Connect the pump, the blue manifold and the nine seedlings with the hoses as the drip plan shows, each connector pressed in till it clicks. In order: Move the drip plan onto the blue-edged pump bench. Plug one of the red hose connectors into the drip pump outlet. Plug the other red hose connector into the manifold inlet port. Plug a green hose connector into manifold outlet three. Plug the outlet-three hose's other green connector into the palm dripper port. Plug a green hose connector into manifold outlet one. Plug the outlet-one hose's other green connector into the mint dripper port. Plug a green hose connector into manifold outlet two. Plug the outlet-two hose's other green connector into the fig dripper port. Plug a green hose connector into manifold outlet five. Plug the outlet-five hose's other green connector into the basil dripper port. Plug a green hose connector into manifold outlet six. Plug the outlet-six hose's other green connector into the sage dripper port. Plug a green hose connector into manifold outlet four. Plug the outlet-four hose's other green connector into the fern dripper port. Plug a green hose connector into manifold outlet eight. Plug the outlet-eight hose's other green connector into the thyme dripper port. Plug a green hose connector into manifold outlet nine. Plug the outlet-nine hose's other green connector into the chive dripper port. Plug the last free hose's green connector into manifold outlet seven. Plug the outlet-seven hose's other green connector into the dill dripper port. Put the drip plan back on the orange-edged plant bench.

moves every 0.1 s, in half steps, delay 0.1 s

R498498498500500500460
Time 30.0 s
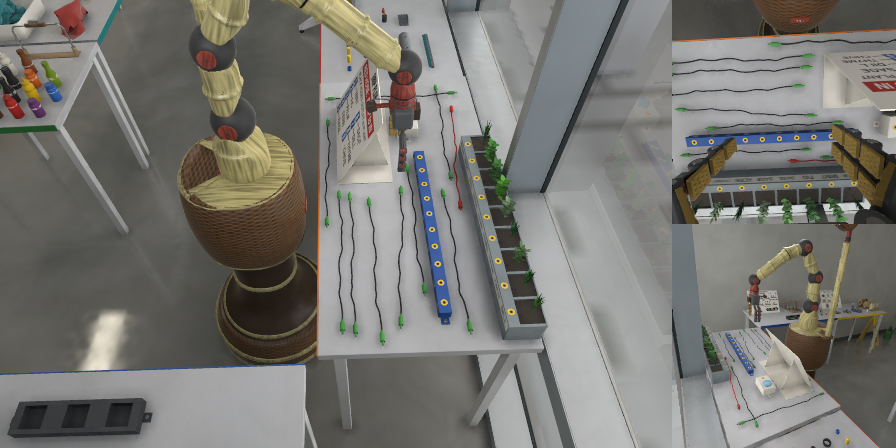C552 R536746503500600500499500600132e449618513

R497492513498508500460
R495484534494520499460
R495470561488534501500
R495460587484548504460
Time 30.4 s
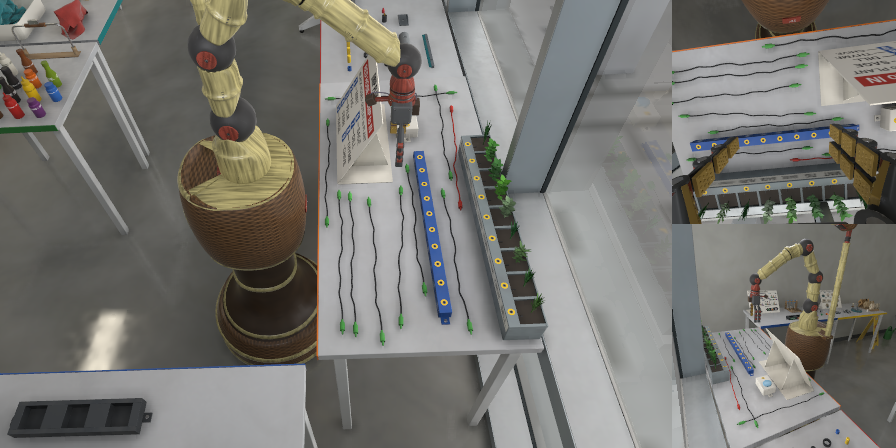C552 R535743510499600496513504599120e447617516

R497454603483558506460
R498454609481562508460
R500456609482562510460
R500456609484564512460
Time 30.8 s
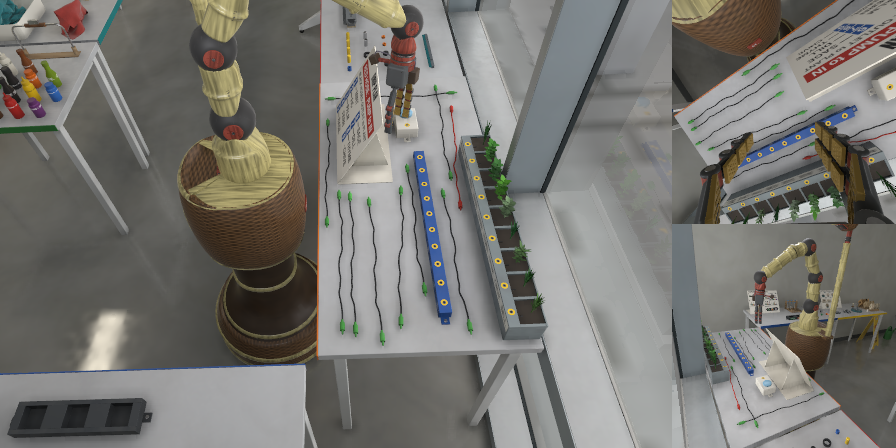C552 R534734533490598483553520582090e450618524

R500464611487564513460
R499478613489562517460
R499498615491560516464
R500514617493556516500
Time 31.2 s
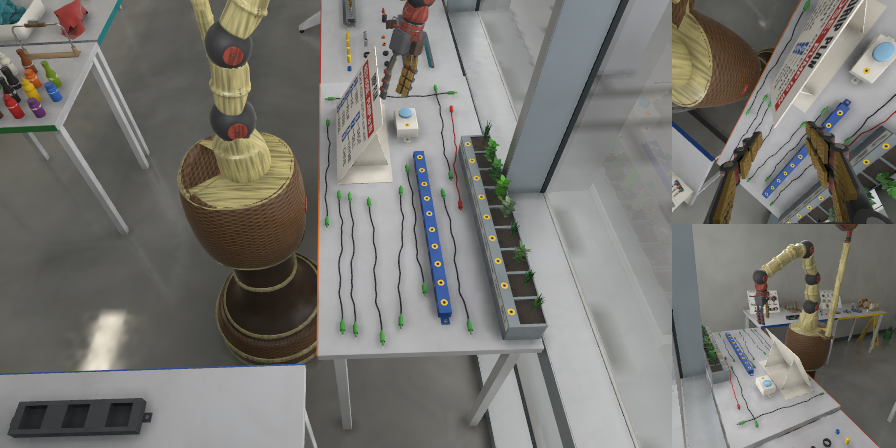C552 R534729557472594481581534548058e463623534

R499524615498554517500
R497528613500552516500
R496532608500550516500
R494536600502548516500
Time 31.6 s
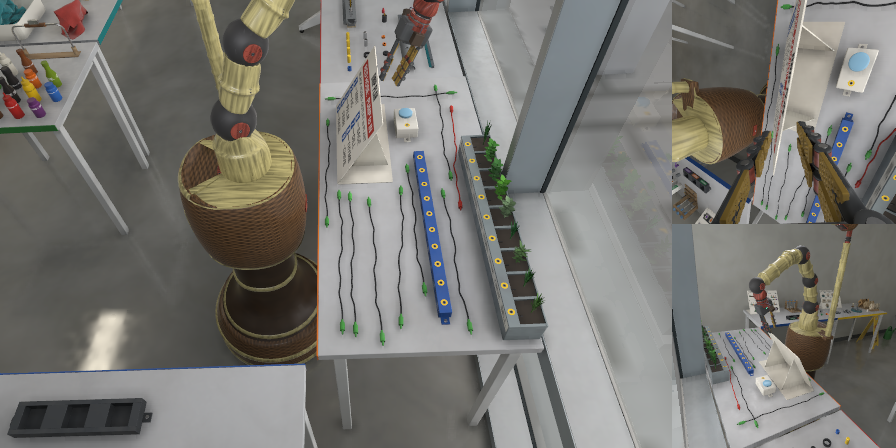C552 R534735582456589491588545515040e477632545

R488540573503536512500
R479540533503518505500
R479528509
hold
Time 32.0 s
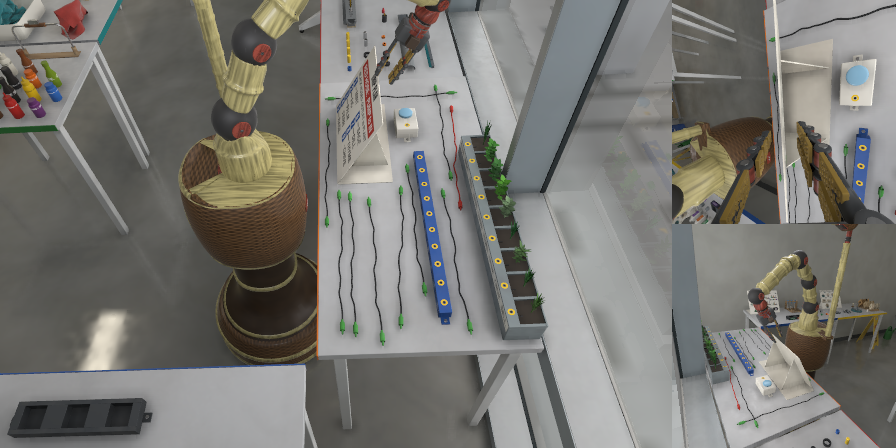C552 R531744592450587499587550500040e481637548

R498498498502502500500
R502498498
hold
hold
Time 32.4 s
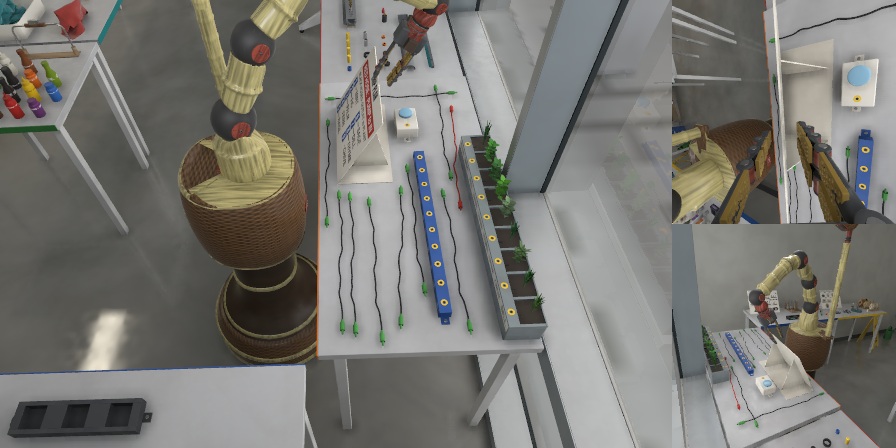C552 R531744592450587500587550500040e481637548

hold
R495492495
hold
hold
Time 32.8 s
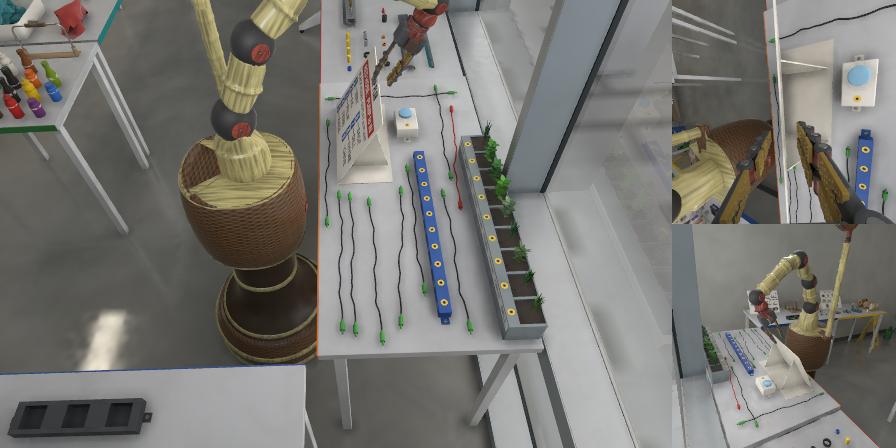C552 R530743591450587500587550500040e481636548

hold
R487512499500500500486
R477528499
R467540501
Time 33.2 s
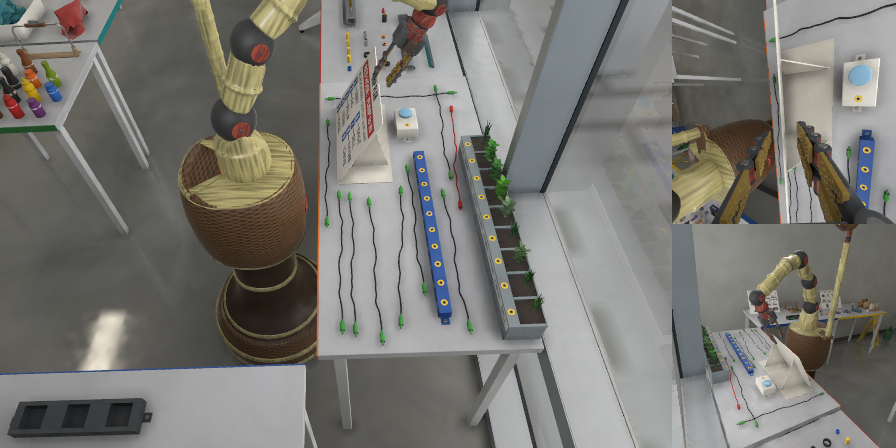C552 R529746591450587500587550500040e480636548

R467542501
R469540499
R475532497
R483518498
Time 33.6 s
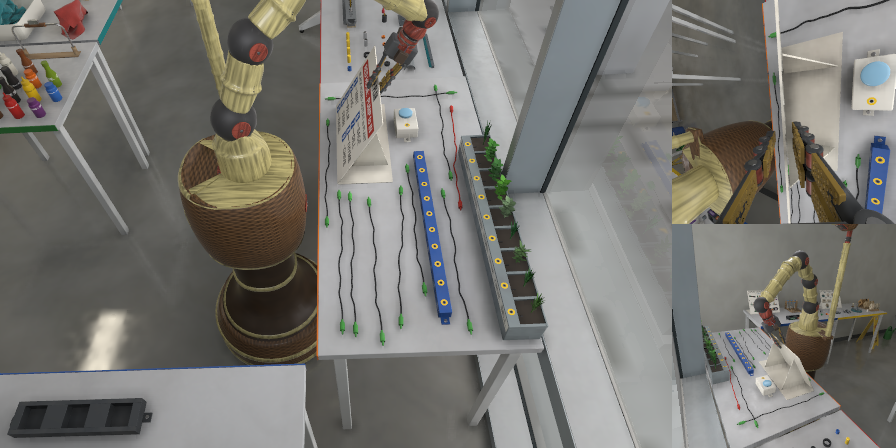C552 R522756592450587500587550500026e480637549

hold
hold
R500496498502500500474
hold
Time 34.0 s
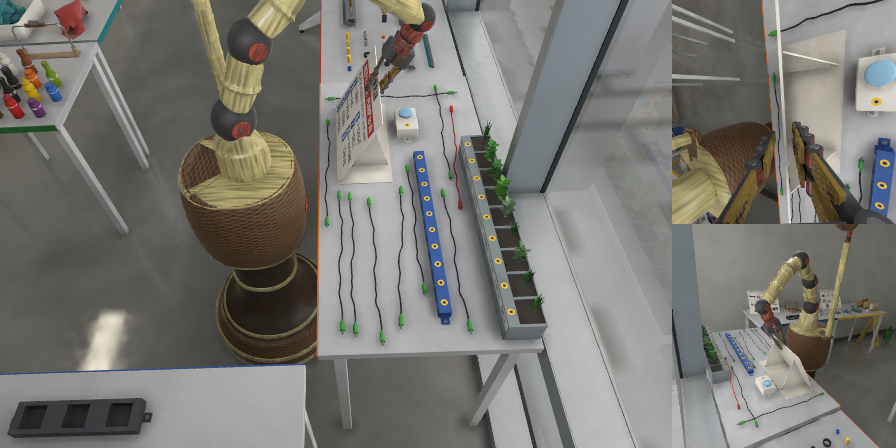C552 R522756592450587500587550500026e479637549

R497496497500500500500
hold
R498496498
hold
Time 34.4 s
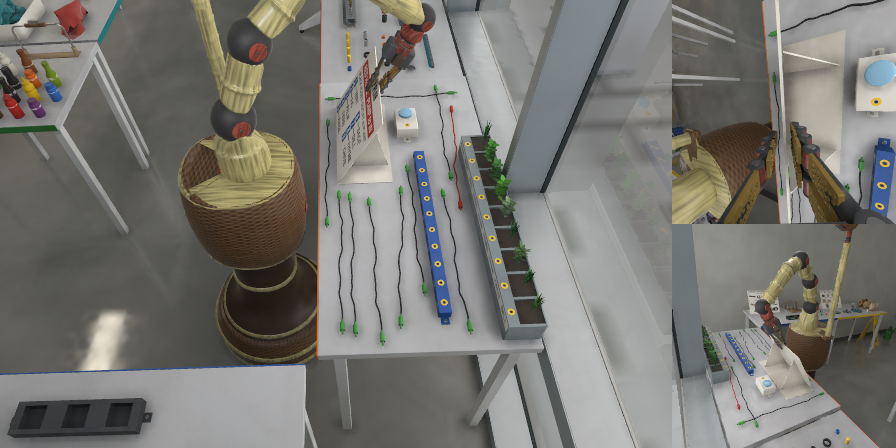C552 R522756592450587500587550500012e479637549

hold
hold
hold
hold
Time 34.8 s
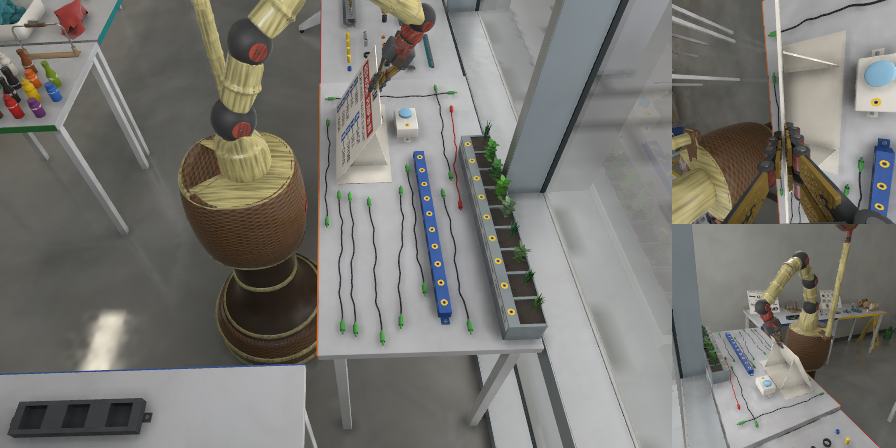C552 R522757592450587500587550500003e480637549

hold
hold
R493470497
R488446491
R484434465
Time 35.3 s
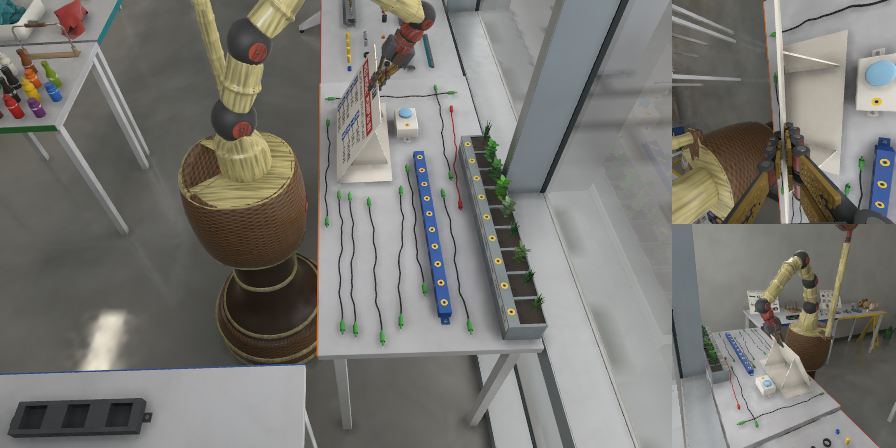C552 R521752591451587500587549500003e477635548

R485440432
R492460399
R497482378
R497494369498498502500
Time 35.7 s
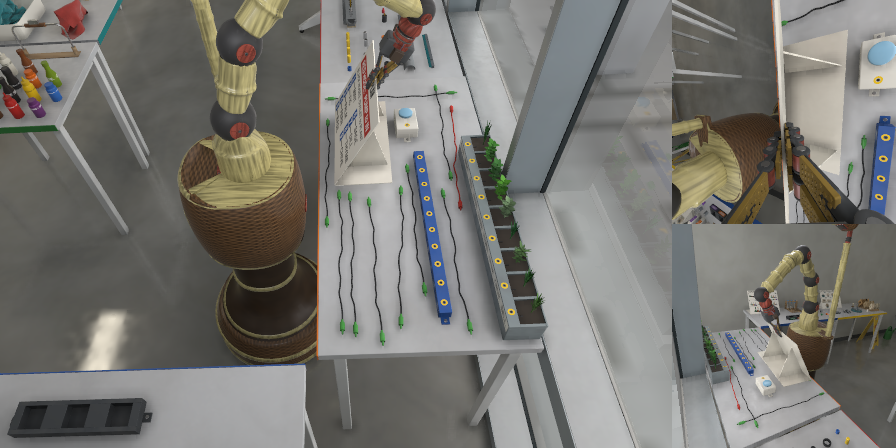C552 R519744572451587501587549500003e470628537

R499494369
R498494371
R495494370
R495492368
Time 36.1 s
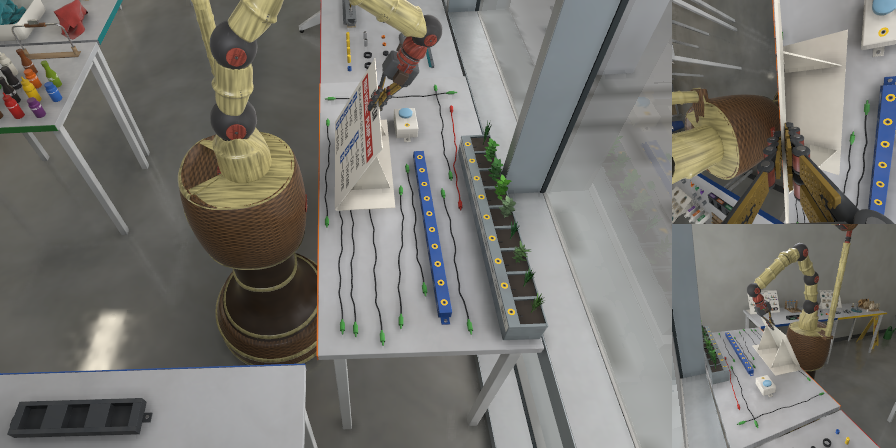C552 R520743549451587501587549501003e468626529

R497494367
R495494368498502502500
R493496370498506502500
R491496369498508500500
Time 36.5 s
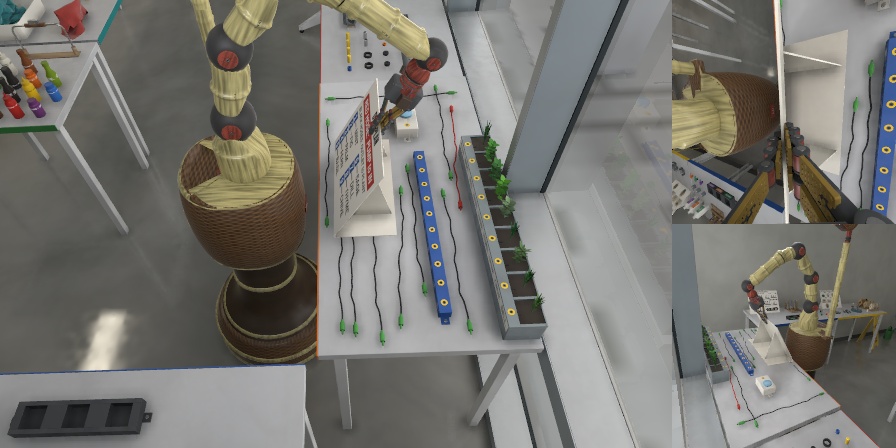C552 R520743518450587502587550499003e466624517

R491496369498510500500
R489496369498512500500
R489496369498512500500
R489496369498512502500
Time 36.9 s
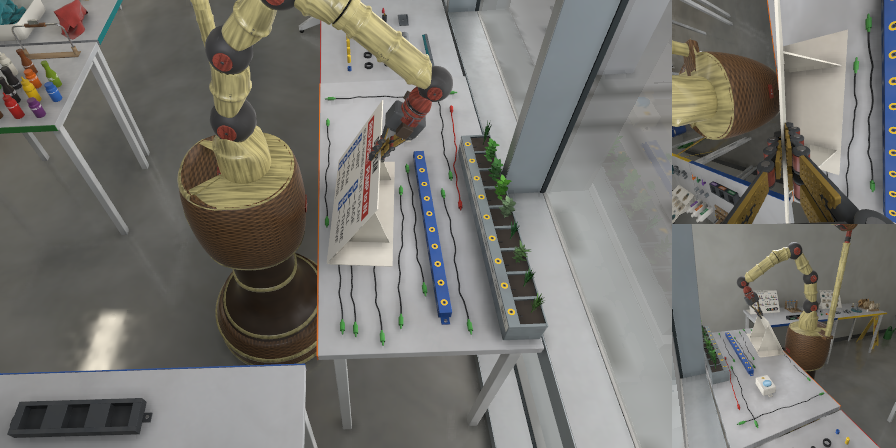C552 R519743491451587506587549491003e466625506

R489496369497512503500
R491498369496512501500
R489498371498514500500
R483498373498516500500
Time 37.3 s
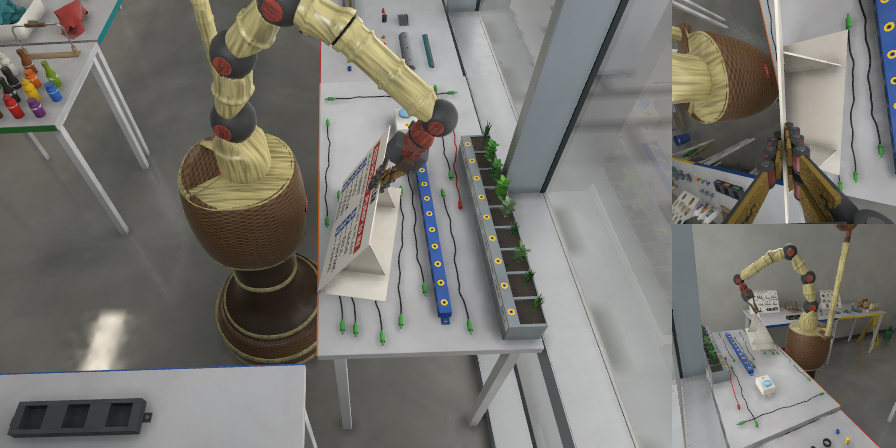C552 R517743463452587511585550482003e469628493

R476498374498516500500
R466496376498520500500
R459496380498526502500
R449496382498530502500
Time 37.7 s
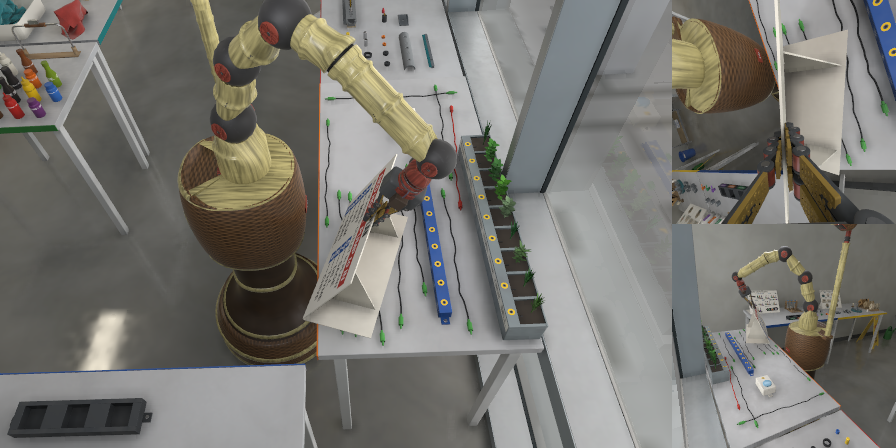C552 R512742436454587519581550469003e469633479

R445498385498530500500
R443496386498530500500
R443496386498532502500
R441498386498532502500
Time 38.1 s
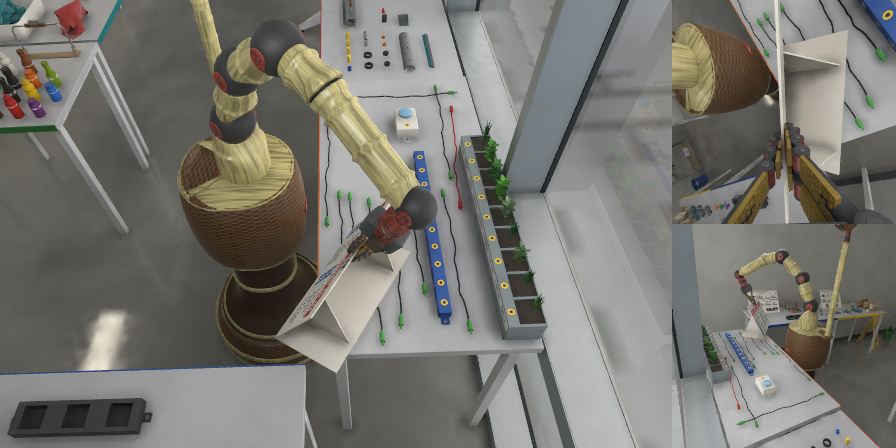C552 R502742415459587528573550454003e466637467

R441500386498532500500
R442498388498530500500
R438496391498532502500
R431496395498532502500
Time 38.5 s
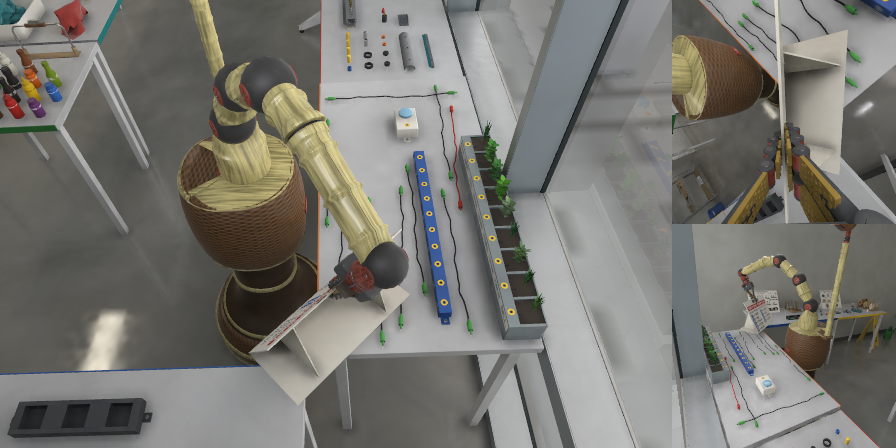C552 R491743390466587537560550438003e462645450

R421498403498532500500
R405500417498534500500
R392500430498534502500
R386500442498534502500
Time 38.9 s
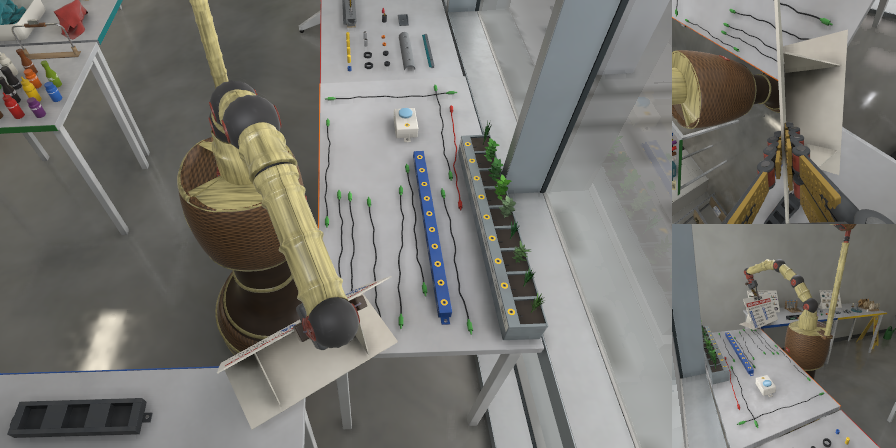C552 R471743367478587545540550423003e450657433

R385498446498534502500
R386498448500532502500
R383500446500532502500
R384502448500532500500
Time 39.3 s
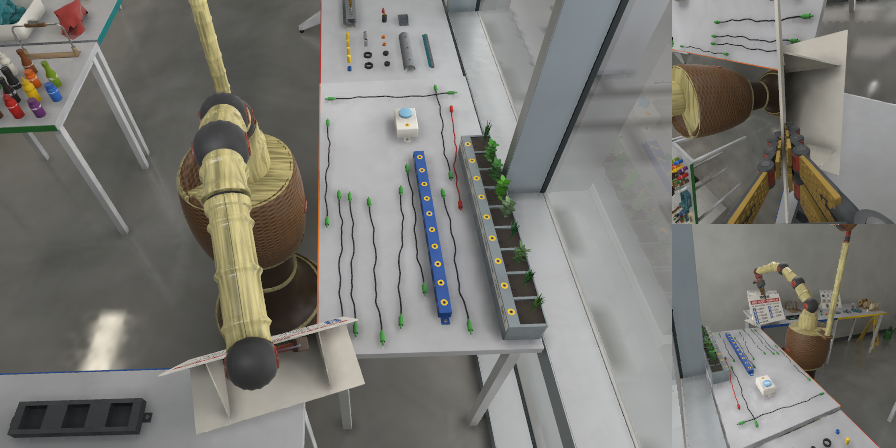C552 R447744355489586549519550416003e435665423

R388502449500532500500
R411516459500526502500
R439532467500518502500
R471544480
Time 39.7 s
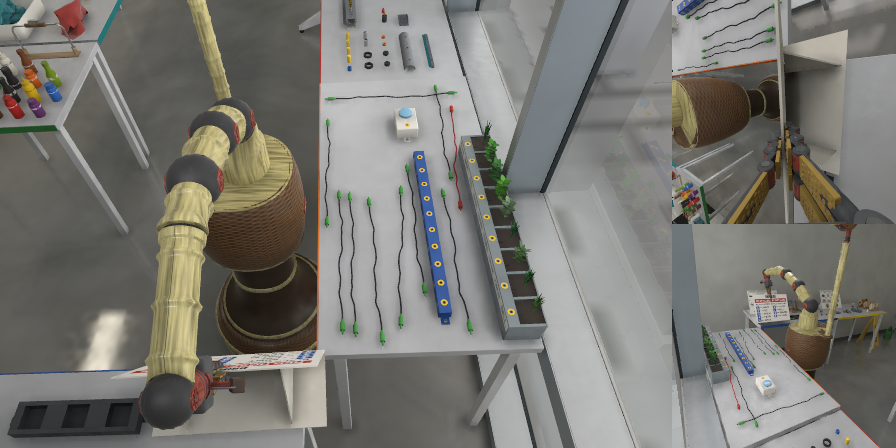C552 R428748344500586550502550414003e423678415

R492546490
R502536500
R503526503
R499510504
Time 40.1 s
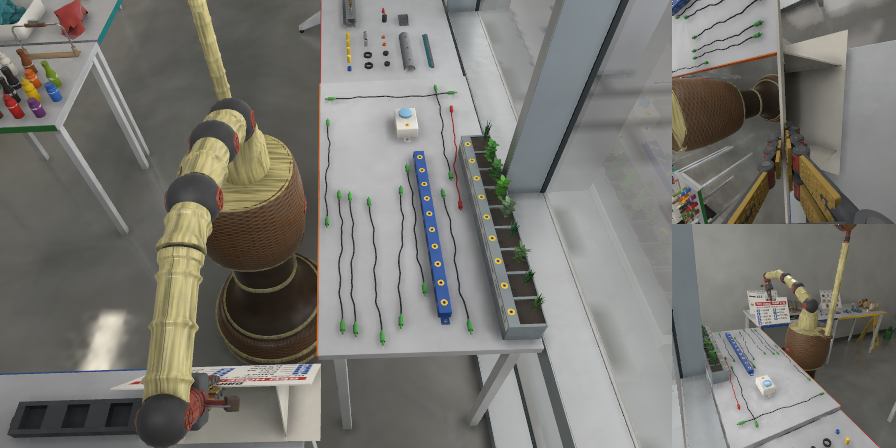C552 R427756342499586550502550414003e422683412

hold
hold
hold
R499500504498500500514
hold
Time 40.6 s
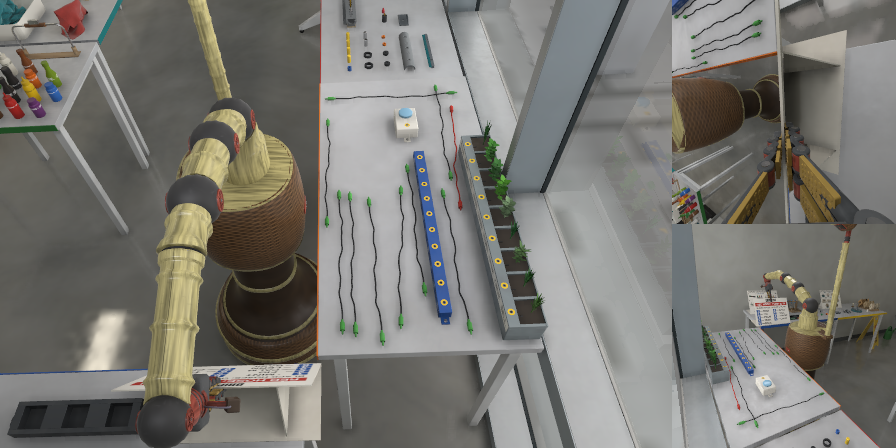C552 R427757342499587550502550413003e422684412

hold
hold
hold
hold
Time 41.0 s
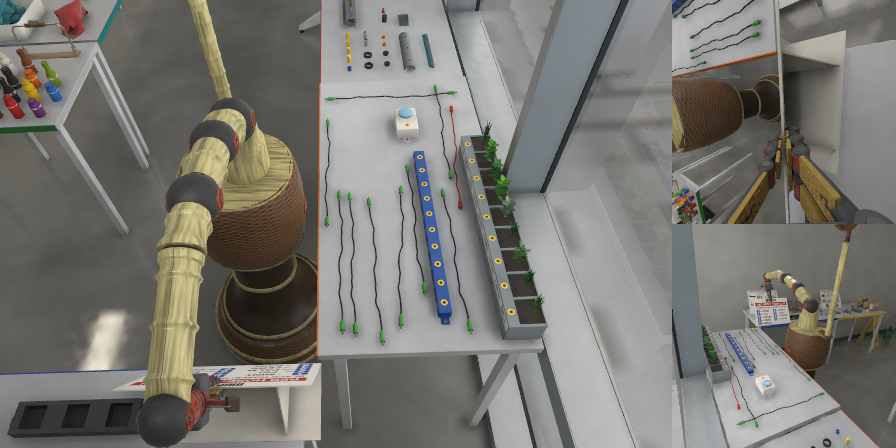C552 R427757342499587550502550413007e422684412

hold
R499494506500500500500
hold
R499496504
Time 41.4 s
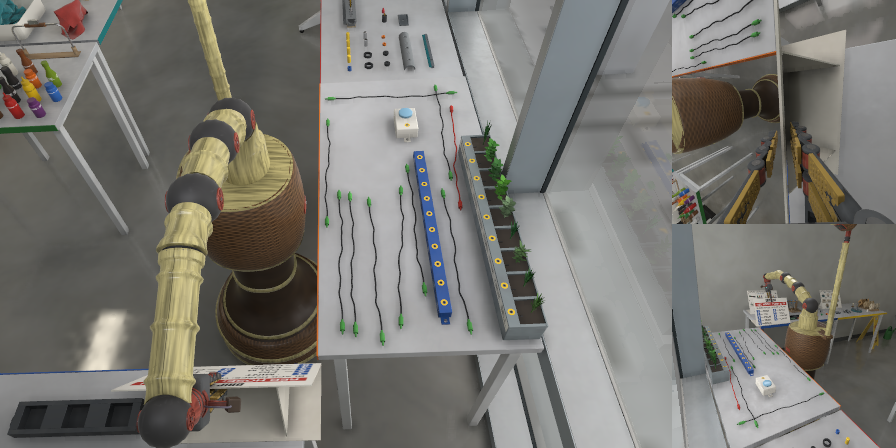C552 R427757342499587550501550413020e423683412

R498498502500500500510
hold
hold
hold
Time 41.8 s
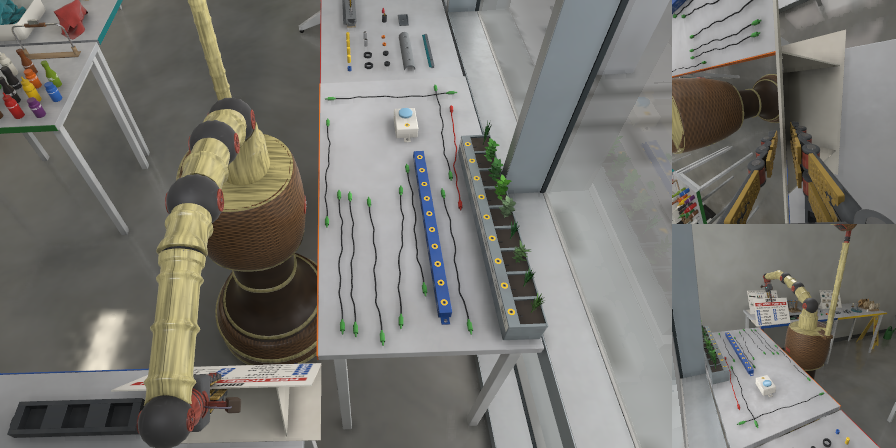C552 R427757342499586550501550414020e423684412

R499496506
hold
hold
hold
R498484498494500499500
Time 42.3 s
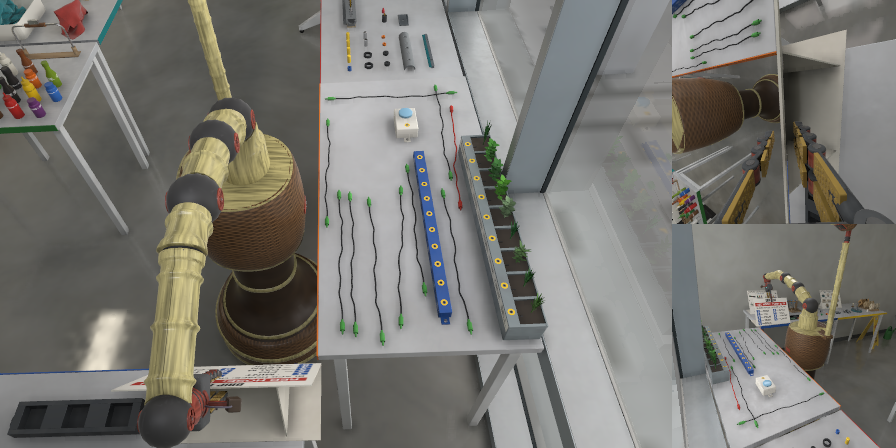C552 R427757342499586550501550414030e423684412

R497462486484500500500
R497436476467500499500
R497420470455500500500
R498416492455500500500
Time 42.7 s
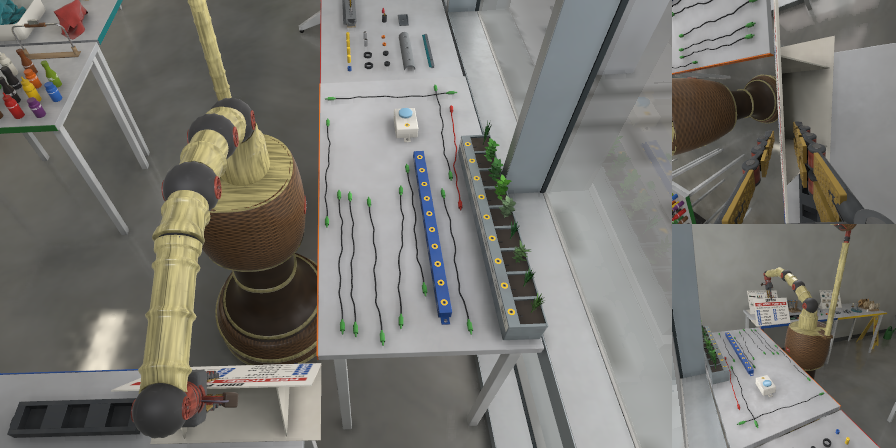C552 R427749338500593536502536407030e422667420

R501432533467498499500
R506450570478494501520
R525474593486484501500
R549492606492474500500
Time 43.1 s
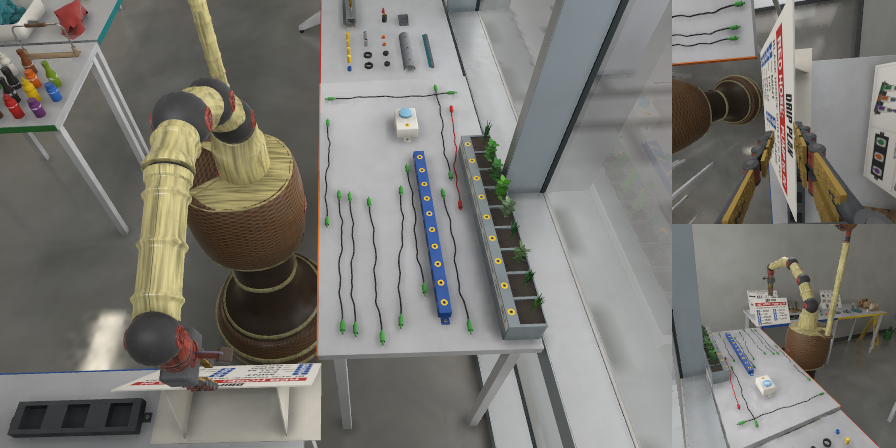C552 R428737346499599514505514401030e423642442

R562508611496468501500
R566510610498466502500
R565512608498466502500
R565512608498464500500
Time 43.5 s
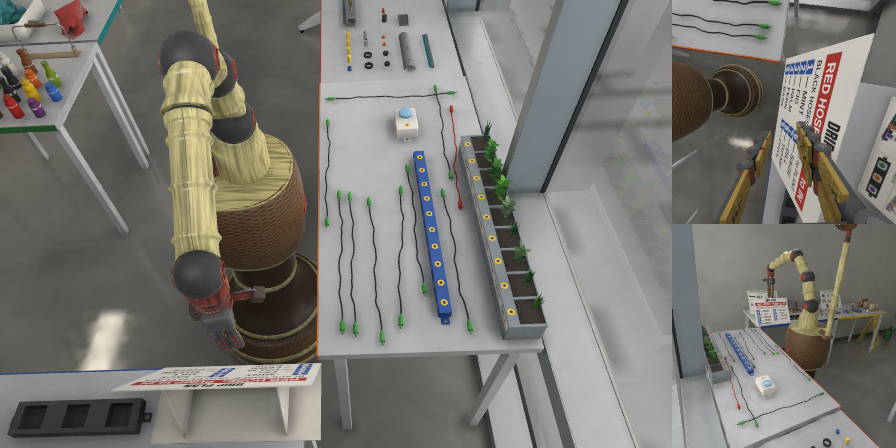C552 R439738367496599510524511404044e427632457

R564512609500464498500
R564512611500464498500
R565514608498466500500
R565514608498466500500
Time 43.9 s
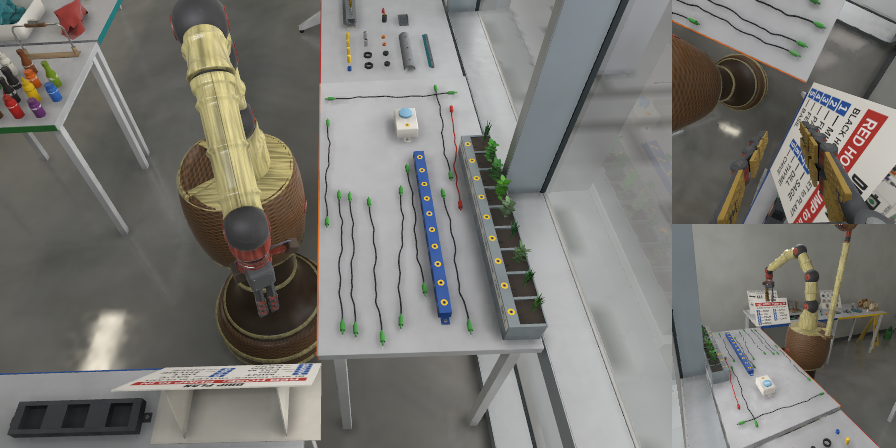C552 R454742393493600505552508415050e432622479

R564514609500464498500
R564512609500464498500
R564512609500464498500
R564514611499464496500
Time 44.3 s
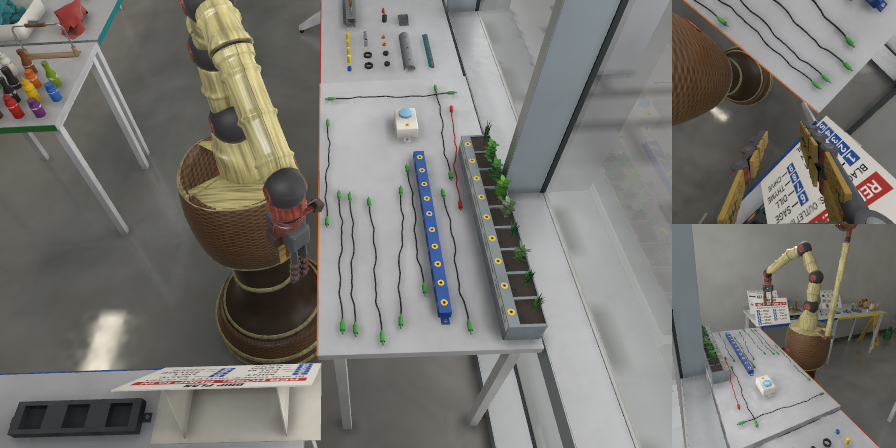C552 R466745413491600501570507429050e432620491

R564514611499466496500
R565514608499466496500
R565514608499464496500
R564514611499464496500
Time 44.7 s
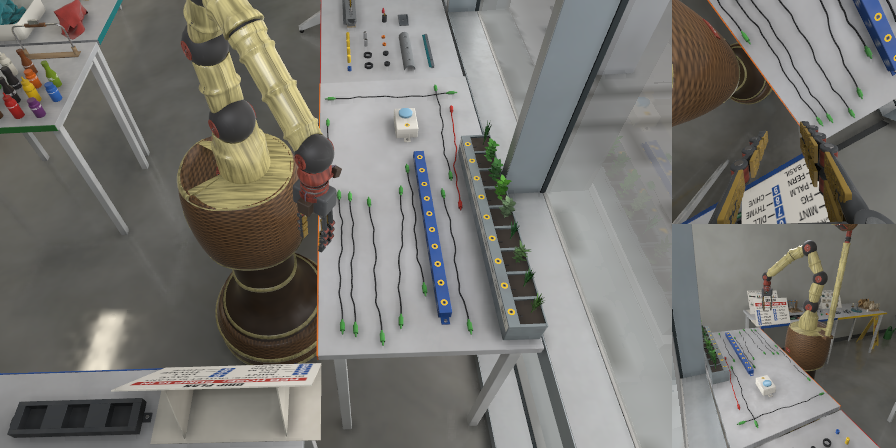C552 R481750440493600496588505452050e430618505

R564512611499464496500
R566514610501464496500
R566516610501464496500
R567514608501464496500
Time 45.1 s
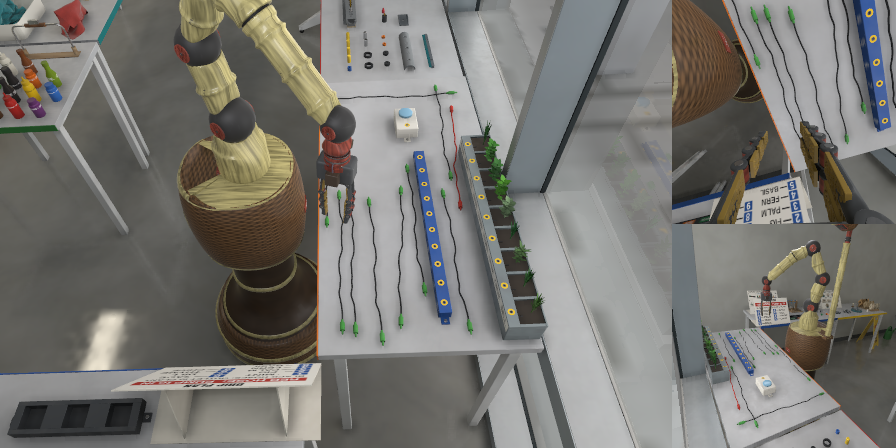C552 R495753463495600492597503477050e430618511

R565514608501462496500
R565516608501460496500
R565516608503458495500
R568518610503456497500
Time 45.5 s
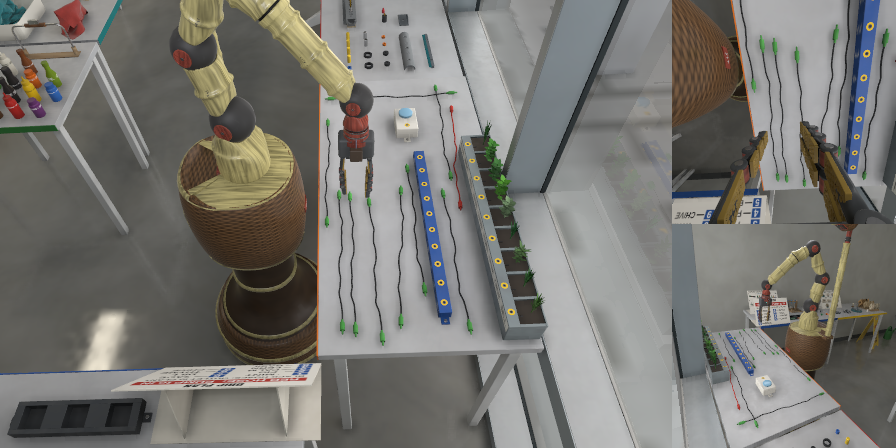C552 R508757487499599490600502506050e434619514

R567520608503450497500
R567522608503446497500
R569522607503444497500
R567522608504444499500
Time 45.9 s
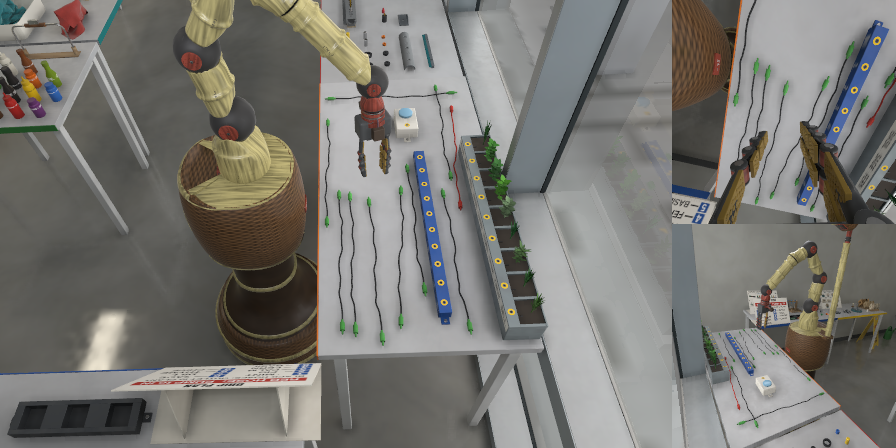C552 R521762510503599490591501542050e445621518

R569522605504442499500
R571522605504442499500
R571522605503444497500
R571522605503444497500
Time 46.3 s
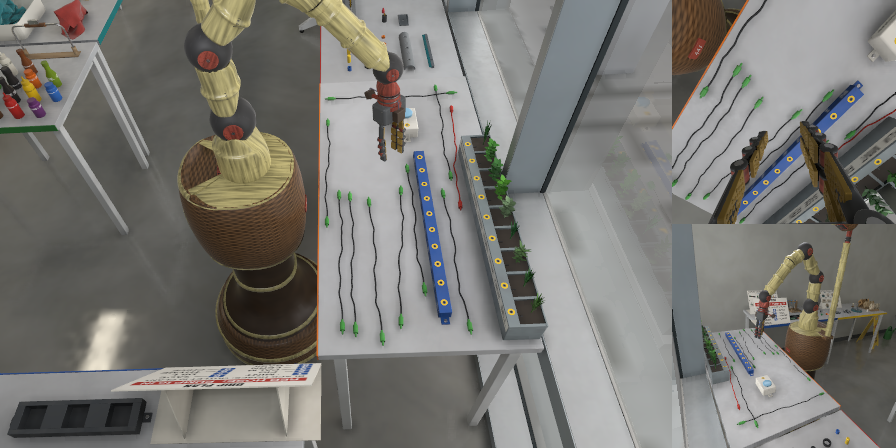C552 R535768533506600493565502576050e459626525

R571522605504442499500
R573522605504442499500
R574522602503442497500
R574522602502442498500
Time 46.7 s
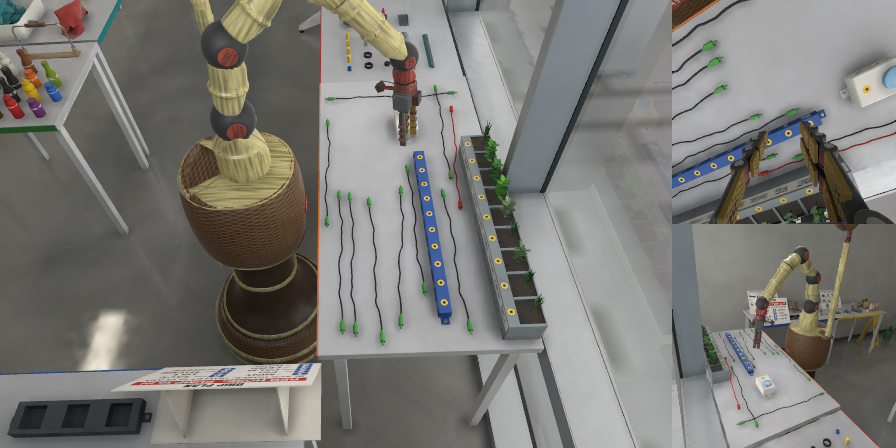C552 R550773556508600496529501596050e472633535

R574522602502442498500
R576522602504444499500
R576524600504444499500
R576522600503444497500
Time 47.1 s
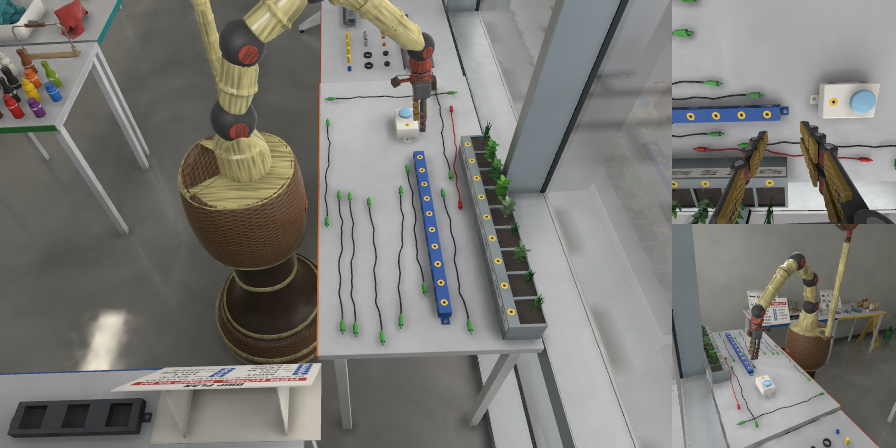C552 R565779578509600500487501599050e485644546

R576522600502442498500
R578520599502444498500
R578522599504444499500
R577524597504440499500
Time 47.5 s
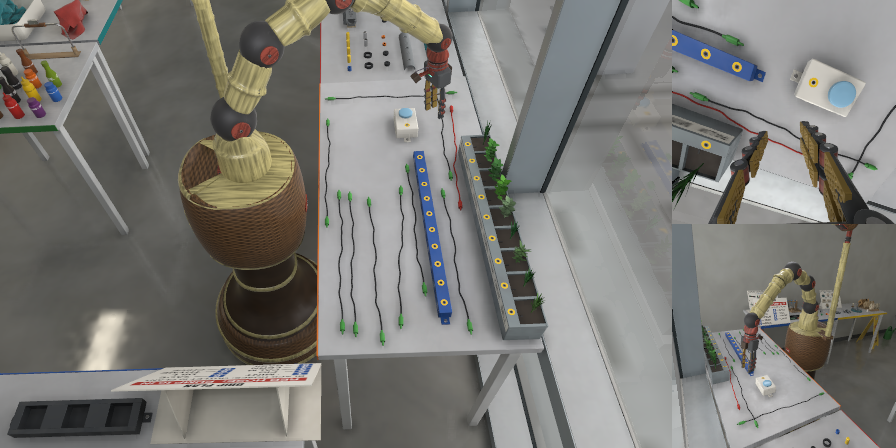C552 R580784600508600504448501586050e498660557

R574530590503426497500
R569540577503412497500
R553550554502406498500
R536556533502412498500
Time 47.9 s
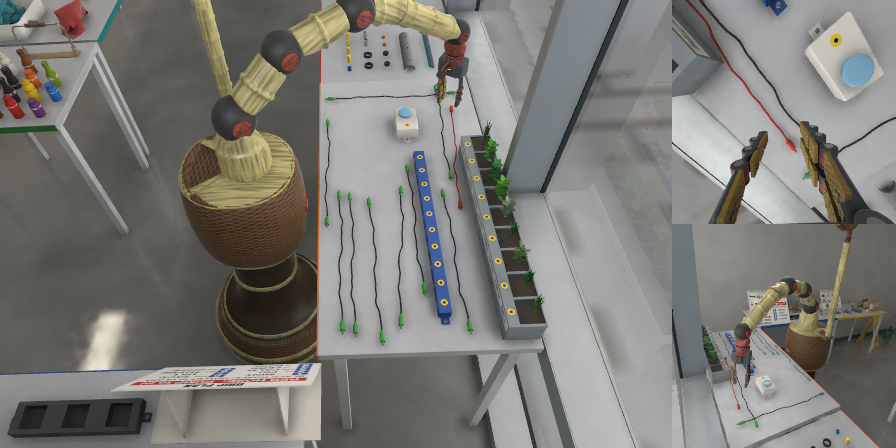C552 R595792619504600508410500544050e509682566

R517554523504444499500
R507546515504476499500
R502526508
R498506500502500498500
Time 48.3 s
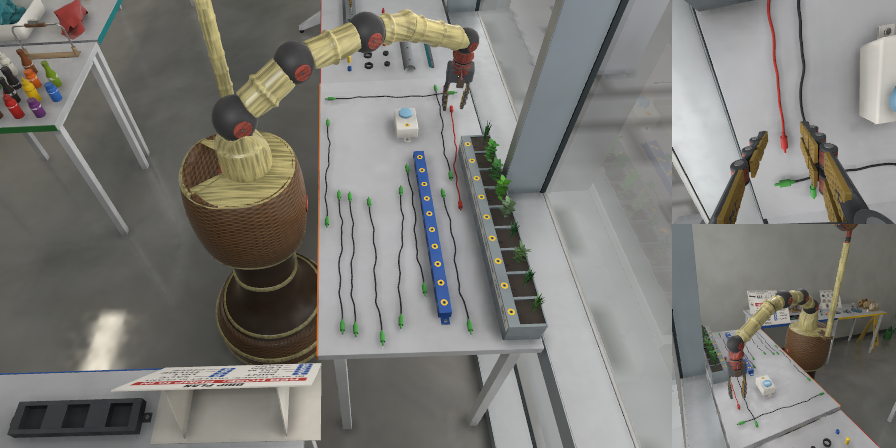C552 R599802623500600510401499511050e513693568

hold
R497496497
R498502500500500500472
R499514506500498500500
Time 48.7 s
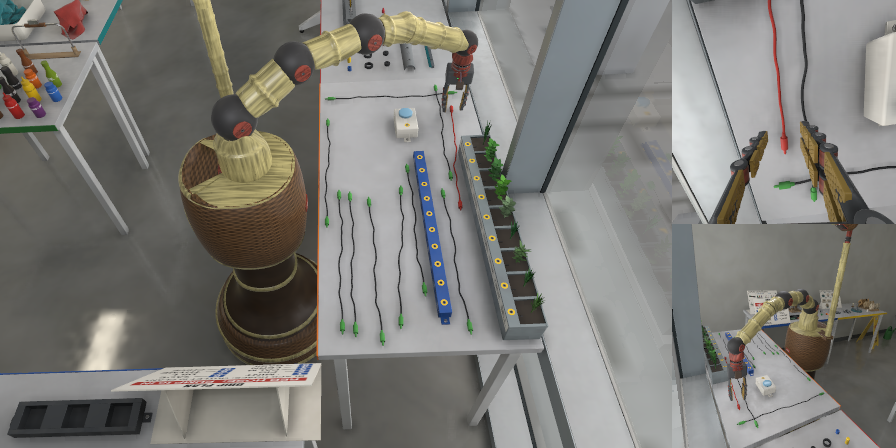C552 R599804624501599510401500510050e513694568

R501524512
R500518508500498500500
R498504502
R498502502502498498500
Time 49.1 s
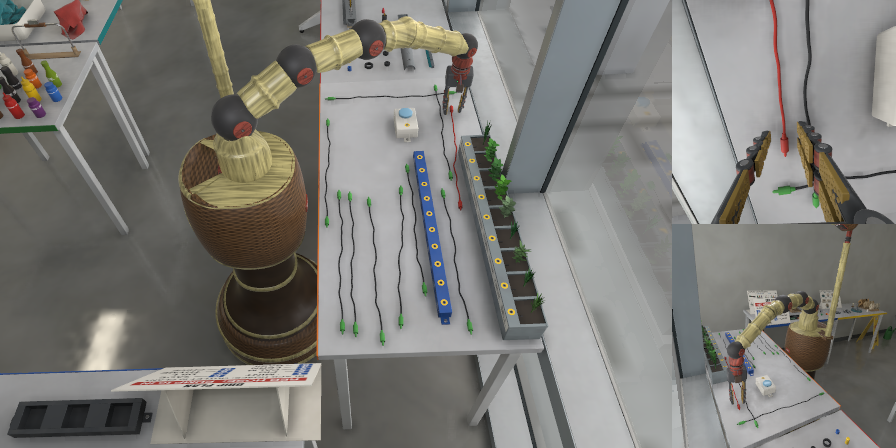C552 R599808626500600510400499509032e514699570

R497514507
R496520511
R498514509
R498506502
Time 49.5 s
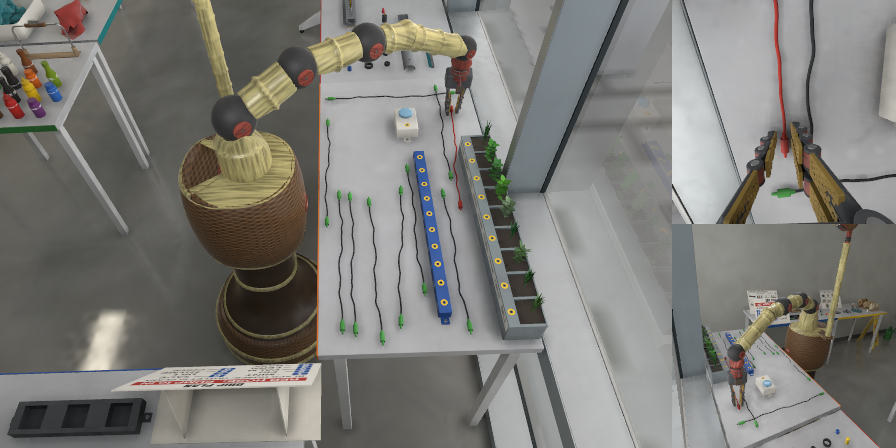C552 R599811628501599510400500508022e514703571

hold
hold
R498502498502500500478
hold
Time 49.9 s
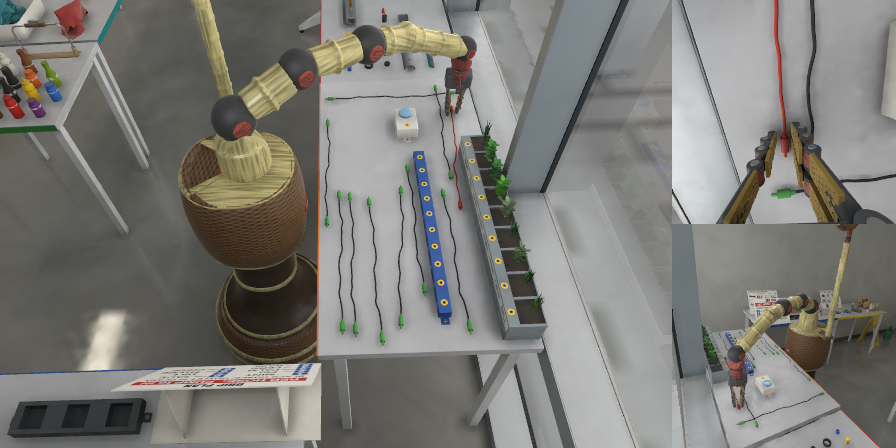C552 R600811628501599510400500508022e514704571

hold
hold
hold
R498502498
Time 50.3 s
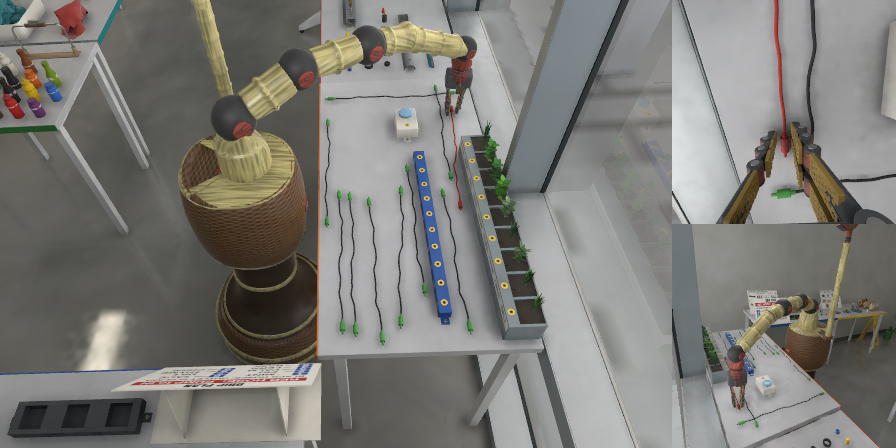C552 R600811628500599510400499508021e514704571

hold
hold
R497496497500500498500
R497472497496500499500
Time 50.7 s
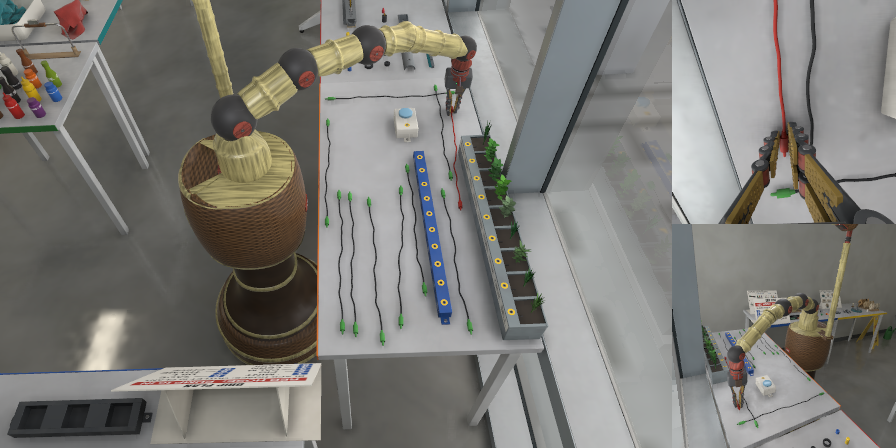C552 R600812629500599510400500508013e514704571

R492444494490498500500
R474412477480488501500
R450404460469478501500
R426416445465466500500
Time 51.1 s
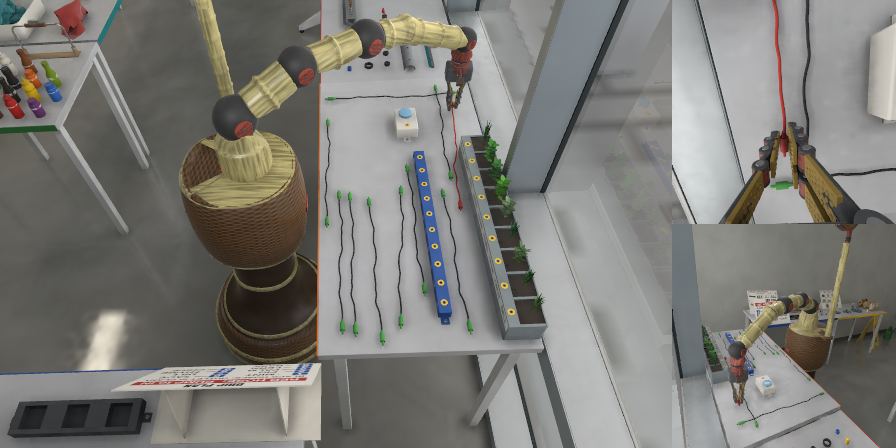C552 R597800626501600500400501502012e510691573

R411438432461458499500
R405450425460456495500
R405450423459456493500
R403450424459456491500
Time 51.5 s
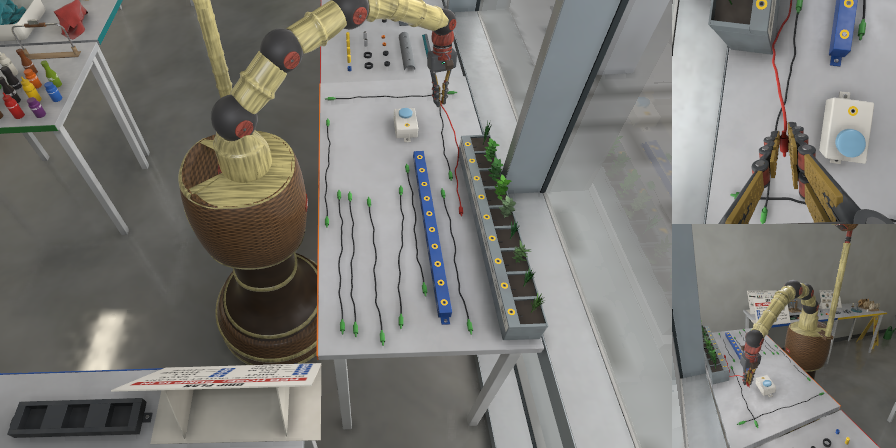C552 R581789614507597479403502477012e499673573

R403452426460454486500
R402452428461454482500
R403458434460454478500
R415474460453452465500
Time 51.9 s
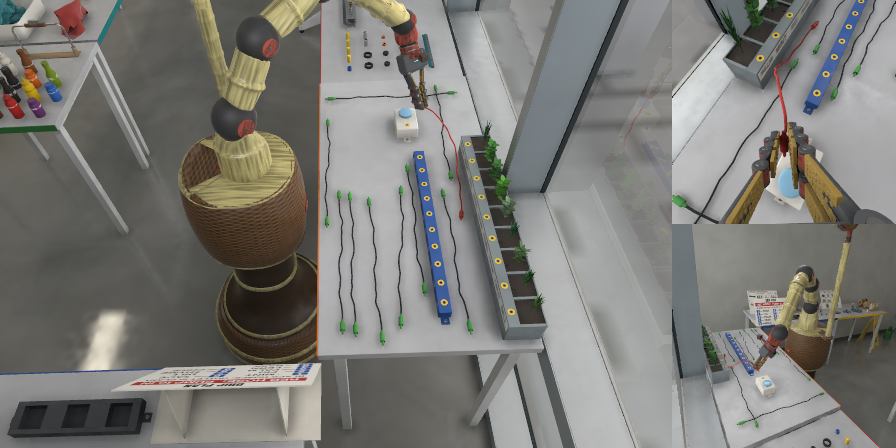C552 R562780598528587459416502445012e480653571

R435496492444450451500
R460518532443452437500
R482536555448456432500
R497546552459462436500
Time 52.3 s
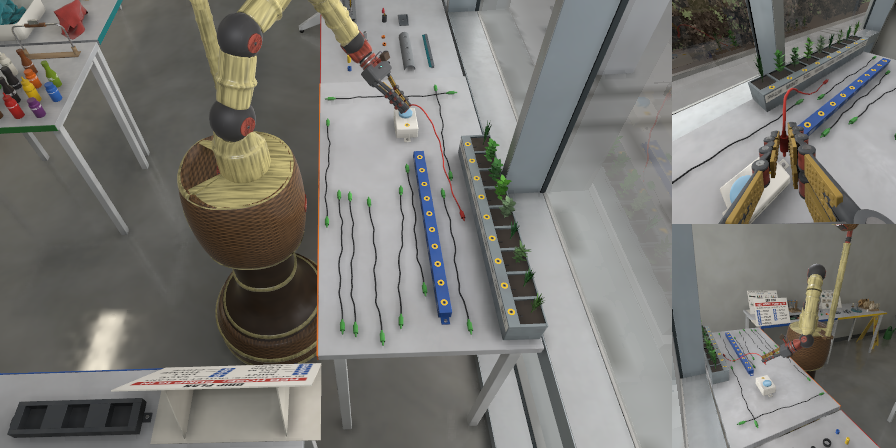C552 R547779596573547450444500417012e465663586

R504550534471470443500
R507546511483482463500
R506540499491492479500
R503522495
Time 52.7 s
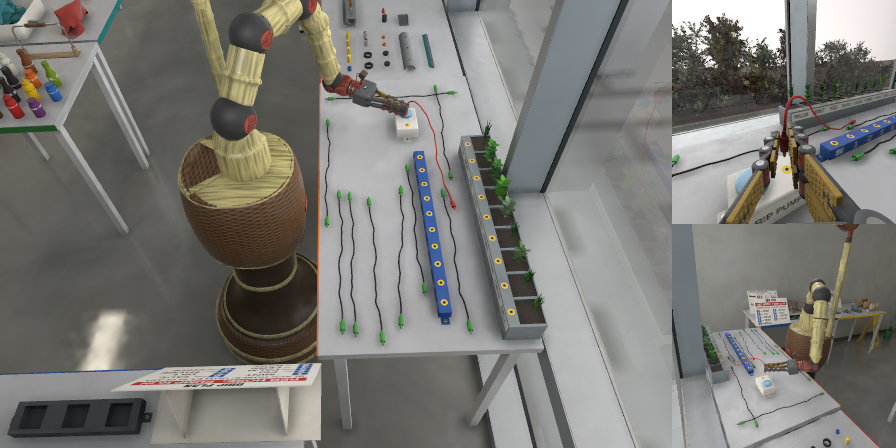C552 R549790602590510458458500409012e467686596

hold
hold
hold
R500498498
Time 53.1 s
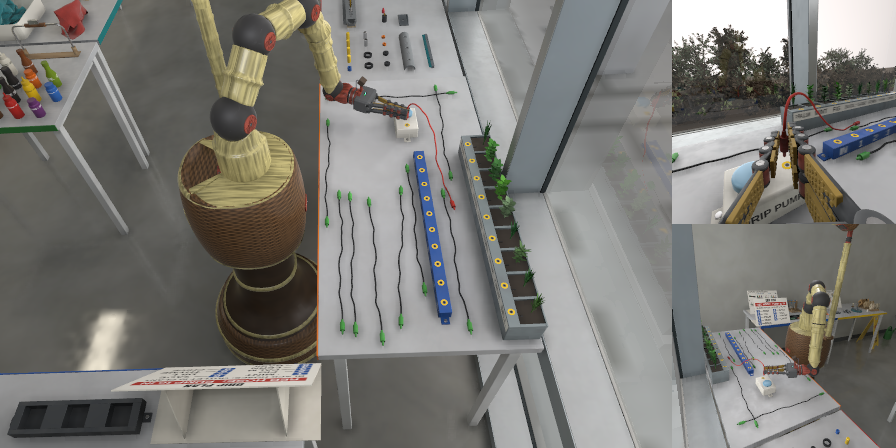C552 R549792602591508459459500409012e467688597

hold
R501504494
R502508491500500502500
R502508491
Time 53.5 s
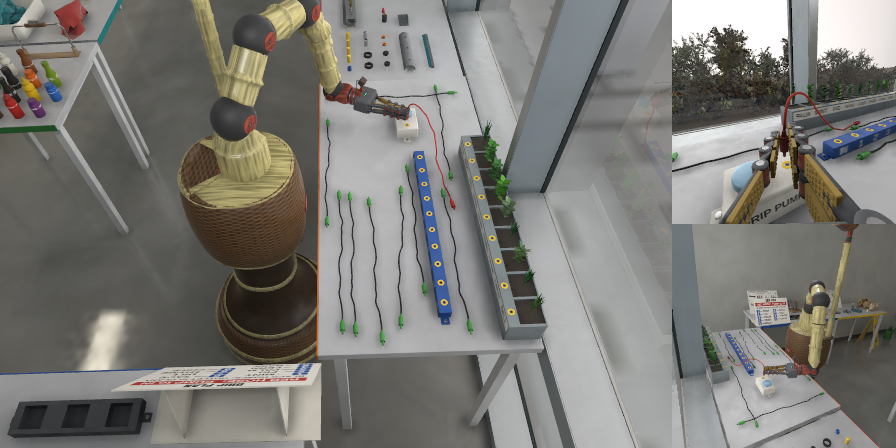C552 R549793601591508459459500409012e468689597

R499504496
hold
R498498498
hold
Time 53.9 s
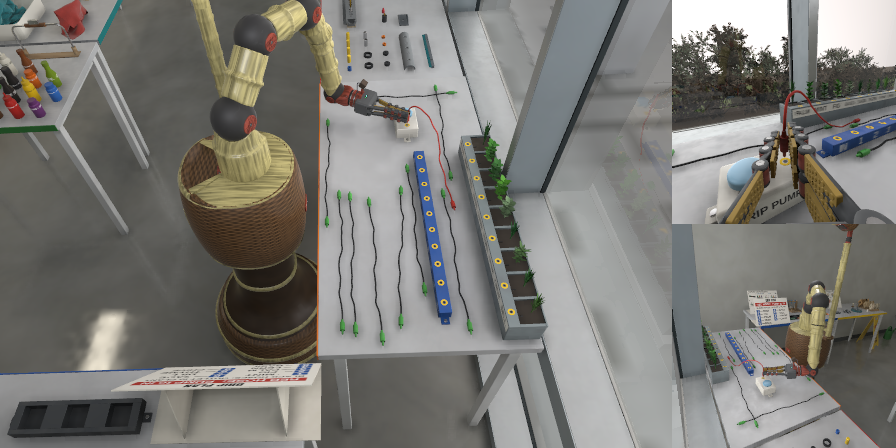C552 R550794601591509459459500409012e468690597

hold
hold
R497500497
R495506497498500498500
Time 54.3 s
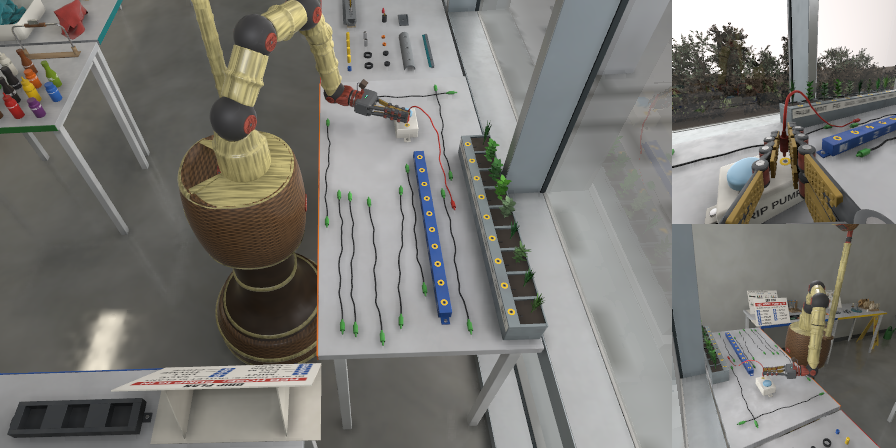C552 R550794601591509459459500409012e468690597

R495510497
R498510498
R500510498
R498514498
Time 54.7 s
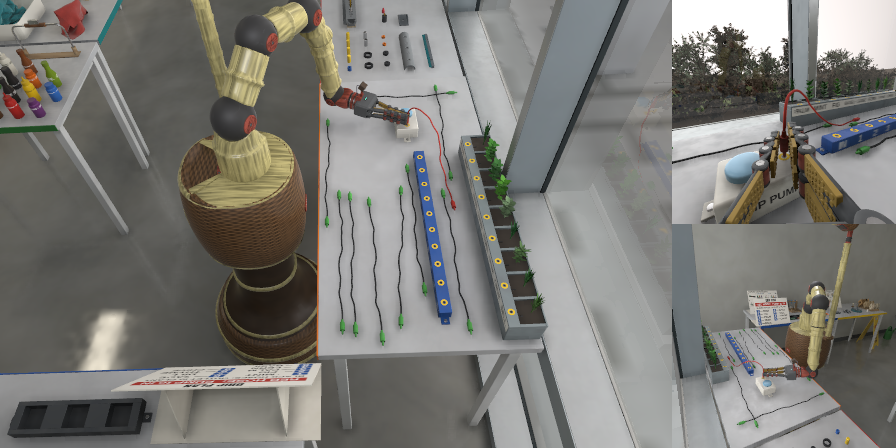C552 R550797601591508459459499409013e469693598

R498520498
R498522498
R497518497
R497512497
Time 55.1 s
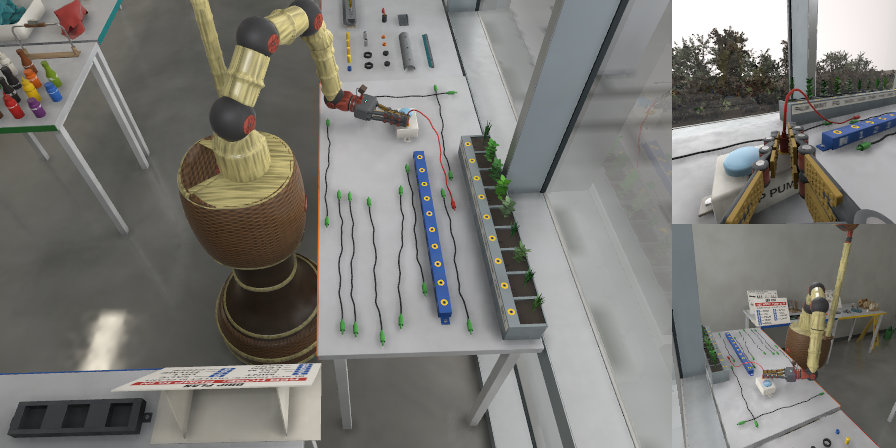C552 R550800601591507459459499409012e469696599

hold
hold
hold
R497504497503498503514
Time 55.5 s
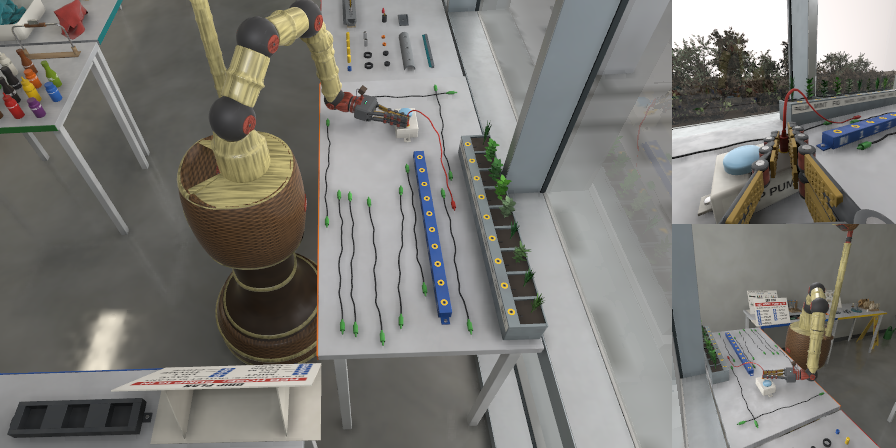C552 R550800601591506459459499409013e469697599

R497500497
hold
hold
hold
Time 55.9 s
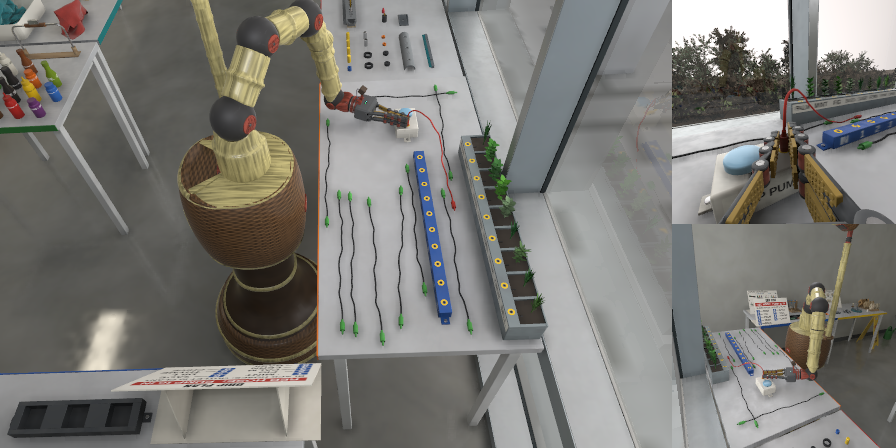C552 R550800601591507459459499409013e469696599

R497498497500500502500
hold
R493498497
R475492508
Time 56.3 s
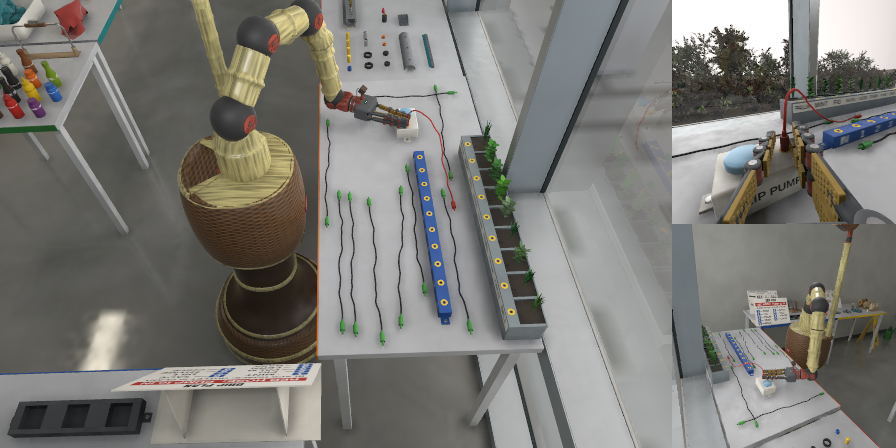C552 R550800601591508459459499409026e469696599

R453482519504502507523
R442456525514506527500
R443430521528514549500
R455418500539528563500
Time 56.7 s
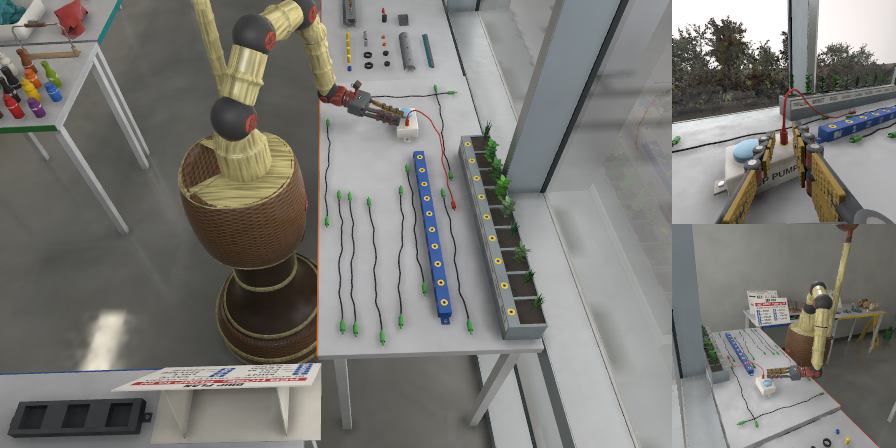C552 R540795605588522458457499410027e460677596

R471426472544540568500
R496448435548558559500
R511470403548572549500
R519484383548580538500
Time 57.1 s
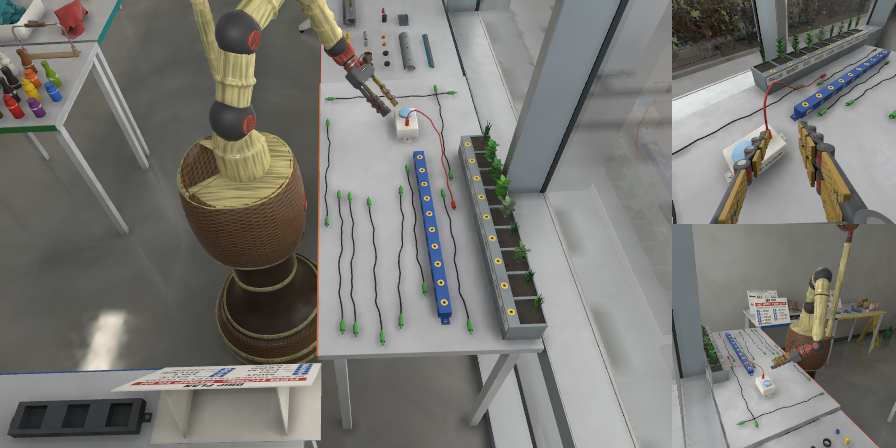C552 R536782596552568449430501429050e465650576

R517486375547582528500
R512488370548582520500
R508488371550582513500
R508490373552582505500
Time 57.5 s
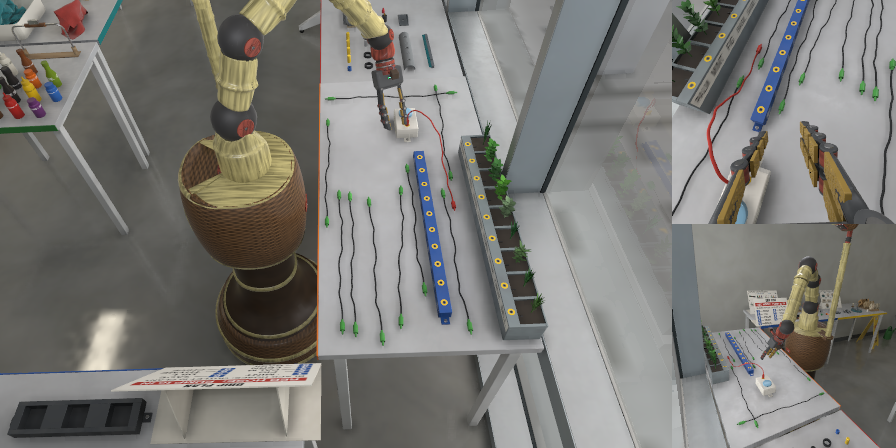C552 R540781571509591461402501480050e475640552

R511494377549584497500
R518498389539592489500
R529504409528600488500
R542508431516606488500
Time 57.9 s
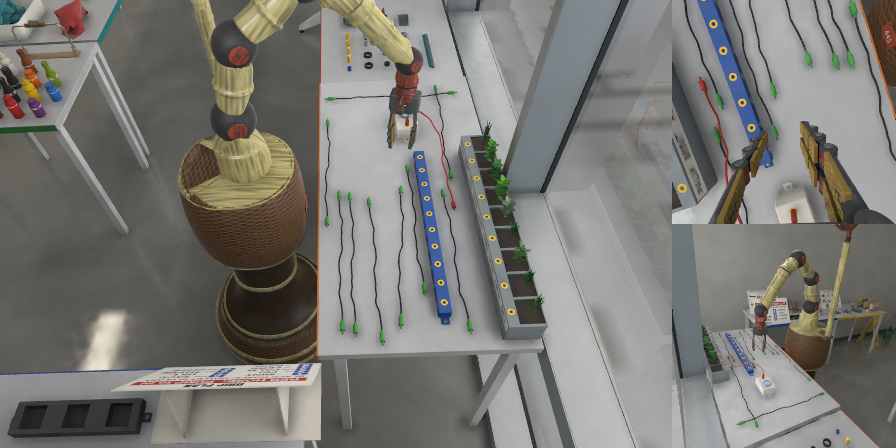C552 R544780546497600493411500545050e476636531

R551512443508608492500
R555512451504610491500
R557512452502610491500
R557510454500608490500
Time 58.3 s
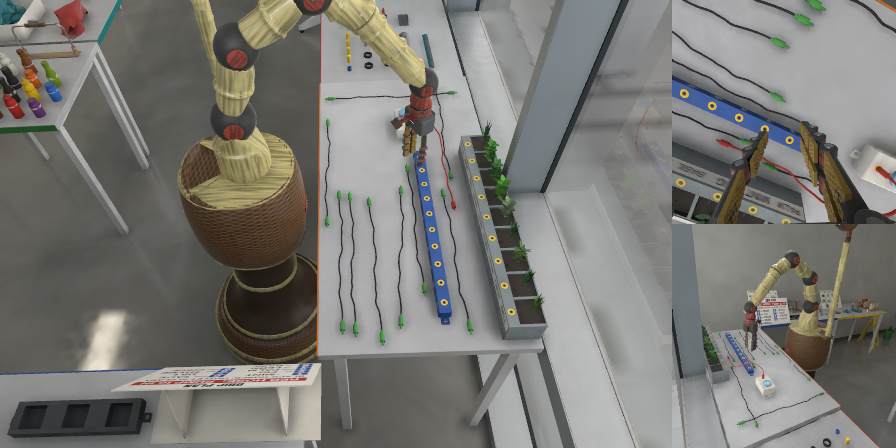C552 R556784535501600501471499596050e483640524

R561510453498608490500
R564512457496608491500
R566514456494608491500
R565520461494610493500
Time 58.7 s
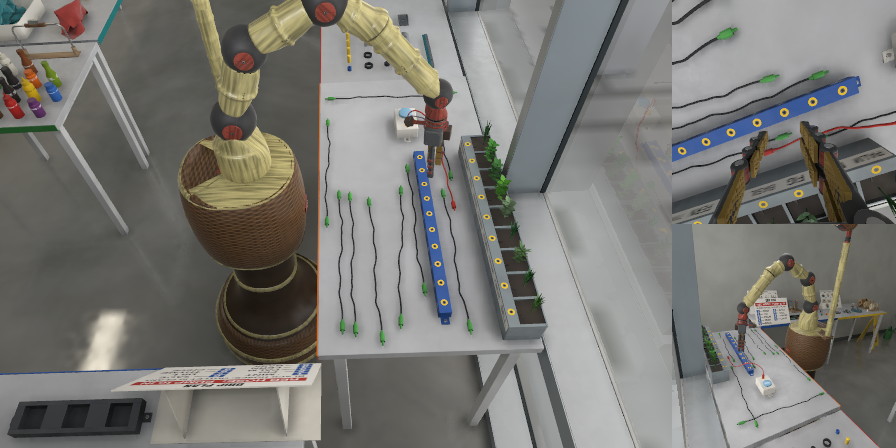C552 R570787526506600497549500587050e491646522

R560528464495608495500
R548542469495602497500
R537554471497590497500
R519558475498556498500
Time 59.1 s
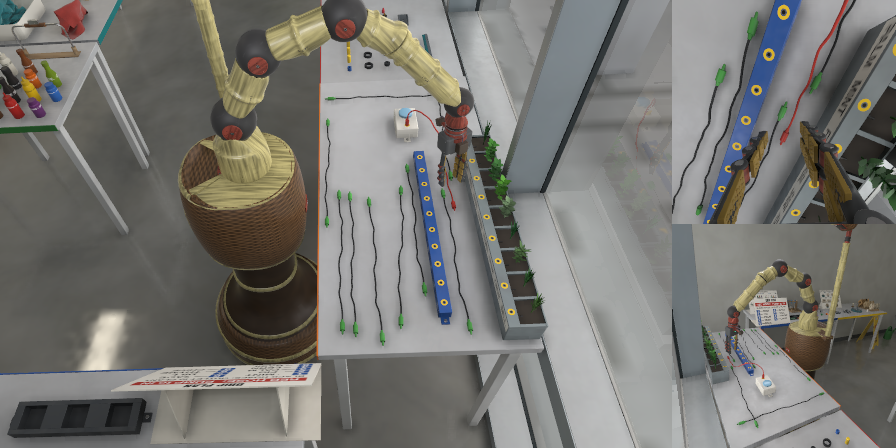C552 R582795519502600490596501528050e503658521

R505550478500524498500
R499526488
R497506497
hold
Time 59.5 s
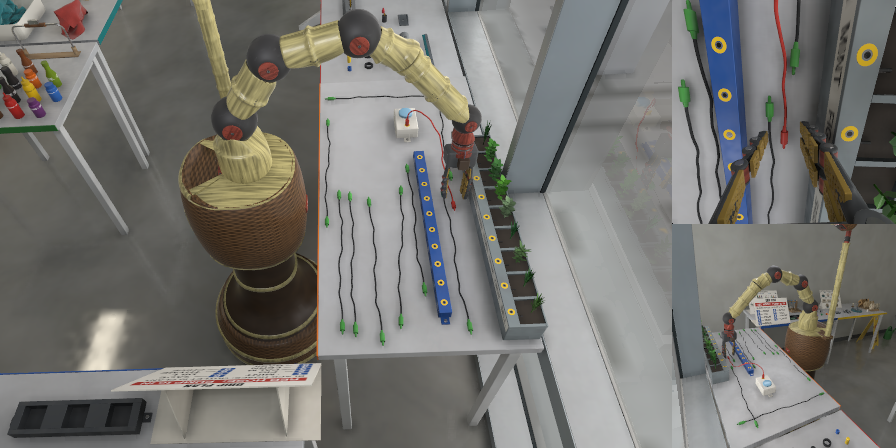C552 R584804515501600490600500509050e506663519

hold
hold
hold
R498512498500506500472
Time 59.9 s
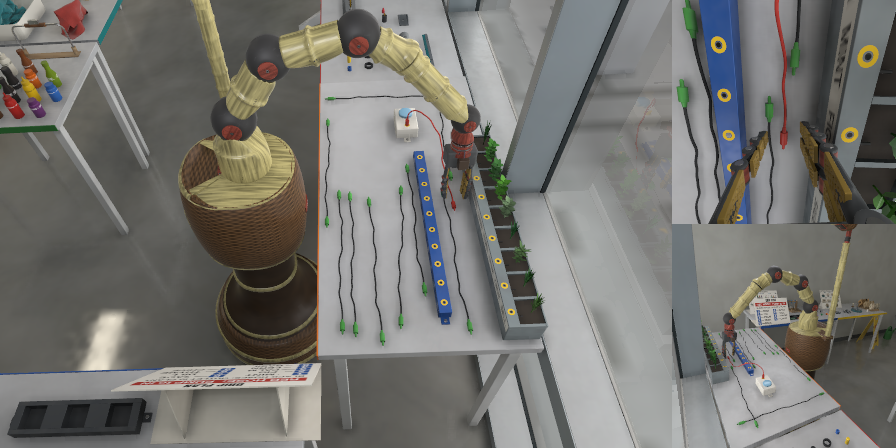C552 R584804516501599490599500510050e506663519

R498524498500512500500
R498520498
hold
hold
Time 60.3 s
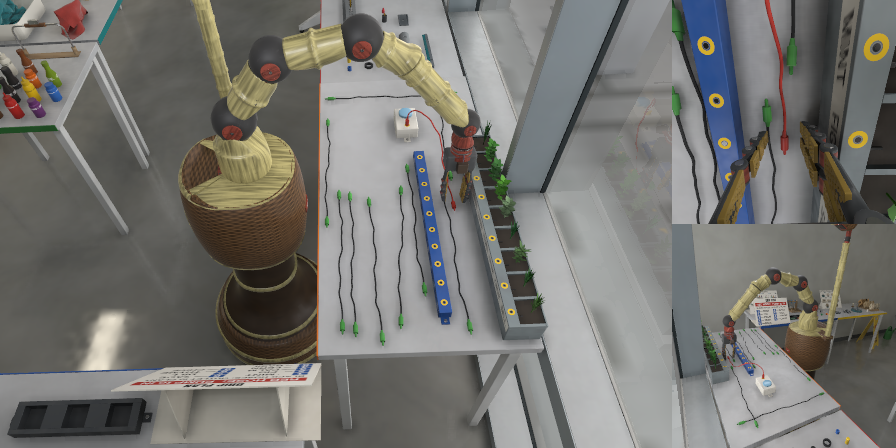C552 R584808516500599490600500505047e508666520

R498496498
R497506497500504500500
R499518494500506500500
R500520490
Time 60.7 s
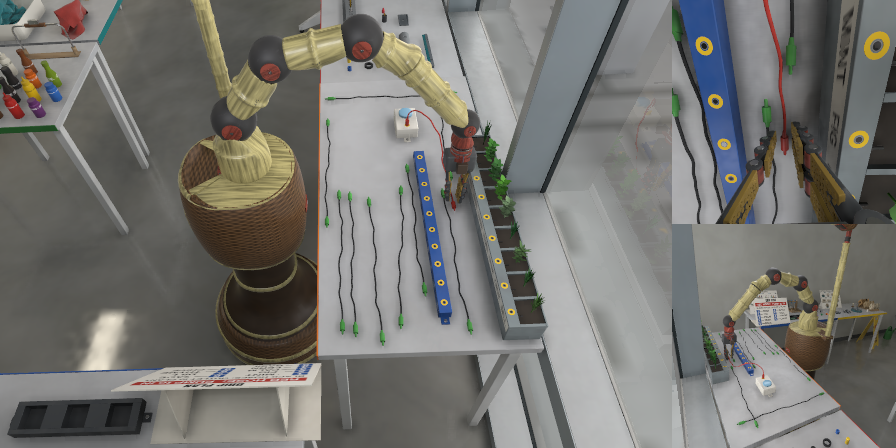C552 R584810515500599490600500502022e509667519

R500514490
R496506493
hold
hold
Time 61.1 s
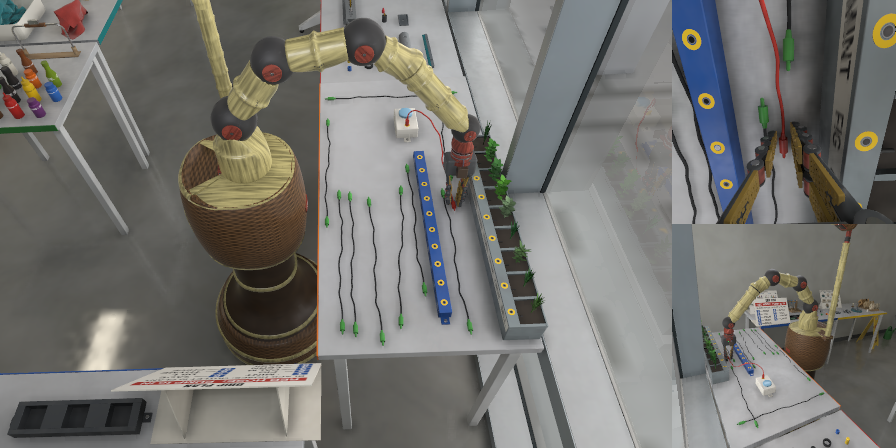C552 R585811515500599490600500502022e509668519

hold
R495502497500502500478
hold
hold
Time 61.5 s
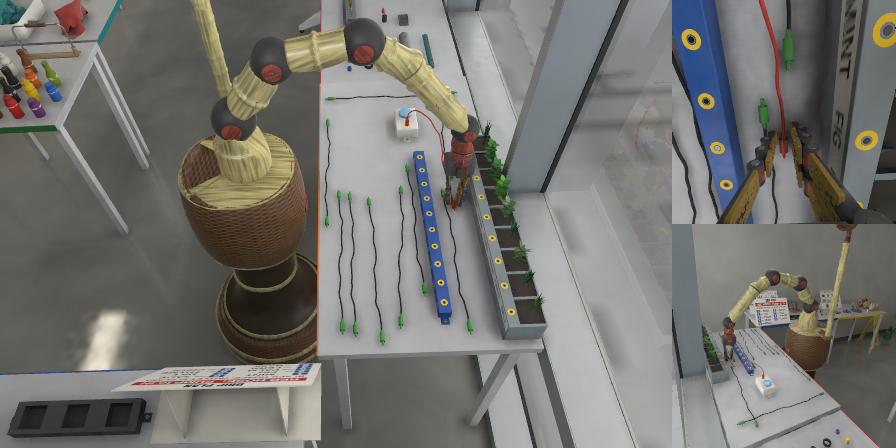C552 R585811515501600490600499502022e509668519

hold
hold
hold
hold
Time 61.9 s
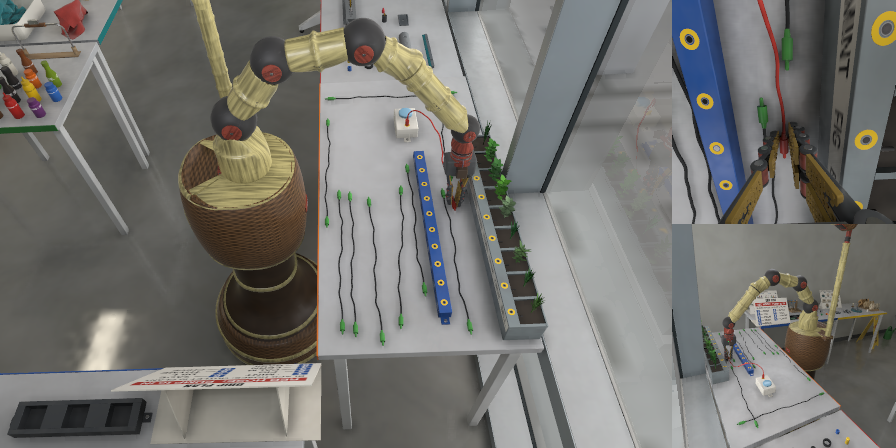C552 R585812514501600490600499501013e509668519

hold
hold
hold
R495486497500500502500
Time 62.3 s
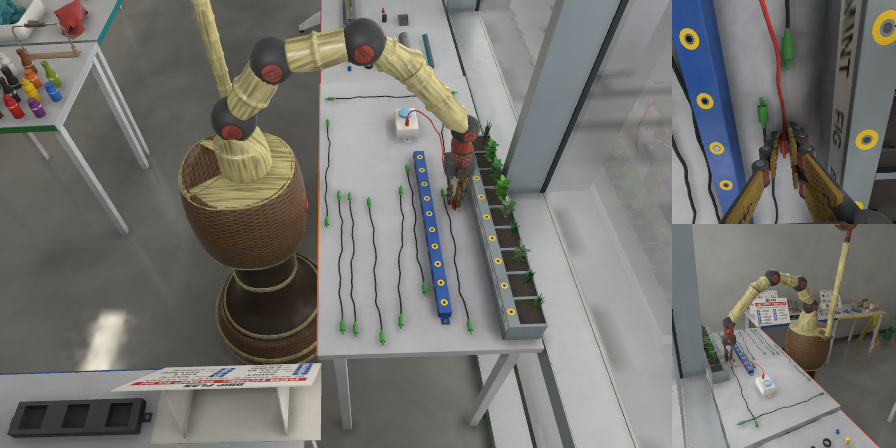C552 R585812514501600490600499501013e509668519

R495460497506500501500
R491428512518504500500
R480408539533514499500
R467410571547524498500
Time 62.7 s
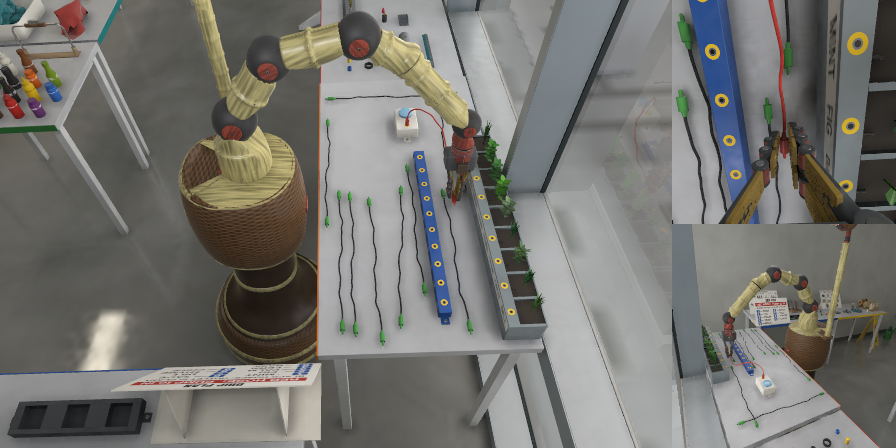C552 R583802516501600498600499499012e506663517

R457428598556534493500
R453446609559536491500
R453454609559536487500
R456460596556534483500
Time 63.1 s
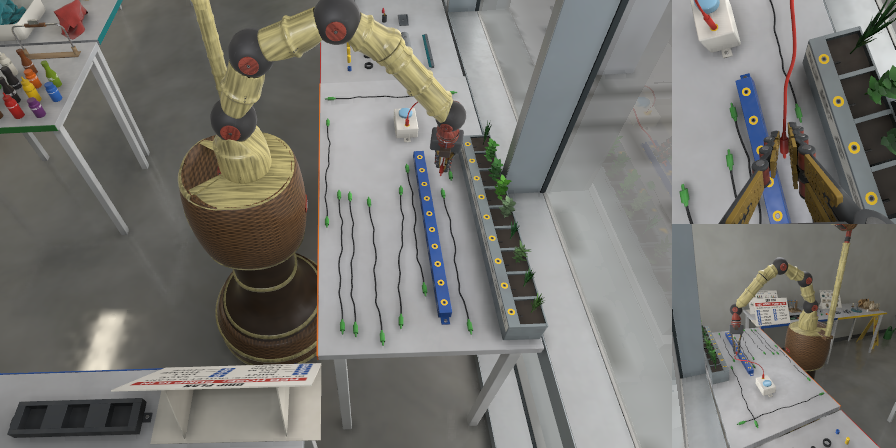C552 R573787539512592538596499472012e491648514

R457472573553530480500
R461482554552526478500
R463488543552524474500
R464500531558522466500
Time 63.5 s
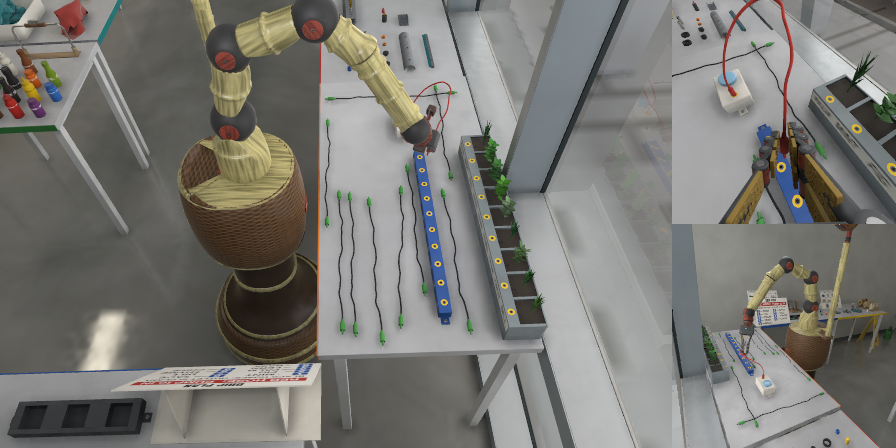C552 R565783552535569564588499453012e480650512

R461512517563522459500
R467524509564522455500
R477536509559520454500
R488544509545514461500
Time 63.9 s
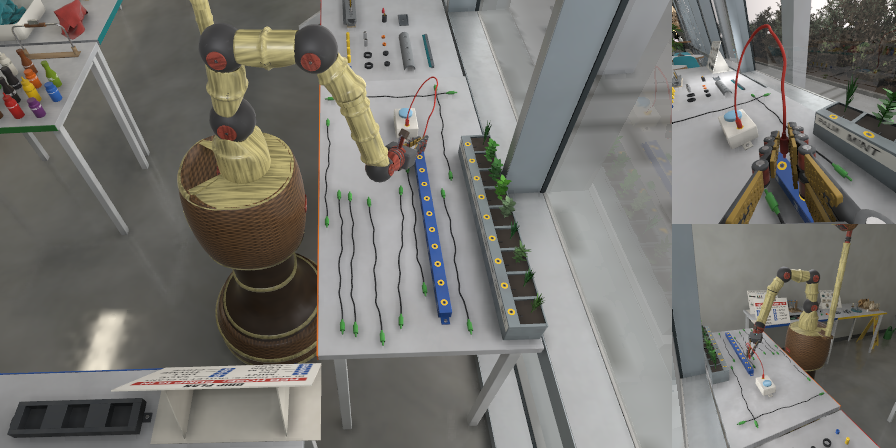C552 R559788556559524578580498440013e485673507

R496546509526508478500
R500532508512504489500
R497514505
hold
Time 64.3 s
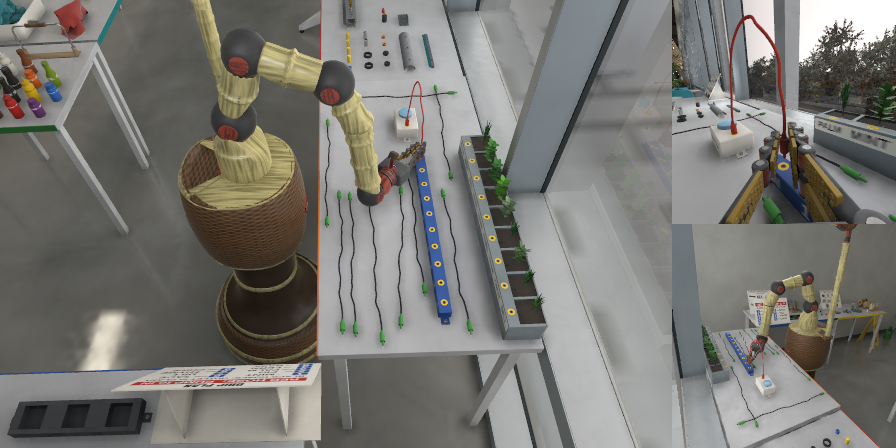C552 R559796557563507577577497437012e491689507

hold
hold
R500498498
hold
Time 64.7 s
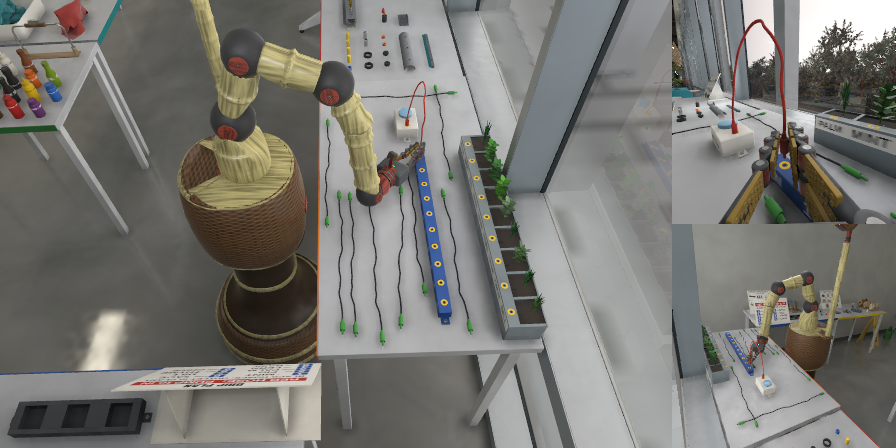C552 R558796557563507577577497437012e490689507

R500498498
hold
R500496500
hold
hold
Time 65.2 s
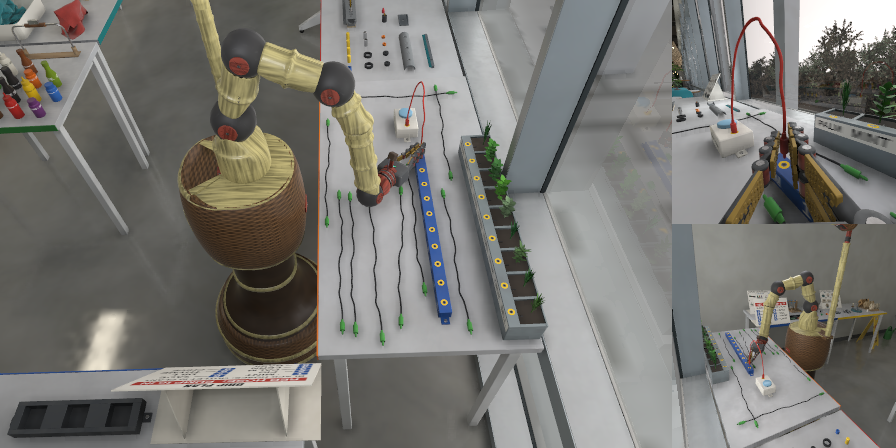C552 R559796557563507577577497437012e491689507

hold
R498502500502500498500
R498508502503500495500
R498508502
R498504500
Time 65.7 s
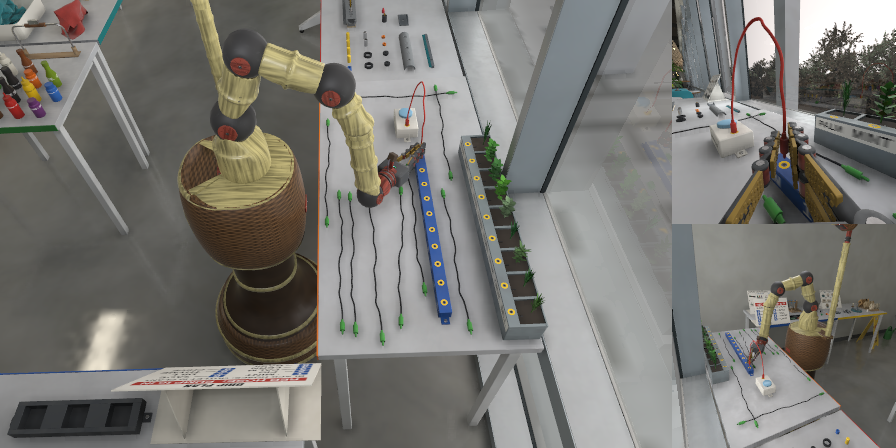C552 R559797558563505577577497437012e492692507

hold
hold
hold
hold
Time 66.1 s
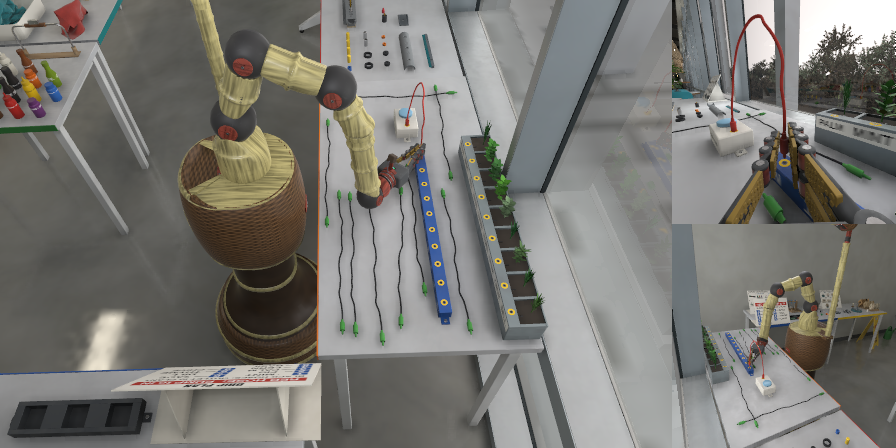C552 R559798558563505577577496437012e492692507

hold
hold
R496496499
hold
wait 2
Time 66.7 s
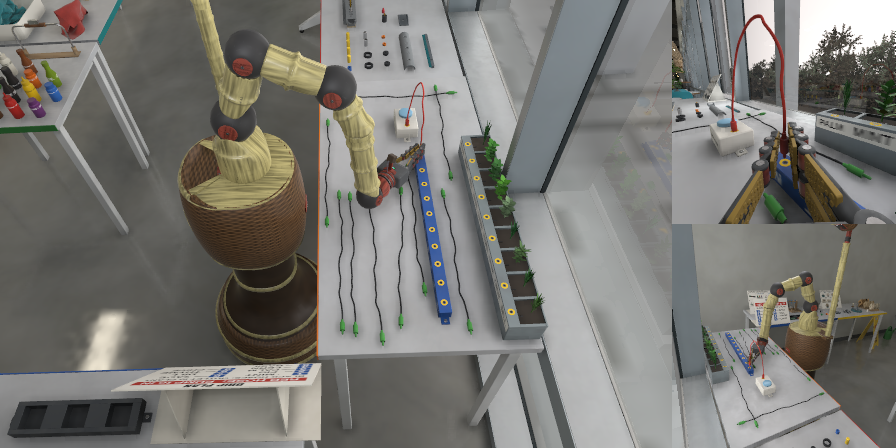C552 R559798558563505577577496437012e492692507

R500502500
R502506500
R500508500
R498510500
R498514498
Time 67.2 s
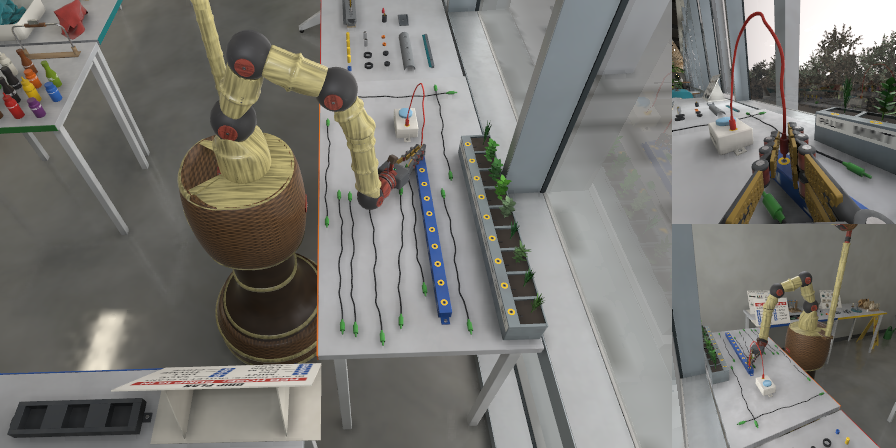C552 R559799558563505577577496437012e493694507

R498516498
R498520498
R498522498
R498520498
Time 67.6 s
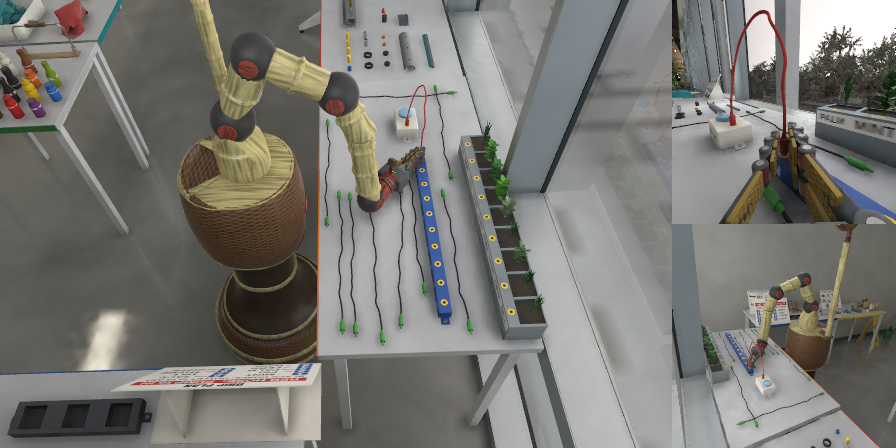C552 R559802558563504577577496437013e494697507

hold
R496510499498500500500
hold
hold
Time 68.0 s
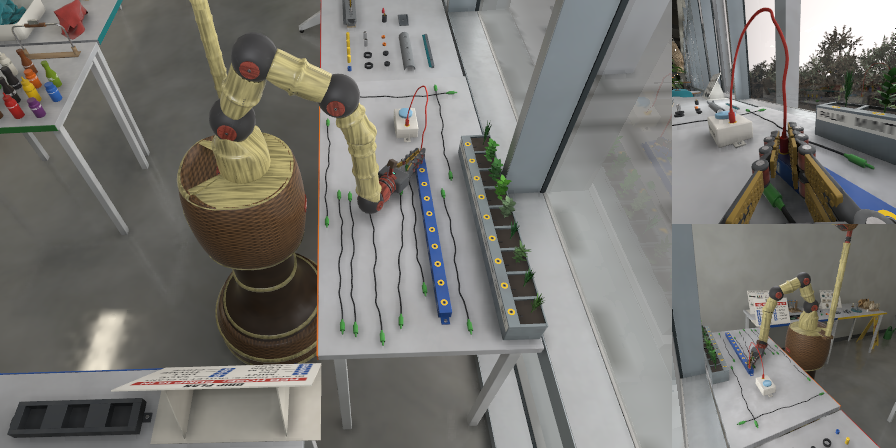C552 R559803558563504577578496437013e494698507

R496504499500500502515
R498500498
hold
R496498499
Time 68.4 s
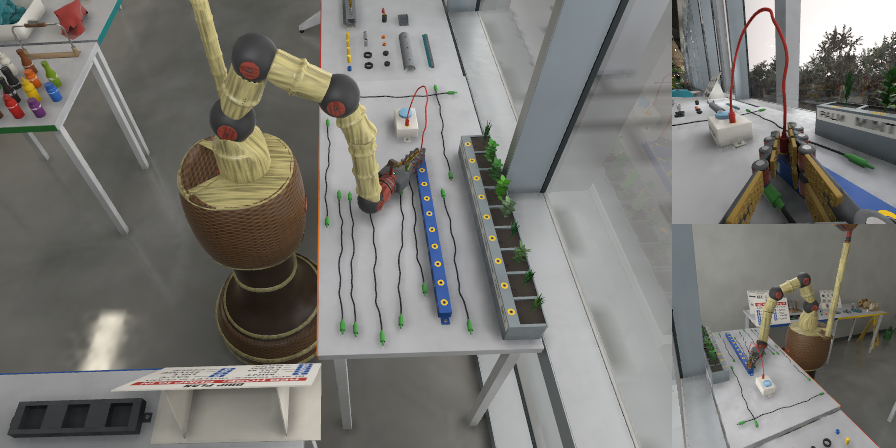C552 R559804558563505577578496437015e494697507

hold
hold
hold
R497496495
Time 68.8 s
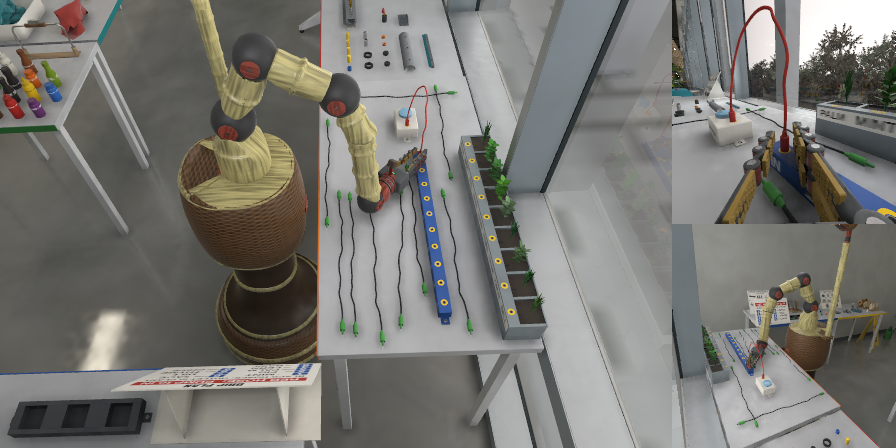C552 R559804558563505577577496437028e494697507

R483492479
R469482464497500503504
R464460457483496516500
R468436456467492528500
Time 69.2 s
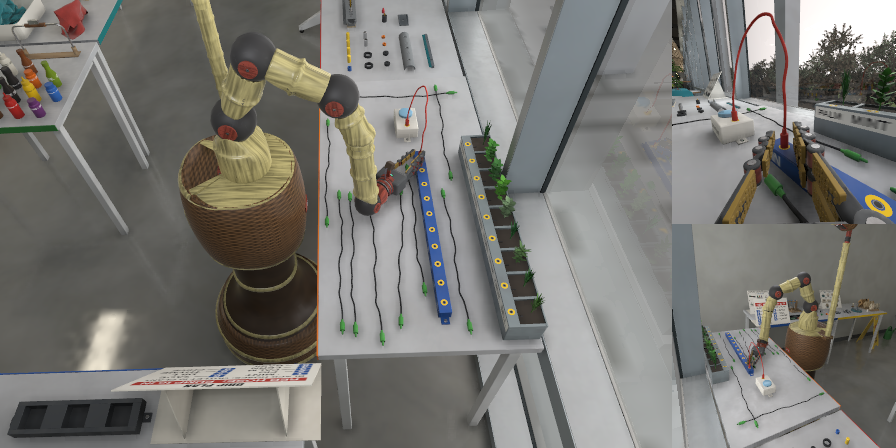C552 R556803555563506577577497437028e492695504

R478424464455488537500
R488424474447484545500
R508430480441482546500
R532450487443482539500
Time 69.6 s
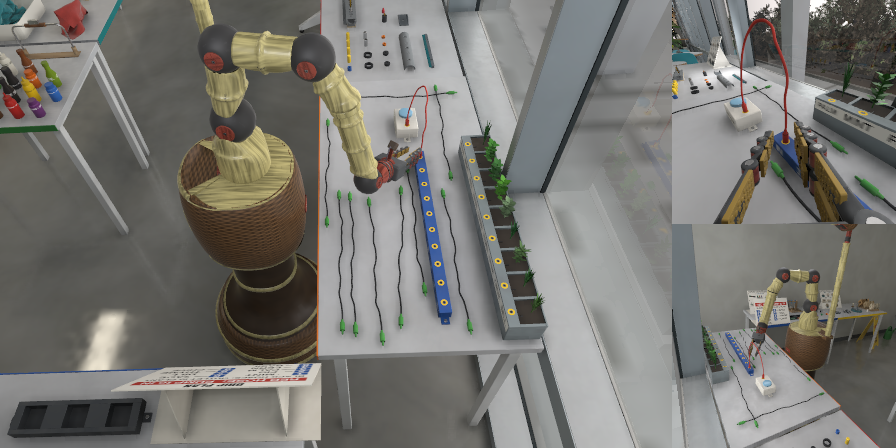C552 R551787546548549572583499445032e475654506

R550468493448482532500
R555476498451482529500
R558482501452482525500
R555494506453480521500
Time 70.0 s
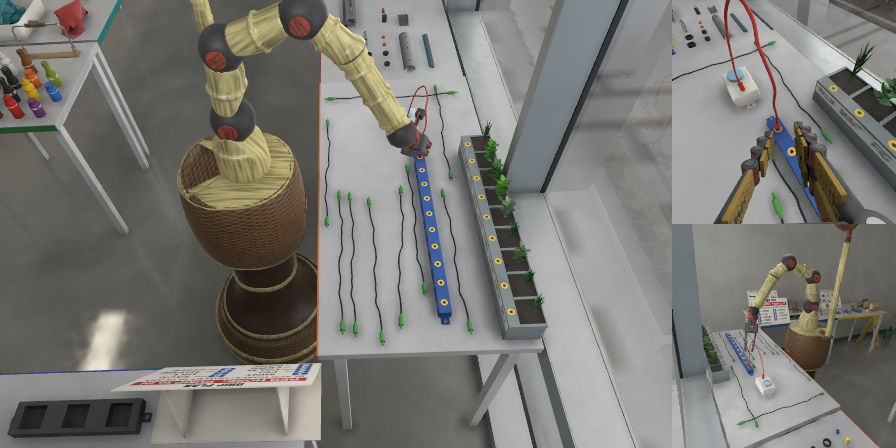C552 R561781545525581553590501456032e480642514

R555502508453478517500
R556506512450478515500
R559518515446474514500
R560532521441468513500
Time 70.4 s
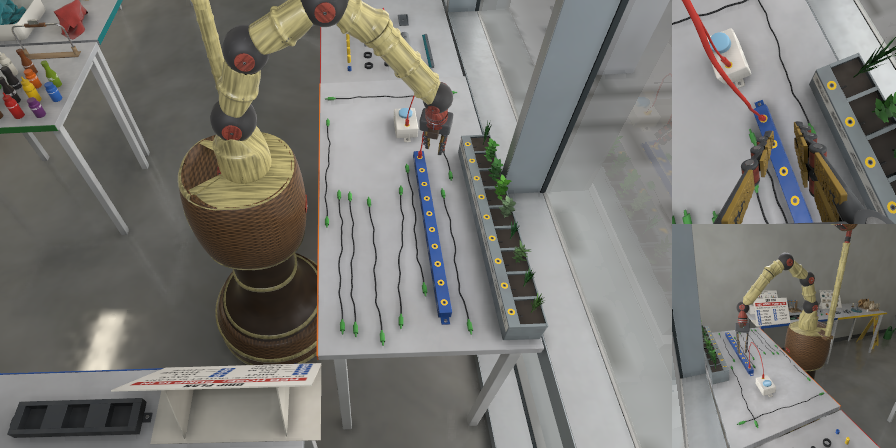C552 R571782548509595529595500469032e489643522

R560548519447468510500
R558568513460470505500
R544576502478476501500
R521568491491486498500
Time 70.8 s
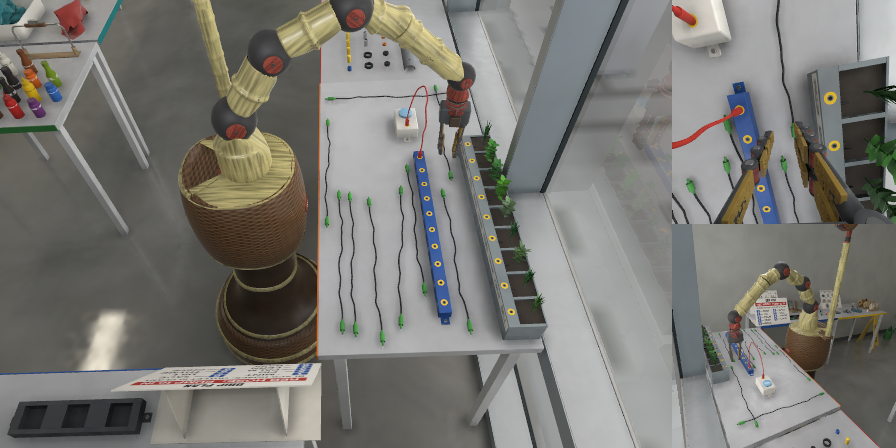C552 R585795552498600492600501493032e507662538

R505542487
R498518492
hold
hold
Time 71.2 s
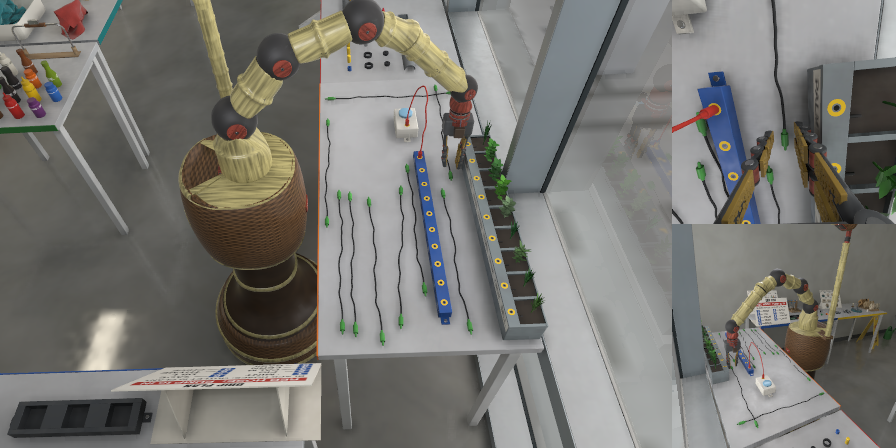C552 R587803550499599490600501497032e509665538

hold
hold
R499510494500500500490
R498524490
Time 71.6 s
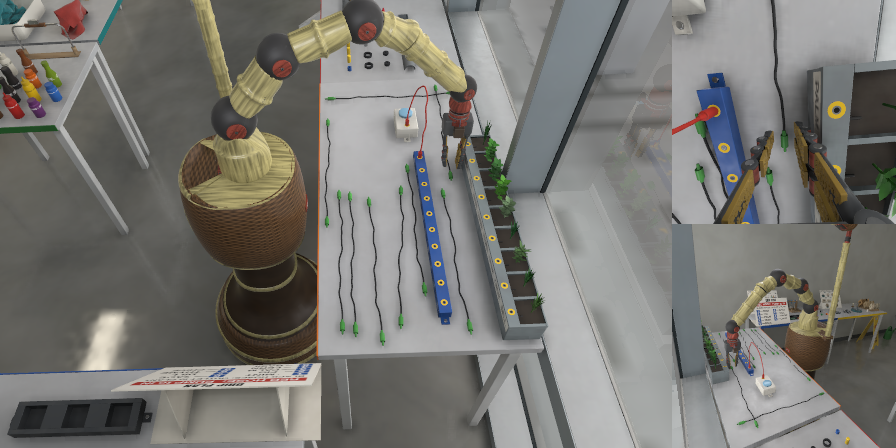C552 R587804550500599490600500497032e509666538

R495530489
R497524488
R498516490
R498512490
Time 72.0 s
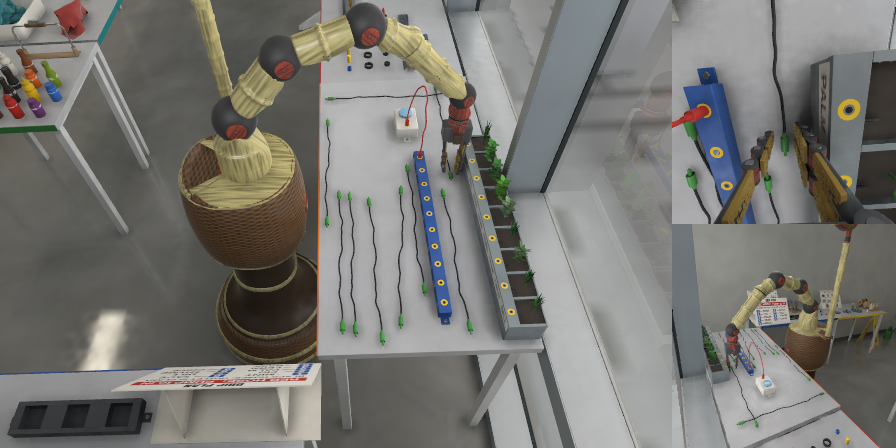C552 R587810548499599490600500497026e511670537

R498506492
hold
hold
R495500497498500500479
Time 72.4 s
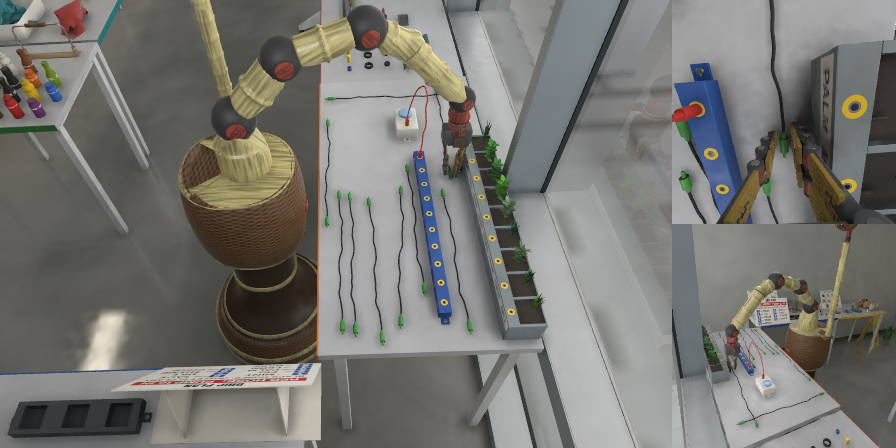C552 R587811548500600490600500497021e512670537

hold
hold
hold
hold
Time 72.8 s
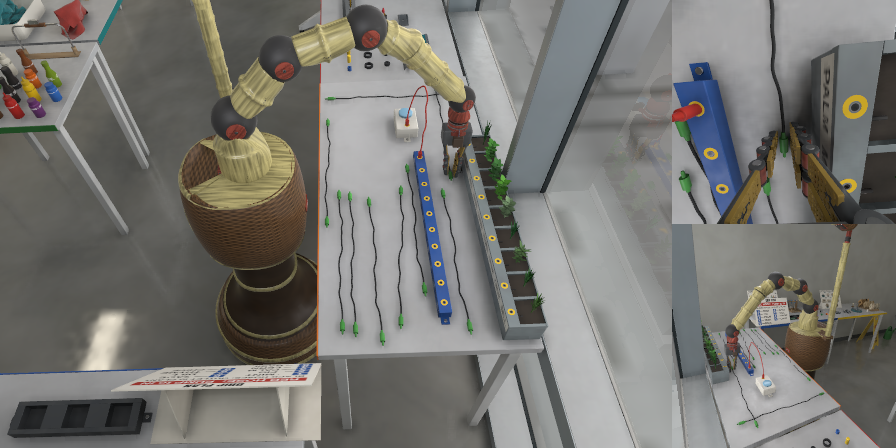C552 R587811547500599489600500497014e512670537

hold
hold
hold
R498496498502500500500
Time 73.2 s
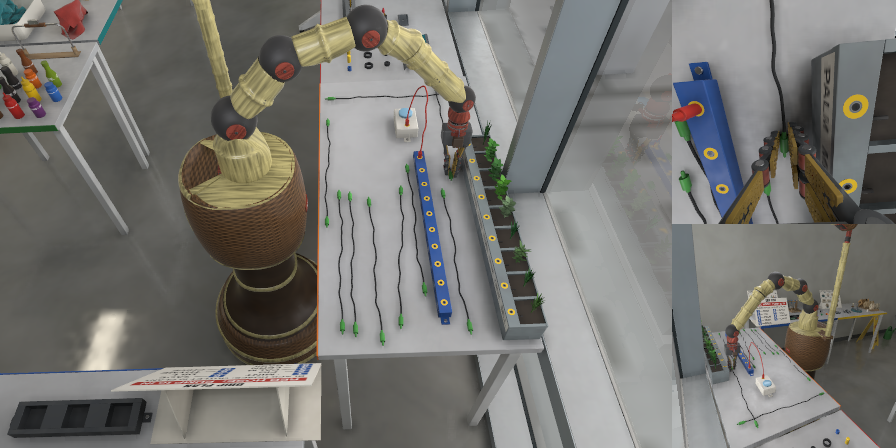C552 R587812547500599489600500497013e512670537

R497476497504500501500
R496450493510500500500
R495420477520504498500
R489410451531508499500
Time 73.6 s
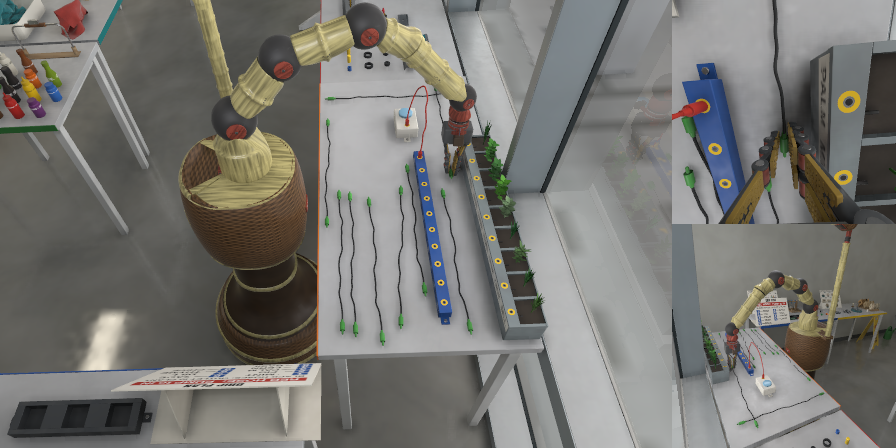C552 R587805547500600494600500497013e508663533

R487420423540516497500
R484440401548520495500
R482452391550522495500
R481452389550522493500
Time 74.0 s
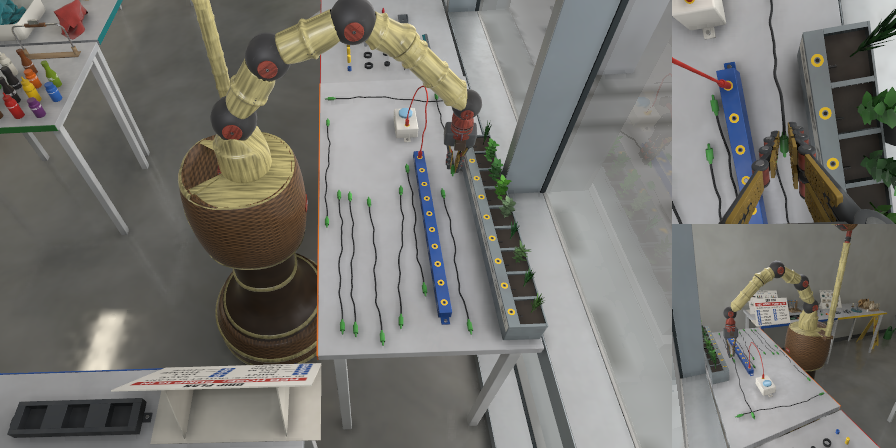C552 R584791530504597523599499485013e501653512

R478452392551524489500
R468458396556524483500
R449476421567524477500
R433494449577522468500
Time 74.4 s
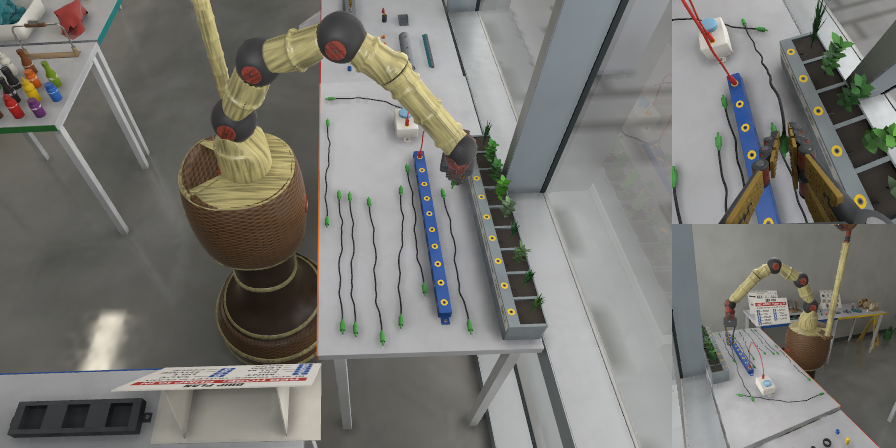C552 R579782508519580556595500468013e493653489

R419516487579520462500
R419530514579518458500
R435542529567514462500
R458548530553510470500
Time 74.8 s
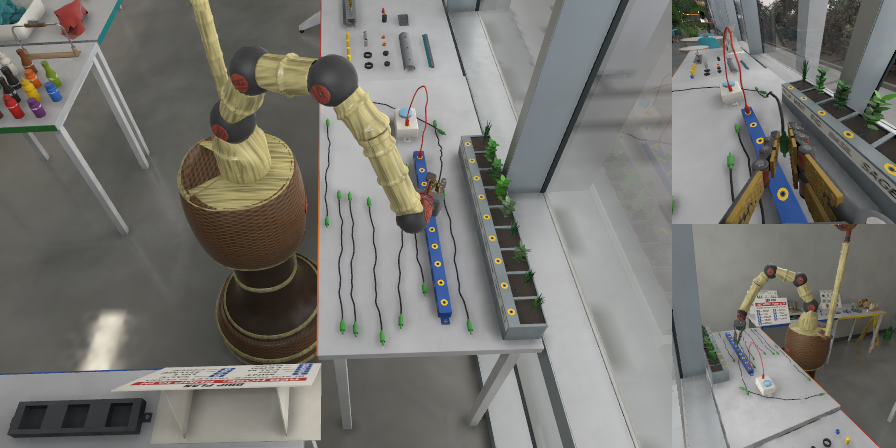C552 R564786506544532584589497455013e494674470

R481546523532504480500
R493538516516502490500
R498520509
hold
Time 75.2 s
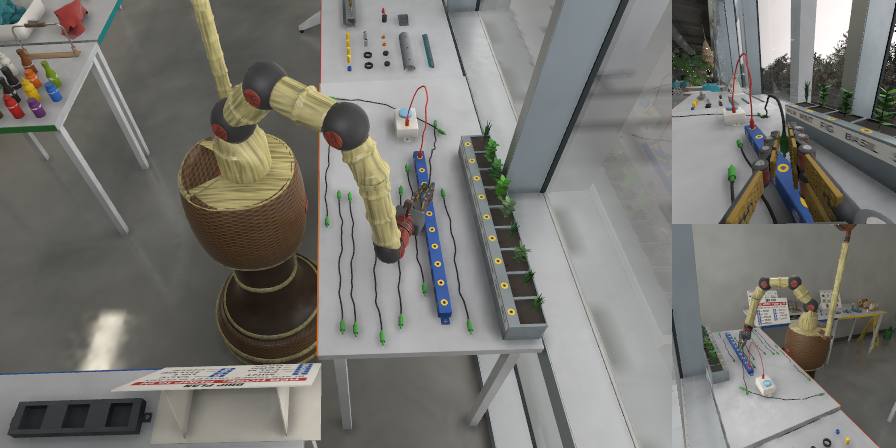C552 R561794509549509587587496451013e498689466

hold
hold
R498498502e519504494
Re519504494
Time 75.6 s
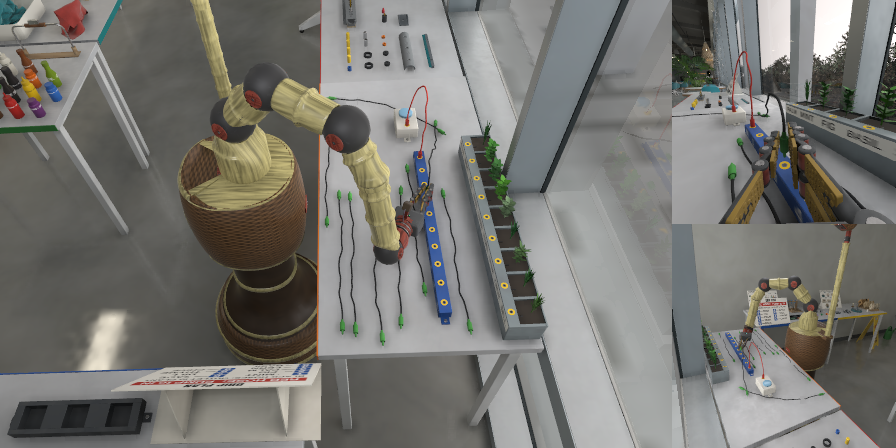C552 R560795509549508587587496451013e499690466

hold
hold
hold
hold
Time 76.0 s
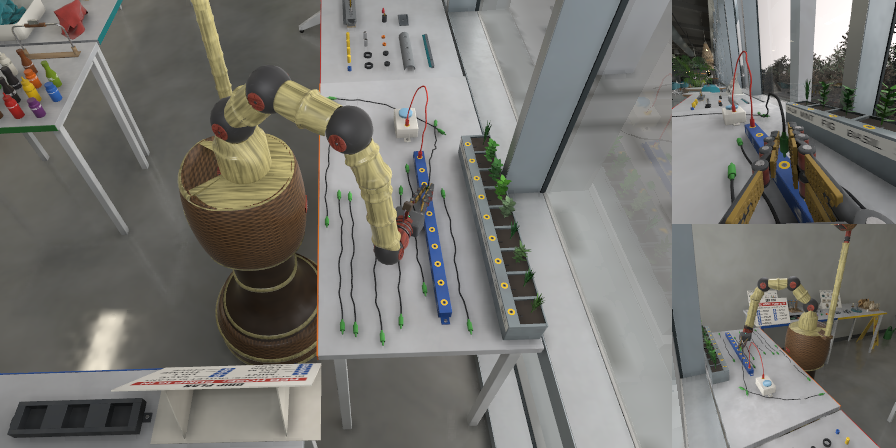C552 R560795509549508587587497451013e500689465

R499502506
R500508508
R499508506
R498504502498500500500
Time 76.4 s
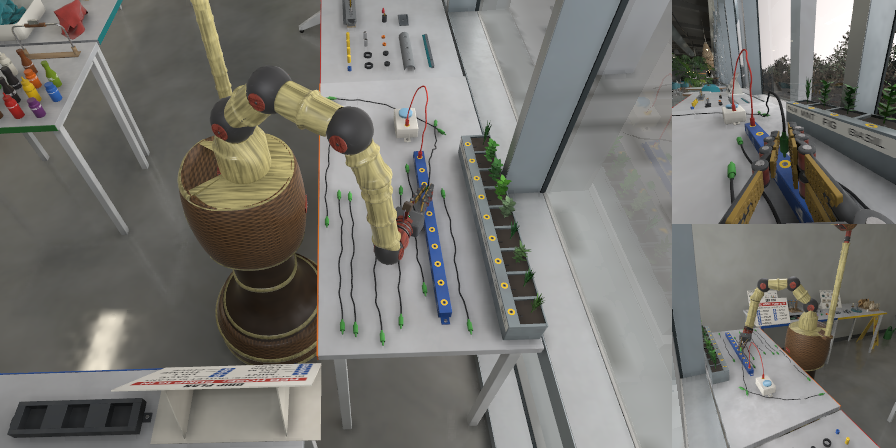C552 R561797510549508587587497451013e500691466

R498500502
hold
hold
hold
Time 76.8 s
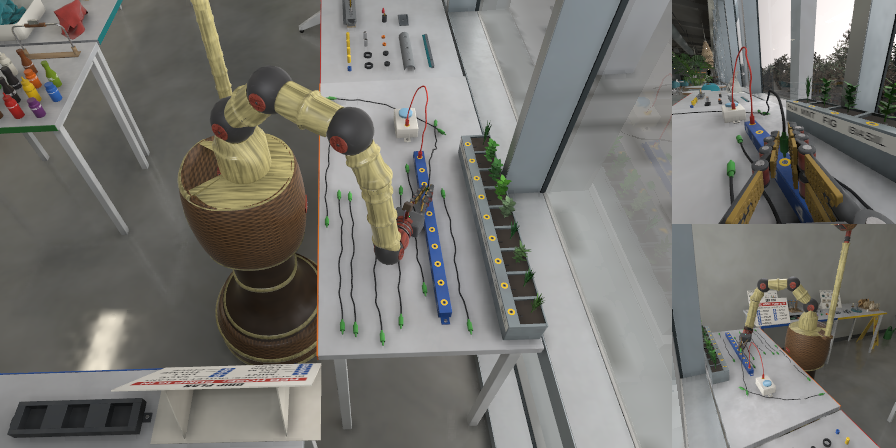C552 R561798510549509587587496451013e500691466

hold
hold
R499496504
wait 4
R496502499502500498500
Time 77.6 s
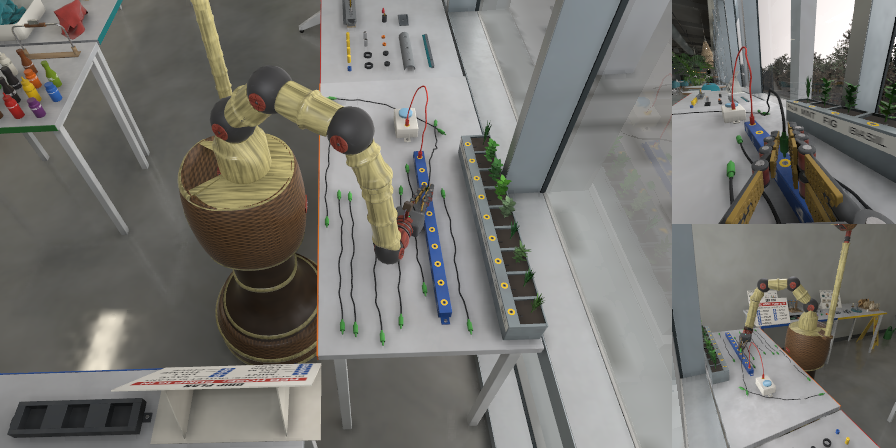C552 R561798511549509587587496451013e500691466

R496508499
R498512498
R498512500
R498512502
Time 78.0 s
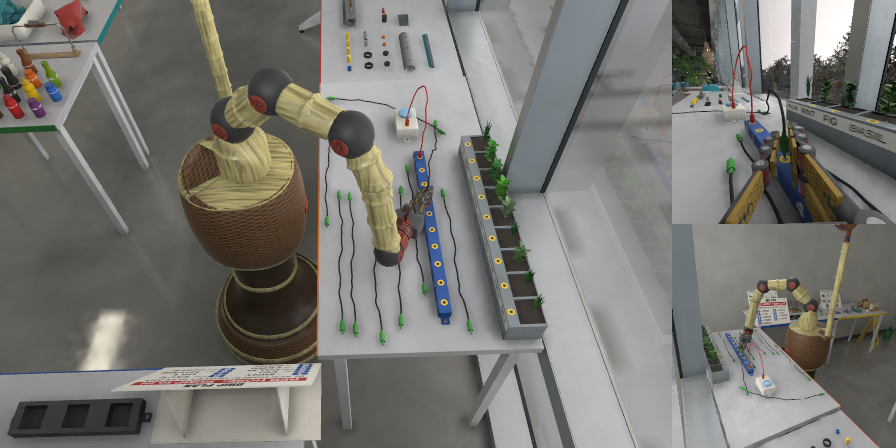C552 R560800510549508587587496451013e501693465

R498516502
R498520502
R498524502
R498520502
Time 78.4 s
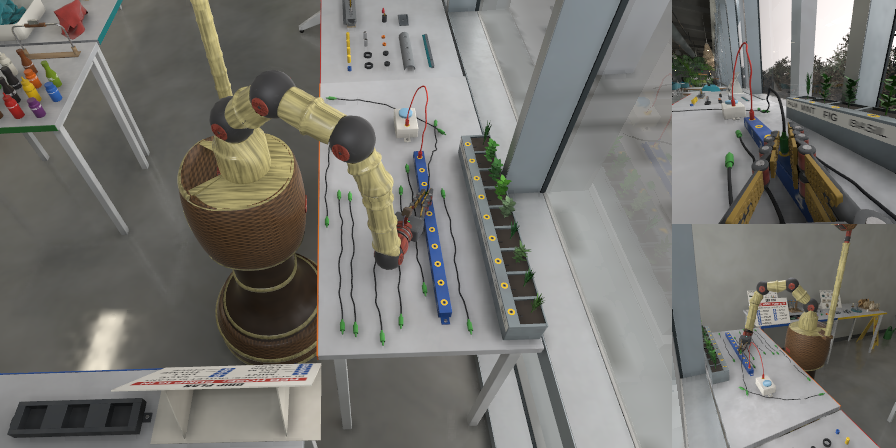C552 R560803510549507587587496451013e502698464

R497514503
hold
hold
hold
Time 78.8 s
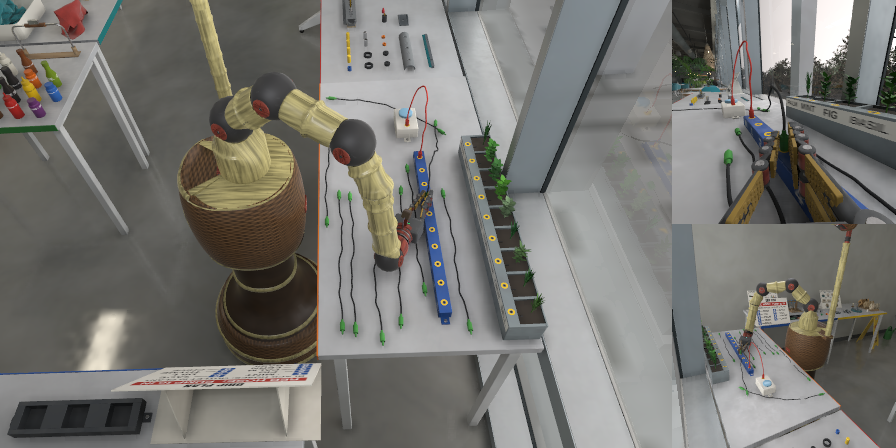C552 R561804510549506587587495451013e502699464

R497504503497500503514
R497502503
R497500503
hold
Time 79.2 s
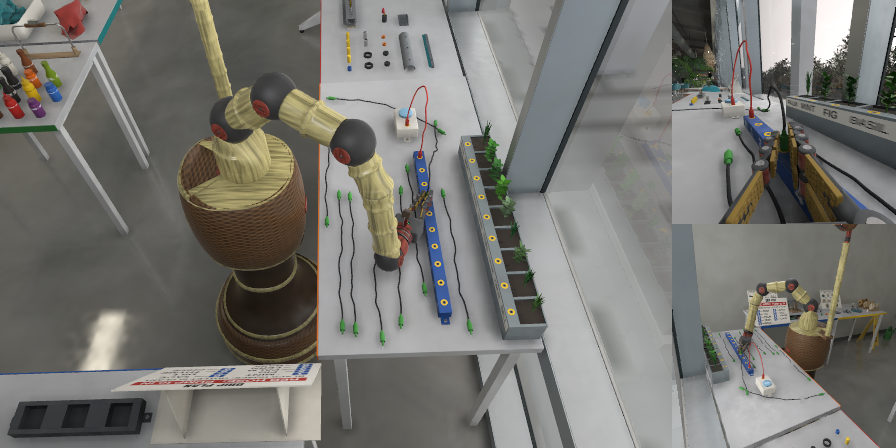C552 R561804510549506587587496451013e502698464

hold
hold
hold
R495500497
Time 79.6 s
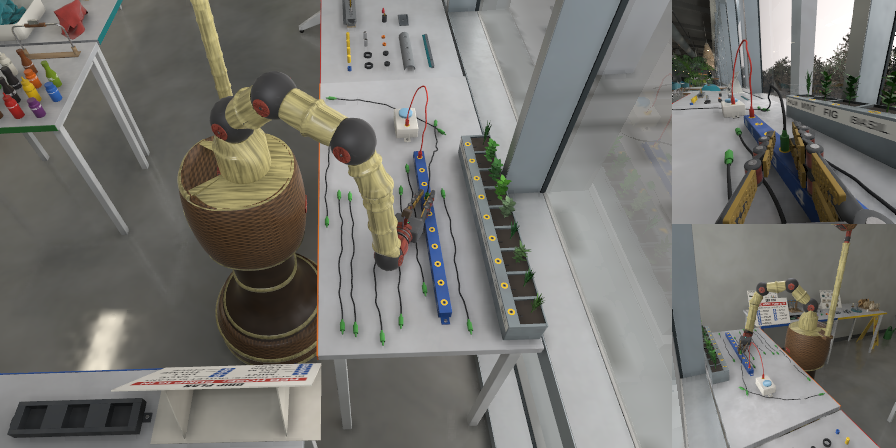C552 R560804510549507587587496451026e502698464

R485496481498500502500
R475486461495500505523
R469456445476496514500
R470426449458490524500
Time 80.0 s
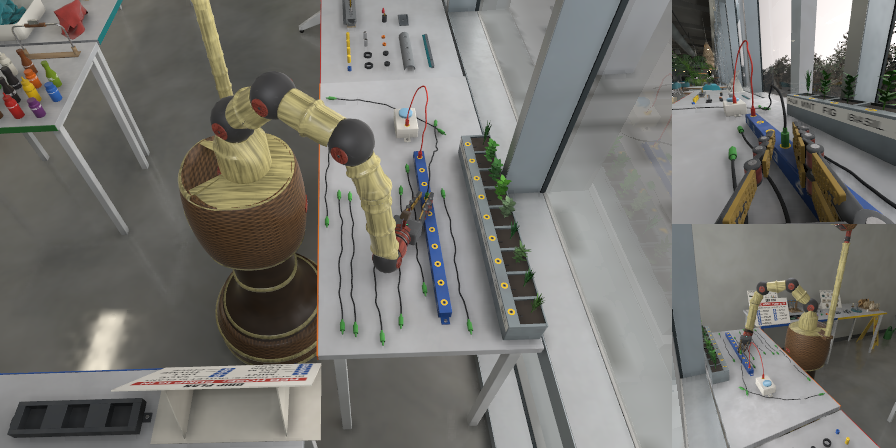C552 R557802505548511587587497452027e497690461

R485406469442480534500
R502404491433472538500
R538416522430460528500
R566438555438450518500
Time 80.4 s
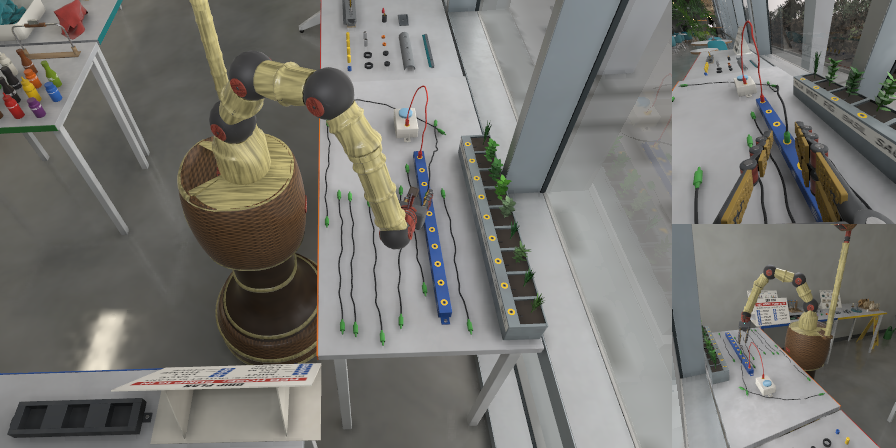C552 R555786499532549581593499463038e489661471

R583456576449444511500
R586462583454442506500
R583464586457442500500
R579462587457444493500
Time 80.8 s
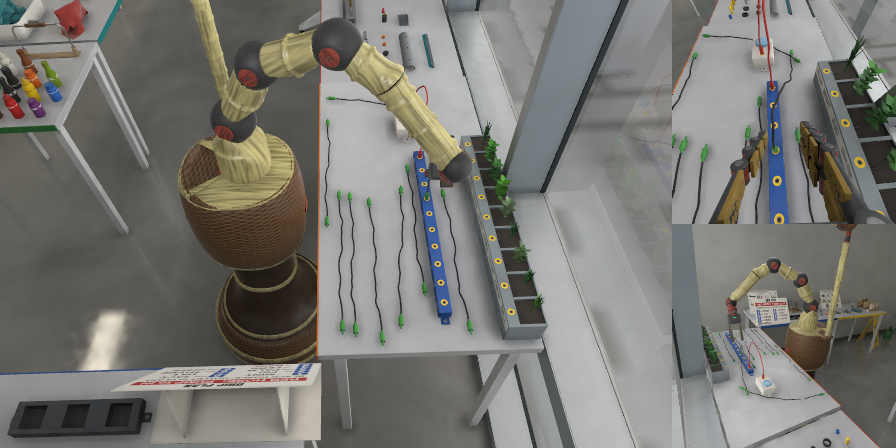C552 R573776515496582557600501507050e499651498

R577464587458444487500
R580464589459442483500
R578468591460438478500
R573474594462432476500
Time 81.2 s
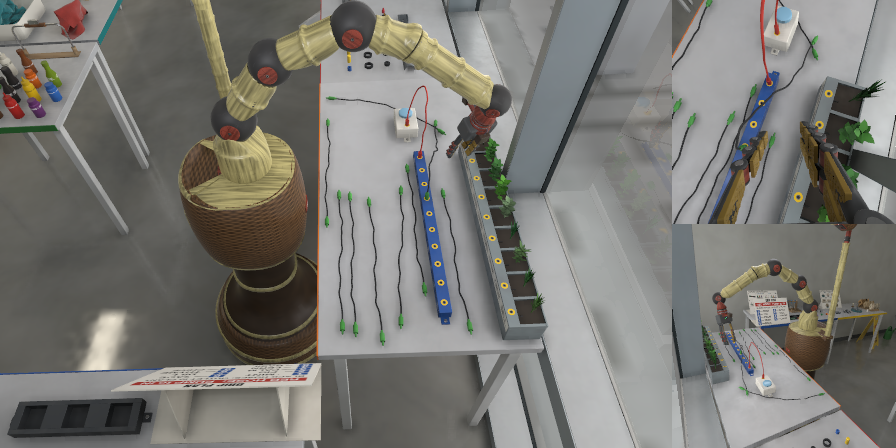C552 R588770532486595530590500543050e504654514

R543490601471418474500
R510512606483404477500
R478530603492396481500
R461540601497392486500
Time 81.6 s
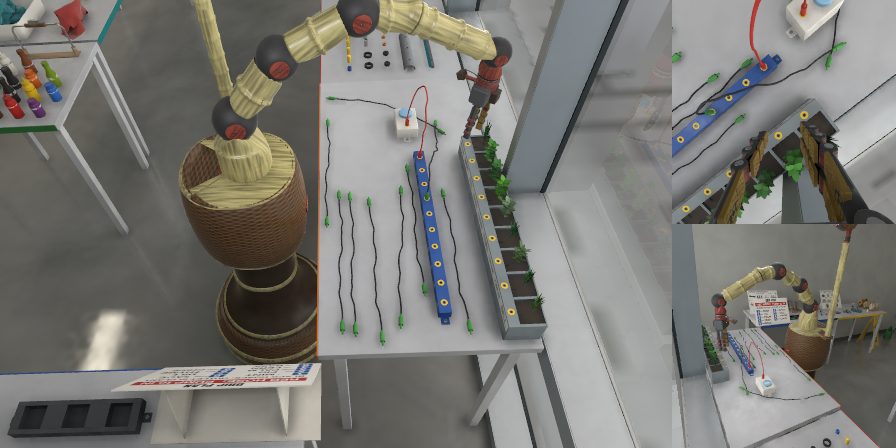C552 R598768554495600503551500586050e506656533

R457544598500390490500
R457548598502390491500
R461546599504392491500
R465546598506392492500
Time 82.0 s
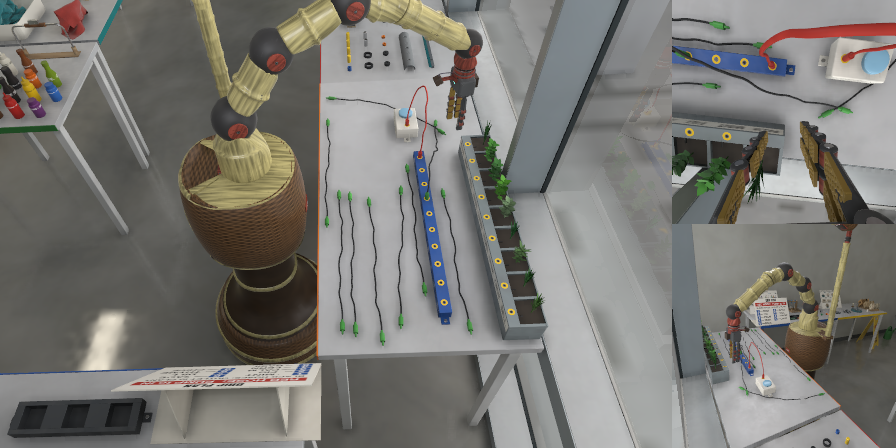C552 R589778575503600500473501596050e501656545

R470546593509392494500
R476548583509392496500
R486556565506398499500
R495564548504408499500
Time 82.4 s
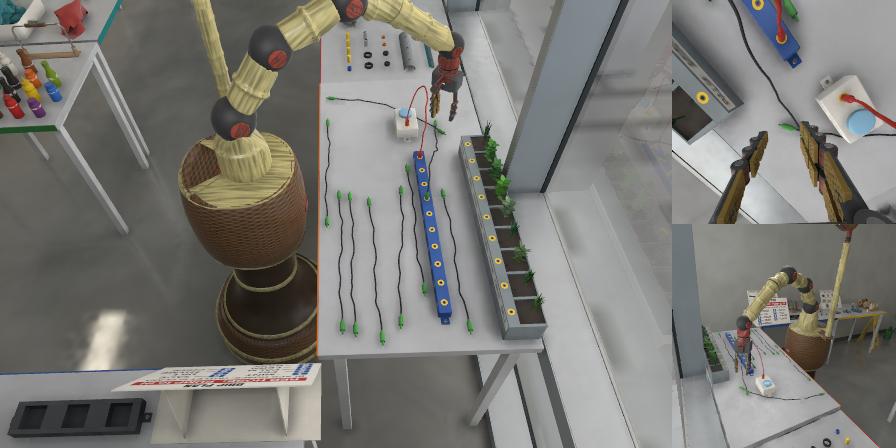C552 R583790597504600508408500539050e501663555

R497564533502438500500
R497554523502472500500
R496530511502492500500
Re518516508
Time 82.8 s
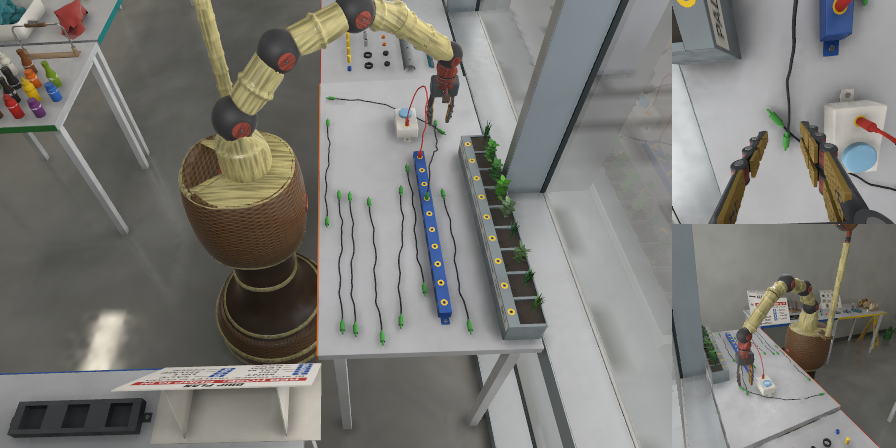C552 R582803604500600510400500502050e505672559

hold
hold
hold
hold
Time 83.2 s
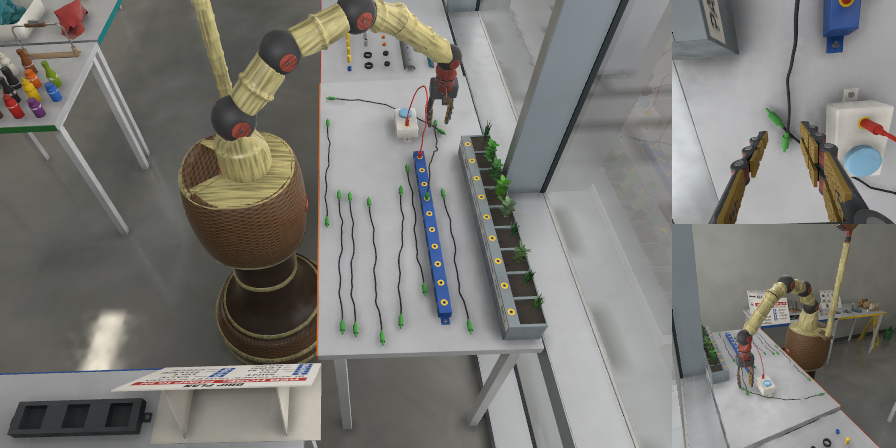C552 R582804604500599510400500502050e506671559

hold
R497496497
hold
R499496496
hold
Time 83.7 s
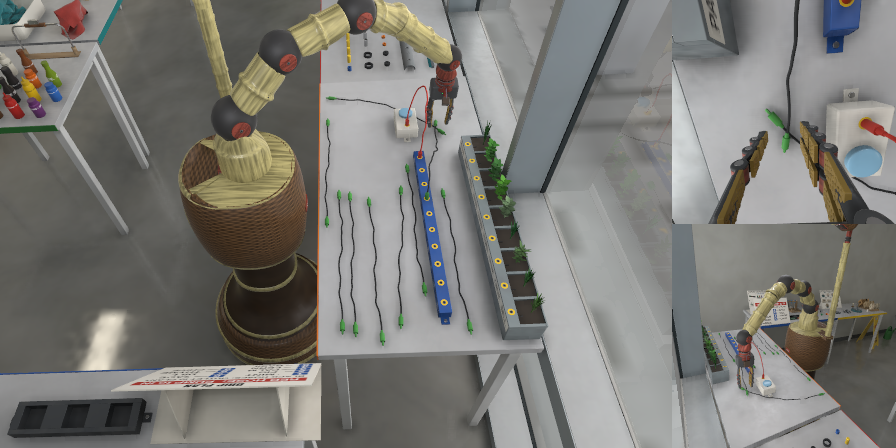C552 R582804604500599510400500502050e506671559

hold
R498502519498506500473
R500508535494512499500
R500508529
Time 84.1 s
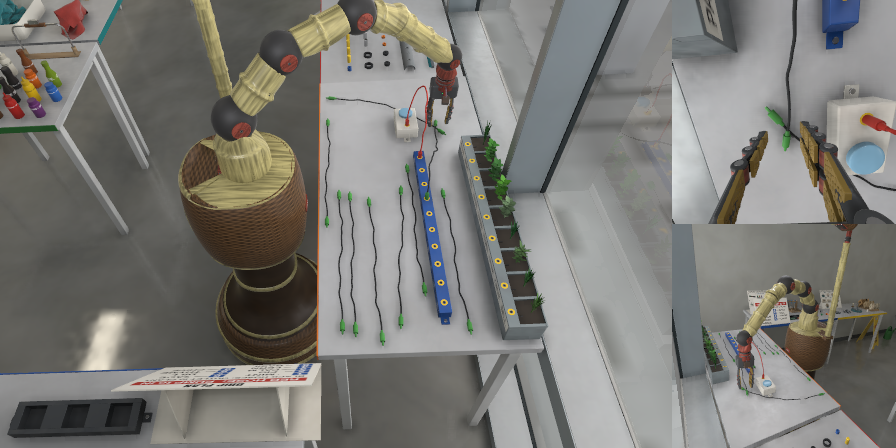C552 R583805608501600508400500506050e506674562

R499502515498504500500
R501502524498508500500
R502510545494514499500
R501520549492514500500
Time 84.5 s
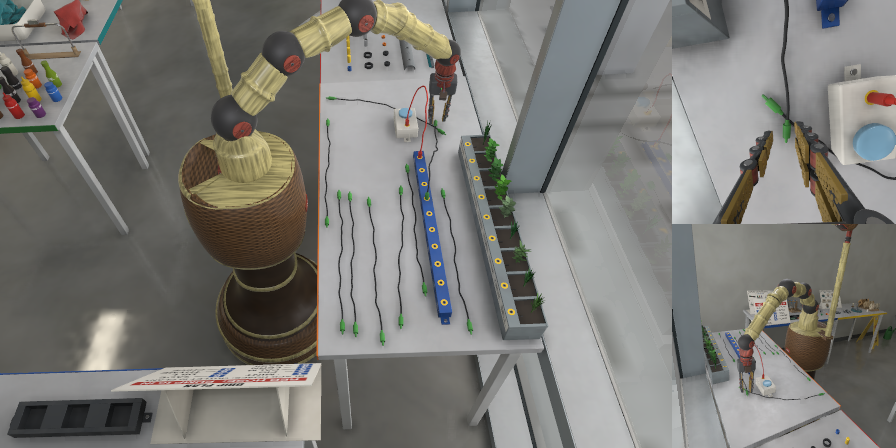C552 R583806613500600506401500511030e506676564

R500522535494510501500
R497516507498506500500
R495510485
R493500471
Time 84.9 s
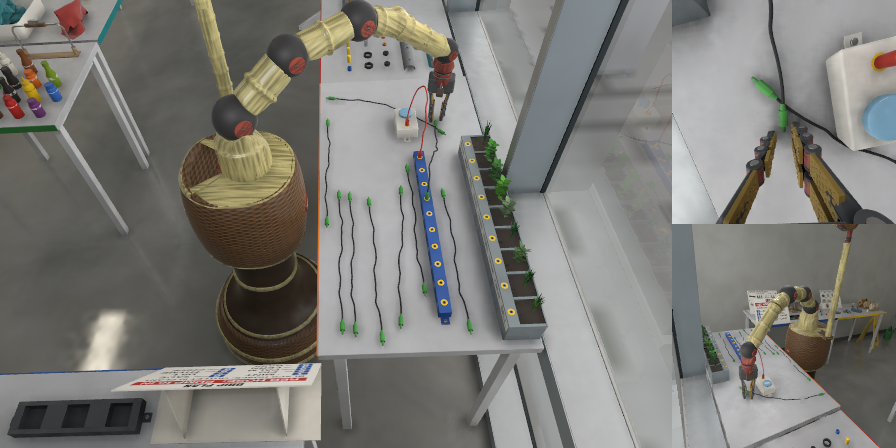C552 R583812618500600502402500518023e507684570

R490498465
R490496465
R490496465
R493496467502500500500
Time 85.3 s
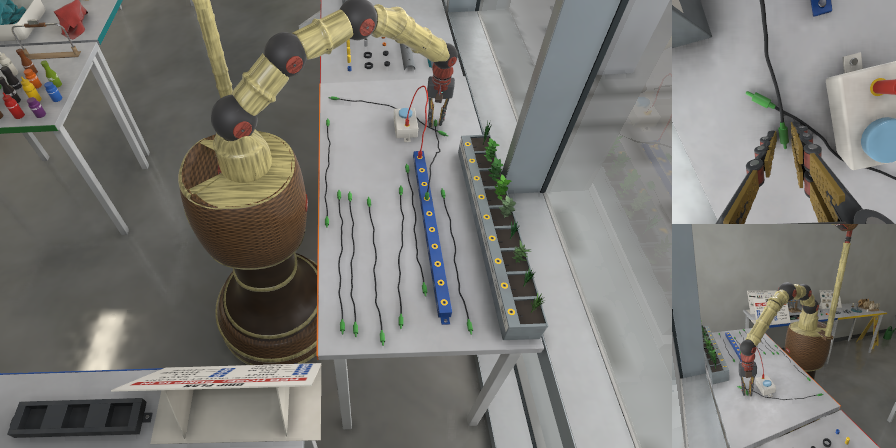C552 R582812611500600502402500517023e507680566

R494496473506500499500
R495498487510500498500
R496500499514500497500
R498500502
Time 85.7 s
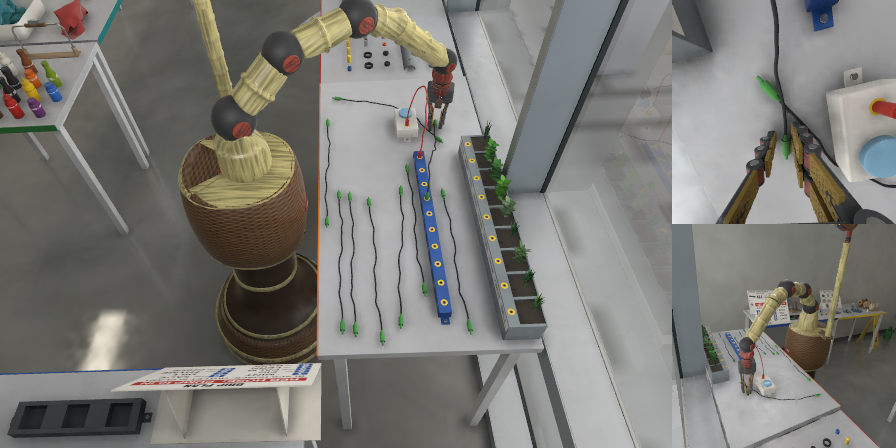C552 R581811608502600509402501518023e507676562

hold
hold
hold
R498502500502500500477
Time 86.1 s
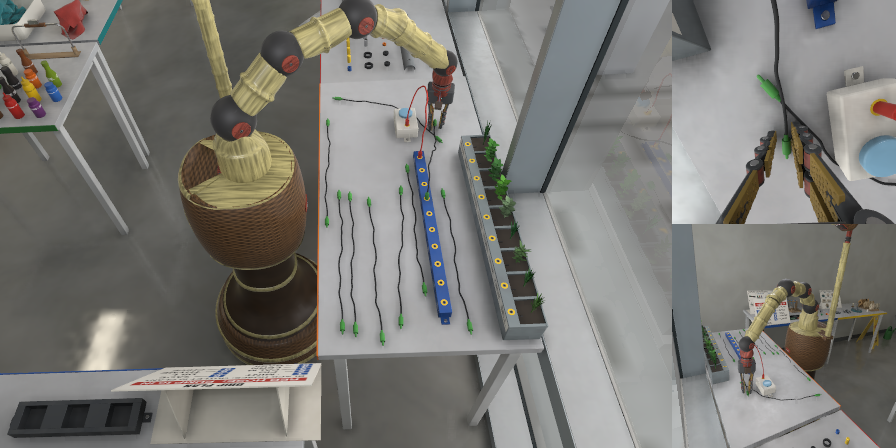C552 R581811608502600509402500517023e507677562

hold
hold
hold
hold
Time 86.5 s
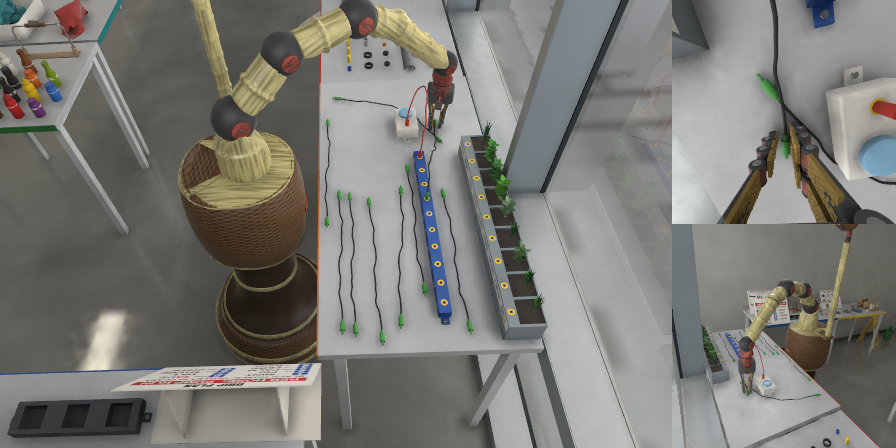C552 R581812608501599510402500518013e507677562

hold
R498500498
hold
R498486498498500500500
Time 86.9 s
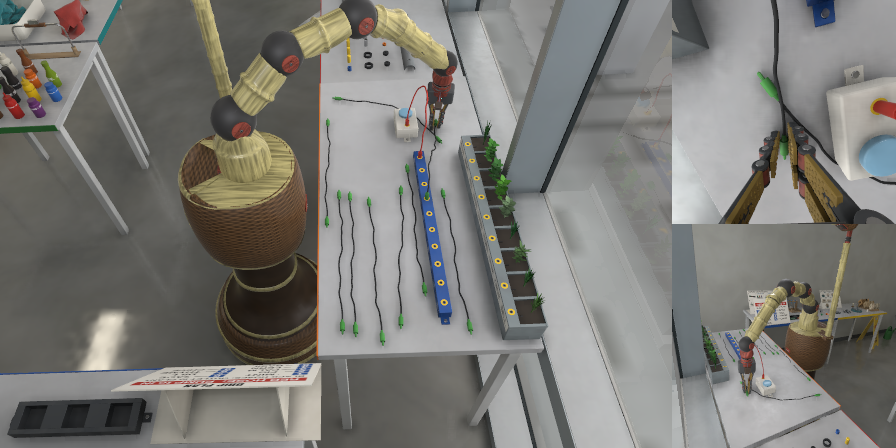C552 R581812608502599510402500518012e507677562

R498460500494500501500
R499432494490516502500
R498412482484544504500
R497420468481574506500
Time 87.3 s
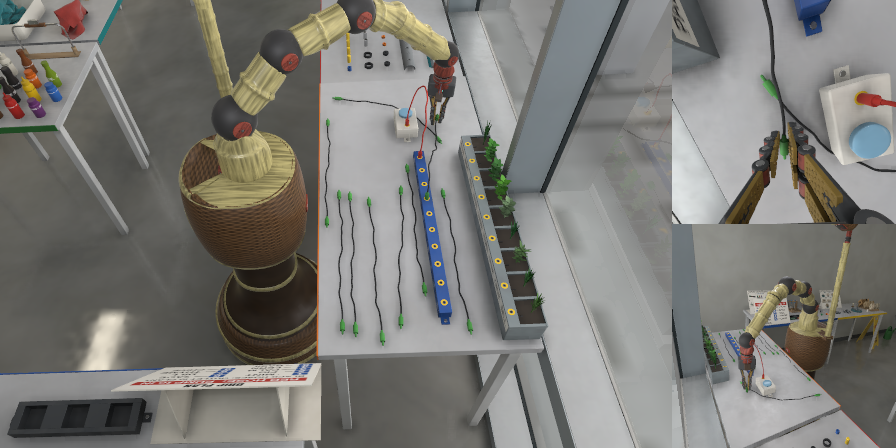C552 R582803607501600505403500526012e505673562

R499442461484596510500
R503464458488606511500
R506470456491610512500
R507466457495610513500
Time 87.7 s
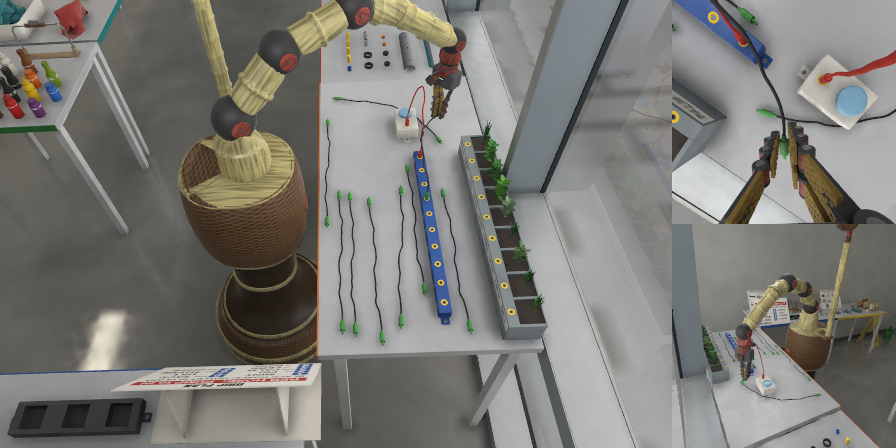C552 R582791599492600496451500587012e505669560

R507466457497610513500
R509468457499610515500
R511468457503610514500
R512470454505608513500
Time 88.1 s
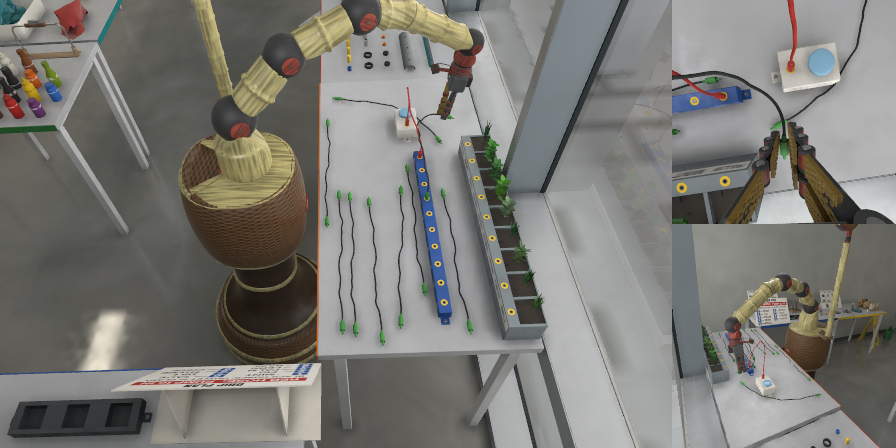C552 R585785590482598506530500595012e509669551

R516466453509608512500
R516468451513608511500
R517468449517606511500
R518470445531598511500
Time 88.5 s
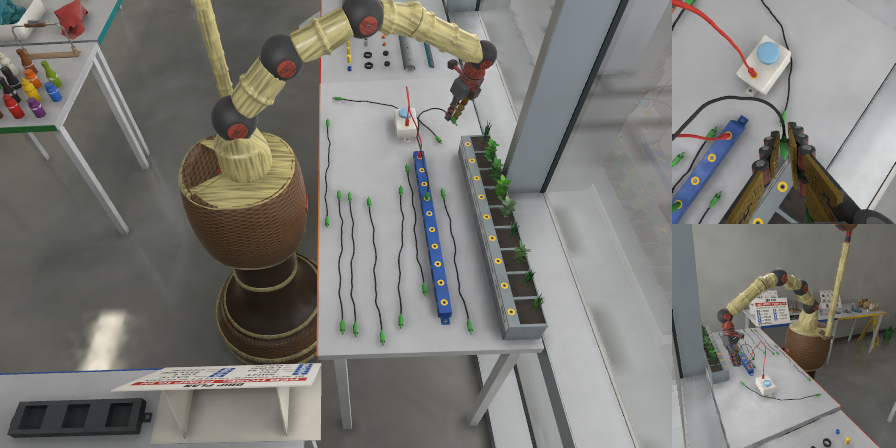C552 R589780582485596525584500554012e509664542

R521474440552584511500
R521482438569568507500
R521488440578554501500
R520490444582546490500
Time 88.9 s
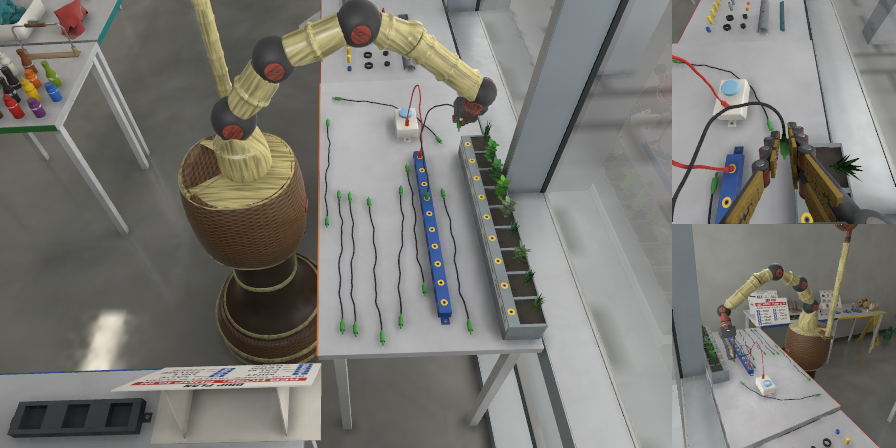C552 R594775568505572569600499494012e507660518

R519492447584544481500
R516500453578540474500
R515516466568534472500
R513528485552524476500
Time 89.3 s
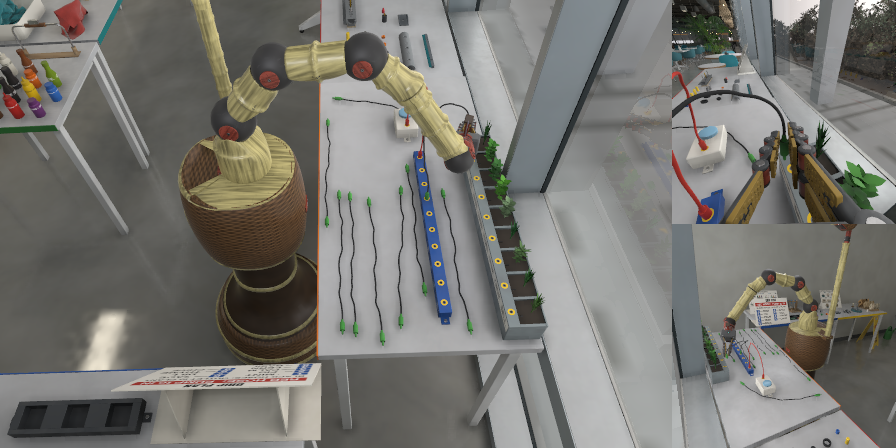C552 R599776558535524590593498464012e511675504

R508538500531512485500
R502532510514504491500
R496516509
hold
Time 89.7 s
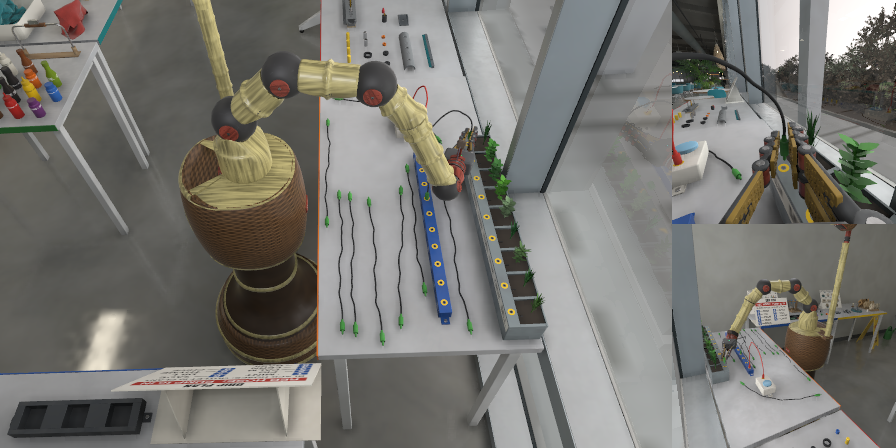C552 R600783559541508591591497459012e516687503

R496496501
R498496500
hold
Re514508499
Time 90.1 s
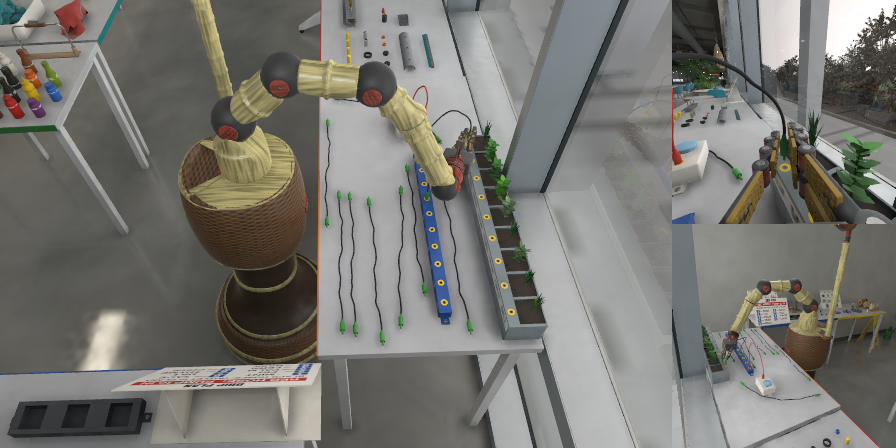C552 R600782559541508591591497459012e516687503

R498496500
hold
R498496500
hold
hold
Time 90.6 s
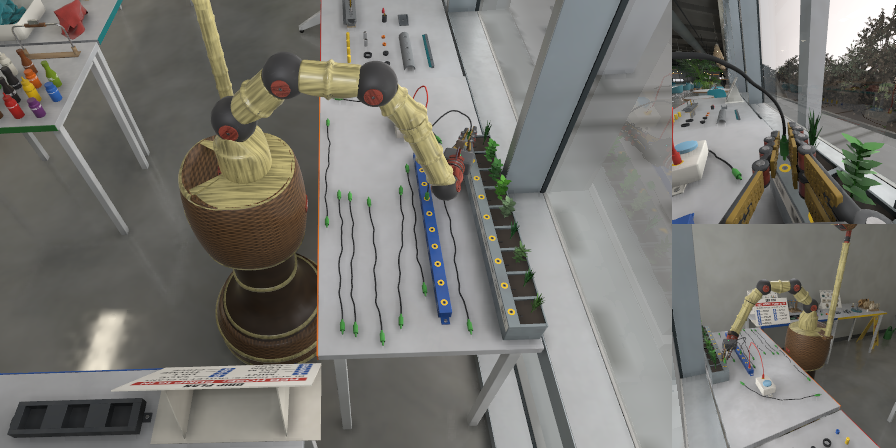C552 R600782559541508591591497459012e516687503

R498504500496500501500
R498512502494500501500
R498516502
R500516500498500500500
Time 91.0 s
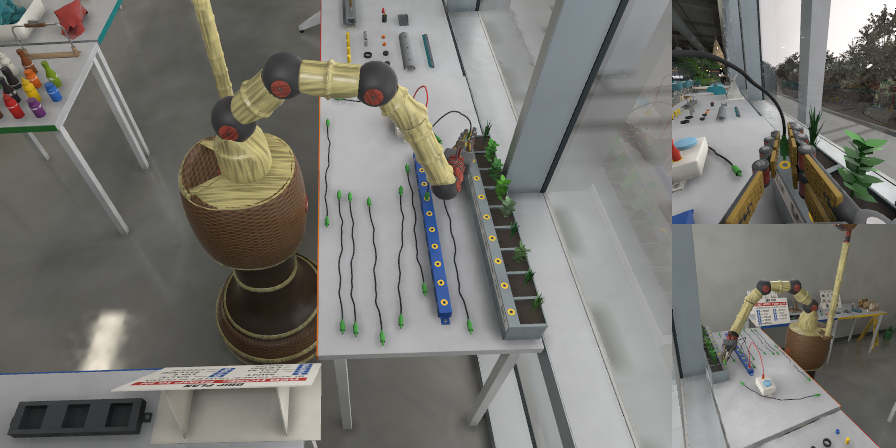C552 R600785560541511591591496459012e517688503

R500514498
R498508498
R496504499
hold
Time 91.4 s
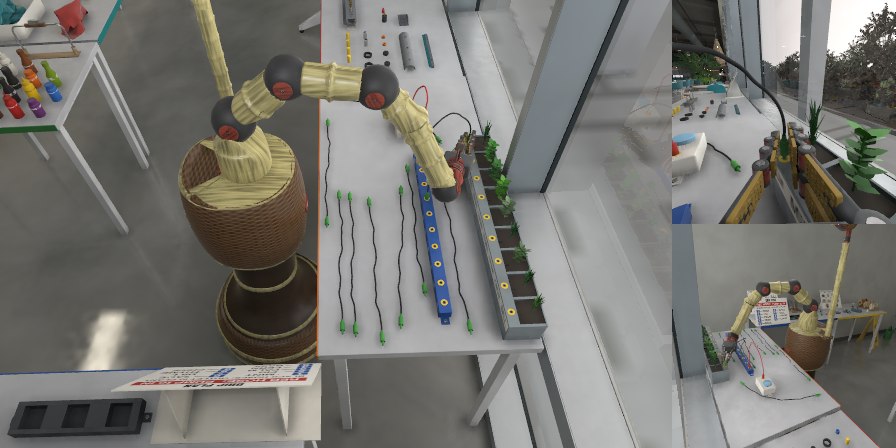C552 R600787560541511591591496459012e517690503

hold
R498500498
hold
R498504498
R498510498
R498518498
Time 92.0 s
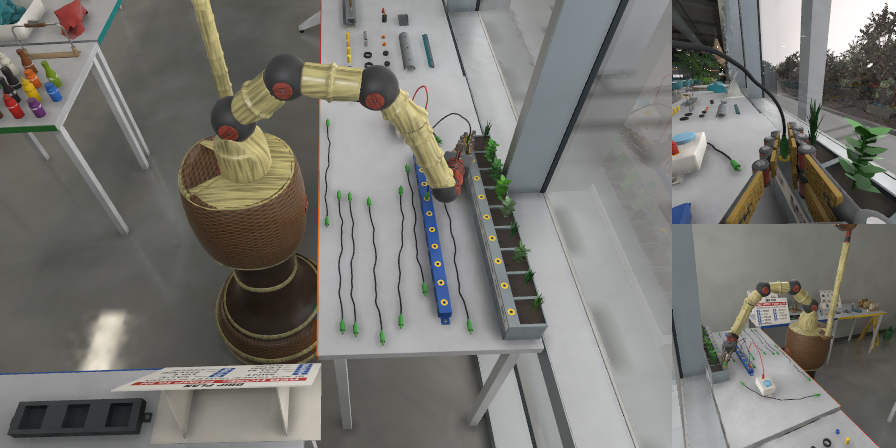C552 R600788560541511591591496459012e517690503

R498522498
R498520498
R496514499
hold
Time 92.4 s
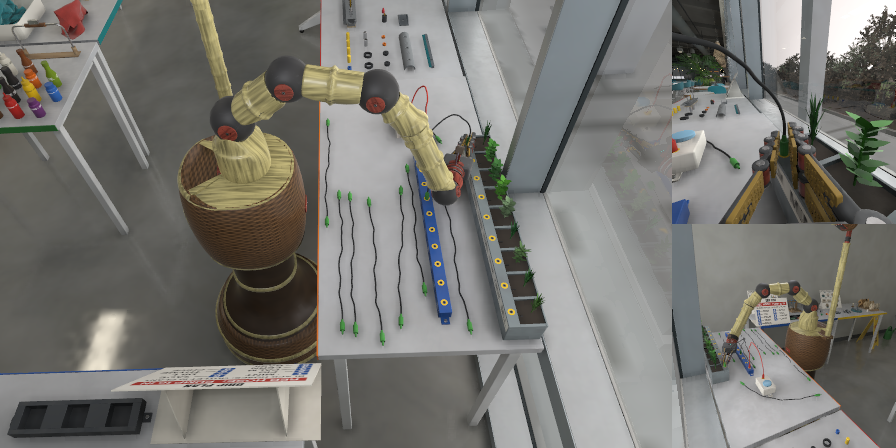C552 R600790560541509591591496459012e518693503

hold
R496506499497500503515
R496502499
R496500499
hold
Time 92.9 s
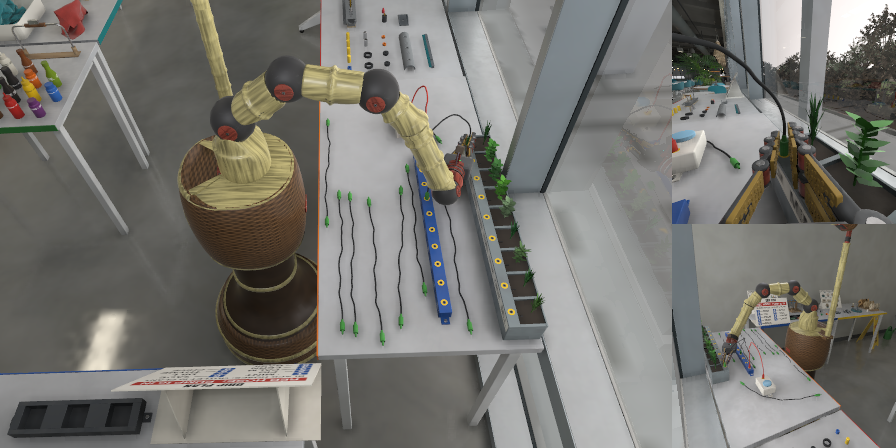C552 R601790560541510591591496460012e518692503

hold
hold
hold
R495494495
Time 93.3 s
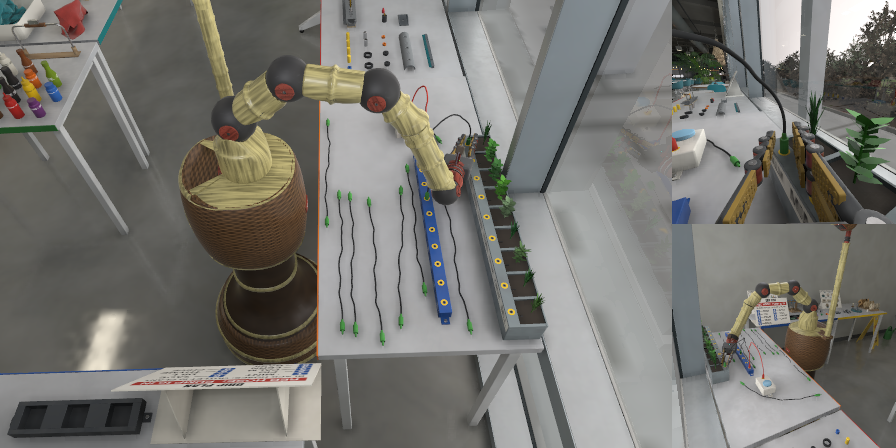C552 R600790560541511591591496459027e518692503

R487490478
R478484456498500500523
R468470431487496507500
R460454415476488514500
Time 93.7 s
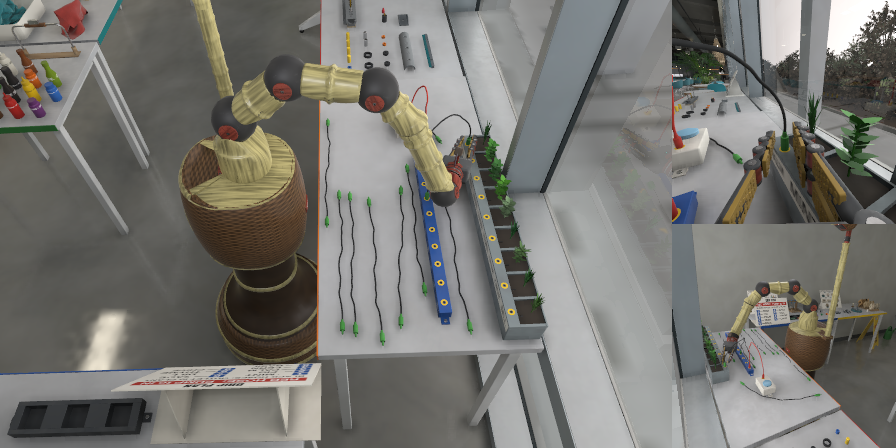C552 R597789553541513590591497459027e515686498

R456438407461476519500
R452440404450464522500
R452446404438448518500
R446460408433436511500
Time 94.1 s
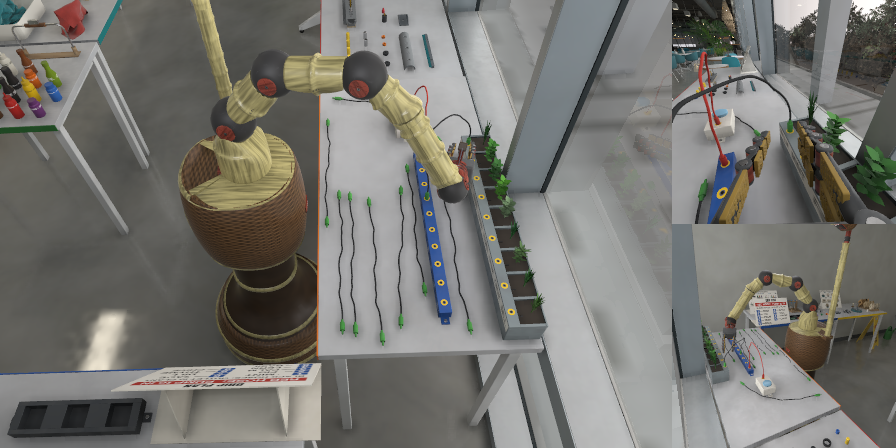C552 R588777534520543588598499478050e506666491

R447464409429428502500
R441468413429426495500
R435466412431426485500
R431468413435424476500
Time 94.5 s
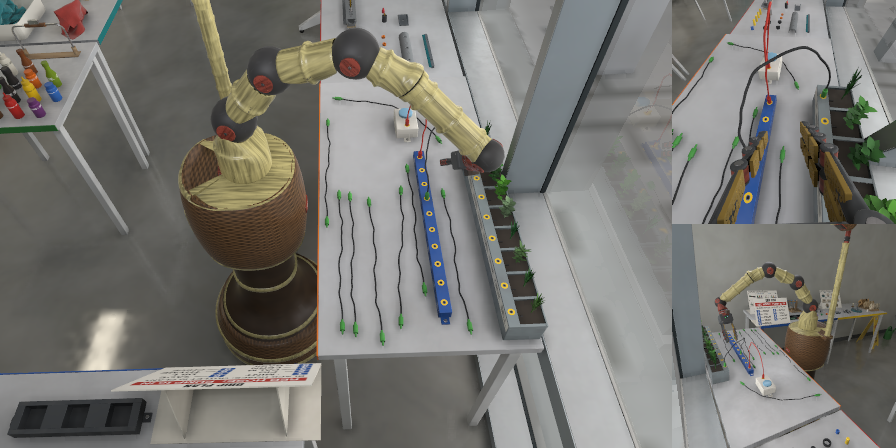C552 R579771517487577563597499523050e503657495

R426470416440420469500
R421480424449416464500
R415498452463408465500
R409520480477398472500
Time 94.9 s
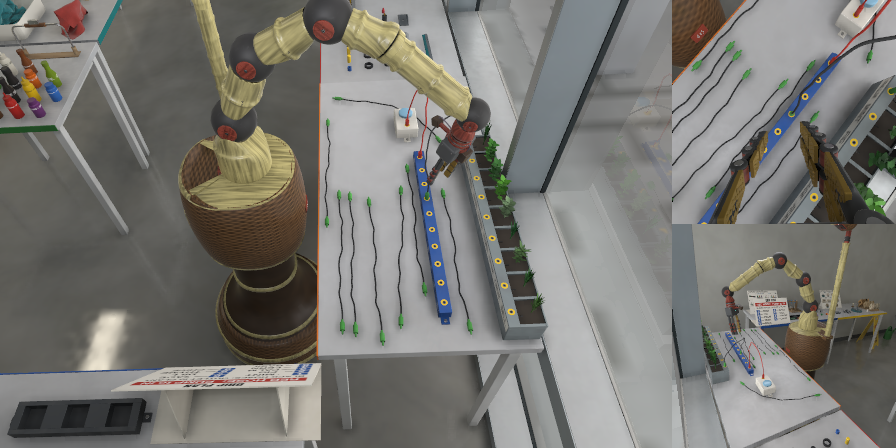C552 R561767497488598512563498577050e482636505

R407536505487392480500
R410544518495390487500
R411546524500392490500
R413544524502394489500
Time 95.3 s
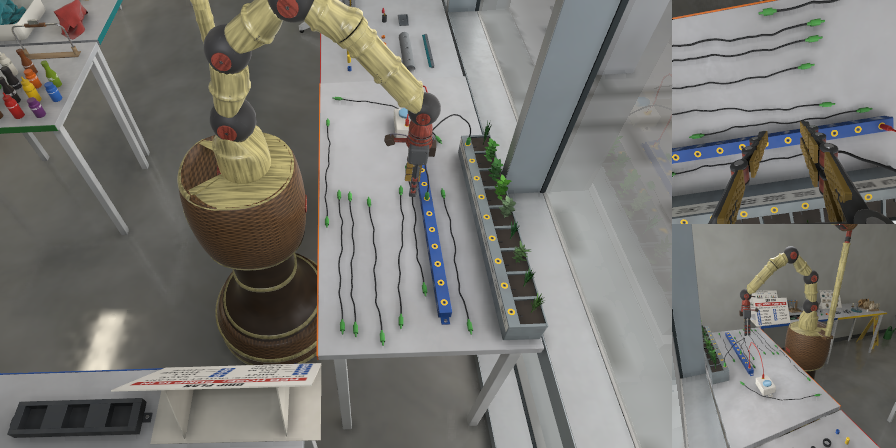C552 R542775498499600500490499599050e468631509

R417542521504398491500
R422540520506402492500
R435540519507404494500
R442542517507406496500
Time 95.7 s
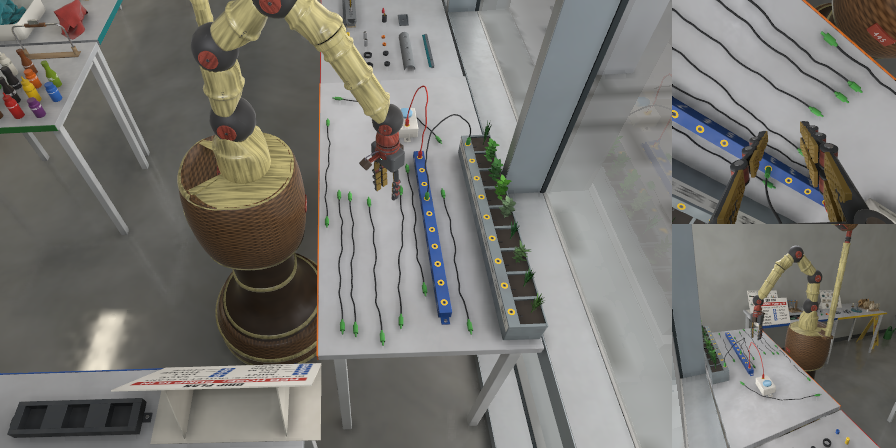C552 R527783502504600504431500573050e463630509

R453546519505406497500
R463556519504408499500
R476562520502424500500
R488558519500458500500
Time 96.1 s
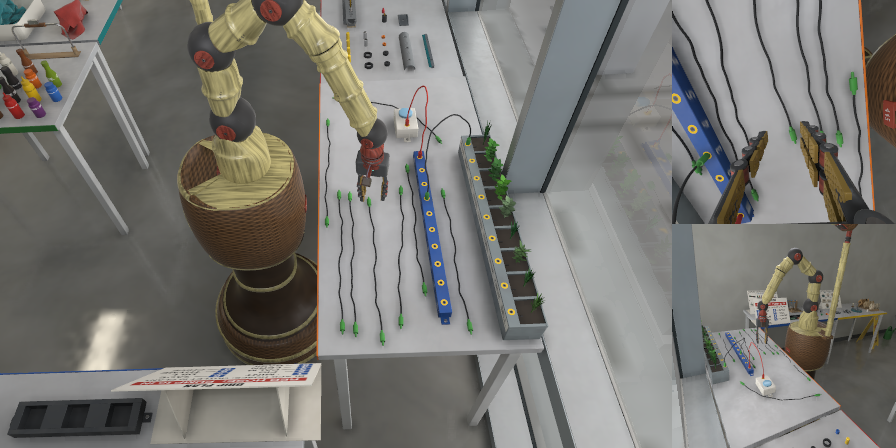C552 R516796507500599510400500506050e467637508

R495540515500486500500
R498518509
hold
hold
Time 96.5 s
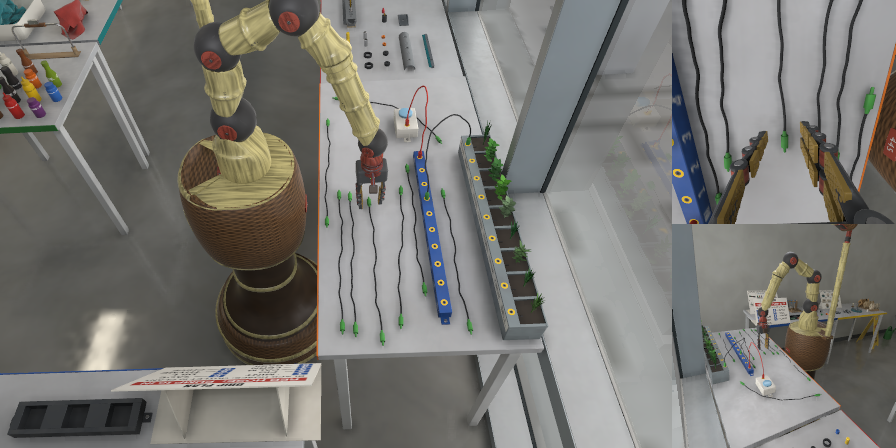C552 R516804509499599510400499494050e472640509

hold
R498512502500502498472
R497524507500504500500
R497518507
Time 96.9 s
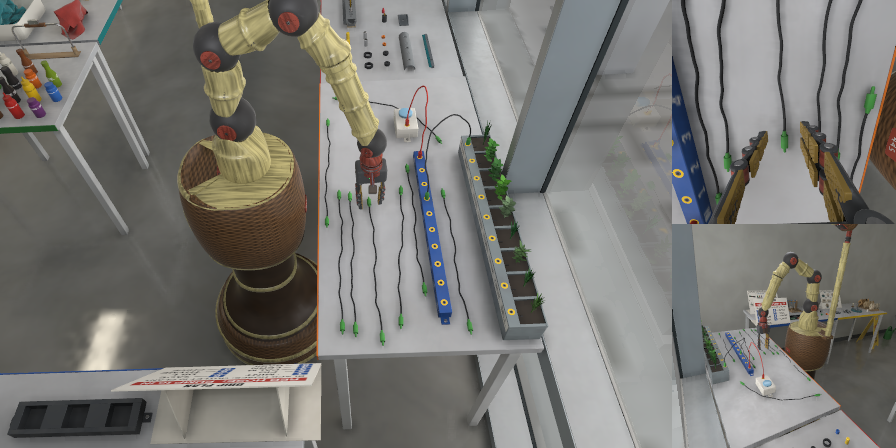C552 R516805509500599510400500494050e472641509

R500506502
R499506504500502498500
R495514507
R496518509
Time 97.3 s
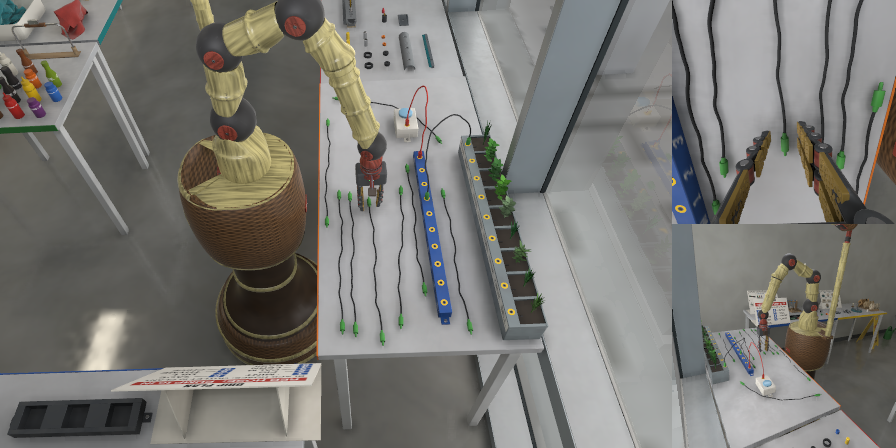C552 R516809511500599510400500496033e475644509

R498516509
hold
hold
R498500500502500500478
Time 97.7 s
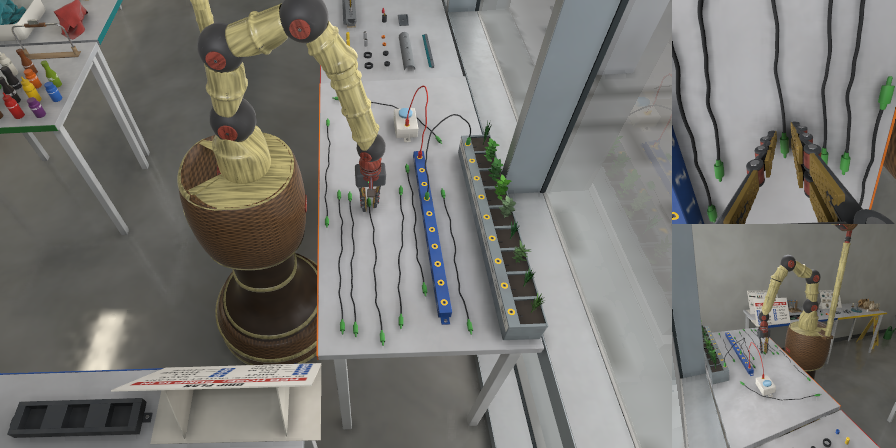C552 R515811512500600510400500497022e477645510

hold
hold
hold
hold
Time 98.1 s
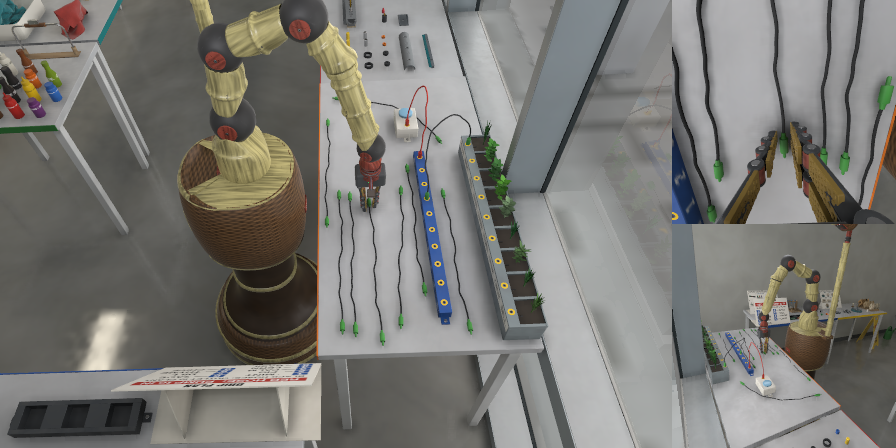C552 R515811512499599510400499497014e477645510

hold
hold
hold
R500494500
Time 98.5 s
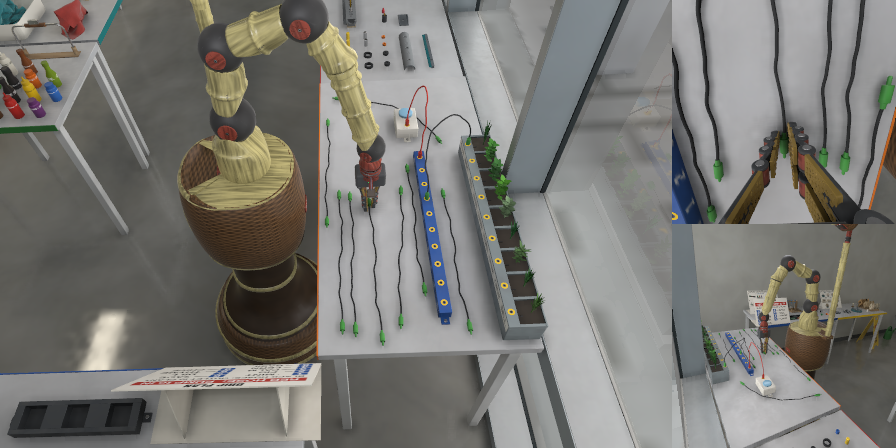C552 R515811512499599510400500497013e477645510

R500476500498500498500
R497450505492498500500
R496426526479490499500
R493418551469482499500
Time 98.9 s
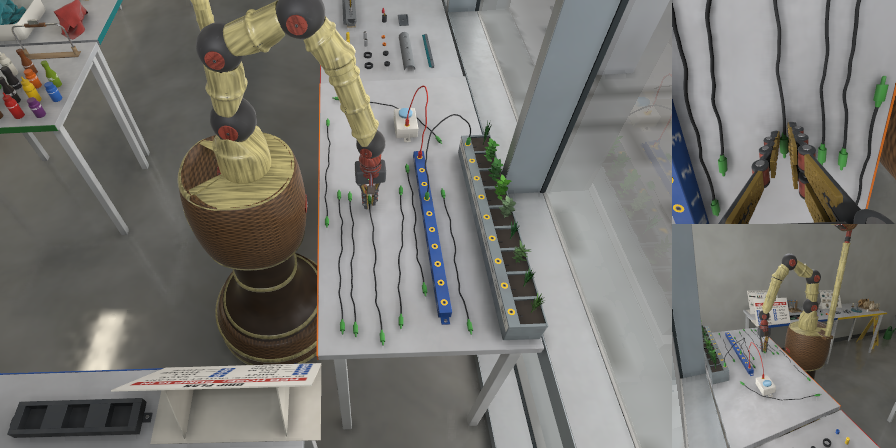C552 R515805513500600506400500495012e471638514

R492436576464474496500
R492458592462466494500
R491472598463462492500
R490474599465462489500
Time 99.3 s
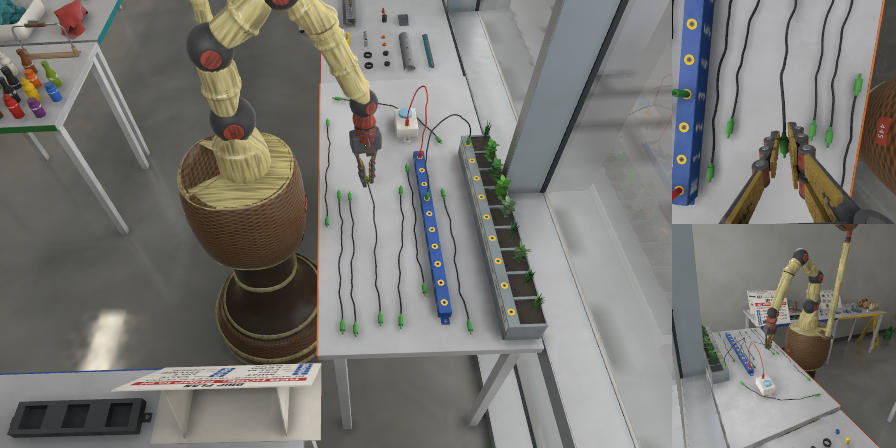C552 R513793530506598480403500474012e460634531

R488476599466464487500
R486474602468462485500
R491476598467460481500
R512478590459456472500
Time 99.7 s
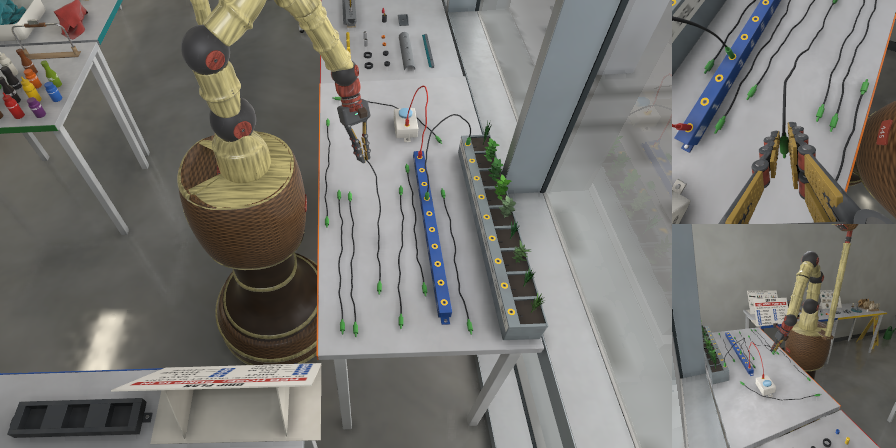C552 R511788552525588459414500448012e452638547

R542480568453454464500
R579488523456462459500
R604498479462470459500
R614504452466474460500
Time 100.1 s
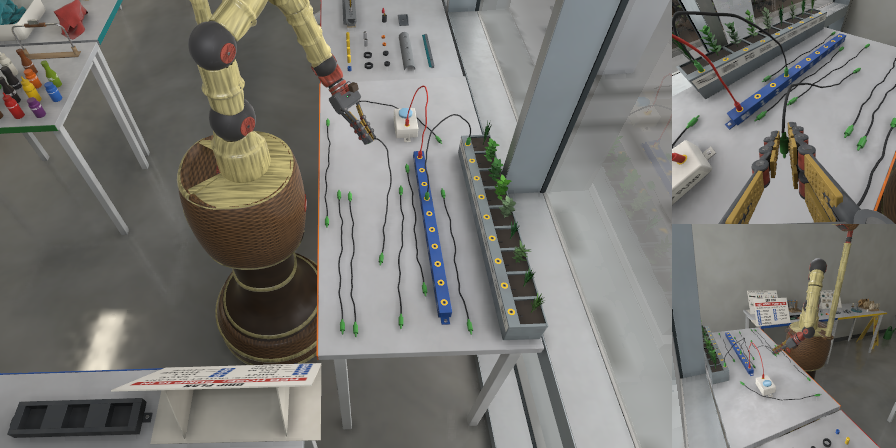C552 R519785563555565447431499428013e453647560

R613504446470476458500
R609504447472478457500
R599508449472480459500
R580520455476484465500
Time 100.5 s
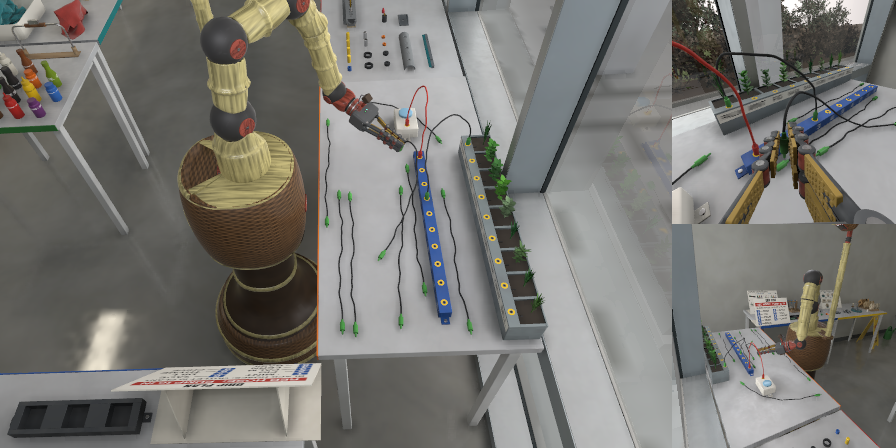C552 R547787553580530448445500416013e469670565

R558532464481488471500
R531538475488494482500
R512534481494498491500
R501518487497500497500
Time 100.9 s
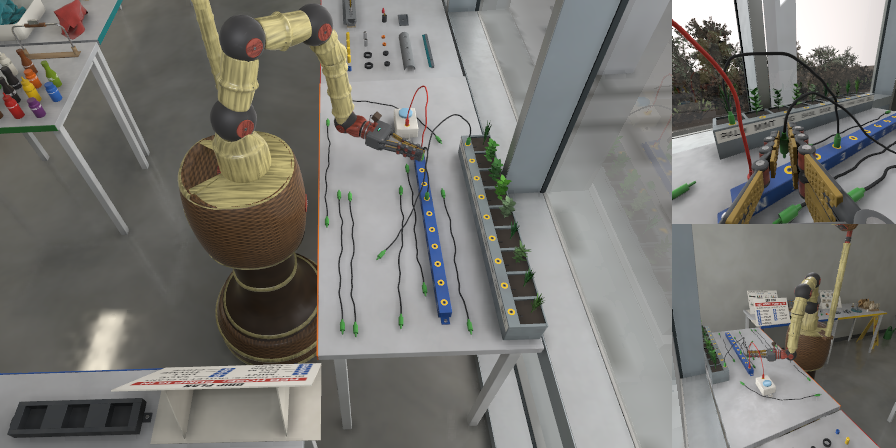C552 R558794549587509452452500413012e479687566

hold
hold
hold
hold
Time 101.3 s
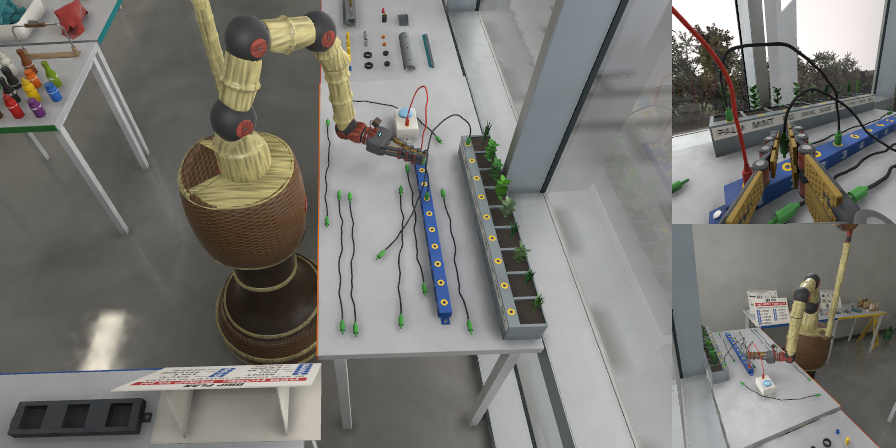C552 R558795548587508452452500412012e480688566

hold
R499498494
hold
hold
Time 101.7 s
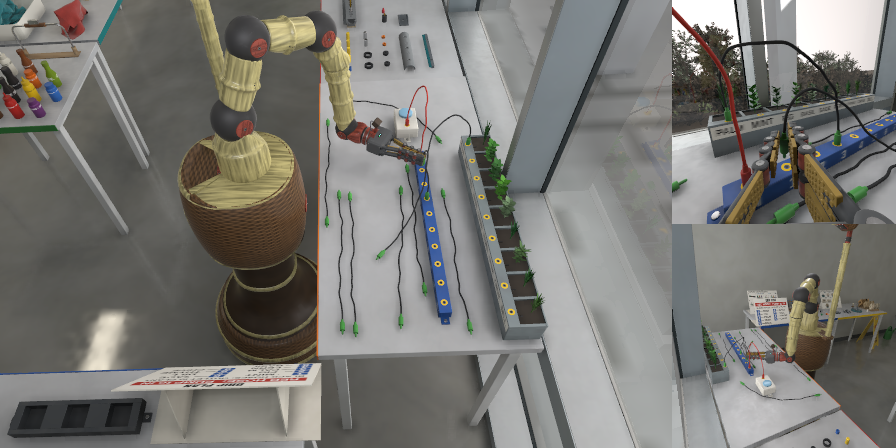C552 R558795547587508452451499413012e480688565

hold
hold
R497508497498500498500
R495518497
R495520497498500498500
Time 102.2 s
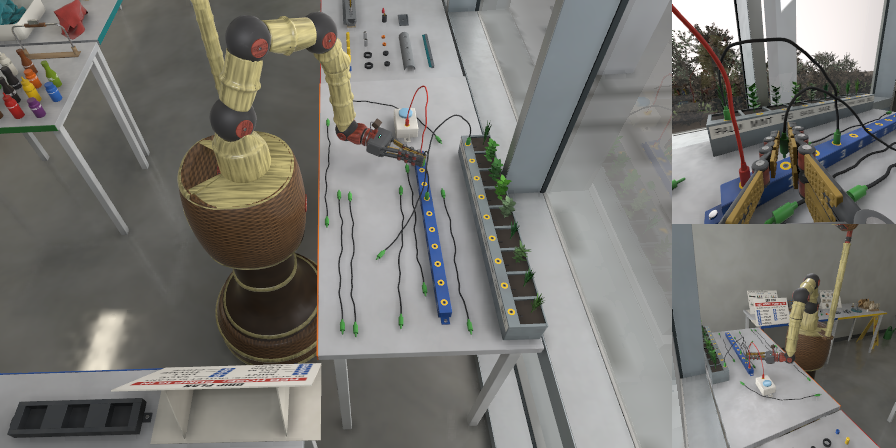C552 R558798547587507451451499413012e481691566

R498516498
R497514497
R497516497
R498520498
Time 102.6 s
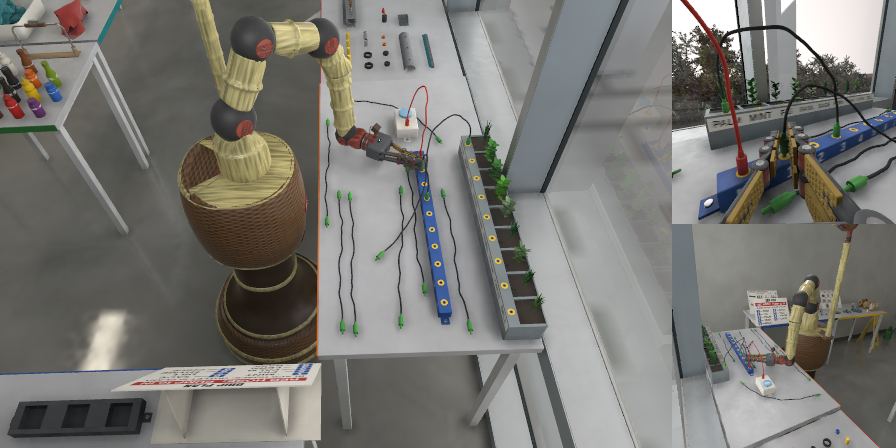C552 R558801547587506451451498413012e481694567

R498522498
R500520498
hold
hold
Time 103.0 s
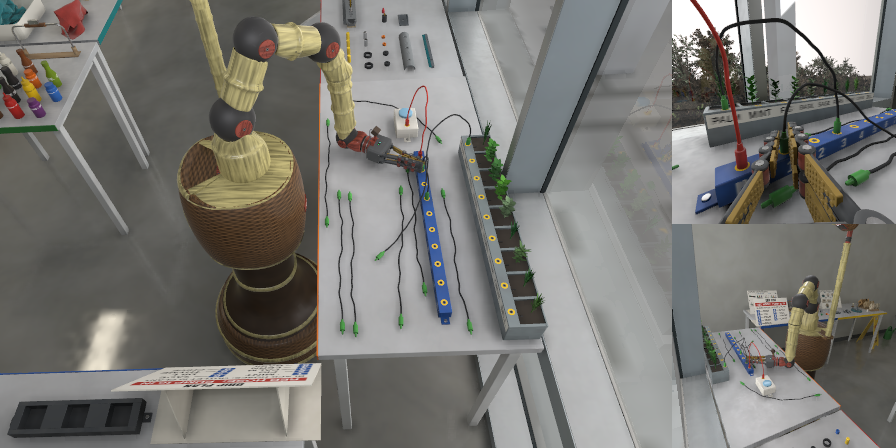C552 R558803547587504451451498413013e483698568

hold
R496504499501500504514
R496500499
R496500499503498503500
hold
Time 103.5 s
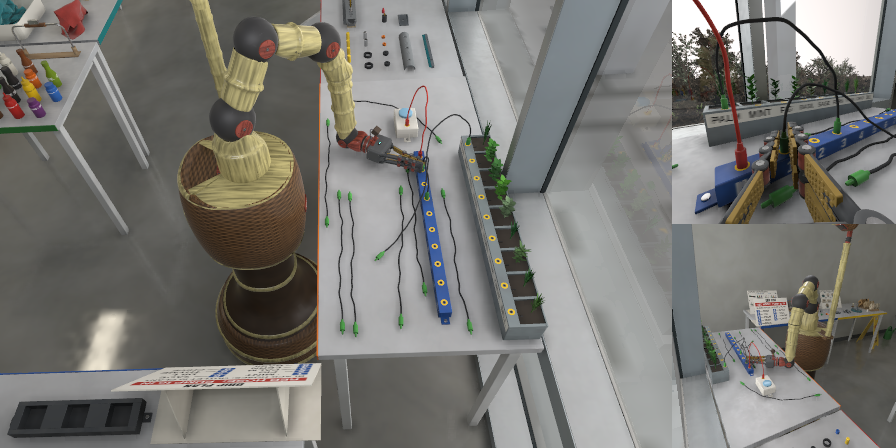C552 R558803547587505451451498413012e482697567

hold
R498496498
hold
R494494499
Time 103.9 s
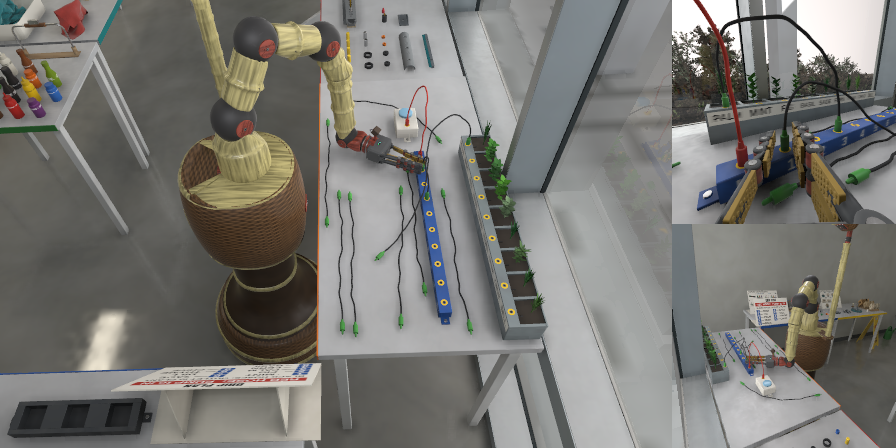C552 R558804547587506452452498413027e482697567

R476490510
R458480524503502505524e460476515
R449456530515506523500
R453428527528512541500
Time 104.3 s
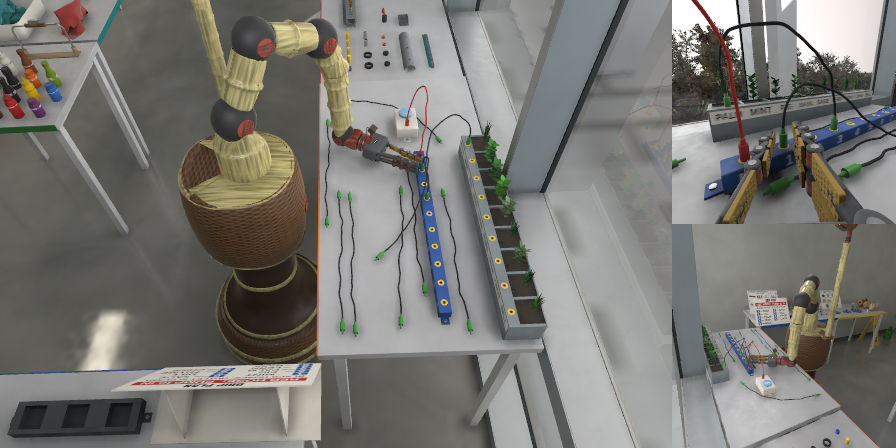C552 R553803549587508451451498413027e478694569

R457414510539524553500
R461416492546536559500
R472432467551554554500
R480456441551574544500
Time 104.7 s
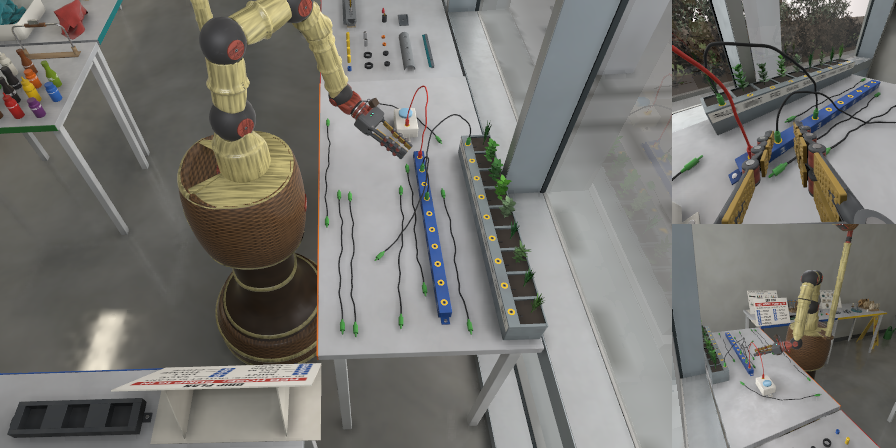C552 R544787552569548446439500421034e465658559

R484478420551586534500
R484486409550592523500
R478488402551594515500
R473488399553596507500
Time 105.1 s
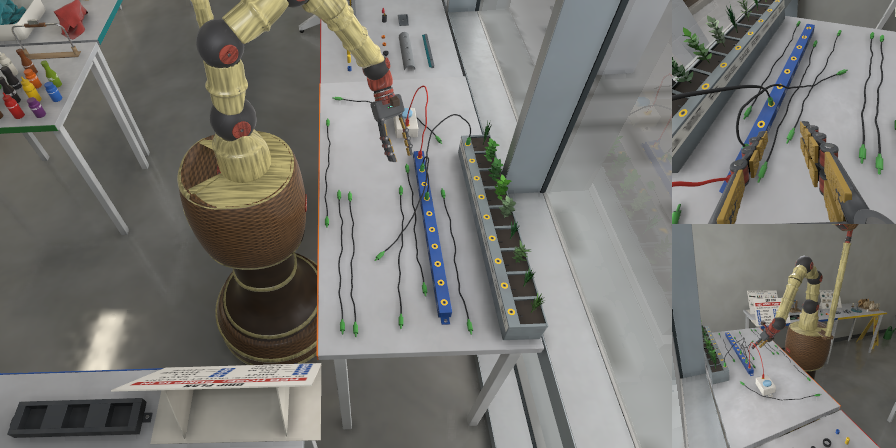C552 R540781535514584448403501476051e471641539

R469490400552598496500
R467492401551598489500
R467496409541600483500
R467498419530604479500
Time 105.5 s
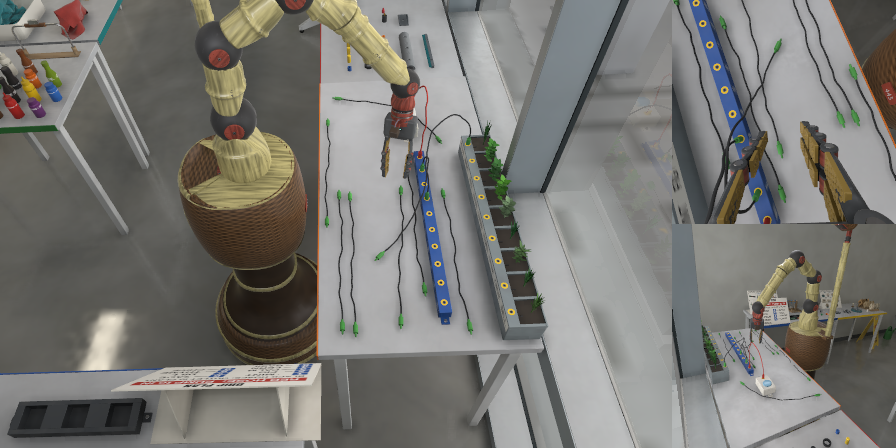C552 R535781517492597478407501538051e469636523

R470504431516608482500
R474508440507610486500
R480510449502612491500
R481510453501612494500
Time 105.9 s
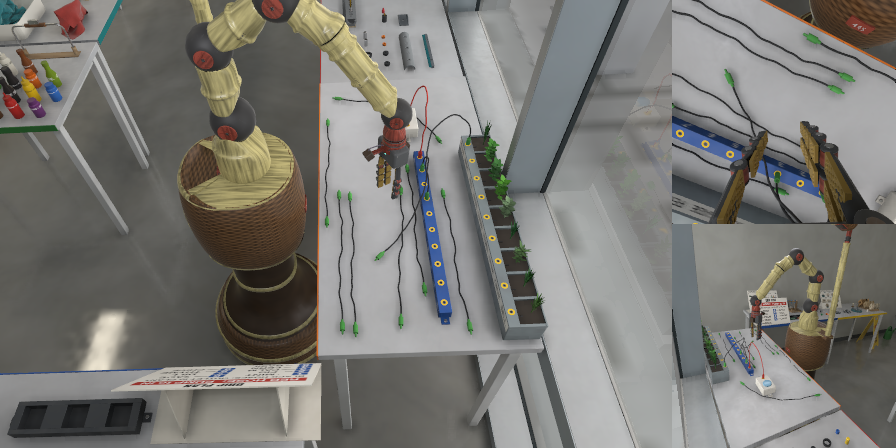C552 R529782500498600500472500596051e462633510

R483510453499612494500
R485510452496612493500
R489510451494612493500
R491510451492614494500
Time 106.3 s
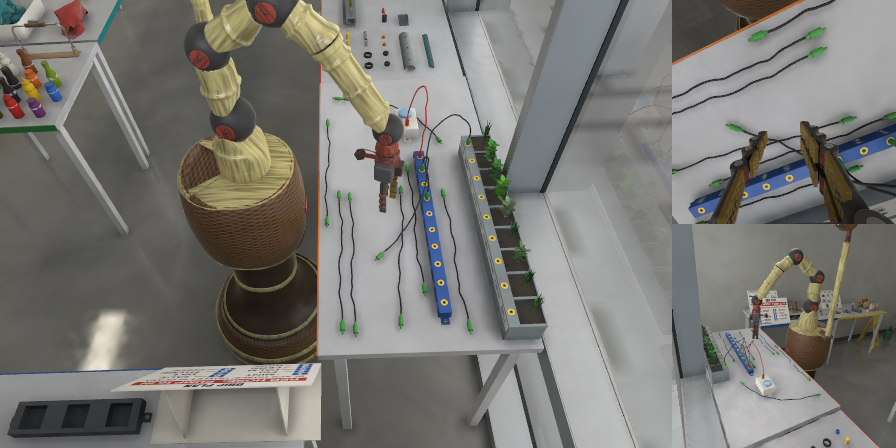C552 R526785490503600499552499585051e461634506

R494512448493614495500
R498512445493612497500
R500516447492612500500
R501522451492612500500
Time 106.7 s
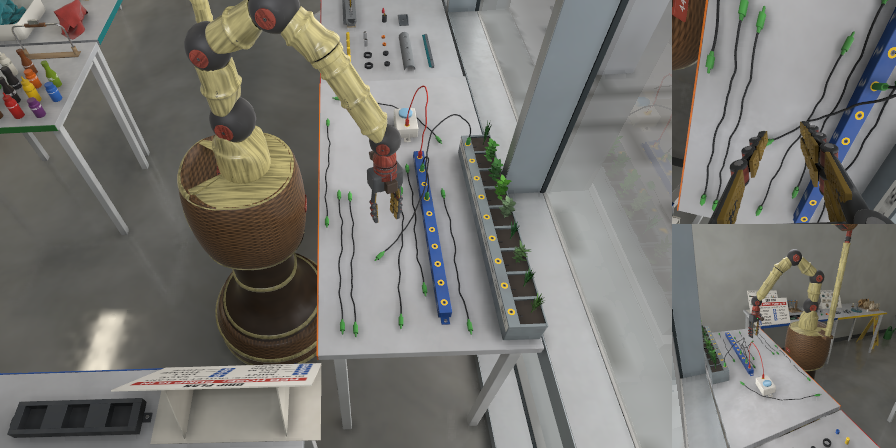C552 R526788479502600493598500518051e464637502

R500534455494610499500
R499546459498604500500
R494554466500576500500
R490554476498538500500
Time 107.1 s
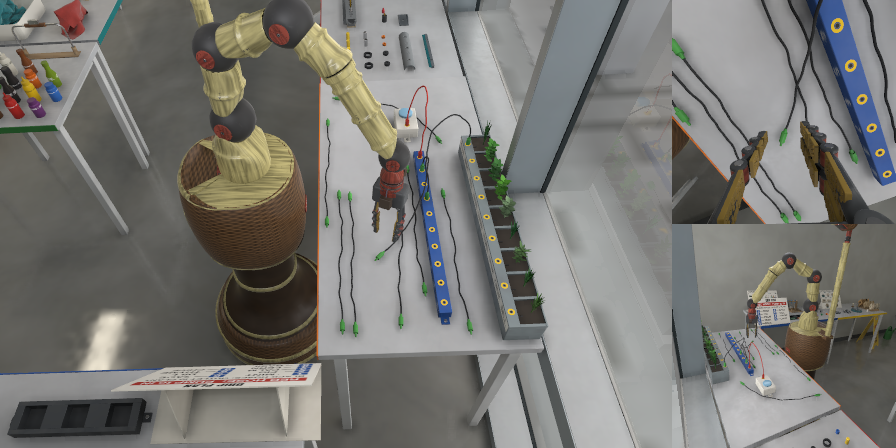C552 R527797469494600492583501444051e472645496

R489538486498512498500
R493514495
R496500501
hold
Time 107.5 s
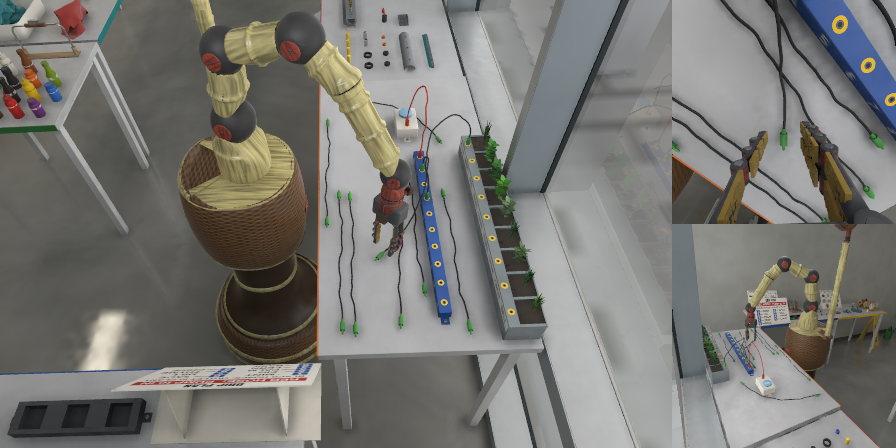C552 R525804466493599492576500435051e475648494

hold
hold
R498496502
R499496504
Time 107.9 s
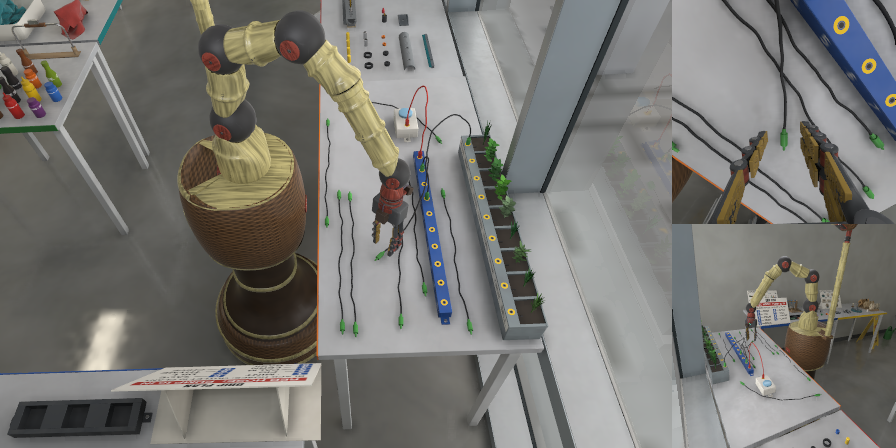C552 R525804467494599492577500436051e475648494

hold
hold
R496500501500502500471
R496512499500504500500
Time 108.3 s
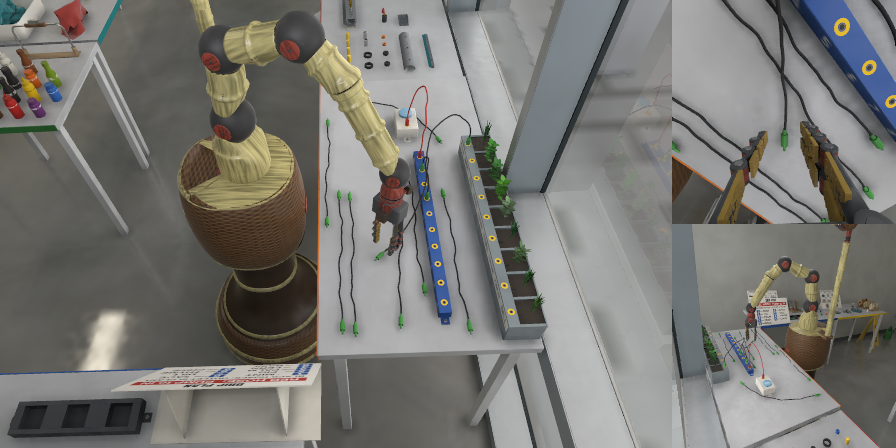C552 R525804467494599492577500436051e475648494

R495524497500506500500
R496520499
R498508498500502500500
R495506497500502498500
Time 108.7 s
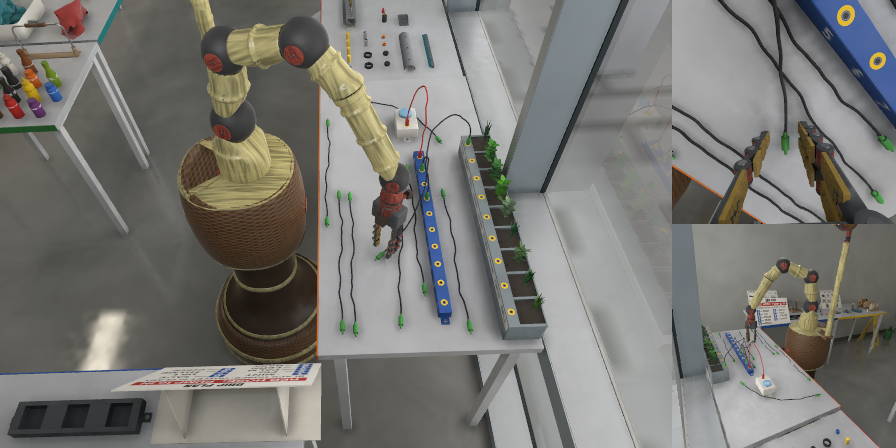C552 R525808467493599492575500433036e477651493

R493514495
R493518495500502500500
R495514495
R495506497
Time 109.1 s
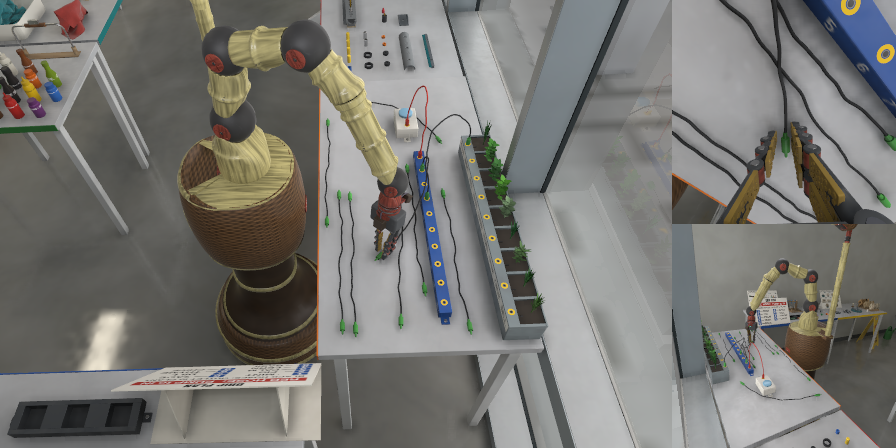C552 R524811465493599493574500432022e478653491

hold
hold
hold
R496502499498500502479
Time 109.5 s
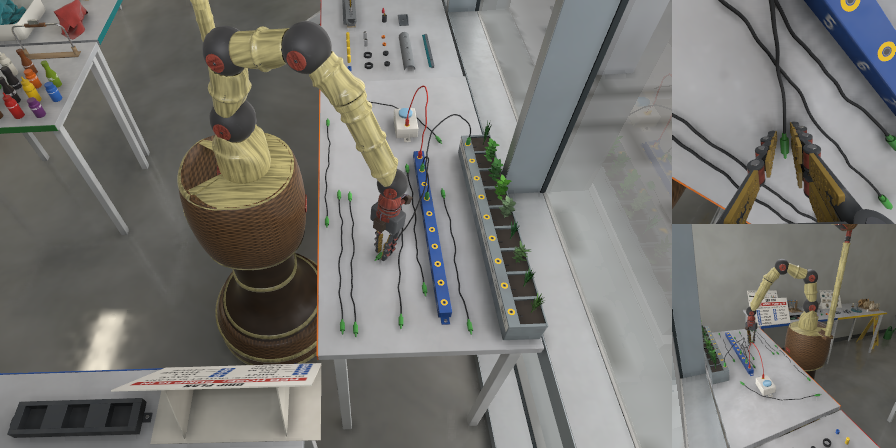C552 R524811465494600493574500432021e478653491

hold
hold
R494502501
hold
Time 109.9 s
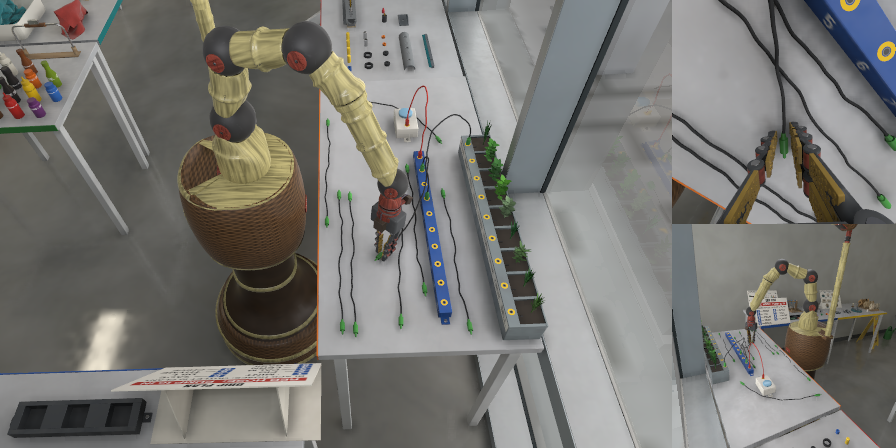C552 R524811465493599492574499432017e478653491

hold
hold
hold
R493498504502500500500
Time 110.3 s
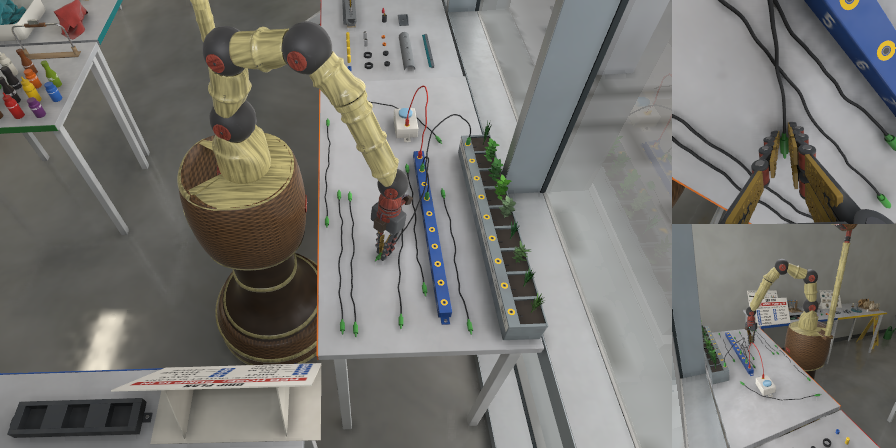C552 R524811465493599492574499432013e478653491

R492476502503500497500
R498448502507500494500
R520414514510500490500
R540400530514498489500
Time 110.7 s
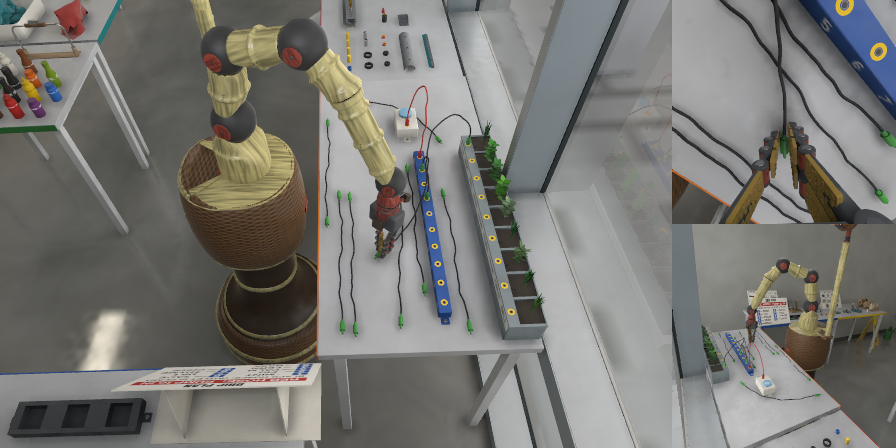C552 R524805465497600495574499432013e472646493

R564408547516496488500
R585422559516496488500
R594430563516496488500
R594432563516494488500
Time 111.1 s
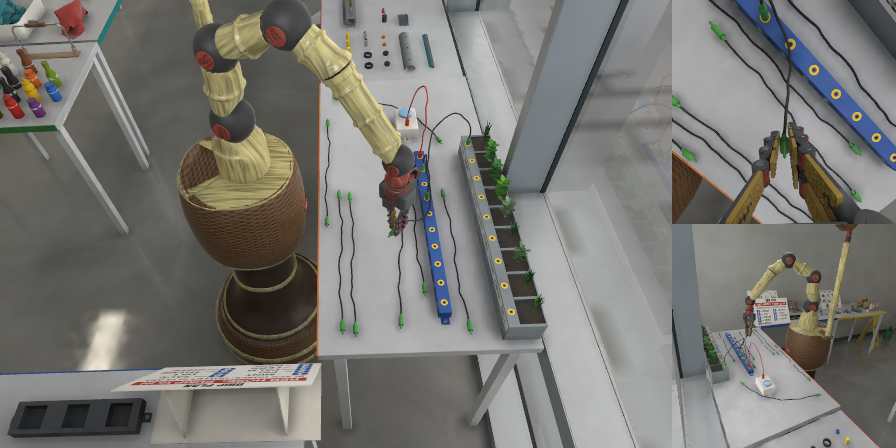C552 R536788474504600504575499434013e469641497

R592430563517494486500
R593428565517494486500
R590432570517494486500
R587438577519494483500
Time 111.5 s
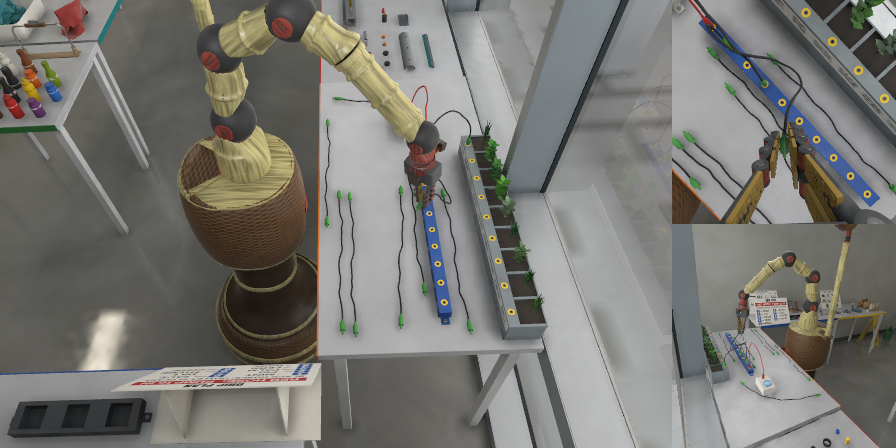C552 R556774487512598515577500437013e471638501

R580448589526494480500
R570460603532492476500
R561474613535490472500
R556484619540490470500e526528504
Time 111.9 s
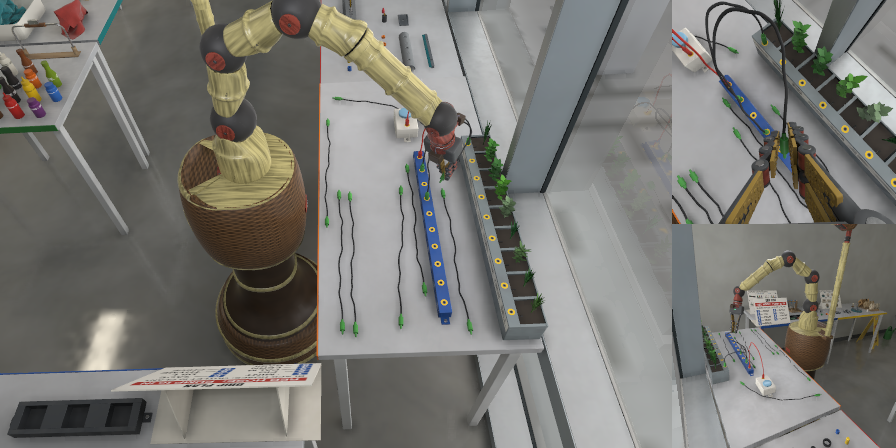C552 R575763509525591534581500441013e474640504

R552500611553488463500
R553514599564486459500
R559530571571488453500
R565544543573492451500
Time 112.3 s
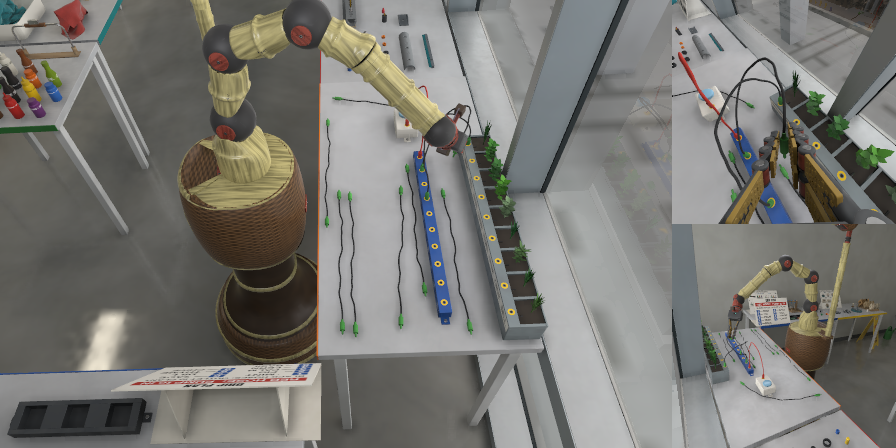C552 R584764529537568563586501448013e480648503

R561556525566496454500
R554560521555500461500
R535554519539502473500
R512548518523502485500
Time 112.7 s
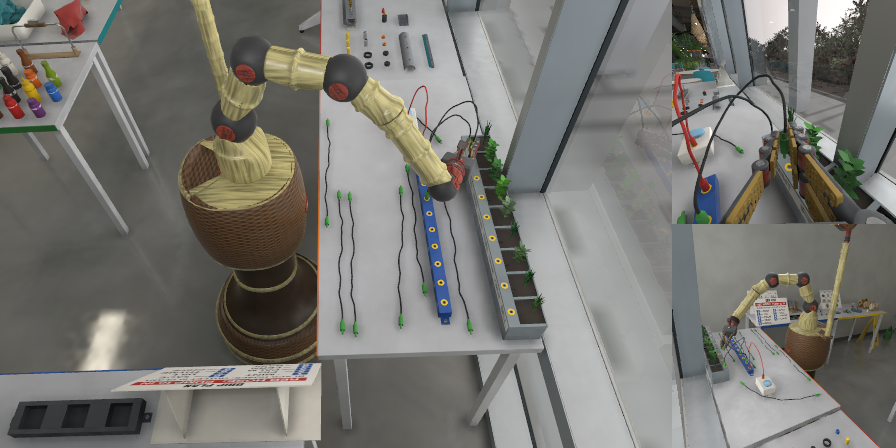C552 R599777537547517587588498453013e502687494

R501530512510502492500
R495514507503502497500
hold
R498498500
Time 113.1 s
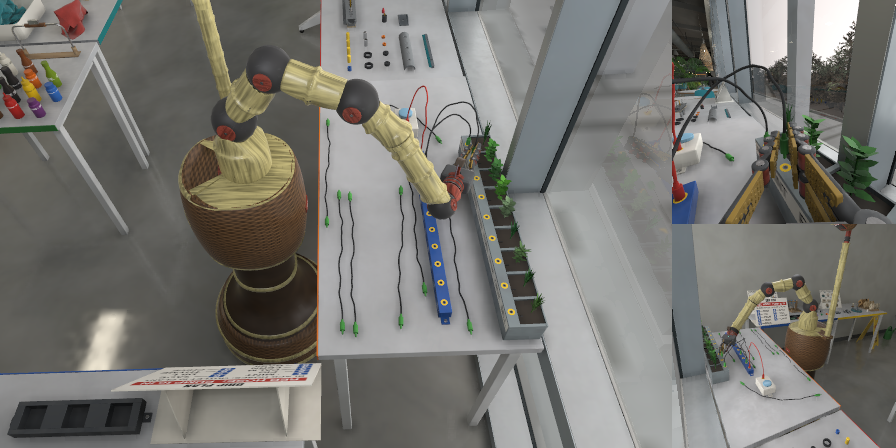C552 R600783539549508587587497451013e504693494

hold
R500504500
R502514500498500500500
R502520500
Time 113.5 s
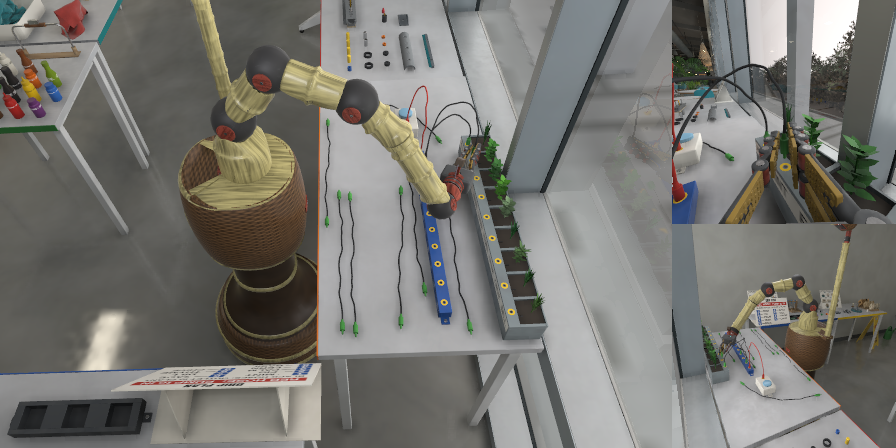C552 R600784539549508587587497451013e505694494

R498518500
R496516501
R496516501
R498518500
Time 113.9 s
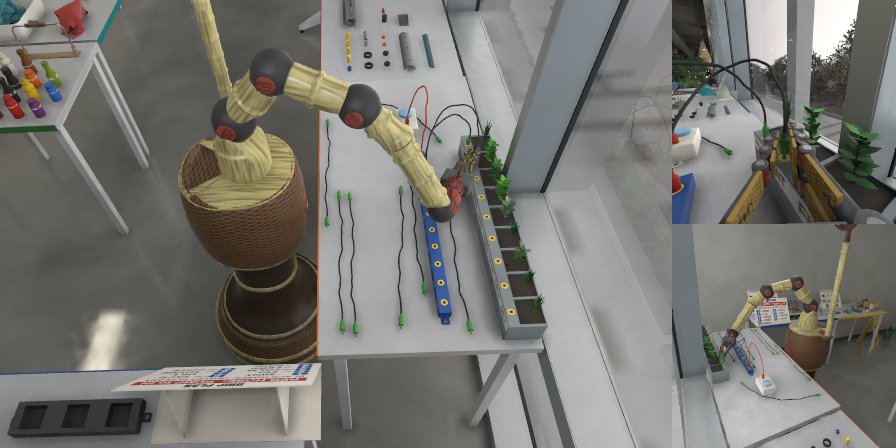C552 R600788539549508587587497451013e506697494

R498524500
R498524500
Re485528507
hold
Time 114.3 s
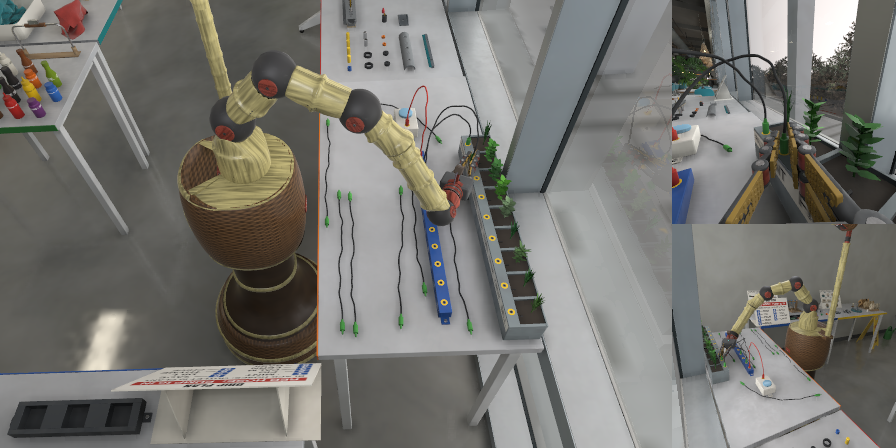C552 R600790539548507587587496452013e507700494

hold
R498510500497502503514
R498506500497502503510
R498502500497500503514
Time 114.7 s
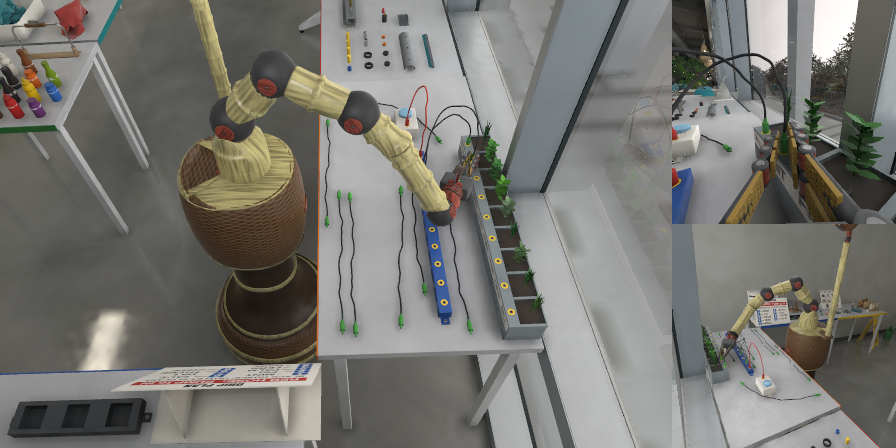C552 R600790539549507587587496451013e506701494

R498500500
hold
hold
Re491508506
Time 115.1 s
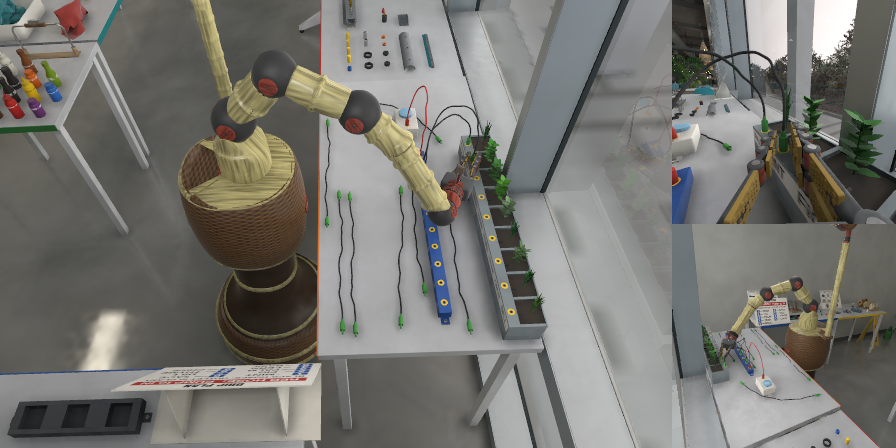C552 R601791539548509587588497452026e506700494

hold
R495494497
R485492479
R474484457496500501523
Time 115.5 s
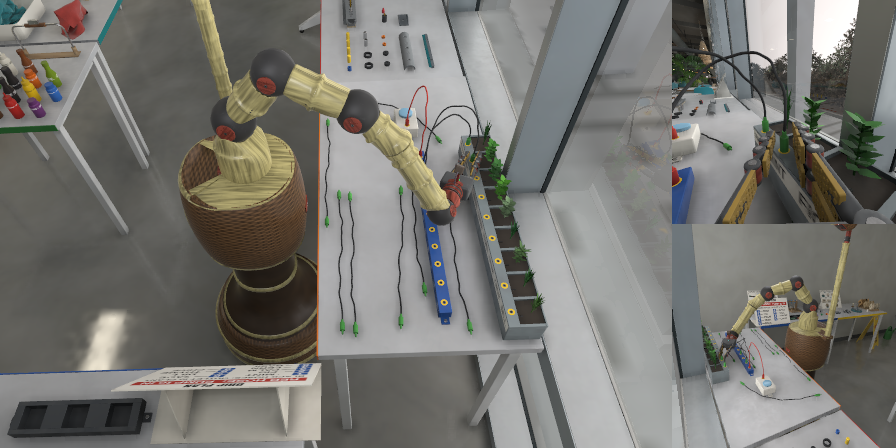C552 R600791539548509587587497452027e504700493

R461468435488496509500
R455452420475490518500
R456446405464486522500e458414467
R460450394457484526500
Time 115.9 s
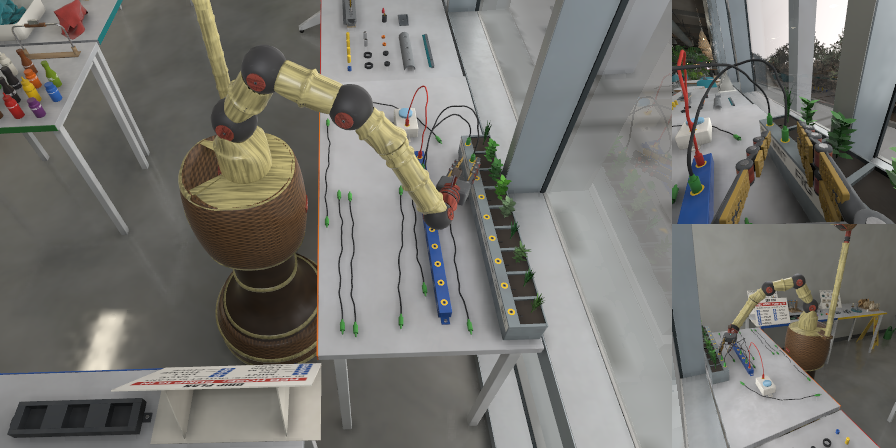C552 R592784524544523587589498455049e496685486

R470466384452484525500
R482482375452486523500
R487494372453488521500
R489496371455490518500
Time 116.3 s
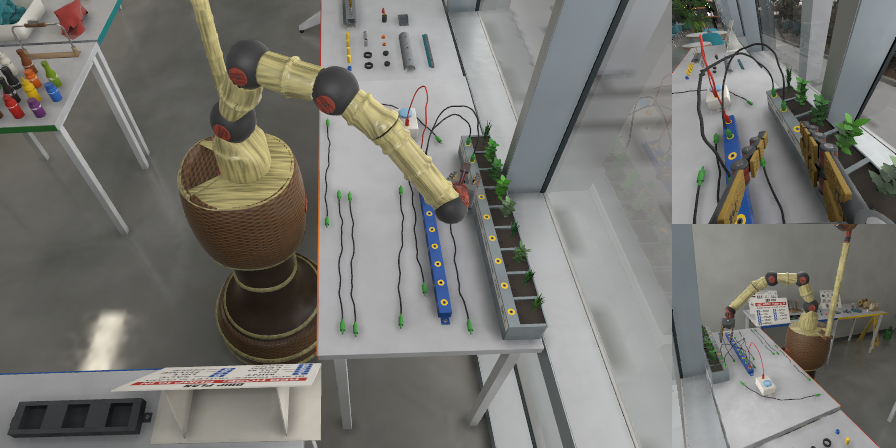C552 R587779503531553579593500463050e492674482

R487496372455490516500
R485498372452490515500
R485502372452488515500
R487508372450486513500
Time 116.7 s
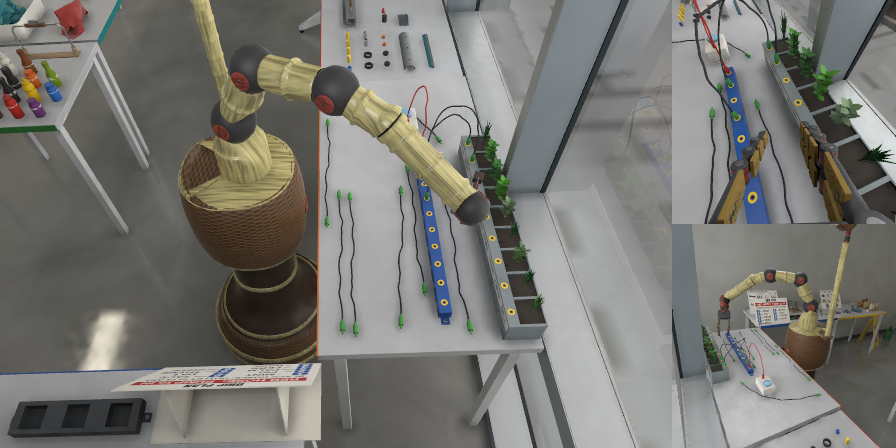C552 R585779472517581557596500471050e493670475

R487514370450484513500
R487516372449484511500
R485520372449484510500
R484522374448482508500
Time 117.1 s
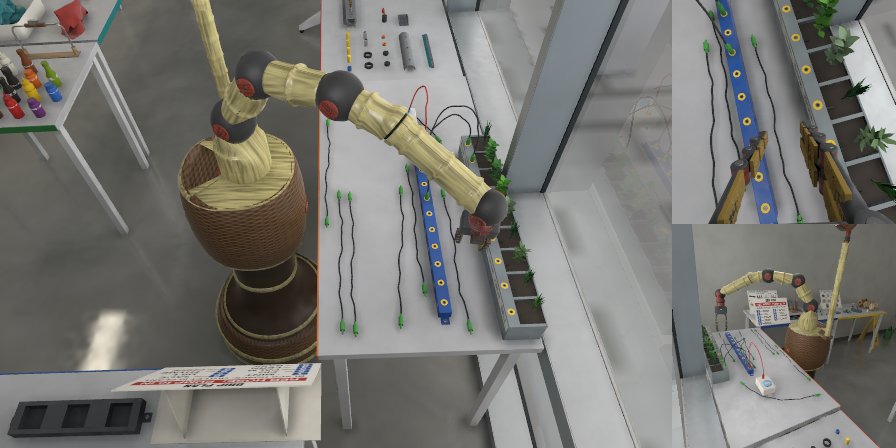C552 R583783444505596527598500482050e496672472

R482524377450480507500
R483530381454480504500
R487550398466482502500
R491568422480484501500
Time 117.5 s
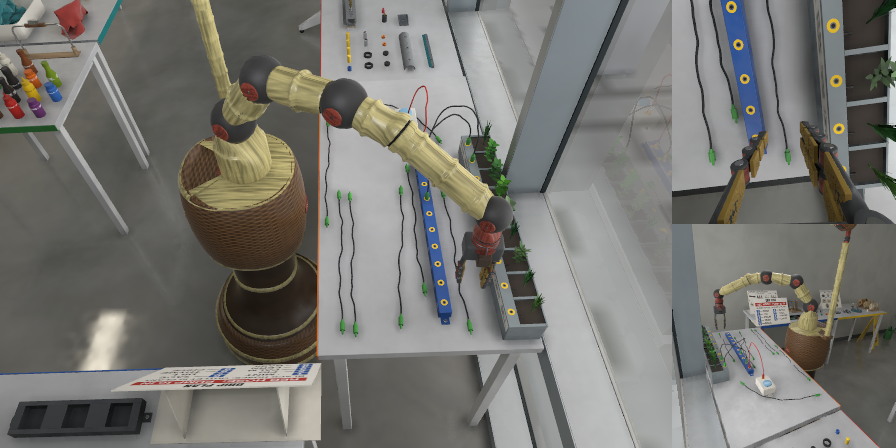C552 R580790418500600496600500496050e498678469

R494568448490490500500
R497554470
R500526490
R498506500
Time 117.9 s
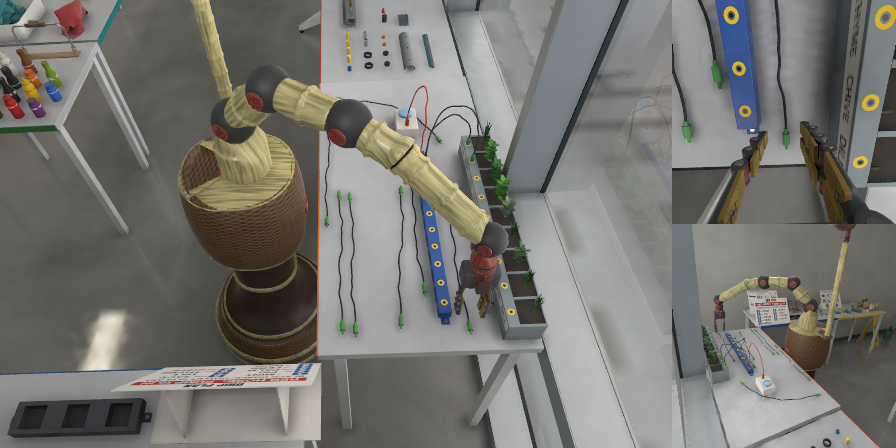C552 R580802409500600491600501502050e500685465

hold
hold
R500512498500500500472
R501526496
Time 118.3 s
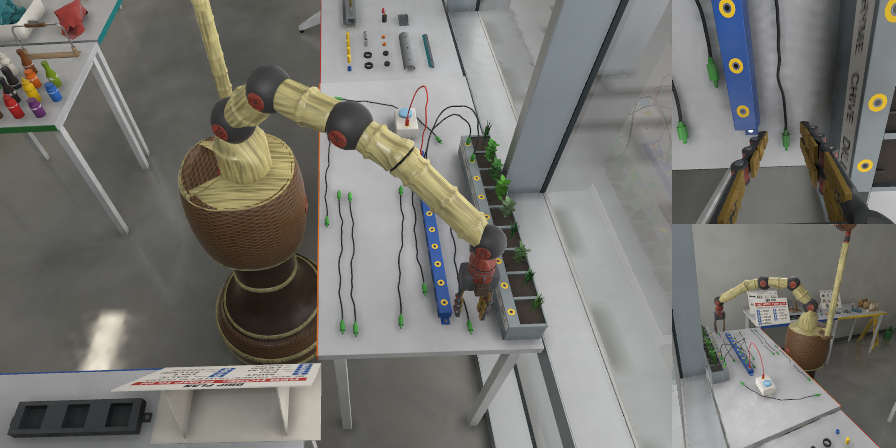C552 R580804408500599490600500502050e500687465

R500522498
R500506500
R498502498498500498500
R497512497
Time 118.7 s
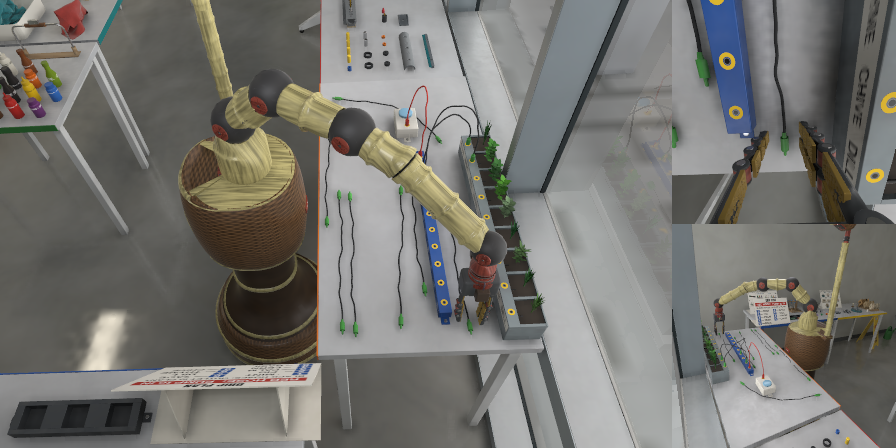C552 R580808407500599490600500502040e501689464

R498518492
R500516492
hold
R496500499
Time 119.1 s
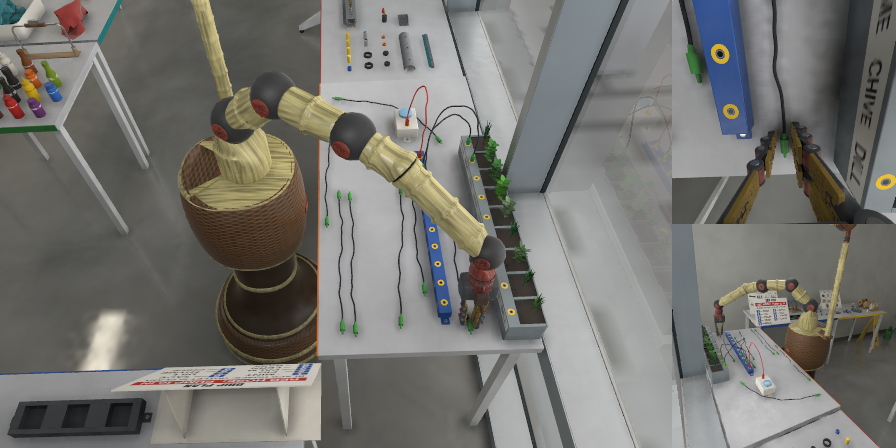C552 R581811406500599490600500502021e502692463

hold
hold
R498500500500500500478
hold
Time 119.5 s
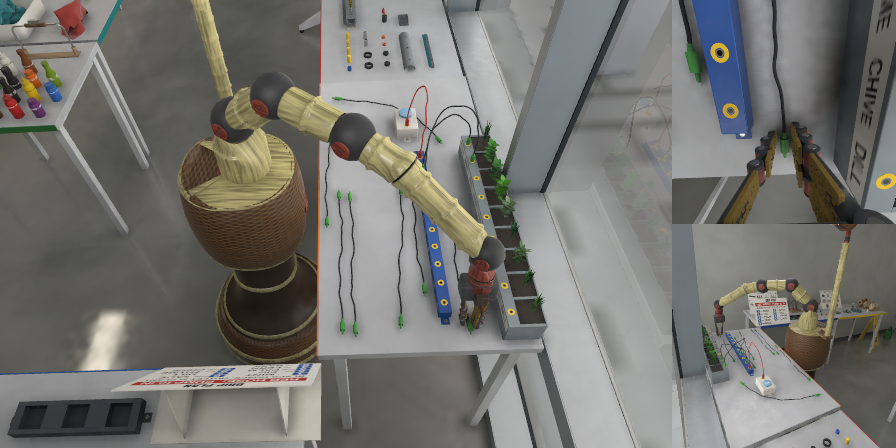C552 R580811406501599490600500502022e501693463

hold
hold
hold
hold
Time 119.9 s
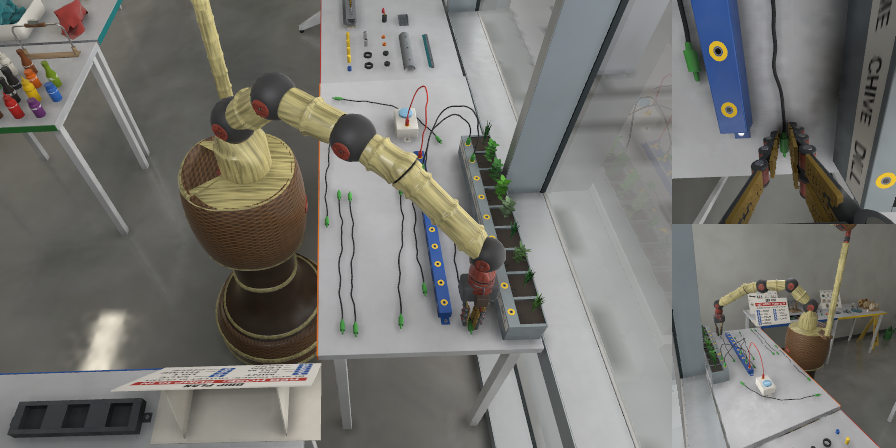C552 R581812405501600490600500502013e501693463

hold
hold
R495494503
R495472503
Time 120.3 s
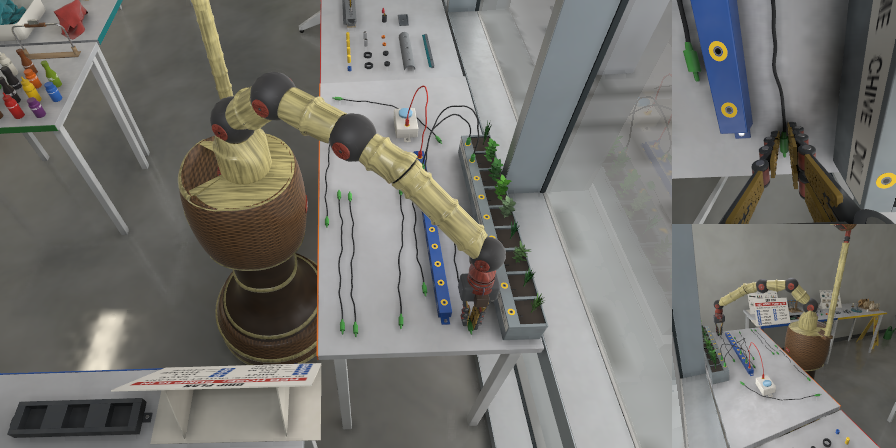C552 R581812405501599490600499502013e501693463

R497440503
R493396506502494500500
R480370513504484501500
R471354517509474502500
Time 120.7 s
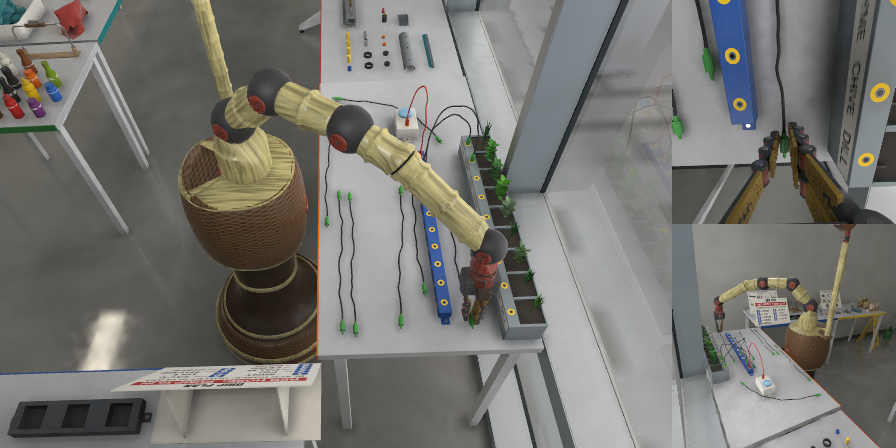C552 R579797406501600490600499505014e497679465

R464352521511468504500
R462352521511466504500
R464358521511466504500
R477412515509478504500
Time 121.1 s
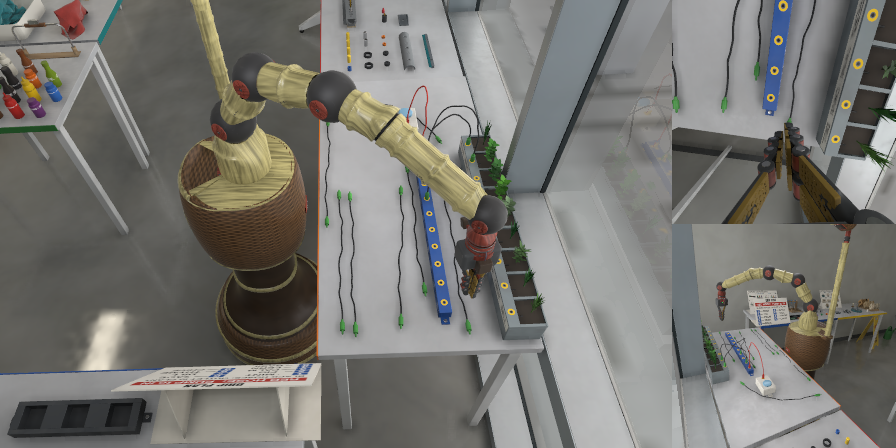C552 R572767410502600496596499528000e487661469

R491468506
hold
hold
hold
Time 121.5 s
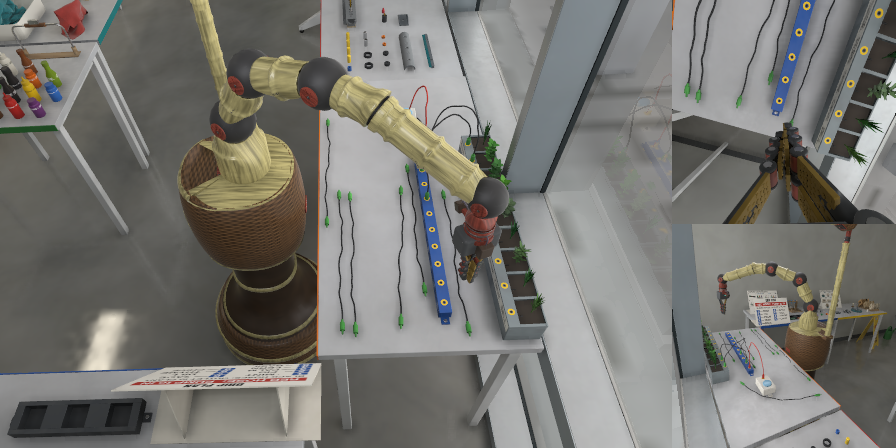C552 R571760410500600500594500534000e487660468

hold
R501516504498506498540
R509544502496512499540
R515576501494520499540
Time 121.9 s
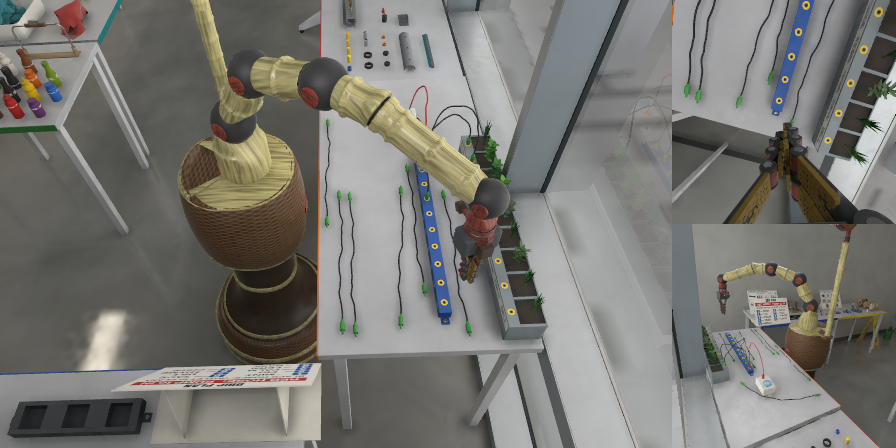C552 R571763411501600499595500531000e488662468

R522594499491526498540
R523604501491530498540
R523604501491530496540
R518600496491524496540
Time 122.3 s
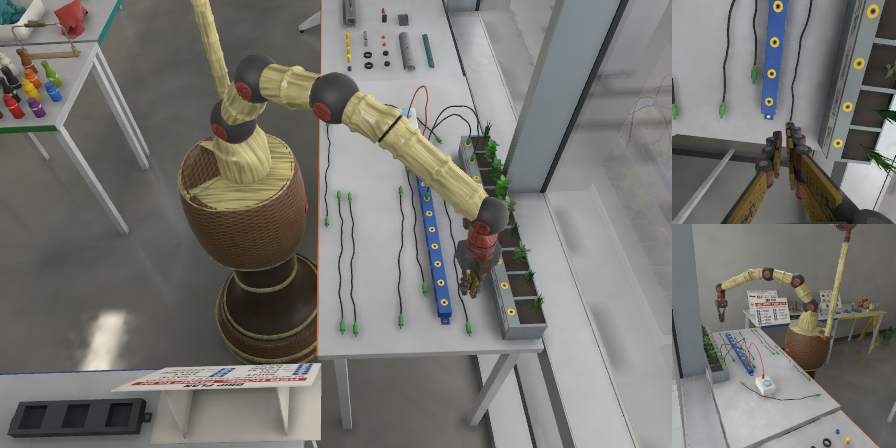C552 R576783410500600494599501513014e495673467

R513592493491518498500
R508570488496512499500
R503546487
R498520490
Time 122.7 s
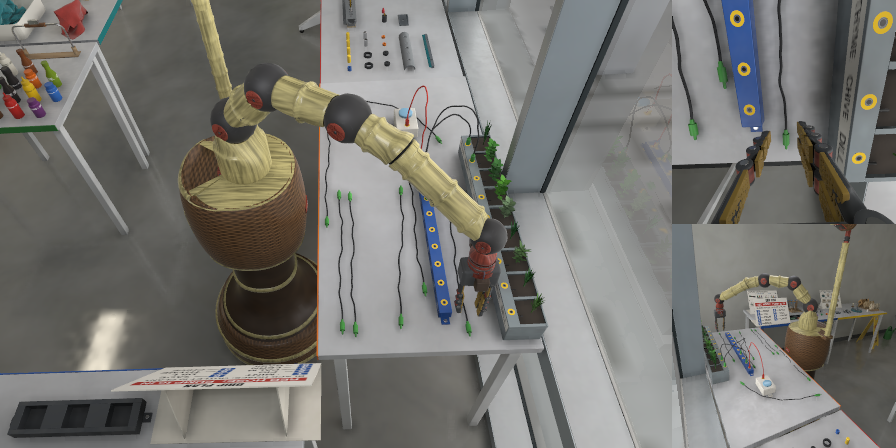C552 R579802408499600490600501501049e500684465

R495504497498500498500
hold
hold
hold
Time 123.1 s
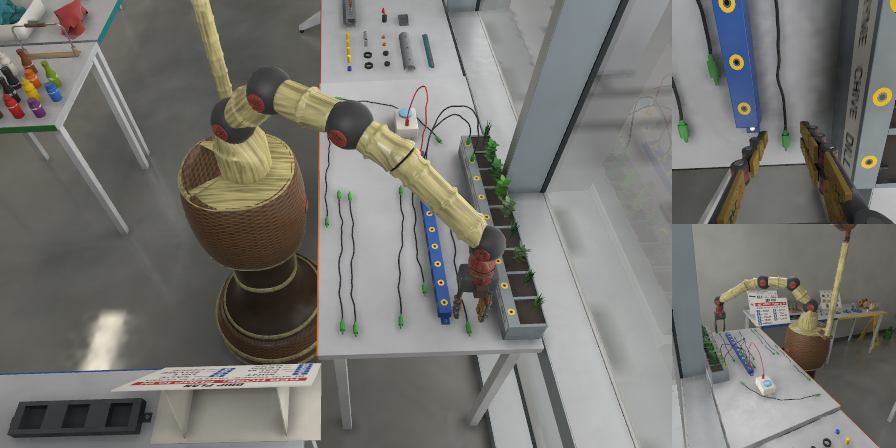C552 R579803407500599489600500501050e500685465

hold
R500512498500500500472
R501524496
R500520498
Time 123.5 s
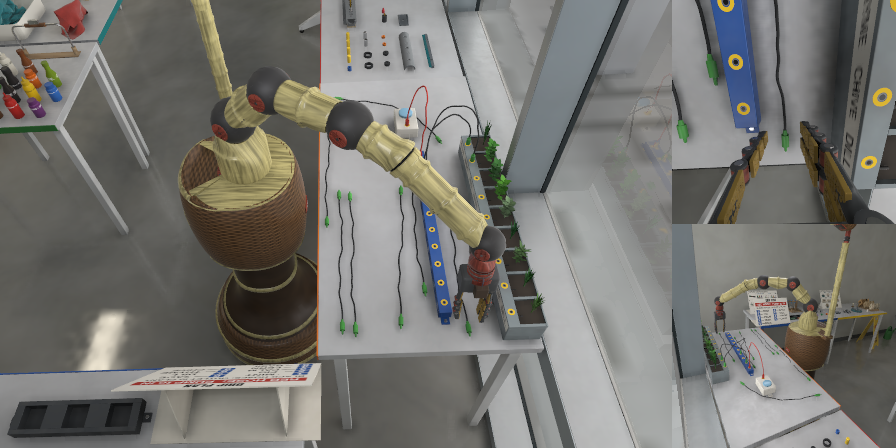C552 R579806407500599489600500501050e501687464

R500504498
R499504496
R497514495
R498518492
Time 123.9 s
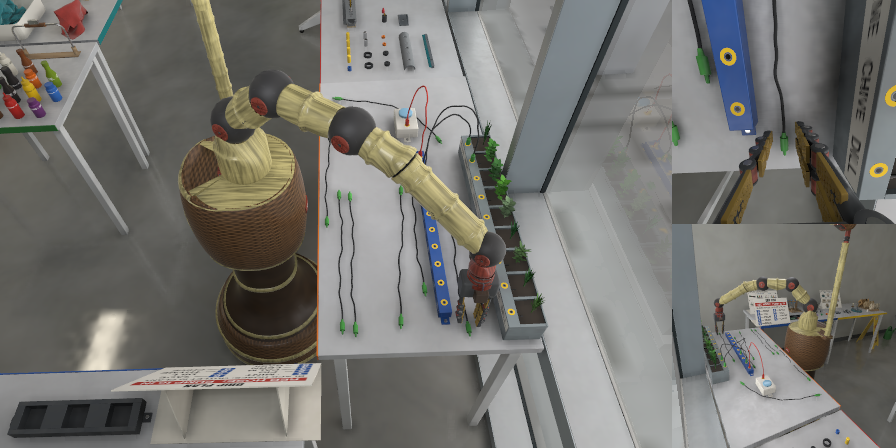C552 R579809406500599489600500501026e501690463

R498514492
R499506496
hold
hold
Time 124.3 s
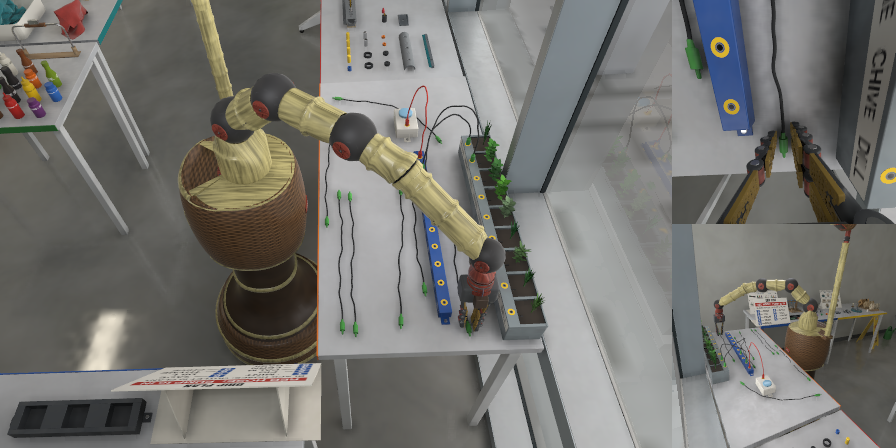C552 R580811404500599490600500501022e502692462

R496502501500500500478
hold
hold
hold
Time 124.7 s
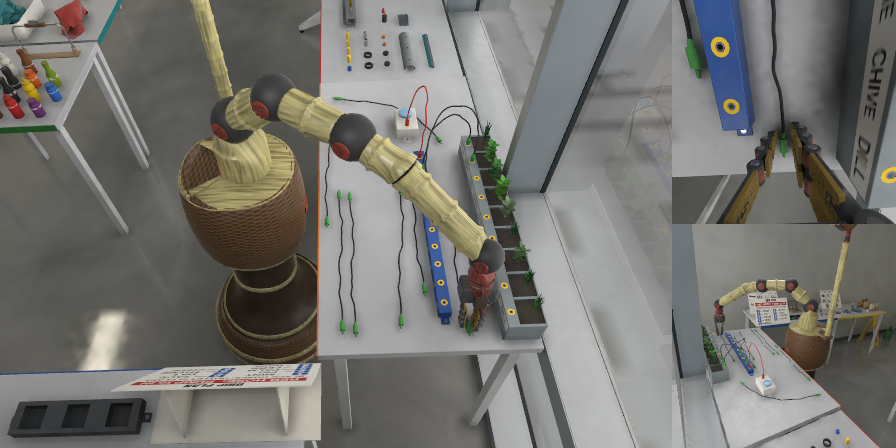C552 R580811404501600490600500501022e502692462

hold
hold
R495500503
hold
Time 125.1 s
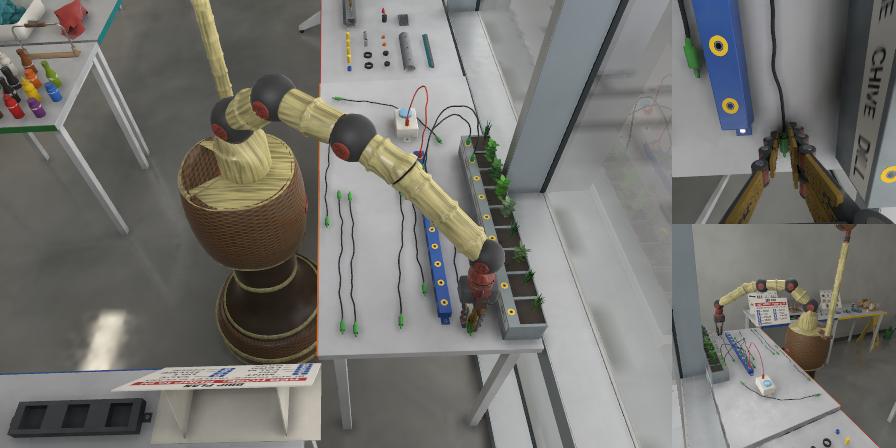C552 R580812404501600490600499501013e502692462

R495500503498500500500
hold
R495484503
R495458505
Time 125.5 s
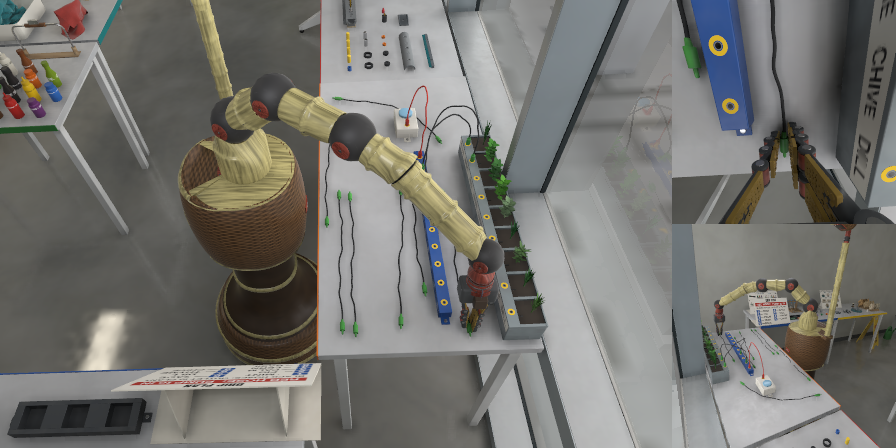C552 R580812404501599490600499500013e501691462

R493418506500496500500
R486382509502488502500
R477360515507480503500
R468352520511472502500
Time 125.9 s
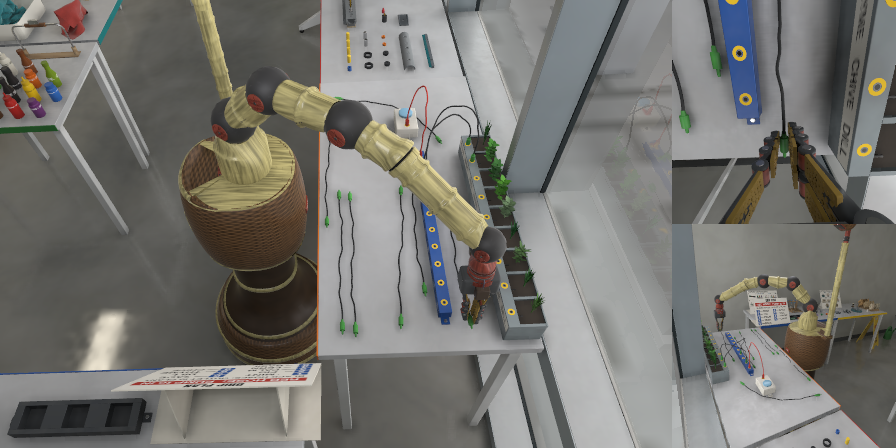C552 R578794405501599490600499506013e496676465

R462350523513466503500
R460350523513464505500e465438510
R462350523512464506500e470446511
R462350523512464506500e474452510
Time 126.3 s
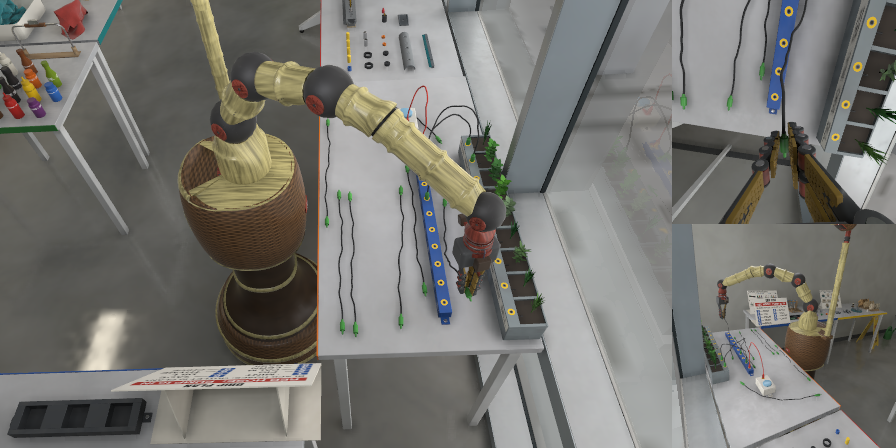C552 R570763409501600498595499530013e486659469

R462346523512462508500
R460350523512462508500
R462350521512464508500
R462350521510464508500
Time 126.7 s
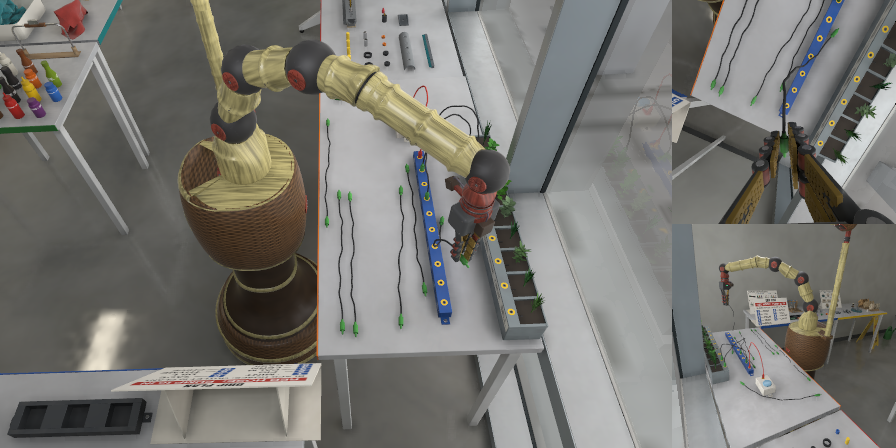C552 R564736413498600504585500552013e480649472

R460350530508458510500
R456354541508448510500
R451372562507430511500
R444400588506408509500
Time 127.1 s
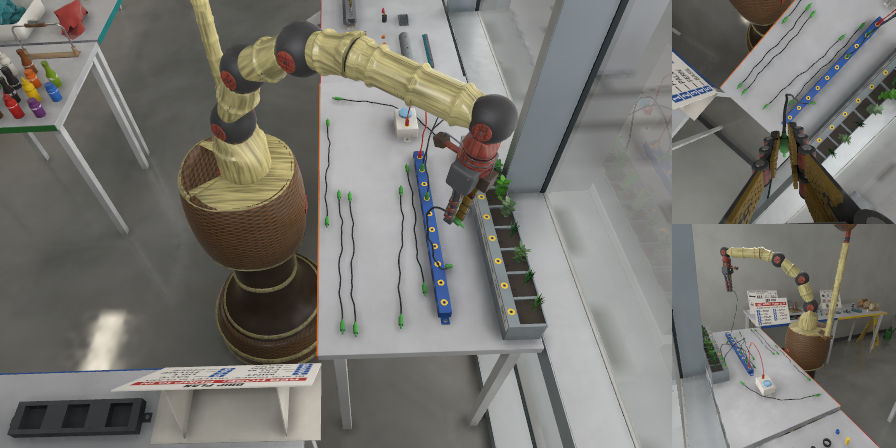C552 R556706418491599508565500576013e476641475

R441438612504394507500
R445470621501388504500
R450494624501386504500
R454502625501384504500
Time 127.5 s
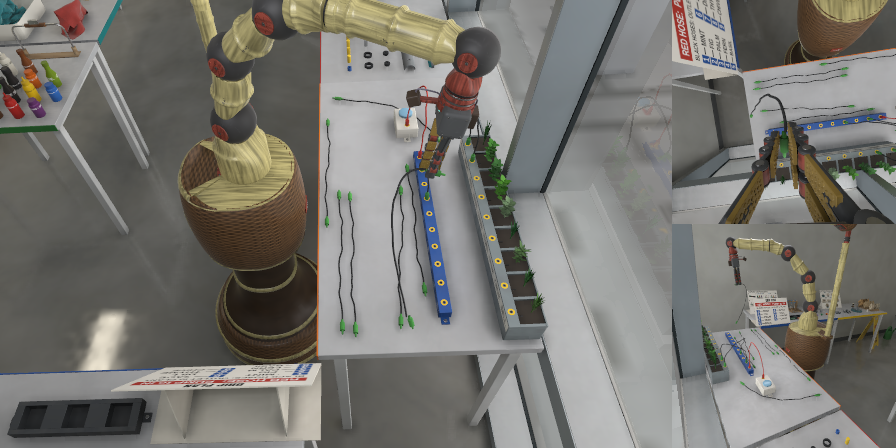C552 R543692442484599497487501599013e459625497

R458512622501386504500
R464528621497388507500
R477560608490404510500
R496600583482428512500
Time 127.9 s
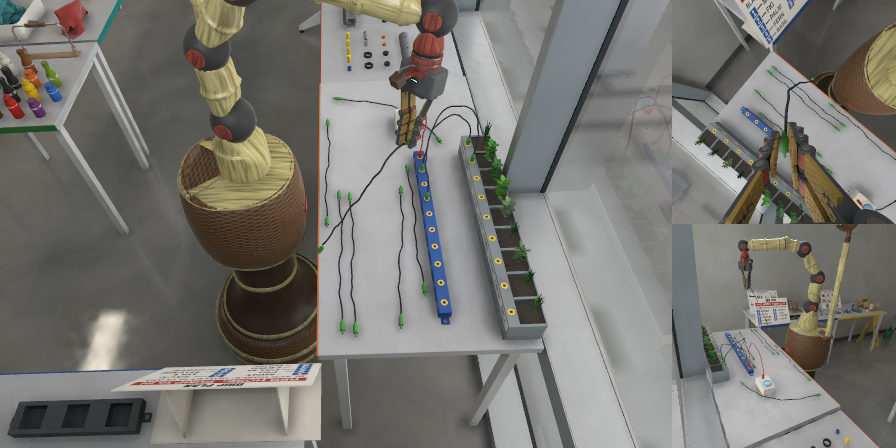C552 R534697468489598482418501558013e441620511

R514626560474448514500
R524634550468458513500
R529628557463460510500
R534618570456456506500
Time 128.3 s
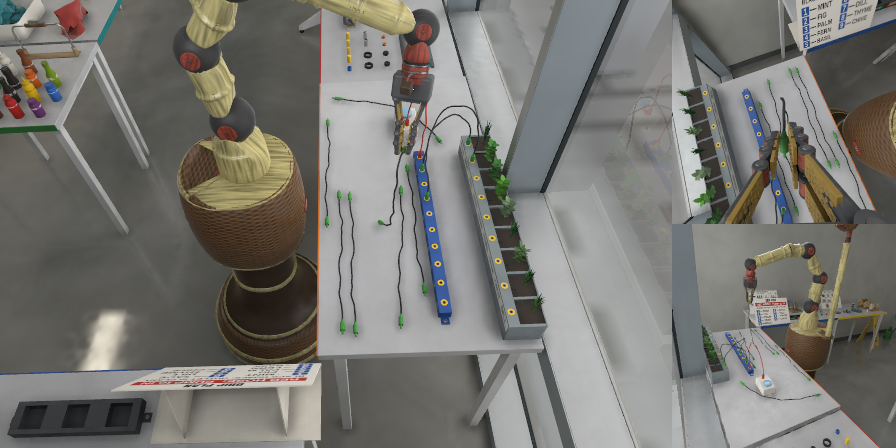C552 R536720480489591461403500526013e445623515

R537610584451452503500
R539606592450450497500
R540604594451446493500
R537602590452442488500
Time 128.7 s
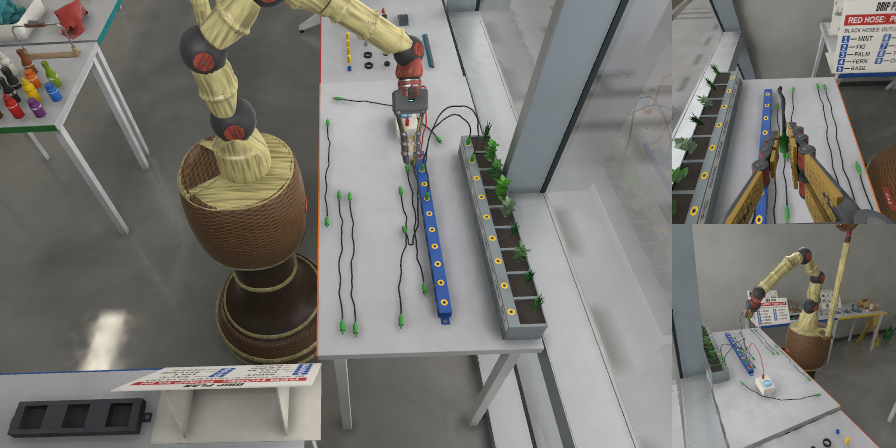C552 R545748499509569428401499487013e461636530

R532600585457438483500
R527598582463432480500
R522596581466428477500
R520596581467426473500
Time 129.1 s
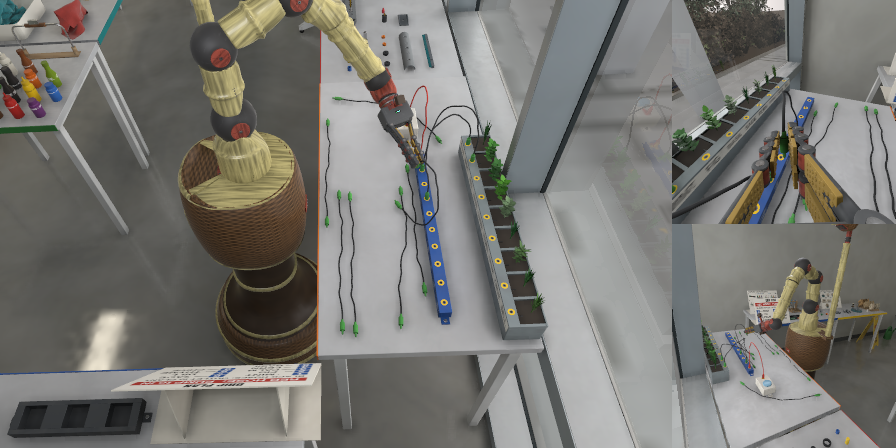C552 R551769518550541424417499444013e469654546

R523596573473432471500
R524588554479444470500
R521574528486462474500
R515556505492482483500
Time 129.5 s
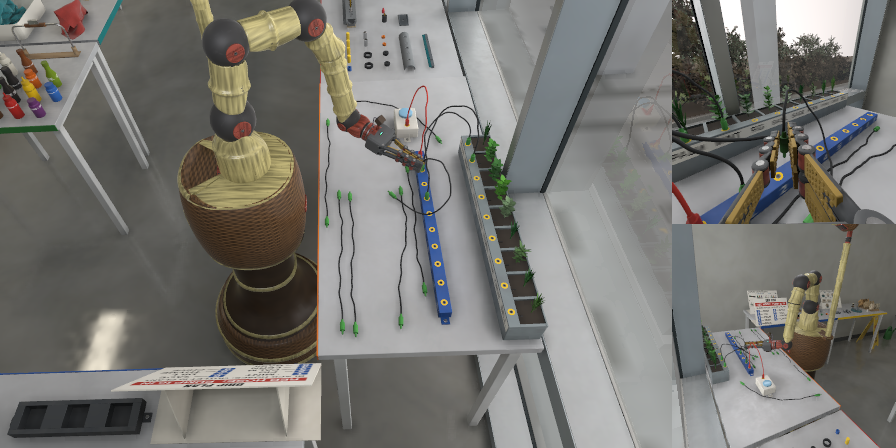C552 R555787531582517445445498417013e475675553

R509534494498494490500
R503512493
Re486516491
Re484510491
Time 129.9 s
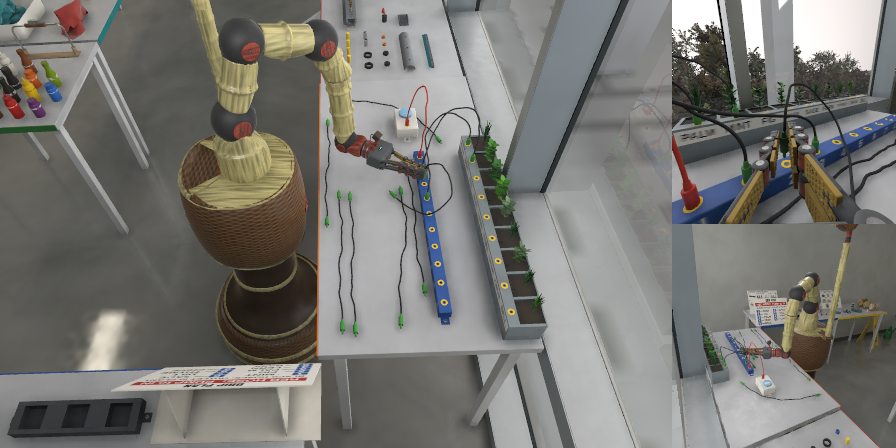C552 R558796532587508452452499412013e480688554

hold
hold
hold
hold
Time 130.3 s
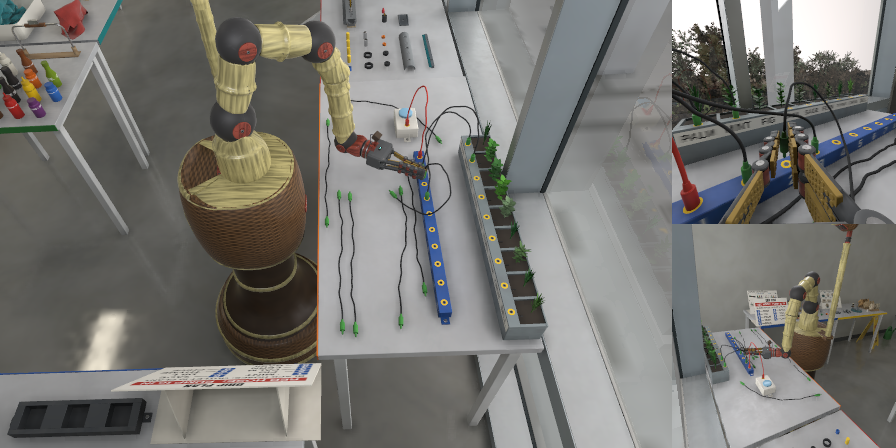C552 R558796532587508452452500412013e479688553

hold
hold
hold
hold
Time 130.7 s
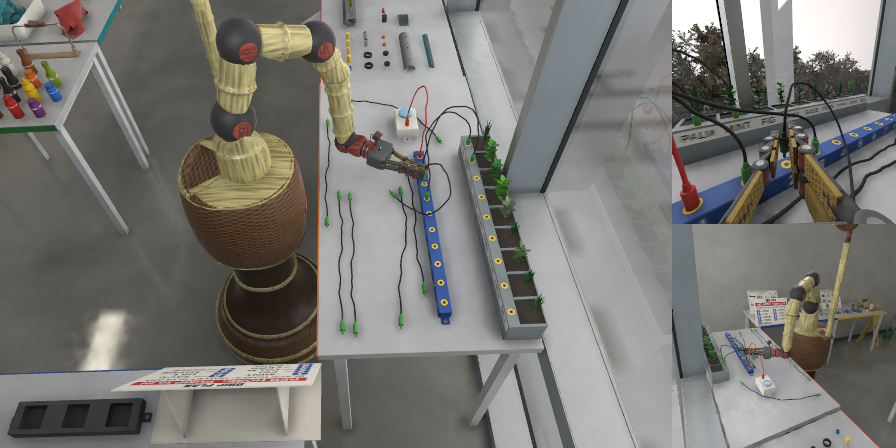C552 R558796532587508452452500412013e479688553

hold
hold
hold
R501502494497500497500
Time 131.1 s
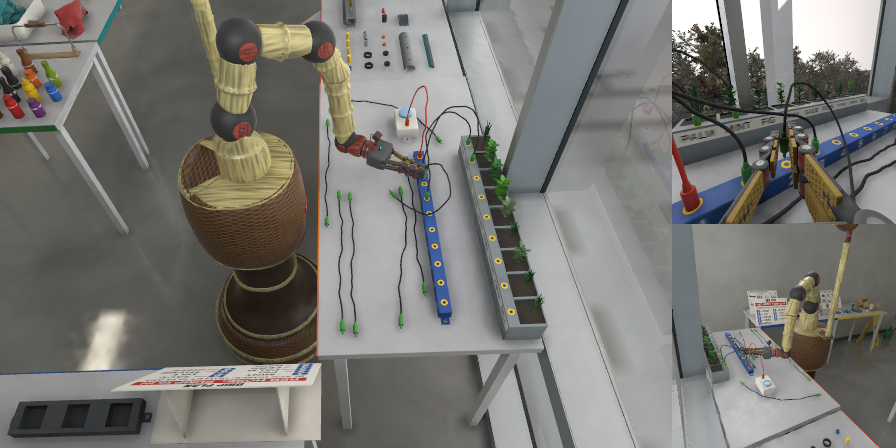C552 R558796532587508452452500412013e479688553

R502508491495500495500
R501508494
R499502496
Re496508499
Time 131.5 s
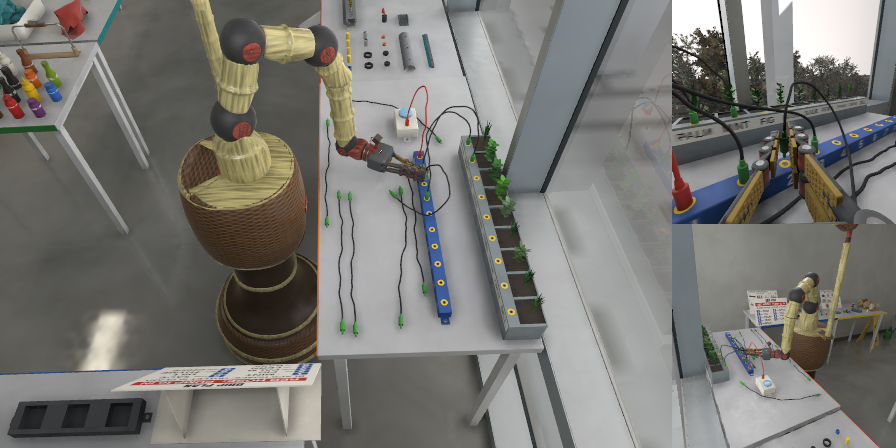C552 R559798531587505452452498412013e481692553

hold
R498498498
hold
hold
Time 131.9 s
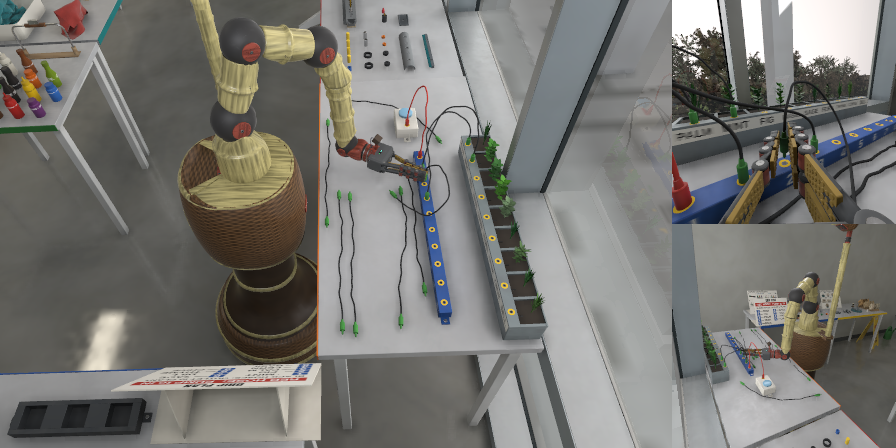C552 R558798531587505452452499412013e480692553

hold
R497496497
hold
R497496497
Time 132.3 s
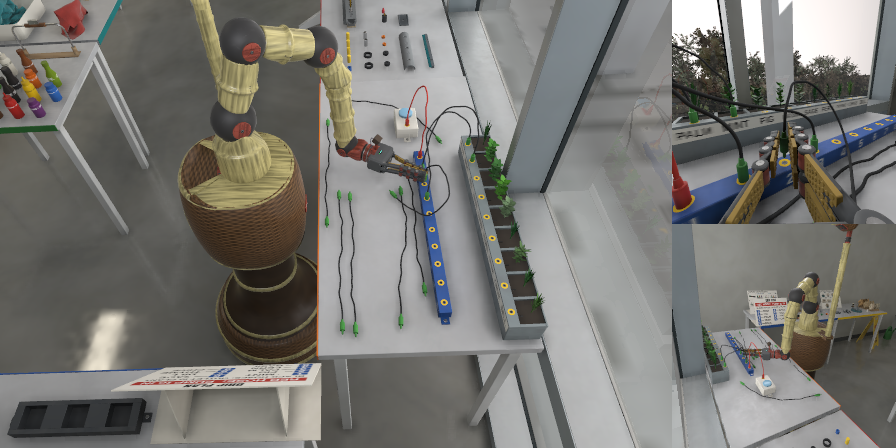C552 R558798530587505452452499412013e480692553

hold
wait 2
R498502500
R498506500
R498510500
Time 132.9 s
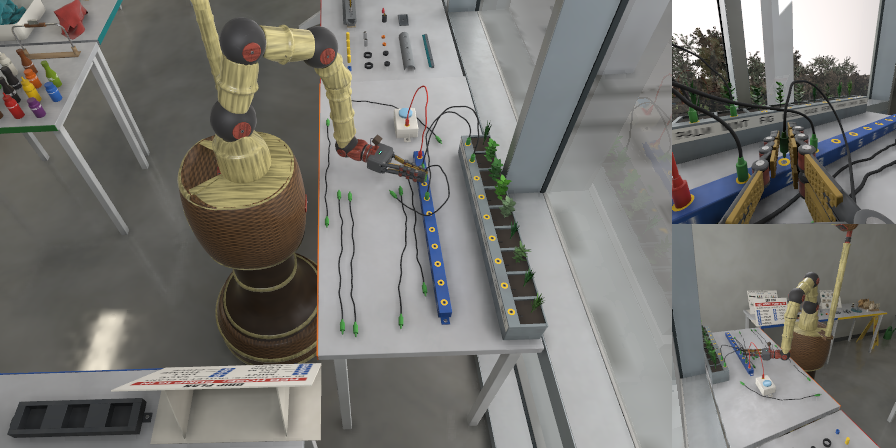C552 R558799531587505452452498412013e480692553

R500510498
R498512498
R498516498
R498520498
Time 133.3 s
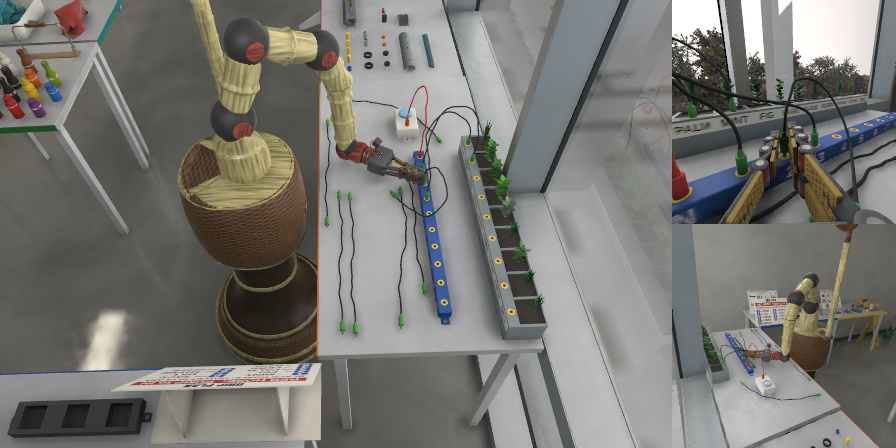C552 R558802531587504451452499413013e482696554

R498522498
R498518498
hold
hold
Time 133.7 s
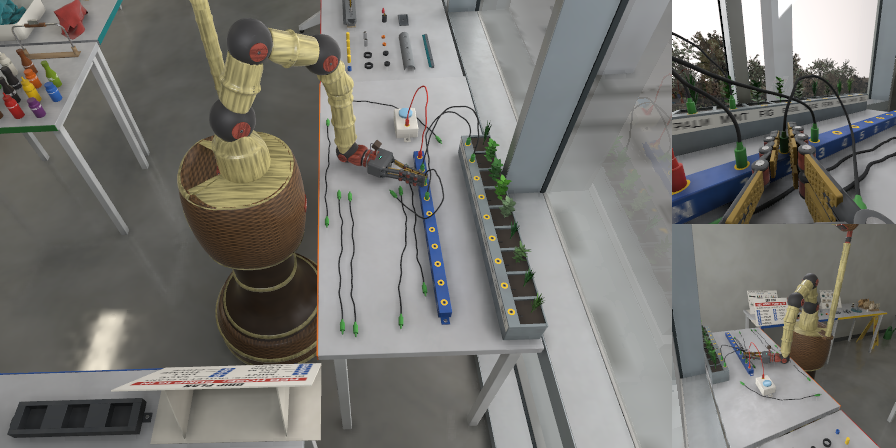C552 R558804531587503451451499413013e483699554

hold
hold
hold
hold
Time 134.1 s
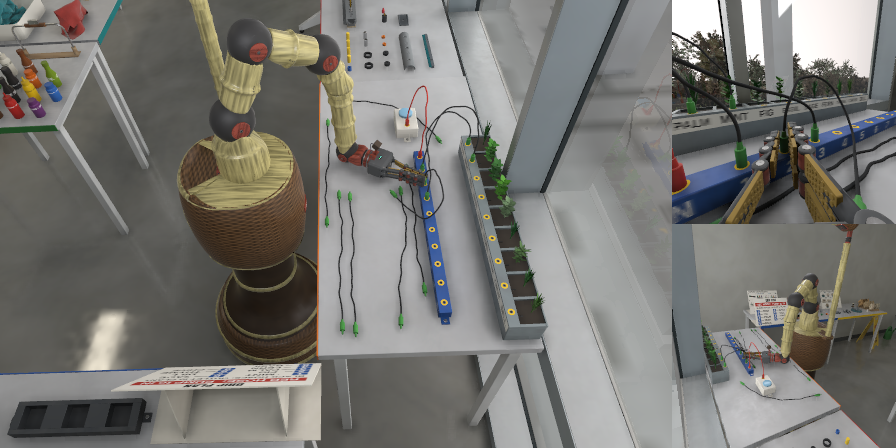C552 R558804531587503451451499413013e483699554

hold
R496504499503500503514
R496500499
hold
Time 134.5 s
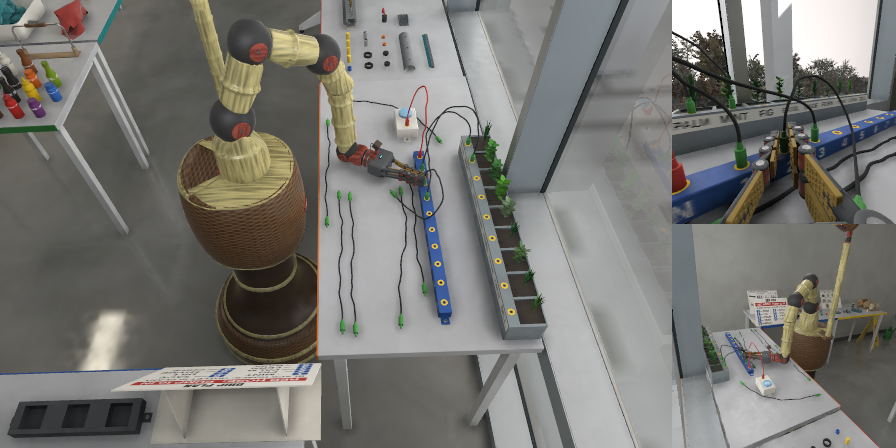C552 R559804531587503451451498413012e482699554

R496498499
hold
hold
hold
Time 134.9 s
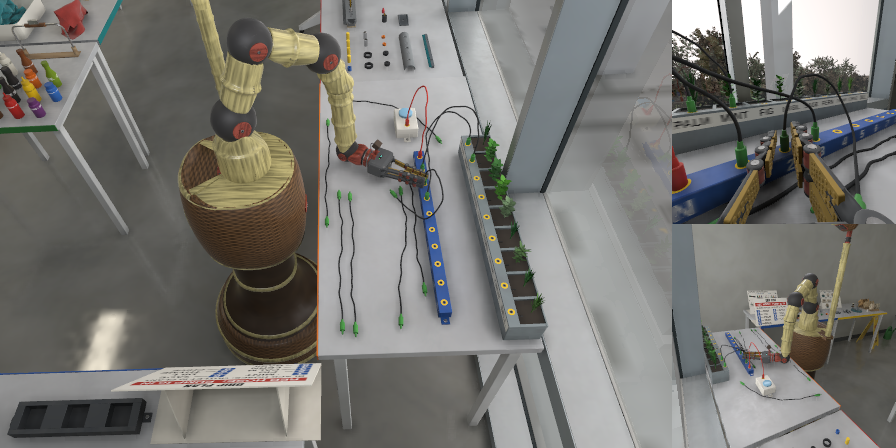C552 R558804531587504451451499413026e482698554

R494496499
R477492509
R460482521503500503514
R453460527513504520500
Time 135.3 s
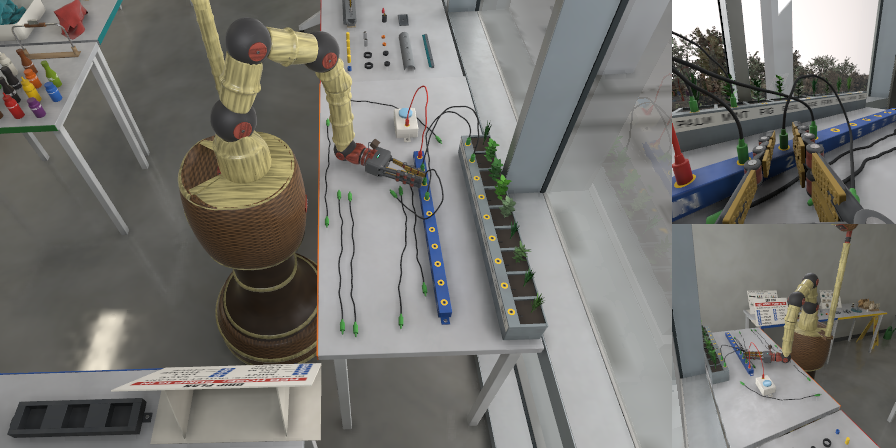C552 R554803533587506451451499413027e479695557

R455438527522508536500
R461422517534514550500
R466420504540518561500
R474426492545520564500
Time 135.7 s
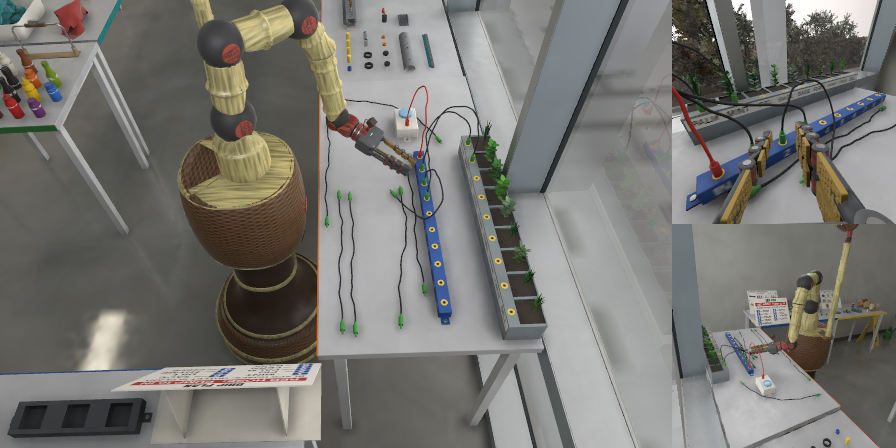C552 R546791537578538450446499416040e468671554

R482446475547520563500
R488462466546520559500
R496478466542518548500
R500494471535516537500
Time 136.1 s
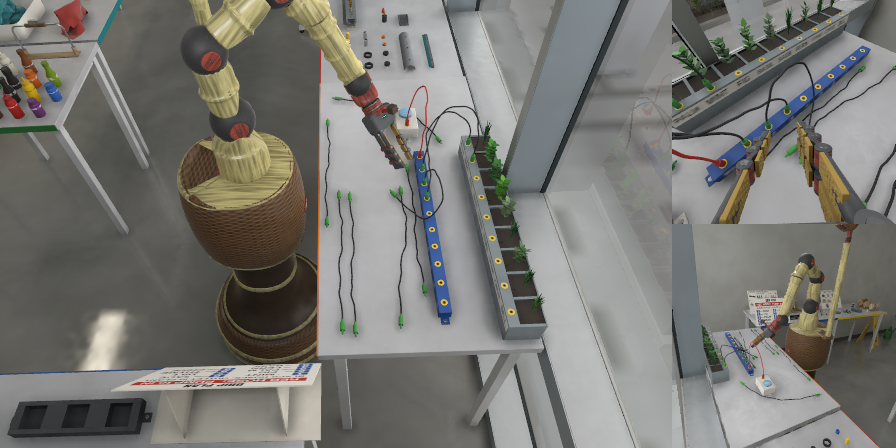C552 R542781531542583463434500425041e460636534

R498502472532516532500
R498502472529516530500
R497508470531518528500
R496518472533520527500
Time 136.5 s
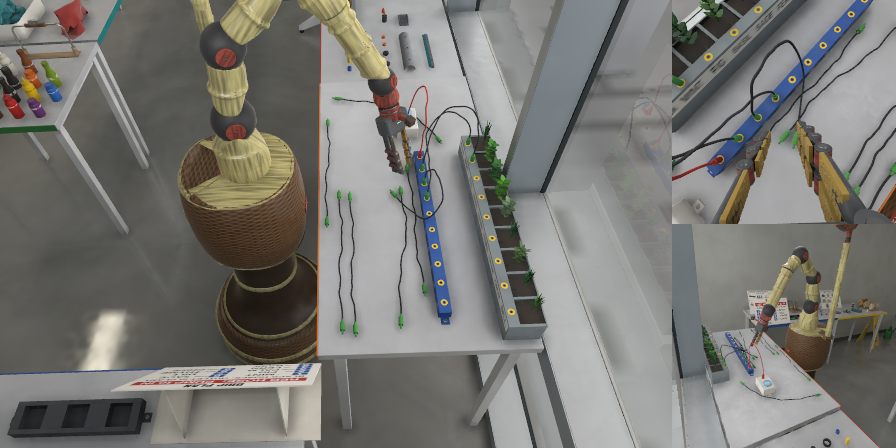C552 R542782526519596479426500433041e470630528

R496524472535520527500
R496526474534520525500
R493544469532522522500
R486570464526524515500
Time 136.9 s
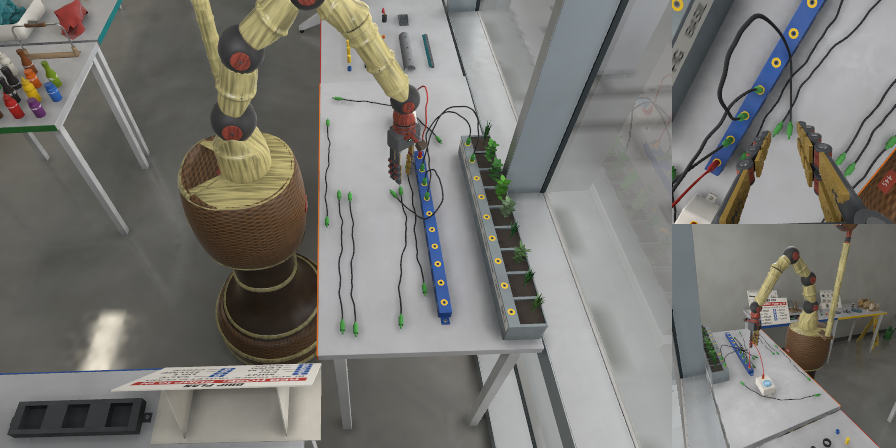C552 R542788522501600499418500443041e479632521

R484578473518520508500
R486564491
R491538504
hold
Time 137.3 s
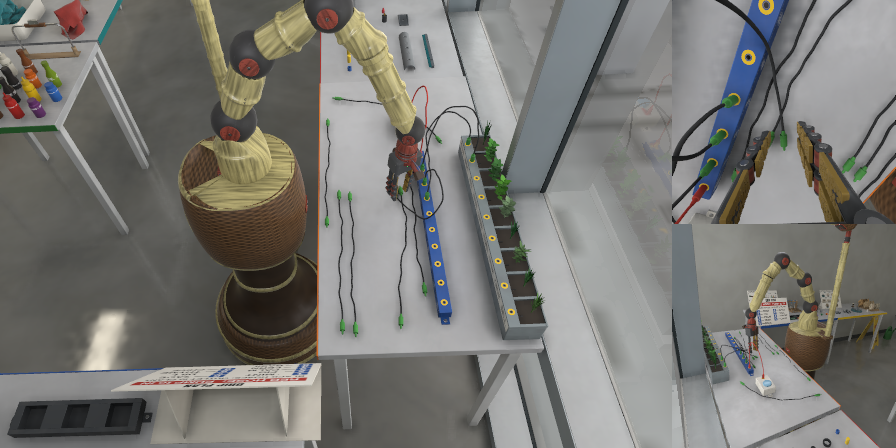C552 R539803518495599509412500453041e491643513

hold
R498496498
R498498498500500500481
R494504510498500498500
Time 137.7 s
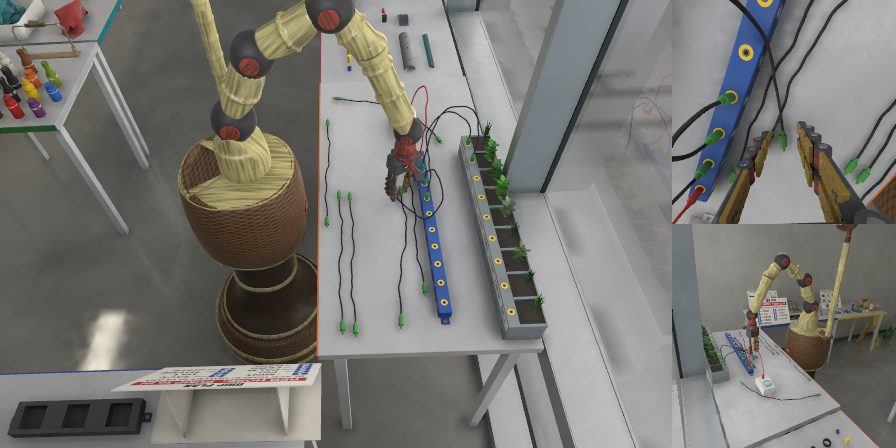C552 R539804518495599509412500453041e491643514

R486512530493500495500
R485514532
R489506517
R491506514498498498500
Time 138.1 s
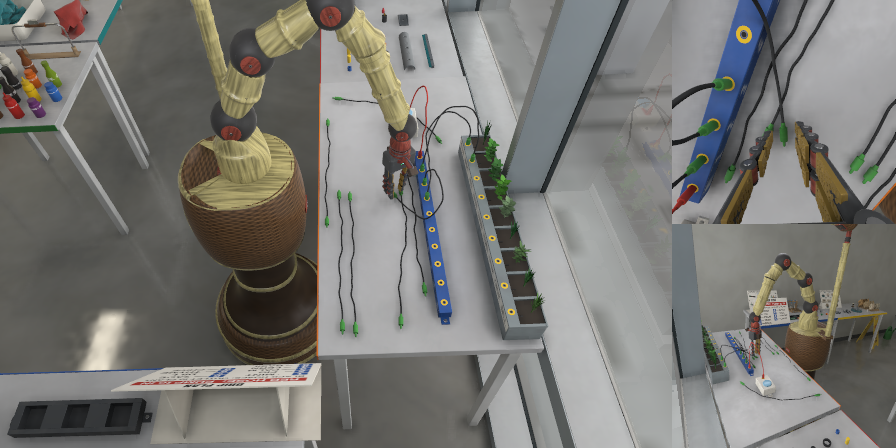C552 R537806524497600505412500453026e491643518

R485516526493498495500
R485522526
R494522510498500498500
R506514488
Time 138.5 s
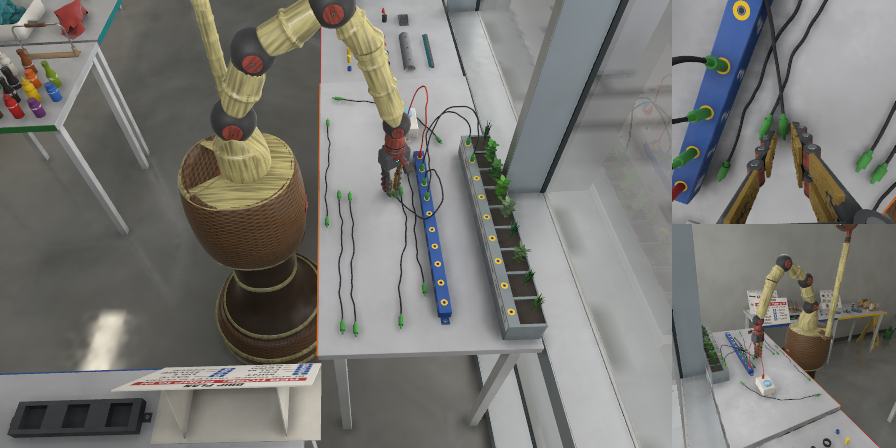C552 R535811528499600502412500452022e493645522

R512506473500500500500
R515498466
R513498468502500500500
R507498478507500503500
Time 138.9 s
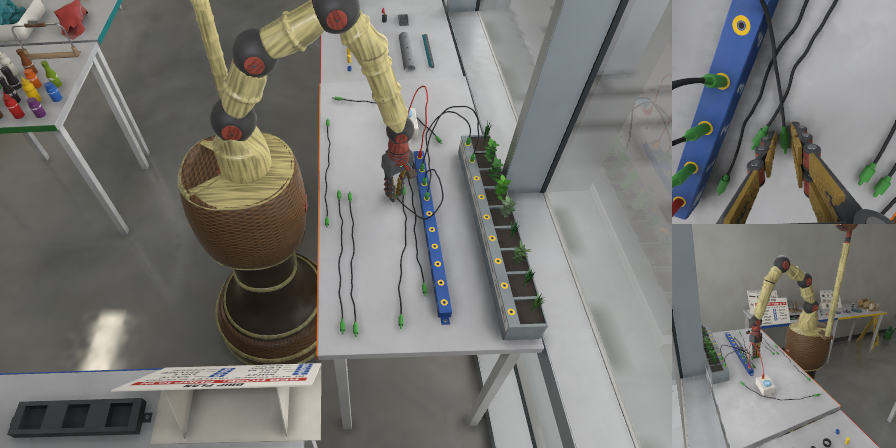C552 R538812522499600502412500452022e495647519

R502498491512500508500
R500500498512500506500
hold
hold
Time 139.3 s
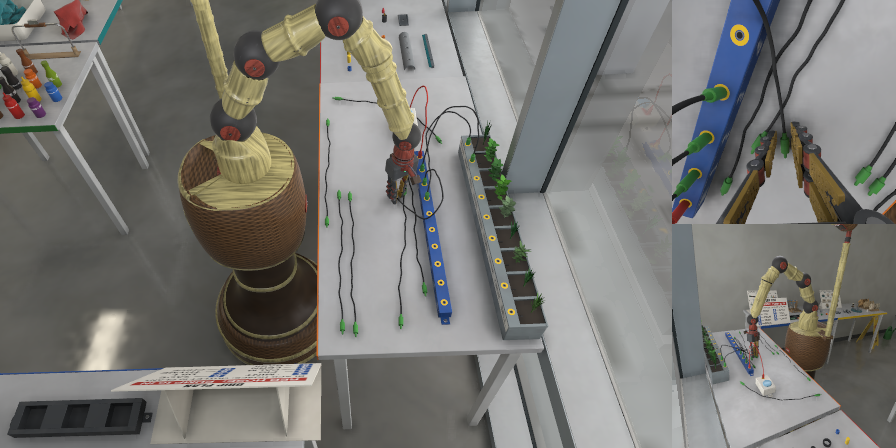C552 R538811521495600508412500452022e496648515

R498502500502498500500
R498502500502498500478
hold
hold
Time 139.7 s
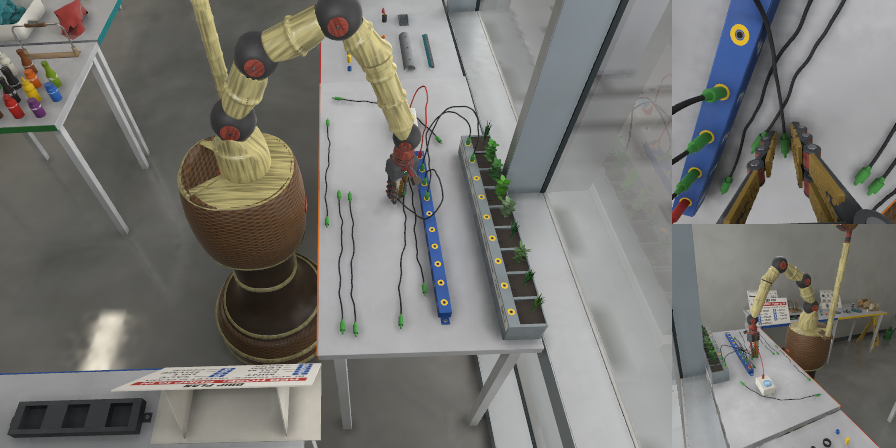C552 R538811521495600508412500452022e496648515

hold
hold
hold
hold
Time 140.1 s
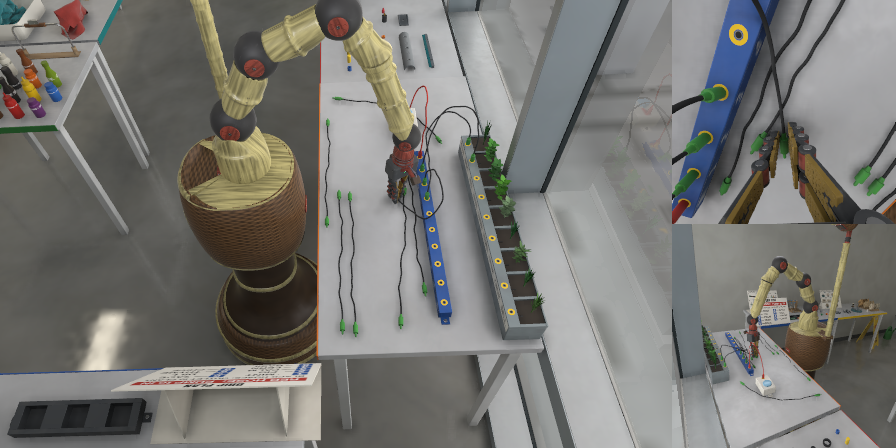C552 R538811521495600508412499452013e496648515

hold
hold
R497484503
R494460508
R473450533500496500500
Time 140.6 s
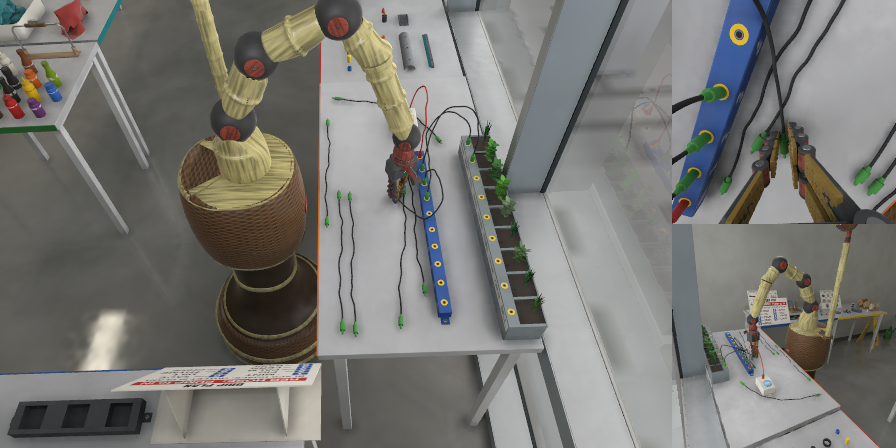C552 R538810521495599509413500451012e493645516

R444458568500492500500
R425474595500488500500
R421482604500488500500
R424490607502488502500
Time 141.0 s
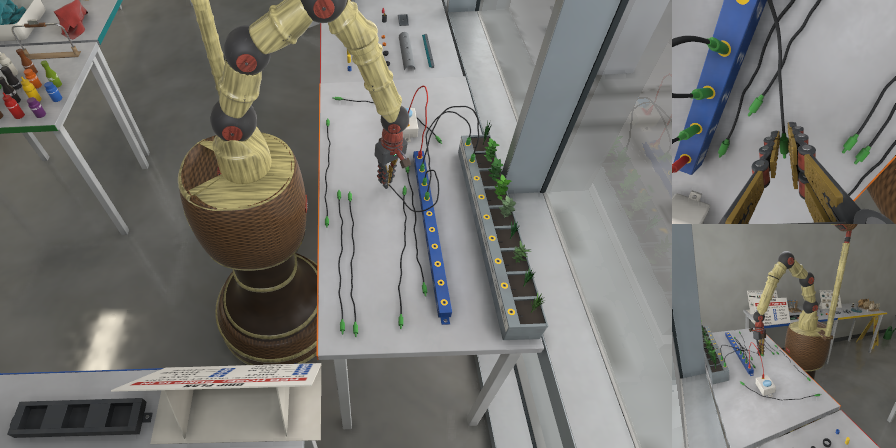C552 R526802536495600508416500446012e483638527

R431494612503488503500
R442500616502488502500
R452506622502488502500
R456512625504488501500
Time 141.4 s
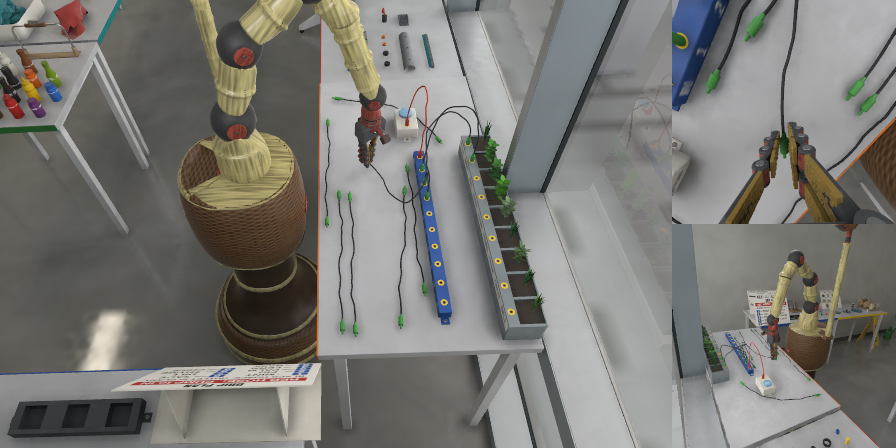C552 R512802560495600506421500439012e477637542

R461514626504488501500
R465514617504490501500
R470516603502492502500
R478524573502494502500e508528556
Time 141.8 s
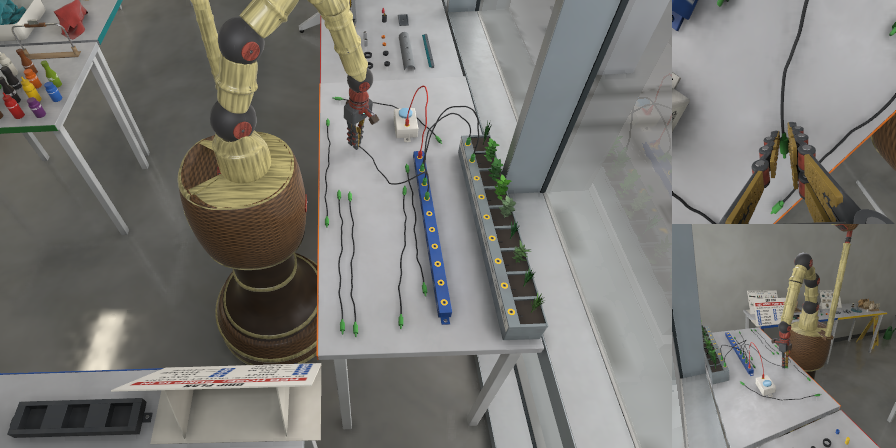C552 R504806586494600506426500433012e474641558

R488532536504496501514e519530539
R496526509504498499508
R500512498
R500500500502500500500
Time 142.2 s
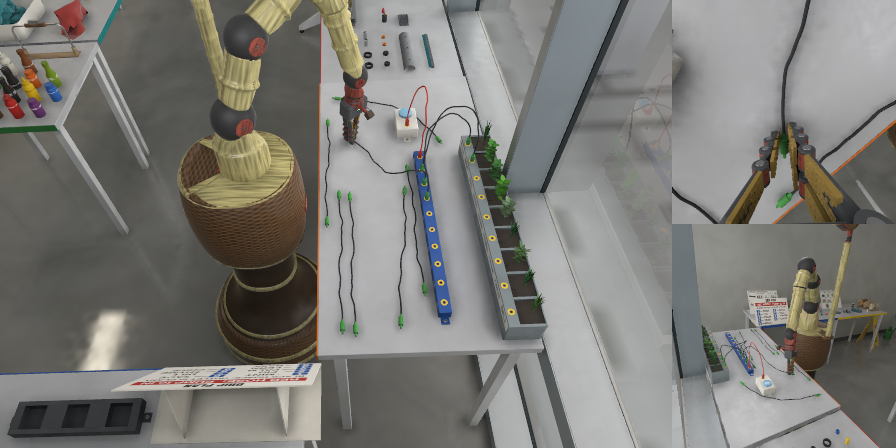C552 R502811593493600507428499431012e476645563

hold
hold
hold
hold
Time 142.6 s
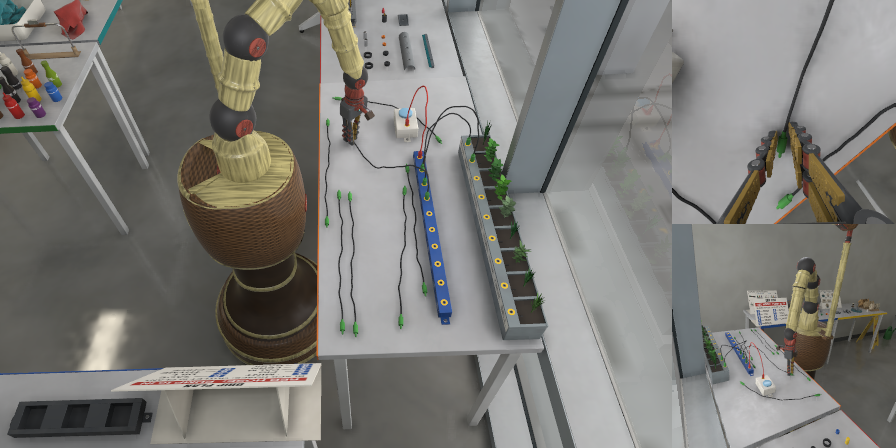C552 R502811593493600507428500431020e476645563

hold
hold
R498500500500512500514
R500498502500524500500
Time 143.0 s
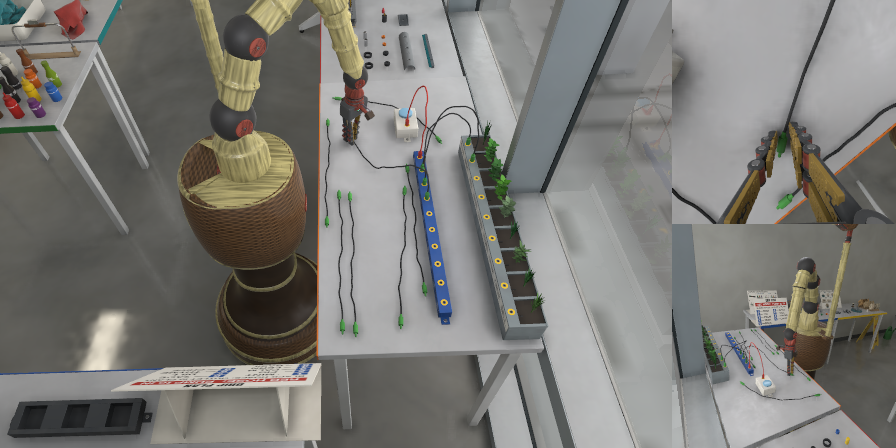C552 R502811593494600507426500433020e476645563

R502498502502530502500
R502496502502530502500
hold
R498498500500506500500
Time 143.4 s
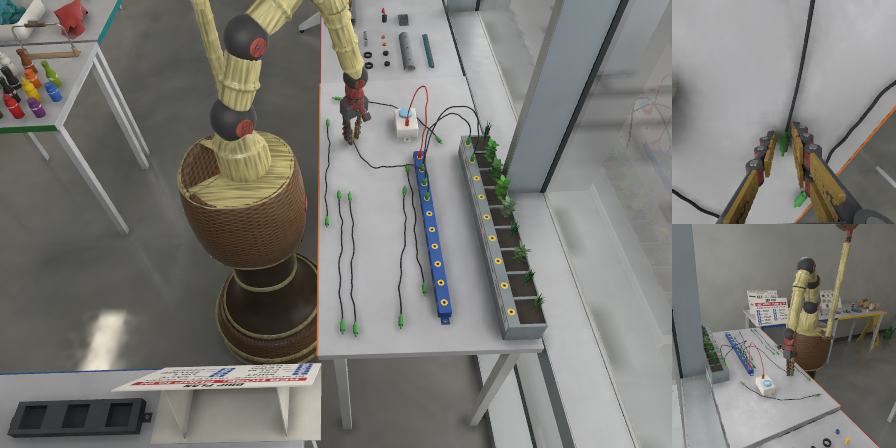C552 R503811594494599509415500448027e477645563

hold
hold
hold
R495498495502518500488
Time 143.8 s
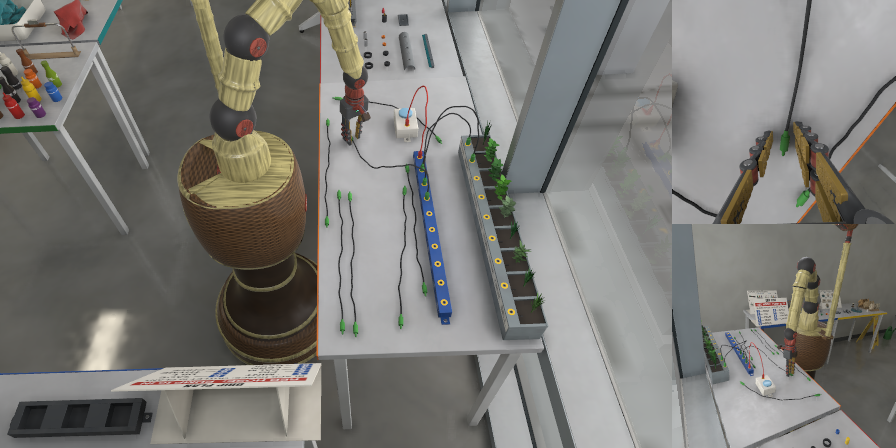C552 R503811594494599508414500448034e476645563

R492498494502532500500
R492500494500524500500
R498502498
R500502498500502500500
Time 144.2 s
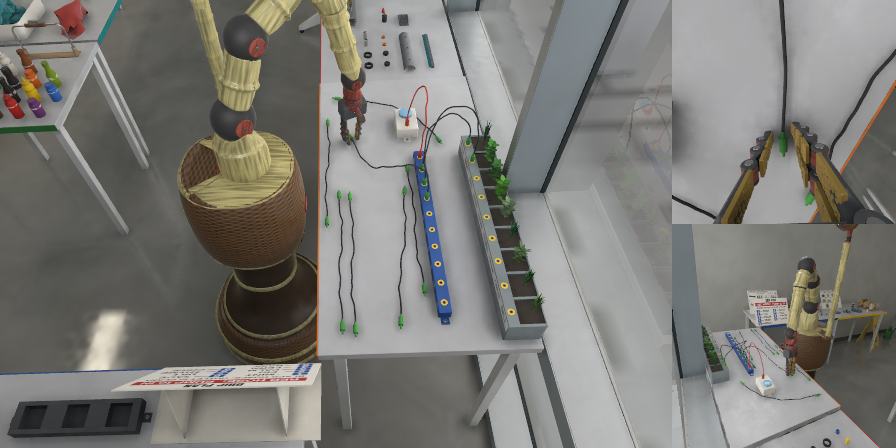C552 R502811593496600509408499462028e476644563

R500502500502500500472
hold
hold
hold
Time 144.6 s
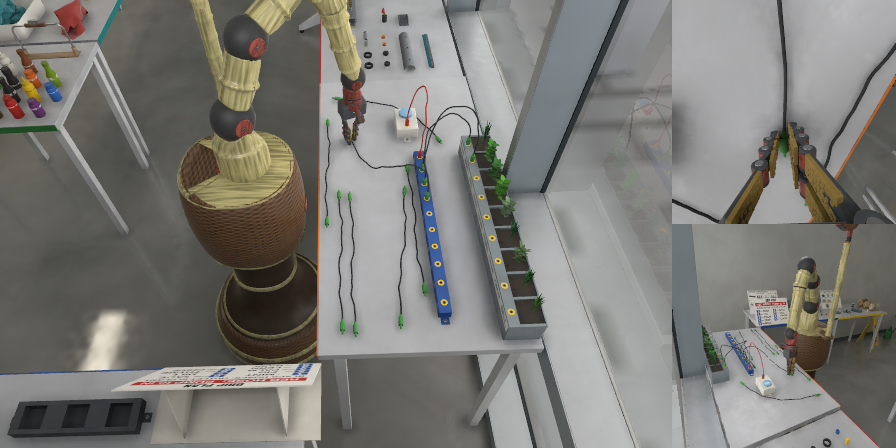C552 R502811593495599509407499462013e476644563

hold
R502500500502500498500
hold
hold
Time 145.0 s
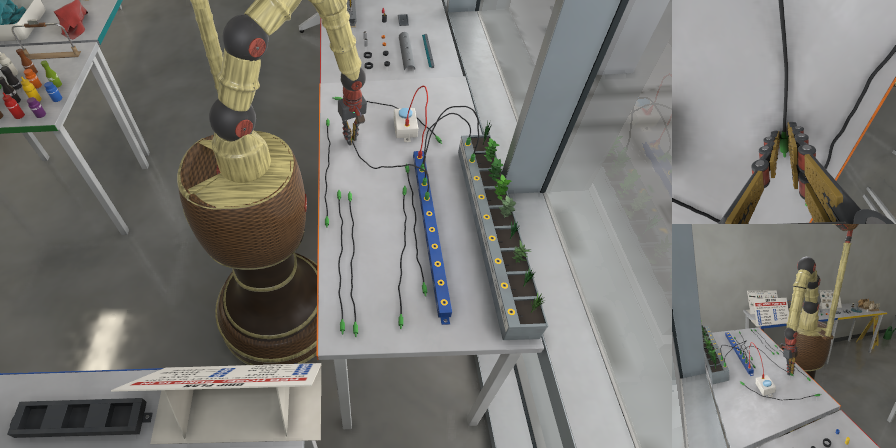C552 R502811593496599509407499462013e476644563

R502474500497500497500
R502442498493504495500
R500410484489528496500
R498396466487558497500
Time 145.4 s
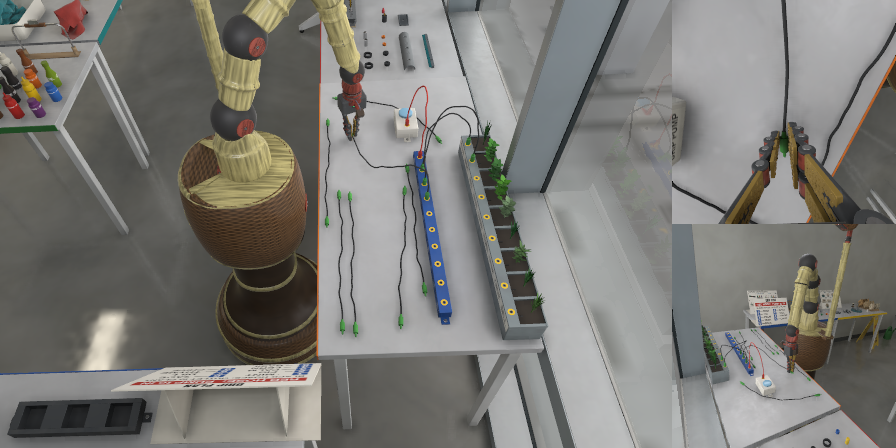C552 R502801592499600505405500470013e470636560

R501400449491586498500
R505414439494606501500
R508422437497614503500
R509424441497616503500
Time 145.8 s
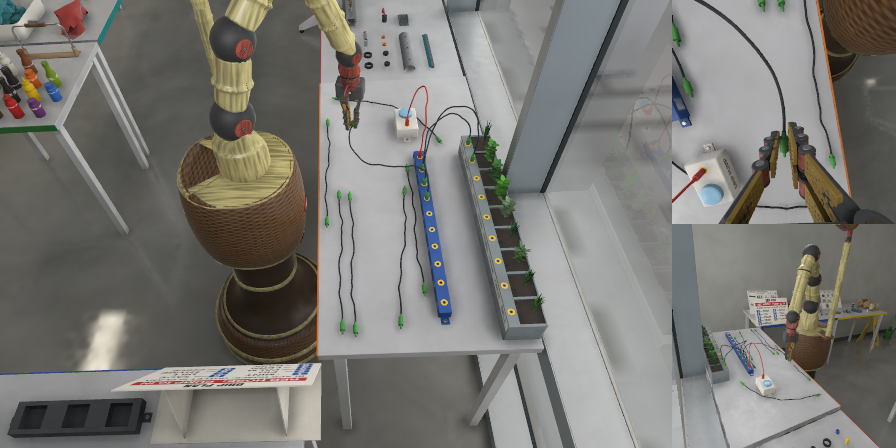C552 R503783581501600502408500540013e459624546

R508424445496616501500
R510422446496614501500
R525424445497614505500
R543430445498616509500
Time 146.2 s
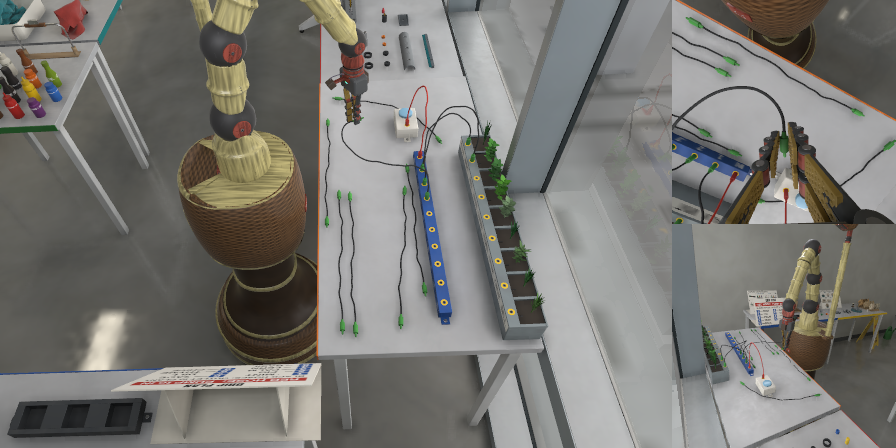C552 R507767570500600500468499595013e449617535

R568440446499616515500
R589446447500614518500
R600448445504614520500
R604448442510614516500
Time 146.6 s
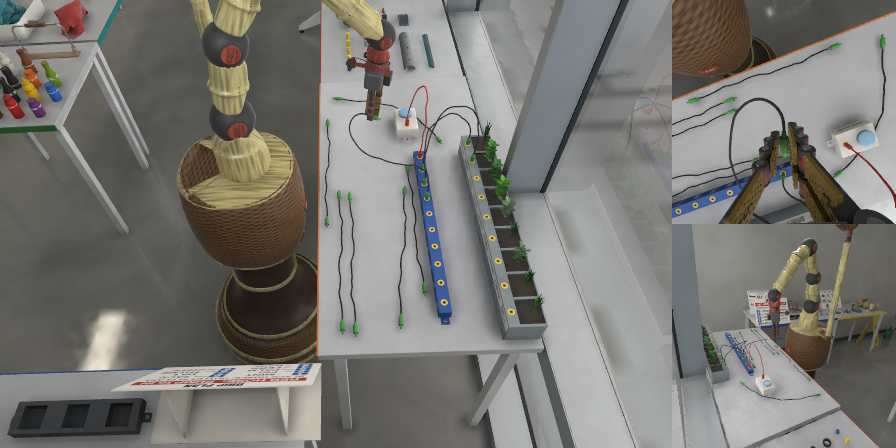C552 R524756559489599507549500587013e457618529

R603448438513614511500
R602448434516612509500
R602456432520610506500
R603468430525606503500
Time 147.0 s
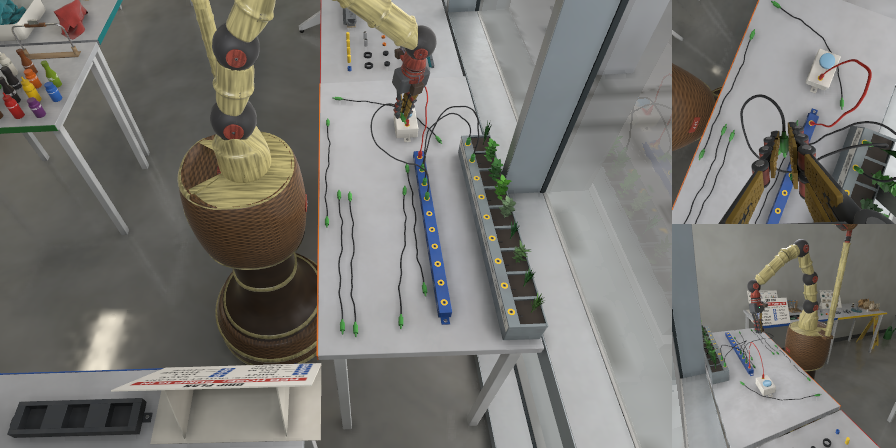C552 R547746547494596527597500523013e464620520

R605494427533594499500
R602518424539580491500
R597540423542570484500
R593548424540566479500
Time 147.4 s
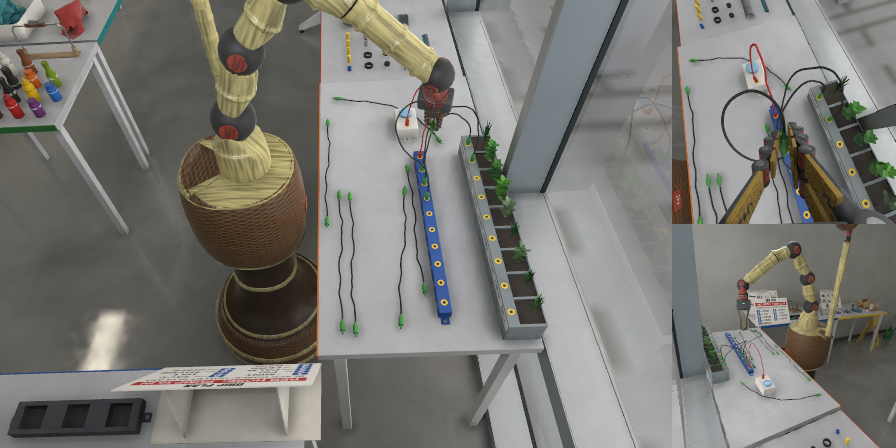C552 R569749532519585549593501463013e473625509

R587552429539562473500
R582554434538556467500
R568558454538542461500
R554564476540526452500
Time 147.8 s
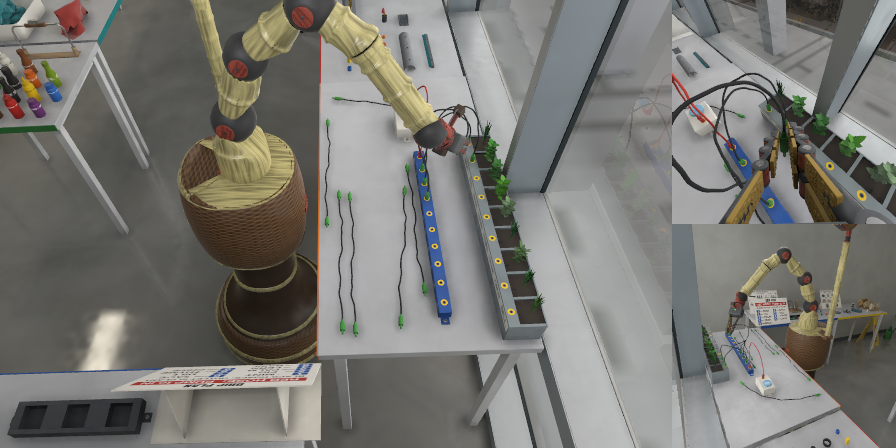C552 R585759520551565556574501432013e481633500

R549568489541518446500
R545572498539510446500
R537574508536504451500
R523566513527502463500
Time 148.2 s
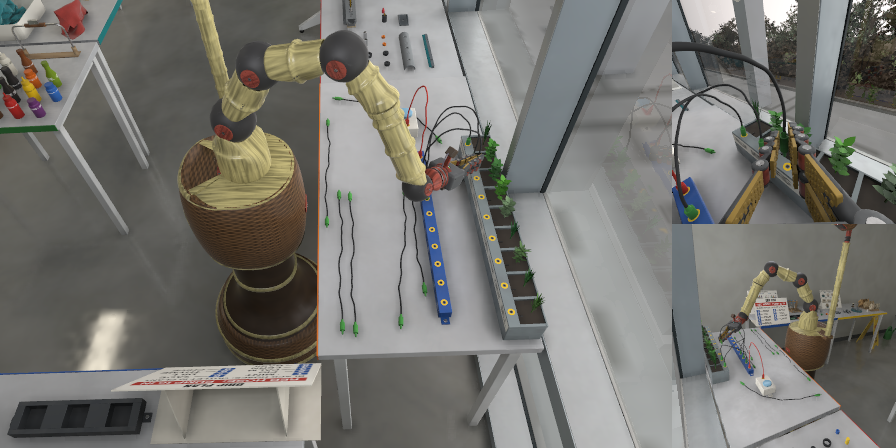C552 R597776518573521565566498425013e503667488

R511554514516502478500
R501528512
R495510507501500496500
hold
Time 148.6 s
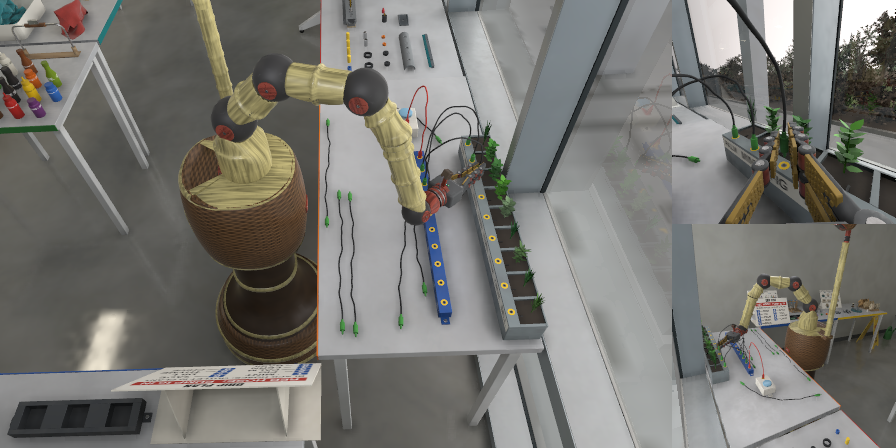C552 R599783520576508565565497424013e509680486

hold
Re484514510
hold
Re490510508
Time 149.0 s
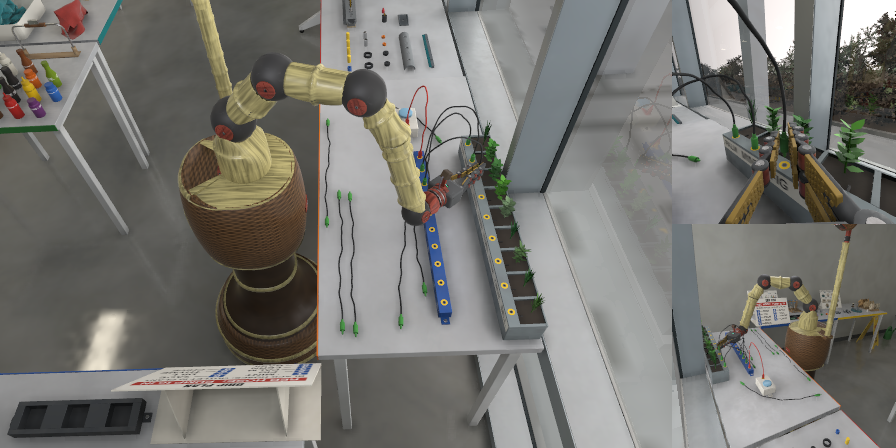C552 R599784520575508565566497425013e508681487

R498498502
R497508503
R496516501
R498518500502500500500
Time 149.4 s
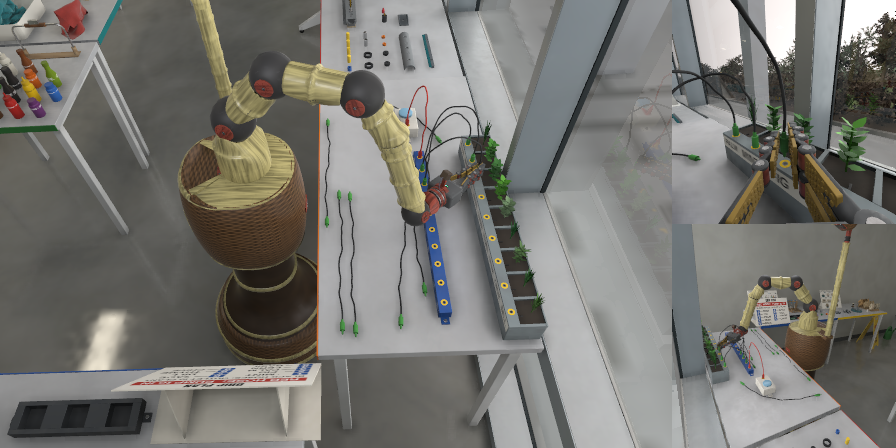C552 R599786520575508565566497425013e508683487

R498514500
R498510500
R496508501
hold
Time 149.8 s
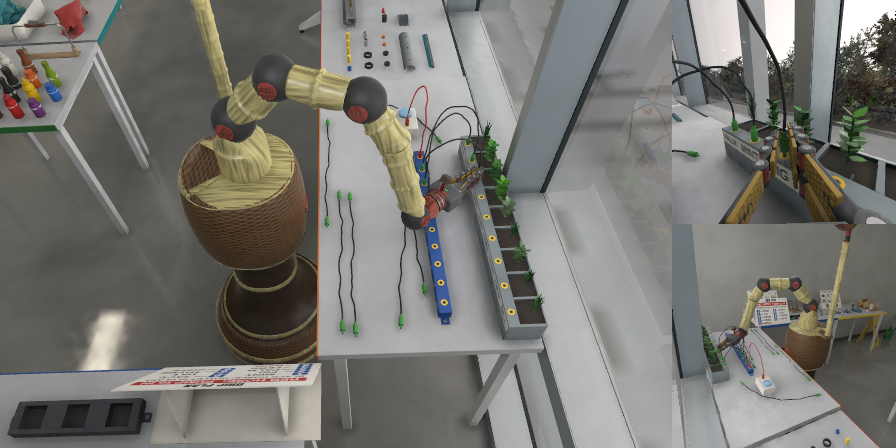C552 R599789520575507565566497425013e509686486

hold
hold
R496504501
R496510501
R496518501
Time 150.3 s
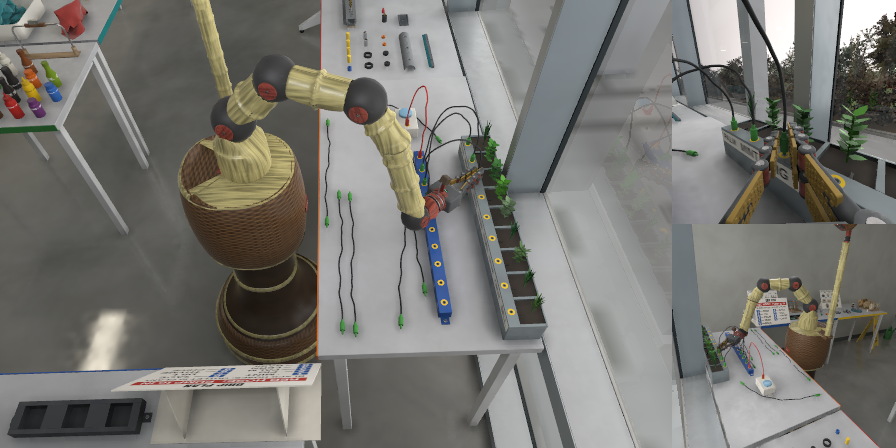C552 R599789520575507565566497425013e509687486

R496522501
R496520501
hold
hold
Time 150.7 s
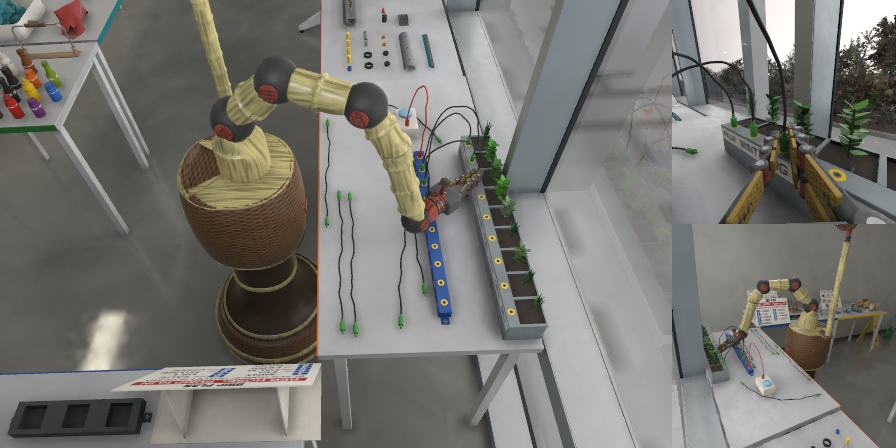C552 R599791520575506566566497425013e510690486

hold
R496506501497500503514
R496500501
hold
hold
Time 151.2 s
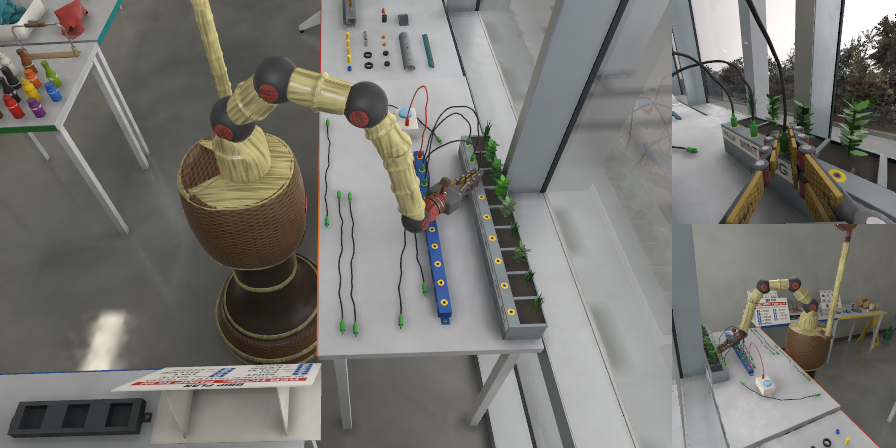C552 R599791520575507566566497425013e510689486

hold
hold
hold
R493496497
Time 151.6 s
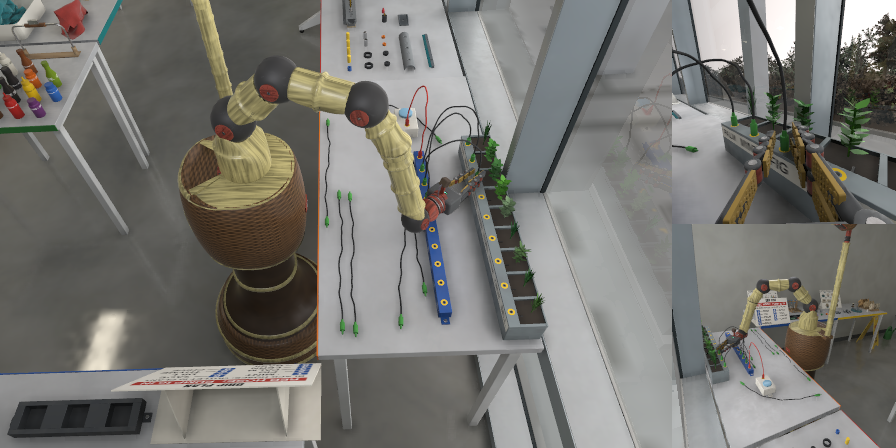C552 R599791520575507566566497425026e510689486

R476492485
R458482467499500504524
R439464448489494515500
R427448441479486527500
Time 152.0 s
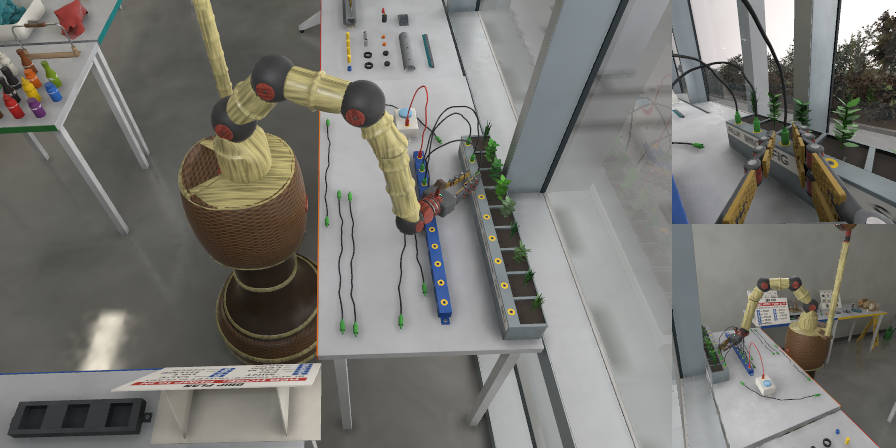C552 R591789513574513566567498426027e504681481

R419440442465472537500
R413446450454456543500
R417456461447442539500
R421474475446432533500
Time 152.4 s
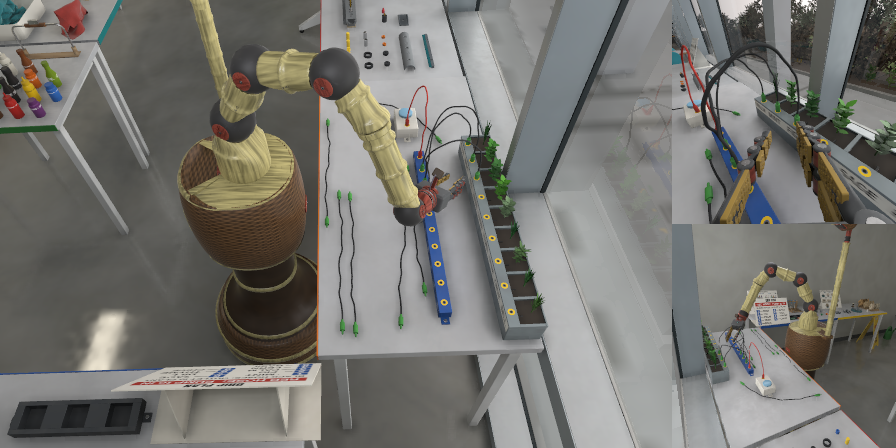C552 R576779503552545573582499443043e493661478

R419482486442426525500
R413484489436420518500
R409484504434416509500
R408486527438410500500
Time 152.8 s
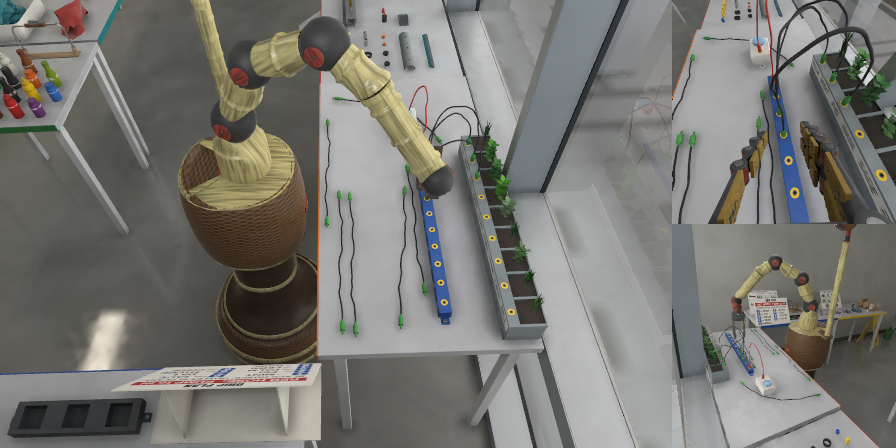C552 R556775500501583556600498501051e486643489

R418492564449410493500
R434498597463412490500
R444504615473414488500
R449506620478416486500
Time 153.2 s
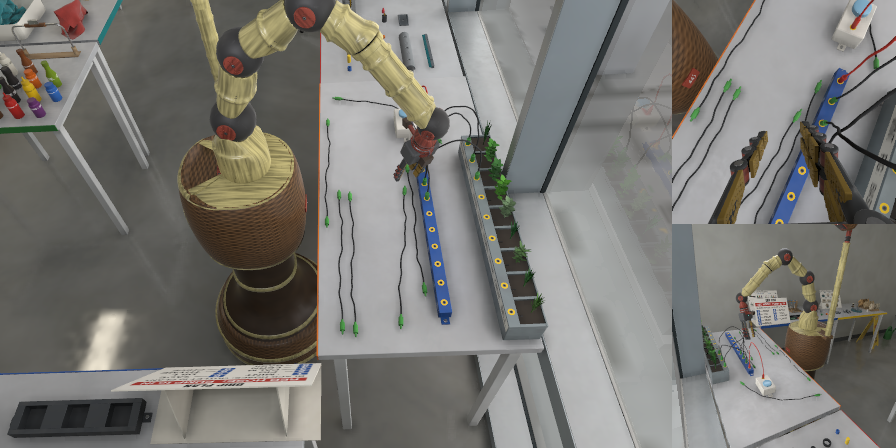C552 R541776518483596523579499561051e479634510

R447506619484418485500
R446504617488418482500
R446506615491416479500
R446506617495416479500
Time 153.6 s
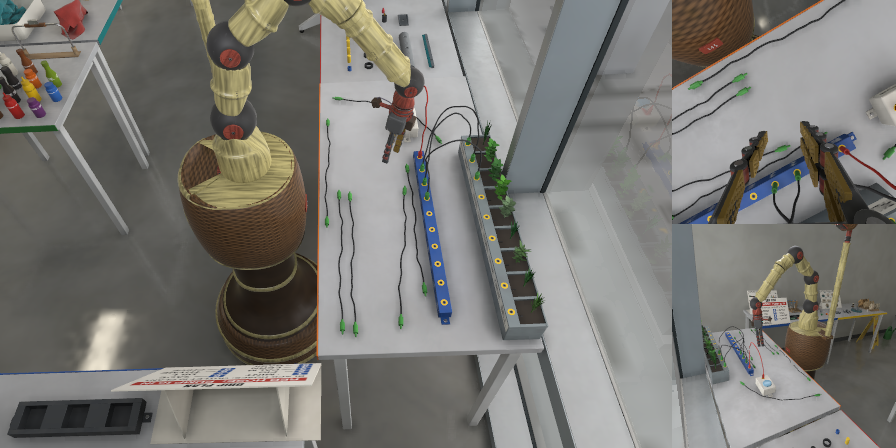C552 R531777540487599504537501593051e473631523

R448508616499416476500
R449508618503414477500
R449508618508410480500
R453510619509408486500
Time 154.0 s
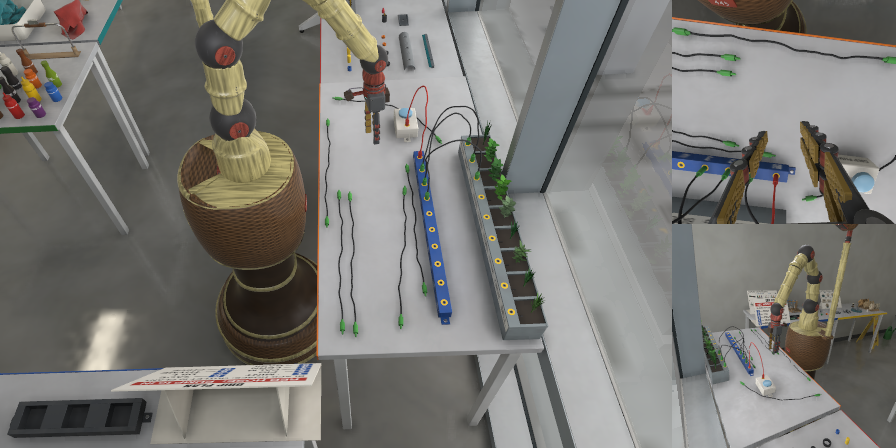C552 R518780568505600500466502594051e459627538

R460512622508404492500
R465512625508402498500
R469512626504402501500
R471512627504402501500
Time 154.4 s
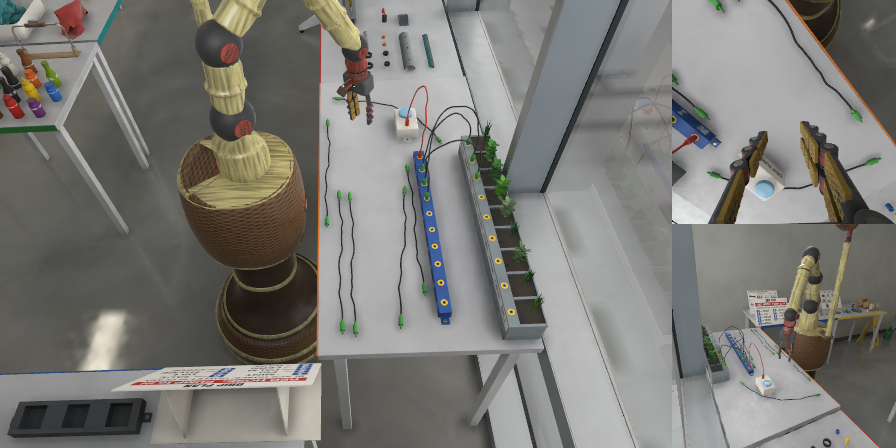C552 R510783595506600507413502549051e458630549

R471512627504402501500
R471510625503404503500
R471510625503408503500
R473512627502408502500
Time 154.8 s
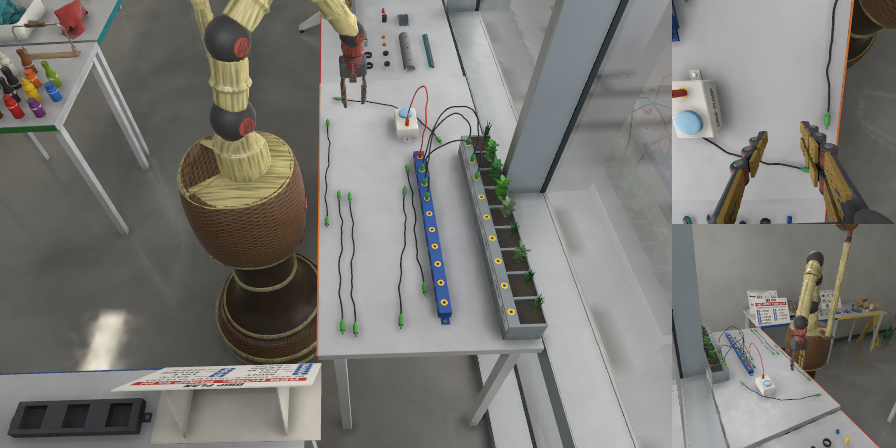C552 R503786622498600508402500480051e460637563

R477514624502406502500
R478520620502402502500
R479536599503400503500
R484554573503402503500
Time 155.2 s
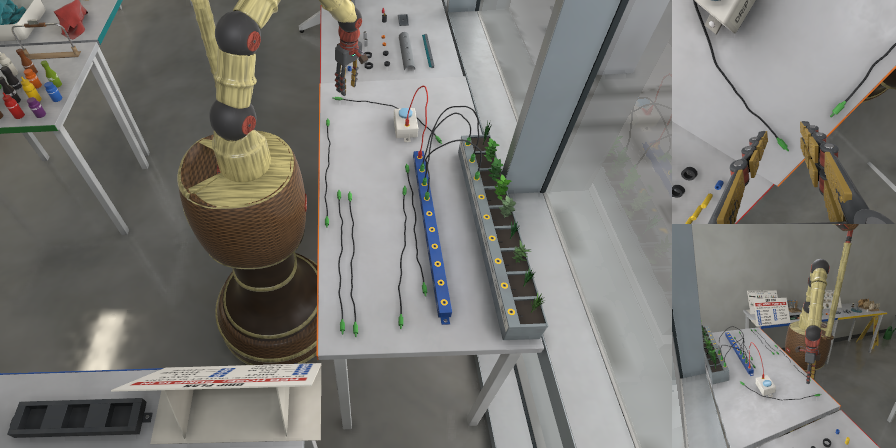C552 R498792646492600504439499420051e462649580

R485562542504430501500
R484558520504466501500
R487536505
hold
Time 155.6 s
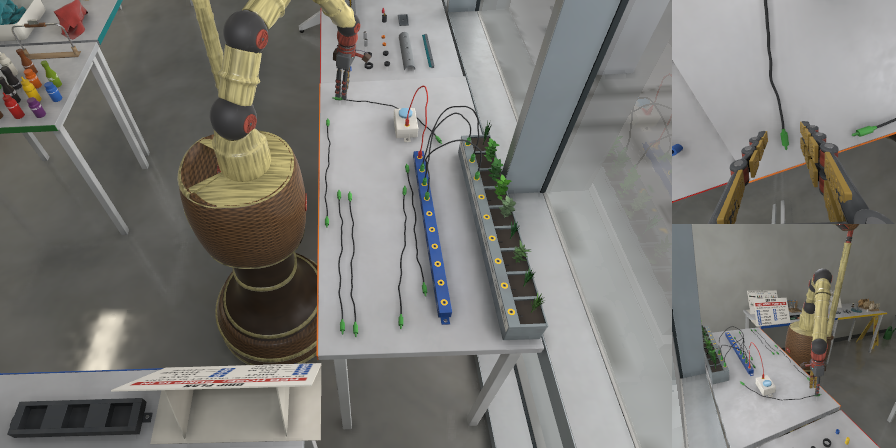C552 R495804653490599502469499405051e464658588

hold
hold
R500498498500500500500
R498502500500498500471
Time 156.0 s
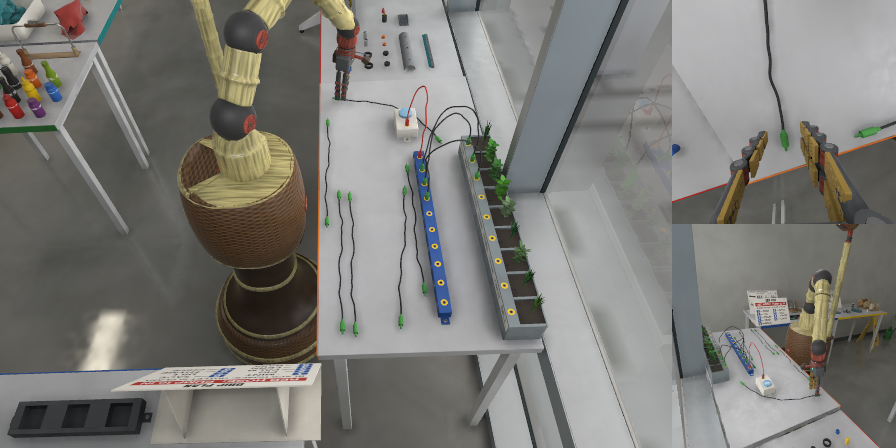C552 R495804653490599503469500405051e464658588

R497514503500490500500
R496522501500486500500
R496516501
R496506499
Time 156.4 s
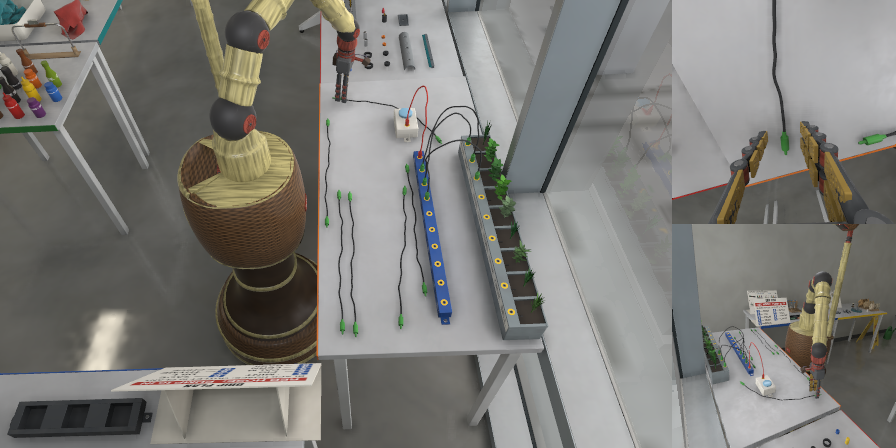C552 R494808653490599502475499403046e465661590

R494508499502498500500
R492514500500496500500
R492516500500496500500
R492512500
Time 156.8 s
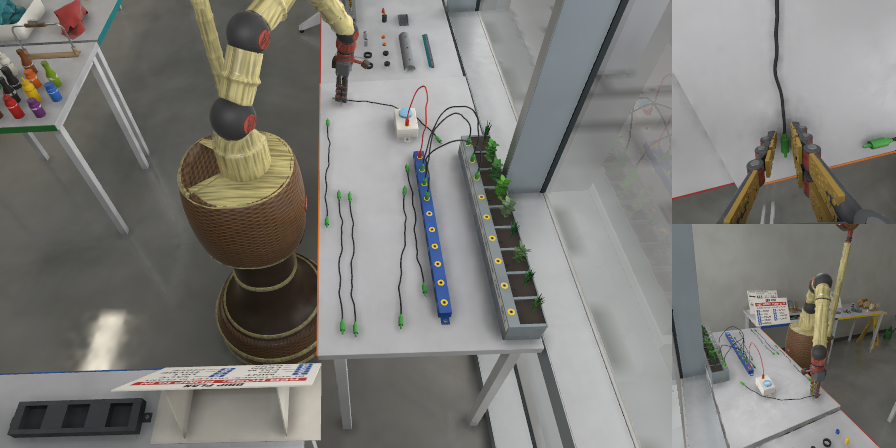C552 R493811654490599502477499403022e465663592

R494504499
hold
hold
R494504499500500500478
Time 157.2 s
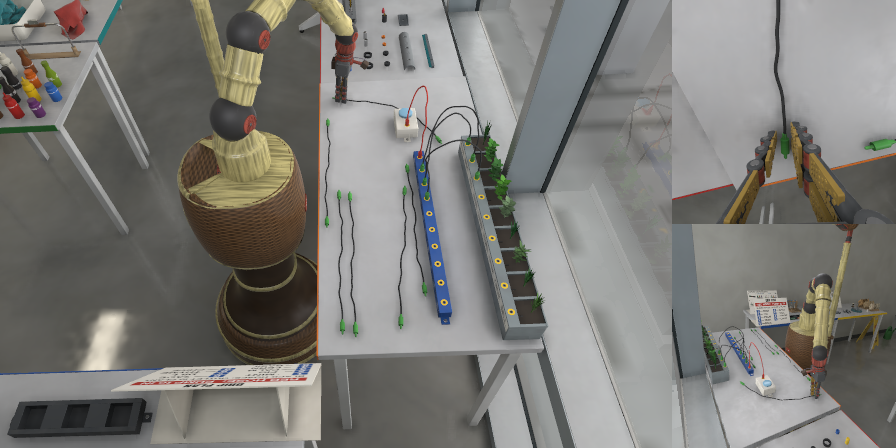C552 R493811654490600502478499403022e464664592

hold
R496504499502500502500
hold
hold
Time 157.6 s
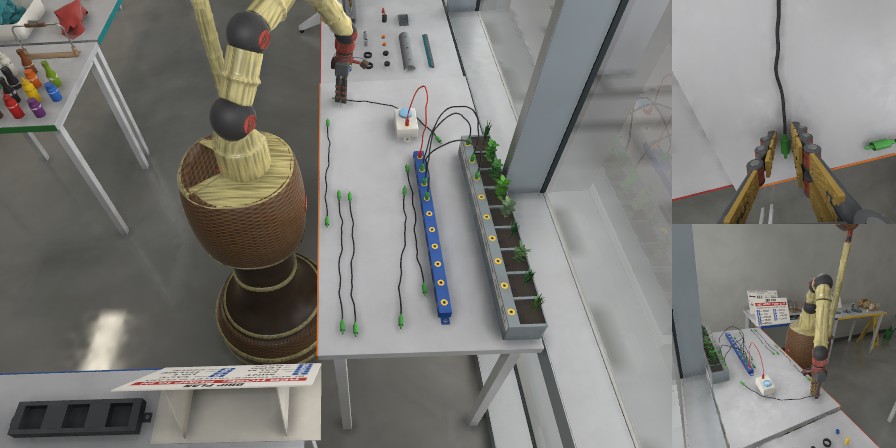C552 R493811654491600501478499403020e464664592

hold
hold
hold
R496496499502500500500
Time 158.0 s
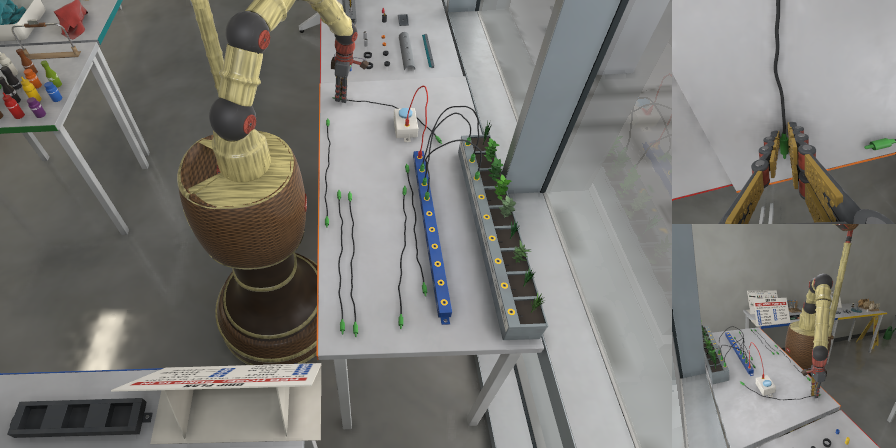C552 R493812654490600501478499403013e464664592

R496472499501500496500
R495446489498506492500
R497424458497522488500
R499428422495538487500
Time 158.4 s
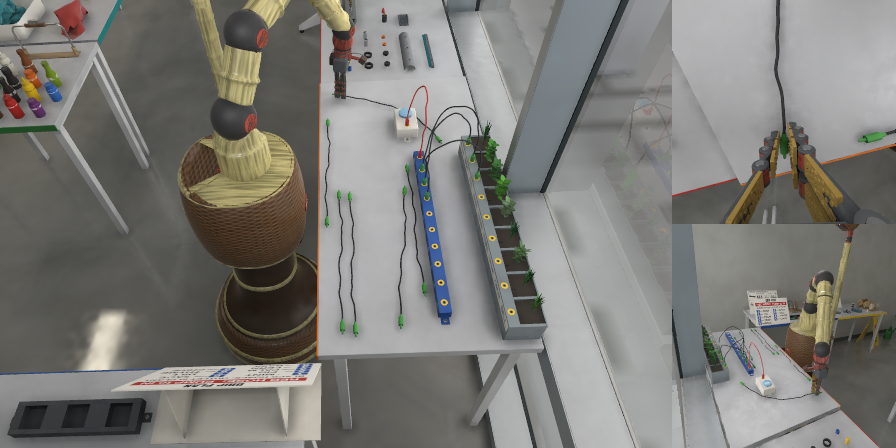C552 R492803651496600502471500404012e460655587

R502452393496554491500
R503480378495564495500
R504494372493568495500
R502492372493570495500
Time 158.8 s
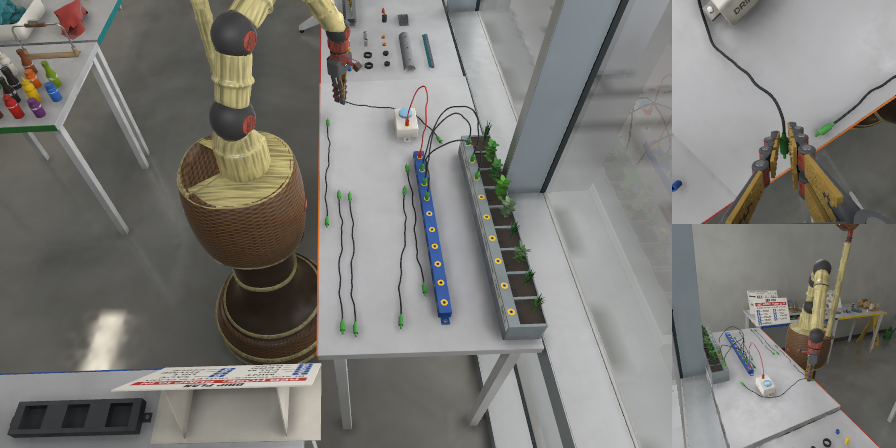C552 R493797630501600501438501422012e458646576

R500490371493572495500
R499488369493572497500
R499490369493572497500
R500490371491572498500
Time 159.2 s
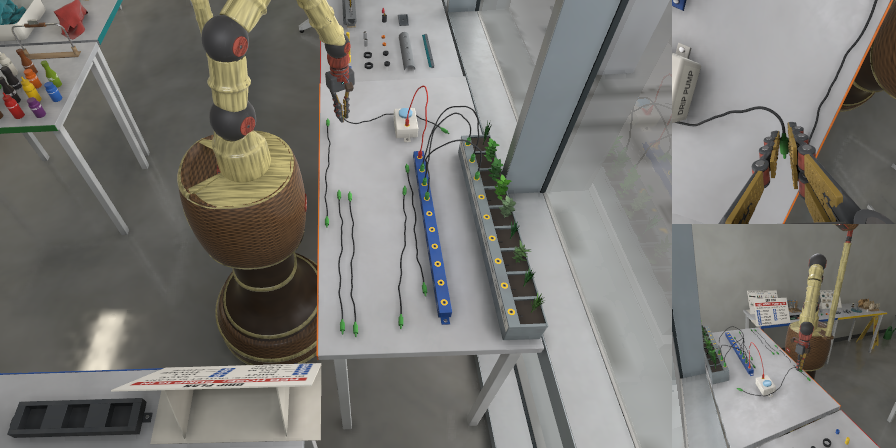C552 R494795603502600496407501463012e457639563

R500490371492572500500
R501490370492574500500
R501492369492574500500
R501490369490574502500
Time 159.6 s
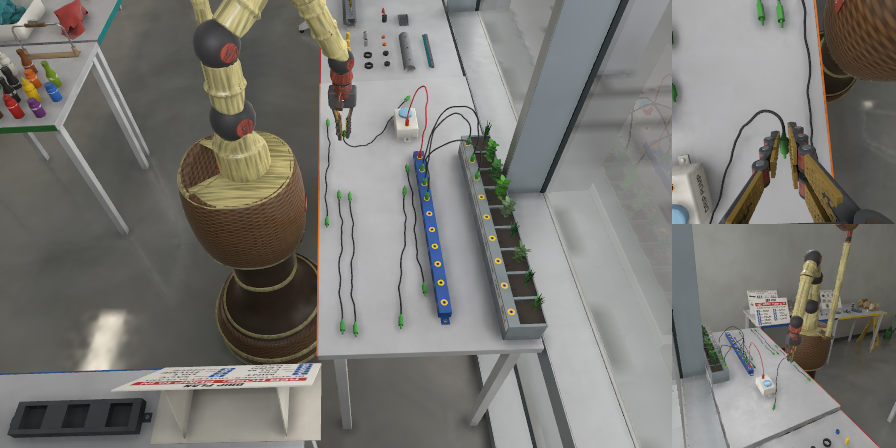C552 R495794573498600491402500522012e457633546

R501488370492576502500
R501490370493576504500
R503490370493576504500
R506490372491576504500
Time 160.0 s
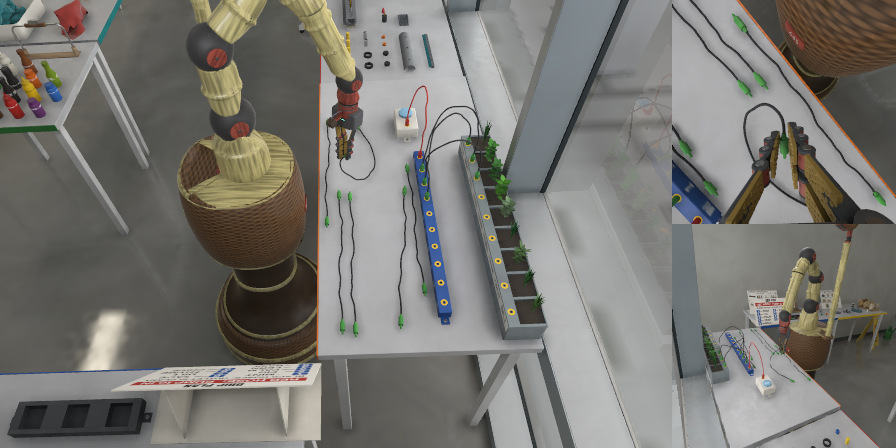C552 R497792546490599492428499570012e459631533

R506490372491576506500
R503490370493576506500
R505490370495576505500
R508490371495576505500
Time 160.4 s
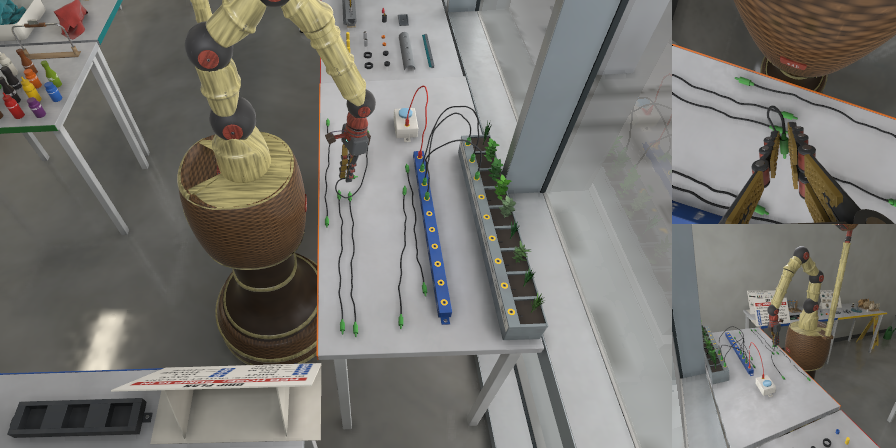C552 R499790519482598497477498597012e461630518

R510490371495574507500
R510490373497574507500
R510492373497574507500
R512490372497574507500
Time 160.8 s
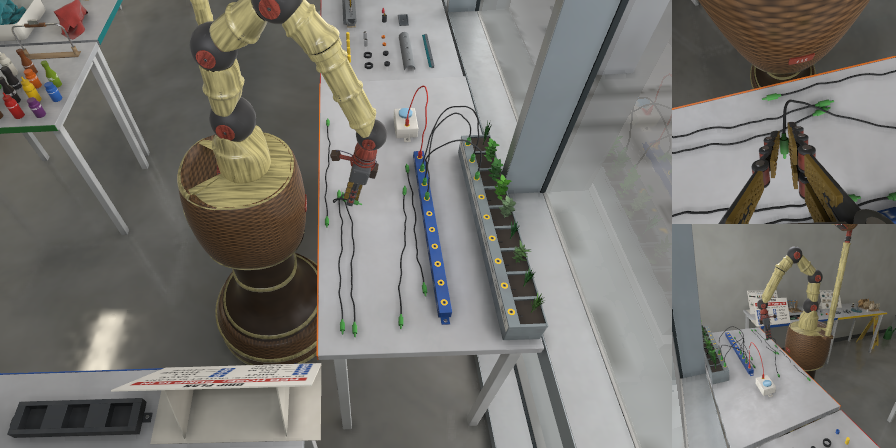C552 R501789496479597507524498597012e464631507

R512490370499574506500
R512490372501574506500
R512492372501572504500
R512490372501572504500
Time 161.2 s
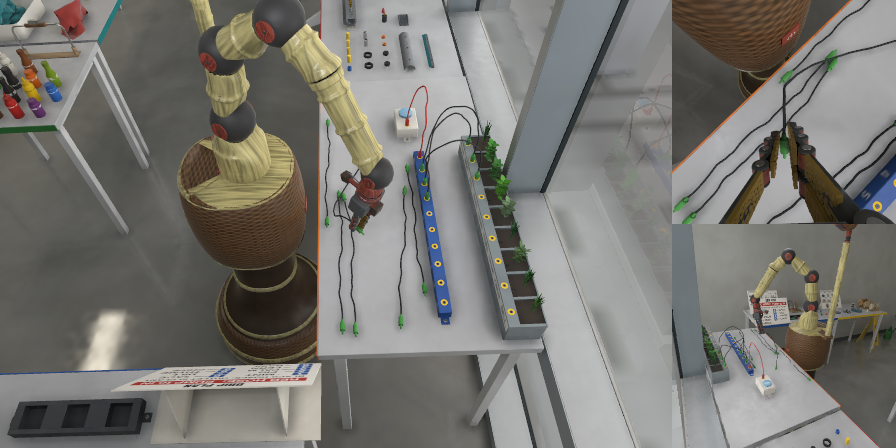C552 R505787466482596521576499566012e466636485

R513490374503572503500
R518490379507574503500
R529492393515578503500
R549492425525580501500
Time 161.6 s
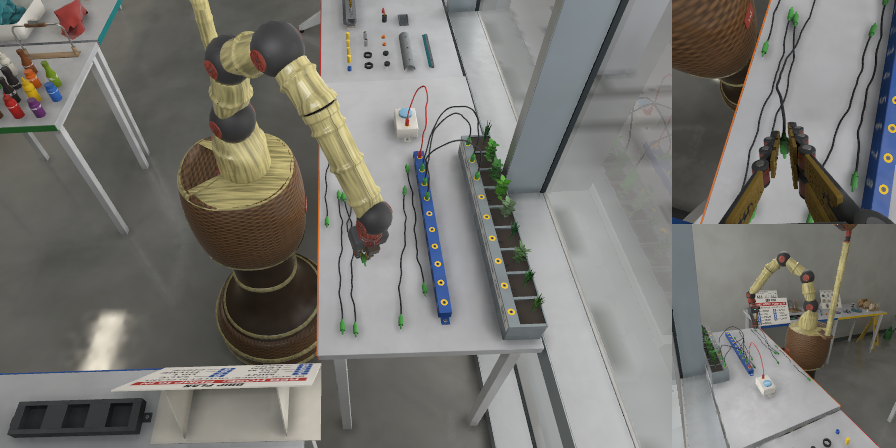C552 R510786441495594535599499516012e465643467

R574494493542574497500
R592496555553564490500
R599498586557558481500
R597498595557556473500
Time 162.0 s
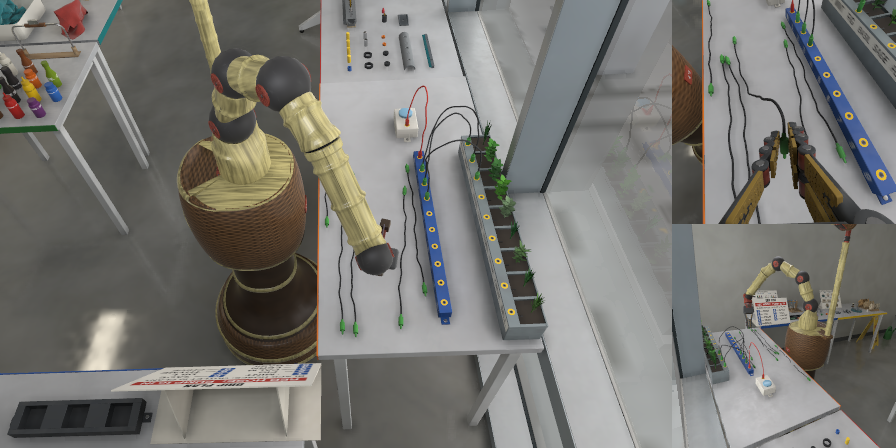C552 R525786444517579558596500473012e468650458

R593500596558554464500
R591500594552554459500
R590502597548554456500
R584506592541550456500
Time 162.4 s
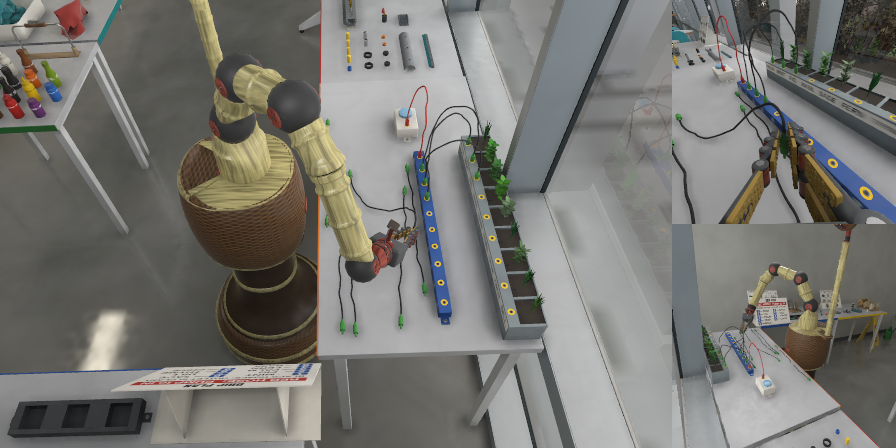C552 R545786464557544569578498438012e472661453

R569520577534540460500
R550530556525528466500
R528538533516514478500
R512534516508504488500
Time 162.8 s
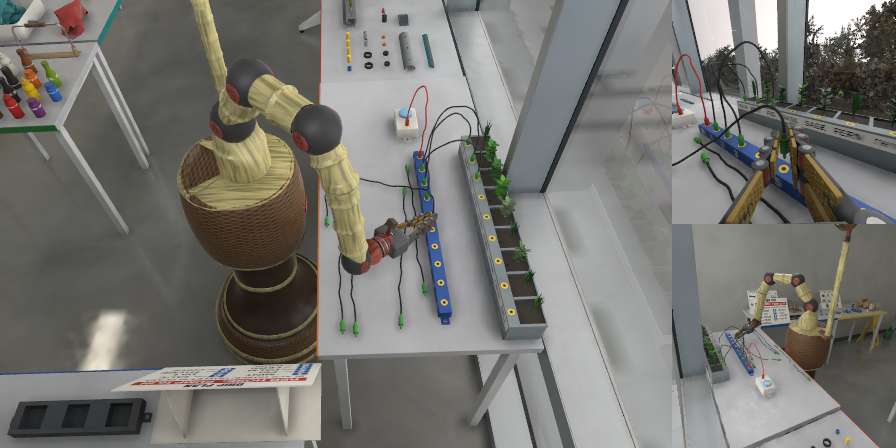C552 R559791478580512559560497420012e482679454

R502518508
hold
hold
R499496504500500500500
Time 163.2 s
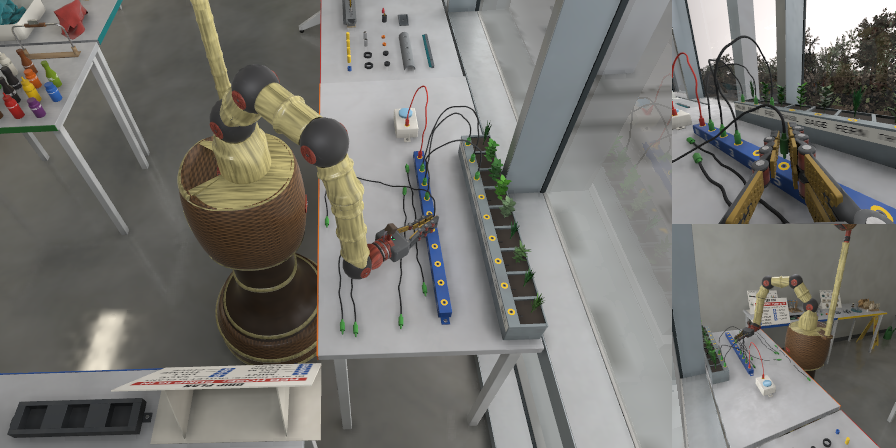C552 R559795479581508559559497419012e486687454

hold
hold
hold
hold
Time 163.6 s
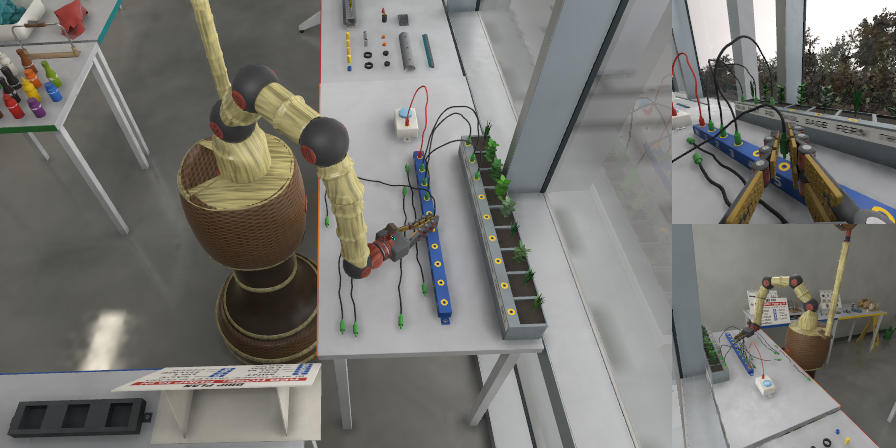C552 R560795479581508559559497419012e486687454

hold
hold
hold
R498508502501500496500
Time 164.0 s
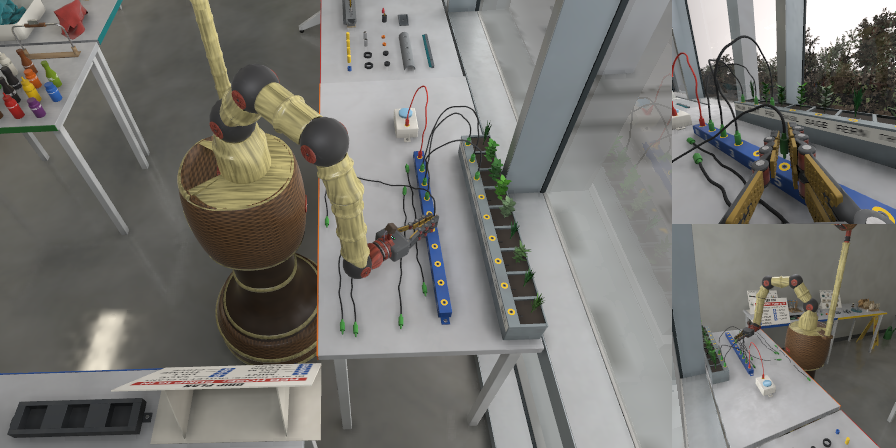C552 R560795479581508559559497419012e486687454

R499520504503500495500
R499524504
R498516502
R497514503
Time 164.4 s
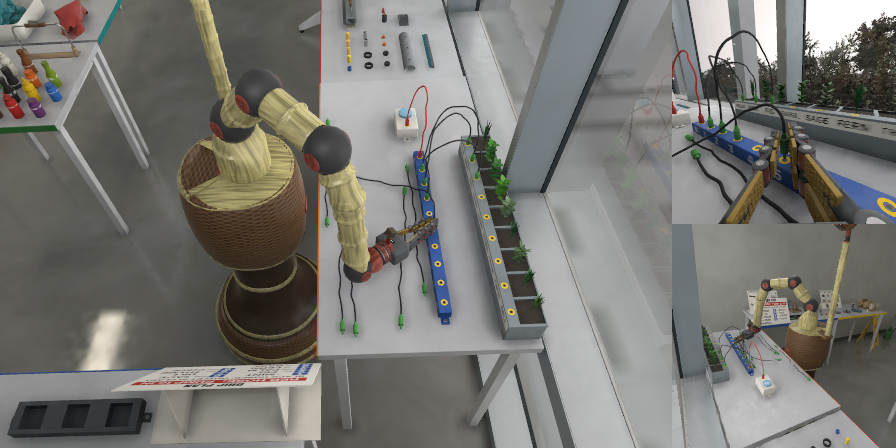C552 R560800479581506559559497419012e487693453

R498514500
R498520502
R498524502
R498520502
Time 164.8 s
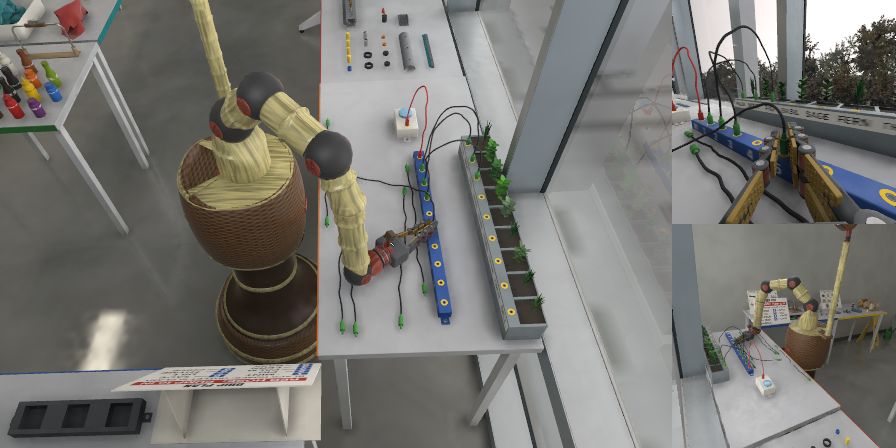C552 R560803479581504559559496419012e488697452

hold
hold
R497510503497502503500
hold
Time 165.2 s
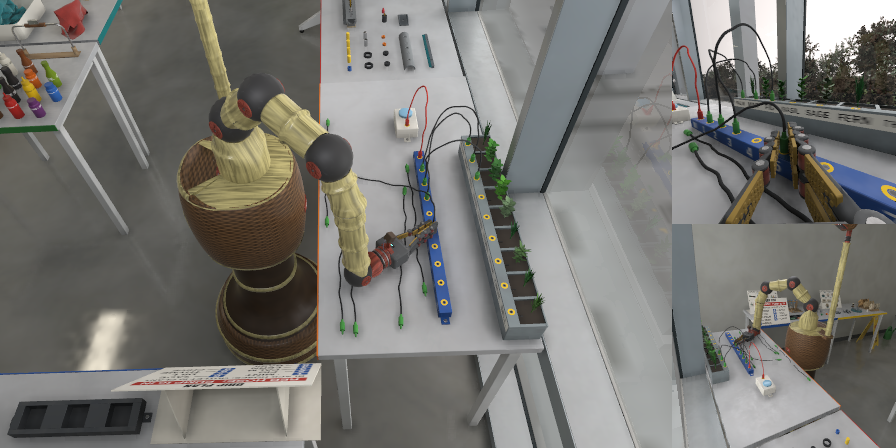C552 R560803479581504559559496419012e489698452

hold
R496504501499500504514
R496500501
hold
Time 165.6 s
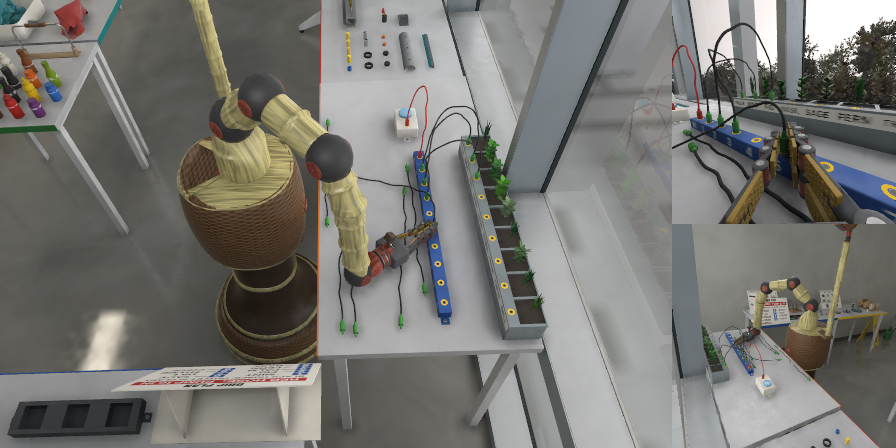C552 R560803479581504559559497419012e489698452

hold
hold
hold
hold
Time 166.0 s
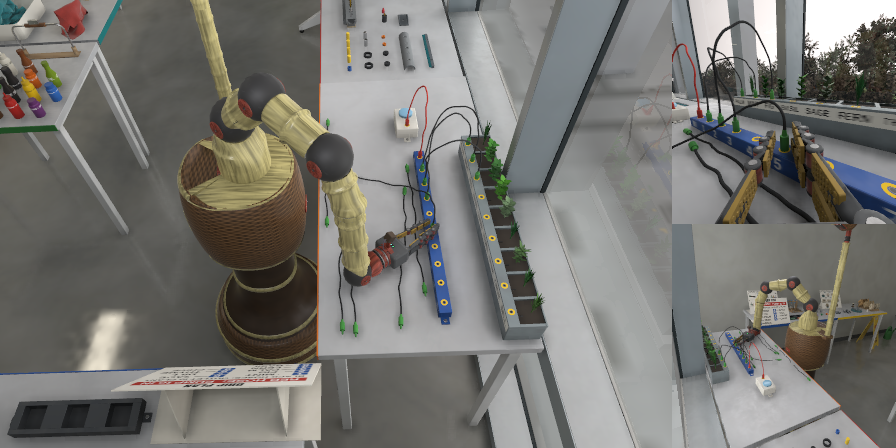C552 R560804479581505559559497419026e488698452

R494496499
R477490487498500500500
R459480472495498505524
R449450464483494526500
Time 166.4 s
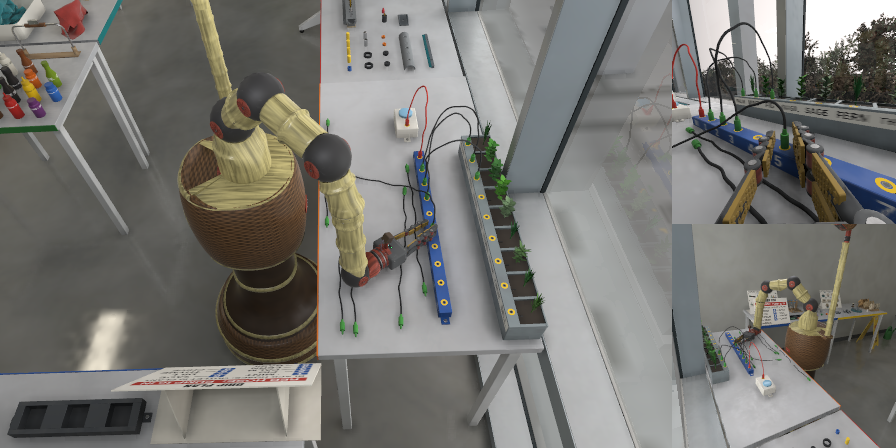C552 R557803477581506559559496419027e487697451

R448420469468488548500
R452404486452474560500
R457414508446456561500
R466440532446436549500
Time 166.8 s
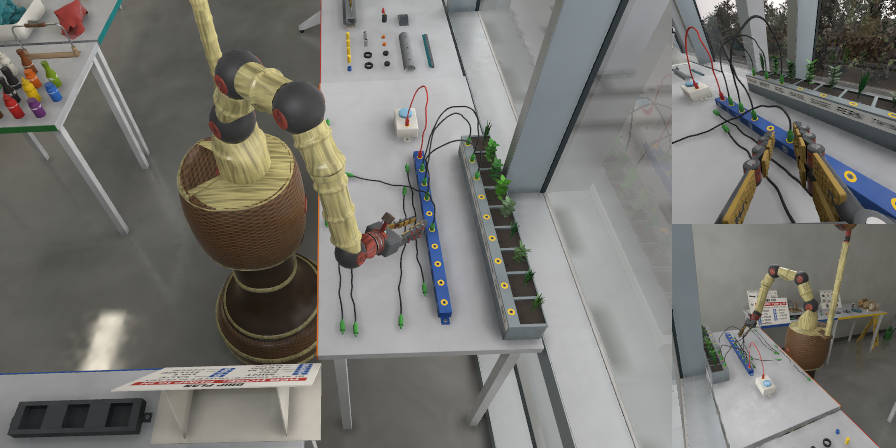C552 R546788472564546561570498428031e474664457

R469468552449420536500
R468484567450410526500
R463486574450404515500
R457488582450402507500
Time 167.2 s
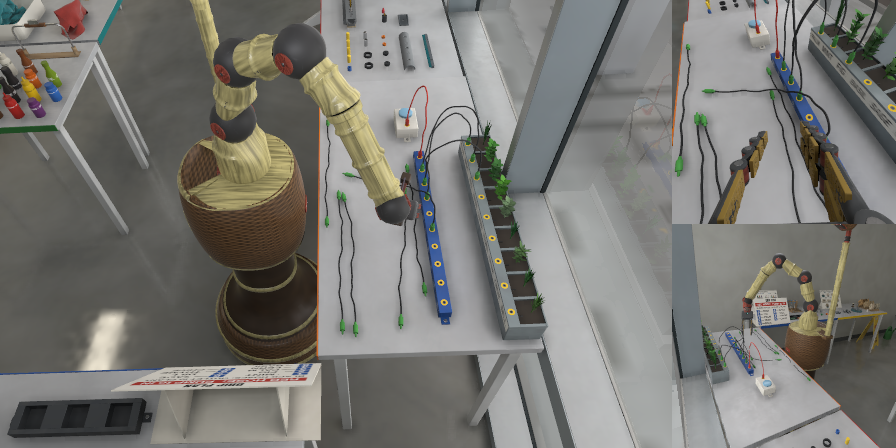C552 R538782485508582557599499487051e477642480

R453488584451402499500
R451490583450400489500
R450490579454398480500
R451494575464396475500
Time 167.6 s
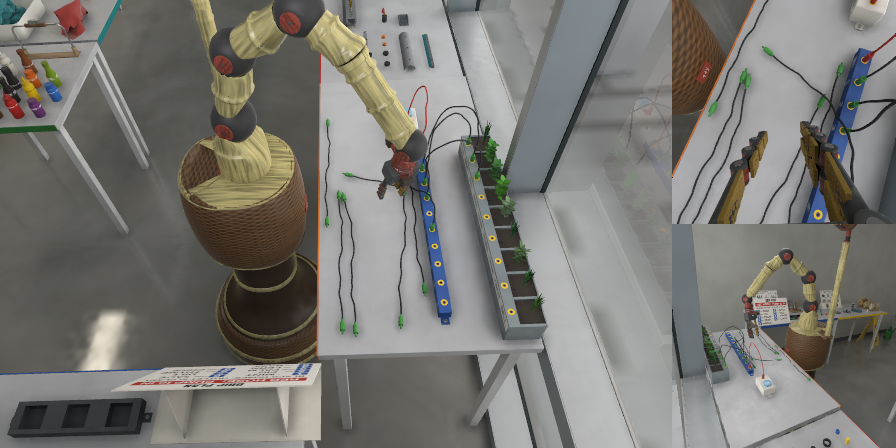C552 R528781502487597520582499557051e472632504

R453498566474394475500
R457504555485392479500
R463506543495390485500
R468508538500388492500
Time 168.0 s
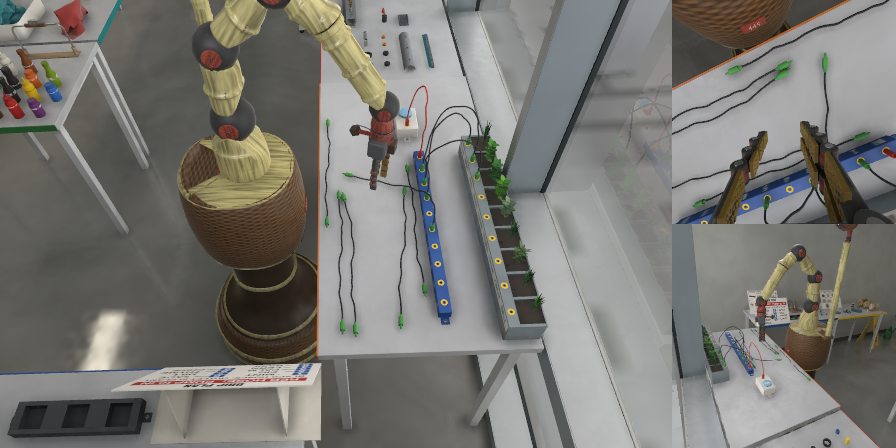C552 R519781515497600500516501599051e461627516

R471510535503388493500
R473510535503388495500
R475510536505388495500
R480508537505386497500
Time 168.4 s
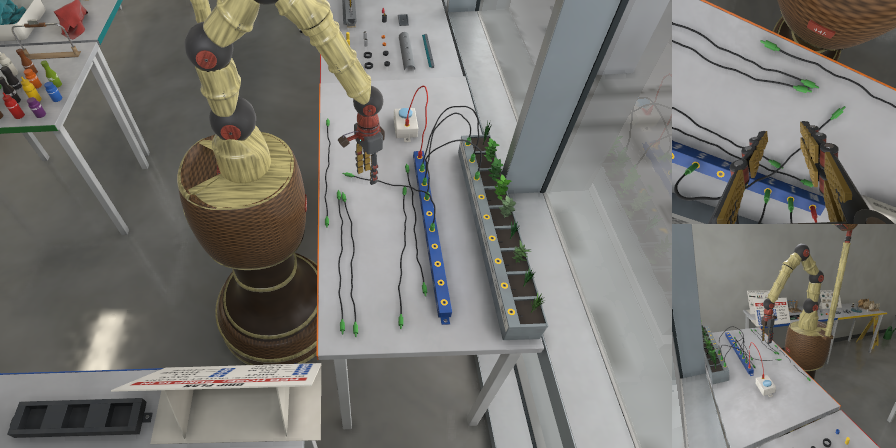C552 R514784521501600500447501585051e457626518

R482510537507386496500
R485510540508388498500
R485510542508388498500
R486510546508386500500
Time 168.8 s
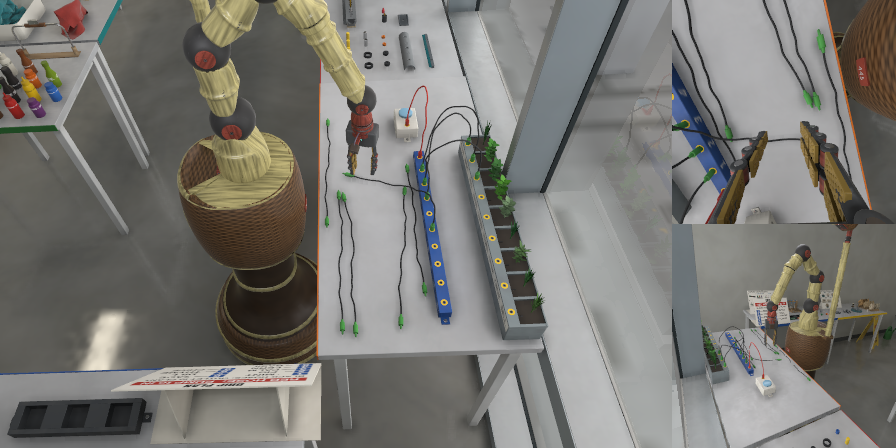C552 R510787531500600506400500507051e457627521

R486512548508386500500
R490518545507386503500
R491526541505388503500
R490538539502392502500
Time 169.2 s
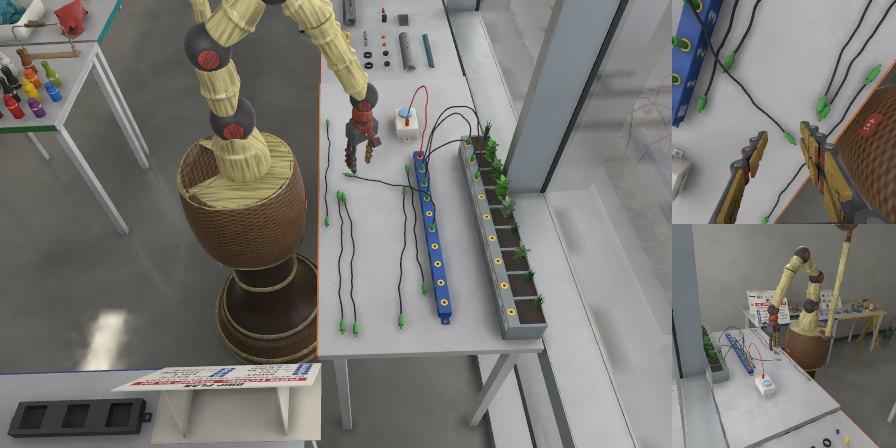C552 R508791541493600507428499431051e462632526

R487548534502402500500
R483552524502436500500
R480548513502474500500
R486528503
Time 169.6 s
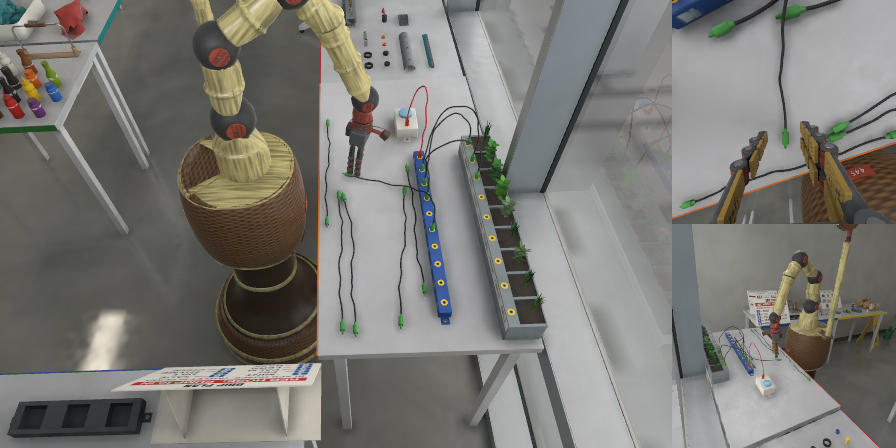C552 R505802547490599502469499405051e470639532

hold
hold
R497498497500500500500
R498498498
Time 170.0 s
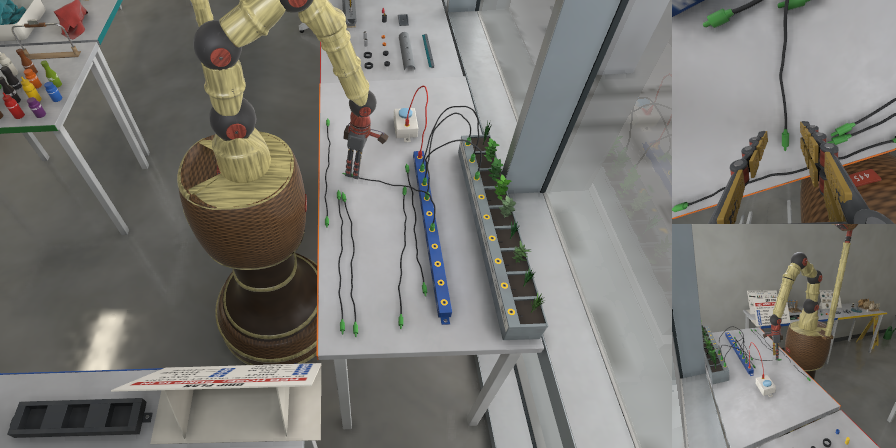C552 R504804547490599503469500405051e470639532

hold
R498498498500500500471
R495512497500504500500
R495524497502508500500
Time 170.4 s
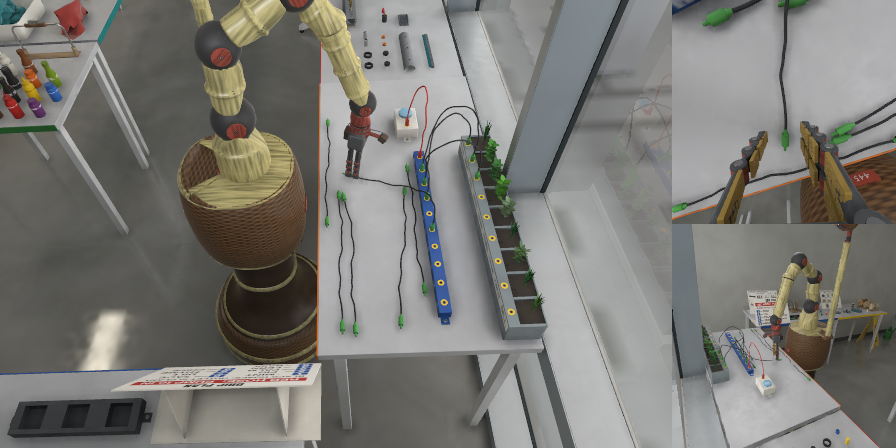C552 R504804547490599503469499405051e470639532

R495518497
R498506498
R496506499500502498500
R492514500500504500500
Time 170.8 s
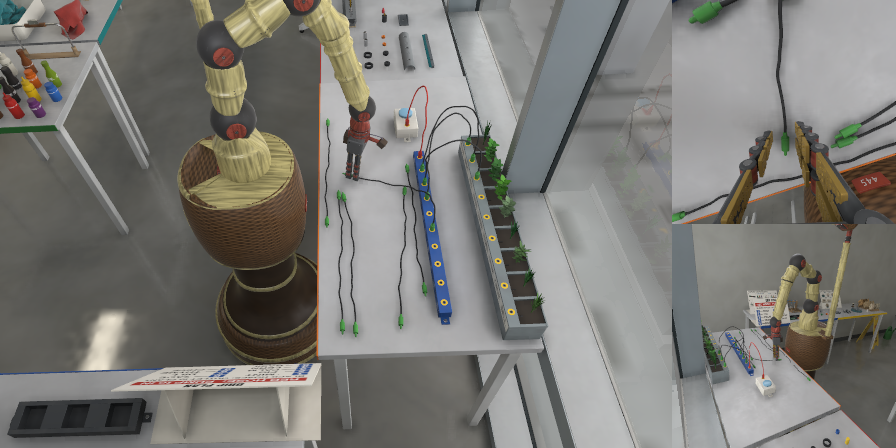C552 R504808547490599504465500406026e473642533

R490518500
R490514502
R494506501
hold
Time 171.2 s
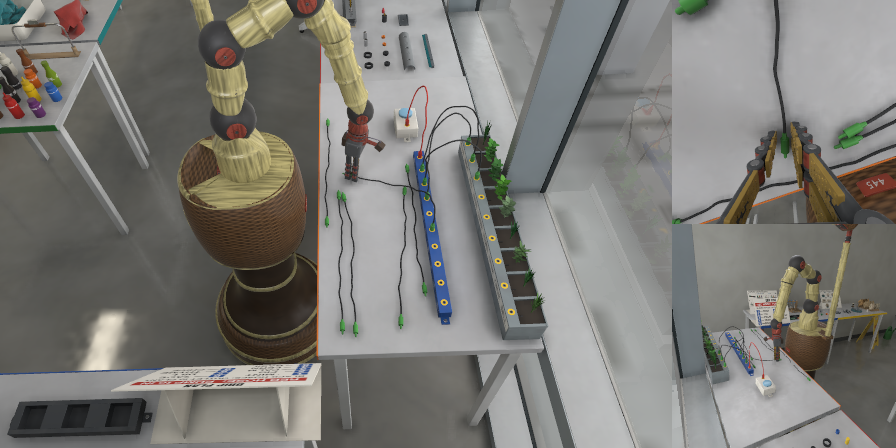C552 R502811547490599503464500407022e474644534

R496502499500500500500
hold
hold
R496502499502500502478
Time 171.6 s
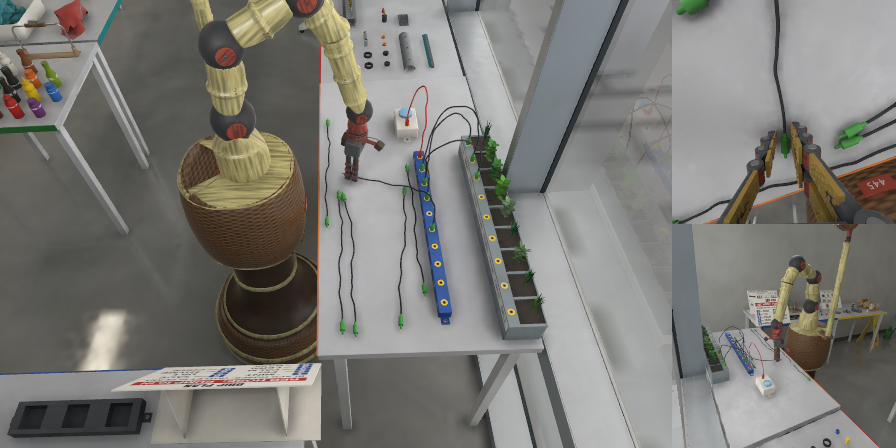C552 R502811547491600503464499407022e474644534

hold
hold
hold
hold
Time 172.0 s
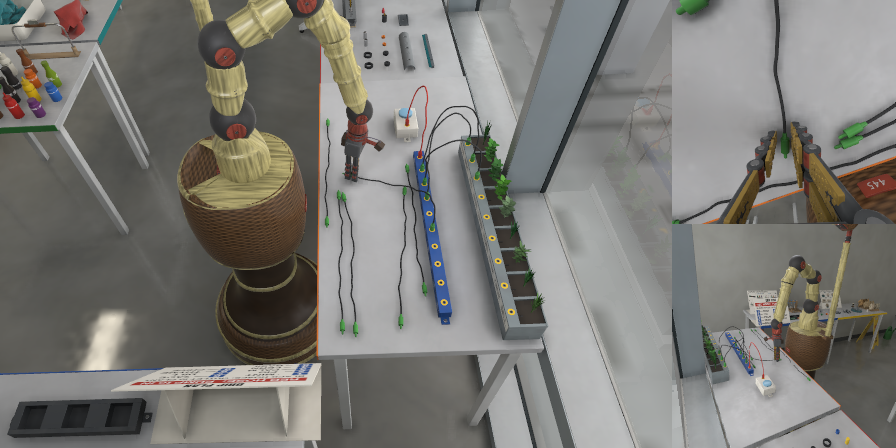C552 R502811547491600503464499407021e474644534

hold
hold
hold
R498496500
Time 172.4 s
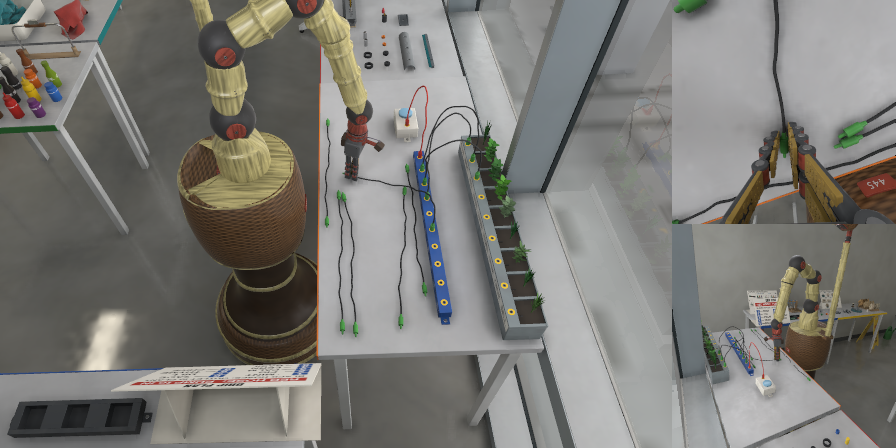C552 R502811547490600503464499407013e475644534

R498474500499500496500
R497446497498506492500
R498414482495530489500
R501400467494558491500
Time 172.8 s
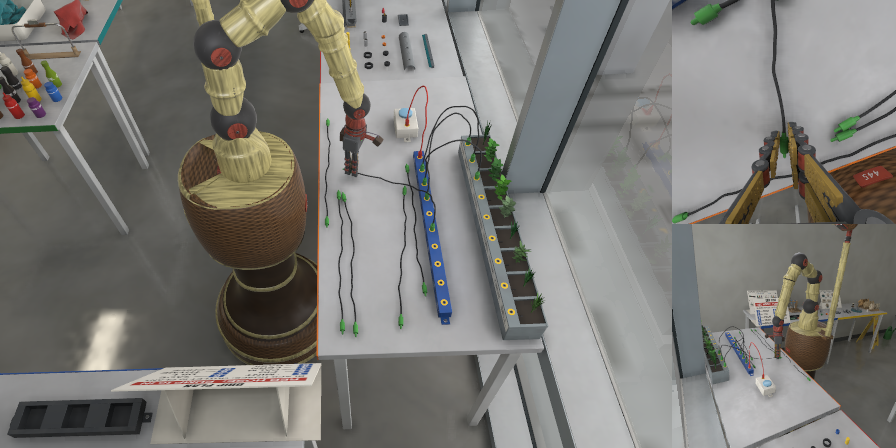C552 R502804547494600503460500408012e469640533

R504408454495586495500
R507426447496604499500
R506434445498612500500
R505434448496614501500
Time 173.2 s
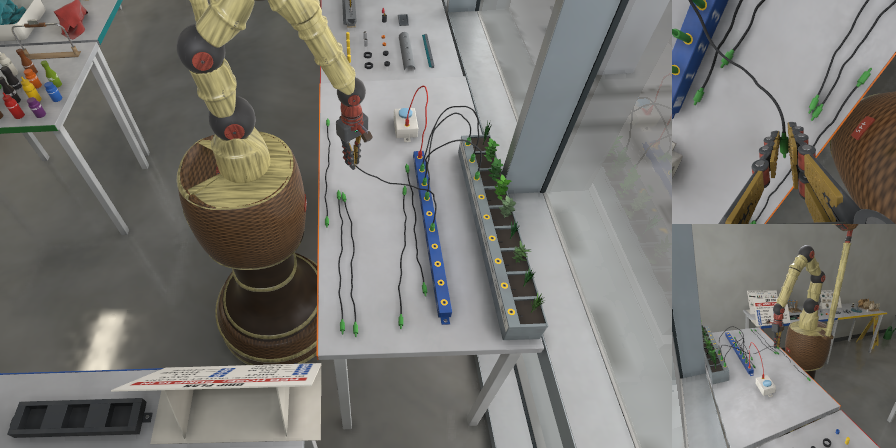C552 R503785536500600502408501460012e450626523

R503434450496614501500
R502434452496614501500
R504434456496614501500
R511436459497614503500
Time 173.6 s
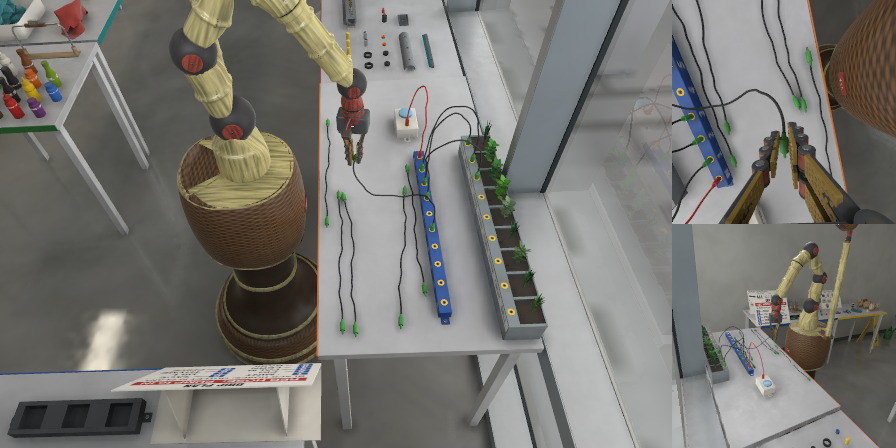C552 R505771527501600500409501541012e438621519

R528440461495614505500
R547444463494614510500
R568450464493614514500
R582456463495614515500
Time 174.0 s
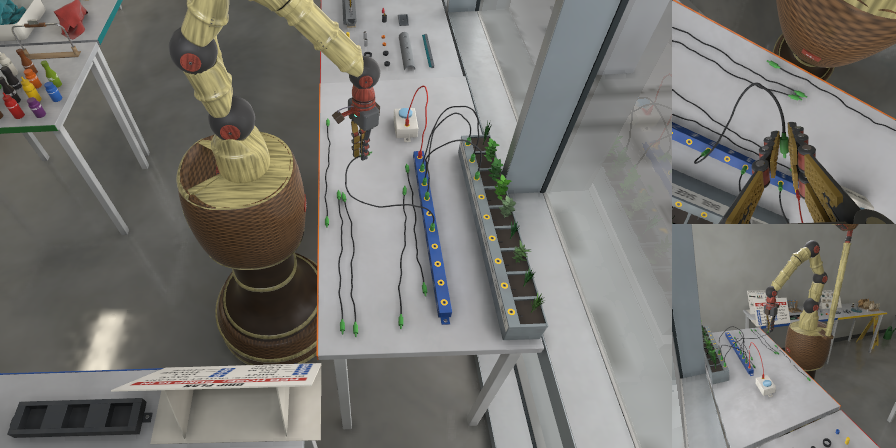C552 R514760520494600498468500595012e442619518

R590458463498612517500
R592456461502612518500
R592456461505612515500
R591456459509612514500
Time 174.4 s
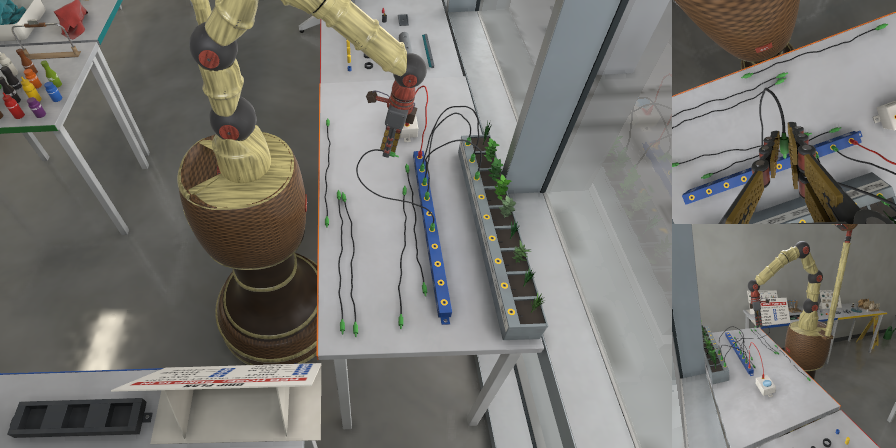C552 R534751513483598509548500588012e459623513

R593458456513612511500
R597464456517612511500
R603486458526608508500
R610510461536602506500
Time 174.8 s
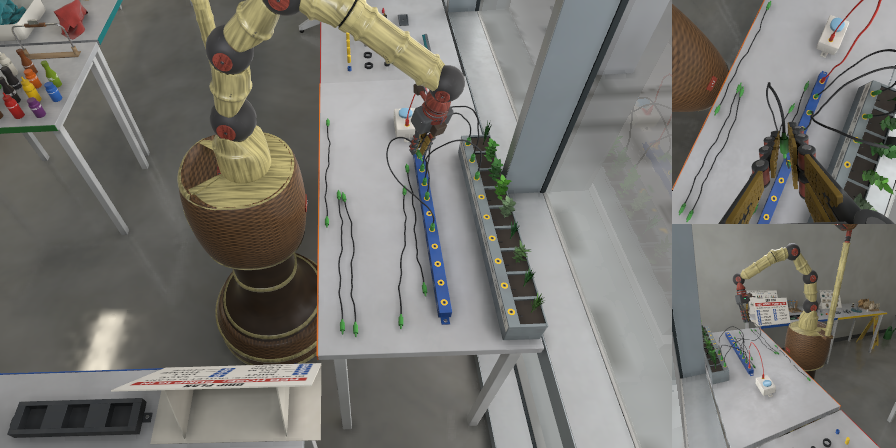C552 R555744505491594533596500527012e472628504

R615536464547596498500
R614552468553590490500
R605562474555582479500
R598564480553576472500
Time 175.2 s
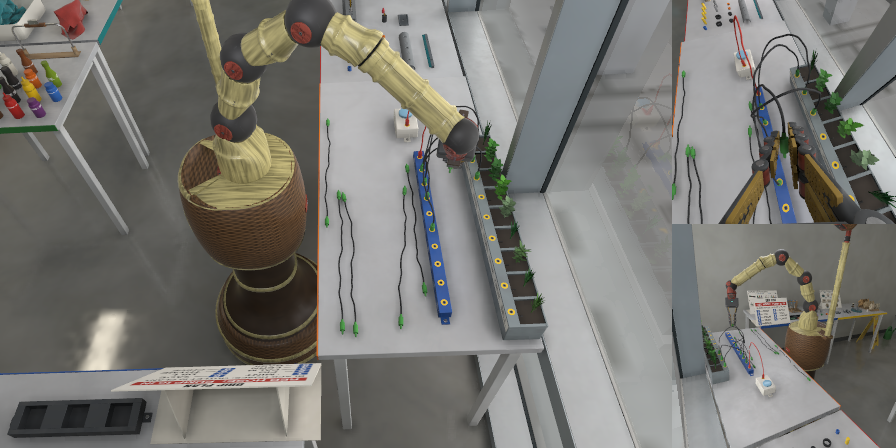C552 R579754498524575561593500464012e483640489

R586570489557556462500
R573580496563534451500
R562584500560518448500
R551582507553510453500
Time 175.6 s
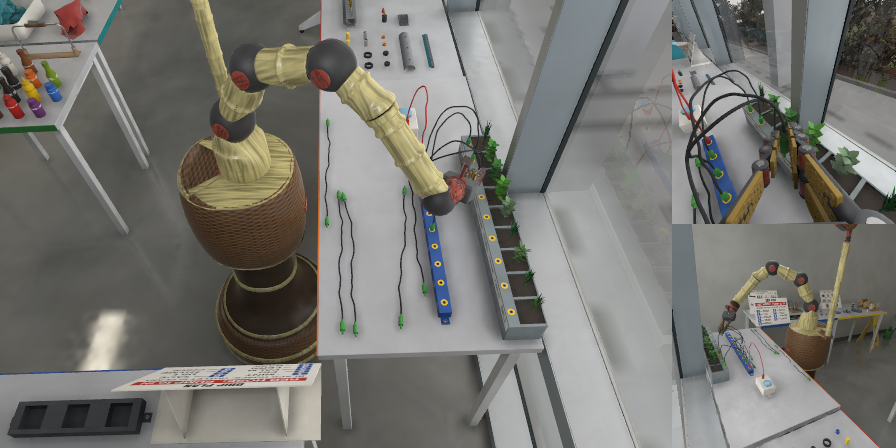C552 R595770497558533575580498439012e496666476

R531568511537504465500
R512556516522502479500
R503530512510502490500
R498512509
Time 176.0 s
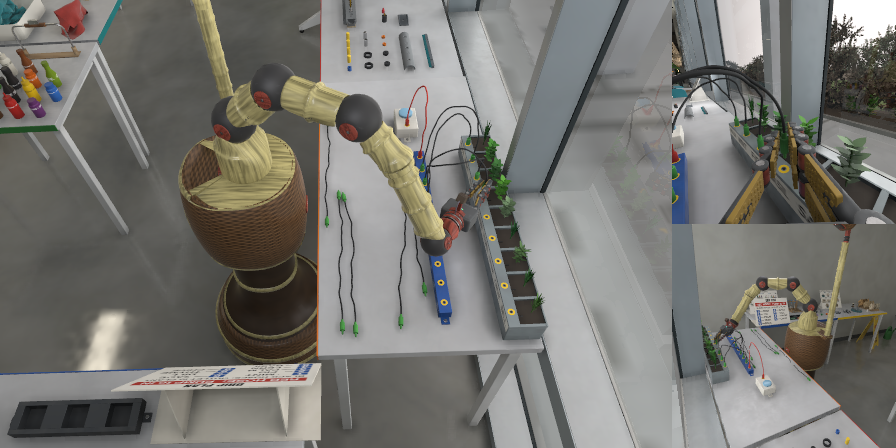C552 R600782500562508578578497438012e505688472

hold
R498500500
hold
hold
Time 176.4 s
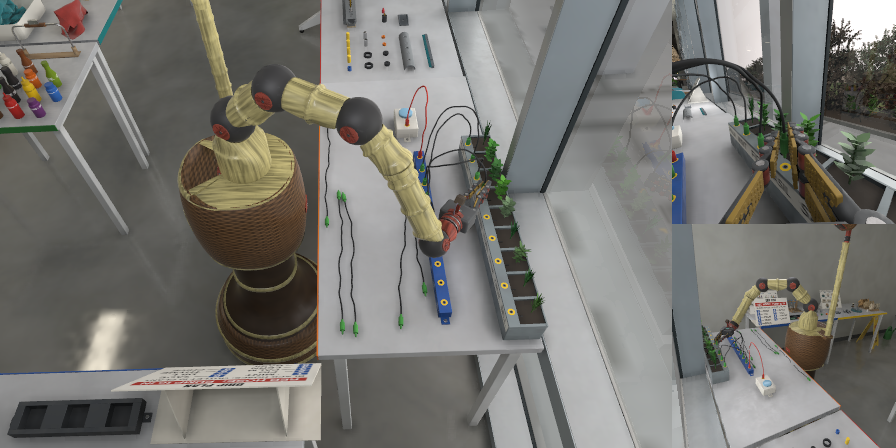C552 R600783500563508578578497437012e505689472

R498496502
R499496506
hold
hold
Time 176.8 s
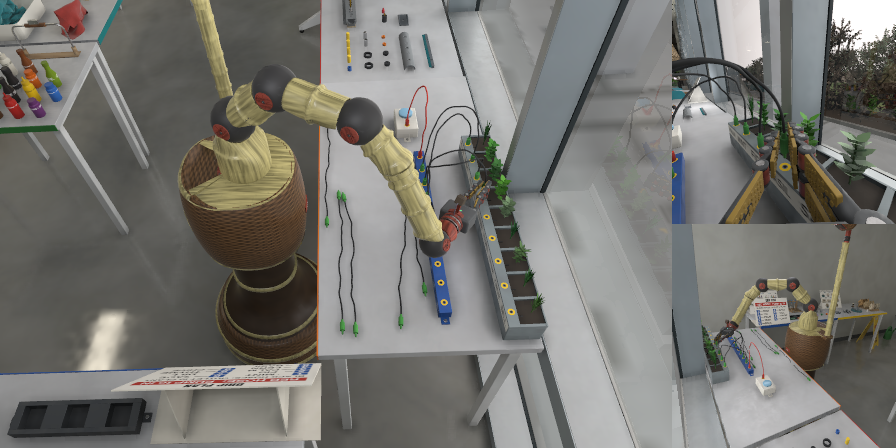C552 R600783500563508578578497437012e505689472

hold
R496506499502500498500
R496518499503500497500
R498522498
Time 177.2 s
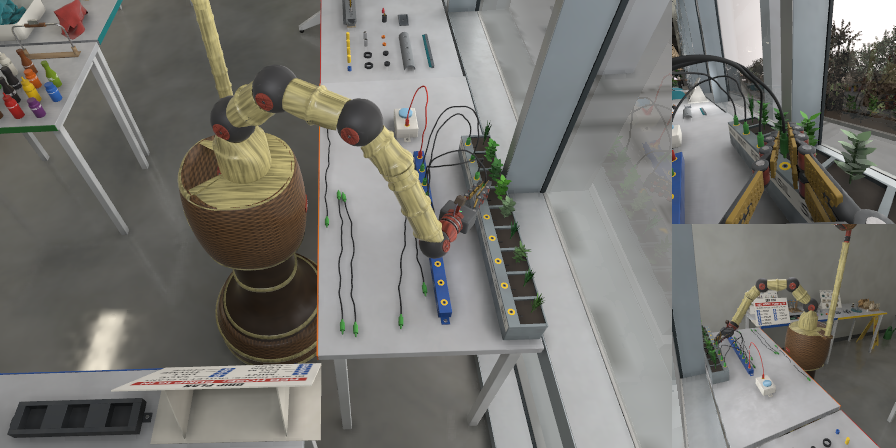C552 R600785500563507578578497438012e506692471

R498518500
R498512502
R497516503
R498520502
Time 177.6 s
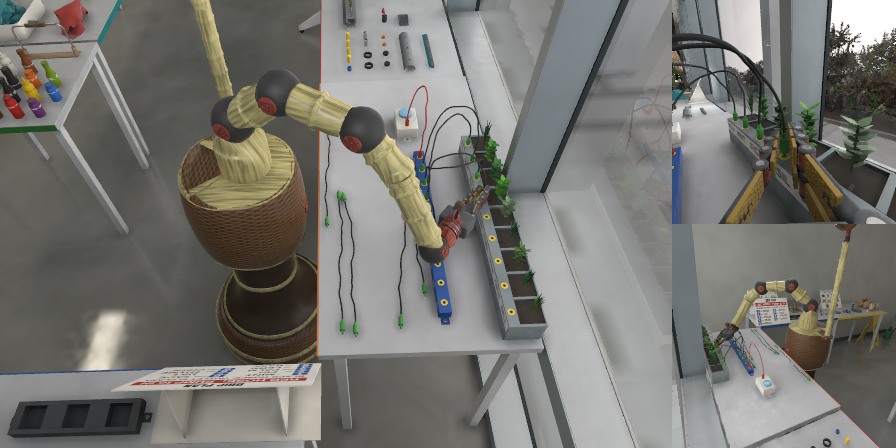C552 R600789500563506578578497438012e507695471

R498524502
R498520502498502502500
hold
Re511502495
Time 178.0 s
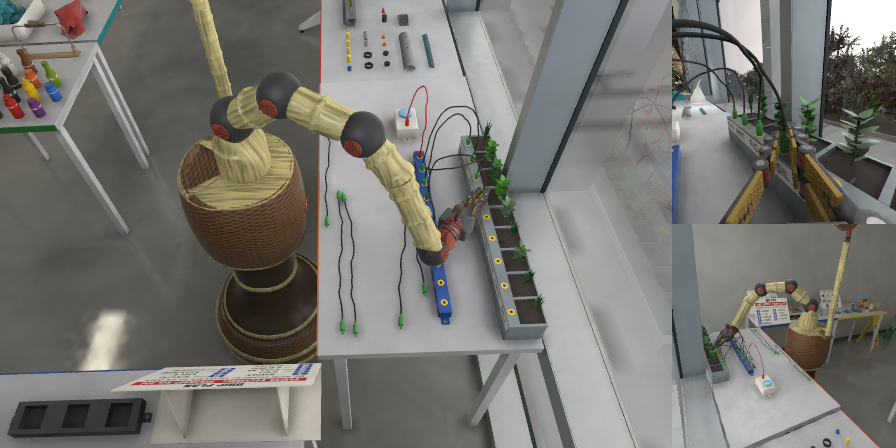C552 R600791500563505578578497437013e508698470

hold
hold
R497506503497500503514
R497500503
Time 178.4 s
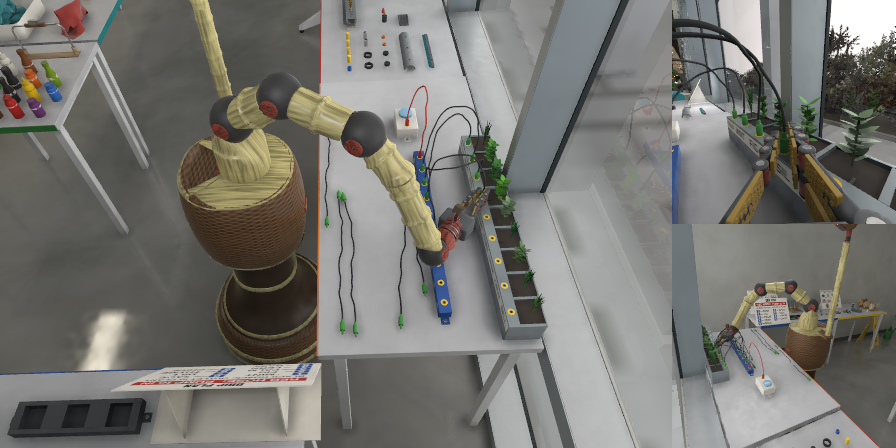C552 R601791500563505578578497437012e508698470

hold
R496500501
R496498501
hold
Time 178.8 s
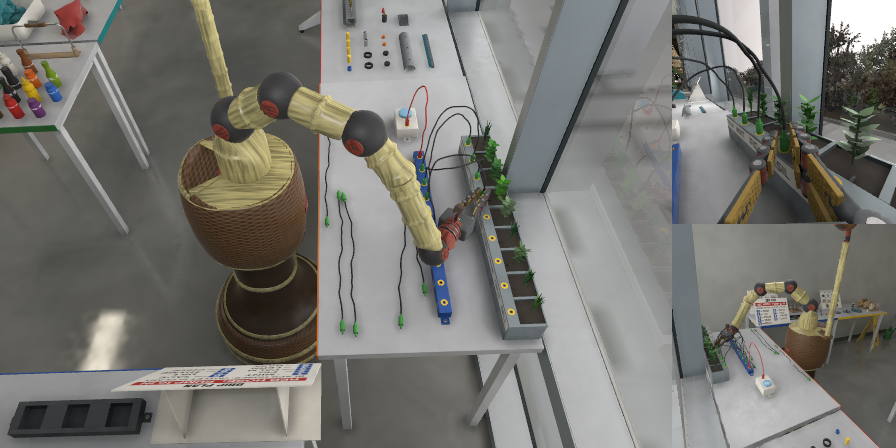C552 R601791500563506578578497437025e508697470

hold
R494494499
R482490484
R465484463498500502524
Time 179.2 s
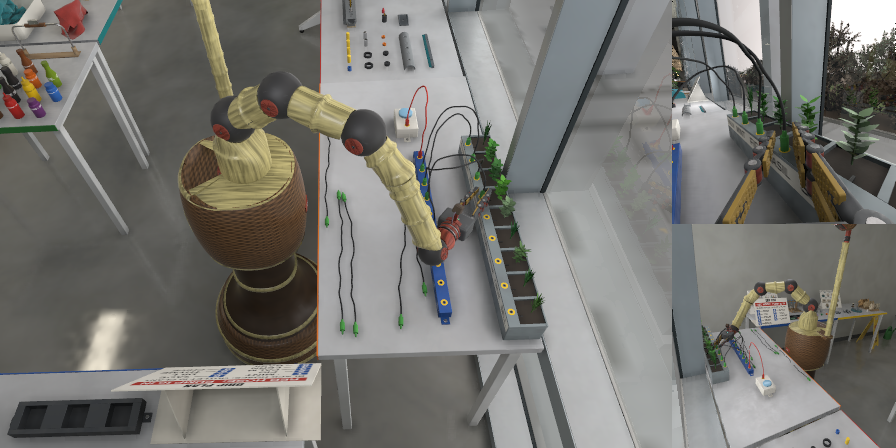C552 R599791498563507578578497437027e507696469

R447474440494498508500
R434466425487494513500
R425458414478490519500
R419456414472488523500
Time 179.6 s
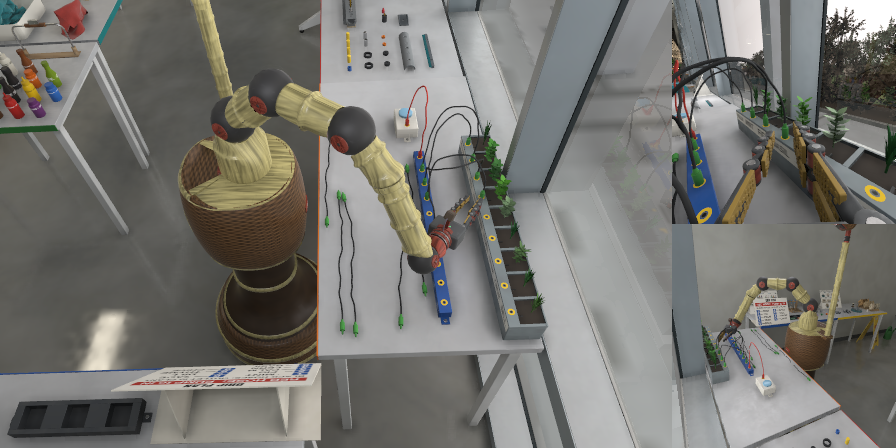C552 R586785483559519578580499440035e497683461

R408452430465484526500
R396452456461482529500
R388452493458482530500
R383456524457482528500
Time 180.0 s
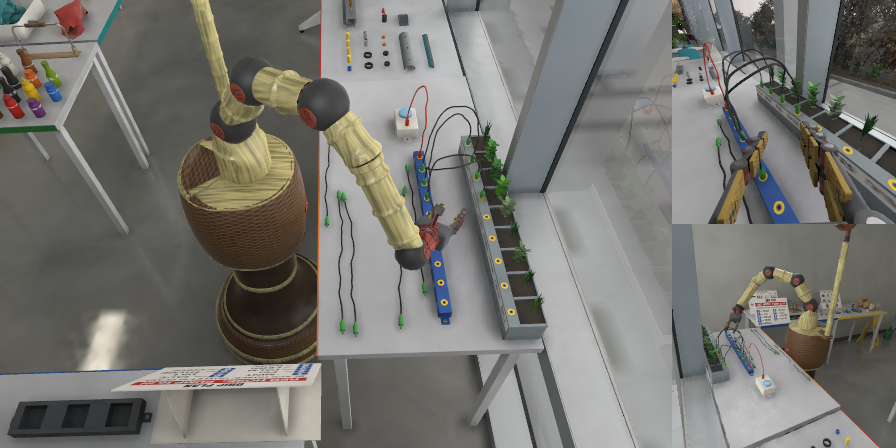C552 R565776472545549575586500449051e483660463

R382458541456482524500
R381462545456482524500
R382466547454480525500
R382474549454480523500
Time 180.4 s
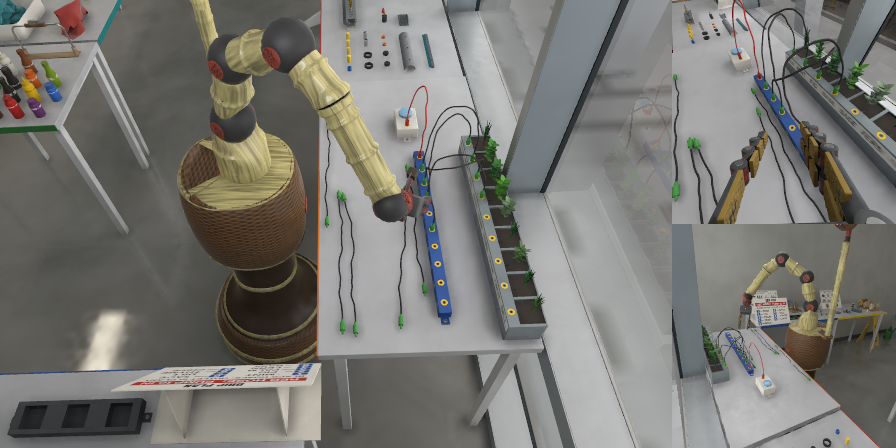C552 R540768480527577558591499459051e466636481

R382496551455478520500
R383518553455476518500
R387538554455476518500
R393548553456476516500
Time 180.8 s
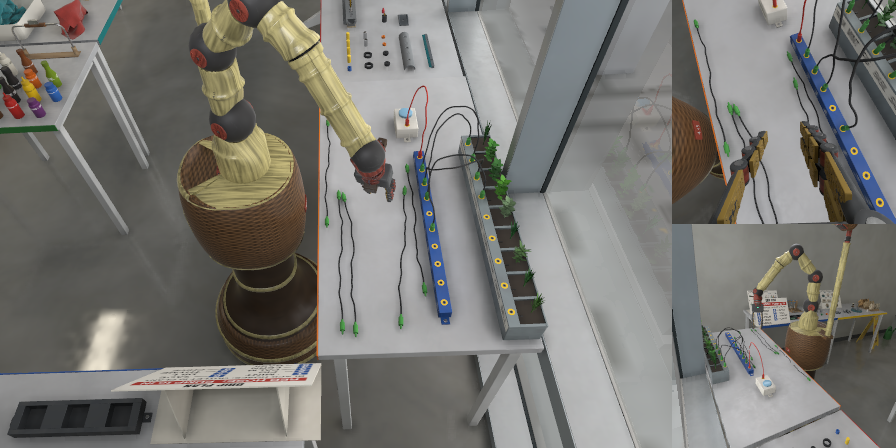C552 R516771491510594533596499473051e451625499

R395554552458476512500
R397554552459478509500
R402552547461478507500
R411550543466480504500e490508539
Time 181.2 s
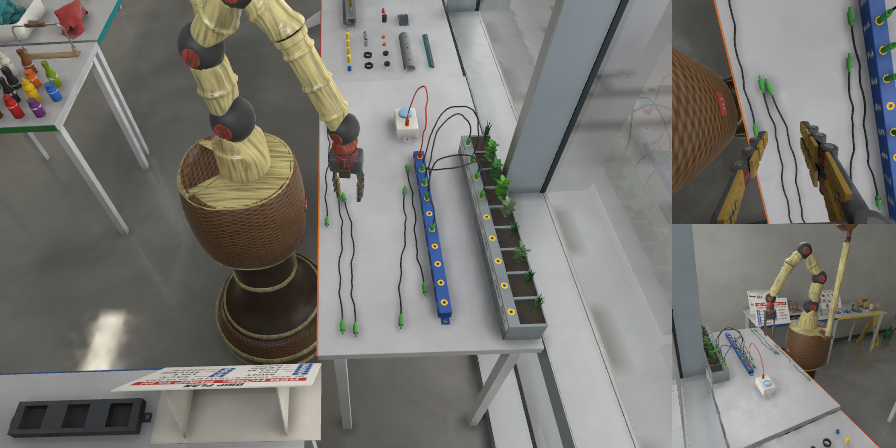C552 R494783501501600503599500489051e445622510

R424560534474480502500
R432576524484478502500
R453576509492482502500
R476564493
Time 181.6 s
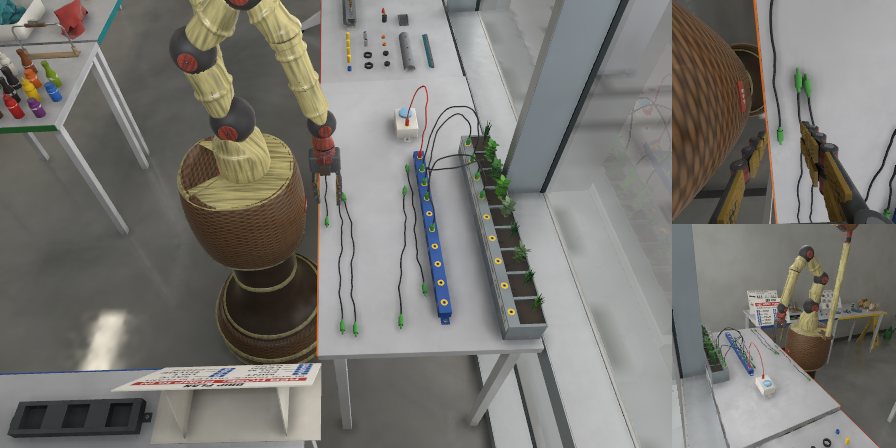C552 R480798506500599489600500504051e447631515

R491538488
R496514491
hold
hold
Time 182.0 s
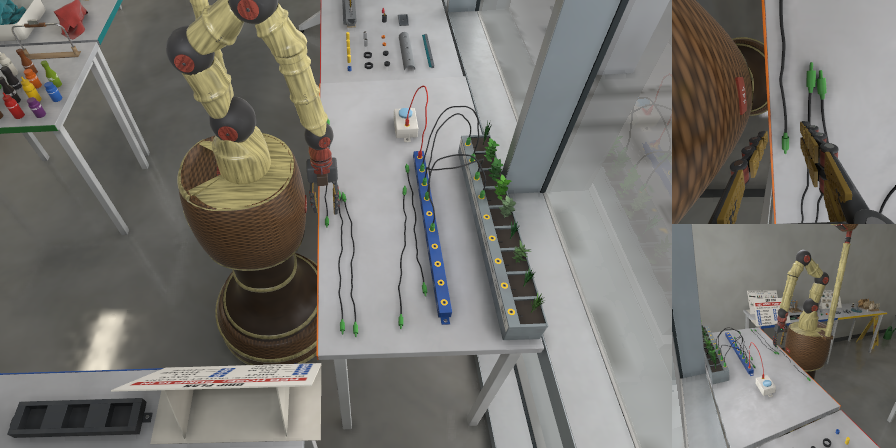C552 R479804504500599490600500504051e450635514

hold
hold
R500498498
R499498496
hold
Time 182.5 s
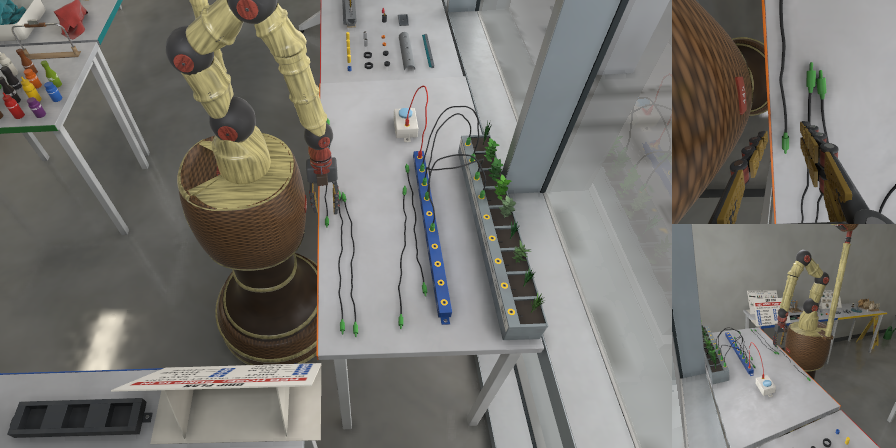C552 R479804504500599490600500504051e450635514

hold
R499500496500500500472
R500512492500502500500
R499524488500506498500
R500518492
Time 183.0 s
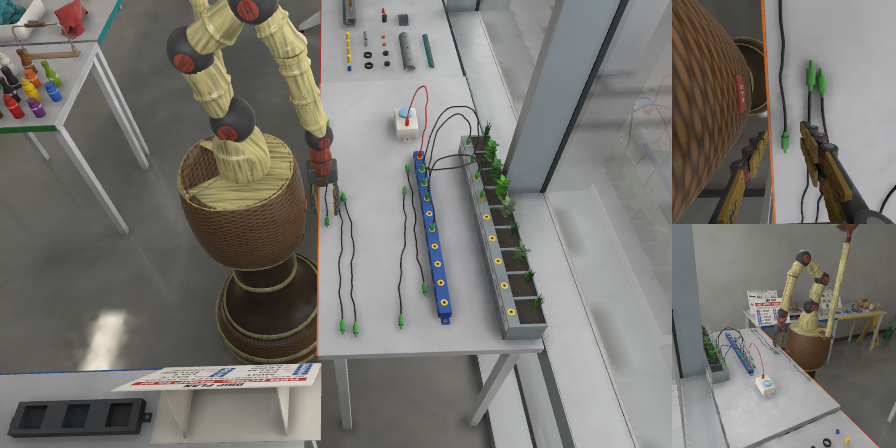C552 R480806503500599490600500503050e451638513

R499506496
R501506494500502500500
R498516490
R499520488500502500500
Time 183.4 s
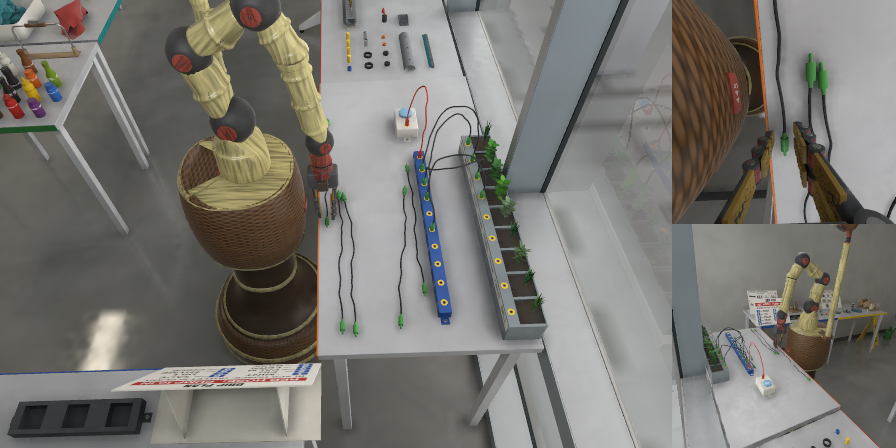C552 R480809502500599490600500501023e453640512

R499514488
R498506492
hold
hold
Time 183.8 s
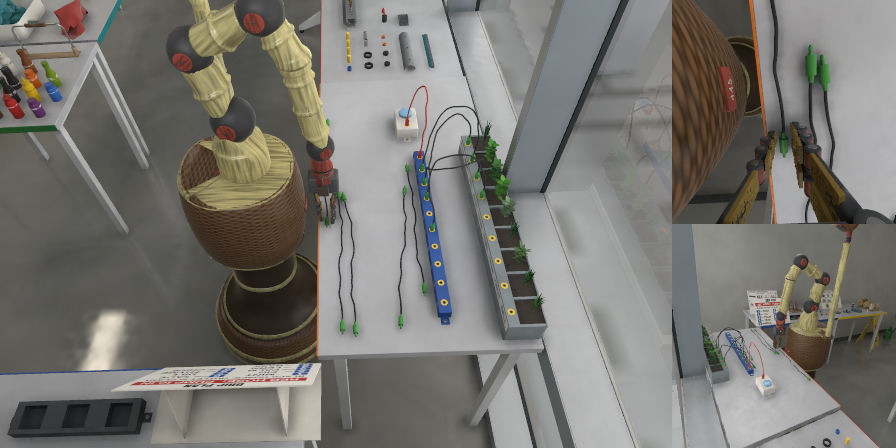C552 R480811501501600490600499500022e453642511

R495504497498500502478
hold
hold
hold
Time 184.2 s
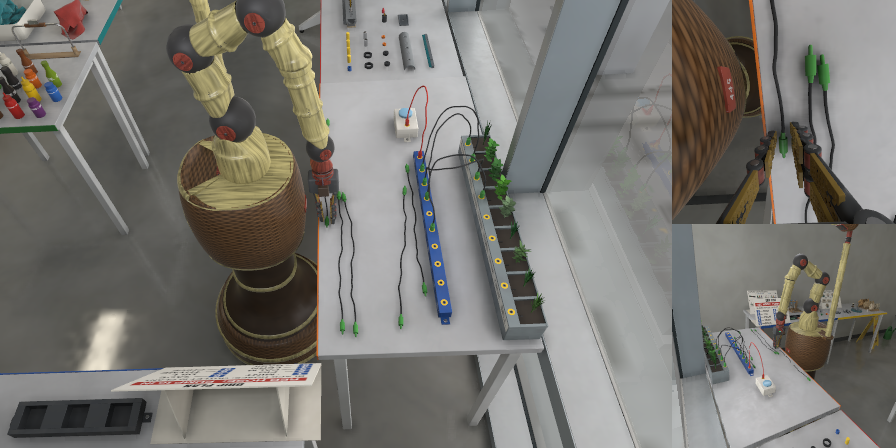C552 R480811500501600491600499501022e453642511

hold
hold
hold
hold
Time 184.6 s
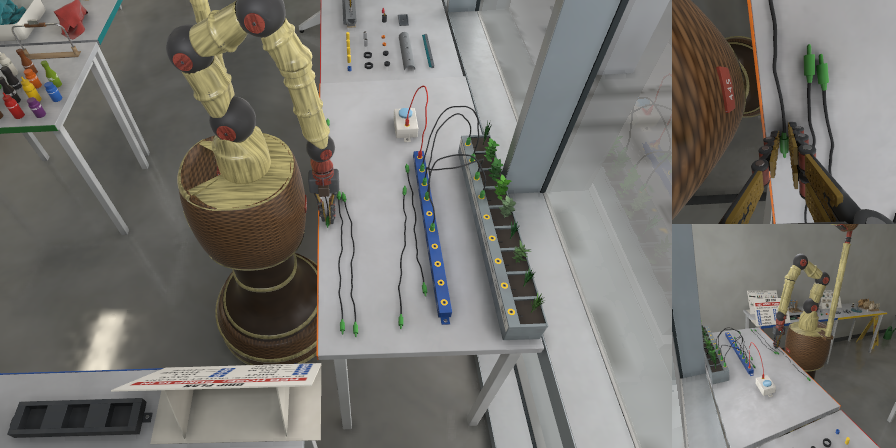C552 R481811500501600490600499500013e453642511

R493490495500500502500
R493466495504500501500
R501454496508500500500
R505464495508502500500
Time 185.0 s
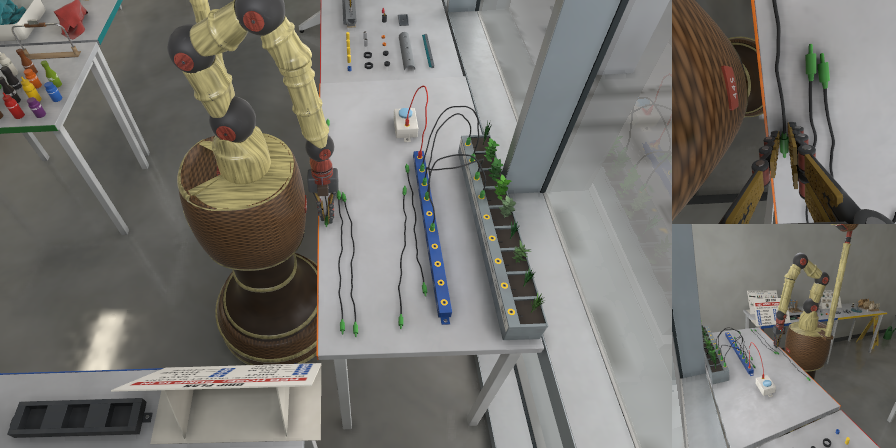C552 R480808500501600491600499500012e454639510

R510478491508504500500
R512480491508504500500
R510482492506504501500e545480473
R510482490506504501500
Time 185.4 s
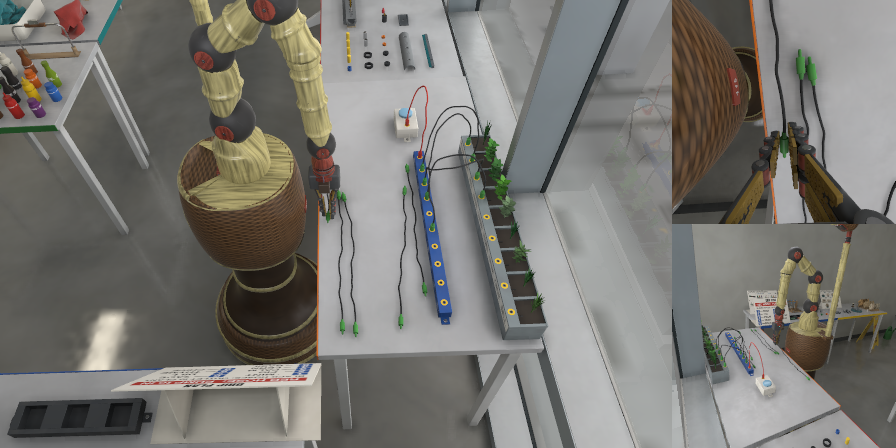C552 R482802498500600498600499498012e466630504

R508480490506504501500e518484480
R508482492508504500500e496492484
R511480493508504498500e482492492
R512480491508506498500
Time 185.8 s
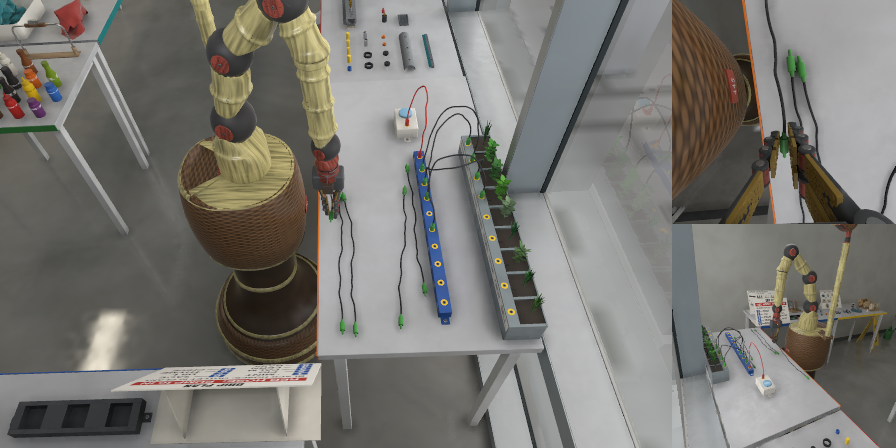C552 R485799497500600502600501495012e467627501

R537480473516514498500
R572476449528524496500
R597472431535532492500
R602472426537534490500
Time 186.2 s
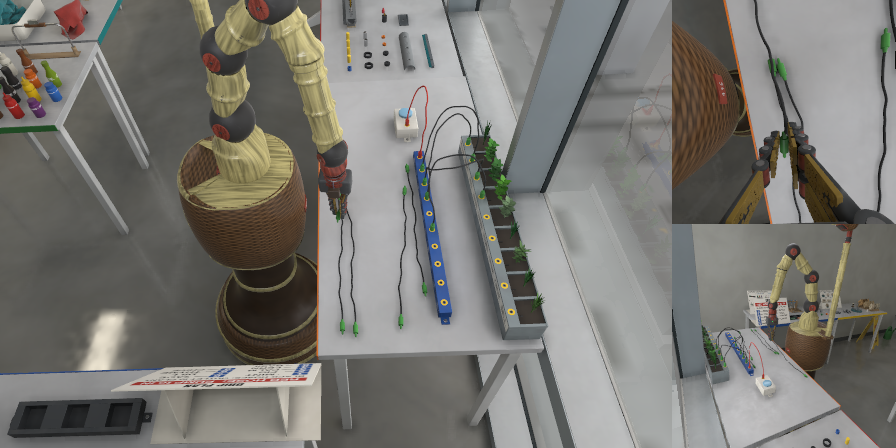C552 R493795491502599514599500485012e463627495

R600472426536536488500
R599472428535536484500
R599474430534536480500
R599476430536538478500
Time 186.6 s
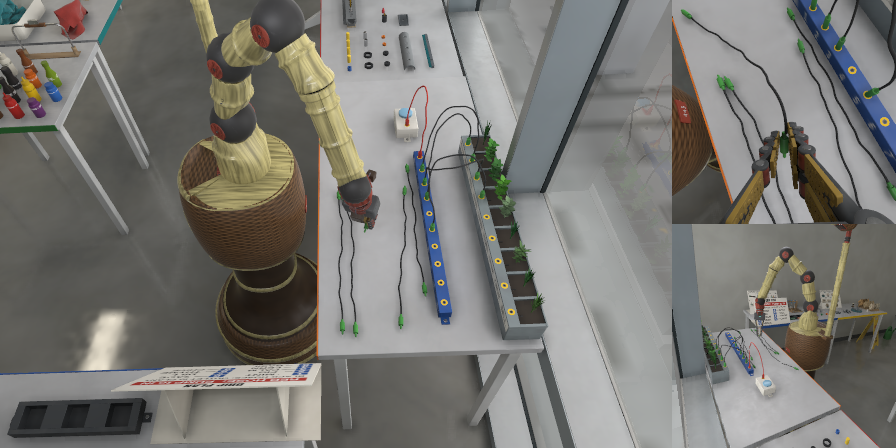C552 R518789474519590540591500458012e467636476

R603482440544540468500
R608488453553540455500
R606496470559540444500
R599504484559538435500
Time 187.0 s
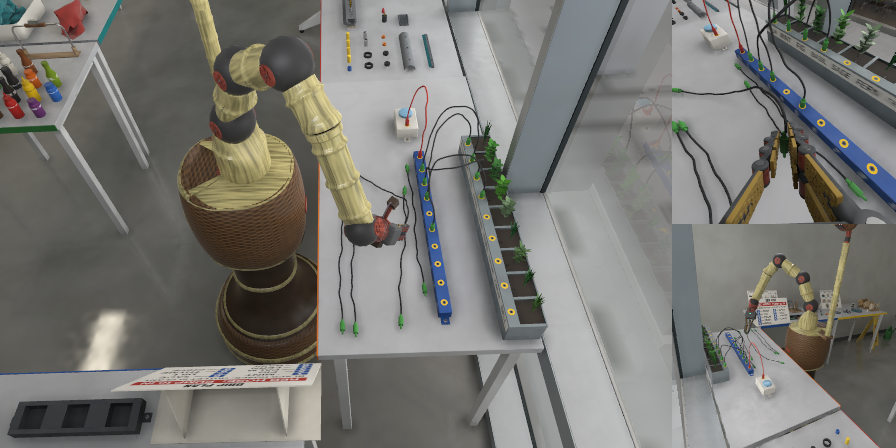C552 R541786463551564558576500435013e473653457

R581516496549532436500
R567530505541526444500
R544538513528516461500
R520542514516508478500
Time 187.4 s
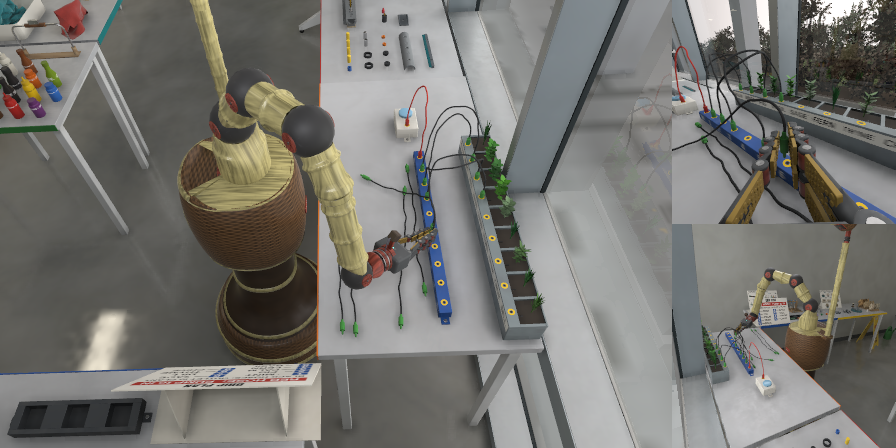C552 R557789461577520560562497421013e480676446

R505528511
hold
R497500507
hold
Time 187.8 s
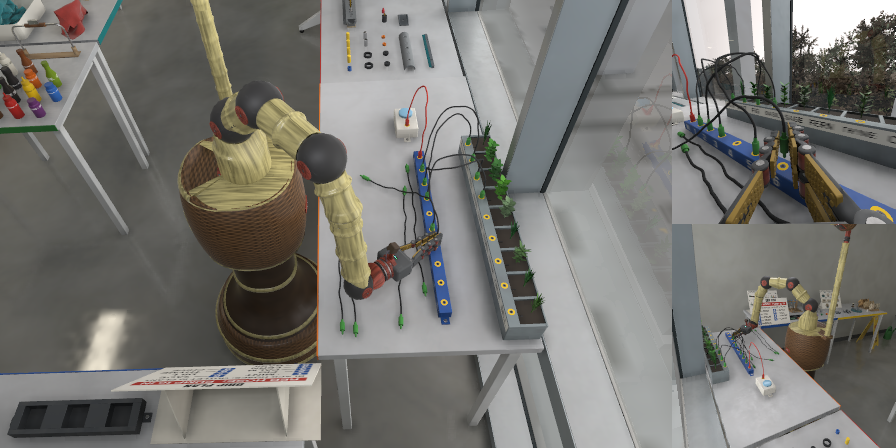C552 R560795463581508558558496419013e484689443

hold
hold
hold
R497496507
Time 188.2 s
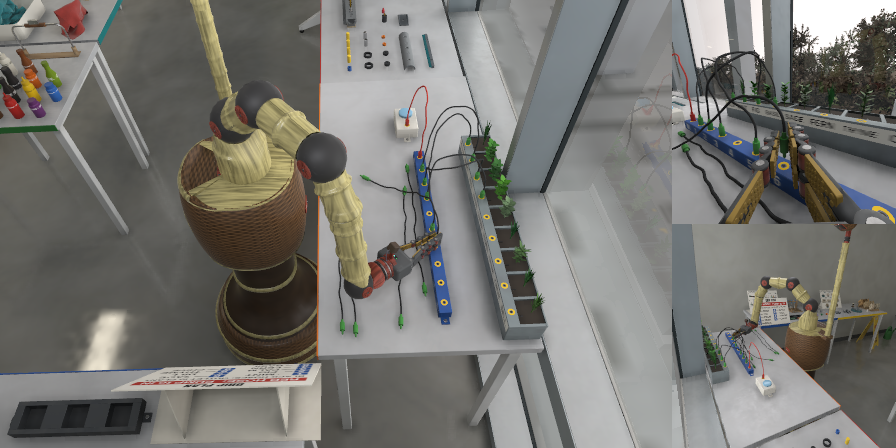C552 R560796463581508558559496419013e484689443

hold
hold
hold
R498508500500500498500
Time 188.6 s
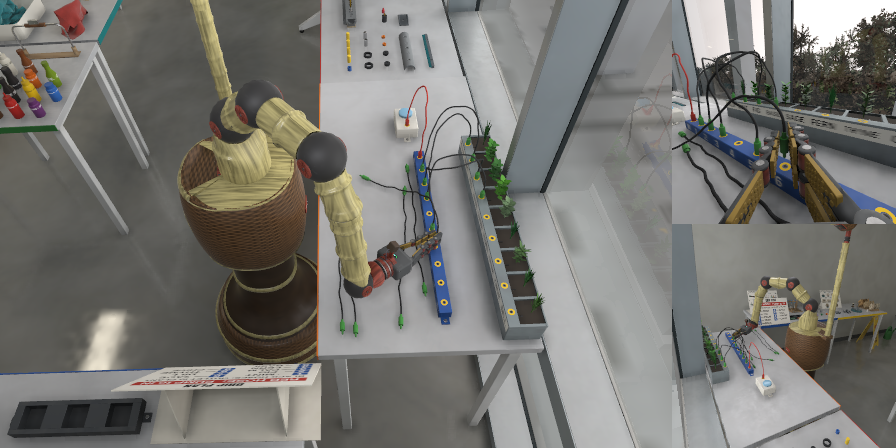C552 R560796464581509558559496419013e485689444

R496516501
R496520501502500498500
R498516500500500498500
R498516500
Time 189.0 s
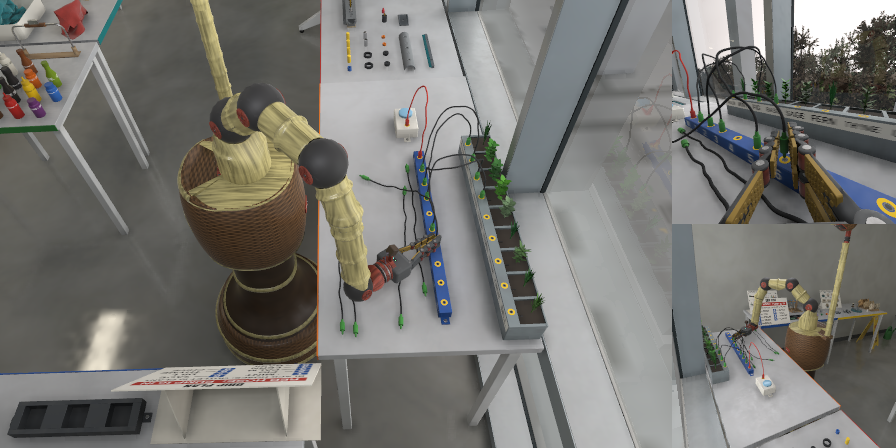C552 R560800463581507559559496419013e485694442

R498516502
R498520502
R498522502
R498518502
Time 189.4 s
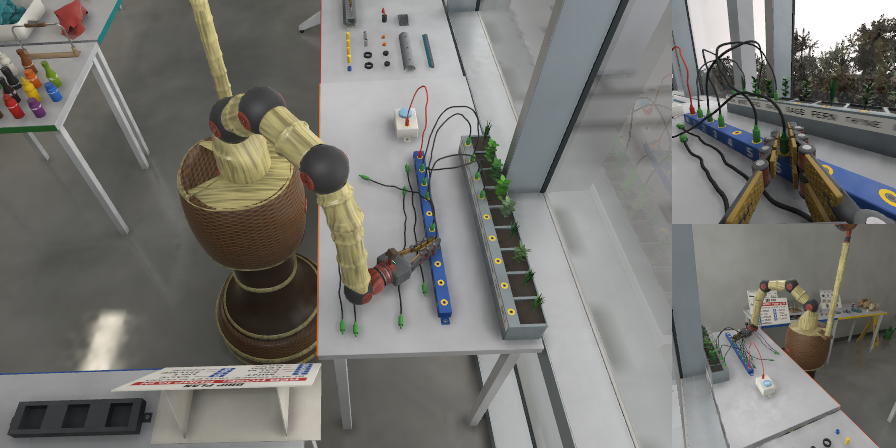C552 R560803463581506559559495419013e486698442

hold
hold
R497506503497500505514
R497500503
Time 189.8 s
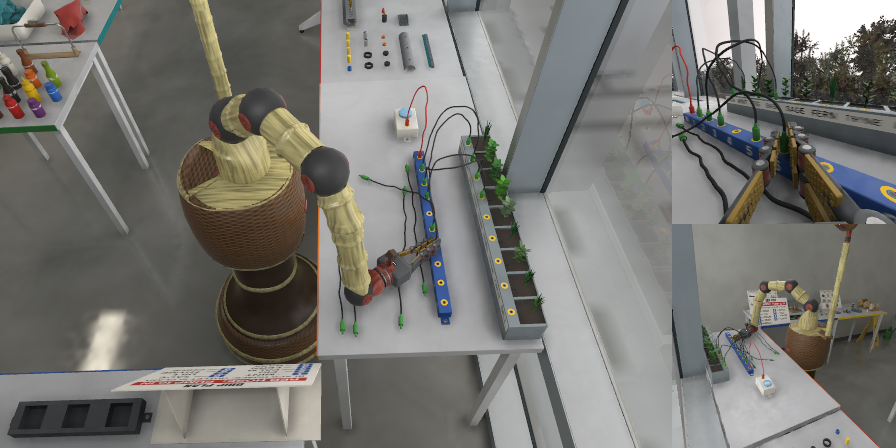C552 R560803463581506559559495419013e486698442

hold
R496500501
hold
hold
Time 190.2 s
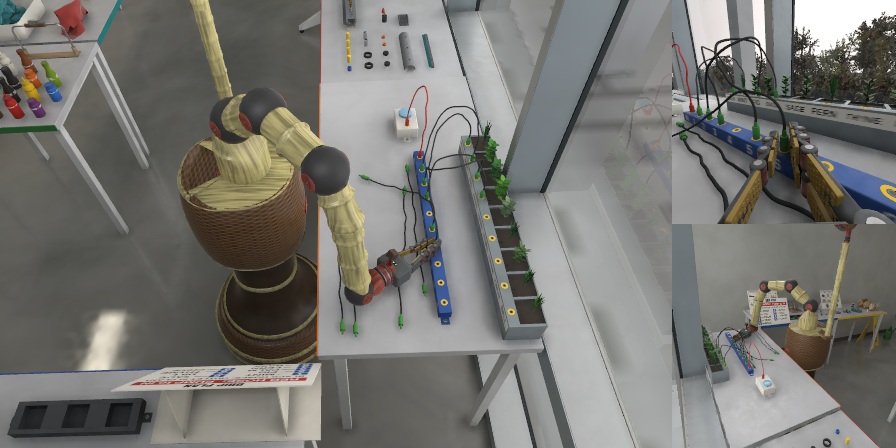C552 R560804463581507559559496419023e486697442

hold
R494496499
R479492488
R460482476497500505524
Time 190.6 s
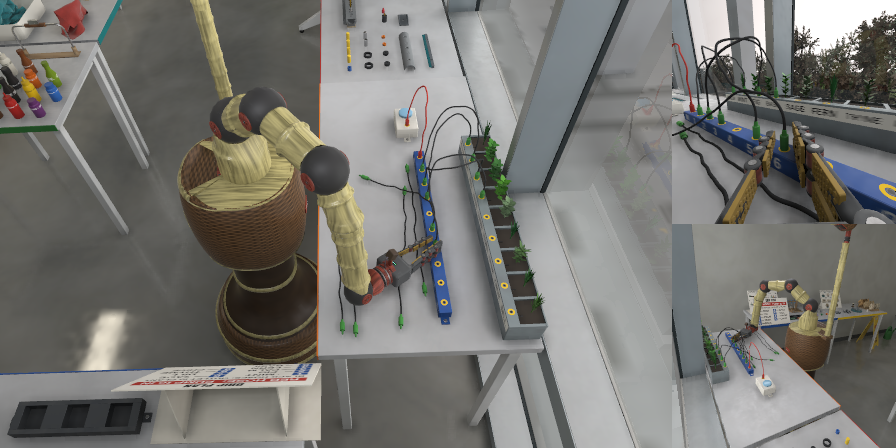C552 R560804463581507559559495419027e486697442

R451454466486496522500
R452428468474490541500
R455410482461478554500
R460414503451466562500
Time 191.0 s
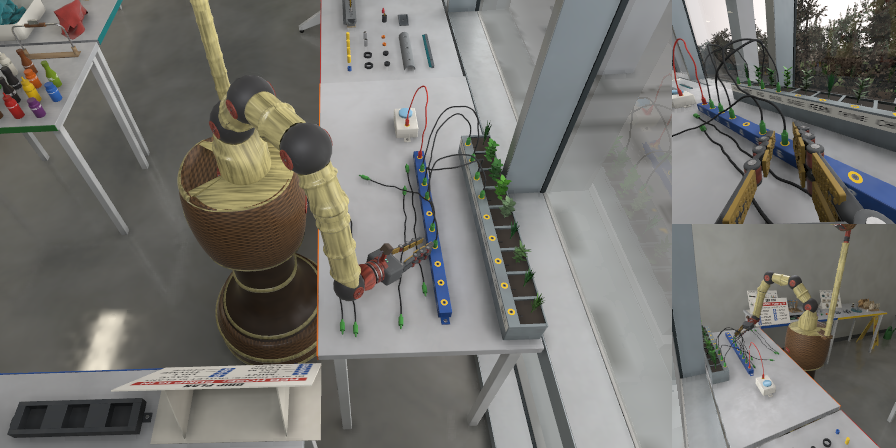C552 R550794456574530560563498422029e477679442

R469432527446446553500
R477458554450428540500
R479480572451416529500
R478486583451410519500
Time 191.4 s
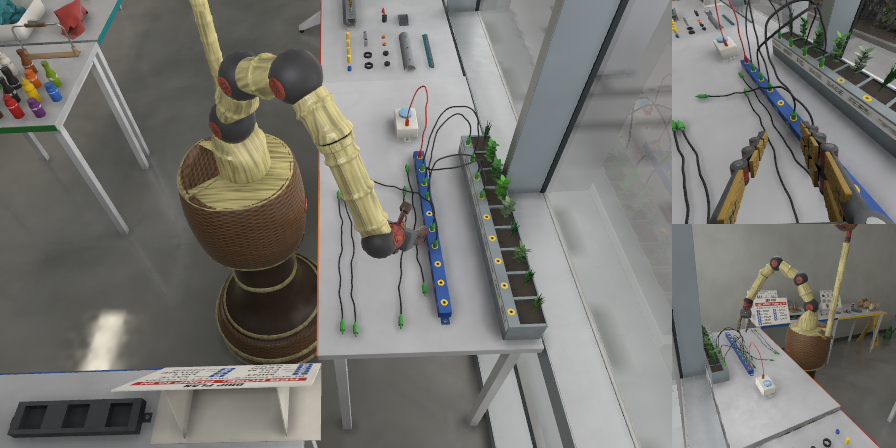C552 R543782466525575561593499463051e477647466

R472488593451408511500
R468488595449406503500
R466488594449406493500
R463490592454406486500
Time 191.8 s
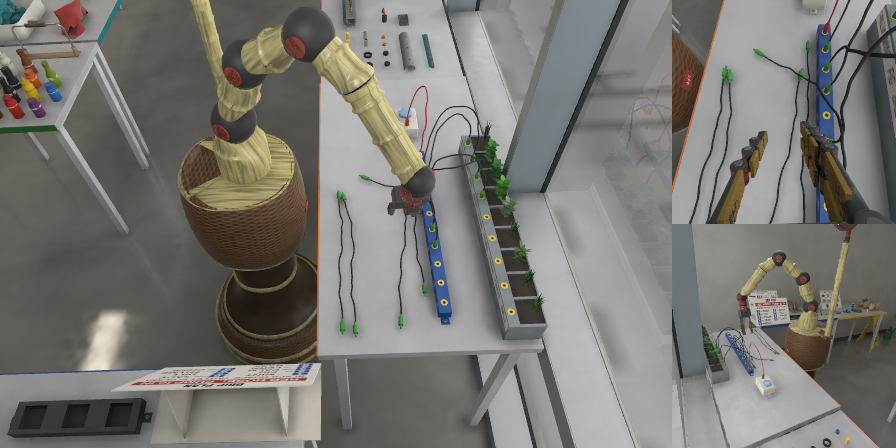C552 R537781485491594534596499529051e479637490

R462494586461404480500
R465496580468400476500
R466502569481396478500
R470504558490394484500
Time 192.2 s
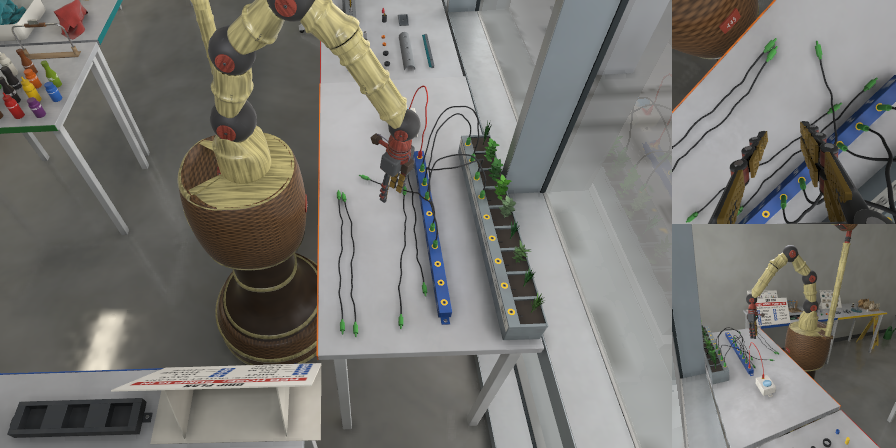C552 R529781502495600503551500586051e469628509

R474508549496394491500
R478510546501392494500
R481512543503392493500
R481510543503392493500
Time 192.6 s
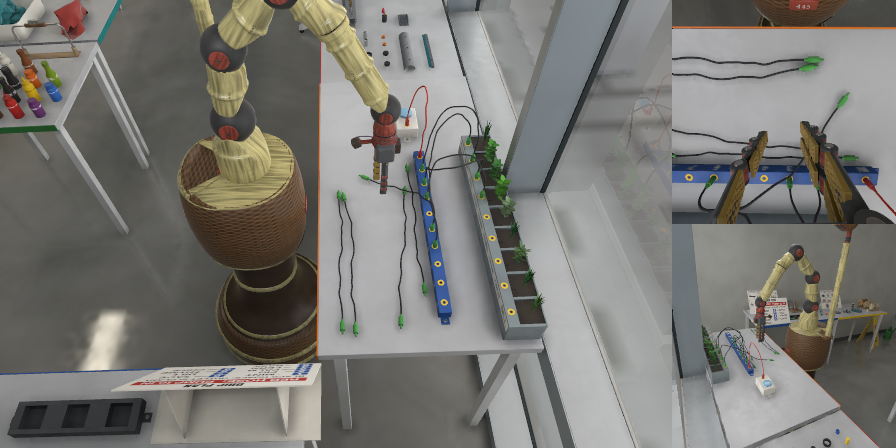C552 R524783512500600500474501597051e465627515

R483508545505392495500
R486508546505392497500
R490510547507392496500
R492512547507392496500
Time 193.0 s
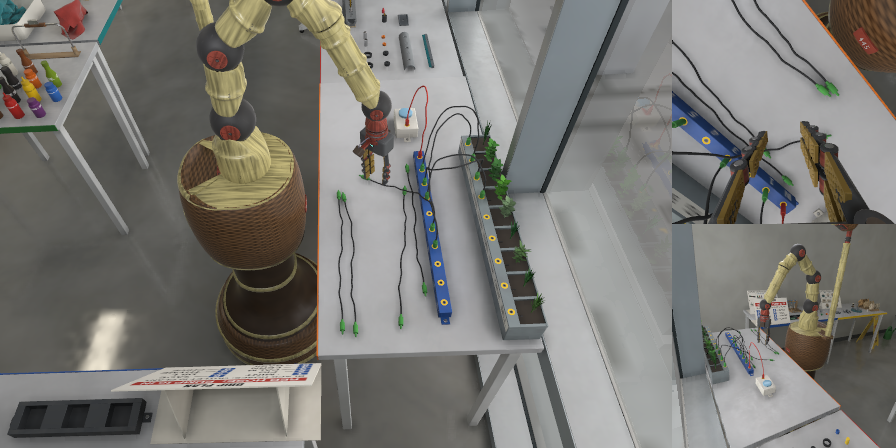C552 R521786522502600504413500549051e465627518

R495512548508392498500
R495512550508392500500
R495518550506390501500
R498526546504392501500e542526523
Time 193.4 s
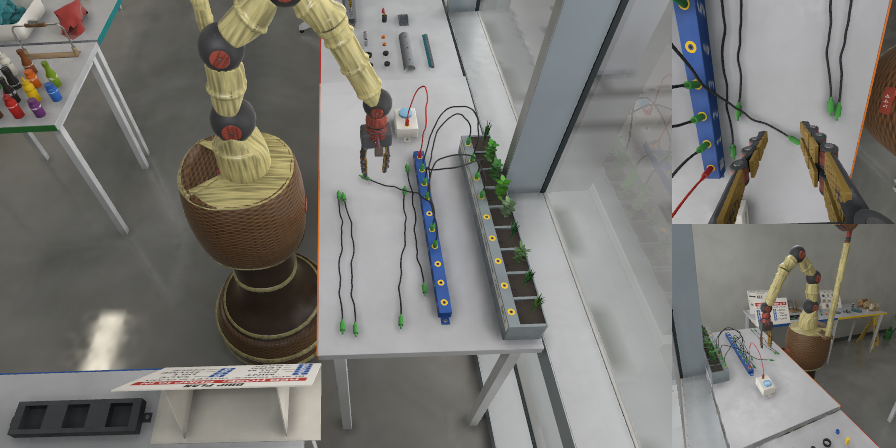C552 R520790533497600508404500471051e468631522

R497538540502398502500e549532528
R494548536502406502500e552538529
R490552527502438500500e545538525
R485546516502474500500
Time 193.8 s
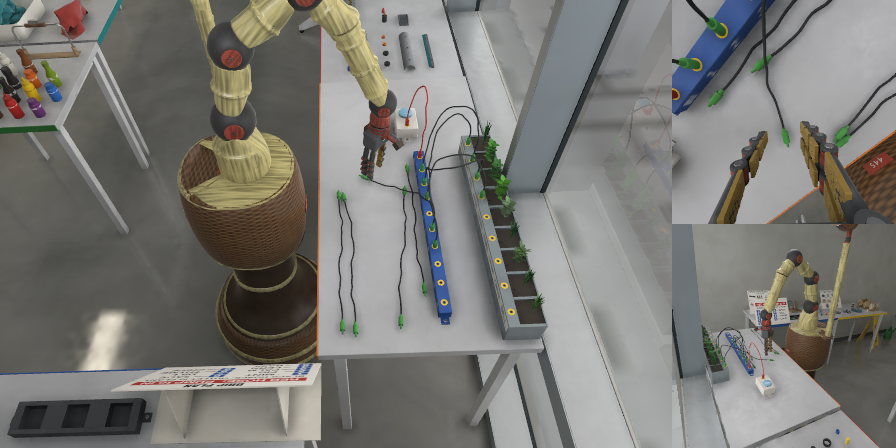C552 R519800541491599505441499419051e478638528

R487528505
hold
hold
hold
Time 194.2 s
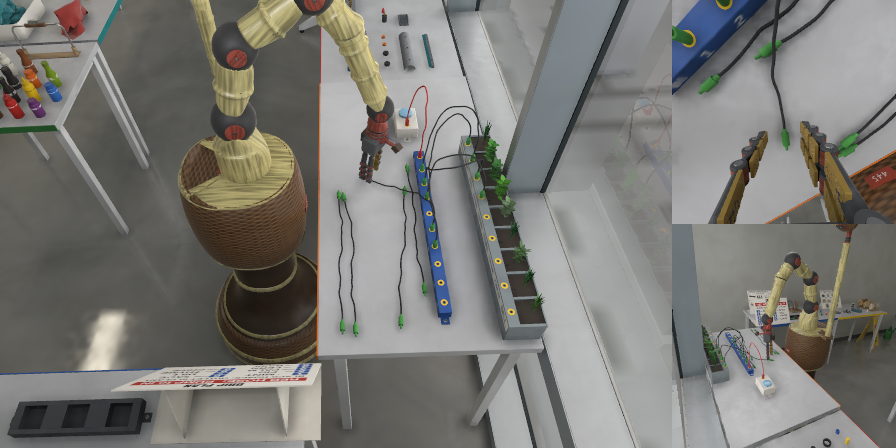C552 R518804542491599505443499418051e480640529

hold
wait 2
R499498496
hold
hold
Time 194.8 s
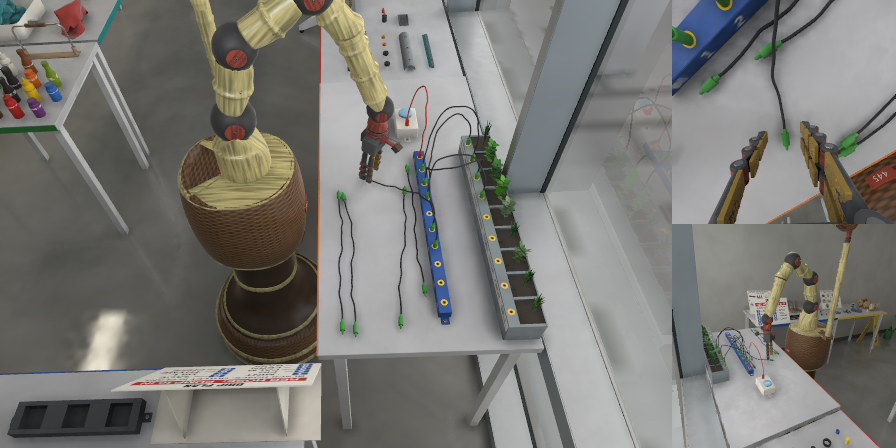C552 R518804542491599506443500418051e480640529

R497496497
hold
R498504498500496500471
R496518501500490500500
R496522501500490500500
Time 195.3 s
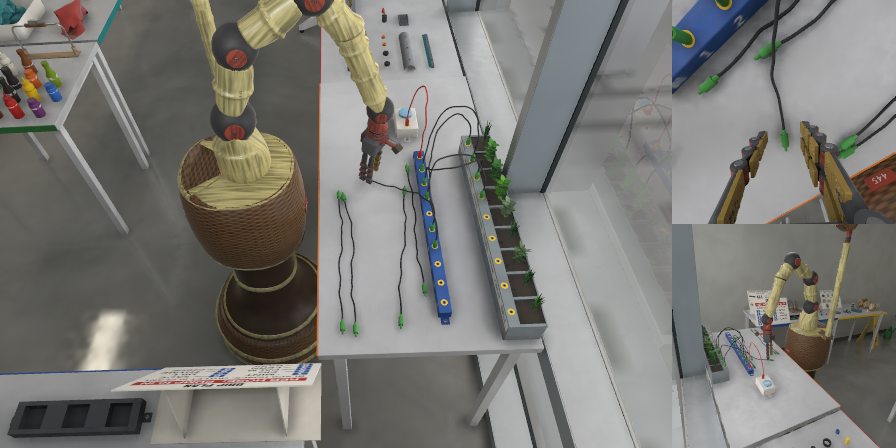C552 R518806541491599505445499416051e482641529

R496512501502494500500
R496504501502496498500
R494508499500496498500
R490516502500496500500
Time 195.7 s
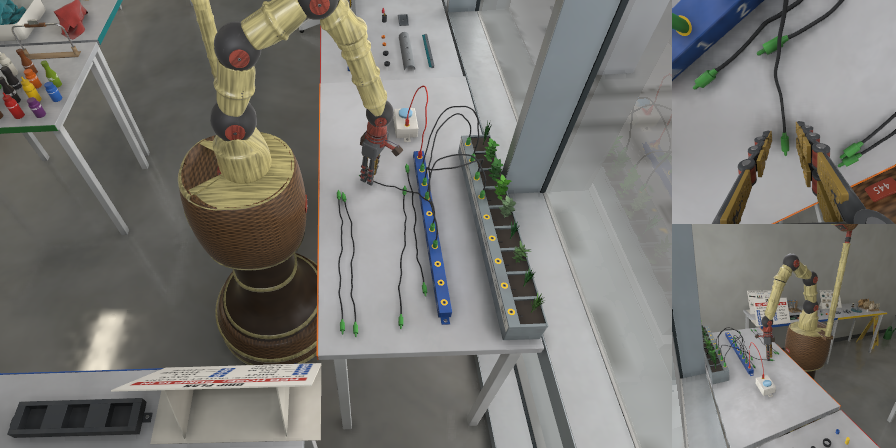C552 R517809542492600505449500414029e483643530

R491516504
R492512502
hold
hold
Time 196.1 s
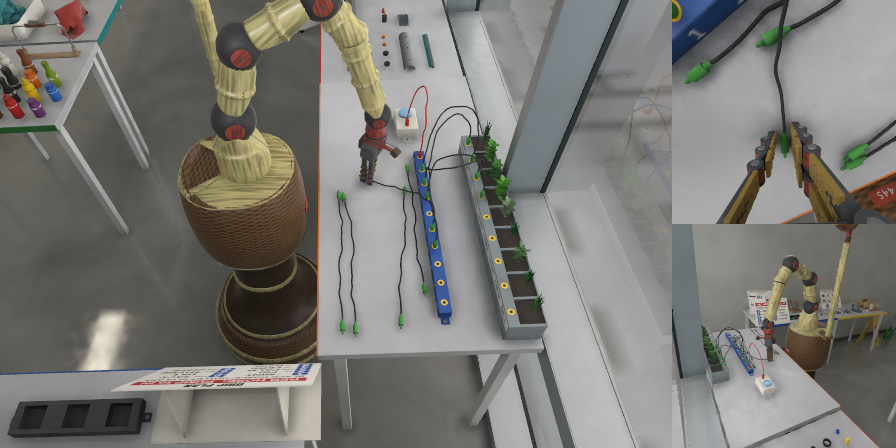C552 R516811543491600505450500413022e484645531

R498502498500500500479
hold
hold
hold
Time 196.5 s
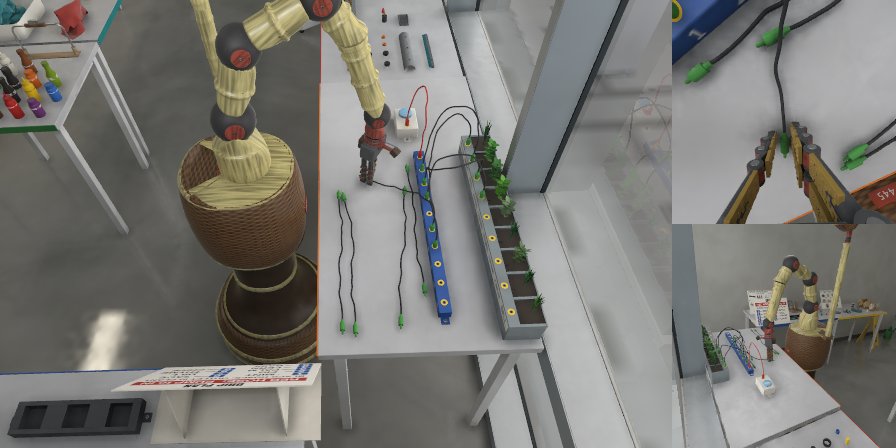C552 R516811543492600504450499414022e484645531

hold
R498500500
hold
hold
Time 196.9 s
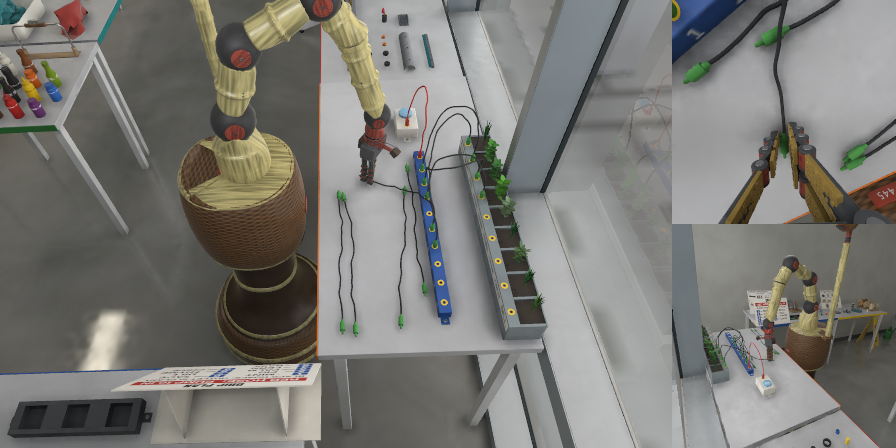C552 R516811543491600504450499414013e485645531

R498488498
R498464498499500496500
R498432490496514491500
R497406476493538489500
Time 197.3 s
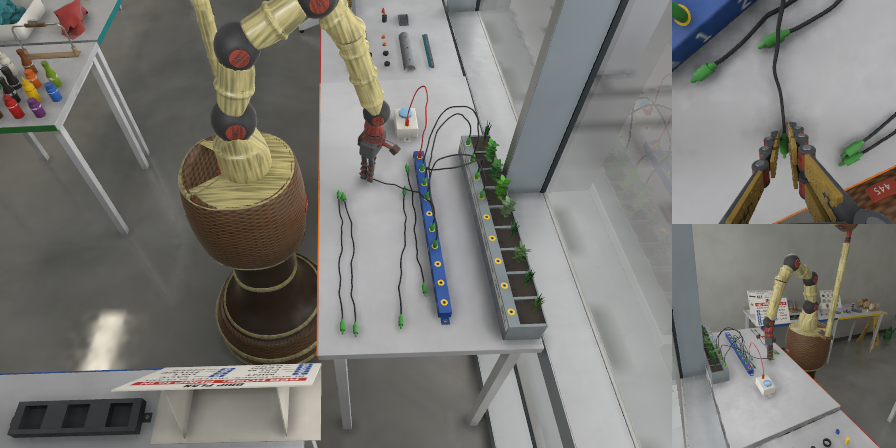C552 R516805542495600503447500415012e478639530

R497400458492566494500
R501414442495590497500
R503430434498606500500
R503436434498612500500
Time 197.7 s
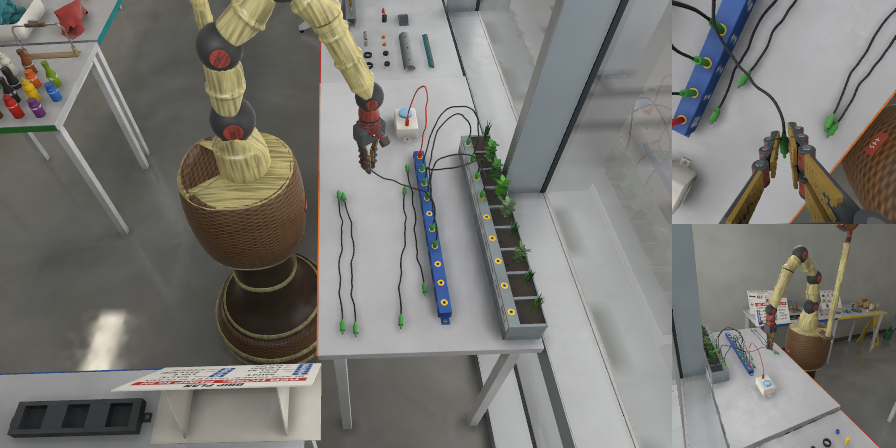C552 R516788533500600502413501452012e465629525

R500434438496612501500
R497432441497612503500
R499432443497612503500
R504434444497612503500
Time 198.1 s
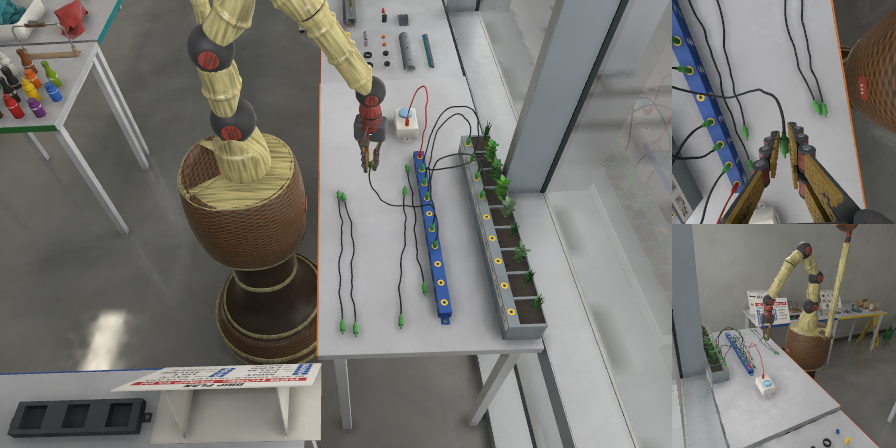C552 R517773520501600501408500540012e451621518

R512438446495612503500
R527442449494612508500
R544448451494612512500
R558452450495612515500
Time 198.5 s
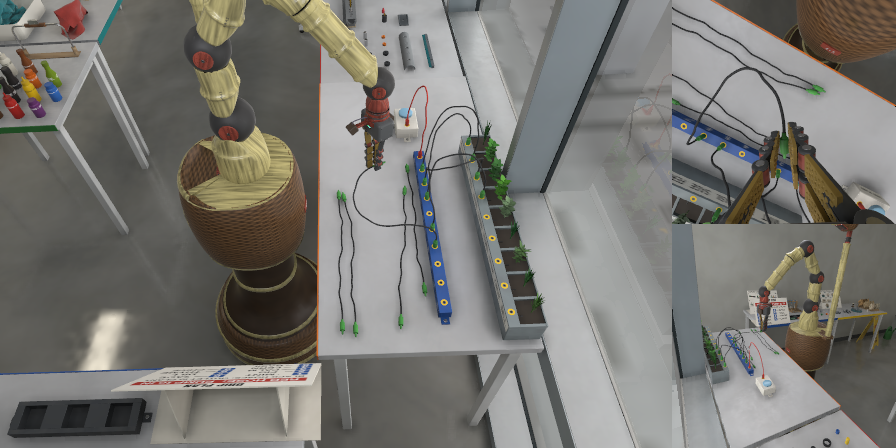C552 R522761509496600499466500594012e450620515

R567456450498612519500
R571456449502610518500
R570456447506610517500
R570454445507610515500
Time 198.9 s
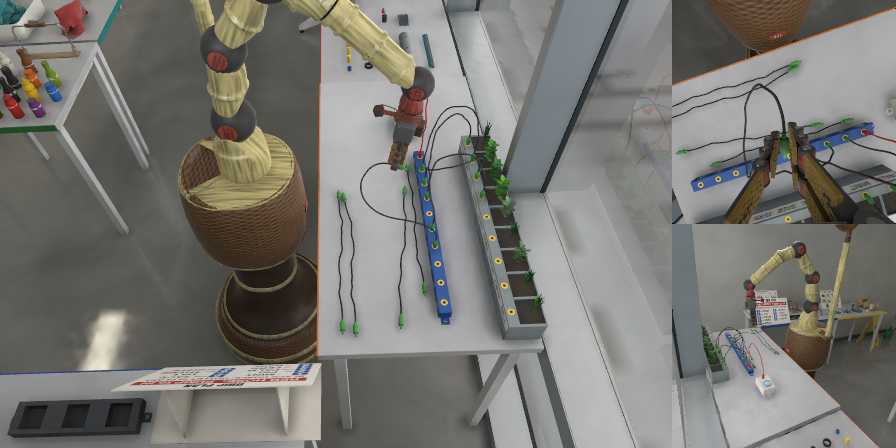C552 R536753501485599506536500593012e460622511

R574456444511610514500
R576462444517610511500
R582476445523608509500
R595500448532602507500
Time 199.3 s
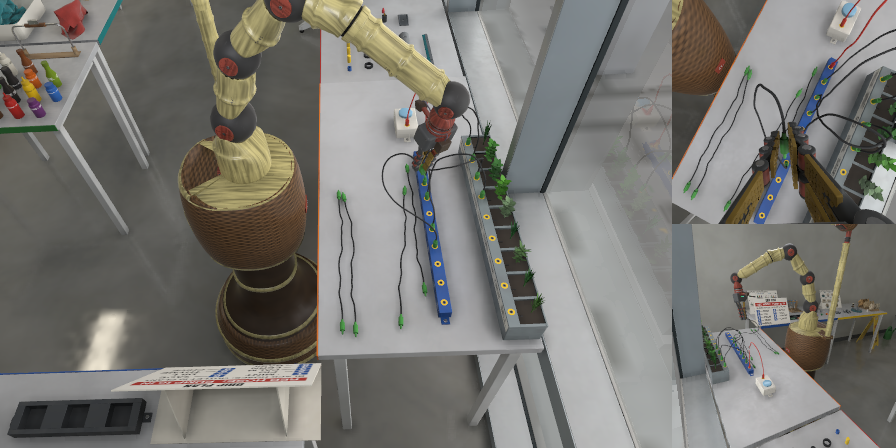C552 R554744488490595531595500530012e473629497

R604526454543594500500
R610548459550588493500
R607558466552582484500
R604564470555578473500
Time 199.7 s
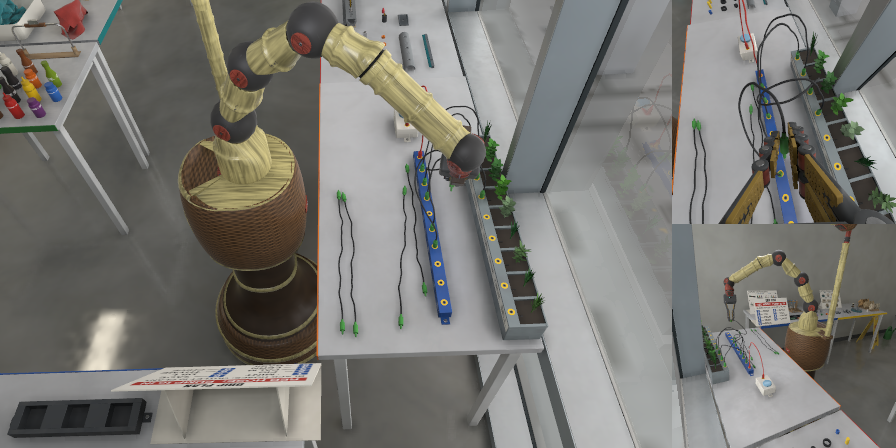C552 R577753480520578559595500468013e484642481

R596572478560564464500
R582584490567542452500
R569590499565522444500
R552586505556512448500
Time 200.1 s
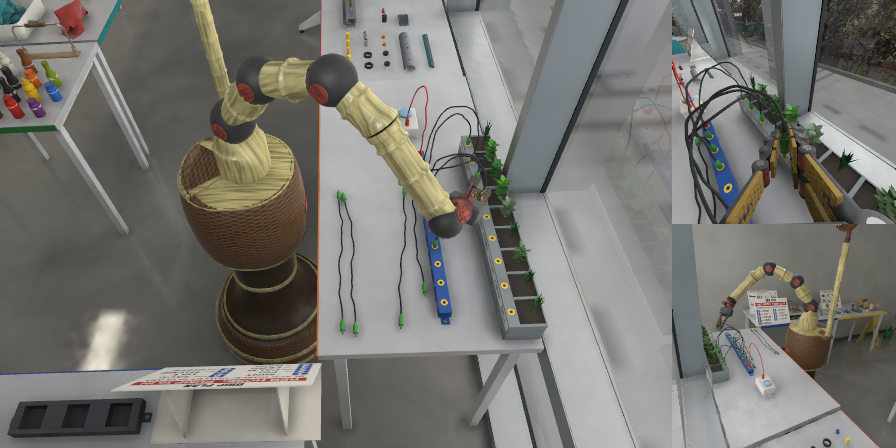C552 R596770477557535574580499440013e496668465

R534572513541506462500
R516554517523504476500
R505534515509502488500
R498514509
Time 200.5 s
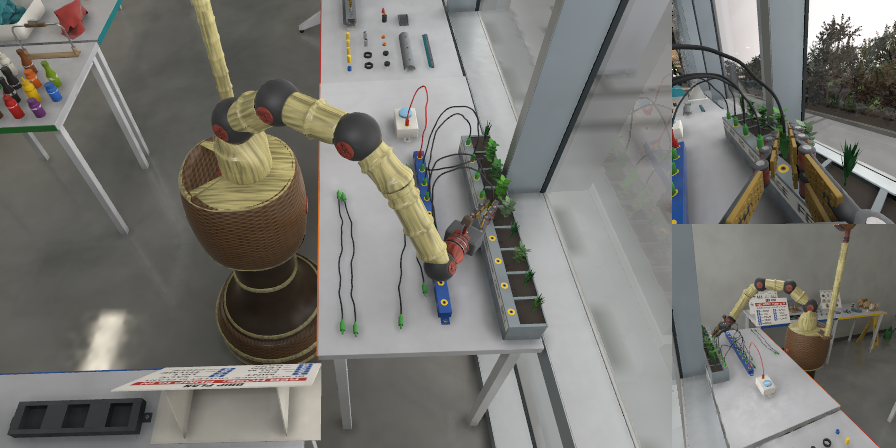C552 R601782479563509577578497437012e503689460

hold
hold
hold
hold
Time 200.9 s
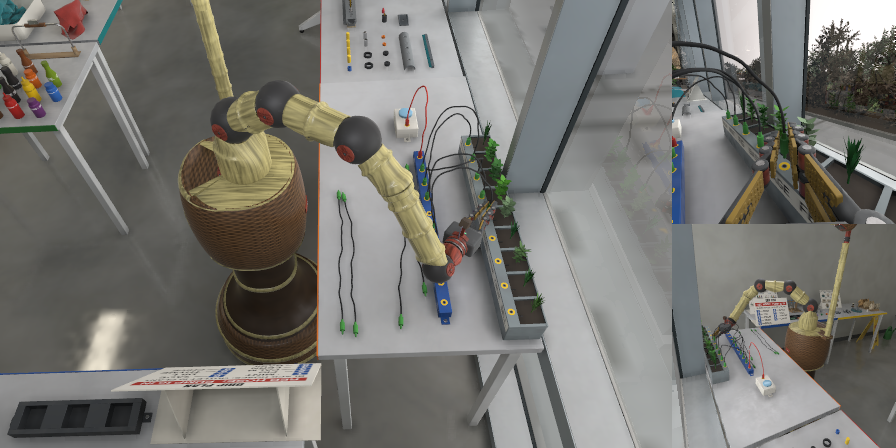C552 R601783479563508577578496437012e504692460

hold
R499496506
hold
hold
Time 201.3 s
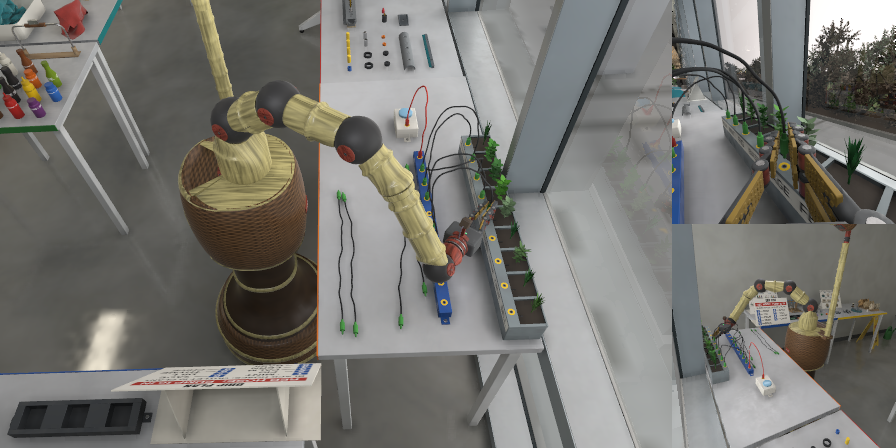C552 R601783480563508577578496437012e504692460

hold
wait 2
R496508501503500497500
R494518499507500496500
R494520499
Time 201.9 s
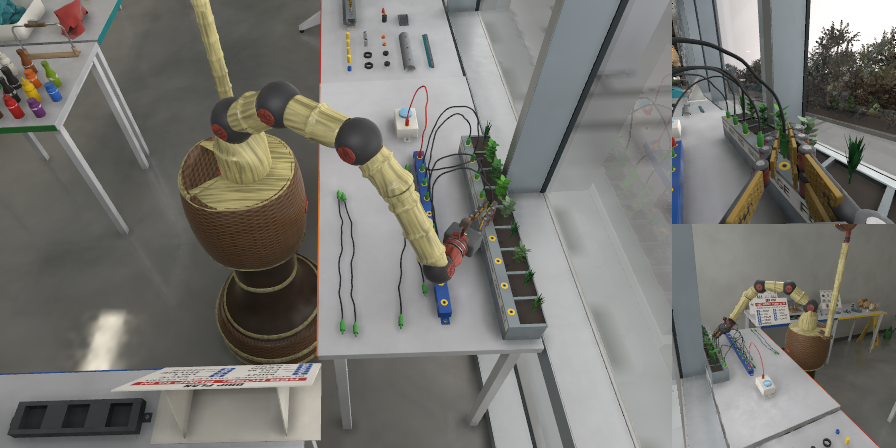C552 R601785480563506578578497437012e505696459

R498514500
R498514502
R497516505
R497520503
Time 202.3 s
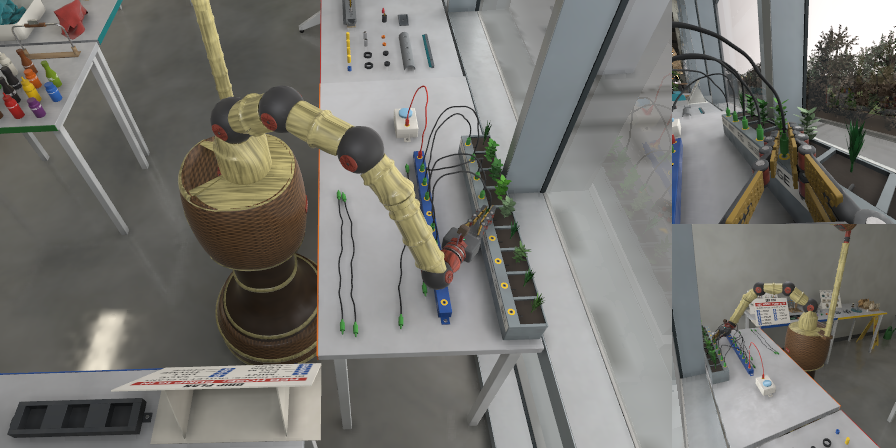C552 R601788479563504578578497437013e506699459

R497524503
R497522505
hold
R497512503
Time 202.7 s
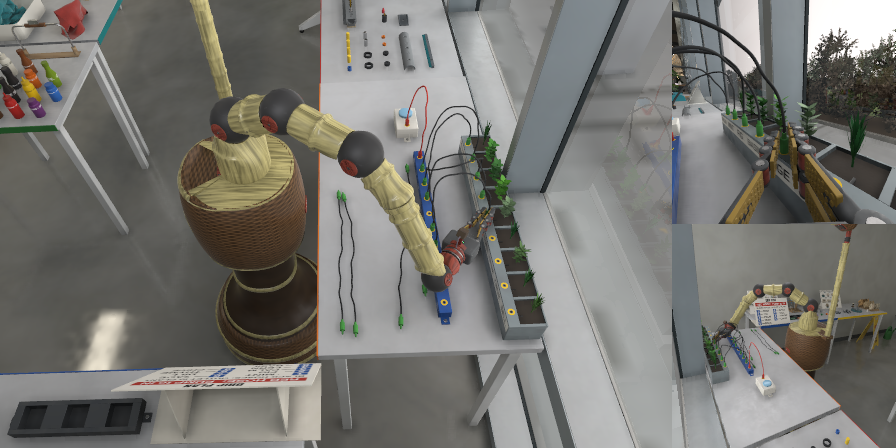C552 R601790480563503578578497437013e506703459

hold
R497512503498500502514
R497506503498500502511
R497500503497500503514
hold
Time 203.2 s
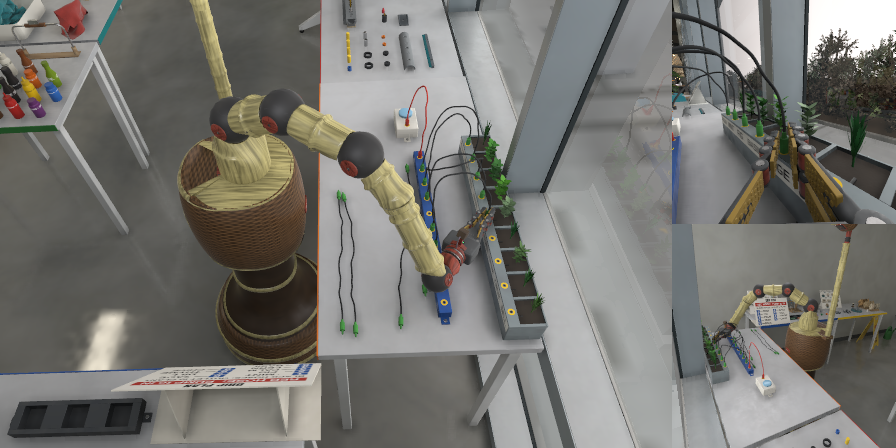C552 R601791480563503578578497437013e506703459

hold
R494496501
hold
hold
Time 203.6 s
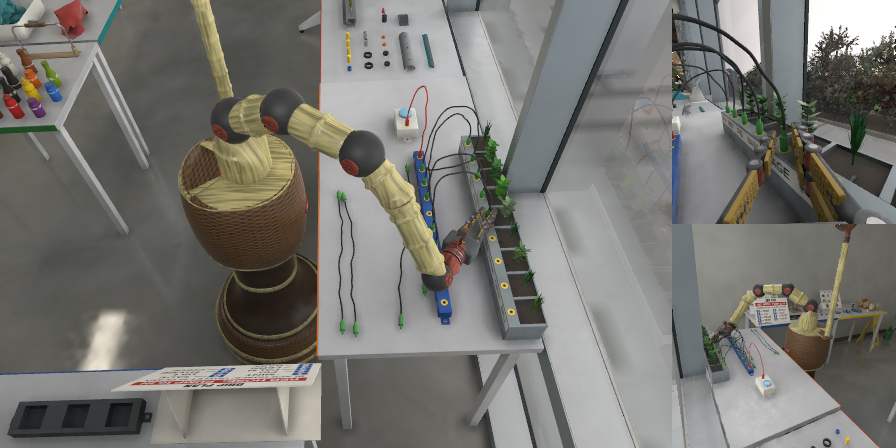C552 R601791480563504578578497437027e506701459

R496494499
R484490485
R467484464498500502524
R450468444489496513500
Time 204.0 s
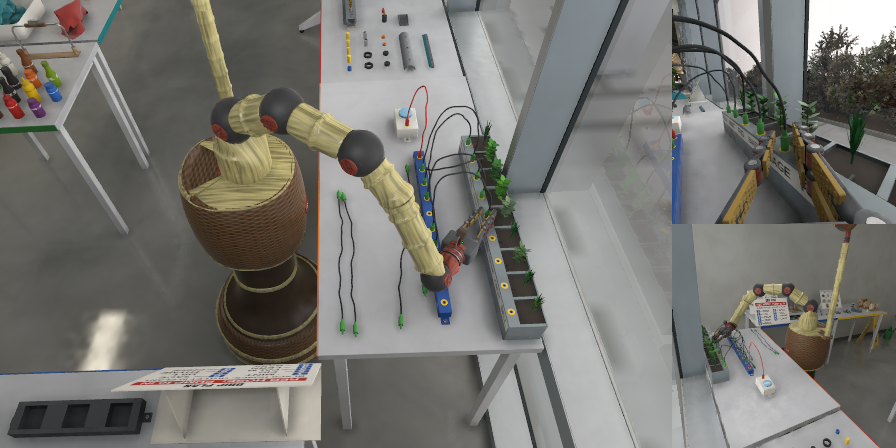C552 R599790477563505578578497437027e504700456

R440452434474488522500
R428440434458476532500
R417442441445464539500
R406454456435452537500
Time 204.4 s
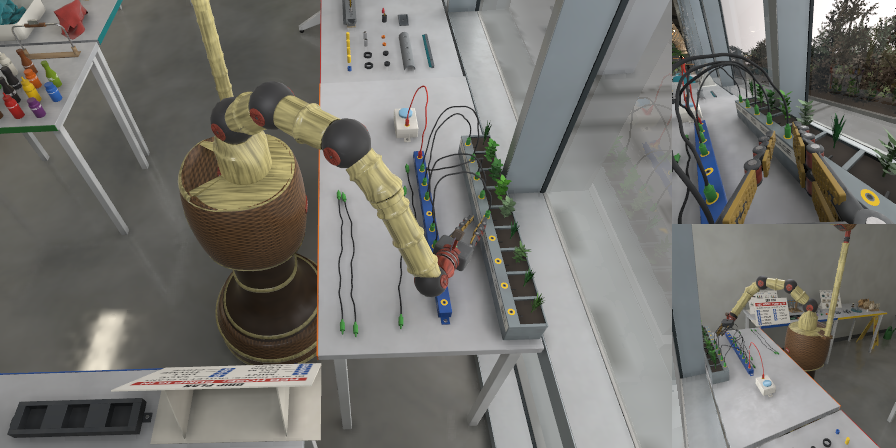C552 R585781463551532580585498447030e494678454

R397470472431442532500
R390480484429434522500
R387484491427430514500
R390486511431424505500
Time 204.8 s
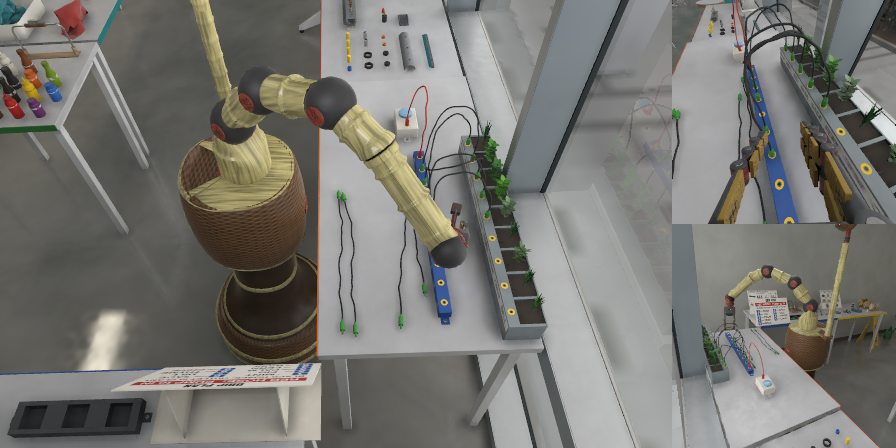C552 R564776457510575565599498487051e488657465

R396492532438416498500
R406502558446408490500
R417508576458402485500
R421510586465398479500
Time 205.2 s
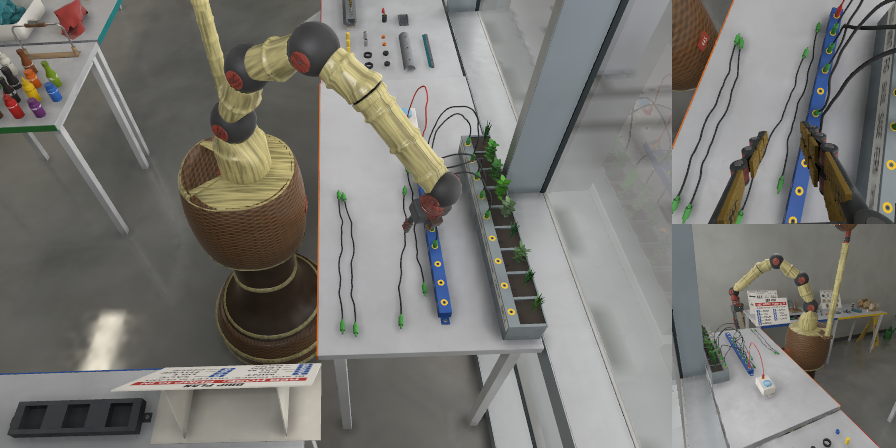C552 R545776463489594531592498539051e481643481

R420512584472398476500
R420512582479398470500
R421512577485400469500
R429512567492404475500
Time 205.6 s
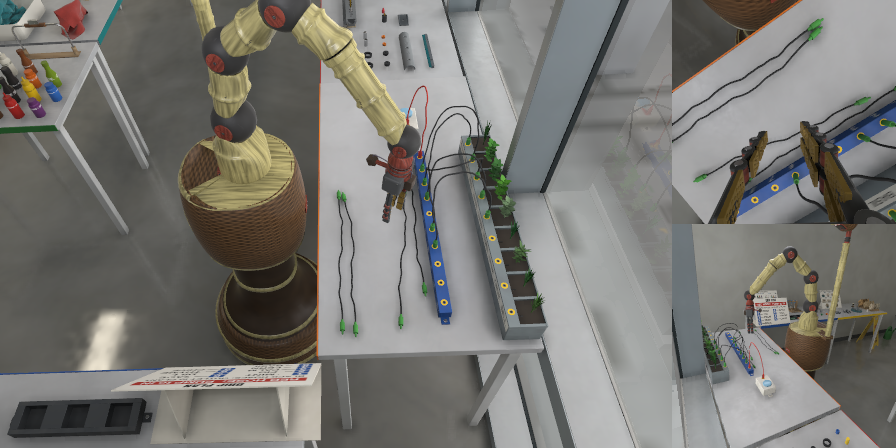C552 R526779482499600501532499595051e460628504

R437514557498408484500
R446518551502408491500
R448518551503402497500
R446518553502396502500
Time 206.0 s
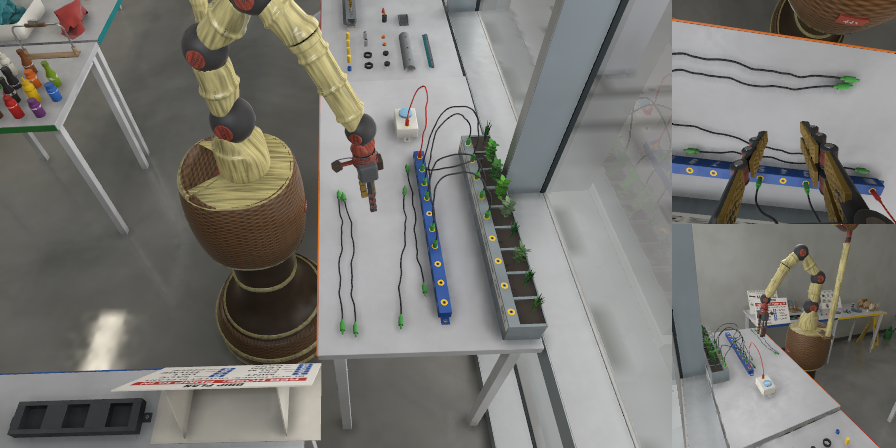C552 R513783494510599503464501593051e450626508

R445518556500394502500
R449520557500392500500
R451524556502392500500
R459538554502396502500
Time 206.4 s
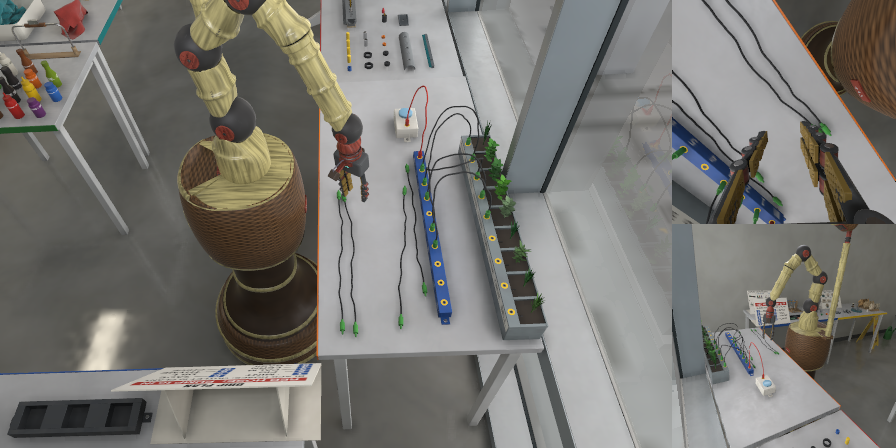C552 R502788506505600508409501541051e448628511

R470558548502406502500
R482566537502430502500
R490558527502466500500
R493538516500490498500
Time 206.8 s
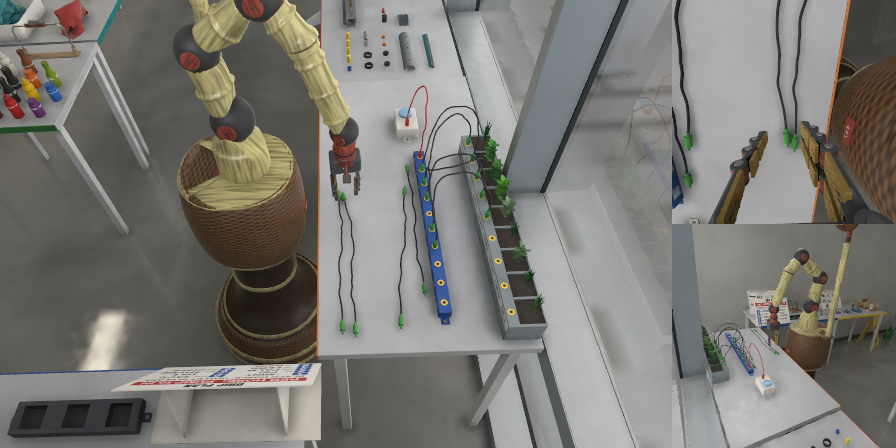C552 R496800515498599510402499482051e457636513

hold
R498500498
hold
R500498498502500500500
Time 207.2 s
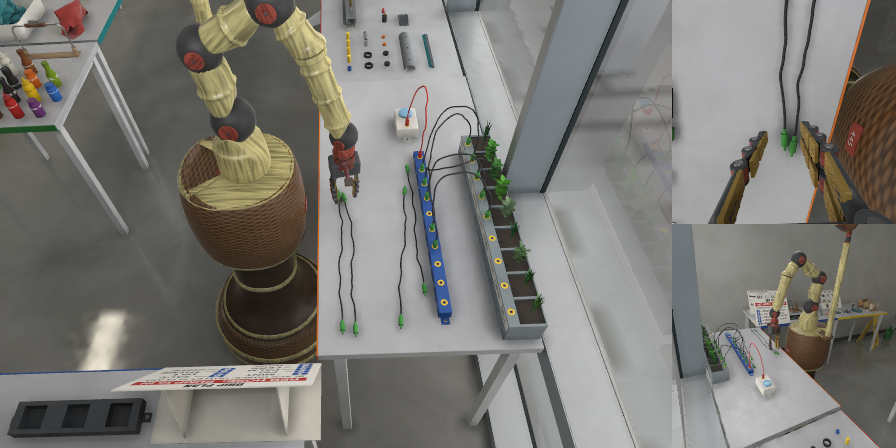C552 R495804517498600509402500481051e459638513

hold
hold
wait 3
R497496497
hold
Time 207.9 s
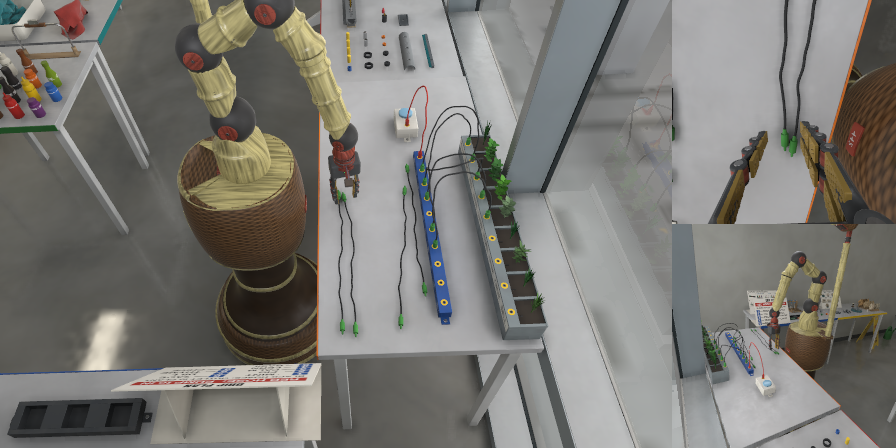C552 R496804517498599510402500481051e458638513

hold
R500498498
hold
R499500496500500500474
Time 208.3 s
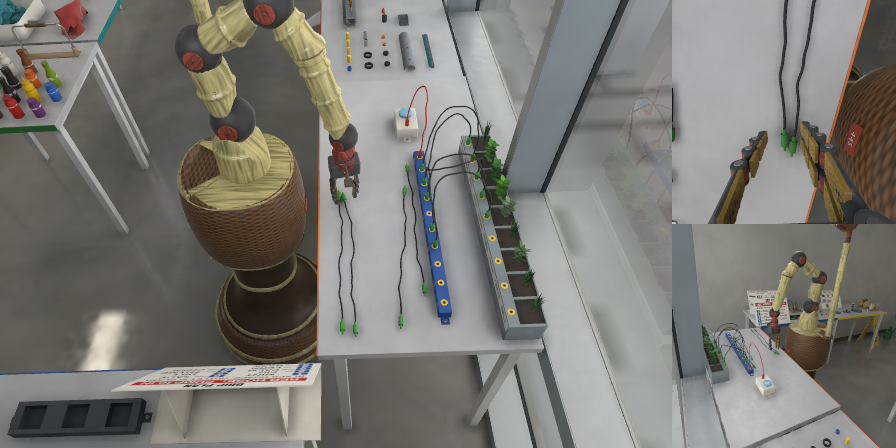C552 R496804516498599510402500481051e458638513

R503506479496502499500
R509514465491502498500
R508510474
R503506485496502499500
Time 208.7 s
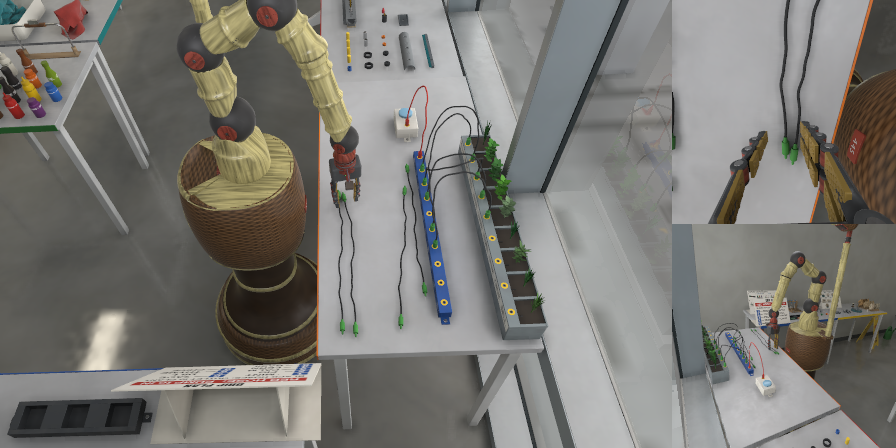C552 R497806512499600507402500481051e462639511

R503510479494502499500
R505520468491502498500
R505522476
R497520495496500499500
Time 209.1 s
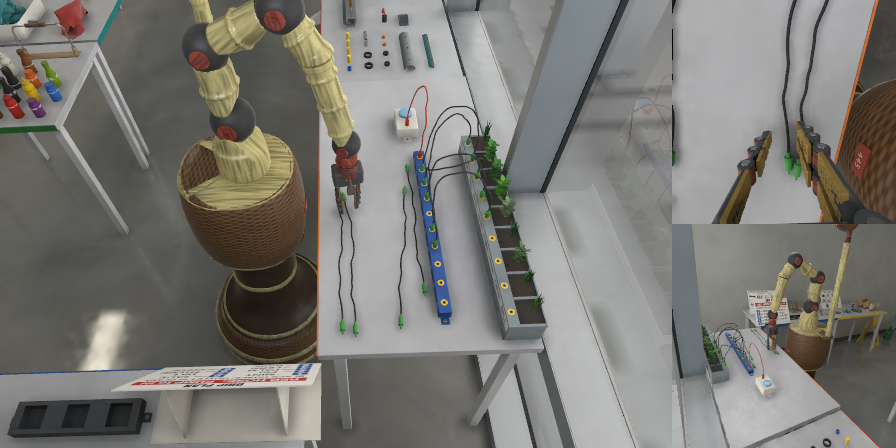C552 R499809507500600503402500483030e466641510

R488510511
R483502524
R483500533
R488498536
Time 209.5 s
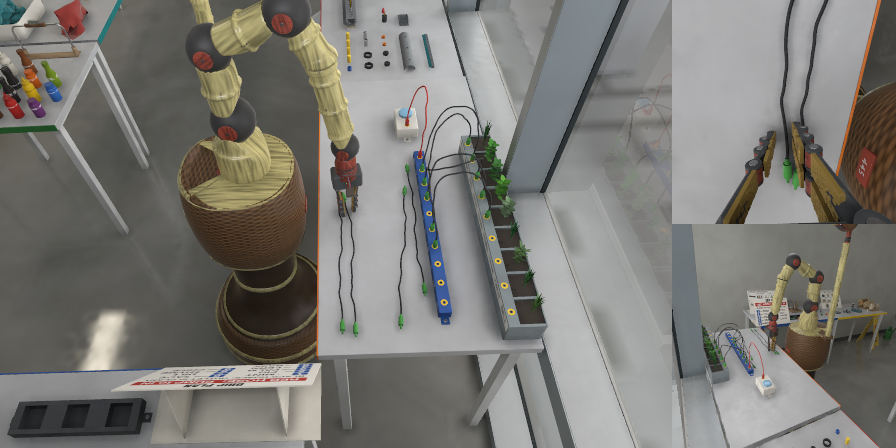C552 R497811510500600501402500483025e467642513

R493498534504500501500
R497498531509500502500
R495500524513502501500
R498500517515502501500
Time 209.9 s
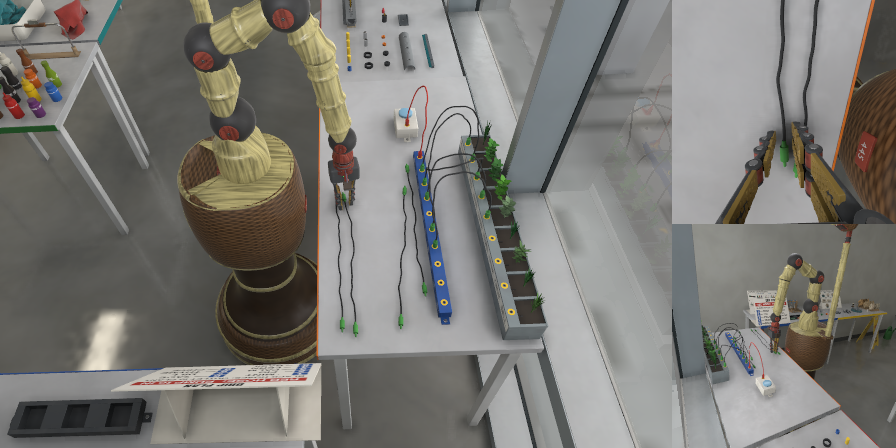C552 R495811517499600504402500483025e466642515

R498502509513500501500
hold
hold
hold
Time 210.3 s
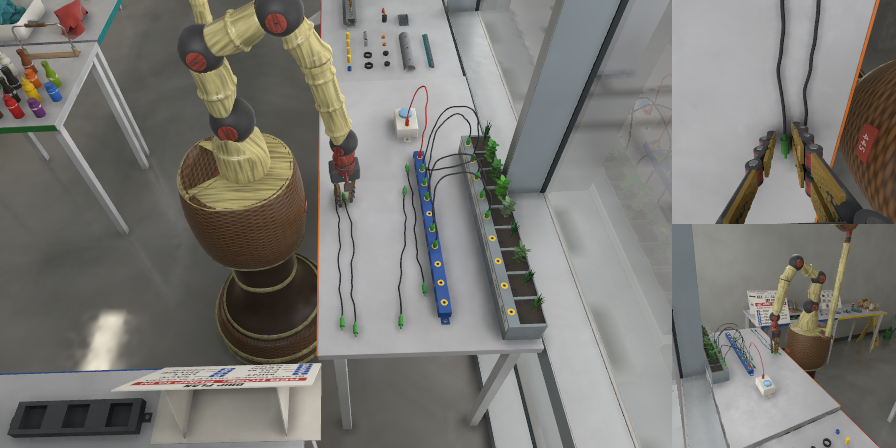C552 R495811518498600509401500483025e464643514

R497504503502500500475
hold
hold
hold
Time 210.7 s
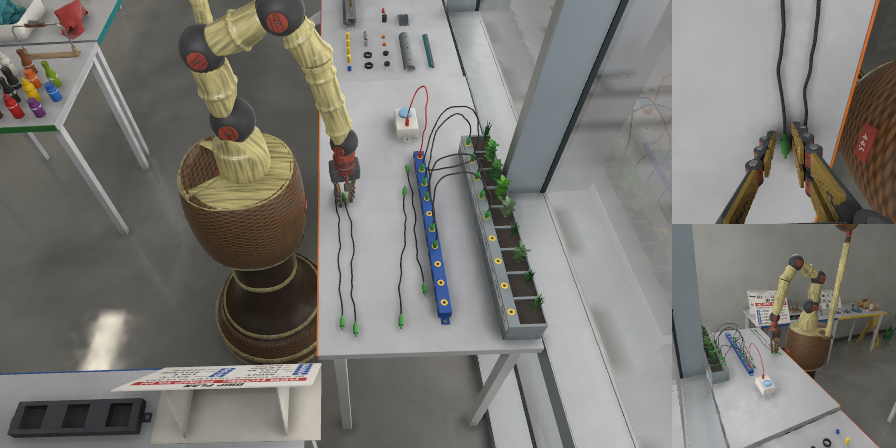C552 R495811518498600509402499482025e464643514

hold
R501502504
hold
hold
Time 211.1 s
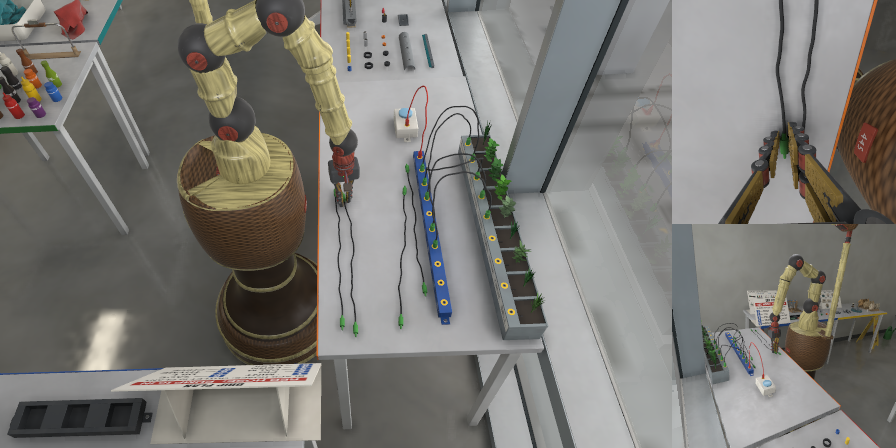C552 R495811519497600509401499483013e464643514

R502488500500500498500
R500462500495500497500
R506444499489496496500
R518442500481490496500
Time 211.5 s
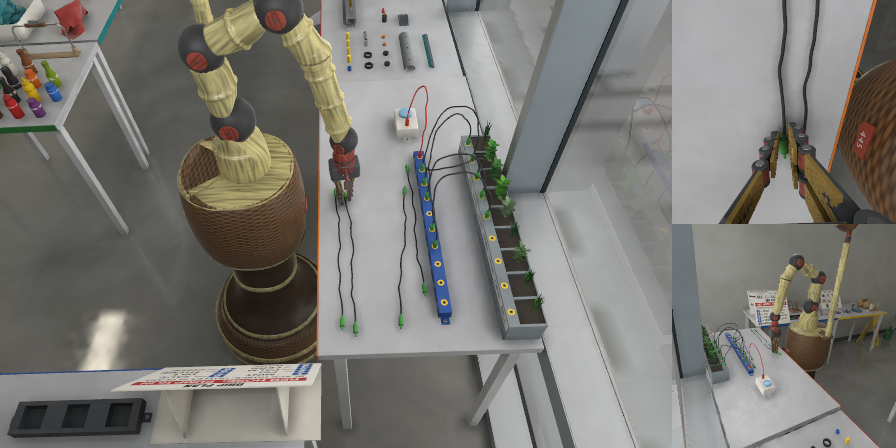C552 R495807519499600507402500483013e460638516

R531450501477486497500
R539452499476484495500
R551456499472478492500
R567462497464470488500
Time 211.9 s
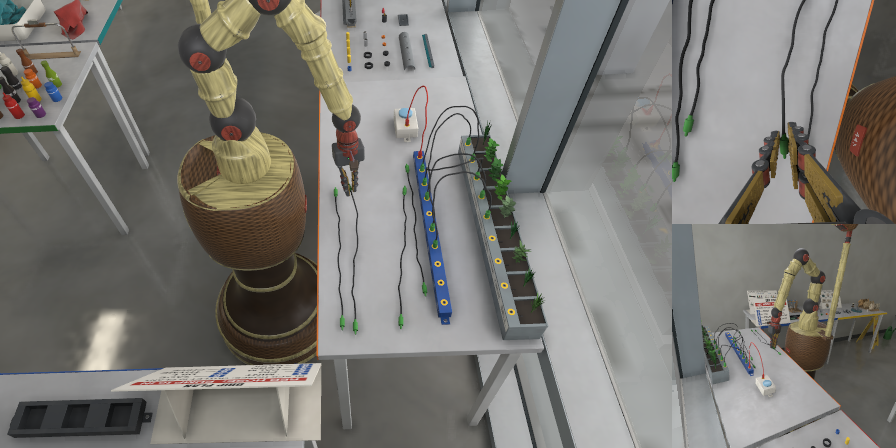C552 R502796519503600491404500472012e455633521

R580468498460466485500e506512538
R592468500456460477500
R604466499452454470500
R605468491448452462500
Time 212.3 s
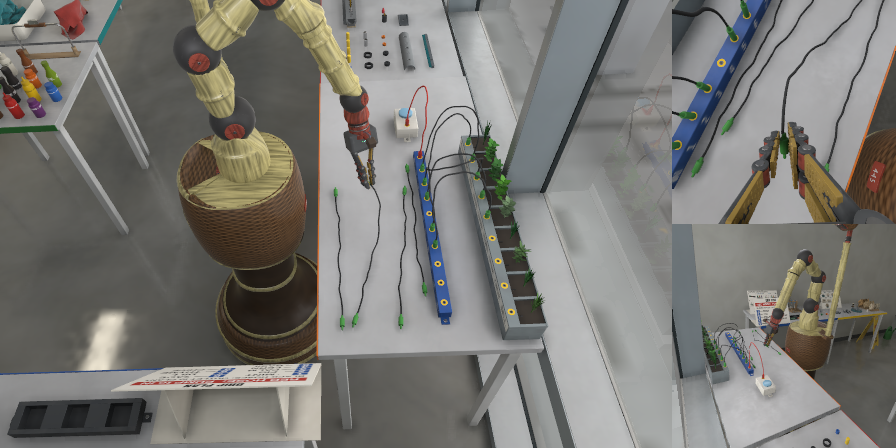C552 R520790520521591465415500447012e454638529

R595472474449456456500
R586482462450460452500
R579492451453466447500
R573500442457470444500
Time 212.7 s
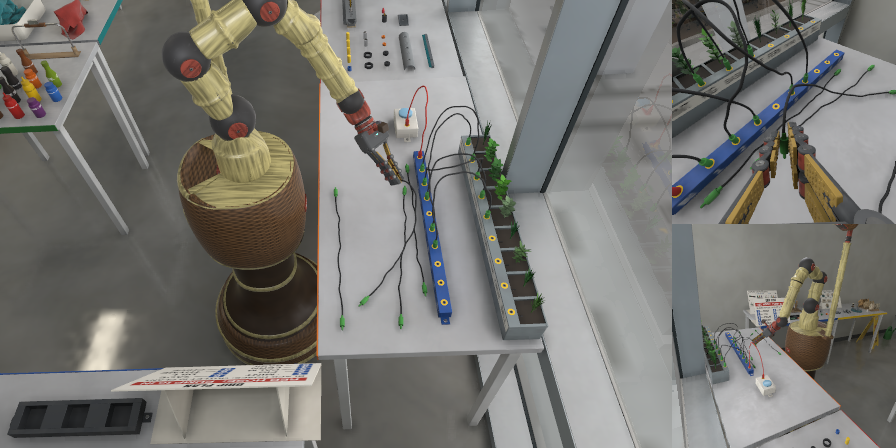C552 R540786514558563449434499425012e453654530

R564506438459472446500e562608494
R550512448467478454500
R540522460475484463500e588598492
R531524466480488468500
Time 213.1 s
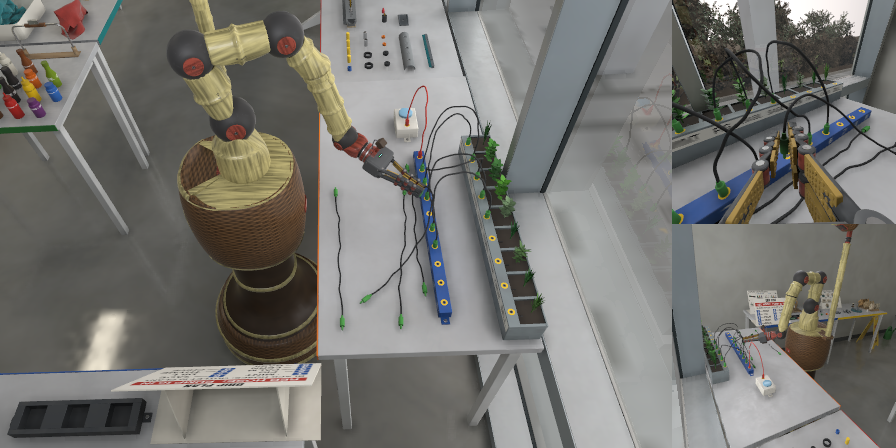C552 R555788503583524449448499415012e467675529

R519536475486492476500e581584494
R507536484491498486500
R500524492e542538503
R497506495
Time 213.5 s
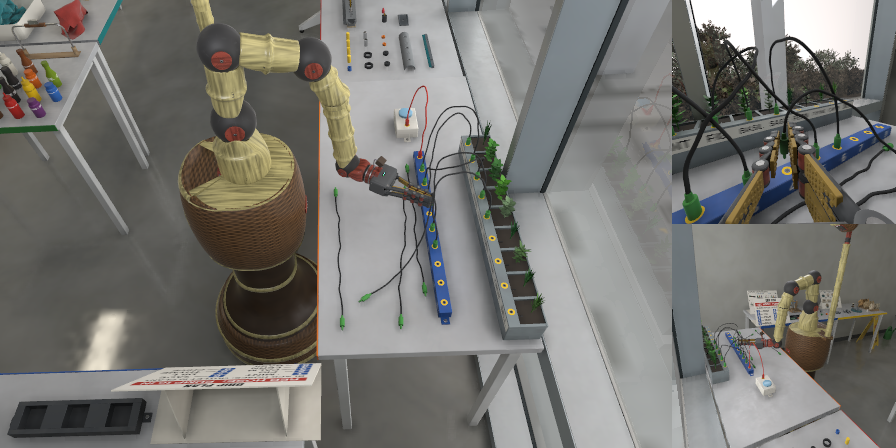C552 R559795499587507452452499412012e479688528

hold
hold
hold
hold
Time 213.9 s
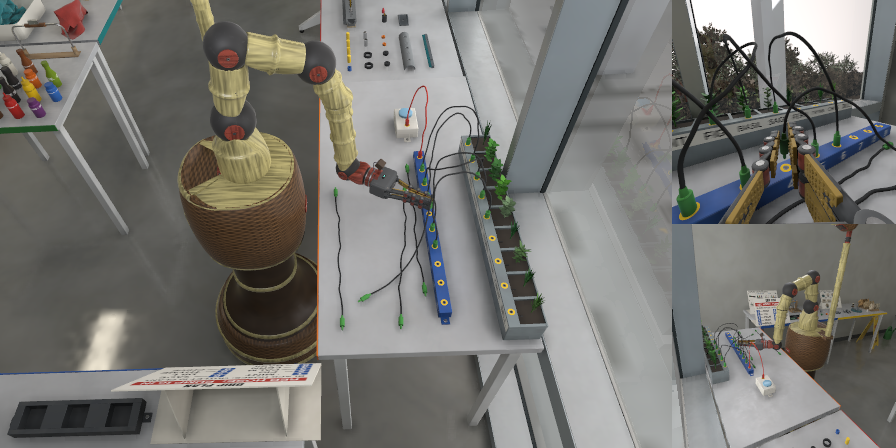C552 R559795499587507452452499413012e479688528

R499498496
R499498496
hold
hold
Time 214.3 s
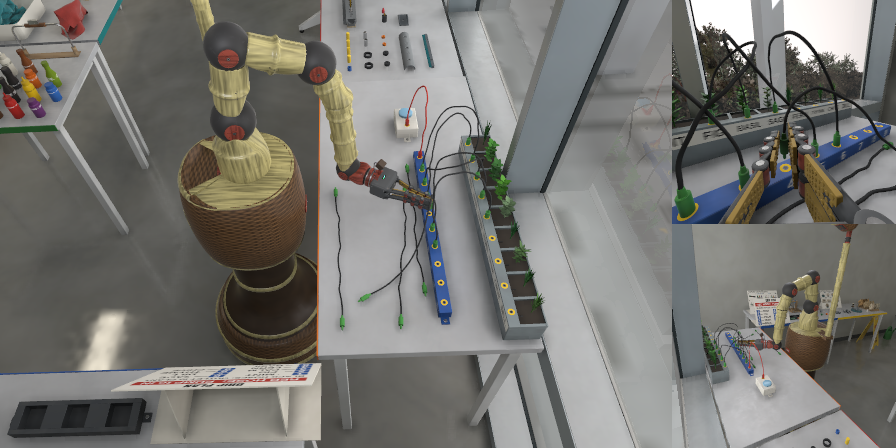C552 R559795499587507452452499413012e479688528

hold
R496508499499500496500
R496518499497500495500e526532504
R496522499e532532505
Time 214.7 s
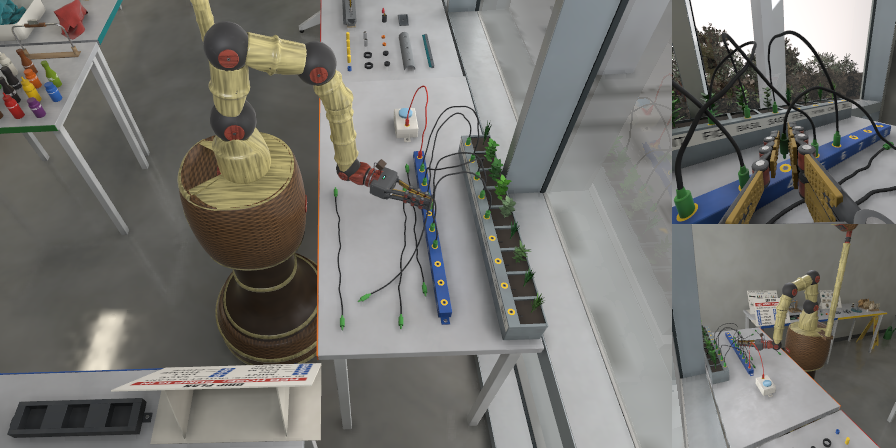C552 R559797499587506451451499413012e481691529

R498518498e528522504
R498516498e521518503
R498516498e521518503
R498520498
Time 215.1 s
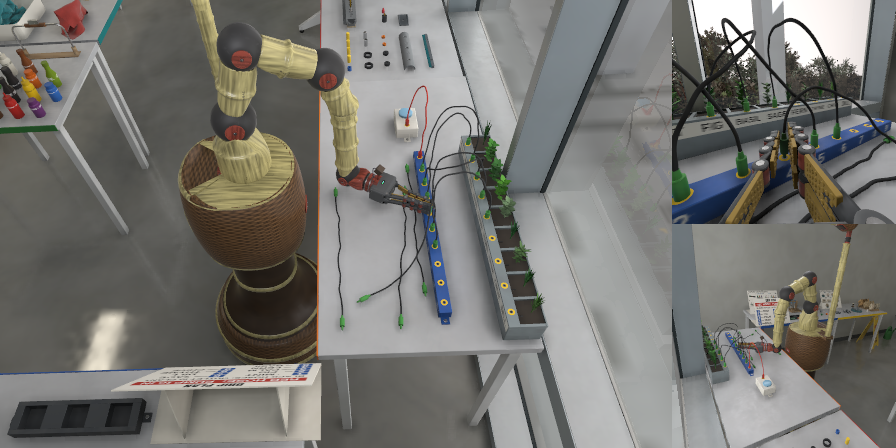C552 R559801499587504451451499413012e486695530

R498522498e521522501
R498520498
R498514498
hold
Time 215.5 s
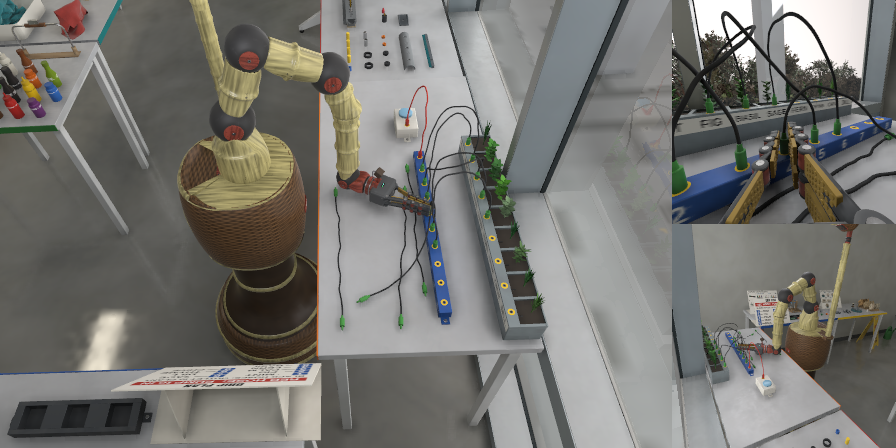C552 R559803499587502451451499413013e489698530

hold
R496506499503498503514
R496502499
R496500499
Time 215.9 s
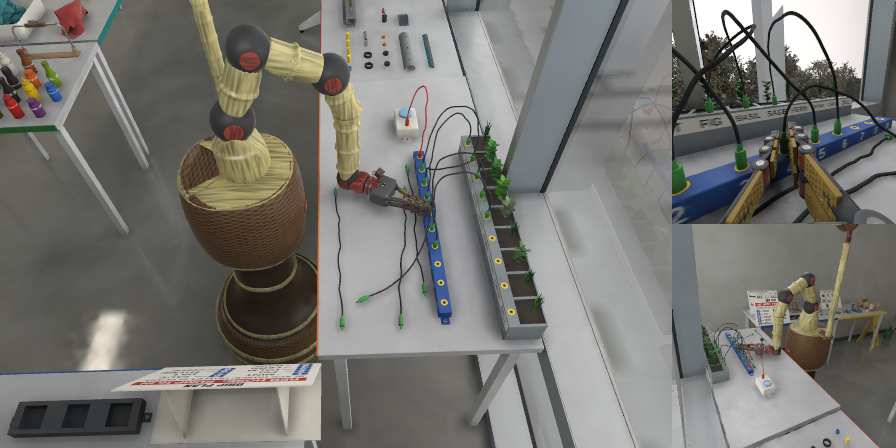C552 R559803499587502451451499413012e489698530

hold
Re511494504
hold
hold
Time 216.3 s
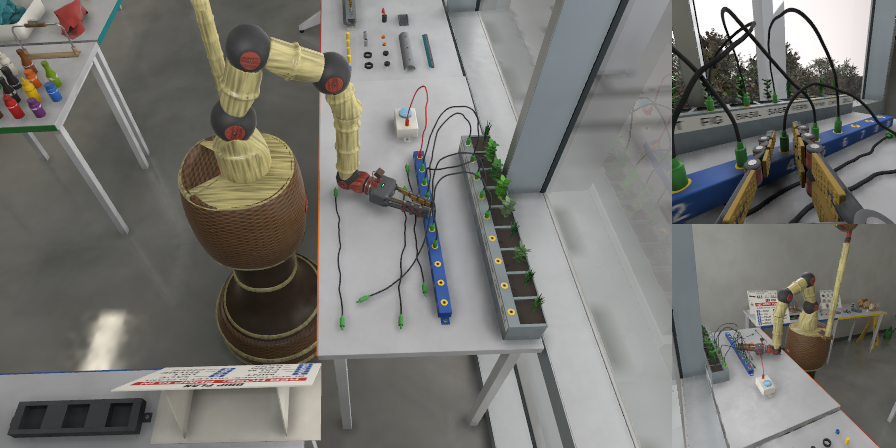C552 R559804499588504452452499412027e489697530

R494498499
R476490512500500502500
R458482522503502505524
R453462527513506520500
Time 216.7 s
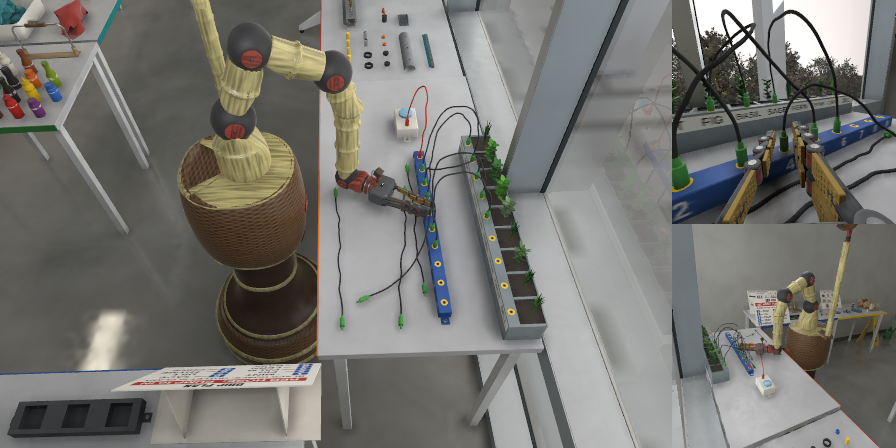C552 R556803501587505452452498412027e487694533

R459442526522508534500
R463428517531514544500
R463428500539528553500
R466430487545540555500
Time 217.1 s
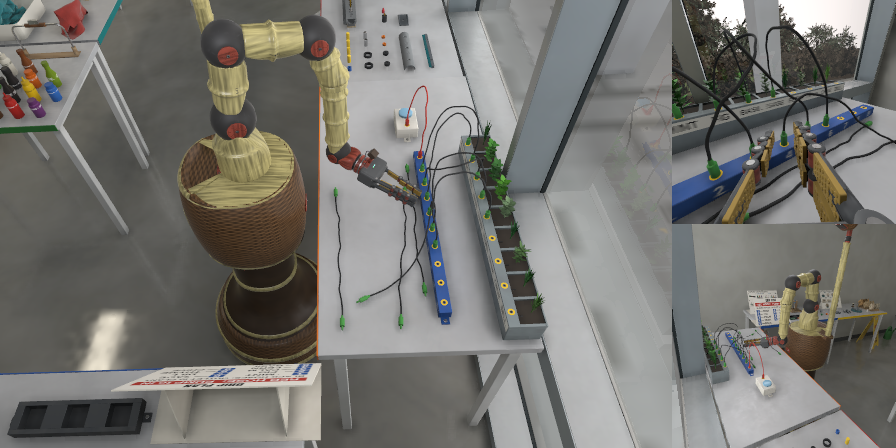C552 R546791505578535448445499417037e472659534

R471448474545552543500
R478470458538562532500
R479486445537570527500
R480488437539576520500
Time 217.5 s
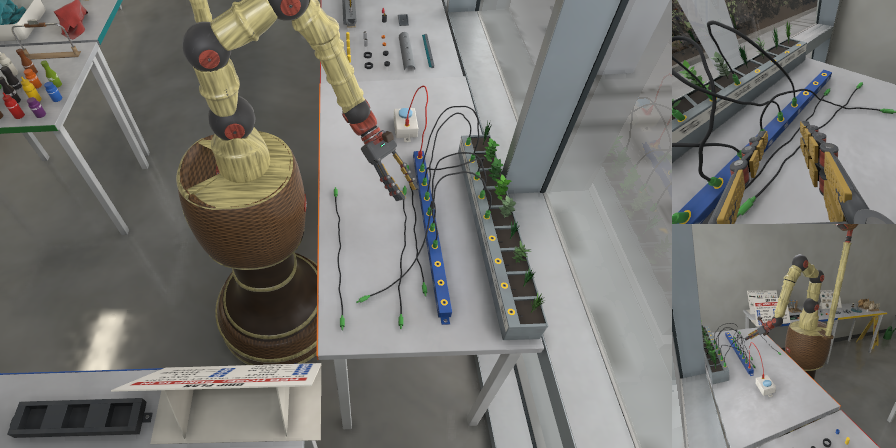C552 R541783499540570441417501444051e469639527

R474490430540582514500
R468490423545590508500
R463492418548594502500
R461492417549596491500
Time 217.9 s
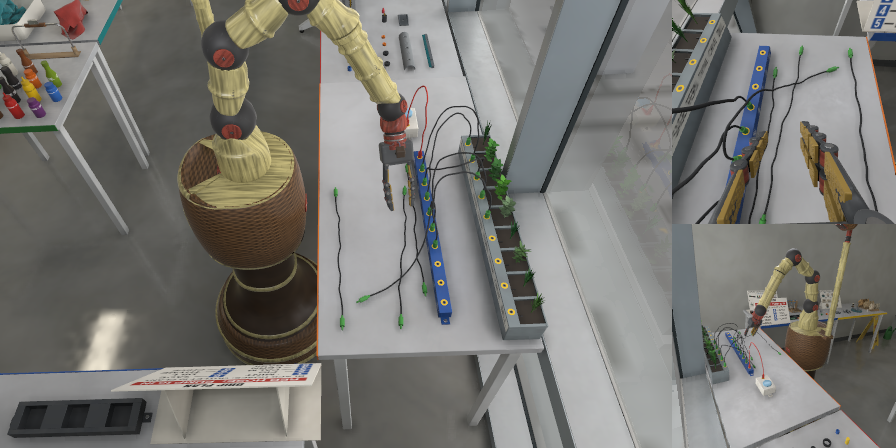C552 R536781484500589455400501502051e475633514

R457494418545598484500
R458494423538602477500
R458498432529604475500
R463502445518608480500
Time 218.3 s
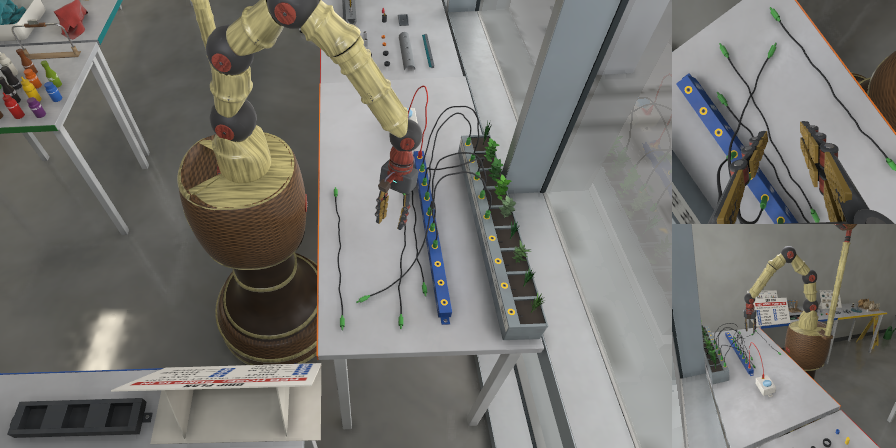C552 R528781468492599490428501569051e469631496

R467506454509610486500
R473508463502612491500
R476510465498612492500
R476510466497610495500
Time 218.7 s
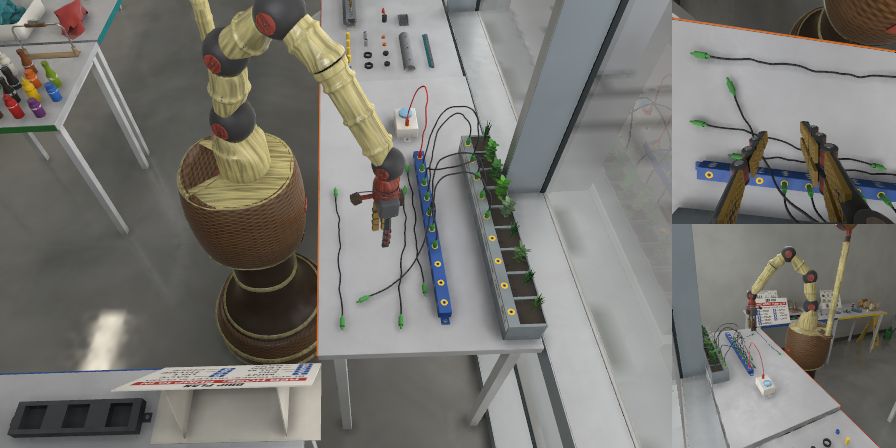C552 R522782458498600500491499600051e466631490

R480510466497610495500
R484508465495612495500
R485508462495612495500
R487508462493612495500
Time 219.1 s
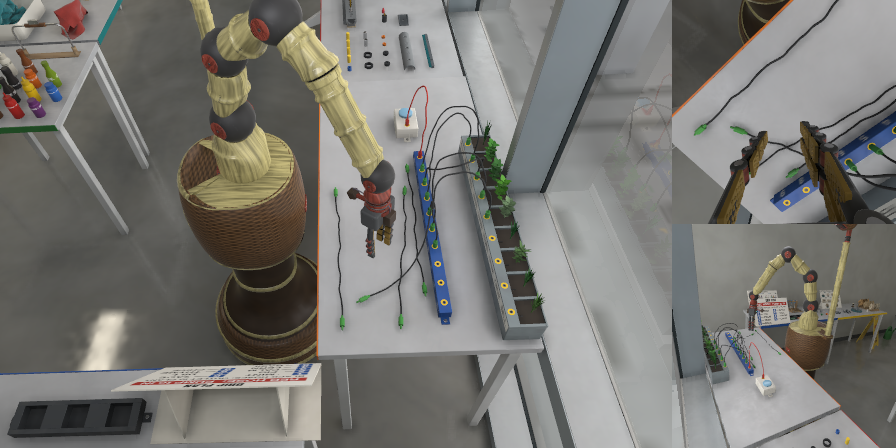C552 R518785450502600498567500574051e464632486

R489510459493612497500
R492510457492610500500
R494512456492608500500
R495516458494610501500
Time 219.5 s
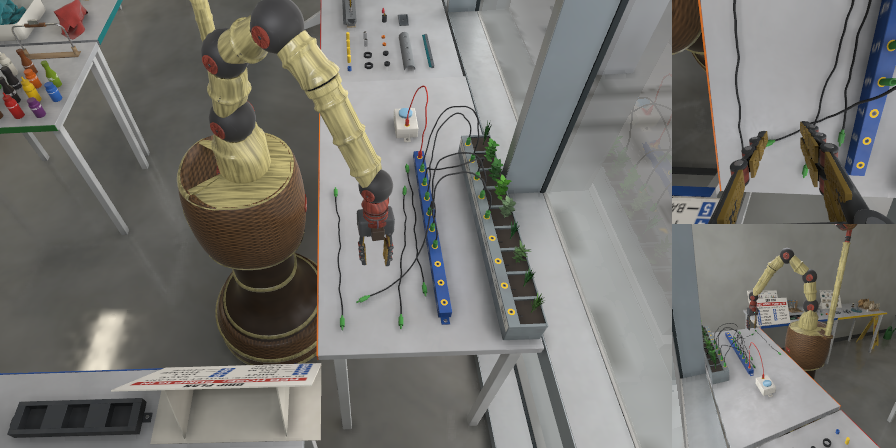C552 R517788440499600492600500491051e467636482

R495526458496612501500
R493538461496608501500
R490548465498596500500
R486550476498562500500
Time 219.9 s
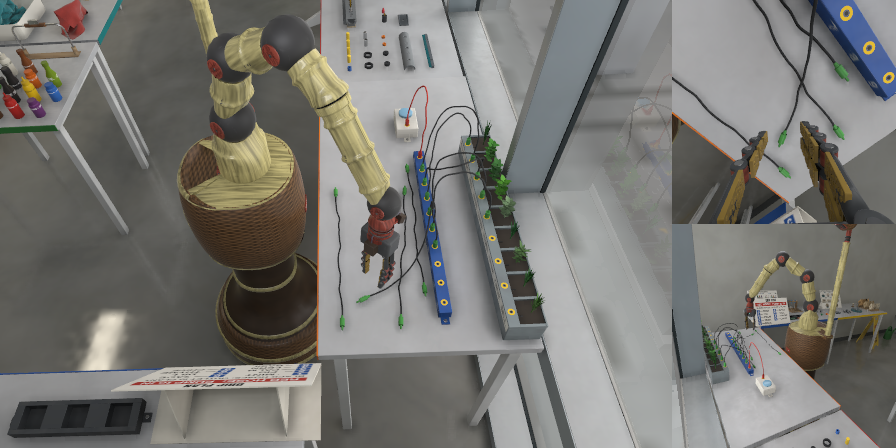C552 R516796431492599494563501423051e472644473

R485546487498526498500
R487528497
R492508502
hold
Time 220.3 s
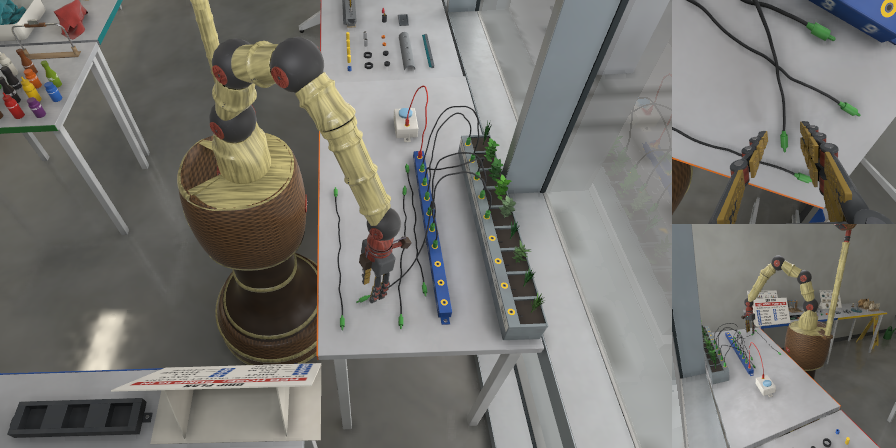C552 R514804428491599495547500412051e474648470

R498496502500500500500
hold
hold
hold
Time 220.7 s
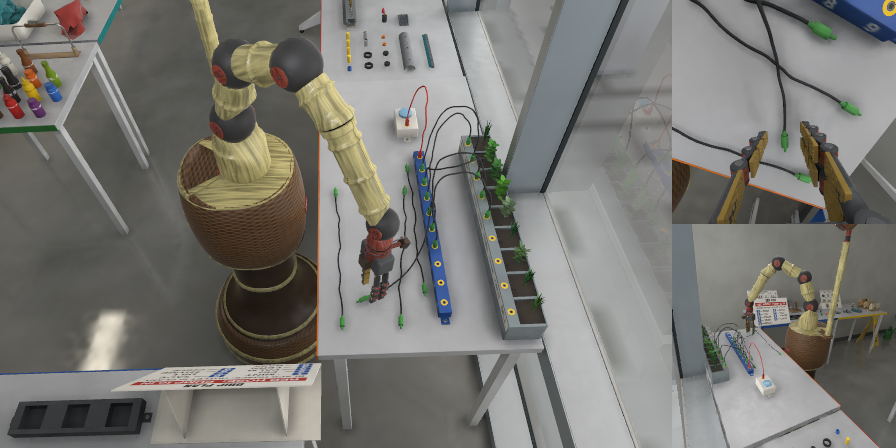C552 R514804428491599495547500412051e474648470

hold
hold
R497494505
hold
R497496505
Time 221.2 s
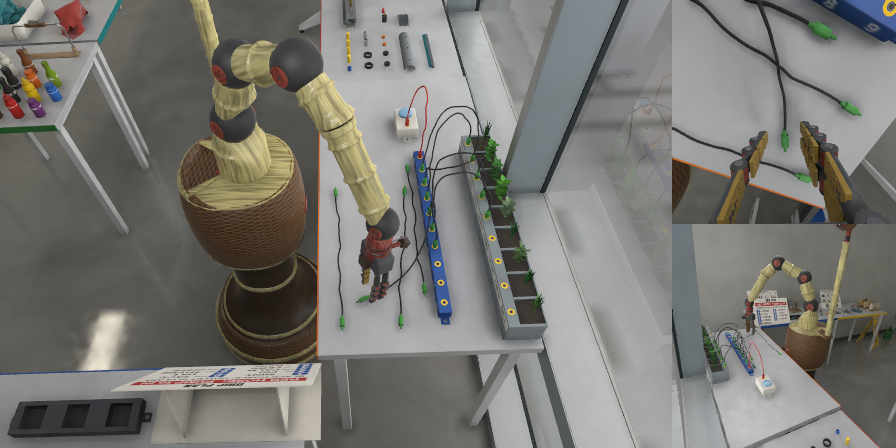C552 R514804429491599495547500412051e474648470

hold
hold
R496512499500500500472
R493524495
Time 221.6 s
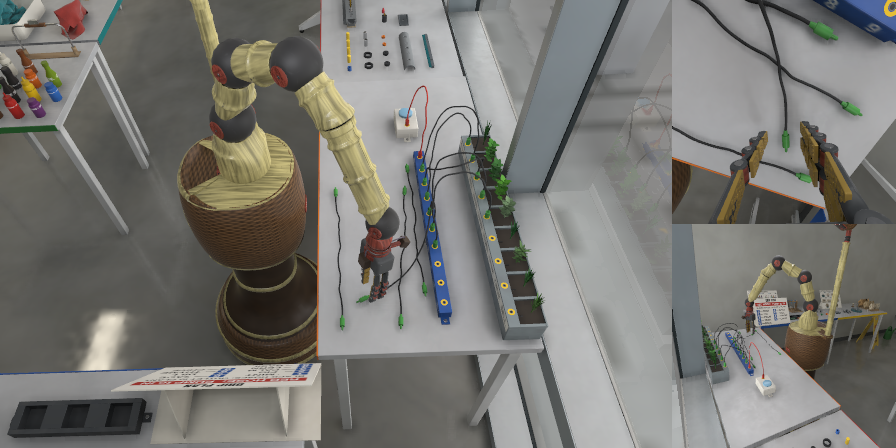C552 R513805429491599495547500412051e474649470

R493520497
R498504498
R496506501
R492514500
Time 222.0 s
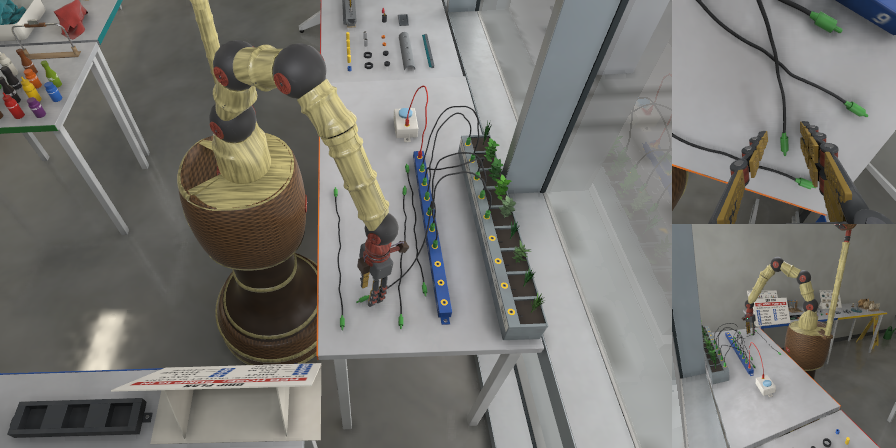C552 R513808428491599495547500412051e475651468

R489518496
R491514496
R494508499
hold
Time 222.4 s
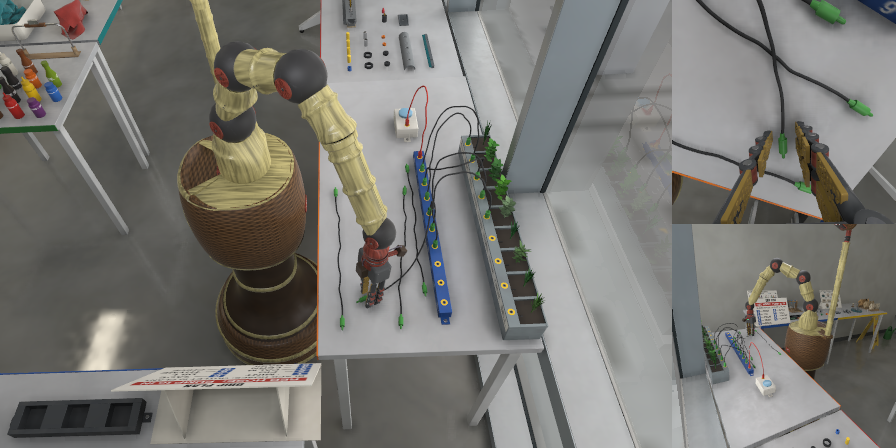C552 R512811426492600495547499412032e476653466

R492504508
hold
R493502506500500502477
R493502506
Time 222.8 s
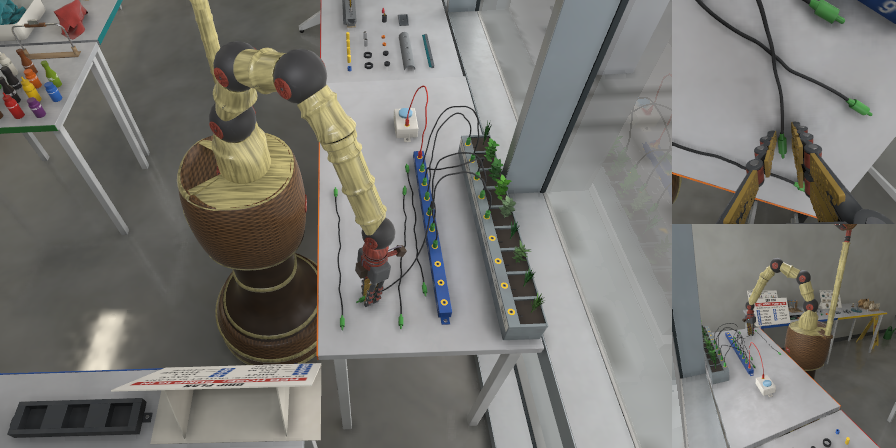C552 R512811426492600494547499412023e476653466

hold
hold
hold
hold
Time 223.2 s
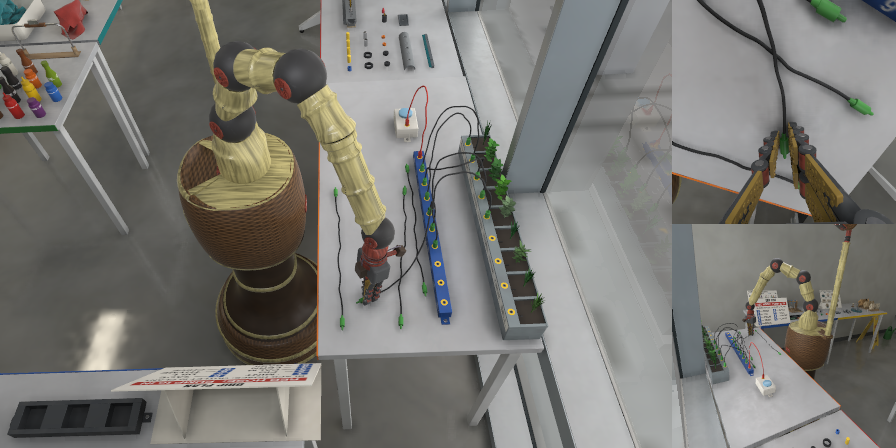C552 R511811427492599494547499412013e476653466

hold
hold
hold
hold
R495476505503500497500
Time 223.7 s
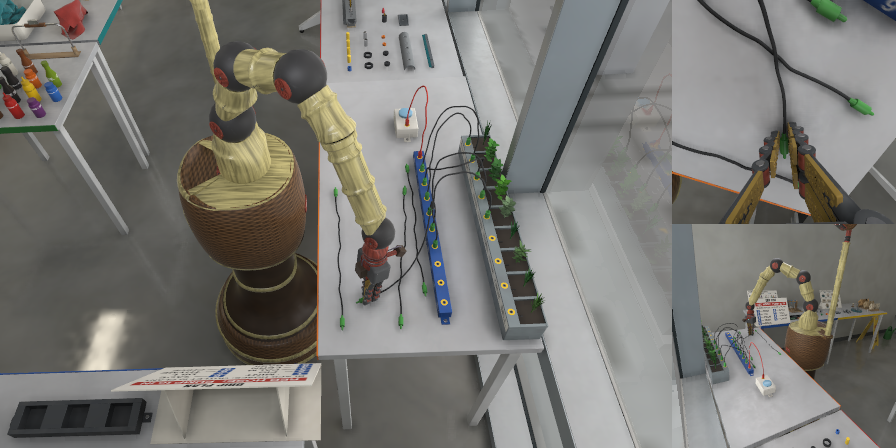C552 R511811426491599494547499412012e476653466

R497446507506500492500
R519412510507498486500
R540396524509498484500
R570400537510498481500
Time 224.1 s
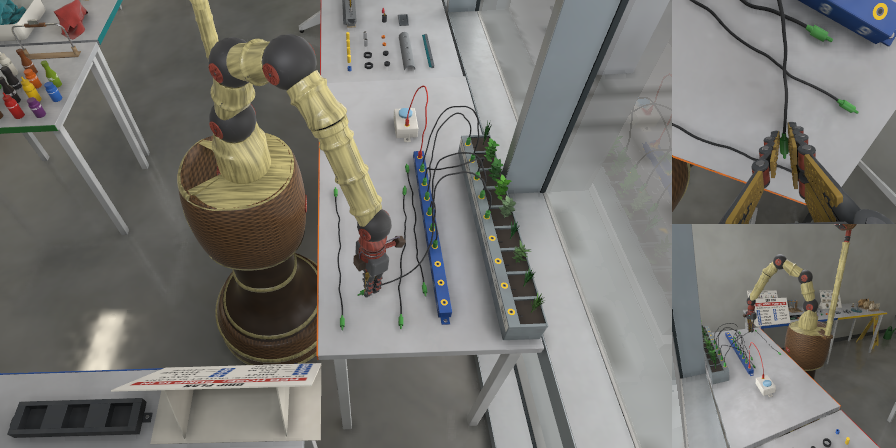C552 R515796429500600499547499412012e468643472

R589416548512498481500
R597424550512496481500
R597424550512496481500
R597422550512496481500
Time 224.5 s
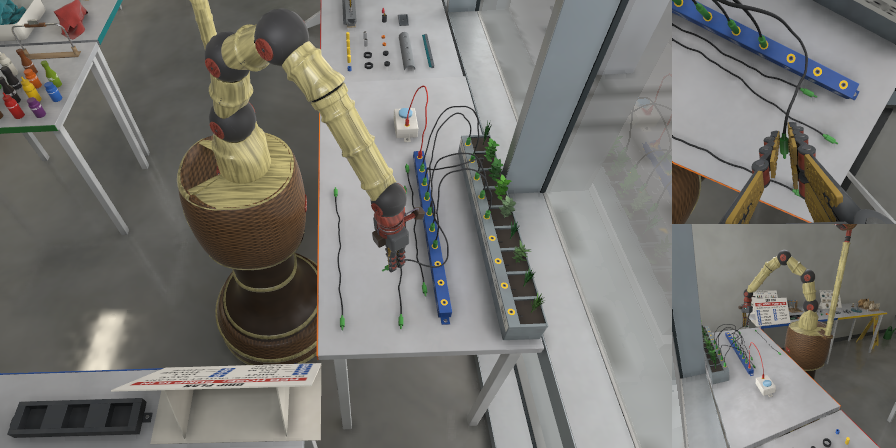C552 R534780439512599506549499413012e467636479

R597422550512496479500
R603430548515496474500
R613438544520496469500
R619454537524494460500
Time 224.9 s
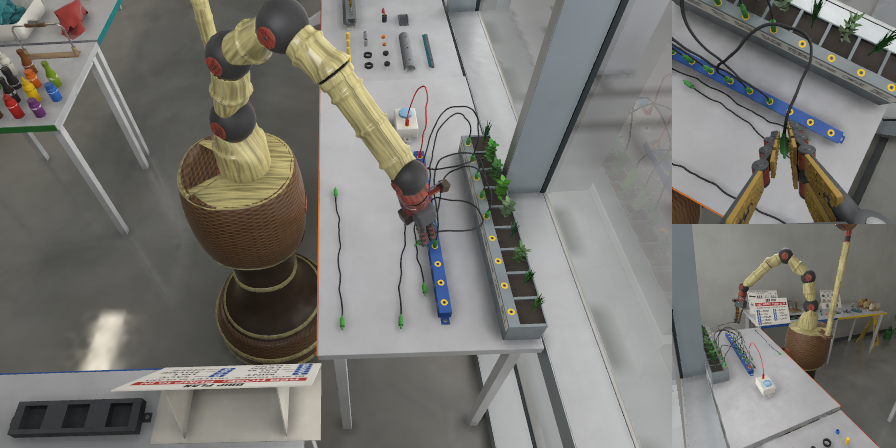C552 R556766449528594517551500414012e469635483

R623470528530492450500
R616490523536492443500
R606504517543492435500
R592522516543494429500
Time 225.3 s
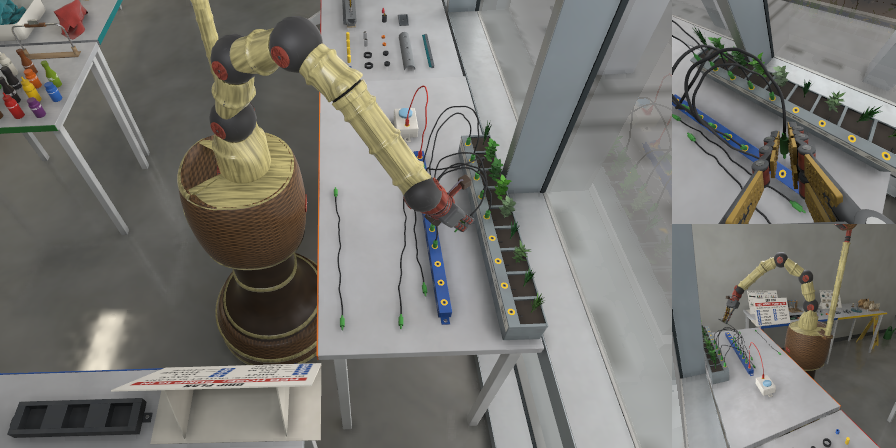C552 R581764455557571541557501418012e476647474

R579536515543496427500
R568548518539498430500
R558556520533500439500
R544558521526500453500
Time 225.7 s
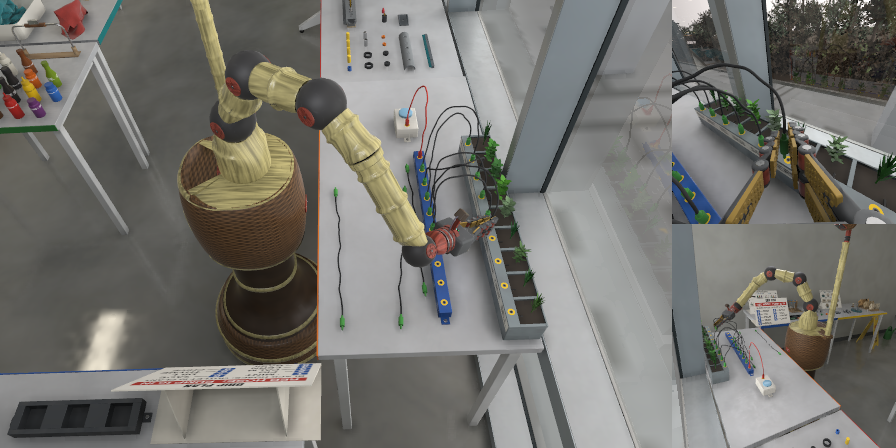C552 R596774458578525557560497420012e489676461

R527552519518502469500
R511536512509502484500
R501514506
Re500524502
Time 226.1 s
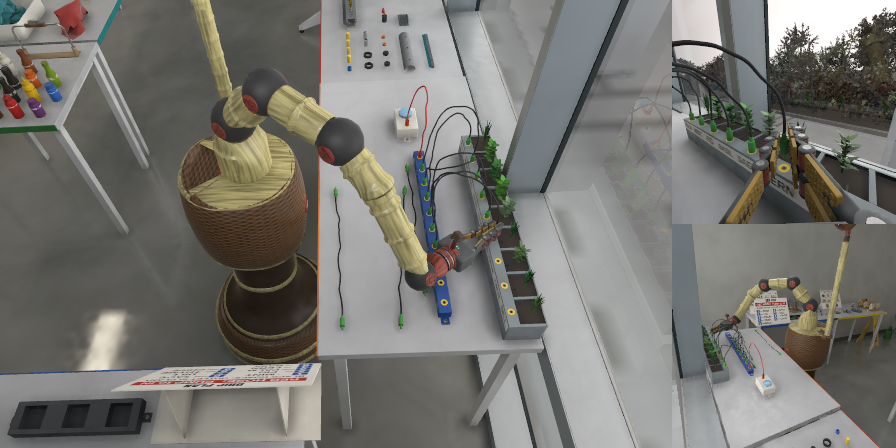C552 R600783460581508558559496419012e494692458

R497498503
hold
hold
hold
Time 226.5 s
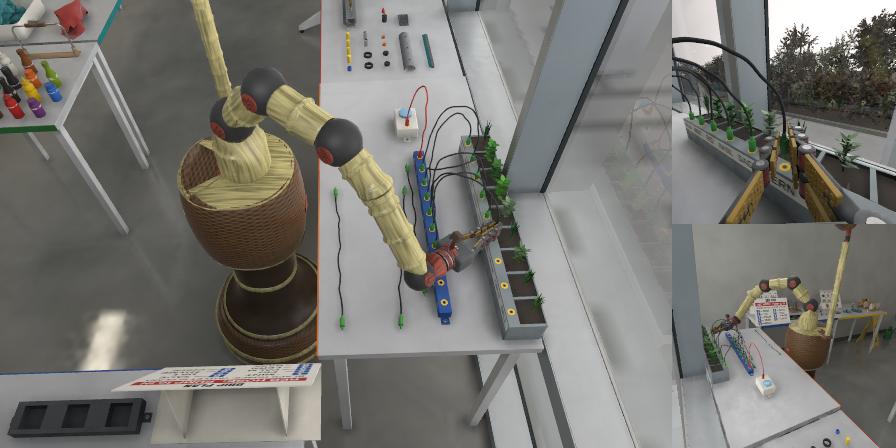C552 R600783461581509558559496419012e493693459

R498506502
R498514502502500498500
R498518500
R500514500500500498500
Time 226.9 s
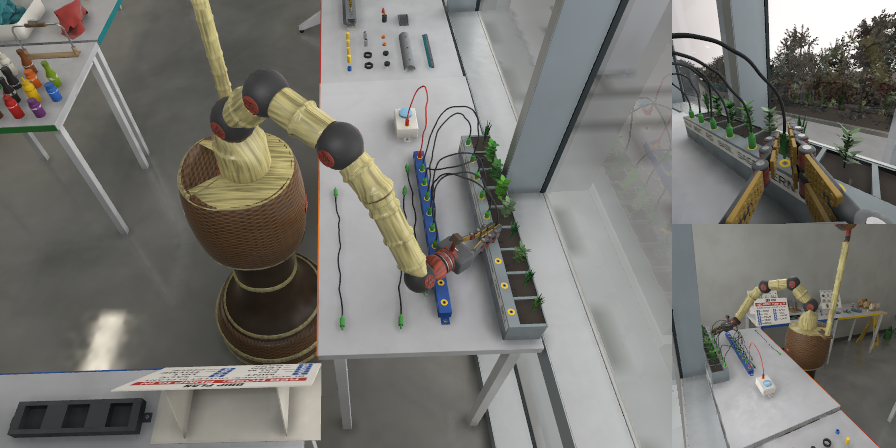C552 R600786460581507558559496419012e494696458

R498514502
R497514503
R497522503
R498524502
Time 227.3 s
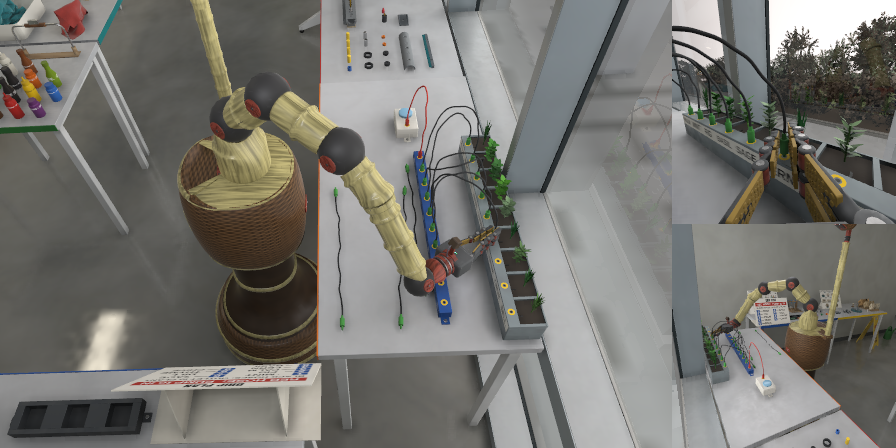C552 R600789460581507559559495419013e495699457

R498520502
hold
hold
R498504502498502502515
R498500502
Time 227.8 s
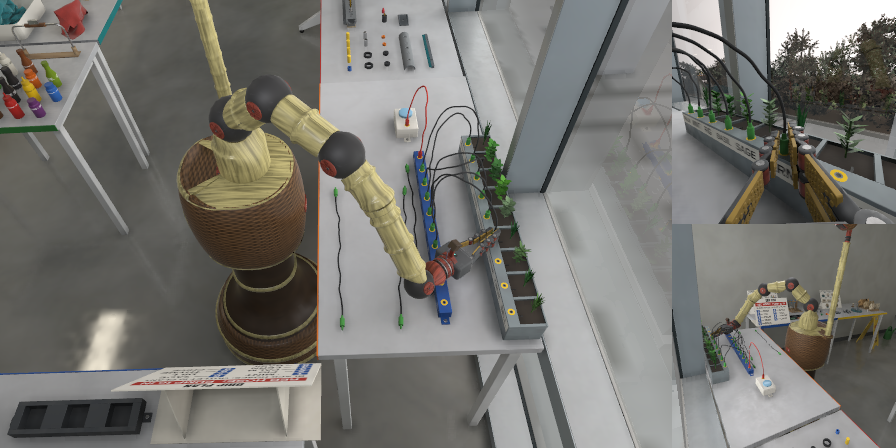C552 R600790460581506559559495420012e496701457

R498498502
hold
R497494503498500500500
hold
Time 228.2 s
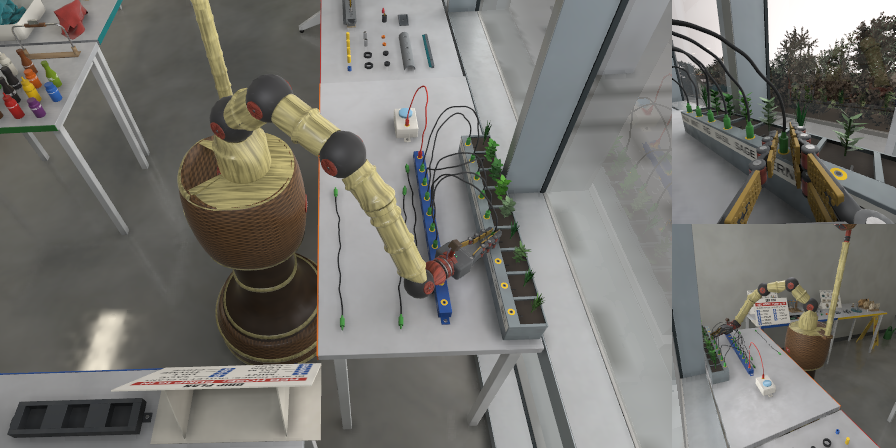C552 R601791460581507558559496419022e495700457

hold
R494494499
R477492487
R455484471498500502523
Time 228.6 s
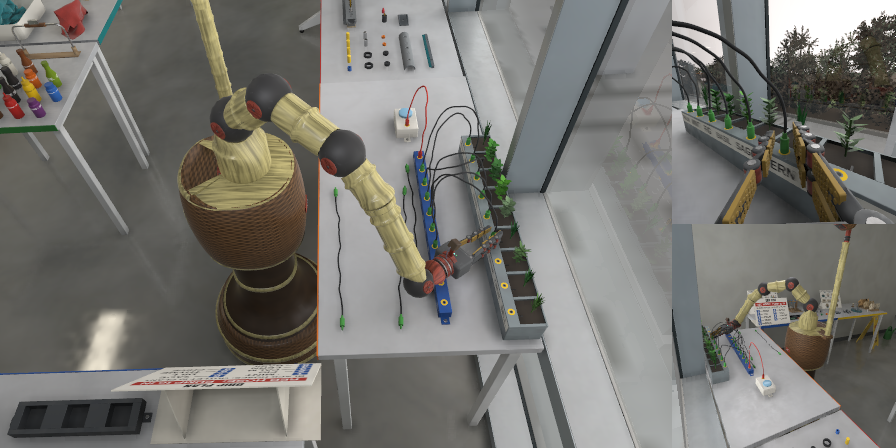C552 R600790460581507558559495419028e494699456

R430474452494496510500
R413464442490492519500e447444473
R403458432485490526500
R398456431479486533500
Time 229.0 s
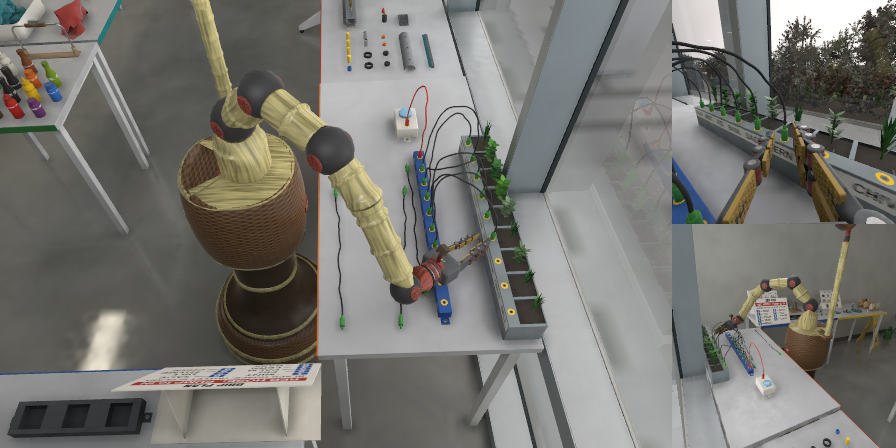C552 R585785449578517560561497421028e483687451

R396462429469480544500
R398472431457472553500
R406486439442466560500
R415498450430462561500
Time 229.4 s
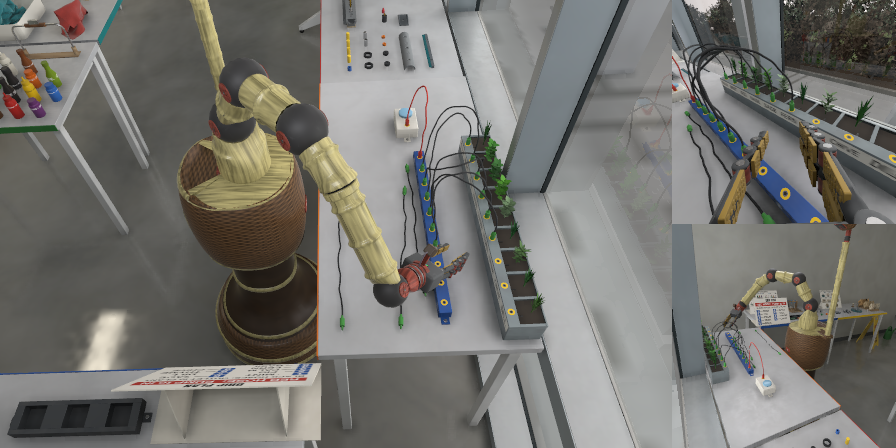C552 R563779434557555561573499432051e474667452

R422510456423456556500
R426522461419454551500
R430534464417450543500
R431540466419448533500
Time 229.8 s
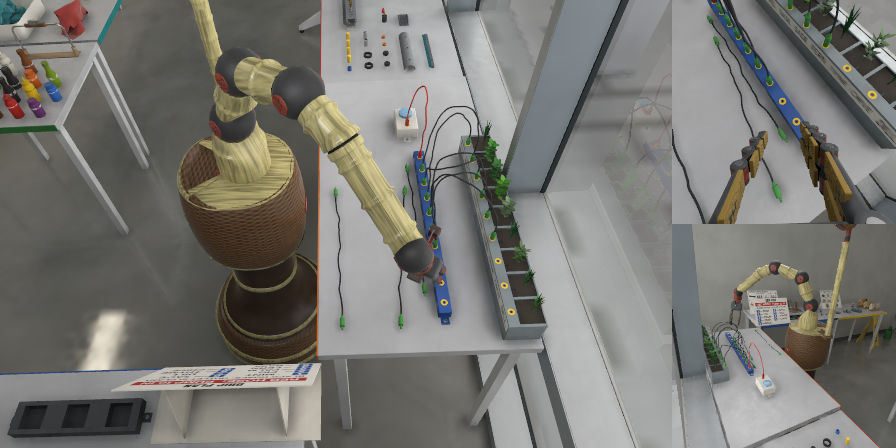C552 R547783424514595529591499458051e476654465

R435558466437450520500
R441576464458458512500
R460578466479474505500
R482562475490488502500
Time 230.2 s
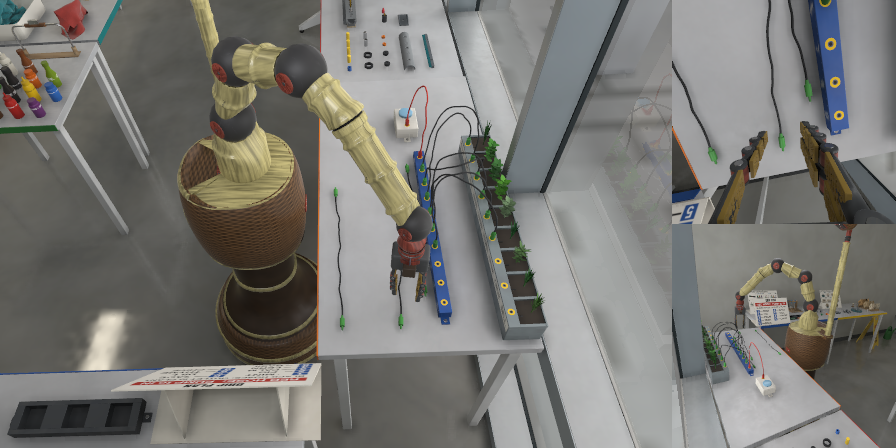C552 R534797417500600492599500489051e476656469

R497534486496496501500
hold
hold
hold
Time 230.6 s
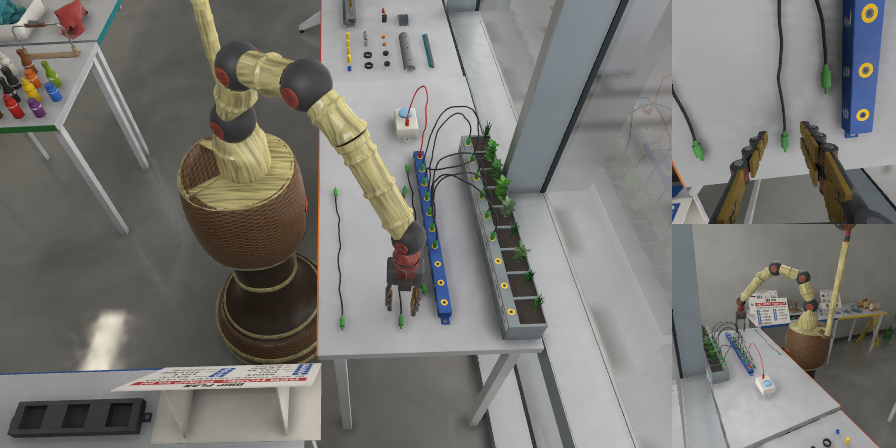C552 R534804414499599490600500492051e478658467

hold
hold
hold
R498498500
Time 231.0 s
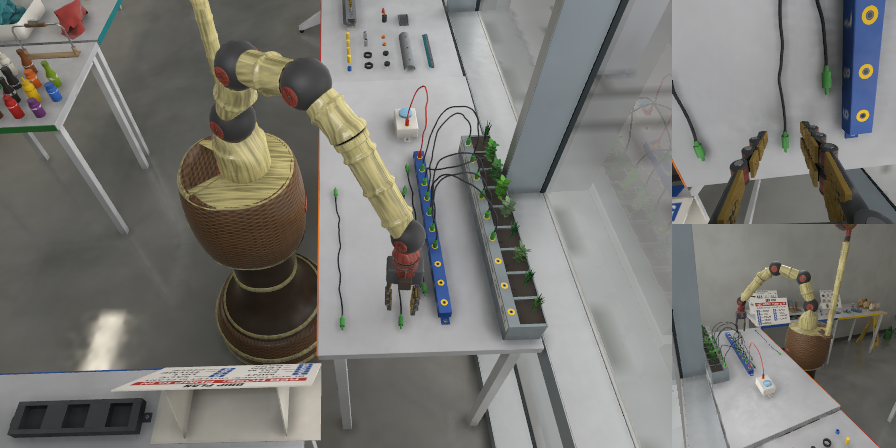C552 R534804414499599490600500492051e478658467

hold
R498498502
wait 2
R499510496500500500471
R498522492
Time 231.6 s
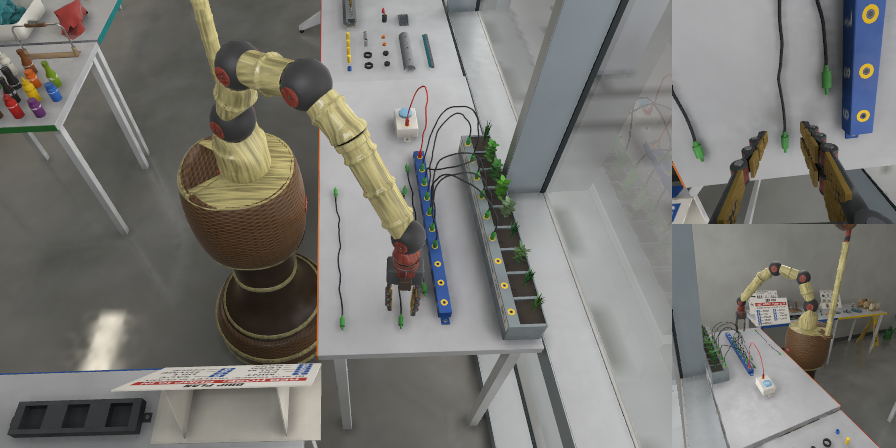C552 R534805414499599489600500492051e479659467

R497518495
R500504498
R498506498
R497514497
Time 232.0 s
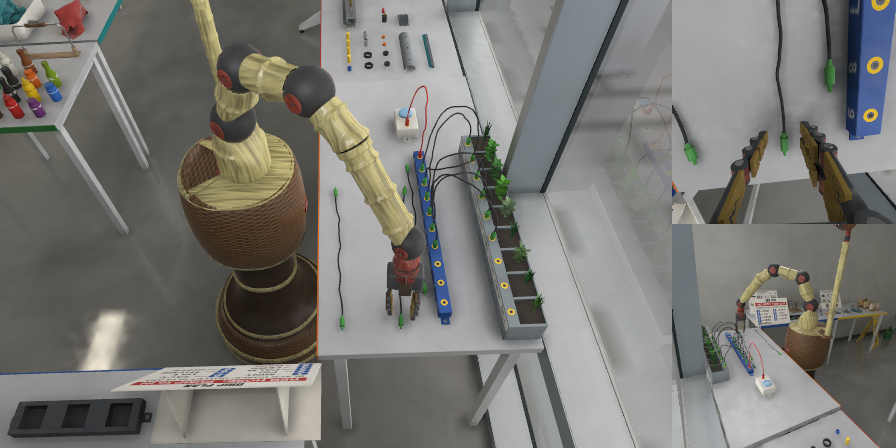C552 R534808412499599490600500492043e480662465

R496518493
R498512492
R499504496
R498502498
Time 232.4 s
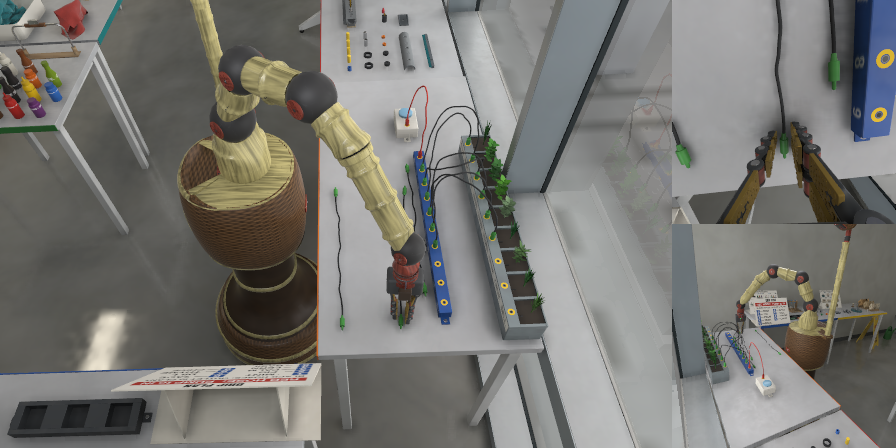C552 R534811411499599490600500492022e480664463

hold
hold
R498500500498500500479
hold
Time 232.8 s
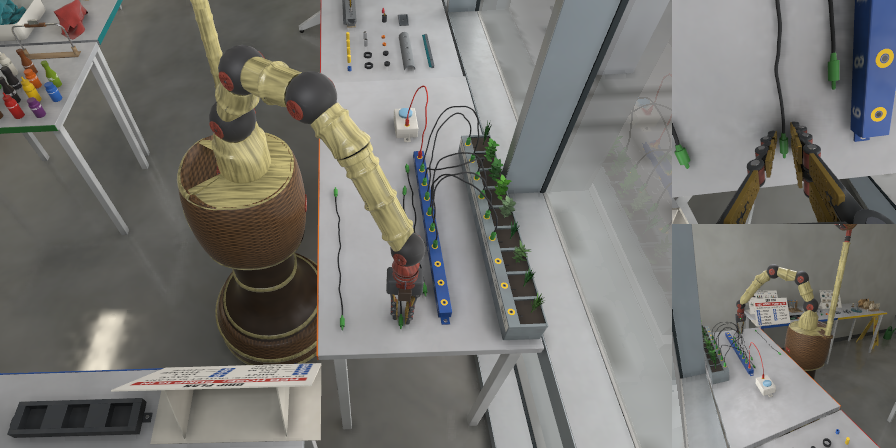C552 R534811411500600490600499492021e480664463

hold
hold
R496500501
hold
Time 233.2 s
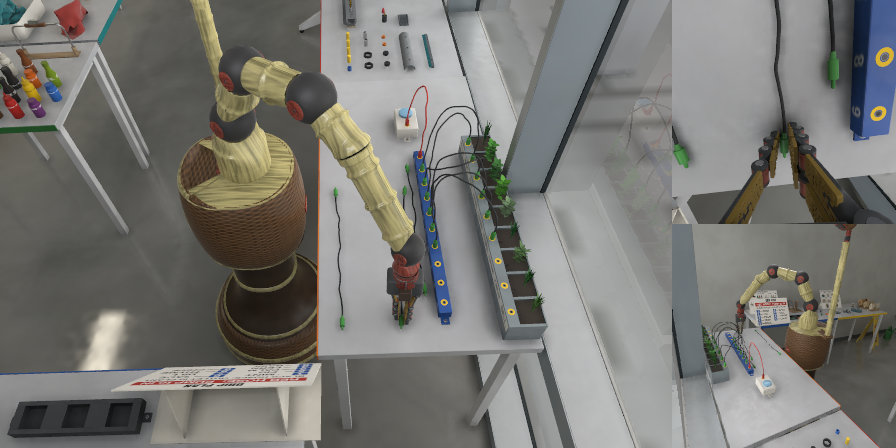C552 R534811410500599490600499492013e480664463

hold
hold
R497486503502500500500
R496460501506500501500
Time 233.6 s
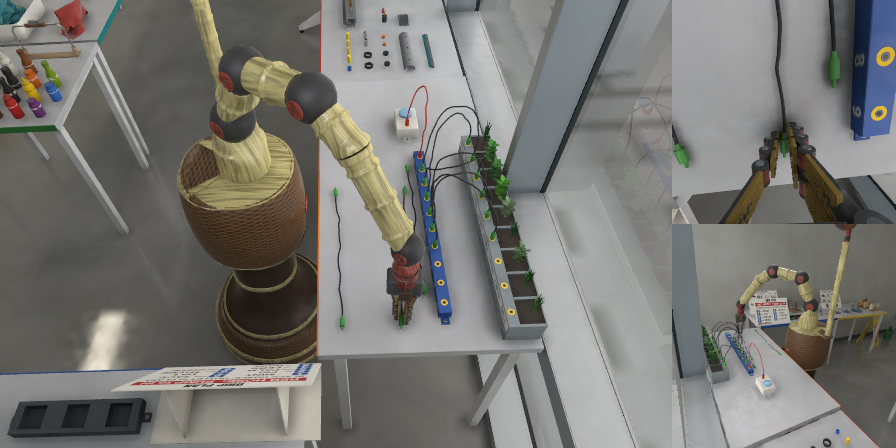C552 R534811411500600490600500492013e480664463

R480436492514506499500
R449426481526516496500
R416440466535526492500
R393466454539532491500
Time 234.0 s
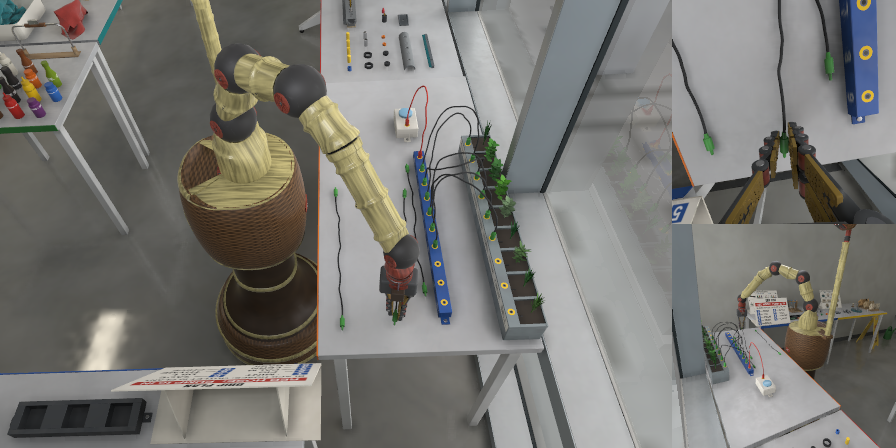C552 R525798406502600506598499482013e471657459

R382488451539536491500
R381496453538538487500
R412488475541542481500
R468478511549550472500
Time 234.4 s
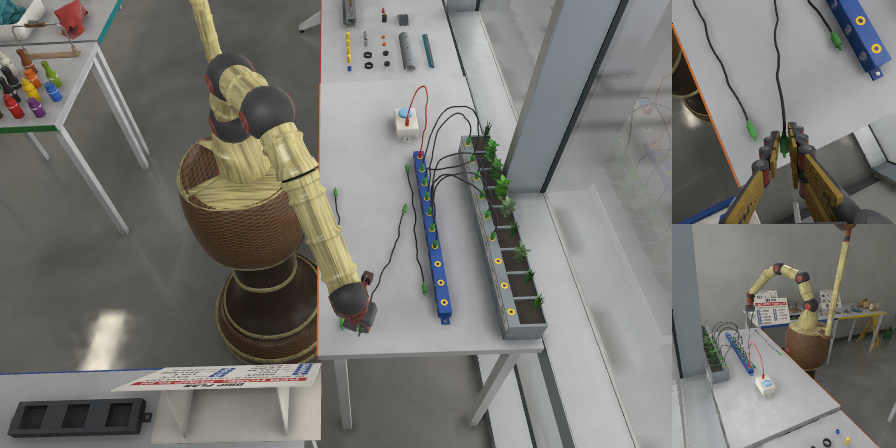C552 R503797397518593532589499455013e455661444

R531468544548550469500
R578466564542544466500
R603468575535538465500
R608470578533536464500
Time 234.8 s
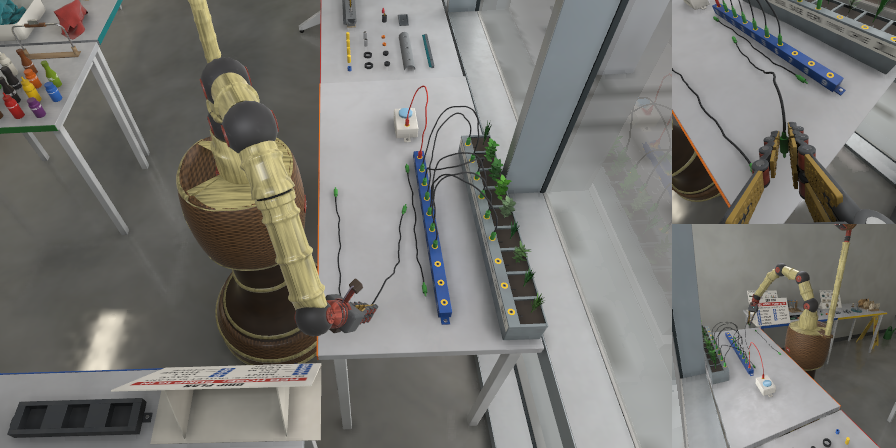C552 R515791408550573548570499428013e452663441

R609474574532532460500
R613482565529524457500
R618492557528516453500
R621496553526512451500
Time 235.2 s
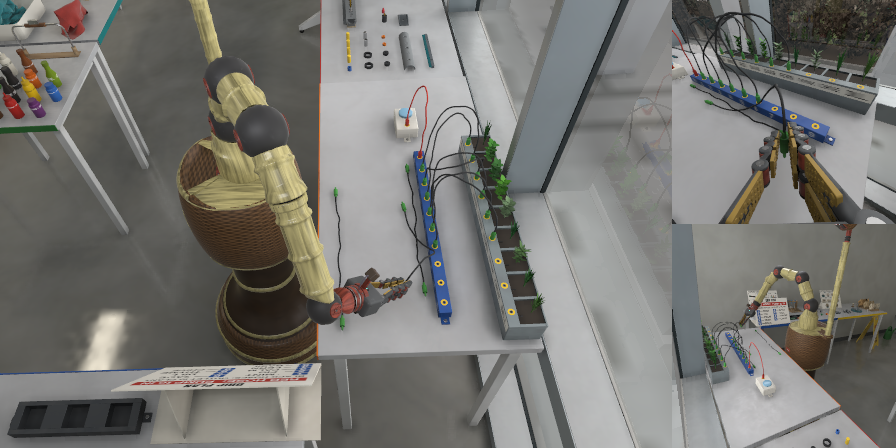C552 R539787422575544550556499417013e459671441

R610506549524508453500
R591518541522506460500
R562530531516504470500
R533536521510502479500
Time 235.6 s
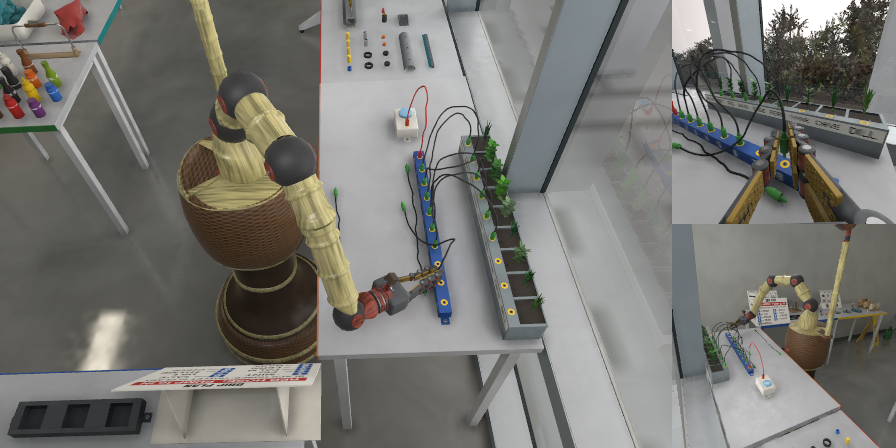C552 R559791430585513551552497415013e470691438

R511530514506502488500
hold
R499502506
hold
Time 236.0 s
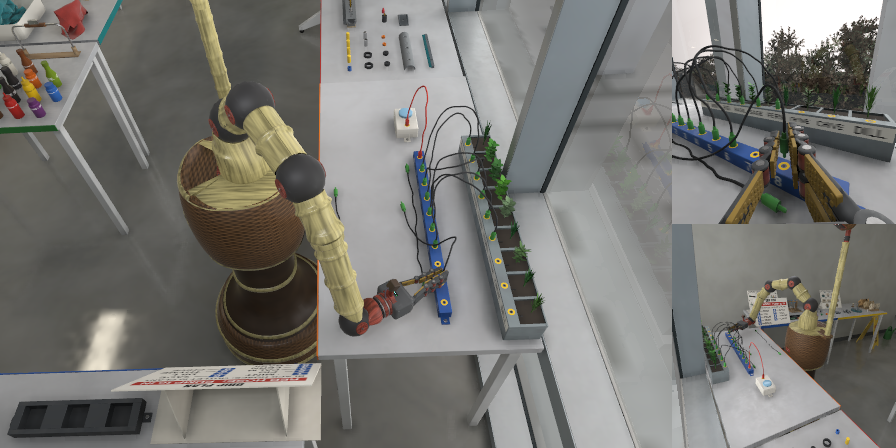C552 R561795431586508551551497414013e472698437

hold
hold
hold
hold
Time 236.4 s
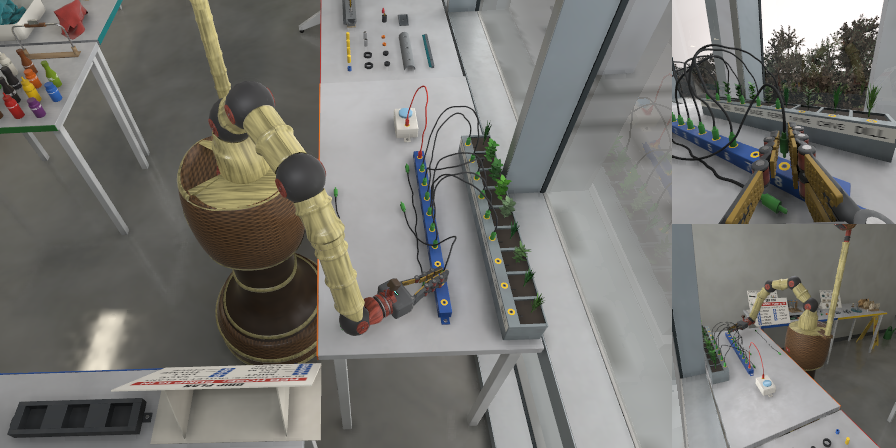C552 R561796431586508551551497414013e472698437

hold
R497506503500500498500
R497516503499500496500
R497518503
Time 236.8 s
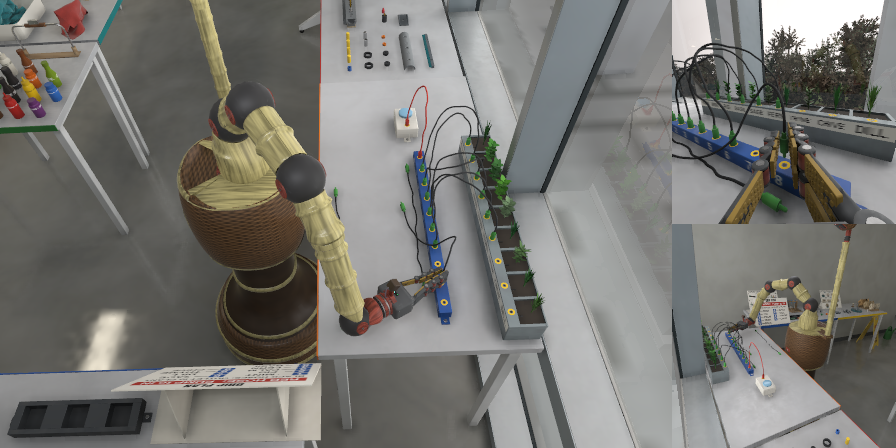C552 R561798432586507551551496414013e473700437

R498516500
R498514500
R498516502
R498518502
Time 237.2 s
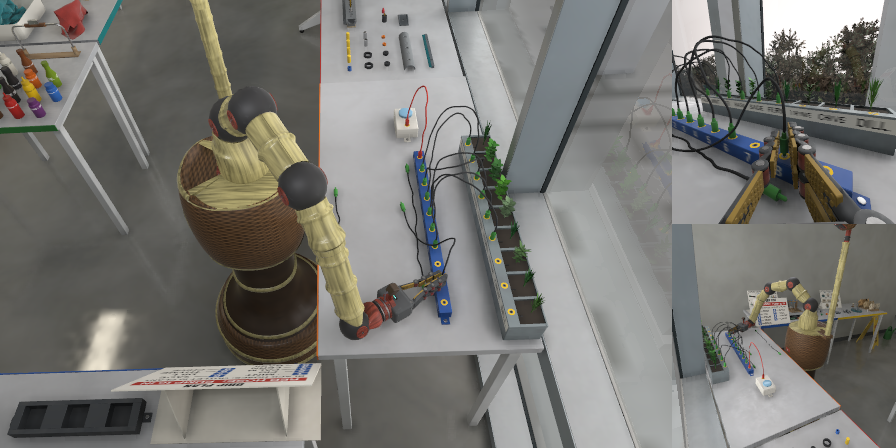C552 R560801431586506551551496414013e473704436

R498522502
R498520502
Re497518505
hold
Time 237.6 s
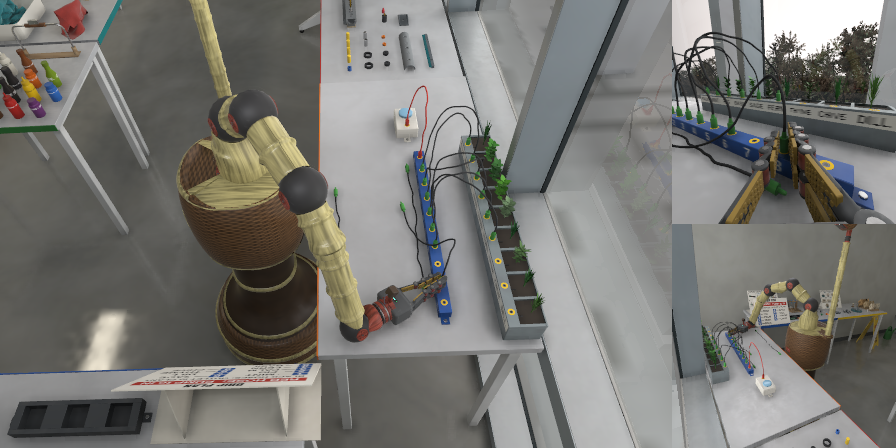C552 R561803431586505551551495414013e474707436

hold
R497504503499500504515
R497500503
R497498503
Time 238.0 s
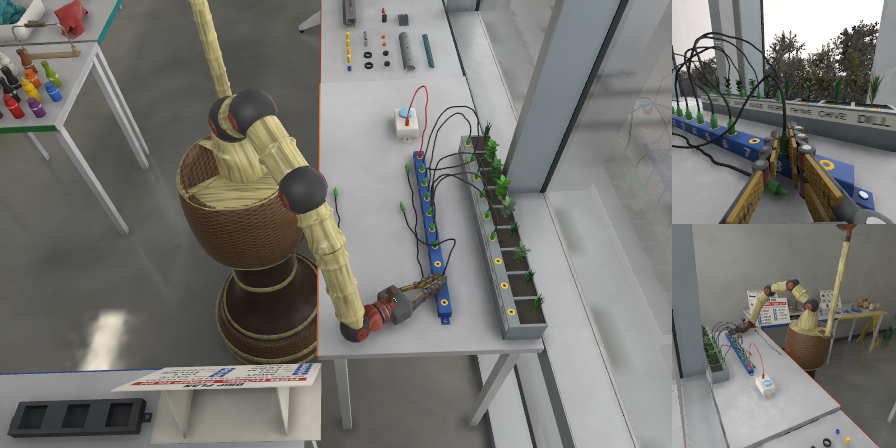C552 R561803431586505552552496415013e473707436

hold
hold
hold
hold
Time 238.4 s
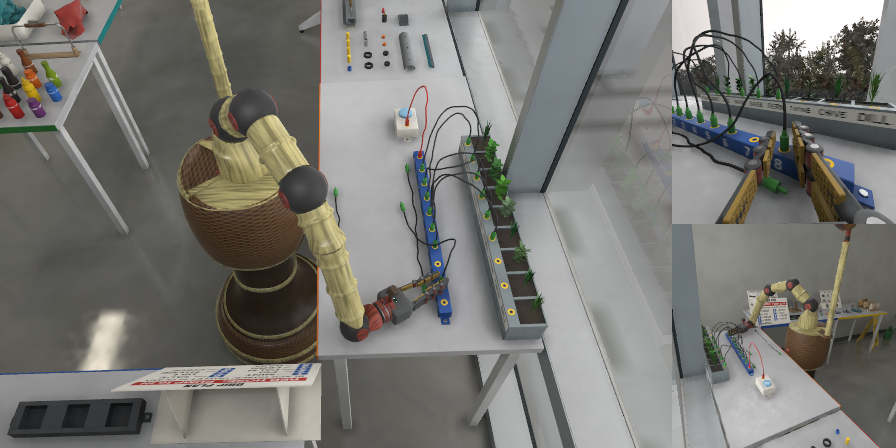C552 R561804431586506551552496414028e473706436

R494494499
R477490489
R456482477497500505523
R442456468487496523500
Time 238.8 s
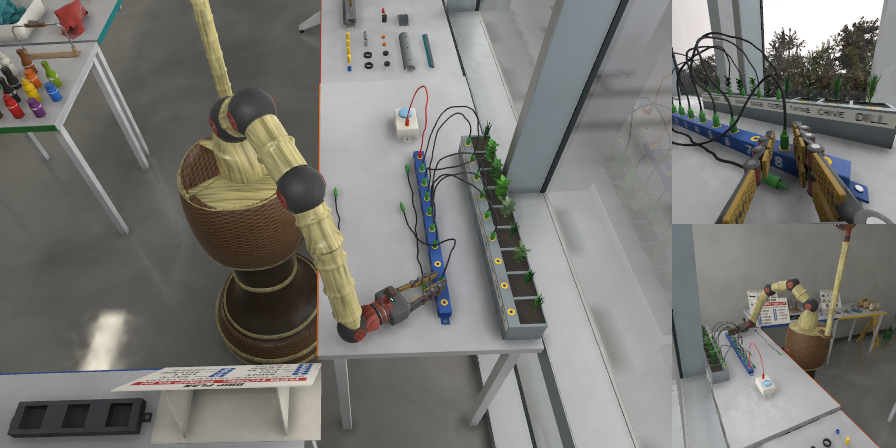C552 R556802429586508551551496414028e470704435

R437428467475490545500
R440410479463478562500
R445414500454464570500
R458434534448444561500
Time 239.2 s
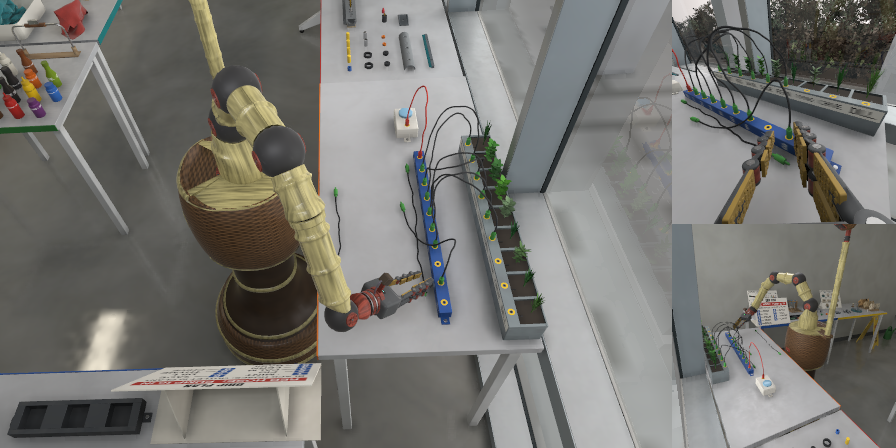C552 R544787425567551555564498423036e463670443

R468462567449426548500
R471482591449416536500
R471486599447410526500
R467486606444408517500
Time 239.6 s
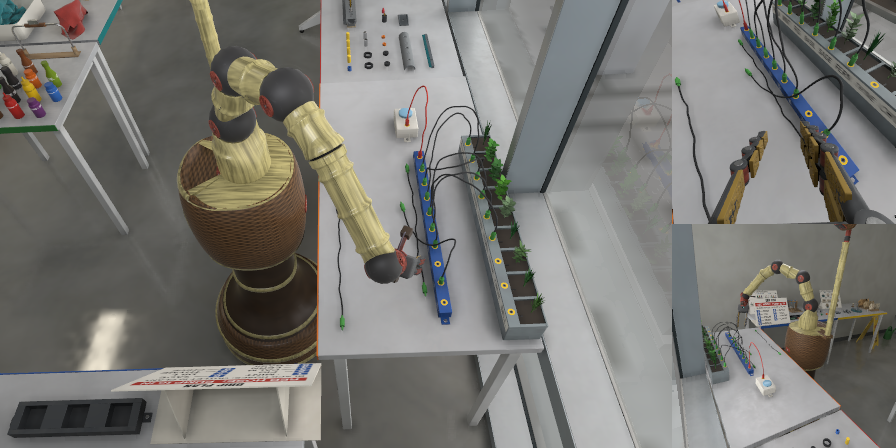C552 R537782441517584551596498471051e471653462

R464486611444408508500
R461490609444406498500
R466492602449404491500
R476498592462398486500
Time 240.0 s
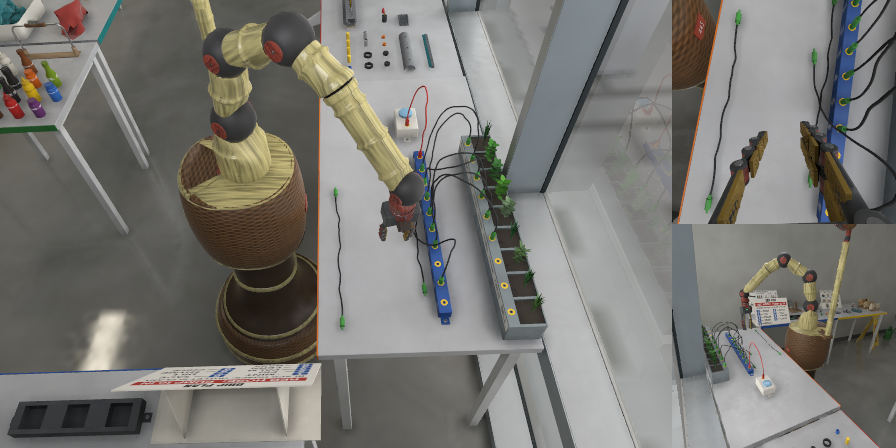C552 R530781461495598520596498529051e470642483

R491504576476392485500
R504510563487390489500
R512512553494390491500
R517512547498390492500
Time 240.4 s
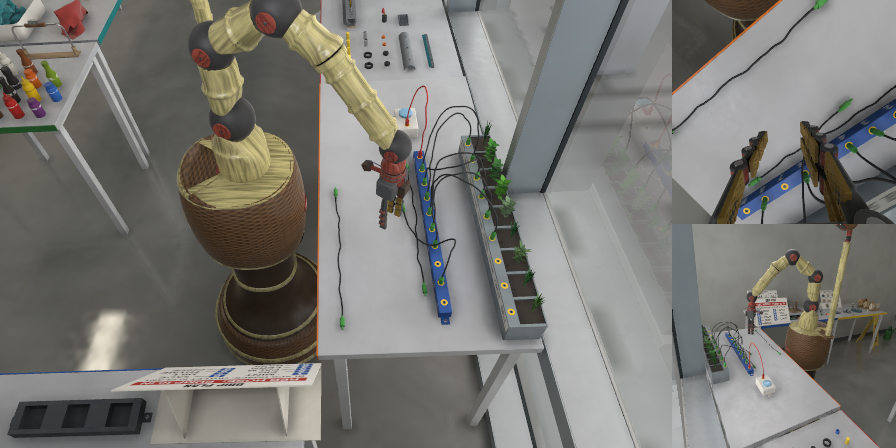C552 R529782476499600500546500589051e464635499

R520512545500388492500
R523512546502388491500
R523512546505388493500
R527512545505388493500
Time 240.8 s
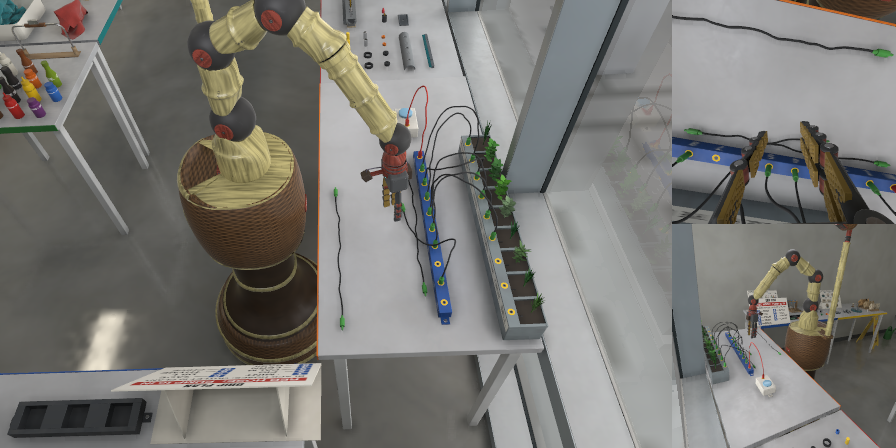C552 R534786487504600502456500590051e466637504

R529514547505390493500
R531518544507390494500
R530526540505388497500
R529540537504394499500
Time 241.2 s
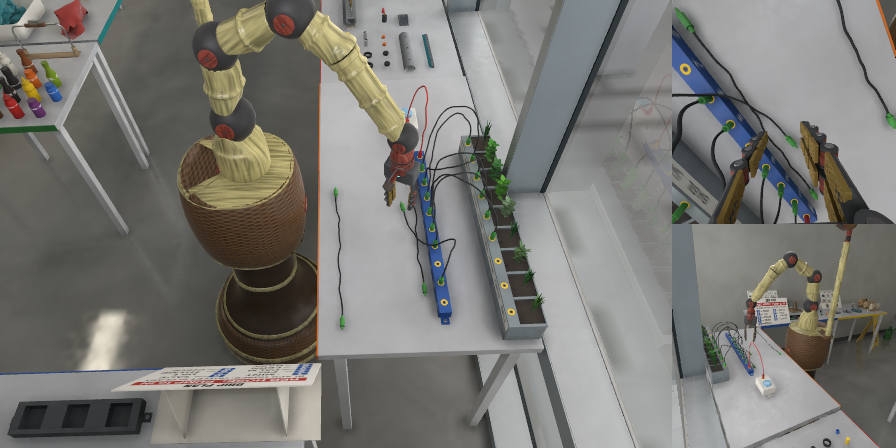C552 R539790496504600508408500539051e470639505

R522552536502406500500
R511556530502440500500
R501550522502474498500
R497528513
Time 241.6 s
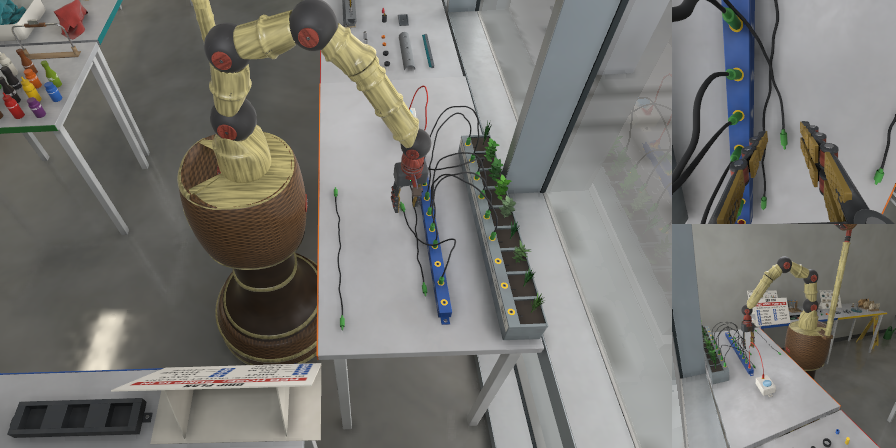C552 R544803503498599510401499483051e482650506

hold
hold
hold
hold
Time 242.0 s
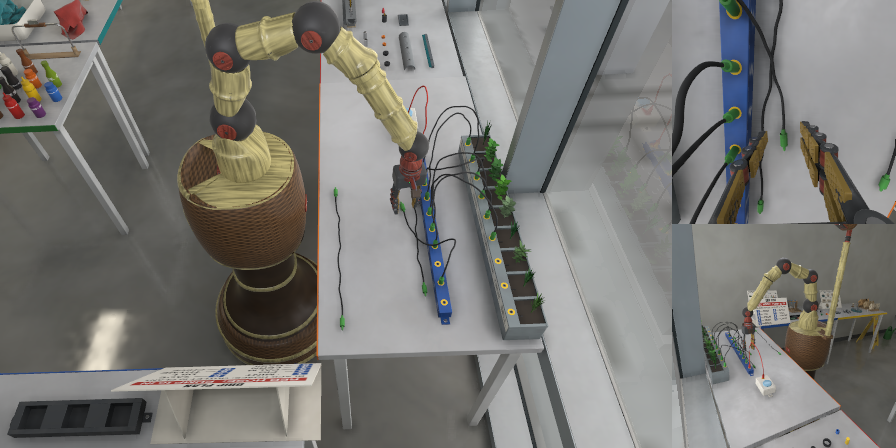C552 R543804504499599510401500483051e483650506

hold
R498512500500500500471
R498524502
R499520504
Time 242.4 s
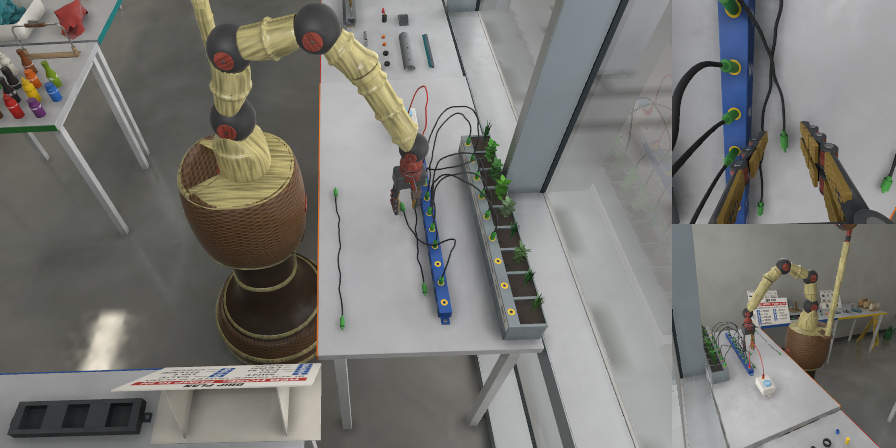C552 R543807504498599510401500483051e485652506

R500506502
R498506502
R497514505500498500500
R498516509
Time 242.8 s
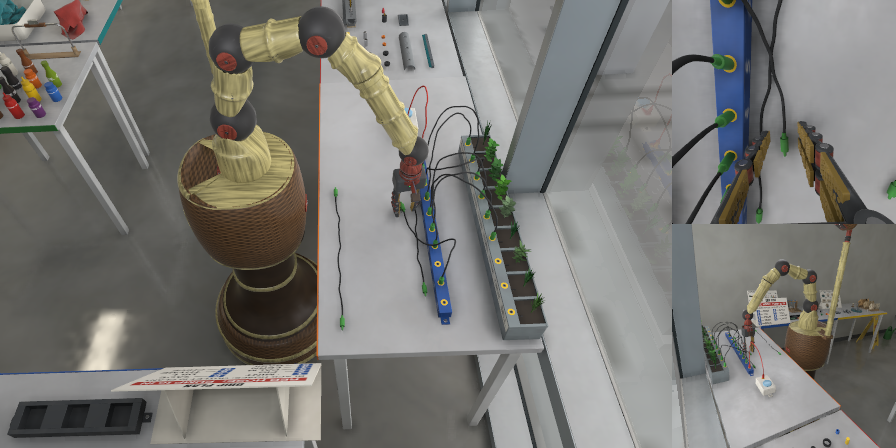C552 R544809505498599510401500483039e485653506

R498514509
hold
R497502503
hold
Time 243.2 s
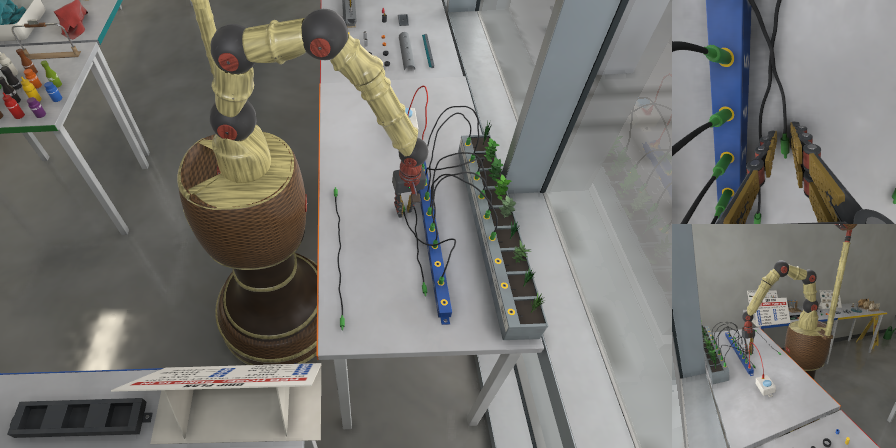C552 R544811506498600510402500482022e487655507

hold
R497502503502500500478
hold
hold
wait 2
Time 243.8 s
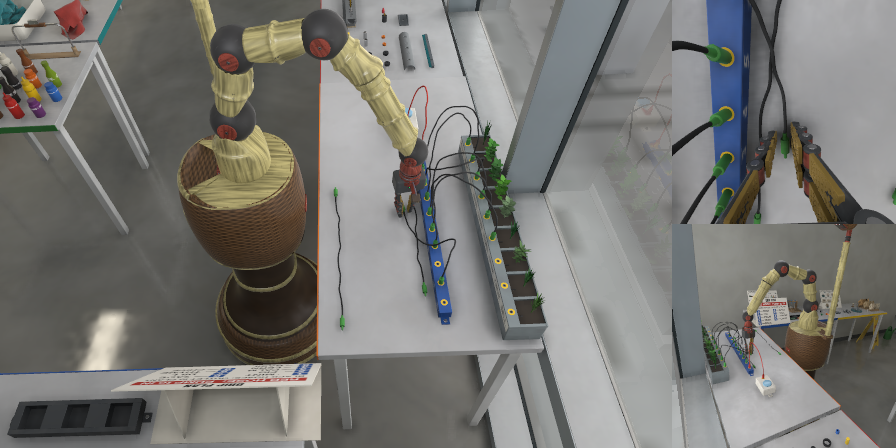C552 R543811506498600510402500482019e487655507

hold
hold
hold
R498486500498500498500
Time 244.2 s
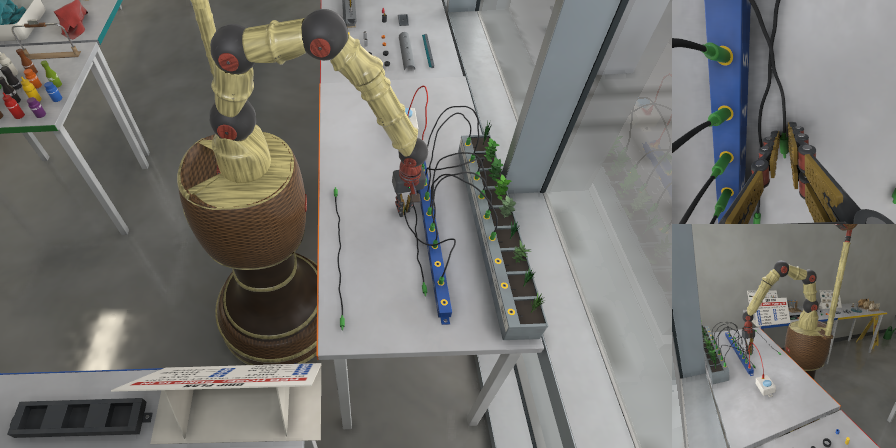C552 R543811506498599510402500482013e487655507

R498460500493502497500
R495428487489516498500
R491404461490542500500
R485406432492570502500
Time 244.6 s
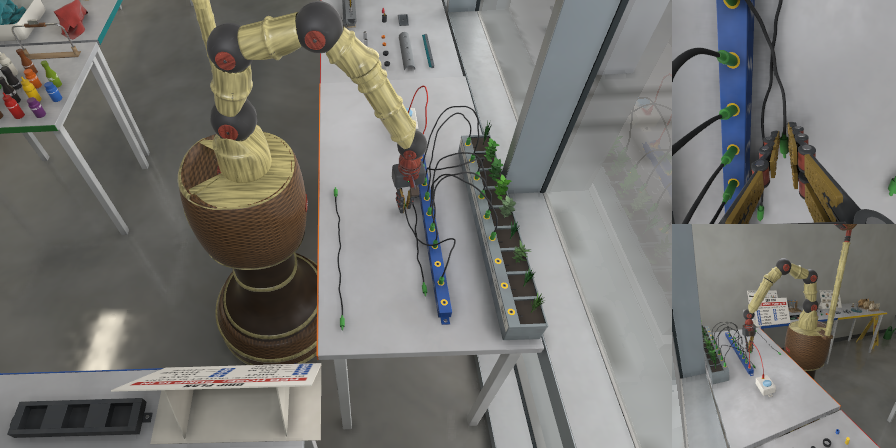C552 R543802505500600505400501490013e479646508

R483422405494596501500
R482436393497610503500
R484438393498616502500
R485438397499616504500
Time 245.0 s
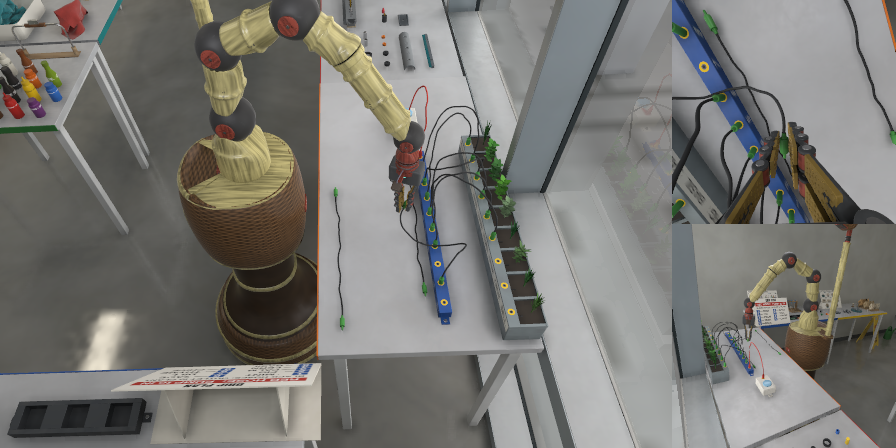C552 R540786485502600502418501557013e470638502

R486436401497616505500
R492440401497616507500
R504444401498614509500
R518454399499614515500
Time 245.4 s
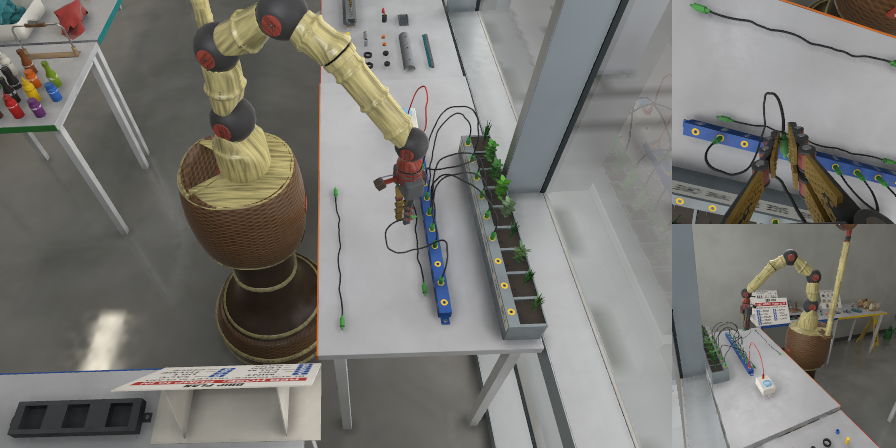C552 R539773465499600501488499599013e467636495

R531460401502614520500
R539464399509614521500
R540464397512614516500
R538464395515612513500
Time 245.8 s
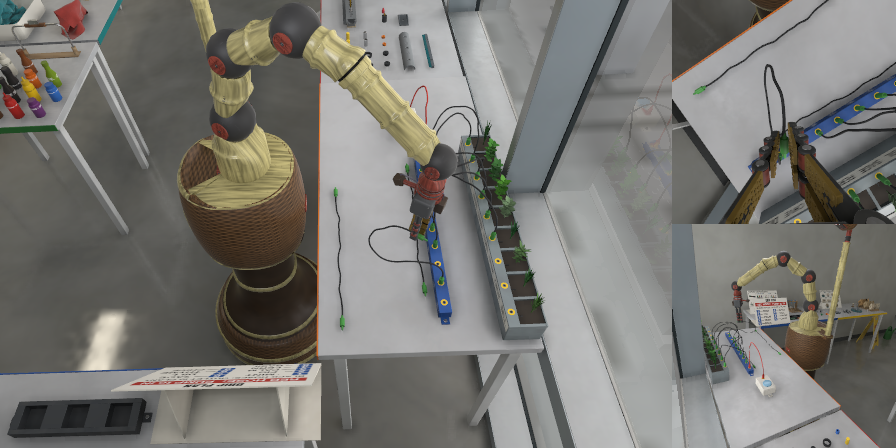C552 R547765443489599510565499576013e478643480

R537464393519612510500
R547472407524612505500
R563482434531608501500
R583500479540598495500
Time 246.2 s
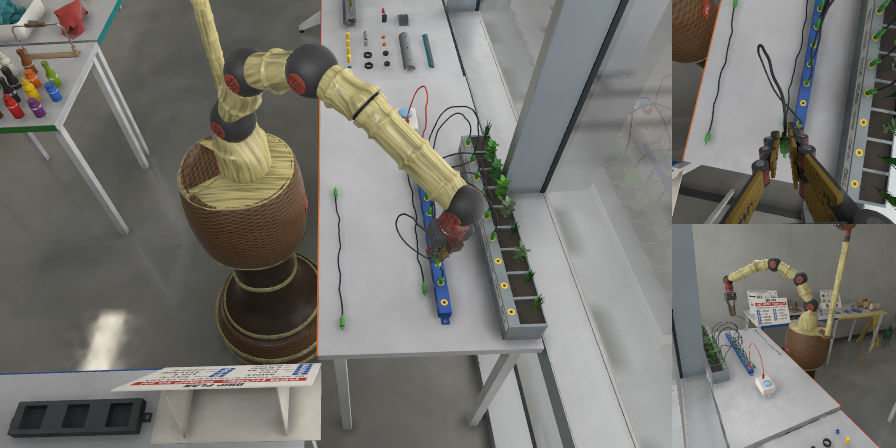C552 R556759425496596529599500514013e482652466

R602516526546588486500
R612528559550580474500
R612532571551574464500
R602538563556560450500
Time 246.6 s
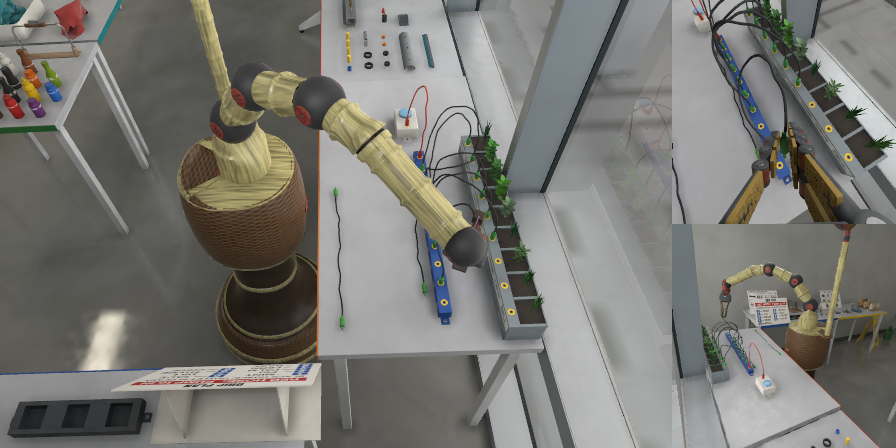C552 R579763429534578553584500446013e485663456

R586544546562542437500
R570552527558524431500
R555558516549512438500
R536556514536504451500
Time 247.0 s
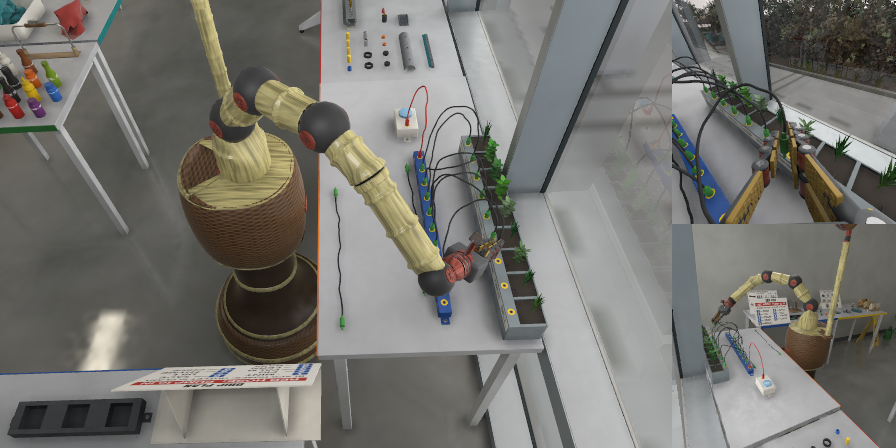C552 R597773438571531563567498426013e490688448

R520548514522502468500
R507530513509502486500
R498510509
R497500503
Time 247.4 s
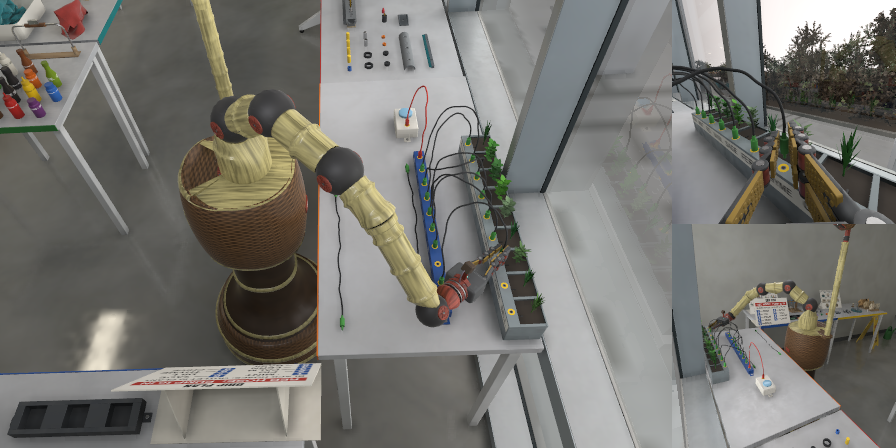C552 R601783440575508565566497425013e493703446

hold
hold
hold
hold
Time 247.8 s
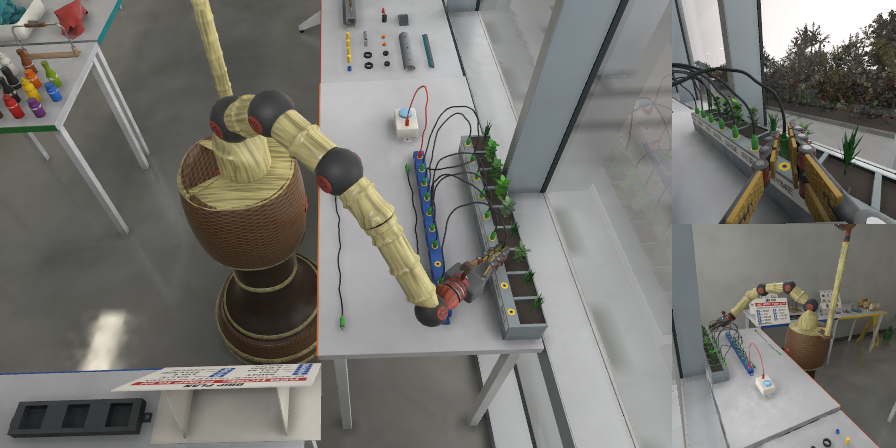C552 R601783440575509565566497425013e493703446

R497492505
Re499520504
hold
hold
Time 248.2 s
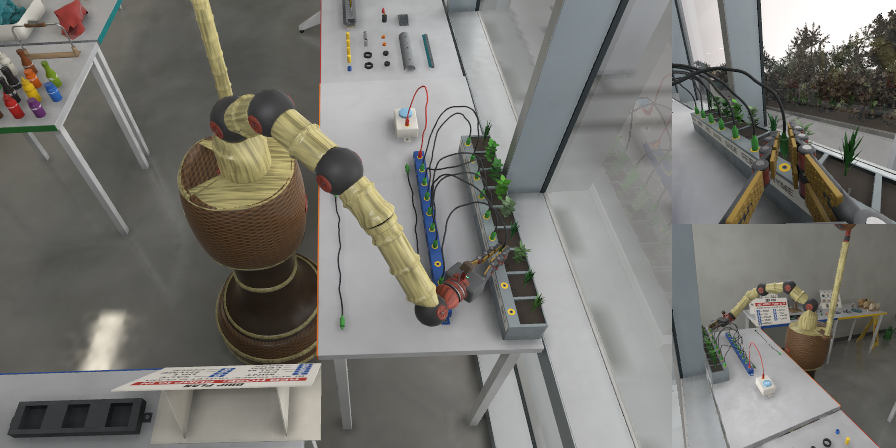C552 R601783440575509565566497425013e493703447

hold
R496508501503500495500
R496518499505500493500
R496522499
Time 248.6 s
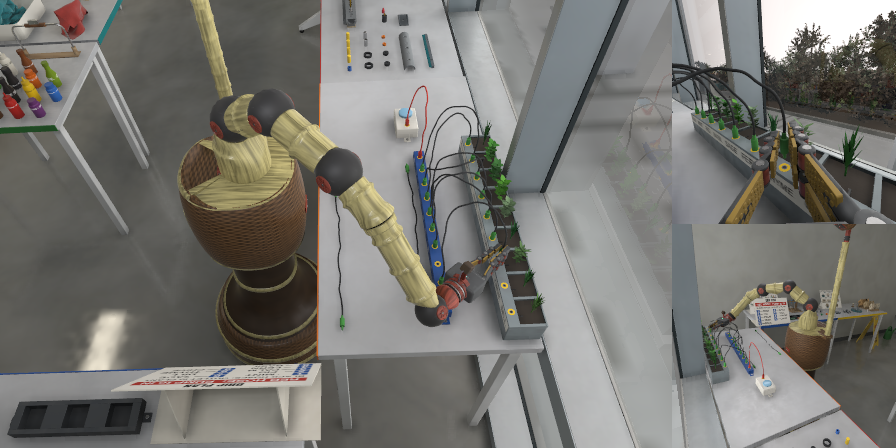C552 R601784440575507566566496425013e493707446

R498514500
R497510503500502498500
R497508503
R498504502
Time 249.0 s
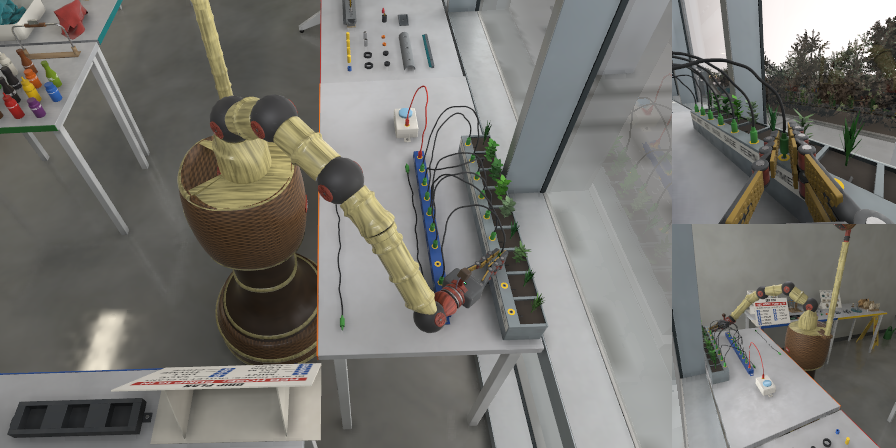C552 R601788440576504565566496425013e493710446

R498502502
hold
hold
R498502502
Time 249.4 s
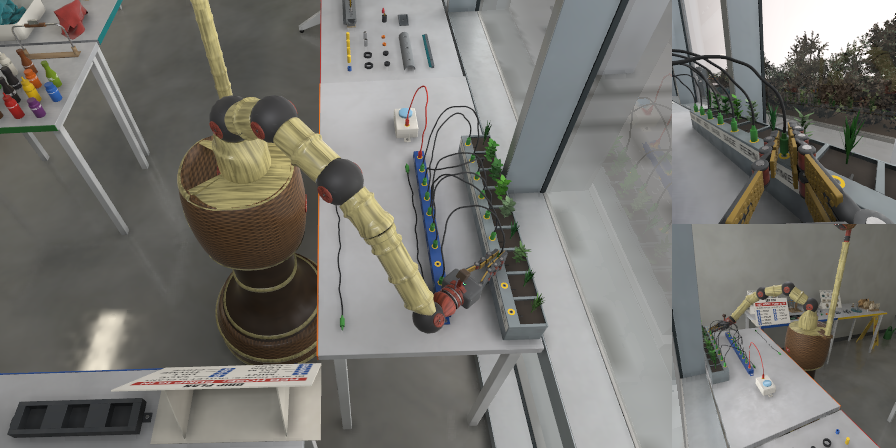C552 R601789440576504565565496424013e494711446

R498506502
R498514502
R498522502
R498522502
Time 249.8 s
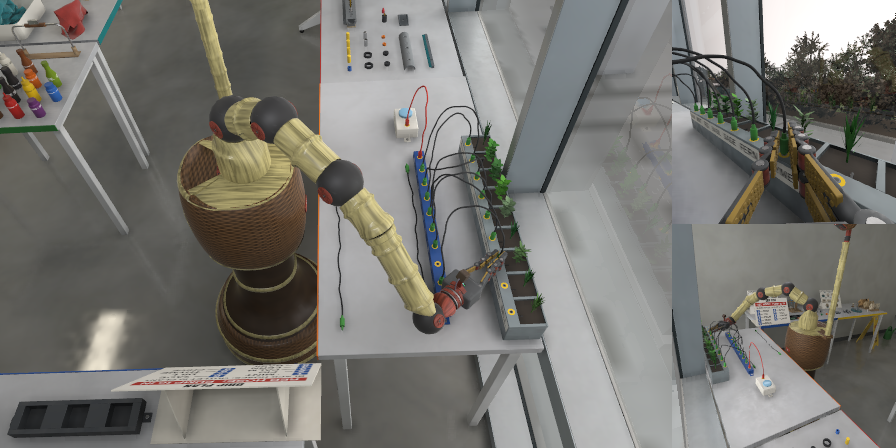C552 R601789440576503565566496425013e494714445

hold
hold
hold
hold
hold
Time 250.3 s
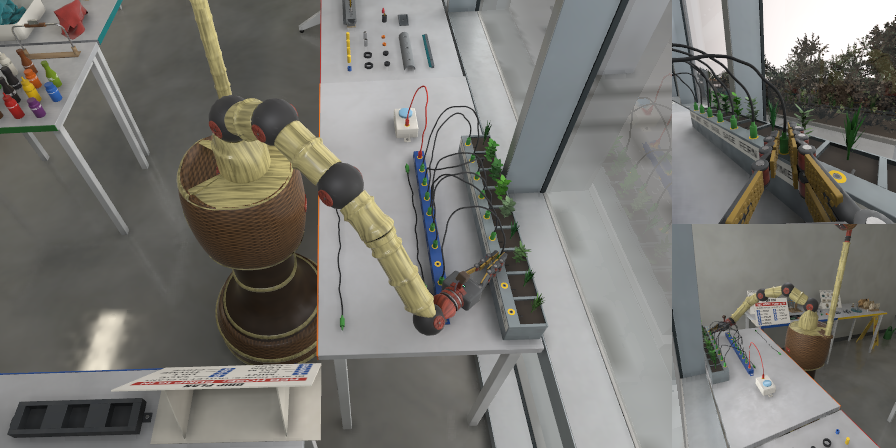C552 R601791440576503566566496425013e494715445

R496506501498500502514
R496500501
hold
hold
hold
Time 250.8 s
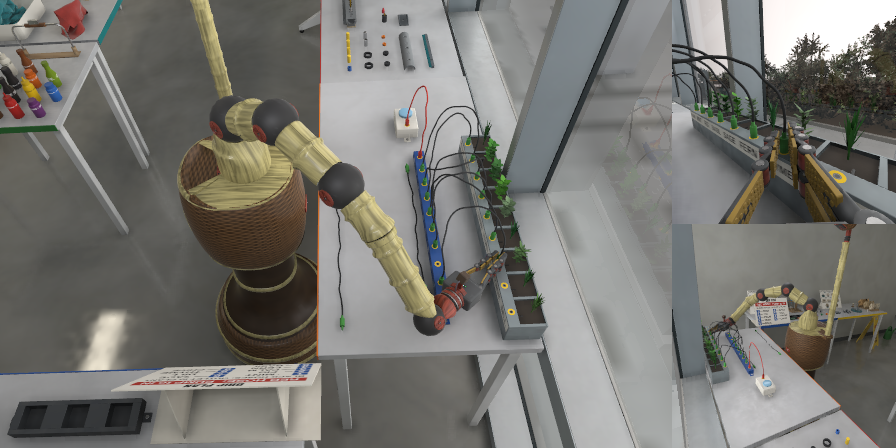C552 R601791440575503566566496425017e494714445

hold
hold
R494492501498500500500
R481490488
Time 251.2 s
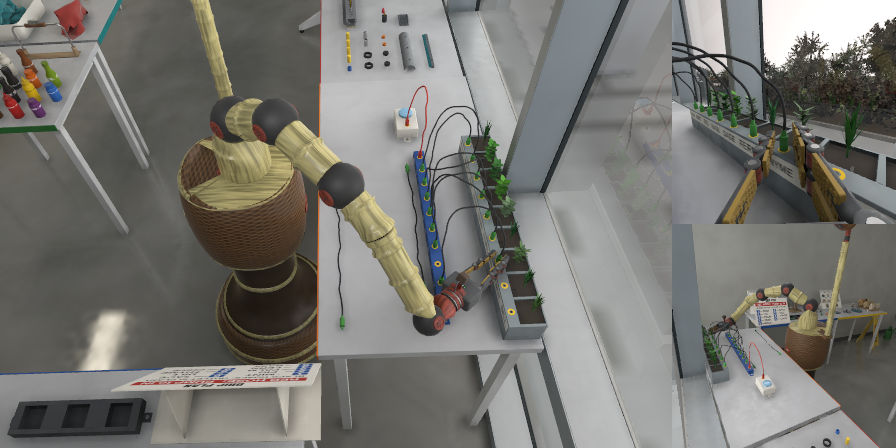C552 R601791440575504565566496425027e494713445

R463486473498500502494
R441478456495498507500
R428470443489494515500e459464474
R419460432484492522500
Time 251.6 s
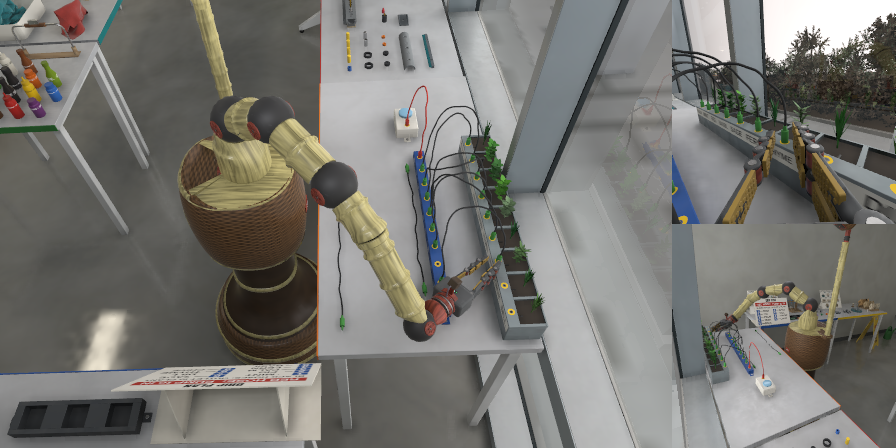C552 R592788432575508566566496425027e490709442

R413458432480488529500
R408456437471484535500
R404458446462480541500
R401462469449472546500
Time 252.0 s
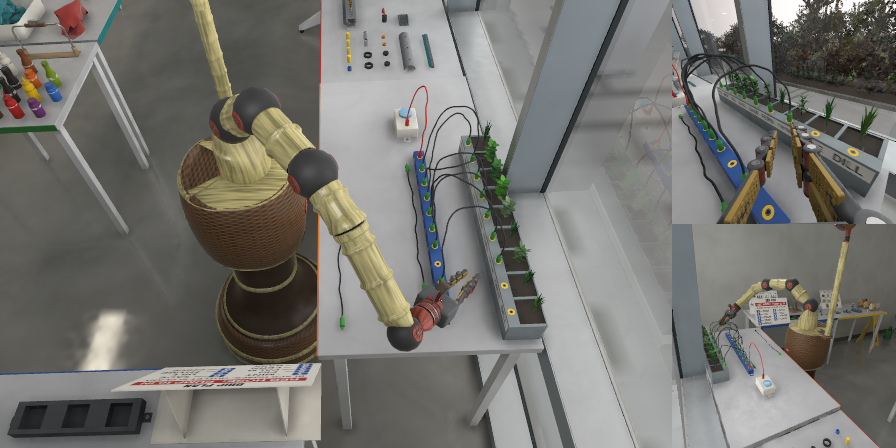C552 R571780417562540568574499433021e477689438

R402468493440464551500
R416480517431460550500
R432494534426458545500
R457516555425456540500
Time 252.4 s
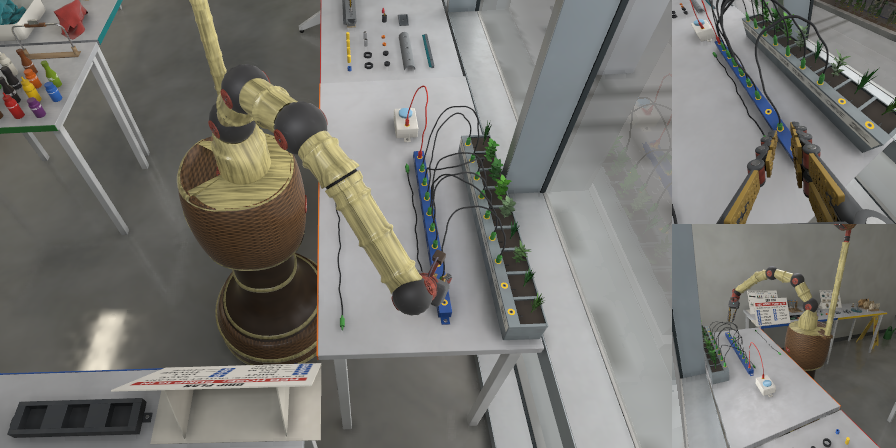C552 R555776417531579553587499451021e475670447

R481534570424452534500
R498552582424450525500
R509562584428450516500
R509574574448454508500
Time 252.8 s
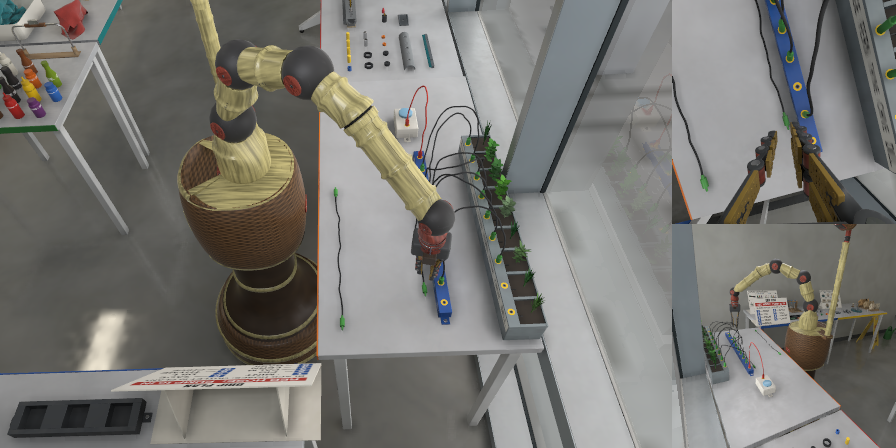C552 R551788434501600502599499488021e480653477

R508580554472464502500
R503572522490480500500
R500554498498492498500
R500526492
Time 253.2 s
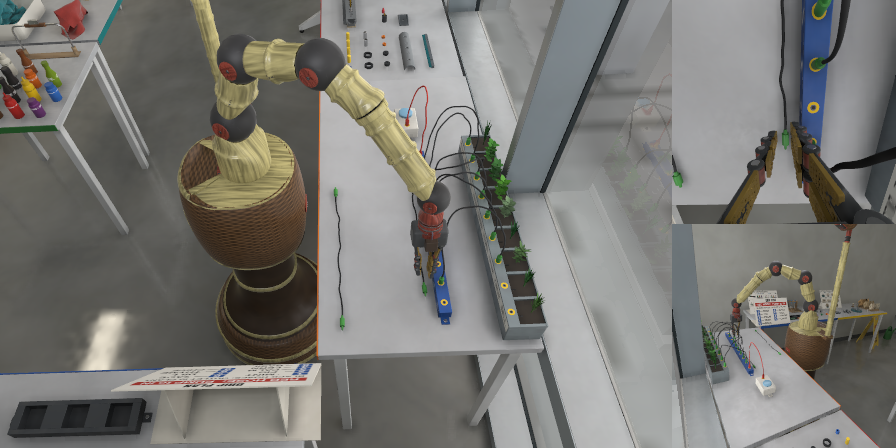C552 R552803439501599489600500505021e486659481

hold
hold
hold
hold
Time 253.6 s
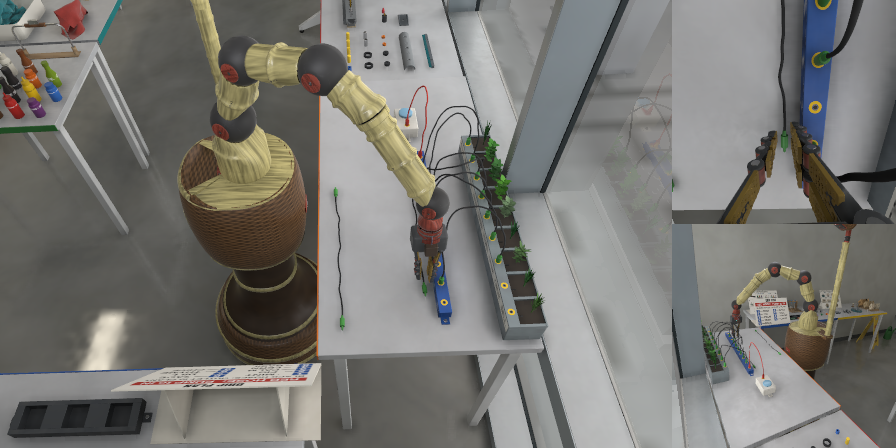C552 R552804439501599490600499505021e486659481

hold
R500512498500502500496
R499526494500506500500
R498530490500506500500
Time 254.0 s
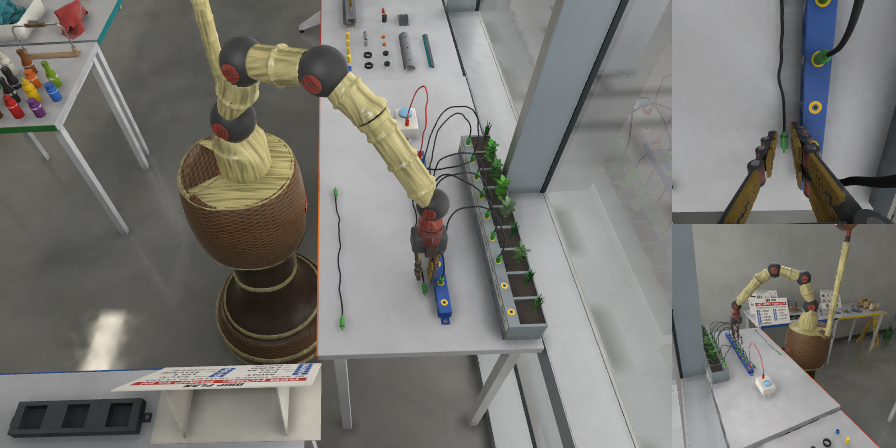C552 R552807438501599490600500503021e488662480

R500522490500504500500
R498516492
R498514492
hold
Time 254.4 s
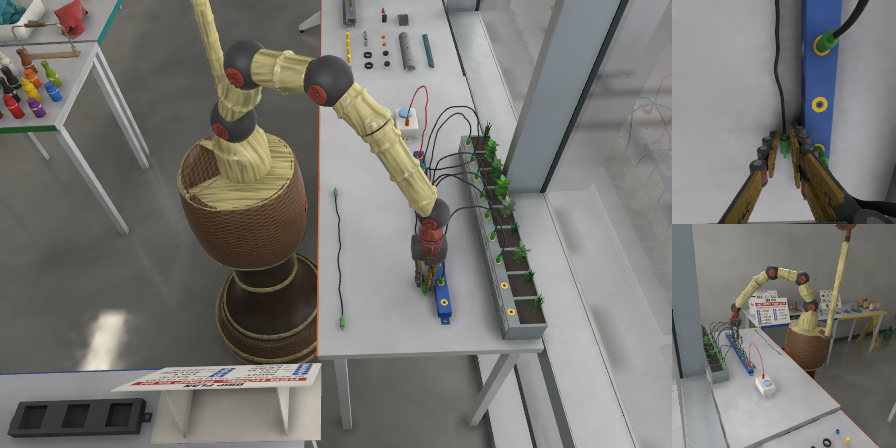C552 R552811436500600490600500501017e489665478

hold
hold
hold
R496502501498500500483
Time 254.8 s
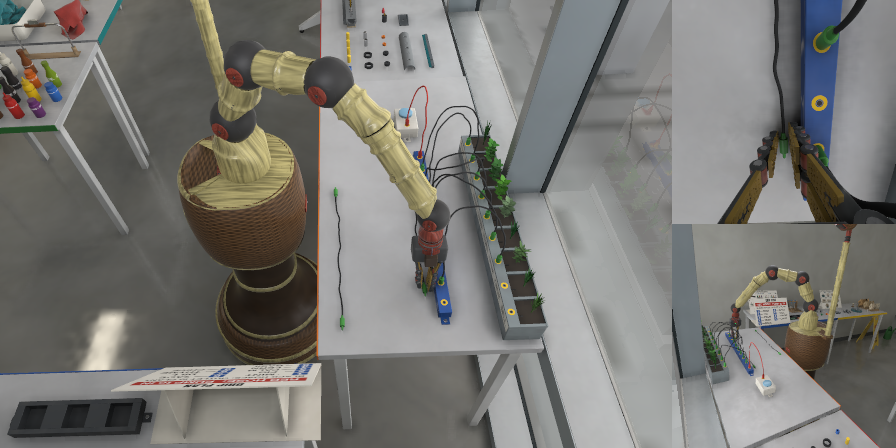C552 R553811436501600490600500502016e489665477

hold
hold
hold
hold
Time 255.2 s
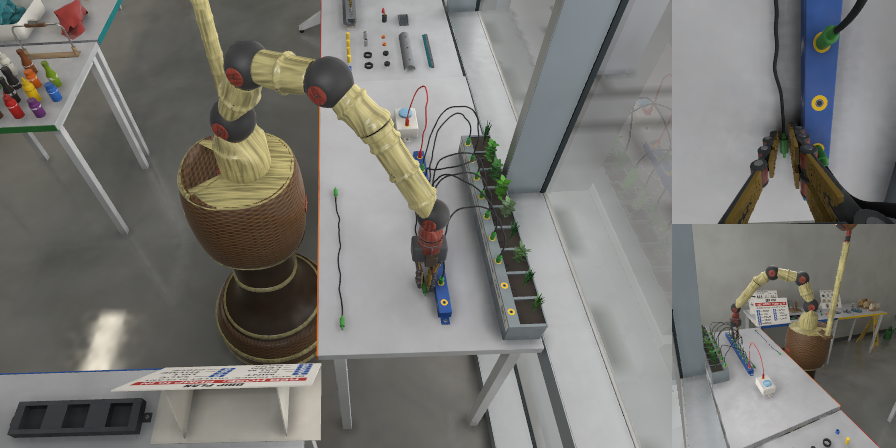C552 R553812436501599490600499502014e489665477

hold
hold
hold
R494496501
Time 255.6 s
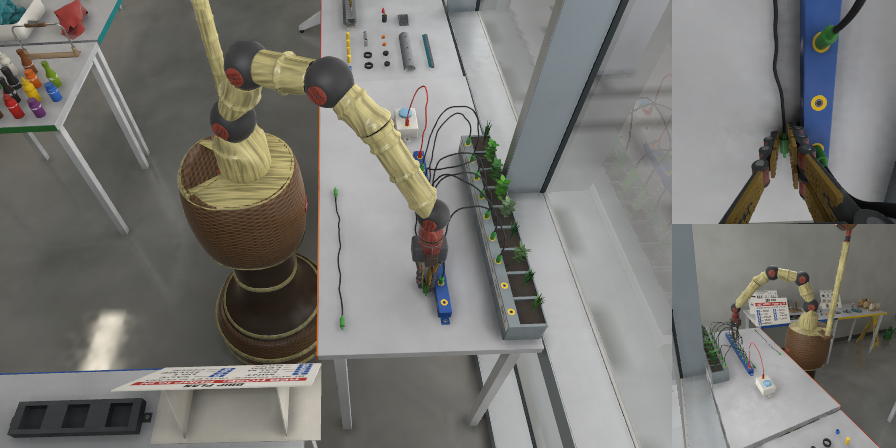C552 R553812436501599490600499502013e489665477

R494474499504500501500
R491446496510502500500
R467424481520510498500
R433426466529520500500
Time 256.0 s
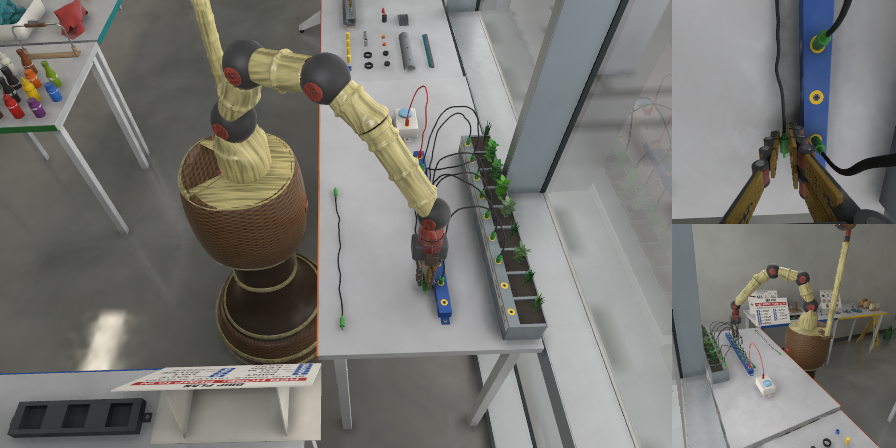C552 R550803434501600497600499498013e485660475

R404448448534528496500
R390474439534534496500
R383488438534536494500
R385488438531534493500
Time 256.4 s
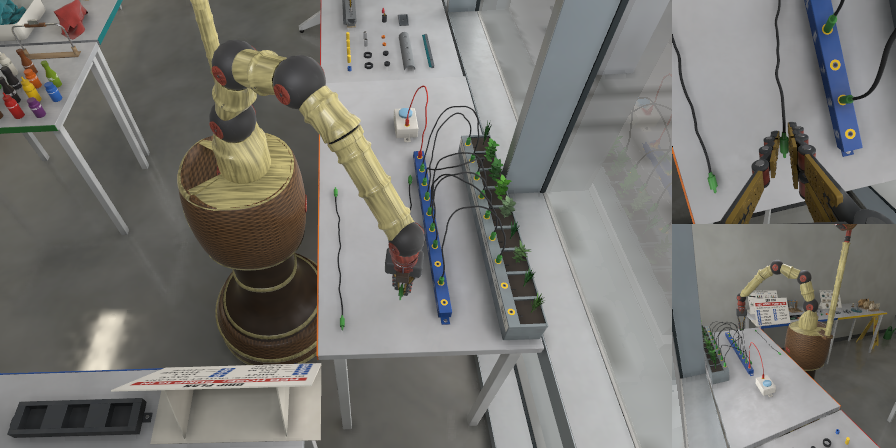C552 R529796421506598520597499475013e471656462

R386488440528534489500
R384488440528534489500
R382488441528534488500
R384490440527534486500
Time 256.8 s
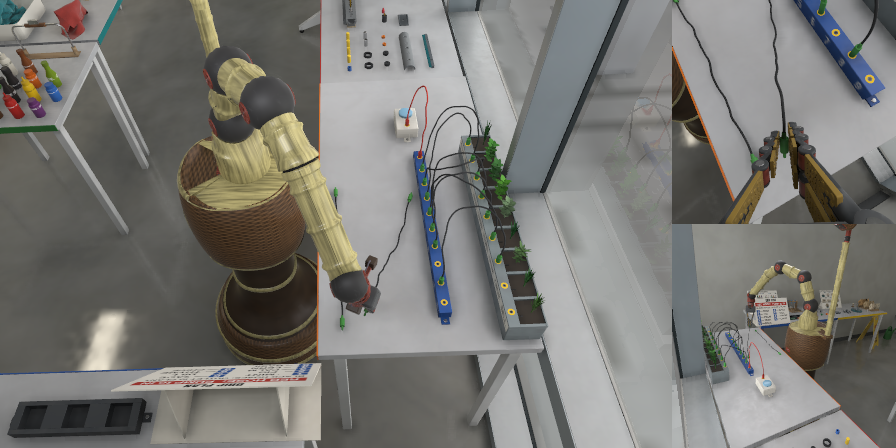C552 R505794407521590537588499452013e455658448

R386490440527536482500
R402490446530536477500
R477488470530534471500
R560486501531532466500
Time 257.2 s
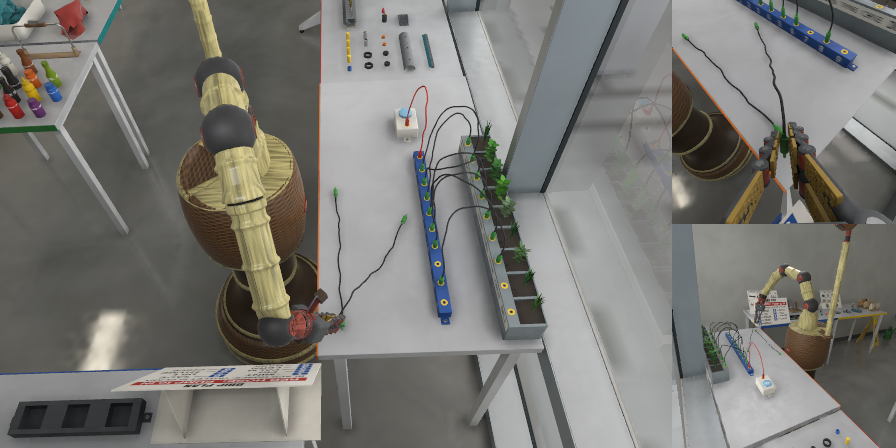C552 R488792396547575547572499430013e438666435

R616486525528524469500
R633486536524518470500
R634488538520516469500
R630488538518518469500
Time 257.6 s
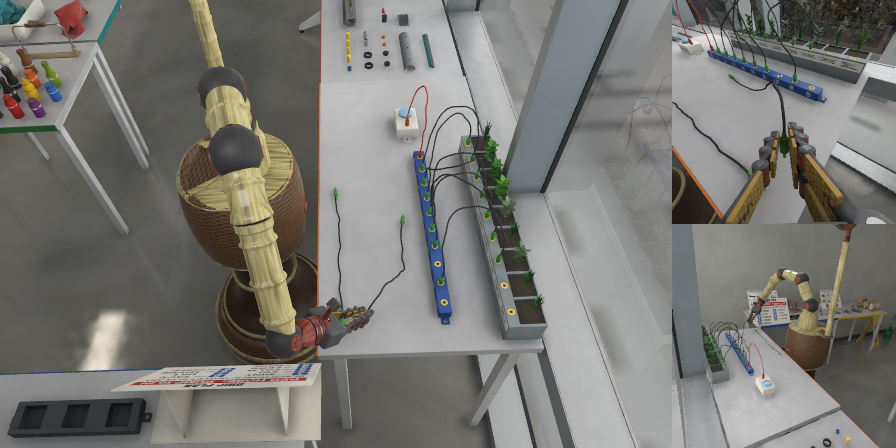C552 R514790402567554551561499421013e445674432

R630488538518518469500
R632488540518516469500
R632488540515516468500
R628492541513516468500
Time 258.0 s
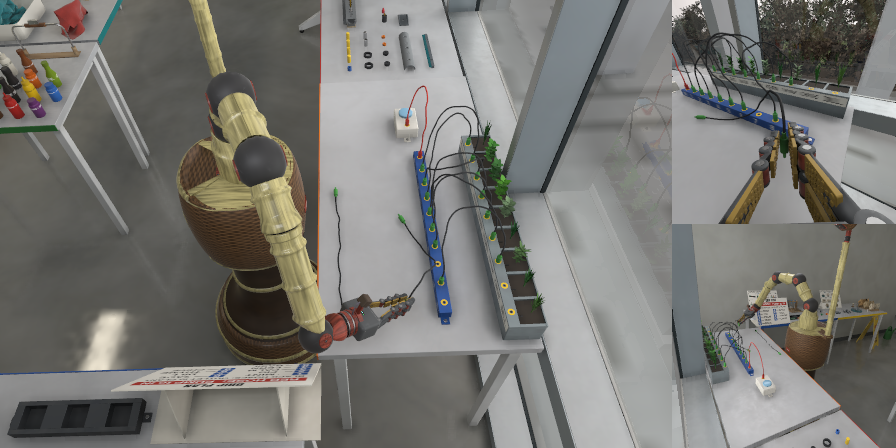C552 R537788408581534548552498415013e454680433

R611502538514512470500
R588516534512510473500
R555530525510506479500
R529536518507502486500
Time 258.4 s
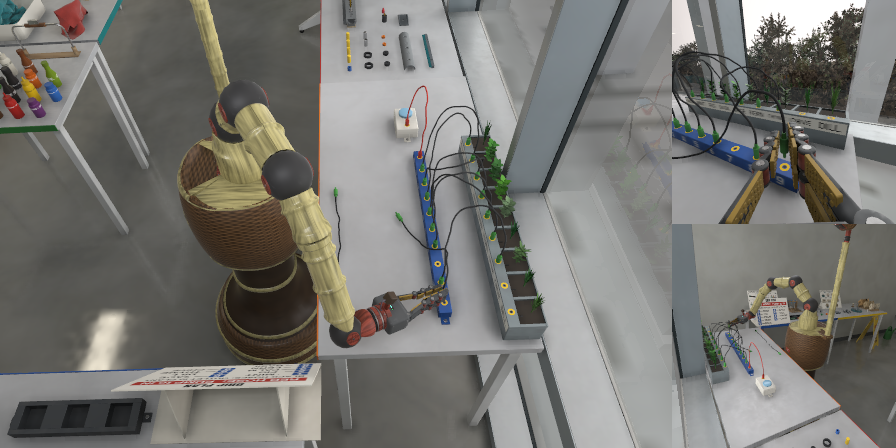C552 R559792415589511544544497410013e467696434

R510522510
R502506508
R499496506
R499496506500500500500
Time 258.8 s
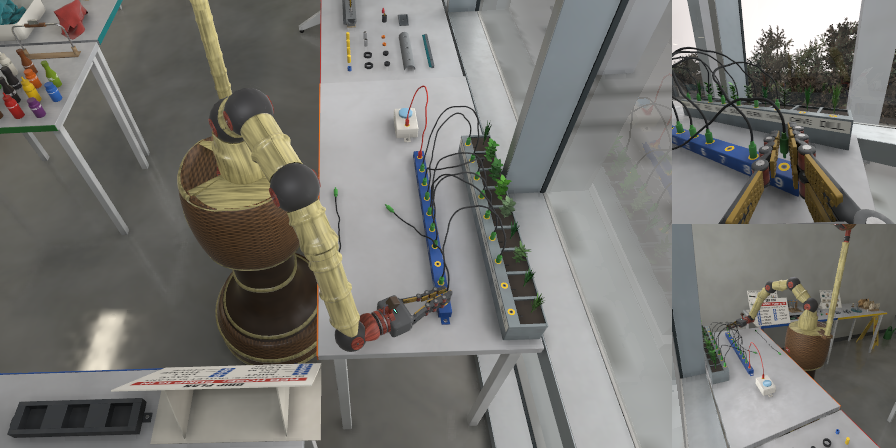C552 R561795416590508544544497410013e469700433

hold
hold
hold
R498496502
R498498502
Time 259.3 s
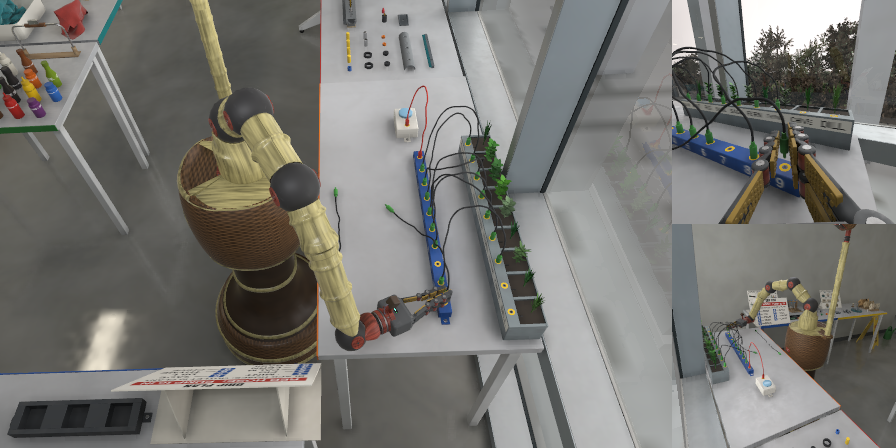C552 R561795416590508544544497410013e469701433

R498508502499500496500
R498518500501500494500
R498520500
R496518501
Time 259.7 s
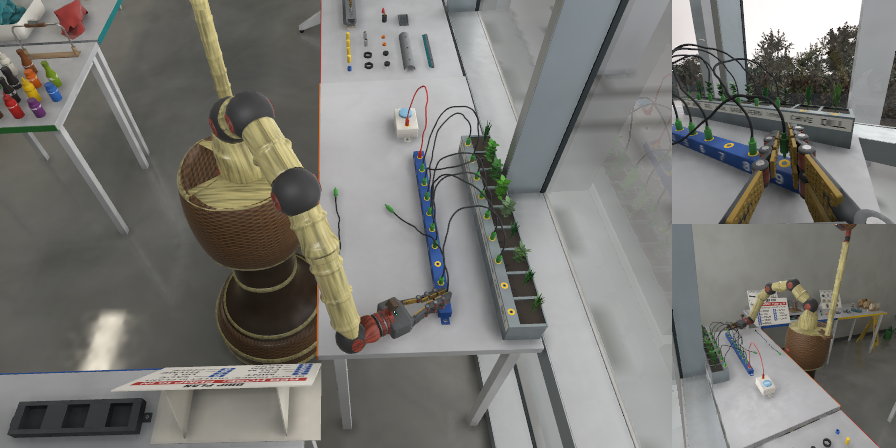C552 R561799416590505544544496410013e470706432

R497514503
R497516505
R498520502
R498524502
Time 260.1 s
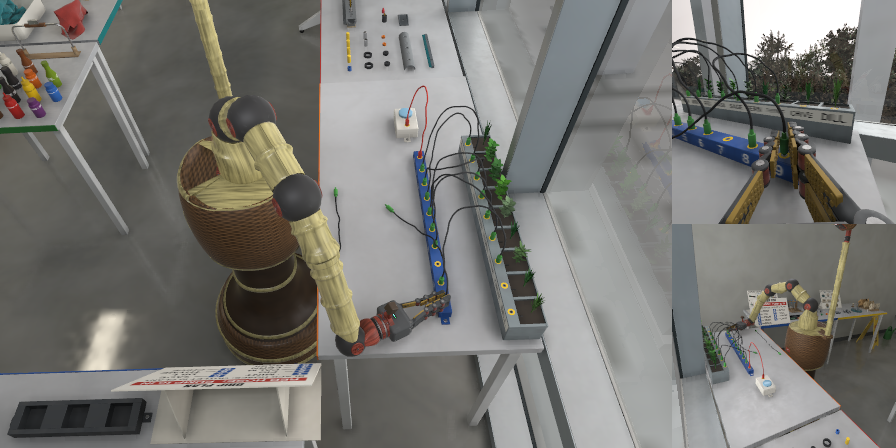C552 R561802416590504544544496410013e470709432

R498520502
Re494522510
hold
hold
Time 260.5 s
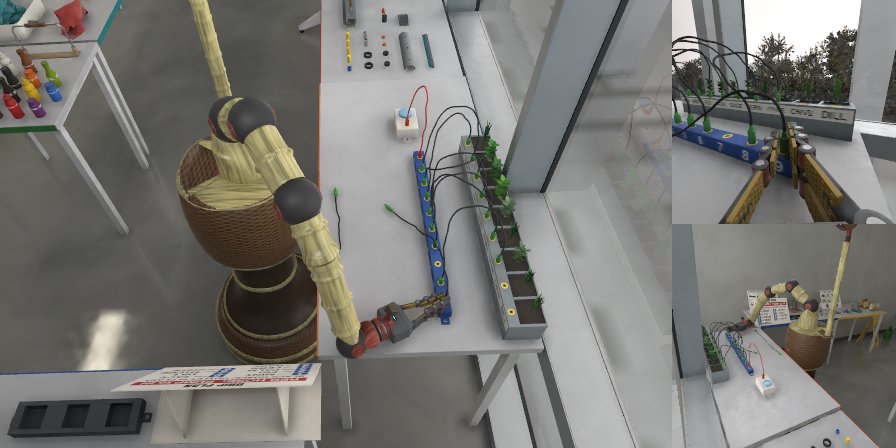C552 R561803416590504544544496410013e470712432

R498506502499502504514
R498500502
hold
hold
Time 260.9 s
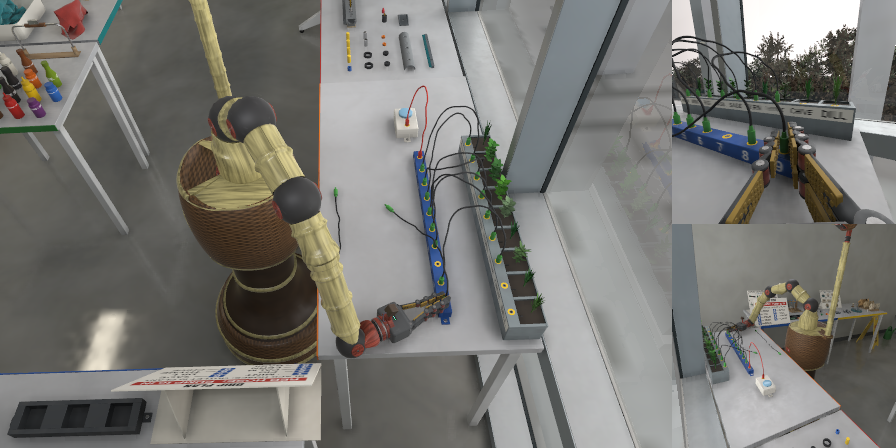C552 R561803416590504544544497410013e470711432

R497500503498500500500
hold
hold
R494494499
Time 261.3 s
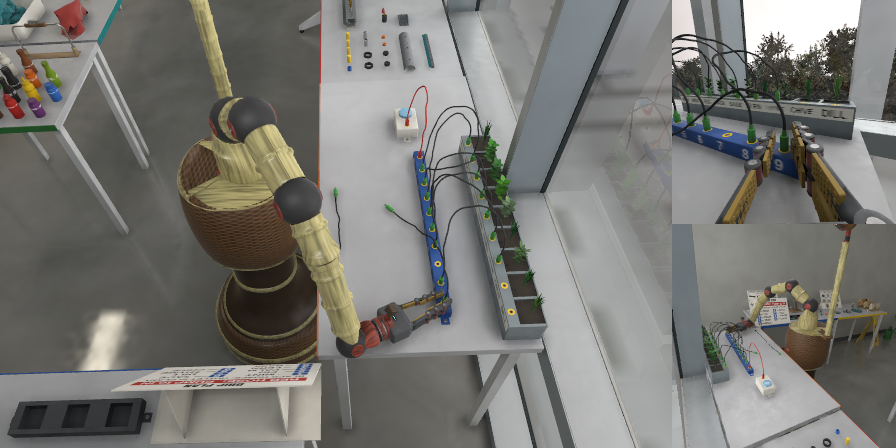C552 R561804416590505544544496410026e470711432

R475490491
R457480483497500507523
R445454475489496525500
R446426477480490548500
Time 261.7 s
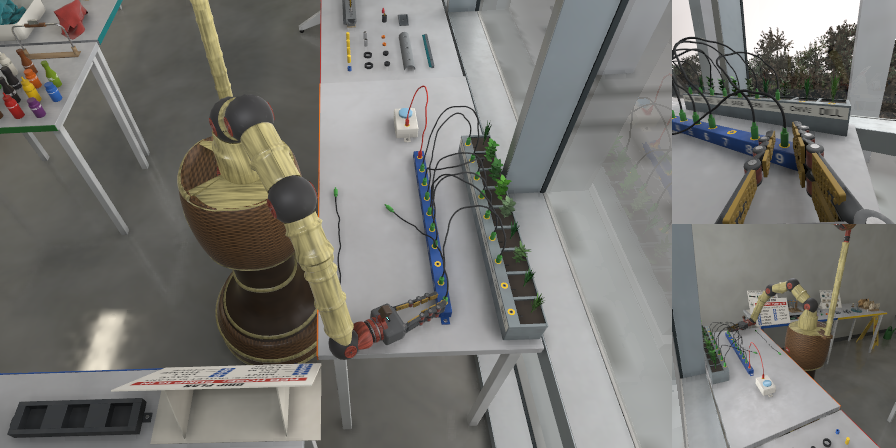C552 R554800412589513544545497411027e464702431

R451410491467478565500
R461412509461464570500
R475434536456446561500
R485462563456428549500
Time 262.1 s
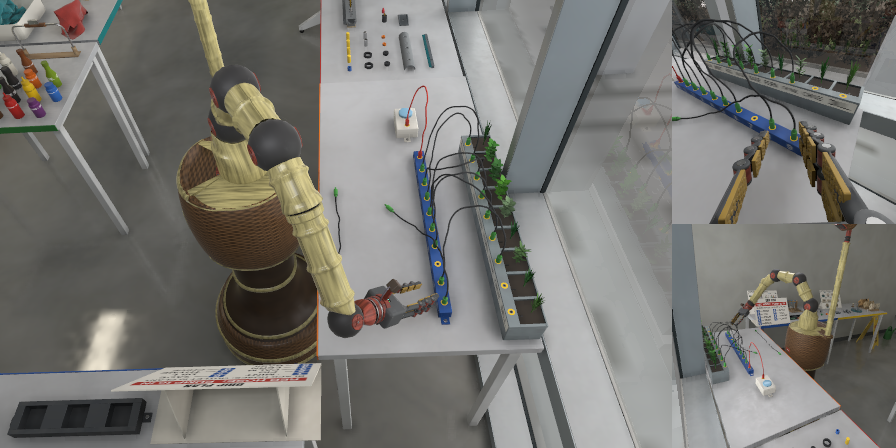C552 R545784414561560552566498425050e464669442

R490480584457416538500
R492484594455412529500
R488486603453410519500
R485486608451408511500
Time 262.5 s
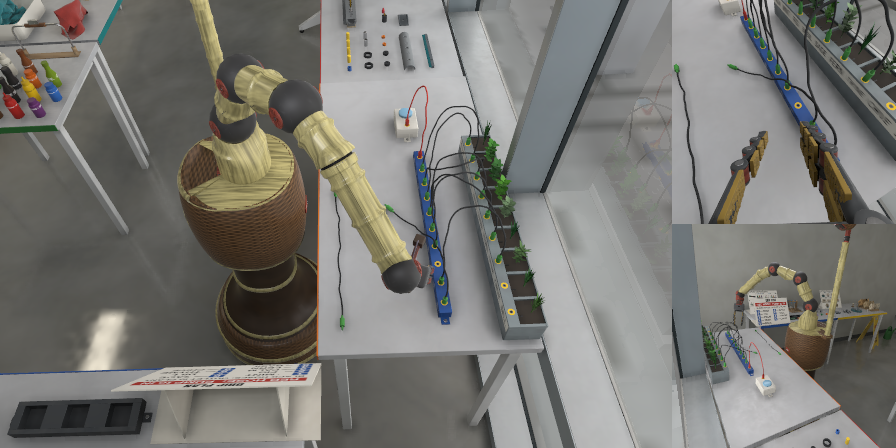C552 R543782433513586550597498477050e475658459

R483488606449408503500
R481490605452406496500
R479492599457404489500
R478496593463402484500
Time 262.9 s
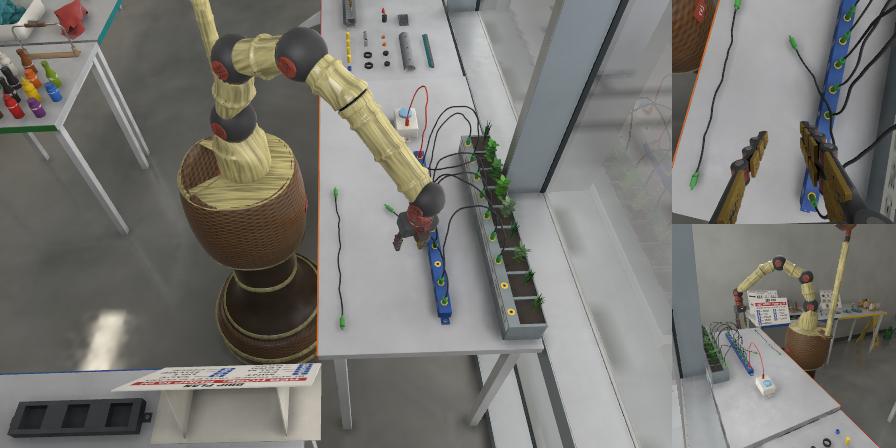C552 R540781452493597522593499536050e476647477

R479500581476398483500
R482504568487394487500
R488508556496394491500
R491510551499394494500
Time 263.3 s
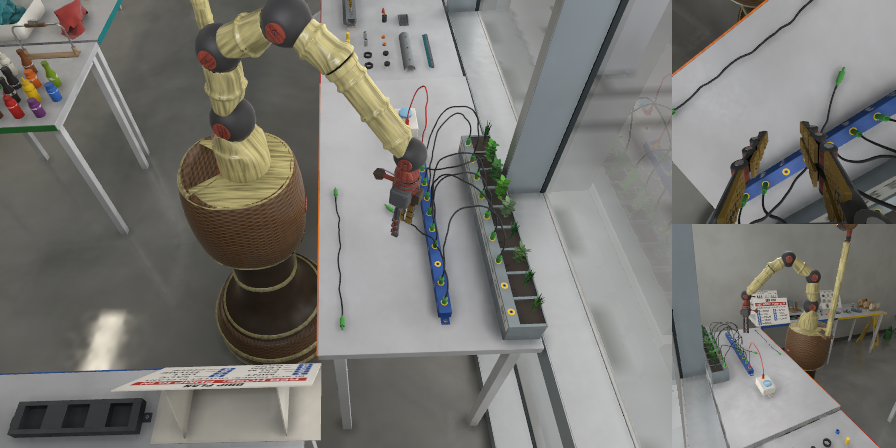C552 R535782469498600500533500594050e468638497

R493510549501392494500
R495510548501392494500
R496510548503392493500
R499510549505392495500
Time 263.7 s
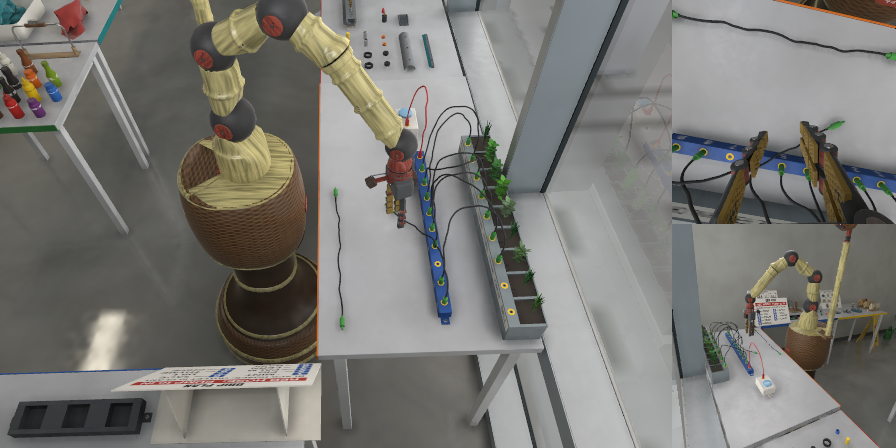C552 R534785480502600501456501590050e466637501

R501510549505392495500
R505510550507394494500
R506510552507394496500
R508512552508392498500
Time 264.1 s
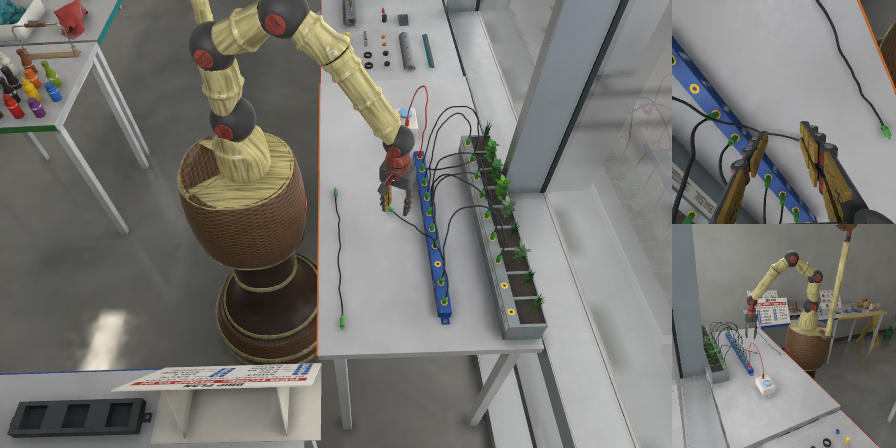C552 R535787489503600506409500541050e467638503

R509520549506392499500
R508528545504392501500
R507538541502398502500
R504548538502412500500
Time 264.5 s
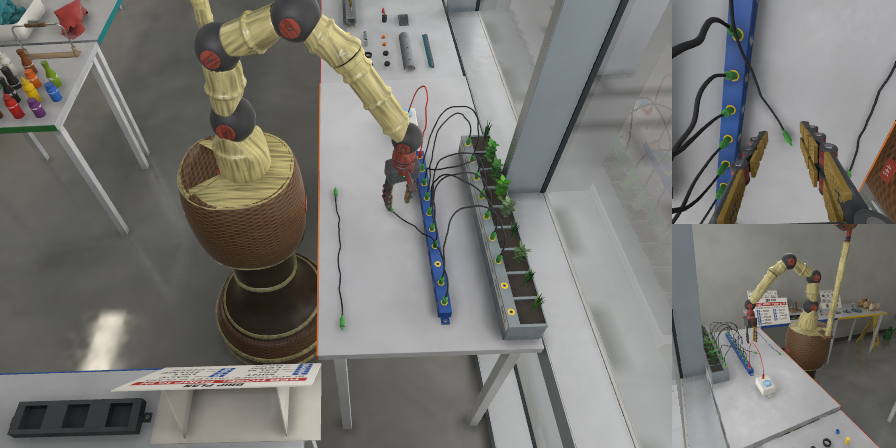C552 R537794500495599509410499456050e475644506

R494552530502444498500
R490546519502476498500
R490526508
R496506501
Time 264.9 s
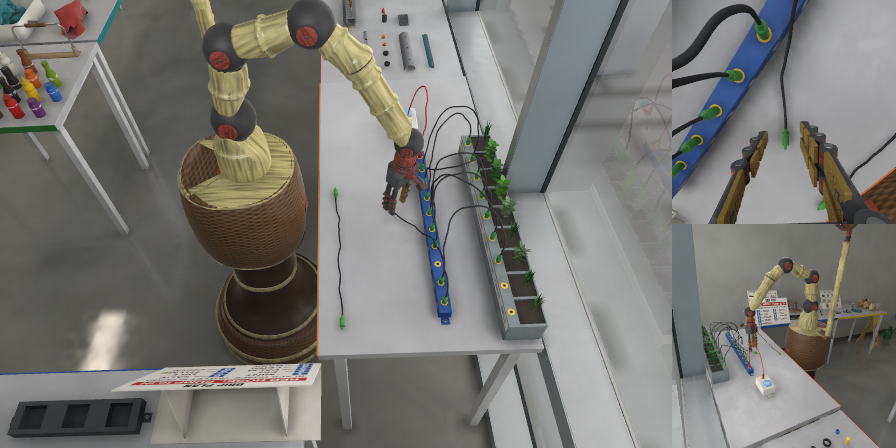C552 R536803505493599508425500434050e480648508

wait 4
R498498498
hold
hold
hold
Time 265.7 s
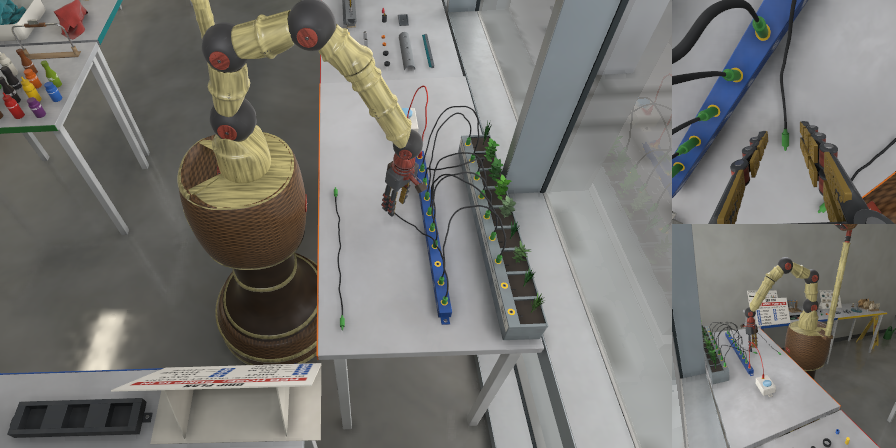C552 R536804505493599508425500434050e480649508

R496512499500502500472
R494524499500506500500
R494520501
R498506500
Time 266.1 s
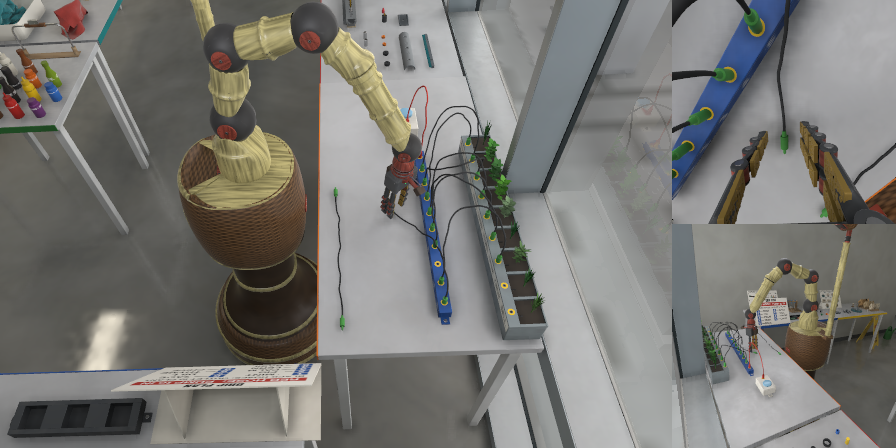C552 R535808505493599508423500436049e482651507

R496506501
R493514504500502500500
R493516506
R495514505
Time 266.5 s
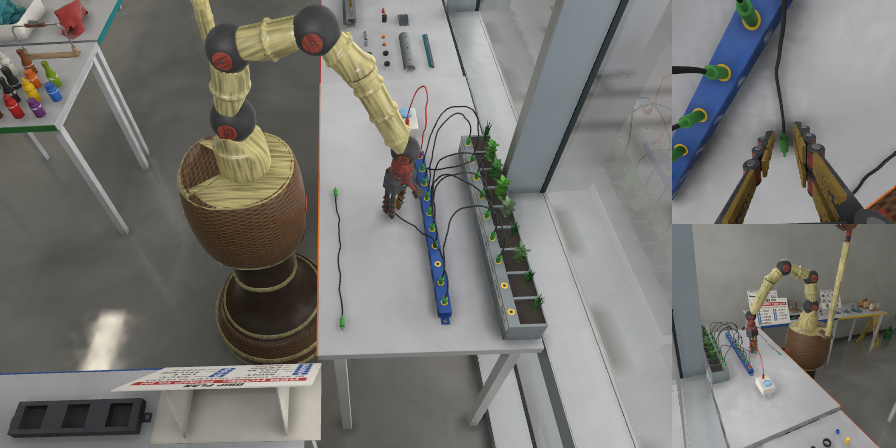C552 R535811506493599508422500437022e483653507

R495506503
hold
hold
R496502501500500500478
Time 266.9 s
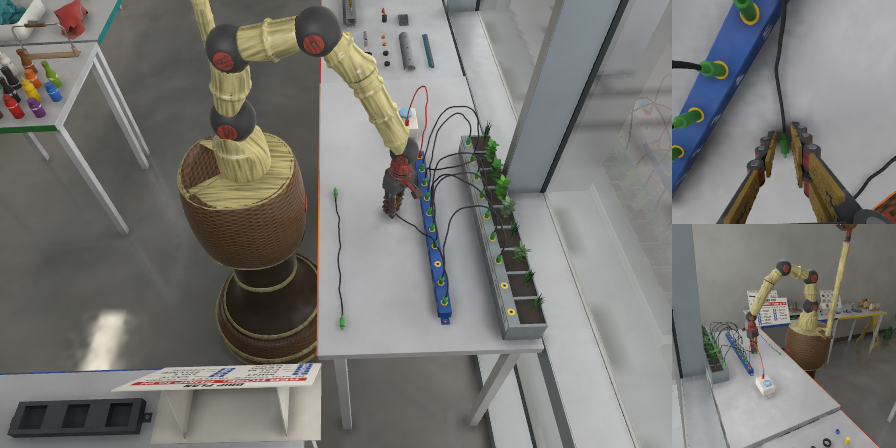C552 R534811506494599508422500437022e484653508

hold
hold
hold
hold
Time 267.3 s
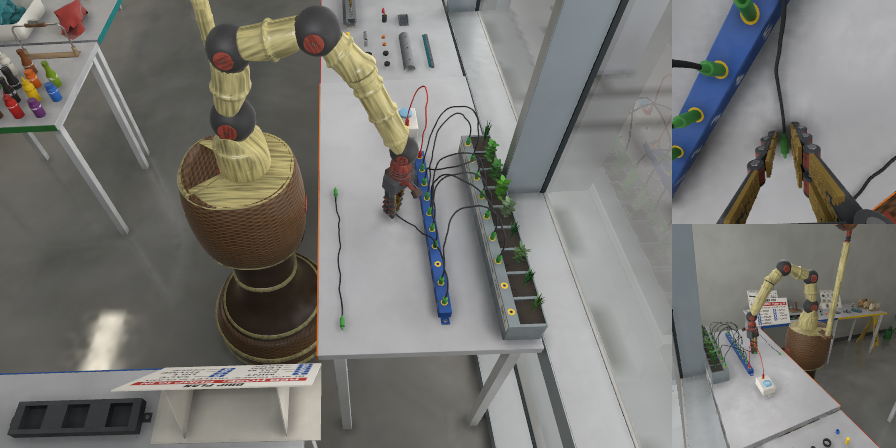C552 R534811506494600507422500437016e484653508

hold
hold
hold
R498496500
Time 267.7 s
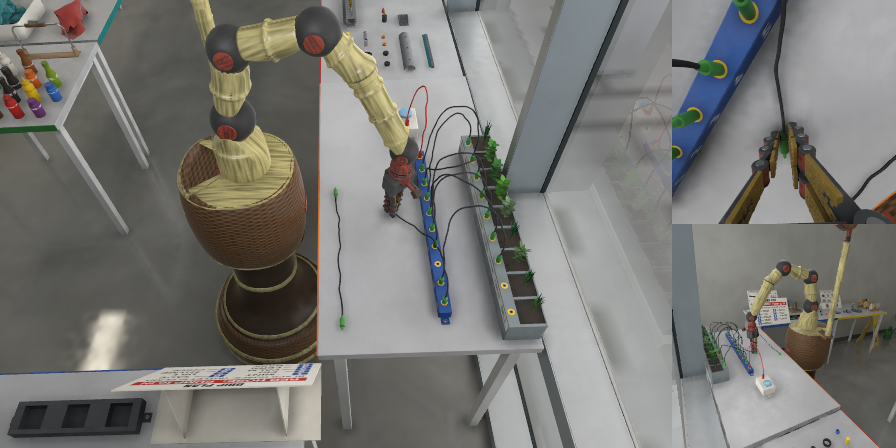C552 R534811506494600507422500437013e484653508

R498472502497500497500
R497444497495506495500
R495414477490530494500
R492404455490560494500
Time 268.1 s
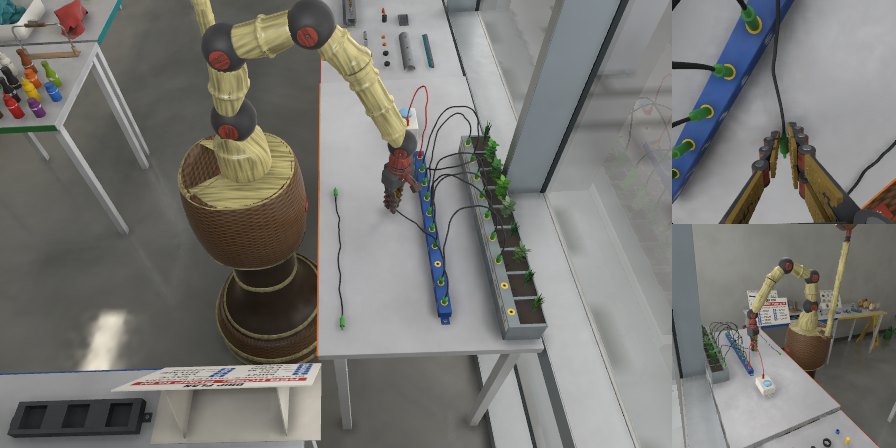C552 R534802505498600504417500444013e476646509

R493416434493588497500
R495434421496606501500
R498444418498614502500
R496446421498616502500
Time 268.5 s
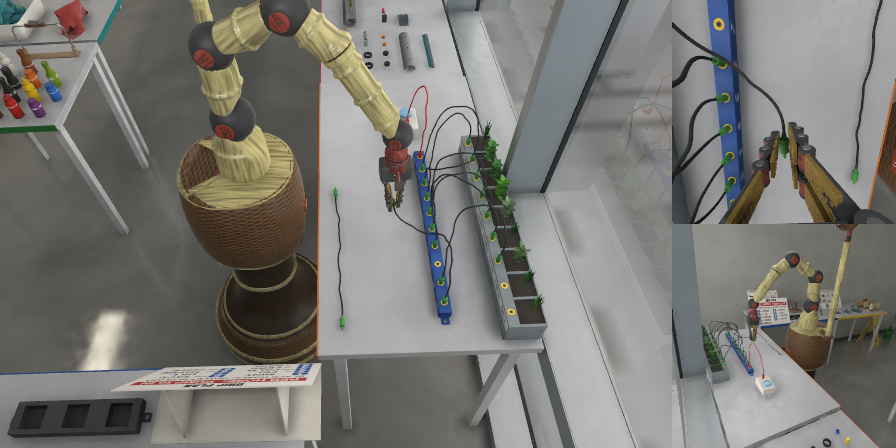C552 R533788492501600502400501502013e468639506

R493446424497616503500
R496444427497614503500
R503444430497614503500
R509448430497614505500
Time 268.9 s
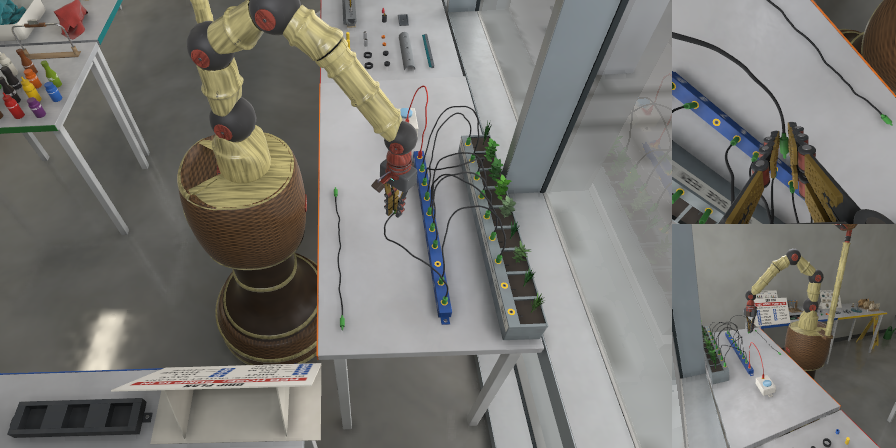C552 R533777476501600500435500576013e463635502

R519456432496614511500
R532462433497614515500
R540466433500614518500
R544468431504614518500
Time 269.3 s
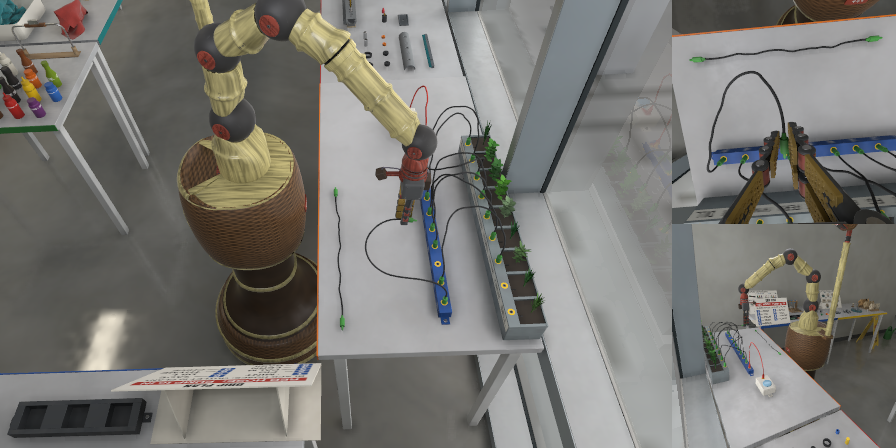C552 R540767460491600503524499597013e469636493

R545468428508612517500
R545468426511612514500
R545468426515612511500
R549470425518612506500
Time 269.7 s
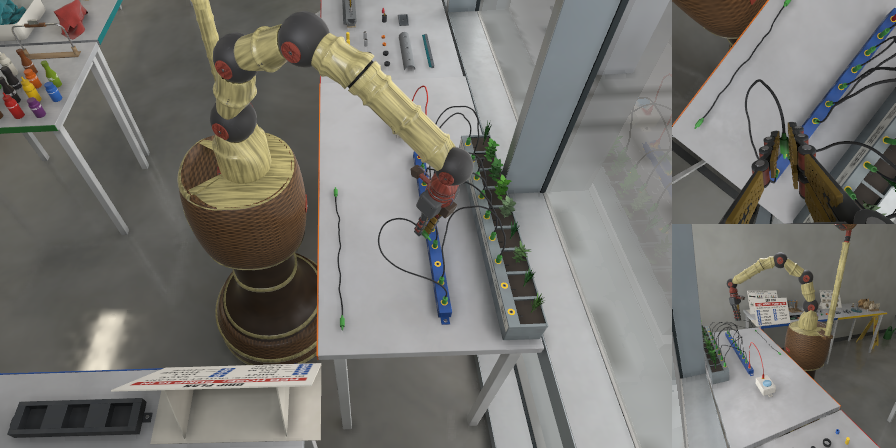C552 R551761445488597521587500549013e479645479

R561480425525610503500
R577492425534606498500
R595512429545596492500
R606524435549586483500
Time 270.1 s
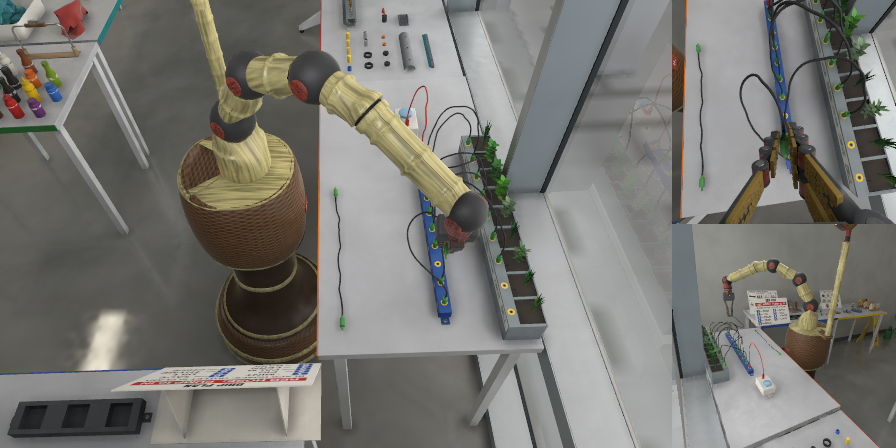C552 R567759429511589545597500475013e485658460

R612534440551582470500
R609534447552578459500
R593540467557558444500
R579548486558536431500
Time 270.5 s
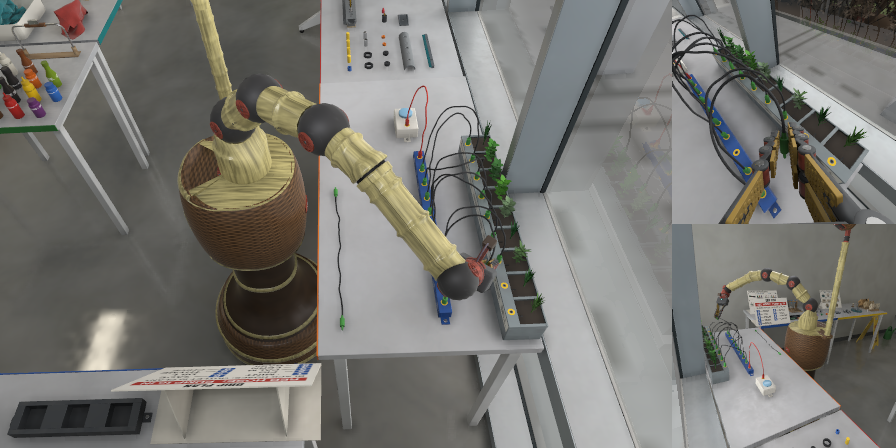C552 R590767418556558559572500431013e486678445

R564556500552518433500
R547558510543508443500
R528552516528504461500
R512542518514502478500
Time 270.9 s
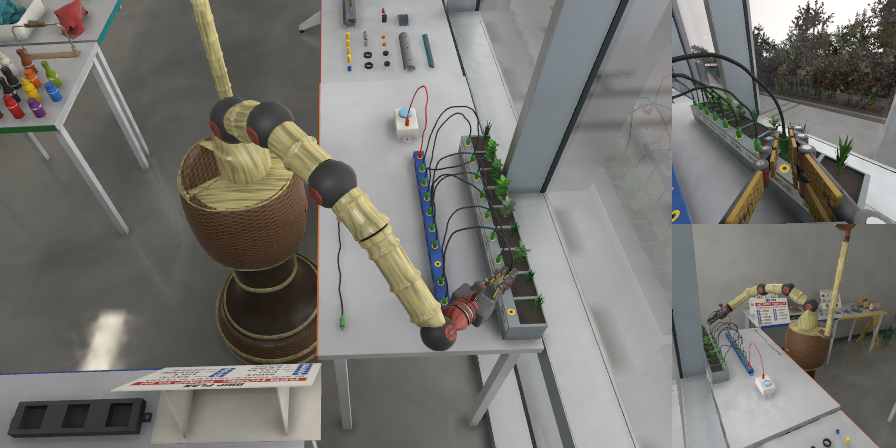C552 R601778419574516566567498426013e489704438

R503520512504502491500
hold
hold
hold
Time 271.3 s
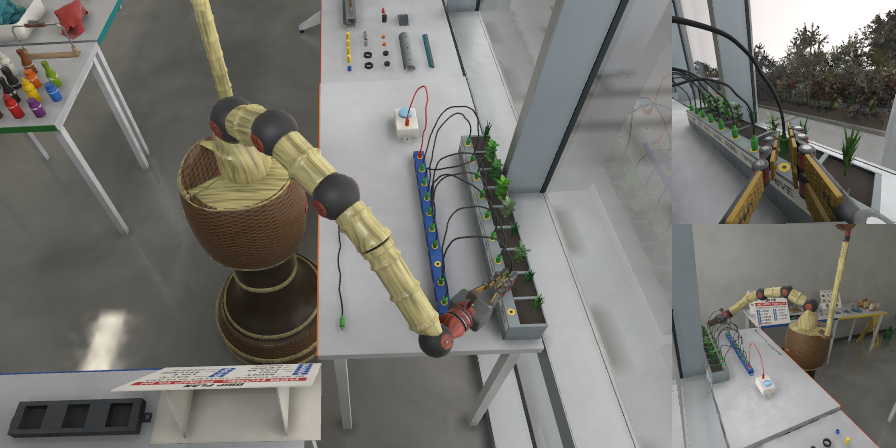C552 R602783420575509565566496425013e491715438

hold
hold
hold
R499494504
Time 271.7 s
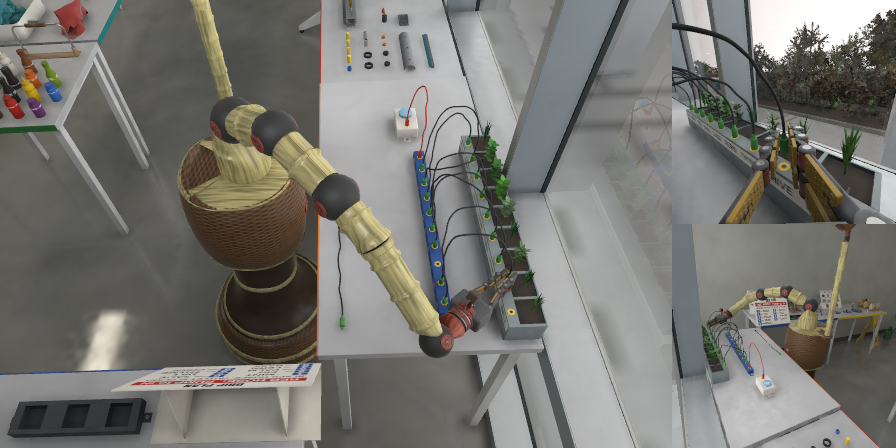C552 R602783420575509565566497425013e491715438

hold
hold
R497496503
hold
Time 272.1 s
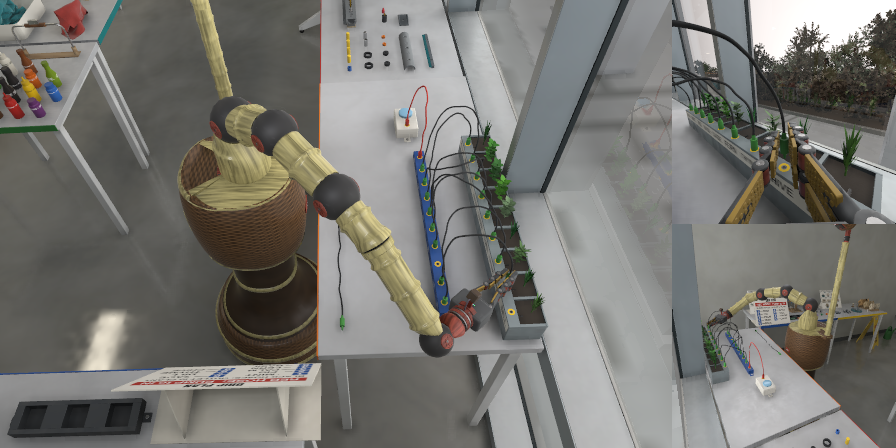C552 R602783420575509565566497425013e491715438

hold
R495506503503500495500
R492516502504500491500
R494520501
R498516500
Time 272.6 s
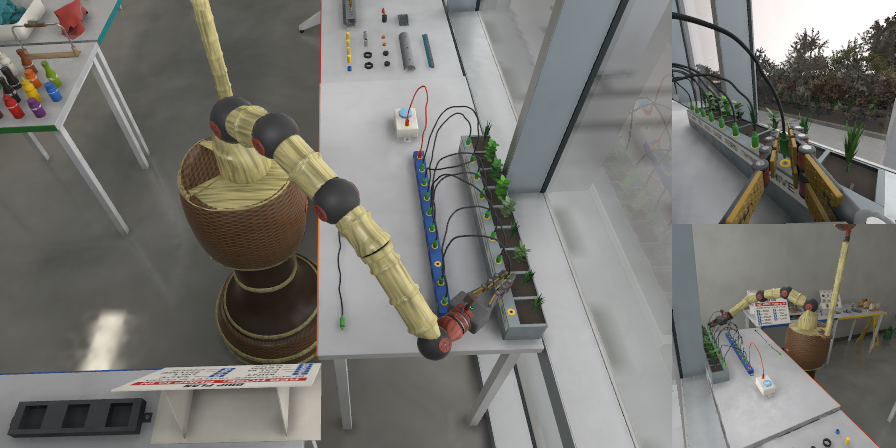C552 R601786420576504565566496425013e491720437

R497514505
R497514505
R497518503500500500500
R497524503
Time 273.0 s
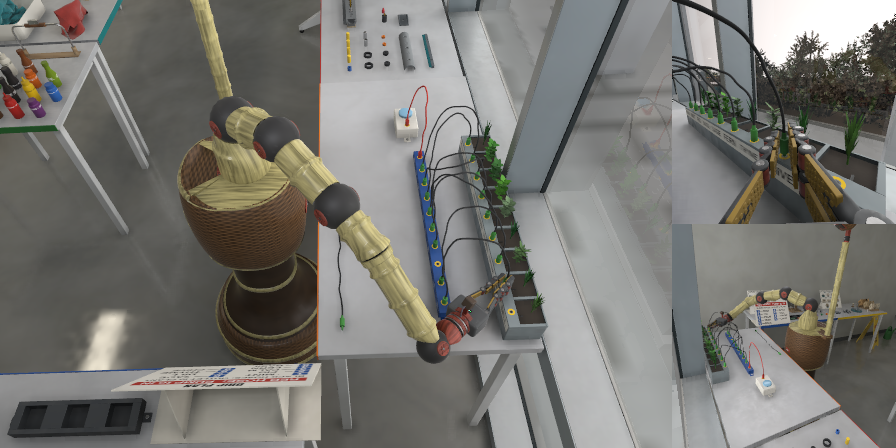C552 R601789420575504566566495425013e491724437

R497522505
hold
hold
R497504505498500502514e492524510
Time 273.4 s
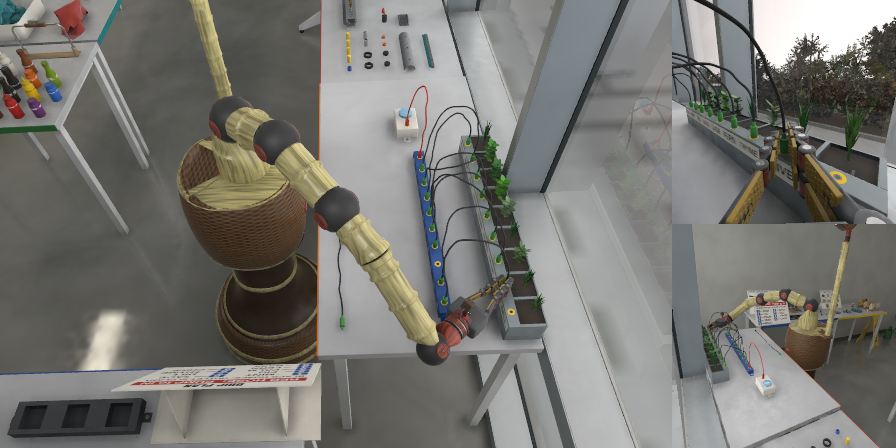C552 R601790420576503565566495425013e491726437

R497500505e492522510
R497498503
hold
hold
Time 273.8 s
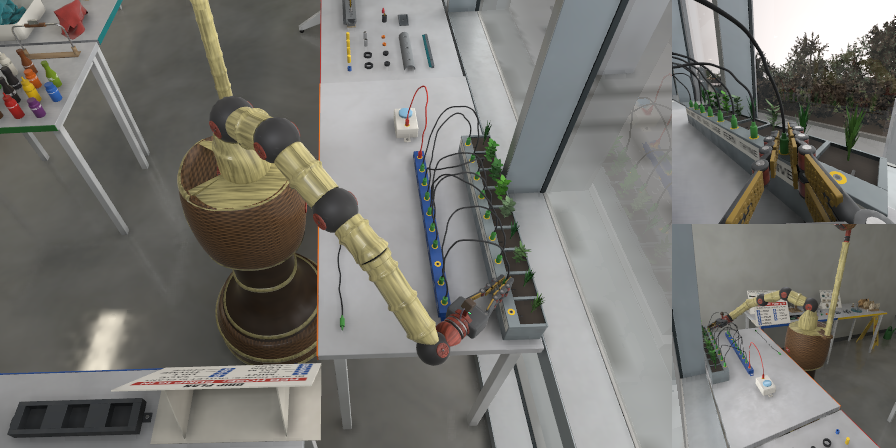C552 R601790420575503566566495425013e490728438

hold
hold
hold
hold
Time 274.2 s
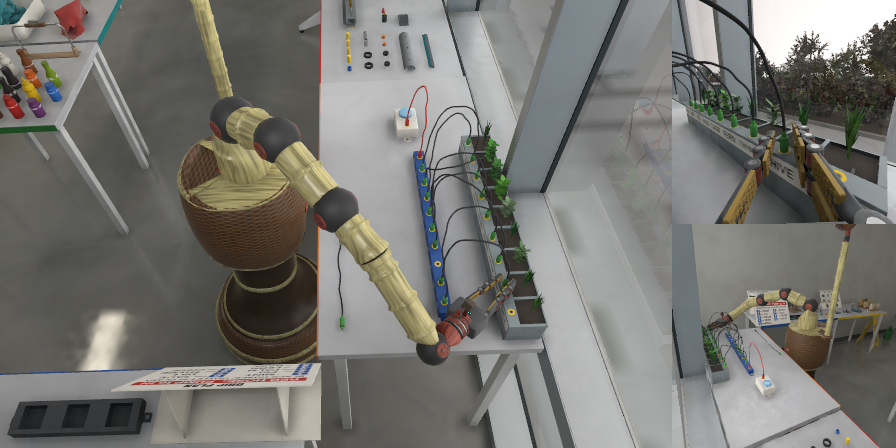C552 R601791420575504565566495425027e490727438

R494494501
R479492488
R461484472499500504523
R443468456491496514500
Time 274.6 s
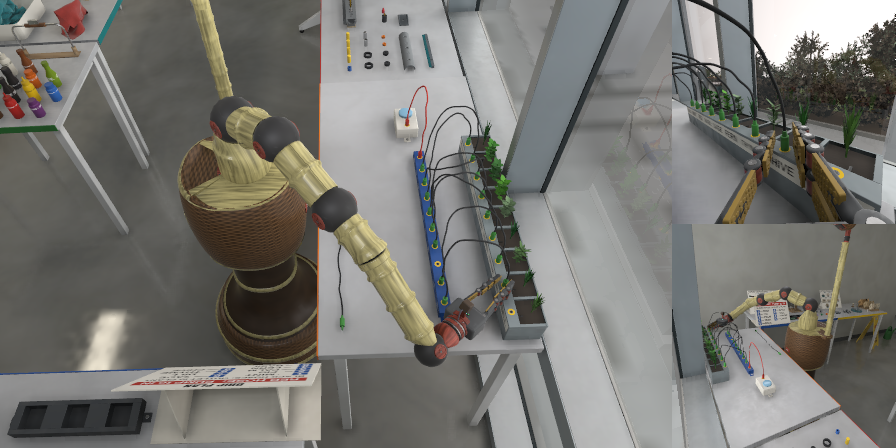C552 R597790417575505565566496425027e488725436

R428450446479490527500
R412444448468484540500
R399448459460480548500
R387464482453476547500
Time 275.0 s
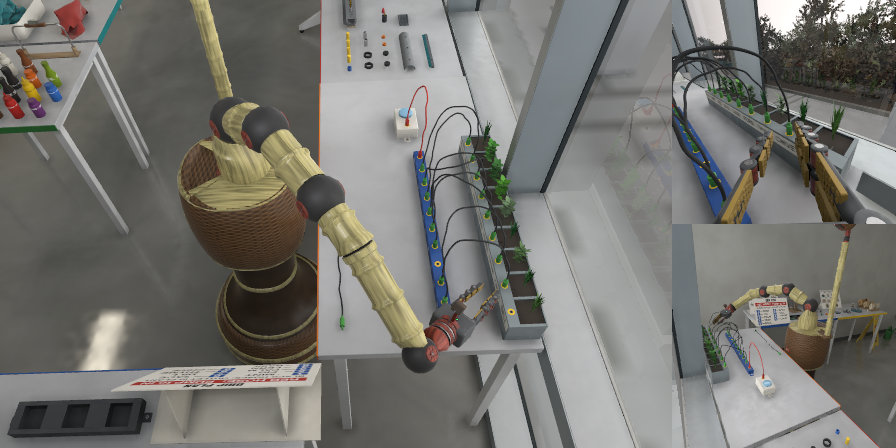C552 R583781407567530568572498430038e482710433

R378480503452474544500
R372494516453474539500
R371498521453474535500
R370502523452474533500
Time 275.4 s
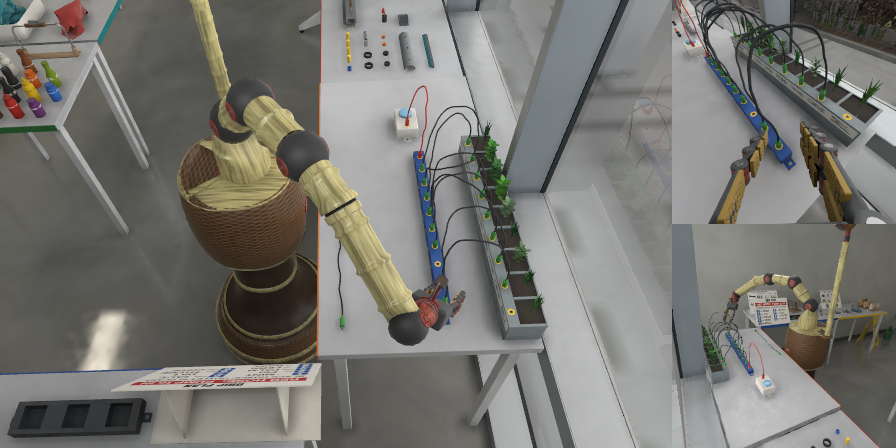C552 R558779407542568560582499443050e475682439

R372504523452472531500
R374510524449470530500
R374518524448466526500
R377522526448466524500
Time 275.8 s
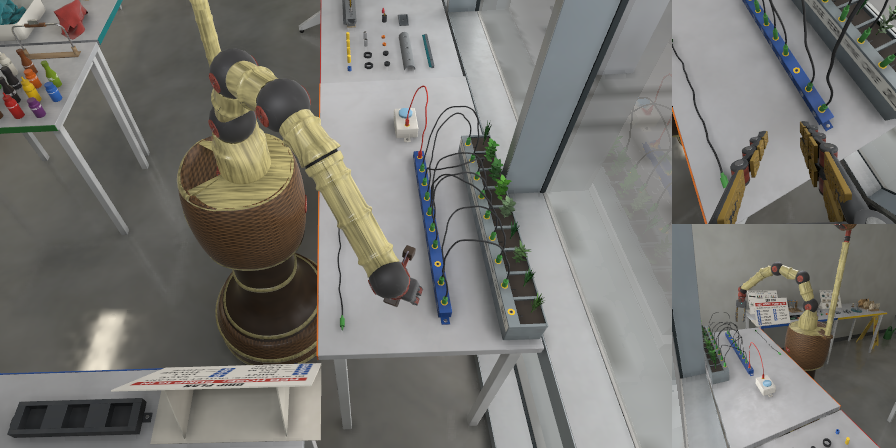C552 R528782412515594532593498463050e465656457

R376524524447466520500
R380528523448464516500
R384536520454464513500
R403554514467468508500
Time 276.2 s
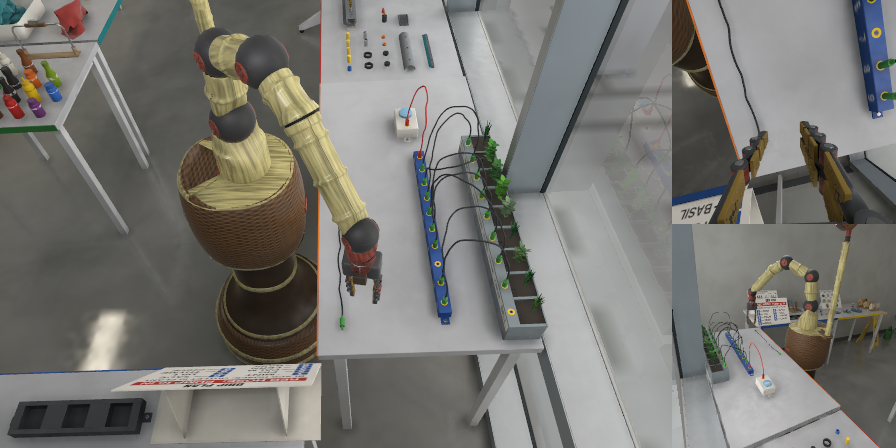C552 R502789416501600498599499488050e454645474

R429570504480472504500
R459570493493482504500
R485556487
R496528491498498500500
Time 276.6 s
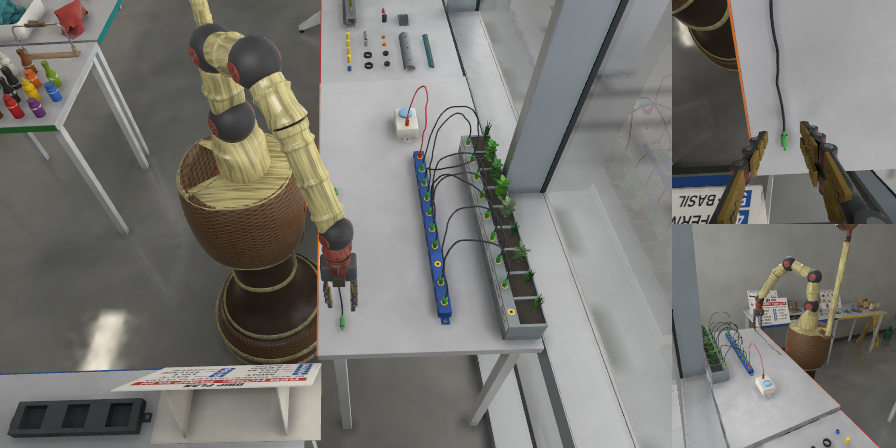C552 R492803414500600490600500501050e454650471

R498508500
hold
hold
R499510496500500500472
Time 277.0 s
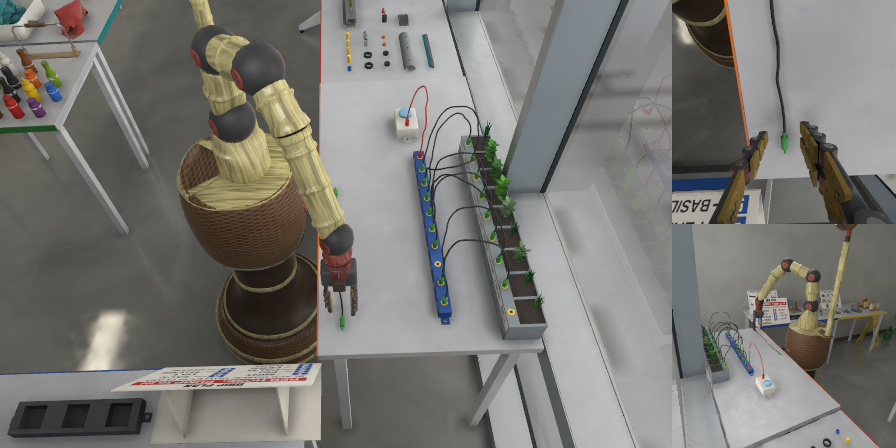C552 R492804414501599489600500501050e454651471

R498524490
R496520493
R498506498
R498504498
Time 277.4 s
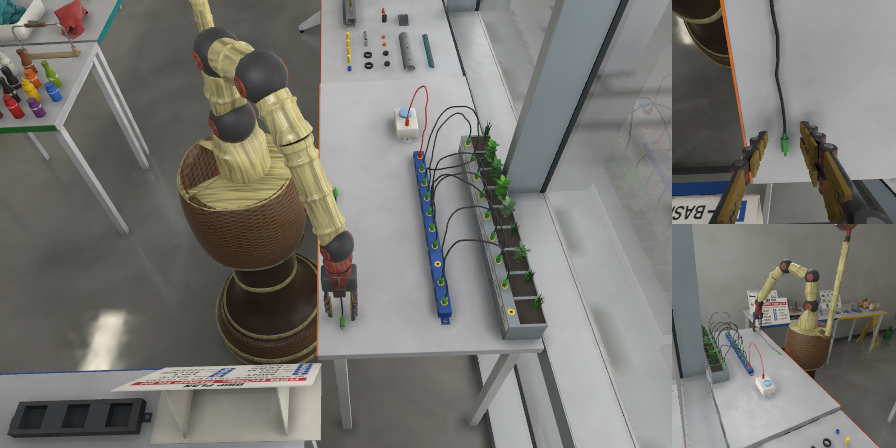C552 R492808412500599490600500501045e455653468

R497512497
R498516492
R500514492
R499506494
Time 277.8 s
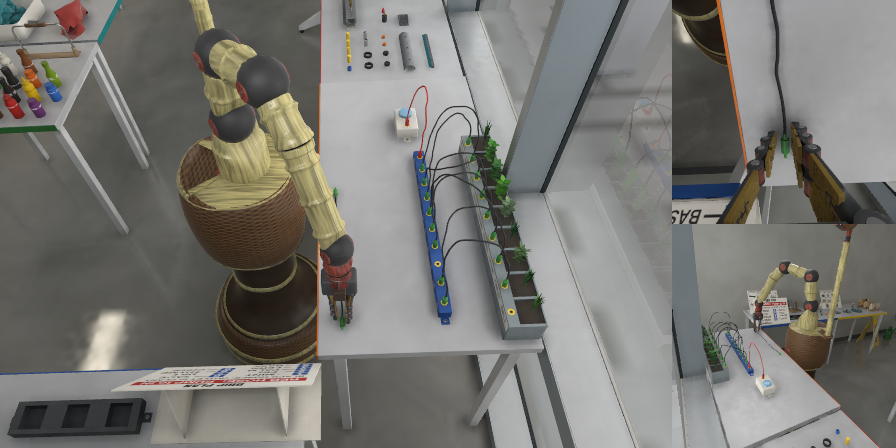C552 R492811411500600490600500501022e457656465

hold
hold
hold
R498502500498502500478
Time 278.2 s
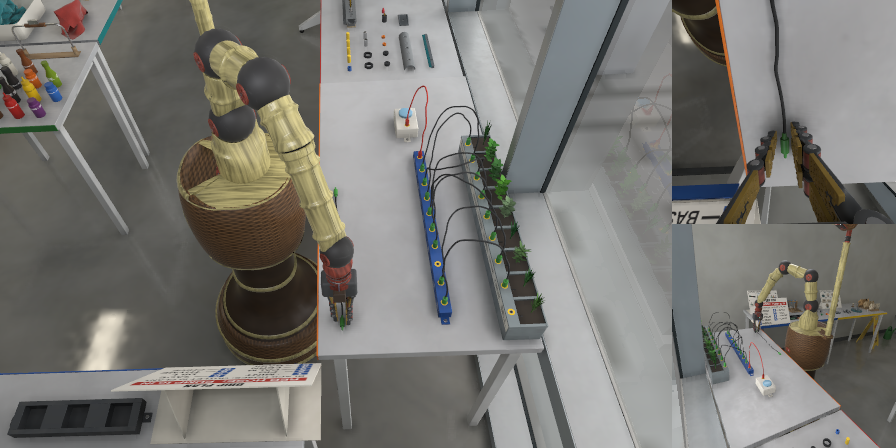C552 R492811411501600490600499501022e457656465

hold
hold
hold
hold
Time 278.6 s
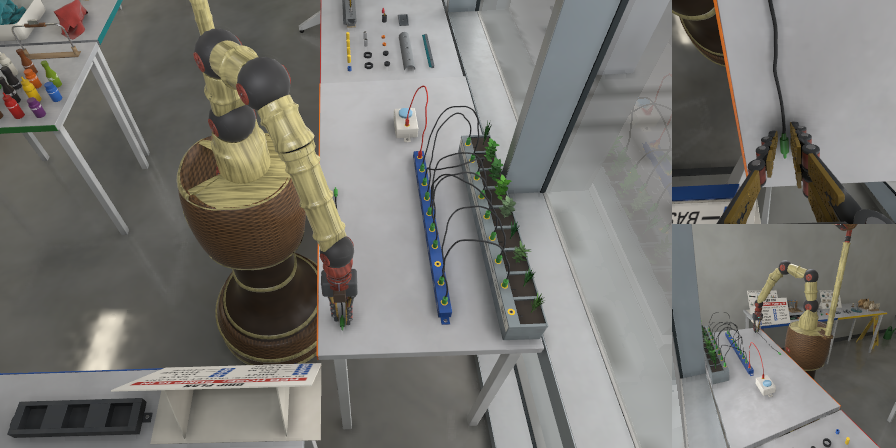C552 R493811410501599490600499501014e457656465

R496500501
hold
hold
R497486503502500500500
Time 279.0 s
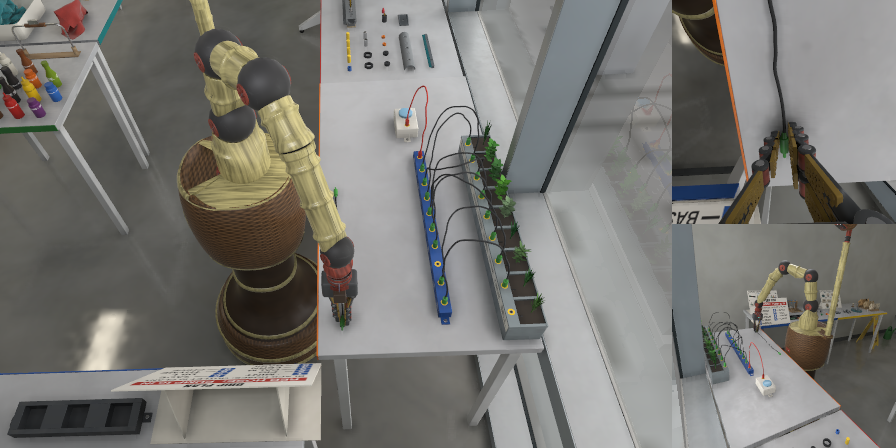C552 R493811410501599490600499500013e457656465

R497460503506500501500
R505430515516508500500
R520412543534522498500
R537416574552538492500
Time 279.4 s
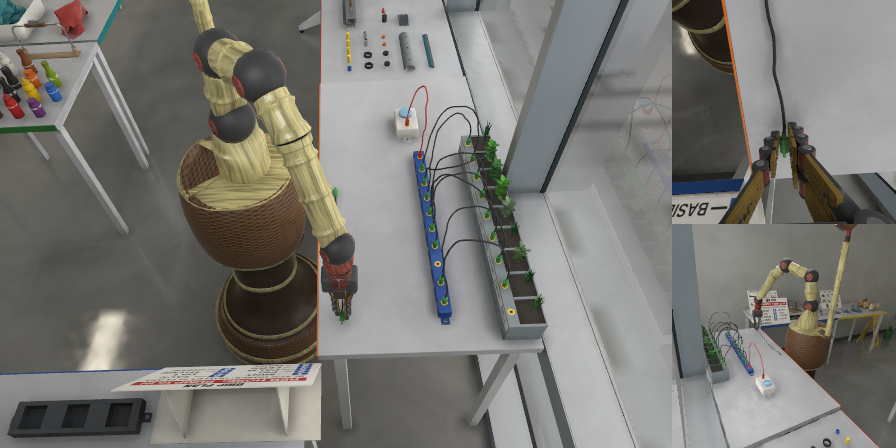C552 R494800414500600502600500493012e454650467

R552436601562550486500
R559454616567558479500
R564458619567562470500
R578462601565558463500
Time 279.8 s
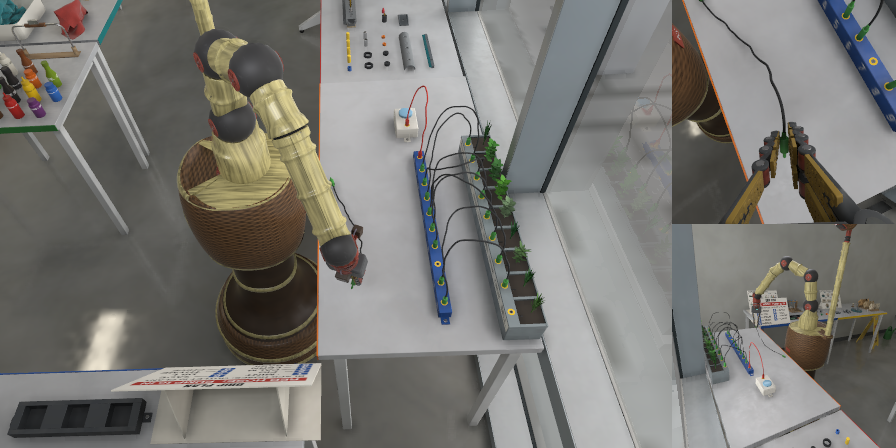C552 R504790433516592537592500460012e454648466

R602472569562548455500
R623486536555538453500
R633496509549530452500
R635500498542526451500
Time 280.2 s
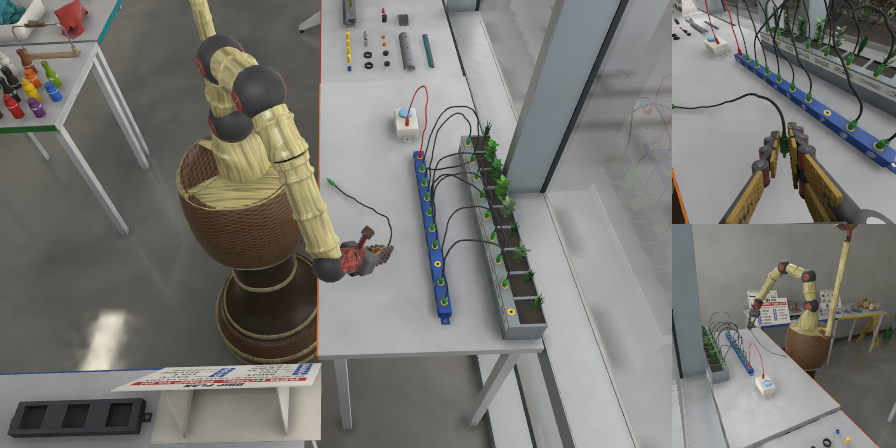C552 R526786446554561559574499433012e455656458

R633502497538526450500
R619508502533524454500
R598518507528520459500
R568528509521514467500
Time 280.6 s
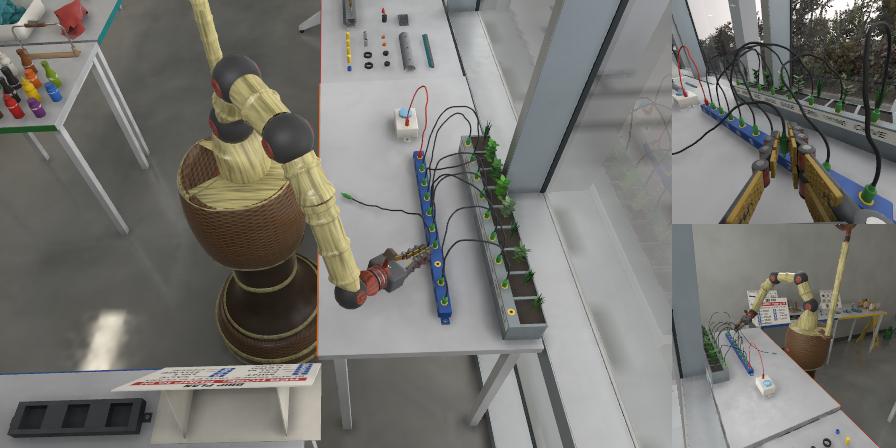C552 R556789446577520560562497421012e470684447

R537536510514508478500
R514530507508504488500
R501512504
hold
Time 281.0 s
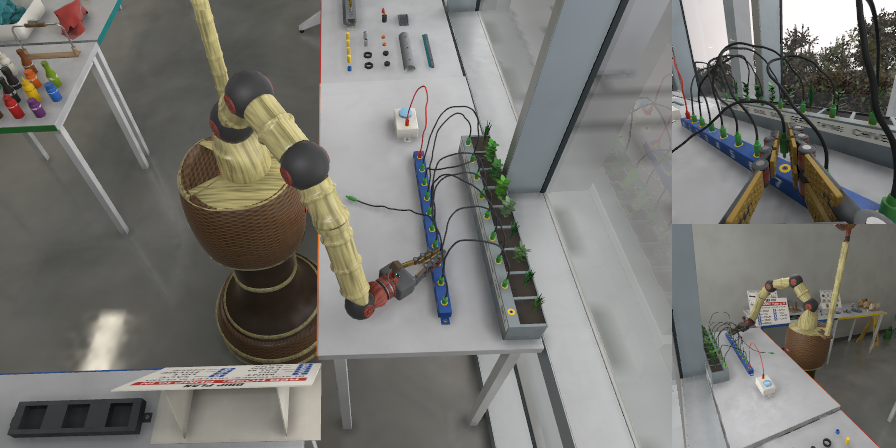C552 R561795448581508559559497419012e474697445

R498496502
hold
hold
Re489514517
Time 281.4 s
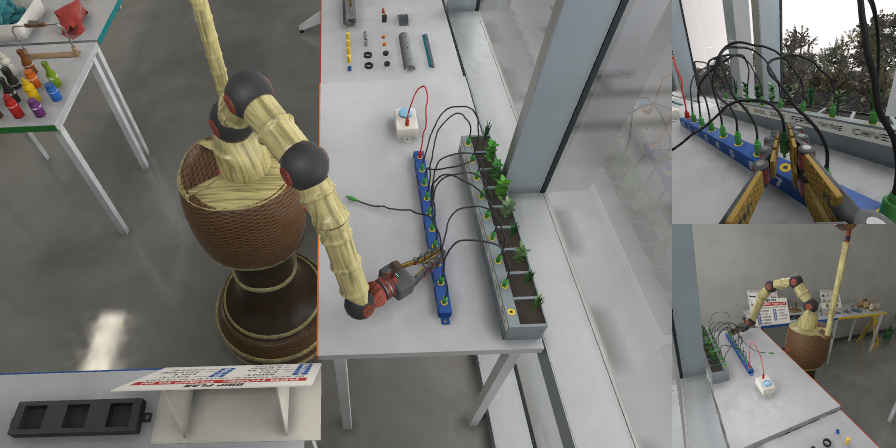C552 R561795448581508558559497419012e475696445

hold
R497502503
R496514501500500498500
R496520499
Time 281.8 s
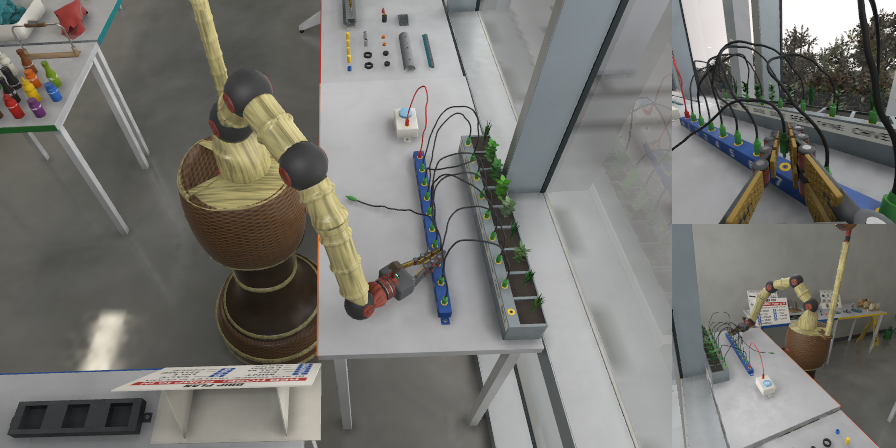C552 R561796448581508558559496419012e474697446

R498518500
R498514502
R497514503
R498516500
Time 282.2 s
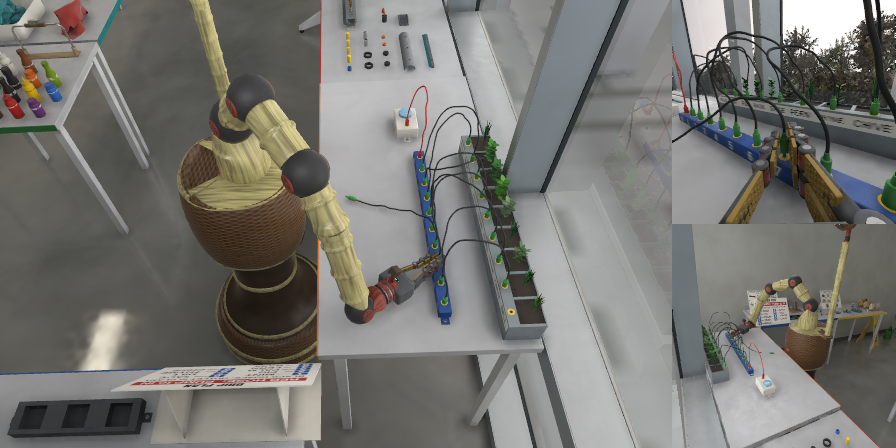C552 R561801447581507559559496419012e474703444

R498522500
R498522502
Re495522507
hold
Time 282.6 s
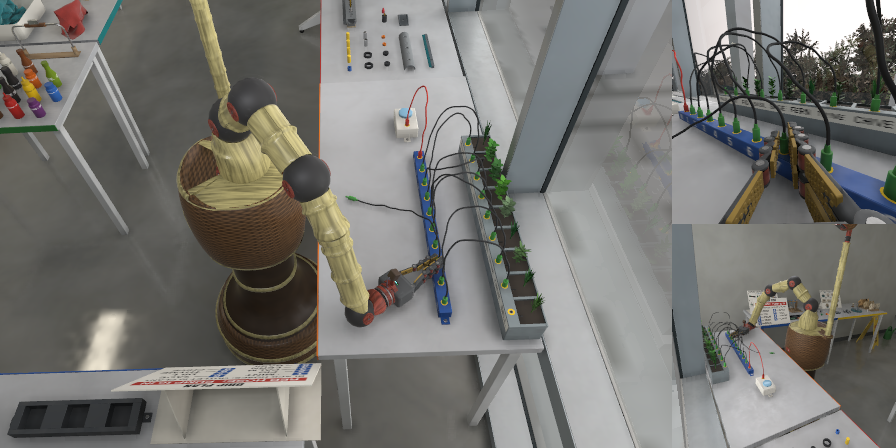C552 R561803447581505559559496419013e475706444

hold
hold
R497506503498502502514
R497500503
hold
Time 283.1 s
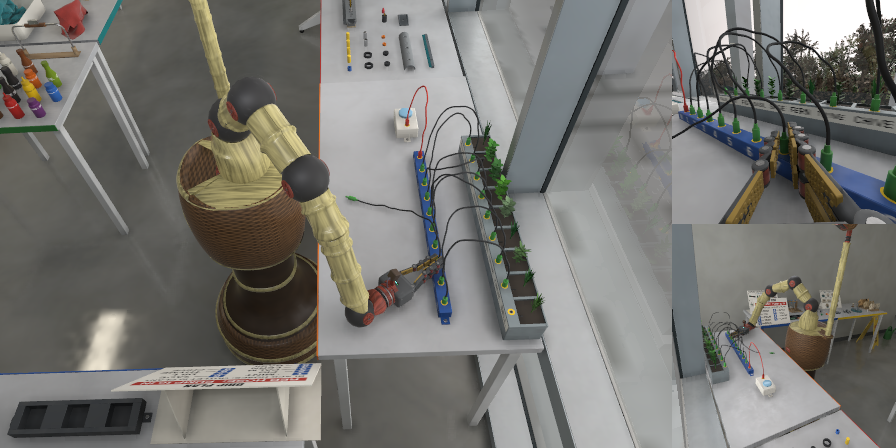C552 R561803447581505559559496419013e475707444

hold
R496498501498500502500
hold
hold
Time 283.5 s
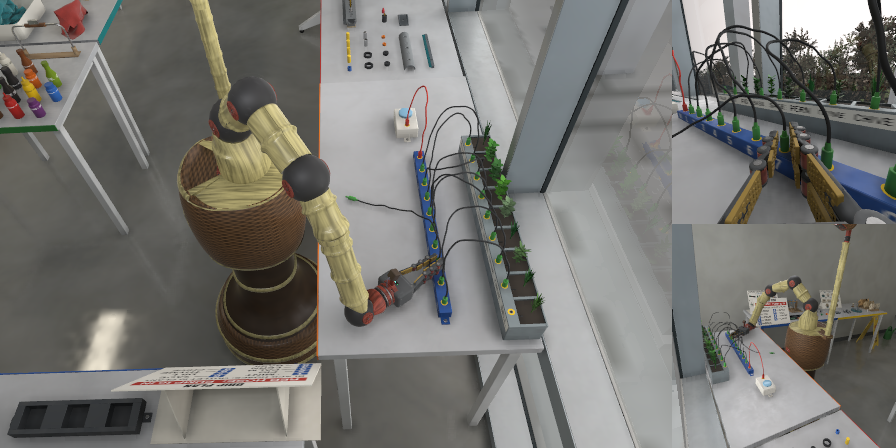C552 R560804447581506558559496419020e474706445

R494494501
R479490488498500500500
R459482474495498505524
R449454466485494524500
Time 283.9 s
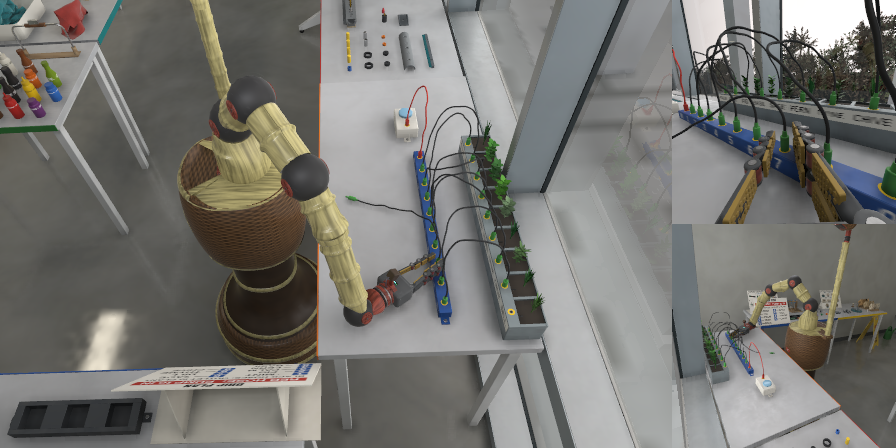C552 R558803445581508558559496419027e471703443

R447424467471488545500
R449408481456476559500
R447416500448460561500
R446440523446440551500
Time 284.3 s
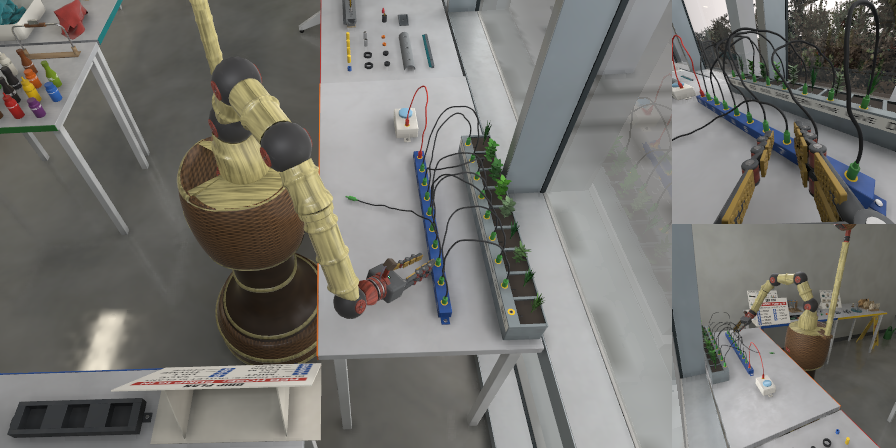C552 R547788440565545561569498427039e465669452

R440466544449422538500
R436484560453412527500
R431488567453408517500
R426488572451404509500
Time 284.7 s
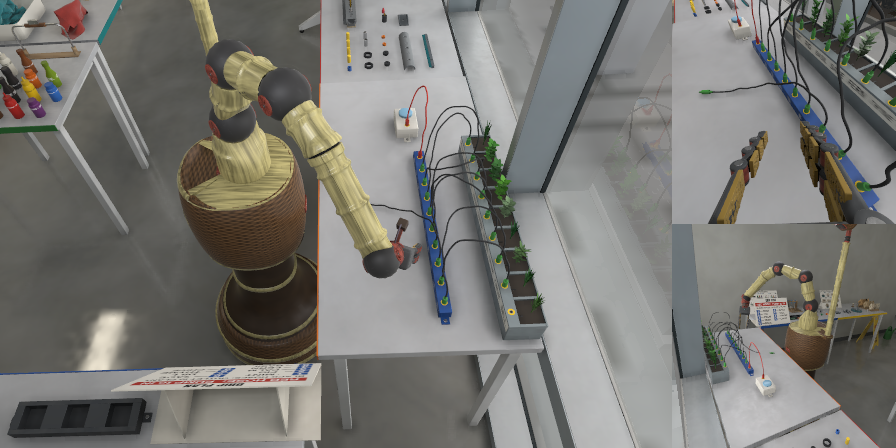C552 R534782449517579559597498475051e469655467

R422488573449404501500
R420490571451406493500
R419490570456406485500
R423494567463402480500
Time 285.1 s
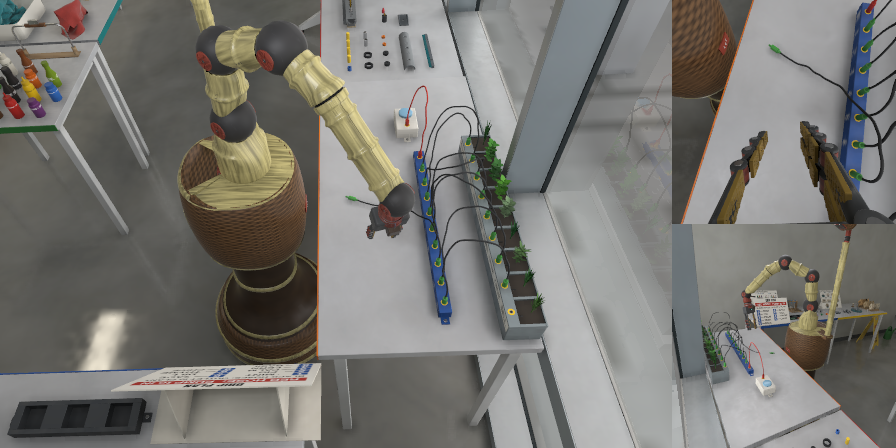C552 R518781463489596527591498542051e460641490

R433498564470398476500
R452502560481394480500
R472506556491392486500
R487510552498390492500
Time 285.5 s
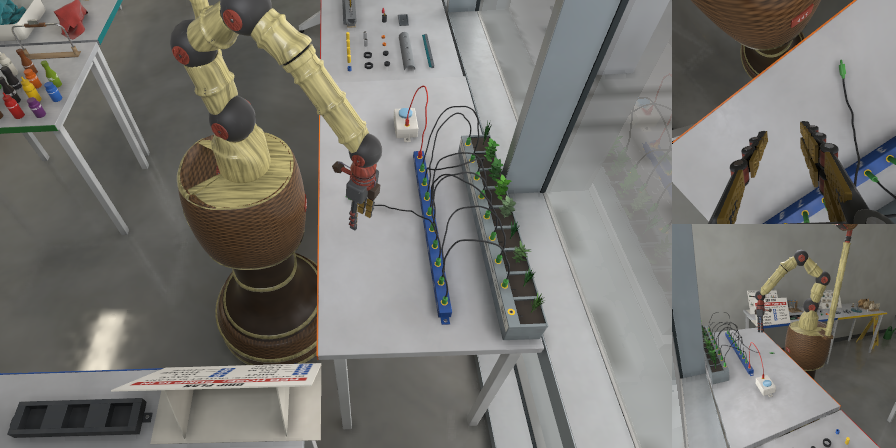C552 R505781476496600501537500593051e444634506

R495512550501390494500
R499510549503390493500
R497510552503390495500
R501508551505390495500
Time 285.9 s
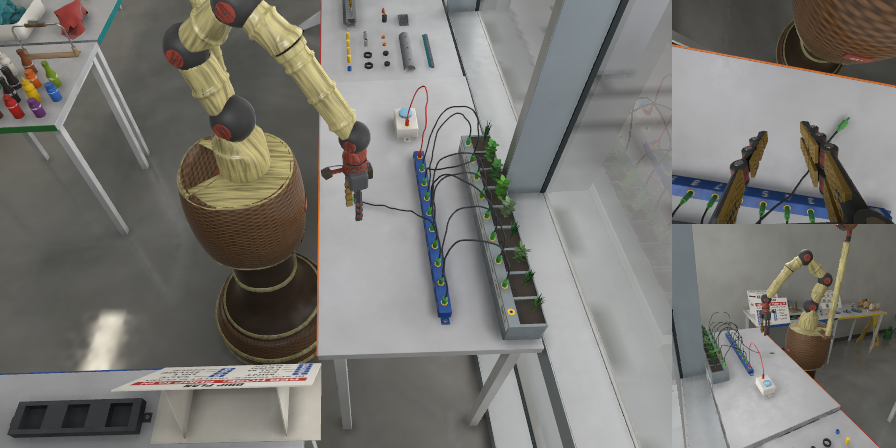C552 R504784486501600499467501594051e441633509

R504510552507390494500
R508510554507390496500
R509510557508390498500
R511510559508390498500
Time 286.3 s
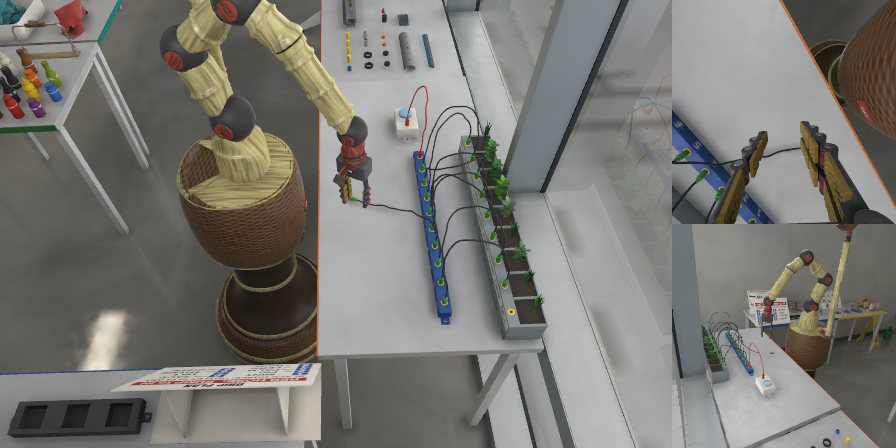C552 R505787499502600505405500531051e443634511

R513512559508390500500
R510518555507390503500
R511526551506390501500
R506538546504396501500e554524512
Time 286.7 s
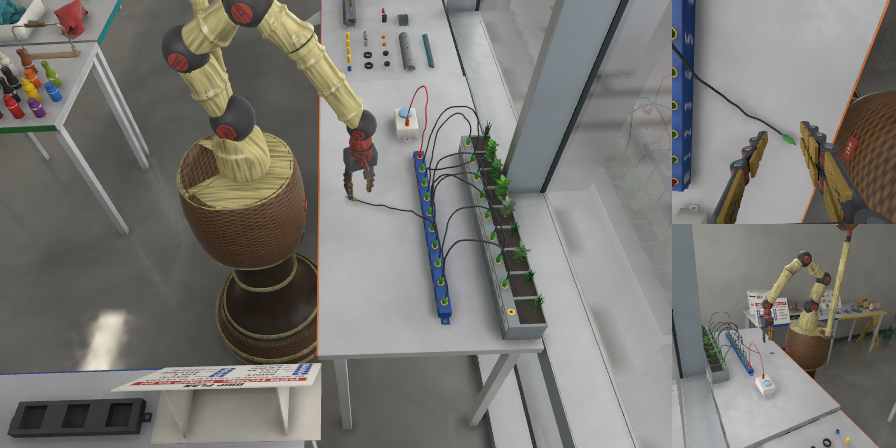C552 R508790511495600507412499453051e451638514

R501548539502406500500
R492552528502436500500
R485550516502472500500
R487530505
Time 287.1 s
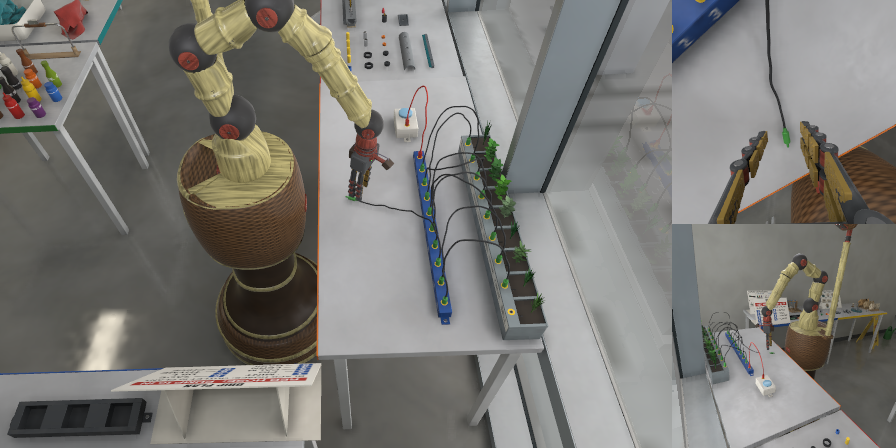C552 R508801519490599504452499412051e460644516

R494510499502500498500
hold
hold
hold
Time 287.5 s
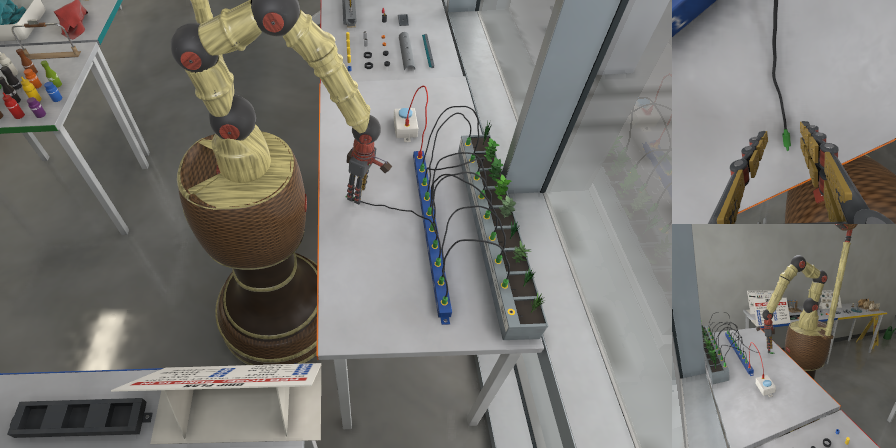C552 R507804519491599505453500412051e460644516

hold
hold
R497498497
hold
R499498496
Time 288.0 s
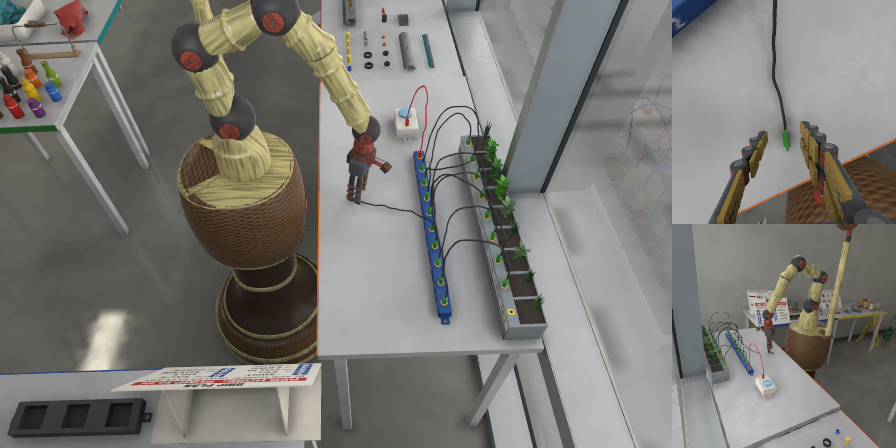C552 R507804519491599505453500412051e460644516

hold
hold
R496510499500494500471
R494522499500490500500
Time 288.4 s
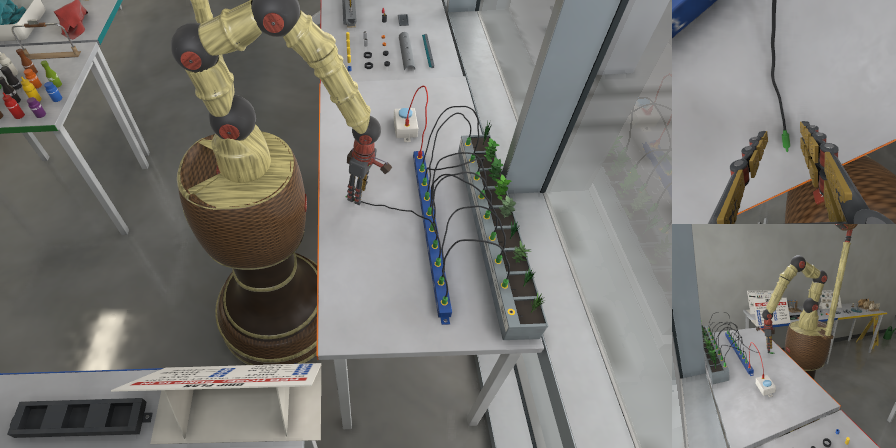C552 R507805519491599505454500411051e461645516

R494518501500492500500
R496506501
R494508499500498500500
R492514500500496500500
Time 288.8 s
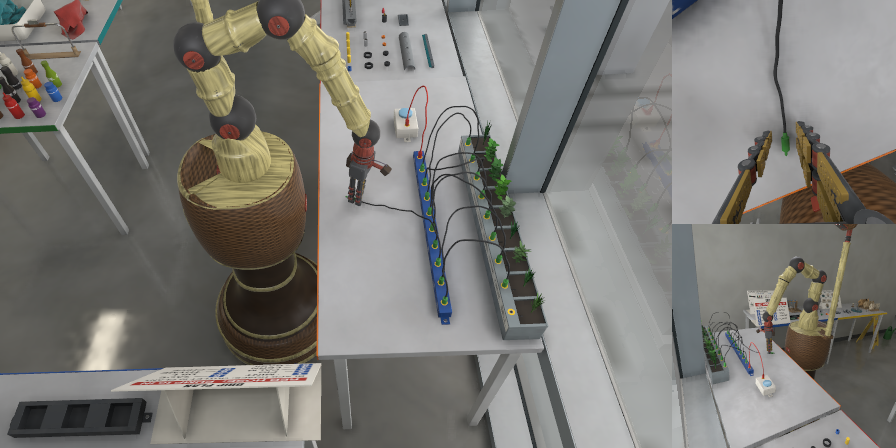C552 R506808519491599504458500409029e463647516

R492516502
R492512502
R492506502
hold
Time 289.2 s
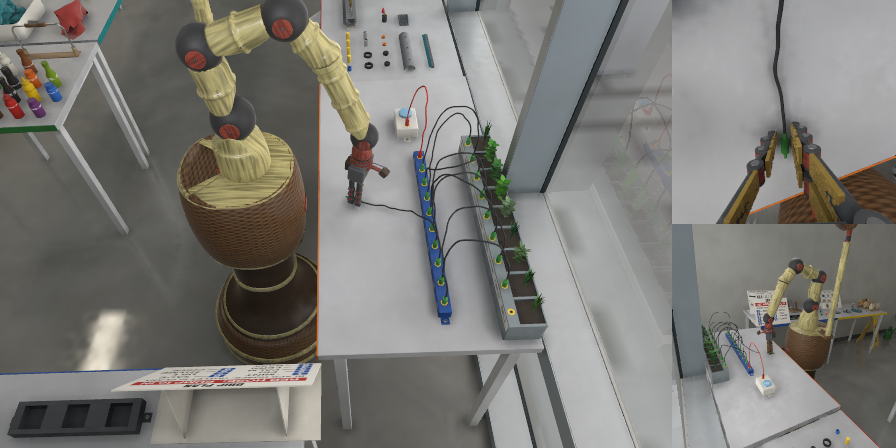C552 R505811520491600504459500409022e465648517

hold
hold
R496502499502500500478
hold
hold
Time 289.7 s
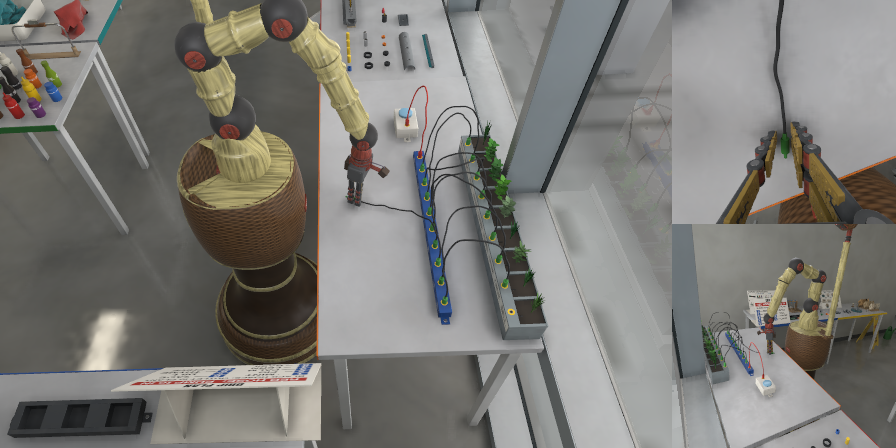C552 R505811520492600504459500409022e464648517

R496502499500500502500
hold
hold
hold
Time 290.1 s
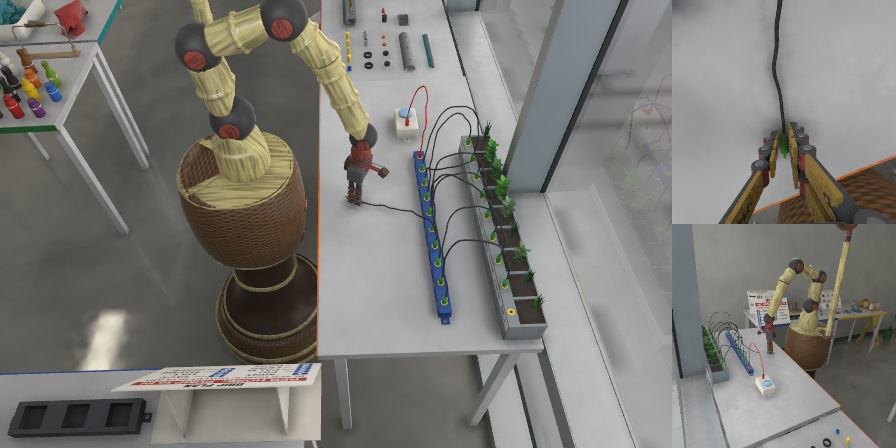C552 R504811519491600503459499409013e465649517

R498500500
R498486500502500498500
R496460501499500494500
R498430484496514491500
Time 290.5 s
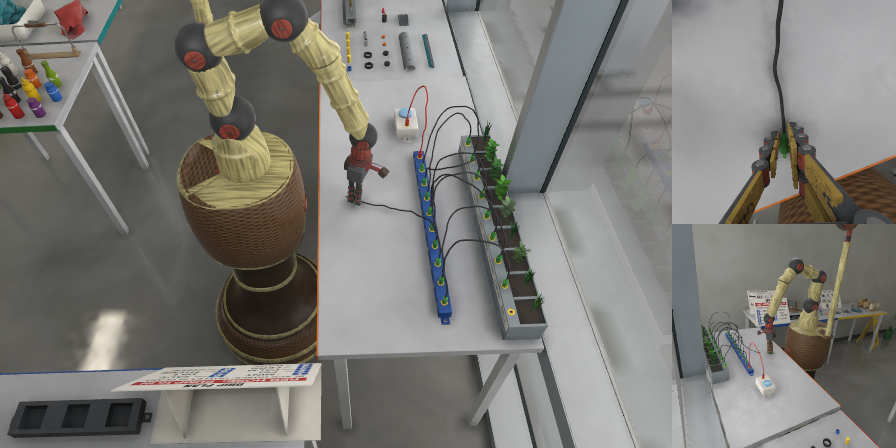C552 R505810520492600504459500409013e461646517

R499408459494540491500
R501406430494570493500
R503420405495594497500
R506436392498608500500
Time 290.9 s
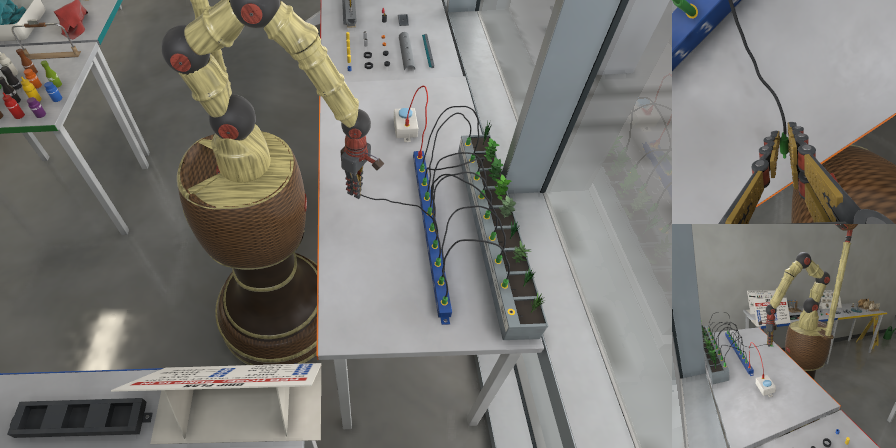C552 R505792510500600502429501429013e446635513

R506440390498614502500
R502438393497614503500
R499438396495614503500
R500438400497616503500e487488487
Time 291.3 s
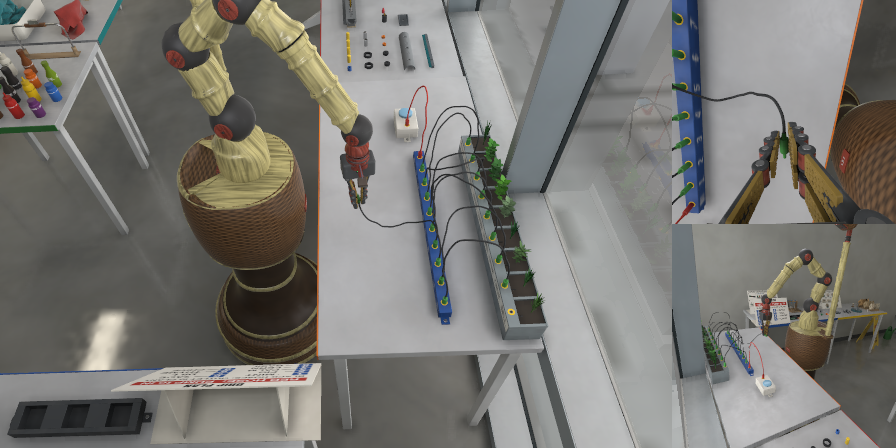C552 R507779487501600502400501503013e441631509

R503438403496616501500e491494486
R511438405495614503500e502494483
R520440407495614505500
R538446407494614510500
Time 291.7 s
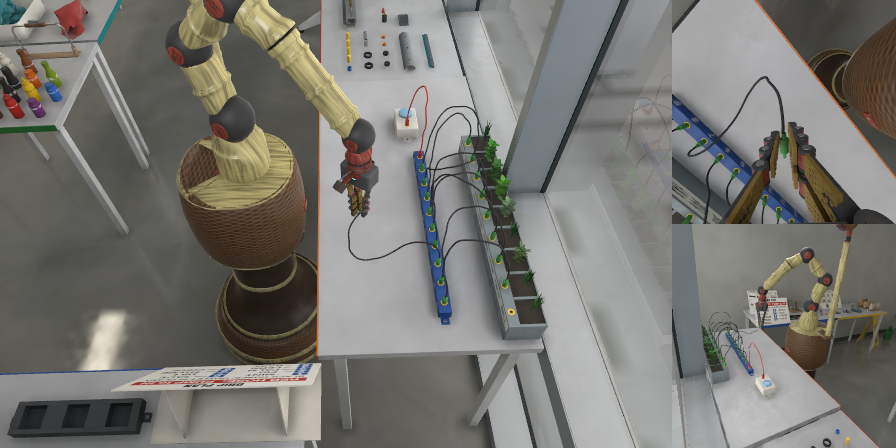C552 R509767467500600500435500576013e440629505

R555452410495614513500
R570454410498614517500
R578456409500612516500
R580458408504612516500
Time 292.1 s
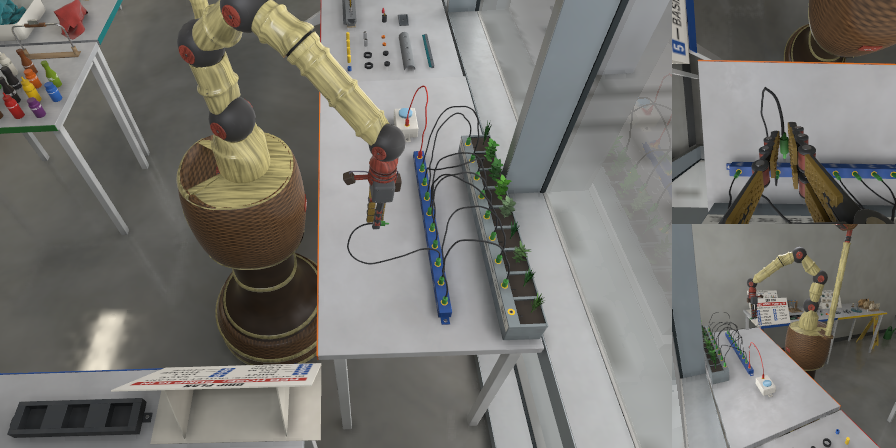C552 R520758451491600501503499600013e451631497

R578458409505610513500
R578458409509610510500
R578458409512608508500
R580460408514608507500
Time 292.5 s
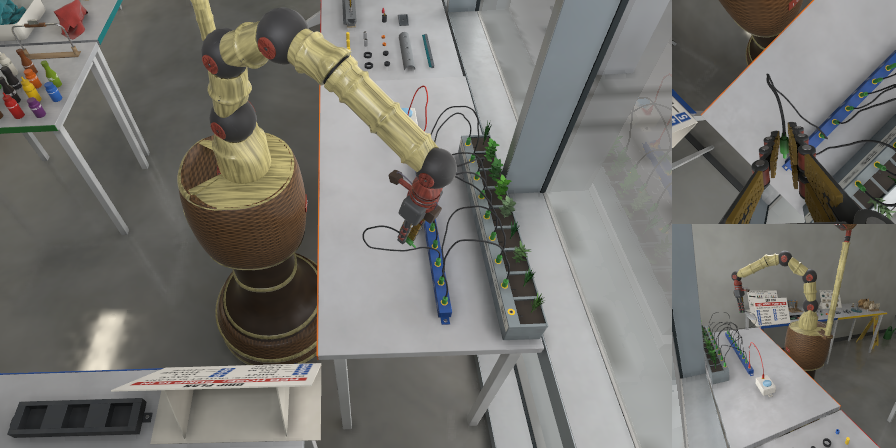C552 R537749432486598515574500567013e469640479

R582466408517608504500
R585484415522602499500
R592510428531594493500
R599534439538588487500
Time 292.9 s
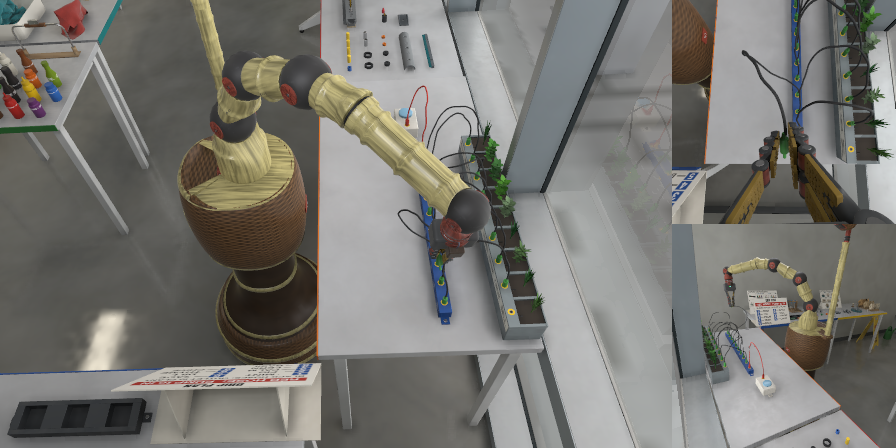C552 R558743411504593537599500489013e481660454

R605550446540586479500
R604558454542584470500
R604562460542582458500
R596570472543568447500
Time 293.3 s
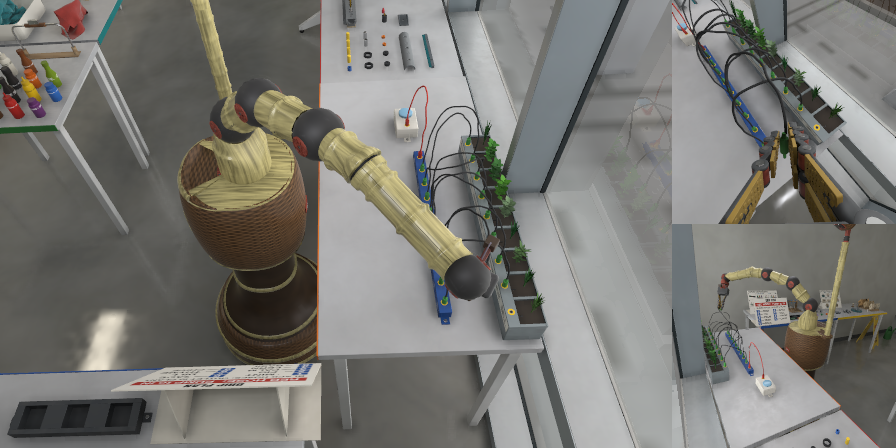C552 R578753401537579549580501440013e483674444

R580580490546546432500
R563588506542526425500
R550586511536514432500
R534572515525506449500
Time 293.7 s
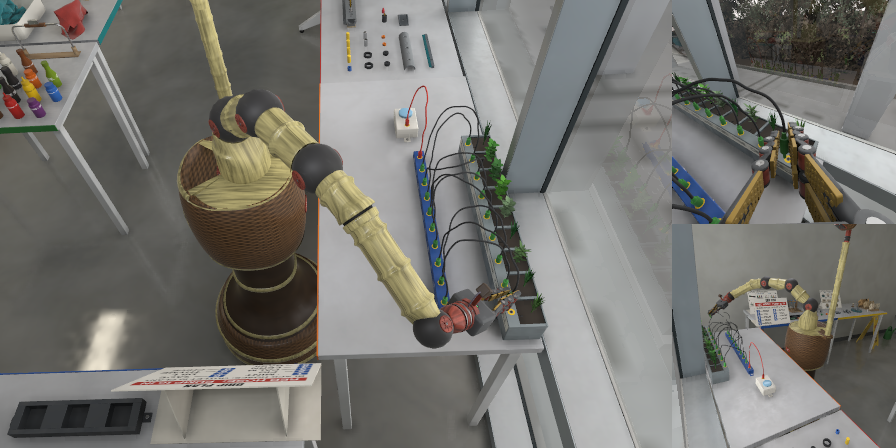C552 R596769398579536550554498416013e483695436

R520556516515502468500
R509534514506502482500
R502512508
hold
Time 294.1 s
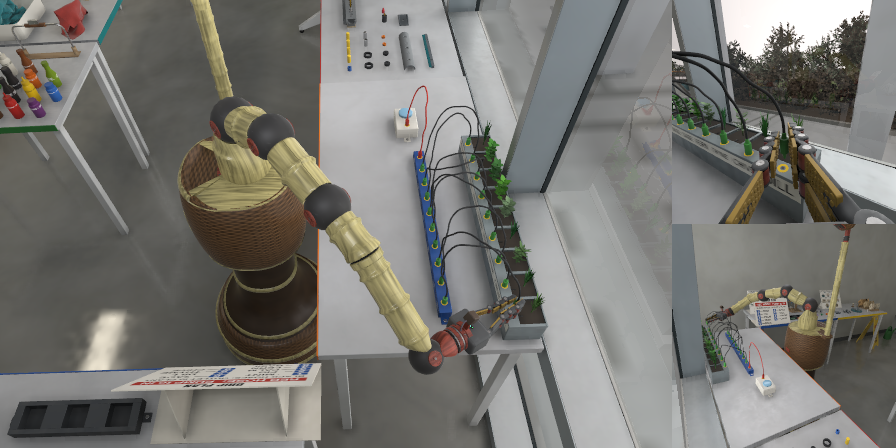C552 R602782400586508551551496414013e486720434

Re498536502
R497498503
Re500530502
hold
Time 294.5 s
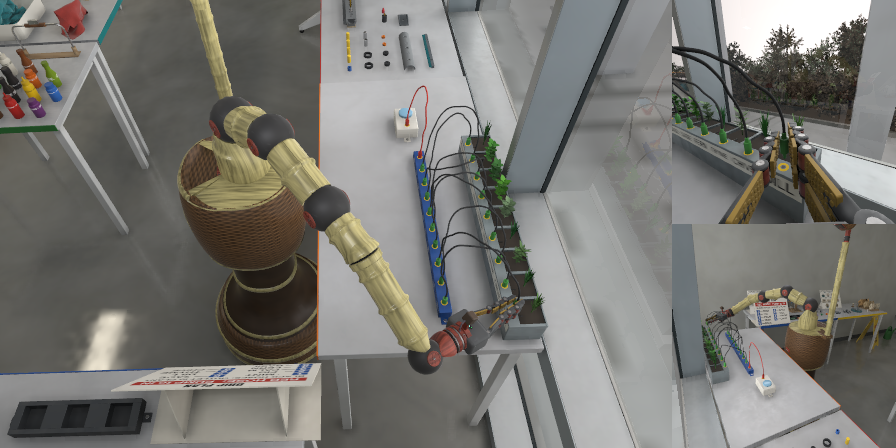C552 R602783400586508551551496414013e485721434

hold
hold
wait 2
R497494505
R495494507
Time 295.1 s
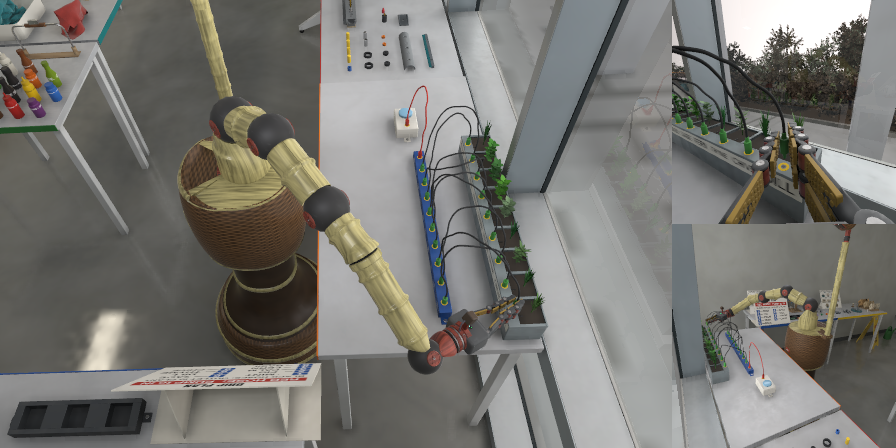C552 R602783401586508551551496414013e485721435

hold
hold
R498494502
hold
R498502500503498497500
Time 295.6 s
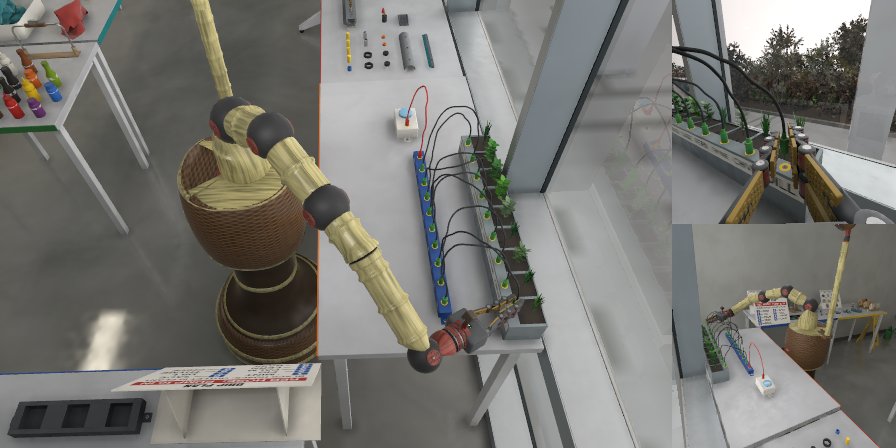C552 R601783401586508551551496414013e485721435

R496512501506498492500
R496520501505500493500
R496516501
R497512503500502498500
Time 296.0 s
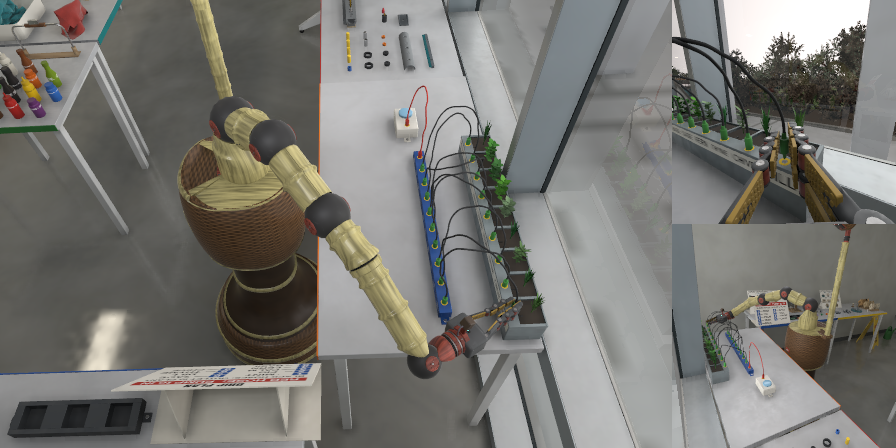C552 R601787400586504552552497415013e485728434

R497514503
R498516502
R498522502
R498520502
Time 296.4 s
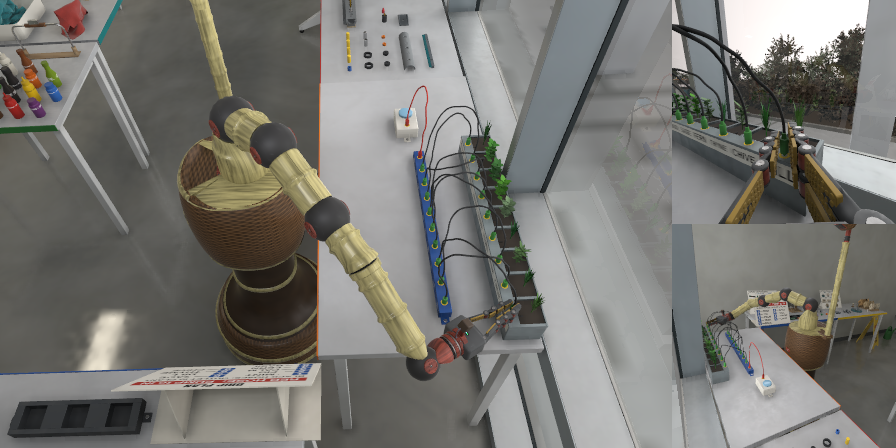C552 R601789400586502552552496414013e485732434

R499518504
hold
hold
hold
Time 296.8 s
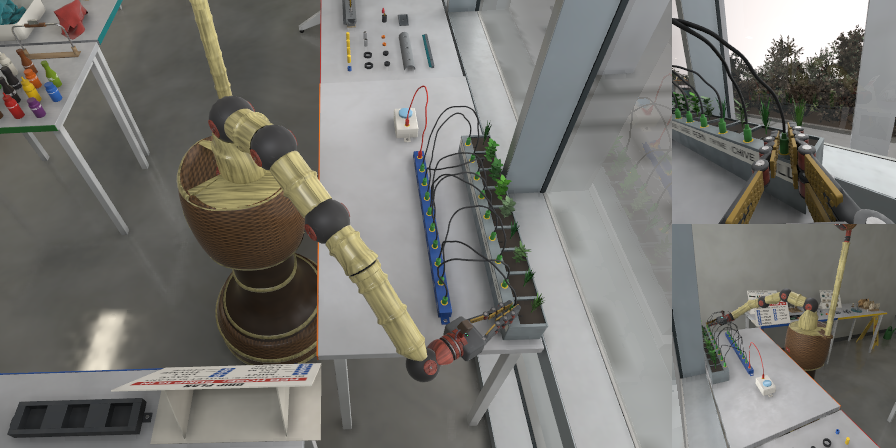C552 R601790401586502551551496414013e485733434

hold
R498508502498500502514
R498504502498500502510
R498498502498500502514
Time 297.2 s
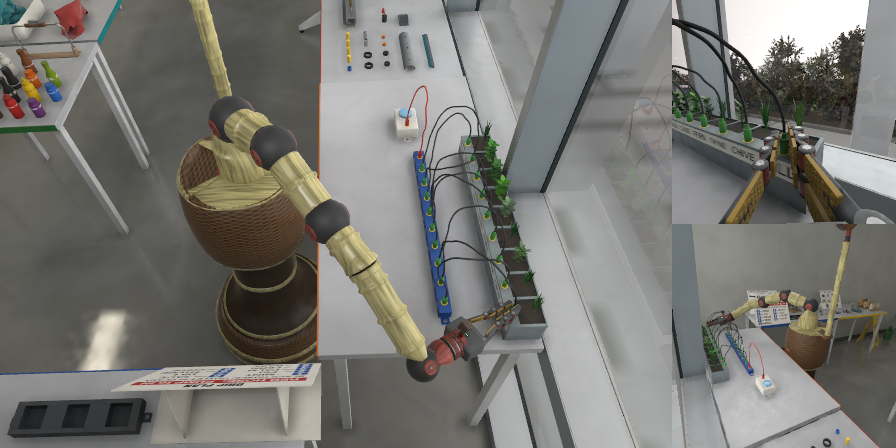C552 R601790401586502552552496415013e485734434

hold
R497490503
hold
R492490502
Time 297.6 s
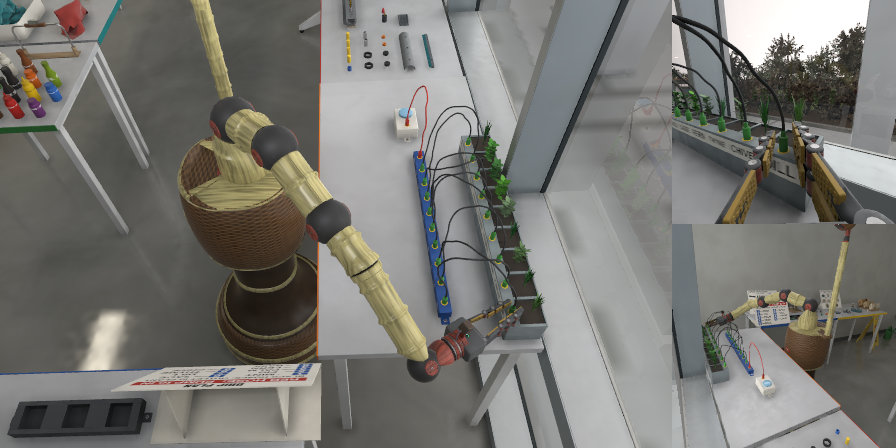C552 R601790400586503552552496414027e485732434

R475490491500500502500
R454482480501502504513
R440460469496504509500
R433440466492506518500
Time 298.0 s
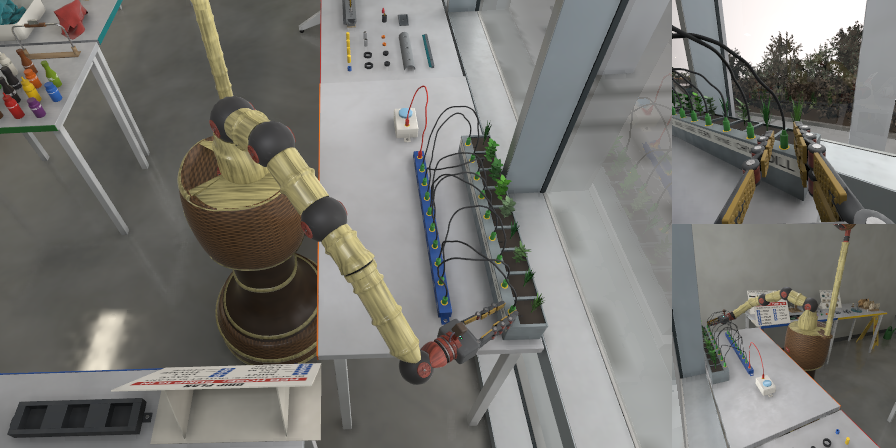C552 R594787396586506550550497413037e481724432

R428422465488508527500
R427414465485510534500
R420410463484510538500
R409416461485510542500
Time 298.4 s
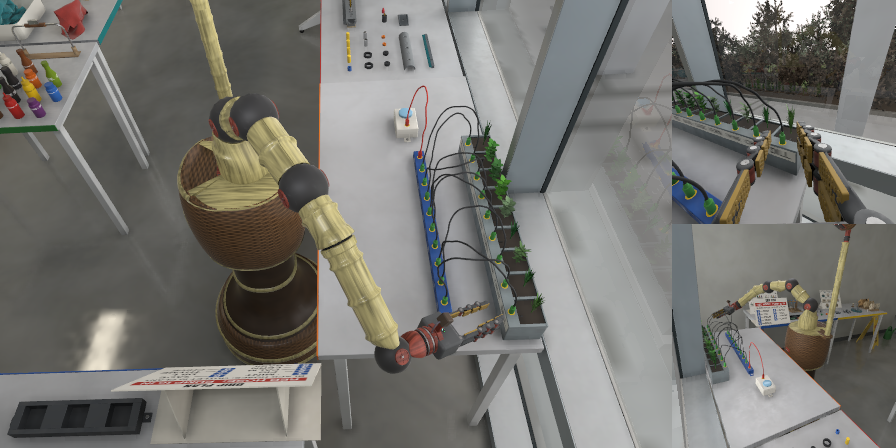C552 R578771388586530541543499410040e471692433

R399426461485508544500
R391434461486508546500
R385442462488508546500
R383444463488506546500
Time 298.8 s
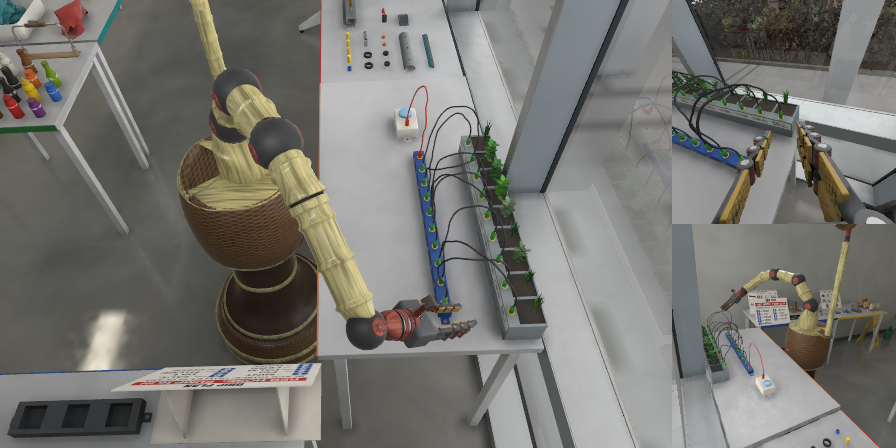C552 R556758379575559531536503407040e460667440

R383446463488506548500
R382446461491506549500
R381448461493506549500
R381448461492506547500
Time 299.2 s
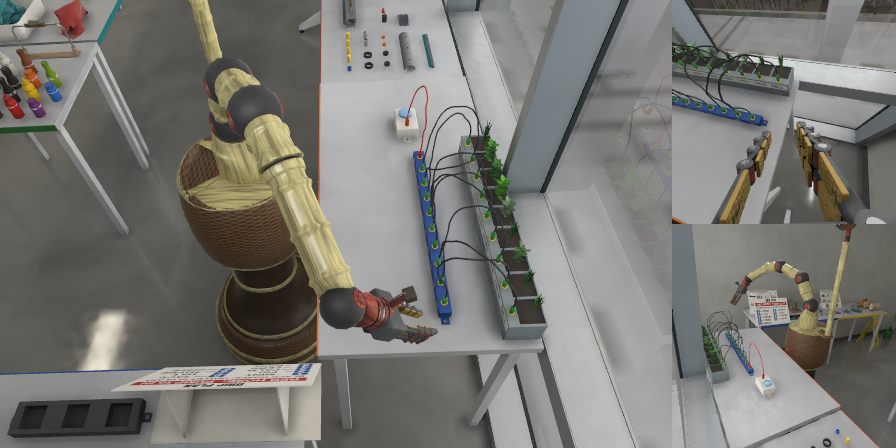C552 R532748370553582522530507405040e453654444

R380452459492506547500
R378456458494506544500
R376470458496508538500
R374482459498508529500
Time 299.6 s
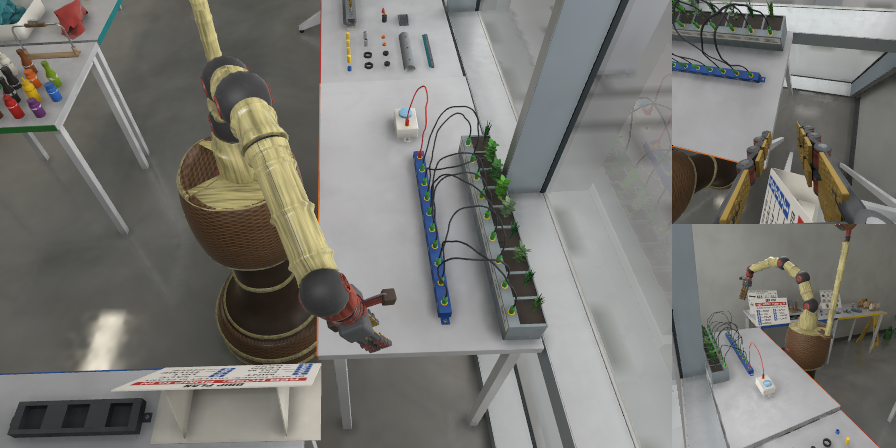C552 R507740361528595516522510403040e448649444

R372492459501508522500
R372498459501508520500
R372502459500508518500
R374502461502510516500
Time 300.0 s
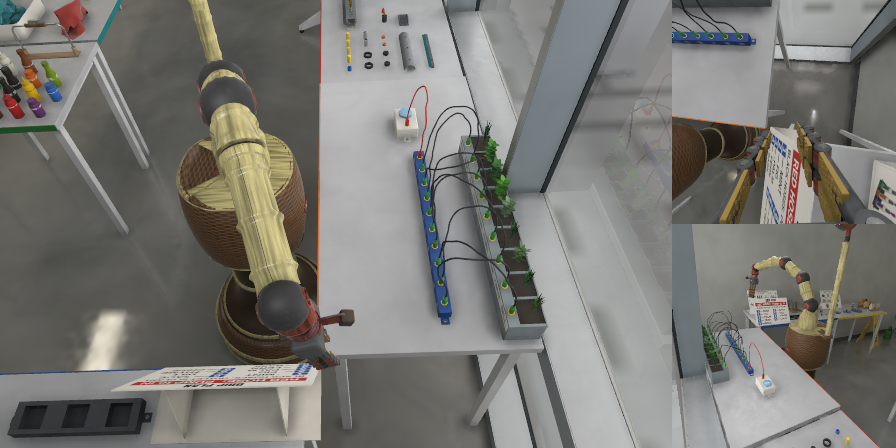C552 R480740351515598515515513402040e441650440

R374502461502510516500
R374502459502508516500
R374502459504508516500
R374504459504508516500
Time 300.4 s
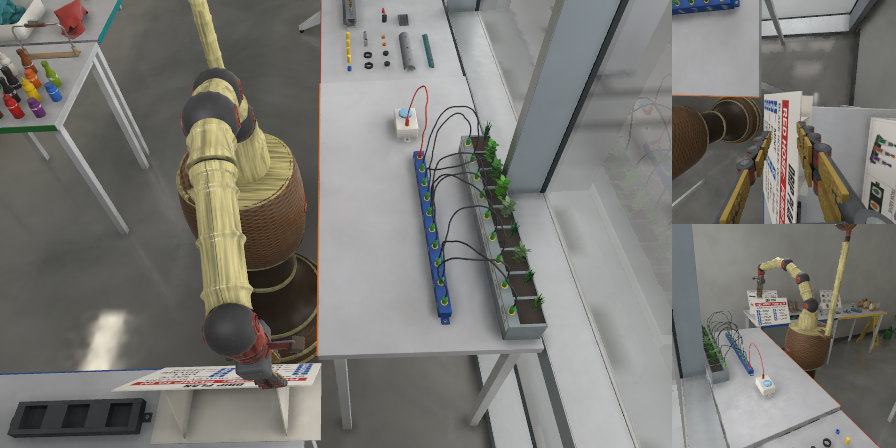C552 R454741342506598517507516402040e432654433

R386506468509506512500
R405506480521504510500
R426506490528502506500
R452508495525500503500
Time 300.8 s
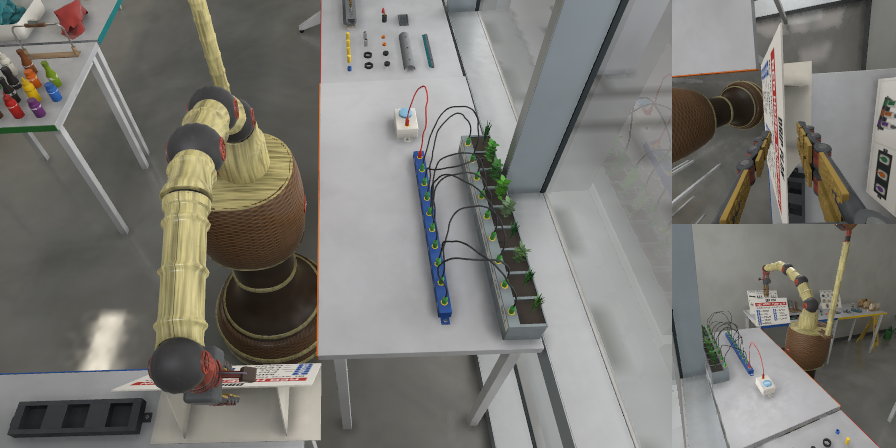C552 R434742336501596529502529404040e426668421

R467506501521500501500
R475502506517500502500
R475500508516500500500
R483502508512500499500
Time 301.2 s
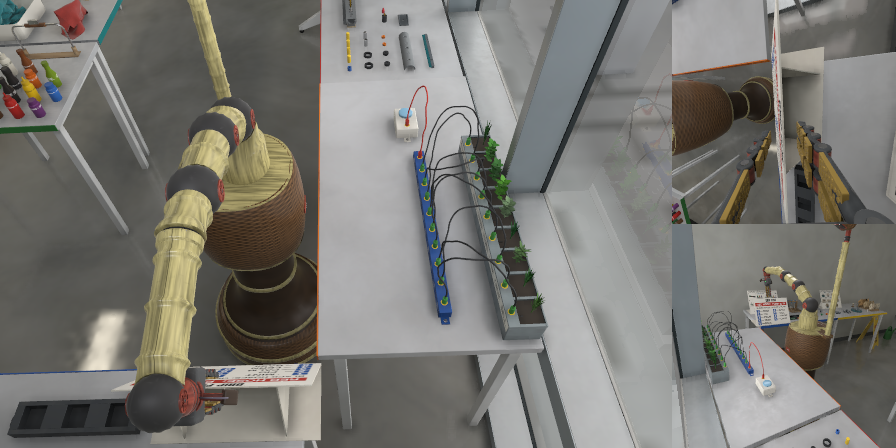C552 R428743335500591541502541409040e423684412

R492504508506500501500
hold
hold
hold
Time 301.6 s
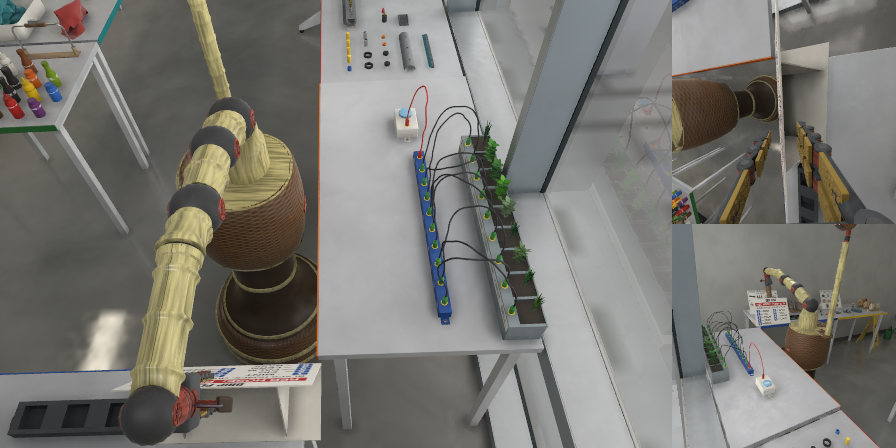C552 R427744335499590544502544410040e423688410

hold
R500500508
R501502512
hold
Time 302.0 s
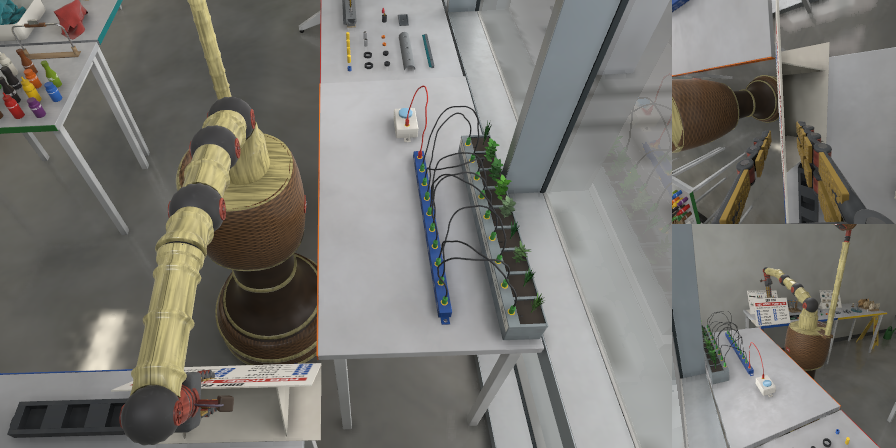C552 R428744335499590544502544410040e423688411

hold
hold
hold
R498514517502500500486
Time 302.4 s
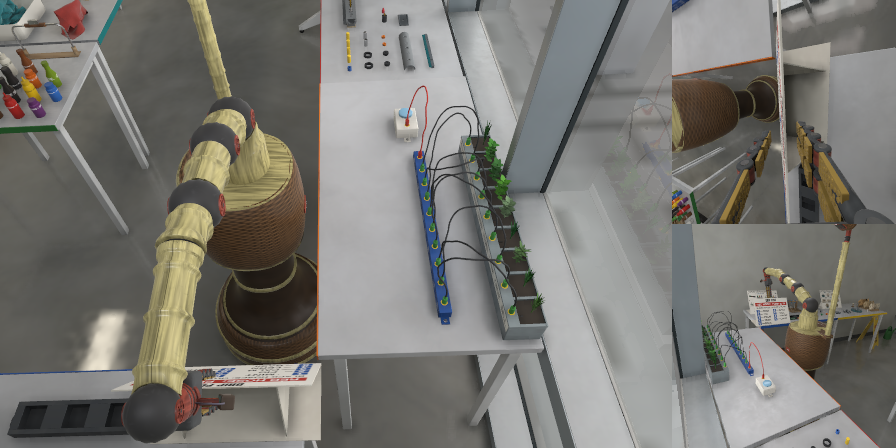C552 R428744336499590544502544410040e423687411

R498528527504500499500
R498536535506500501500
R498538535506500501500
R499538533506500501500
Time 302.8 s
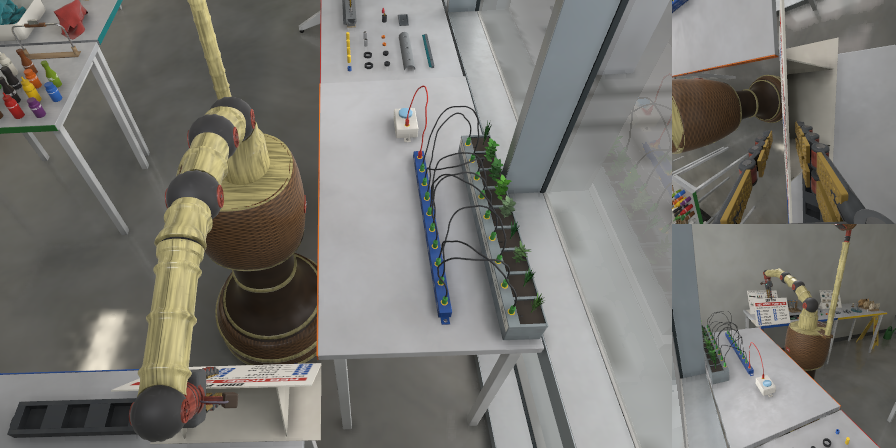C552 R427752342499588548502548412029e423681414

R500532527506500499500
R500518516
hold
hold
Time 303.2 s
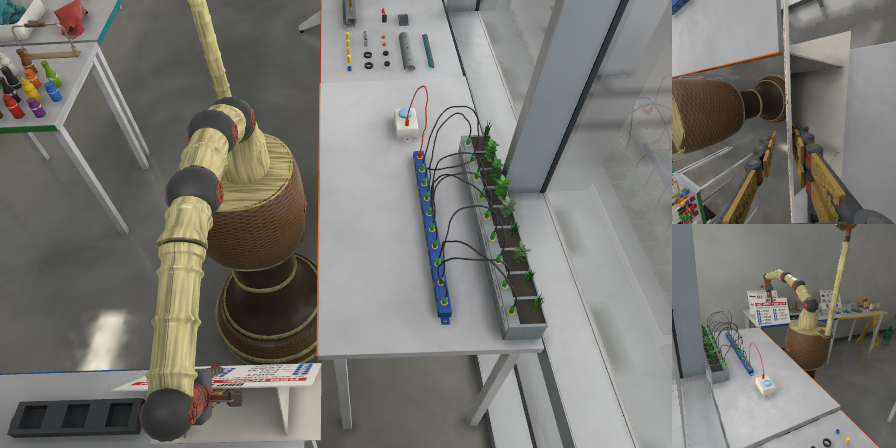C552 R428757345500587550502550413026e423681414

R499494504500500500474
hold
hold
hold
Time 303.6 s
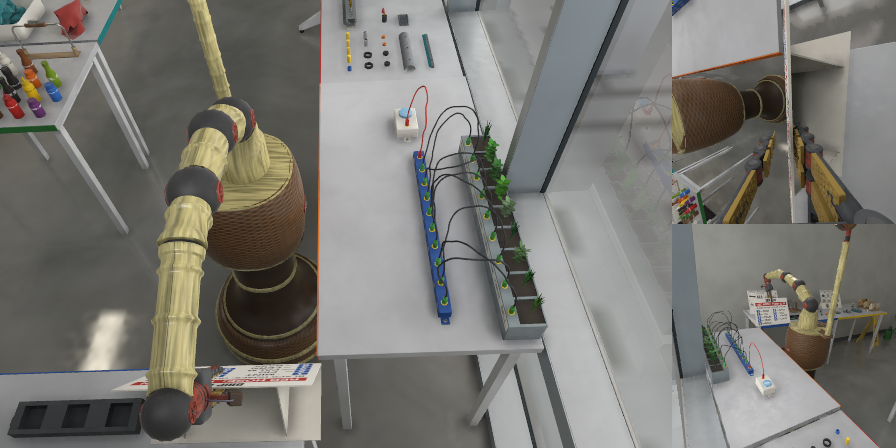C552 R428757345500586550502550414021e423681414

hold
hold
R497496505
hold
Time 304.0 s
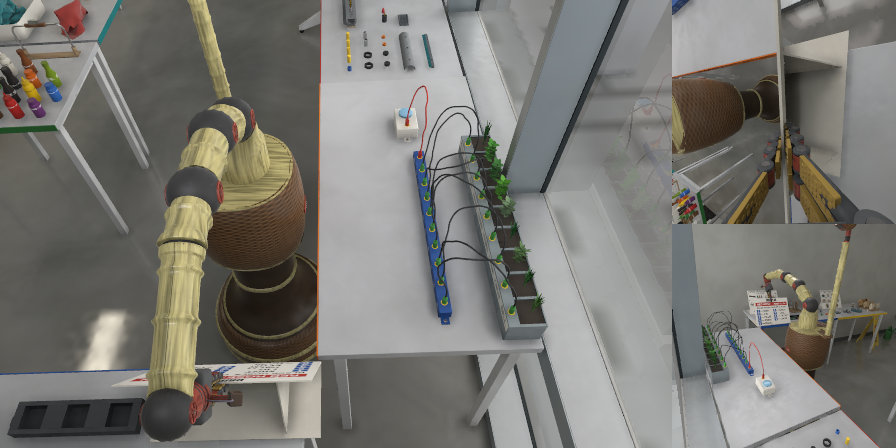C552 R428757345500587550502550413003e423681414

hold
hold
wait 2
R498494502
R498492500
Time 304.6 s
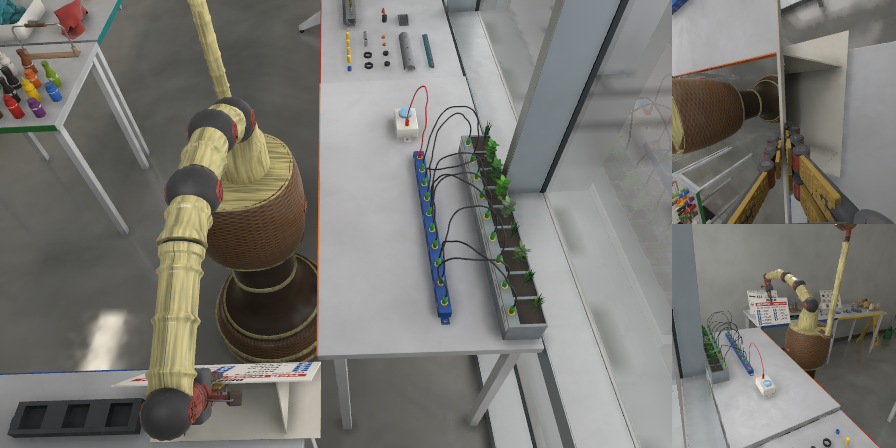C552 R427757345500587550502550413003e423680415

R498492500
hold
hold
R500470510
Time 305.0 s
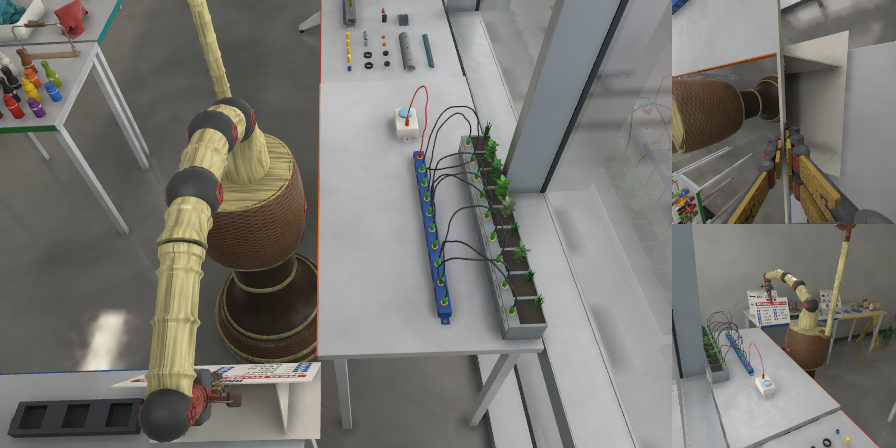C552 R427757344500587550502550413003e423681414

R504446518500498500500
R525432529500492500500
R552440541500484500500
R585460550500474500500
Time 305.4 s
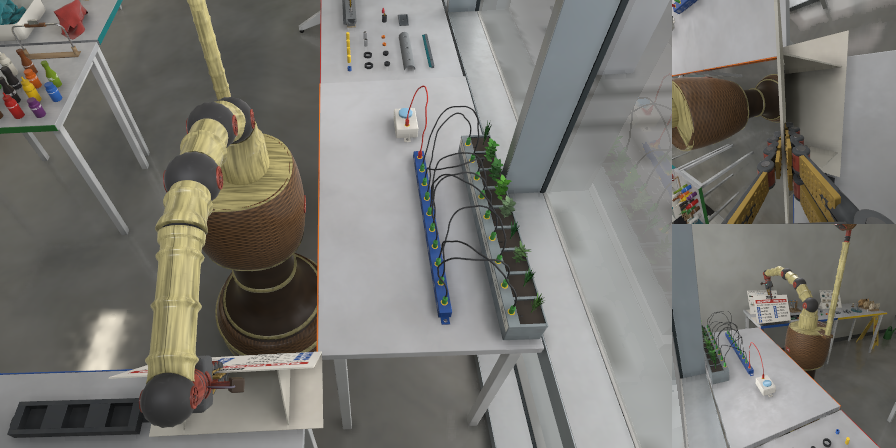C552 R432746349497587549507549413003e426670420

R606480554502468500500
R616492558502468502500
R613492556502468500500
R611492557502466498500
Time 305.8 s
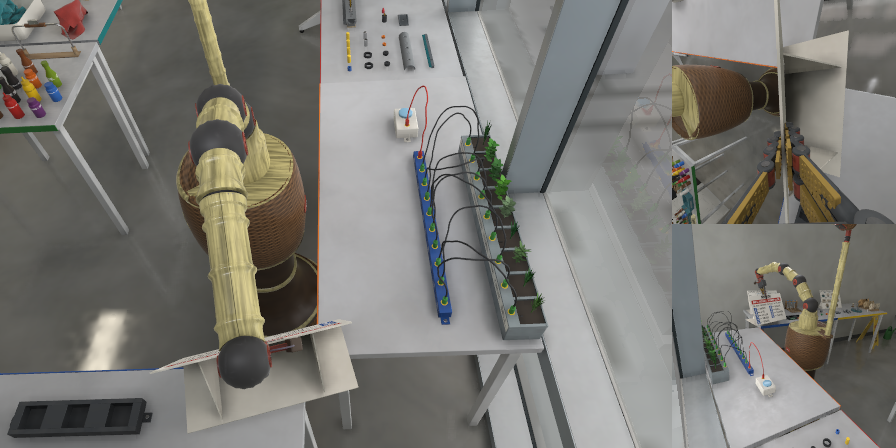C552 R453744360485587547524550417003e437662427

R608490560502466498500
R605490566502468500500
R601490574502468500500
R589494586502466500500
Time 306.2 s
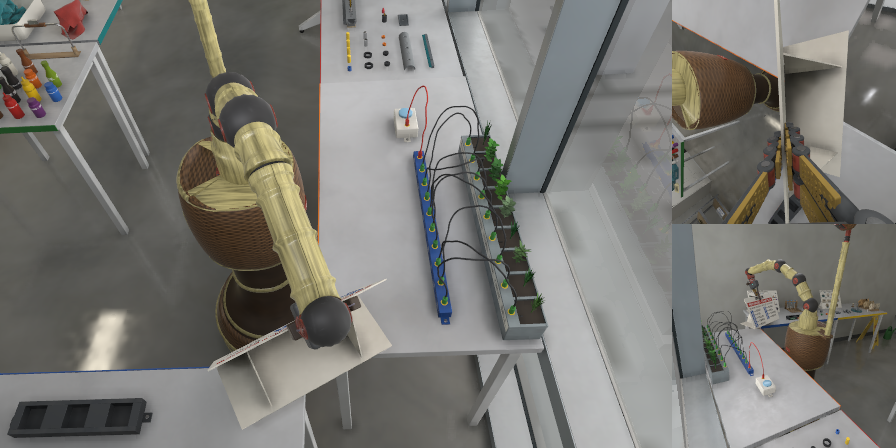C552 R479743375473587541547550427003e455654439

R577492597502466498500
R565492608502468498500
R556492612502470500500
R553494615502470500500
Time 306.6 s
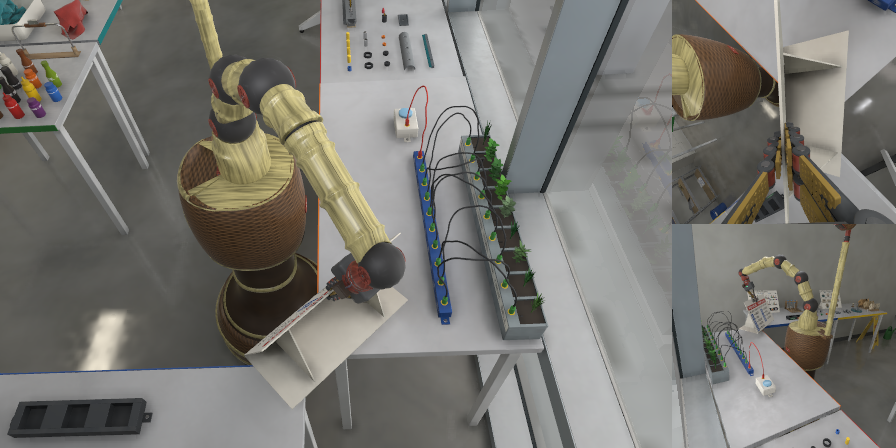C552 R492743395465587534562549439003e460647451

R552496613502470500500
R553496615502470500500
R553496615502468502500
R553494615502468502500
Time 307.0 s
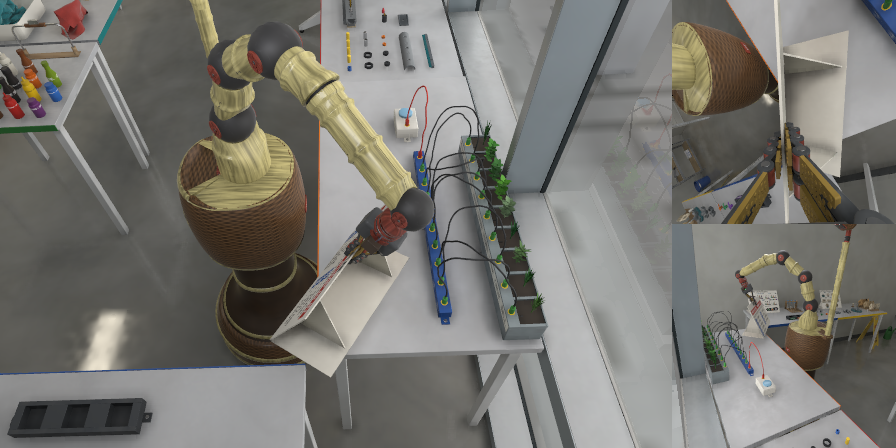C552 R503743419457587524575549455003e465638468

R551494616504470499500
R547494618504472499500
R539494620502474500500
R528494625502480500500
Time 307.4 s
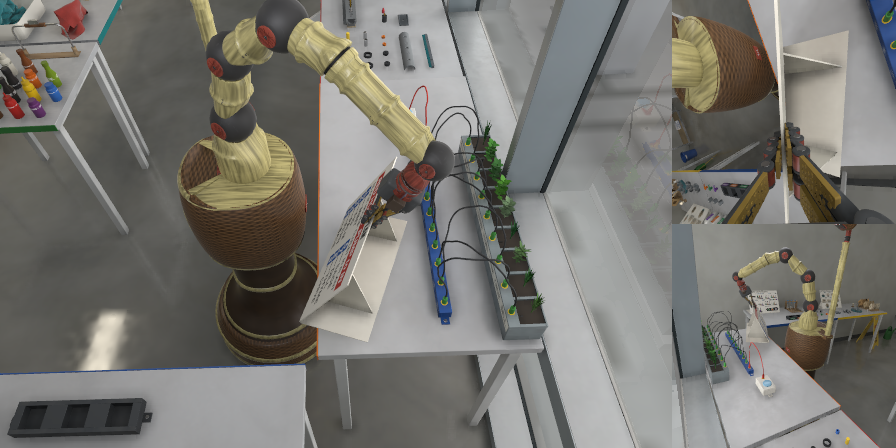C552 R513743444453587514583550474003e468634483

R520494627502484500500
R512494626502486502500
R508496627502488502500
R509496629502488500500
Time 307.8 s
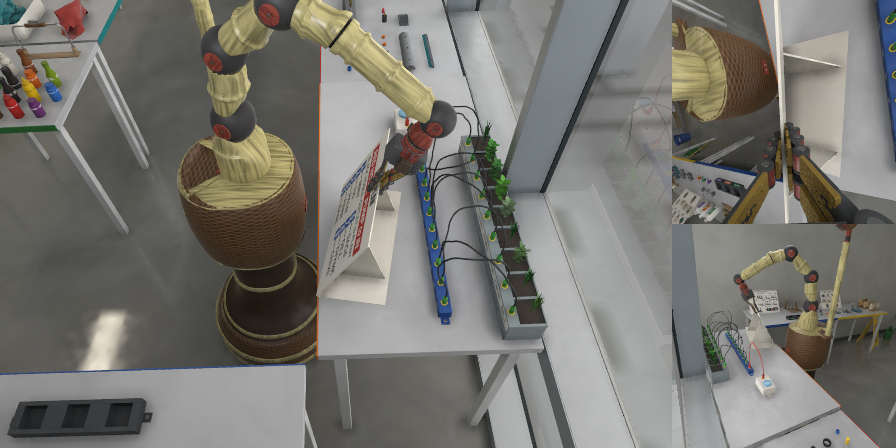C552 R517743474451587507586550486003e466629500

R509496629502488500500
R507494630502488502500
R508496627502490502500
R508496627502490502500
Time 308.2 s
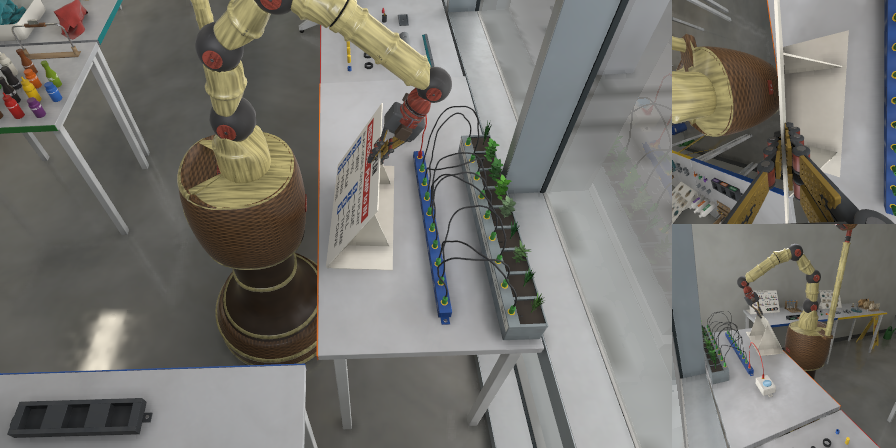C552 R518743502450587502587550494003e464627511

R508496627502490500500
R506496628502492500500
R502496627504494499500
R500498627
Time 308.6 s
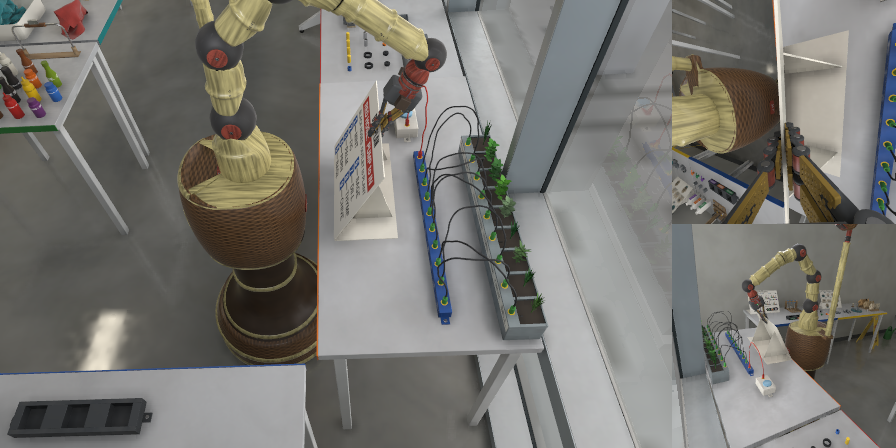C552 R519743526451587498587549500003e464627519

R500498627
R502498627
R500498627502502502500
R500498625
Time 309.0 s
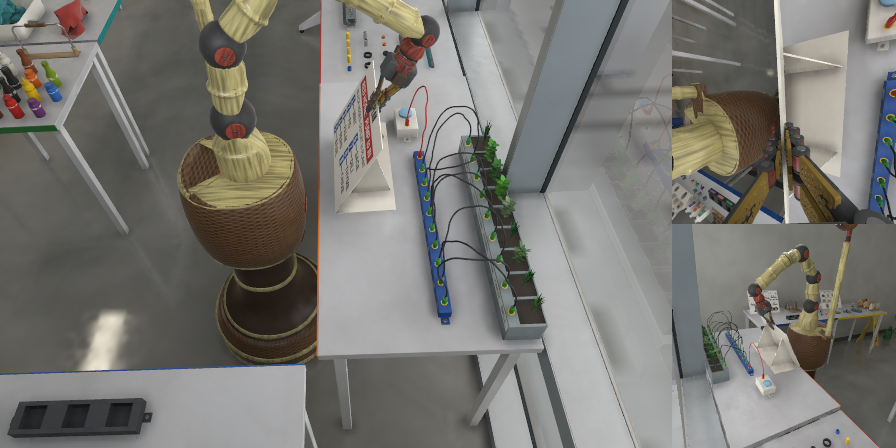C552 R518744557451587498587549501003e466628531

R500498625
R498498626
R499502621
R504514600502504500500
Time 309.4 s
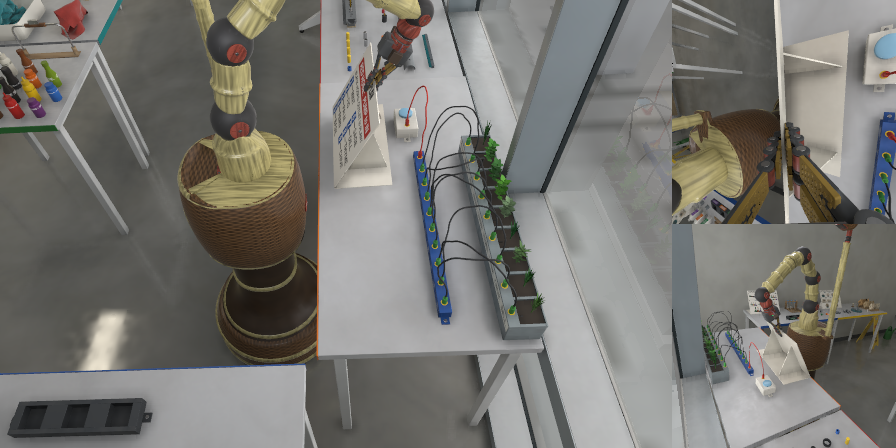C552 R518744580451587498587550501003e469631540

R510530570
R512542534
R510544508
R507536496
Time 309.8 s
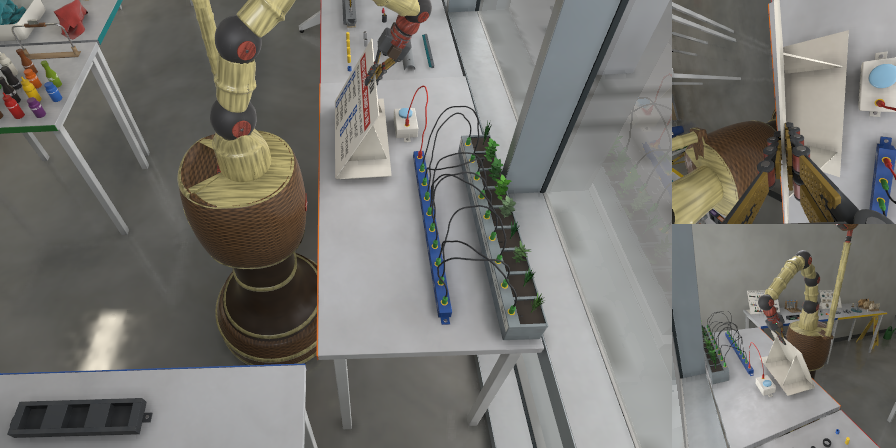C552 R519753593451587499587549500003e475637548

R503524497
R500510498
hold
hold
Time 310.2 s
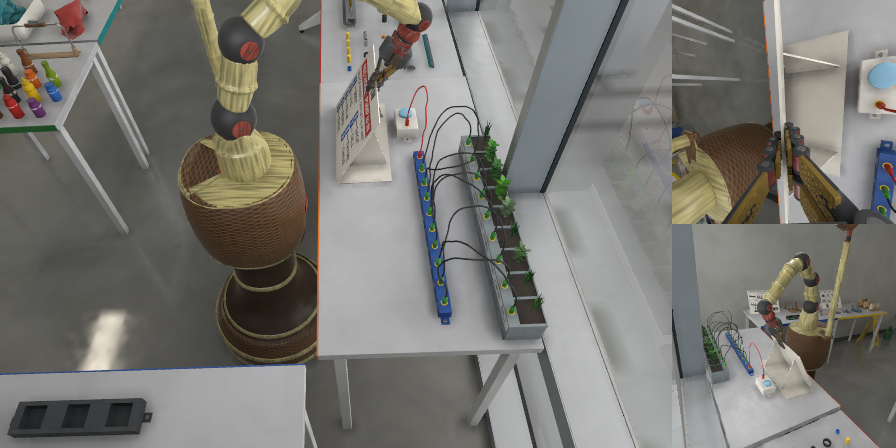C552 R520757593451587500587549500003e477639549

hold
hold
R499496496
R498498492
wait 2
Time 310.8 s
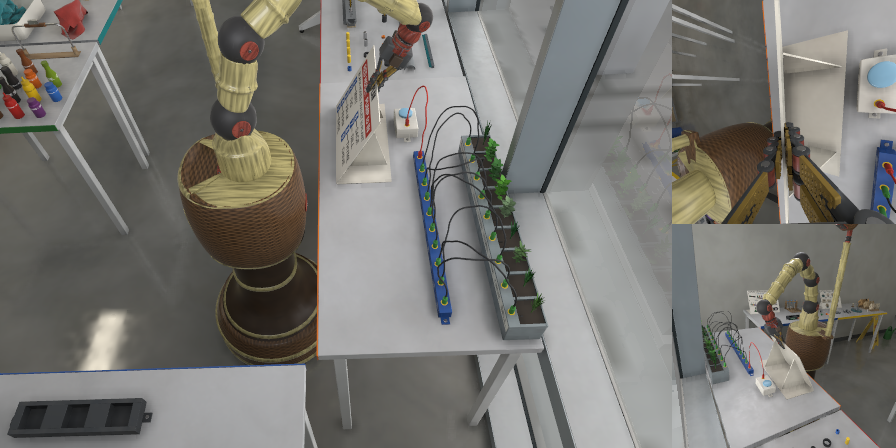C552 R520757592450587500587550500003e477639549

hold
R498498498
R498502498500500500514
hold
hold
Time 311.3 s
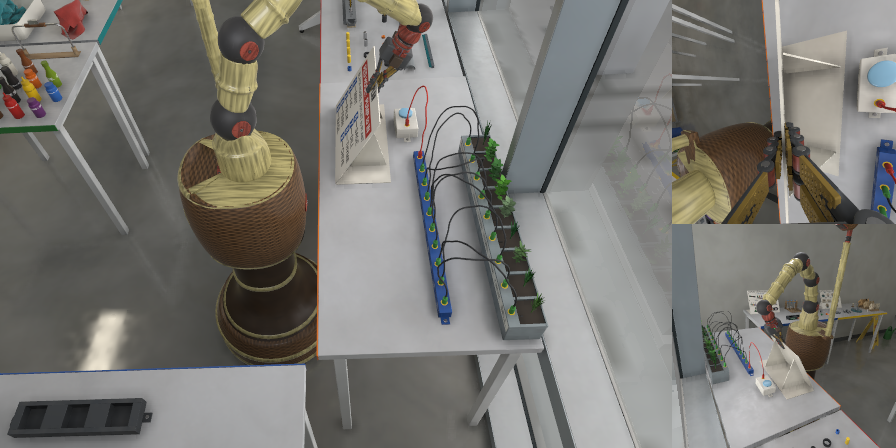C552 R520758592450587500587550500003e477639549

hold
hold
hold
hold
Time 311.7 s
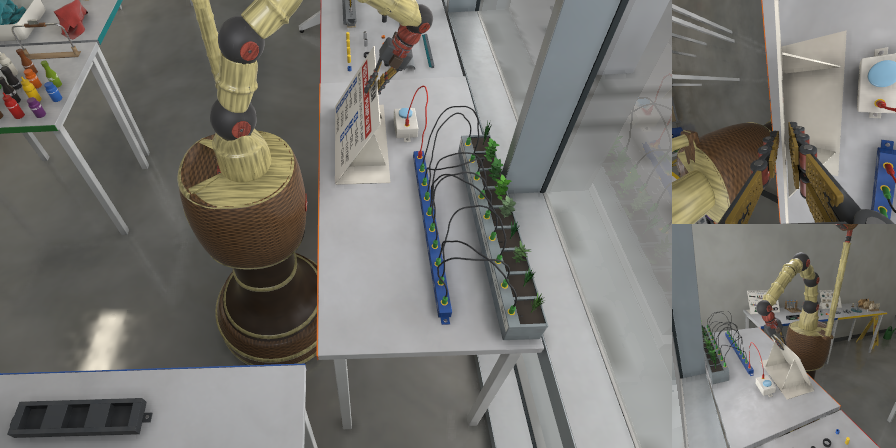C552 R520758592450587500587550500020e478640549

hold
R497496497500500500510
hold
hold
R498498498
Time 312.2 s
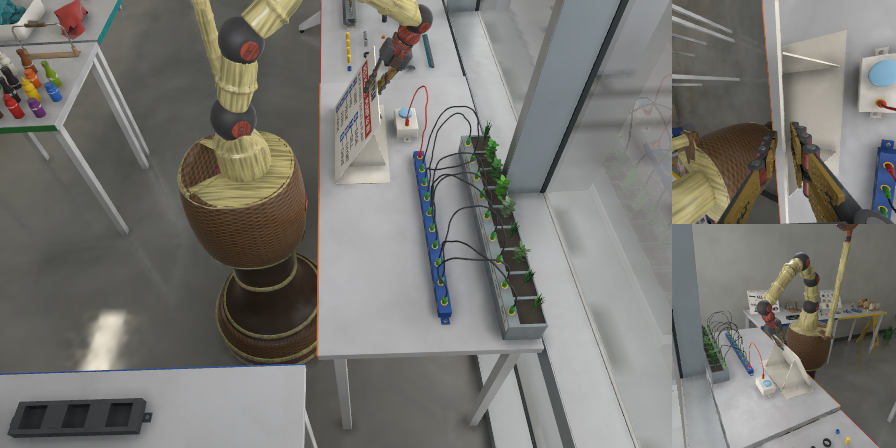C552 R520758592450587500587550500023e477639549

hold
hold
R500492498
R508474498500500490500
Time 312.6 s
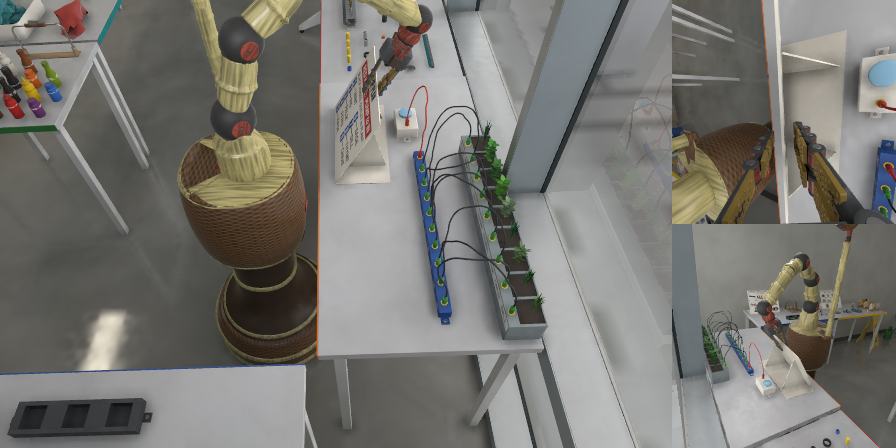C552 R520758592450587500587550500030e478640549

R518452498501500477500
R526430496500498463500
R525420492498498455500
R496422480499500459500
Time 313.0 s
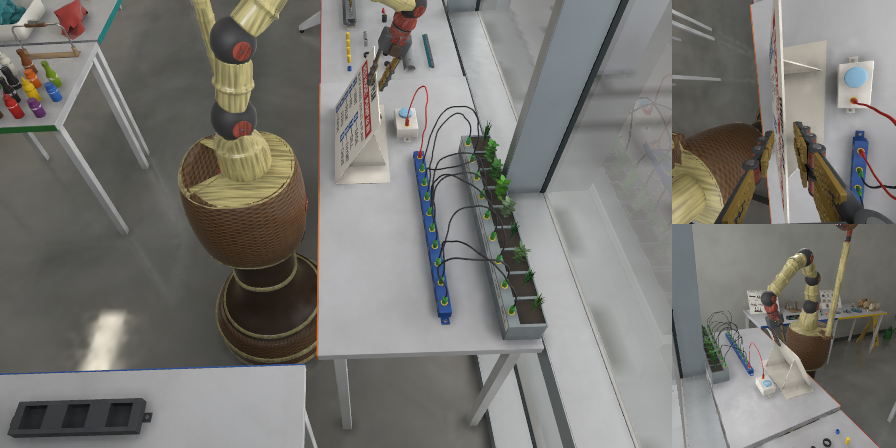C552 R525746592472596499596528501030e464630544

R459434464501500469500
R425456449501500477500
R404472440498500482500
R396488437498500484500
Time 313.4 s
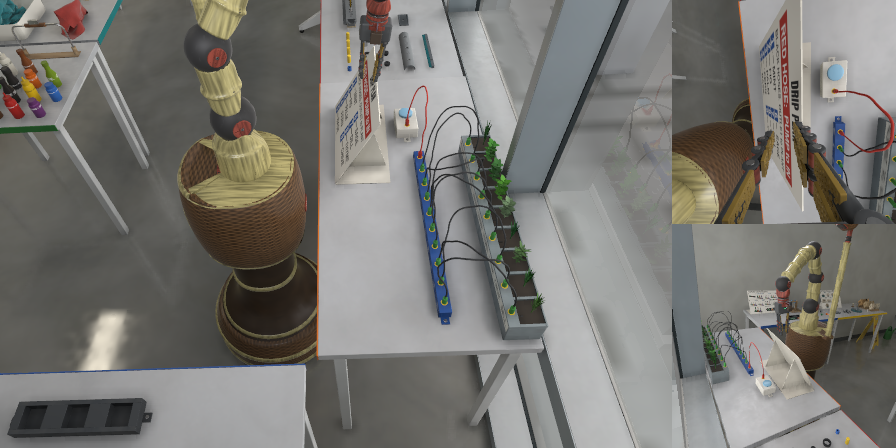C552 R512736582491600500600509500030e440619530

R401494442499500486500
R420498455498500490500
R445498467499500494500
R474498483500500498500
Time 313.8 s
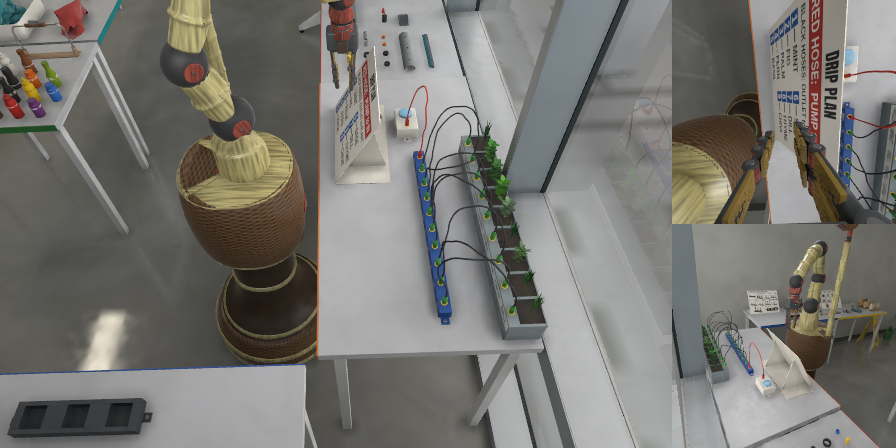C552 R495736572501600500600499500030e420617518

R490498494
hold
Re502512502
hold
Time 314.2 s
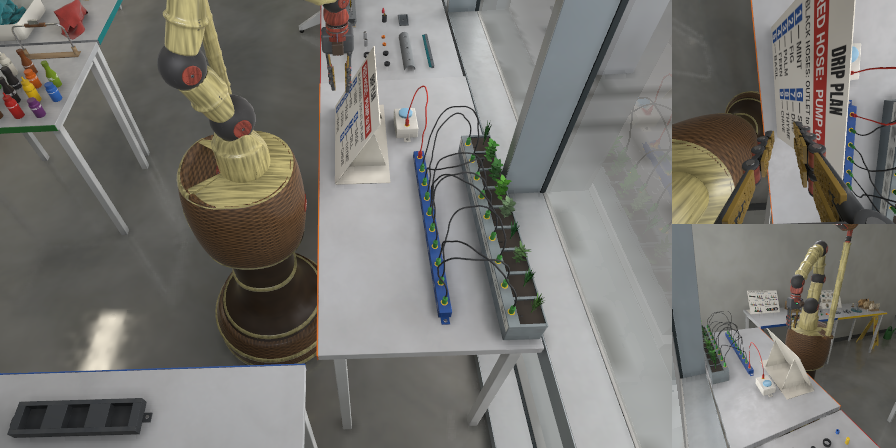C552 R495736572500600500600500500030e419618517

hold
hold
hold
hold
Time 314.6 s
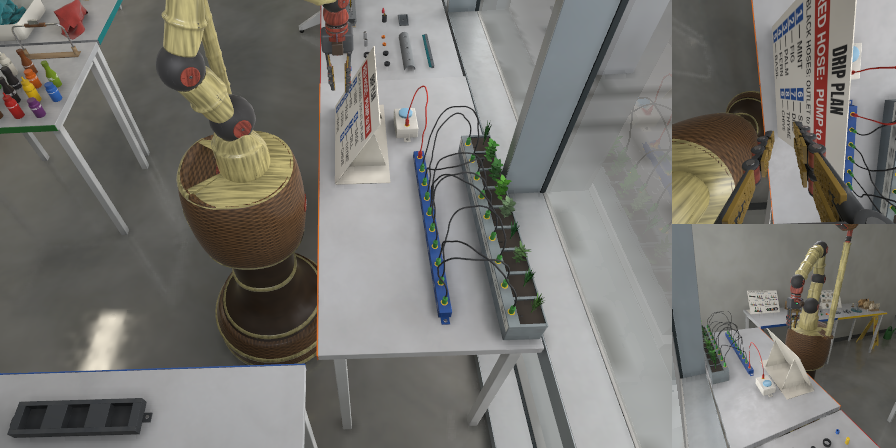C552 R494736571500600500600500500030e419618517

hold
hold
hold
hold
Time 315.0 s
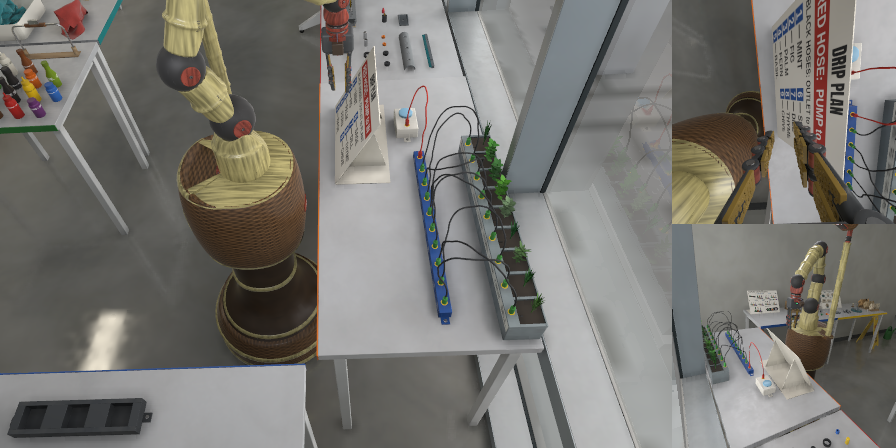C552 R494736571500600500600500500030e419618517

hold
hold
hold
hold
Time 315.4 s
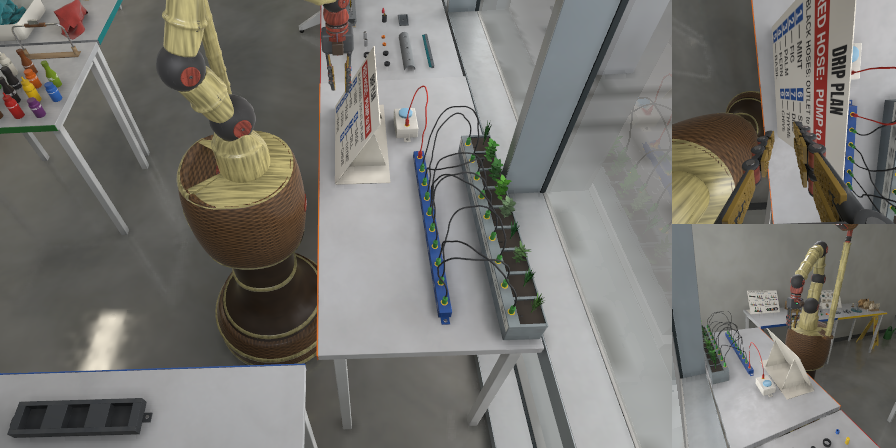C552 R494736571500600500600500500030e419618517

done
